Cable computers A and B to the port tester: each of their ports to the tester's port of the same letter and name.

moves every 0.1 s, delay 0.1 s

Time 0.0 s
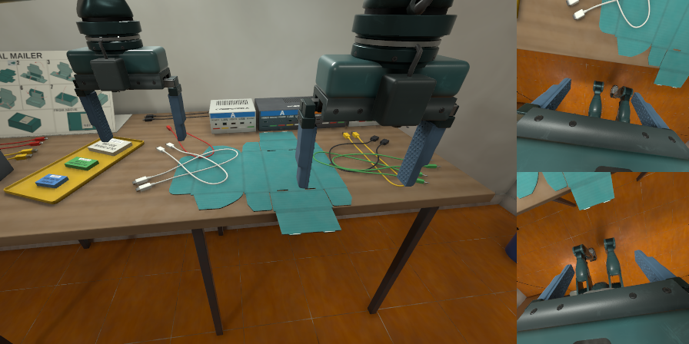C534 R529541305501600500600499502110e599498283 L454543338500600499600500502110e403500285 E498535

hold
R500498500 L500498500
R500494500e500494500 L500494500e500494500
R500488500e500487500 L500487500e500487500
R500482500e500481500 L500482500e500481500
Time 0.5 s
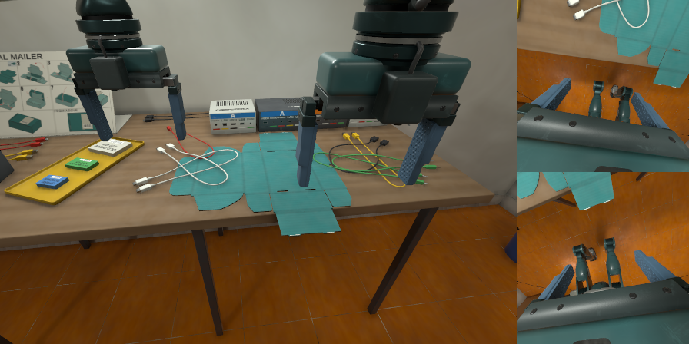C535 R529541305501600500600499502110e599499283 L454543338500600499600500502110e403501285 E498535

R500477500e500479500 L500477500e500479500
R500474500e499478500 L500474500e501478500
R500475500e499478500 L500475500e501478500
R500478500e500479500 L500478500e500478500
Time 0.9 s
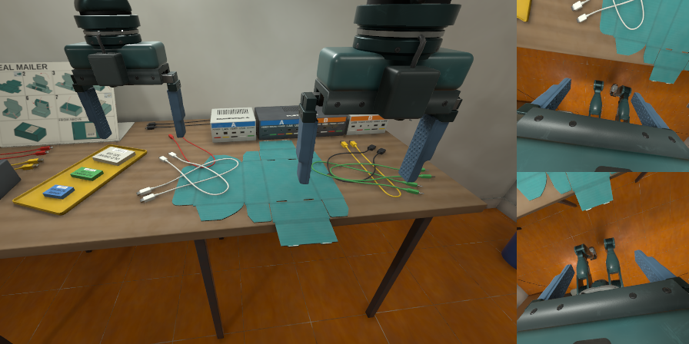C534 R529539305500600500600500502110e599499283 L454541338500600499600500502110e403501285 E498535

R500479500e500478500 L500479500e500479500
R500480500e500479500 L500480500e500479500
R500479500e500479500 L500479500e500479500
R500479500e500479500 L500479500e500479500
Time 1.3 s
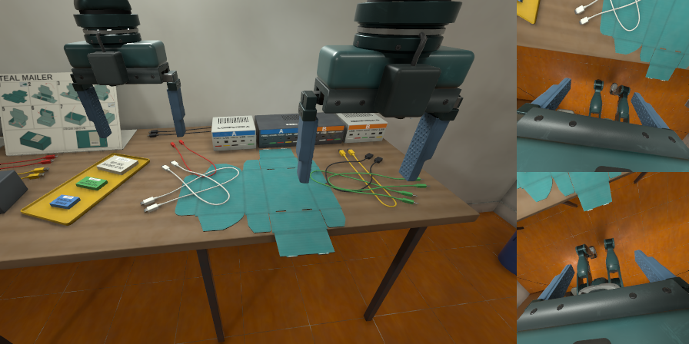C534 R529539305501600500600499502110e599499283 L454541338500600499600500502110e403501285 E498535

R500479500e500479500 L500479500e500479500
R500479500e500479500 L500480500e500479500
R500480500e500479500 L500480500e500479500
R500480500e500479500 L500480500e500479500
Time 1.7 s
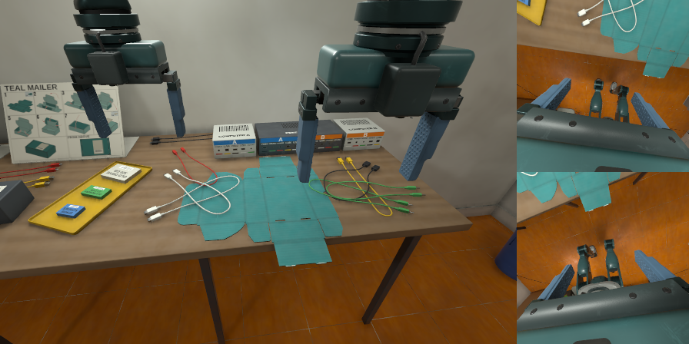C534 R529539305501600500600499502110e599499283 L454541338500600499600500502110e403501285 E498535

R500480500e500479500 L500479500e500479500
R500480500e500480500 L500480500e500480500
R500481500e500481500 L500481500e500481500
R500484500e501482501 L500484500e499482500
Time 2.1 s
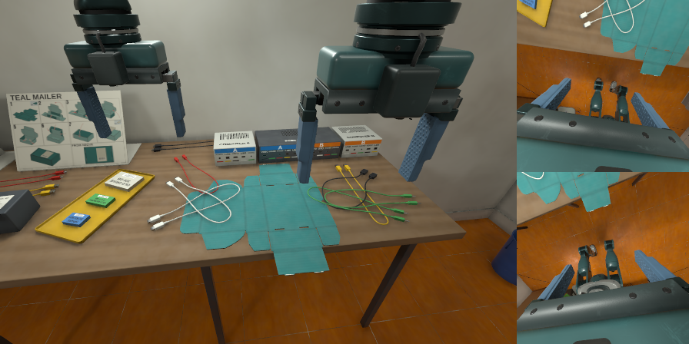C534 R529539305501600500600499502110e599498283 L454541338500600499600500502110e403501285 E498535

R500489500e501485501 L500489500e498485501
Le499492500
hold
hold
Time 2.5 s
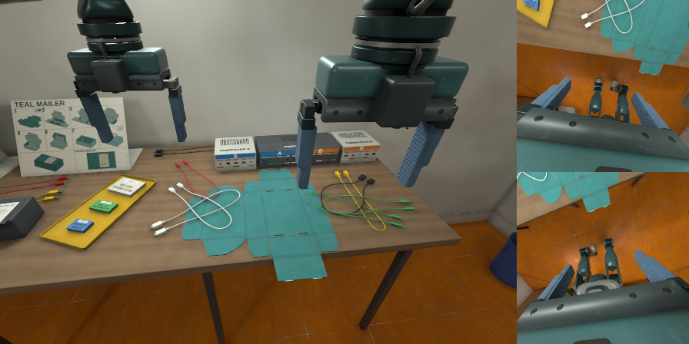C534 R529541305501600500600499502110e600498284 L454543338500600499600500502110e403500285 E498535

hold
hold
L495510498502500500500
L490522496504500500500
L484533494506500500500
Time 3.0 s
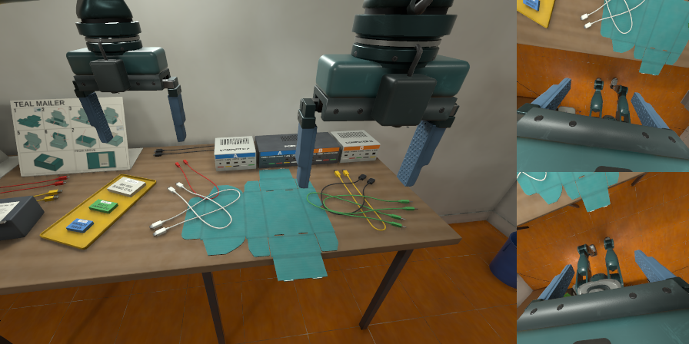C534 R529541305500600500600500502110e599498283 L453544338500600500600500502110e401501284 E498535

L481539494507500500500
L480543493508500500500e472518484
L480543492508500500500e473518482
L479543492508500500500e475521482
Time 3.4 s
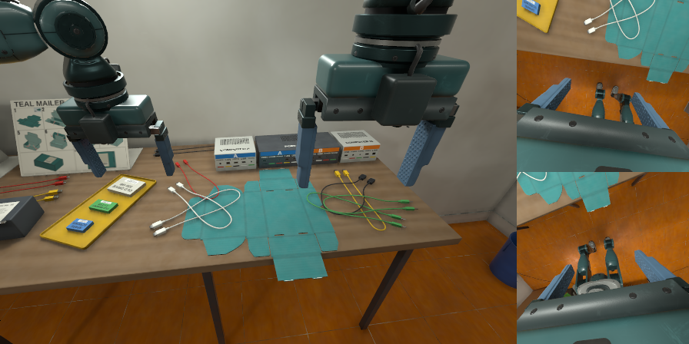C534 R529541305500600500600500502110e600498283 L446561335499599510600500502110e390508279 E498535

L479544492508500500500e476523482
L479544493508499500500
L480543493508500500500
L480543492508500500500
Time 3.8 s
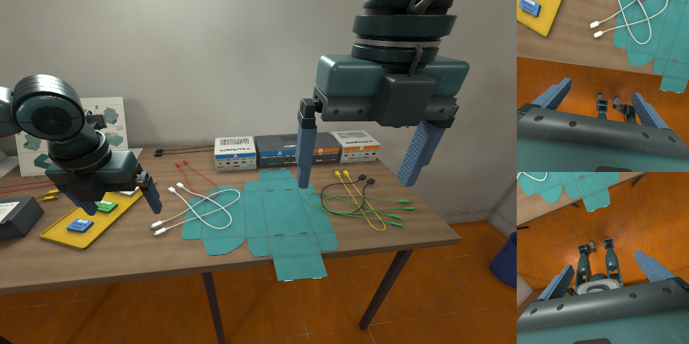C534 R529541305500600500600500502110e600498283 L437580332500598522600500502110e380518271 E498535

L481540493508500500500
L484532494506500500500
L489522496504500500500
L494511498
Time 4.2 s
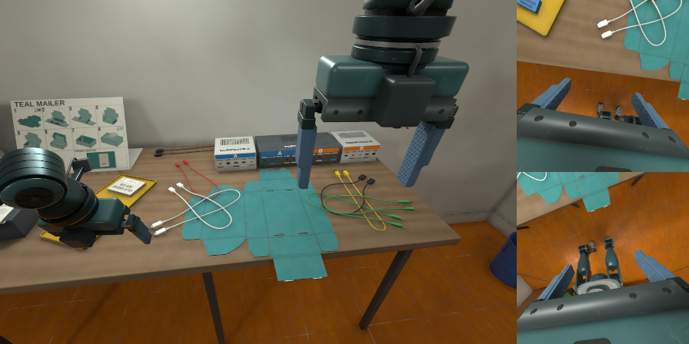C534 R529541305501600500600499502110e600498284 L429597328500595532600500502110e373528264 E498535

hold
hold
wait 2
R497501499499501502500
R494502497498503504500
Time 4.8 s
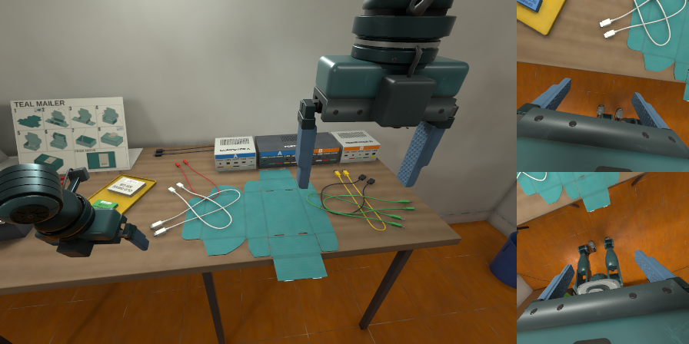C534 R529541305500600500600500502110e600498284 L428600328500594534600500502110e372530262 E498535

R490503495496505507500
R485503493494507510500
R480502491492509512500
R476501490489512514500
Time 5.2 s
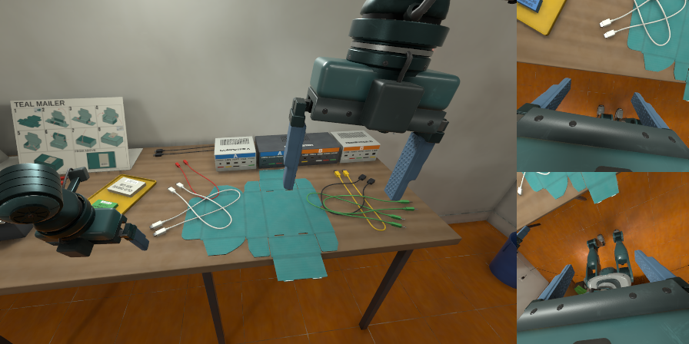C534 R523543303488599493599511493110e601500284 L428600328500594534600500502110e372530262 E498535

R473499488486514517500
R470496487483517519500
R467491487480520520500
R466485489477522521500
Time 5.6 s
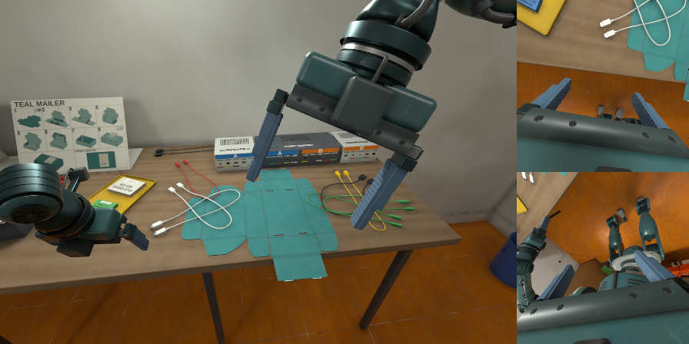C534 R511542297461589478589531466110e603505286 L428599328500594534600500502110e372530262 E498535

R466478492473524521500
R468472497468527521500
R471467504463528522500
R475463512459529521500
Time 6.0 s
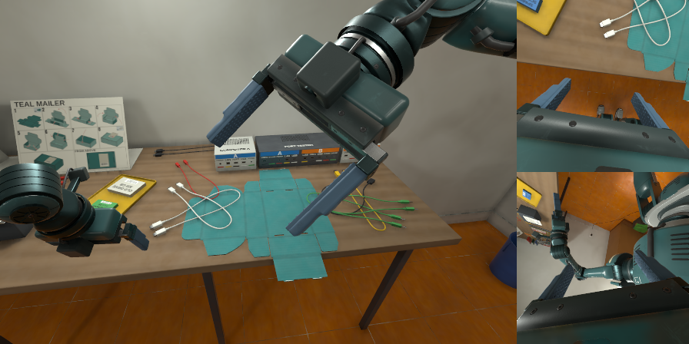C534 R497532295426560468557530423110e606512287 L428600328500594534600500502110e372530262 E498535

R481461522455529521500
R488461532451529521500
R497466543448529520500
R506472553445529520500
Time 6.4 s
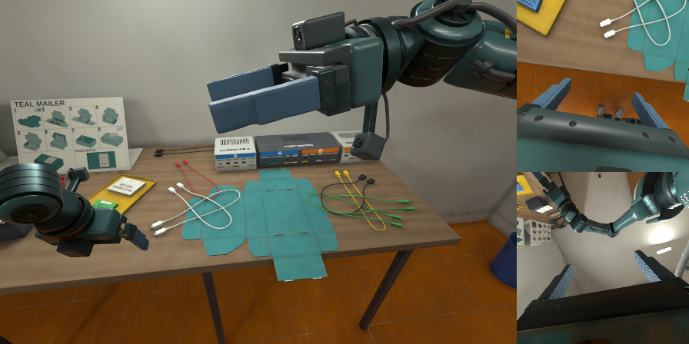C534 R490515306403514482515478404110e611520287 L428600328500594534600500502110e372530262 E498535

R514482560443528521500
R523494564442527521500
R531508567441526522500
R538522567441527523500
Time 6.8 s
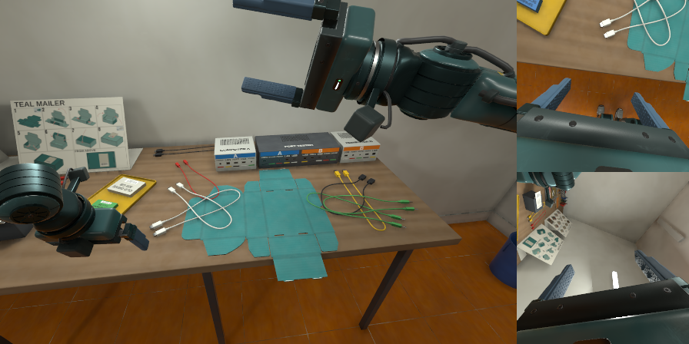C534 R497510332405485526500413451110e615529285 L428600328500594534600500502110e372530262 E498535

R543537561443527522500e509521492
R548550553444527522500e510516489
R551560543446528522500
R551567530449528521500
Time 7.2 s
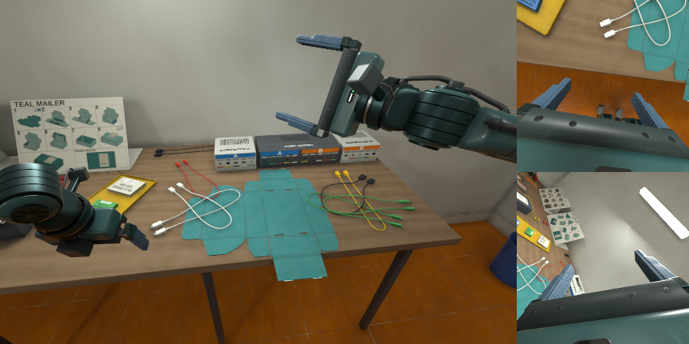C534 R516527356428498570529408527110e620537281 L428599328500594534600500502110e372530262 E498535

R551572518451529519500
R549573505455529516500
R546571494458529514500
R543567484461529512500
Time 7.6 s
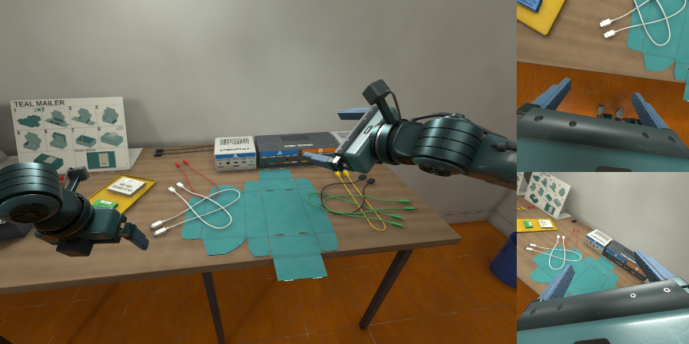C534 R538558361458538582569454556110e623543276 L428599328500594534600500502110e372530262 E498535

R540561476464528509500e506510490
R536556471467526507500
R533548468471524504500
R528539467475521502500 L500500500
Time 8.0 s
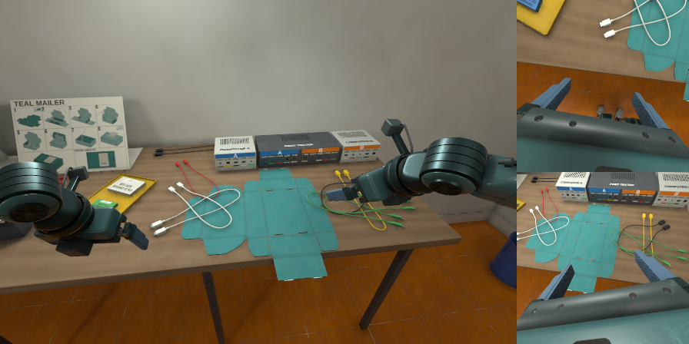C534 R554583350481573566592491537110e626547271 L428599328500594534600500502110e372530262 E498535

R524533467478519501500
R520526470482516500500e502506494
R516520474485514500500
R513515479488511500500
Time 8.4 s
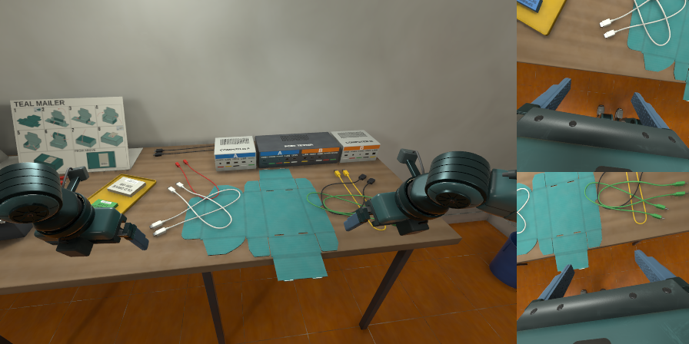C534 R564596337495590544599500512110e627549268 L428599328500594534600500502110e372530262 E498535

R509510485491507499500
R505505491495504499500
R502502496
hold
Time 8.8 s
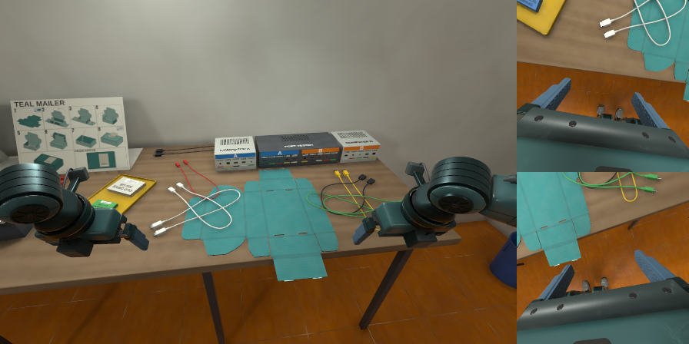C534 R568600331499594535600500502110e628550266 L428600328500594534600500502110e372530262 E498535

hold
hold
B502499500
B505495501
B510490502
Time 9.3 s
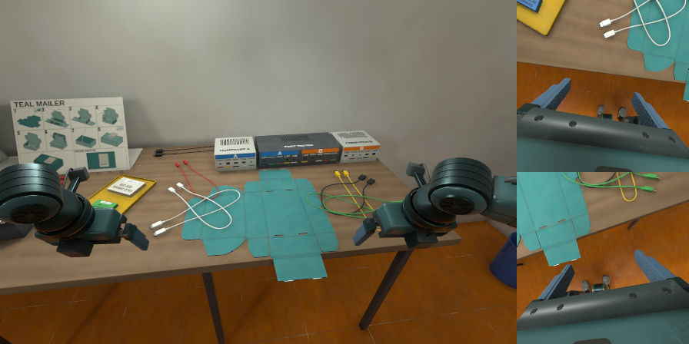C534 R568600331499594535600500502110e628550266 L428599328500594534600500502110e372530262 E498535

B515486504
R500501501499500500500 B520481505
B524477505
B528474506
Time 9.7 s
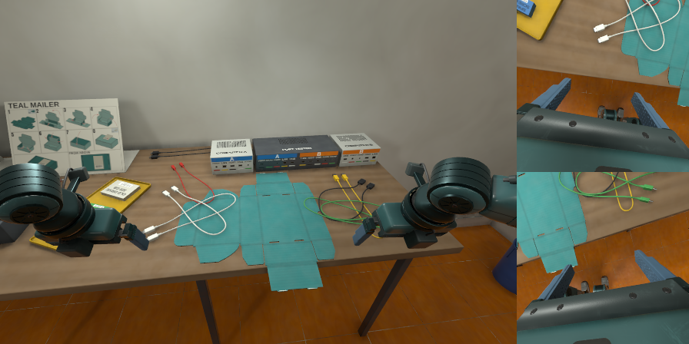C534 R568600331499594534600500502110e627550265 L428600328500594534600499502110e371530261 E498535

B531471507
B534468507
R501500500 B537466508
B538465508
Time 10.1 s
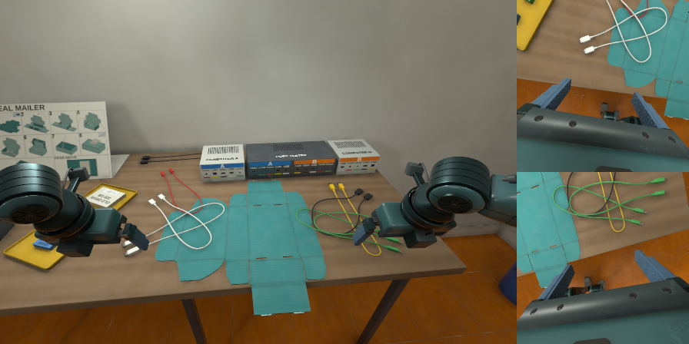C534 R568600331499594534600500502110e626550265 L428599328500594534600500502110e370530261 E498535

B539463509
B540462509
R500500500 B541462509
B540463508
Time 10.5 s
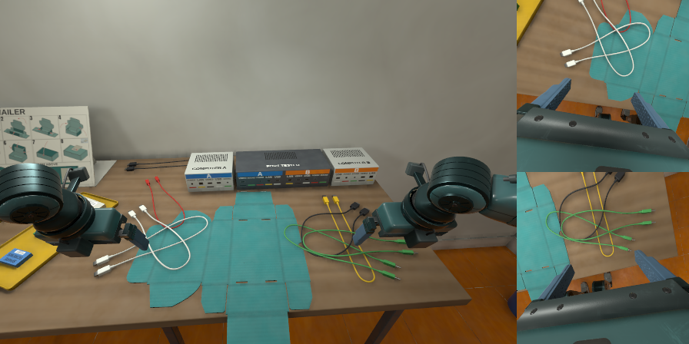C534 R568600331499594534600500502110e626550264 L428599328500594534600500502110e370530260 E498535

B538464508
B537466508
B535467508
B532470507
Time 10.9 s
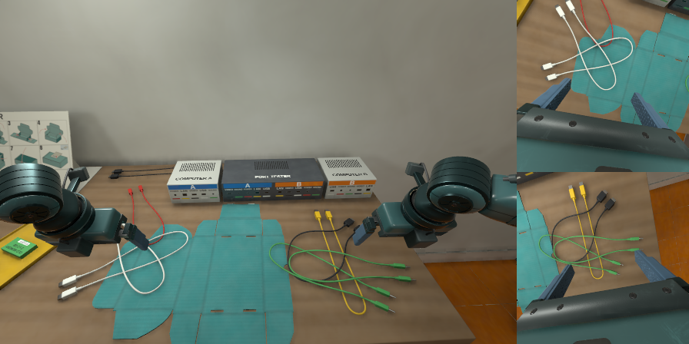C534 R568600331499594534600500502110e626550265 L428599328500594534600500502110e370530261 E498535

B528473506
B525477505
B521481505
B517484504
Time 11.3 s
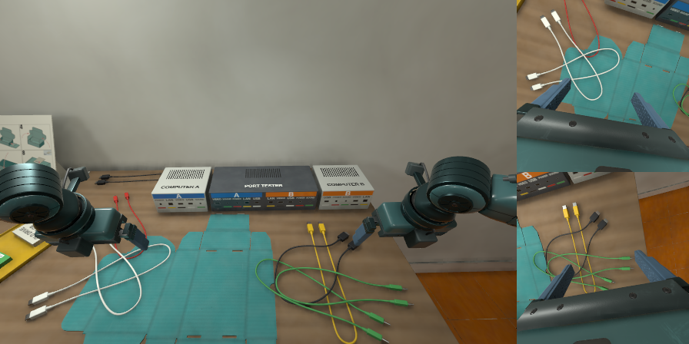C535 R568600331499594534600500502110e627550265 L428599328500594534600500502110e371530261 E498535

B512489503
B507493501
hold
hold
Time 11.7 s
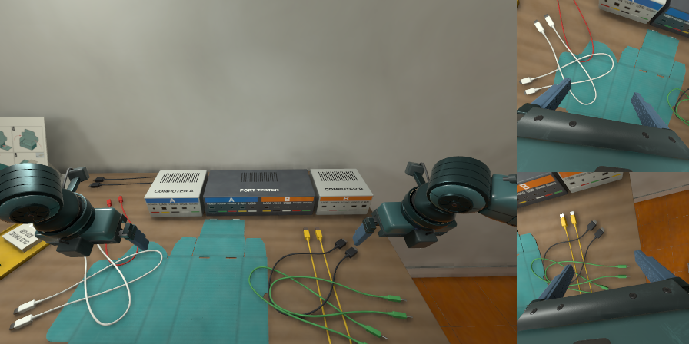C535 R568600331499594534600500502110e627550267 L428600328500594534600500502110e371530262 E498535

hold
hold
hold
E501504
E503519
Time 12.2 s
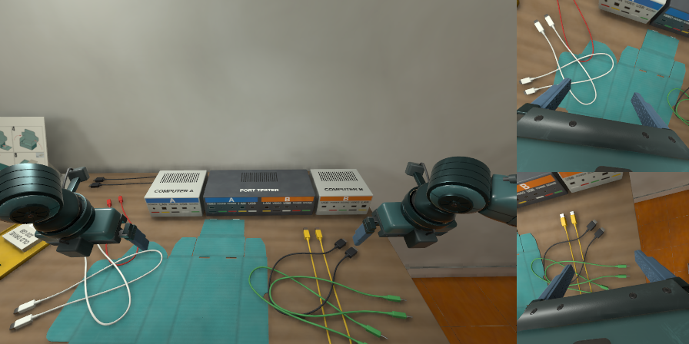C535 R568600331499594534600500502110e628550267 L428599328500594534600500502110e372530262 E498535

E506539
E507549
E506539
hold
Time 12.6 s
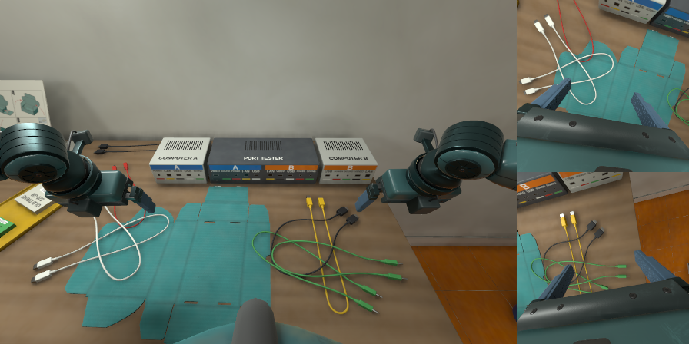C543 R570597331500594534600500500110e629547265 L430596331501594534600500499110e372527266 E500543

hold
hold
hold
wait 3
B499498500
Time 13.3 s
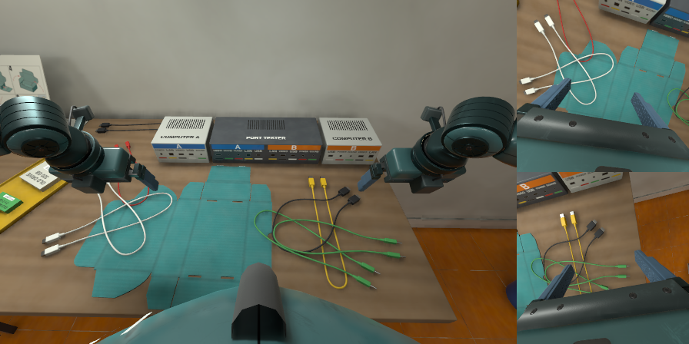C546 R571596331500594534600500499110e629546265 L431595332501594534600500499110e373526268 E500546

B498493500
B496488500
B494482500
B492478500
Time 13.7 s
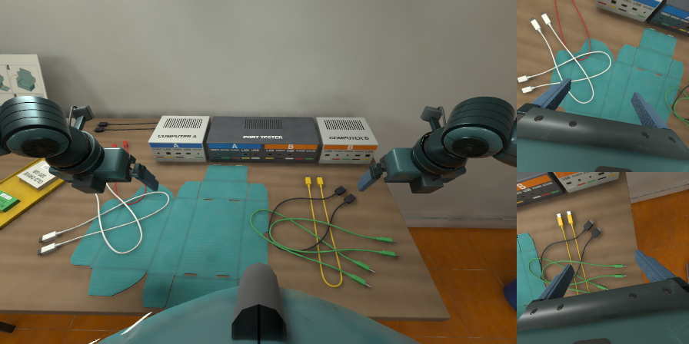C546 R571596331500594534600500499110e628546265 L431596332501594534600500499110e372526268 E500546

B491473500
B490470500
B490467499
B489465499
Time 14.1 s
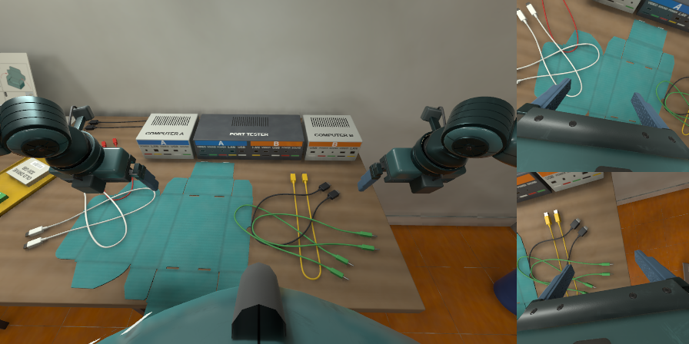C546 R571596331500594534600500499110e627546266 L431595332501594534600500499110e371526269 E500546

B488463500
B488463500
B488463500
B488464500
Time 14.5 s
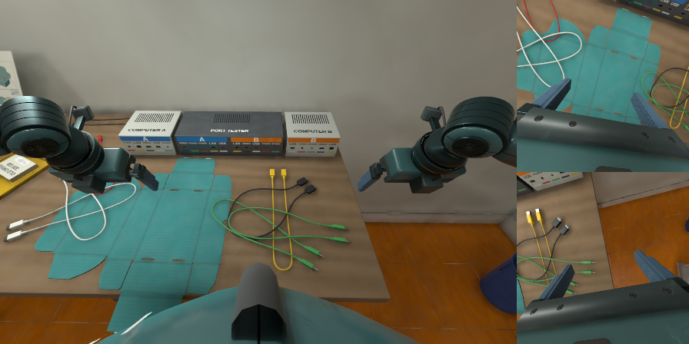C546 R571596331500594534600500499110e627546266 L431595332501594534600500499110e371526269 E500546

B489466500
B490469499
B491473499
B492477500
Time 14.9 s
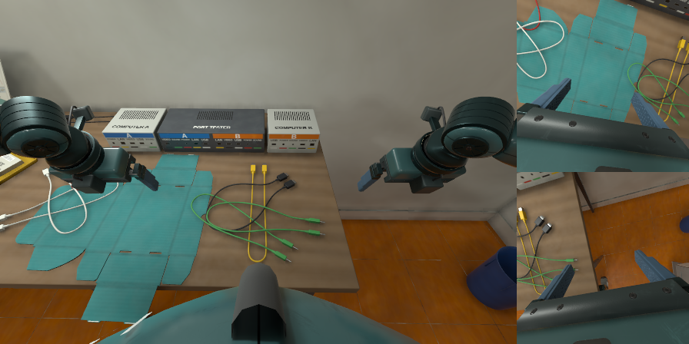C546 R571596331500594534600500499110e627546266 L431595332501594534600500499110e371526269 E500546

B494481500
B496485500
B497490500
hold
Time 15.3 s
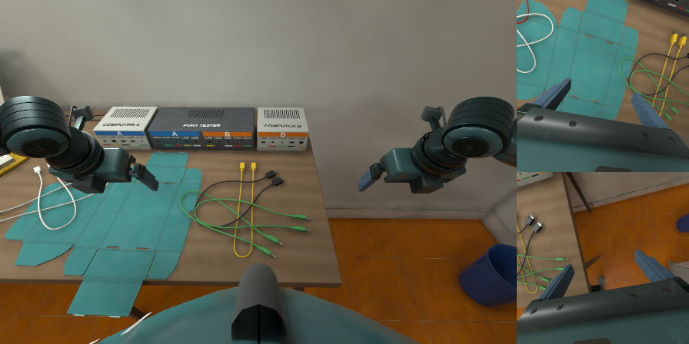C546 R571596331500594534600500499110e628546265 L431595332501594534600500499110e372526268 E500546

hold
hold
hold
hold
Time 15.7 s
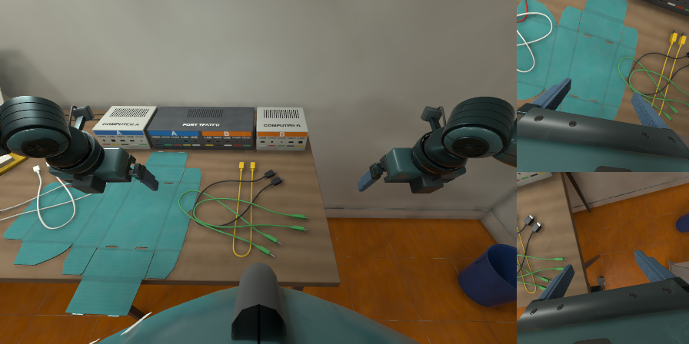C546 R571596331500594534600500499110e629546265 L431596332501594534600500499110e373526268 E500546

hold
hold
R511500501 L512503501500506500460
R524500503 L526506502500513500460
R535500504 L540509503500519500460
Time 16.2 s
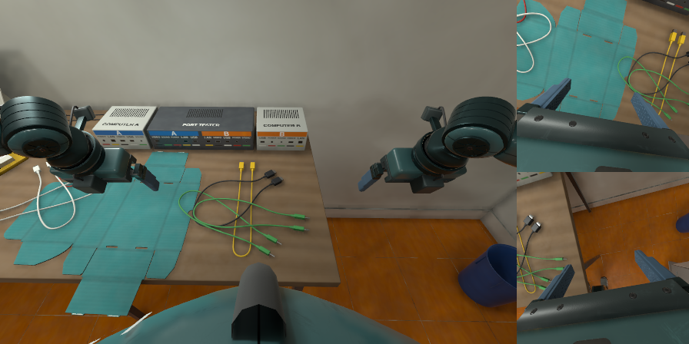C546 R572596331500594534600500499110e630545264 L433596332502594534600500495107e374526269 E500546

R538500505 L547511504500523500460
R534500504 L551512504500525500460e525494536
R525500503 L552512504500526500460e528495536
R514500501 L552512503500526500460e530499535
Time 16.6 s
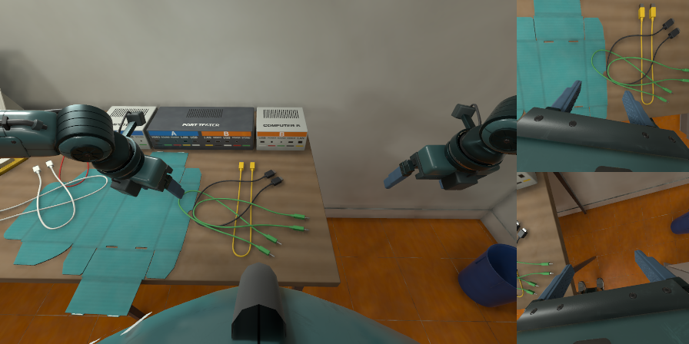C546 R587596333500594534600500499110e633543255 L451600334512594531593500464071e382524283 E500546

L552512503501526500461e532502533
R500500500 L551512503501526499500e535504531
L551512503500526499500
L552512503500526500500
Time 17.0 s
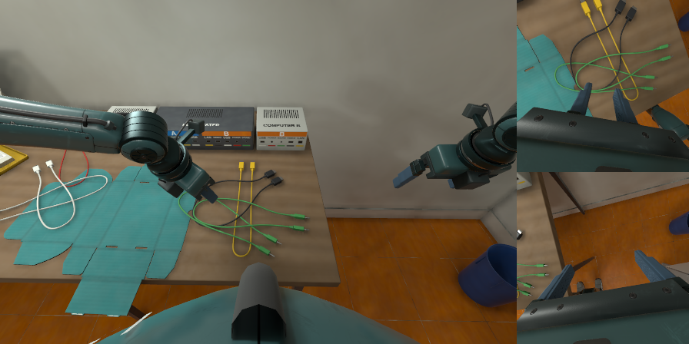C546 R591596333500594534600500499110e633542253 L473606335523594525573500431035e396524297 E500546

L551512503500526500500
L550512503500526500500
L550512503501526500500e541514519
L551512502501526499500e544517517
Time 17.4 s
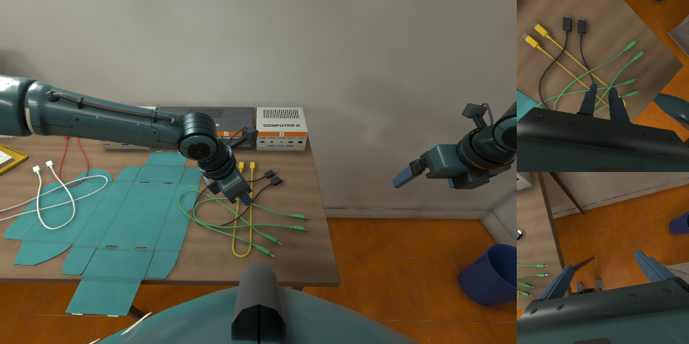C546 R590596333500594534600500499110e633542253 L495611336531594513541499409023e413529308 E500546

L550512502500526499500e542521513
L548512502500525500500e545521510
L545511503501524500500
L537508502501519500500
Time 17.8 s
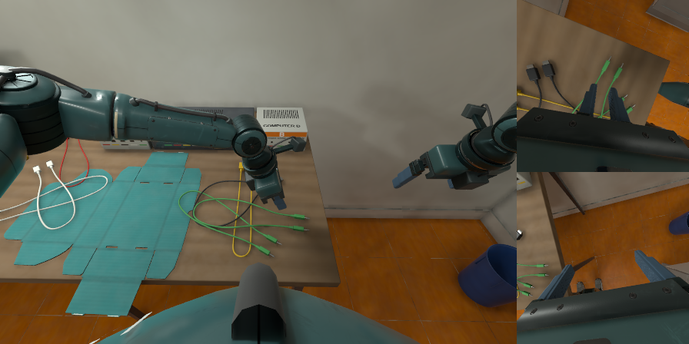C546 R590596333500594534600500499110e633542253 L517616337534594501505499400023e432538314 E500546

L525507501501513500500
L513504501501507500500
hold
L500500500500501499500
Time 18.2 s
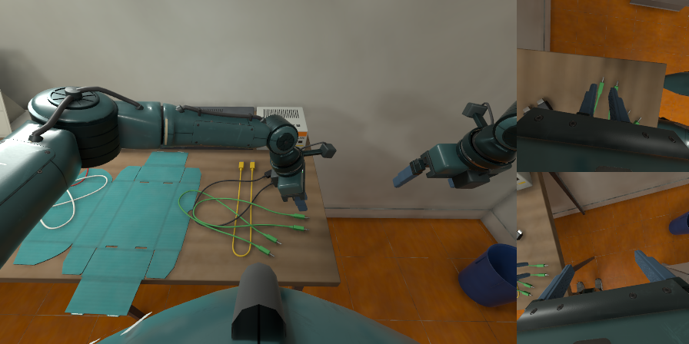C546 R590595333500594534600500499110e633542253 L529619337533594494483500401023e444544314 E500546

L499500500
hold
L500501500
L498509501
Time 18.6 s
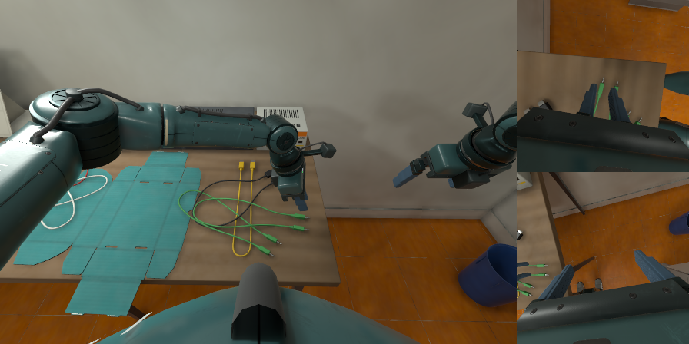C546 R590595333500594534600500499110e633542253 L529619337534594494482500402023e444544314 E500546

L497517501500501501500
L498521501
L499521500
L499518500501501500500
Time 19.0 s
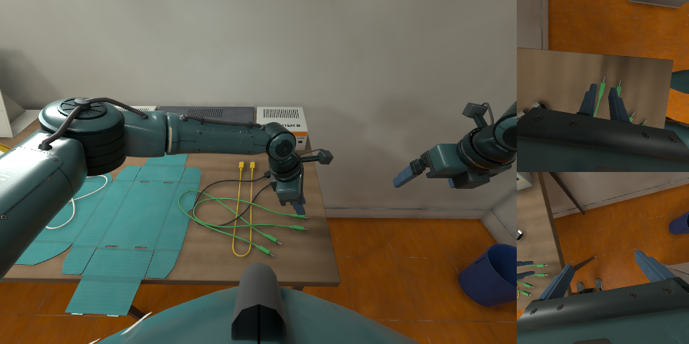C546 R590595333500594534600500499110e633542253 L528625338533594493481500402023e444548314 E500546

L499515500e504505499
L500512501500500500500
L500510500
L500507499
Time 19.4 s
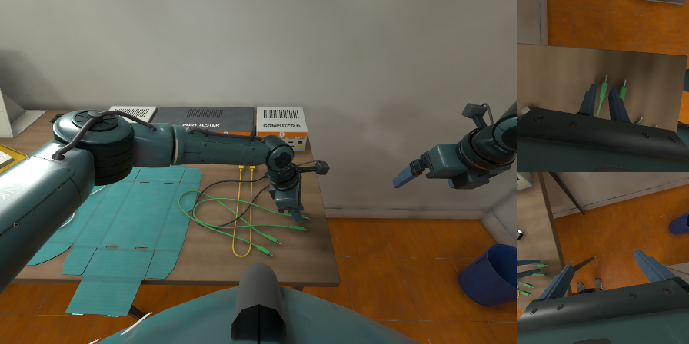C546 R590596333500594534600500499110e633542253 L528632338533594494481500402023e446551313 E500546

L500502500
hold
L500500500500500500477
hold
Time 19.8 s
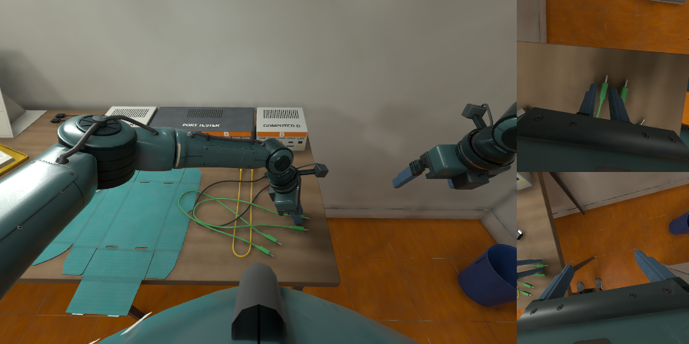C546 R590596333500594534600500499110e633542253 L528634338533594493481500402023e446553313 E500546

hold
hold
hold
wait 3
L500488500500493500500
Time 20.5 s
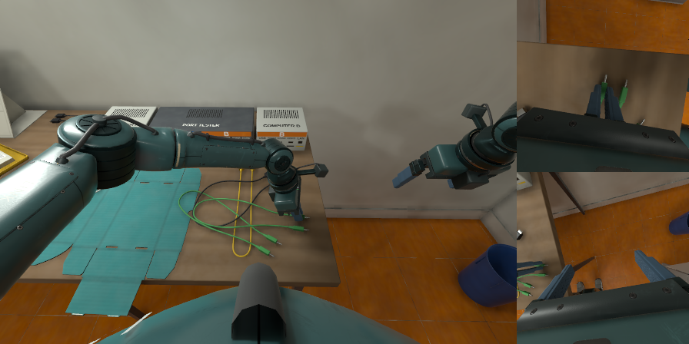C546 R590596333500594534600500499110e633542253 L528634338533594493481500402009e446553313 E500546

L500474501500486500500
L500461502500479500500
L497456501500473500500e489460503
L486460499500470500500e482456500
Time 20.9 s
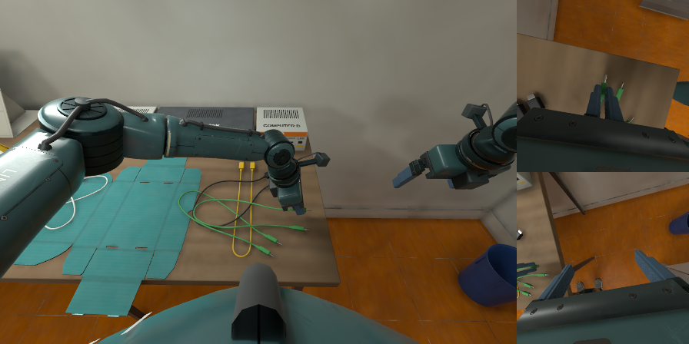C546 R590596333500594534600500499110e633542253 L528624338534594500499500400009e443545314 E500546

R498501500501502500460 L473469496499469500500e476460497
R488504500501509500460 L461480494499469499500e469468494
R477508500500518500460 L454488492499470500500e464473491
R467512499499526500460 L450491491499470500500e463477489
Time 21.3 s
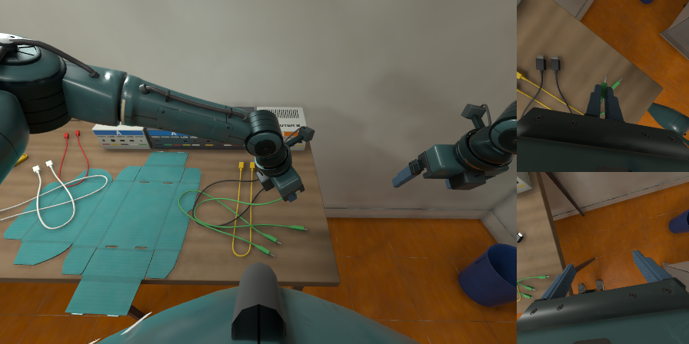C546 R588596333502594535600500494099e632543254 L517610337531594515543501410009e433527313 E500546

R460515499499531500460 L449492491499470500500e465484488
R458516498500533500460 L450492491499471500500e465487486
R457516497500534500460 L449493491499471500500e465489484
R457515498500534500460 L449492490500470500500e465490482
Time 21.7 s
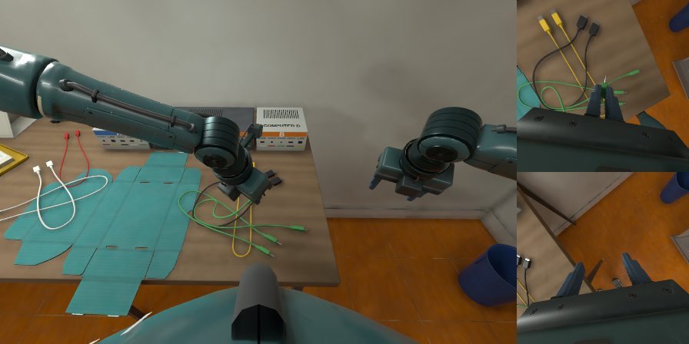C546 R571603332518594529585500447059e621553278 L493606333520594528580500440009e414519306 E500546

R456515498500534500500 L449492490500470500500e467493481
R456516496500534500500e455515540 L450493490499472500500e468496480
R456516496500534501500e455503537 L453493491499474500500e470497479
R456515497500534501500e454499533 L462494492500478500500
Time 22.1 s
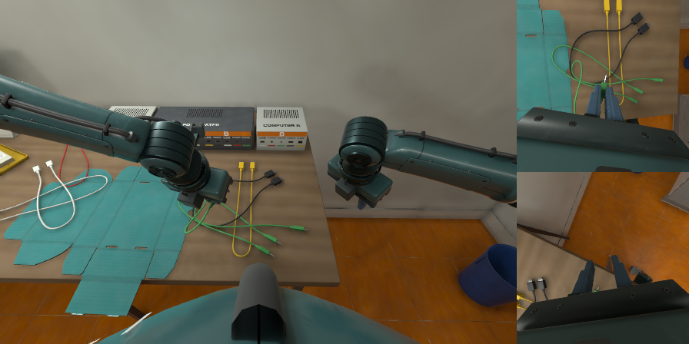C546 R554609331529594518554499416027e607559292 L474603329509594533597500474009e402517300 E500546

R455515497500534500500e453500528 L473496495500484501500
R456515497501533500500e453507521 L486498497500492501500
R457514496501532500500e456513514
R464512496500527501500e462518507
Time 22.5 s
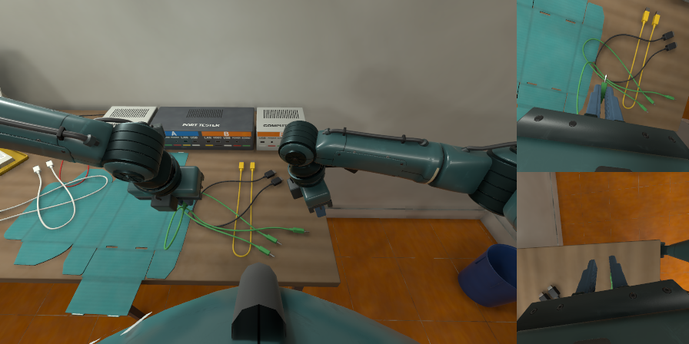C546 R535616330535594503508500400023e587560304 L461601327500594535600500498009e395516294 E500546

R472509498500520501500e469534495
R486506499500511500500e482531491
Re494515495
R501500501501500500500
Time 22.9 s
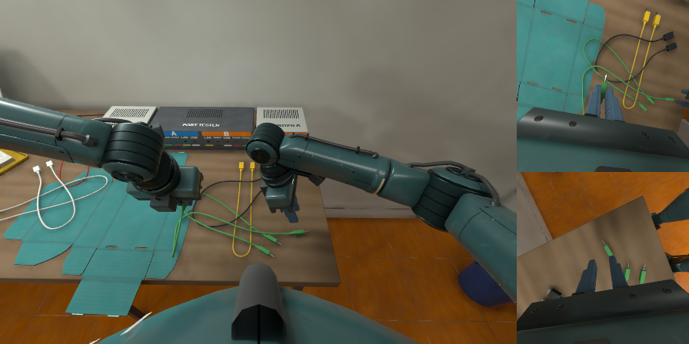C546 R523620329534594491477499403023e573571304 L461601327500594535600500498009e395516294 E500546

hold
R501500500500498501500
R503504497500492500500
R506508493500486500500
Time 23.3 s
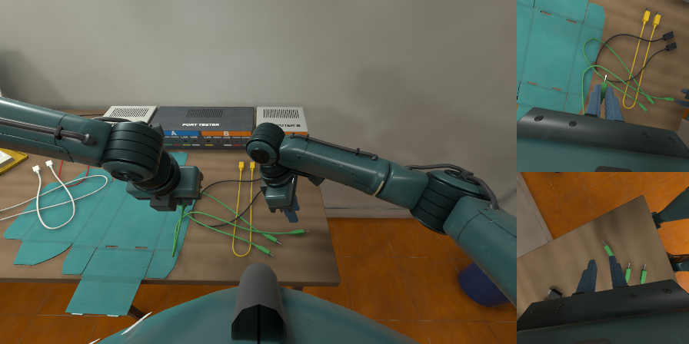C546 R523619329534594492478500402023e574571304 L461600327500594535600500498009e395516294 E500546

R507511492500483500500
R507511492500482501500
R507512493500483501500
R505514494500486500500
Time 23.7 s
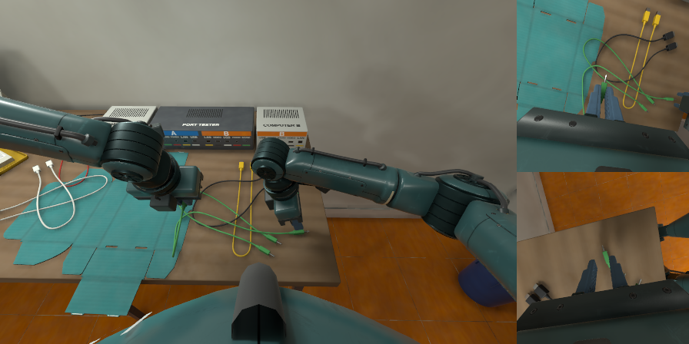C546 R526623326534594500501500400023e578572302 L461600327500594535600500498009e395516294 E500546

R503518496500492500500
R501518499
R501512500
hold
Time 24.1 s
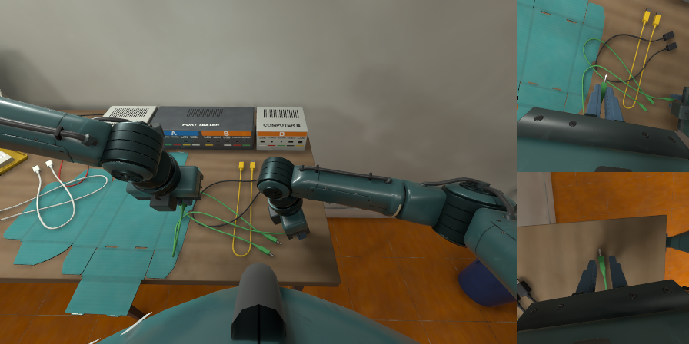C546 R527630324533594505514500401023e581574300 L461600327500594535600500498009e395516294 E500546

R500500500
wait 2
R500502500
R500504500
R500505500
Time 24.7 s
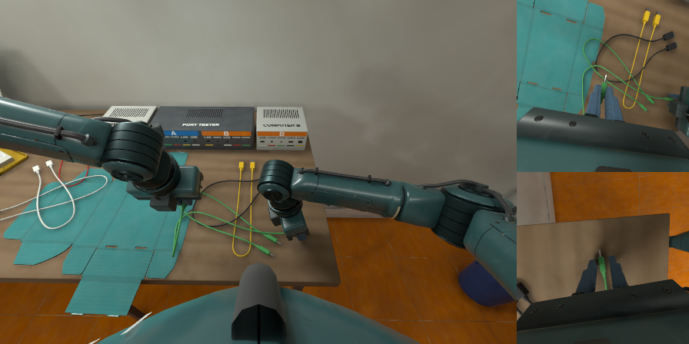C546 R528631325533594505514500401023e581575300 L461600327500594535600500498009e395516294 E500546

R500504500
R500504500
R500500500
hold
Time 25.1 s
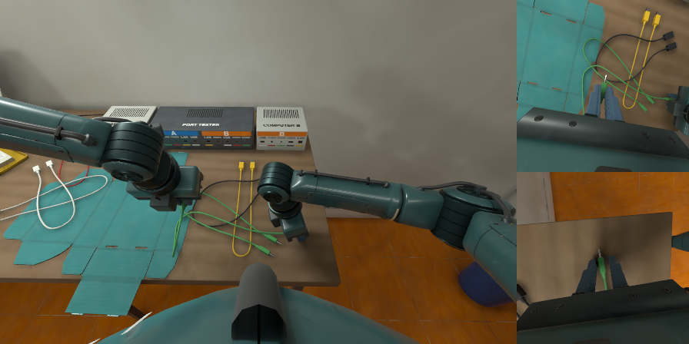C546 R528633325533594505514500401024e581575300 L461600327500594535600500498009e395516294 E500546

hold
hold
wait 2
R500500500500500500477
hold
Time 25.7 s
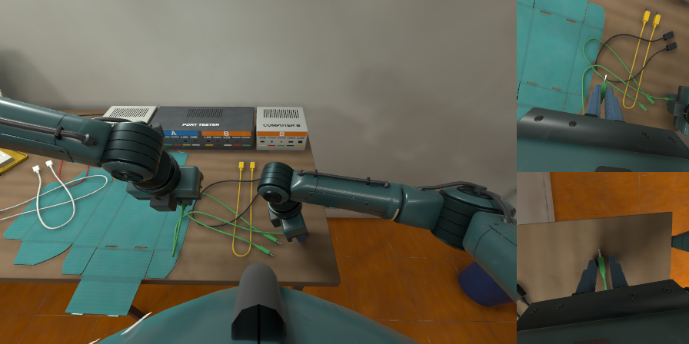C546 R528633325533594505514500401023e581575299 L461600327500594535600500498009e395516294 E500546

hold
hold
hold
hold
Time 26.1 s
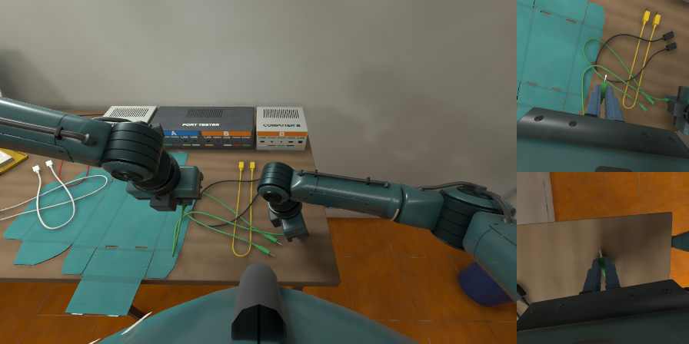C546 R528633325533594505514500401009e581575299 L461600327500594535600500498009e395516294 E500546

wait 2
R499489501500492500500 L501496501
R499476502500483500500 L502492502
R500465502501476500500e510477508 L503488502
R500460502501471500500e512461513 L503486503
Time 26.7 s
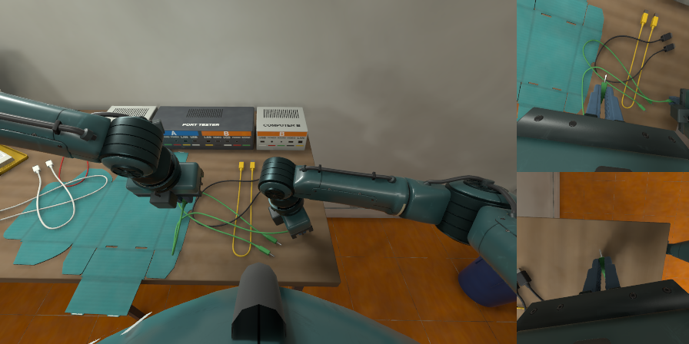C546 R527626325532594510530500405009e582573300 L462598327500594535600500498009e395515294 E500546

R501458503500469499500e515452513 L503483504
R503457503499469499500e517456507 L504481504
R507458504499470500500e523464499 L505479504
R512460506500470500500 L505478505
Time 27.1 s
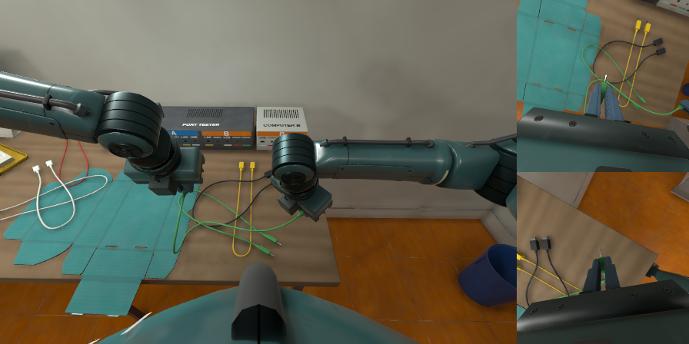C546 R528608326524594524569500428009e588555305 L464591329500594535600500498009e396512293 E500546

R514460507500469500500 L504479505
R514461507500469500500 L504482504
R515461507500469499500 L503484503
R514463506500471499500 L503487502
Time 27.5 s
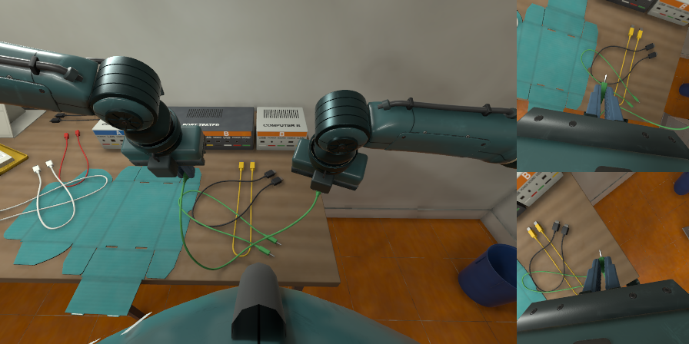C546 R534591329511594532594501466009e600544300 L466582331500594535600500498009e396508291 E500546

R511469504500476500500 L502490503
R508478503501482500500 L501493503
R505488502501490500500 L501496501
Re502495498
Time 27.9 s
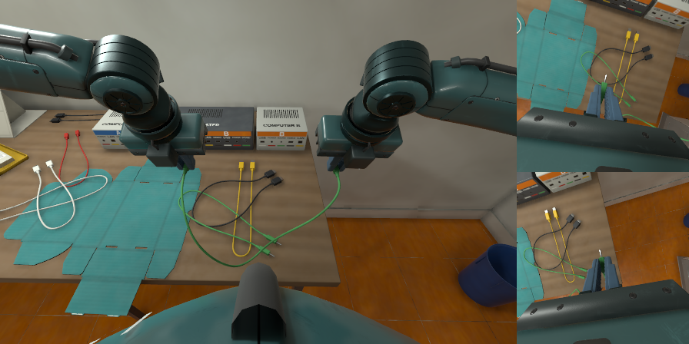C546 R539579331500594535600501498009e610538292 L466578332500594535600500499009e397506291 E500546

hold
hold
hold
R500500500 B500502500
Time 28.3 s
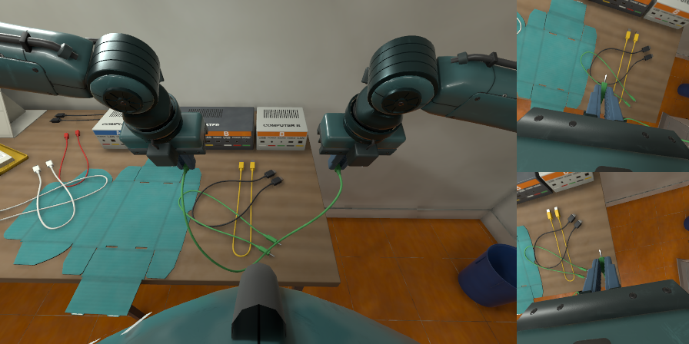C546 R539579331500594535600501498009e610537292 L467578331500594535600500498009e397506291 E500546

B501505500
L499500500 B502509500
B502512500
B502515500
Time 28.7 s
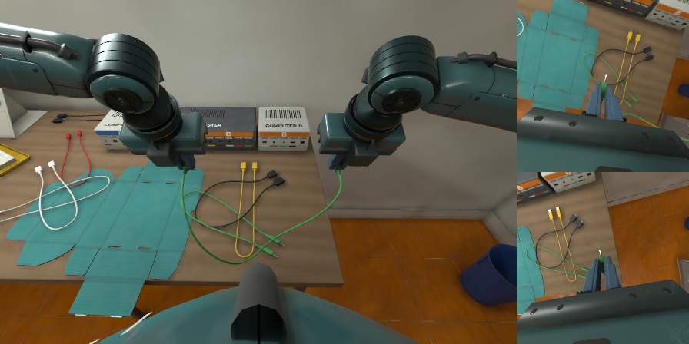C546 R539579331500594535600501498009e611537292 L466578331500594535600500498009e397506291 E500546

B503519500
B504522499
B504525499
B505528500
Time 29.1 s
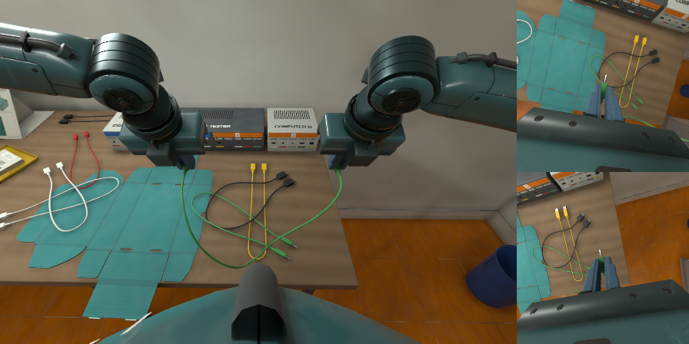C546 R539579331500594535600501498009e612537292 L466578331500594535600500499009e398506290 E500546

B505530500
B505532500
B506534499
B506536499
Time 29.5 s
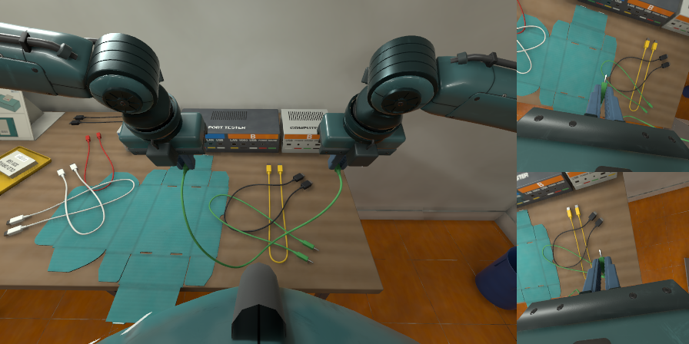C546 R539579331500594535600501498009e612537292 L466578331500594535600500498009e399506290 E500546

B506537499
B506538500
B507539500
B507540500
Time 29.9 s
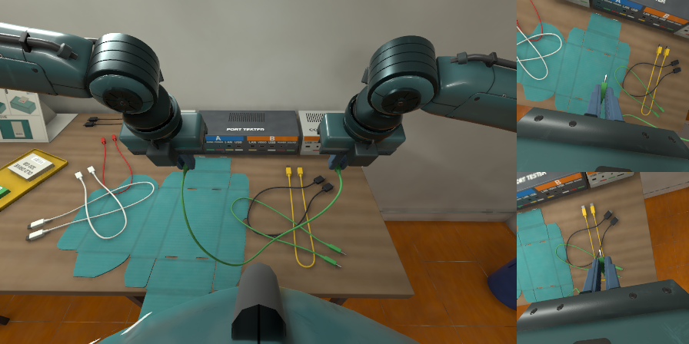C546 R539579331500594535600501498009e612537292 L466578332500594535600500498009e399506291 E500546

B507539499
B506539499
B506539500
B506538500
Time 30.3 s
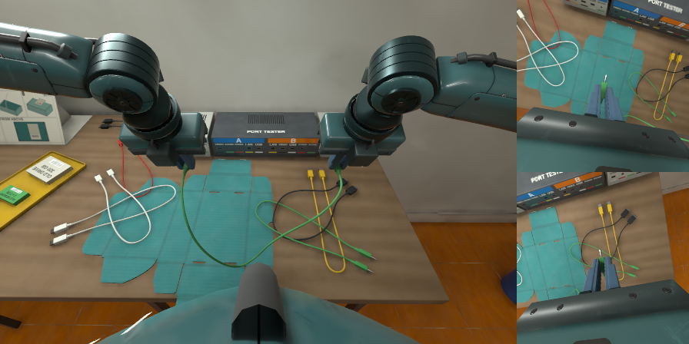C546 R539579331500594535600501498009e612537292 L466578331500594535600500498009e399506290 E500546

B506536500
B506534499
B506533499
B505531499
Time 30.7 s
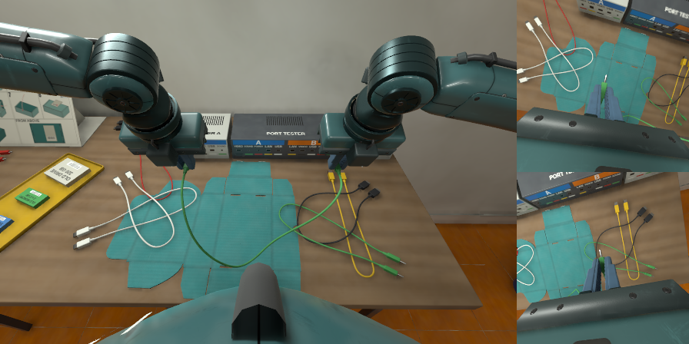C546 R539579331500594535600501498009e612537292 L466578331500594535600500498009e399506290 E500546

B505529500
B504526500
B504523500
B503520500
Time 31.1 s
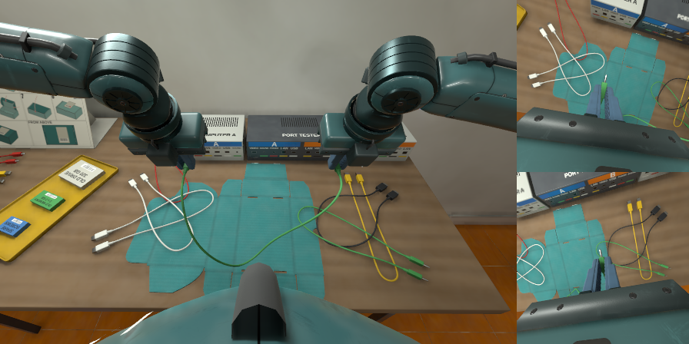C546 R539579331500594535600501498009e612537292 L466578331501594535600500498009e398506291 E500546

B503517500
B502513500
B502510500
B501507500
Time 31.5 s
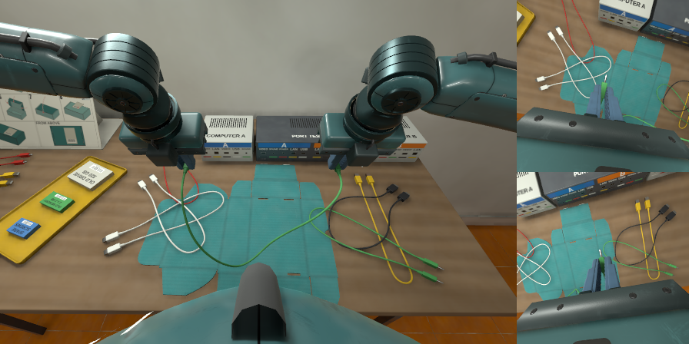C546 R539579331500594535600501498009e611537292 L467578331501594535600500498009e398506291 E500546

hold
hold
hold
hold
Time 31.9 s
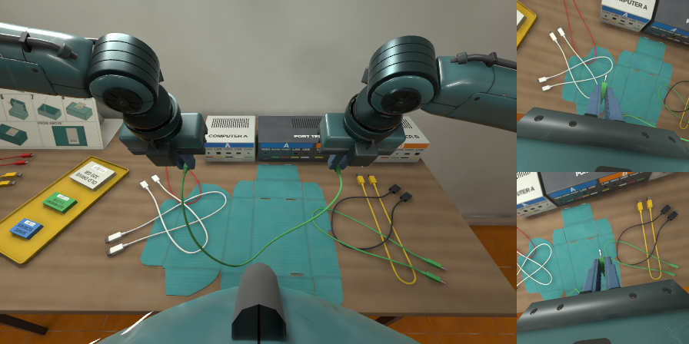C546 R539579331500594535600501498009e610537292 L466578331500594535600500498009e397506291 E500546

hold
R495507509 L496508509
R490515520 L493517520
R485524531 L490527530
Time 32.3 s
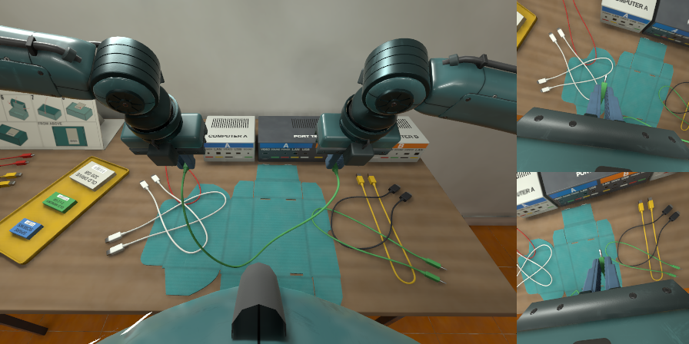C546 R537581334500594535600501498009e609538293 L465580334500594535600500498009e397507292 E500546

R482528537 L487532536
R480530539 L486534538e504519511
R480531539 L486534538500499500500e506518512
R480530540500499500500 L487533538e508520513
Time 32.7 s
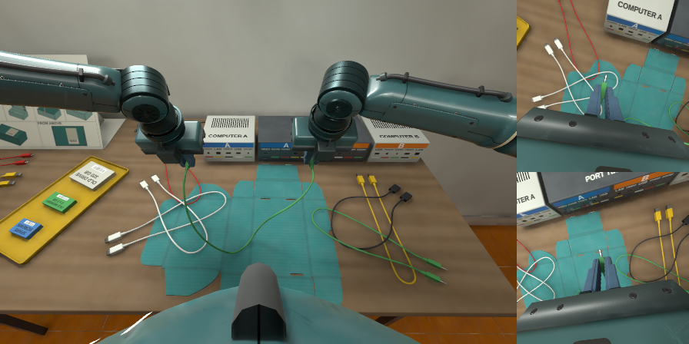C546 R530593349500594534600500498009e600543300 L460594349500594534600500499009e398515296 E500546

R480530540 L487532537e508520512
R480531540 L490526529e507517509
R480531540 L492518521e505512506
R481530538 L496509511e503505503
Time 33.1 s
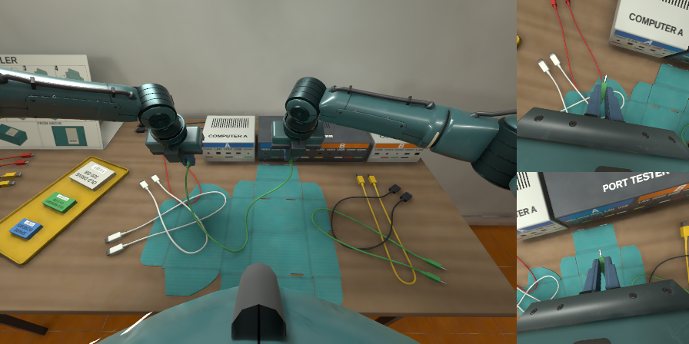C546 R522606366500594533600500499009e587549307 L455606363500594534600500499009e401523301 E500546

R482530535
R488532524
R494531514
R498523511
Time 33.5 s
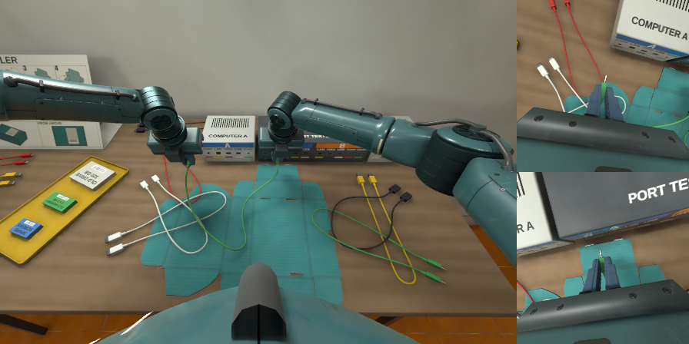C546 R516620378500594534600500499009e571555310 L455608364500594534600500499009e402524302 E500546

R499513511
R500504508
hold
hold
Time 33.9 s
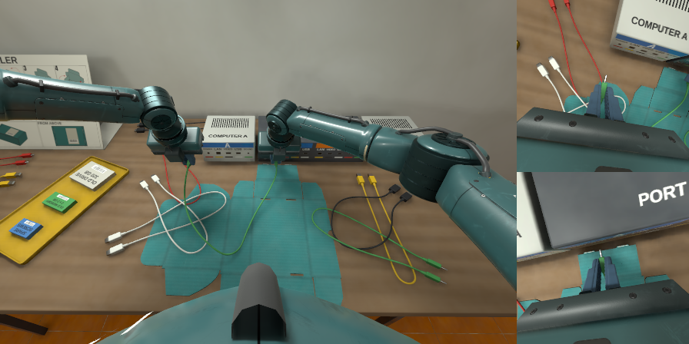C546 R515625382500594534600500499009e566559310 L455608364500594534600500499009e402524302 E500546

R500500500
hold
R500500502
R500500505
R500500506
R500500507
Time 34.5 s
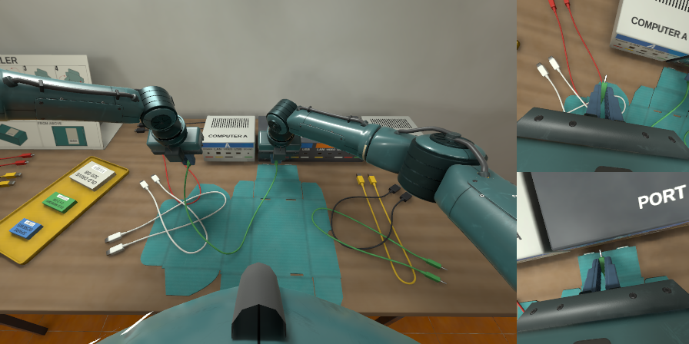C546 R515625383500594534600500499009e565559310 L455608364500594534600500499009e402524302 E500546

R500499510
R500499512
R500500513
R500500515
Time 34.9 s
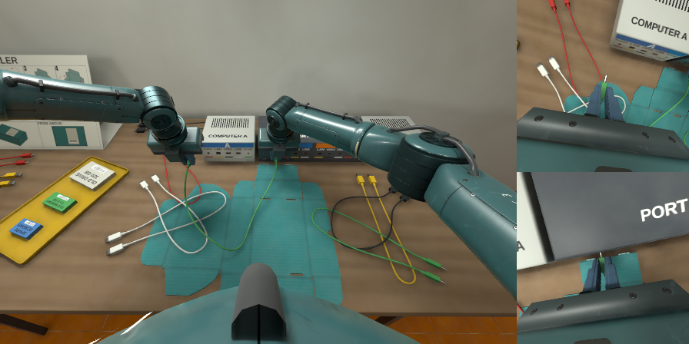C546 R515625387500594534600500499009e561558311 L454608364500594534600500499009e402524302 E500546

R500500512 L500501501
hold
R500500504
R500500501
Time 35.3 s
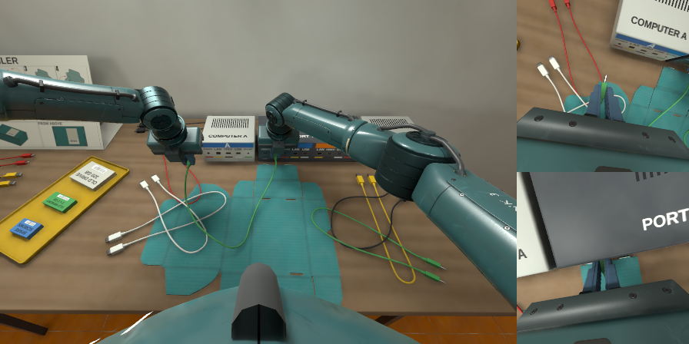C546 R515625389501595532600500499009e557558311 L454608365500594534600500499009e402524302 E500546

R500500500
R500500499
hold
hold
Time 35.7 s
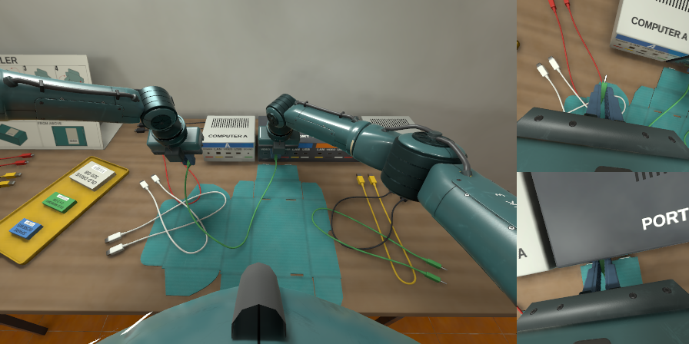C546 R515625388500594534600500499009e559558310 L455608364500594534600500499009e402524302 E500546

hold
hold
R500500499500500500510
R500500499500500500506
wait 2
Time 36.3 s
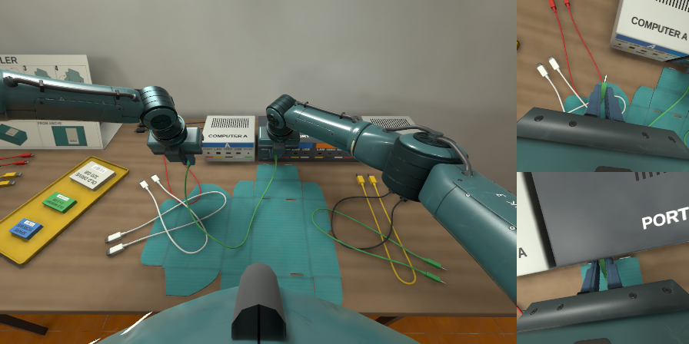C546 R515625388500594534600500499015e560558310 L455608364500594534600500499009e402524302 E500546

R500493499e503493502
R500481498
R506474491
R515476478
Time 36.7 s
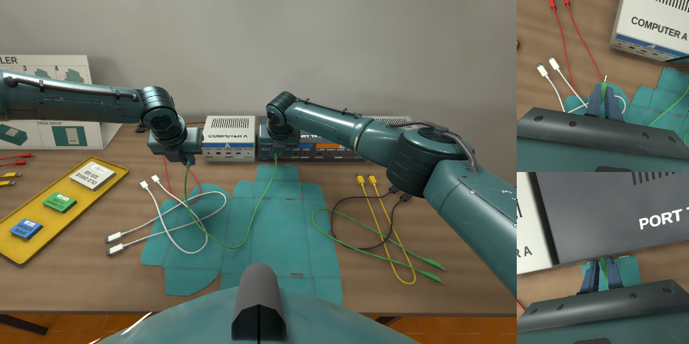C546 R515621388500594535600500499015e561556311 L455608364500594534600500499009e402524302 E500546

R525481468 L507501503
R529487462 L518503507
R531490459e550493486 L531506511
R532492459 L542508514500500499500
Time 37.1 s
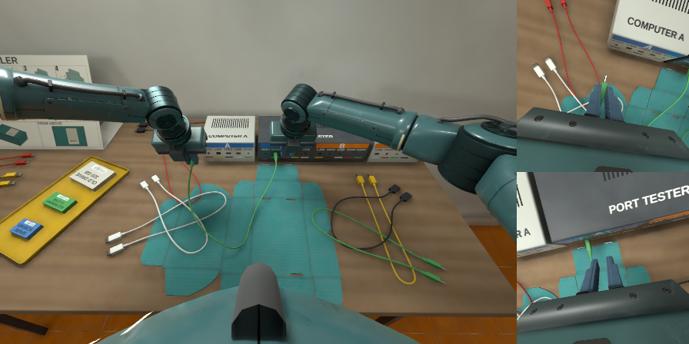C546 R524613376500594535600500499015e581553308 L458609366500594534600500499009e405525304 E500546

R532492459499499499500 L548509517
R532492459 L550510517500499500500e548513518
R531492459 L550510518e551514515
R532492459 L549510517e550517511
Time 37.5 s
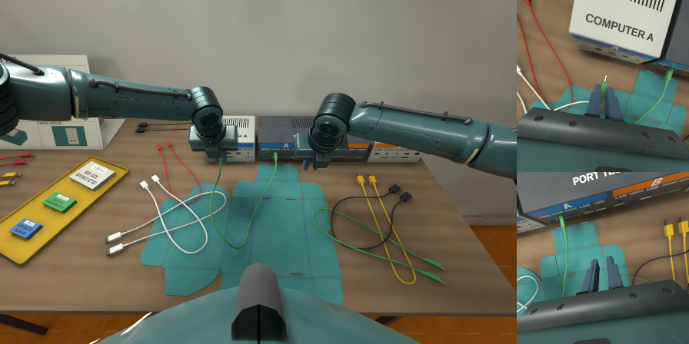C546 R537609358500594535600500500015e600550299 L477612373500594534600500500009e423530311 E500546

R531492460 L539515514e541519506
R530492461 L523524510e529520502
R526493466 L509525509
R520495474 L502518511
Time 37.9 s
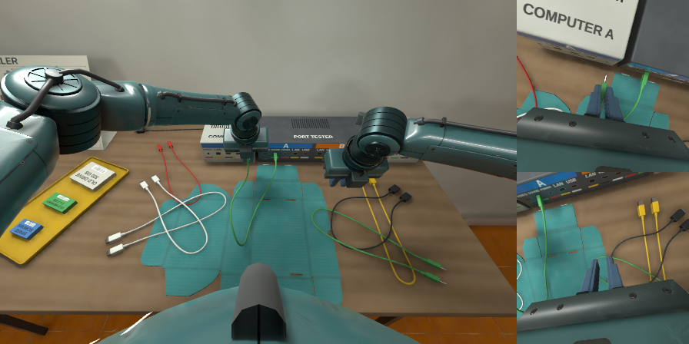C546 R550605341500594535600500500015e616548286 L494619378500594534600500500009e441539314 E500546

R512497484 L499509510500500499500
R505499493
hold
R500500500
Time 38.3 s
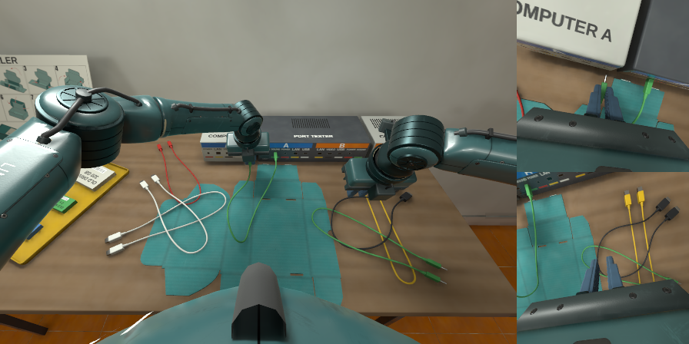C546 R556603333500594534600500500015e621546279 L494624382501594534600499500009e444543314 E500546

hold
L498500502
L495500505
L494500507
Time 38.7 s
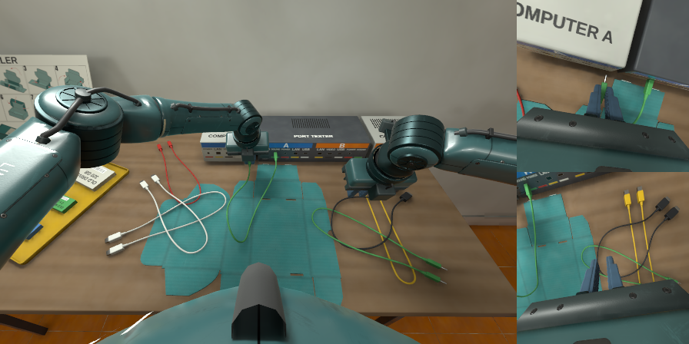C546 R556603333500594534600500500015e621546279 L494624382501594534600499500009e444543314 E500546

L497499508
L500500509
L500500511
L499500514
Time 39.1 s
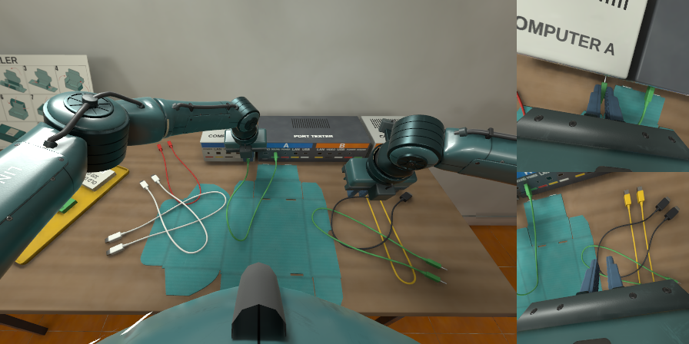C546 R556603333500594534600500500015e621546279 L493624386501594534600499500009e446545314 E500546

L499499516
L499500515
hold
L499500511
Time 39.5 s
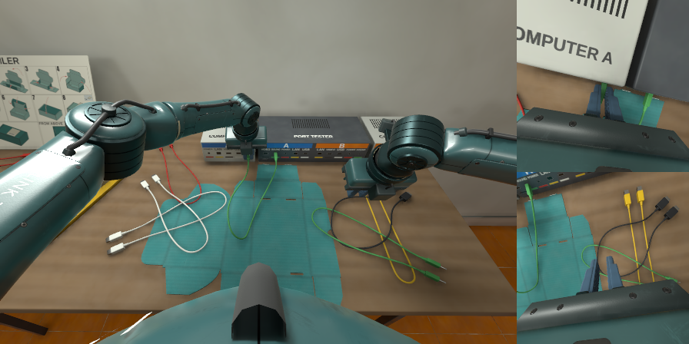C546 R556603333500594534600500500015e622546279 L493624389501595532600500500009e451548314 E500546

L499500505503500500500
L499500503
L499499501
hold
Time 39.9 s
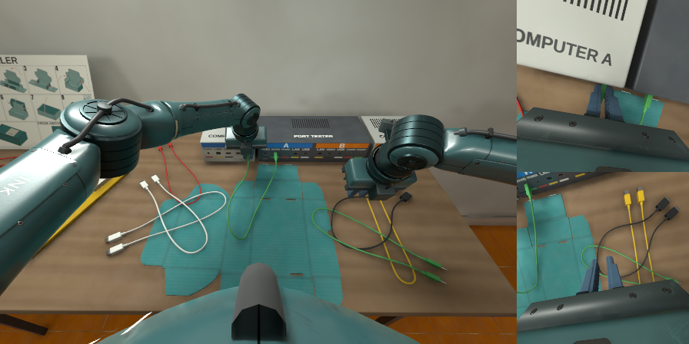C546 R556603333500594534600500500015e621546279 L493624388500594533600500500009e449548314 E500546

L499499501
hold
hold
L499499501501500500510
L499499501501500500506
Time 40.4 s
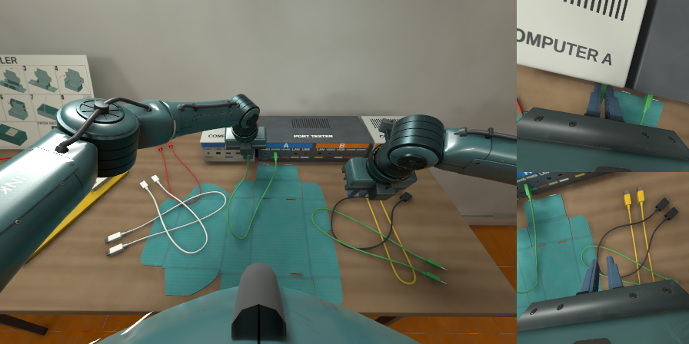C546 R556603333500594534600500500015e621546279 L493624388501594534600499499009e449547314 E500546

hold
hold
L501495499
L501484498
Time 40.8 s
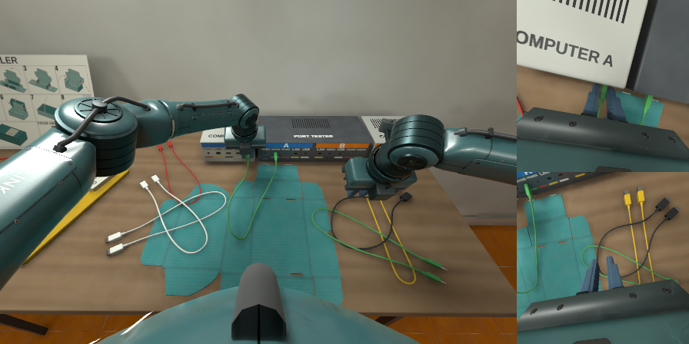C546 R556603333500594534600500500015e621546279 L492624388501594535600499499015e448547314 E500546

L500474491e487476503
L500471478
L500474467
L500479461
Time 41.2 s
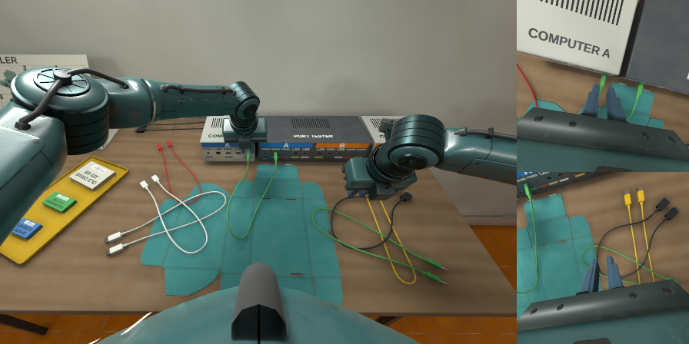C546 R556603333500594534600500500015e621546279 L493613382501594535600499500015e442538314 E500546

L500484464
L500488471e487482497
L500493482e494488498
hold
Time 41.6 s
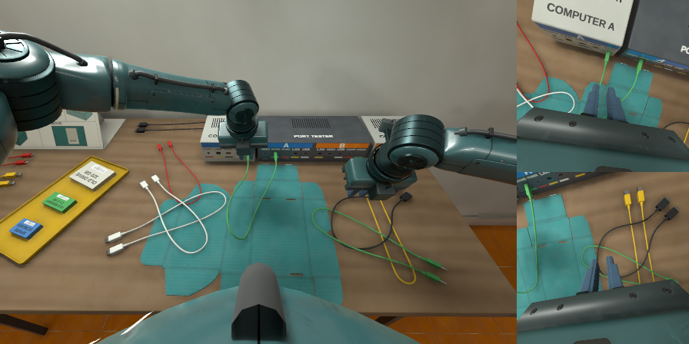C546 R556603333500594534600500500015e621546279 L492607368501594535600499500015e432527313 E500546

hold
L500500500
hold
hold
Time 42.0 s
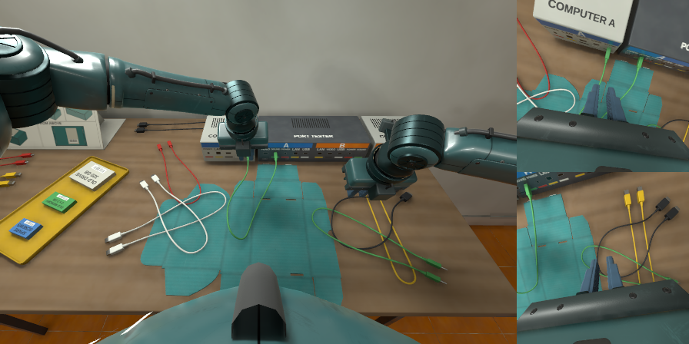C546 R556603333500594534600500500015e621546279 L492607368501594534600499500015e432527313 E500546

B500498500
B500493500
B500486500
B500478500
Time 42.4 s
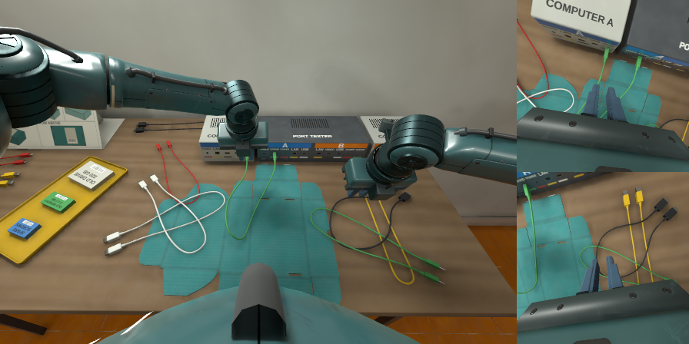C546 R556603333501594534600499500015e621546279 L493607368501594534600499500015e432526313 E500546

B500473501
B501469501
B501467501
B501467500
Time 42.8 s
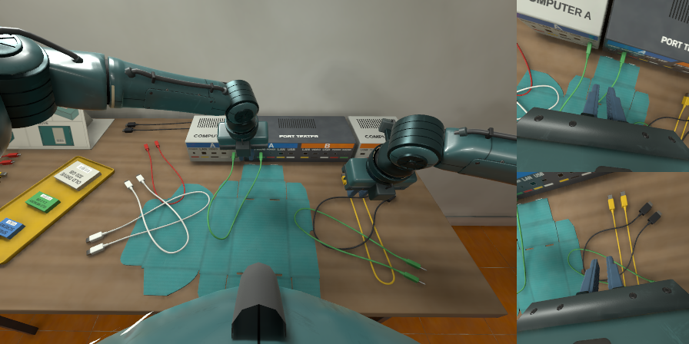C546 R556603333500594534600499500015e620546279 L493607368501594534600499500015e430527313 E500546

B500469500
B500472500
B500478501
B500484501
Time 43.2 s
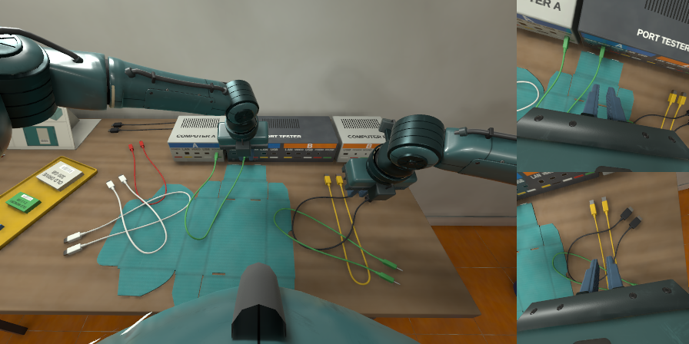C546 R556603333500594534600500500015e620546279 L492607368501594534600500500015e431527313 E500546

B500492500
hold
hold
hold
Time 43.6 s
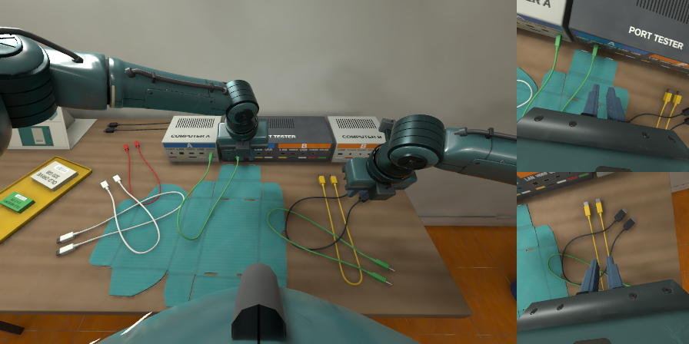C546 R556603333500594534600500500015e622546279 L492607368501594534600499500015e432526313 E500546

hold
hold
R506504506500508500514
R512509511500515500500
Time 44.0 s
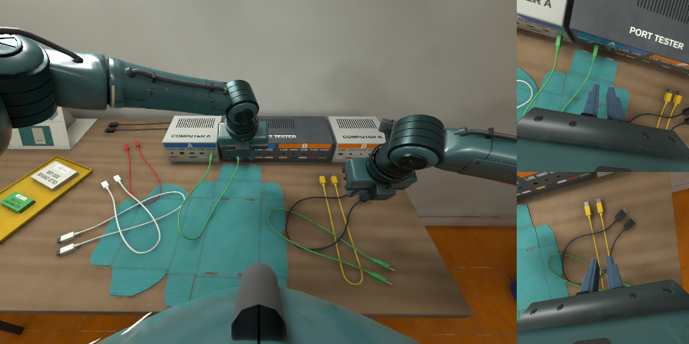C546 R556603333501594534600500499015e621546279 L492607368501594534600499500015e432527313 E500546

R515511514500518500500
R515511514500519500500
R514510514500519500500
R514510514500519500500
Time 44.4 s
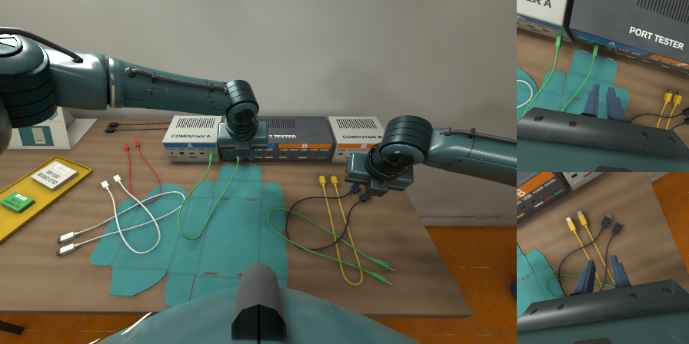C546 R562608339510594532596499472029e620548280 L492607368501594534600499500015e432526313 E500546

R514510513500518500500
R515511513500518500500
R515510513501519500500
R514510513501519500500
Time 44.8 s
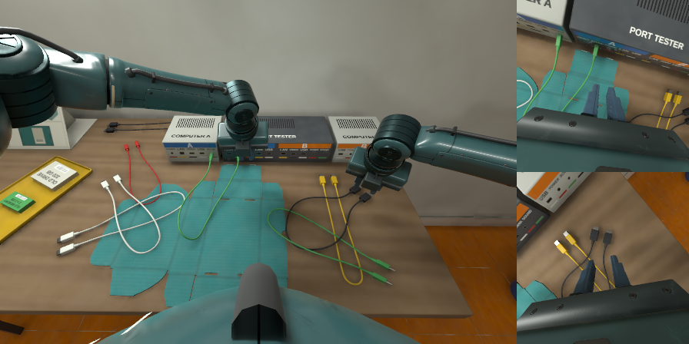C546 R569612345518594528585499447029e618551283 L492607368501594534600499500015e432526313 E500546

R514511513500519500500e493502508
R514511513500518500500
R513509513500517500500
R512509511500516501500
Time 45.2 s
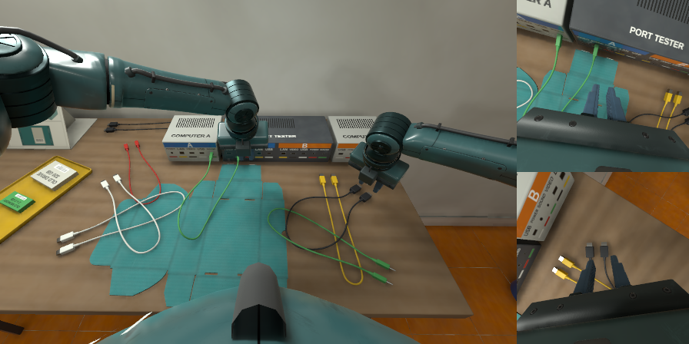C546 R575617350526594523567500425029e614552286 L492606368501594534600499500015e432526313 E500546

R507505506500510500500
R502502502
R500500500501500500500
hold
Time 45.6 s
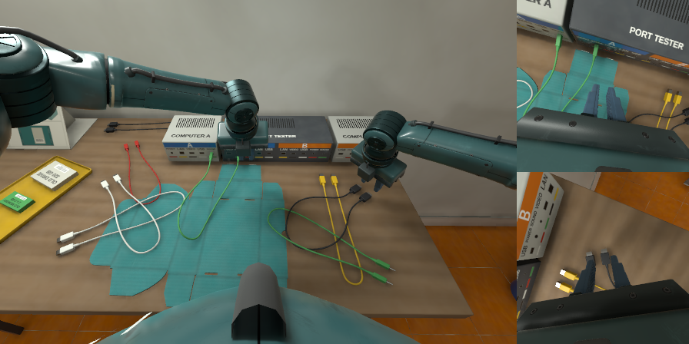C546 R577619353528594519557500418029e612554288 L492606368501594534600499500015e432526313 E500546

R501500500500500500500
hold
hold
R500509499500501500500
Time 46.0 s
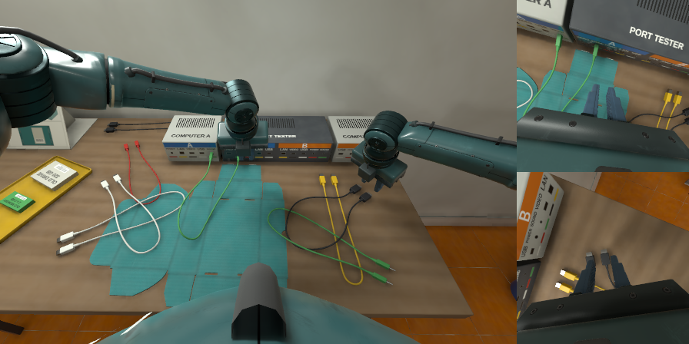C546 R577619352528594520557500418029e613554288 L492606368501594534600499500015e432526313 E500546

R501518499
R501522498500501500500
R501520499
R501518499
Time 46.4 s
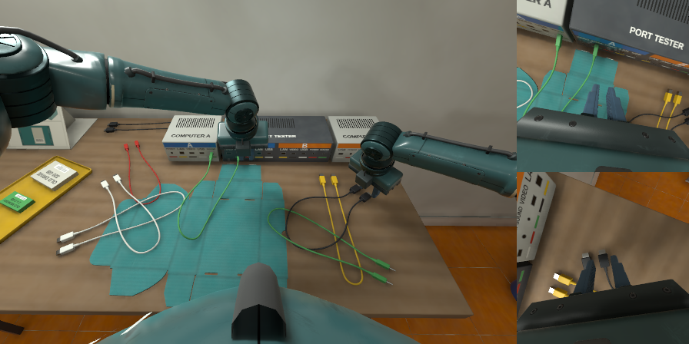C546 R578627352528594519556500417029e611557288 L492606368501594534600499500015e432526313 E500546

R500515500
R499513500
R500510500
R500506500
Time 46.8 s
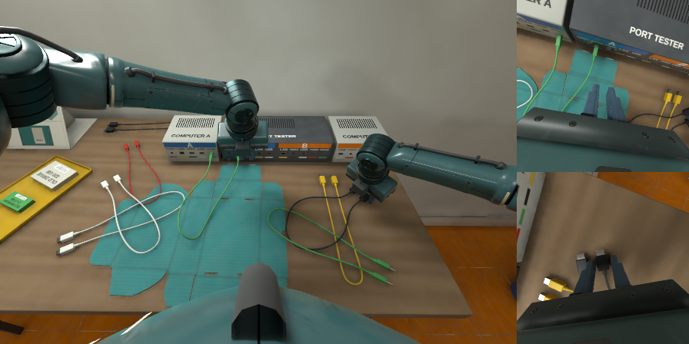C546 R578632352528594519556500417029e611560288 L492606368501594534600499500015e432526313 E500546

hold
hold
R500502500500500500471
hold
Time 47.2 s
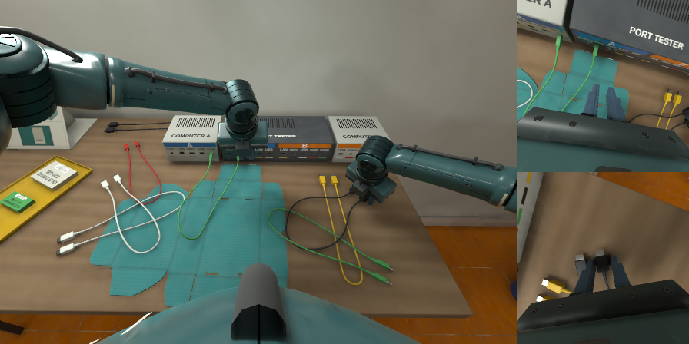C546 R578633352529594519556500417029e610560288 L492606368501594534600499500015e432526313 E500546

hold
hold
hold
hold
R499490501500493501500e505491498
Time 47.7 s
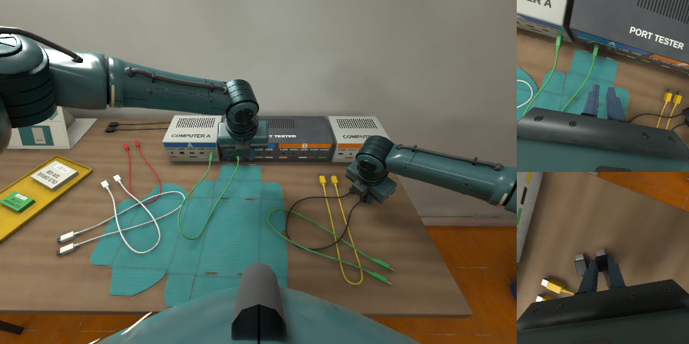C546 R578633352529594519556500417019e610560288 L492606368501594534600499500015e432526313 E500546

R499478502500486501500
R499470502500483500500
R499470501500482500500
R501472505500482500500
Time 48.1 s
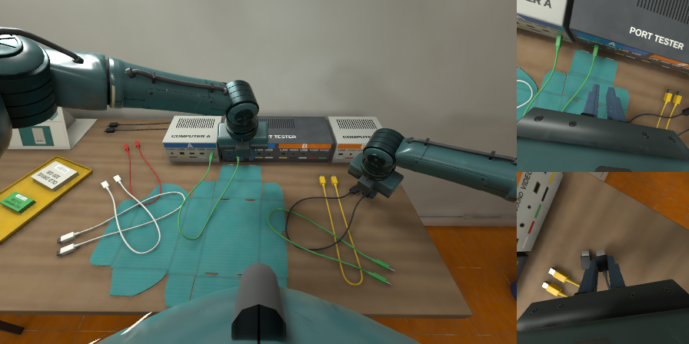C546 R578626352525594523569500427019e613556286 L492607368501594534600499500015e432527313 E500546

R504478509500482500500
R508486515500482500500
R511491521500481500500
R513497524500481500500
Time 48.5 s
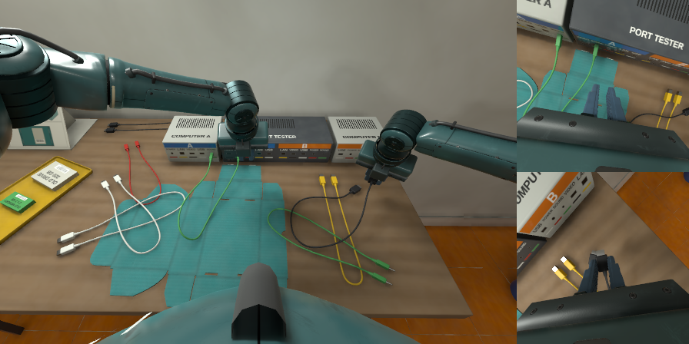C546 R579616356517594529586500448019e617552283 L492607368501594534600499500015e432527313 E500546

R514500526500482500500
R515501528501481500500e496497506
R515501528501481500500
R514502526501481500500
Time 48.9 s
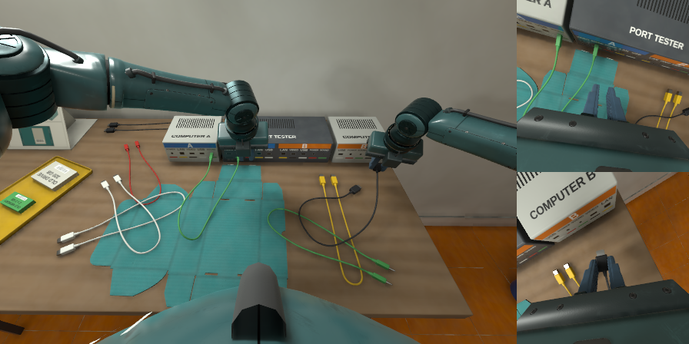C546 R585616367508594532597500474019e616550285 L492607368501594534600499500015e432527313 E500546

R512506524500482500500
R509516517500488499500
R505523512500494499500
R502520511
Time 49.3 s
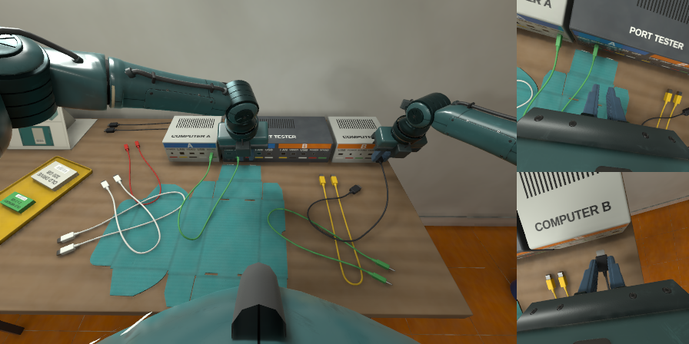C546 R590619377500594533600501497019e612552288 L492607368501594534600499500015e432527313 E500546

R501512511
R500505507
R500502502
hold
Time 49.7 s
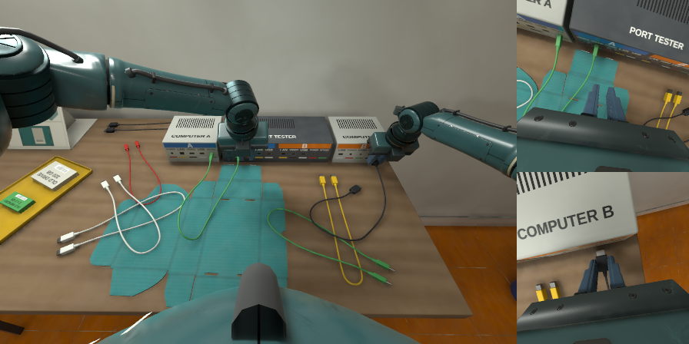C546 R591625381500594533600500499019e608555292 L492607368501594534600499500015e432527313 E500546

hold
R500500501
R501499503
R501499505
R500500507
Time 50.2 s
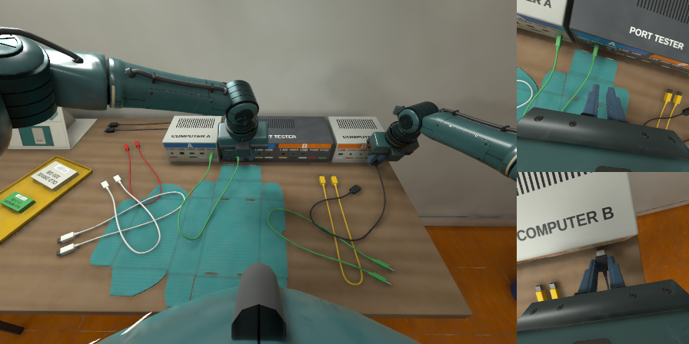C546 R591625382500594534600500499019e608555292 L492607368501594534600499500015e432527313 E500546

R499500509
R500499511
R500500512
R500500514
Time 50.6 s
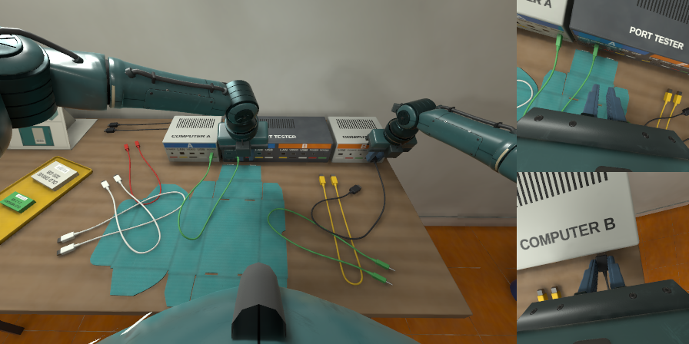C546 R591625385500595532600500499019e603556296 L492607368501594535600499500015e432527313 E500546

R500501513
R500500509
R501500506
R501501502
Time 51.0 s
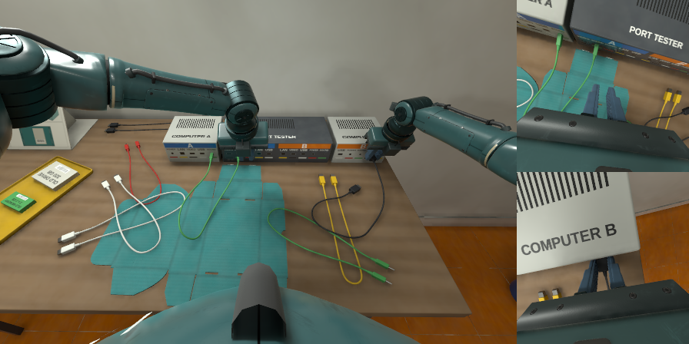C546 R591625387500595531600500499019e602556298 L492606368501594535600499500015e432527314 E500546

R500501500
R500500499
hold
hold
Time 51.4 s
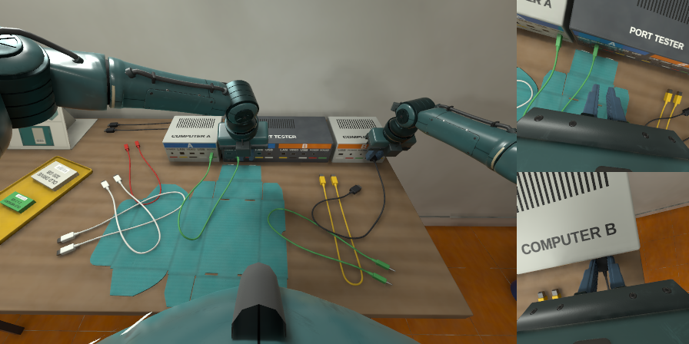C546 R591625385500594534600500499019e604556295 L492607368501594534600499500015e432527313 E500546

hold
hold
R500500499500500500510
R500500499500500500506
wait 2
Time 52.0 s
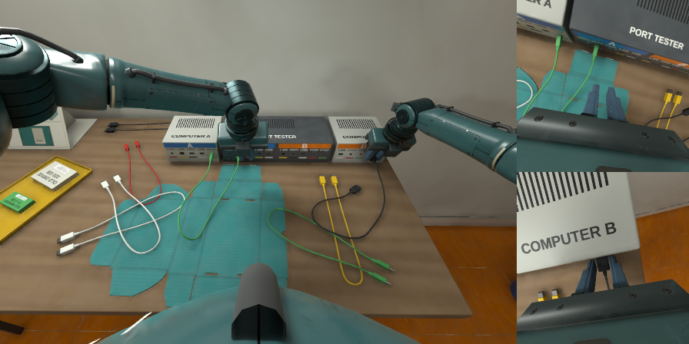C546 R591625385500594534600500499029e604556295 L492607368501594534600499500015e432527313 E500546

R501494500500504500500 L496500495
R501484499500510500500e505488498 L489499486
R499477496500515500500 L481497476
R496479491500517500500 L474496467
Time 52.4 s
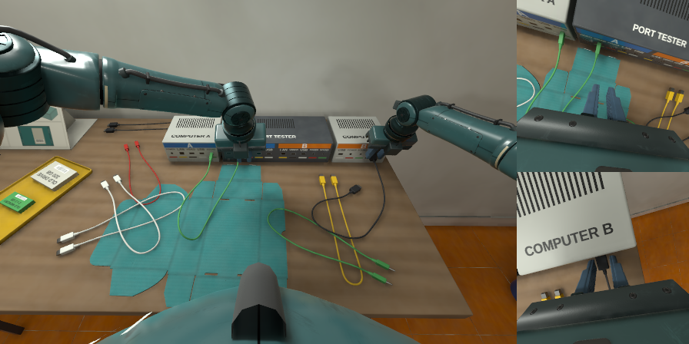C546 R592622385503594534600500492025e605554295 L490607365501594534600499500015e429525312 E500546

R492487486500518500508 L470496462
R488495481500519500500 L469497460e465486484
R484500478500519501500 L469497461500500501500e468487483
R483501477500518501500 L470496461e467489481
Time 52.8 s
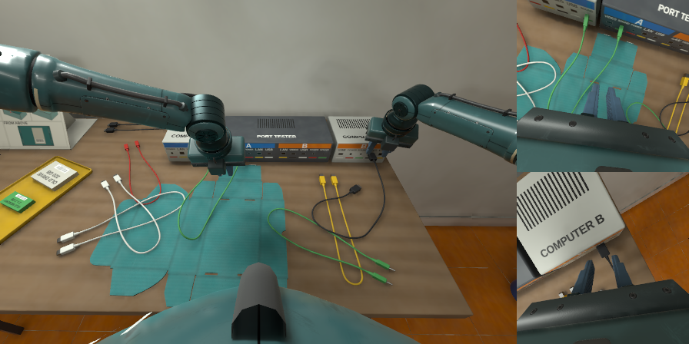C546 R588616380512594532594500466033e608550293 L478605350501594534600499500015e414520307 E500546

R483502476499518500500 L474497466
R483502476499519500500 L480498474
R483504476500519500500 L487499484
R483505477500518500500
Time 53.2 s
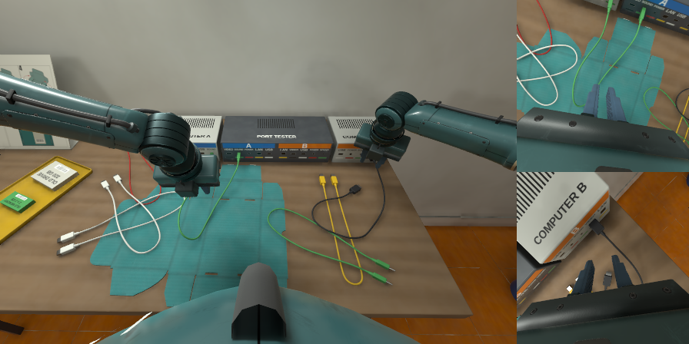C546 R581616370520594528582500442033e610551292 L467603336500594535600500500015e402517300 E500546

R483505478500517500500
R485506480500517500500
R489506484500512500500
R495503492500506500500
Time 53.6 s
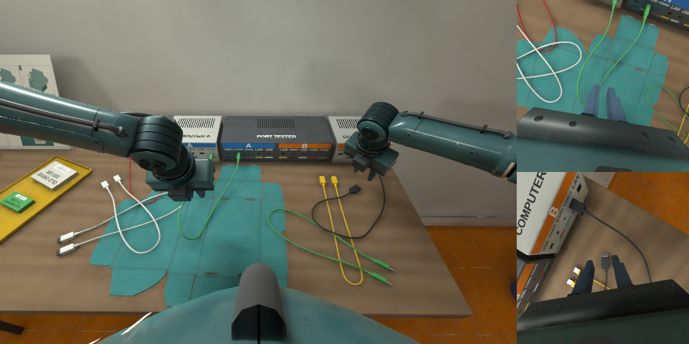C546 R574618360527594523564500423033e608553292 L466603334500594534600500500015e401517299 E500546

L500500500500501500500
hold
hold
R500509503499502501500
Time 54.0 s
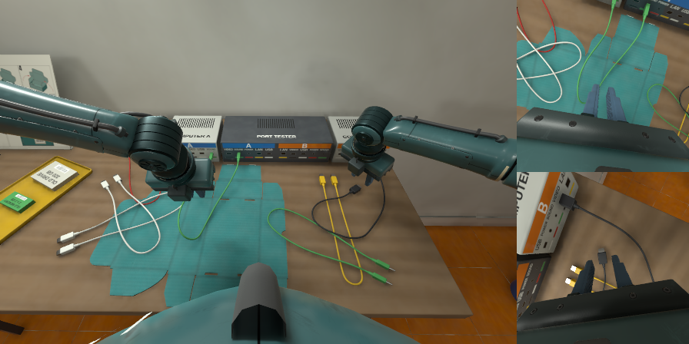C546 R573619358528594521560501420033e608553293 L466603334500594534600500499015e400517299 E500546

R500518505499503501500e493504505
R500522504499503500500
R501520503499502500500
R500518501
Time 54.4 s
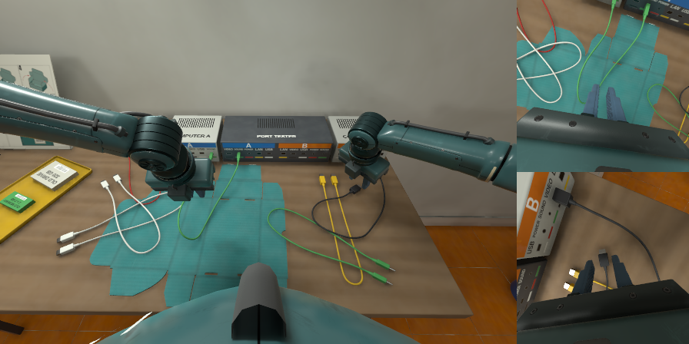C546 R573625360528594519557500418033e605555294 L466603334500594534600500499015e400517298 E500546

R500515500
R500513500
R500511500
R500506500
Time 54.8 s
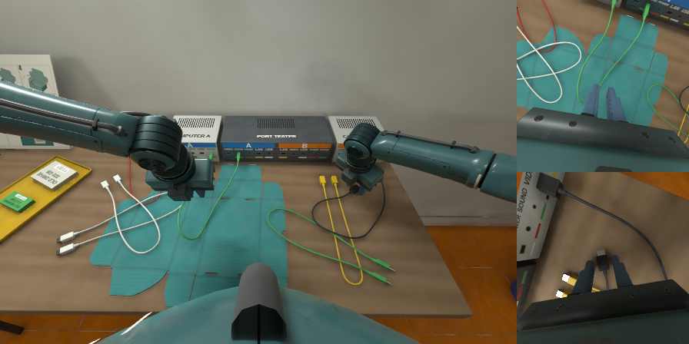C546 R573632360528594518556499417033e604558295 L466603334500594534600500499015e400517298 E500546

hold
R500501500500500500467
hold
hold
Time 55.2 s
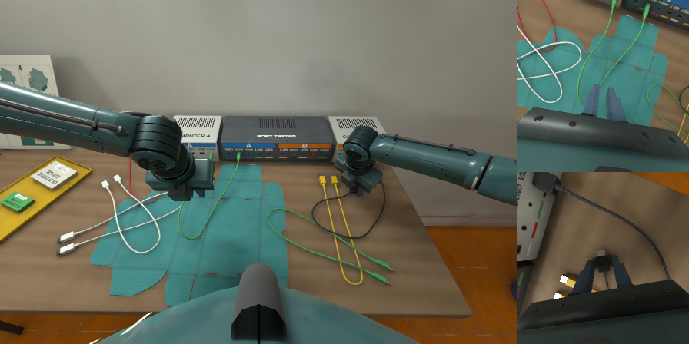C546 R573633360528594518557499418032e603559295 L466603334500594534600500499015e400517299 E500546

hold
hold
hold
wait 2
R500488501500495500500
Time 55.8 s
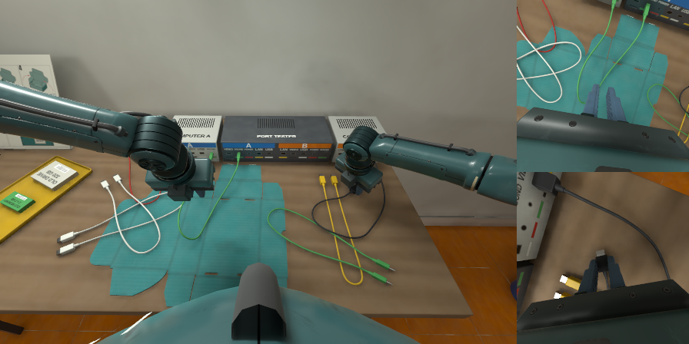C546 R573633360528594518556499417019e603559295 L466603334500594534600500499015e400517299 E500546

R499475501500489500500
R498464502501484500500
R495463502500482500500e512480495
R487470506500481500500
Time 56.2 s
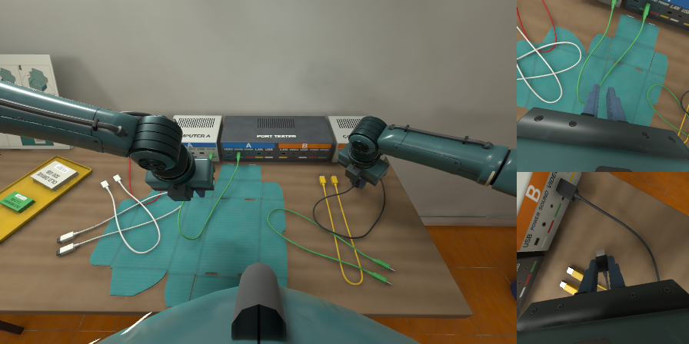C546 R572624360525594523568500426019e607555293 L466603334500594534600500499015e400517298 E500546

R477481510500481500500
R468491514500481500500
R462497516500482500500
R459501517500482500500
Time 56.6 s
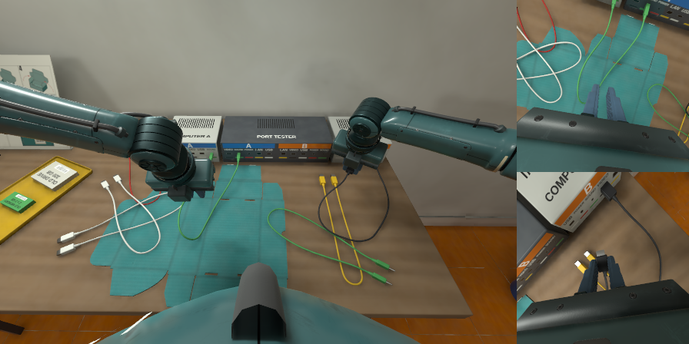C546 R564615364518594529585500448019e605551295 L466603334500594534600500499015e400517299 E500546

R458502517501481500500e475501516
R459501516501481501500e475500515
R459501516501481501500e474501514
R460502516501482500500e472503513
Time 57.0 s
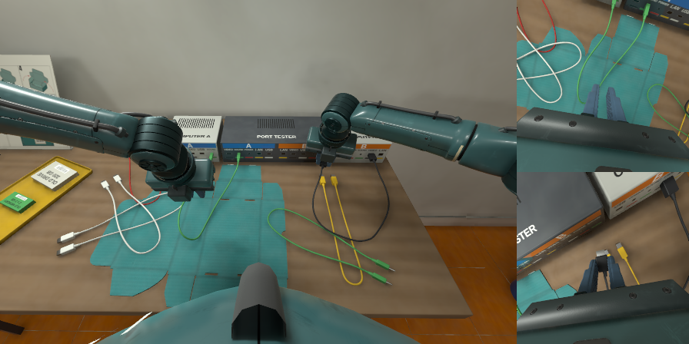C546 R546616371509594533596500474019e595552302 L466603334500594534600500499015e401517299 E500546

R462505515500483500500e471503512
R474514511500488500500 L500500500
R486523508501494500500
R495521509
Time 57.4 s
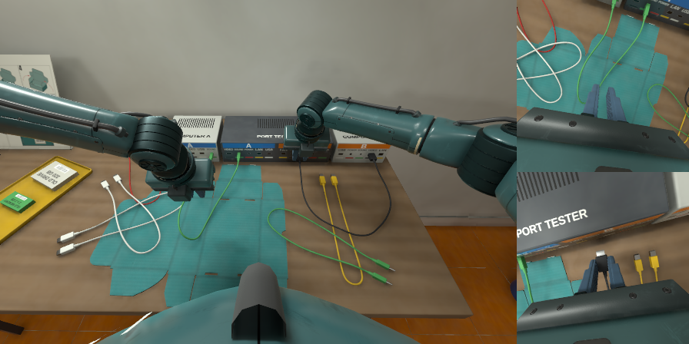C546 R531618378501594534600500497019e583553307 L466603334500594534600500499015e401517299 E500546

R498513511
R500505507500500500500
R500502502
hold
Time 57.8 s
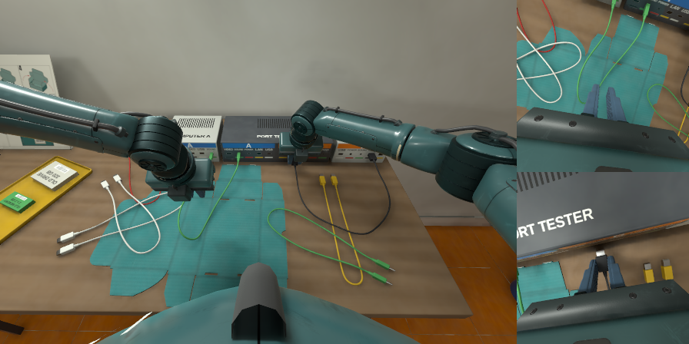C546 R529625381500594534600500499019e578557308 L466603334500594534600500499015e401517298 E500546

hold
R500500504
R501499507
R500499508
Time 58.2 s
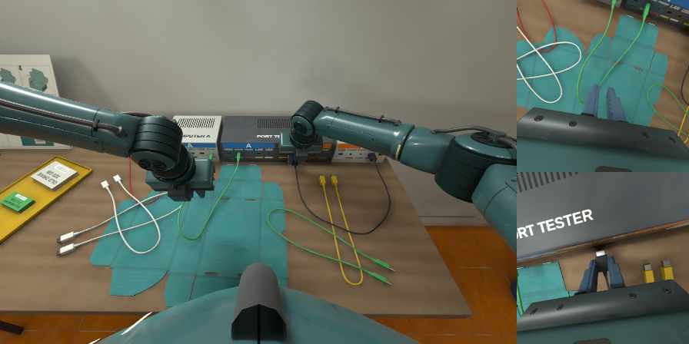C546 R530625382500594534600500499019e578557308 L466603334500594534600500499015e400517299 E500546

R500499508
R500500509
R500500510
R500500512
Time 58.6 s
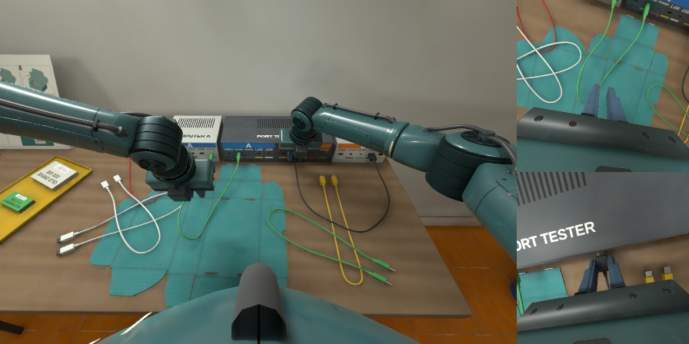C546 R530625385500594534600500499019e574557309 L466603334500594534600500499015e400517299 E500546

R501500515
hold
hold
R501500507
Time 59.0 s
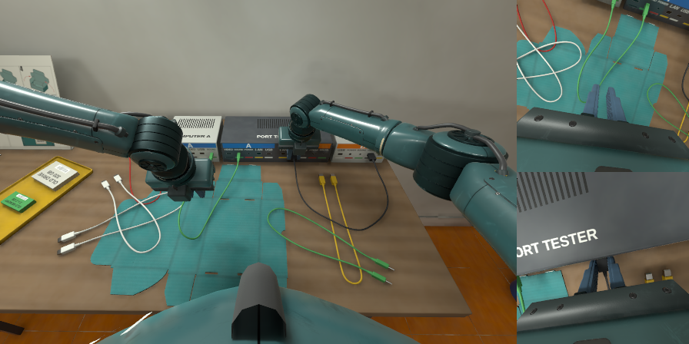C546 R530625388501595532600500499019e571557310 L466603334500594535600500499015e400517299 E500546

R501500503
R501500501
R501500500
hold
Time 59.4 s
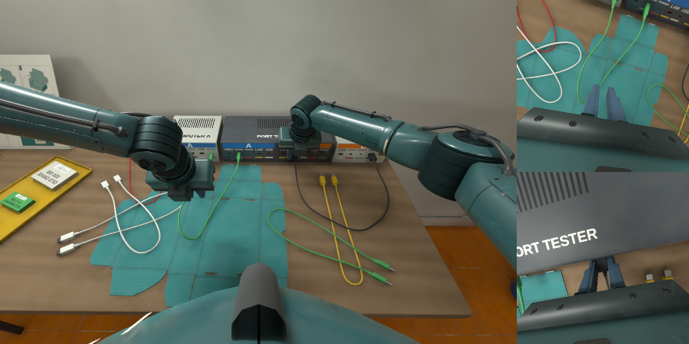C546 R530625387500594533600500499019e573557309 L466603334500594534600500499015e400517299 E500546

hold
R500500500500500500510
R500500500500500500506
hold
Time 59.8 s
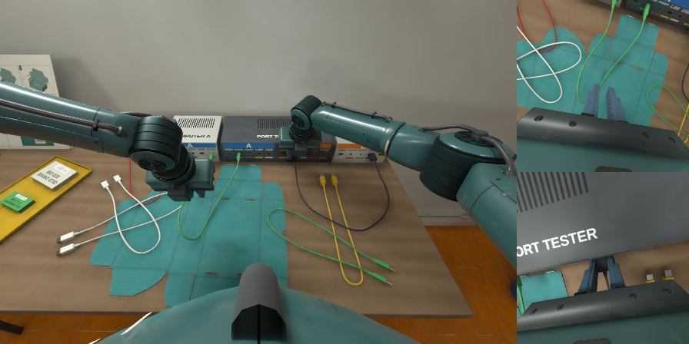C546 R530625387500594534600500499022e573557309 L466603334500594534600500499015e400517299 E500546

hold
R500497500 L499500500
R501486499 L491500500
R503476496500499500500e514486499 L484500500
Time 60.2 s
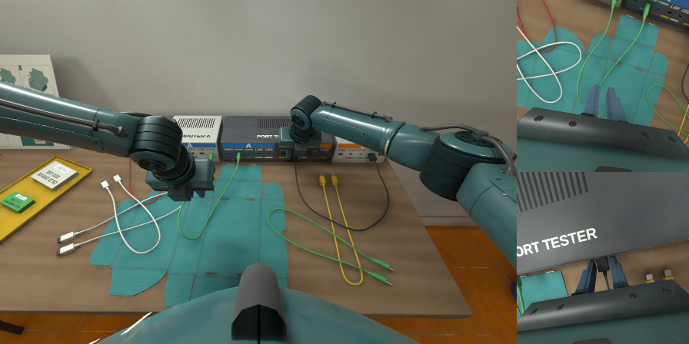C546 R530624387500594534600500499025e573557309 L466603334500594534600500499015e400517298 E500546

R516478485500499500503e531486495 L481500500e483504488
R530487474e546491487 L484500500500499500500e483510489
R540497469500500500500e552496480 L490500500e489510493
R540504469e548498477
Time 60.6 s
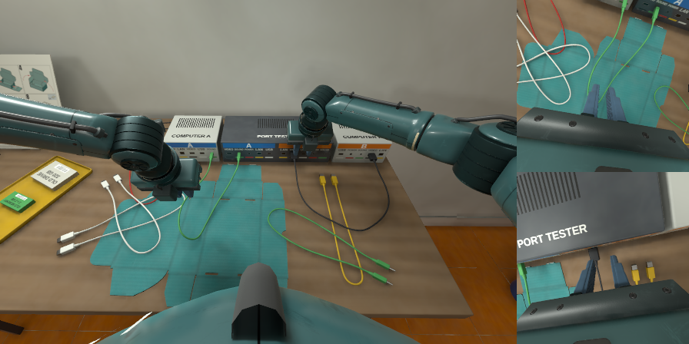C546 R536616381500594534600500500028e585552307 L459603334500594534600500500015e394519294 E500546

R533508473
R523508481
R512505490
hold
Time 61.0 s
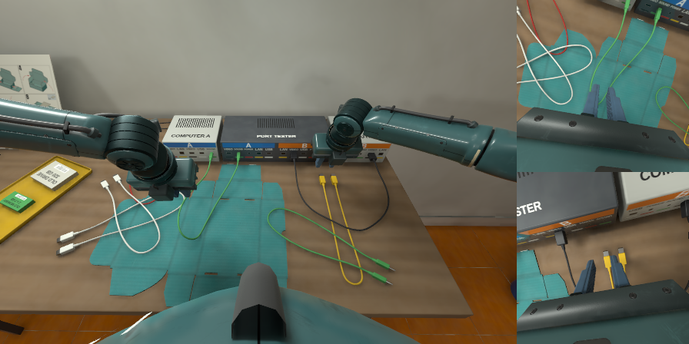C546 R550618370500594535600500500028e601552298 L458603334500594534600500500015e392520293 E500546

hold
hold
R499509500500499500500
R499519500
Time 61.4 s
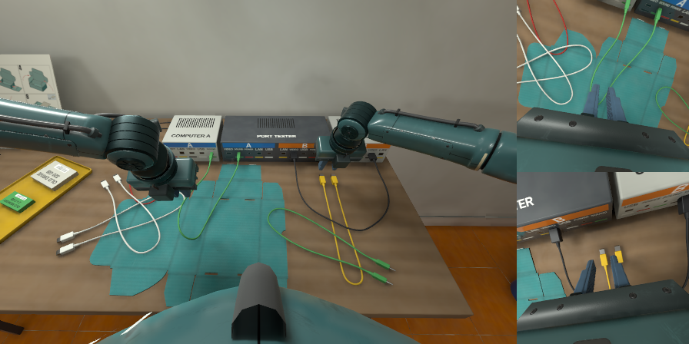C546 R551619369500594534600500500028e602552297 L458603334500594534600500500015e392520293 E500546

R499523500
R499521500
R499518500
R500516500
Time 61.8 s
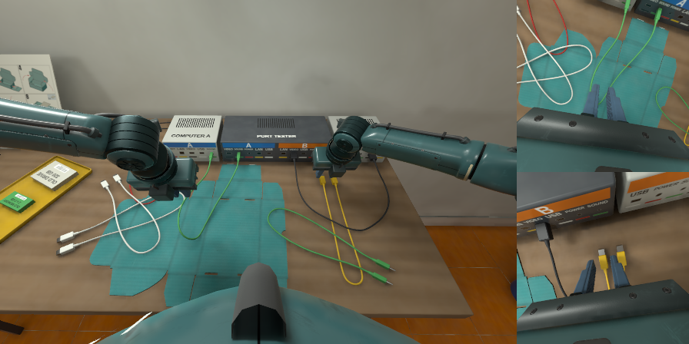C546 R550628369499594534600500501028e601556297 L458603334500594534600500500015e392520293 E500546

R500513500
R500511500
R499506500
R500502500
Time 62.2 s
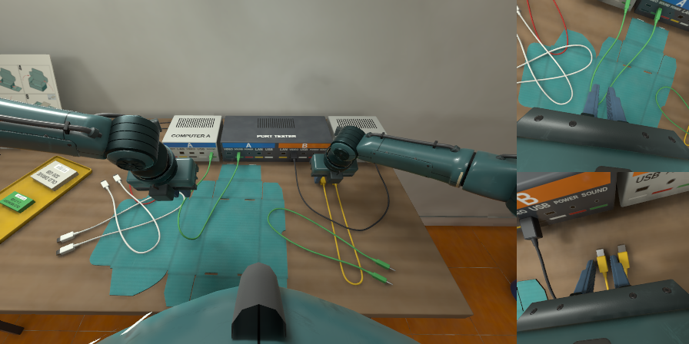C546 R550633369500594534600500501028e599559298 L458603334500594534600500500015e393520293 E500546

R500502500500500500472
hold
hold
hold
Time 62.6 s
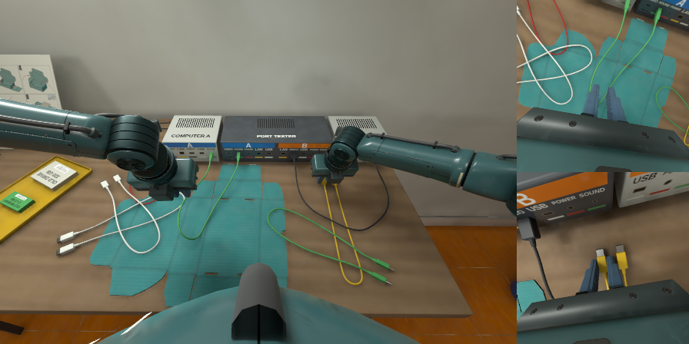C546 R551633369500594534600500500015e599559297 L458603334500594534600500500015e392520293 E500546

hold
hold
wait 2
R499490500
R499478500
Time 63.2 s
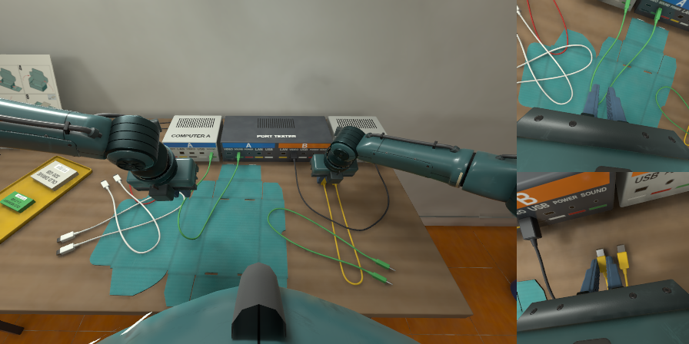C546 R550633369500594534600500501014e599559297 L458603334500594534600500500015e392520293 E500546

R498464501e505481502
R494460501
R479467506
R464482510
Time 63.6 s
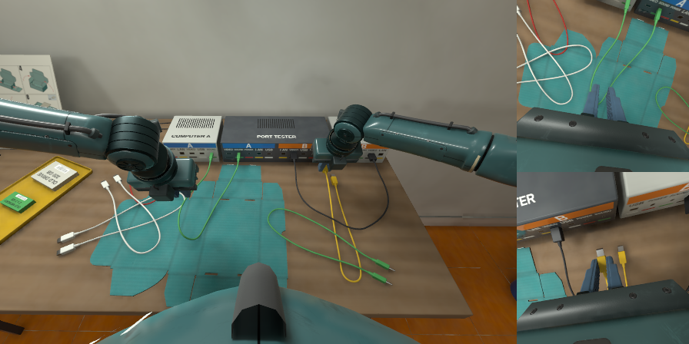C546 R548618369500594534600500500014e601553298 L458603334500594534600500500015e392520293 E500546

R455493514
R454500514500501500500
R457505513e459502516
R462509512
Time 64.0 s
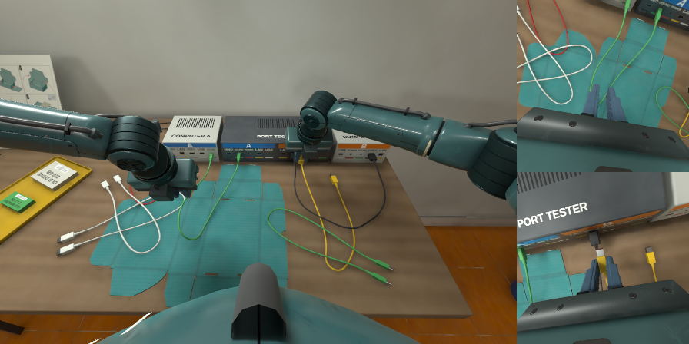C546 R530616375500594534600500500014e587553306 L458603334500594534600500500015e393520293 E500546

R476517509
R490524505
R499520507
R500510509
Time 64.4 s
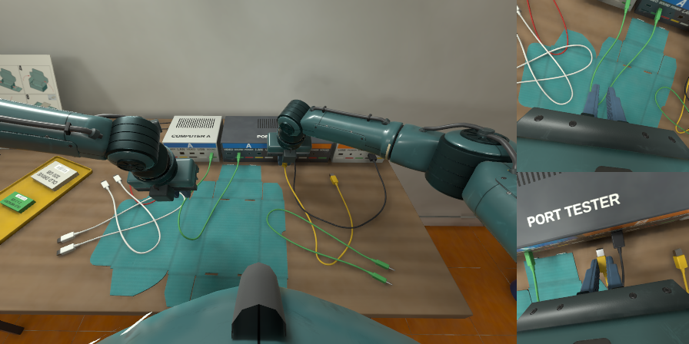C546 R521624379500594534600500500014e575556309 L458603334500594534600500500015e393520293 E500546

R500503507
hold
hold
hold
R501499503
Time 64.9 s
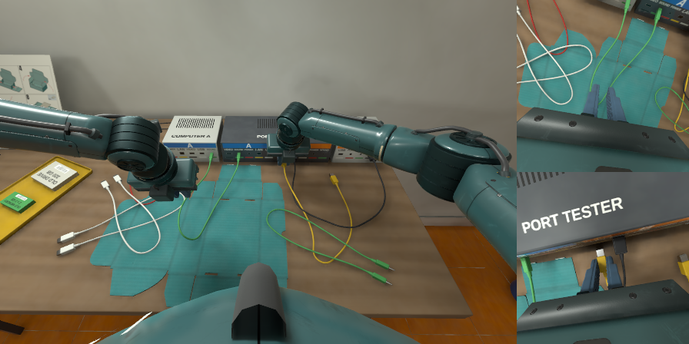C546 R521625381500594534600500500014e572558309 L458603334500594534600500500015e393520293 E500546

R501498507
R501499508
R501500508
R500500509
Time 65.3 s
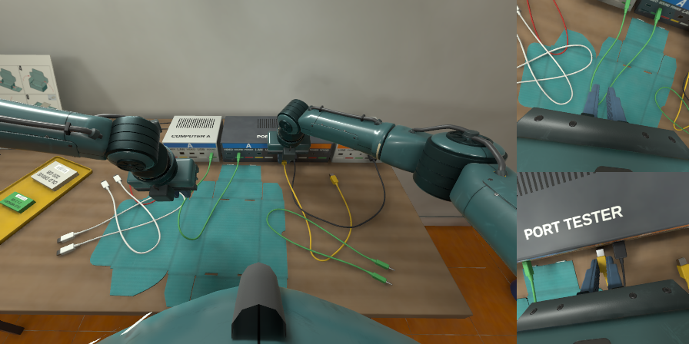C546 R522625383500594534600500500014e570557310 L458603334500594534600500500015e393520293 E500546

R499500511
R500500513
R500500514
R500500512
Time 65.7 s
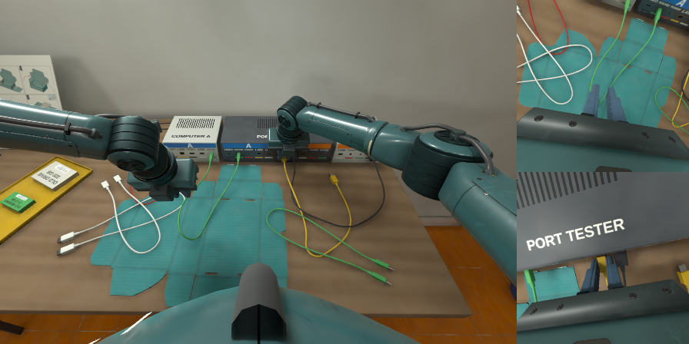C546 R522625387500594533600500500014e566558311 L458603334500594534600500500015e393520294 E500546

hold
R500500506
R500500502
R500500501
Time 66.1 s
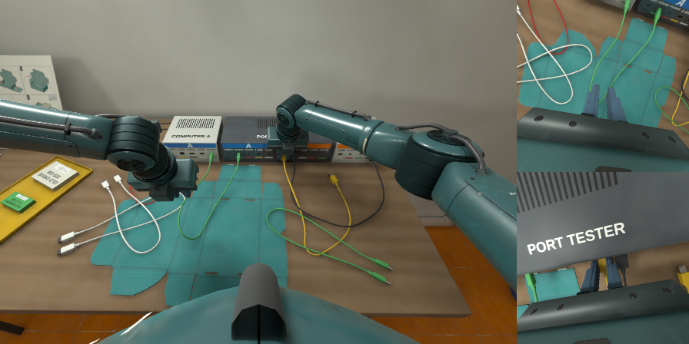C546 R522625388500595533600500499014e564558311 L458603334500594534600500500015e393520294 E500546

R500500500
hold
hold
R500500500500500500510
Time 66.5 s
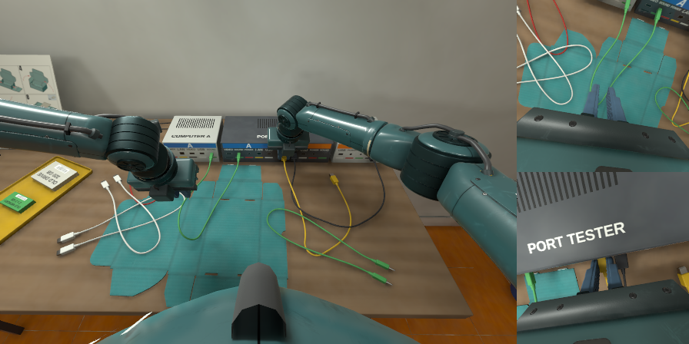C546 R522625387500594534600500500014e566558310 L458603334500594534600500500015e393520293 E500546

R500500500500500500506
hold
hold
R500498500
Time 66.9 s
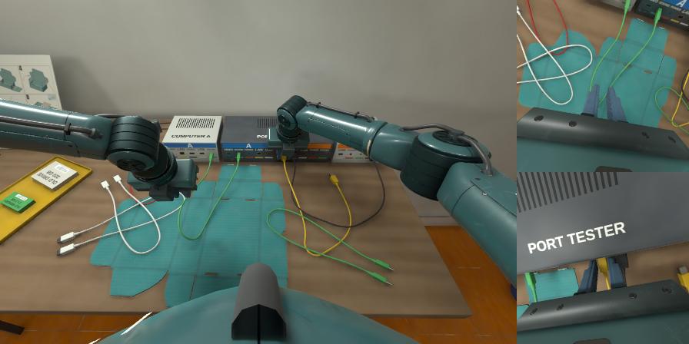C546 R522625387500594534600500500020e566558310 L458603334500594534600500500015e393520293 E500546

R500489499500499500500
R502479497500497500508e512487502
R513478492500496500500
R527482487500495500500
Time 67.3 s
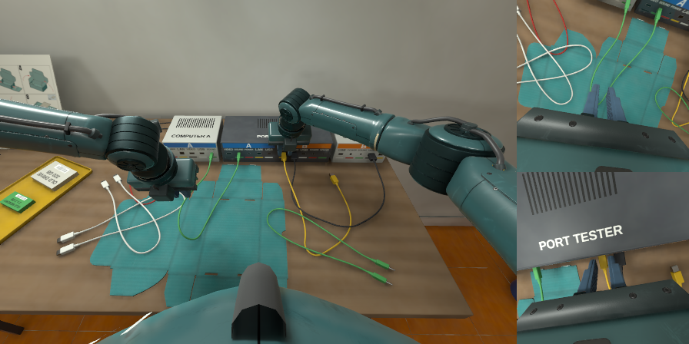C546 R522619386499594534600500503025e569555310 L458603334500594534600500500015e393520293 E500546

R537491485500495500500
R542498483500495500500
R544502482500495500500
R544502482500495500500e542496480
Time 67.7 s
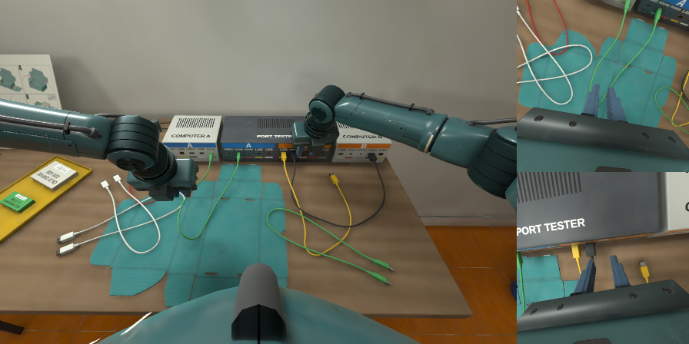C546 R538616379497594534600500510028e587553306 L458603334500594534600500500015e392520293 E500546

R542504482499495500500
R539506484499496500500
R531507487500497500500
R522506490500497500500
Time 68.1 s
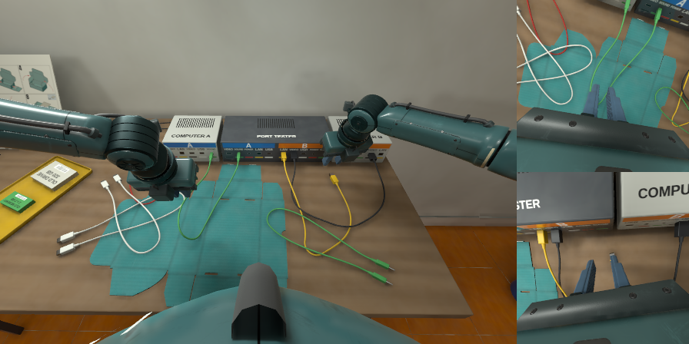C546 R556617372494594534599500516028e603552297 L458603334500594534600500500015e392520293 E500546

R511503495
R504502499
hold
hold
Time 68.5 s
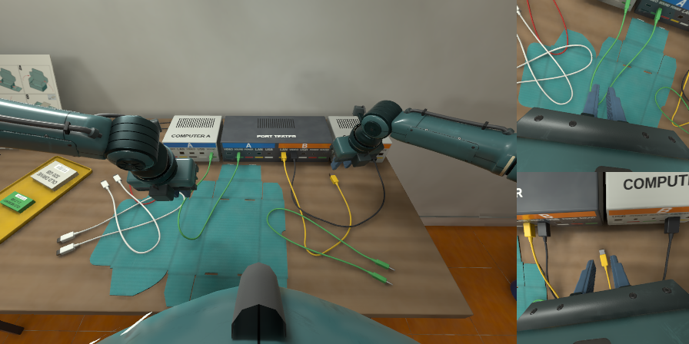C546 R560619370493594534598500519028e608552293 L458603334500594534600500500015e393520293 E500546

R499509499500499500500
R499518499500498500500
R499523499
R499521500500499499500
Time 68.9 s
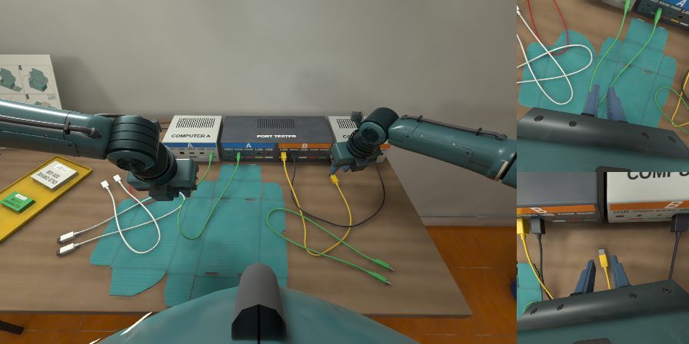C546 R560624370493594534598500520028e607554293 L458603334500594534600500500015e393520293 E500546

R499518500
R500515500
R500514500e497503501
R500511500
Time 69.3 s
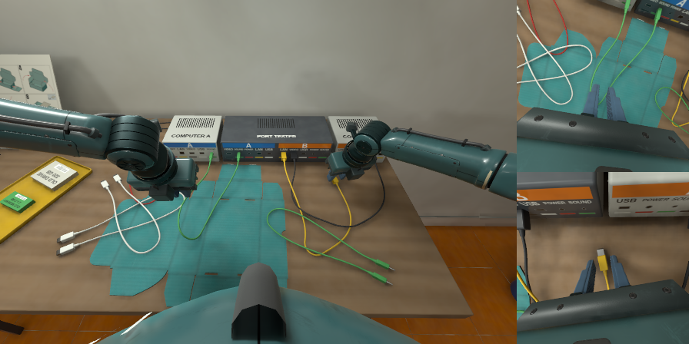C546 R560631369493594533598499521028e606558293 L458603334500594534600500500015e393520293 E500546

R500506500
hold
hold
R500502500500500500472
hold
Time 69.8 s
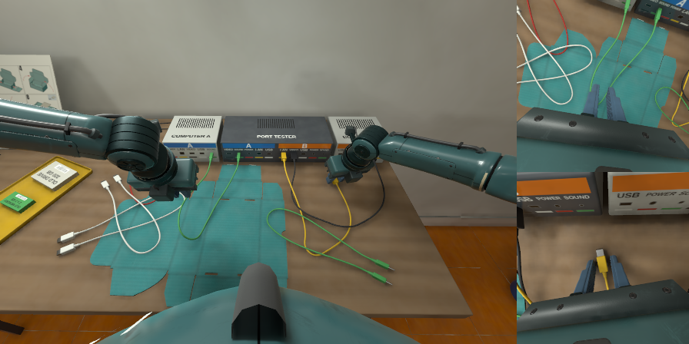C546 R559633370493594534598500521028e605558294 L458603334500594534600500500015e393520293 E500546

hold
hold
hold
hold
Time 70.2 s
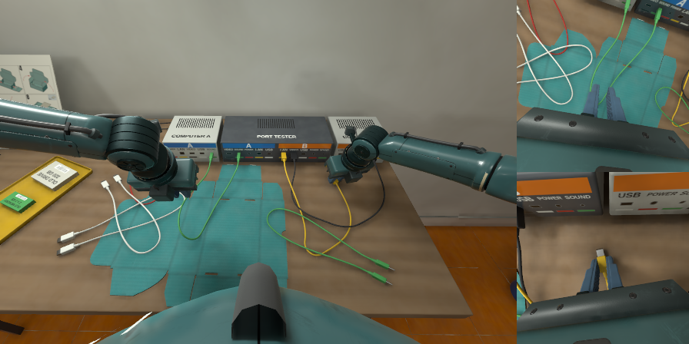C546 R559633370493594534598500521014e605558293 L458603334500594534600500500015e393520293 E500546

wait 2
R501488500500501500500
R502474500500503500500
R506459501500505500500
R514457502499506500500
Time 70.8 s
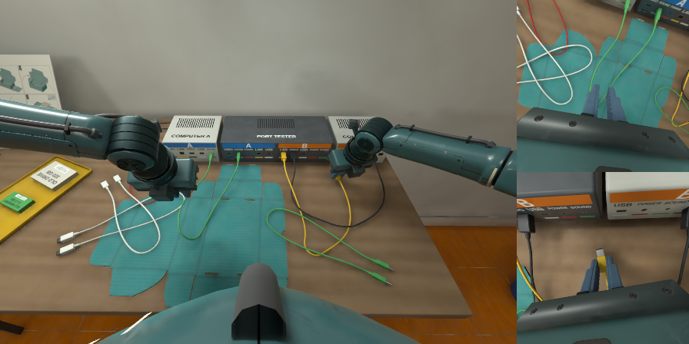C546 R560626369494594534598500518014e606556293 L458603334500594534600500500015e392520293 E500546

R531470506499506500500
R547488510500507501500e513490491
R555499511500507501500
R554501511500506500500
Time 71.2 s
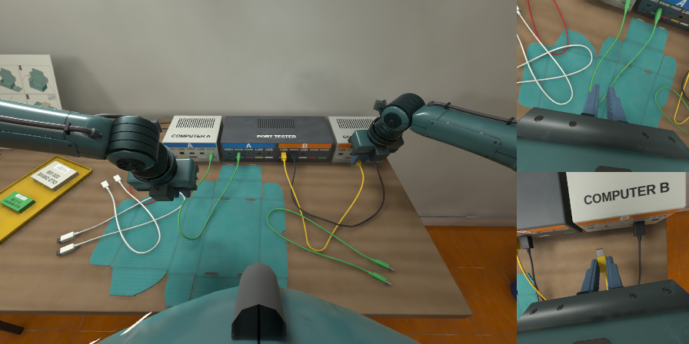C546 R575616372497594534600500508014e611550290 L458603334500594534600500500015e392520293 E500546

R552502511500505499500
R549505511501505499500
R535515508500504500500
R519525506500502500500
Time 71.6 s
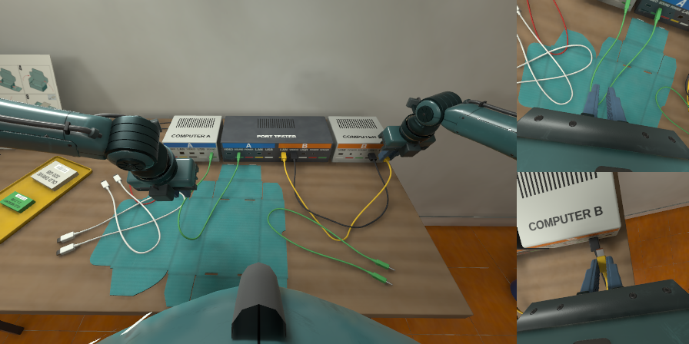C546 R597617377500594534600500500014e614551287 L458603334500594534600500500015e392520293 E500546

R506522508
R501514510
R499505508
hold
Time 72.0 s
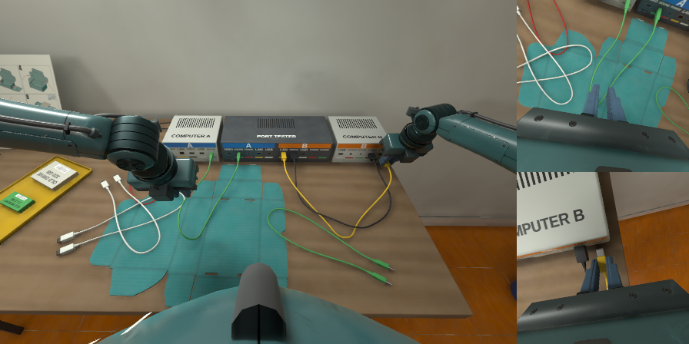C546 R599625380500594534600500500014e611555289 L458603334500594534600500500015e393520293 E500546

hold
hold
R500499501
R500498502
R499498504
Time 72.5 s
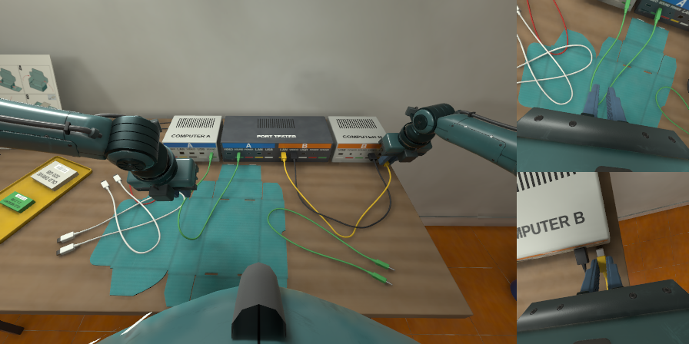C546 R599625381500594534600500500014e610555290 L458603334500594534600500500015e393520293 E500546

R499499507
R500500510
R500500512
R500500513
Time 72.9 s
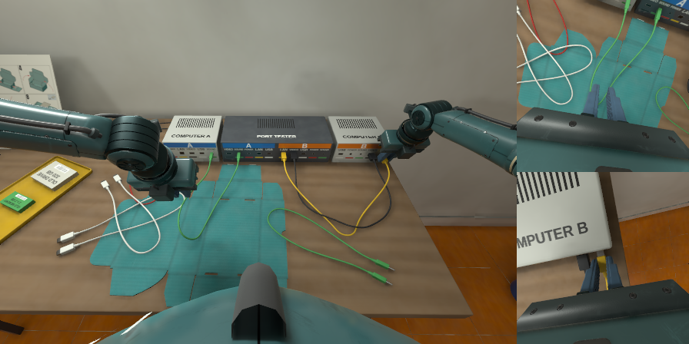C546 R599625384500594534600500500014e607555292 L458603334500594534600500500015e393520293 E500546

R500500514
R500500512
R500500508
R500500505
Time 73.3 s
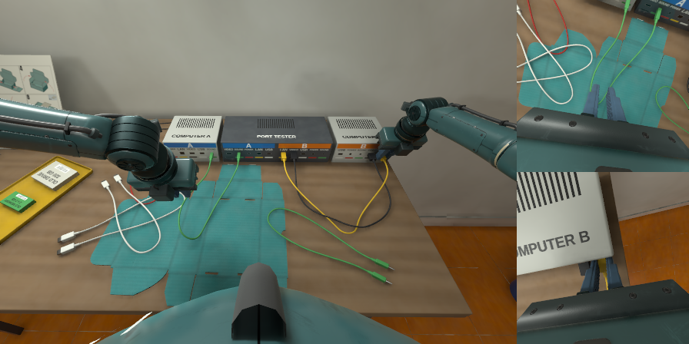C546 R599625387500595532600500500014e603556297 L458603334500594534600500500015e393520294 E500546

R500500501e506496497
R500500500
R500500499
hold
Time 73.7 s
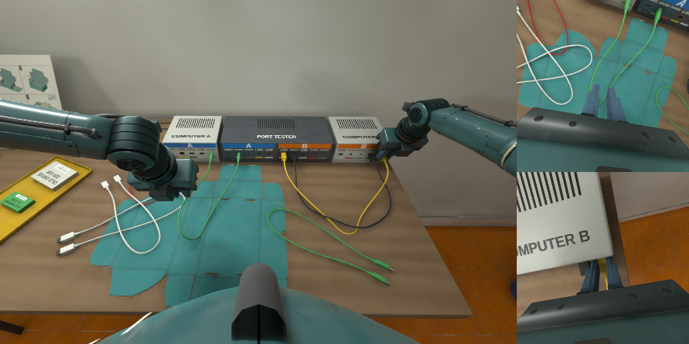C546 R599625386500594534600500500014e605555295 L458603334500594534600500500015e392520293 E500546

hold
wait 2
R499500499500500500510
R500500499500500500506
hold
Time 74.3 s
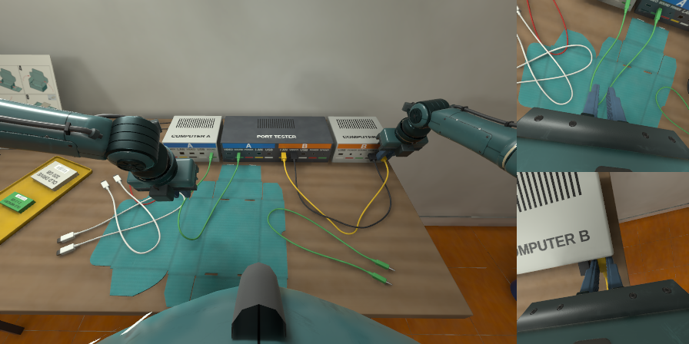C546 R599625386500594534600500500019e605555294 L458603334500594534600500500015e392520293 E500546

R500500500
R499494500500493500500
R498484499500480500500
R497478496500470500500
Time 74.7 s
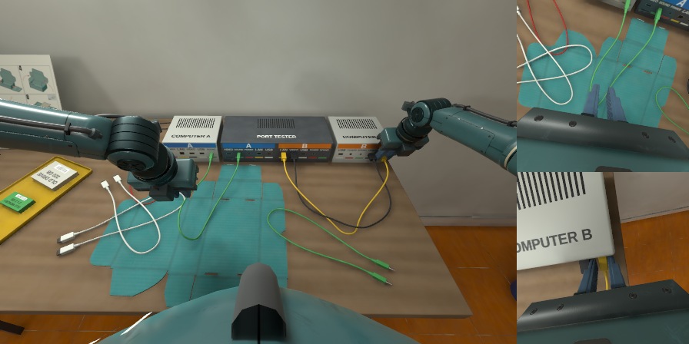C546 R599623385498594534600500507020e606555294 L458603334500594534600500500015e393520293 E500546

R495479491500466500500
R493485486500465500505
R490493480500465500500
R489499475500465500500e511499490
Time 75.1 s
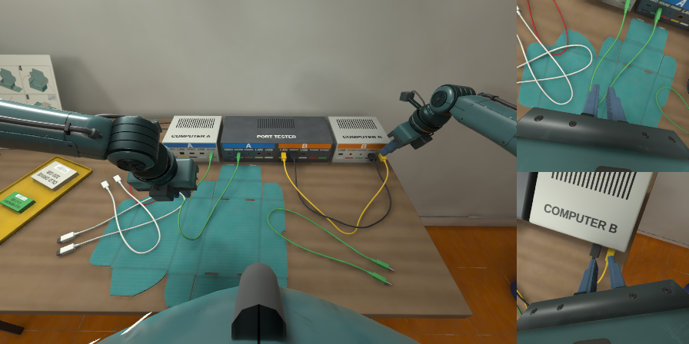C546 R597616381482594528584500554024e609553292 L458603334500594534600500500015e393520293 E500546

R488501472501465500500e512499490
R489500472501465500500
R489501471500465500500
R489500472500465499500
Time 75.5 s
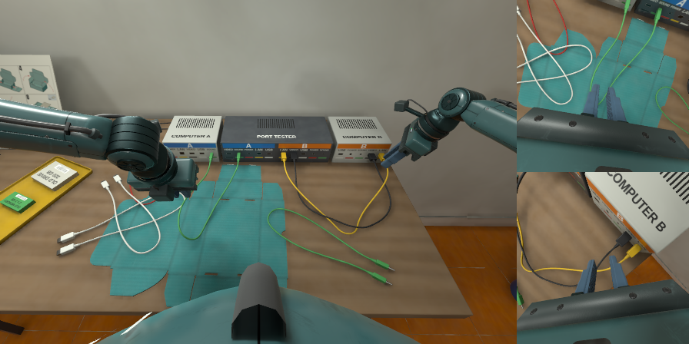C546 R592616369470594516546500589025e614553287 L458603334500594534600500500015e393520293 E500546

R489500472500465499500
R490501471500465500500
R491501471500466500500e504498497
R491501471500465500500e503497498
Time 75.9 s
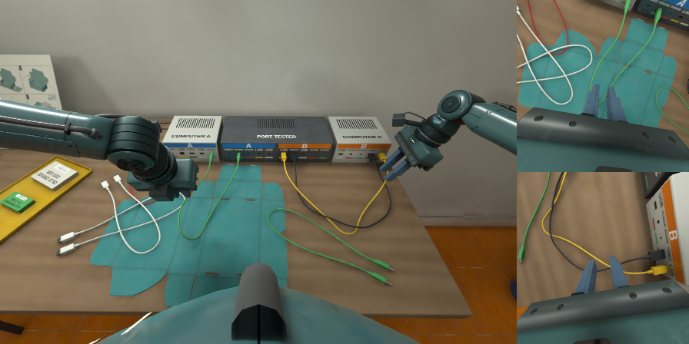C546 R587616357466594499496500600025e616553284 L458603334500594534600500500015e393520293 E500546

R491500472500465500500e502498499
R492501472500465500500e502499498
R492501471500465499500
R492500472500465499500
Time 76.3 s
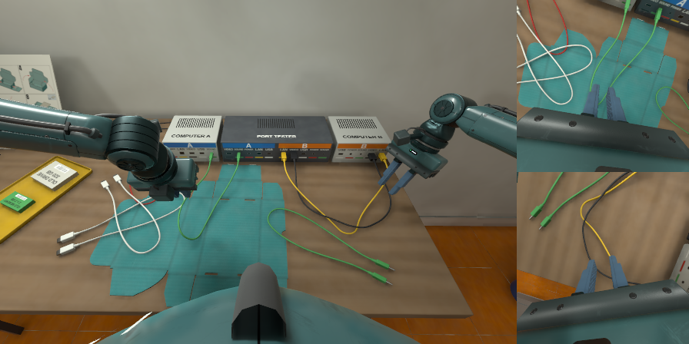C546 R583616345471594482447500585025e617552283 L458603334500594534600500500015e393520293 E500546

R492501472500466500500
R493501473499466500500
R493501473499466500500
R493500473500465500500
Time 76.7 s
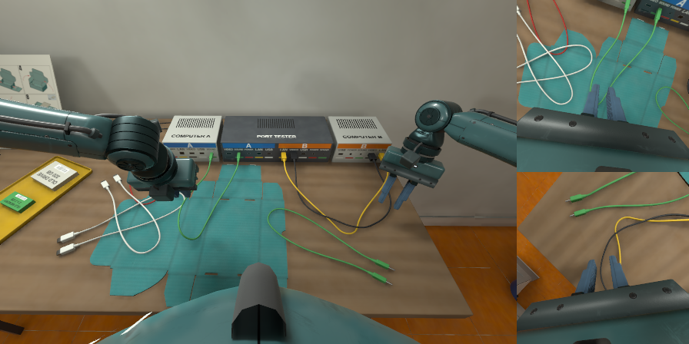C546 R580616333484594470412500548025e618552281 L458603334500594534600500500015e392520293 E500546

R494501473500465500500e503496497
R494501474500466500500e502495499
R493500475500466500500
R493500475500465500500
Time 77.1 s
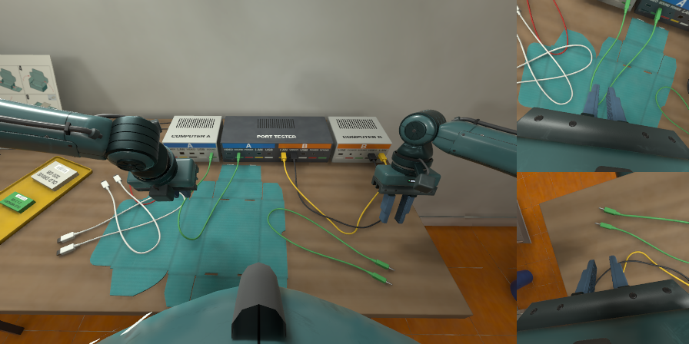C546 R577616321501594466400500498025e620551280 L458603334500594534600500500015e393520293 E500546

R494501476500466499500
R494503476500466499500
R493504476500466500500
R493505477500467500500
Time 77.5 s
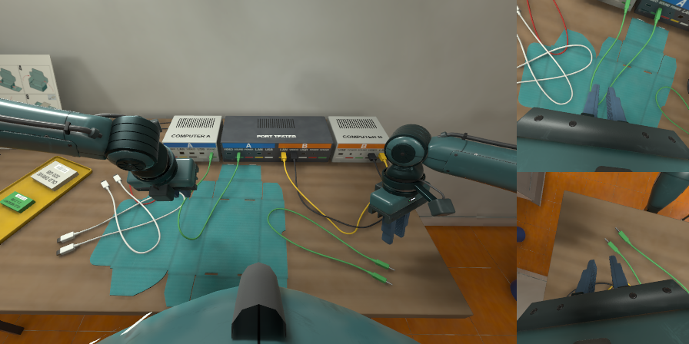C546 R574617311518594471414501449025e620551279 L458603334500594534600500500015e393520293 E500546

R494506479499468500500
R495505485499476500500
R497502493500489500500
hold
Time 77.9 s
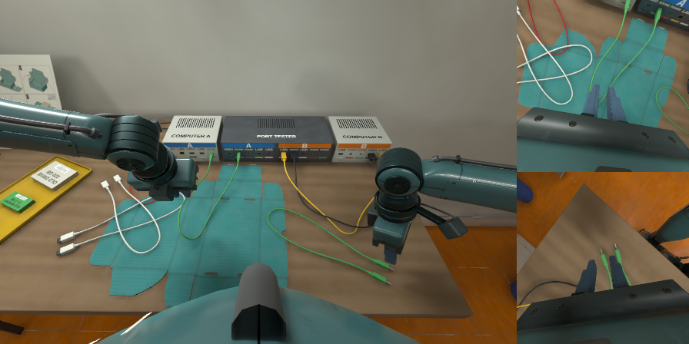C546 R572619303528594480441500419025e621552278 L458603334500594534600500500015e393520293 E500546

hold
hold
R501509501
R502519502
R501523501499501500500e497505503
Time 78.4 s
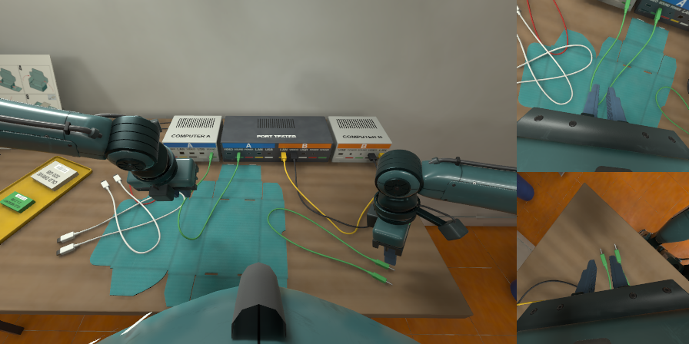C546 R572620303528594480441500419025e621553278 L458603334500594534600500500015e393520293 E500546

R501521501
R501517501500500500500
R500515500
R500509500
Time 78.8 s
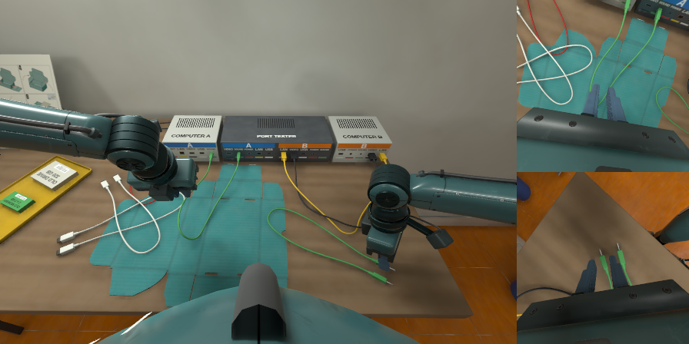C546 R572629304528594479441500419025e619555279 L458603334500594534600500500015e393520293 E500546

hold
hold
hold
R500500500
R500502500
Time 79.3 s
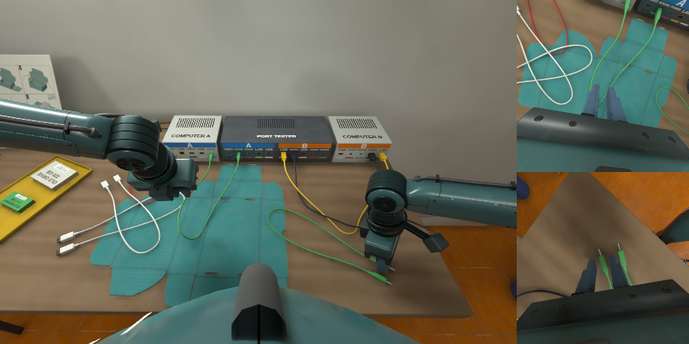C546 R572631304528594480441500419025e619556279 L458603334500594534600500500015e393520293 E500546

R500504500
R500505500
R500505500
R500505500
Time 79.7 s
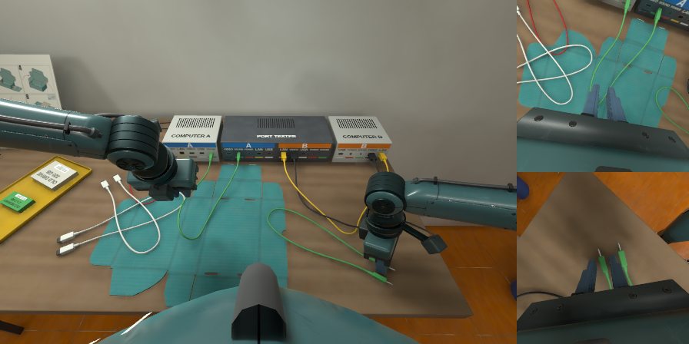C546 R572633304528594480441500419025e619557279 L458603334500594534600500500015e393520293 E500546

R500500500
hold
hold
hold
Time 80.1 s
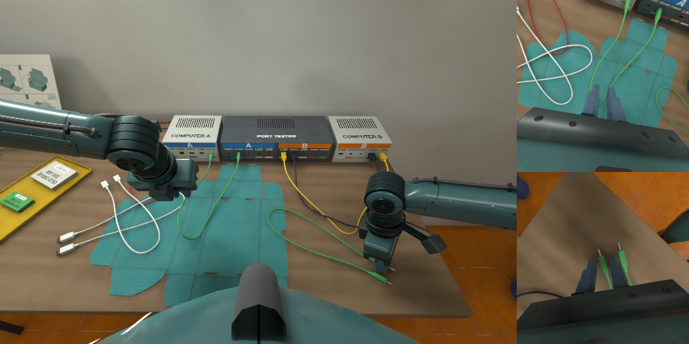C546 R572632304528594480441500419025e619557279 L458603334500594534600500500015e393520293 E500546

hold
hold
R500500500500500500475
hold
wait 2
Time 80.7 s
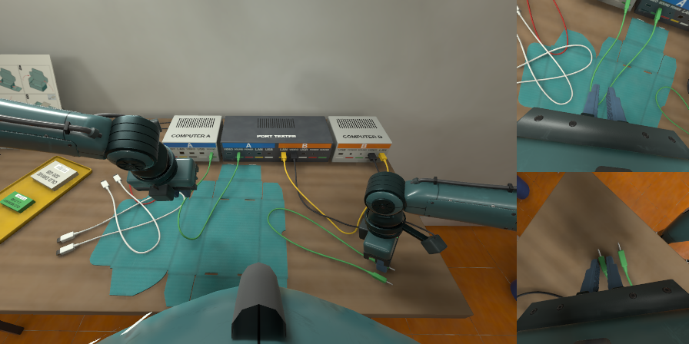C546 R572632304528594480441500419010e619557279 L458603334500594534600500500015e393520293 E500546

hold
hold
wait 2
R499490499500513500500
R498480498500527500500
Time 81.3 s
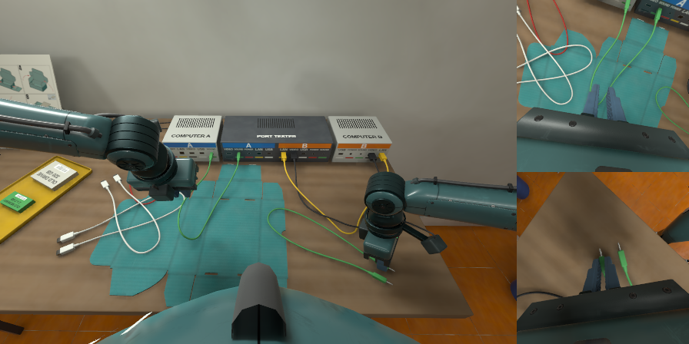C546 R572632303527594479440500420009e619557279 L458603334500594534600500500015e393520293 E500546

R498475498500533500500
R497475499500534500500
R497476501500534500500
R496479503499534501500
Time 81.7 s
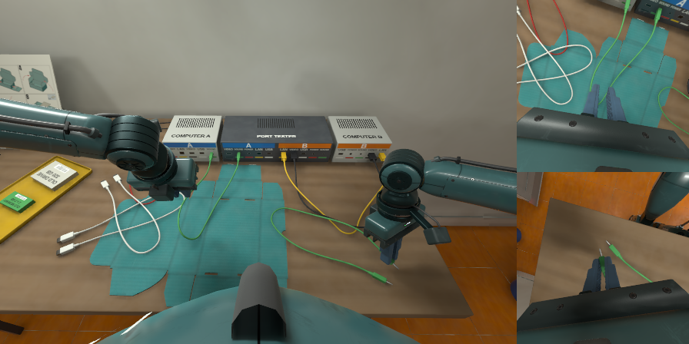C546 R571622303515594469409500458009e621554277 L458603334500594534600500500015e392520293 E500546

R495483507499534501500
R494487512500534500500
R492492518500534500500e500497501
R491496522500534500500e498497504
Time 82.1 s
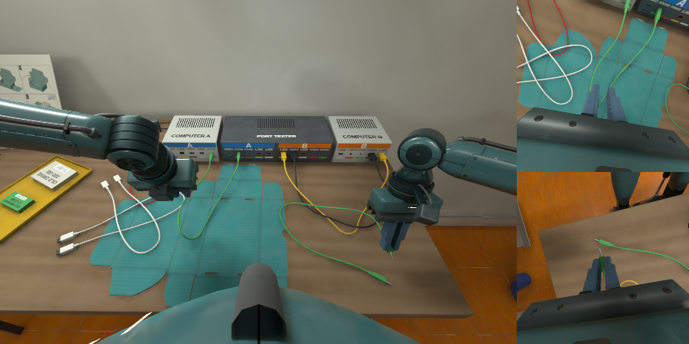C546 R569615307497594466400500508009e623552274 L458603334500594534600500500015e392520293 E500546

R491499525500534500500
R491500526500534500500
R492501526500533500500
R492501527500534500500
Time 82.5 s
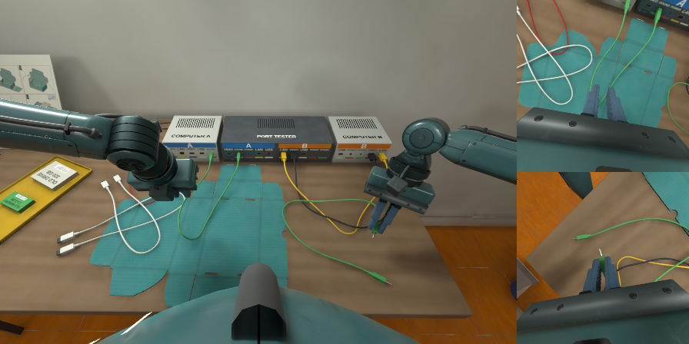C546 R565615318481594471417500555009e622552276 L458603334500594534600500500015e393520293 E500546

R492501527500534500500
R492500527501534500500
R492500527501534500500e498498504
R493500528500534500500
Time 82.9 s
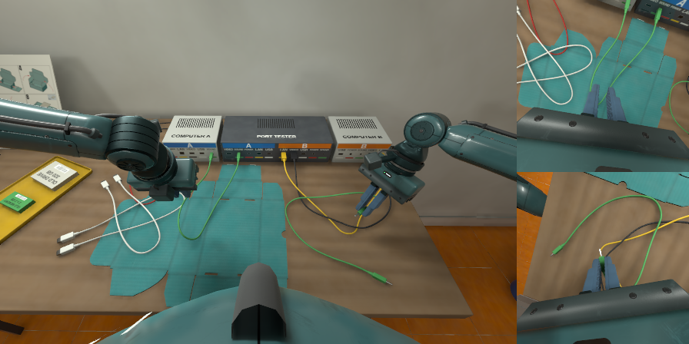C546 R562615329470594484454500589009e621553277 L458603334500594534600500500015e393520293 E500546

R493500528500534501500
R493500528500534501500
R494500528500534500500
R495500528500534500500
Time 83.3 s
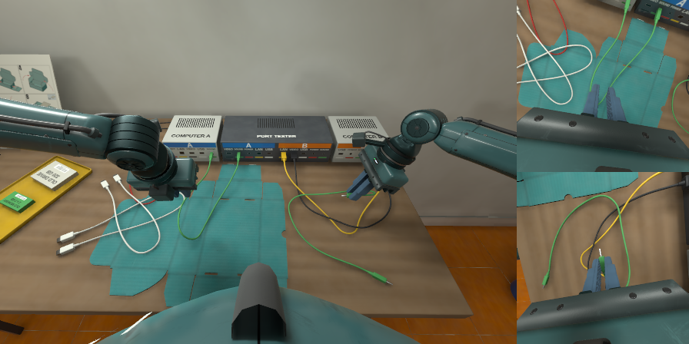C546 R559615342465594501502500600009e620553279 L458603334500594534600500500015e392520293 E500546

R494500528500534500500
R495501528500534500500
R495500528500534500500
R496500527500534500500e489499513
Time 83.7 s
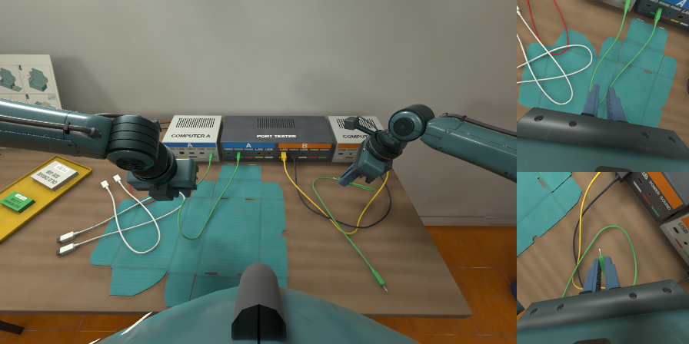C546 R557615354471594517550500586009e617554283 L458603334500594534600500500015e393520293 E500546

R496500527500535500500e487498515
R496501527500535500500
R496501526500534501500
R497500526500534501500
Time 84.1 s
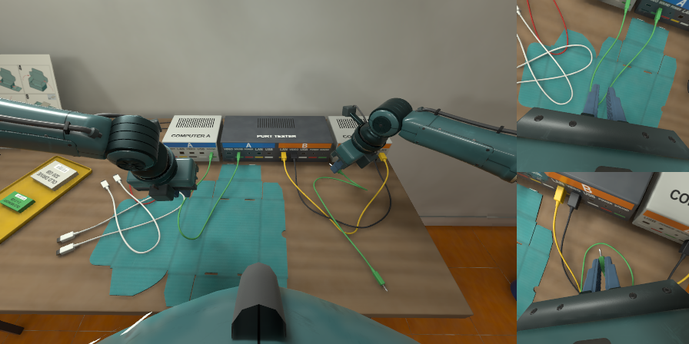C546 R555615365483594529586500551009e611554289 L458603334500594534600500500015e393520293 E500546

R497501525500535500500
R497505522500533500500
R498514516500523500500
R499522511500511500500
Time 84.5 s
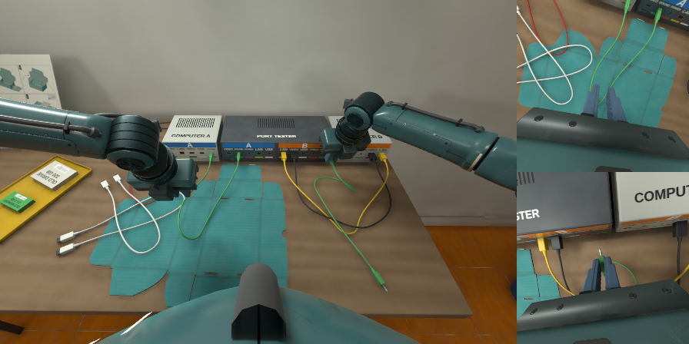C546 R554617376498594534600500505009e601556297 L458603334500594534600500500015e393520293 E500546

R499520510500504500500
R500513512
R500505508
hold
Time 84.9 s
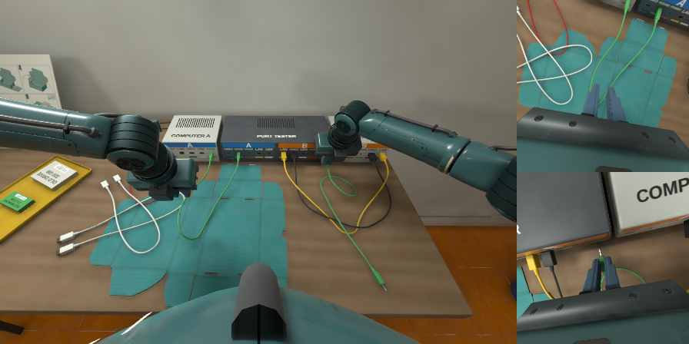C546 R553624380500594534600500499009e595560300 L458603334500594534600500500015e393520293 E500546

hold
hold
hold
R500500503
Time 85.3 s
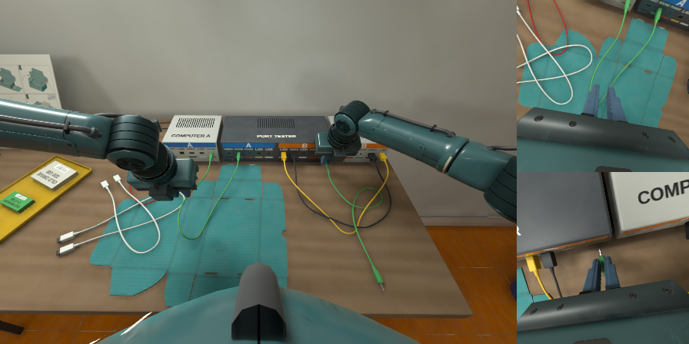C546 R553624380500594534600500499009e595560300 L458603334500594534600500500015e393520293 E500546

R501500506
R500500507
R500500508
R500499510e492496505
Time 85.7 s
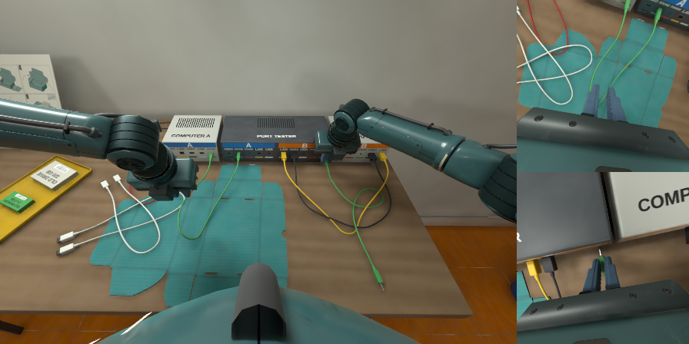C546 R554624383500594534600500499009e593560301 L458603334500594534600500500015e392520293 E500546

R500499512
R500500513
R500500515
R500500513
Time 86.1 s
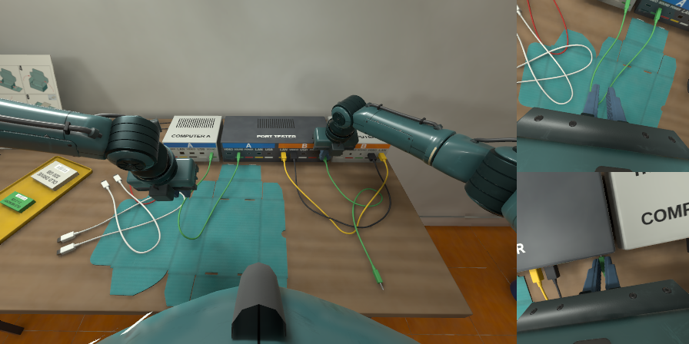C546 R554624387500595532600500499009e589559304 L458603334500594534600500500015e393520294 E500546

R501500510
R501500504
R501500501
R500500500
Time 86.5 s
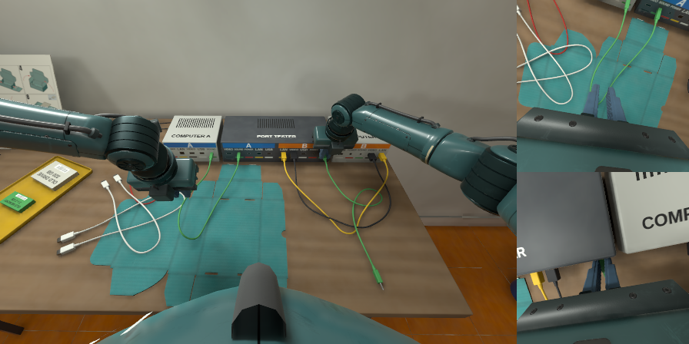C546 R554624387500594533600500500009e588559304 L458603334500594534600500500015e393520293 E500546

R500500499
hold
hold
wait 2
R500500499500500500510
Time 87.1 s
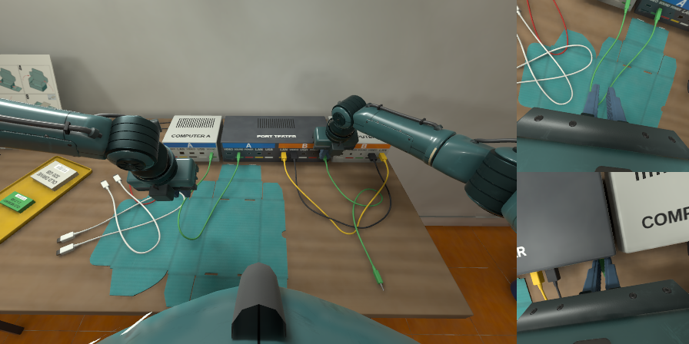C546 R554624387500594534600500499009e589559303 L458603334500594534600500500015e393520293 E500546

R500500499500500500506
hold
hold
R500493499500494500500
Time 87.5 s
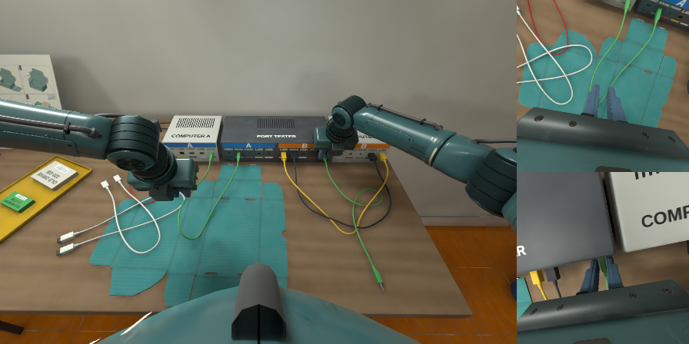C546 R554624387500594534600500499015e589560303 L458603334500594534600500500015e392520293 E500546

R499481498500482500500
R499476493500472500508
R499481485500468500500
R501488477500466500500e526494486
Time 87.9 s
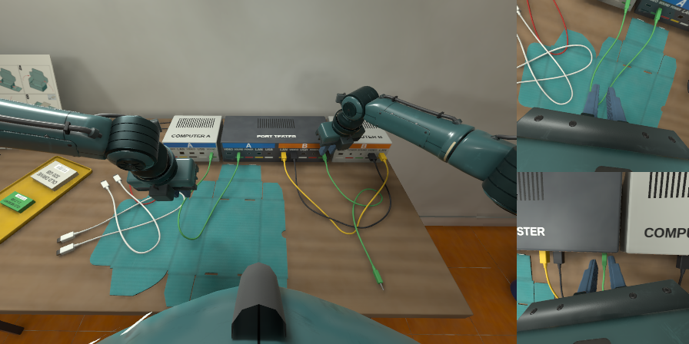C546 R553616383488594532594500534023e596557300 L458603334500594534600500500015e393520293 E500546

R502495469500465500500e527496484
R503499465500465500500e526498482
R503501464500466500500
R504501463500466500500
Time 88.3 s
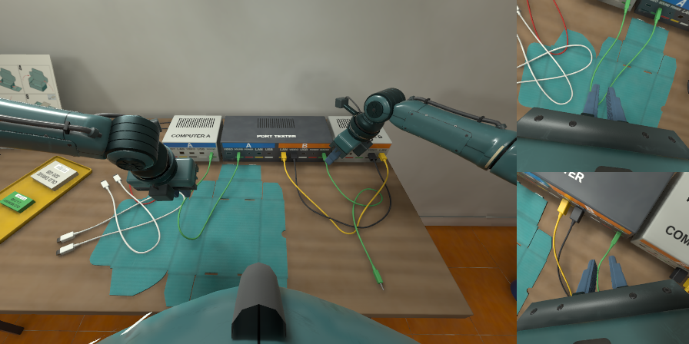C546 R554615371476594524570500572023e604556295 L458603334500594534600500500015e392520293 E500546

R504502463500465500500
R505501463500465500500
R505501463500465499500
R505501463500466499500
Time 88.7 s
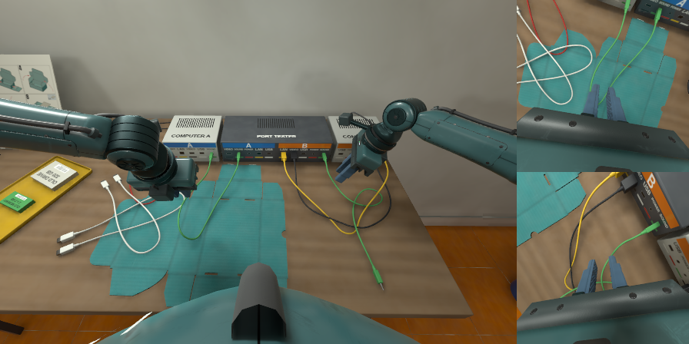C546 R556615355467594509526500597023e612556287 L458603334500594534600500500015e392520293 E500546

R505501463500466500500
R506501463500465500500e510496489
R507501463500465500500e508495492
R507500463500466500500e507497492
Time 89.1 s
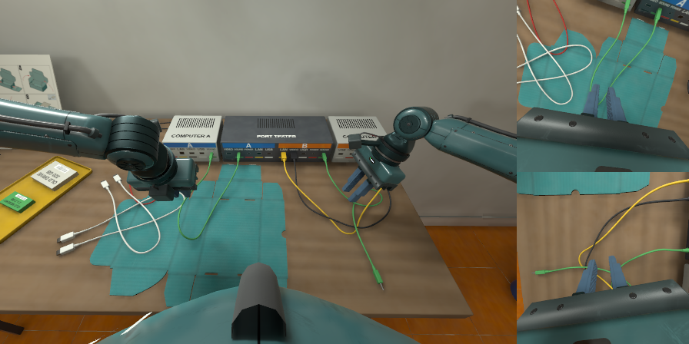C546 R558616339467594492475499597023e617555282 L458603334500594534600500500015e392520293 E500546

R507501463499466500500e507499491
R508501463500465500500e506496493
R508501464500465499500
R508500464500465499500
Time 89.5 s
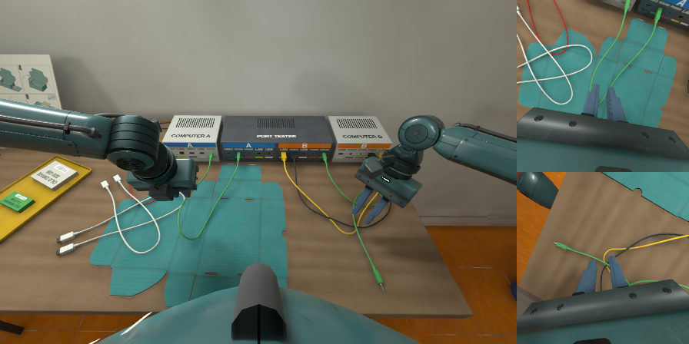C546 R561616323475594477431500572023e620554278 L458603334500594534600500500015e392520293 E500546

R508501464500466500500
R509503464500466500500
R509504465500465499500
R508505468500467499500
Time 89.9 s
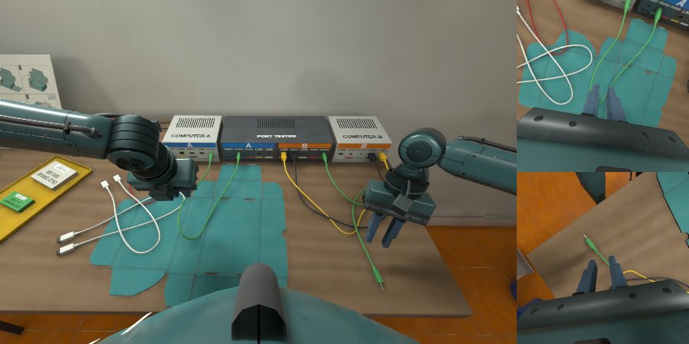C546 R565616307490594468404500528023e623553274 L458603334500594534600500500015e392520293 E500546

R507506472499471500500
R505506480499480500500
R503503491500490500500
hold
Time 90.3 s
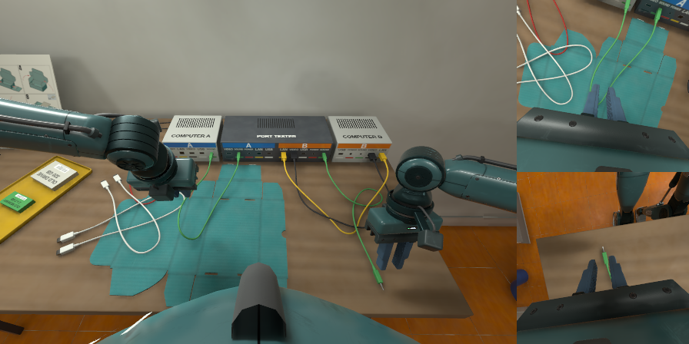C546 R567618297503594466400500492023e624553271 L458603334500594534600500500015e392520293 E500546

hold
hold
R498509499499501500500
R497518498
R497522498500501500500
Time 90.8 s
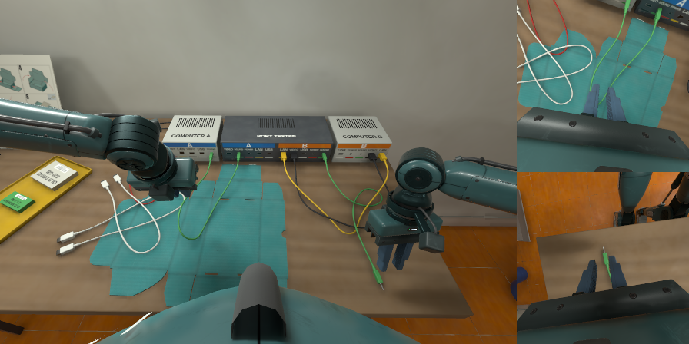C546 R567620297503594466400500492023e624554272 L458603334500594534600500500015e393520293 E500546

R498521499
R499519500
R500515500
R500509500
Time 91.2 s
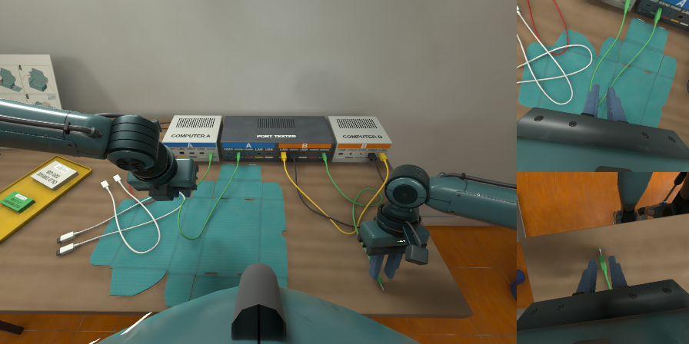C546 R566629296503594466400500492023e623558272 L458603334500594534600500500015e392520293 E500546

hold
hold
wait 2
R500502500
R500504500e499499502
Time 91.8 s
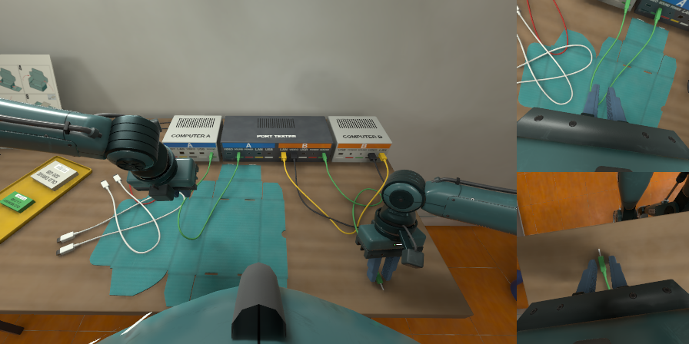C546 R566631296503594466400500492023e623558272 L458603334500594534600500500015e393520293 E500546

R500505500e499499502
R500505501e499500502
R500505500
R500500500
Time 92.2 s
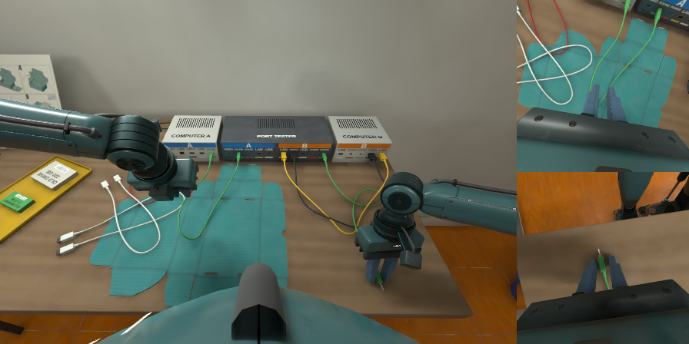C546 R566632296503594466400500492023e622558273 L458603334500594534600500500015e393520293 E500546

hold
hold
hold
hold
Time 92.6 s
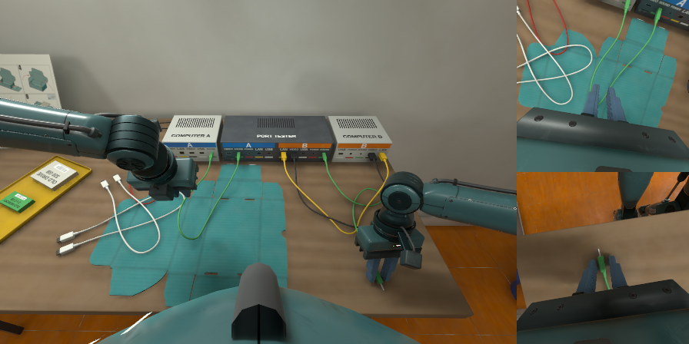C546 R566632296503594466400500492023e622558273 L458603334500594534600500500015e392520293 E500546

hold
R500500500500500500477
hold
hold
hold
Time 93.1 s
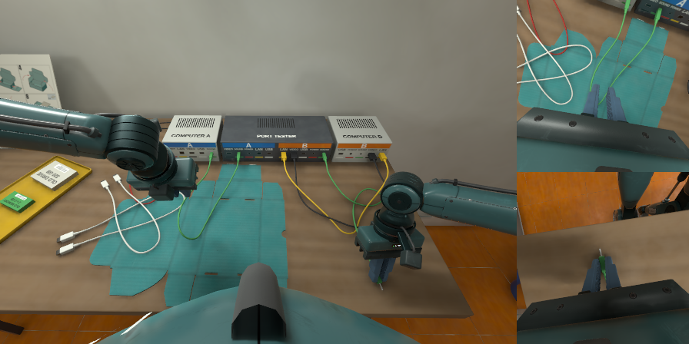C546 R566632296503594466400500492010e622558273 L458603334500594534600500500015e392520293 E500546

hold
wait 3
R499488500500512500500
R498476500500523500500
R498469501500530500500
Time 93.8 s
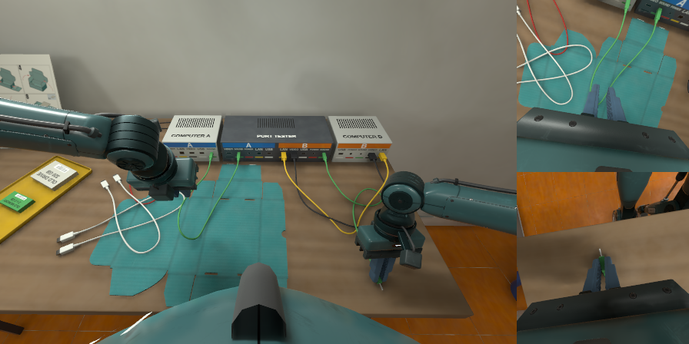C546 R566631296501594466400500499009e623557272 L458603334500594534600500500015e393520293 E500546

R498469502499532501500
R499473508499533501500
R500479514500533500500
R502487523500534500500
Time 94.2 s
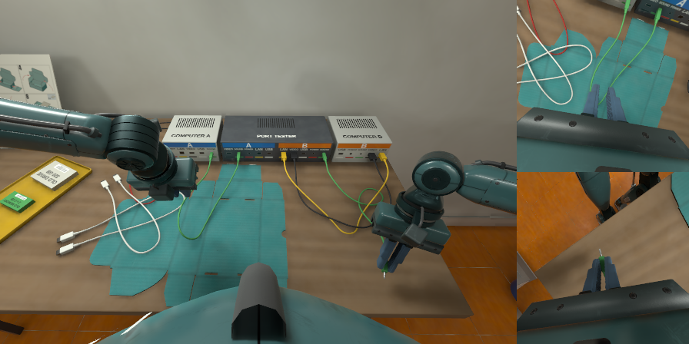C546 R565618298485594469410500544009e628552265 L458603334500594534600500500015e392520293 E500546

R504494530500533500500
R505498534500533500500
R506500536500533500500
R506501536500533501500e499498503
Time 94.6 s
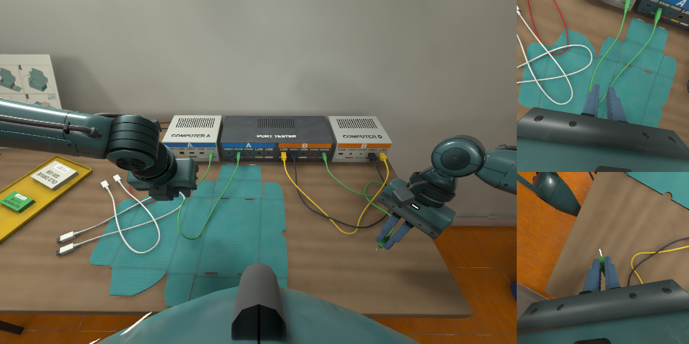C546 R567614312471594482447500585009e629551264 L458603334500594534600500500015e392520293 E500546

R506501536500533501500
R507500537500534500500
R508500537500534500500
R508500536500533500500
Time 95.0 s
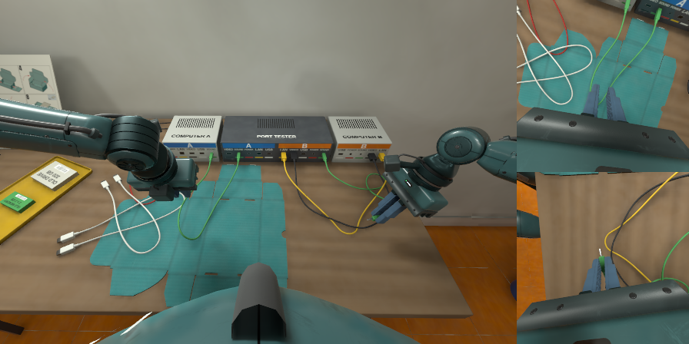C546 R570615325465594495488500599009e628551265 L458603334500594534600500500015e393520293 E500546

R508501536500533500500
R508501537500533500500
R509500537500534500500
R509500536500534500500
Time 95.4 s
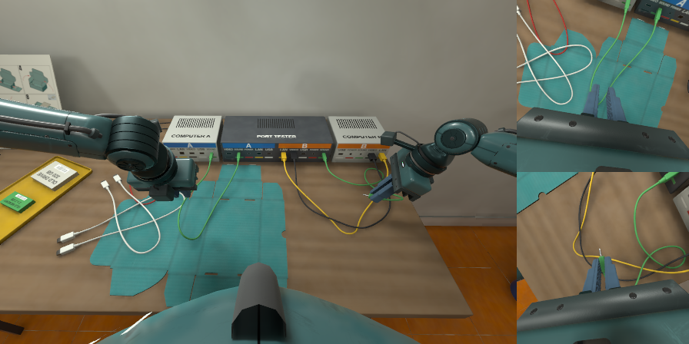C546 R573615341467594512536501593009e626552269 L458603334500594534600500500015e393520293 E500546

R509500536500534500500e492500514
R509500536500533500500e490499517
R510500536500533499500
R510501534500534499500
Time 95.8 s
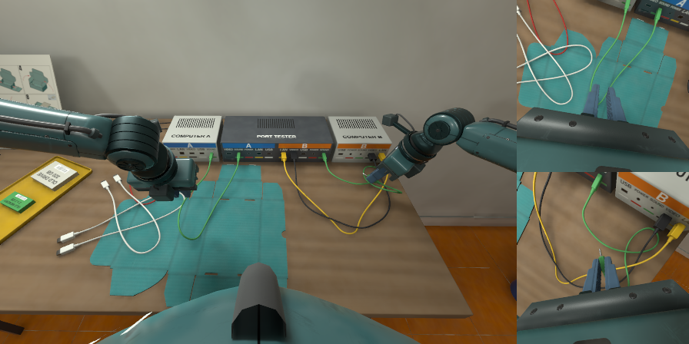C546 R577615357477594526577501564009e622553276 L458603334500594534600500500015e393520293 E500546

R510501534500534500500
R510501534501534500500
R509504531500532500500
R507514522500522500500
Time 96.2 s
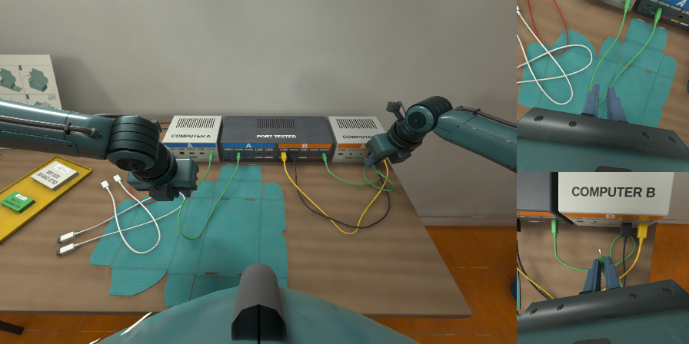C546 R582616371493594534598500520009e615555285 L458603334500594534600500500015e393520293 E500546

R504523513500510500500
R502521510
R500512511
R499505507501500500500
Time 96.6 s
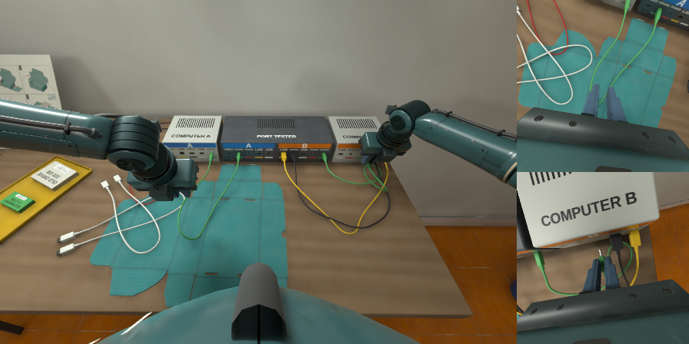C546 R584623379500594534600500499009e608558291 L458603334500594534600500500015e392520293 E500546

R500502502
hold
hold
R499499501
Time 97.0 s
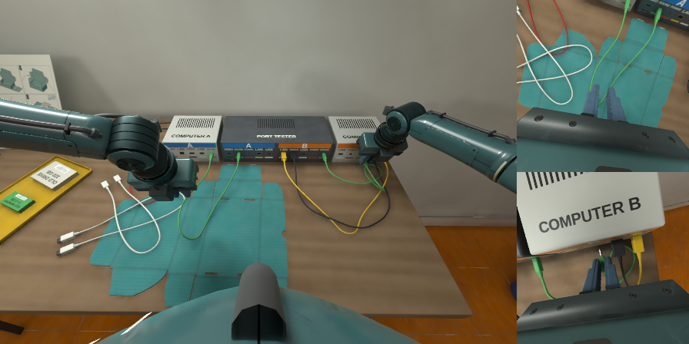C546 R584625381500594535600500499009e607559292 L458603334500594534600500500015e392520293 E500546

R499499503
R499499505
R500499506
R500499509
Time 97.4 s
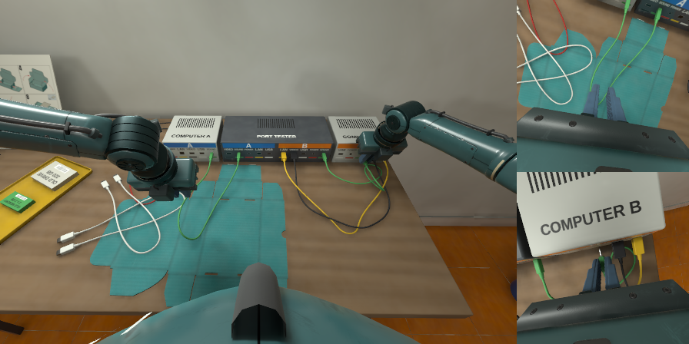C546 R583624382500594535600500499009e606559293 L458603334500594534600500500015e393520293 E500546

R499500512
R500499515
R500499514
R500499512
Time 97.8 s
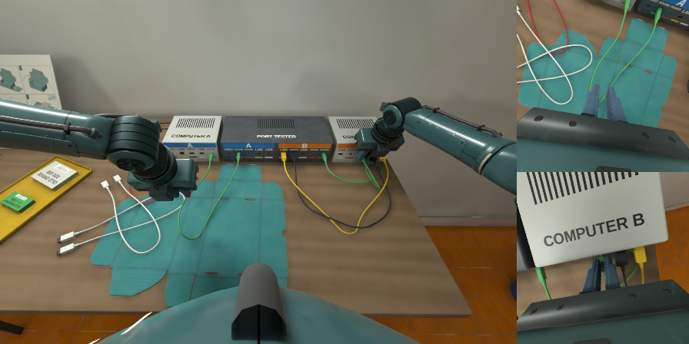C546 R583625386500594533600500499009e601559296 L458603334500594534600500500015e393520294 E500546

hold
R500499505
R500499501
R500499500e506496498
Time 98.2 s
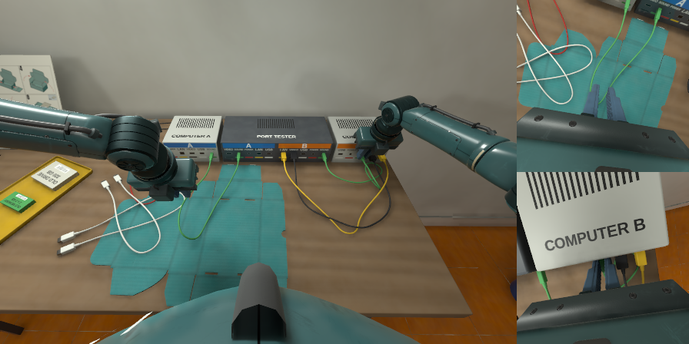C546 R583624387500594533600500499009e600559297 L458603334500594534600500500015e393520294 E500546

R500499499
hold
hold
R500499499500500500510
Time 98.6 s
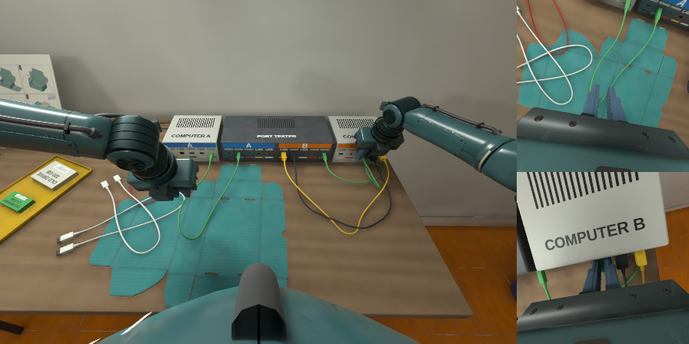C546 R583624386500594534600500499009e602558296 L458603334500594534600500500015e392520293 E500546

R500499499500500500506
hold
hold
R500499500 L498500501500499500513
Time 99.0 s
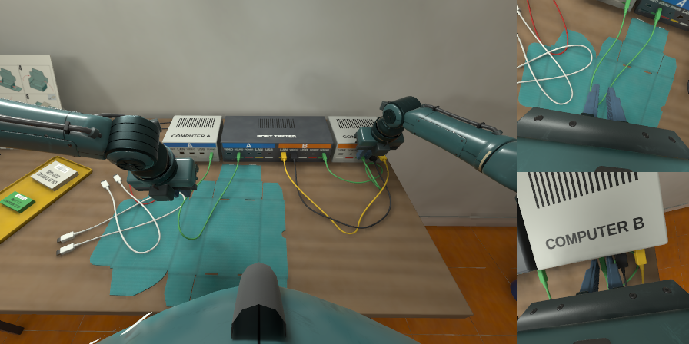C546 R583624386500594534600500499015e602558296 L458603334500594534600500500015e393520293 E500546

R500489499 L489502505500497500500
R500477496 L477505510500493500500
R500473483 L465508515500489500500
R500476468 L457510519500487500500e479518483
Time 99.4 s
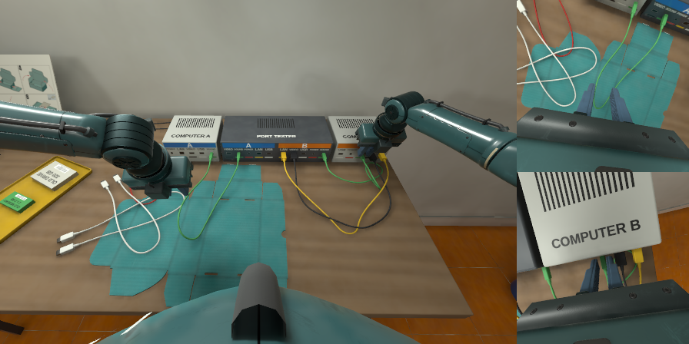C546 R583619385500594534600500499015e604556295 L453604336498594534600500505028e390521291 E500546

R501483457 L453510520500486500500e481518483
R500487452 L451510520500485500500e487509486
R500490451 L452510521500485500500
R500491450 L452510521500485500500
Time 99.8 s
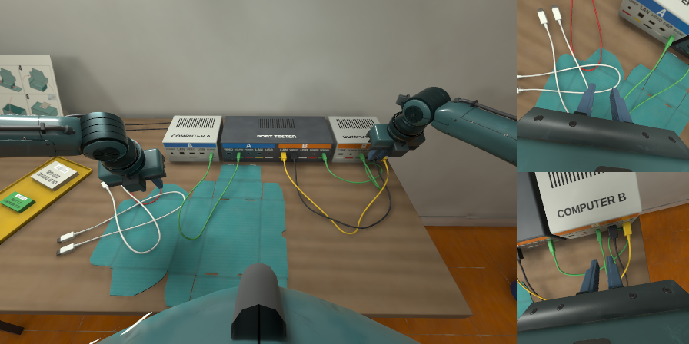C546 R583611369501594535600500499015e617552283 L434609344492594533597500525028e383527285 E500546

R500491450 L452511520500485500500
R500490451 L453510520501485500500
R500491452 L452510521500485501500
R500492455 L453510520500485501500
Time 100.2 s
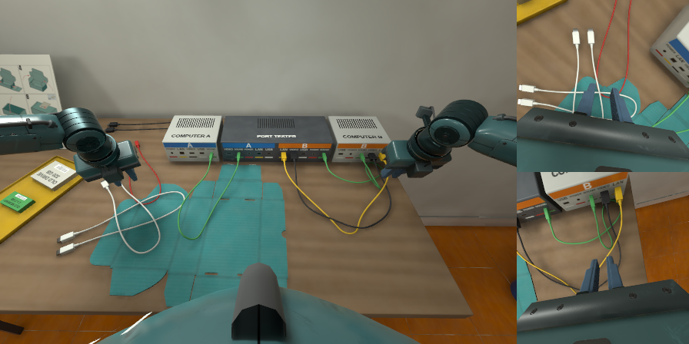C546 R583606348501594535600500499015e627549268 L413613353485594530589500546028e380531282 E500546

R500493463 L454510520500485500500
R500495473 L456510519500486500500
R500498486 L465508515500489500500
L475506511501492500500
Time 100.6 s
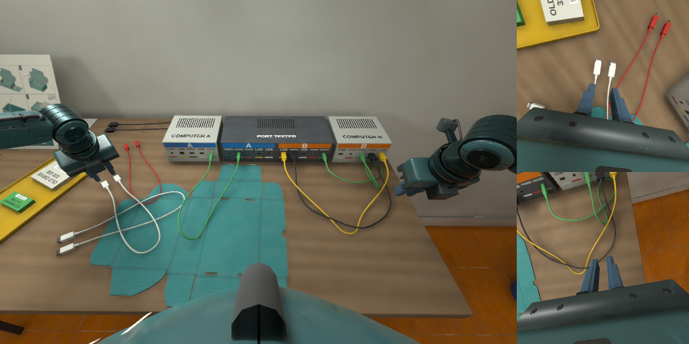C546 R583603332500594535600500499015e632545257 L393617362478594526576500564028e381534284 E500546

L488503506
L496501502
hold
hold
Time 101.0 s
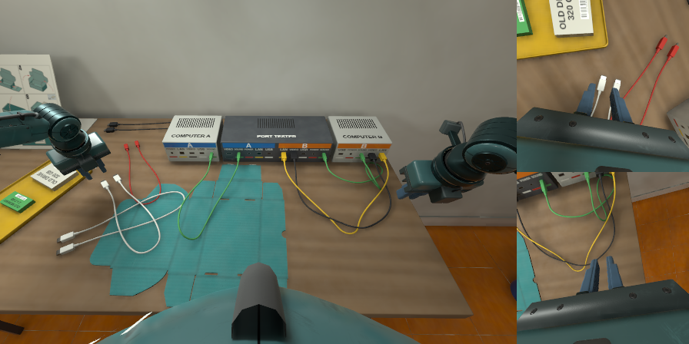C546 R583603331500594534600500499015e632545256 L386619365476594525572500570028e382536285 E500546

L498508501500501500500
L497517503500502501500
L498522503499502501500
L498521502500502500500
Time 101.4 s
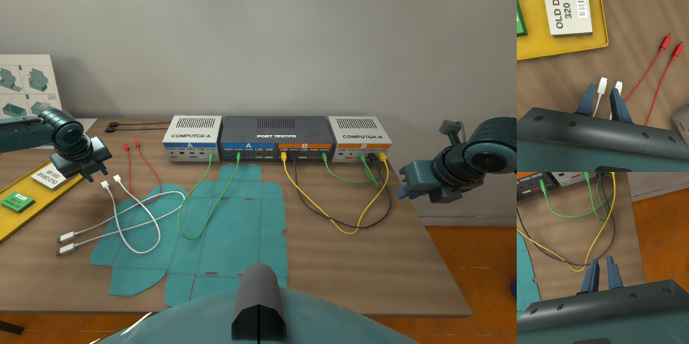C546 R583603331500594534600500499015e632545256 L386624366476594525573500568028e383538286 E500546

L499519501
L500515500
L500508500500500500500
L500503500
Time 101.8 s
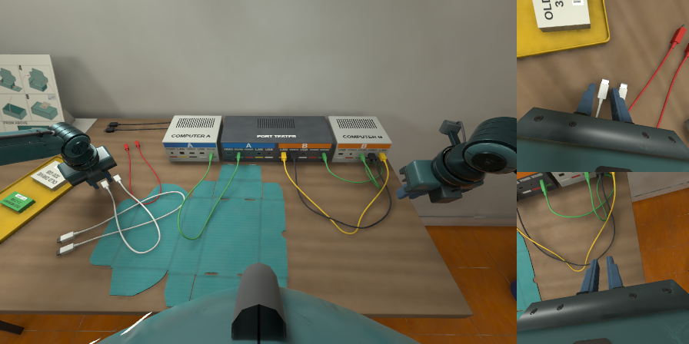C546 R583603331500594534600500499015e632545256 L385631366477594525574500567028e384542288 E500546

hold
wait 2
L500501500
L500503500
L500505500
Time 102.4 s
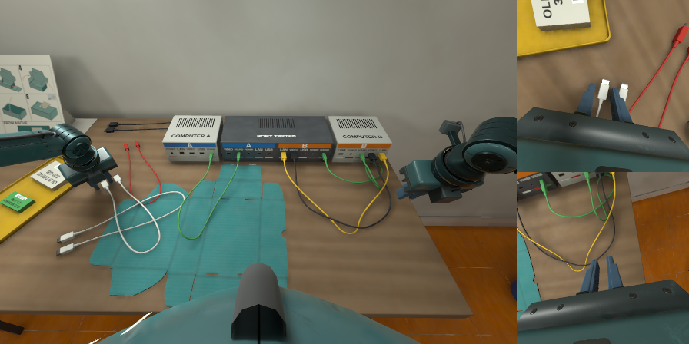C546 R583603331500594534600500499015e632545256 L385632366477594525574500567028e385542288 E500546

L500505500
L500505500
L500500500
hold
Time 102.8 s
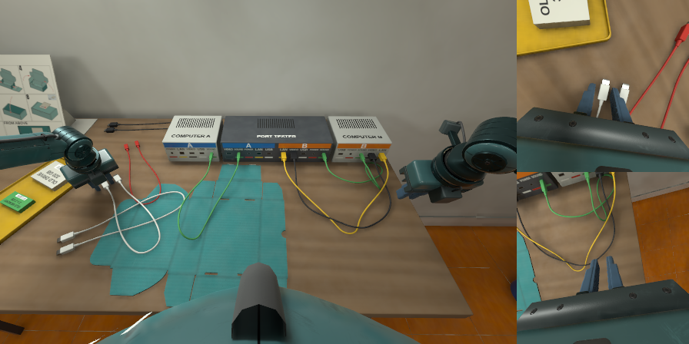C546 R583603331500594535600500499015e632545256 L385633366477594526574500567028e385543289 E500546

hold
hold
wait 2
L500500500500500500472
hold
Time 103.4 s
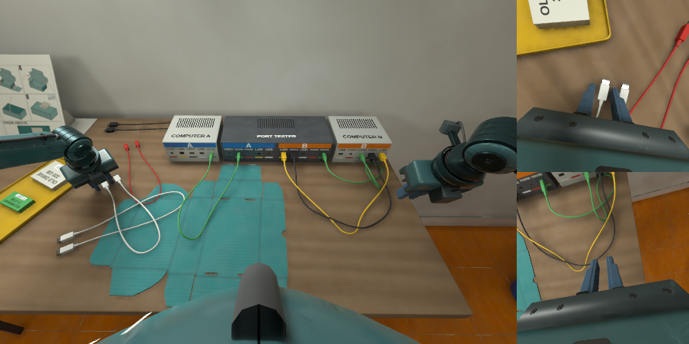C546 R583603331500594534600500499015e632545256 L385633366477594525574500567028e385543288 E500546

hold
hold
hold
hold
L500488500500503500500
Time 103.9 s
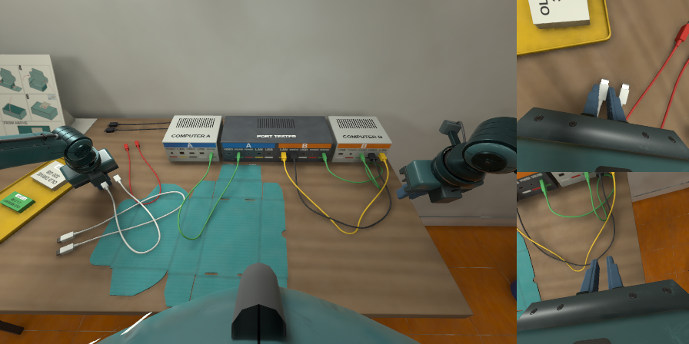C546 R583603331500594534600500499015e632545256 L385633366477594525574500567015e385543288 E500546

L501474500500506500500
L505462501500510500500
L512459503500513500500
L527469507500514500500e500487500
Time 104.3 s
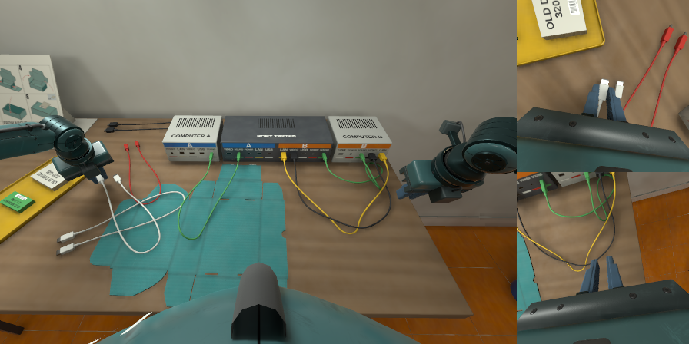C546 R583603331500594534600500499015e632545256 L386624366479594527579500561015e382539285 E500546

L542486509500514500500e509491512
L551497511500514501500
L553500512500513500500
L552501511500512500500
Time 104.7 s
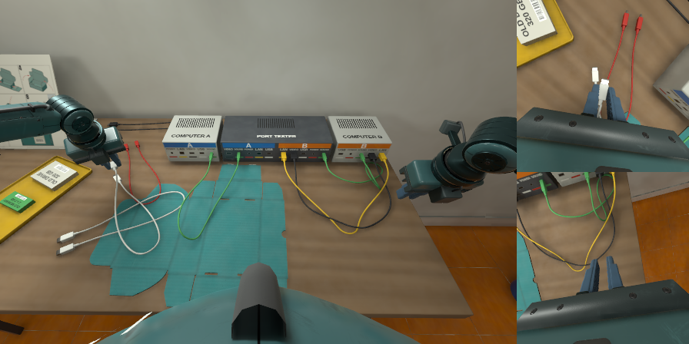C546 R583603331500594534600500499015e632545256 L402615370485594531590500543015e384535288 E500546

L551501511500513500500
L551501511500513500500e523499521
L552501511500513499500
L552501512500512499500
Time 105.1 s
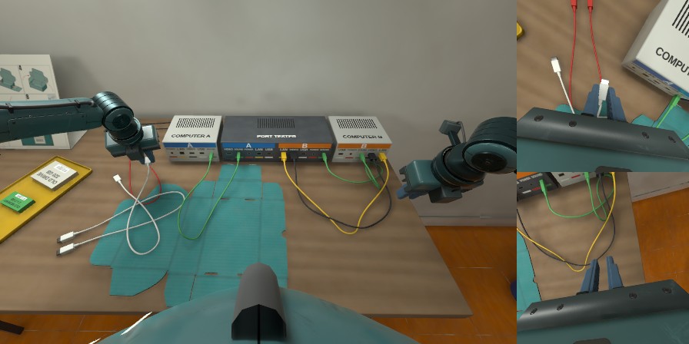C546 R583603331500594534600500499015e632545256 L424616374491594533597501525015e393536296 E500546

L551502511500512500500
L550502511500513500500e529504518
L545504510500512500500e528504516
L530515507500508500500e523510512
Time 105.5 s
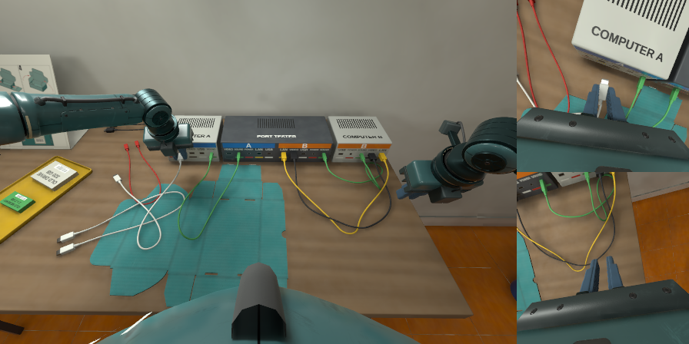C546 R583603331500594534600500499015e632545256 L446616379498594534600500507015e405537305 E500546

L515524505e516513507
L505520508e512514505
L501512510e511509504
L500505507e506505502
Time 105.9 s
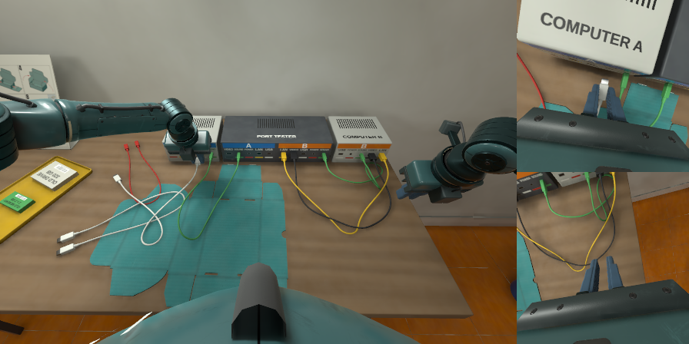C546 R583603331500594534600500499015e632545256 L455624382500594534600500499015e413542308 E500546

hold
hold
hold
L501498502
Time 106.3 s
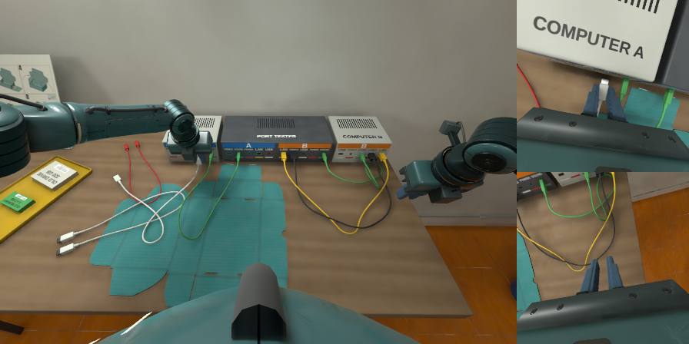C546 R583603331500594534600500499015e632545256 L455625384500594534600500499015e415543309 E500546

L501497505
L501498507
L500499507
L500500508
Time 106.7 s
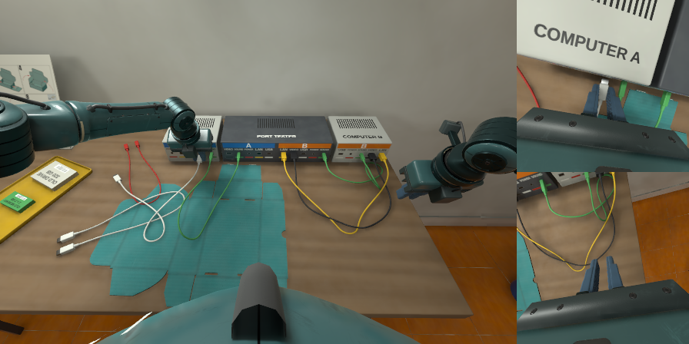C546 R583603331500594534600500499015e632545256 L455624386500594534600500499015e416544310 E500546

L500500510
L499500514
L499500516
L499500515
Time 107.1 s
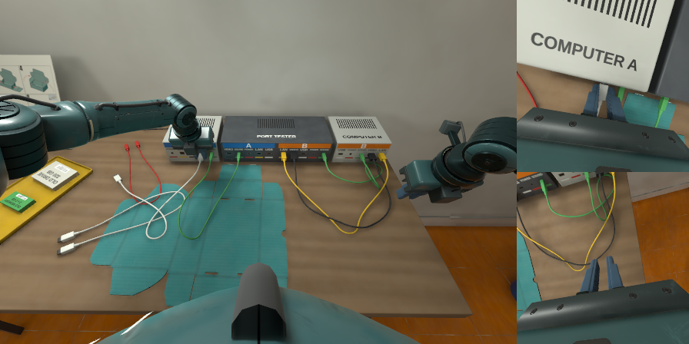C546 R583603331500594535600500499015e632545256 L456624389500595532600500499015e419545311 E500546

L498500511
L499500507
L499500503
L499500502
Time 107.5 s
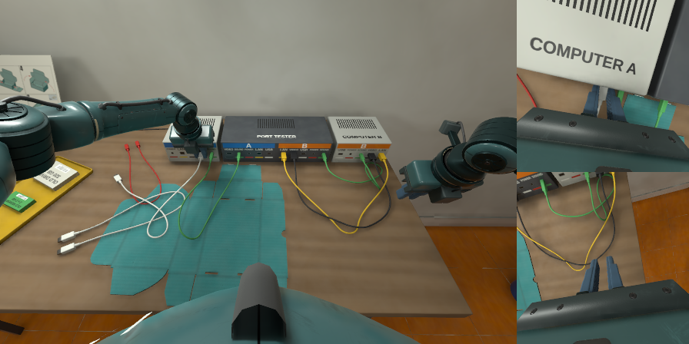C546 R583603331500594535600500499015e632545256 L456624389500595532600501499015e420546311 E500546

L499500501
hold
hold
L499500500
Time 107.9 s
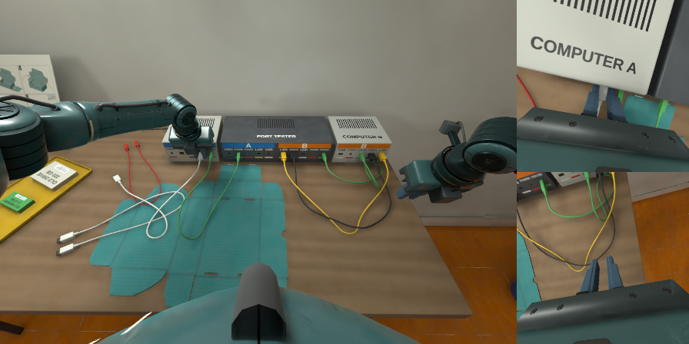C546 R583603331500594534600500499015e632545256 L455624389500594534600500499015e419545310 E500546

L499500499500500500510
L499500499500500500506
hold
hold
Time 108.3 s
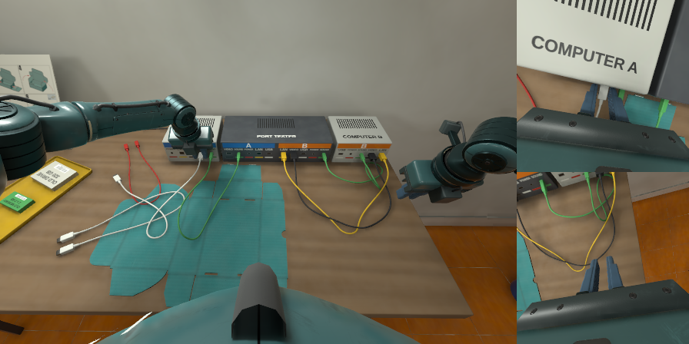C546 R583603331500594534600500499015e632545256 L455624389500594534600500499021e418545310 E500546

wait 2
R488498499 L500487498
R475496498 L500475494
R462494496 L499471481e478474493
R454493495 L498475466
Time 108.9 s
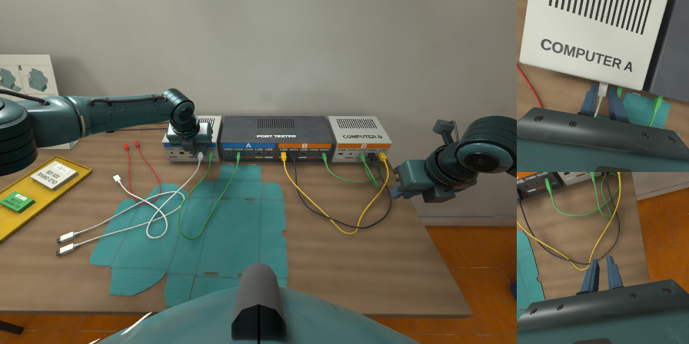C546 R578602331500594534600500499015e631546259 L455619387500594534600500499021e416542309 E500546

R451493495 L496479456500500500500
R453493496 L496483451
R462494497 L496486450e468483478
R473496498 L496486450500501500500e473485479
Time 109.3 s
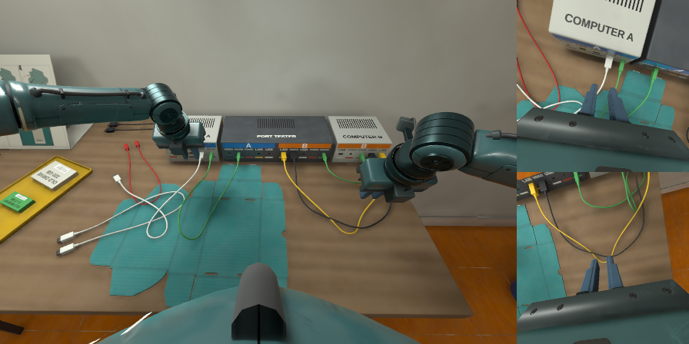C546 R558599329500594535600500499015e624551274 L454610370500594535600500500021e402532303 E500546

R486498498499501500500 L496485449e473488477
L496486449e477491478
R500500500500500500500 L496487451e479491478
L497487454
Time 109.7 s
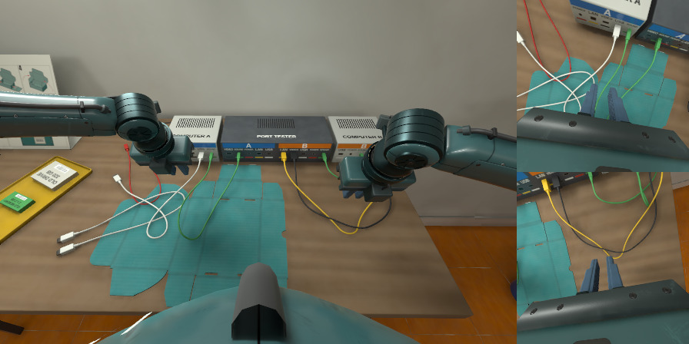C546 R551598328501594534600500498015e619552280 L452603349501594535600500499021e391527293 E500546

L497489463
L498493473
L499497486
hold
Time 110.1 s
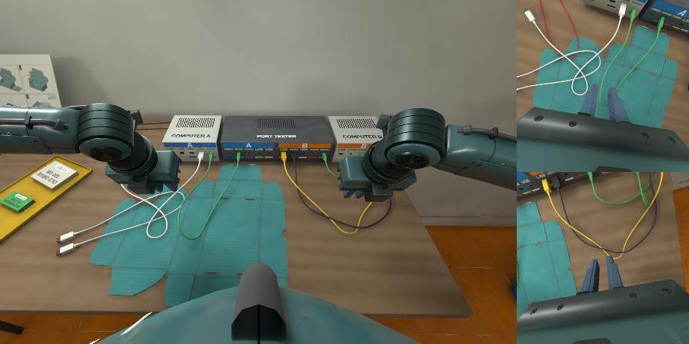C546 R551598328501594534600500498015e619552280 L451598333501594535600500499021e384525286 E500546

L500500500
hold
hold
B500502501
B500506503
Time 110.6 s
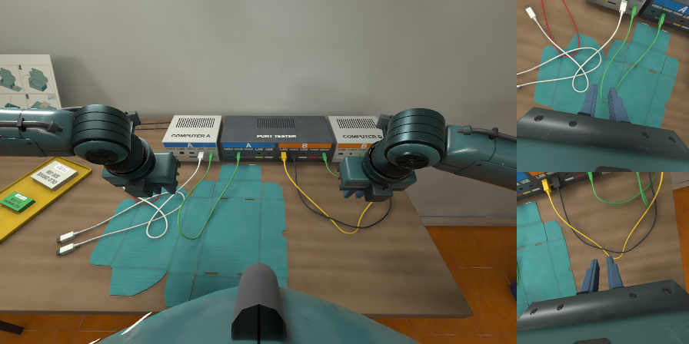C546 R551598328501594534600500498015e619552280 L451598332501594534600500499021e384525285 E500546

B500510505
B500514507
B501518510
B501522512
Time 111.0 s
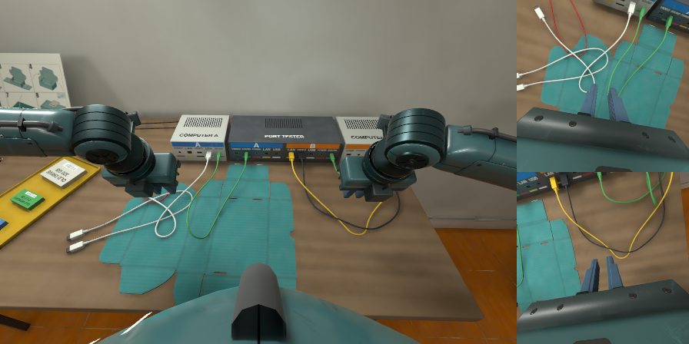C546 R551598328501594534600500498015e620552280 L451598332501594534600500499021e385525286 E500546

B500526513
B500529514
L499500499 B500531516
B500533518
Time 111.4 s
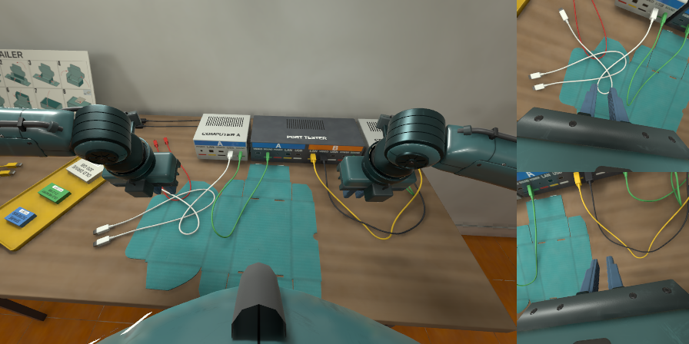C546 R551598328501594534600500498015e621552280 L451598332501594534600500499021e386525286 E500546

B500535518
B501537519
B501538520
B500538520
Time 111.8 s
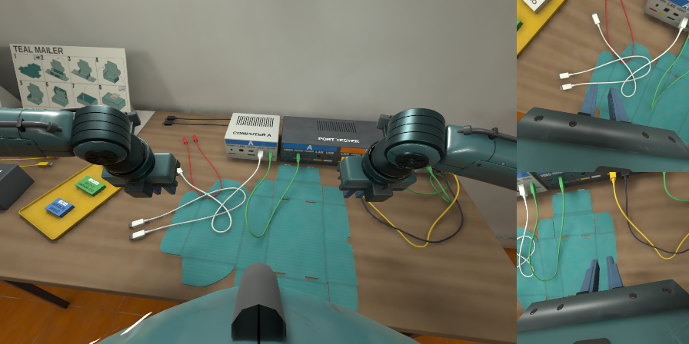C546 R551598328501594534600500498015e622552279 L451598332501594534600500499021e386525286 E500546

B500538520
B500539520
B500538520
B500536519
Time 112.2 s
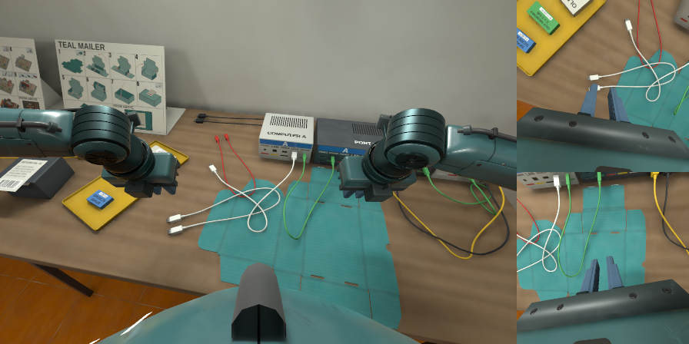C546 R551598328501594534600500498015e622552279 L451598332501594534600500499021e386525286 E500546

B501535518
B501533517
B500530516
B500527514
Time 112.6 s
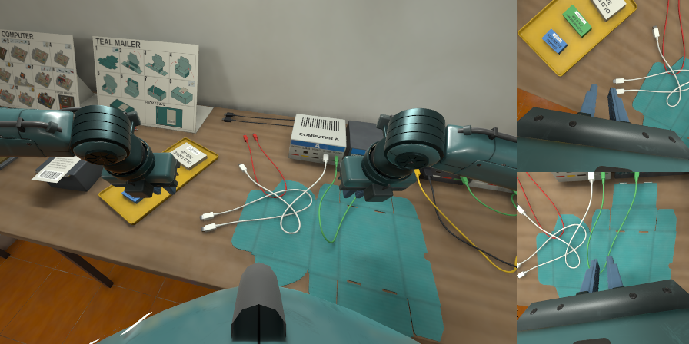C546 R551598328501594534600500498015e621552279 L451598332501594534600500499021e386525286 E500546

B500525513
B501521511
B500517509
B500513507
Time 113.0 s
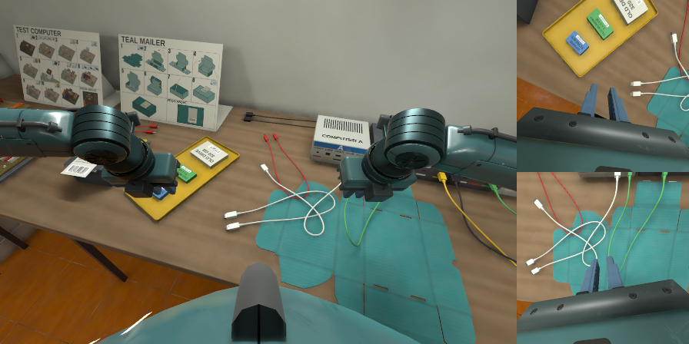C546 R551598328501594534600500498015e621552280 L451598332501594534600500499021e385525285 E500546

B500509505
B500505503
hold
hold
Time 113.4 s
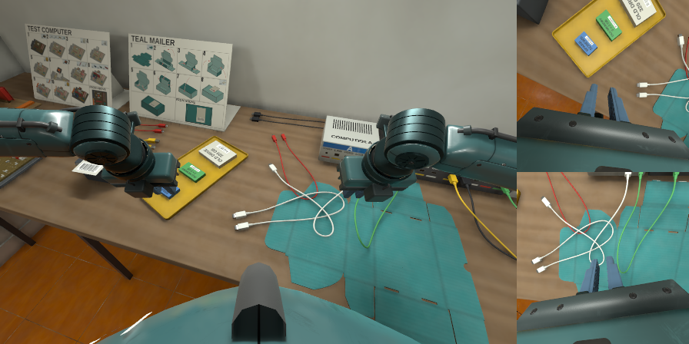C546 R551598328501594534600500498015e620552280 L451598332501594534600500499021e384525285 E500546

R493504510500498500514 L496500510500503500500
R485508522500495500500 L490500521500506500500
R477512533500492500500 L485500531500510500500
R473514538500490500500 L483500537500512500500
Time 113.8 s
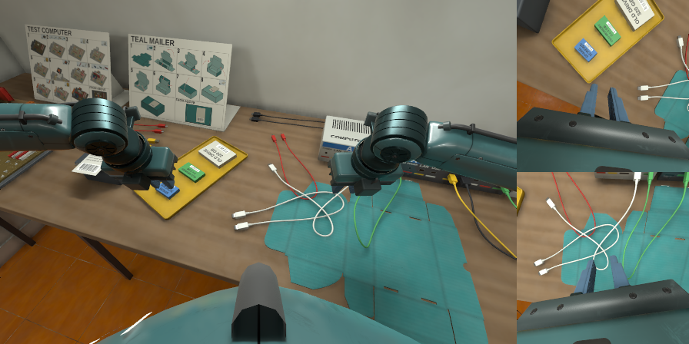C546 R547600334499594534600500503029e616553284 L448598338503594534600500493021e383525285 E500546

R470515542500489500500 L482499540500513500500
R470516543500490500500 L483500539501512500500e504500505
R470515543501490500500 L486500531501510500500
R470515543501489501500 L490499522501507501500
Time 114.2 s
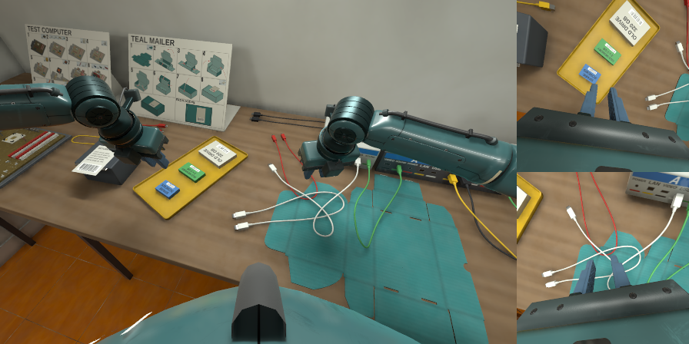C546 R534607352494594533598500518029e604557295 L441598354509594533597499475021e383526285 E500546

R470515542501489501500 L495499511
R471515542501490500500e460501520 L499500503500501500500
R471514542501490500500
R472513540501490500500
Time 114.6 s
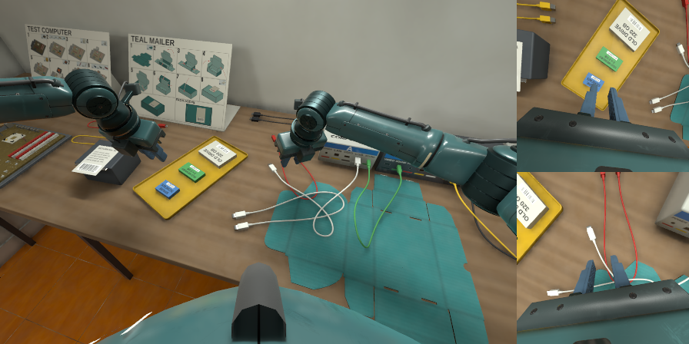C546 R522614371489594532594500533029e588559304 L439598358510594533596500470021e384527286 E500546

R478512532500492501500
R484508523500494501500
R492504512501497500500 L500500500
hold
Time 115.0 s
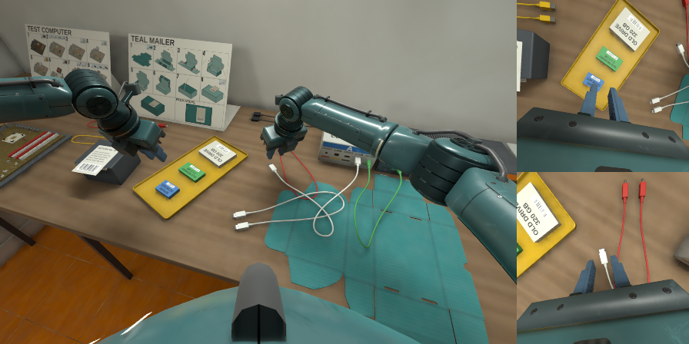C546 R513618383485594530590501543029e571560309 L439598358510594533596500471021e384527286 E500546

hold
hold
R500509500
R499519500
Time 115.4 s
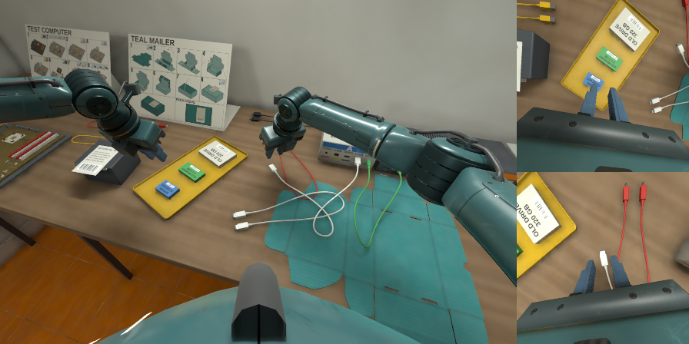C546 R513618383485594531590500543029e570560309 L439598358510594533596500471021e384527286 E500546

R499523499
R500521499500499500500
R500518500
R500516500
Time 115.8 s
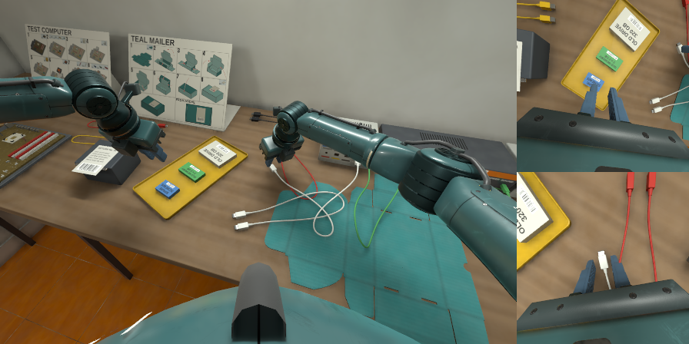C546 R513628383485594531590500544029e568564308 L439598358510594533596500471021e384527286 E500546

R500513500
R500511500
R500506500
R500502500
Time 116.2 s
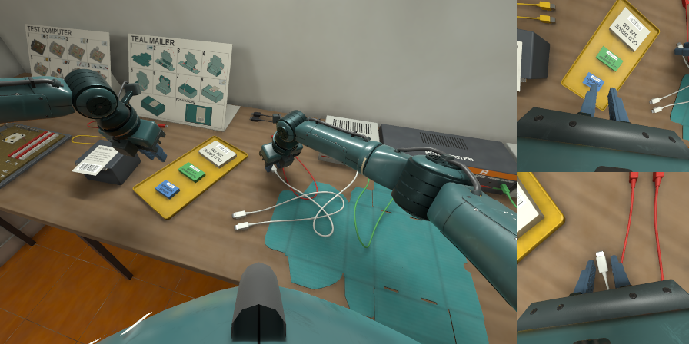C546 R513633383485594531590500544029e566566307 L439598358510594533596500471021e384527286 E500546

hold
R500501500500500500471
hold
hold
hold
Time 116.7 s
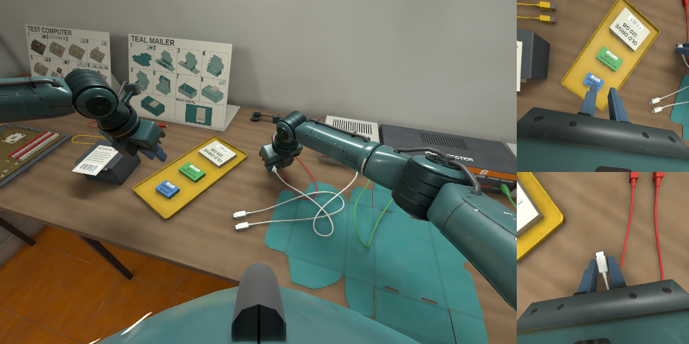C546 R513633383485594531590500544016e566567307 L439598358510594533596500471021e384527286 E500546

hold
hold
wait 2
R500489500500502500500
R500475500500505500500e508486504
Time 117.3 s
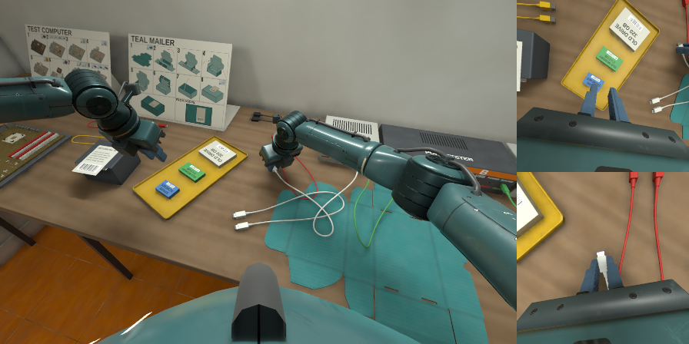C546 R513633383485594531590500544015e566567307 L439598358510594533596500471021e384527286 E500546

R504460500500507501500
R511457497499508501500
R527468494499509500500
R542485492500510500500
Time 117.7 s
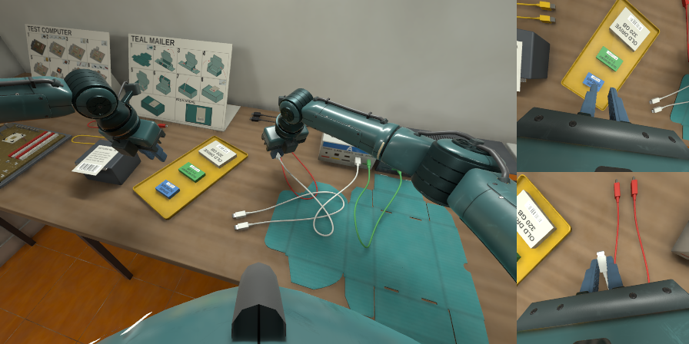C546 R516617382488594532594501534015e572560309 L439598358510594533596500471021e384527286 E500546

R551496490500510500500
R552500489499509500500e541498485
R552501489499508500500e539497483
R551501489500508500500e537497481
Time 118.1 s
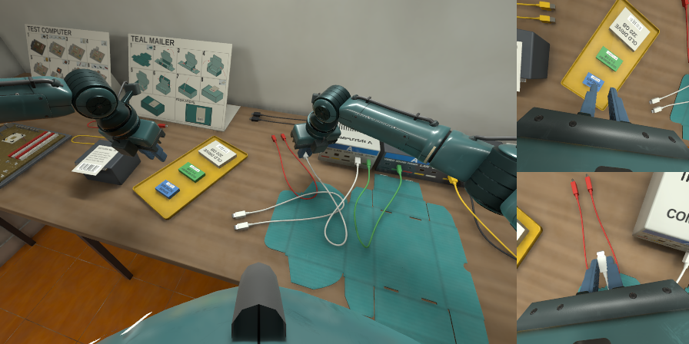C546 R538615378493594534598500521015e589559303 L439598358510594533596500471021e384527286 E500546

R552501489500509500500
R552501489500509500500
R551501489500508500500
R551501489499508500500
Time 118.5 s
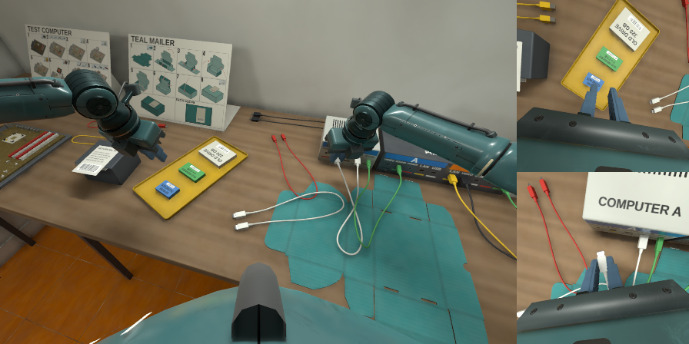C546 R560615373497594534600501508015e604558294 L439598358510594533596500471021e384527286 E500546

R552500489499509500500
R552501489500509500500
R552501489500508500500e522493477
R551501489500508500500e520491478
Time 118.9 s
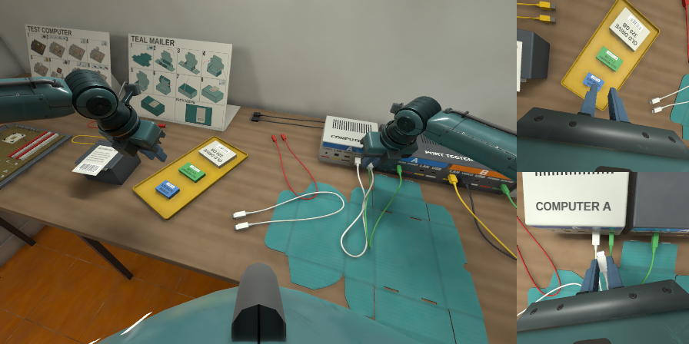C546 R582615368501594534600501495015e615557284 L439598358510594533596500471021e384527286 E500546

R551501489500509499500
R551500489500509500500
R552500489500508500500
R552501489500508500500
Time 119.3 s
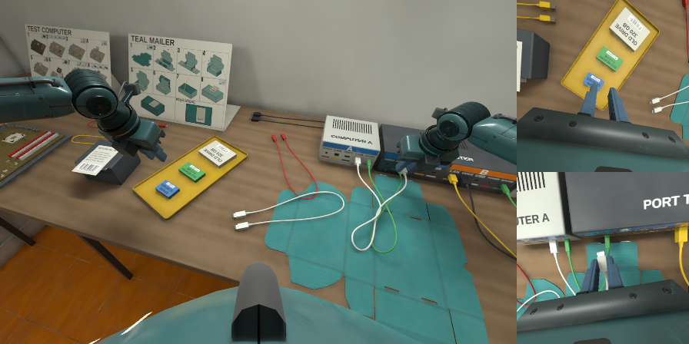C546 R604615363505594534598501482015e623554274 L439598358510594533596500471021e384527286 E500546

R551502489500509500500
R546505490500508500500
R532514494500505499500
R516523499
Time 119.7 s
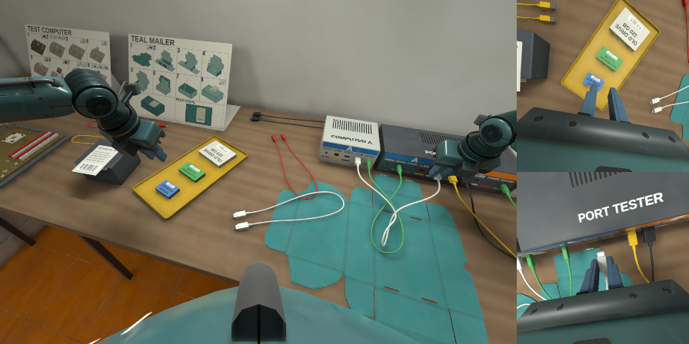C546 R625617358509594533596501471015e627552267 L439598358510594533596500471021e384527286 E500546

R506521506500501500500
R503513509
R502504507
hold
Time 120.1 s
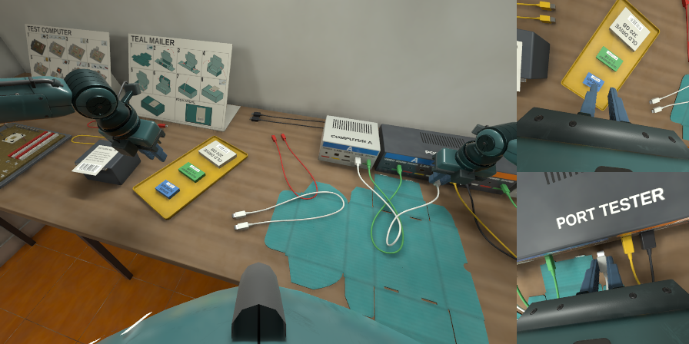C546 R628625360510594533595501470015e625555269 L439598358510594533596500471021e384527286 E500546

hold
R499500500
R500500501
R501500502
R502499504
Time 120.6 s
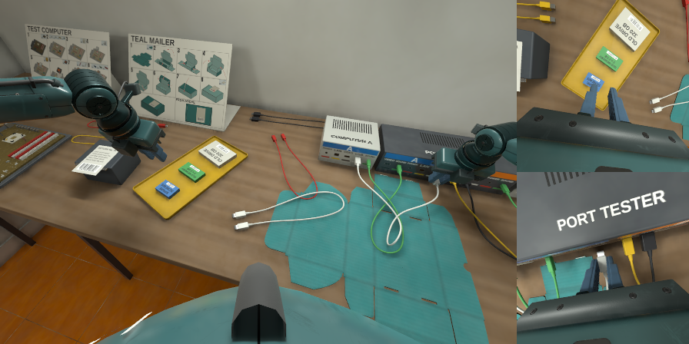C546 R628624361510594533595501470015e625555270 L439598358510594533596500471021e384527286 E500546

R502499506
R502499507e496499509
R503499509e495499510
R504500510e494501511
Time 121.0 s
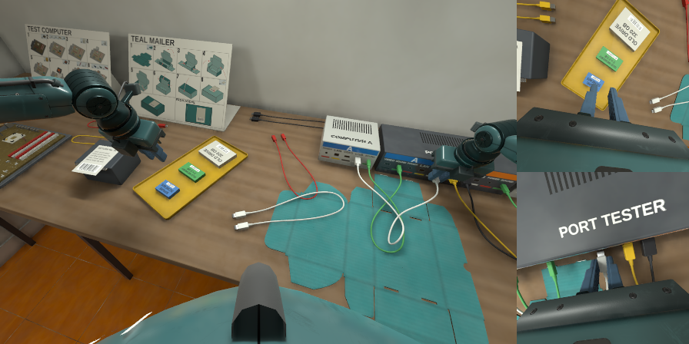C546 R629624363510594533595501470015e623556273 L439598358510594533596500471021e384527286 E500546

R504500512e493502511
R504500514
R504500513
hold
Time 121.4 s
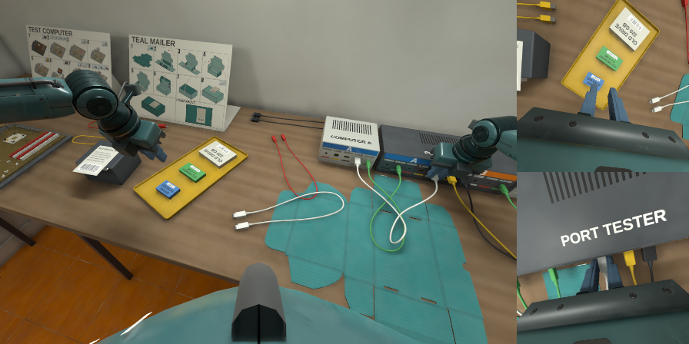C546 R630624366509595531595500470015e621556276 L439598358510594533596500471021e384527287 E500546

R502500506
R501500502
R500500501
R500500500
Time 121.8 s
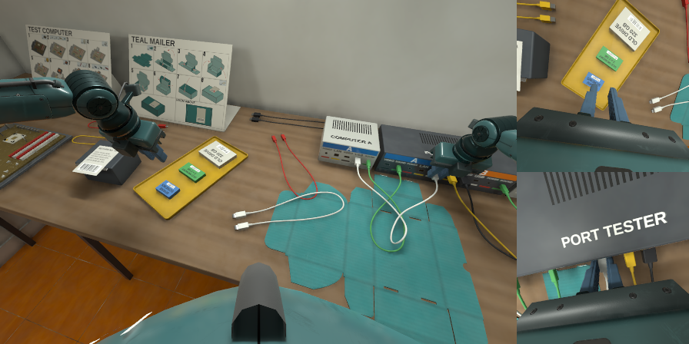C546 R630624365510594531595500470015e622556275 L439598358510594533596500471021e384527287 E500546

hold
R499500500
hold
hold
R500500500500500500510
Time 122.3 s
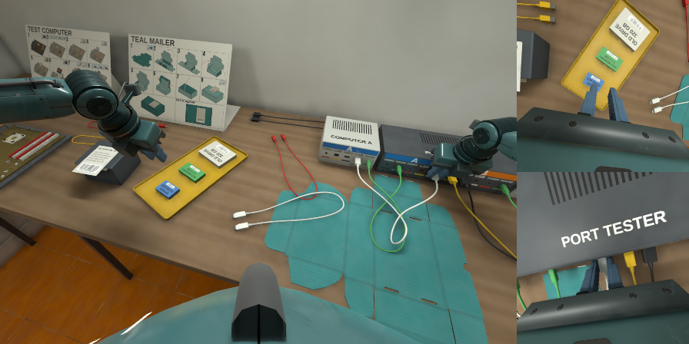C546 R629624365510594533595500470015e622556274 L439598358510594533596500471021e384527286 E500546

R500500500500500500506
hold
hold
R499493499500499500500 L502500495500499500500
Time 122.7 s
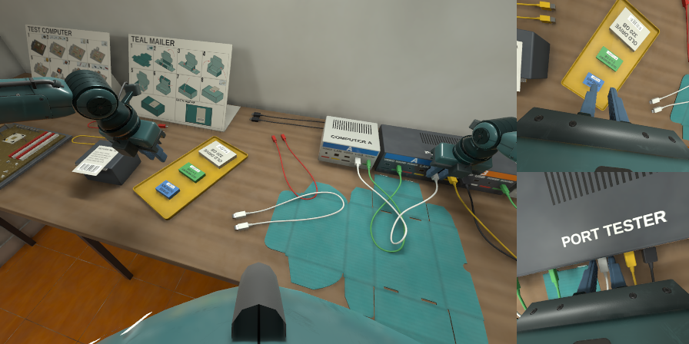C546 R629624365510594533595500470021e622556274 L439598358510594533596500471021e384527286 E500546

R499480497500498500500 L506500486500496500500
R489472493500497500500 L510500476500492500500
R472475486500495500500 L515500467500489500500
R459481481500495500500 L517500462500488500500
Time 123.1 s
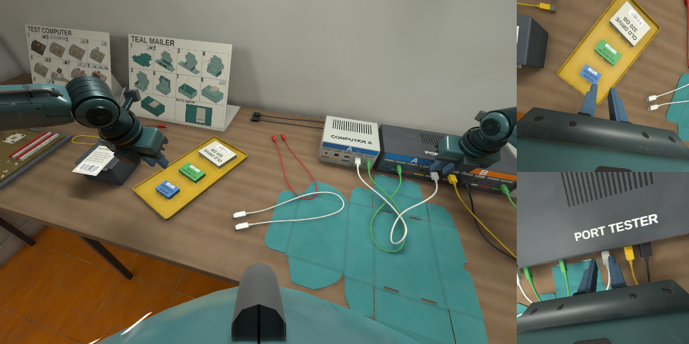C546 R626616363509594533596500473021e624553272 L442598351507594533598500478021e383527285 E500546

R453486479499495500500 L517500461500488500500e501495499
R450489478499495500500e505494492 L515500466500489500500
R450490478500495500500e504495493 L512500475500491500500
R451490478500495500500e502496497 L507500484499494500500
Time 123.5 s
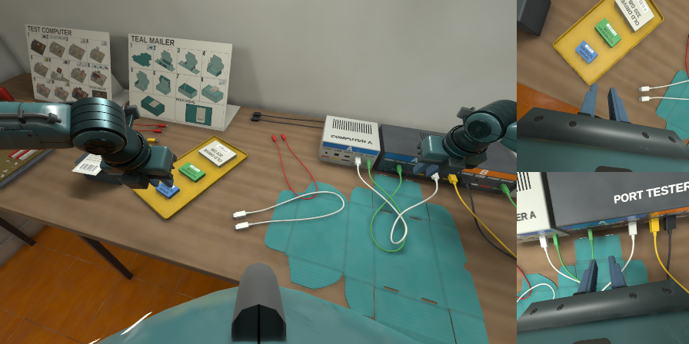C546 R606610354507594534598500480021e628550266 L449598336501594535600500495021e383525284 E500546

R450490478499495500500 L503501493
R450490478499495500500
R450490478500495500500
R450490478500495500500 L500500500
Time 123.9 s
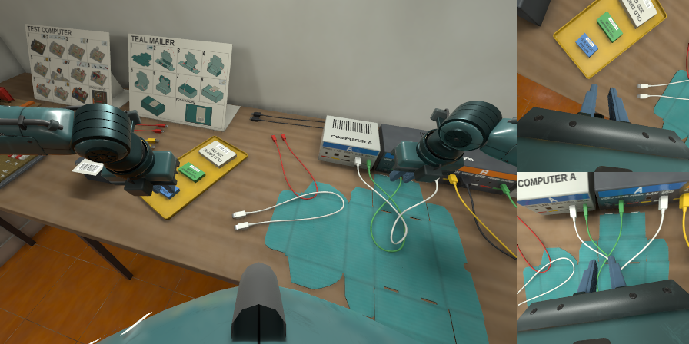C546 R584605345505594534599500488021e628549266 L450598333500594534600501499021e384524285 E500546

R450490478499495501500
R450490478499495501500
R452490479500495500500e486502523
R458491481500496500500
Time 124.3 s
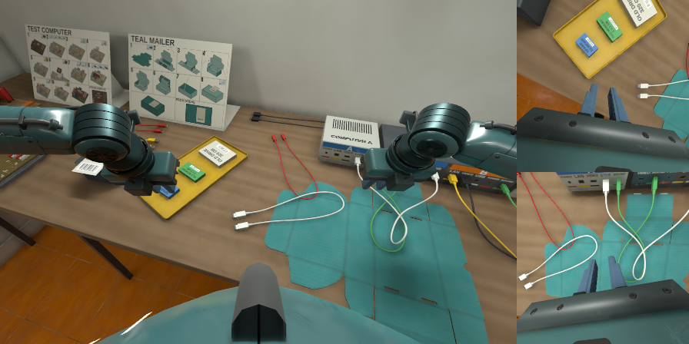C546 R563600335502594534600500495021e624551273 L450598333500594534600501499021e384524285 E500546

R467493485500497500500
R479496491499498500500
R491498497
hold
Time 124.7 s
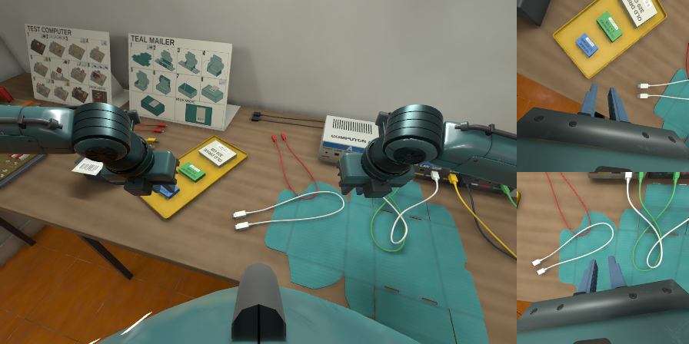C546 R551598330501594534600500499021e619552281 L450598333500594534600500499021e384524285 E500546

R501500500
hold
B501502498
B502507490
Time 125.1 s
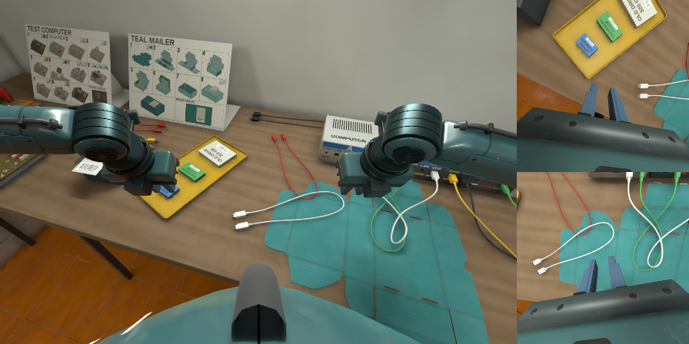C546 R551598330501594534600500499021e619552281 L450598333500594534600500499021e384524285 E500546

B505514479
B508522469
B511527460
B512531455
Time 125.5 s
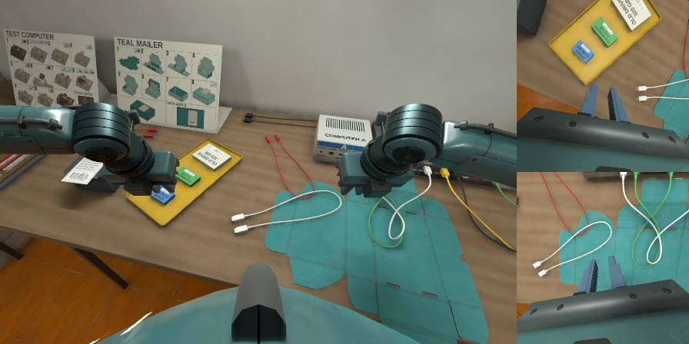C546 R551598330500594534600500499021e619552282 L450598333500594534600501499021e384524283 E500546

B512532452
B512532453
B512530455
B510526461
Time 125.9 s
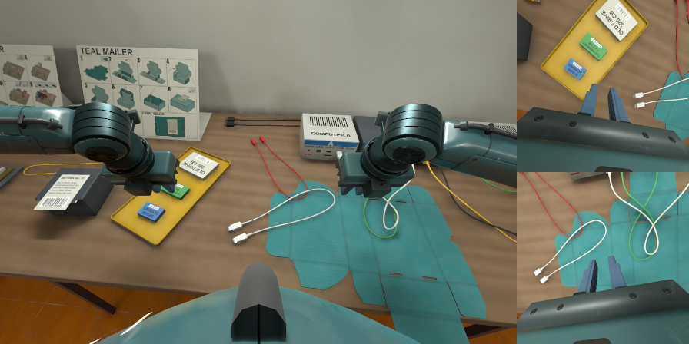C546 R551598330501594534600500499021e619552283 L450598333500594534600500499021e385524283 E500546

B508520469
B505514479
B502506491
hold
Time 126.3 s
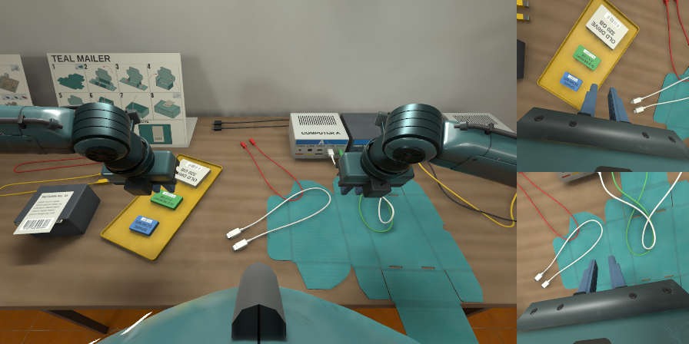C546 R551598330501594534600500499021e619552281 L450598333500594534600500499021e384524285 E500546

hold
hold
hold
R487504499500488500506 L490500501
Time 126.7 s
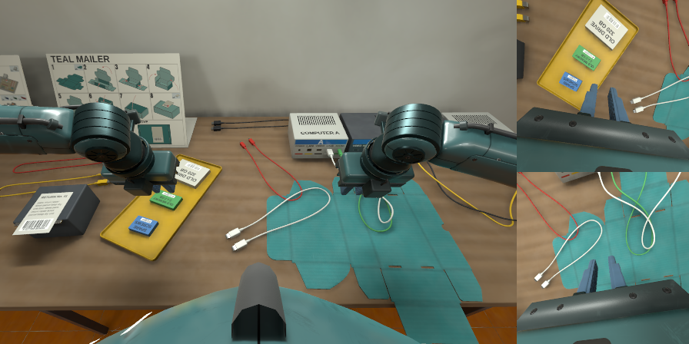C546 R551598330501594534600500499021e619552281 L450598333500594534600500499021e384524285 E500546

R474508499500476500500 L478500502
R466510498500469500500 L467500504
R464511497500466500500 L460500505
R463511496500465500500 L458500505500499500500
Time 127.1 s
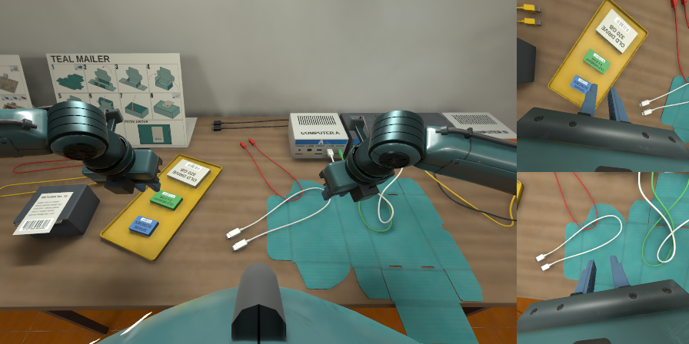C546 R540601330489594532594500534027e616554284 L440598334500594534600500499021e379526279 E500546

R463511497500466500500 L460500504
R464511497501465500500e483504515 L468500503
R464511496500465500500e482503516 L477500503
R465510496500465500500e479503517 L488500502
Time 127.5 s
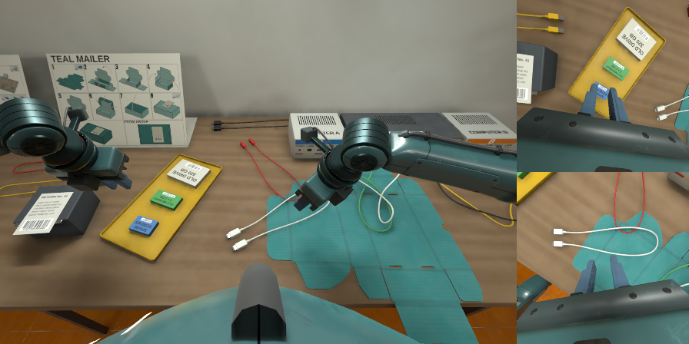C546 R524606328475594522565500576027e610557290 L424598336500594534600500499021e372530266 E500546

R465511496500466500500
R465511496500466501500 L500500500
R466511495500465501500
R466511495501465500500
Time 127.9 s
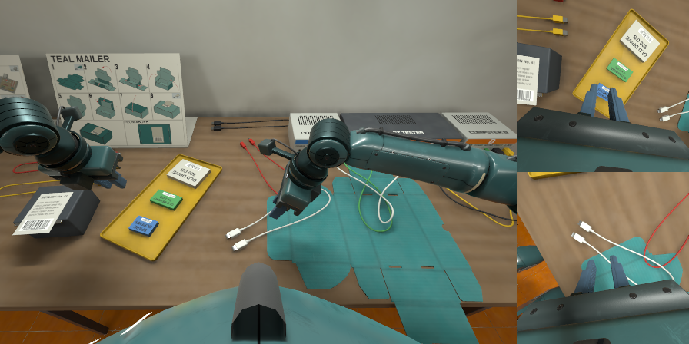C546 R509611327467594506520501598027e599559297 L422598336500594534600500499021e371530265 E500546

R466511495501465500500
R467511495500466500500
R468510495500466500500
R471509496501469500500
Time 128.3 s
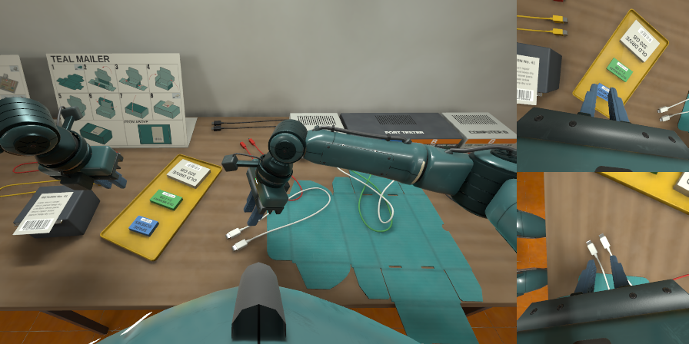C546 R494615325468594489469501595027e585561304 L422598336500594534600500499021e371530265 E500546

R476508497501474501500
R487505498500485500500e481498505
R496502499500495500500
hold
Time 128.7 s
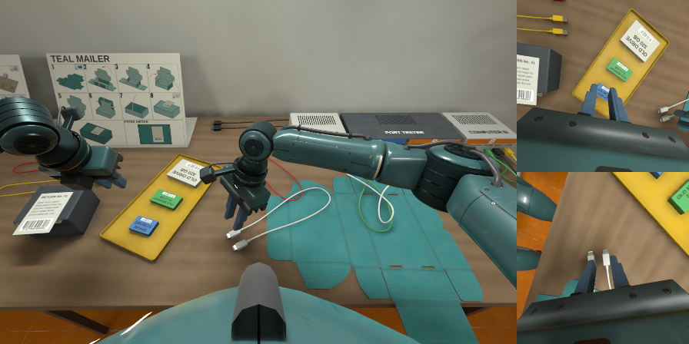C546 R486618323473594479441501581027e571562308 L422598336500594534600500499021e371530265 E500546

hold
hold
R500509502500505500500
R499517503500509500500
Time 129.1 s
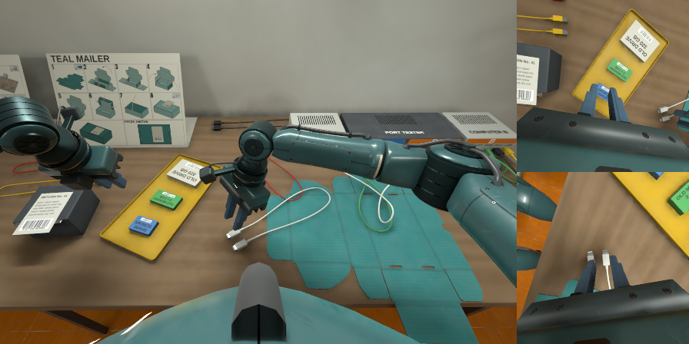C546 R486618324472594480442500581027e571562308 L422598336500594534600500499021e371530265 E500546

R500521503500508500500
R500521502501505500500
R500519502
R500514501500501500500
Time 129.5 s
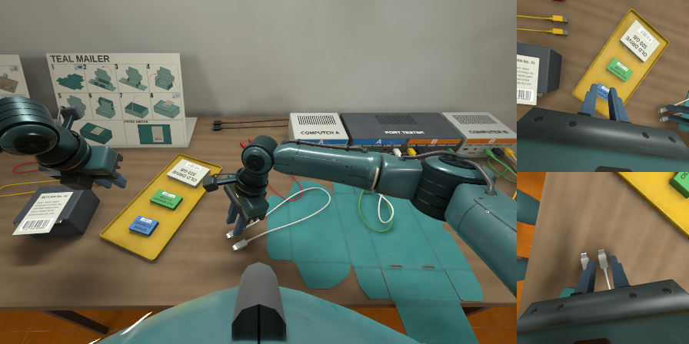C546 R486627325470594483450500587027e572566307 L422598336500594534600500499021e371530265 E500546

R500508500
hold
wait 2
R500501500
R500503500
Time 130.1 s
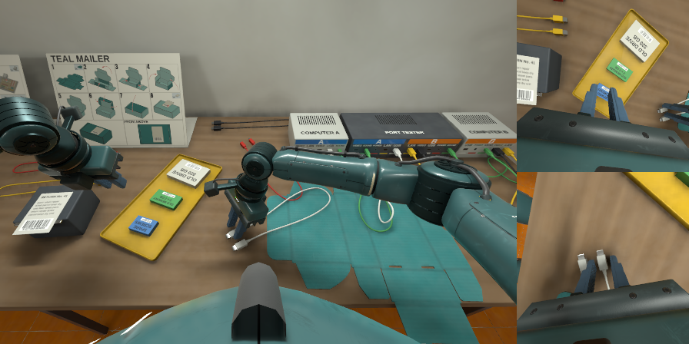C546 R486630325470594483451500587027e571568306 L422598336500594534600500499021e371530265 E500546

R500504500
R500504500
R500505500
R500505500
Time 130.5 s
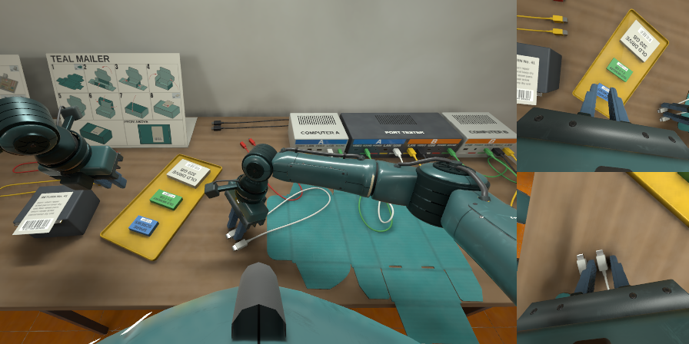C546 R486632325470594483451500587027e571569306 L422598336500594534600500499021e371530265 E500546

R500504500
R500500500
hold
hold
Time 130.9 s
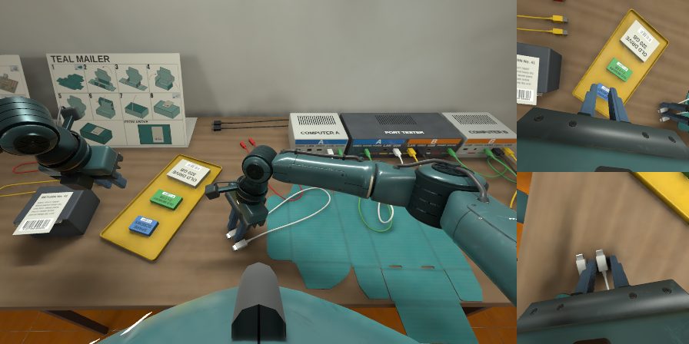C546 R486632325470594483451500587027e571569305 L422598336500594534600500499021e371530265 E500546

hold
hold
hold
R500500500500500500473
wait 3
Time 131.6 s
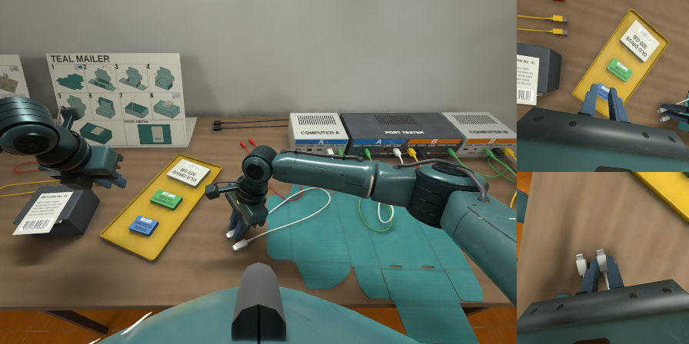C546 R486632325470594483451500587016e571569305 L422598336500594534600500499021e371530265 E500546

hold
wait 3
R500487501500509500500 L509502498500513500508
R499472501500519500500 L518505497500527500500
R500460502500527500500 L522505496500533500500
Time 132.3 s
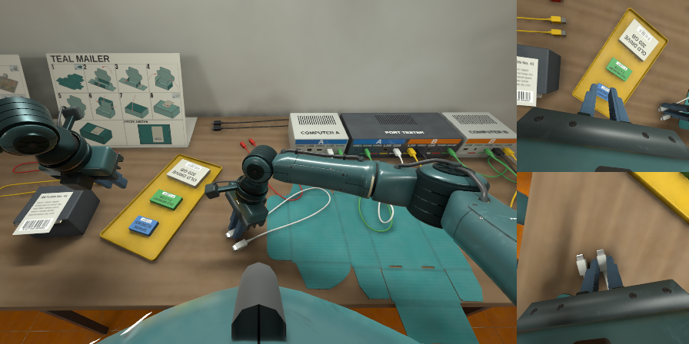C546 R486630325470594485455500589015e572568305 L424598336503594534600500492026e371531264 E500546

R503456502500532500500 L522505495500534500500
R516462503500534500500 L522505495501533500500
R528473503499535500500 L522506495501533500500e505497510
R540483502499535501500 L522506494500533501500
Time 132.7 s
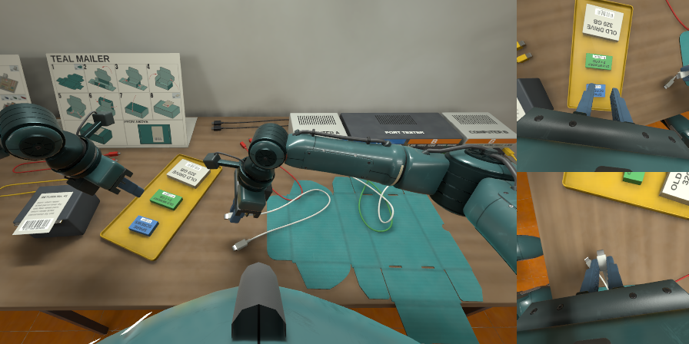C546 R489613326466594500498499600015e580562306 L433600334519594528584500446029e371532266 E500546

R548489502499535500500 L521505494500534501500
R551493501499535500500 L521505493500534500500
R551493501500535500500 L520506493500533500500
R553492501500535500500e536492477 L520506494501533500500
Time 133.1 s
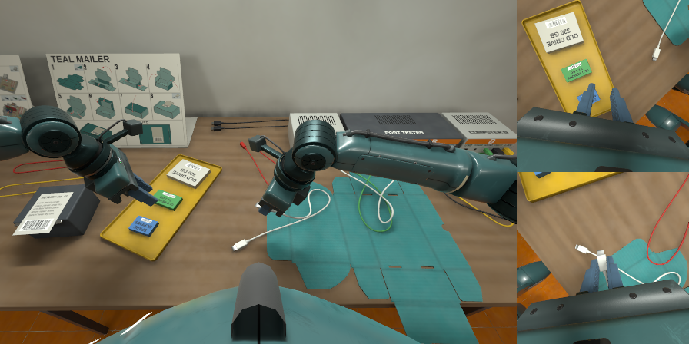C546 R508608326470594516548500588015e597560299 L442603331530594516549500413029e374531272 E500546

R553492502500535500500e534490476 L520506494501534500500
R552492501499535500500 L519505493500534500500
R553492500499535500500 L519505493500533501500
R553492500500534500500 L519506493500533501500e515500522
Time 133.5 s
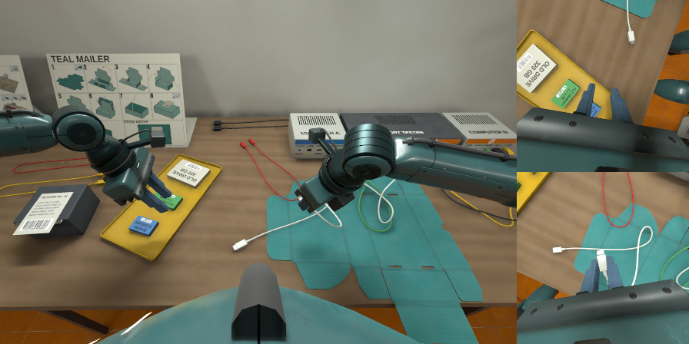C546 R530604327482594529585500553015e611557288 L451605328534594500501500400029e378532280 E500546

R551493500500533500500 L519506493501534500500e518500523
R542494500500527500500 L518506493500533500500e518503522
R530495499499520500500 L517506494500533500500e520503522
R516497500500511500500 L517506494500533500500
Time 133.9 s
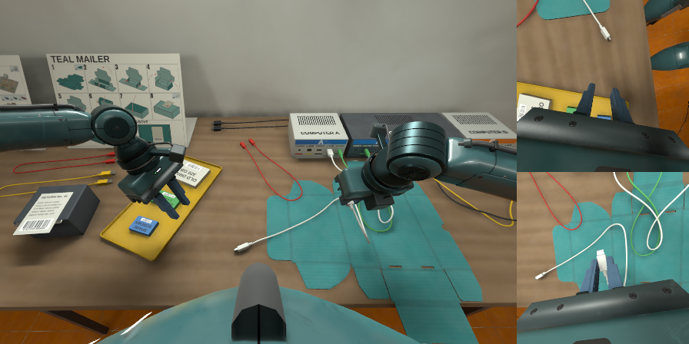C546 R551601326497594534600500508015e621554277 L459608325530594484453500412029e386533289 E500546

L517506494501533500500
L517505495501533500500
L516506495500533500500e526502520
L517505495500533500500
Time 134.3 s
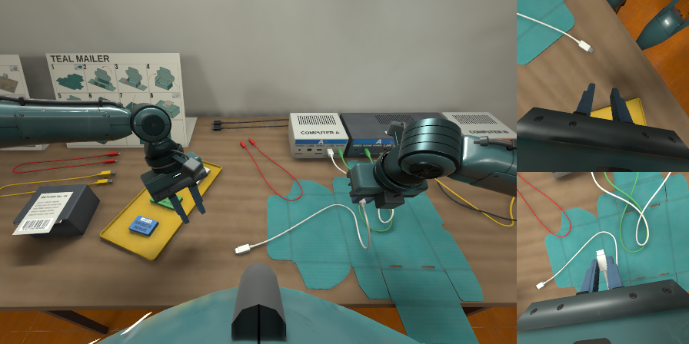C546 R555600326500594535600500498015e623553275 L466610322519594472417500444029e396534298 E500546

R500500500 L517505495501533500500
L516506495501533500500
L516506496500533500500e529503515
L516506496500533500500e531501514
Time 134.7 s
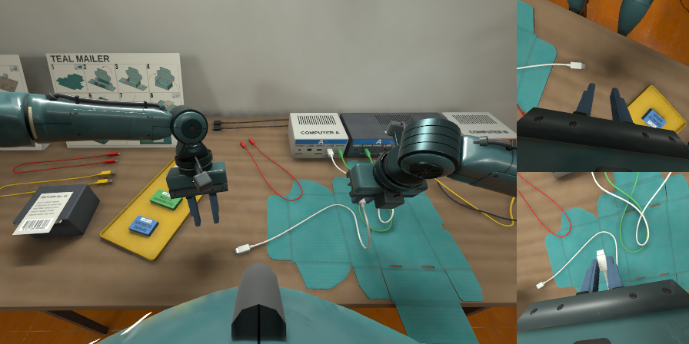C546 R555600326500594535600500499015e623553275 L473613320503594466400500490029e408536306 E500546

L516506496500533501500e530502512
L516506496500533501500e529502510
L516505498501533500500e530502509
L517506498501533500500e529503508
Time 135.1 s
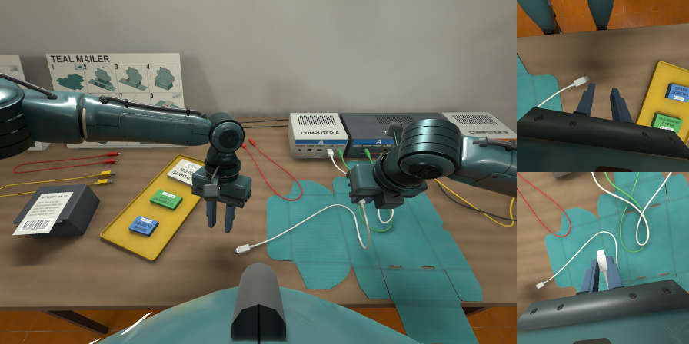C546 R555600326500594535600500499015e623553275 L480615319486594468408500539029e421537311 E500546

L517506498500533500500e528502506
L517505498500532500500e527501505
L514505499500528500500e523500503
L509503499500517500500
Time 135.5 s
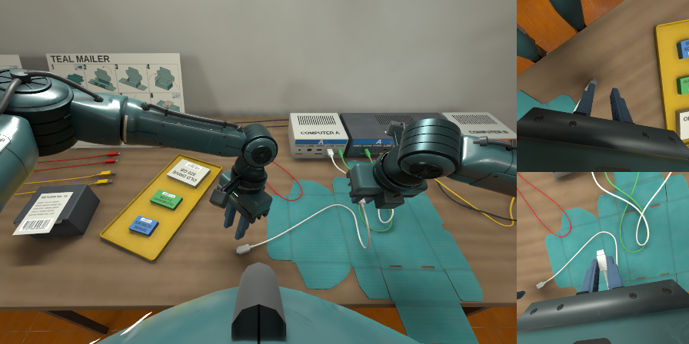C546 R555600326500594535600500499015e623553275 L487617318473594478437500578029e434538314 E500546

hold
L500500500500501499500
hold
hold
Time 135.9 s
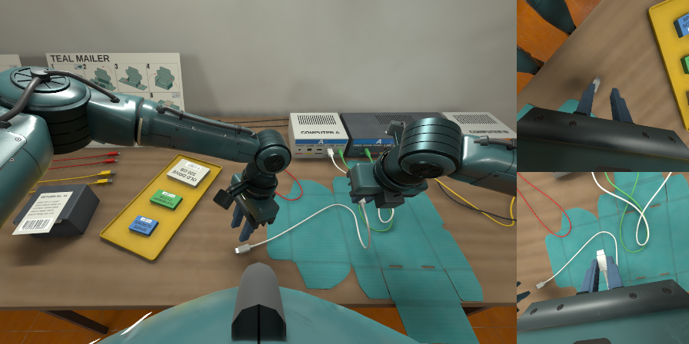C546 R555600326500594535600500499015e623553275 L489618318470594483450500587029e437537314 E500546

L502507496500506500500
L505515492501513500500
L506520491501515501500
L505520493500512501500
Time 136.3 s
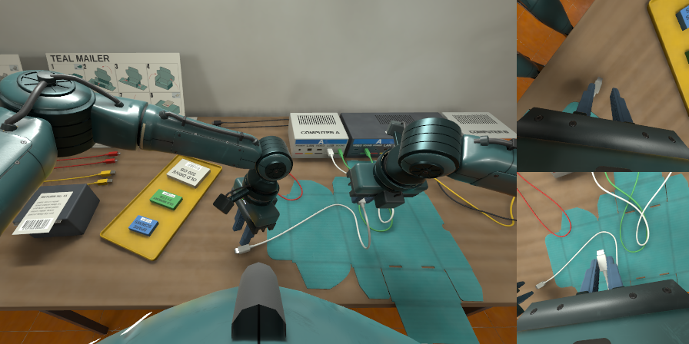C546 R555600326500594535600500499015e623553275 L490621316469594486458500591029e439539314 E500546

L502520497500507500500
L501518499
L500511500
L500504500
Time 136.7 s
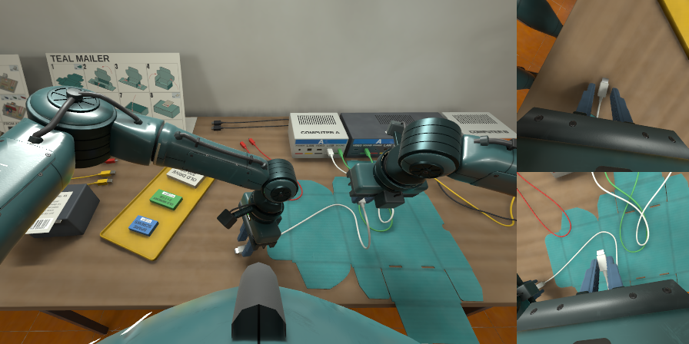C546 R555600326500594535600500499015e623553275 L492629314467594490469500595029e442544314 E500546

hold
hold
hold
L500502500
L500504500
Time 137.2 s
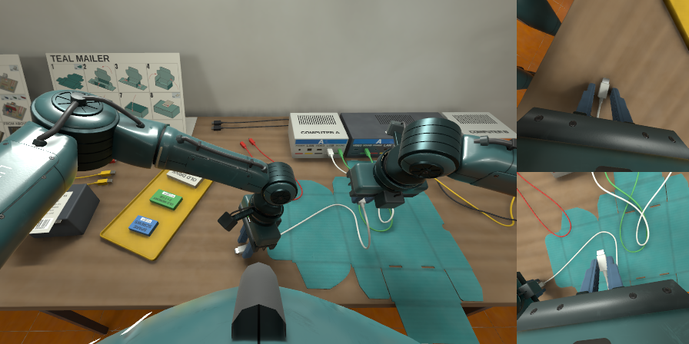C546 R555600326500594535600500499015e623553275 L492630314467594490469500595029e442545314 E500546

L500505500
L500504500
L500504500
L500505500
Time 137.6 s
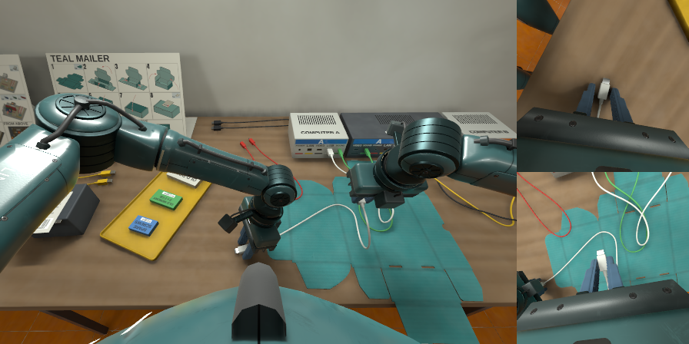C546 R555600326500594535600500499015e623553275 L491632314467594490469499595029e443546314 E500546

L500500500
hold
hold
hold
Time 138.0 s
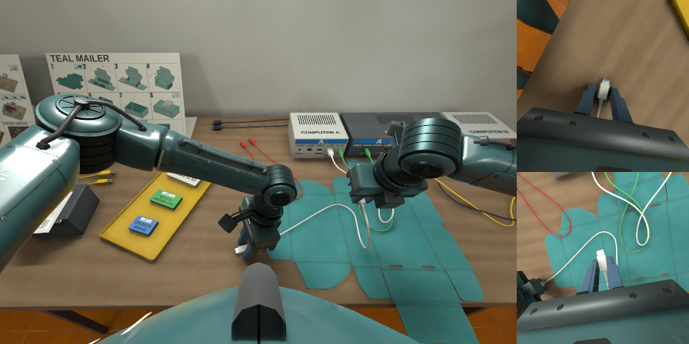C546 R555600326500594535600500499015e623553275 L491632314467594490469500595029e443546314 E500546

hold
hold
L500500500500500500471
hold
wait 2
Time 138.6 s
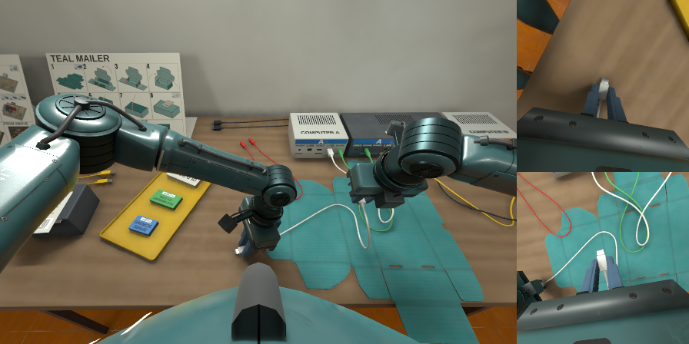C546 R555600326500594535600500499015e623553275 L491632314467594490469500595016e443546314 E500546

hold
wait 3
R499499500 L500492499500485500500
R498497501 L501484498500471500500
R497496501 L501480498500466500500
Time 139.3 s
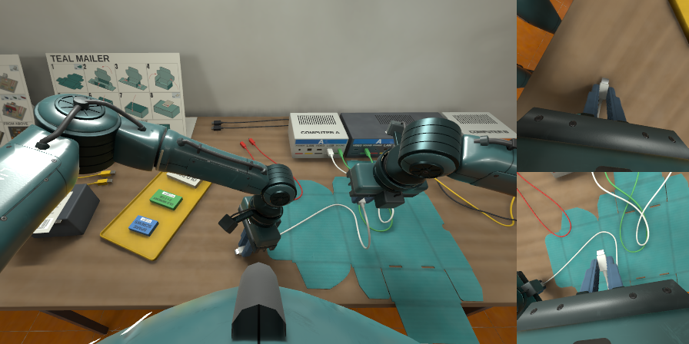C546 R555599326500594535600500499015e622552275 L492630314469594486456499590015e440545314 E500546

R497495501 L502480497499465500500e486491500
R497495500 L502480498499465500500
R497494501 L502480498499466500500
R496493501 L502480498500466500500
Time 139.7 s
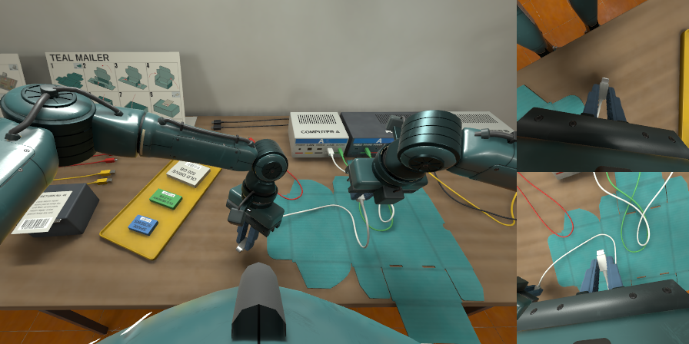C546 R554597327500594534600500499015e622552277 L492622313479594473421499561015e435542314 E500546

R496493501 L502481499500465500500
R496493501 L502481500500465500500e479491496
R495493502 L501482501499466499500e479488496
R495492502 L499483502499466499500
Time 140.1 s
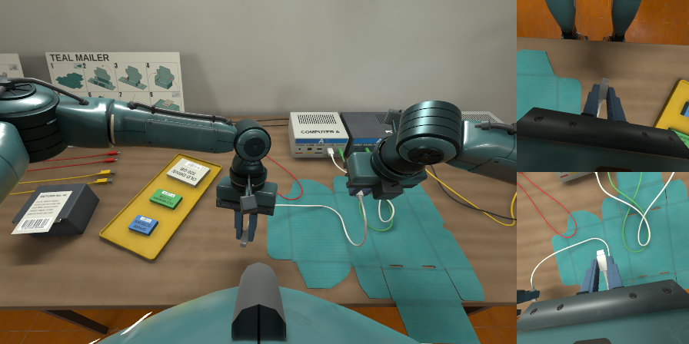C546 R552594327500594535600500499015e621551279 L493614312495594466401499514015e426540313 E500546

R495492501 L497484503499465500500
R494490501 L496483505500465500500
R494490502 L494484506500465500500e475490490
R494490502 L492485507500466500500e476488489
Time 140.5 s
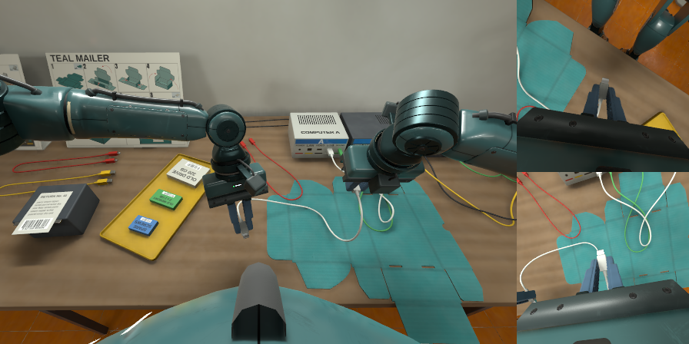C546 R550591328500594535600500499015e619551281 L492607314513594468407500463015e416536310 E500546

R494491502 L491486508499466500500e474488487
R494491502 L490487508499465500500e475489486
R495490502 L489486509500465500500e479487486
R494490501 L489486509500465500500e479487485
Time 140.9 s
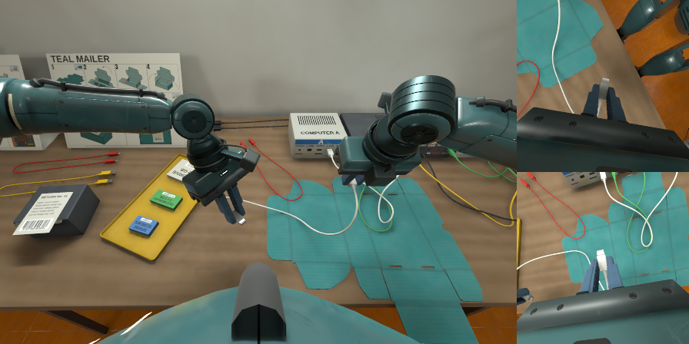C546 R547587329500594535600500499015e616550285 L489601317527594478437500422015e405531304 E500546

R494491501 L489486509499466500500e482488486
R494491502 L489486509499466500500e483488486
R494491502 L488487509500465500500e486486486
R495491502 L487487509500465500500e487485486
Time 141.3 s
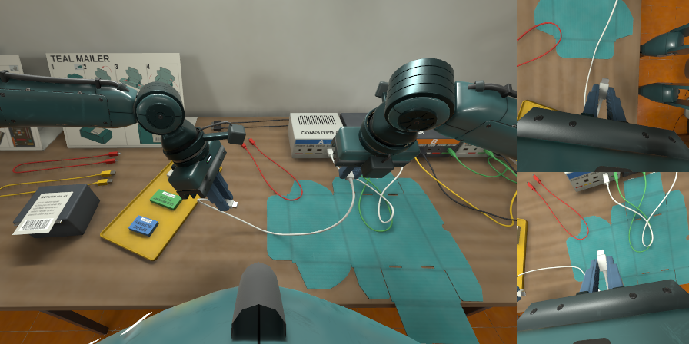C546 R545583330500594535600500499015e614548288 L484595321534594494483500401015e397525298 E500546

R496492502 L488486510500465500500
R495492501 L487486510499465500500
R495493501 L487486509499465500500
R496493501 L486486509500465500500e495486491
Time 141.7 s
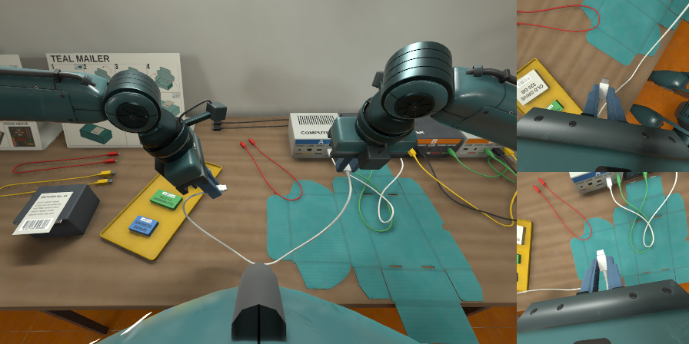C546 R543579330500594535600500499015e612547290 L479589325532594512535500406015e392520293 E500546

R497494501 L486487509500465500500e499485493
R497495501 L486487508500465500500e501486495
R497495501 L485486508500465500500e502486496
R497495501 L485486508499465500500e504487498
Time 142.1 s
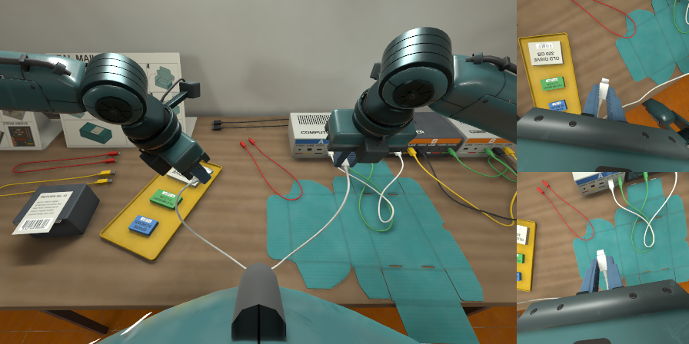C546 R541577331500594535600500499015e610546292 L473583329522594526576500436015e391514290 E500546

R498496501 L485487508499465499500e506488499
R498497501 L486487507500466499500e507488500
L487488506500469500500e507488501
R499499500 L492492503500480500500
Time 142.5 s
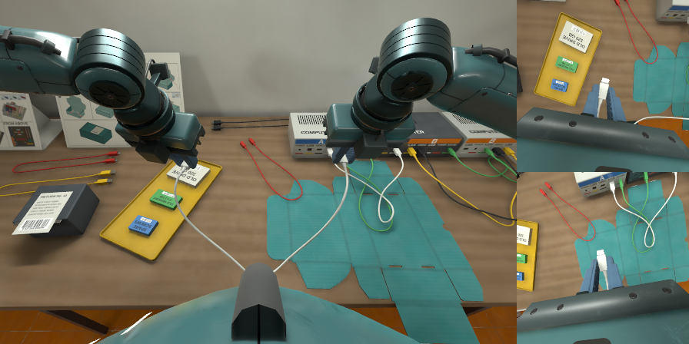C546 R540575331500594535600500499015e609545293 L465576333504594534599500487015e394507289 E500546

hold
L499500500
hold
hold
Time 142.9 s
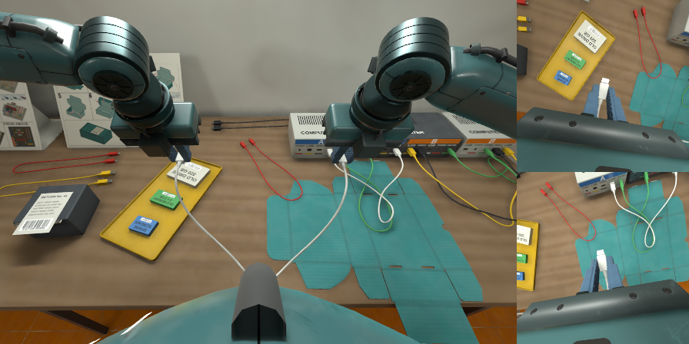C546 R540575331500594535600500499015e609545293 L464575333500594534600500499015e395507289 E500546

hold
hold
hold
B499498500
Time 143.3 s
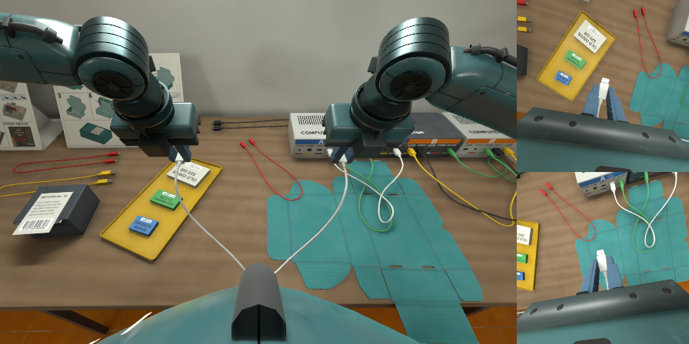C546 R540575331500594535600500499015e609545293 L464575333500594534600500499015e395507289 E500546

B498494500
B497490500
B496486500
B495482500
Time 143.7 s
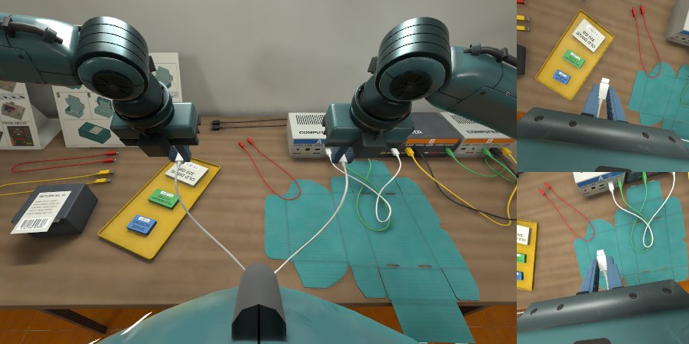C546 R540575331501594535600500499015e609545293 L464575333500594534600500499015e395507289 E500546

B494478500
L501500500 B493474500
B493471501
B492468501
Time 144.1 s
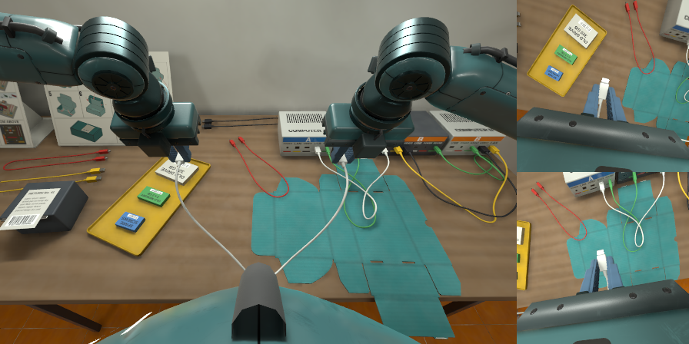C546 R540575331501594535600500499015e609545293 L464575333500594534600500499015e395507289 E500546

B491466500
B490465500
B490464500
B489462501
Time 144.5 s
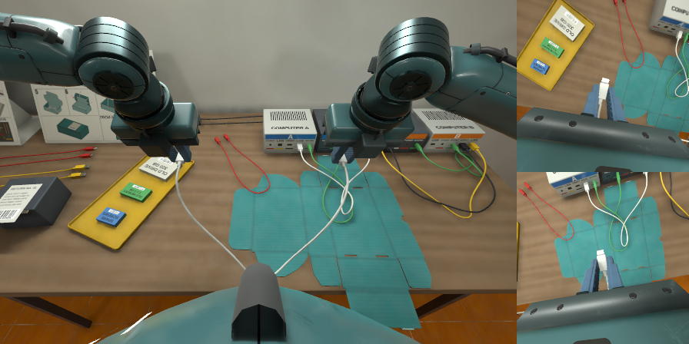C546 R540575331500594535600500499015e609545293 L464575333500594534600500499015e395507289 E500546

B489461501
B489461500
B490462500
B490463500
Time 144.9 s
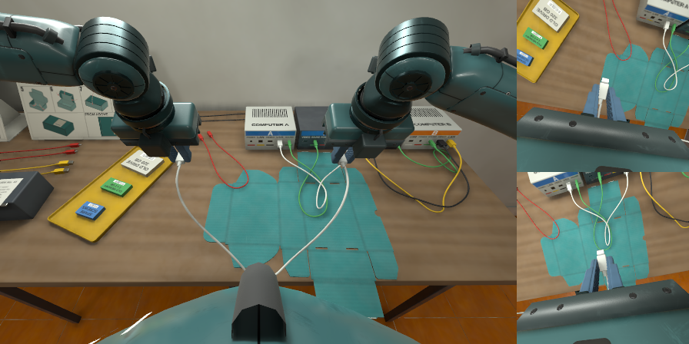C546 R540575331500594535600500499015e609545293 L464575333500594534600500499015e395507289 E500546

B490464501
B491466500
B491467500
B492470500
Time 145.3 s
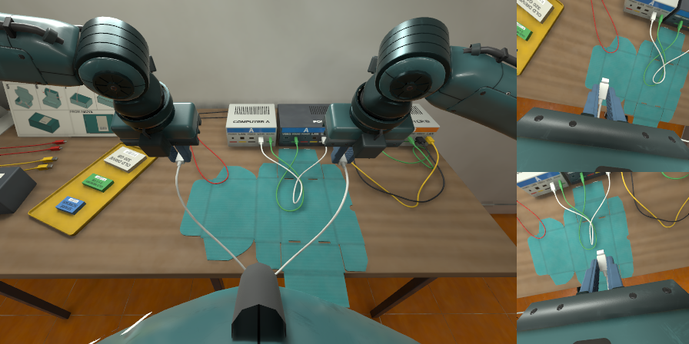C546 R540575331500594535600500499015e609545293 L464575333500594534600500499015e395507289 E500546

B493473501
B493477501
B494480500
B495484500
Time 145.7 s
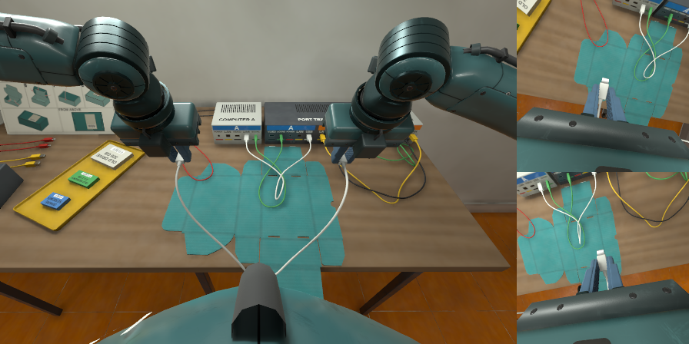C546 R540575331500594535600500499015e609545293 L464575333500594534600500499015e395507289 E500546

B497488500
B498492500
B499496500
B500497500
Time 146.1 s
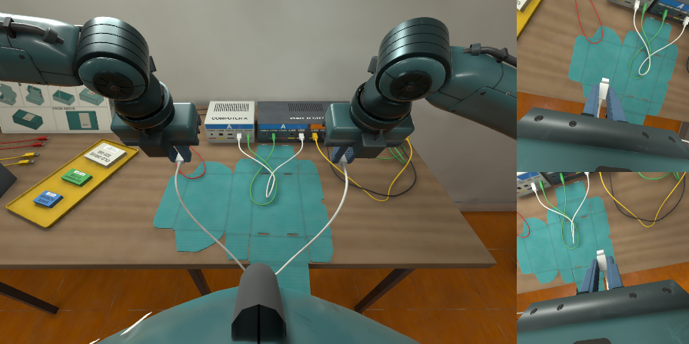C546 R540575331500594535600500499015e609545293 L464575333500594534600500499015e395507289 E500546

B502496500
B504491500
R501500500499500500500 B506487500
B507482500
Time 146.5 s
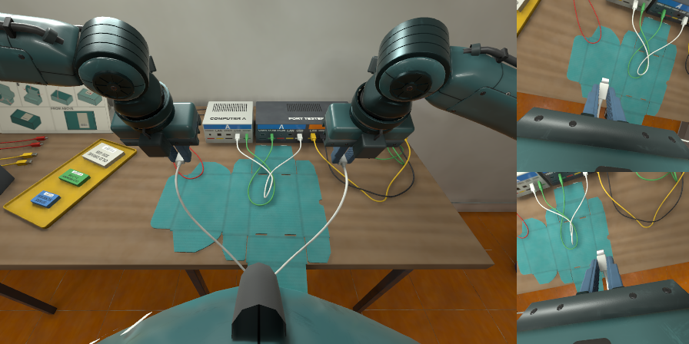C546 R540575331501594535600500499015e610545294 L464575333500594534600500499015e396507290 E500546

B508479500
B510475500
B511472500
B512469501
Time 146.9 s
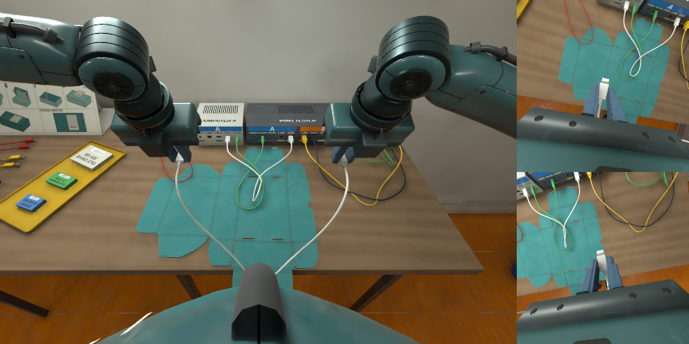C546 R540575331501594534600500499015e611545294 L464575333500594534600500499015e397507290 E500546

B513467501
B515465500
B515463500
B515462500
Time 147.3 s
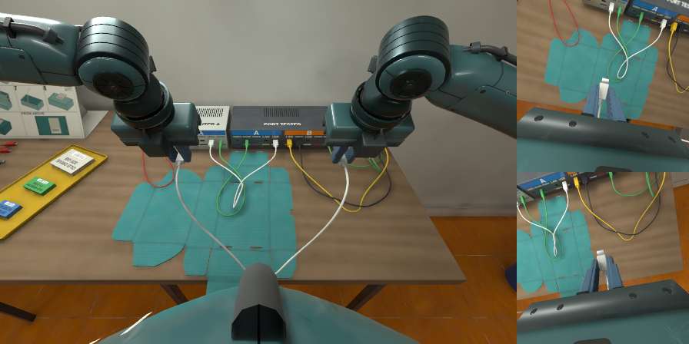C546 R540575331501594534600500499015e609545293 L464575333500594534600500499015e395507290 E500546

R500500500 B516462501
B516462501
B515462500
B515463500
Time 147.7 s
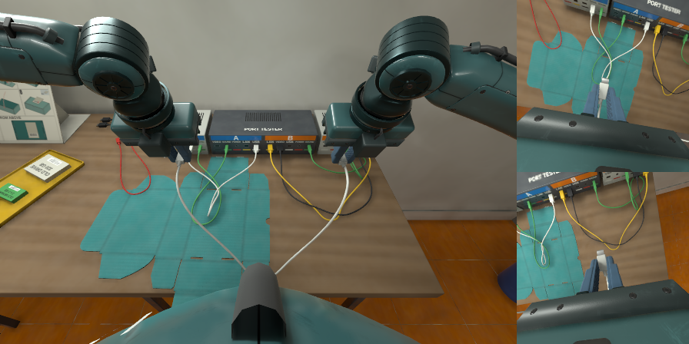C546 R540575331501594534600500499015e611545294 L464575333500594534600500499015e397507290 E500546

B515464500
B514466501
B513468501
B511471500
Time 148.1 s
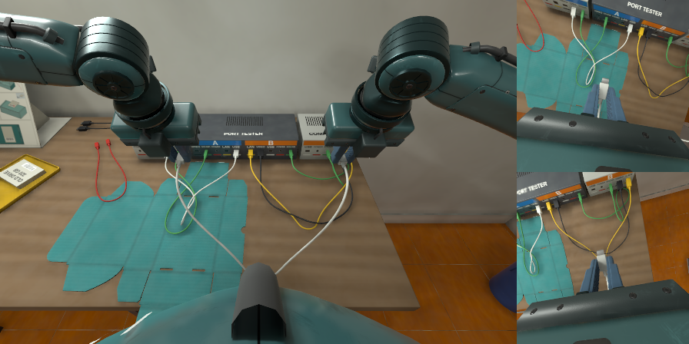C546 R540575331500594534600500499015e609545293 L464575333500594534600500499015e395507289 E500546

B510474500
B509477500
B508480500
B507484500
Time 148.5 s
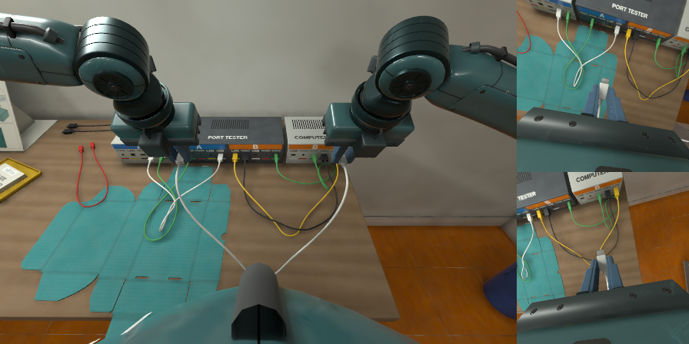C546 R540575331500594534600500499015e609545293 L464575333500594534600500499015e395507289 E500546

B505489500
B503493500
hold
hold
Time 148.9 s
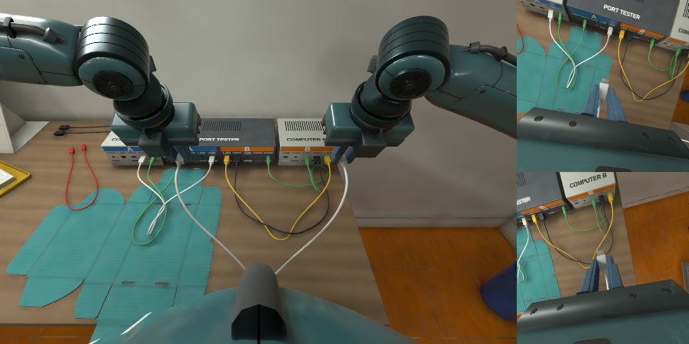C546 R540575331500594534600500499015e609545293 L464575333500594534600500499015e395507289 E500546

hold
hold
hold
hold
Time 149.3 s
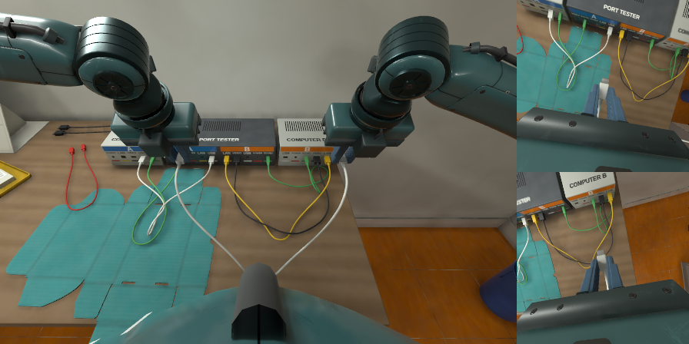C546 R540575331501594534600500499015e609545293 L464575333500594534600500499015e395507289 E500546

R504509507 L506508508
R508519516 L512517518
R512529524 L518525527
R514535529 L521529532
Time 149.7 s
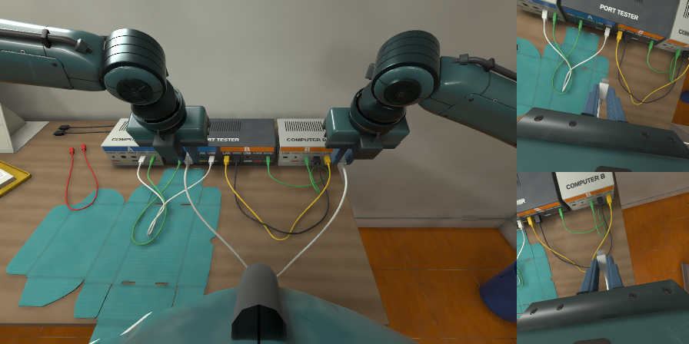C546 R542580336501594534600500499015e610547292 L467580338500594534600500499015e398508293 E500546

R515538531 L523532534
R516538531 L524534535e532518525
R515537531 L524534535500500499500e532520522
R514535529 L524533535e533523520
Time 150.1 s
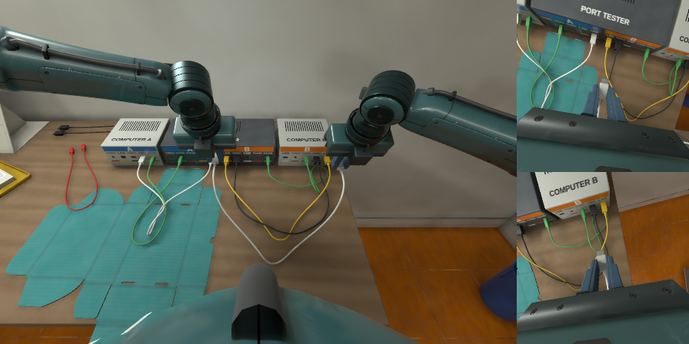C546 R550598350501594533600500499015e611554289 L478596354500594534600500499015e414518306 E500546

R511529523 L523533536e534526518
R508520517 L523534536e536528516
R505510509 L522534534e537529513
L520533530
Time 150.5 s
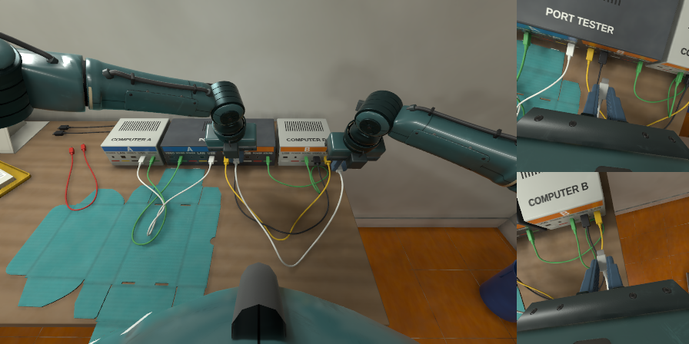C546 R553608357501594534600500499015e610557290 L487609368500594534600500499015e426526312 E500546

R500500500 L513533521
L507531513
L502523511
L500513511
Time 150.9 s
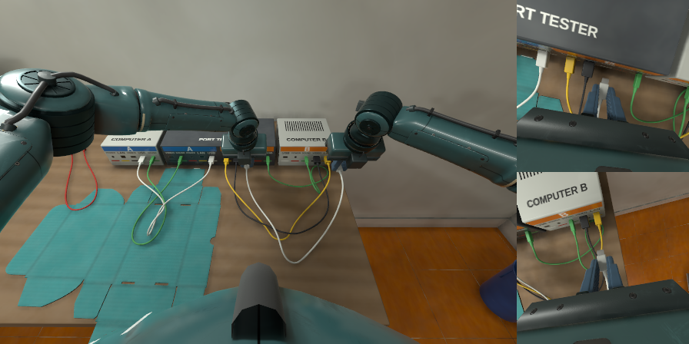C546 R554608358501594534600500499015e610557290 L492622376501594534600500499015e437538314 E500546

L500505507
hold
hold
hold
L499499503
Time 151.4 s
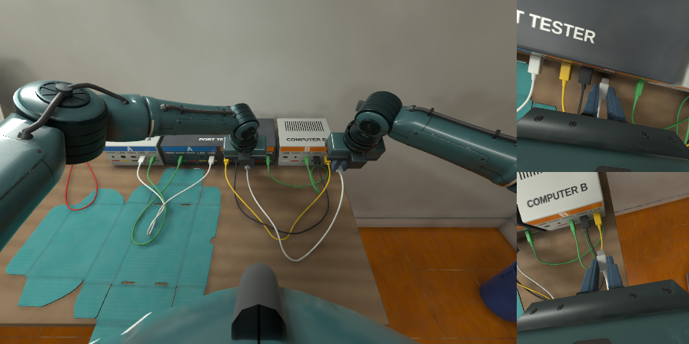C546 R553608358501594534600500499015e610557290 L492624378501594535600500498015e440542314 E500546

L498499506
L499499507
L500500507
L500500509
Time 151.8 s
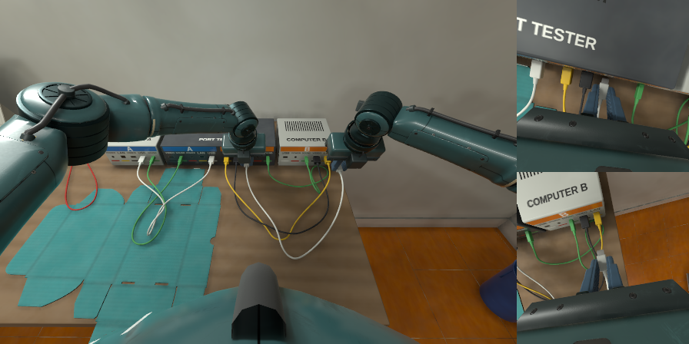C546 R553608358501594534600500499015e610557290 L492624380501594534600500499015e440542314 E500546

L500500510
L500500513500500500500
L499500515
L499500514
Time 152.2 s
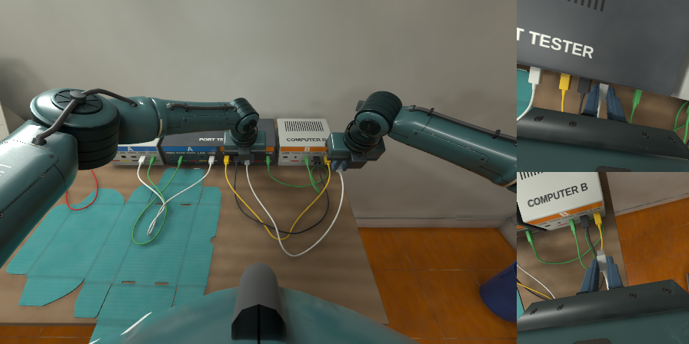C546 R554607358501594534600500499015e610557290 L492624383500594533600500498015e443545315 E500546

L499500511
L499500507
L499500503
L499500501
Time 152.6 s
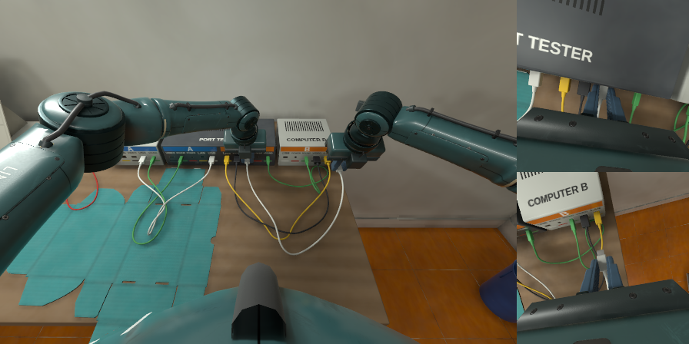C546 R553607358501594534600500499015e610557290 L492624384500595532600500498015e444545315 E500546

L500500500
hold
hold
L500500500500500500510
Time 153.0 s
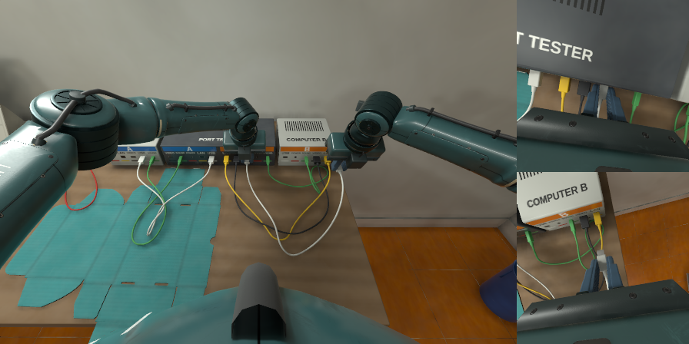C546 R553608358501594534600500499015e610557290 L492624383501594534600500498015e443544314 E500546

L500500500500500500506e501497500
L500500500e501497500
Le501497500
L500498500
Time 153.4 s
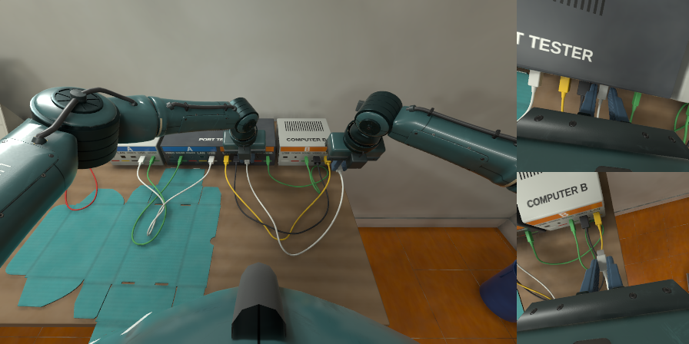C546 R553608358501594534600500499015e610557290 L492624383501594534600500498021e443544314 E500546

L500487499
R498501501 L498476495
R490502504 L489473483
R480504509500501500500 L480478470
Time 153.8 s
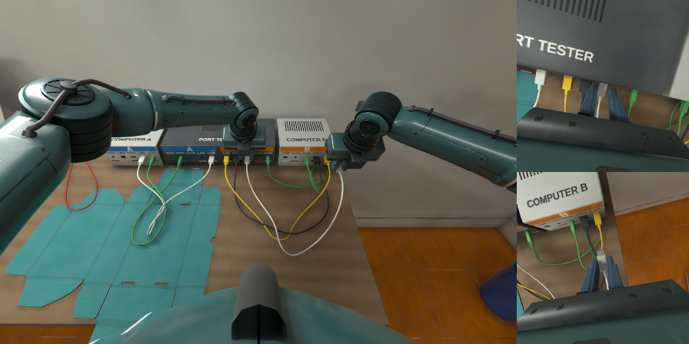C546 R553608358500594534600500499015e609558290 L492618382501594534600500498021e441540314 E500546

R469507515 L473483462500500500500
R462508520 L471487459e457474488
R458509521e462503523 L471490457500500500500
R457510521 L470490456
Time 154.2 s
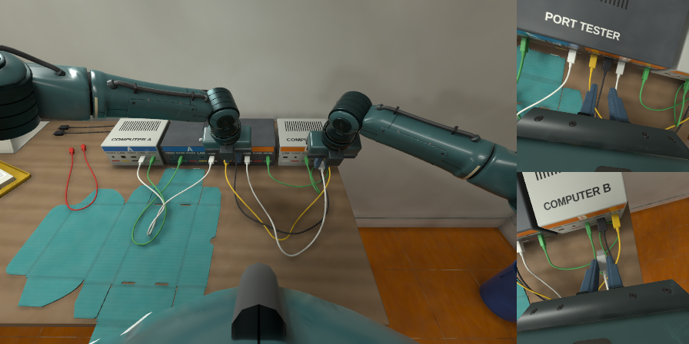C546 R541611364501594533600500498015e599560298 L482610368501594535600500498021e423529311 E500546

R460511520 L469490457
R465514518501500500500 L470490458
R477521513 L471491458
R490525507 L472491460500500501500e468490476
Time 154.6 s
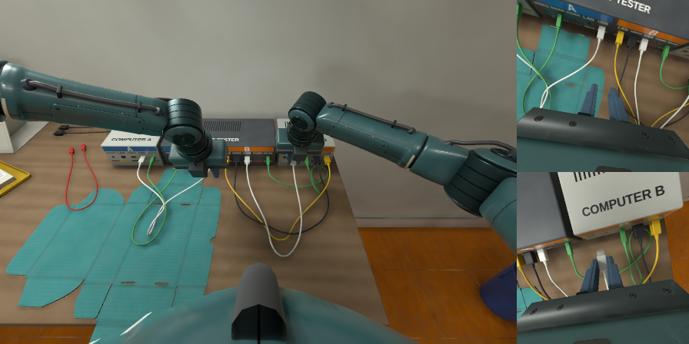C546 R525616373501594534600500498015e581562305 L469606349501594535600499498021e406522303 E500546

R499520507 L478493468e474492479
R501510509 L484495477e482496484
R501504507 L491498488
R500501503
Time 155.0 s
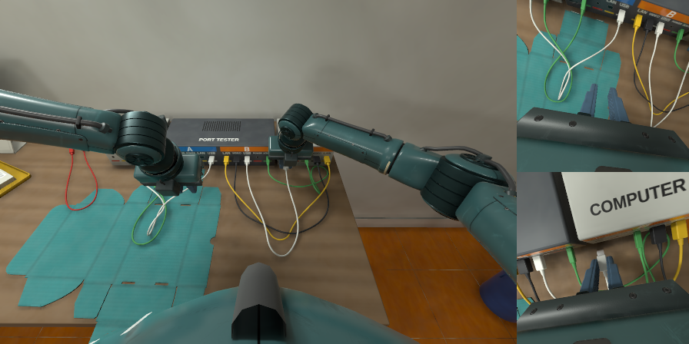C546 R522624376501594534600500498015e576565306 L459603336501594535600500498021e394519294 E500546

hold
hold
R501499503
R502499506
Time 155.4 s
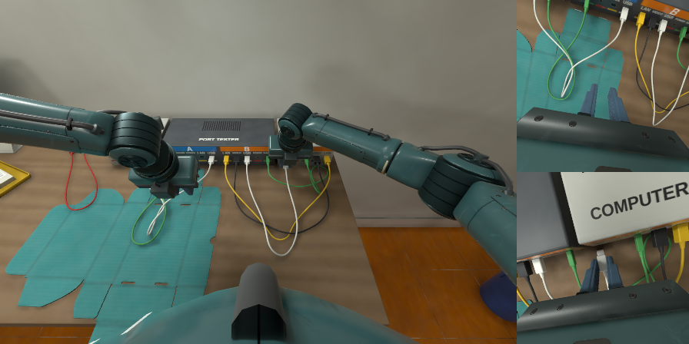C546 R522624377501594534600500498015e575565306 L458602335500594535600500499021e394519294 E500546

R501499508
R501500508
R500500509
R500500510
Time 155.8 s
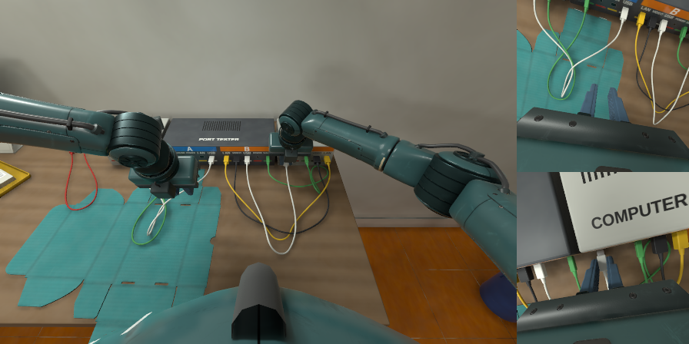C546 R523624380501594534600500498015e573564307 L458602335500594534600500499021e394519294 E500546

R501500513
R501500516
R501500515
hold
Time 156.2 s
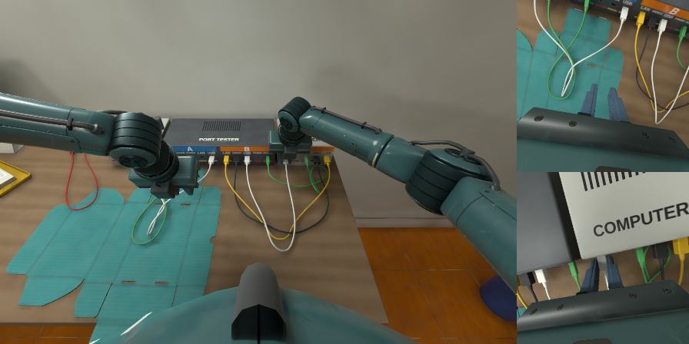C546 R523624383501595532600500498015e570564308 L458602335500594535600500499021e394519294 E500546

R501500507
R501500503
R501500502
R500500501 L500500500
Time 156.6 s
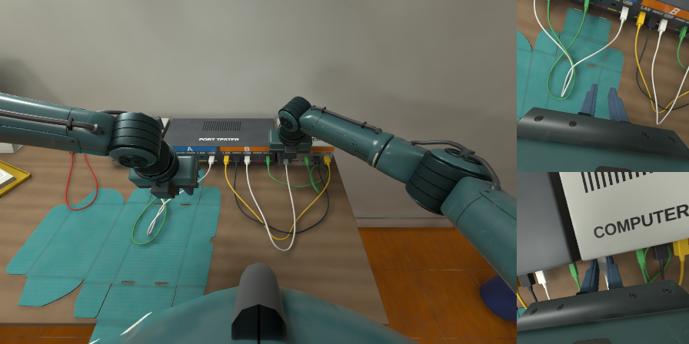C546 R523623382501594533600500498015e571564308 L458602335500594534600500499021e394519294 E500546

R500500501
hold
hold
R500500501501500501510
R501500500501500501506
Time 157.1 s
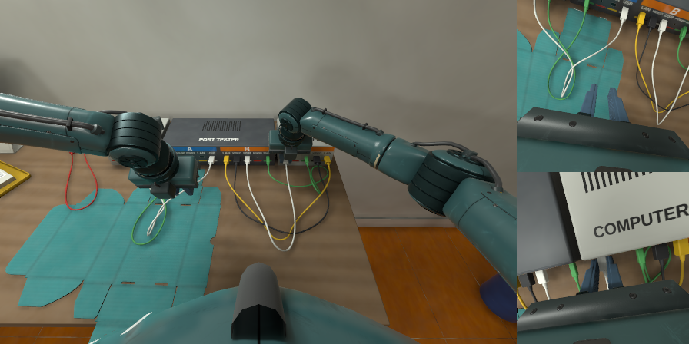C546 R523624382501594534600500498015e571564307 L458602335500594534600500499021e394519294 E500546

hold
R500500500
R500493499500501500500e501493503 L497497499
R500480498500503500500 L492492497
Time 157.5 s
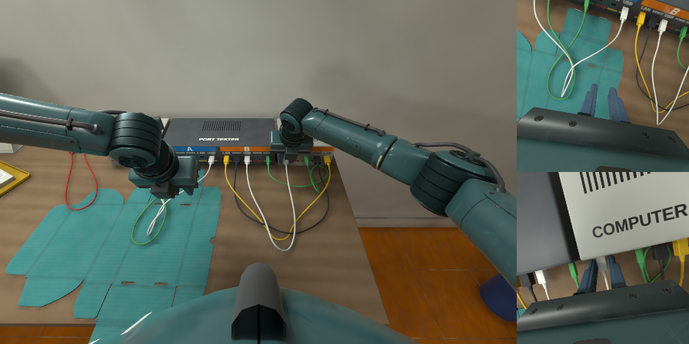C546 R523623382500594535600501498021e572564307 L458602335500594534600500499021e394519294 E500546

R509473490500505500500 L488486495
R522476478500506500500 L485482494
R535482469500507500500 L486481495
R540487465499507500500 L488485496
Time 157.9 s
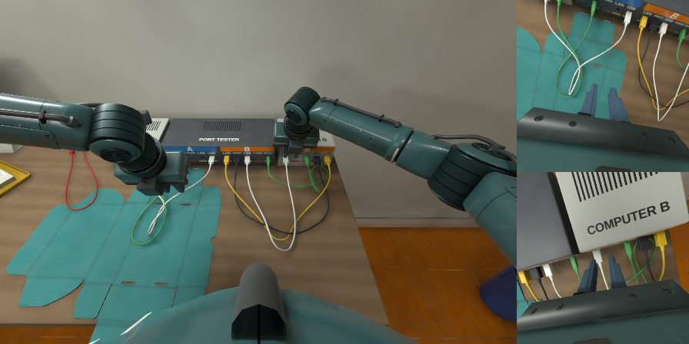C546 R527614377502594535600501492021e580560306 L454597333501594534600500499021e389517288 E500546

R541490463499507500500 L492491497
R541492463500507500500 L496496499
R542492463500508500500e543493473
R542491463499508500500
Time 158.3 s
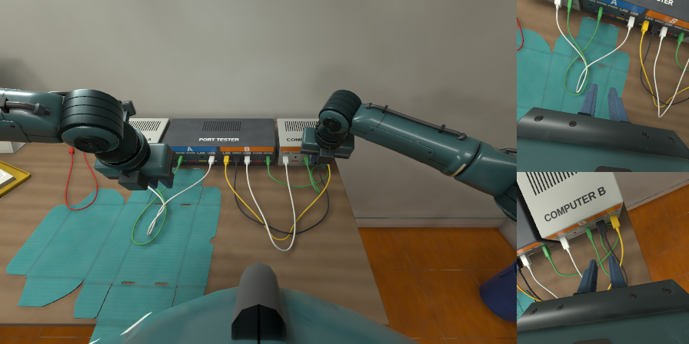C546 R546609360506594535598501480021e604559294 L450593332501594534600500499021e385516284 E500546

R542491462499507499500
R541492462499507499500
R541492463499507500500
R542491463500507500500
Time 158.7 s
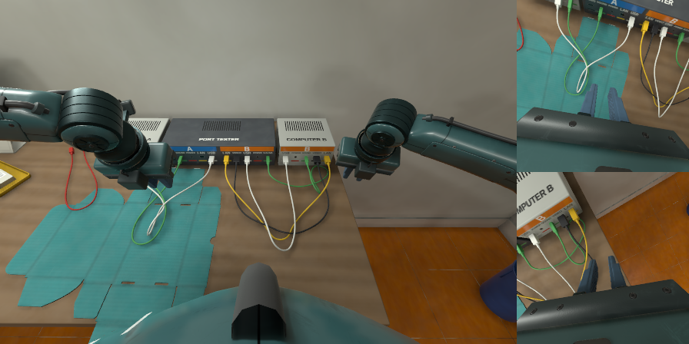C546 R561605346510594534596500471021e616556283 L450592332500594534600500499021e385516284 E500546

R542491463500507500500
R541491463499507500500
R541492463499507500500
R540492464500507500500
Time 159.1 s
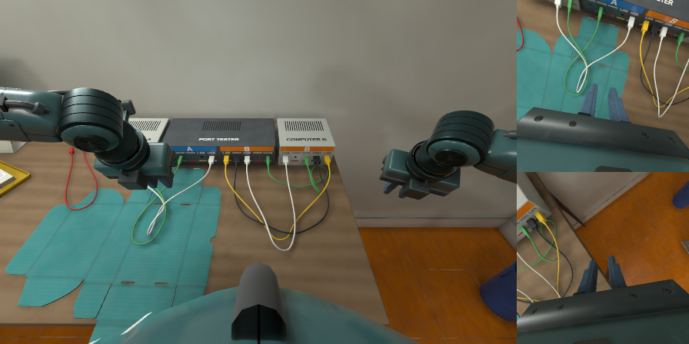C546 R579601330513594533592501461021e629550264 L450592332500594534600500499021e385516284 E500546

R535492469500506500500
R527494476500505500500
R516496485499503500500
R507499494
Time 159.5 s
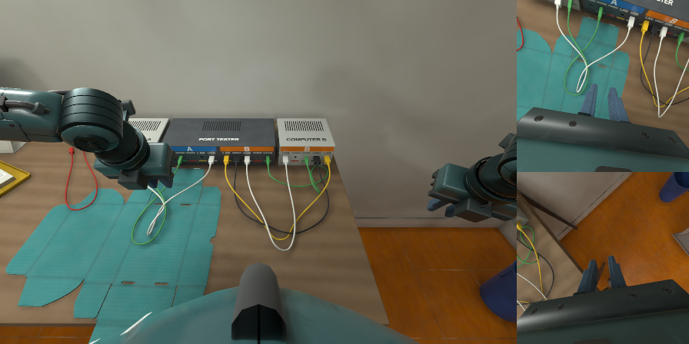C546 R593598317516594532588501453021e635540244 L450592332500594534600500499021e385516284 E500546

hold
hold
R500500500
B500501500
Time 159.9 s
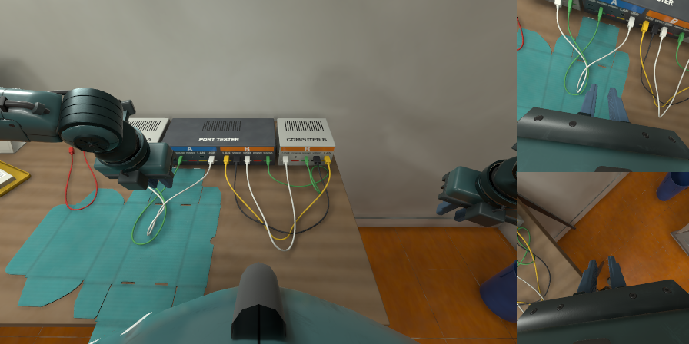C546 R595597315516594531588501452021e635539241 L450592332500594534600500499021e385516284 E500546

B500502500
L500500500 B499504500
B499507500
B498510500
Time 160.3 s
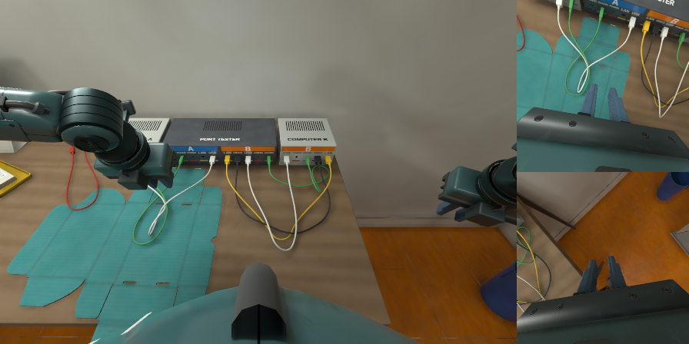C546 R595597315516594531588501452021e635539241 L450592332500594534600500499021e385516284 E500546

B498512500
B498514500
B498516501
B497519501
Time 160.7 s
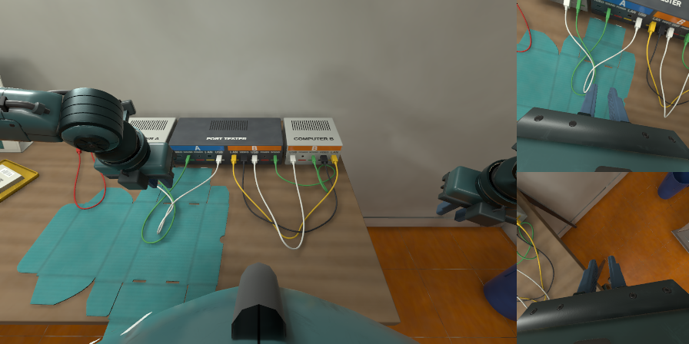C546 R595597315516594531588501452021e636539241 L450592332500594534600500499021e386516284 E500546

B497521500
B497523500
B496524500
B496526501
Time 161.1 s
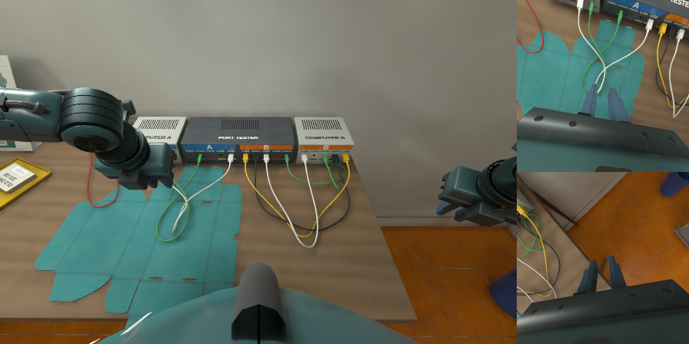C546 R595597315516594531588501452021e636539241 L450592332500594534600500499021e386516284 E500546

B496528501
B495530500
B495532500
B495533500
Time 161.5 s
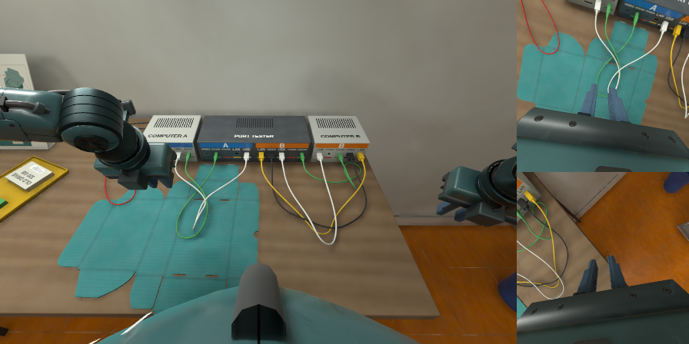C546 R595597315516594531588500452021e636539242 L450592332500594534600500499021e387516284 E500546

B495534501
B495536501
B494537501
B494538500
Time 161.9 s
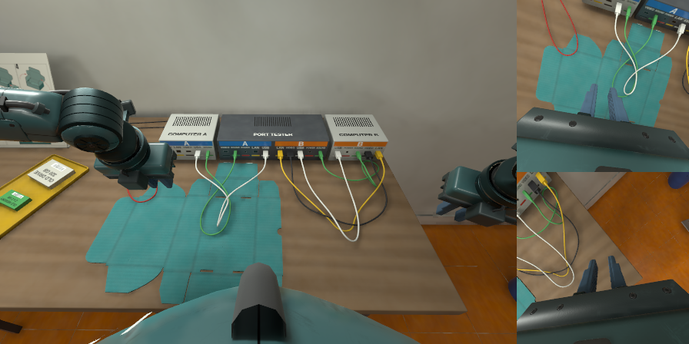C546 R595597315516594531588501452021e637539242 L450592332500594534600500499021e387516284 E500546

B494538500
B494540501
B494540501
B494540501
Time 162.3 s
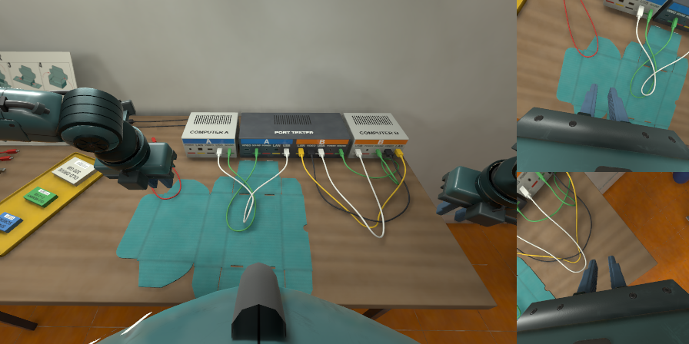C546 R595597315516594531588501452021e637539242 L450592332500594534600500499021e387516284 E500546

B494541500
B494541500
B494541501
B494541501
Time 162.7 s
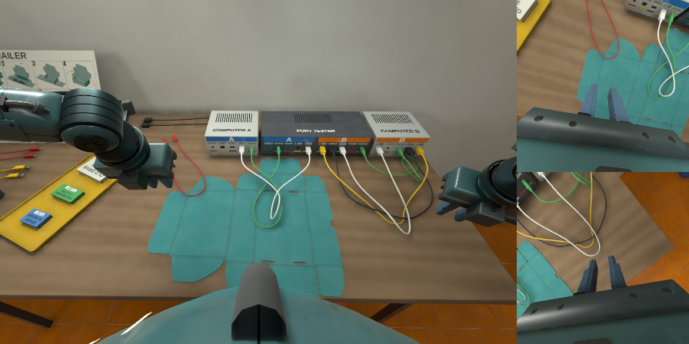C546 R595597315516594531588500452021e637539242 L450592332500594534600500499021e387516284 E500546

B494541501
B494540500
B494539500
B494538501
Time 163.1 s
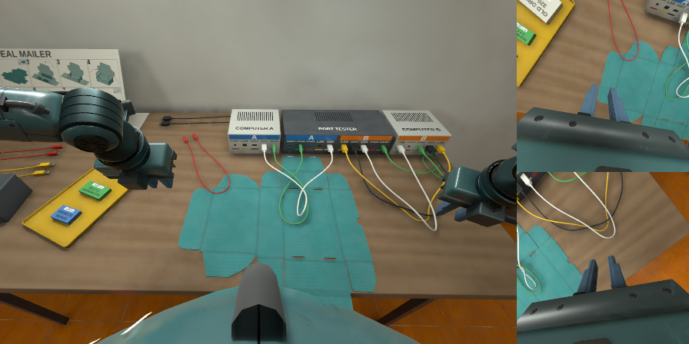C546 R595597315516594531588500452021e635539241 L450592332501594534600500499021e385516284 E500546

B494538501
B494537501
B495536500
B495535500
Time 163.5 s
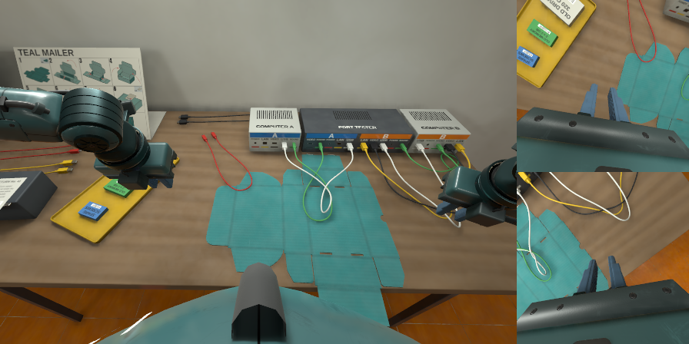C546 R595597315516594531588500452021e637539242 L450592332501594534600500499021e387516284 E500546

B495534500
B495532501
B495530501
B496528500
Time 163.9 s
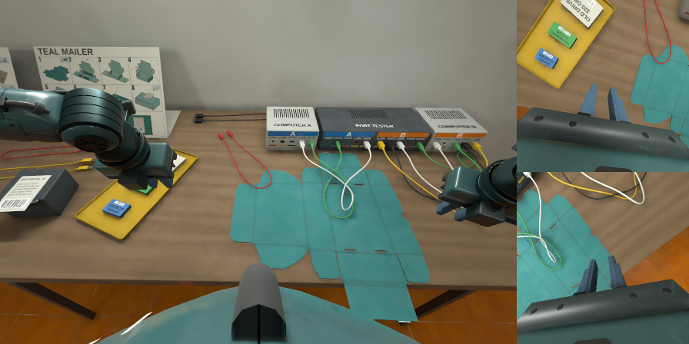C546 R595597315516594531588500452021e637539242 L450592332501594534600500499021e387516284 E500546

B496526500
B496525501
B496523501
B497521500
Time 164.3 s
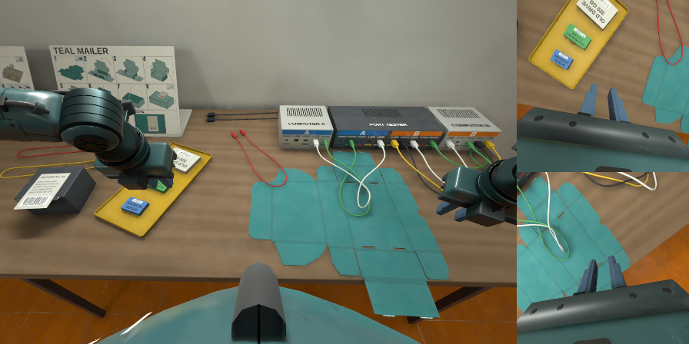C546 R595597315516594531588500452021e636539241 L450592332500594534600500499021e386516284 E500546

B497519500
B498516500
B498514500
B498512500
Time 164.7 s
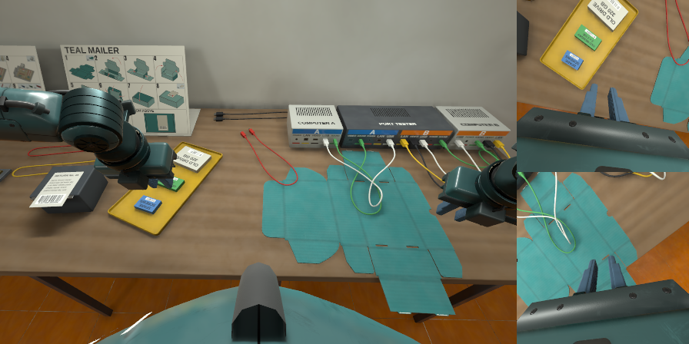C546 R595597315516594531588500452021e636539242 L450592332501594534600500499021e386516284 E500546

B498510500
B499507500
B500505500
hold
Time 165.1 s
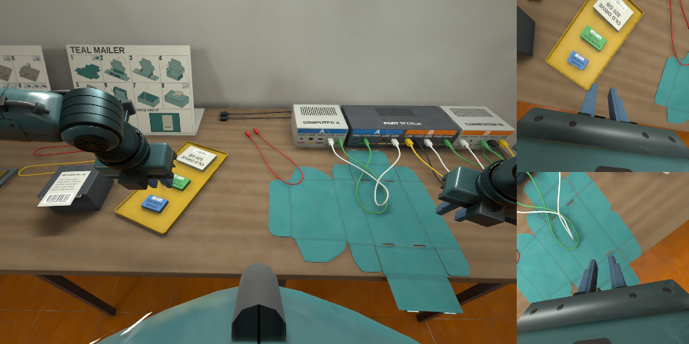C546 R595597315516594531588500452021e635539241 L450592332500594534600500499021e385516284 E500546

B501501504
B503503513
B506506526
B510509539
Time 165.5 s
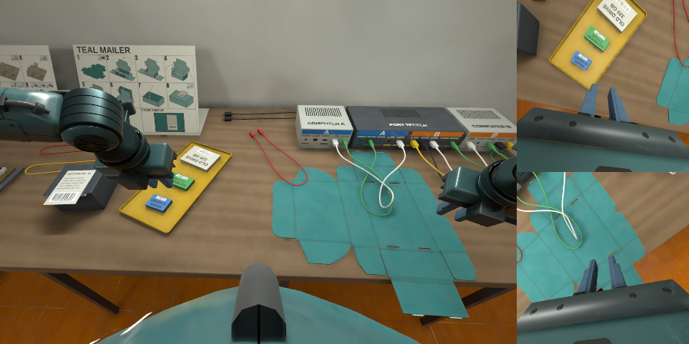C546 R595597315516594531588501452021e635539240 L450592332500594534600500499021e385516285 E500546

B513511550
B515513559
B517515567
B518517573
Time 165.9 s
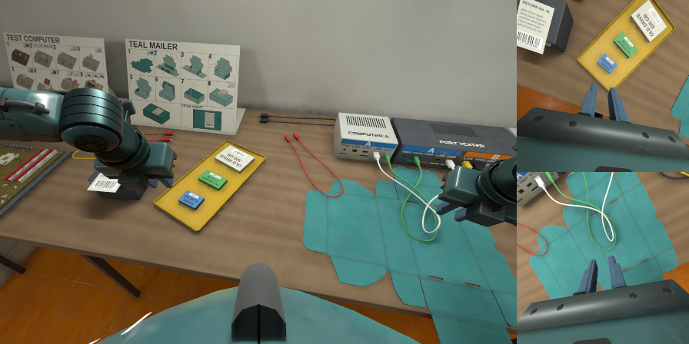C546 R595597315516594531588501452021e636539237 L450592332500594534600500499021e387516286 E500546

B519518576
B519518577
B518517575
B517516572
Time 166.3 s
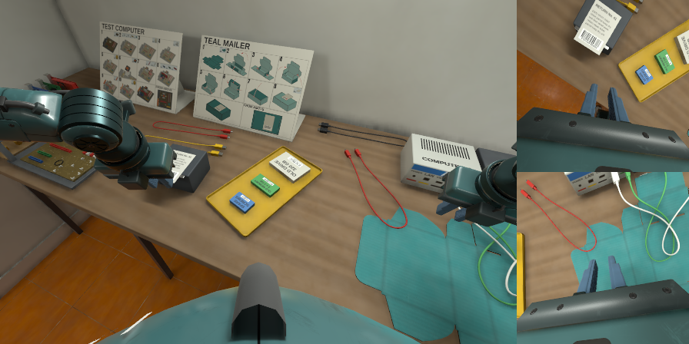C546 R595597315516594530588500452021e636539236 L450592332501594534600500499021e388516286 E500546

B517515567
B515513557
B512511548
B509508536
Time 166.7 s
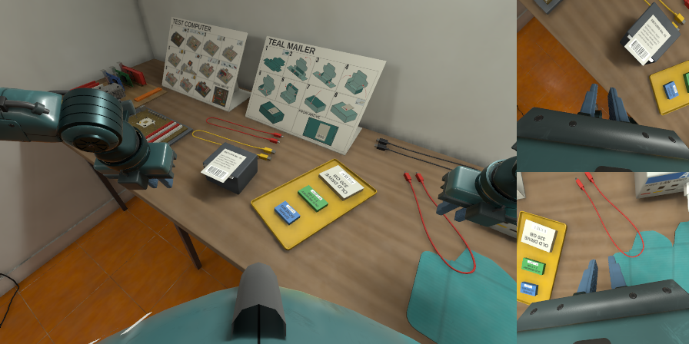C546 R595597315516594530588500452021e636539238 L450593332501594534600500499021e387516285 E500546

B506505524
B503502511
hold
hold
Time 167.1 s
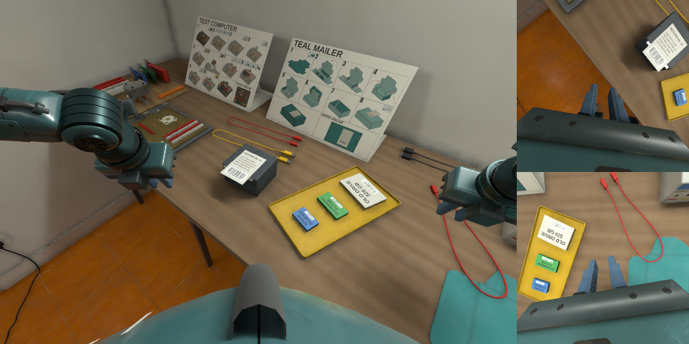C546 R595597315516594530588500452021e635539241 L450592332501594534600500499021e385516284 E500546

hold
hold
R508504508500498500504
R517508516500496500500
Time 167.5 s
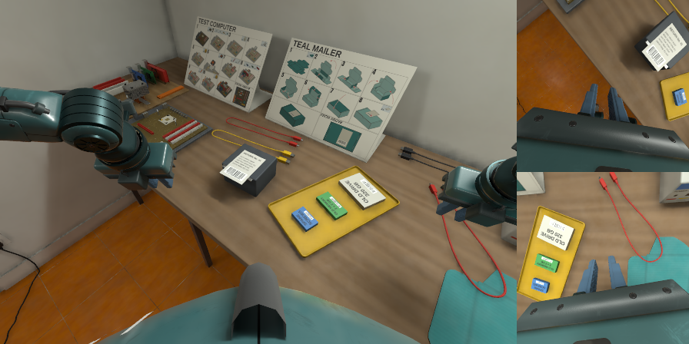C546 R595597315516594531588501453021e635539241 L450592332500594534600500499021e385516284 E500546

R525512525500495500500
R529514531500494500500
R532515533500493500500
R533516533500492500500
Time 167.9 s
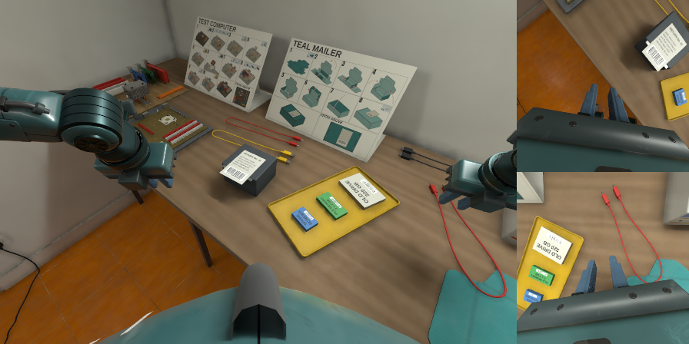C546 R606603326513594531592500460025e635541243 L450592332500594534600500499021e385516284 E500546

R533516533500492499500
R533516534501493499500
R533515534501493500500
R533515533500493500500
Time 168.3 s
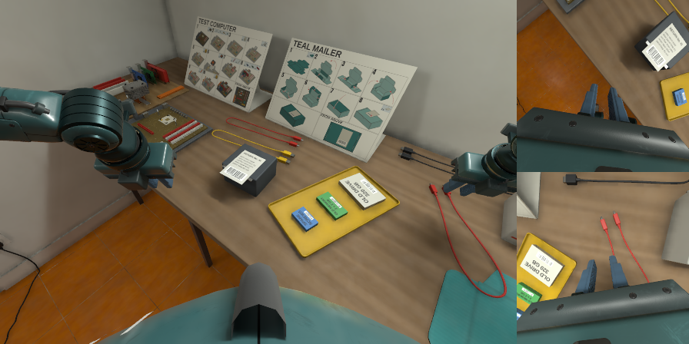C546 R621610341510594533596500470025e633545250 L450592332500594534600500499021e385516284 E500546

R532515533500493500500
R530514531501493500500
R524511525501494499500
R517508518501496499500
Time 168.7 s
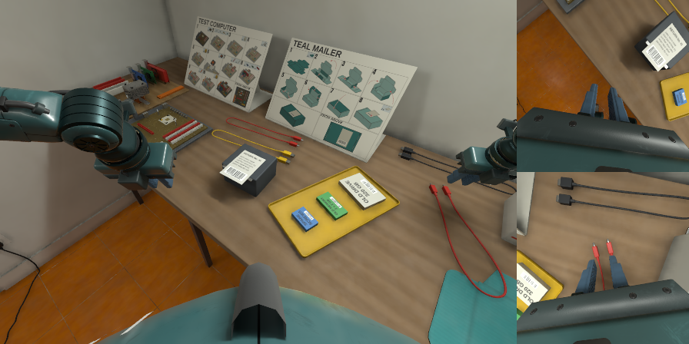C546 R634616354506594533598500481025e630551260 L450592332500594534600500499021e385516284 E500546

R508504510
hold
hold
hold
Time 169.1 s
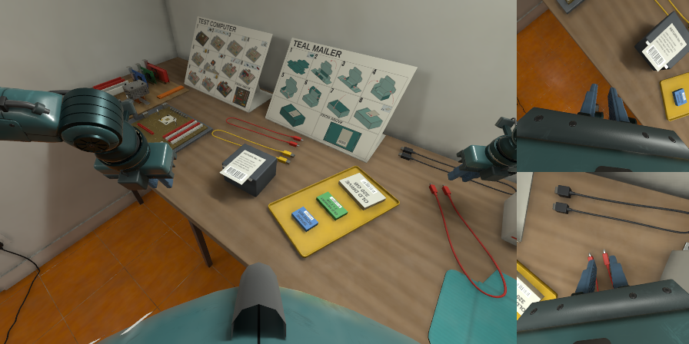C546 R637618357506594534599500483025e628553265 L450592332500594534600500499021e385516284 E500546

R502509500499500500500
R503517500
R502522499
R501520500
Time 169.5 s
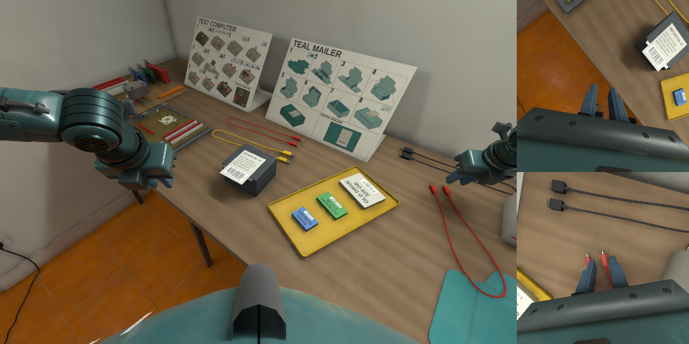C546 R638623357506594533599500483025e627555266 L450592332500594534600500499021e385516284 E500546

R501518500e497504504
R500514500e498502503
R500508500
hold
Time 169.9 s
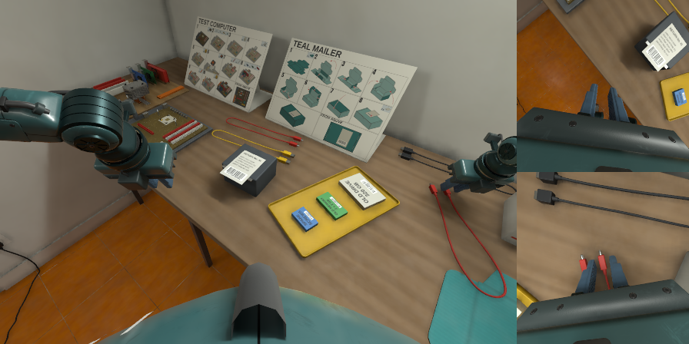C546 R638630357506594533599500483025e626557267 L450592332500594534600500499021e385516284 E500546

R500500500
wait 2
R500502500
R500504500
R500505500
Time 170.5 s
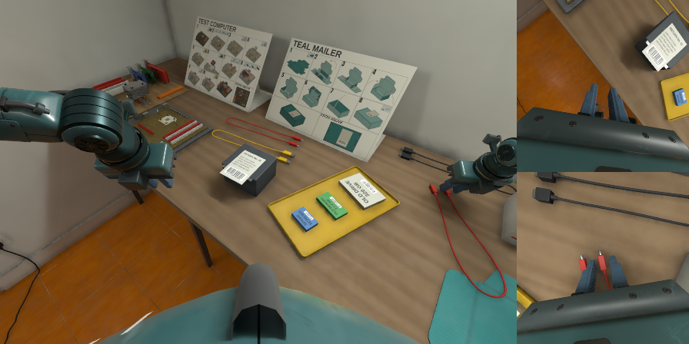C546 R638630357506594533599500483025e626557267 L450592332500594534600500499021e385516284 E500546

R500504500
R500504500
R500505500
R500505500
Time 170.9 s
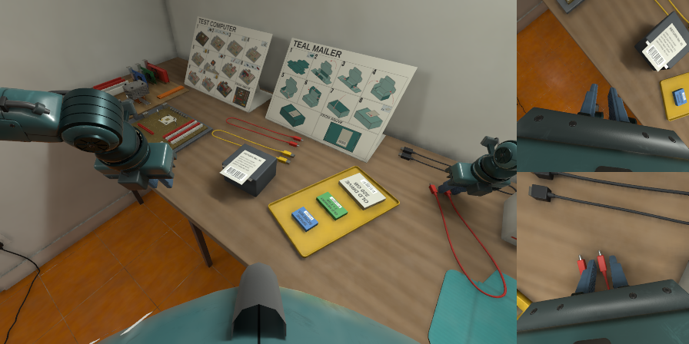C546 R638632357506594533599500483025e625558268 L450592332500594534600500499021e385516284 E500546

R500500500
hold
hold
hold
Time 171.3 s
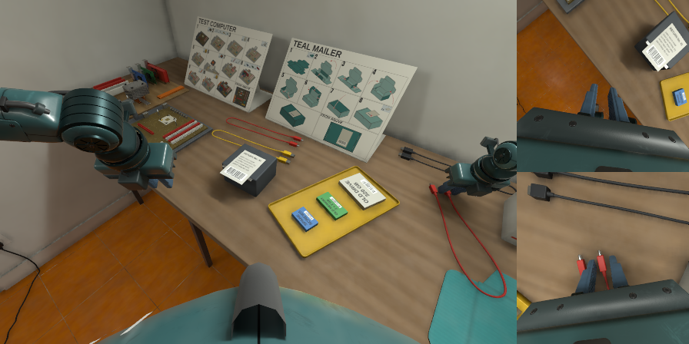C546 R638632357506594533599500483025e625558268 L450592332500594534600500499021e385516284 E500546

hold
hold
R500500500500500500475
hold
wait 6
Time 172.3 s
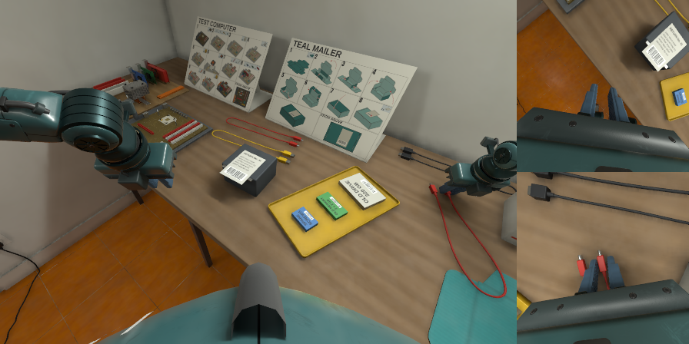C546 R638632357506594533599500483013e625558268 L450592332500594534600500499021e385516284 E500546

hold
hold
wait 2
R500487500500503500500
R501473499500506500500
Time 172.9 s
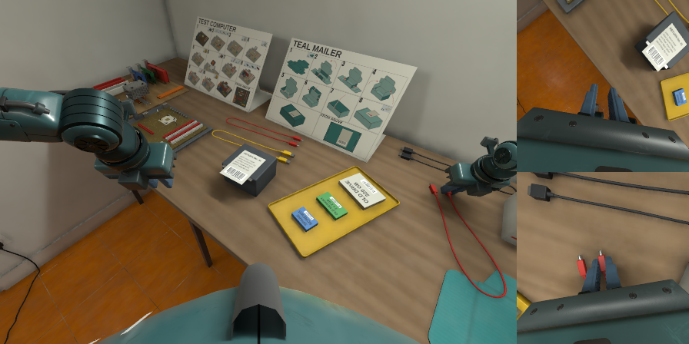C546 R638632357506594533598500483011e625558268 L450592332500594534600500499021e385516284 E500546

R502461494500509500500
R503458487500512500500
R506470471500513500500
R508486456500513500500
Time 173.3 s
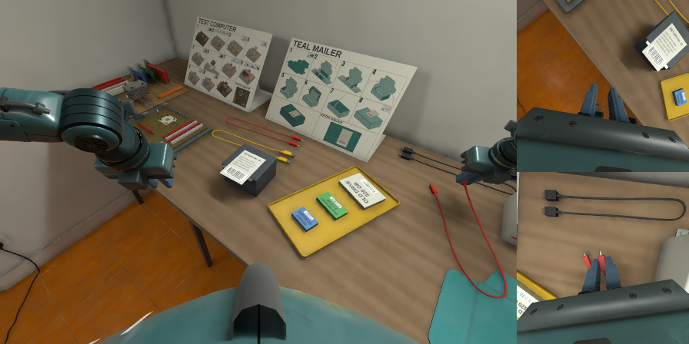C546 R639616353511594532595500468011e629552263 L450592332500594534600500499021e385516284 E500546

R510498448500512500500
R510501446500512501500
R509503447500512501500
R509503447499512500500
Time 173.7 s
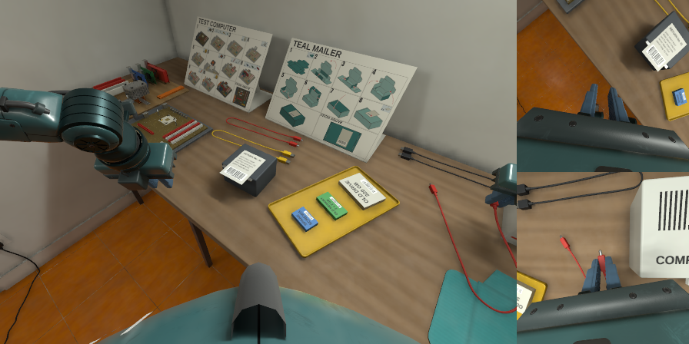C546 R643614331517594530587500451011e634543245 L450592332500594534600500499021e385516284 E500546

R510503448499511500500
R509505452500510501500
R507516467500508501500
R504525485
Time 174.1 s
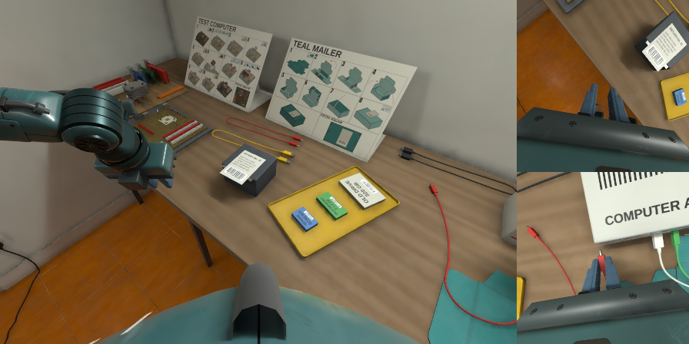C546 R647616310521594527578500438011e634531229 L450592332500594534600500499021e385516284 E500546

R505522500
R507513506
R505505505
hold
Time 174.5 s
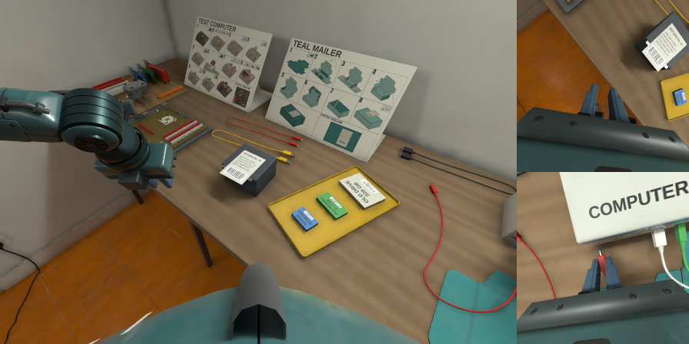C546 R649624309521594526577500437011e635532231 L450592332500594534600500499021e385516284 E500546

hold
hold
R502499502
R504498503
R504498504
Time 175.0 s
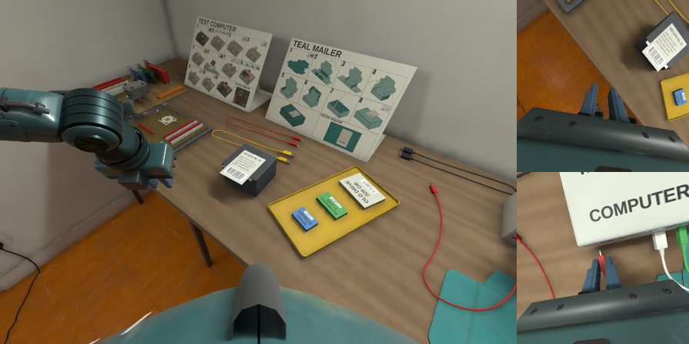C546 R650624310522594527577500437011e635533231 L450592332500594534600500499021e385516284 E500546

R504499505
R506500507
R507500509
R509500510
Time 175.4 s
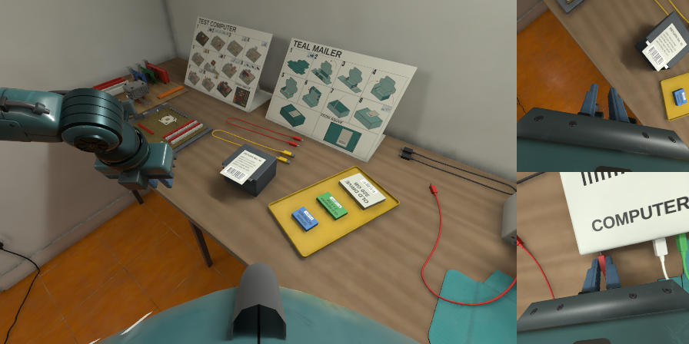C546 R652623312521594526577500437011e635534233 L450592332500594534600500499021e385516284 E500546

R510500512
R510500511
R507500508502501498500
R505500505
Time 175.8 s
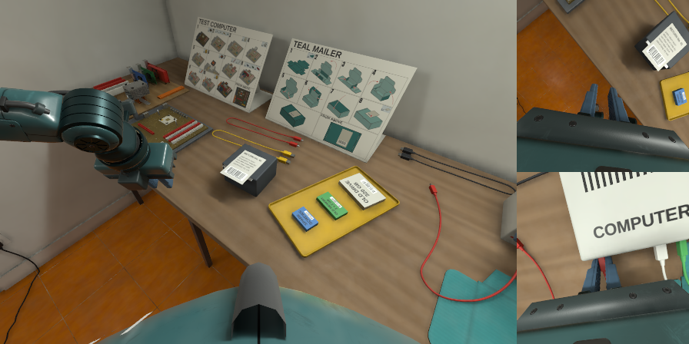C546 R653623314520595525577500437011e635536235 L450592332501594535600500499021e385516284 E500546

R503500502
R502500501
R501500500
hold
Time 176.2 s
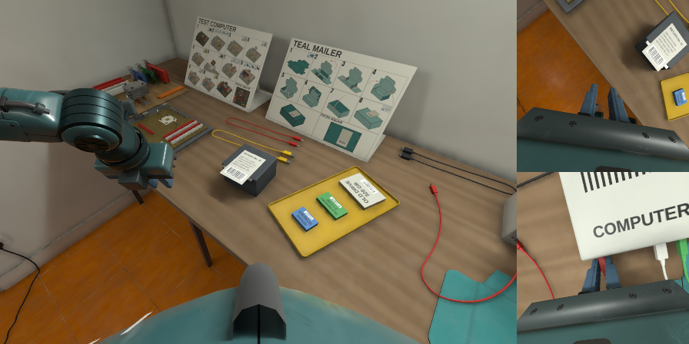C546 R652623313522594526577500436011e635535234 L450592332500594534600500499021e385516284 E500546

hold
R501500501500500500510
R501500501500500500506
R500500500
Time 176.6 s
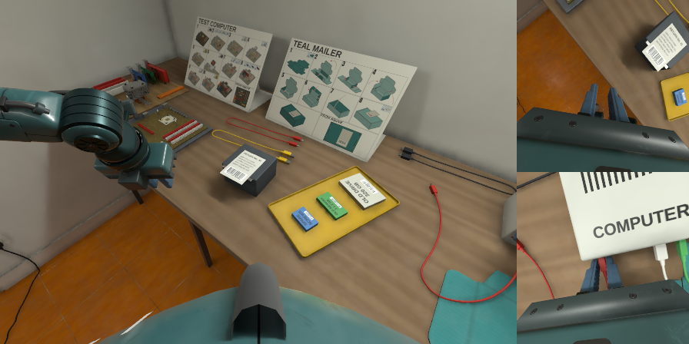C546 R653623313522594526577500436018e635535234 L450592332500594534600500499021e385516284 E500546

hold
R500498499
R499487499500497500500
R497476502500493500508
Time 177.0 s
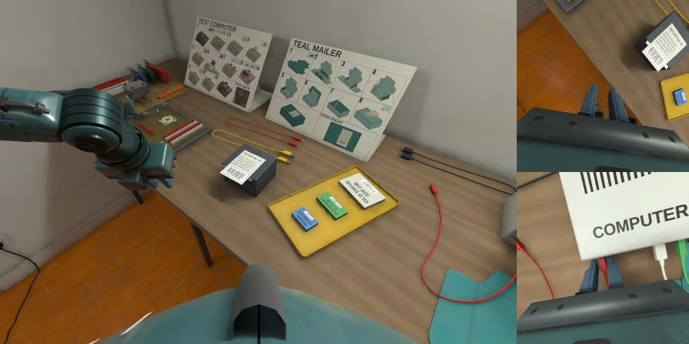C546 R652623313522594526577500436017e635535234 L450592332500594534600500499021e385516284 E500546

R489477517501489500500
R481485534501487500500
R477494546500487500500
R473495561504485500500
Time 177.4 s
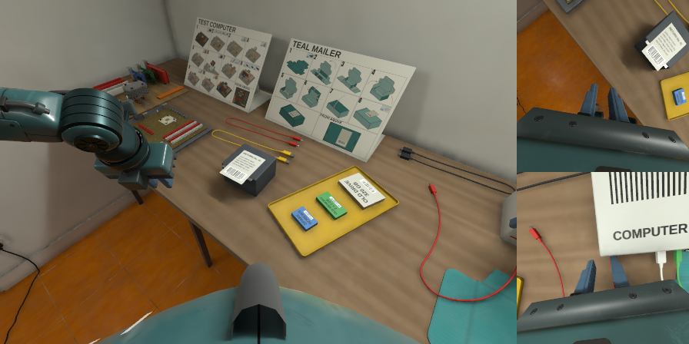C546 R648616318518595525585497448027e635535235 L450592332500594535600500499021e385516285 E500546

R468496577508482501500
R501504503499500500500 B500500500
hold
R502504503501498500504
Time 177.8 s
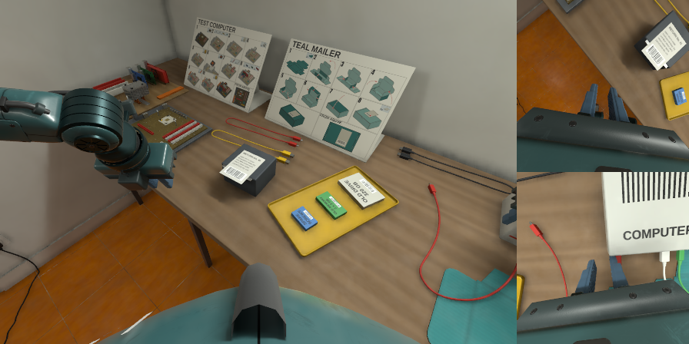C546 R647616319519597518585493447025e635538238 L450592332500594534600500499021e385516284 E500546

hold
hold
R502502503
R502501502
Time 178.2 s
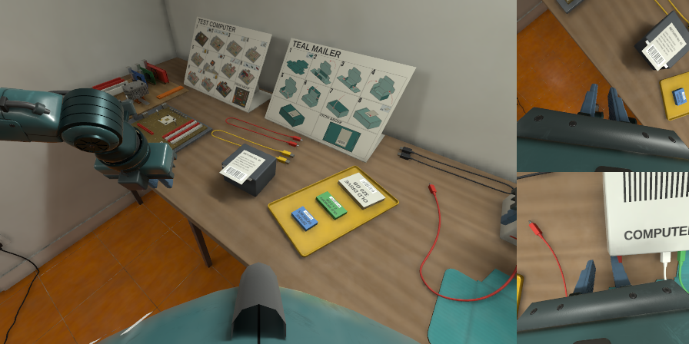C546 R646616320518596520586494449029e635538238 L450592332501594534600500499021e385516284 E500546

R501501500
hold
R495499498501498500500
R485497495501496500500
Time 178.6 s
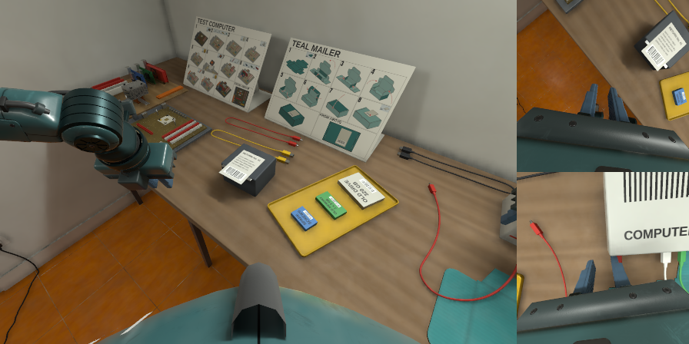C546 R646616319518596521586495450029e635538237 L450592332500594534600500499021e385516284 E500546

R475495501502494500500
R469496515502492500500
R469499530503491501500
R475501540503491501500
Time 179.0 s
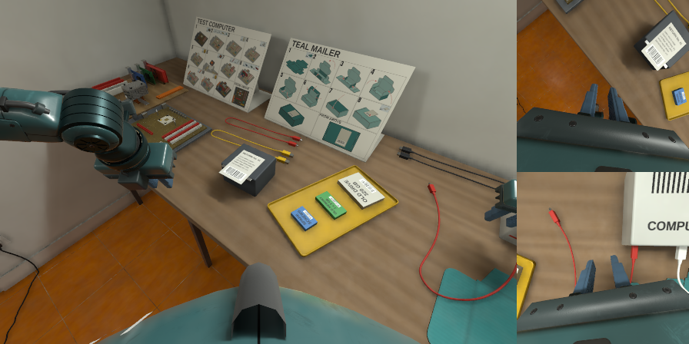C546 R635614323515596525591496458029e635537237 L450592332500594534600500499021e385516284 E500546

R483503545503491501496
R491505548502490501500
R497506548502491500500
R499505546503492500500
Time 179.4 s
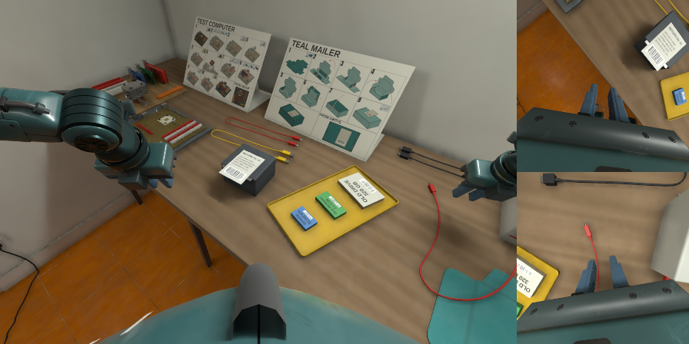C546 R629616342510595530596499471025e633548251 L450592332500594534600500499021e385516284 E500546

R500504540503492500500
R501504530502494500500e489508524
R501502519502497500500
R500501508501499500500
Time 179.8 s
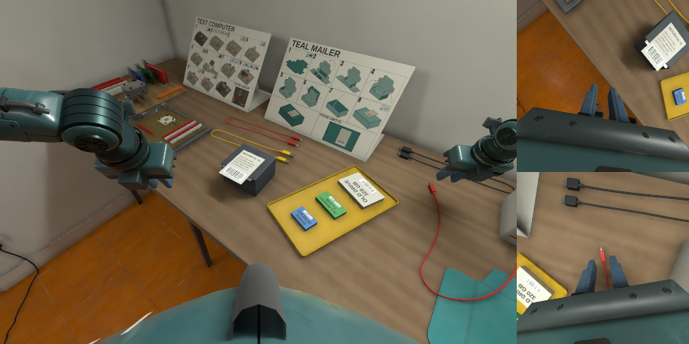C546 R629618358507594534598500481025e627555264 L450592332500594534600500499021e385516284 E500546

R500500501
hold
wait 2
R500509500
R499518501500501500500
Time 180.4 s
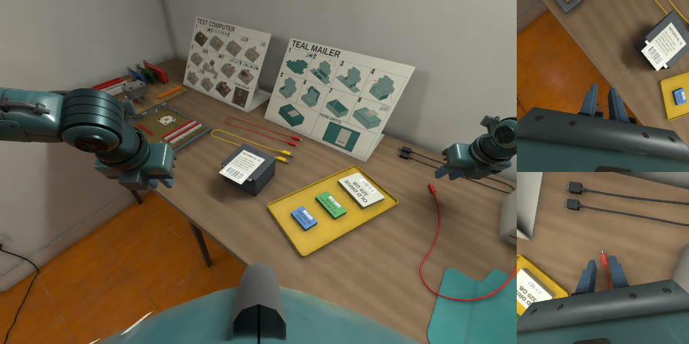C546 R629618359506594534598500481025e627555266 L450593332500594534600500499021e385516284 E500546

R499522501
R499521500499501500500
R499518500
R500515500
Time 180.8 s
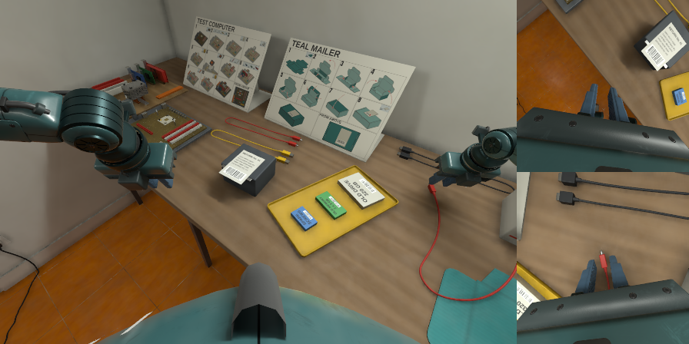C546 R629626359507594534598500480025e625558267 L450593332500594534600500499021e385516284 E500546

R500509500
R500503500
hold
hold
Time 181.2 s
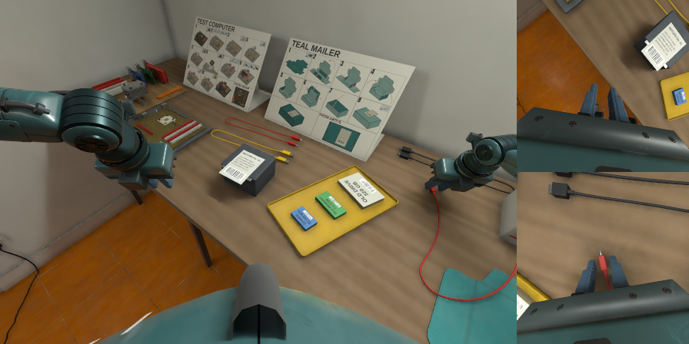C546 R629630359507594533598500480025e624560268 L450593332500594534600500499021e385516284 E500546

R500501500
R500503500
R500504500
R500504500
R500505500
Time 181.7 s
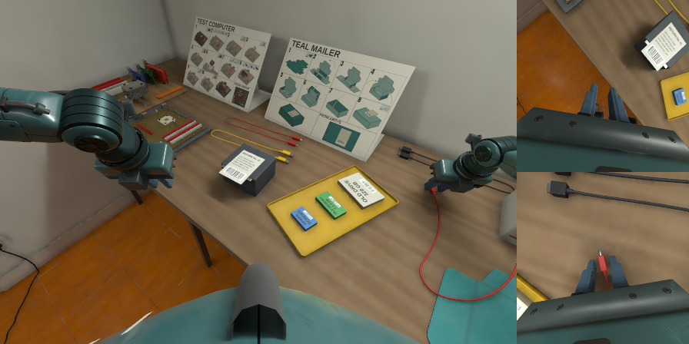C546 R629631359507594534598500480025e624560268 L450593332500594534600500499021e385516284 E500546

R500505500
R500505500
R500500500
hold
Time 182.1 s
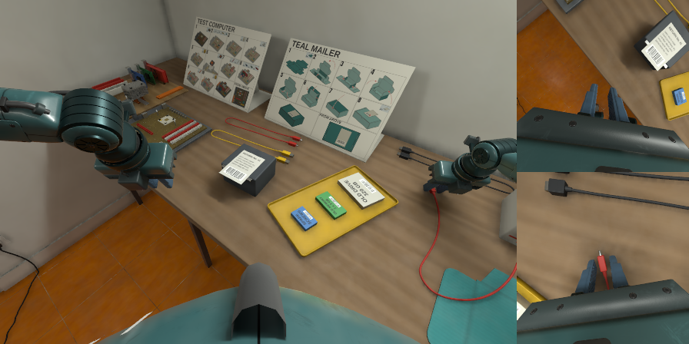C546 R629632359507594534598500480025e624561269 L450593332500594534600500499021e385516284 E500546

hold
hold
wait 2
R500500500500500500475
hold
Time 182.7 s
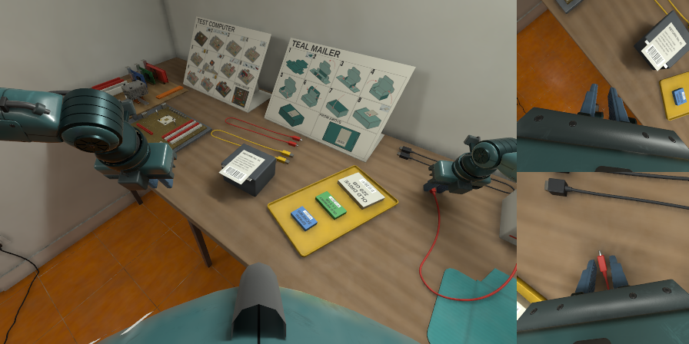C546 R629632359507594533598500480025e624561268 L450593332500594534600500499021e385516284 E500546

hold
hold
hold
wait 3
R500487500500502500500
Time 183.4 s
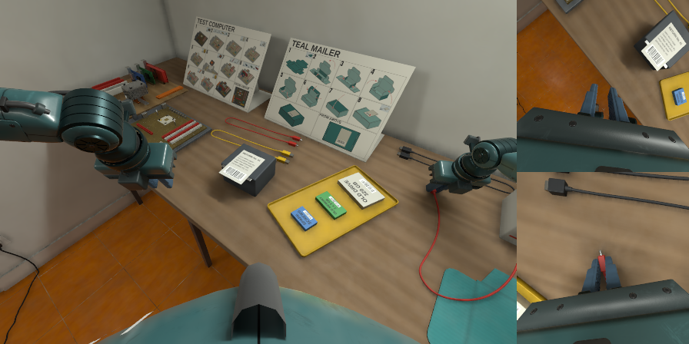C546 R629632359507594533598500480011e624561268 L450593332500594534600500499021e385516284 E500546

R500472499500503500500
R500459495500504500500
R499456487500505500500
R497469470500506500500
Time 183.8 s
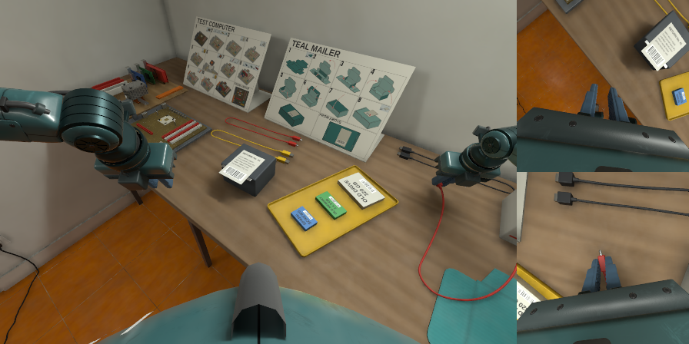C546 R629622358508594533597500476011e626557266 L450593332500594534600500499021e385516284 E500546

R495485455500506500500
R494496447500506501500
R495499445500505501500
R502501445499505501500
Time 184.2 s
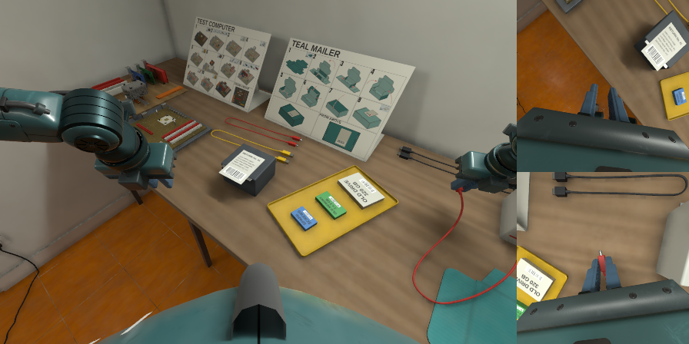C546 R627613342512594533595500468011e633548251 L450593332500594534600500499021e385516284 E500546

R512501447499506500500
R524502452500506500500
R533502457500506500500
R540502462500506501500e496476472
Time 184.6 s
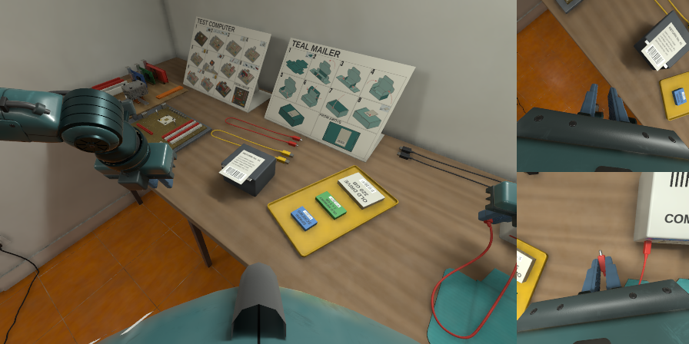C546 R633613317515594532591500459011e634529230 L450593332500594534600500499021e385516284 E500546

R544501465500506501500e495482476
R546501467500505500500e494482481
R545502467499505499500e494484484
R545501467499505499500
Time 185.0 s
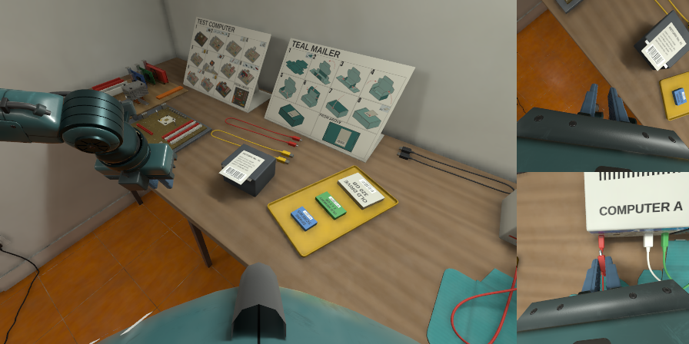C546 R649613304516594531588501452011e633523223 L450593332500594534600500499021e385516284 E500546

R545501467500506500500
R545501466500506500500
R544501467500505500500
R544501467500505499500
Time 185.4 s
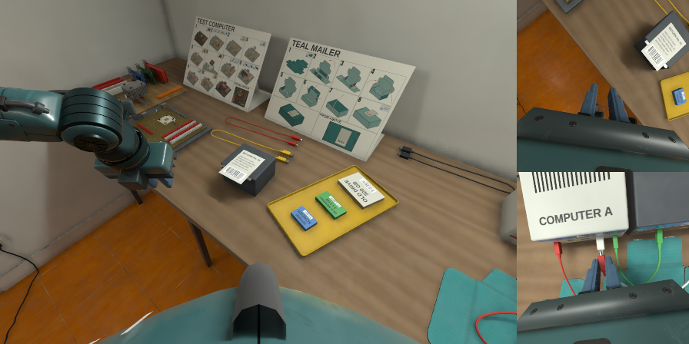C546 R668614289519594529584500445011e631520218 L450592332500594534600500499021e385516284 E500546

R545502467500505499500
R544502467500505500500
R540505470500505500500
R528515480
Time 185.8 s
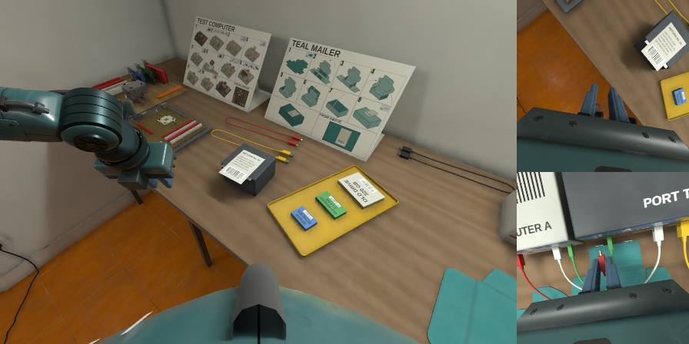C546 R687614275521594528579500439011e631523215 L450592332500594534600500499021e385516284 E500546

R516524491499502499500
R510521502
R508513507500500500500
R504506506
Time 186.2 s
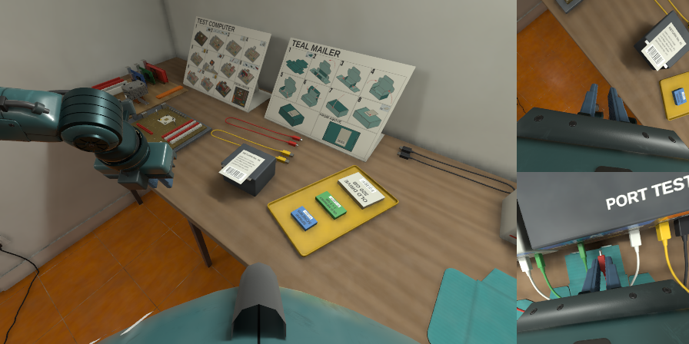C546 R696622270522594526577500436011e633529219 L450592332500594534600500499021e385516284 E500546

hold
hold
hold
R501499502
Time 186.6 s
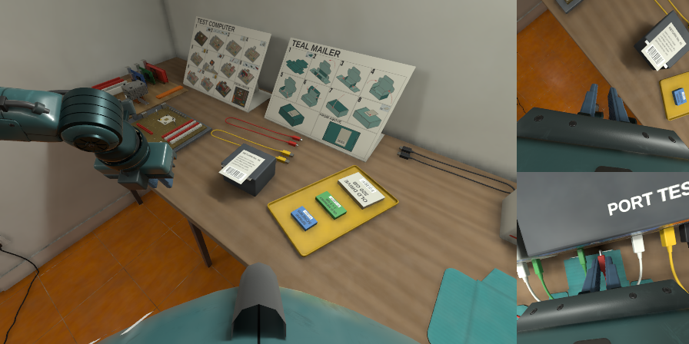C546 R697624271522594527577500436011e633531221 L450592332500594534600500499021e385516284 E500546

R503498503
R503499505
R504500506
R506500508
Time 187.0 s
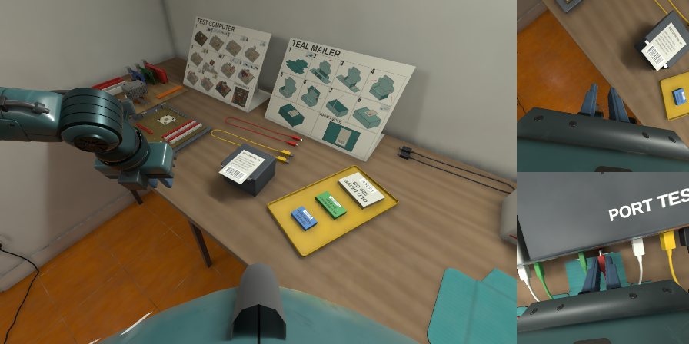C546 R698623273522594527577500436011e634531222 L450592332500594534600500499021e385516284 E500546

R507500509
R508499510
R509499511
R508499509
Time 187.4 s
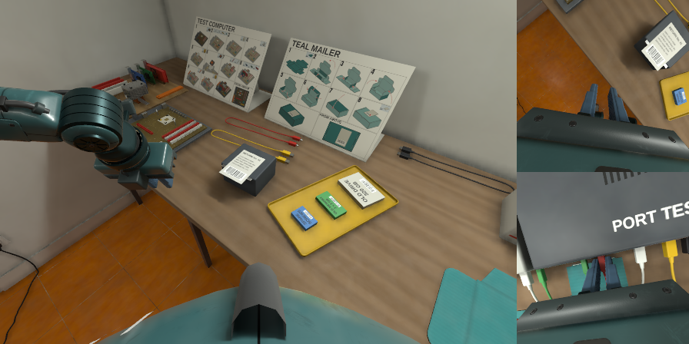C546 R700623275521594525577500437011e634534225 L450592332500594534600500499021e385516284 E500546

hold
R505500504
R502500502
R501500500
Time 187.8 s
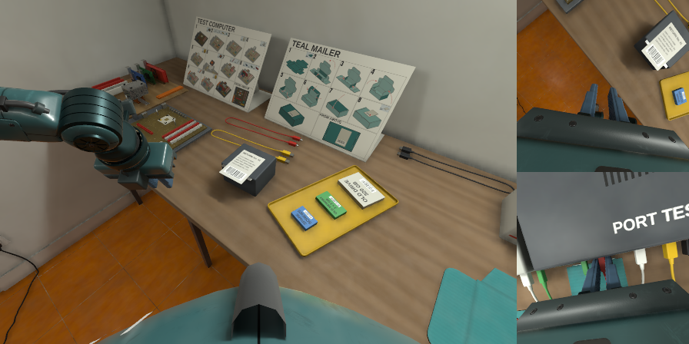C546 R700623275521594525578500437011e635534226 L450592332501594534600500499021e385516284 E500546

R501500500
hold
hold
R501499500501501500510
R501499500501501500506
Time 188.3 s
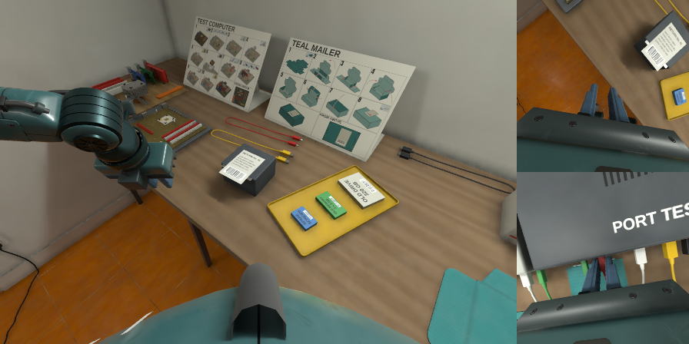C546 R700623275522594526577500437011e634533225 L450592332500594534600500499021e385516284 E500546

hold
hold
R499494499500499499500
R499481499500498499500
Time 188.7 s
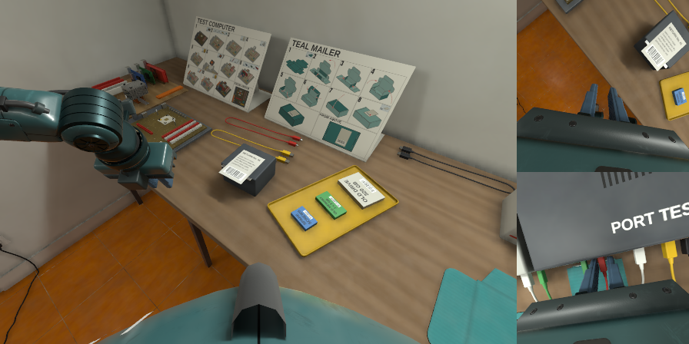C546 R700623275522594527577500436017e634533225 L450592332500594534600500499021e385516284 E500546

R492471501501497499540
R479468505501496500540
R467472510502495500540
R457480515502495499540
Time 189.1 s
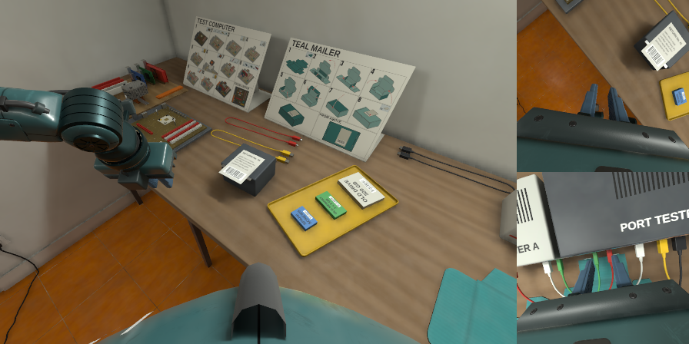C546 R694611277522593529580500440036e632527218 L450592332500594534600500499021e385516284 E500546

R452487519502495499540
R451490522502495499540
R453492525502495500540e496489496
R456494529501495500540
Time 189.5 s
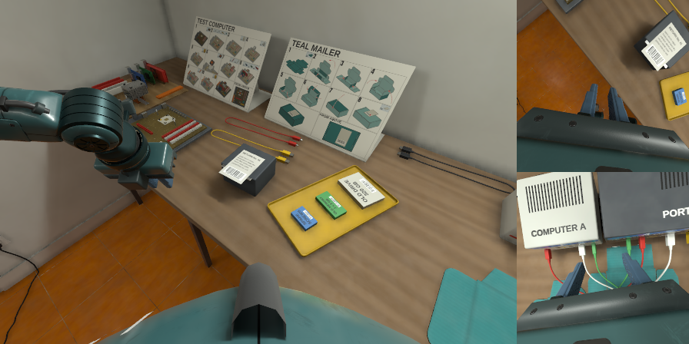C546 R674605285521592534584500446072e629518212 L450592332500594534600500499021e385516284 E500546

R458496534502495500533
R460498536502495500500
R461499538502495499500
R462499538502496499500
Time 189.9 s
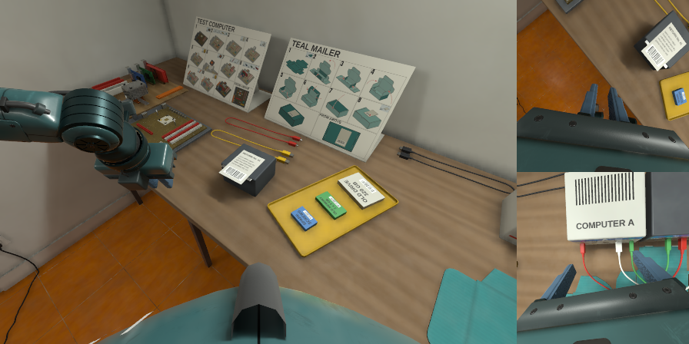C546 R657604300520591537588501452108e629517215 L450593332500594534600500499021e385516284 E500546

R462499538502496500500
R462499538501495500500
R463499540501495499500
R465499541502495499500
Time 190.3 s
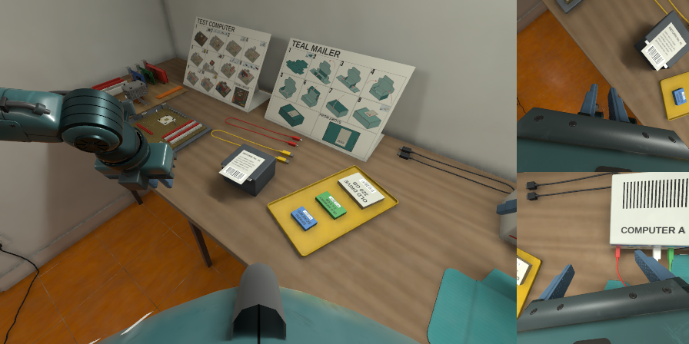C546 R640603316518590540591500459110e633523224 L450593332500594534600500499021e385516284 E500546

R471499544503495499500
R478499548503494499500
R487500551503493499500
R496500553504492499500
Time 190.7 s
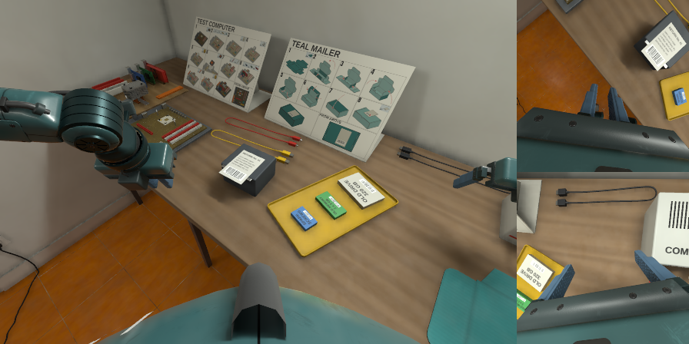C546 R629603336516588545594500466110e635537237 L450593332500594534600500499021e385516284 E500546

R506500553504492499500
R514500552504492499500
R520500550505493499500e488517536
R523501548505493499500
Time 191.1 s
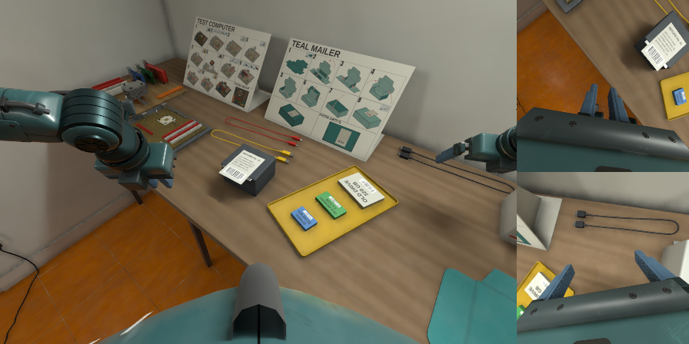C546 R633603359511585551597501478110e632550254 L450593332500594534600500499021e385516284 E500546

R525500547505493499500
R525501547504493499500
R522500541504494498500
R516500531503495498500
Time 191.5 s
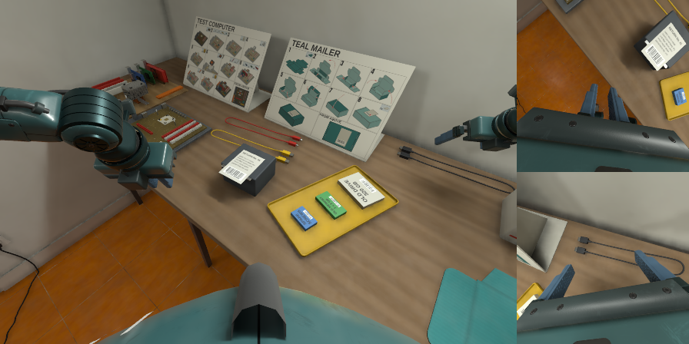C546 R642604379506582557599501488110e623556272 L450592332500594534600500499021e385516284 E500546

R511500519502497499500
R506500508
R504499502
hold
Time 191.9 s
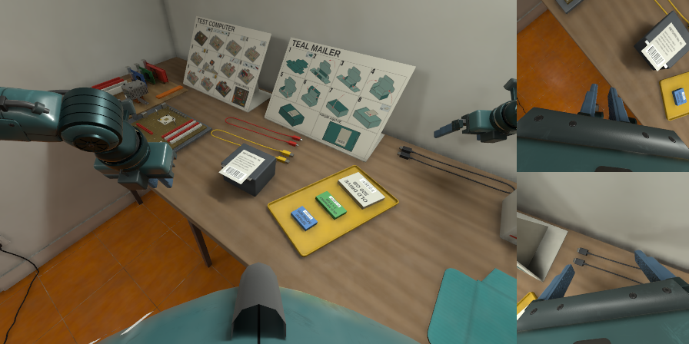C546 R646604386504581559600501492110e615556284 L450592332500594534600500499021e385516284 E500546

hold
R500502500 L500502500
R501508499e501508498 L500508500e500508500
R500517500e501517498 L500516500e500516500
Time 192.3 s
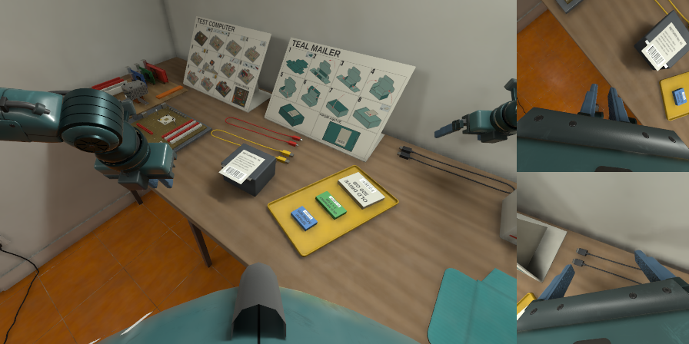C546 R646604386505581559600500492110e615555284 L450593332500594534600500499021e385516284 E500546

R500524500e501524499 L500524500e500523500
R500526501e500525500 L500527500e500525501
R501529500e499526500 L500529500e500526502
R500527500e500525500 L500526500e500525501
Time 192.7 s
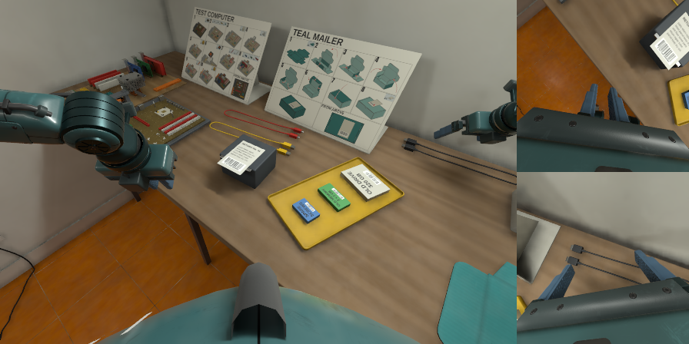C546 R646605386505581559600500492110e615554284 L450594332500594534600500499021e385515284 E500546

R500523500e501523499 L500523500e500523500
R500515500e502520498 L500516500e499520498
R500508500e502513498 L500508500e498512499
R500502500
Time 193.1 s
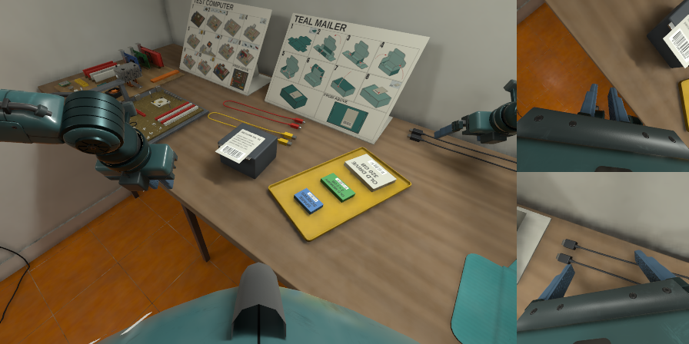C546 R646604386505581559600500492110e616555284 L450592332500594534600500499021e385516284 E500546

L500500500
hold
hold
R503506504500499500500
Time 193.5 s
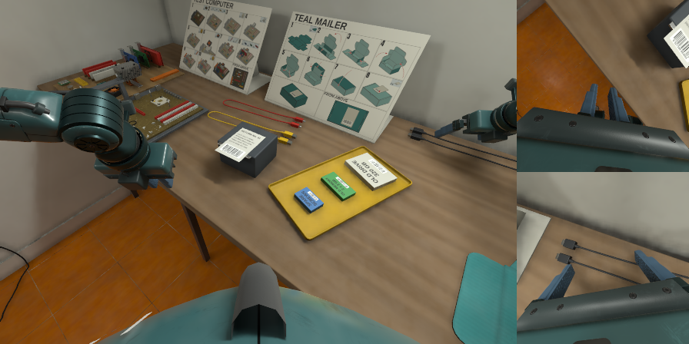C546 R646604386505581559600500492110e616555284 L450592332500594534600500499021e385516284 E500546

R505512506500498500500
R502515505
R501513502
R501508500
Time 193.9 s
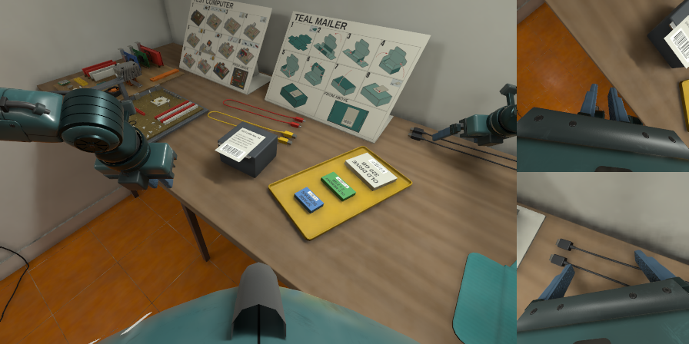C546 R647608387503581559600500494110e611556289 L450593332500594534600500499021e385516284 E500546

hold
R500501500
hold
hold
hold
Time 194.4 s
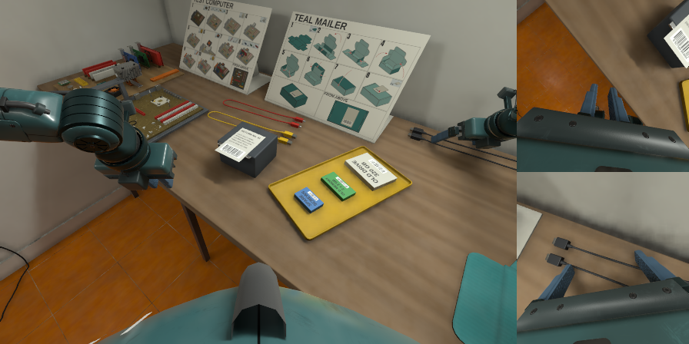C546 R648610387504581559600500493110e610556290 L450593332500594534600500499021e385516284 E500546

R499502500
R499504500
R500505500
R500505500
R500504500
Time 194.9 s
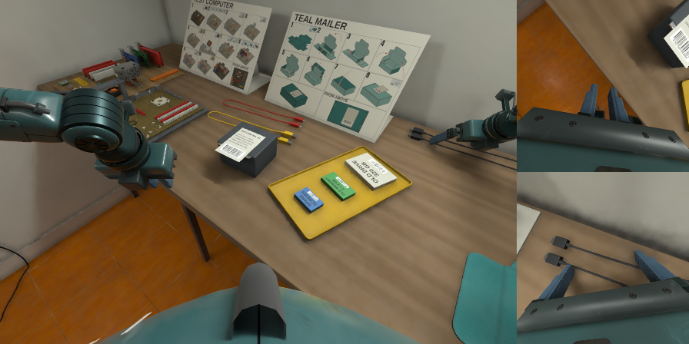C546 R648611388504581559600500493110e609556290 L450593332500594534600500499021e385516284 E500546

R501505500
R500500500
hold
hold
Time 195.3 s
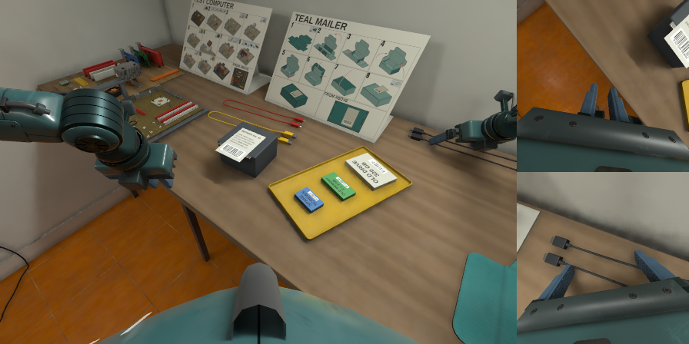C546 R648612388504581559600500493110e609557290 L450593332500594534600500499021e385516284 E500546

hold
hold
hold
R501500500500499500460
R501500500500499500460
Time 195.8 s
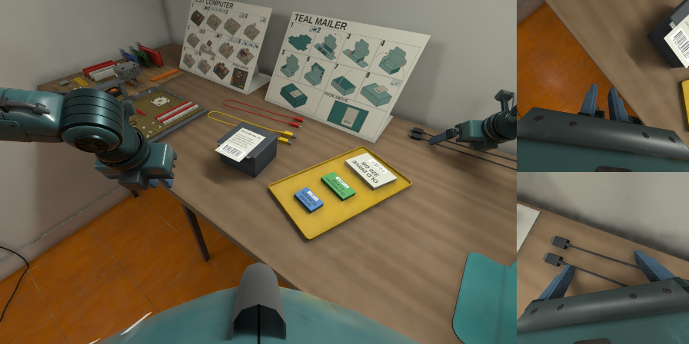C546 R648611388504581559600500494109e609557290 L450593332500594534600500499021e385516284 E500546

R500500500500500500460
R499500500500500500460
R500500500500500500460
R500500500500500500490
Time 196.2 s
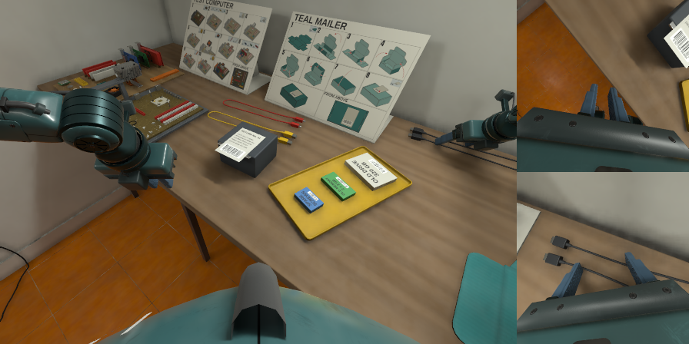C546 R648611388503581559600500494073e609556291 L450593332500594534600500499021e385516284 E500546

R500500500500500500490
R500501500500500500460
R500500500500500500460
R500500500500500500490
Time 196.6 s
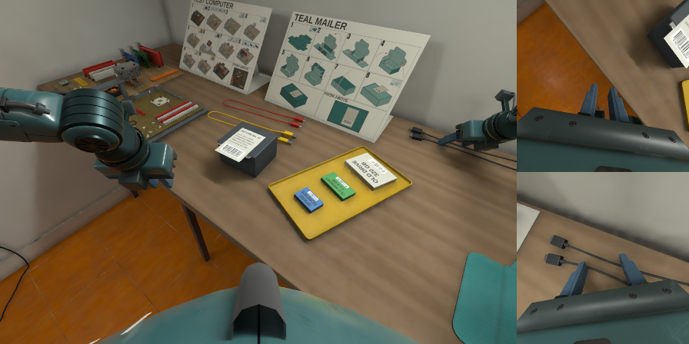C546 R648611388503581559600500494054e609556291 L450593332500594534600500499021e385516284 E500546

R500501500500500500490
R500500500500500500490
R500500500500500500460
R501500500500500500490
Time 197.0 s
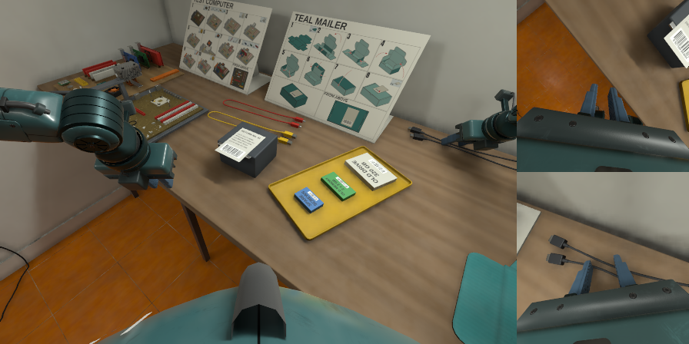C546 R648611388503581559600500494034e609556291 L450593332500594534600500499021e385516284 E500546

R500500500500500500490
R499500500500500500490
R500501500500500500490
R501500500500500500490
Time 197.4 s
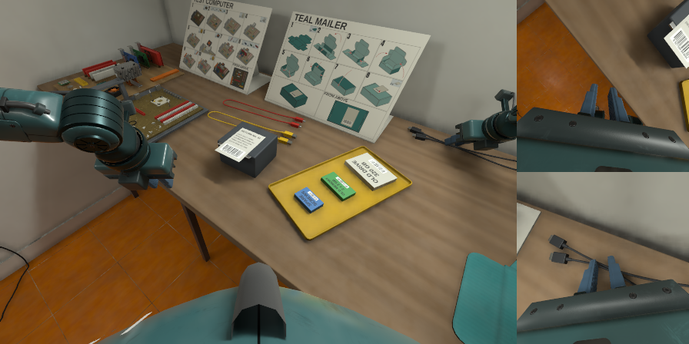C546 R648611388503581559600500494019e609556291 L450593332500594534600500499021e385516284 E500546

R500500500500500500491
R500501500500500500495
R500501500500500500495
R500500500
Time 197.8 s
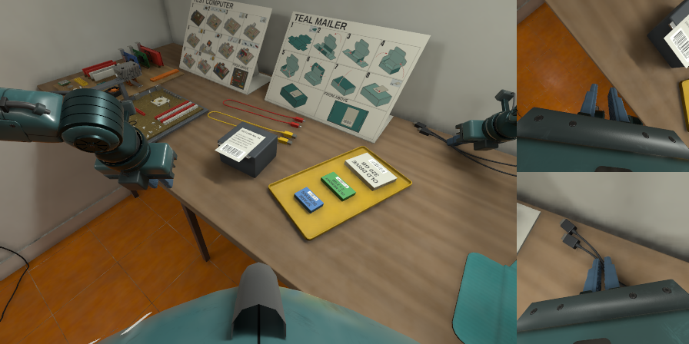C546 R648611388503581559600500494005e609556291 L450593332500594534600500499021e385516284 E500546

hold
hold
hold
R500500500500500500490
hold
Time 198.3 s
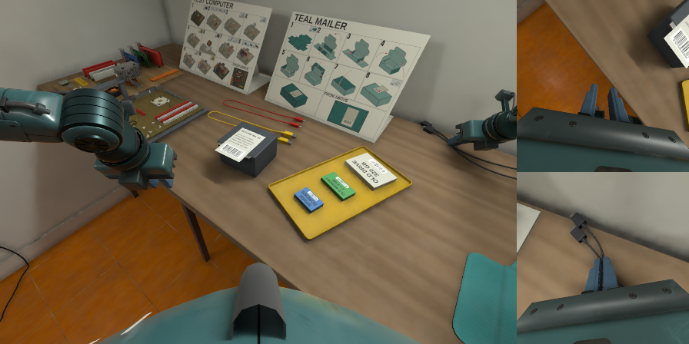C546 R648611388503581559600500494003e609556291 L450593332500594534600500499021e385516284 E500546

hold
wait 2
R497497493500501499500
R492493485500502499500
R488493478500502500500
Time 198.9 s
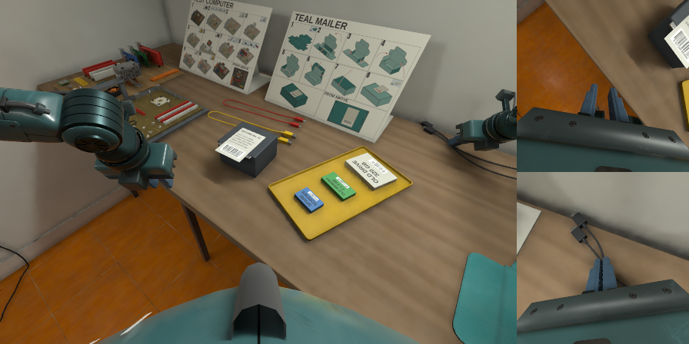C546 R647611386505581559600499493003e612558288 L450593332500594534600500499021e385516284 E500546

R485494474500502501500
R483497470500502501500
R482498467500503501500
R481499465500503500500
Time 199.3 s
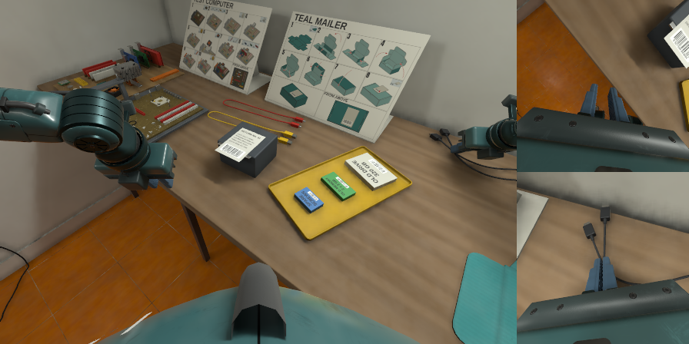C546 R640609374507580559599500489003e624558270 L450593332500594534600500499021e385516284 E500546

R481500466499503500500
R481500466499503500500
R482500466500503501500
R483500465500503501500
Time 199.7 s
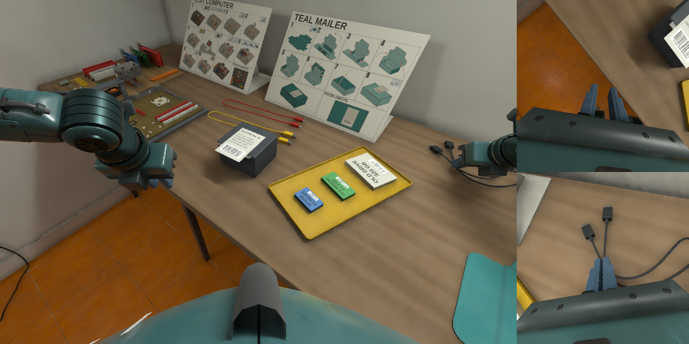C546 R632608359510581558599499484003e631553255 L450593332500594534600500499021e385516284 E500546

R483500465500503500500
R484501464499503500500
R485502464499503500500
R487502464500503500500
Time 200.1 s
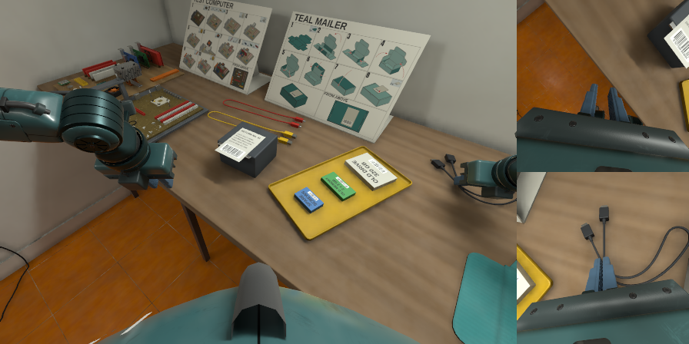C546 R625608344513581557598499479003e634544243 L450593332500594534600500499021e385516284 E500546

R487502464500503500500
R488502467500503500500
R489503471
R491505475499502501500
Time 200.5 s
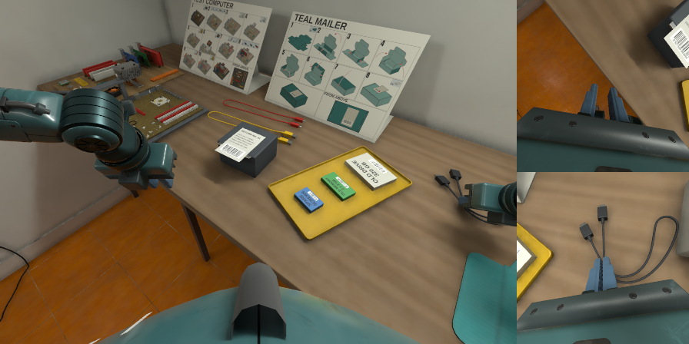C546 R619609329515581557597499475003e635533235 L450593332500594534600500499021e385516284 E500546

R493505478499502501500
R495504487500501500500
R498502495
hold
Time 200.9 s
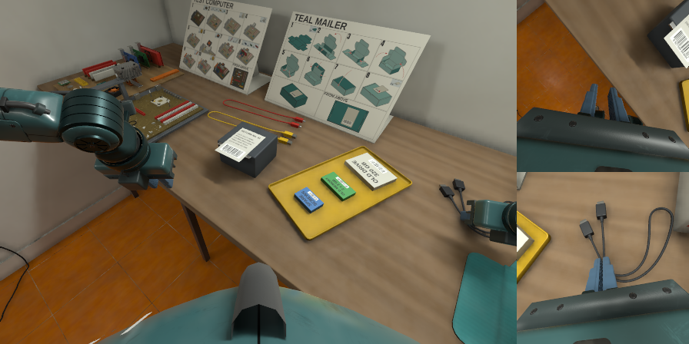C546 R616611322516581557596500473003e634528231 L450593332500594534600500499021e385516284 E500546

R500500500
R500500500500500500527
hold
hold
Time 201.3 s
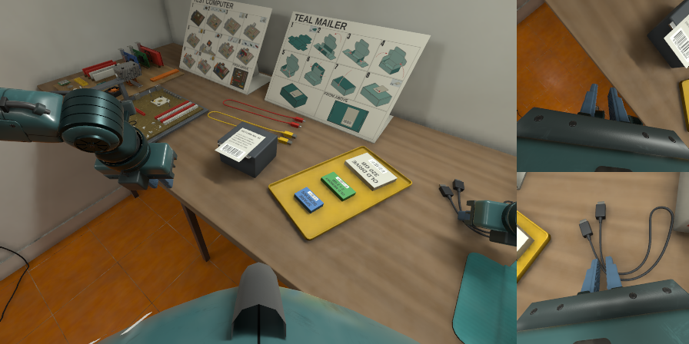C546 R616611321516581557596500473017e634528231 L450593332500594534600500499021e385516284 E500546

hold
hold
hold
R500499500 L500499500
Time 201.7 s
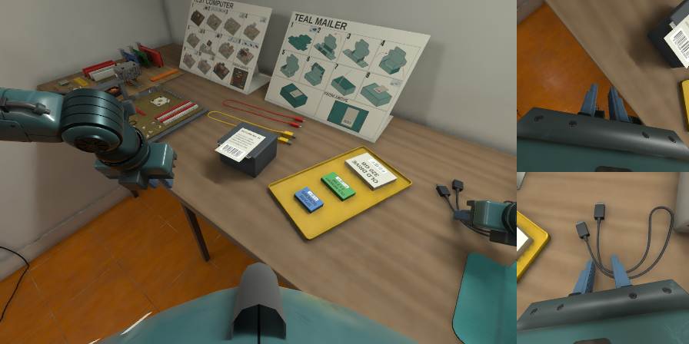C546 R617611321516581557596500473030e634528231 L450593332500594534600500499021e385516284 E500546

R500493500e500497498 L500493500e500493500
R500485500e500488498 L500485500e500485500
R500478500e500481499 L500478500e500479500
R500474500e500476499 L500474500e500477499
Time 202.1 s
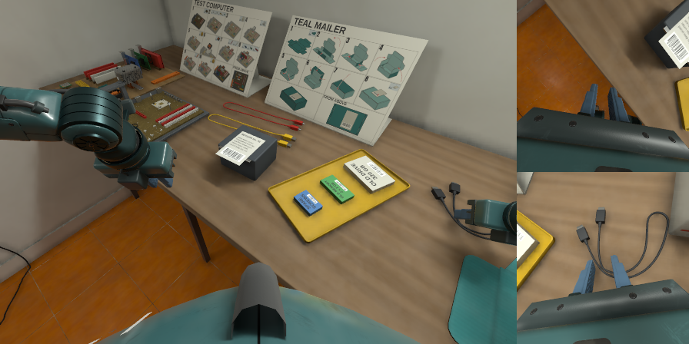C546 R616610322516581557596500473030e634530231 L450592332500594534600500499021e385517284 E500546

R500473500e500476499 L500474500e500477499
R500477499e500477500 L500476500e500478499
R500481500e500480501 L500481500e500480500
R500482500e500481501 L500482500e500481501
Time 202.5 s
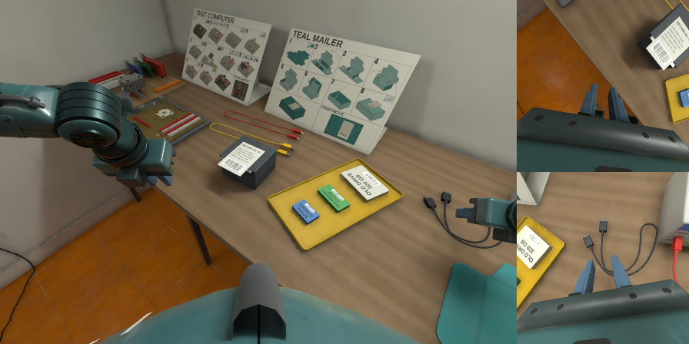C546 R616609321516581557596500473030e634529230 L450590332501594534600500499021e385517283 E500546

R500486500e501483503 L500486500e501481502
R500493500e500490504 L500492500
hold
L500501500
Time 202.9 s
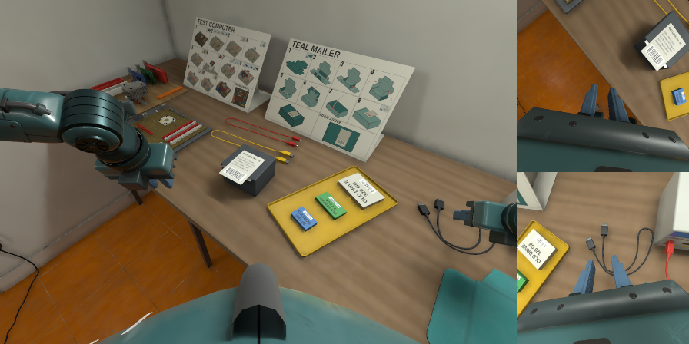C546 R616611321516581557596500473030e634529231 L450593332500594534600500499021e385516284 E500546

hold
hold
R505501510497503501503
R509504520494506502500
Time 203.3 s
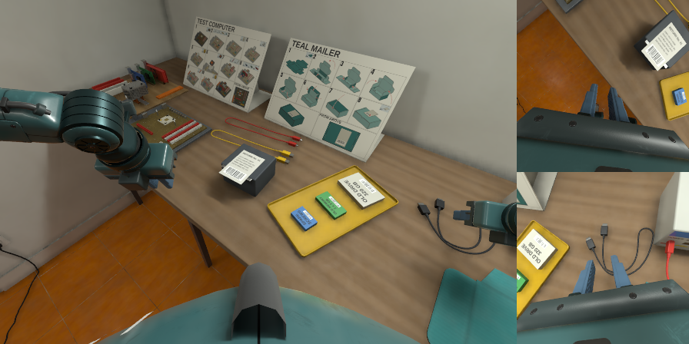C546 R617611322516581556596500473030e634529231 L450593332500594534600500499021e385516284 E500546

R512508529491509504500
R513509533490511505500
R514509535489511505500
R513508533489510505500
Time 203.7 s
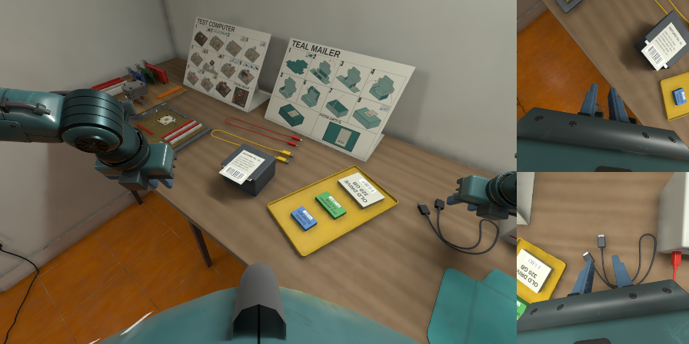C546 R622614334518589543592501460033e635541241 L450593332500594534600500499021e385516284 E500546

R510507528491509504500
R507505520494507502500
R504502510497503501500
R502500503
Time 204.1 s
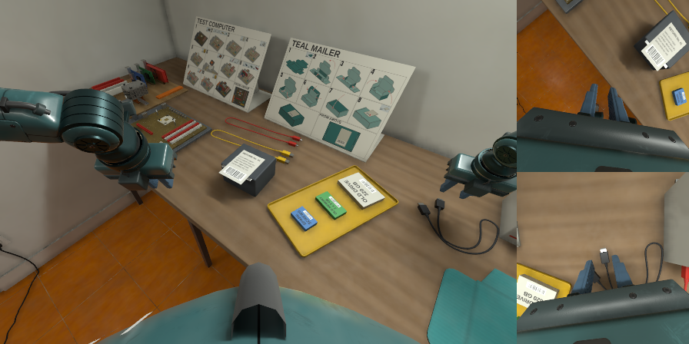C546 R626617345517594529586500449033e631554255 L450593332500594534600500499021e385516284 E500546

hold
hold
R500510500501502499500
R500519500
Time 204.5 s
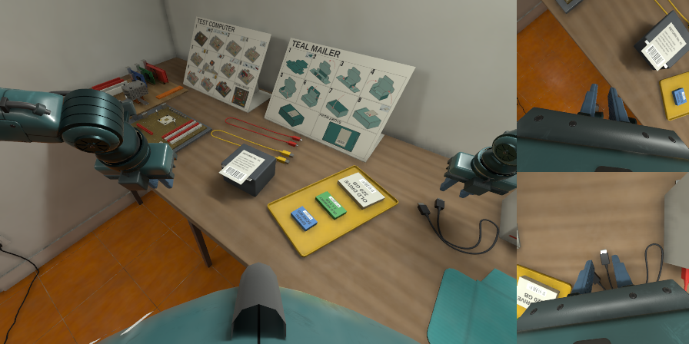C546 R627617345517594529586500449033e630555256 L450593332500594534600500499021e385516284 E500546

R500523499500502500500
R501521500
R501519500
R500516500
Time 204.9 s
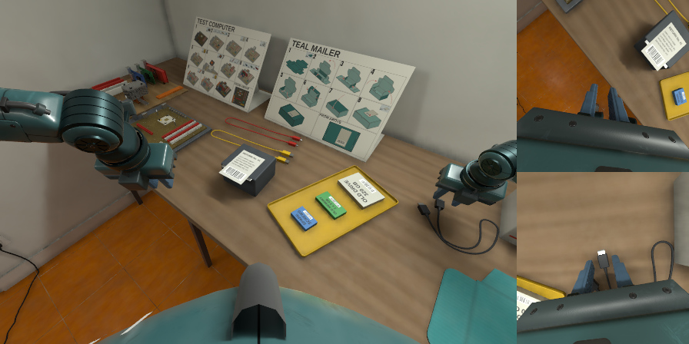C546 R627627345518594529585500447033e629558257 L450593332500594534600500499021e385516284 E500546

R500514500
R500511500
R500506500
hold
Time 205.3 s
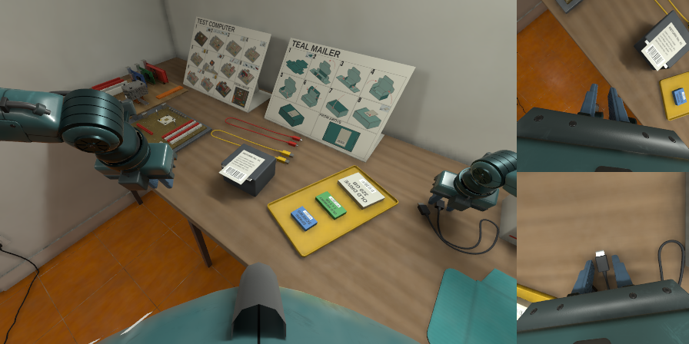C546 R627632345518594529585500447033e628560258 L450593332500594534600500499021e385516284 E500546

hold
R500501500500500500467
hold
hold
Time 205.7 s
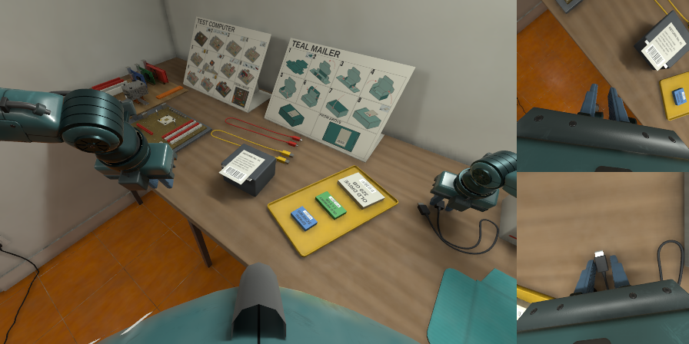C546 R627632345519594529585500447023e628560258 L450593332500594534600500499021e385516284 E500546

hold
hold
hold
R499488500
R499473499500501500500
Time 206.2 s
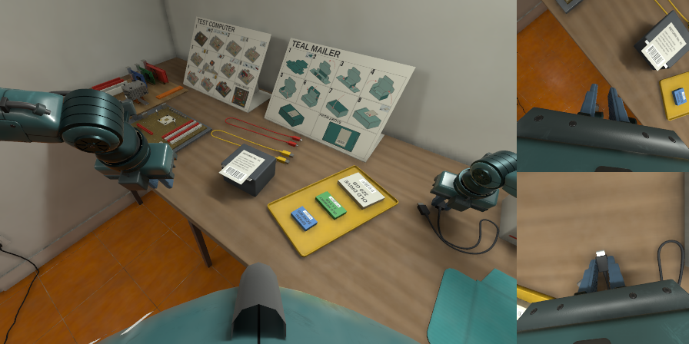C546 R627632345519594529585500447019e628560258 L450593332500594534600500499021e385516284 E500546

R501458495500503500500
R501455487500503501500
R502468470500502500500
R503484454500502500500
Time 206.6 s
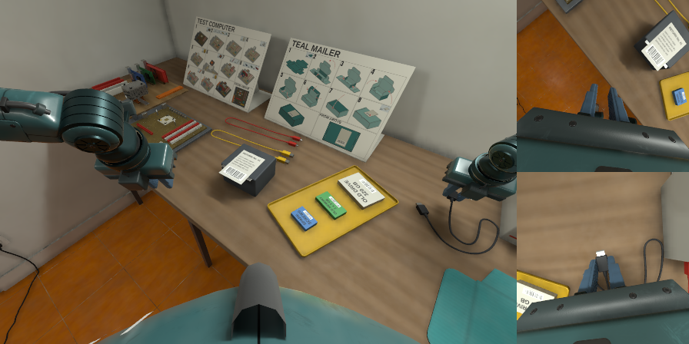C546 R627617342519594529583500445019e631554254 L450593332500594534600500499021e385516284 E500546

R506495446500503500500
R510499447500503501500
R519501450499503501500e500457464
R529502456
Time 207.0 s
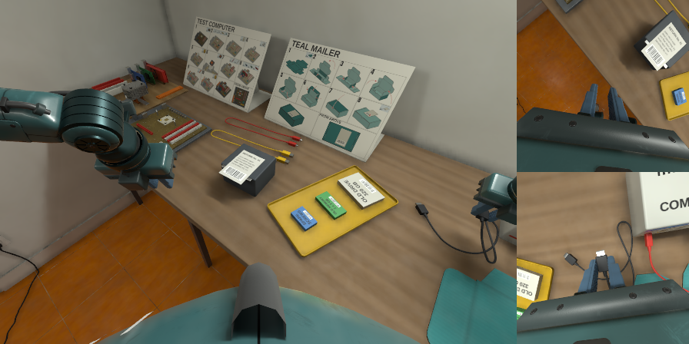C546 R629613321520594529581500441019e635536237 L450593332500594534600500499021e385516284 E500546

R539503464500503500500
R546504470500503500500
R549504475500503500500
R546507479
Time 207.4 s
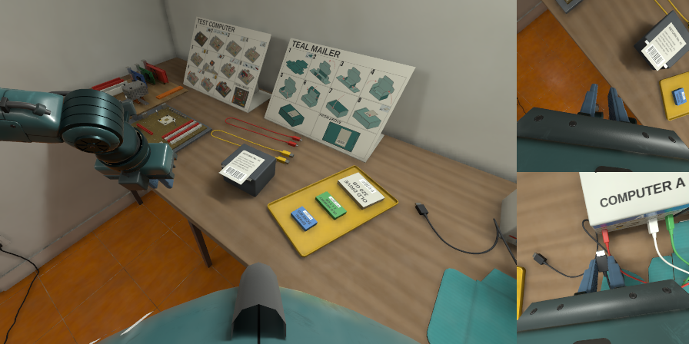C546 R644614305521594528579501438019e633523226 L450593332500594534600500499021e385516284 E500546

R532516487
R518525495499501500500
R510523502
R508514507
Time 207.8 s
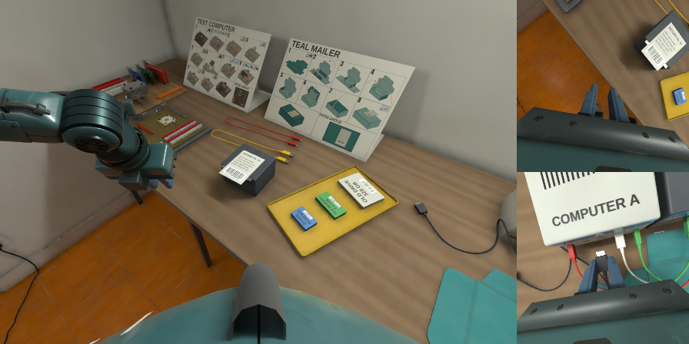C546 R659620299521594527577501437019e633523226 L450593332500594534600500499021e385516284 E500546

R505505506501500499500
hold
R500500500500500500500
hold
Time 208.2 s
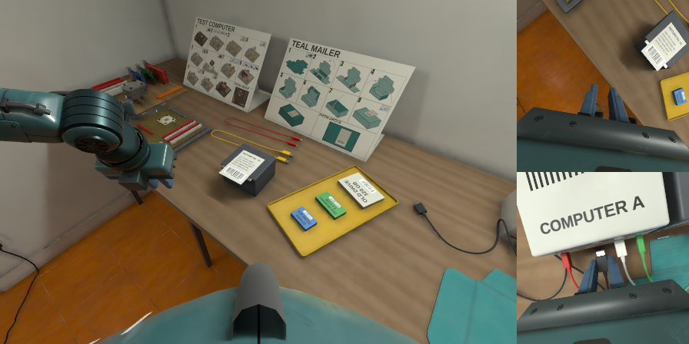C546 R661624301522594527577500436019e634526229 L450593332500594534600500499021e385516284 E500546

hold
R503499501
R505498503
R506499505
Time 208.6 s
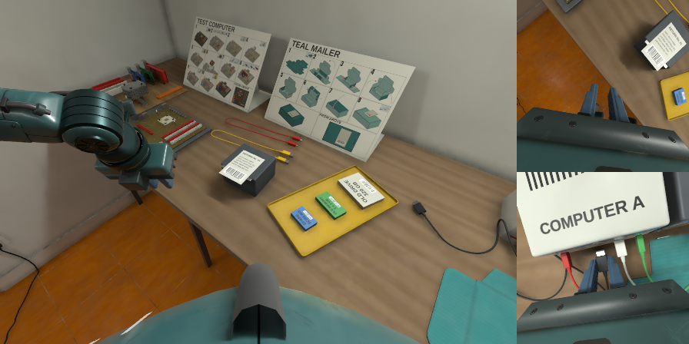C546 R661624301521594527577500436019e634526229 L450593332500594534600500499021e385516284 E500546

R505500506
R506500507
R506500508
R508500510
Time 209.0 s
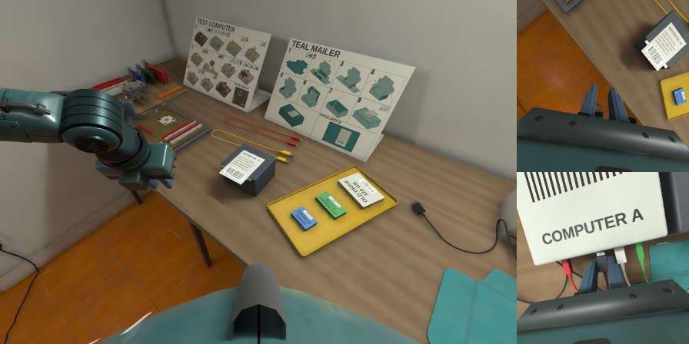C546 R664624303521594526577500436019e634528230 L450593332500594534600500499021e385516284 E500546

R510500512
R510500511
R507500508
R505500505
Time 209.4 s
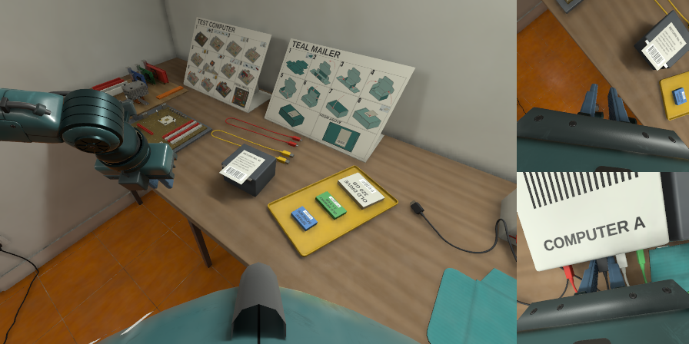C546 R665624305520595524578500437019e635530232 L451593332501594534600500499021e386516284 E500546

R502500502
R501500501
R500500500
hold
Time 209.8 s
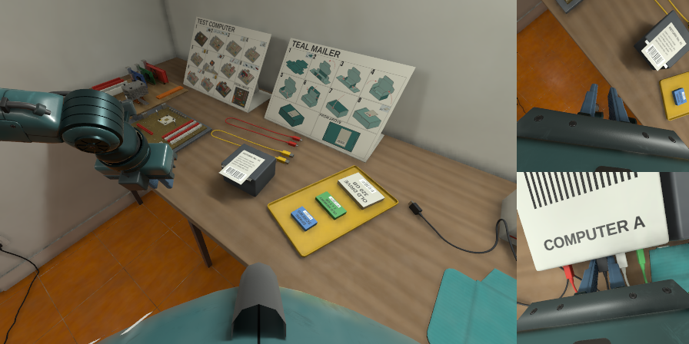C546 R664624304521594526577500436019e634529231 L450593332500594534600500499021e385516284 E500546

hold
hold
hold
hold
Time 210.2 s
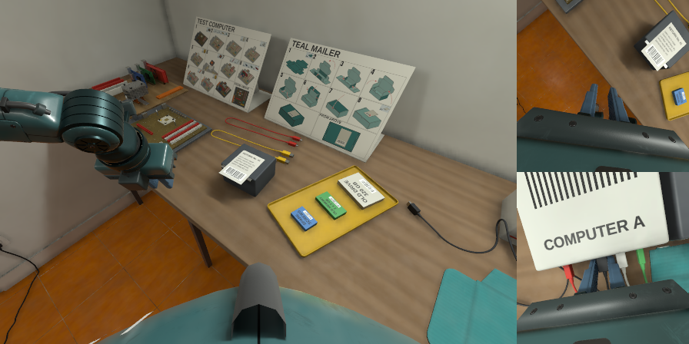C546 R664624304521594526577500436019e634529231 L450593332500594534600500499021e385516284 E500546

hold
hold
R500500500500500500510
R500500500500500500506
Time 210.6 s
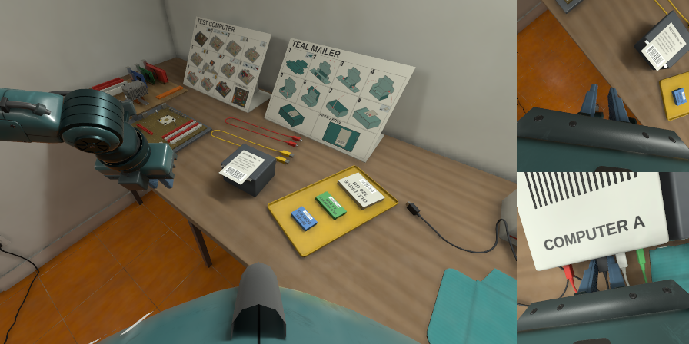C546 R664624304521594526577500436022e634529231 L450593332500594534600500499021e385516284 E500546

hold
hold
R500498500500499500500
R499488499500495500500
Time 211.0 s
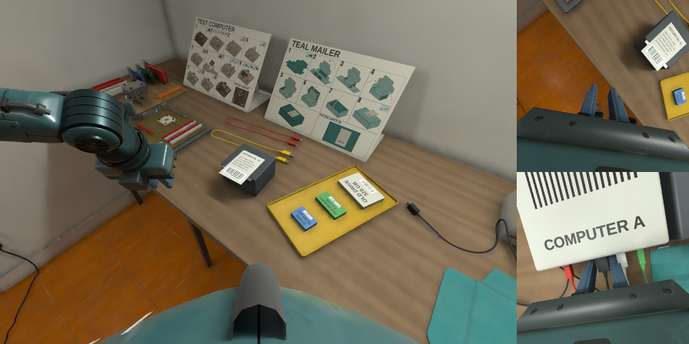C546 R664623304521594527577500437025e634529231 L450593332500594534600500499021e385516284 E500546

R496478499500491500508
R486476501500487499500
R474481505501484500500
R464490509500483500500
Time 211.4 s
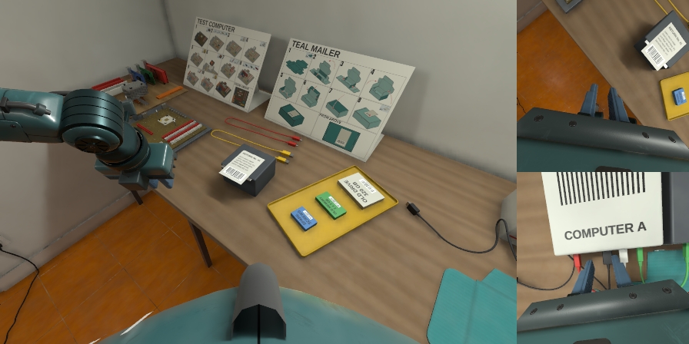C546 R660615304518594530586500449033e633525228 L450593332500594534600500499021e385516284 E500546

R459496511500483500500
R458500515500482500500
R460501519500482500500
R461503523500483500500
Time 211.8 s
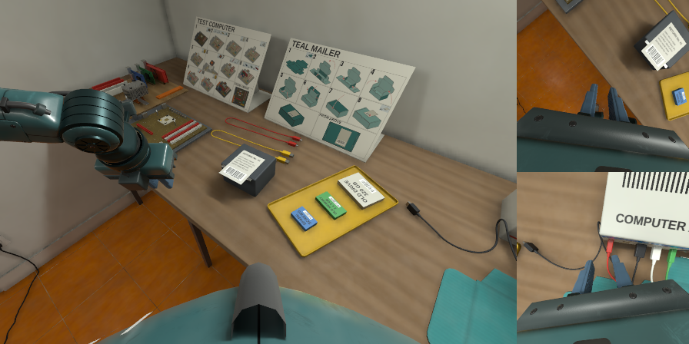C546 R643614310509594533596500473033e633523227 L450593332500594534600500499021e385516284 E500546

R463504527500483500500
R464504529500483500500
R466504529500483500500
R465503529501483500500
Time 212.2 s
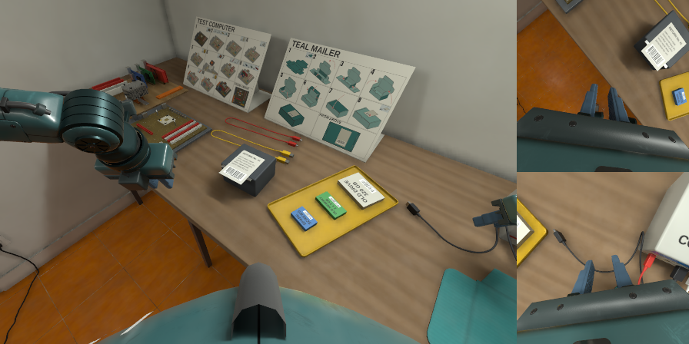C546 R628615322501594534600500498033e635532233 L450593332500594534600500499021e385516284 E500546

R465503529501483500500
R465504529500483500500
R467504527500484500500
R473503522500487500500
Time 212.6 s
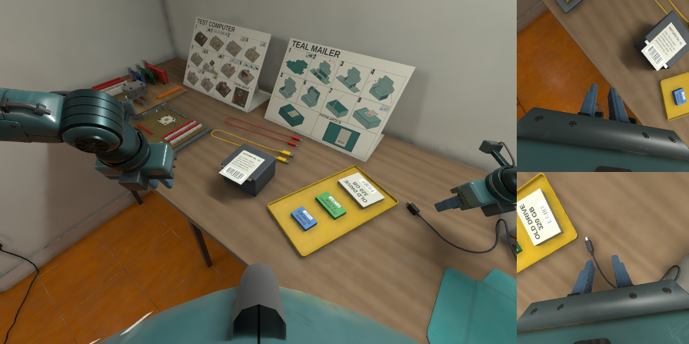C546 R613617334492594534597500524033e634544244 L450593332500594534600500499021e385516284 E500546

R480502516500490500500
R489501509
hold
hold
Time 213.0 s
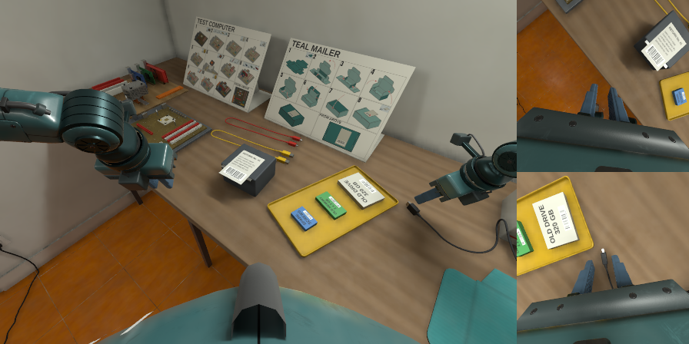C546 R606618340488594532594500535033e632552251 L450593332500594534600500499021e385516284 E500546

hold
hold
R506506507500503500500
R512513513500505500500
R511518511500505500500
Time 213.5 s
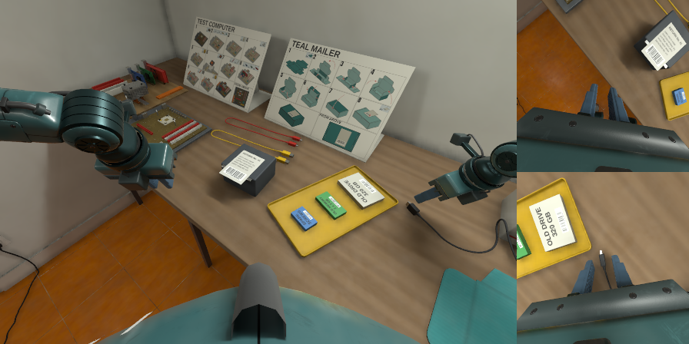C546 R607619342489594533595500532033e632552252 L450593332500594534600500499021e385516284 E500546

R506519506
R502516502e498503505
R500512500
R498506499
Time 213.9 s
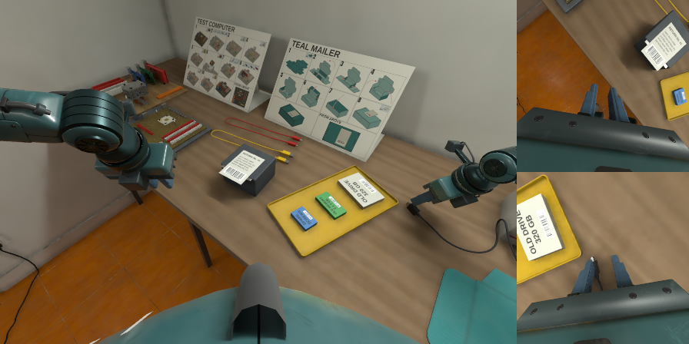C546 R610627344490594533596500529033e630556255 L450593332500594534600500499021e385516284 E500546

R495502498
R493501498
R493502498
R492502497
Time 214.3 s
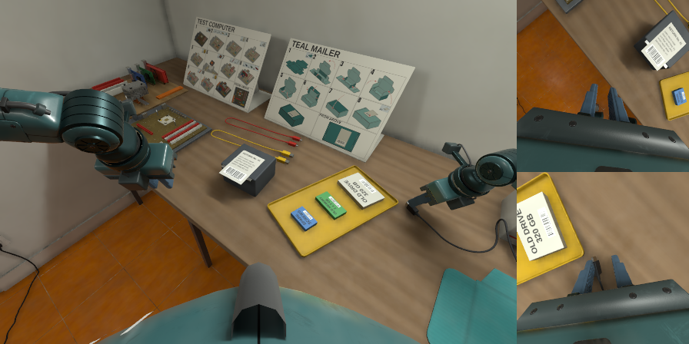C546 R608627344490594533596500529033e630556255 L450593332500594534600500499021e385516284 E500546

R493502497
R494502498
R494500498
R495494499
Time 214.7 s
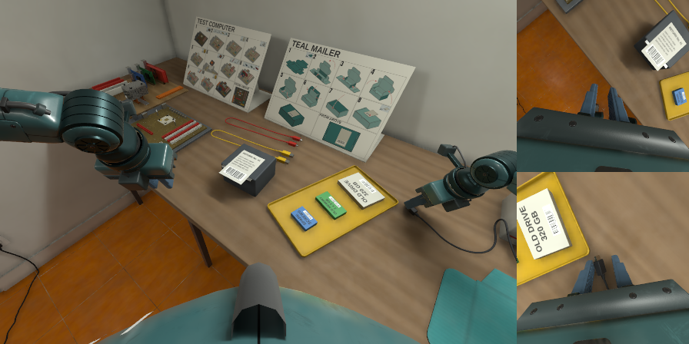C546 R605628343490594533596500529033e630556255 L450593332500594534600500499021e385516284 E500546

R498488498
R496482494
R493481489
R494487491
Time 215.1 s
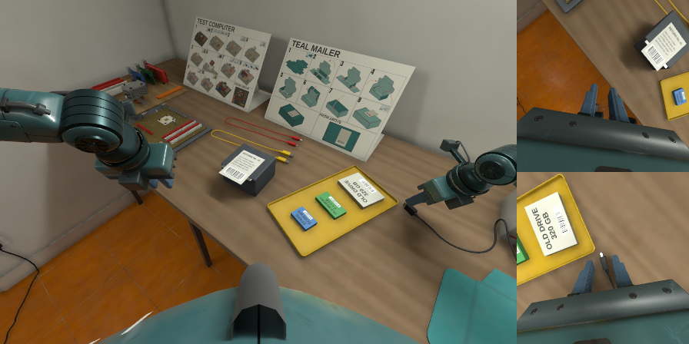C546 R603622341490594533596500529033e631554254 L450593332500594534600500499021e385516284 E500546

hold
hold
hold
R497495501500498500500
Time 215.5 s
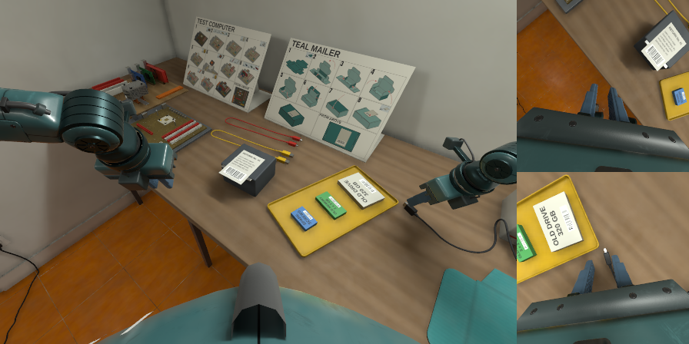C546 R602620339490594533596500529033e632552252 L450593332500594534600500499021e385516284 E500546

R494492501499497500500
R492502503499496500500
R492515505500497500500
R494521504
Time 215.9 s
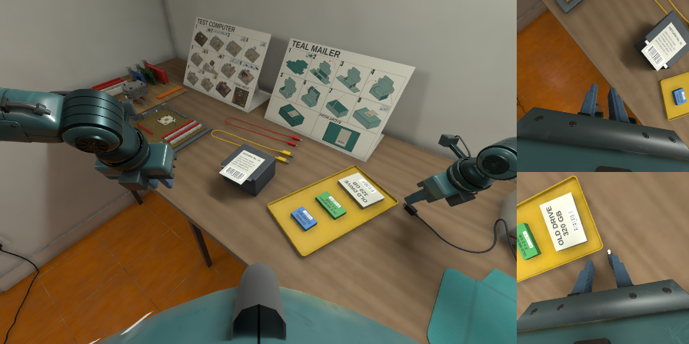C546 R599620340489594532594500533033e632553253 L450593332500594534600500499021e385516284 E500546

R498518502
R500514500
R501510500
R502505501
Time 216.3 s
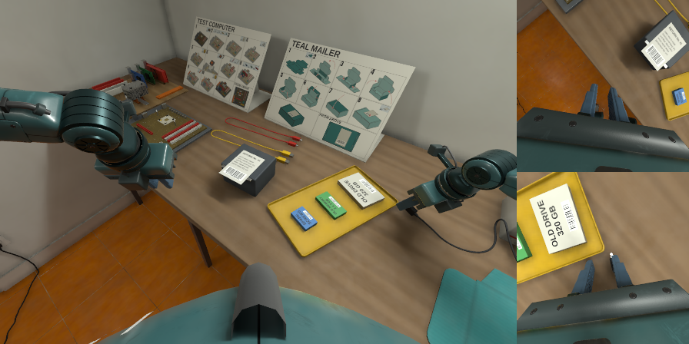C546 R598627341488594532594500534033e630556255 L450593332500594534600500499021e385516284 E500546

R505502502
R507501503
R508502503
R507502503
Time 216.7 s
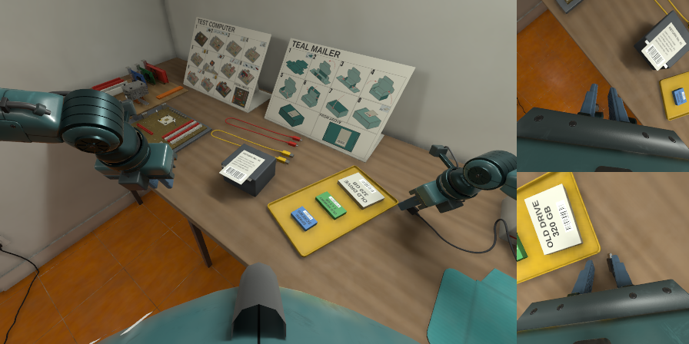C546 R601627342489594532594500534033e630557255 L450593332500594534600500499021e385516284 E500546

R506502502
R505501502
R506499502
R504494502
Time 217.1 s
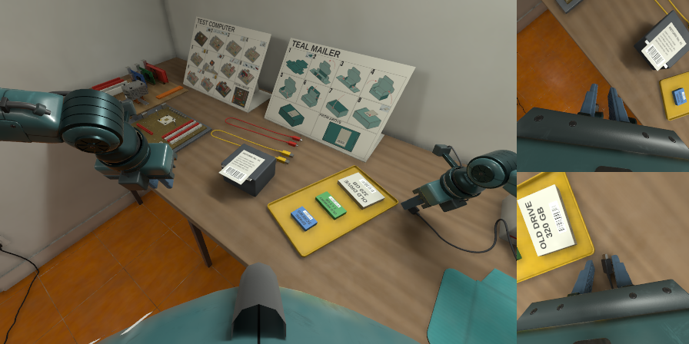C546 R603628343488594532594500534033e630557255 L450593332500594534600500499021e385516284 E500546

R503488500
R507482497
R513480496
R510487497
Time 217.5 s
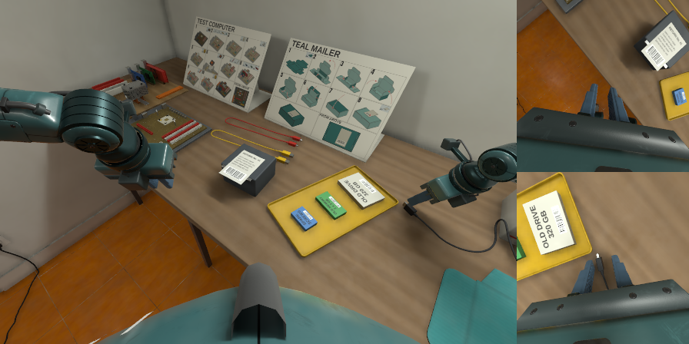C546 R606622342489594532594500534033e631555254 L450593332500594534600500499021e385516284 E500546

hold
hold
R499500500
hold
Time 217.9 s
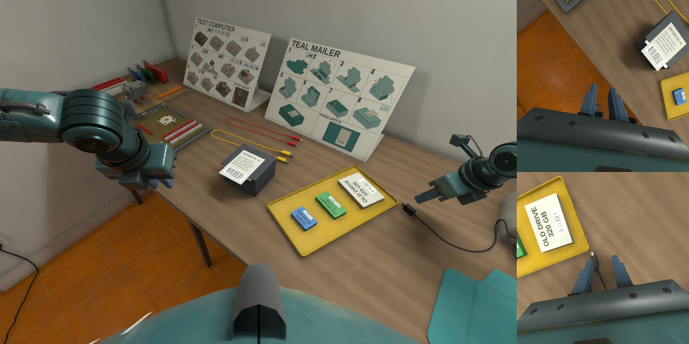C546 R608620342489594532594500534033e632553253 L450593332500594534600500499021e385516284 E500546

R500500500
hold
hold
hold
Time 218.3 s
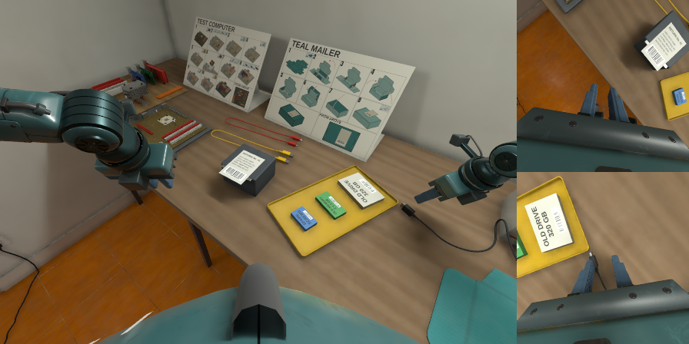C546 R608620342488594532594500534033e632553253 L450593332500594534600500499021e385516284 E500546

hold
hold
hold
hold
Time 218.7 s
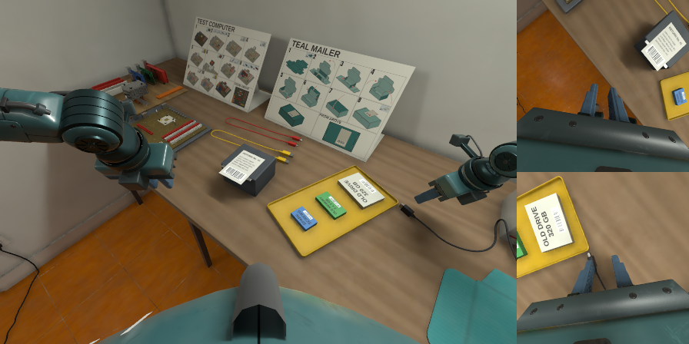C546 R608620342488594532594500534033e632553253 L450593332500594534600500499021e385516284 E500546

hold
hold
R492503496500494500500
R484507493500489500500
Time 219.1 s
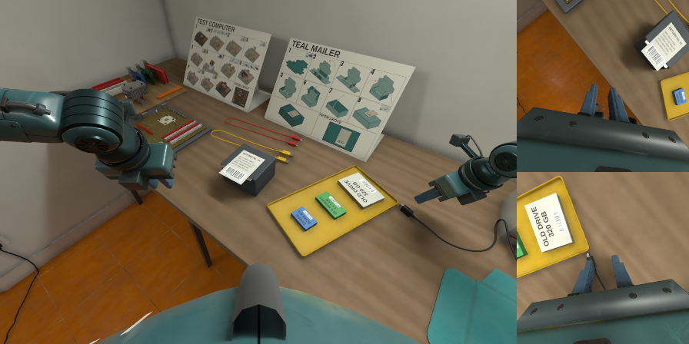C546 R607620342488594532594500534033e632553253 L450593332500594534600500499021e385516284 E500546

R483511493500490500500
R487514495500493500500
R493517497500496500500
R498517499
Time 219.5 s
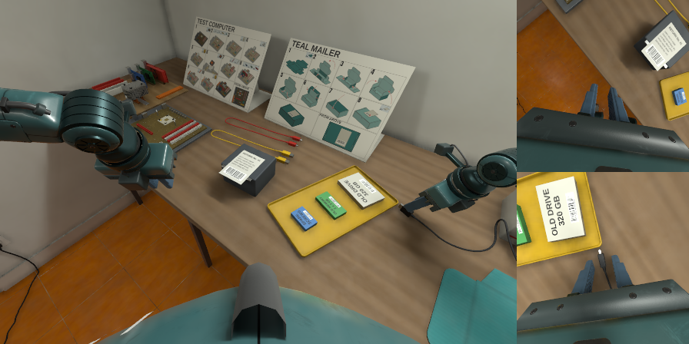C546 R601625339484594530588500547033e631554253 L450593332500594534600500499021e385516284 E500546

R501514500
R501512500
R500508500
hold
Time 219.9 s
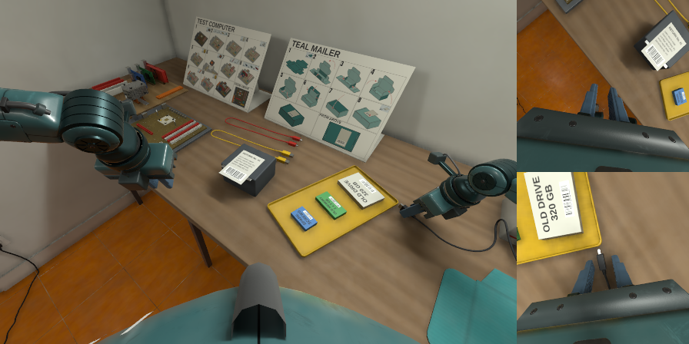C546 R601631339484594530588500547033e631557254 L450593332500594534600500499021e385516284 E500546

hold
R500499500500500500467
hold
hold
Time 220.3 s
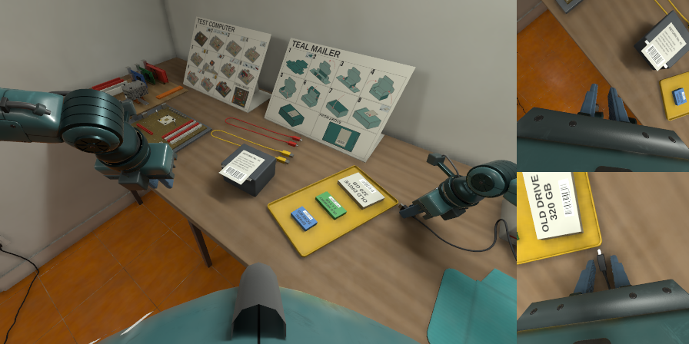C546 R601631339484594530588500547024e630557254 L450593332500594534600500499021e385516284 E500546

hold
hold
hold
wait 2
R501489498500496500500
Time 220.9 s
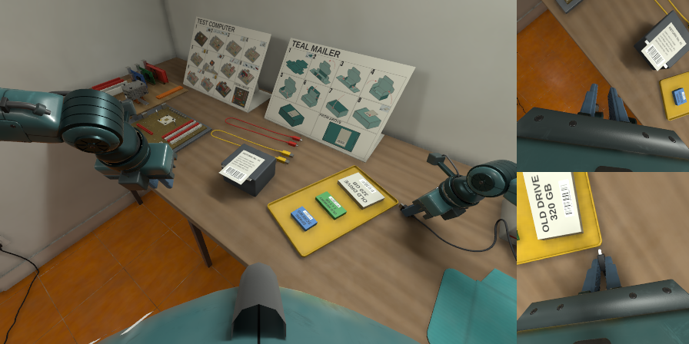C546 R601631339484594530588500547011e630557254 L450593332500594534600500499021e385516284 E500546

R501476495500493500500
R495468486500489500500
R486468477500485500500
R477475469500484500500
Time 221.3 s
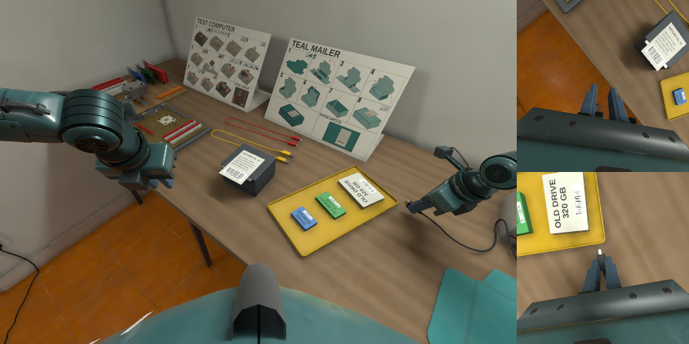C546 R600623336481594528583500555011e632552251 L450593332500594534600500499021e385516284 E500546

R470485464500485500500
R467491461500486500500
R467493460500486500500
R466495460500485500500
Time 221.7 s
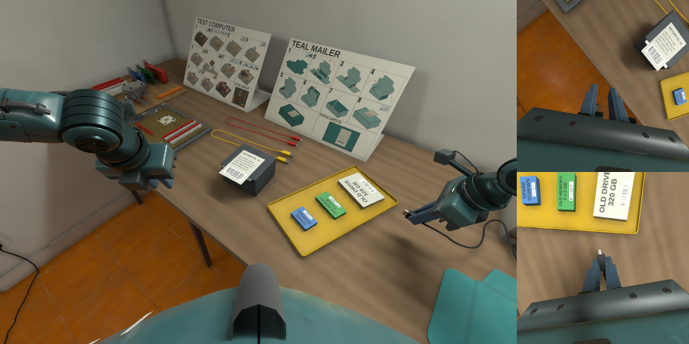C546 R589615321476594524569499572011e634544243 L450593332500594534600500499021e385516284 E500546

R466500461499485500500
R466505462499484500500
R466509463500483500500
R466513464500483500500
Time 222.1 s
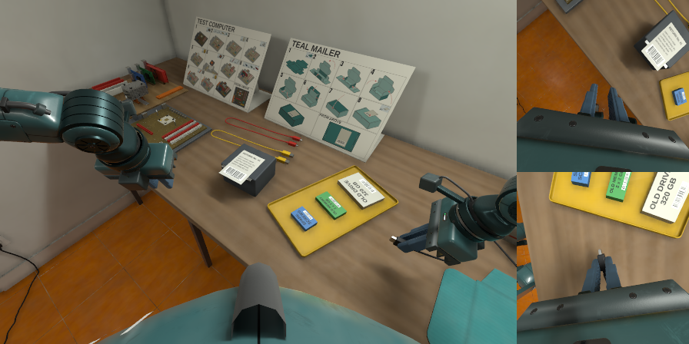C546 R574614305471594518551500586011e635540239 L450593332500594534600500499021e385516284 E500546

R468515466499484500500
R475517473499487500500
R483518481500490500500
R493519490500494500500
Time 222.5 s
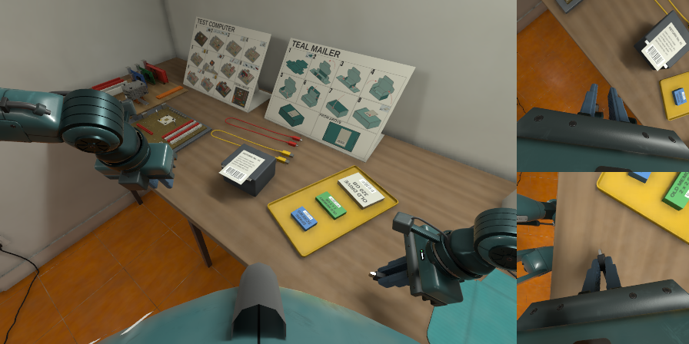C546 R561620291468594510530500595011e635544241 L450593332500594534600500499021e385516284 E500546

R501520498
R505520503
R506517504
R504510503
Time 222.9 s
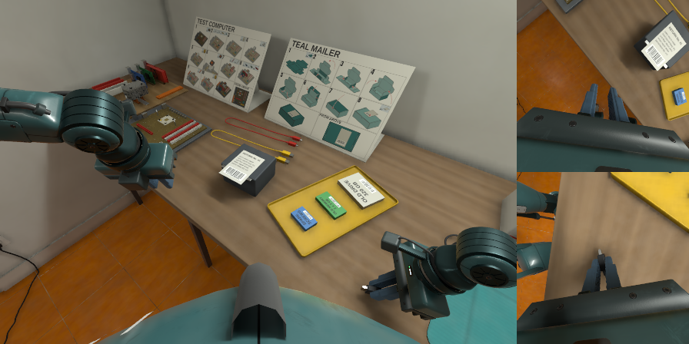C546 R560629289467594508525500597011e634549243 L450593332500594534600500499021e385516284 E500546

hold
hold
hold
R500500500
hold
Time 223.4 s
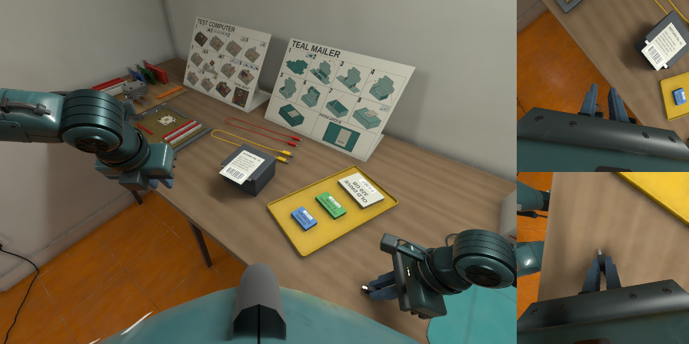C546 R561631289467594508525500597011e634550243 L450593332500594534600500499021e385516284 E500546

hold
hold
R500500500500500500525
hold
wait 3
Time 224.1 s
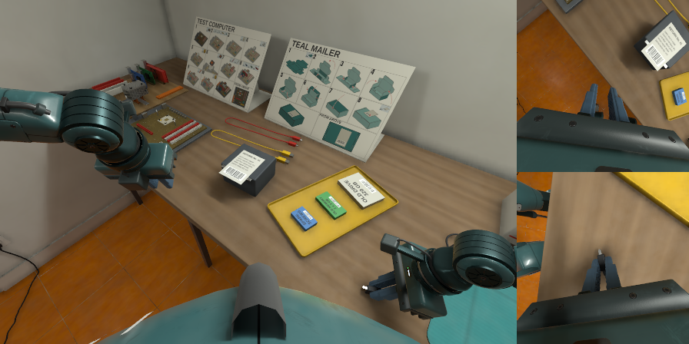C546 R561631289467594508525500597011e634550243 L450593332500594534600500499021e385516284 E500546

hold
hold
hold
R500498500
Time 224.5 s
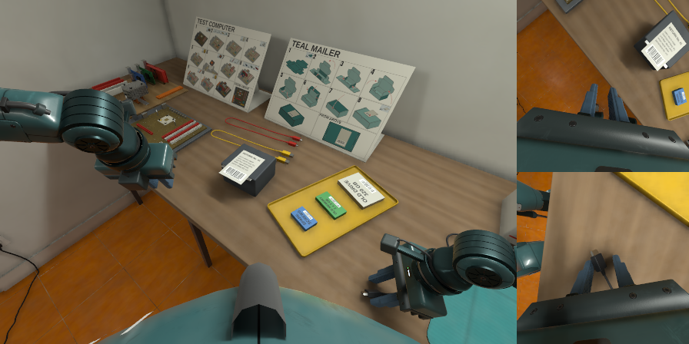C546 R561631289467594508525500597036e634550243 L450593332500594534600500499021e385516284 E500546

R500491501
R500484501
R500477500
R500475499
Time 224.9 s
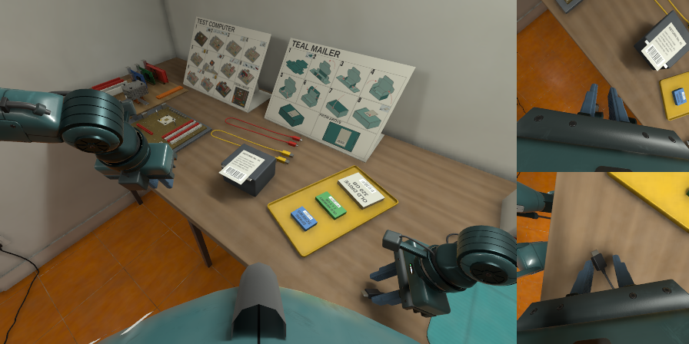C546 R560627289467594509525500597036e634548243 L450593332500594534600500499021e385516284 E500546

R500478500
R500484500
hold
hold
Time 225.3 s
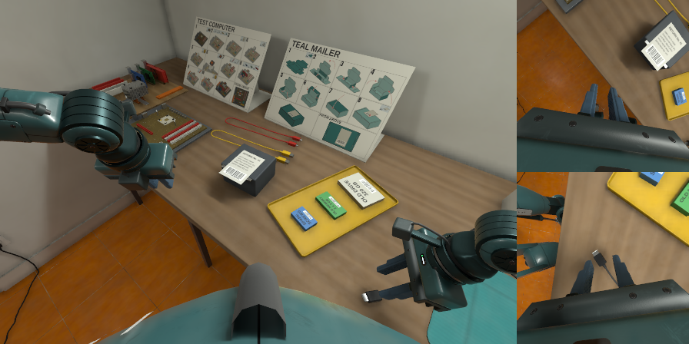C546 R561618289467594509525500597036e635543241 L450593332500594534600500499021e385516284 E500546

R500500500500500501500
hold
hold
R499505498500492500500
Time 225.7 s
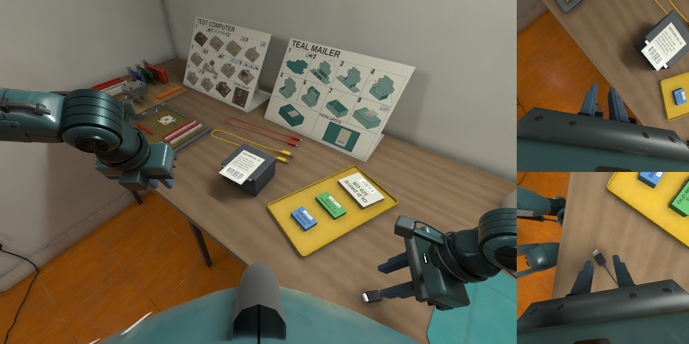C546 R561617289467594509525500597036e635542240 L450593332500594534600500499021e385516284 E500546

R498510497500485500500
R498512497500482500500
R498512496500482500500
R498514497500483499500
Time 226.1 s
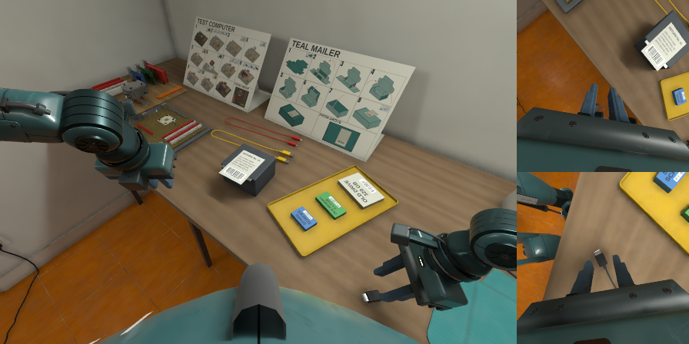C546 R560621288466594503508500600036e634545242 L450593332500594534600500499021e385516284 E500546

R498515497500486499500
R500517499500492500500
R500517500
R500512500
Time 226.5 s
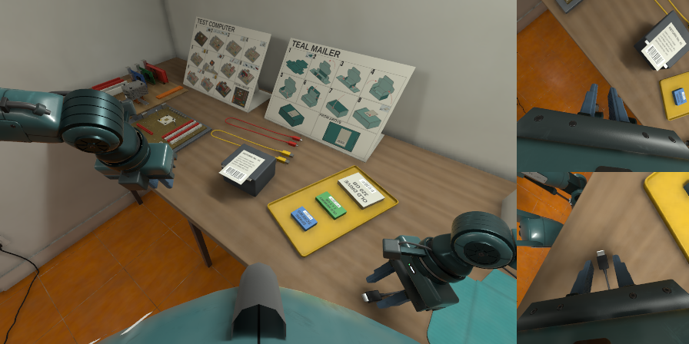C546 R559627287466594496487500599036e633551245 L450593332500594534600500499021e385516284 E500546

hold
hold
hold
R500500500
R500502500
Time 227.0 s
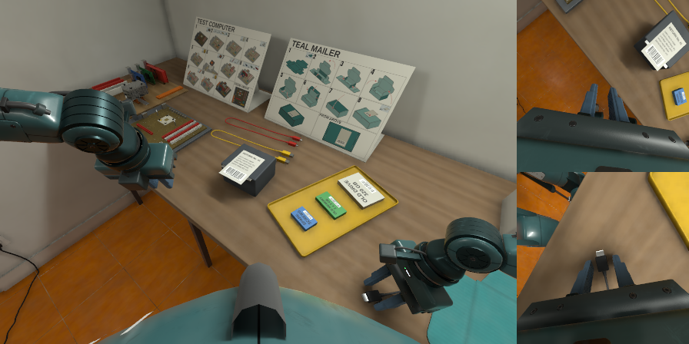C546 R559630287466594496487500599036e633553245 L450593332500594534600500499021e385516284 E500546

R500504500
R500505500
R500505500
R500505500
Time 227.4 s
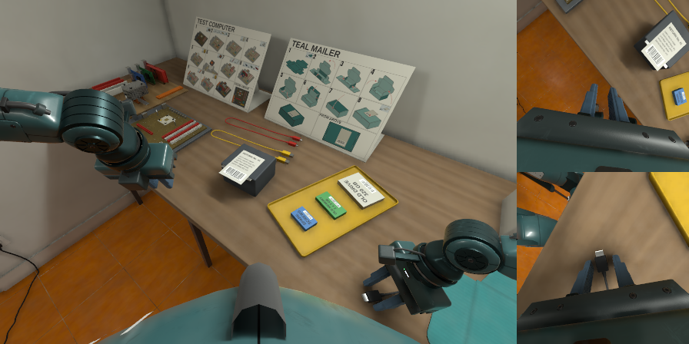C546 R560632287466594496488500599036e633553246 L450593332500594534600500499021e385516284 E500546

R500500500
hold
hold
hold
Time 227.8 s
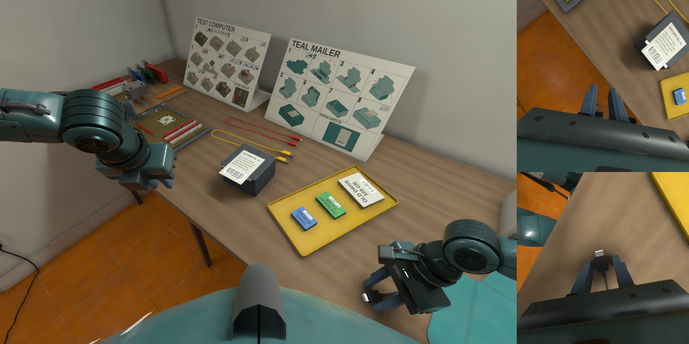C546 R560632287466594496487500599036e633554246 L450593332500594534600500499021e385516284 E500546

hold
hold
R500500500500500500464
hold
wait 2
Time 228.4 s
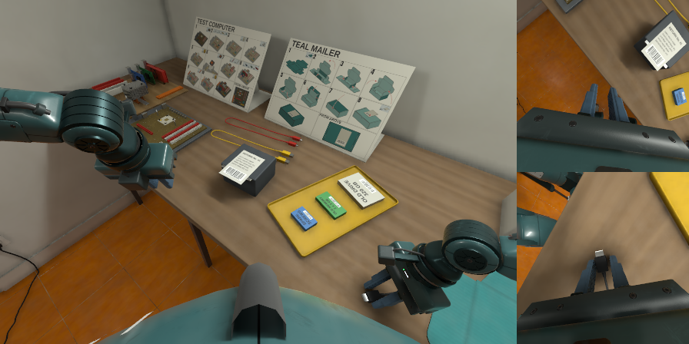C546 R560632287466594496487500599020e633554246 L450593332500594534600500499021e385516284 E500546

hold
hold
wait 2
R500487501500509500500
R500472501500518500500
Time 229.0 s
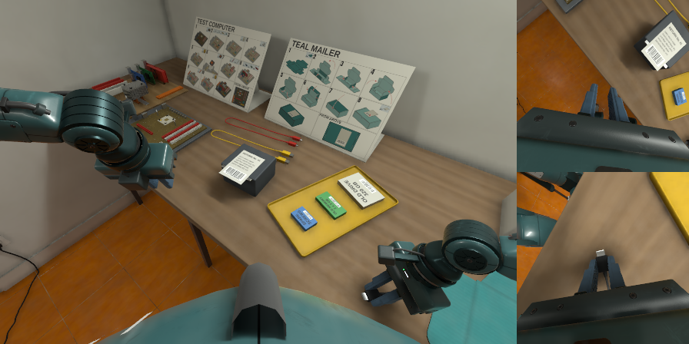C546 R559631287466594496489500599019e633554246 L450593332500594534600500499021e385516284 E500546

R504462502500526500500
R510460502500532500500
R525469502500535501500
R540482501500535501500
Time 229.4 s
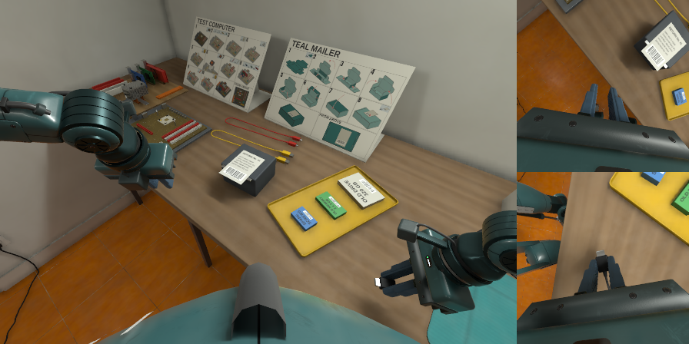C546 R563616288468594510530500596019e635541239 L450593332500594534600500499021e385516284 E500546

R551491500500535501500
R555495500500534500500
R557497500500534500500e487465473
R557497500500535500500
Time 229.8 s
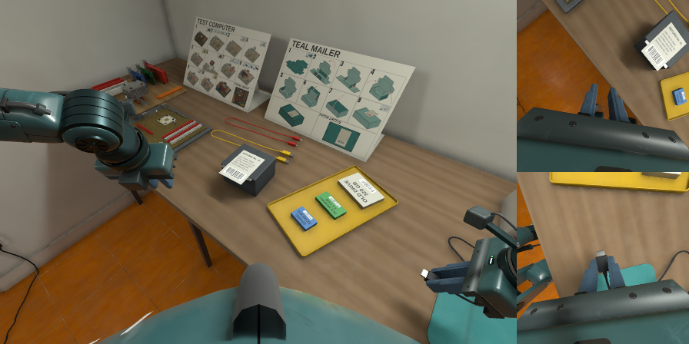C546 R584612288477594525573500568019e632517226 L450593332500594534600500499021e385516284 E500546

R557497499500535500500
R557497498500535500500
R557498497500534500500
R557499496500532500500
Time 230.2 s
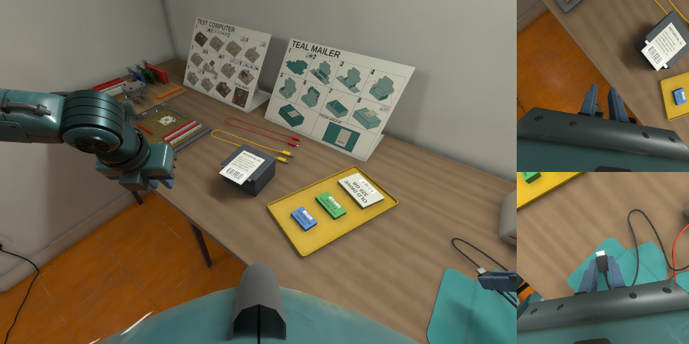C546 R609611287492594534597500522019e627508217 L450593332500594534600500499021e385516284 E500546

R557500496500526500500e496497493
R557501495500521500500e499502495
R557503495500518499500e501505497
R556504494499518499500
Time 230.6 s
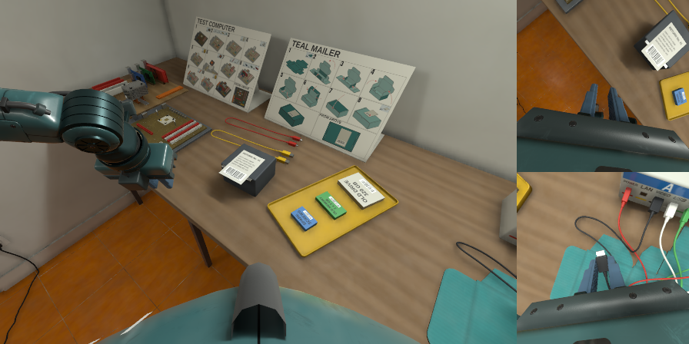C546 R633611285505594534599501485019e625506214 L450593332500594534600500499021e385516284 E500546

R556504494499518500500
R556504493500517500500
R556504493500517500500
R556504493500518500500
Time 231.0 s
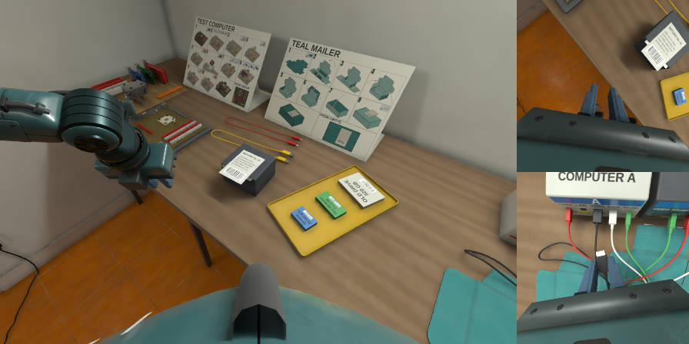C546 R657613282513594531592500460019e627510214 L450592332500594534600500499021e385516284 E500546

R555505493500518499500
R551507493500517499500
R536516496500511500500
R520525500500505500500
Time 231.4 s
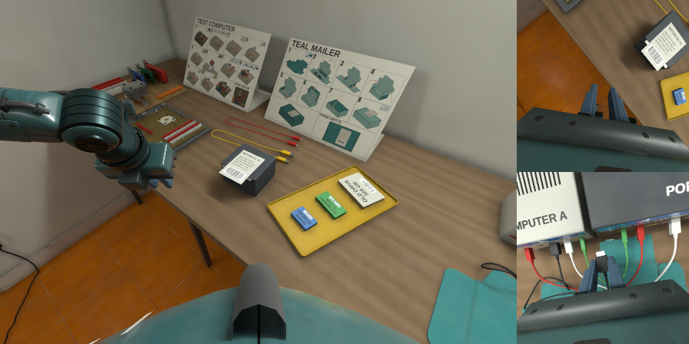C546 R679616279521594527579500438019e630517218 L450592332500594534600500499021e385516284 E500546

R512522505500502499500
R508513508
R504506505
hold
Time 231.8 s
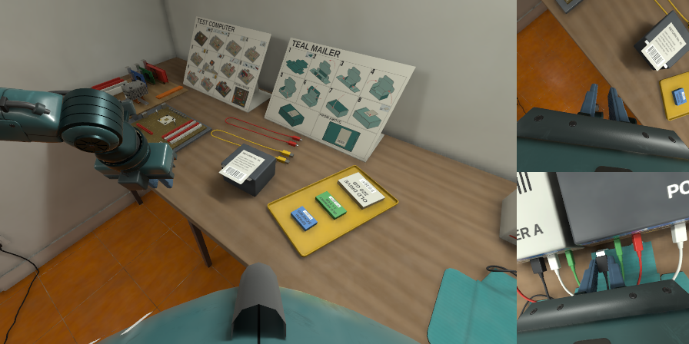C546 R684624281522594526577500436019e633525223 L450593332500594534600500499021e385516284 E500546

R500500500
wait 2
R502499502
R504499504
R504499506
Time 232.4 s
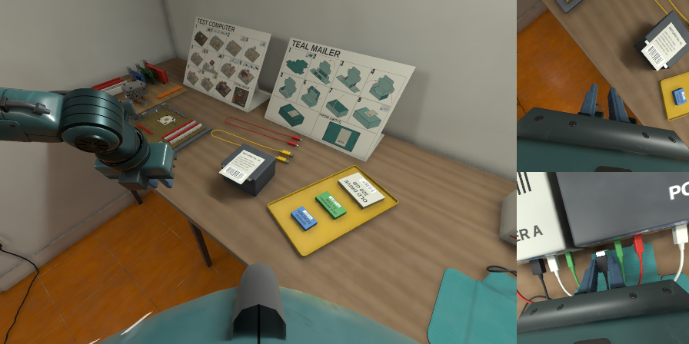C546 R685624282522594526577500436019e633525224 L450593332500594534600500499021e385516284 E500546

R504500506
R506499507
R507499508
R508500510
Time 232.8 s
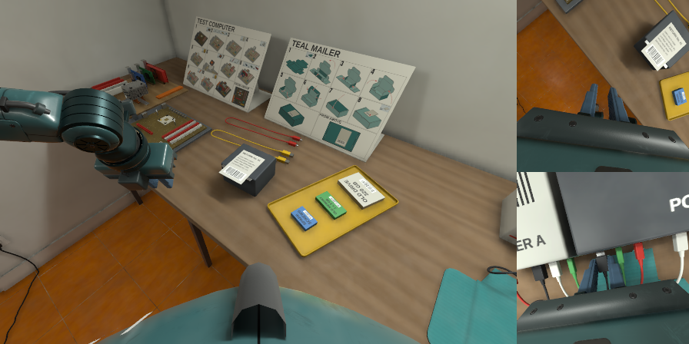C546 R687623284521594526577500436019e634528226 L450593332500594534600500499021e385516284 E500546

R510500512
hold
hold
R504500504
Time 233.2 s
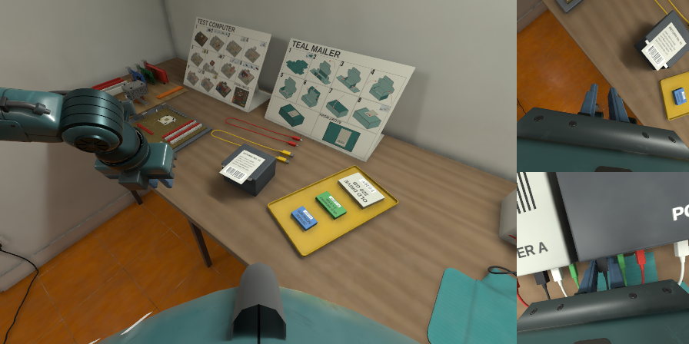C546 R688623286520595525577500437019e635529228 L451592332501594534600500499021e386516284 E500546

R502500501
R501500500
R500500500
hold
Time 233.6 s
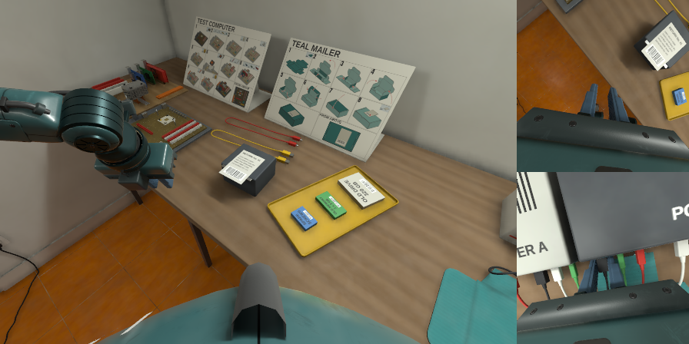C546 R688623285521594526577500437019e634528226 L450593332500594534600500499021e385516284 E500546

hold
R500500500500501500510
R500500500500501500506
hold
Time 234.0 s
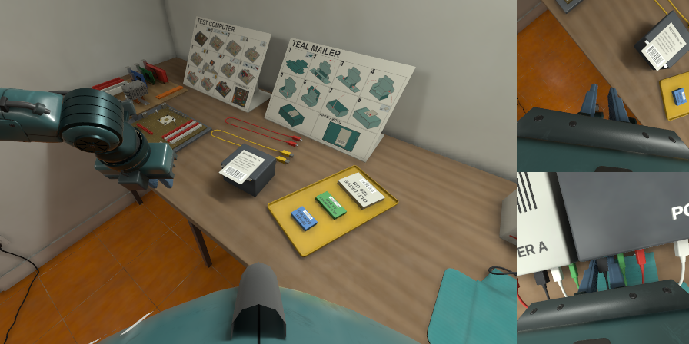C546 R688623285522594526577500436020e634528226 L450592332500594534600500499021e385516284 E500546

hold
R500498499500499500500 L500501500
R499487499500498500500 L503505502
R495475500500497500500 L505508504
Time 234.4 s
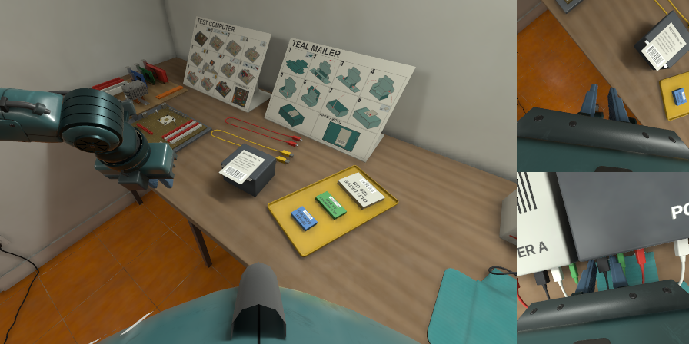C546 R688623285522594526577500436025e634528226 L450593332500594534600500499021e385516284 E500546

R480473505500495500500 L503506503
R464479511500493500500 L501502501
R454486515500492500500
R450491516500493500500
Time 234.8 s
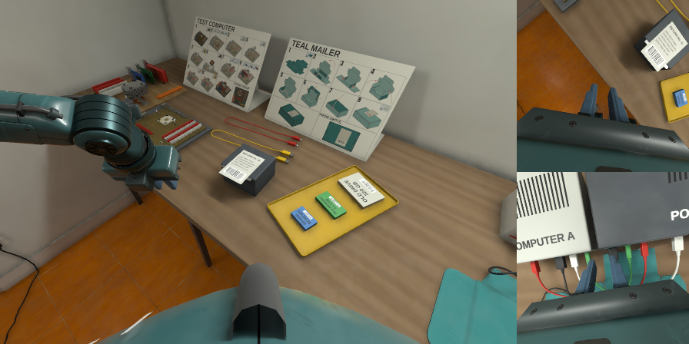C546 R679613287520594528581500442025e632521221 L452595333500594534600500499021e387517286 E500546

R449493517500493500500
R449493517500493500500
R448493517500493501500
R449493517500493501500
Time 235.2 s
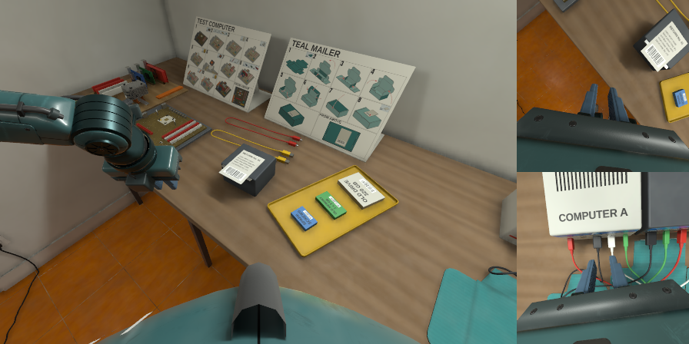C546 R658610295517594530587499451025e630515220 L452595333500594534600500499021e387517286 E500546

R449492518501493501500
R448493517500493500500
R449493517500493500500
R449493517500493501500
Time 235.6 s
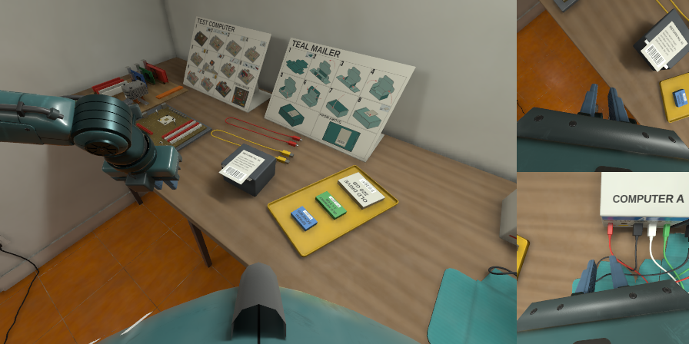C546 R633606303514594531592499462025e631515223 L452595333500594534600500499021e387517286 E500546

R449493517500493501500
R448493517500493500500
R449493517500493500500
R449493517500493500500
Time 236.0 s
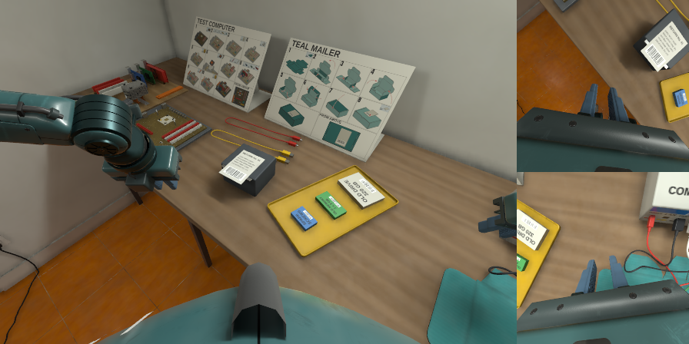C546 R614603310510594533595500470025e633522228 L452595333500594534600500499021e387517286 E500546

R449493517500493501500
R449493517500493501500
R448493517500493500500e495551542
R448493517500493500500
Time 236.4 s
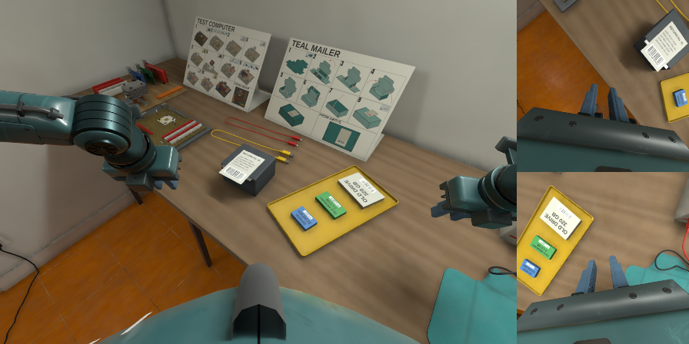C546 R592600317507594534598500480025e635540241 L452595333500594534600500499021e387517286 E500546

R448493517500493500500
R450493516500493500500
R450493516500493500500
R452493516500493500500
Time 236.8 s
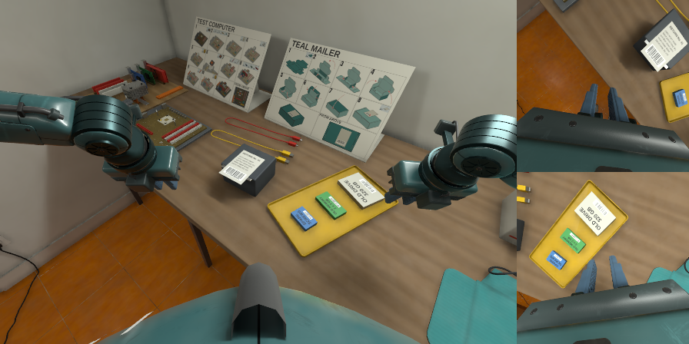C546 R570597325503594534600500490025e627559262 L452595333500594534600500499021e387517286 E500546

R461495513500495500500
R472496509500496500500
R485498504 L500500500
hold
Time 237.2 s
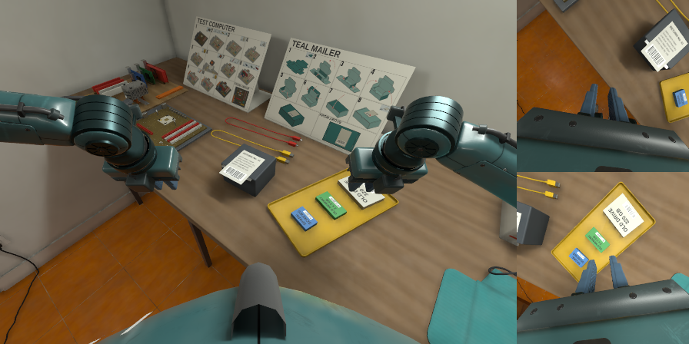C546 R554594331501594535600500498025e616567278 L452595333500594534600500499021e387517286 E500546

hold
hold
hold
hold
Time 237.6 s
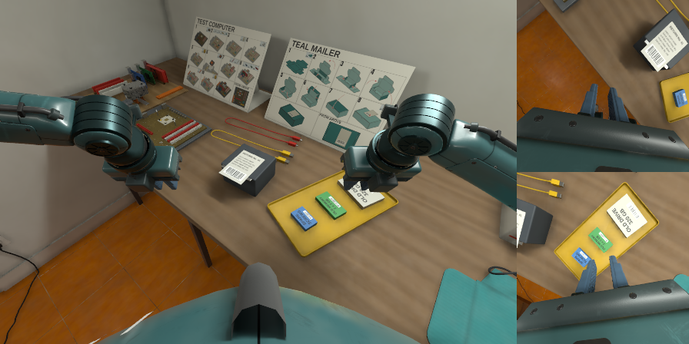C546 R552594331500594535600500498025e615567279 L452595333500594534600500499021e387517286 E500546

B501502498
B503505495
B504508492
B506512488
B508515484
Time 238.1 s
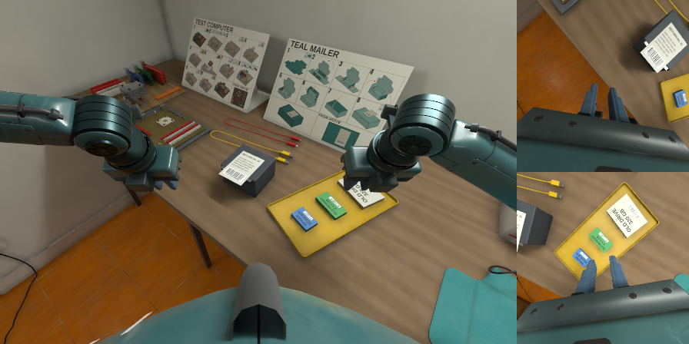C546 R552594331500594535600500499025e615567279 L452595333500594534600500499021e387517286 E500546

B510519481
B512522479
B514524476
B515526473
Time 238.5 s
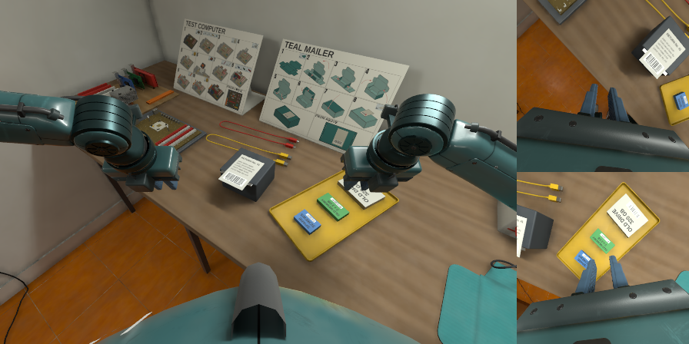C546 R552594331500594535600500499025e615567279 L452595333500594534600500499021e386517286 E500546

B516529470
B517532468
B518533466
B519535464
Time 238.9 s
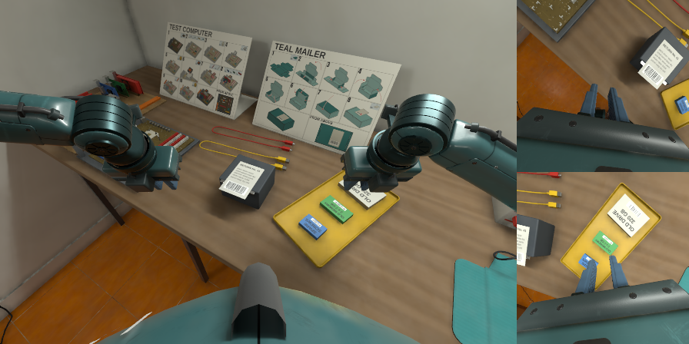C546 R552594331500594535600500499025e615567279 L452595333500594534600500499021e387517286 E500546

B520536463
B521537462
B522538461
B522539460
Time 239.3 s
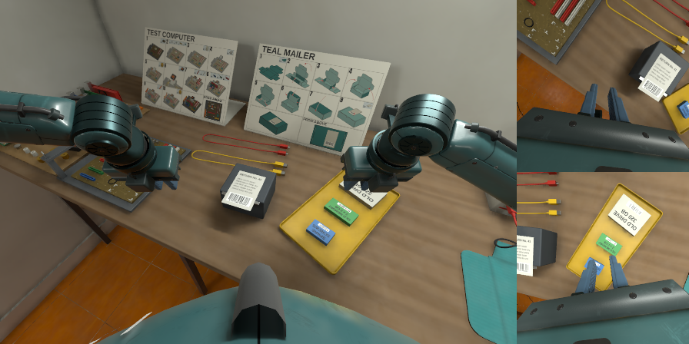C546 R552594331500594535600500499025e615567279 L452595333500594534600500499021e387517286 E500546

B522539460
B522539461
B522538461
B521537461
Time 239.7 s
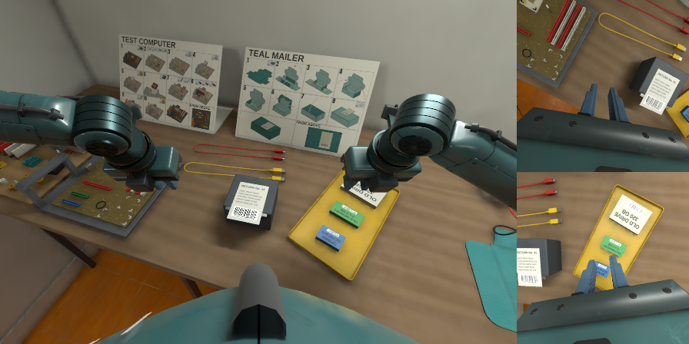C546 R552594331500594535600500499025e615567279 L452595333500594534600500499021e387517286 E500546

B520536462
B520536464
B519534466
B518532468
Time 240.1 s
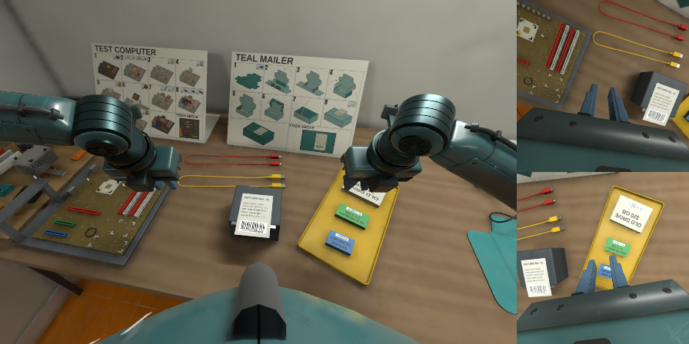C546 R552594331500594535600500499025e614567279 L452595333500594534600500499021e386517289 E500546

B516529470
B515527472
B513524475
B512522478
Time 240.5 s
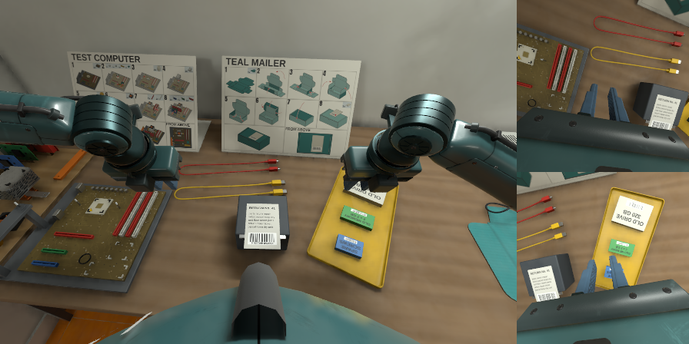C546 R552594331500594535600500499025e615567279 L452595333500594534600500499021e387517286 E500546

B510519481
B508515485
B506512488
B505509491
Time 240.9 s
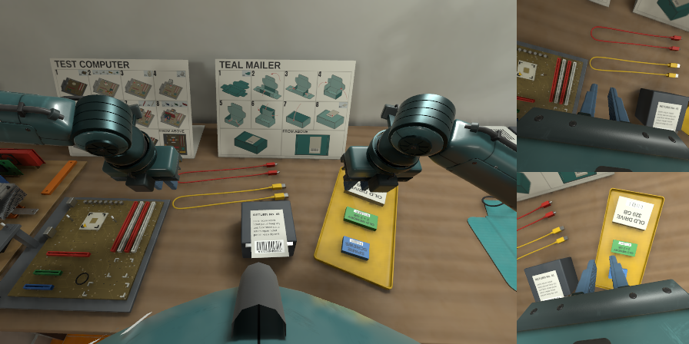C546 R552594331500594535600500499025e615567279 L452595333500594534600500499021e387517286 E500546

B503505494
hold
hold
hold
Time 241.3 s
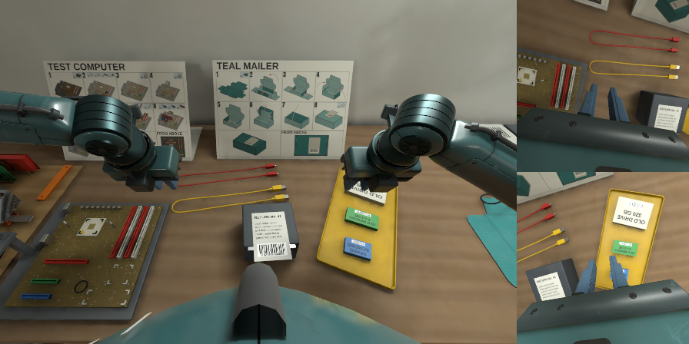C546 R552594331500594534600500499025e615567279 L452595333500594534600500499021e387517286 E500546

hold
R502500500 L502501501500501500506
R514500501 L512504506500508500500
R528500502 L524508512500515500500
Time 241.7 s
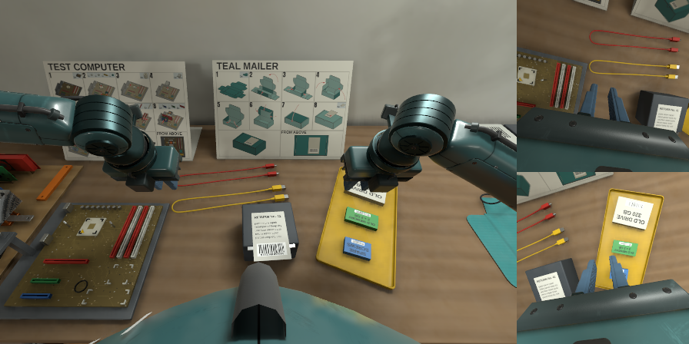C546 R553594331500594535600500499025e615567279 L452595333501594534600500498025e387517286 E500546

R541500504 L536513518500523500500
R547500505 L544516522500529500500
R542500504 L547517523500531500500e534508529
R531500502 L548517523500532500500e535509527
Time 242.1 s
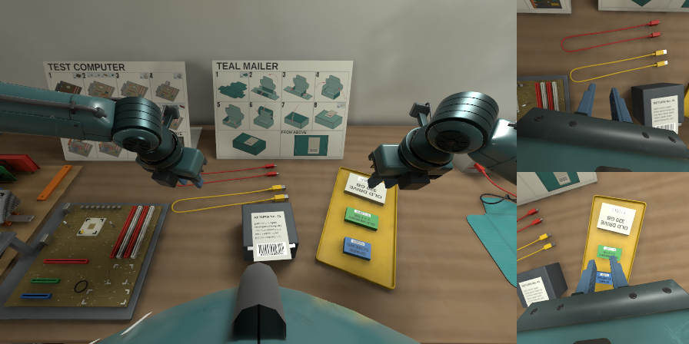C546 R568594332500594534600500499025e624562268 L466600340511594532594500467027e396519296 E500546

R516500501 L548517523501532500500e535515525
L548518524501532499500e535520523
L547518523500532499500
R500500500 L546518523500532500500
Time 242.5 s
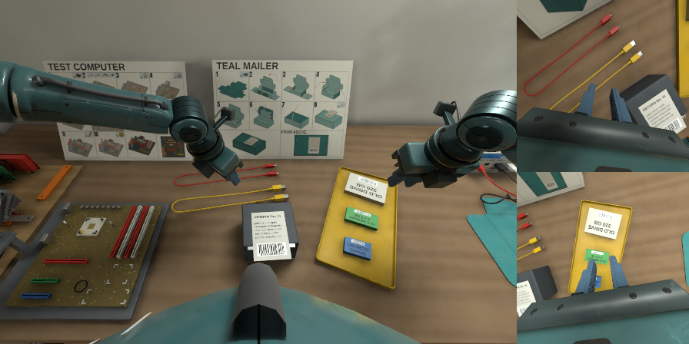C546 R576594333500594534600500499025e628558262 L487608350525594523569500428027e411525307 E500546

L546517522501531500500
L543516521501529500500
L535513518501524500500
L524510513500517500500
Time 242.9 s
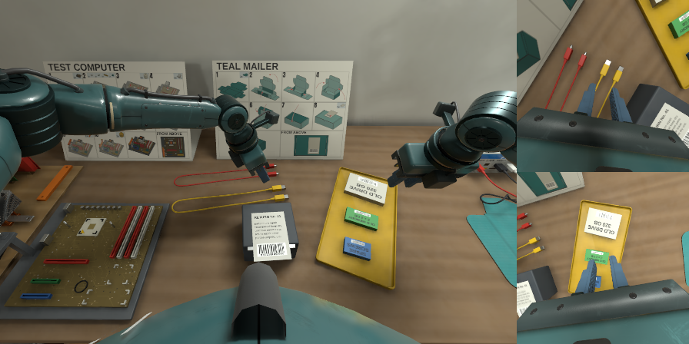C546 R576594333501594534600500499025e628558262 L506616359532594510530500405027e430539313 E500546

L512505506500509500500
L504502502
hold
L500500500
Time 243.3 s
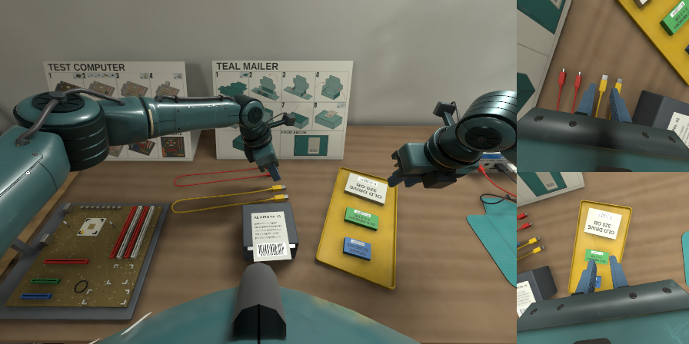C546 R576594333501594534600500499025e628558262 L513618362534594504514499401027e439545314 E500546

L500501500
L501508499501500500500
L502517498
L503521498e506508499
L502521499
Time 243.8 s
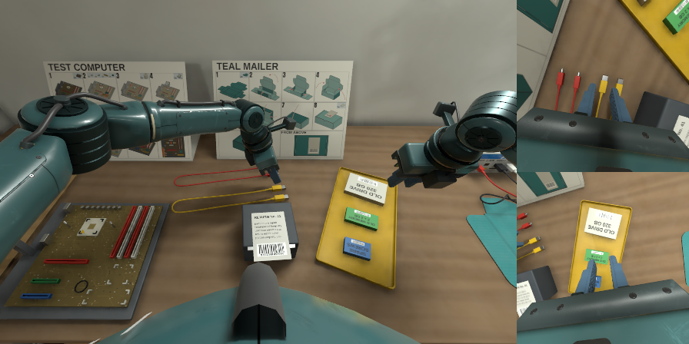C546 R576594333501594534600500499025e628558262 L514622362534594505514500401027e439547314 E500546

L501518500
L500515499
L500508500
L500503500
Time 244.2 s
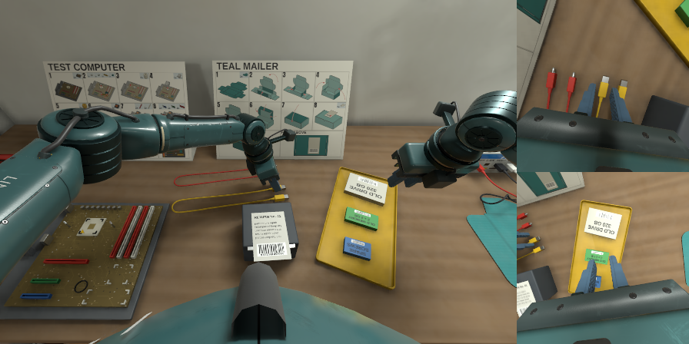C546 R576594333501594534600500499025e628558262 L514630361534594505514500401027e442551313 E500546

hold
hold
L499501500
L500503500
L500504500
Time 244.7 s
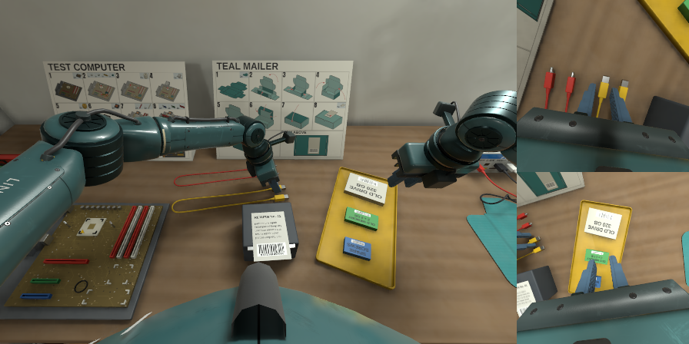C546 R576594333501594534600500499025e628558262 L514631361534594505514501401027e442551313 E500546

L500505500
L500505500
L500505500
L500504500
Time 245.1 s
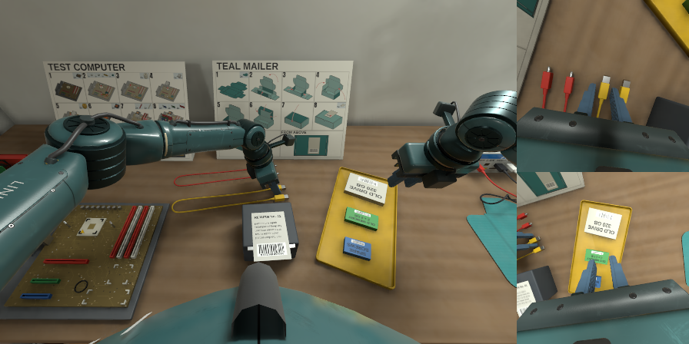C546 R576594333501594534600500499025e628558262 L514633361534594505514500401027e442553313 E500546

L500500500
hold
hold
hold
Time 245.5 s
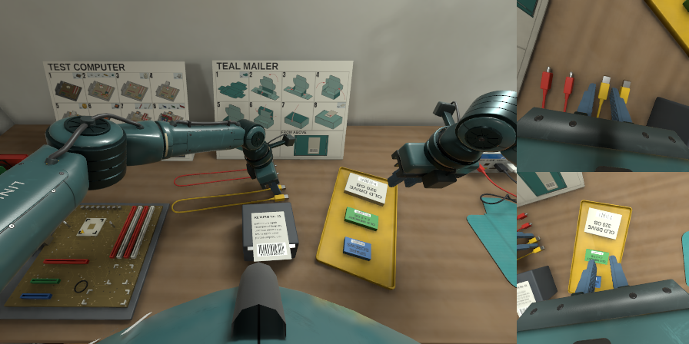C546 R576594333501594534600500499025e628558262 L514633361534594505514500401027e442553313 E500546

hold
hold
L500500500500500500473
hold
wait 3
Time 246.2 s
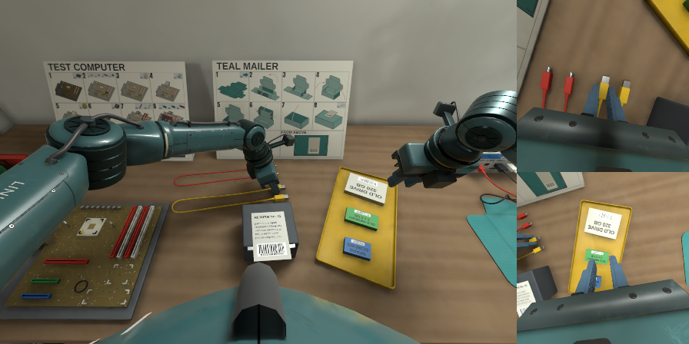C546 R576594333501594534600500499025e628558262 L514633361534594505514500401014e442553313 E500546

hold
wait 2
L500489500500494499500
L500475501500488499500
L499462502500483500500
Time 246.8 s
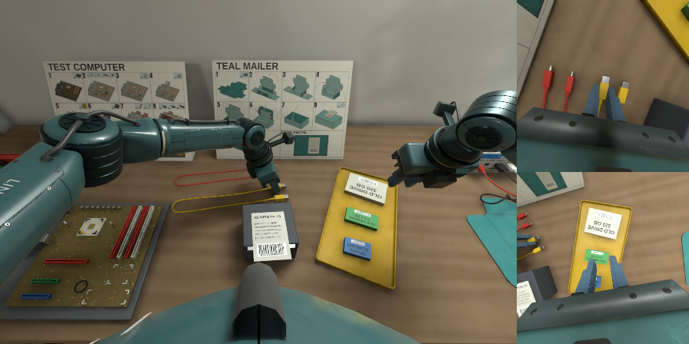C546 R576594333500594534600500499025e628558261 L514630361534594507520501402014e441552313 E500546

R498501500500501500508 L496456500499479500500e488463503
R491504503500508500500 L485459496499475500500e479458499
R481507507500516500500 L471469491500474500500
R470511511500523500500 L460480487500474500500
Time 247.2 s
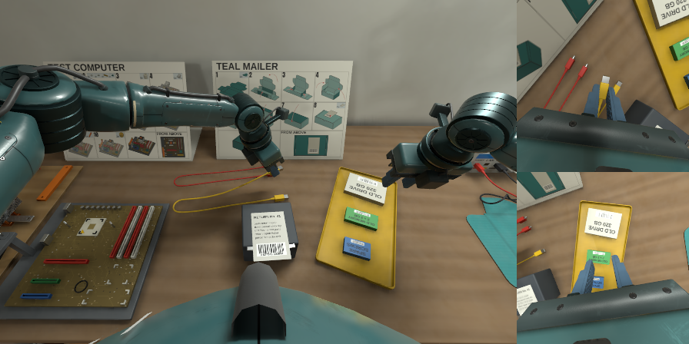C546 R574596334503594534600500491033e626560264 L509613361530594518550501414014e434537314 E500546

R464514513500528500500 L455488485499476499500
R461515513500531500500e457522545 L453491484499476499500e464477486
R460515513500531500500e458508544 L453492484499476500500e467478484
R460515513500531500500e459496541 L453492484499477500500e469482482
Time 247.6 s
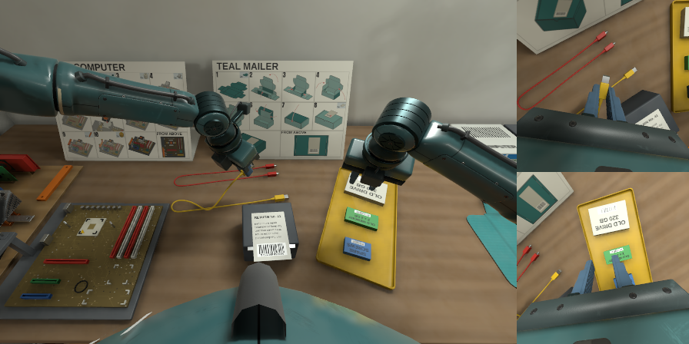C546 R559601339517594530587500451033e612570281 L490607355522593528578500437014e419525309 E500546

R460515513500532500500e458491539 L452492484499477500500
R460515512500532500500e456489535 L452493484499476500500
R460515511500532501500e455487531 L452493483499476500500
R460515511500531501500e454485527 L454492484500477500500e466501476
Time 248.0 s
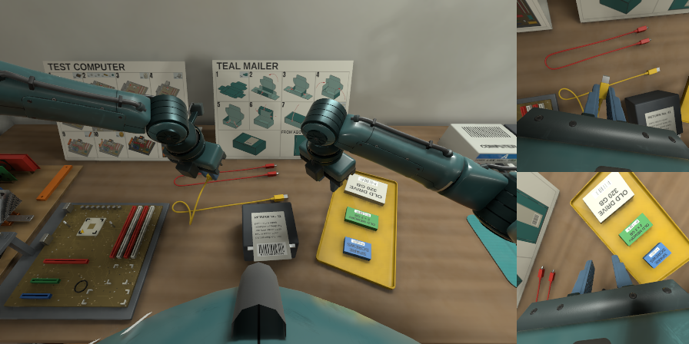C546 R541608345529594519555499417033e593567298 L469604348512594533595500468014e404518301 E500546

R460515511500531501500e452485523 L456492485500479500500e466507475
R460515512500531501500e449489517 L464494488499483501500e475506480
R462514512501530500500e448498510 L475496492499488501500
R470512509501524500500e457503504 L488499496500494500500
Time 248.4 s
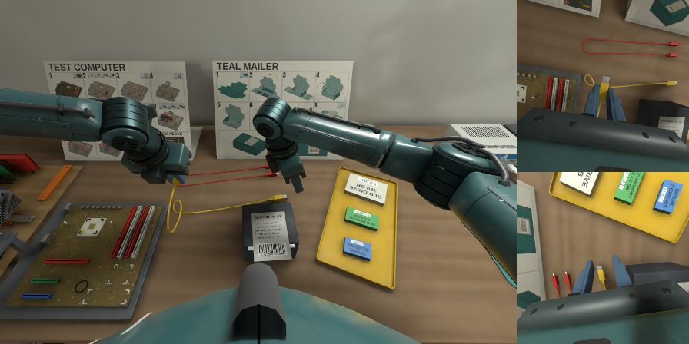C546 R525615350534594504513499401033e573561308 L453601342502594535600500495014e391520291 E500546

R478509506500517501500 L496499499500498500500
R488504503500509501500
L501500500
R500501500
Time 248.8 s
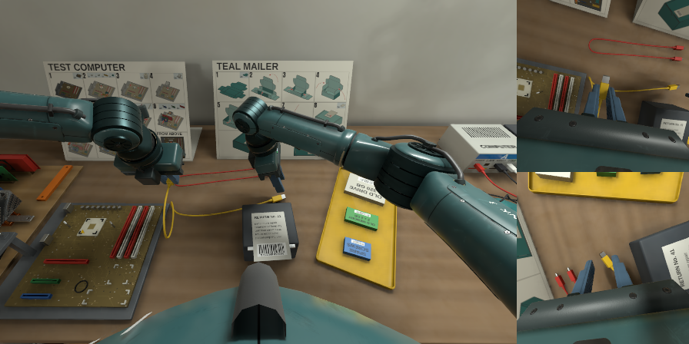C546 R516618352534594496491500400033e558562309 L450600341500594535600500499014e389520289 E500546

hold
hold
hold
hold
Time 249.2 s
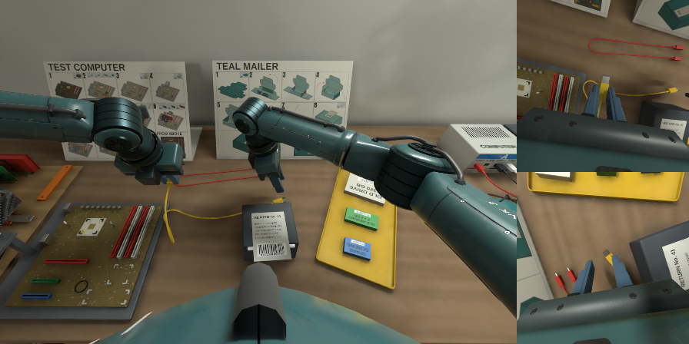C546 R516618352534594497491500400033e558562309 L451600341500594535600500499014e389520289 E500546

hold
hold
R499505498500494500500
R497510496500487500500
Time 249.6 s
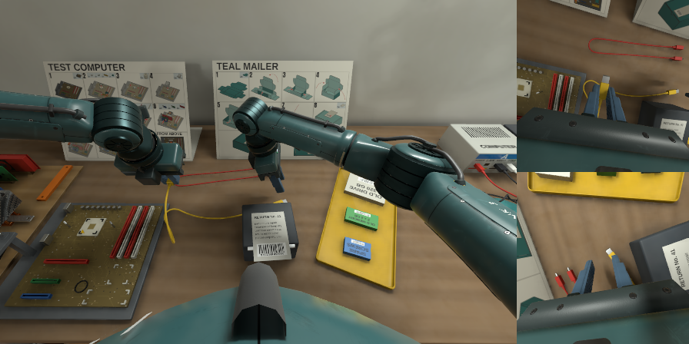C546 R516618352534594497492500400033e558562309 L451600341500594534600500499014e389520289 E500546

R497512494500484500500
R497512494500485500500
R498514496500488500500
R498515497500491500500
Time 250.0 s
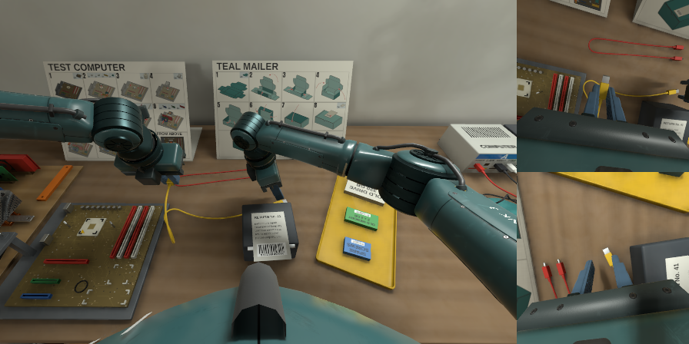C546 R515624350534594505516500401033e560565308 L451600341500594535600500499014e389520290 E500546

R499516498
R499516499
R499510500
R500503500
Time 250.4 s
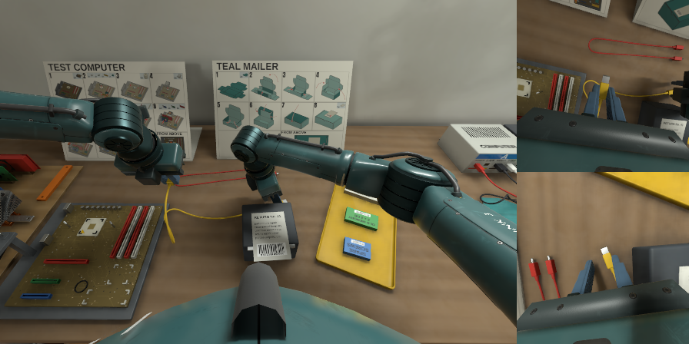C546 R515629349534594507520500402033e560568307 L451600341500594535600500499014e389520290 E500546

hold
hold
R500497499
R500491497
R500486496e506492503
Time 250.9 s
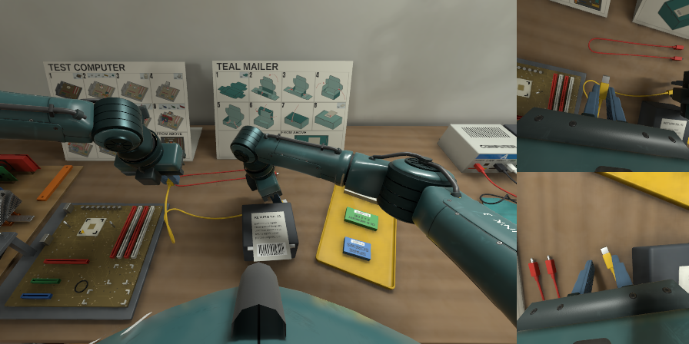C546 R515629349534594506520499402033e560568307 L451600341500594535600500499014e389520290 E500546

R500486496
R501491497
R501497499500500500500
R500500500
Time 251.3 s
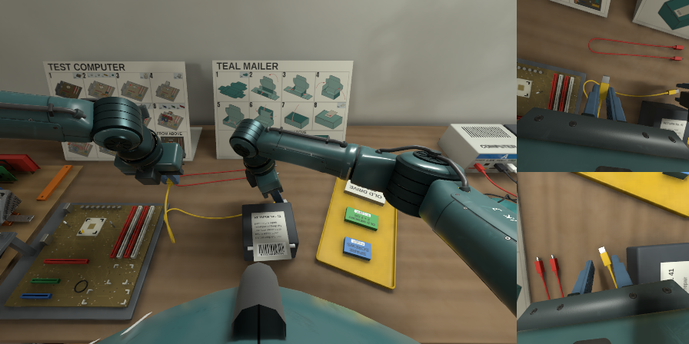C546 R515624347534594507520500402033e562565308 L451600341500594535600500499014e389520290 E500546

hold
R500502500
R501507498500499500500
R501513497500498500500
R501515497500499500500
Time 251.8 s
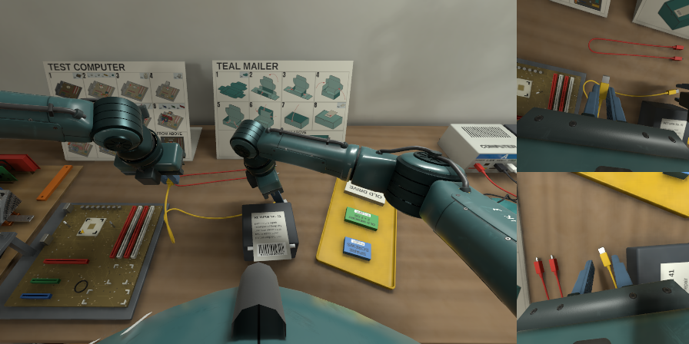C546 R515626347533594507521500402033e562567307 L451600341500594535600500499014e389520289 E500546

R500514500500502500500
R498509505500504500500
R497505510500504500500
R496501513500504500500
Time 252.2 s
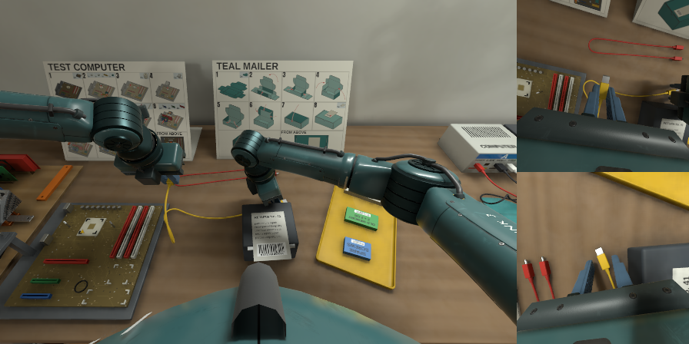C546 R515631347534594506518500402033e561568307 L451600341500594535600500499014e389520289 E500546

R496500514500504500500
R496500515500504500500
R496500514501504500500
R497499508
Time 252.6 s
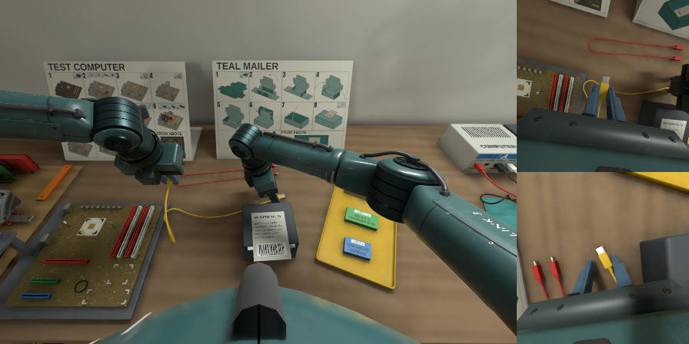C546 R513631353534594504512499401033e554567307 L451600341500594535600500499014e389520289 E500546

hold
hold
hold
R500501500
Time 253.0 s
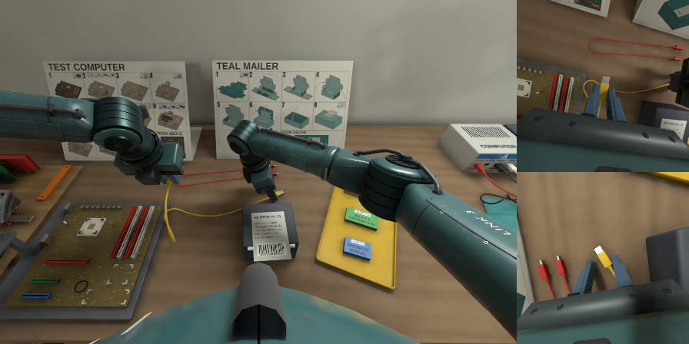C546 R512631355534594504510500401033e552567307 L451600341500594535600500499014e389520289 E500546

R500503500
R500505500
R500505500
R500505500
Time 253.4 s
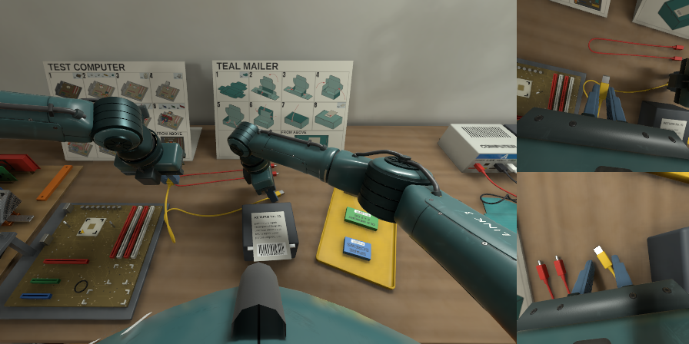C546 R512632355534594504510501401033e552567307 L451600341500594535600500499014e389520289 E500546

R500500500
hold
hold
hold
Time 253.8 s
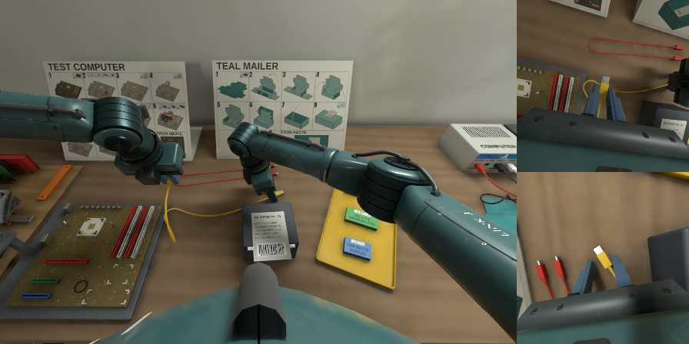C546 R512632355534594504511500401033e551567307 L451600341500594534600500499014e389520289 E500546

hold
hold
R500500500500500500467
hold
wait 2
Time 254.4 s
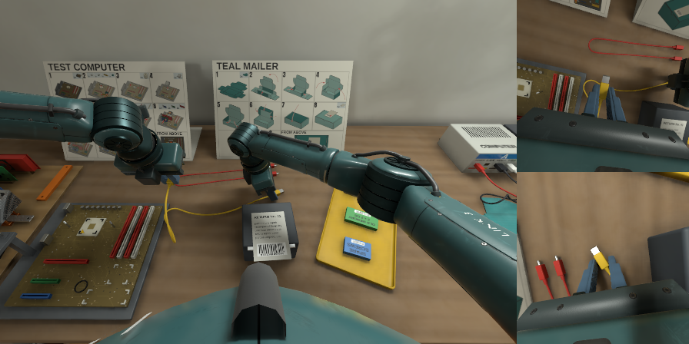C546 R512632355534594504510500401017e552567307 L451600341500594535600500499014e389520289 E500546

hold
hold
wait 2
R500487500500494500500 L502494499
R500472501500488500500 L503487498
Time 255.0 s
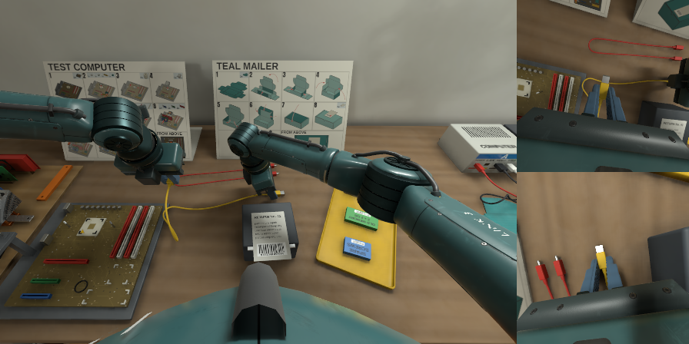C546 R513632355534594504511500401014e552567307 L451600341500594534600500499014e389520289 E500546

R500457502500482500500 L505480496
R501450500499478500500 L506475495
R505448497499476500500e526474507 L507472495
R510448492500475500500e533472505 L508469495
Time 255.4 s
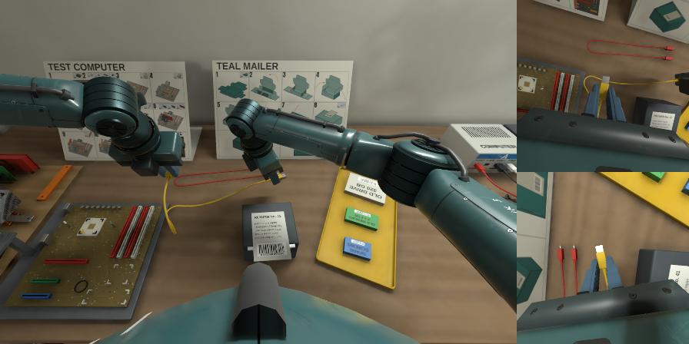C546 R513613356531594513539500408014e559561310 L453591339501594535600500499014e389517288 E500546

R516451487500475500500e538465503 L509469494
R520453483500476499500e540458500 L509469493
R522455481499476499500e541461495 L508469494
R522455480499476500500e539463491 L508468494e503492498
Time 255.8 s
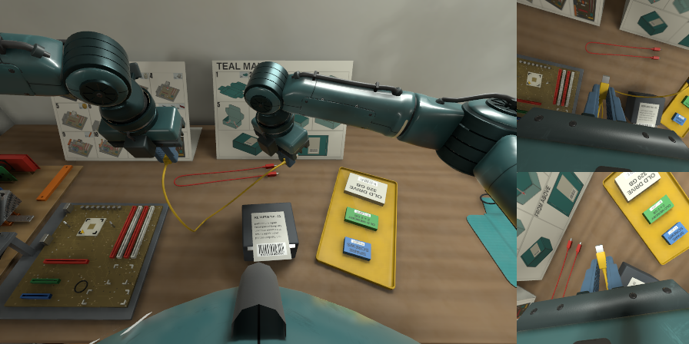C546 R520592350525594525570501428014e574546311 L457577337501594535600500499014e389511286 E500546

R522455480499477500500e538463487 L508468495e505483495
R522454480499476500500e535469484 L508469495
R521455481499476500500e533477482 L508469494
R521455481500476500500 L508470494
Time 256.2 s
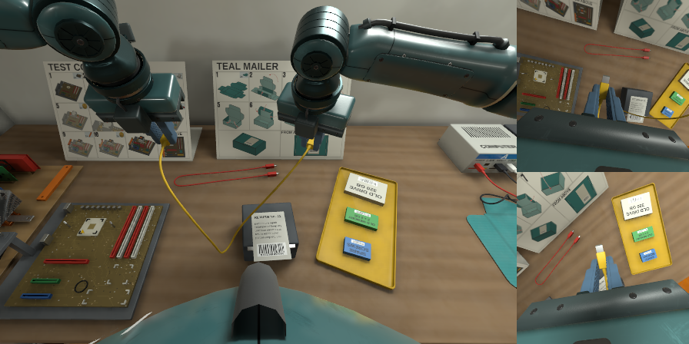C546 R529573341515594531590500457014e591532305 L460564335501594535600500499014e391504284 E500546

R521455481500476500500 L507472495
R520457481500478500500 L506476496
R516466484499482499500 L505482497
R511476489499487499500e514487486 L503488498
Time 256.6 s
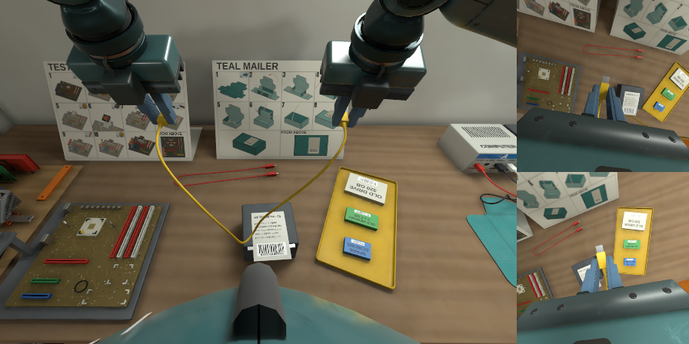C546 R538554333503594534599500489014e604525296 L463552333501594535600500499014e393499283 E500546

R506487495500493500500e508489490 L501494499
hold
hold
L500500501
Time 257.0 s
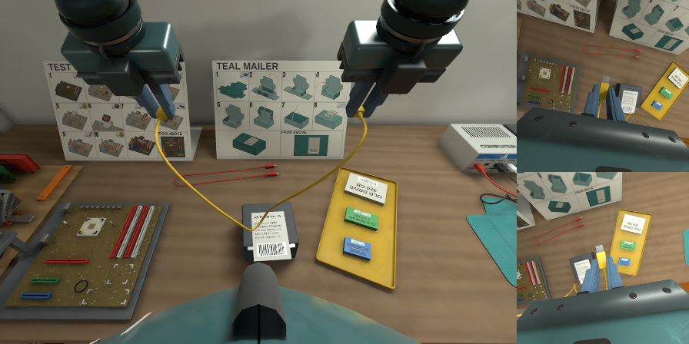C546 R540550331501594534600500499014e608521292 L463550332501594534600500499014e394498282 E500546

hold
hold
hold
B500498500
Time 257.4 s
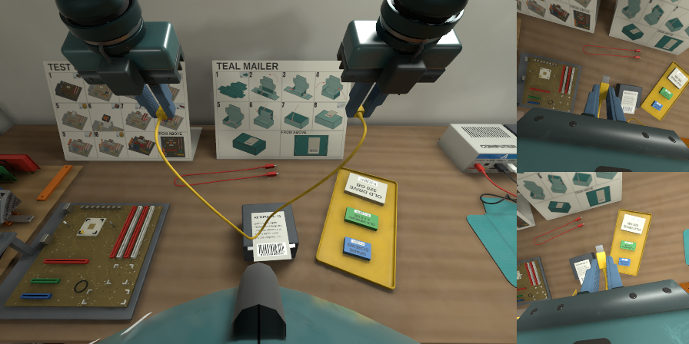C546 R540550331501594534600500498014e608521292 L463550332501594534600500499014e394498282 E500546

B499496500
B499494500
B499492500
B498490500
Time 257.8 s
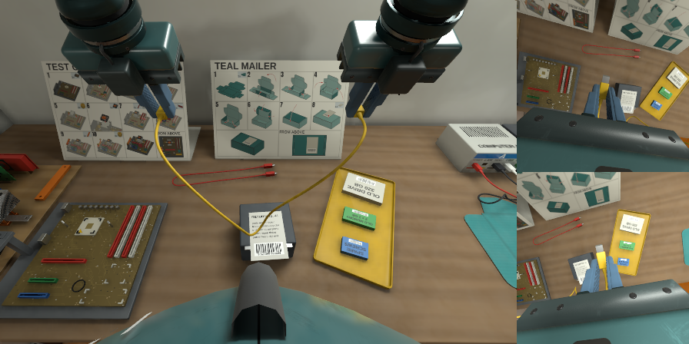C546 R540550331501594534600500498014e608521292 L463550332501594535600500499014e394498283 E500546

B498488500
B497485500
B497483500
B497482500
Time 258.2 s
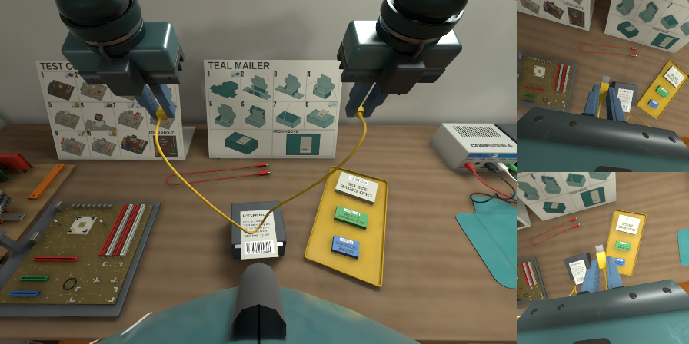C546 R540550331501594534600500498014e607521292 L464550332501594534600500499014e393498283 E500546

B497481501
B496478501
B496476500
B496475500
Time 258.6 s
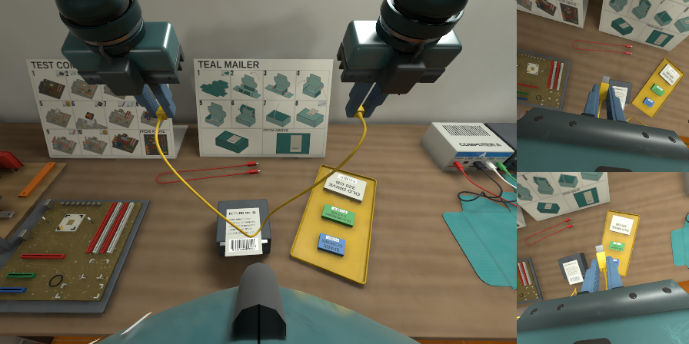C546 R540550331501594534600500498014e607521292 L464550332501594534600500499014e393498283 E500546

B495474500
B495472500
B495470500
B495468501
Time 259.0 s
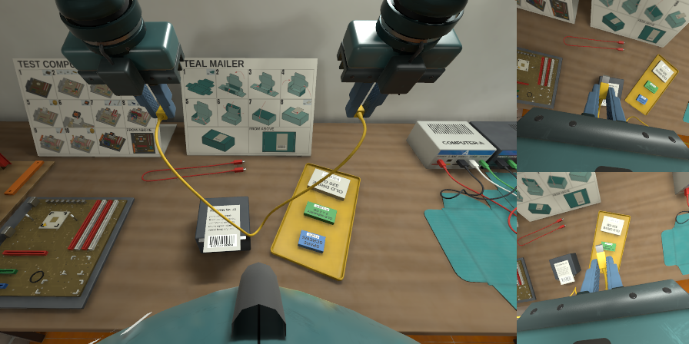C546 R540550331501594534600500498014e607521292 L464550332501594535600500499014e393498283 E500546

B494467501
B494466500
B494466500
B494464501
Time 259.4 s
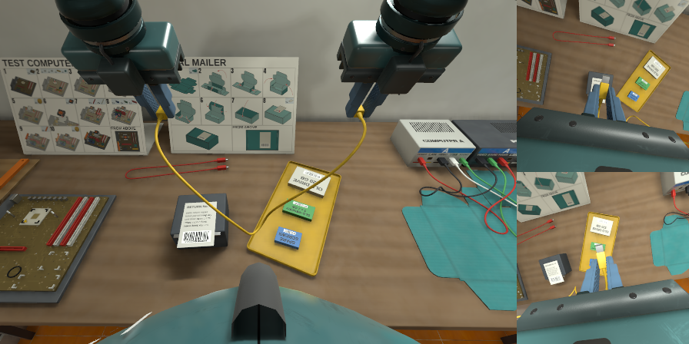C546 R540550331501594534600500498014e606521293 L463550332501594535600500499014e392498283 E500546

B493463501
B493462500
B493461500
B493461500
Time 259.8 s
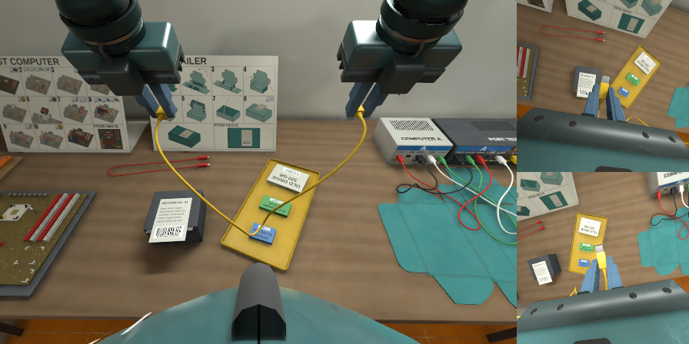C546 R540550331501594534600500498014e606521293 L463550332501594535600500499014e392498283 E500546

B493460501
B493460501
B493459501
B493459500
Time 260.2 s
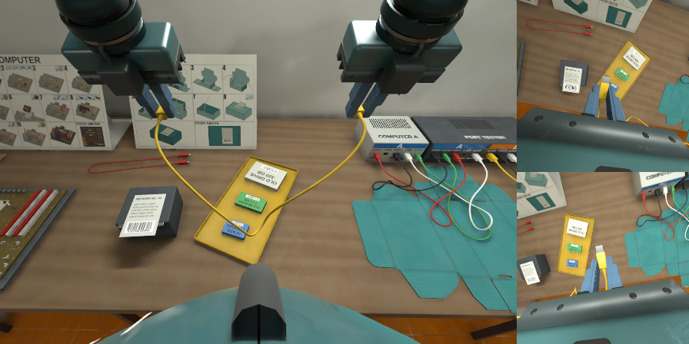C546 R540550331501594534600500498014e606521292 L463550332501594534600500499014e392498283 E500546

B493459500
B493458500
B493459501
B493459501
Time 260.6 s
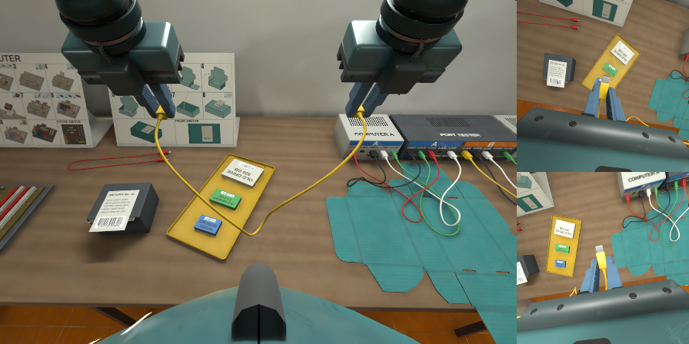C546 R540550331501594534600500498014e606521292 L463550332501594534600500499014e392498283 E500546

B493460500
B493459500
B493460500
B493460501
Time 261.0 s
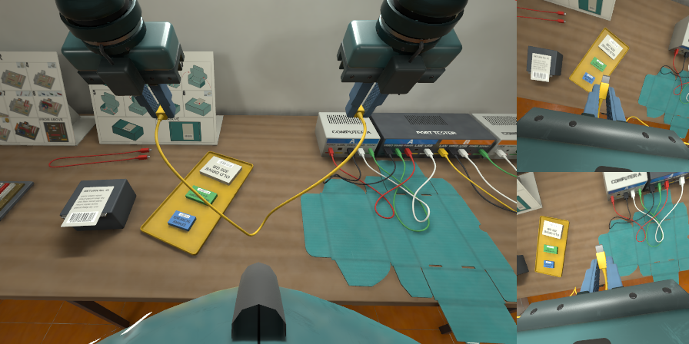C546 R540550331501594534600500498014e606521292 L463550332501594534600500499014e392498283 E500546

B493462501
B493462500
B494463500
B494464500
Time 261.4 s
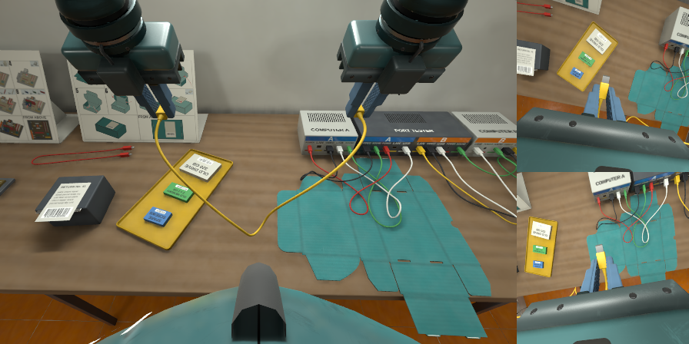C546 R540550331501594534600500498014e606521293 L463550332501594535600500499014e392498283 E500546

B494465501
B494466501
B494468500
B495469500
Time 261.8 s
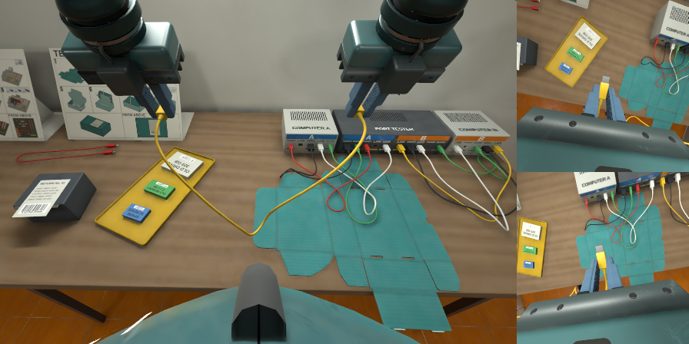C546 R540550331501594534600500498014e606521292 L463550332501594535600500499014e393498283 E500546

B495470500
B495472501
B495474500
B496475500
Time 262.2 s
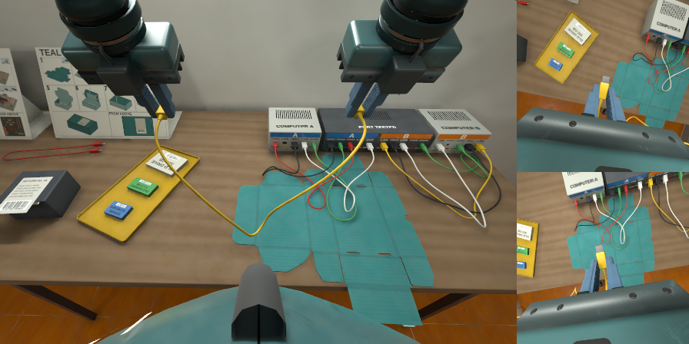C546 R540550331501594534600500498014e606521292 L463550332501594534600500499014e393498283 E500546

B496476500
B496479501
B496480500
B497482500
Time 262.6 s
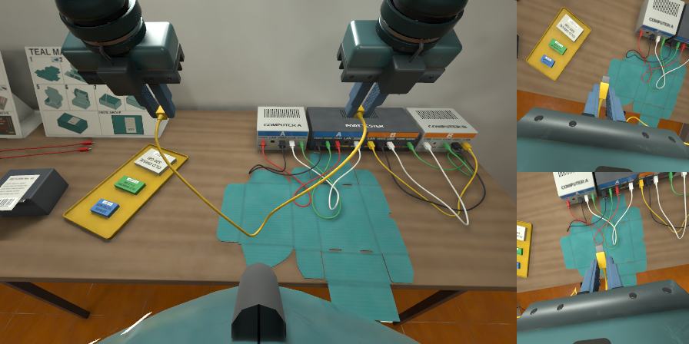C546 R540550331501594534600500498014e607521292 L463550332501594534600500499014e393498283 E500546

B497484500
B498486500
B498488500
B498490500
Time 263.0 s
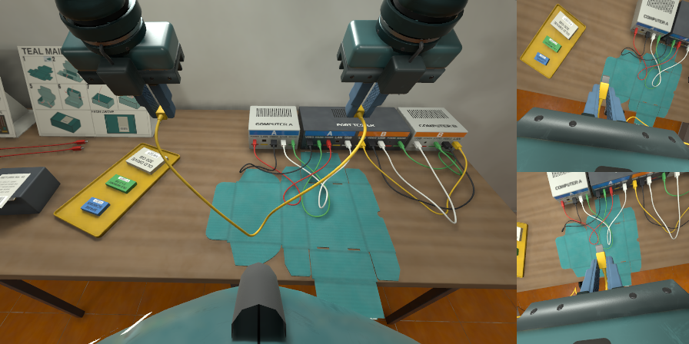C546 R540550331501594534600500498014e607521292 L463550332501594535600500499014e394498283 E500546

B499492500
B499494500
B499496500
hold
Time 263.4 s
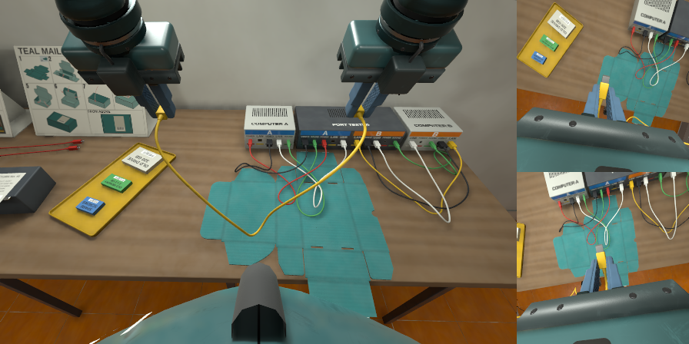C546 R540550331501594534600500498014e608521292 L463550332501594534600500499014e394498282 E500546

B502497500
B506491501
B510484501
B514477500
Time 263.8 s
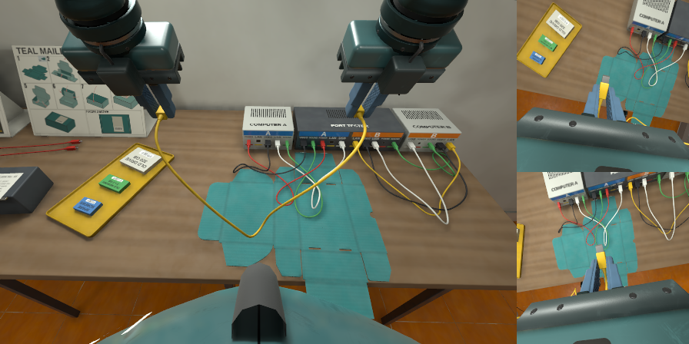C546 R540550331501594534600499498014e608521292 L464550332501594535600499499014e394498282 E500546

B517472500
B519468500
B520466500
B520467500
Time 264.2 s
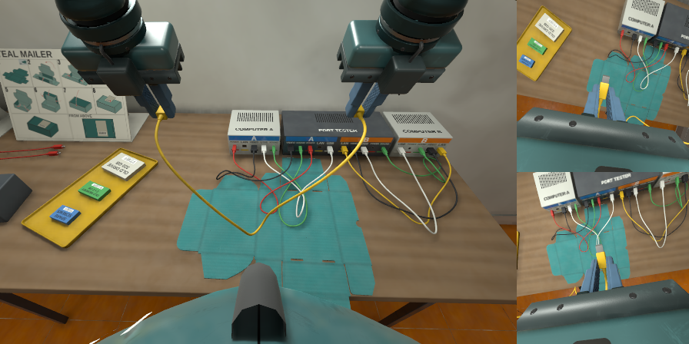C546 R540550331501594534600500498014e606521291 L463550332501594534600500499014e392498281 E500546

B519469500
B516472500
B513478500
B510484500
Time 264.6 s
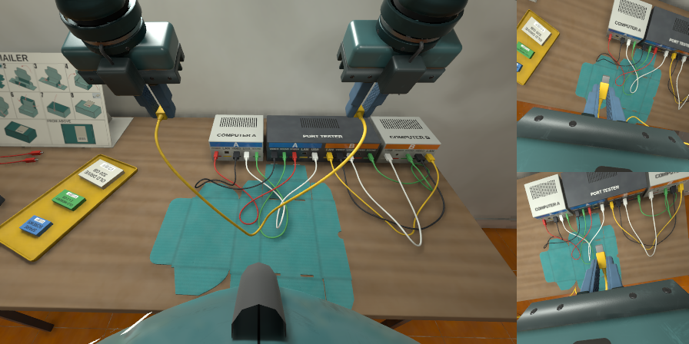C546 R540550331501594534600500498014e608521292 L463550332501594534600500499014e394498282 E500546

B505492500
hold
L499499499500501500500
R499499499
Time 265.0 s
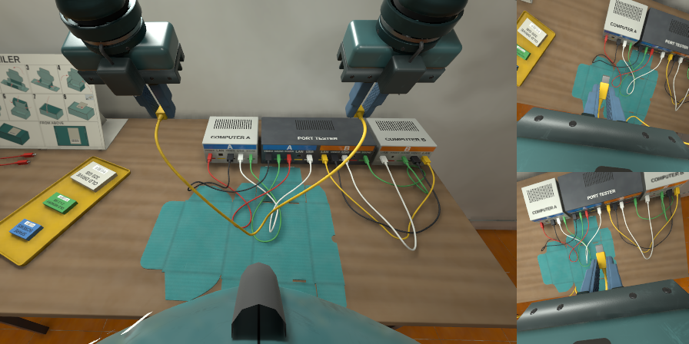C546 R540550331501594534600500498014e608521292 L463550332501594534600500499014e394498283 E500546

hold
hold
hold
hold
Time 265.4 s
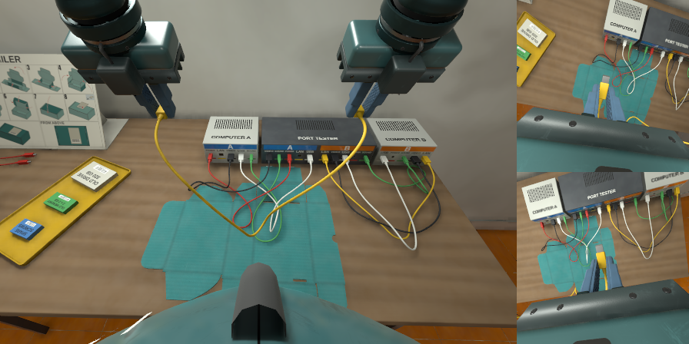C546 R540550331501594534600500498014e608521292 L464550332501594534600500498014e394498282 E500546

hold
R499511508 L502510506
R498523516 L503522512
R497536524 L505534519
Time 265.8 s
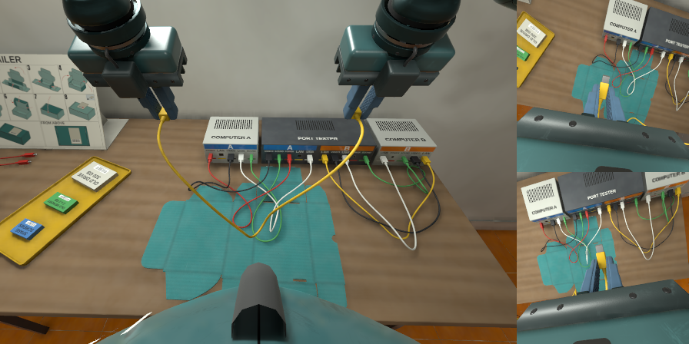C546 R540553333501594534600500498014e608522293 L464553334501594534600500498014e395498284 E500546

R496542529 L506540522
R496545530 L507543523e511515520
R496545531501501500500 L506544524e512515519
R496546531 L506544525e514517520
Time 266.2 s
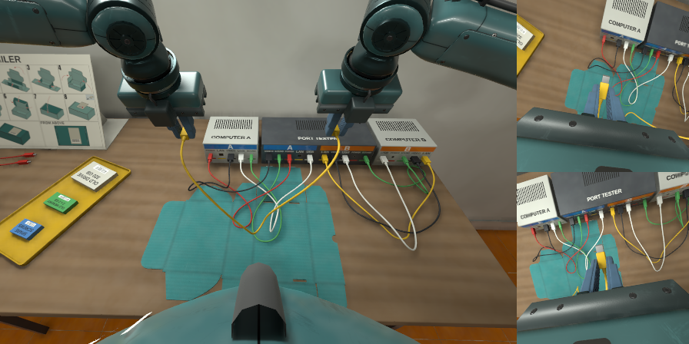C546 R538571345501594534600500498014e606530296 L466570343500594534600500498014e399504291 E500546

R495547531 L507545525e514520520
R495546531 L507545524500501499500e515523520
R496546532 L507545524e515522518
R496545532 L506543524
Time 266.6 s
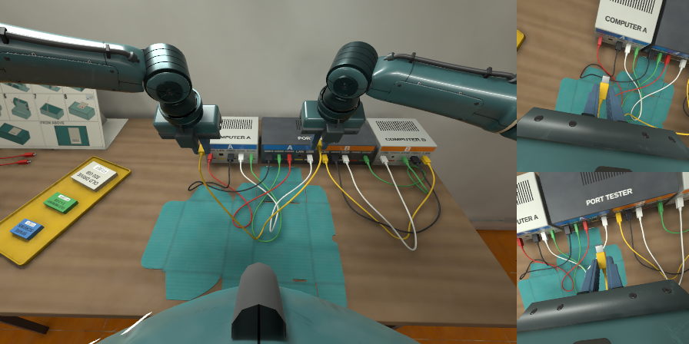C546 R536590358501594534600500498014e601539300 L469590353501594534600500497014e405513300 E500546

R496546531 L506540522
R496545529e478518510 L505532517
R496543526500501501500 L503523513
R497539519 L502512507
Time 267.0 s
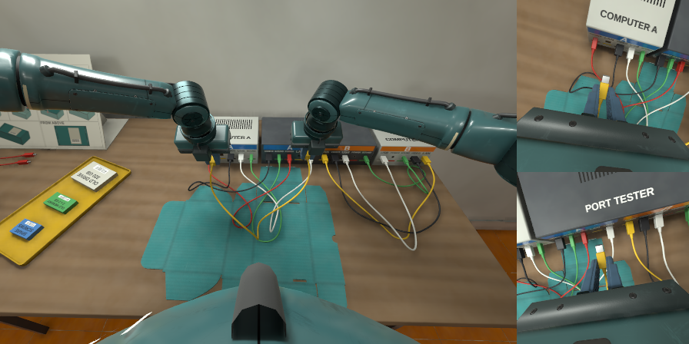C546 R535610370501594534600499498014e592548304 L472605362501594534600500497014e412522306 E500546

R498535511501500500500
R500524510
R501513511
R500505508
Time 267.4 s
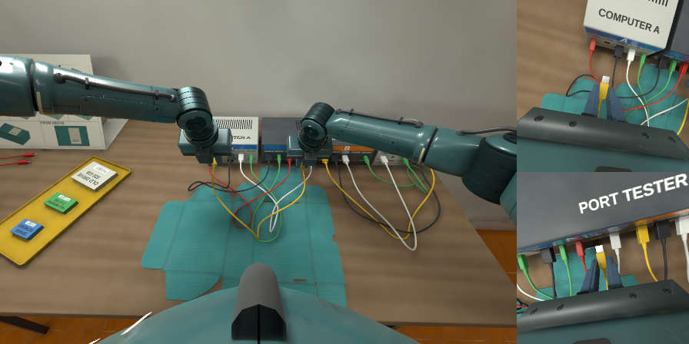C546 R534623376501594534600500497014e586555306 L472607363501594534600500497014e413525307 E500546

hold
hold
hold
R499500500
R498500501
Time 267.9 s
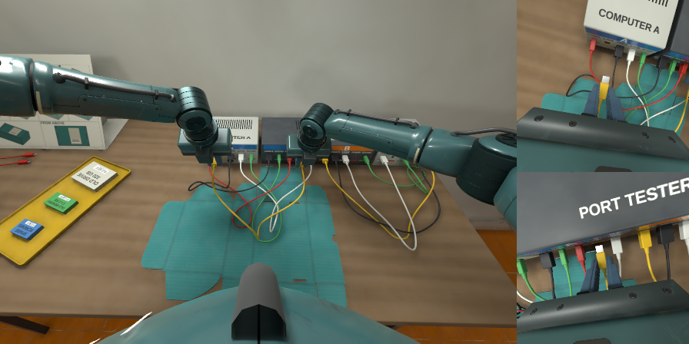C546 R534624377501594534600500497014e585556306 L472607363501594534600500497014e413525307 E500546

R498500504
R499500506
R500500509
R500500512
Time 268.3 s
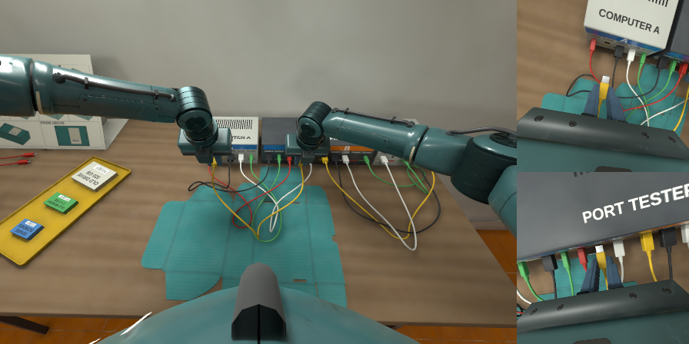C546 R534624379501594534600500497014e583556307 L472607363501594534600500497014e413525307 E500546

R500499513
R501500514
R501500513
hold
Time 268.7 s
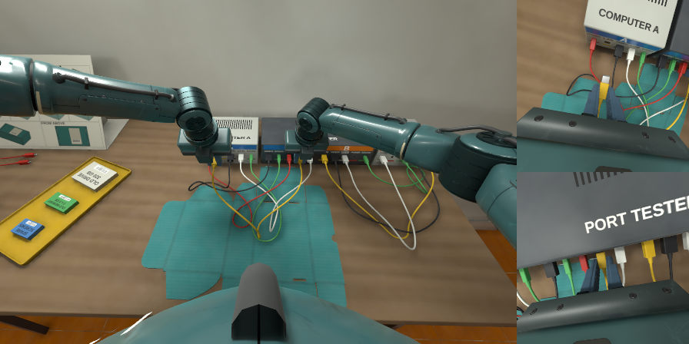C546 R534624383501595532600500497014e579557308 L472607363501594535600500497014e413525308 E500546

R501500505
R501500502
R500500500
R500500499
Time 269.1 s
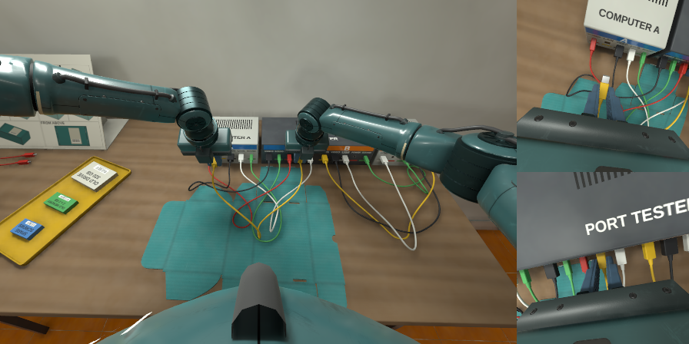C546 R534624382501594533600500497014e580556308 L472607363501594534600500497014e413525307 E500546

hold
hold
R500499499500500500510
R500499499500500500506
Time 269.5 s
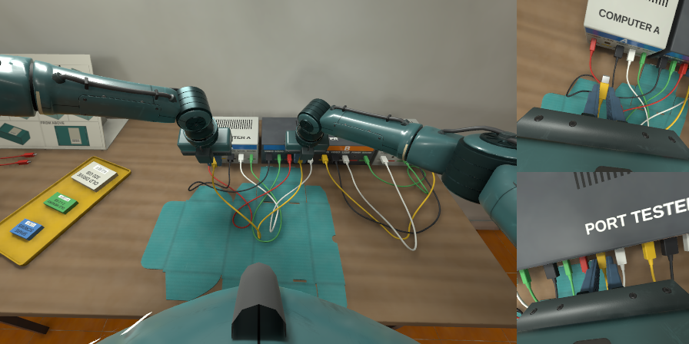C546 R534624382501594534600500497014e580557307 L472607363501594534600500497014e413525307 E500546

hold
hold
R501498500 L500501502
R500487499e504491501 L500505511
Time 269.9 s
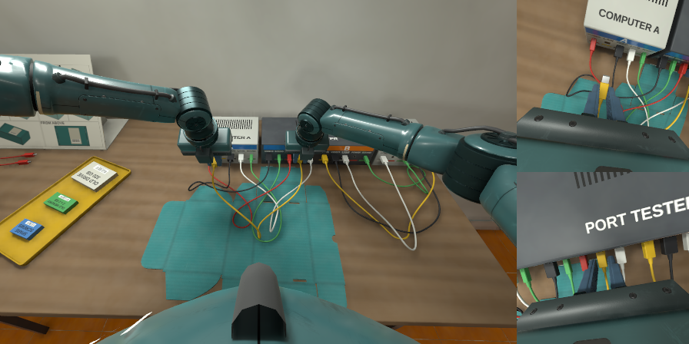C546 R534624382501594534600500497020e581556307 L472607363501594534600500497014e413525307 E500546

R500475495e509484501 L500511522
R500472480 L501518531
R500476464 L501523533500500500500
R501481453 L501527524
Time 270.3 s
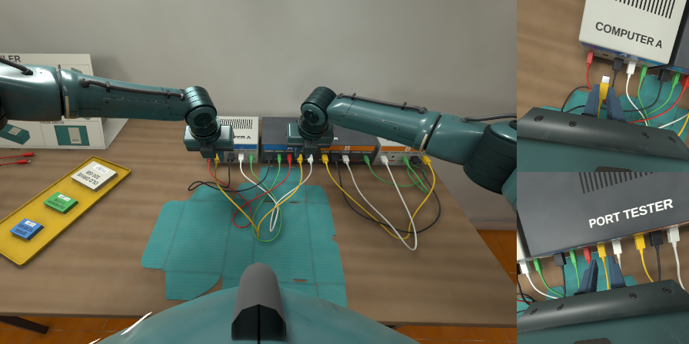C546 R534614376501594535600500497020e585551307 L472613373501594534600500497014e417529310 E500546

R501485449 L501529513e514519505
R500487446 L500522510e512513505
R500488446 L500512511500500500500
R500488448 L500505507
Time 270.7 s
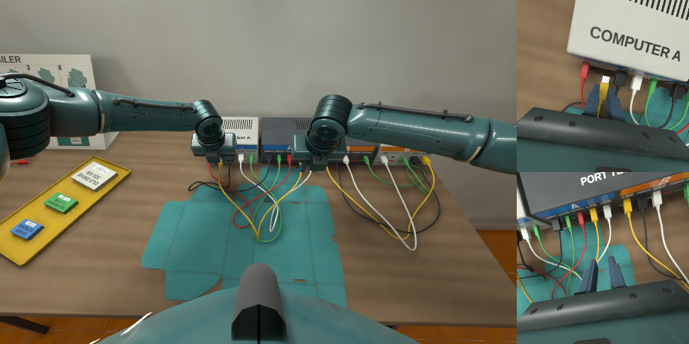C546 R534608354501594535600500497020e598548301 L472623380501594534600500497014e424538312 E500546

R500489451e515495490
R500491460e513494492
R501494471e507496495
R500497485
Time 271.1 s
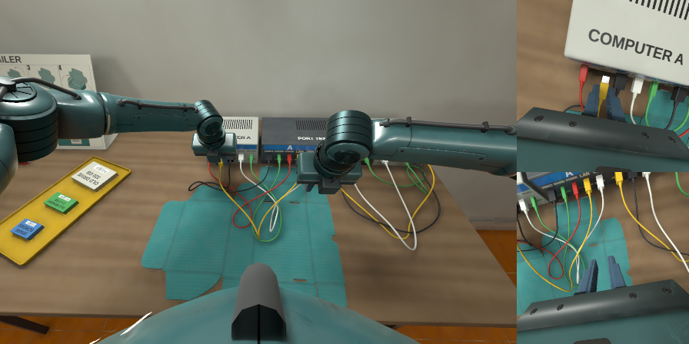C546 R534603336501594535600500497020e605546297 L472624381501594534600500497014e425539313 E500546

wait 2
R500501500
hold
L497501502501499500500
L494502502
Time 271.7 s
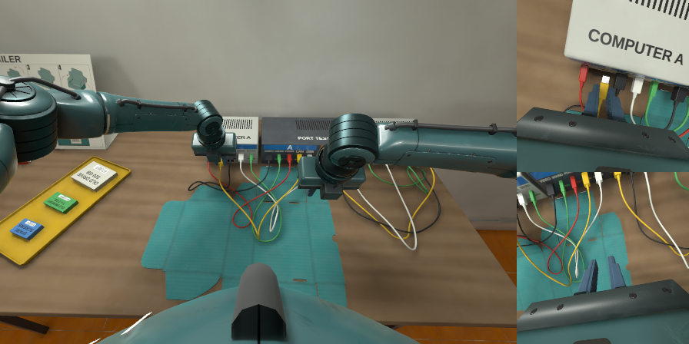C546 R534602333501594534600500497020e606546296 L472624381501594533600500497014e425539313 E500546

hold
R500500501
hold
hold
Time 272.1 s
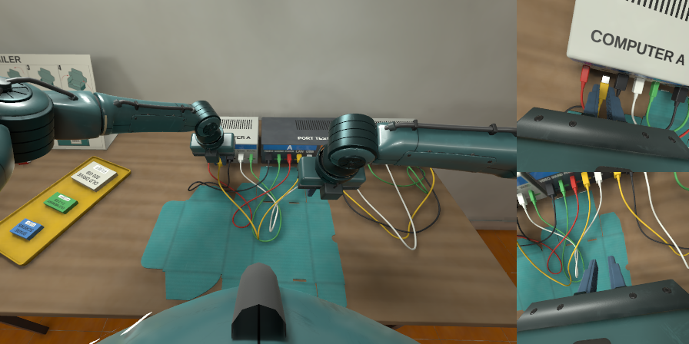C546 R534602333501594534600500497020e606546296 L471624381501594534600500497014e424539312 E500546

hold
hold
hold
hold
hold
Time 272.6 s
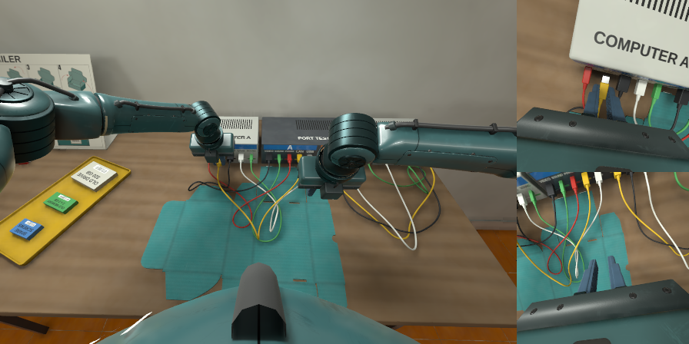C546 R534602333501594534600500497020e606546296 L471624381501594534600500497014e425539312 E500546

L500499501
L500499503
L500500506
L500501507
L500500509
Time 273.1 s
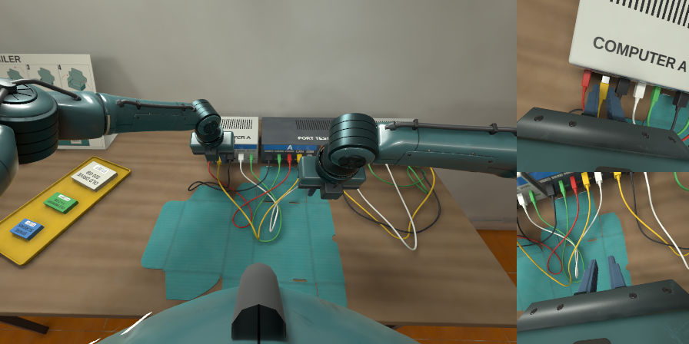C546 R534602333501594534600500497020e606546296 L471624383501594534600500497014e425540312 E500546

L500500512
L500500514
L500501515
L499501514
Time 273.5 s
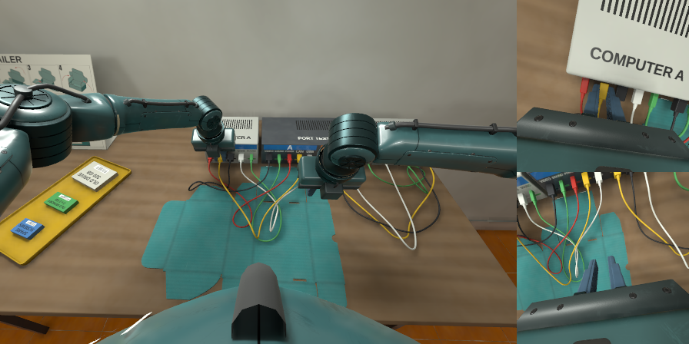C546 R534602333501594535600500497020e606546296 L471624386501594533600500497014e428542314 E500546

hold
L499501507
L499501504
L499500502
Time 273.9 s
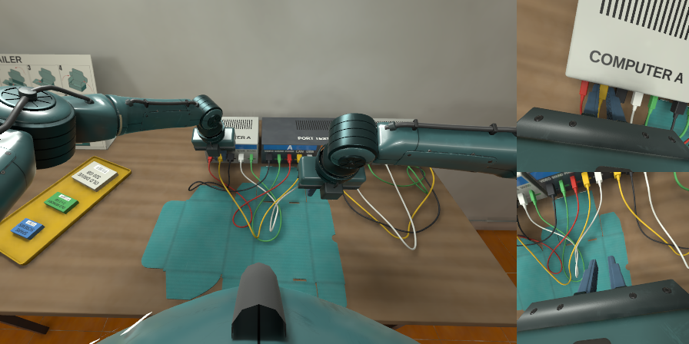C546 R534602333501594534600500497020e606546296 L471624386501594533600500497014e429542313 E500546

L499500501
hold
hold
L500500501501499500510
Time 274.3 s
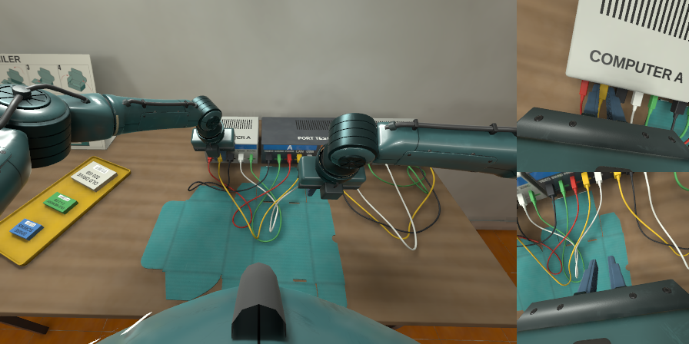C546 R534602333501594534600500497020e606546296 L471624386501594534600500497014e428542313 E500546

L500500501501499500506
hold
hold
R502499500 L500498500
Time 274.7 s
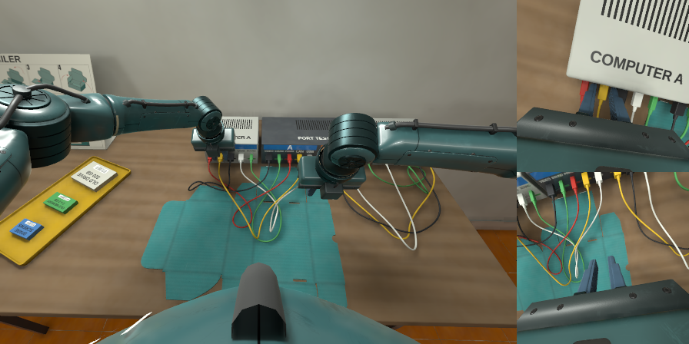C546 R534602333501594534600500497020e606546296 L471624386501594535600500498024e428542313 E500546

R509496499 L500487499
R519492498 L499475495e491481499
R529487497500499500500 L494470482e478473494
R534486497 L488473468e468468489
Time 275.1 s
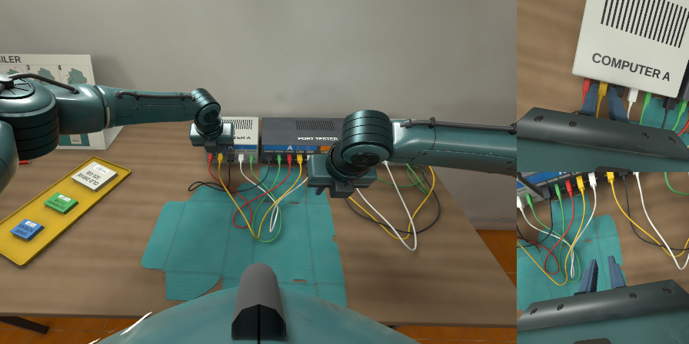C546 R539600333501594534600500497020e609545293 L471618385501594535600500498020e426539313 E500546

R530488497500499500500 L483477458e461471484
R521490498500499500500 L482480454e461476481
R511495499 L481483452500499500500e462479478
L481484453e466481477
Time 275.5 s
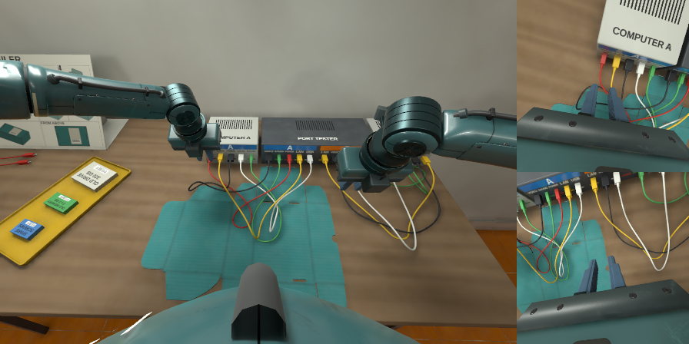C546 R551595332500594534600500499020e619542283 L464608367501594535600500498020e411526307 E500546

L481483453
L481483453
L481484453
L482485456500499501500e473492472
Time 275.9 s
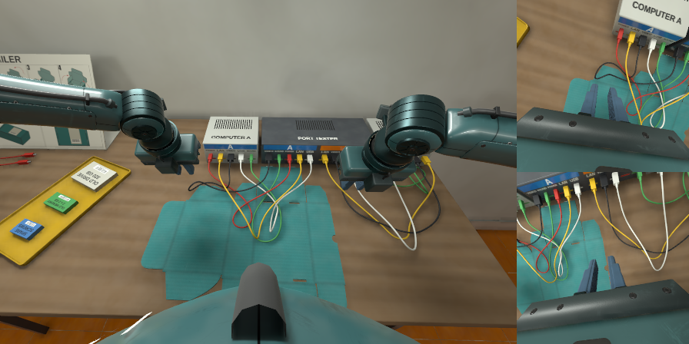C546 R551595331500594534600500499020e619541282 L456600347501594535600500499020e396519296 E500546

L485488465e479493476
L489491474
L494496486
L498499496
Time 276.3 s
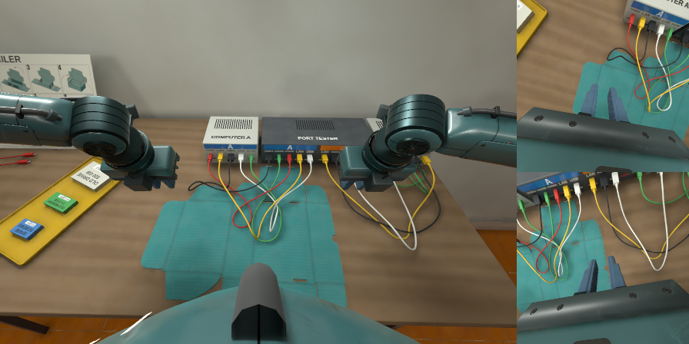C546 R551595331500594534600500499020e619541282 L450595333500593536600500500020e386517286 E500546

hold
hold
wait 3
L500500501
hold
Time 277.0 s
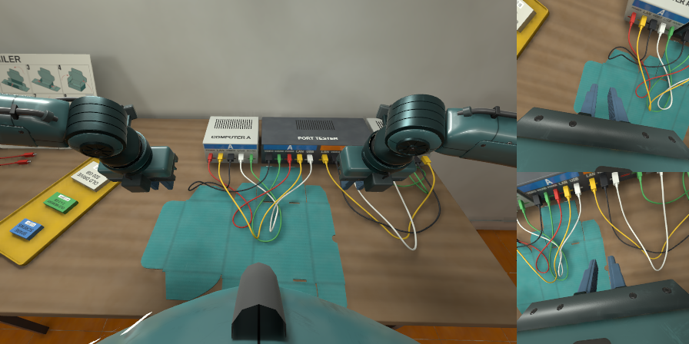C546 R551595331500594534600500499020e619541282 L450595333500594535600500500020e385517285 E500546

hold
hold
B499501500
B498505500
B496510500
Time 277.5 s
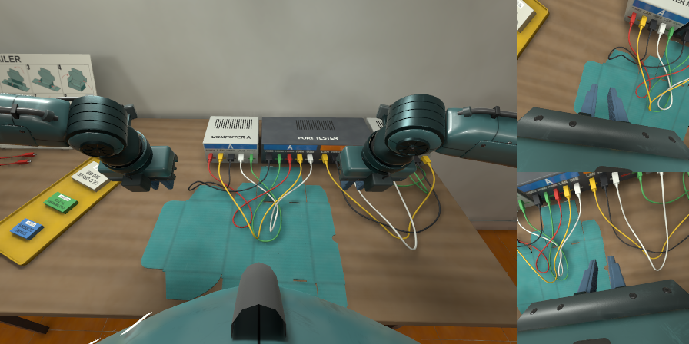C546 R551595331500594534600500499020e619541282 L450595333500594535600500500020e386517285 E500546

B494515500
B492519500
L499500500 B490523500
B488527500
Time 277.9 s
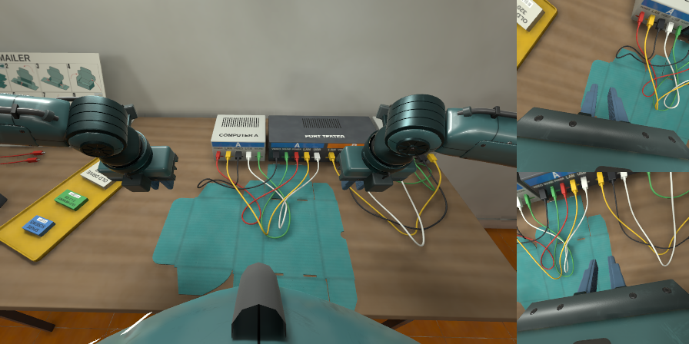C546 R551595331500594534600500499020e620541283 L450595333500594535600500500020e387517285 E500546

B486531500
B485534500
B485536500
R500500500 B484536500
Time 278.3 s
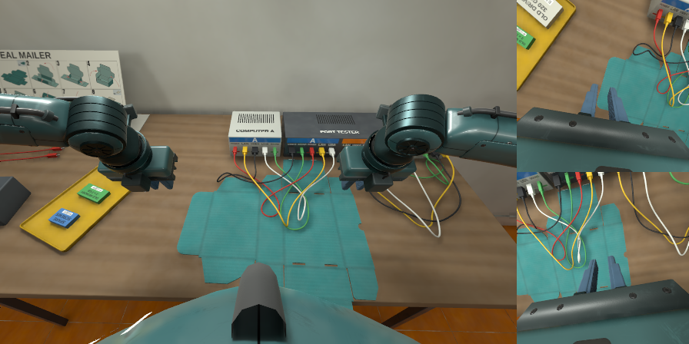C546 R551595331500594534600500499020e621541283 L450595333500594535600500500020e387517286 E500546

B484537500
B484538500
B484537500
B484535500
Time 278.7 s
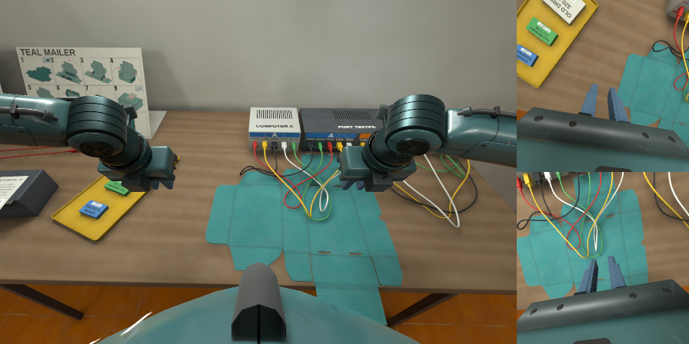C546 R551595331500594534600500499020e621541283 L450595333500594535600500500020e387517286 E500546

B485533500
B487531500
B488528500
B490524500
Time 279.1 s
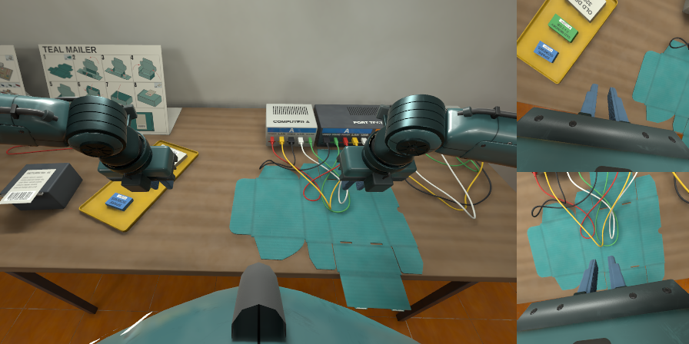C546 R551595331500594534600500499020e621541283 L450595333500594535600500500020e387517285 E500546

B491520500
B493515500
B496510500
B498505500
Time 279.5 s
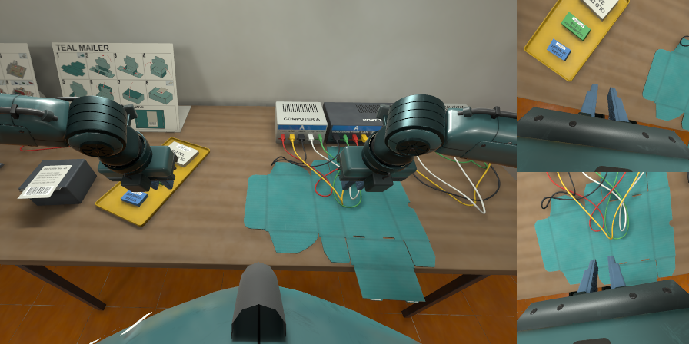C546 R551595331501594534600500499020e620541283 L450595333500594535600500500020e386517285 E500546

hold
B501502500
B502505500
B503508500
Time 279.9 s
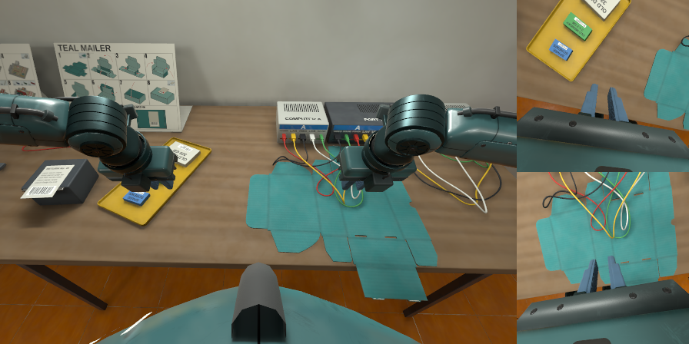C546 R551595332500594534600500499020e619541282 L449595333500594535600500500020e385517285 E500546

B503511500
B504514500
B505516500
B506518500
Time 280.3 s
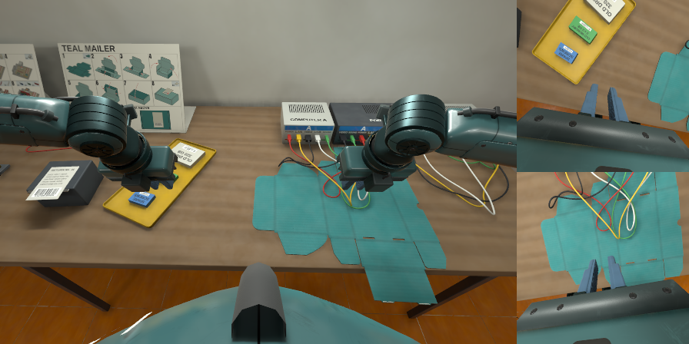C546 R551595331500594534600500499020e620541282 L449595333500594535600500500020e386517285 E500546

B507520500
B508523500
B508525500
B509527500
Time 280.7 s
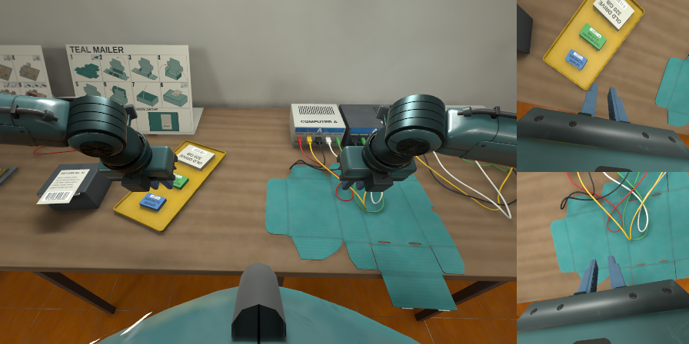C546 R551595331500594534600500499020e620541282 L449595333500594535600500500020e387517284 E500546

B509529500
B510531500
B511532500
B511533500
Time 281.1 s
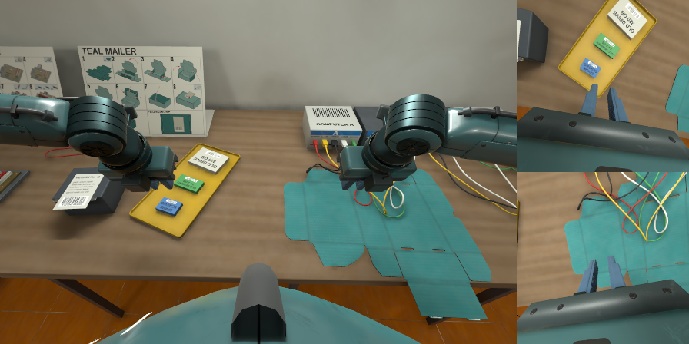C546 R551595331500594534600500499020e621541282 L450595333500594535600500500020e387517284 E500546

B511535500
B512537500
B513538500
B513538500
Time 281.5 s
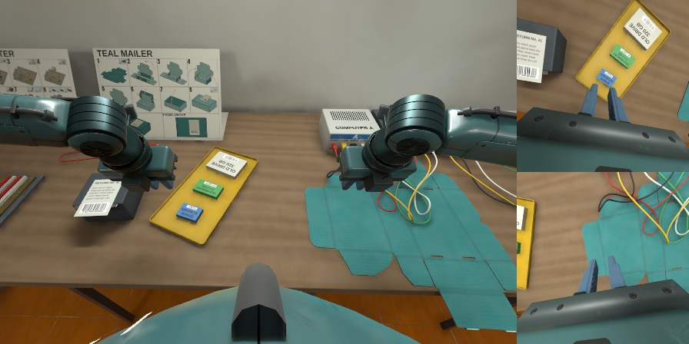C546 R551595331500594534600500499020e621541282 L450595333500594535600500500020e387517284 E500546

B513539499
B513540499
B513540500
B513541500
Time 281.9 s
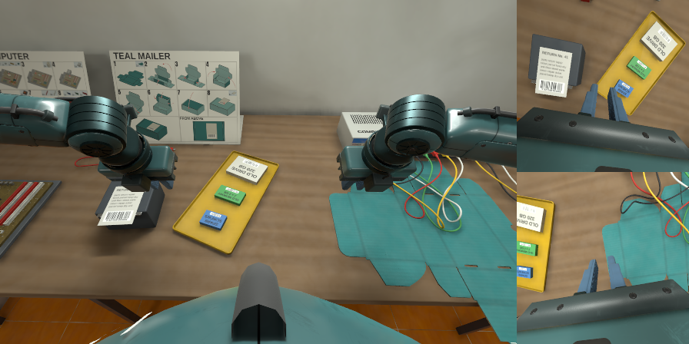C546 R551595331500594534600500499020e621541282 L450595333500594535600500500020e388517284 E500546

B514541500
B514541500
B513540500
B513540500
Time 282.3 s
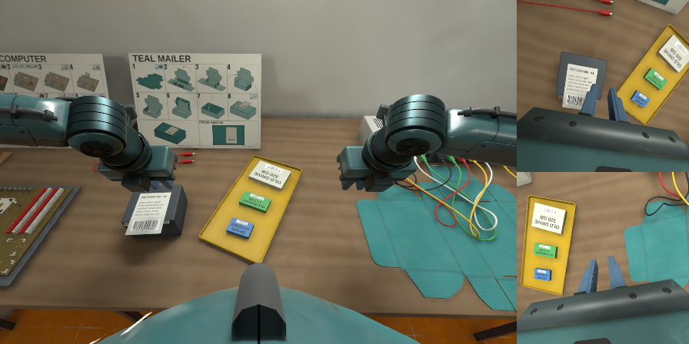C546 R551595331500594534600500499020e621541282 L450595333500594535600500500020e388517284 E500546

B513539500
B513538500
B512537500
B512536500
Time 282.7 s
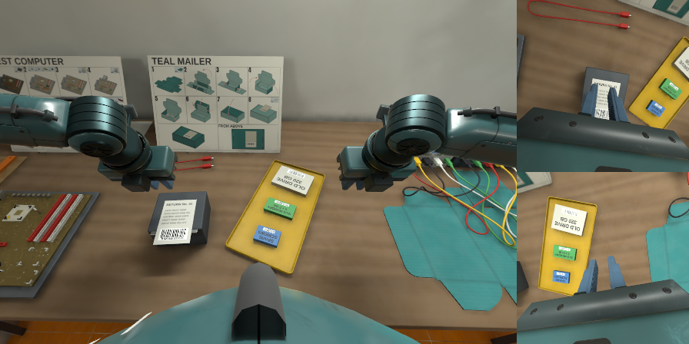C546 R551595331500594534600500499020e621541282 L450595333500594535600500500020e387517284 E500546

B511535500
B511534500
B511532500
B510530500
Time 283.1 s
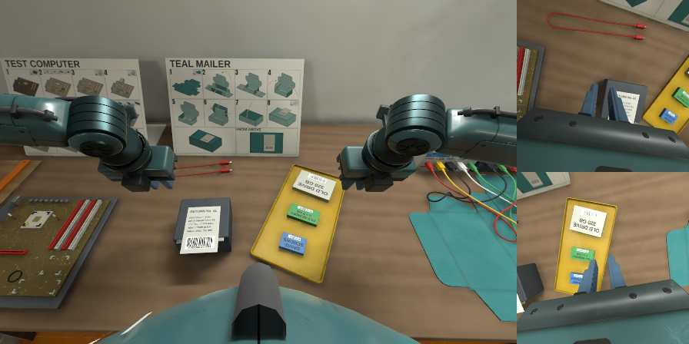C546 R551595331500594534600500499020e621541282 L450595333500594535600500500020e387517284 E500546

B509529500
B509527500
B509525500
B508522500
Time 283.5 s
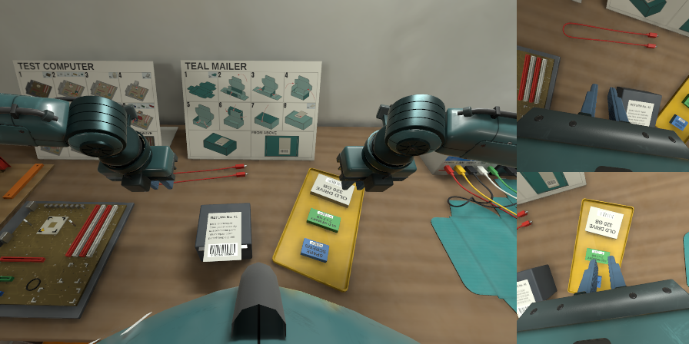C546 R551595331500594534600500499020e621541282 L450595333500594535600500500020e387517284 E500546

B506520500
B505518500
B505515500
B505512500
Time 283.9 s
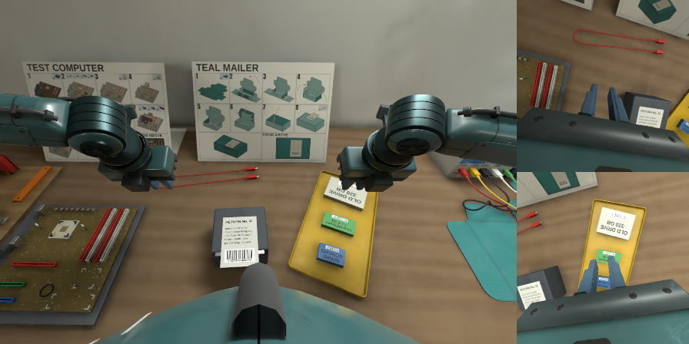C546 R551595331500594534600500499020e620541282 L450595333500594535600500500020e386517285 E500546

B504510500
B502508499
B501506500
hold
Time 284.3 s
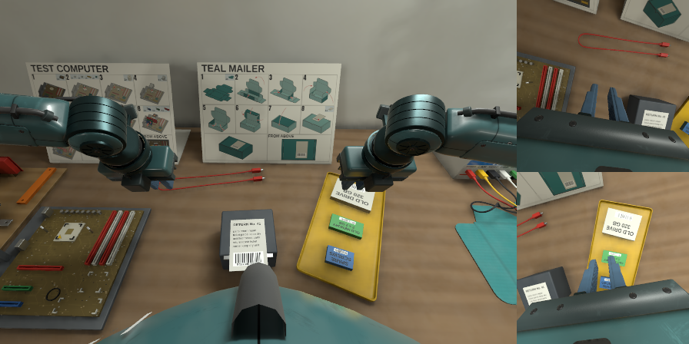C546 R551595331500594534600500499020e620541282 L450595333500594535600500500020e386517285 E500546

hold
hold
hold
hold
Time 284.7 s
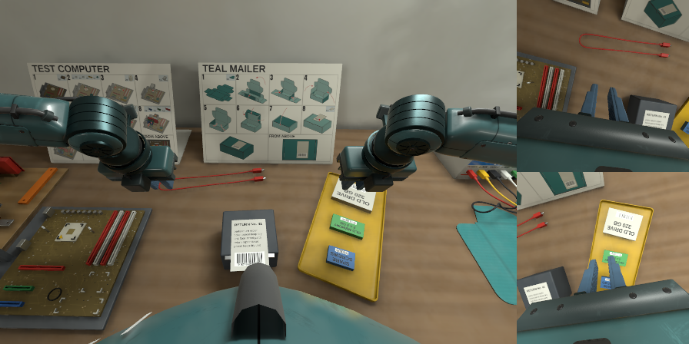C546 R551595331500594534600500499020e619541282 L449595333500594535600500500020e385517285 E500546

R512500500 L508504508500505500508
R524500500 L518508517500511500500
R528500500500501500500 L525511523500516500500
R524500500 L527512525500517500500
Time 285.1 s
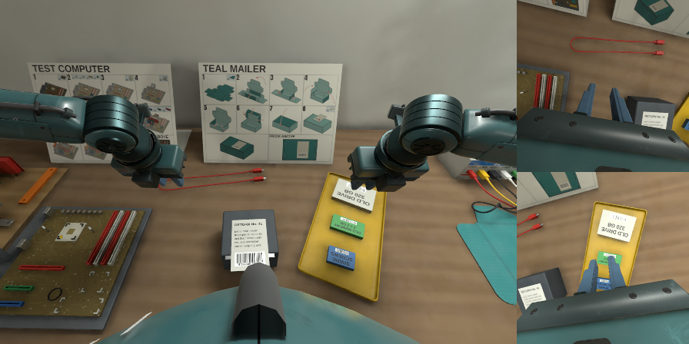C546 R557595331501594534600500499020e622541278 L454597338503594535599500489028e388518288 E500546

R514500500 L527512526500518500500
L528512526500518500500
L528513527500518500500e525508521
L528512527500518500500e525507519
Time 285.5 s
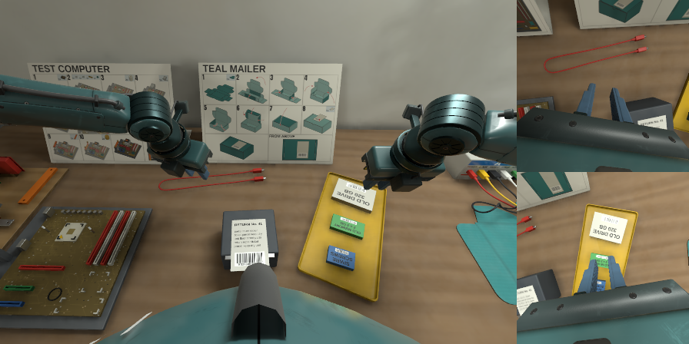C546 R562595331501594534600500498020e626541273 L466603349512594532593500463028e397521297 E500546

L527512526500518500500
L527512525500518500500
L527512525500518500500
L527512526501518500500
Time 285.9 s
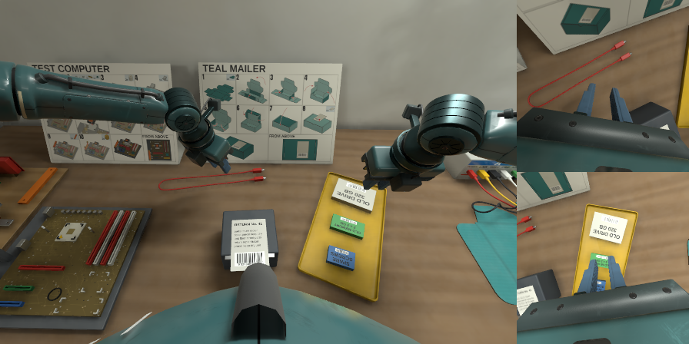C546 R562595331501594534600500498020e625541273 L478608360520594527580500440028e409525305 E500546

L527513526501518500500
L527513526500518500500
L526512526500518500500
L525512525501517500500
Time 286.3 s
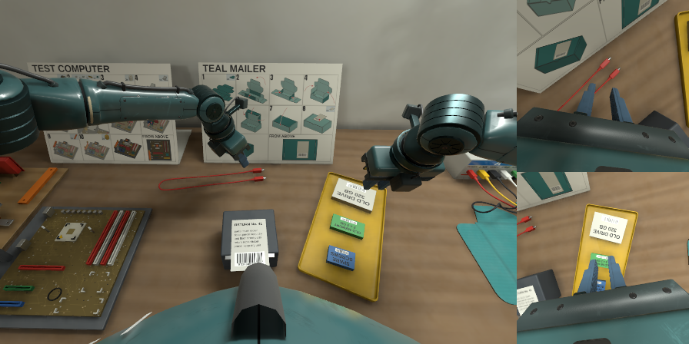C546 R562595331501594534600500498020e625541273 L490614371527594520561500421028e421535311 E500546

L522511522501515500500
L517509517501512500500
L509504510501507500500
L502501504
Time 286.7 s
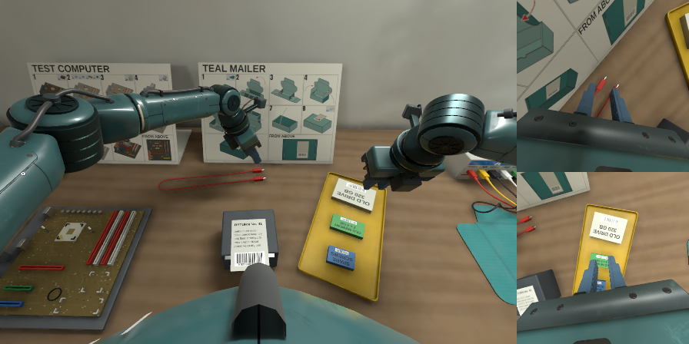C546 R562595331501594534600500498020e625541273 L499618379531594515544500410028e436545314 E500546

hold
hold
L501509501500502500500
L502518501500504500500
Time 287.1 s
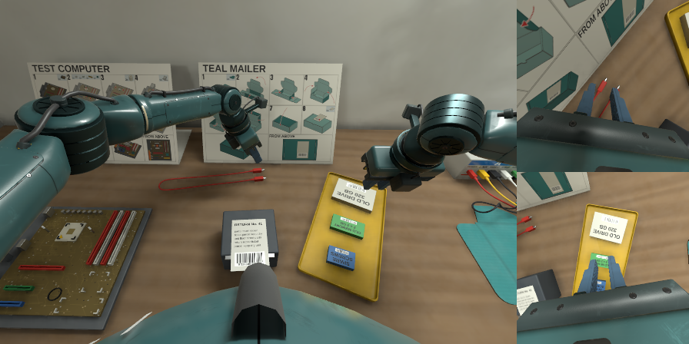C546 R562595331501594534600500498020e625541273 L499618380531594515543500410028e438546314 E500546

L502523500500504500500
L501521501500503500500
L500518500
L500515500
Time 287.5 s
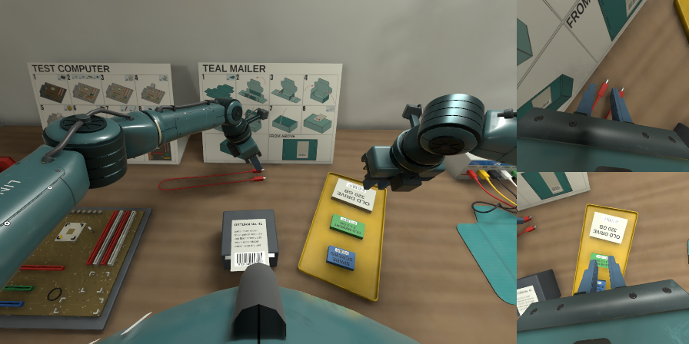C546 R562595331501594534600500498020e625541273 L500627380532594513538500407028e442552313 E500546

L500509500
hold
hold
hold
L499502500
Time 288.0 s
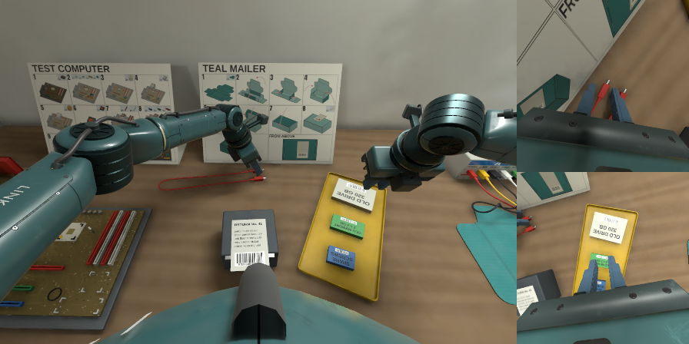C546 R562595331501594534600500498020e625541273 L500630380532594513538500407028e444555313 E500546

L500504500
L500505500
L500505500
L500505501
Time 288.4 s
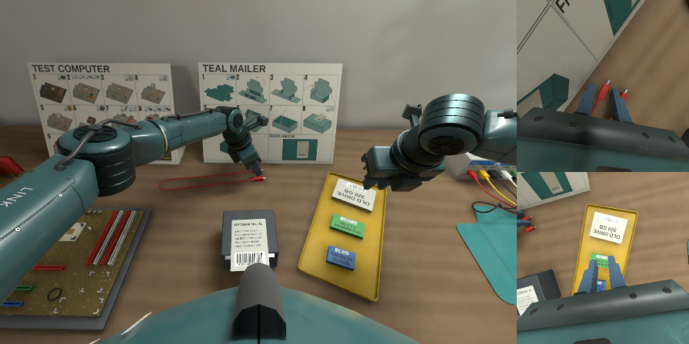C546 R562595331501594534600500498020e625541273 L500632380532594513538500408028e445556312 E500546

L500504500
L500500500
hold
hold
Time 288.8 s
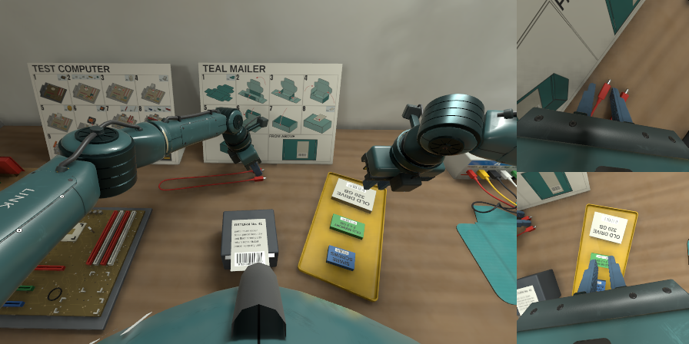C546 R562595331501594534600500498020e625541273 L500632380532594513538500408028e445557312 E500546

hold
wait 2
L500500500500500500472
hold
hold
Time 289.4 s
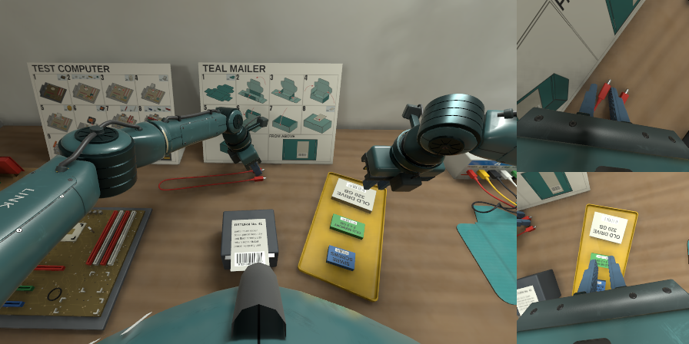C546 R562595331501594534600500498020e625541273 L500632380532594513538500408018e445557312 E500546

hold
hold
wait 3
L500488501500496500500
L500475501500492500500
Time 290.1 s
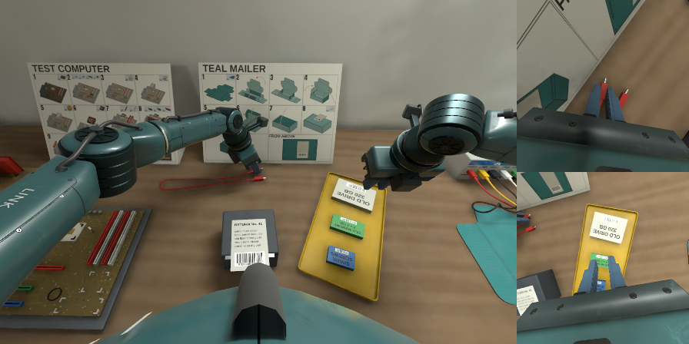C546 R562595331501594534600500498020e625541273 L500632380532594513538500408011e445557312 E500546

L499462501500487500500
R498501501500501500514 L497458499500484500500
R490504507500505500500 L490461494500483500500e475466502
R480508513500509500500 L480470487499483500500e467467498
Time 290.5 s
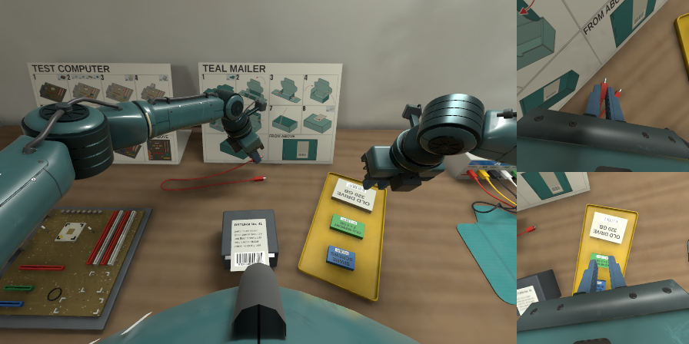C546 R562595332501594534600500498025e625541273 L499618380529594519554501416011e437547314 E500546

R469511520500514500500 L469481481499483499500e459472493
R463514523500517500500 L462489477499483499500
R460514525500519500500 L459492474499482500500
R460515525500519500500 L458494473499482500500
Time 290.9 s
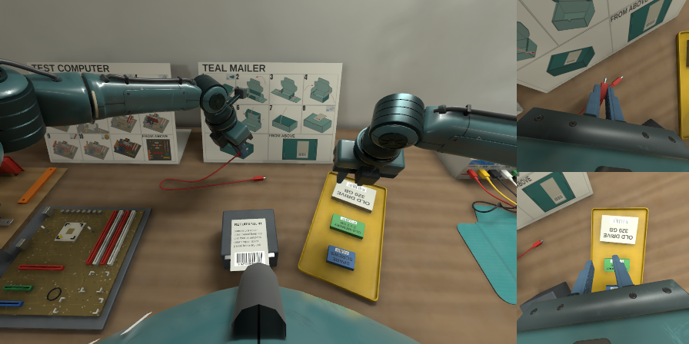C546 R550599339507594533598500479034e614544288 L487609373523594526573500432011e421534311 E500546

R461514525500519500500 L458493473500483500500
R461515525500519500500 L458493473499483500500e465483479
R460515525501518500500 L459493474499483500500
R460515525501518501500e446507520 L458493474499482500500
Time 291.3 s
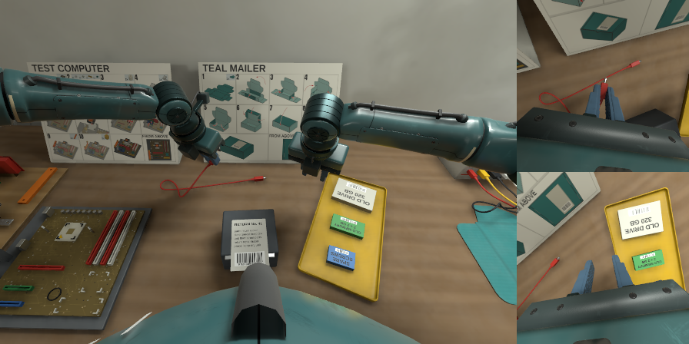C546 R534606350517594529588499452034e593549304 L469606362516594531588500453011e404527303 E500546

R461514524500518501500 L458493474500482500500
R460514525500518500500 L458493474500483500500
R460515524500518500500 L459493474499483501500
R462514524501517501500 L461494475499484501500
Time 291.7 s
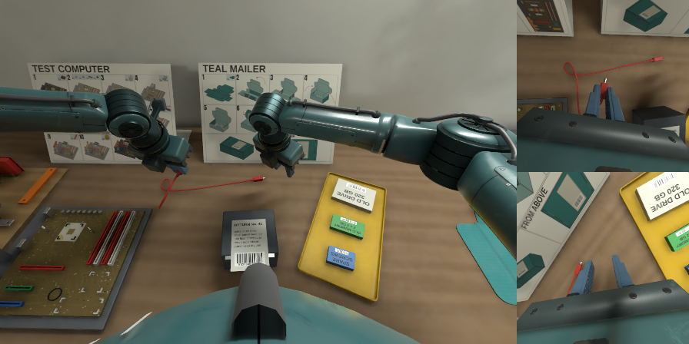C546 R517613361524594524571499430034e568553311 L451603351508594534597500477011e389524291 E500546

R469512520501514501500 L468495480500487500500
R478509514501511500500 L477497486500491500500e487499481
R489504508 L489498493499495500500e495496491
R497501504 L497499498e499499498
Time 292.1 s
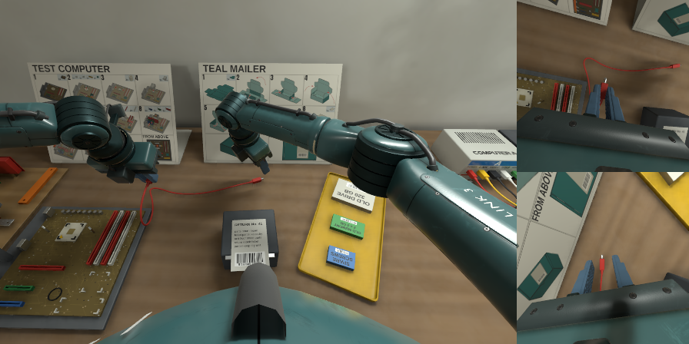C546 R503618369529594518553499415034e541555309 L437600342501594534600500498011e380524279 E500546

L500500500
hold
R500502499500499500500
R499508496500494500500
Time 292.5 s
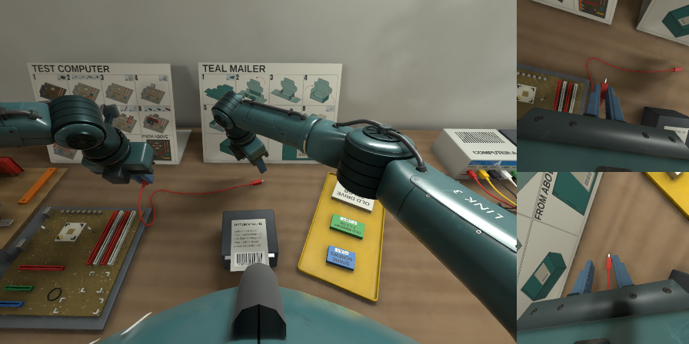C546 R502618370529594518553500415034e541555309 L436600341501594534600500498011e379524279 E500546

R498515493500489500500
R497520493500488501500
R498521495500490501500
R499519497500494500500
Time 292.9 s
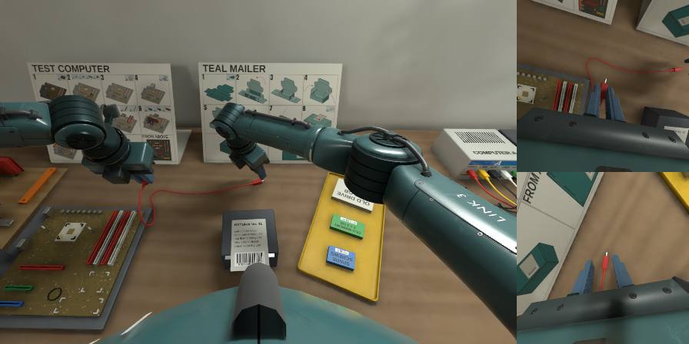C546 R501623368526594522564500423034e545558309 L436600341501594534600500498011e379524279 E500546

R500517499
R499510500
hold
hold
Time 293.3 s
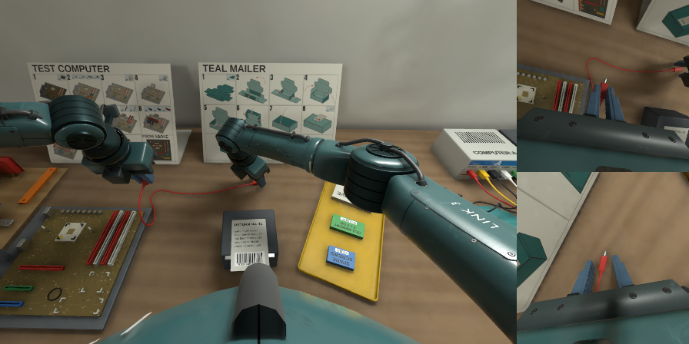C546 R501630367525594523568500426034e544562308 L436600341501594534600500498011e379524279 E500546

hold
R500500500
R500502500
R500504500
R500505500
R500505500e498499500
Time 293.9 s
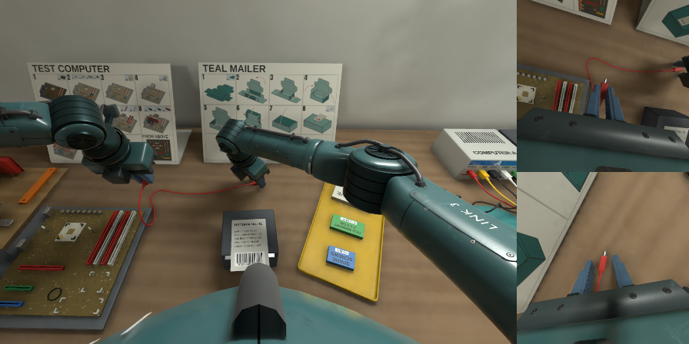C546 R501631367525594523568500426034e544563308 L436600341501594534600500498011e379524279 E500546

R500505500
R500500500
hold
hold
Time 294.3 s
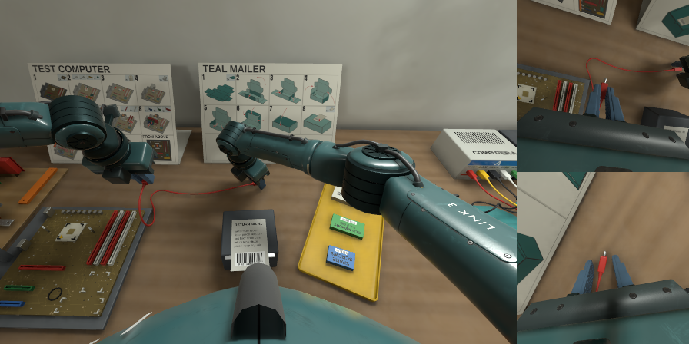C546 R501632367525594523568500426034e544562308 L436600342501594534600500498011e379524279 E500546

hold
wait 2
R500500500500500500466
hold
hold
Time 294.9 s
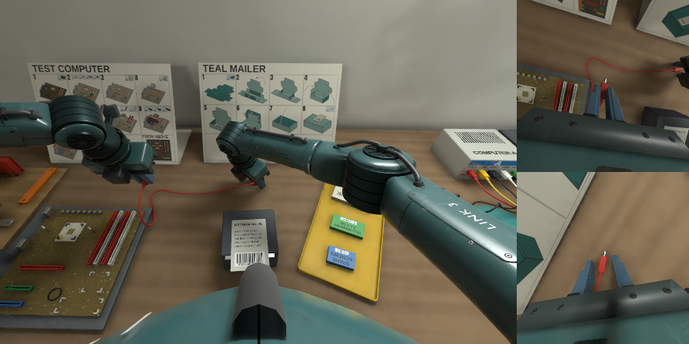C546 R501632367525594523568500426029e544562308 L436600341501594534600500498011e379524279 E500546

hold
hold
hold
hold
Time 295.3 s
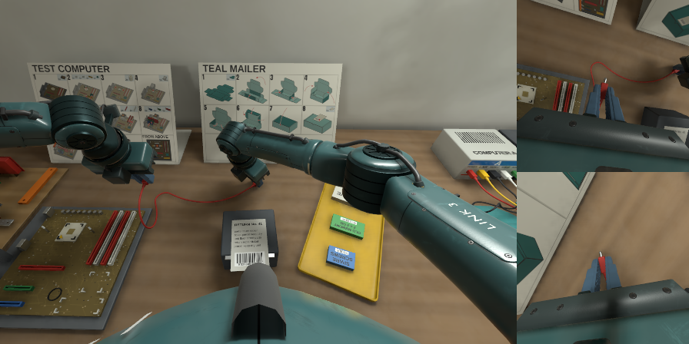C546 R501632367525594523568500426011e544562308 L436600341501594534600500498011e379524279 E500546

hold
R500488500500497500500 L503495499
R500473501500494500500 L506489497
R500459501500491500500 L509482496
R500452499500489500500 L511479495
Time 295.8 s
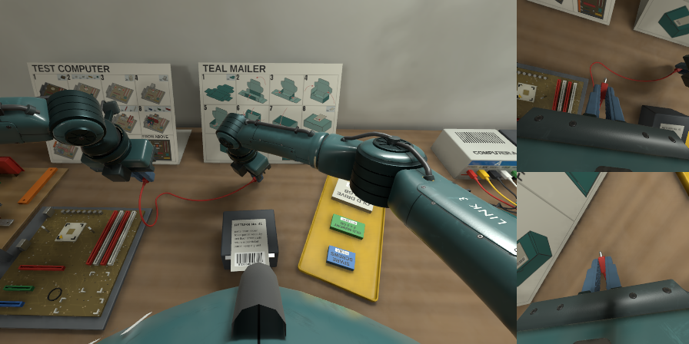C546 R501625367524594525572500430011e546560309 L438597341501594534600500498011e379523279 E500546

R505449494500488500500 L513475495
R512451488500488500500 L514473494
R519456482500488500500e540479503 L515472494
R523460478499488500500e542478500 L514472494
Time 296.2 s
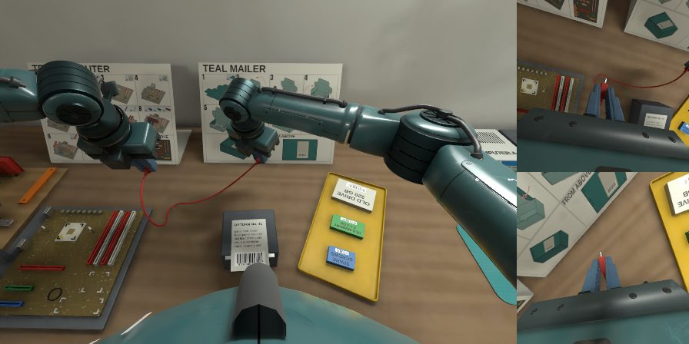C546 R504604364518594529583501444011e558551312 L444586338501594534600500498011e381519280 E500546

R526461475499488499500e541481497 L515472494
R526461474499488499500e539484494 L515473494
R525461475499488500500e537484492 L514472494
R525462475499488500500e536482491 L514472494
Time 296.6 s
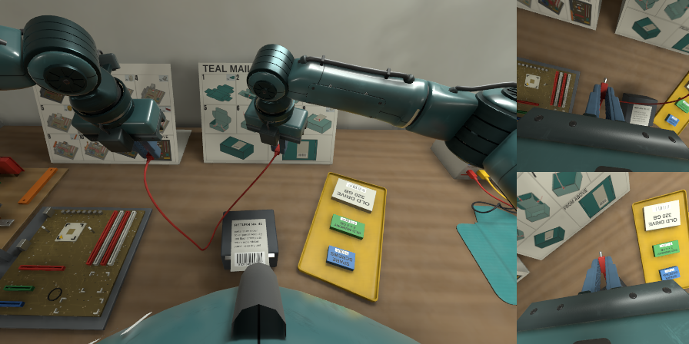C546 R515587353513594532592500460011e576543311 L450574336501594534600500498011e384514281 E500546

R526462475500488500500 L514472494e511483502
R525462475500488500500 L515473494e511482502
R525461475499488500500e532473483 L515472494
R525461474499488499500e531472481 L513473494
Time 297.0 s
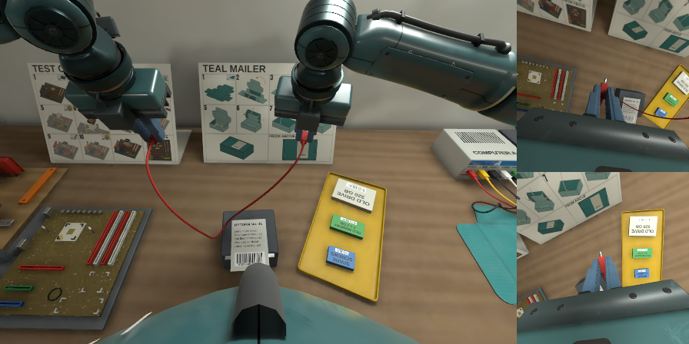C546 R525570342507594534597501478011e591535306 L456562333501594534600500498011e387507281 E500546

R525462475499488499500e528478480 L512476495
R523465477499489500500e527476477 L510480496
R519471481499491500500e522479479 L508485497
R513479486500494500500 L506489498
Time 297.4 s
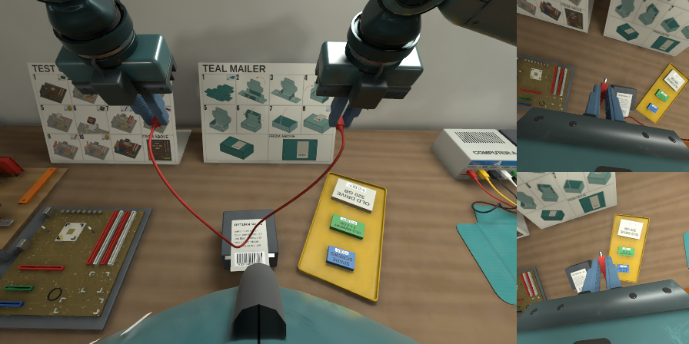C546 R536554332502594534600500494011e603524297 L461552331501594534600500499011e391501282 E500546

R506489493500497500500 L503495499
hold
hold
L500500500
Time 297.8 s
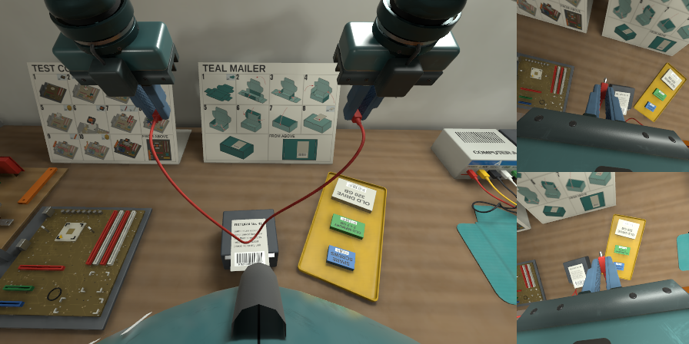C546 R538550329500594534600500499011e607521293 L462550331501594534600499499011e393499282 E500546

hold
hold
hold
hold
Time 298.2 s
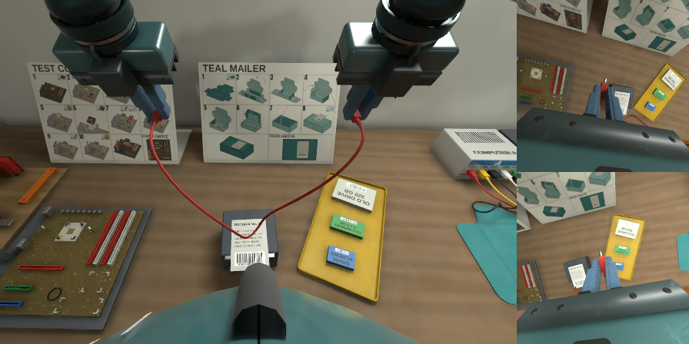C546 R538550329500594534600500498011e607521293 L462550331501594534600499499011e393499282 E500546

hold
hold
B500498500
B499496500
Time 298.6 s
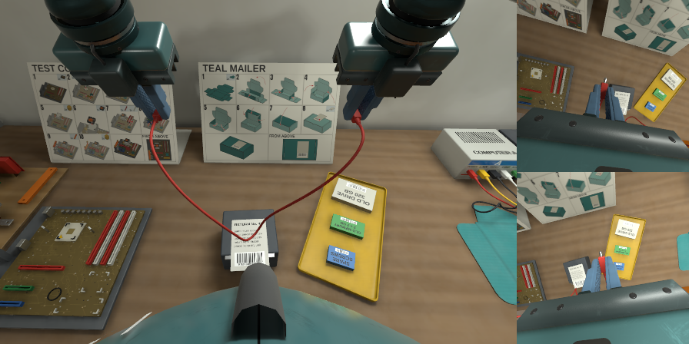C546 R538550329500594534600500498011e607521293 L462550331501594534600499498011e393499282 E500546

R501500500 L501500500 B499494500
B498493500
B498491500
B497489500
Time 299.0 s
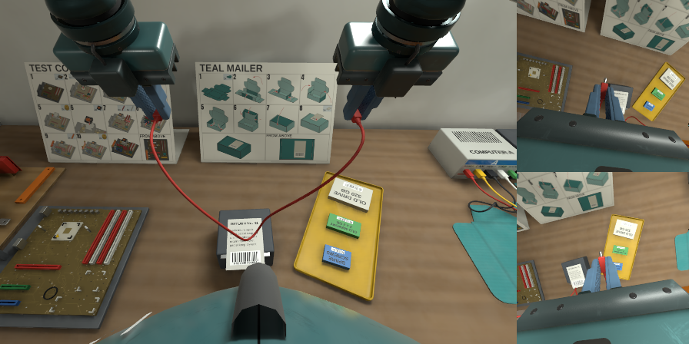C546 R538550329501594534600500498011e607521293 L462550331501594534600499499011e393499282 E500546

B497487500
B497485500
B497483500
B496481500
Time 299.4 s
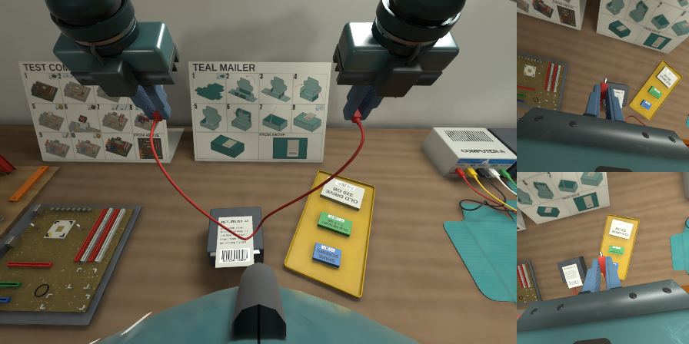C546 R538550329501594534600500498011e606521293 L462550331501594534600499498011e392499282 E500546

B495480500
B495478500
B495477500
B494475500
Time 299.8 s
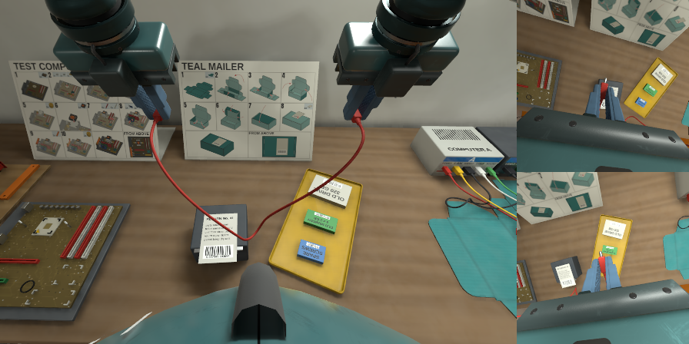C546 R538550329501594534600500498011e606521293 L462550331501594534600499498011e392499282 E500546

B494474500
B494472500
B494471500
B493469501
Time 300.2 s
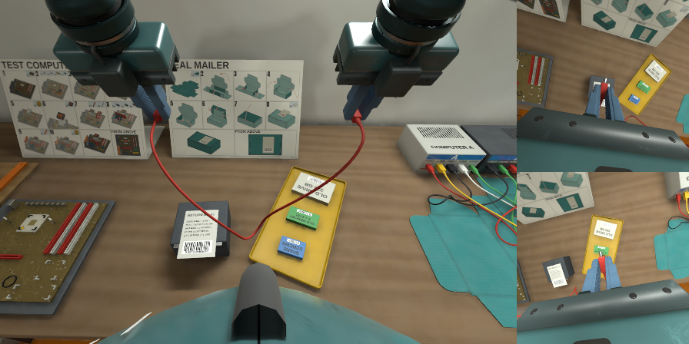C546 R538550329501594534600500498011e606521293 L462550331501594534600499498011e391499282 E500546

B493468501
B492467500
B492466500
B492465500
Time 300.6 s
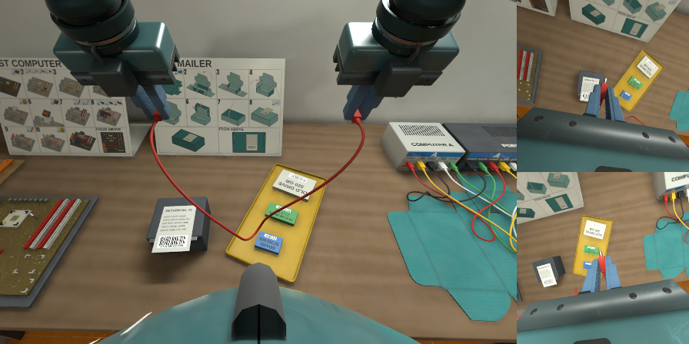C546 R538550329500594534600500498011e605521293 L462550331501594534600499498011e391499282 E500546

B492464500
B492463500
B492462500
B492461500
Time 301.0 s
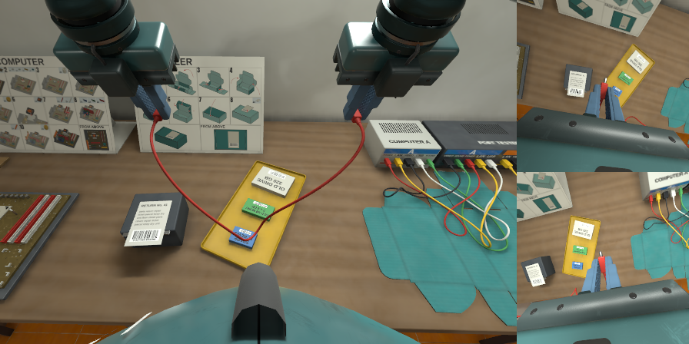C546 R538550329500594534600500498011e605521293 L462550331501594534600499498011e391499282 E500546

B491461500
B491460500
B491460500
B491459501
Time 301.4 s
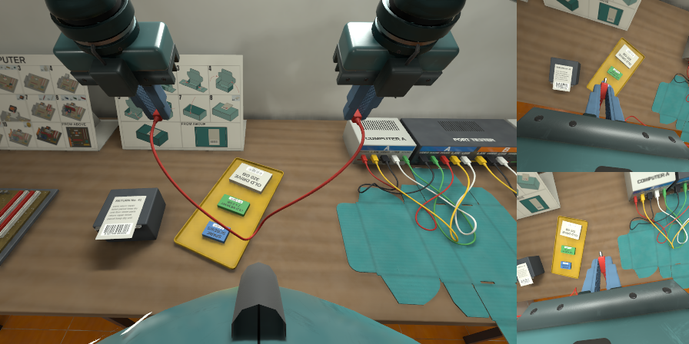C546 R538550329501594534600500498011e605521293 L462550331501594534600499499011e391499283 E500546

B491459501
B491459500
B491458500
B490458500
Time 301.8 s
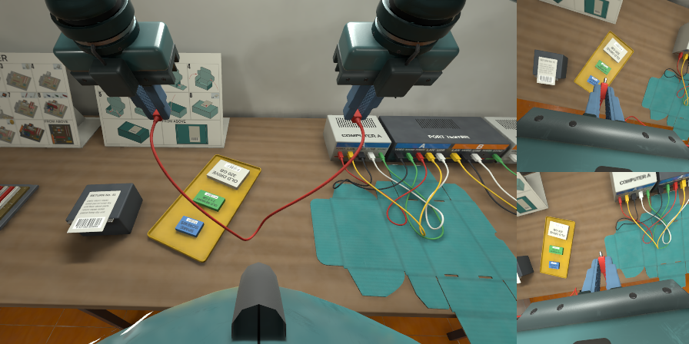C546 R538550329501594534600500498011e605521293 L462550331501594534600499498011e391499282 E500546

B490459500
B491459500
B491459500
L500500501 B491459500
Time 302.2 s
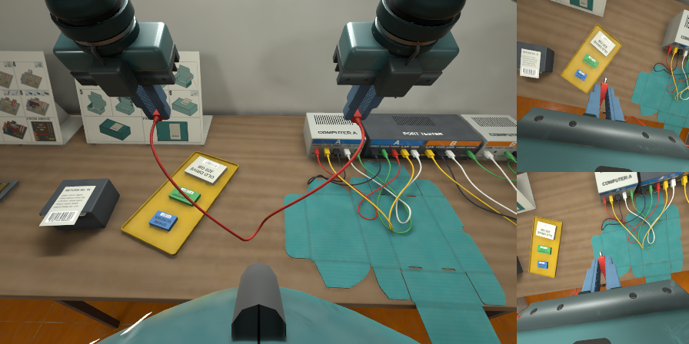C546 R538550329501594534600500498011e605521293 L462550331501594534600499499011e391499283 E500546

B491460500
B491461500
B491461500
B492461500
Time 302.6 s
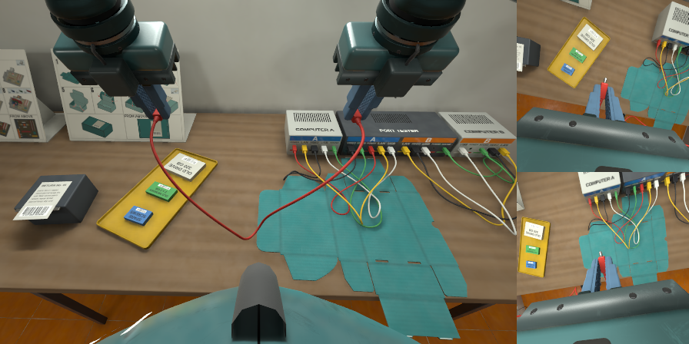C546 R538550329500594534600500498011e605521293 L462550331501594534600499499011e391499283 E500546

B492462501
B492463501
B492464500
B492465500
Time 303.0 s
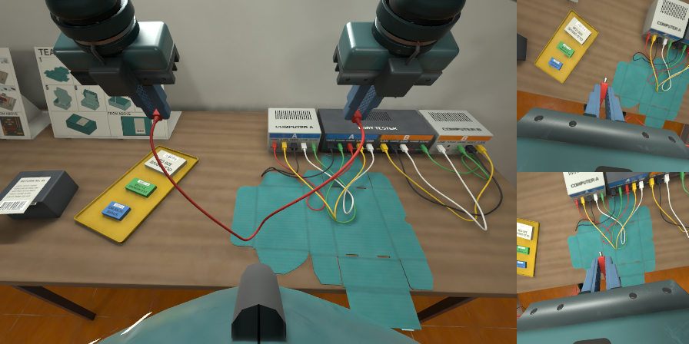C546 R538550329500594534600500498011e605521293 L462550331501594534600499499011e391499282 E500546

B492466500
B493467500
B493468500
B493470500
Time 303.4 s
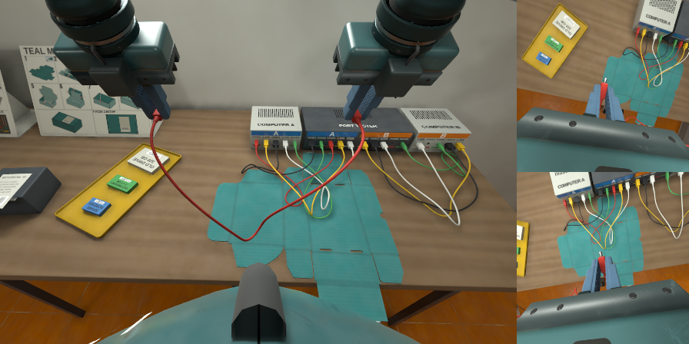C546 R538550329500594534600500498011e607521293 L462550331501594534600499499011e393499282 E500546

B493472500
B494473500
B495474500
B495475500
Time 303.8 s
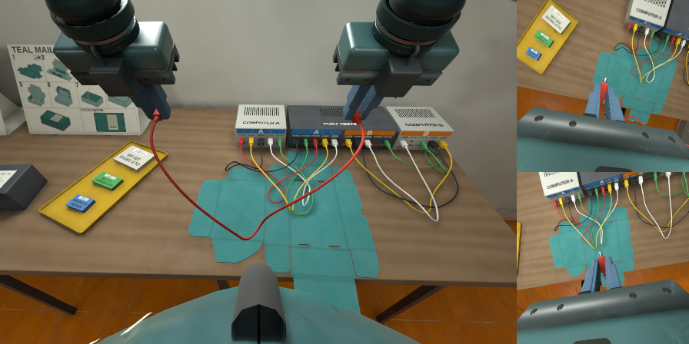C546 R538550329500594534600500498011e607521293 L462550331501594534600499499011e393499282 E500546

B495477500
B495479500
B495481500
B496482500
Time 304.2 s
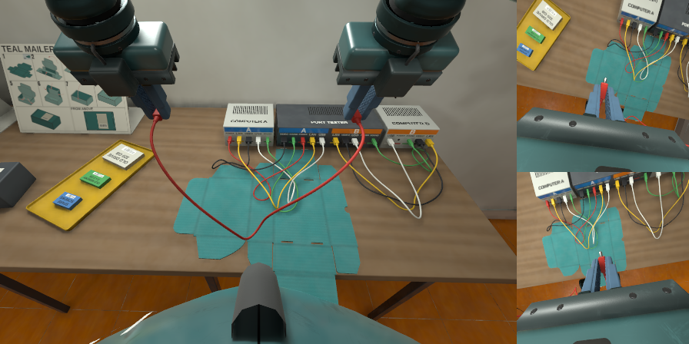C546 R538550329500594534600500498011e606521293 L462550331501594534600500499011e392499282 E500546

B497483500
B497485500
B497488500
B497490501
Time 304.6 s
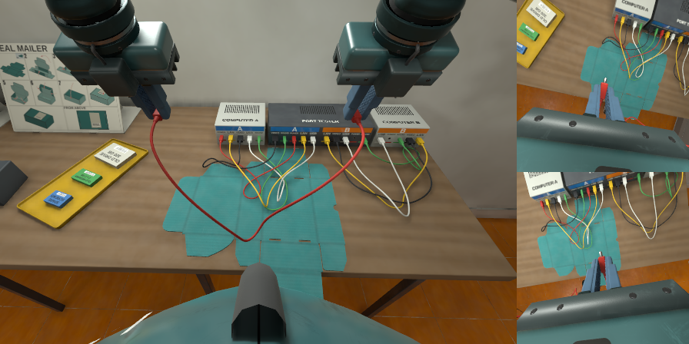C546 R538550329500594534600500498011e606521293 L462550331501594534600500499011e392499282 E500546

B498491501
B499493500
B499495499
B499497500
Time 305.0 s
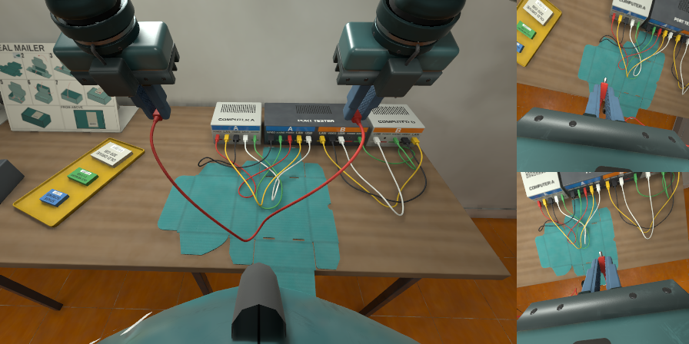C546 R538550329500594534600500498011e607521293 L462550331501594534600500499011e392499282 E500546

hold
B501498500
B502495500
B504490500
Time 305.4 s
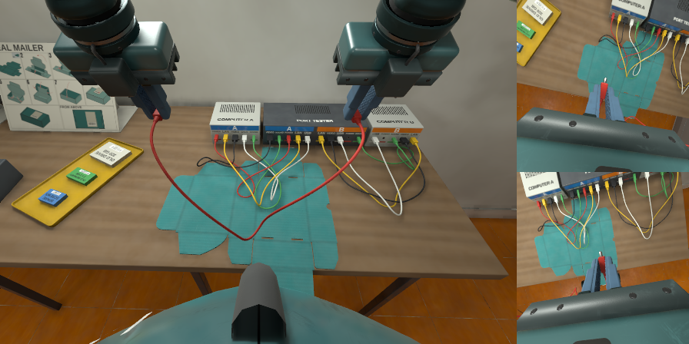C546 R538550329501594534600500498011e607521293 L462550331501594534600499498011e393499282 E500546

L501500500500500501500 B505486500
B507483500
B508480500
B509476499
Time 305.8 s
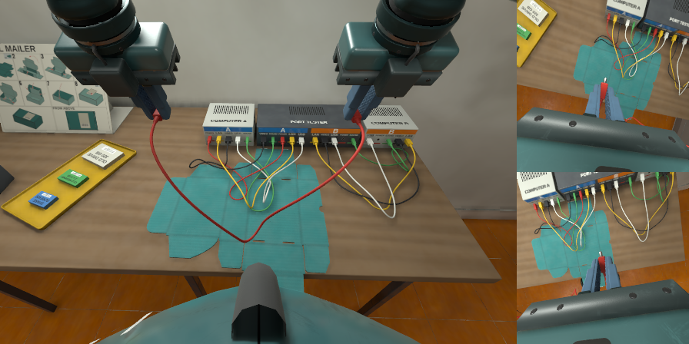C546 R538550329501594534600500498011e606521292 L462550331500594534600500498011e392499282 E500546

B510473499
B512471500
B513468500
B513466500
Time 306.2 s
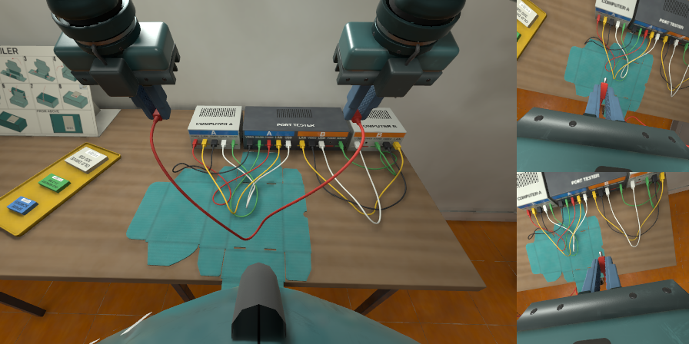C546 R538550329500594534600500498011e605521292 L462550331500594534600500499011e391499282 E500546

B514464500
B515463500
B515462499
B515461499
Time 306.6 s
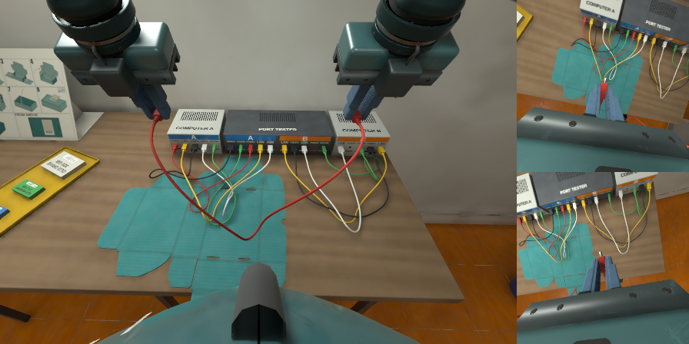C546 R538550329500594534600500498011e605521292 L462550331500594534600500499011e391499281 E500546

B515461500
B515461500
B515462500
B515463500
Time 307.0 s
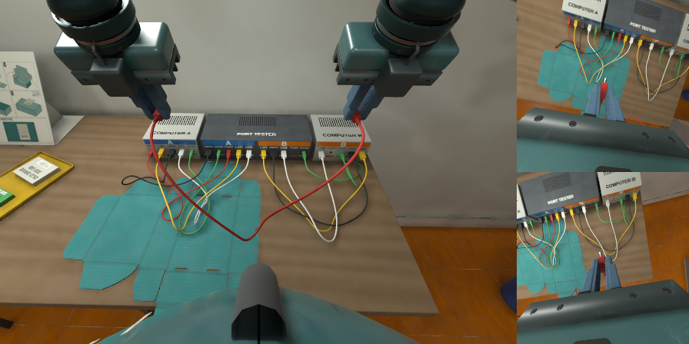C546 R538550329500594534600500498011e605521292 L462550331500594534600500499011e391499281 E500546

B515464500
B514465499
B513467499
B512469500
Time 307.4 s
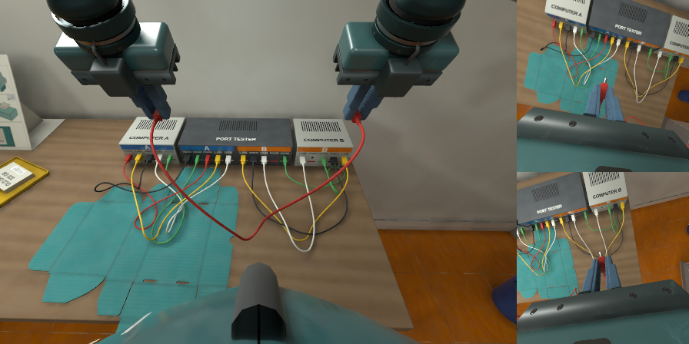C546 R538550329500594534600500498011e605521292 L462550331500594534600500499011e391499281 E500546

B511472500
B509476500
B508479500
B507482500
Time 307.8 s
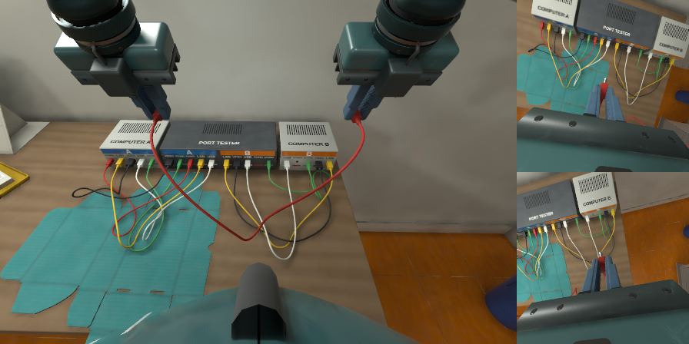C546 R538550329500594534600500498011e607521293 L462550331500594534600500499011e393499282 E500546

B506486500
B504490500
B502493500
hold
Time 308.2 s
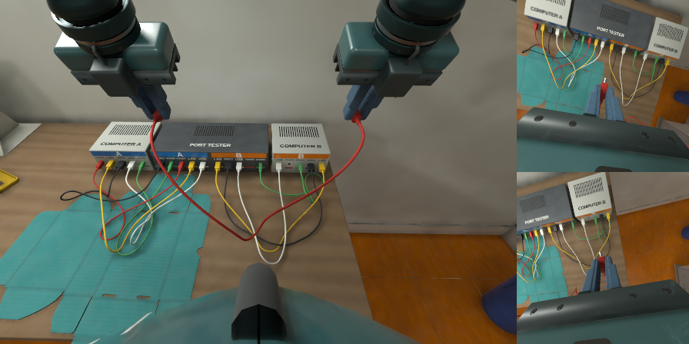C546 R538550329500594534600500498011e607521293 L462550331500594534600500499011e393499282 E500546

hold
hold
hold
hold
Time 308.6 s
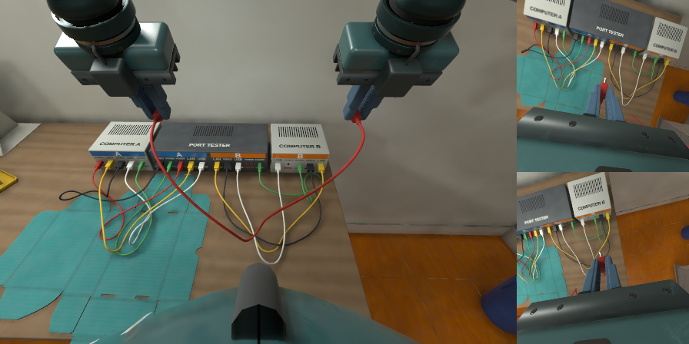C546 R538550329501594534600500498011e607521293 L462550331500594534600500499011e393499282 E500546

hold
hold
hold
R503510504 L504509505
R506522509 L509520512
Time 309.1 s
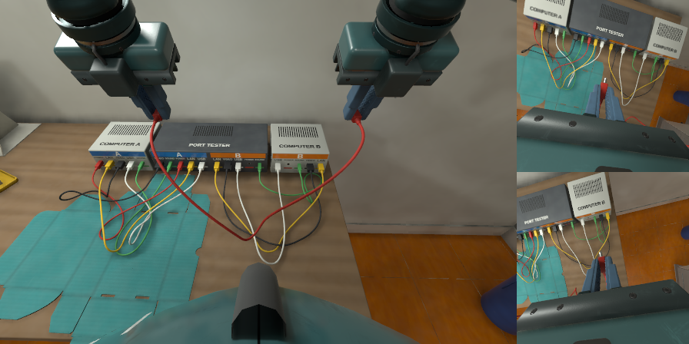C546 R538550330500594534600500498011e607521293 L462550331500594534600500499011e393499282 E500546

R509534513 L515530518
R511541516 L518536522
R512544517 L519540524
R513545518 L519541524e521513524
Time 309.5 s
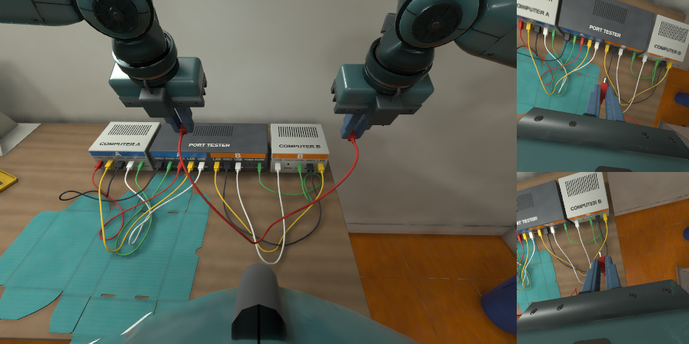C546 R542565335500594534600500498011e610528292 L469564339500594534600501499011e399502290 E500546

R513545518 L519541524e522513522
R513545517501501500500 L519540524e523516522
R512545517 L519540524500501499500e523520522
R512545517 L519541524e524522521
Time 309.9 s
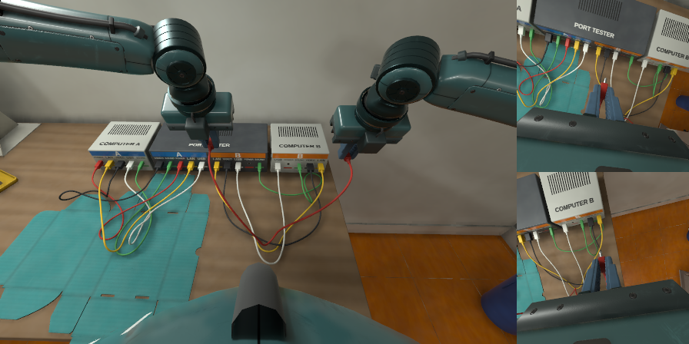C546 R548585342501594534600500498011e613537289 L477581349500594534600501498011e409509300 E500546

R512544517 L518541524e525523519
R511541516 L518541524
R509532513 L518540524
R506523509 L519540524
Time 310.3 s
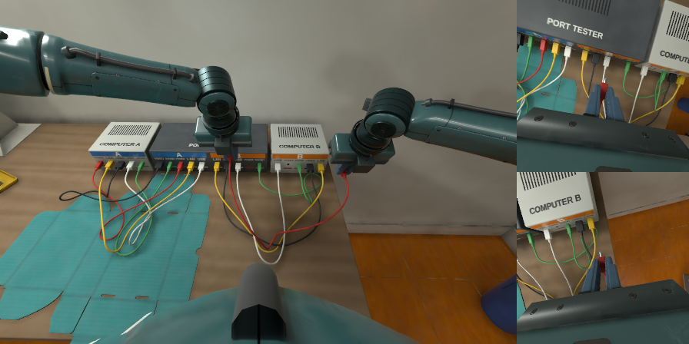C546 R553603349501594534600500498011e614545288 L485599359501594534600500497011e420519309 E500546

R503512504 L517539522
L514538519e526525508
L509535513
L504530508
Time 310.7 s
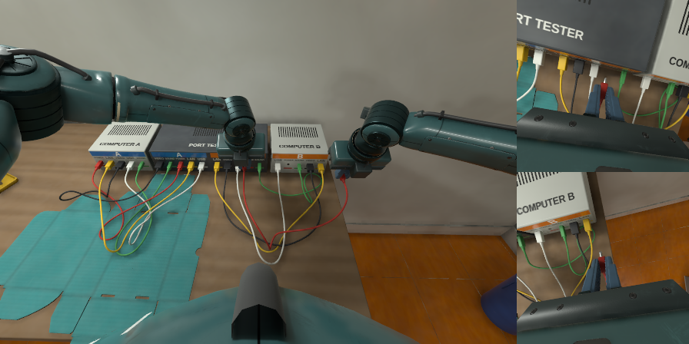C546 R554608351501594535600500498011e614548288 L492618368501594534600500497011e433534314 E500546

L501521508
L500511510
L500504508
hold
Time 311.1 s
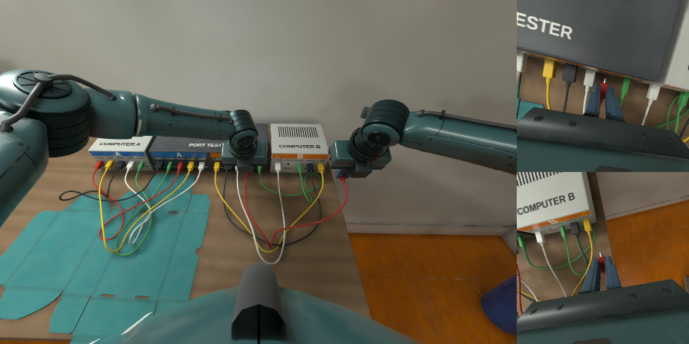C546 R554607351501594535600500498011e614548288 L492624371501594534600500497011e436538314 E500546

hold
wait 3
L499499500
hold
hold
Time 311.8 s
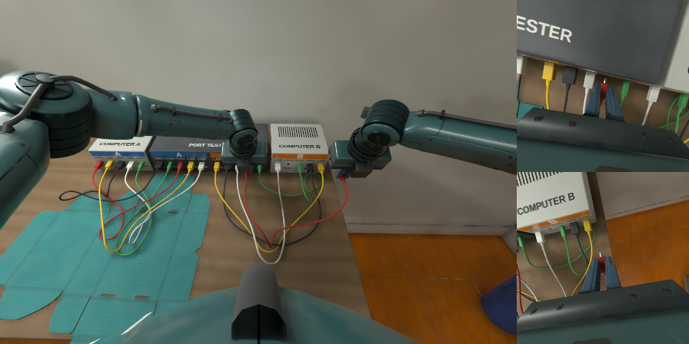C546 R554607351501594535600500498011e614548288 L492624372501594534600500497011e436539314 E500546

hold
L503501497
L505501495500499500500
L504501496
hold
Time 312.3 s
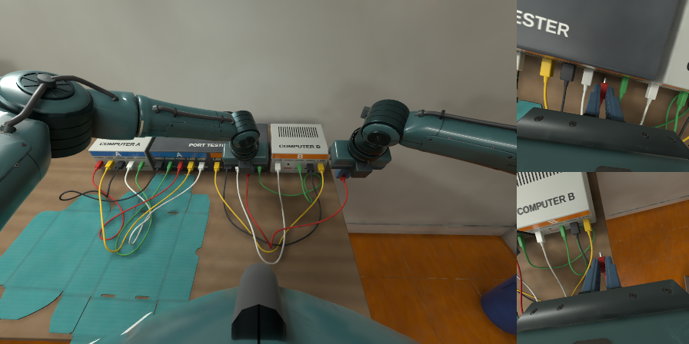C546 R554607351501594535600500498011e614548288 L493624371501594534600500498011e436539314 E500546

L500500500
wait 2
L500500502
L500500505
L500500506
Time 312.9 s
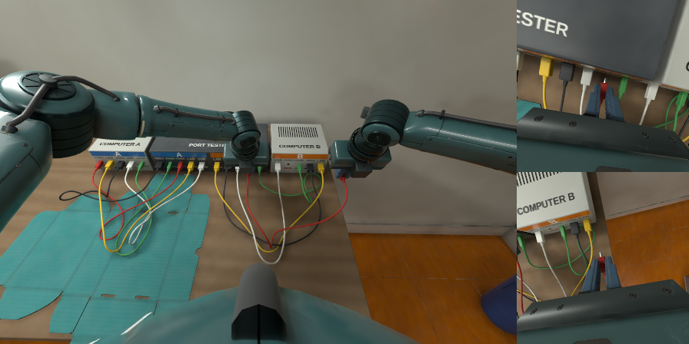C546 R554607351501594535600500498011e614548288 L493624371501594534600500498011e437539314 E500546

L500500507
L500500509
L500500511
L500501513500500500500
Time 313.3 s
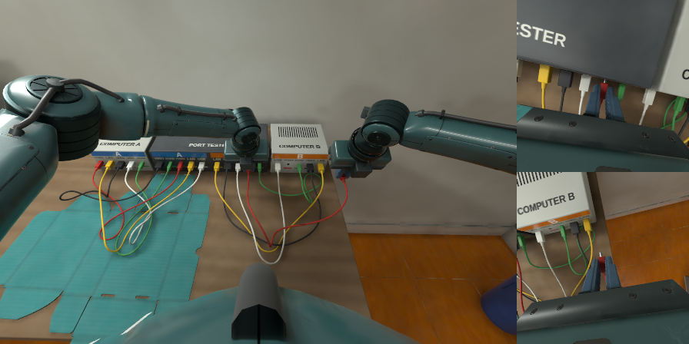C546 R554607351501594535600500498011e614548288 L494624374501594534600500498011e438540315 E500546

L499501515
L499501514
hold
L499501507
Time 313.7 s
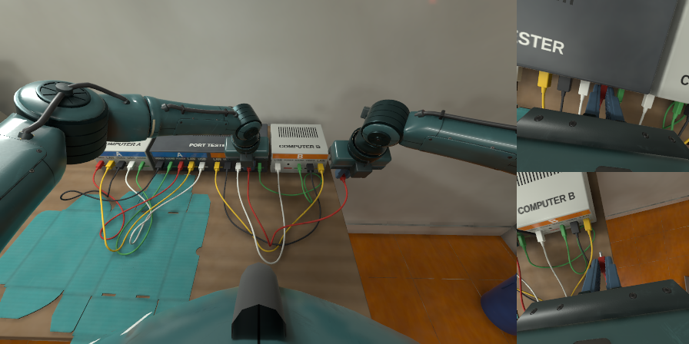C546 R554607351501594535600500498011e614548289 L494624376500595532600500497011e440542315 E500546

L499501503
R501501502 L499501502
L500501501
hold
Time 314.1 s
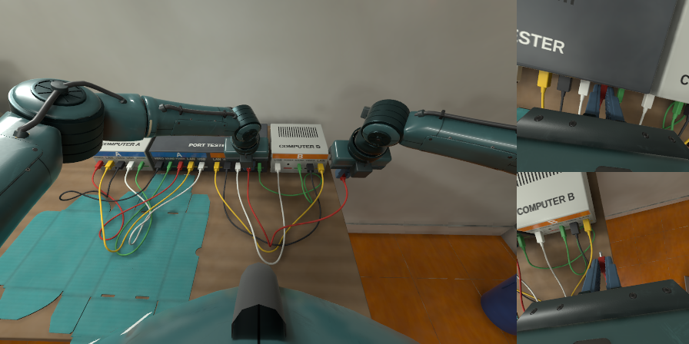C546 R554607351501594535600500498011e614548288 L494624375501594534600500498011e439541314 E500546

hold
L500501501500500500510
L500501501500500500506
hold
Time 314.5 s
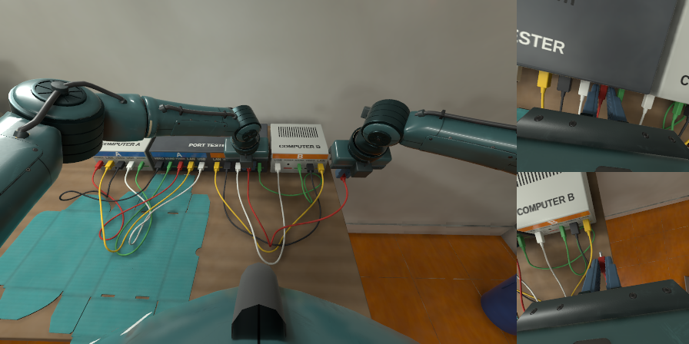C546 R554607351501594535600500498011e614548288 L493624375501594534600500498020e439541314 E500546

hold
L500493499e499492500
Re500495501 L499482498e495485501
R494501502 L494475492e485479498
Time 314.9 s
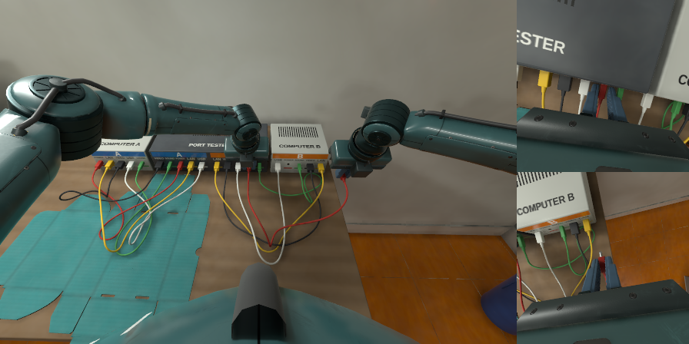C546 R554607351501594535600500498011e614548288 L494622375501594534600500498017e439540314 E500546

R485503507 L486475481e474476496
R474506514 L477479472e465475493
R465508519 L472484466500500500500e461478490
R459509521500501500500 L470488463e460481487
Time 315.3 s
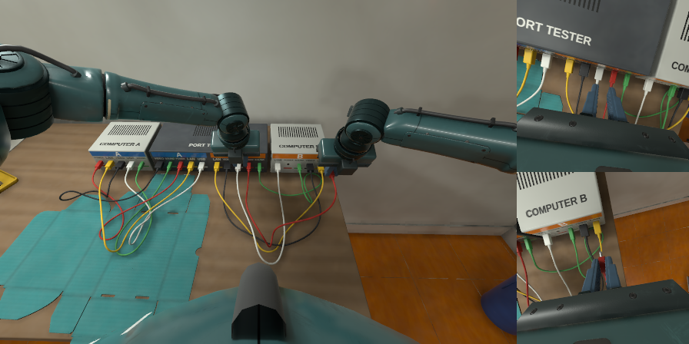C546 R546609355501594534600500498011e609548293 L486612366501594534600500498017e429530313 E500546

R457510521 L469490462500501500500e460483484
R458511521500500500500 L469490463e462484482
R462513520 L469490463500500500500e463487480
R471518516 L469490463e464489478
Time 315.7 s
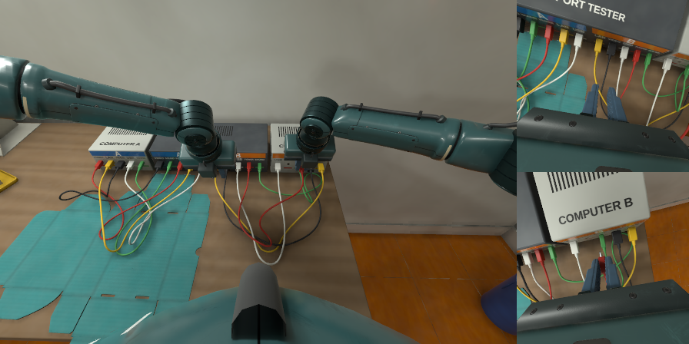C546 R528614365501594534600500497011e592551304 L473607350501594535600499497017e412523307 E500546

R485524509500500500500 L471490465e467491477
R495523507 L475491469
R500515509 L481494476500500501500
R501507509 L488497486
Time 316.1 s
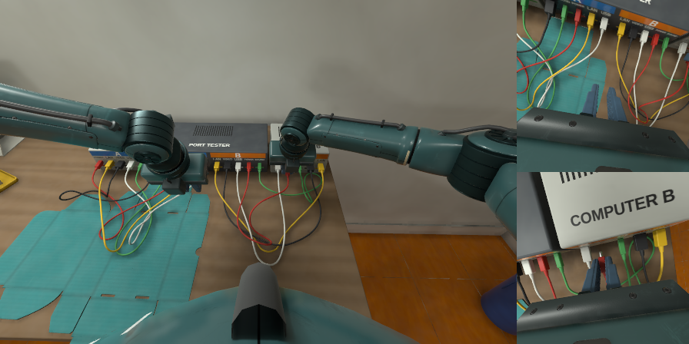C546 R522623369501594533600500497011e582555307 L462603337502594535600499497017e398519297 E500546

L494499494
R500501501
hold
hold
R503499497
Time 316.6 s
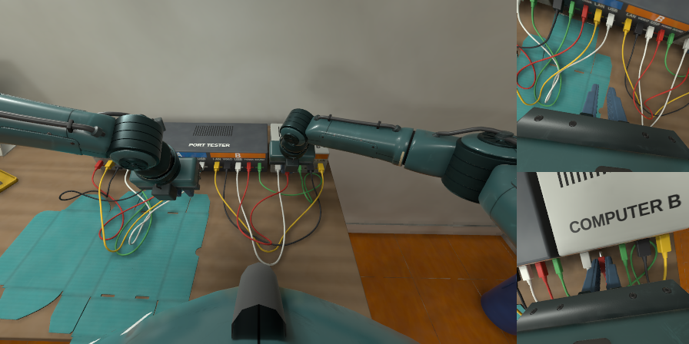C546 R523624371501594534600500497011e580556307 L459602334501594535600500497017e394518294 E500546

R505499494
R504499495501500500500
hold
R500500500
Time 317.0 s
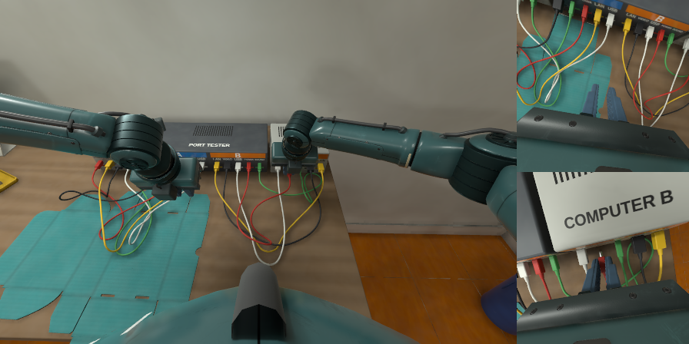C546 R524623369501594534600500497011e582556307 L459602334501594535600500497017e394518294 E500546

hold
hold
R500500503
R501500505
R501500506
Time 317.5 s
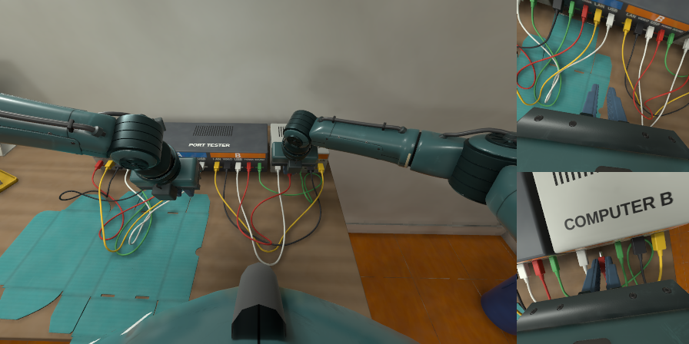C546 R524624370501594534600500497011e582556307 L460602334501594535600500498017e394518294 E500546

R500500507
R500500509
R500500511
R501499513
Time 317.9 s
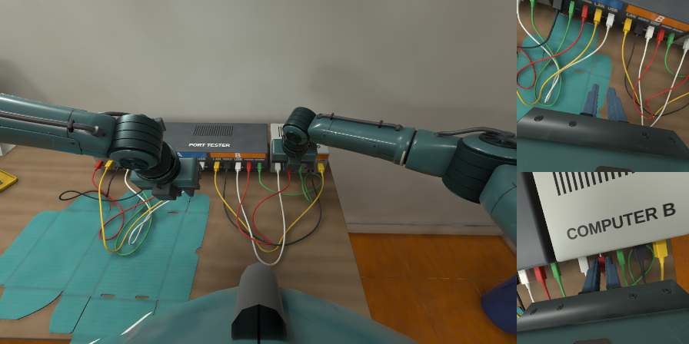C546 R524624373501594534600500497011e580556307 L460602334501594535600500498017e394518294 E500546

R501499514
R501499513
hold
R501499506
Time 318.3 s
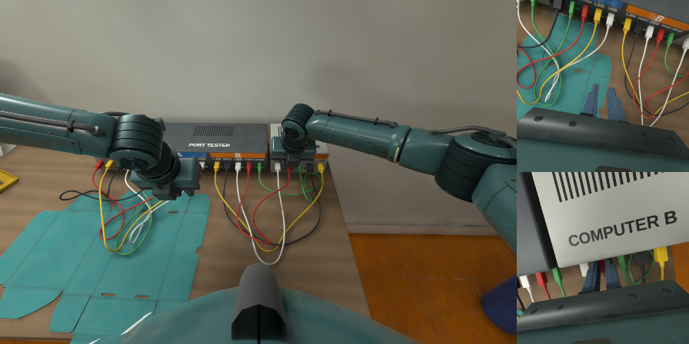C546 R524624375501595532600499497011e578557309 L459602334501594535600500498017e394519295 E500546

R501500502
R501499501
R501499500
hold
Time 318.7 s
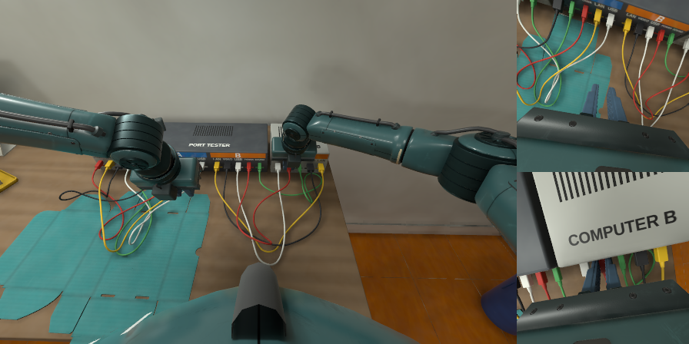C546 R524624374501594534600500497011e579557308 L460602334501594535600500497017e394518294 E500546

hold
R500499500500500500510
R500499500500500500506
hold
hold
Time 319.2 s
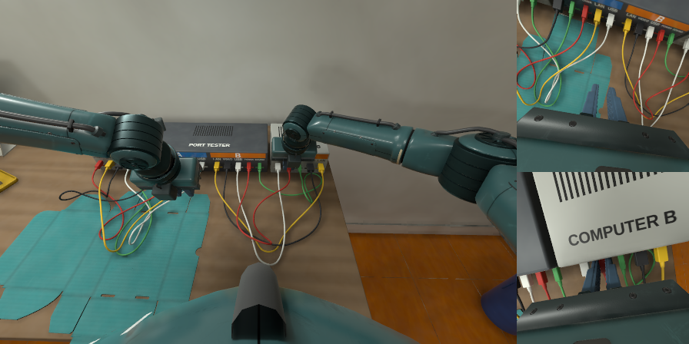C546 R524624374501594534600500497011e579557308 L460602334501594535600500498017e394518294 E500546

hold
hold
R500499499 L499500500500500500540
R500488498 L492497498500500500540
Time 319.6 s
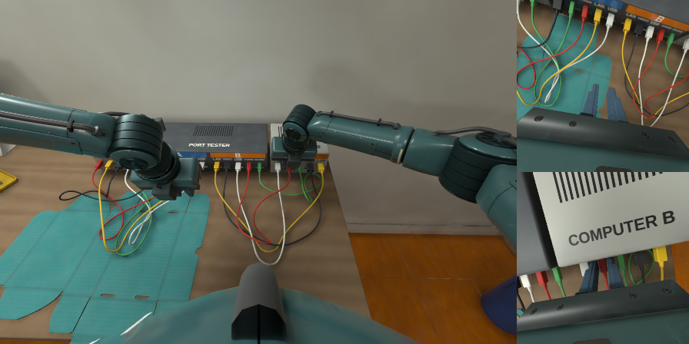C546 R524623374501594534600500497017e579557308 L459602334501594535600500498017e394518294 E500546

R500475495 L483494496500500500540
R499469481e516483498 L473491493500500500540e474506475
R501470467500499500500e524483495 L467489492500499500540e468510468
R507475458e530487490 L465488491500499500540e469509464
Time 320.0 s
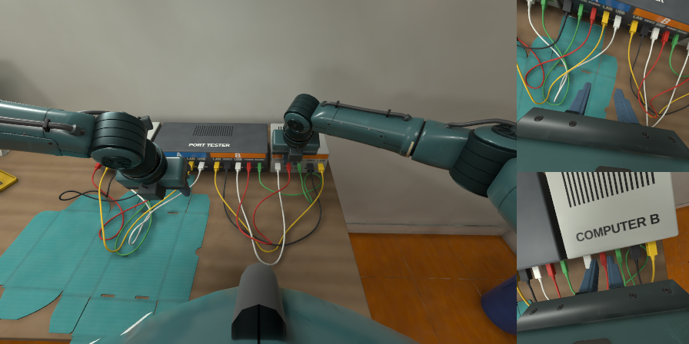C546 R524615371501594534600500497017e583552307 L453600332501594535600500498047e387519288 E500546

R516480456500500500540e534490486 L467489492500499500540
R528484460500500500540 L474491493499500501540
R537487465499500500540 L481494496499500501536e486512480
R542489469499500500540 L490497498
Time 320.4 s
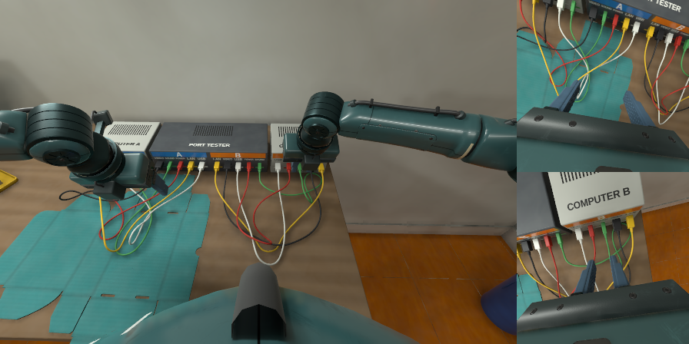C546 R531605353500594535600500498031e598547301 L439595329501594534600500498083e376523274 E500546

R543489470499500500540
R544489470500500500540
R544488470500500500540
R542489470499499500540
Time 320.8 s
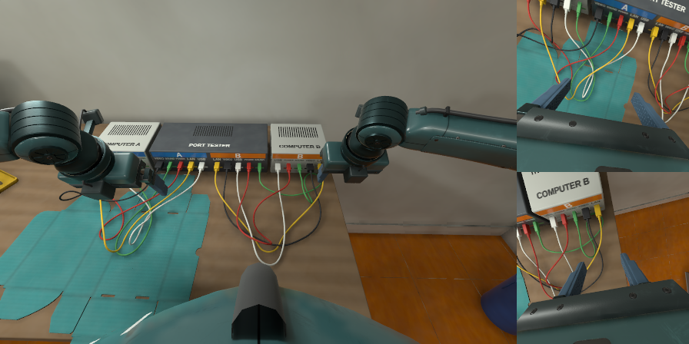C546 R549600340500594535600501498067e615545287 L437595328501594534600500498110e374526271 E500546

R540490472499499499534
R532492478
R523494484500500500500
R513497492
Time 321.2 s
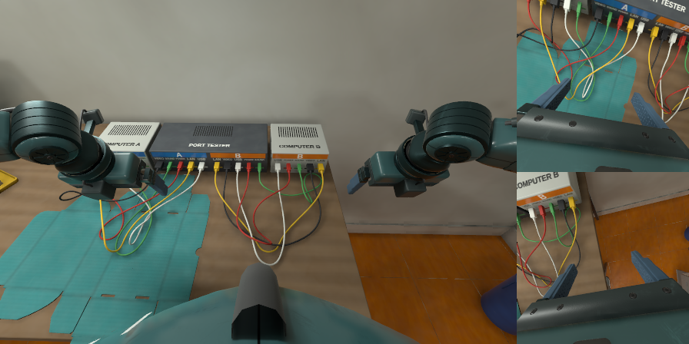C546 R565596328500594535600500499103e627542269 L437595329501594534600500499110e374526271 E500546

R505499497
hold
hold
hold
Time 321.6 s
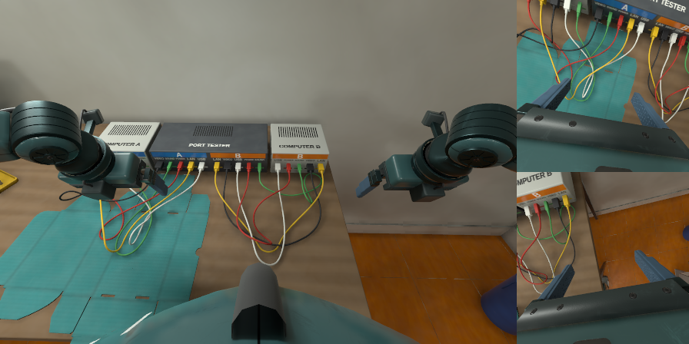C546 R568595326500594535600500499110e630541264 L437595328500594534600500499110e374526271 E500546

hold
hold
hold
hold
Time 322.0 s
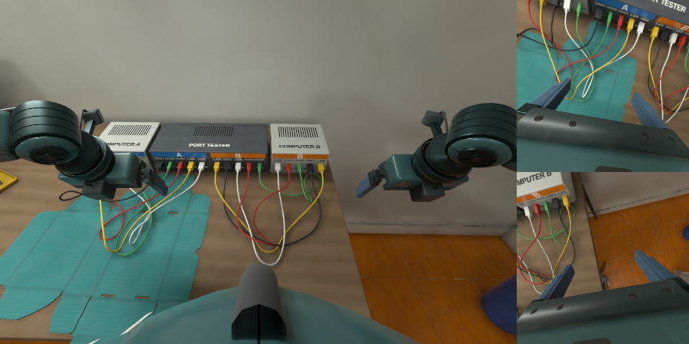C546 R568595326500594535600500499110e630541264 L437595328500594534600500499110e374526271 E500546

hold
hold
hold
hold
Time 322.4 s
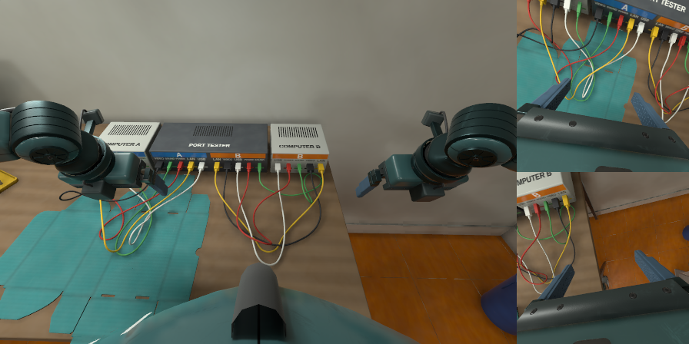C546 R568595326500594535600500499110e630541264 L437595328500594534600500499110e374526271 E500546

done
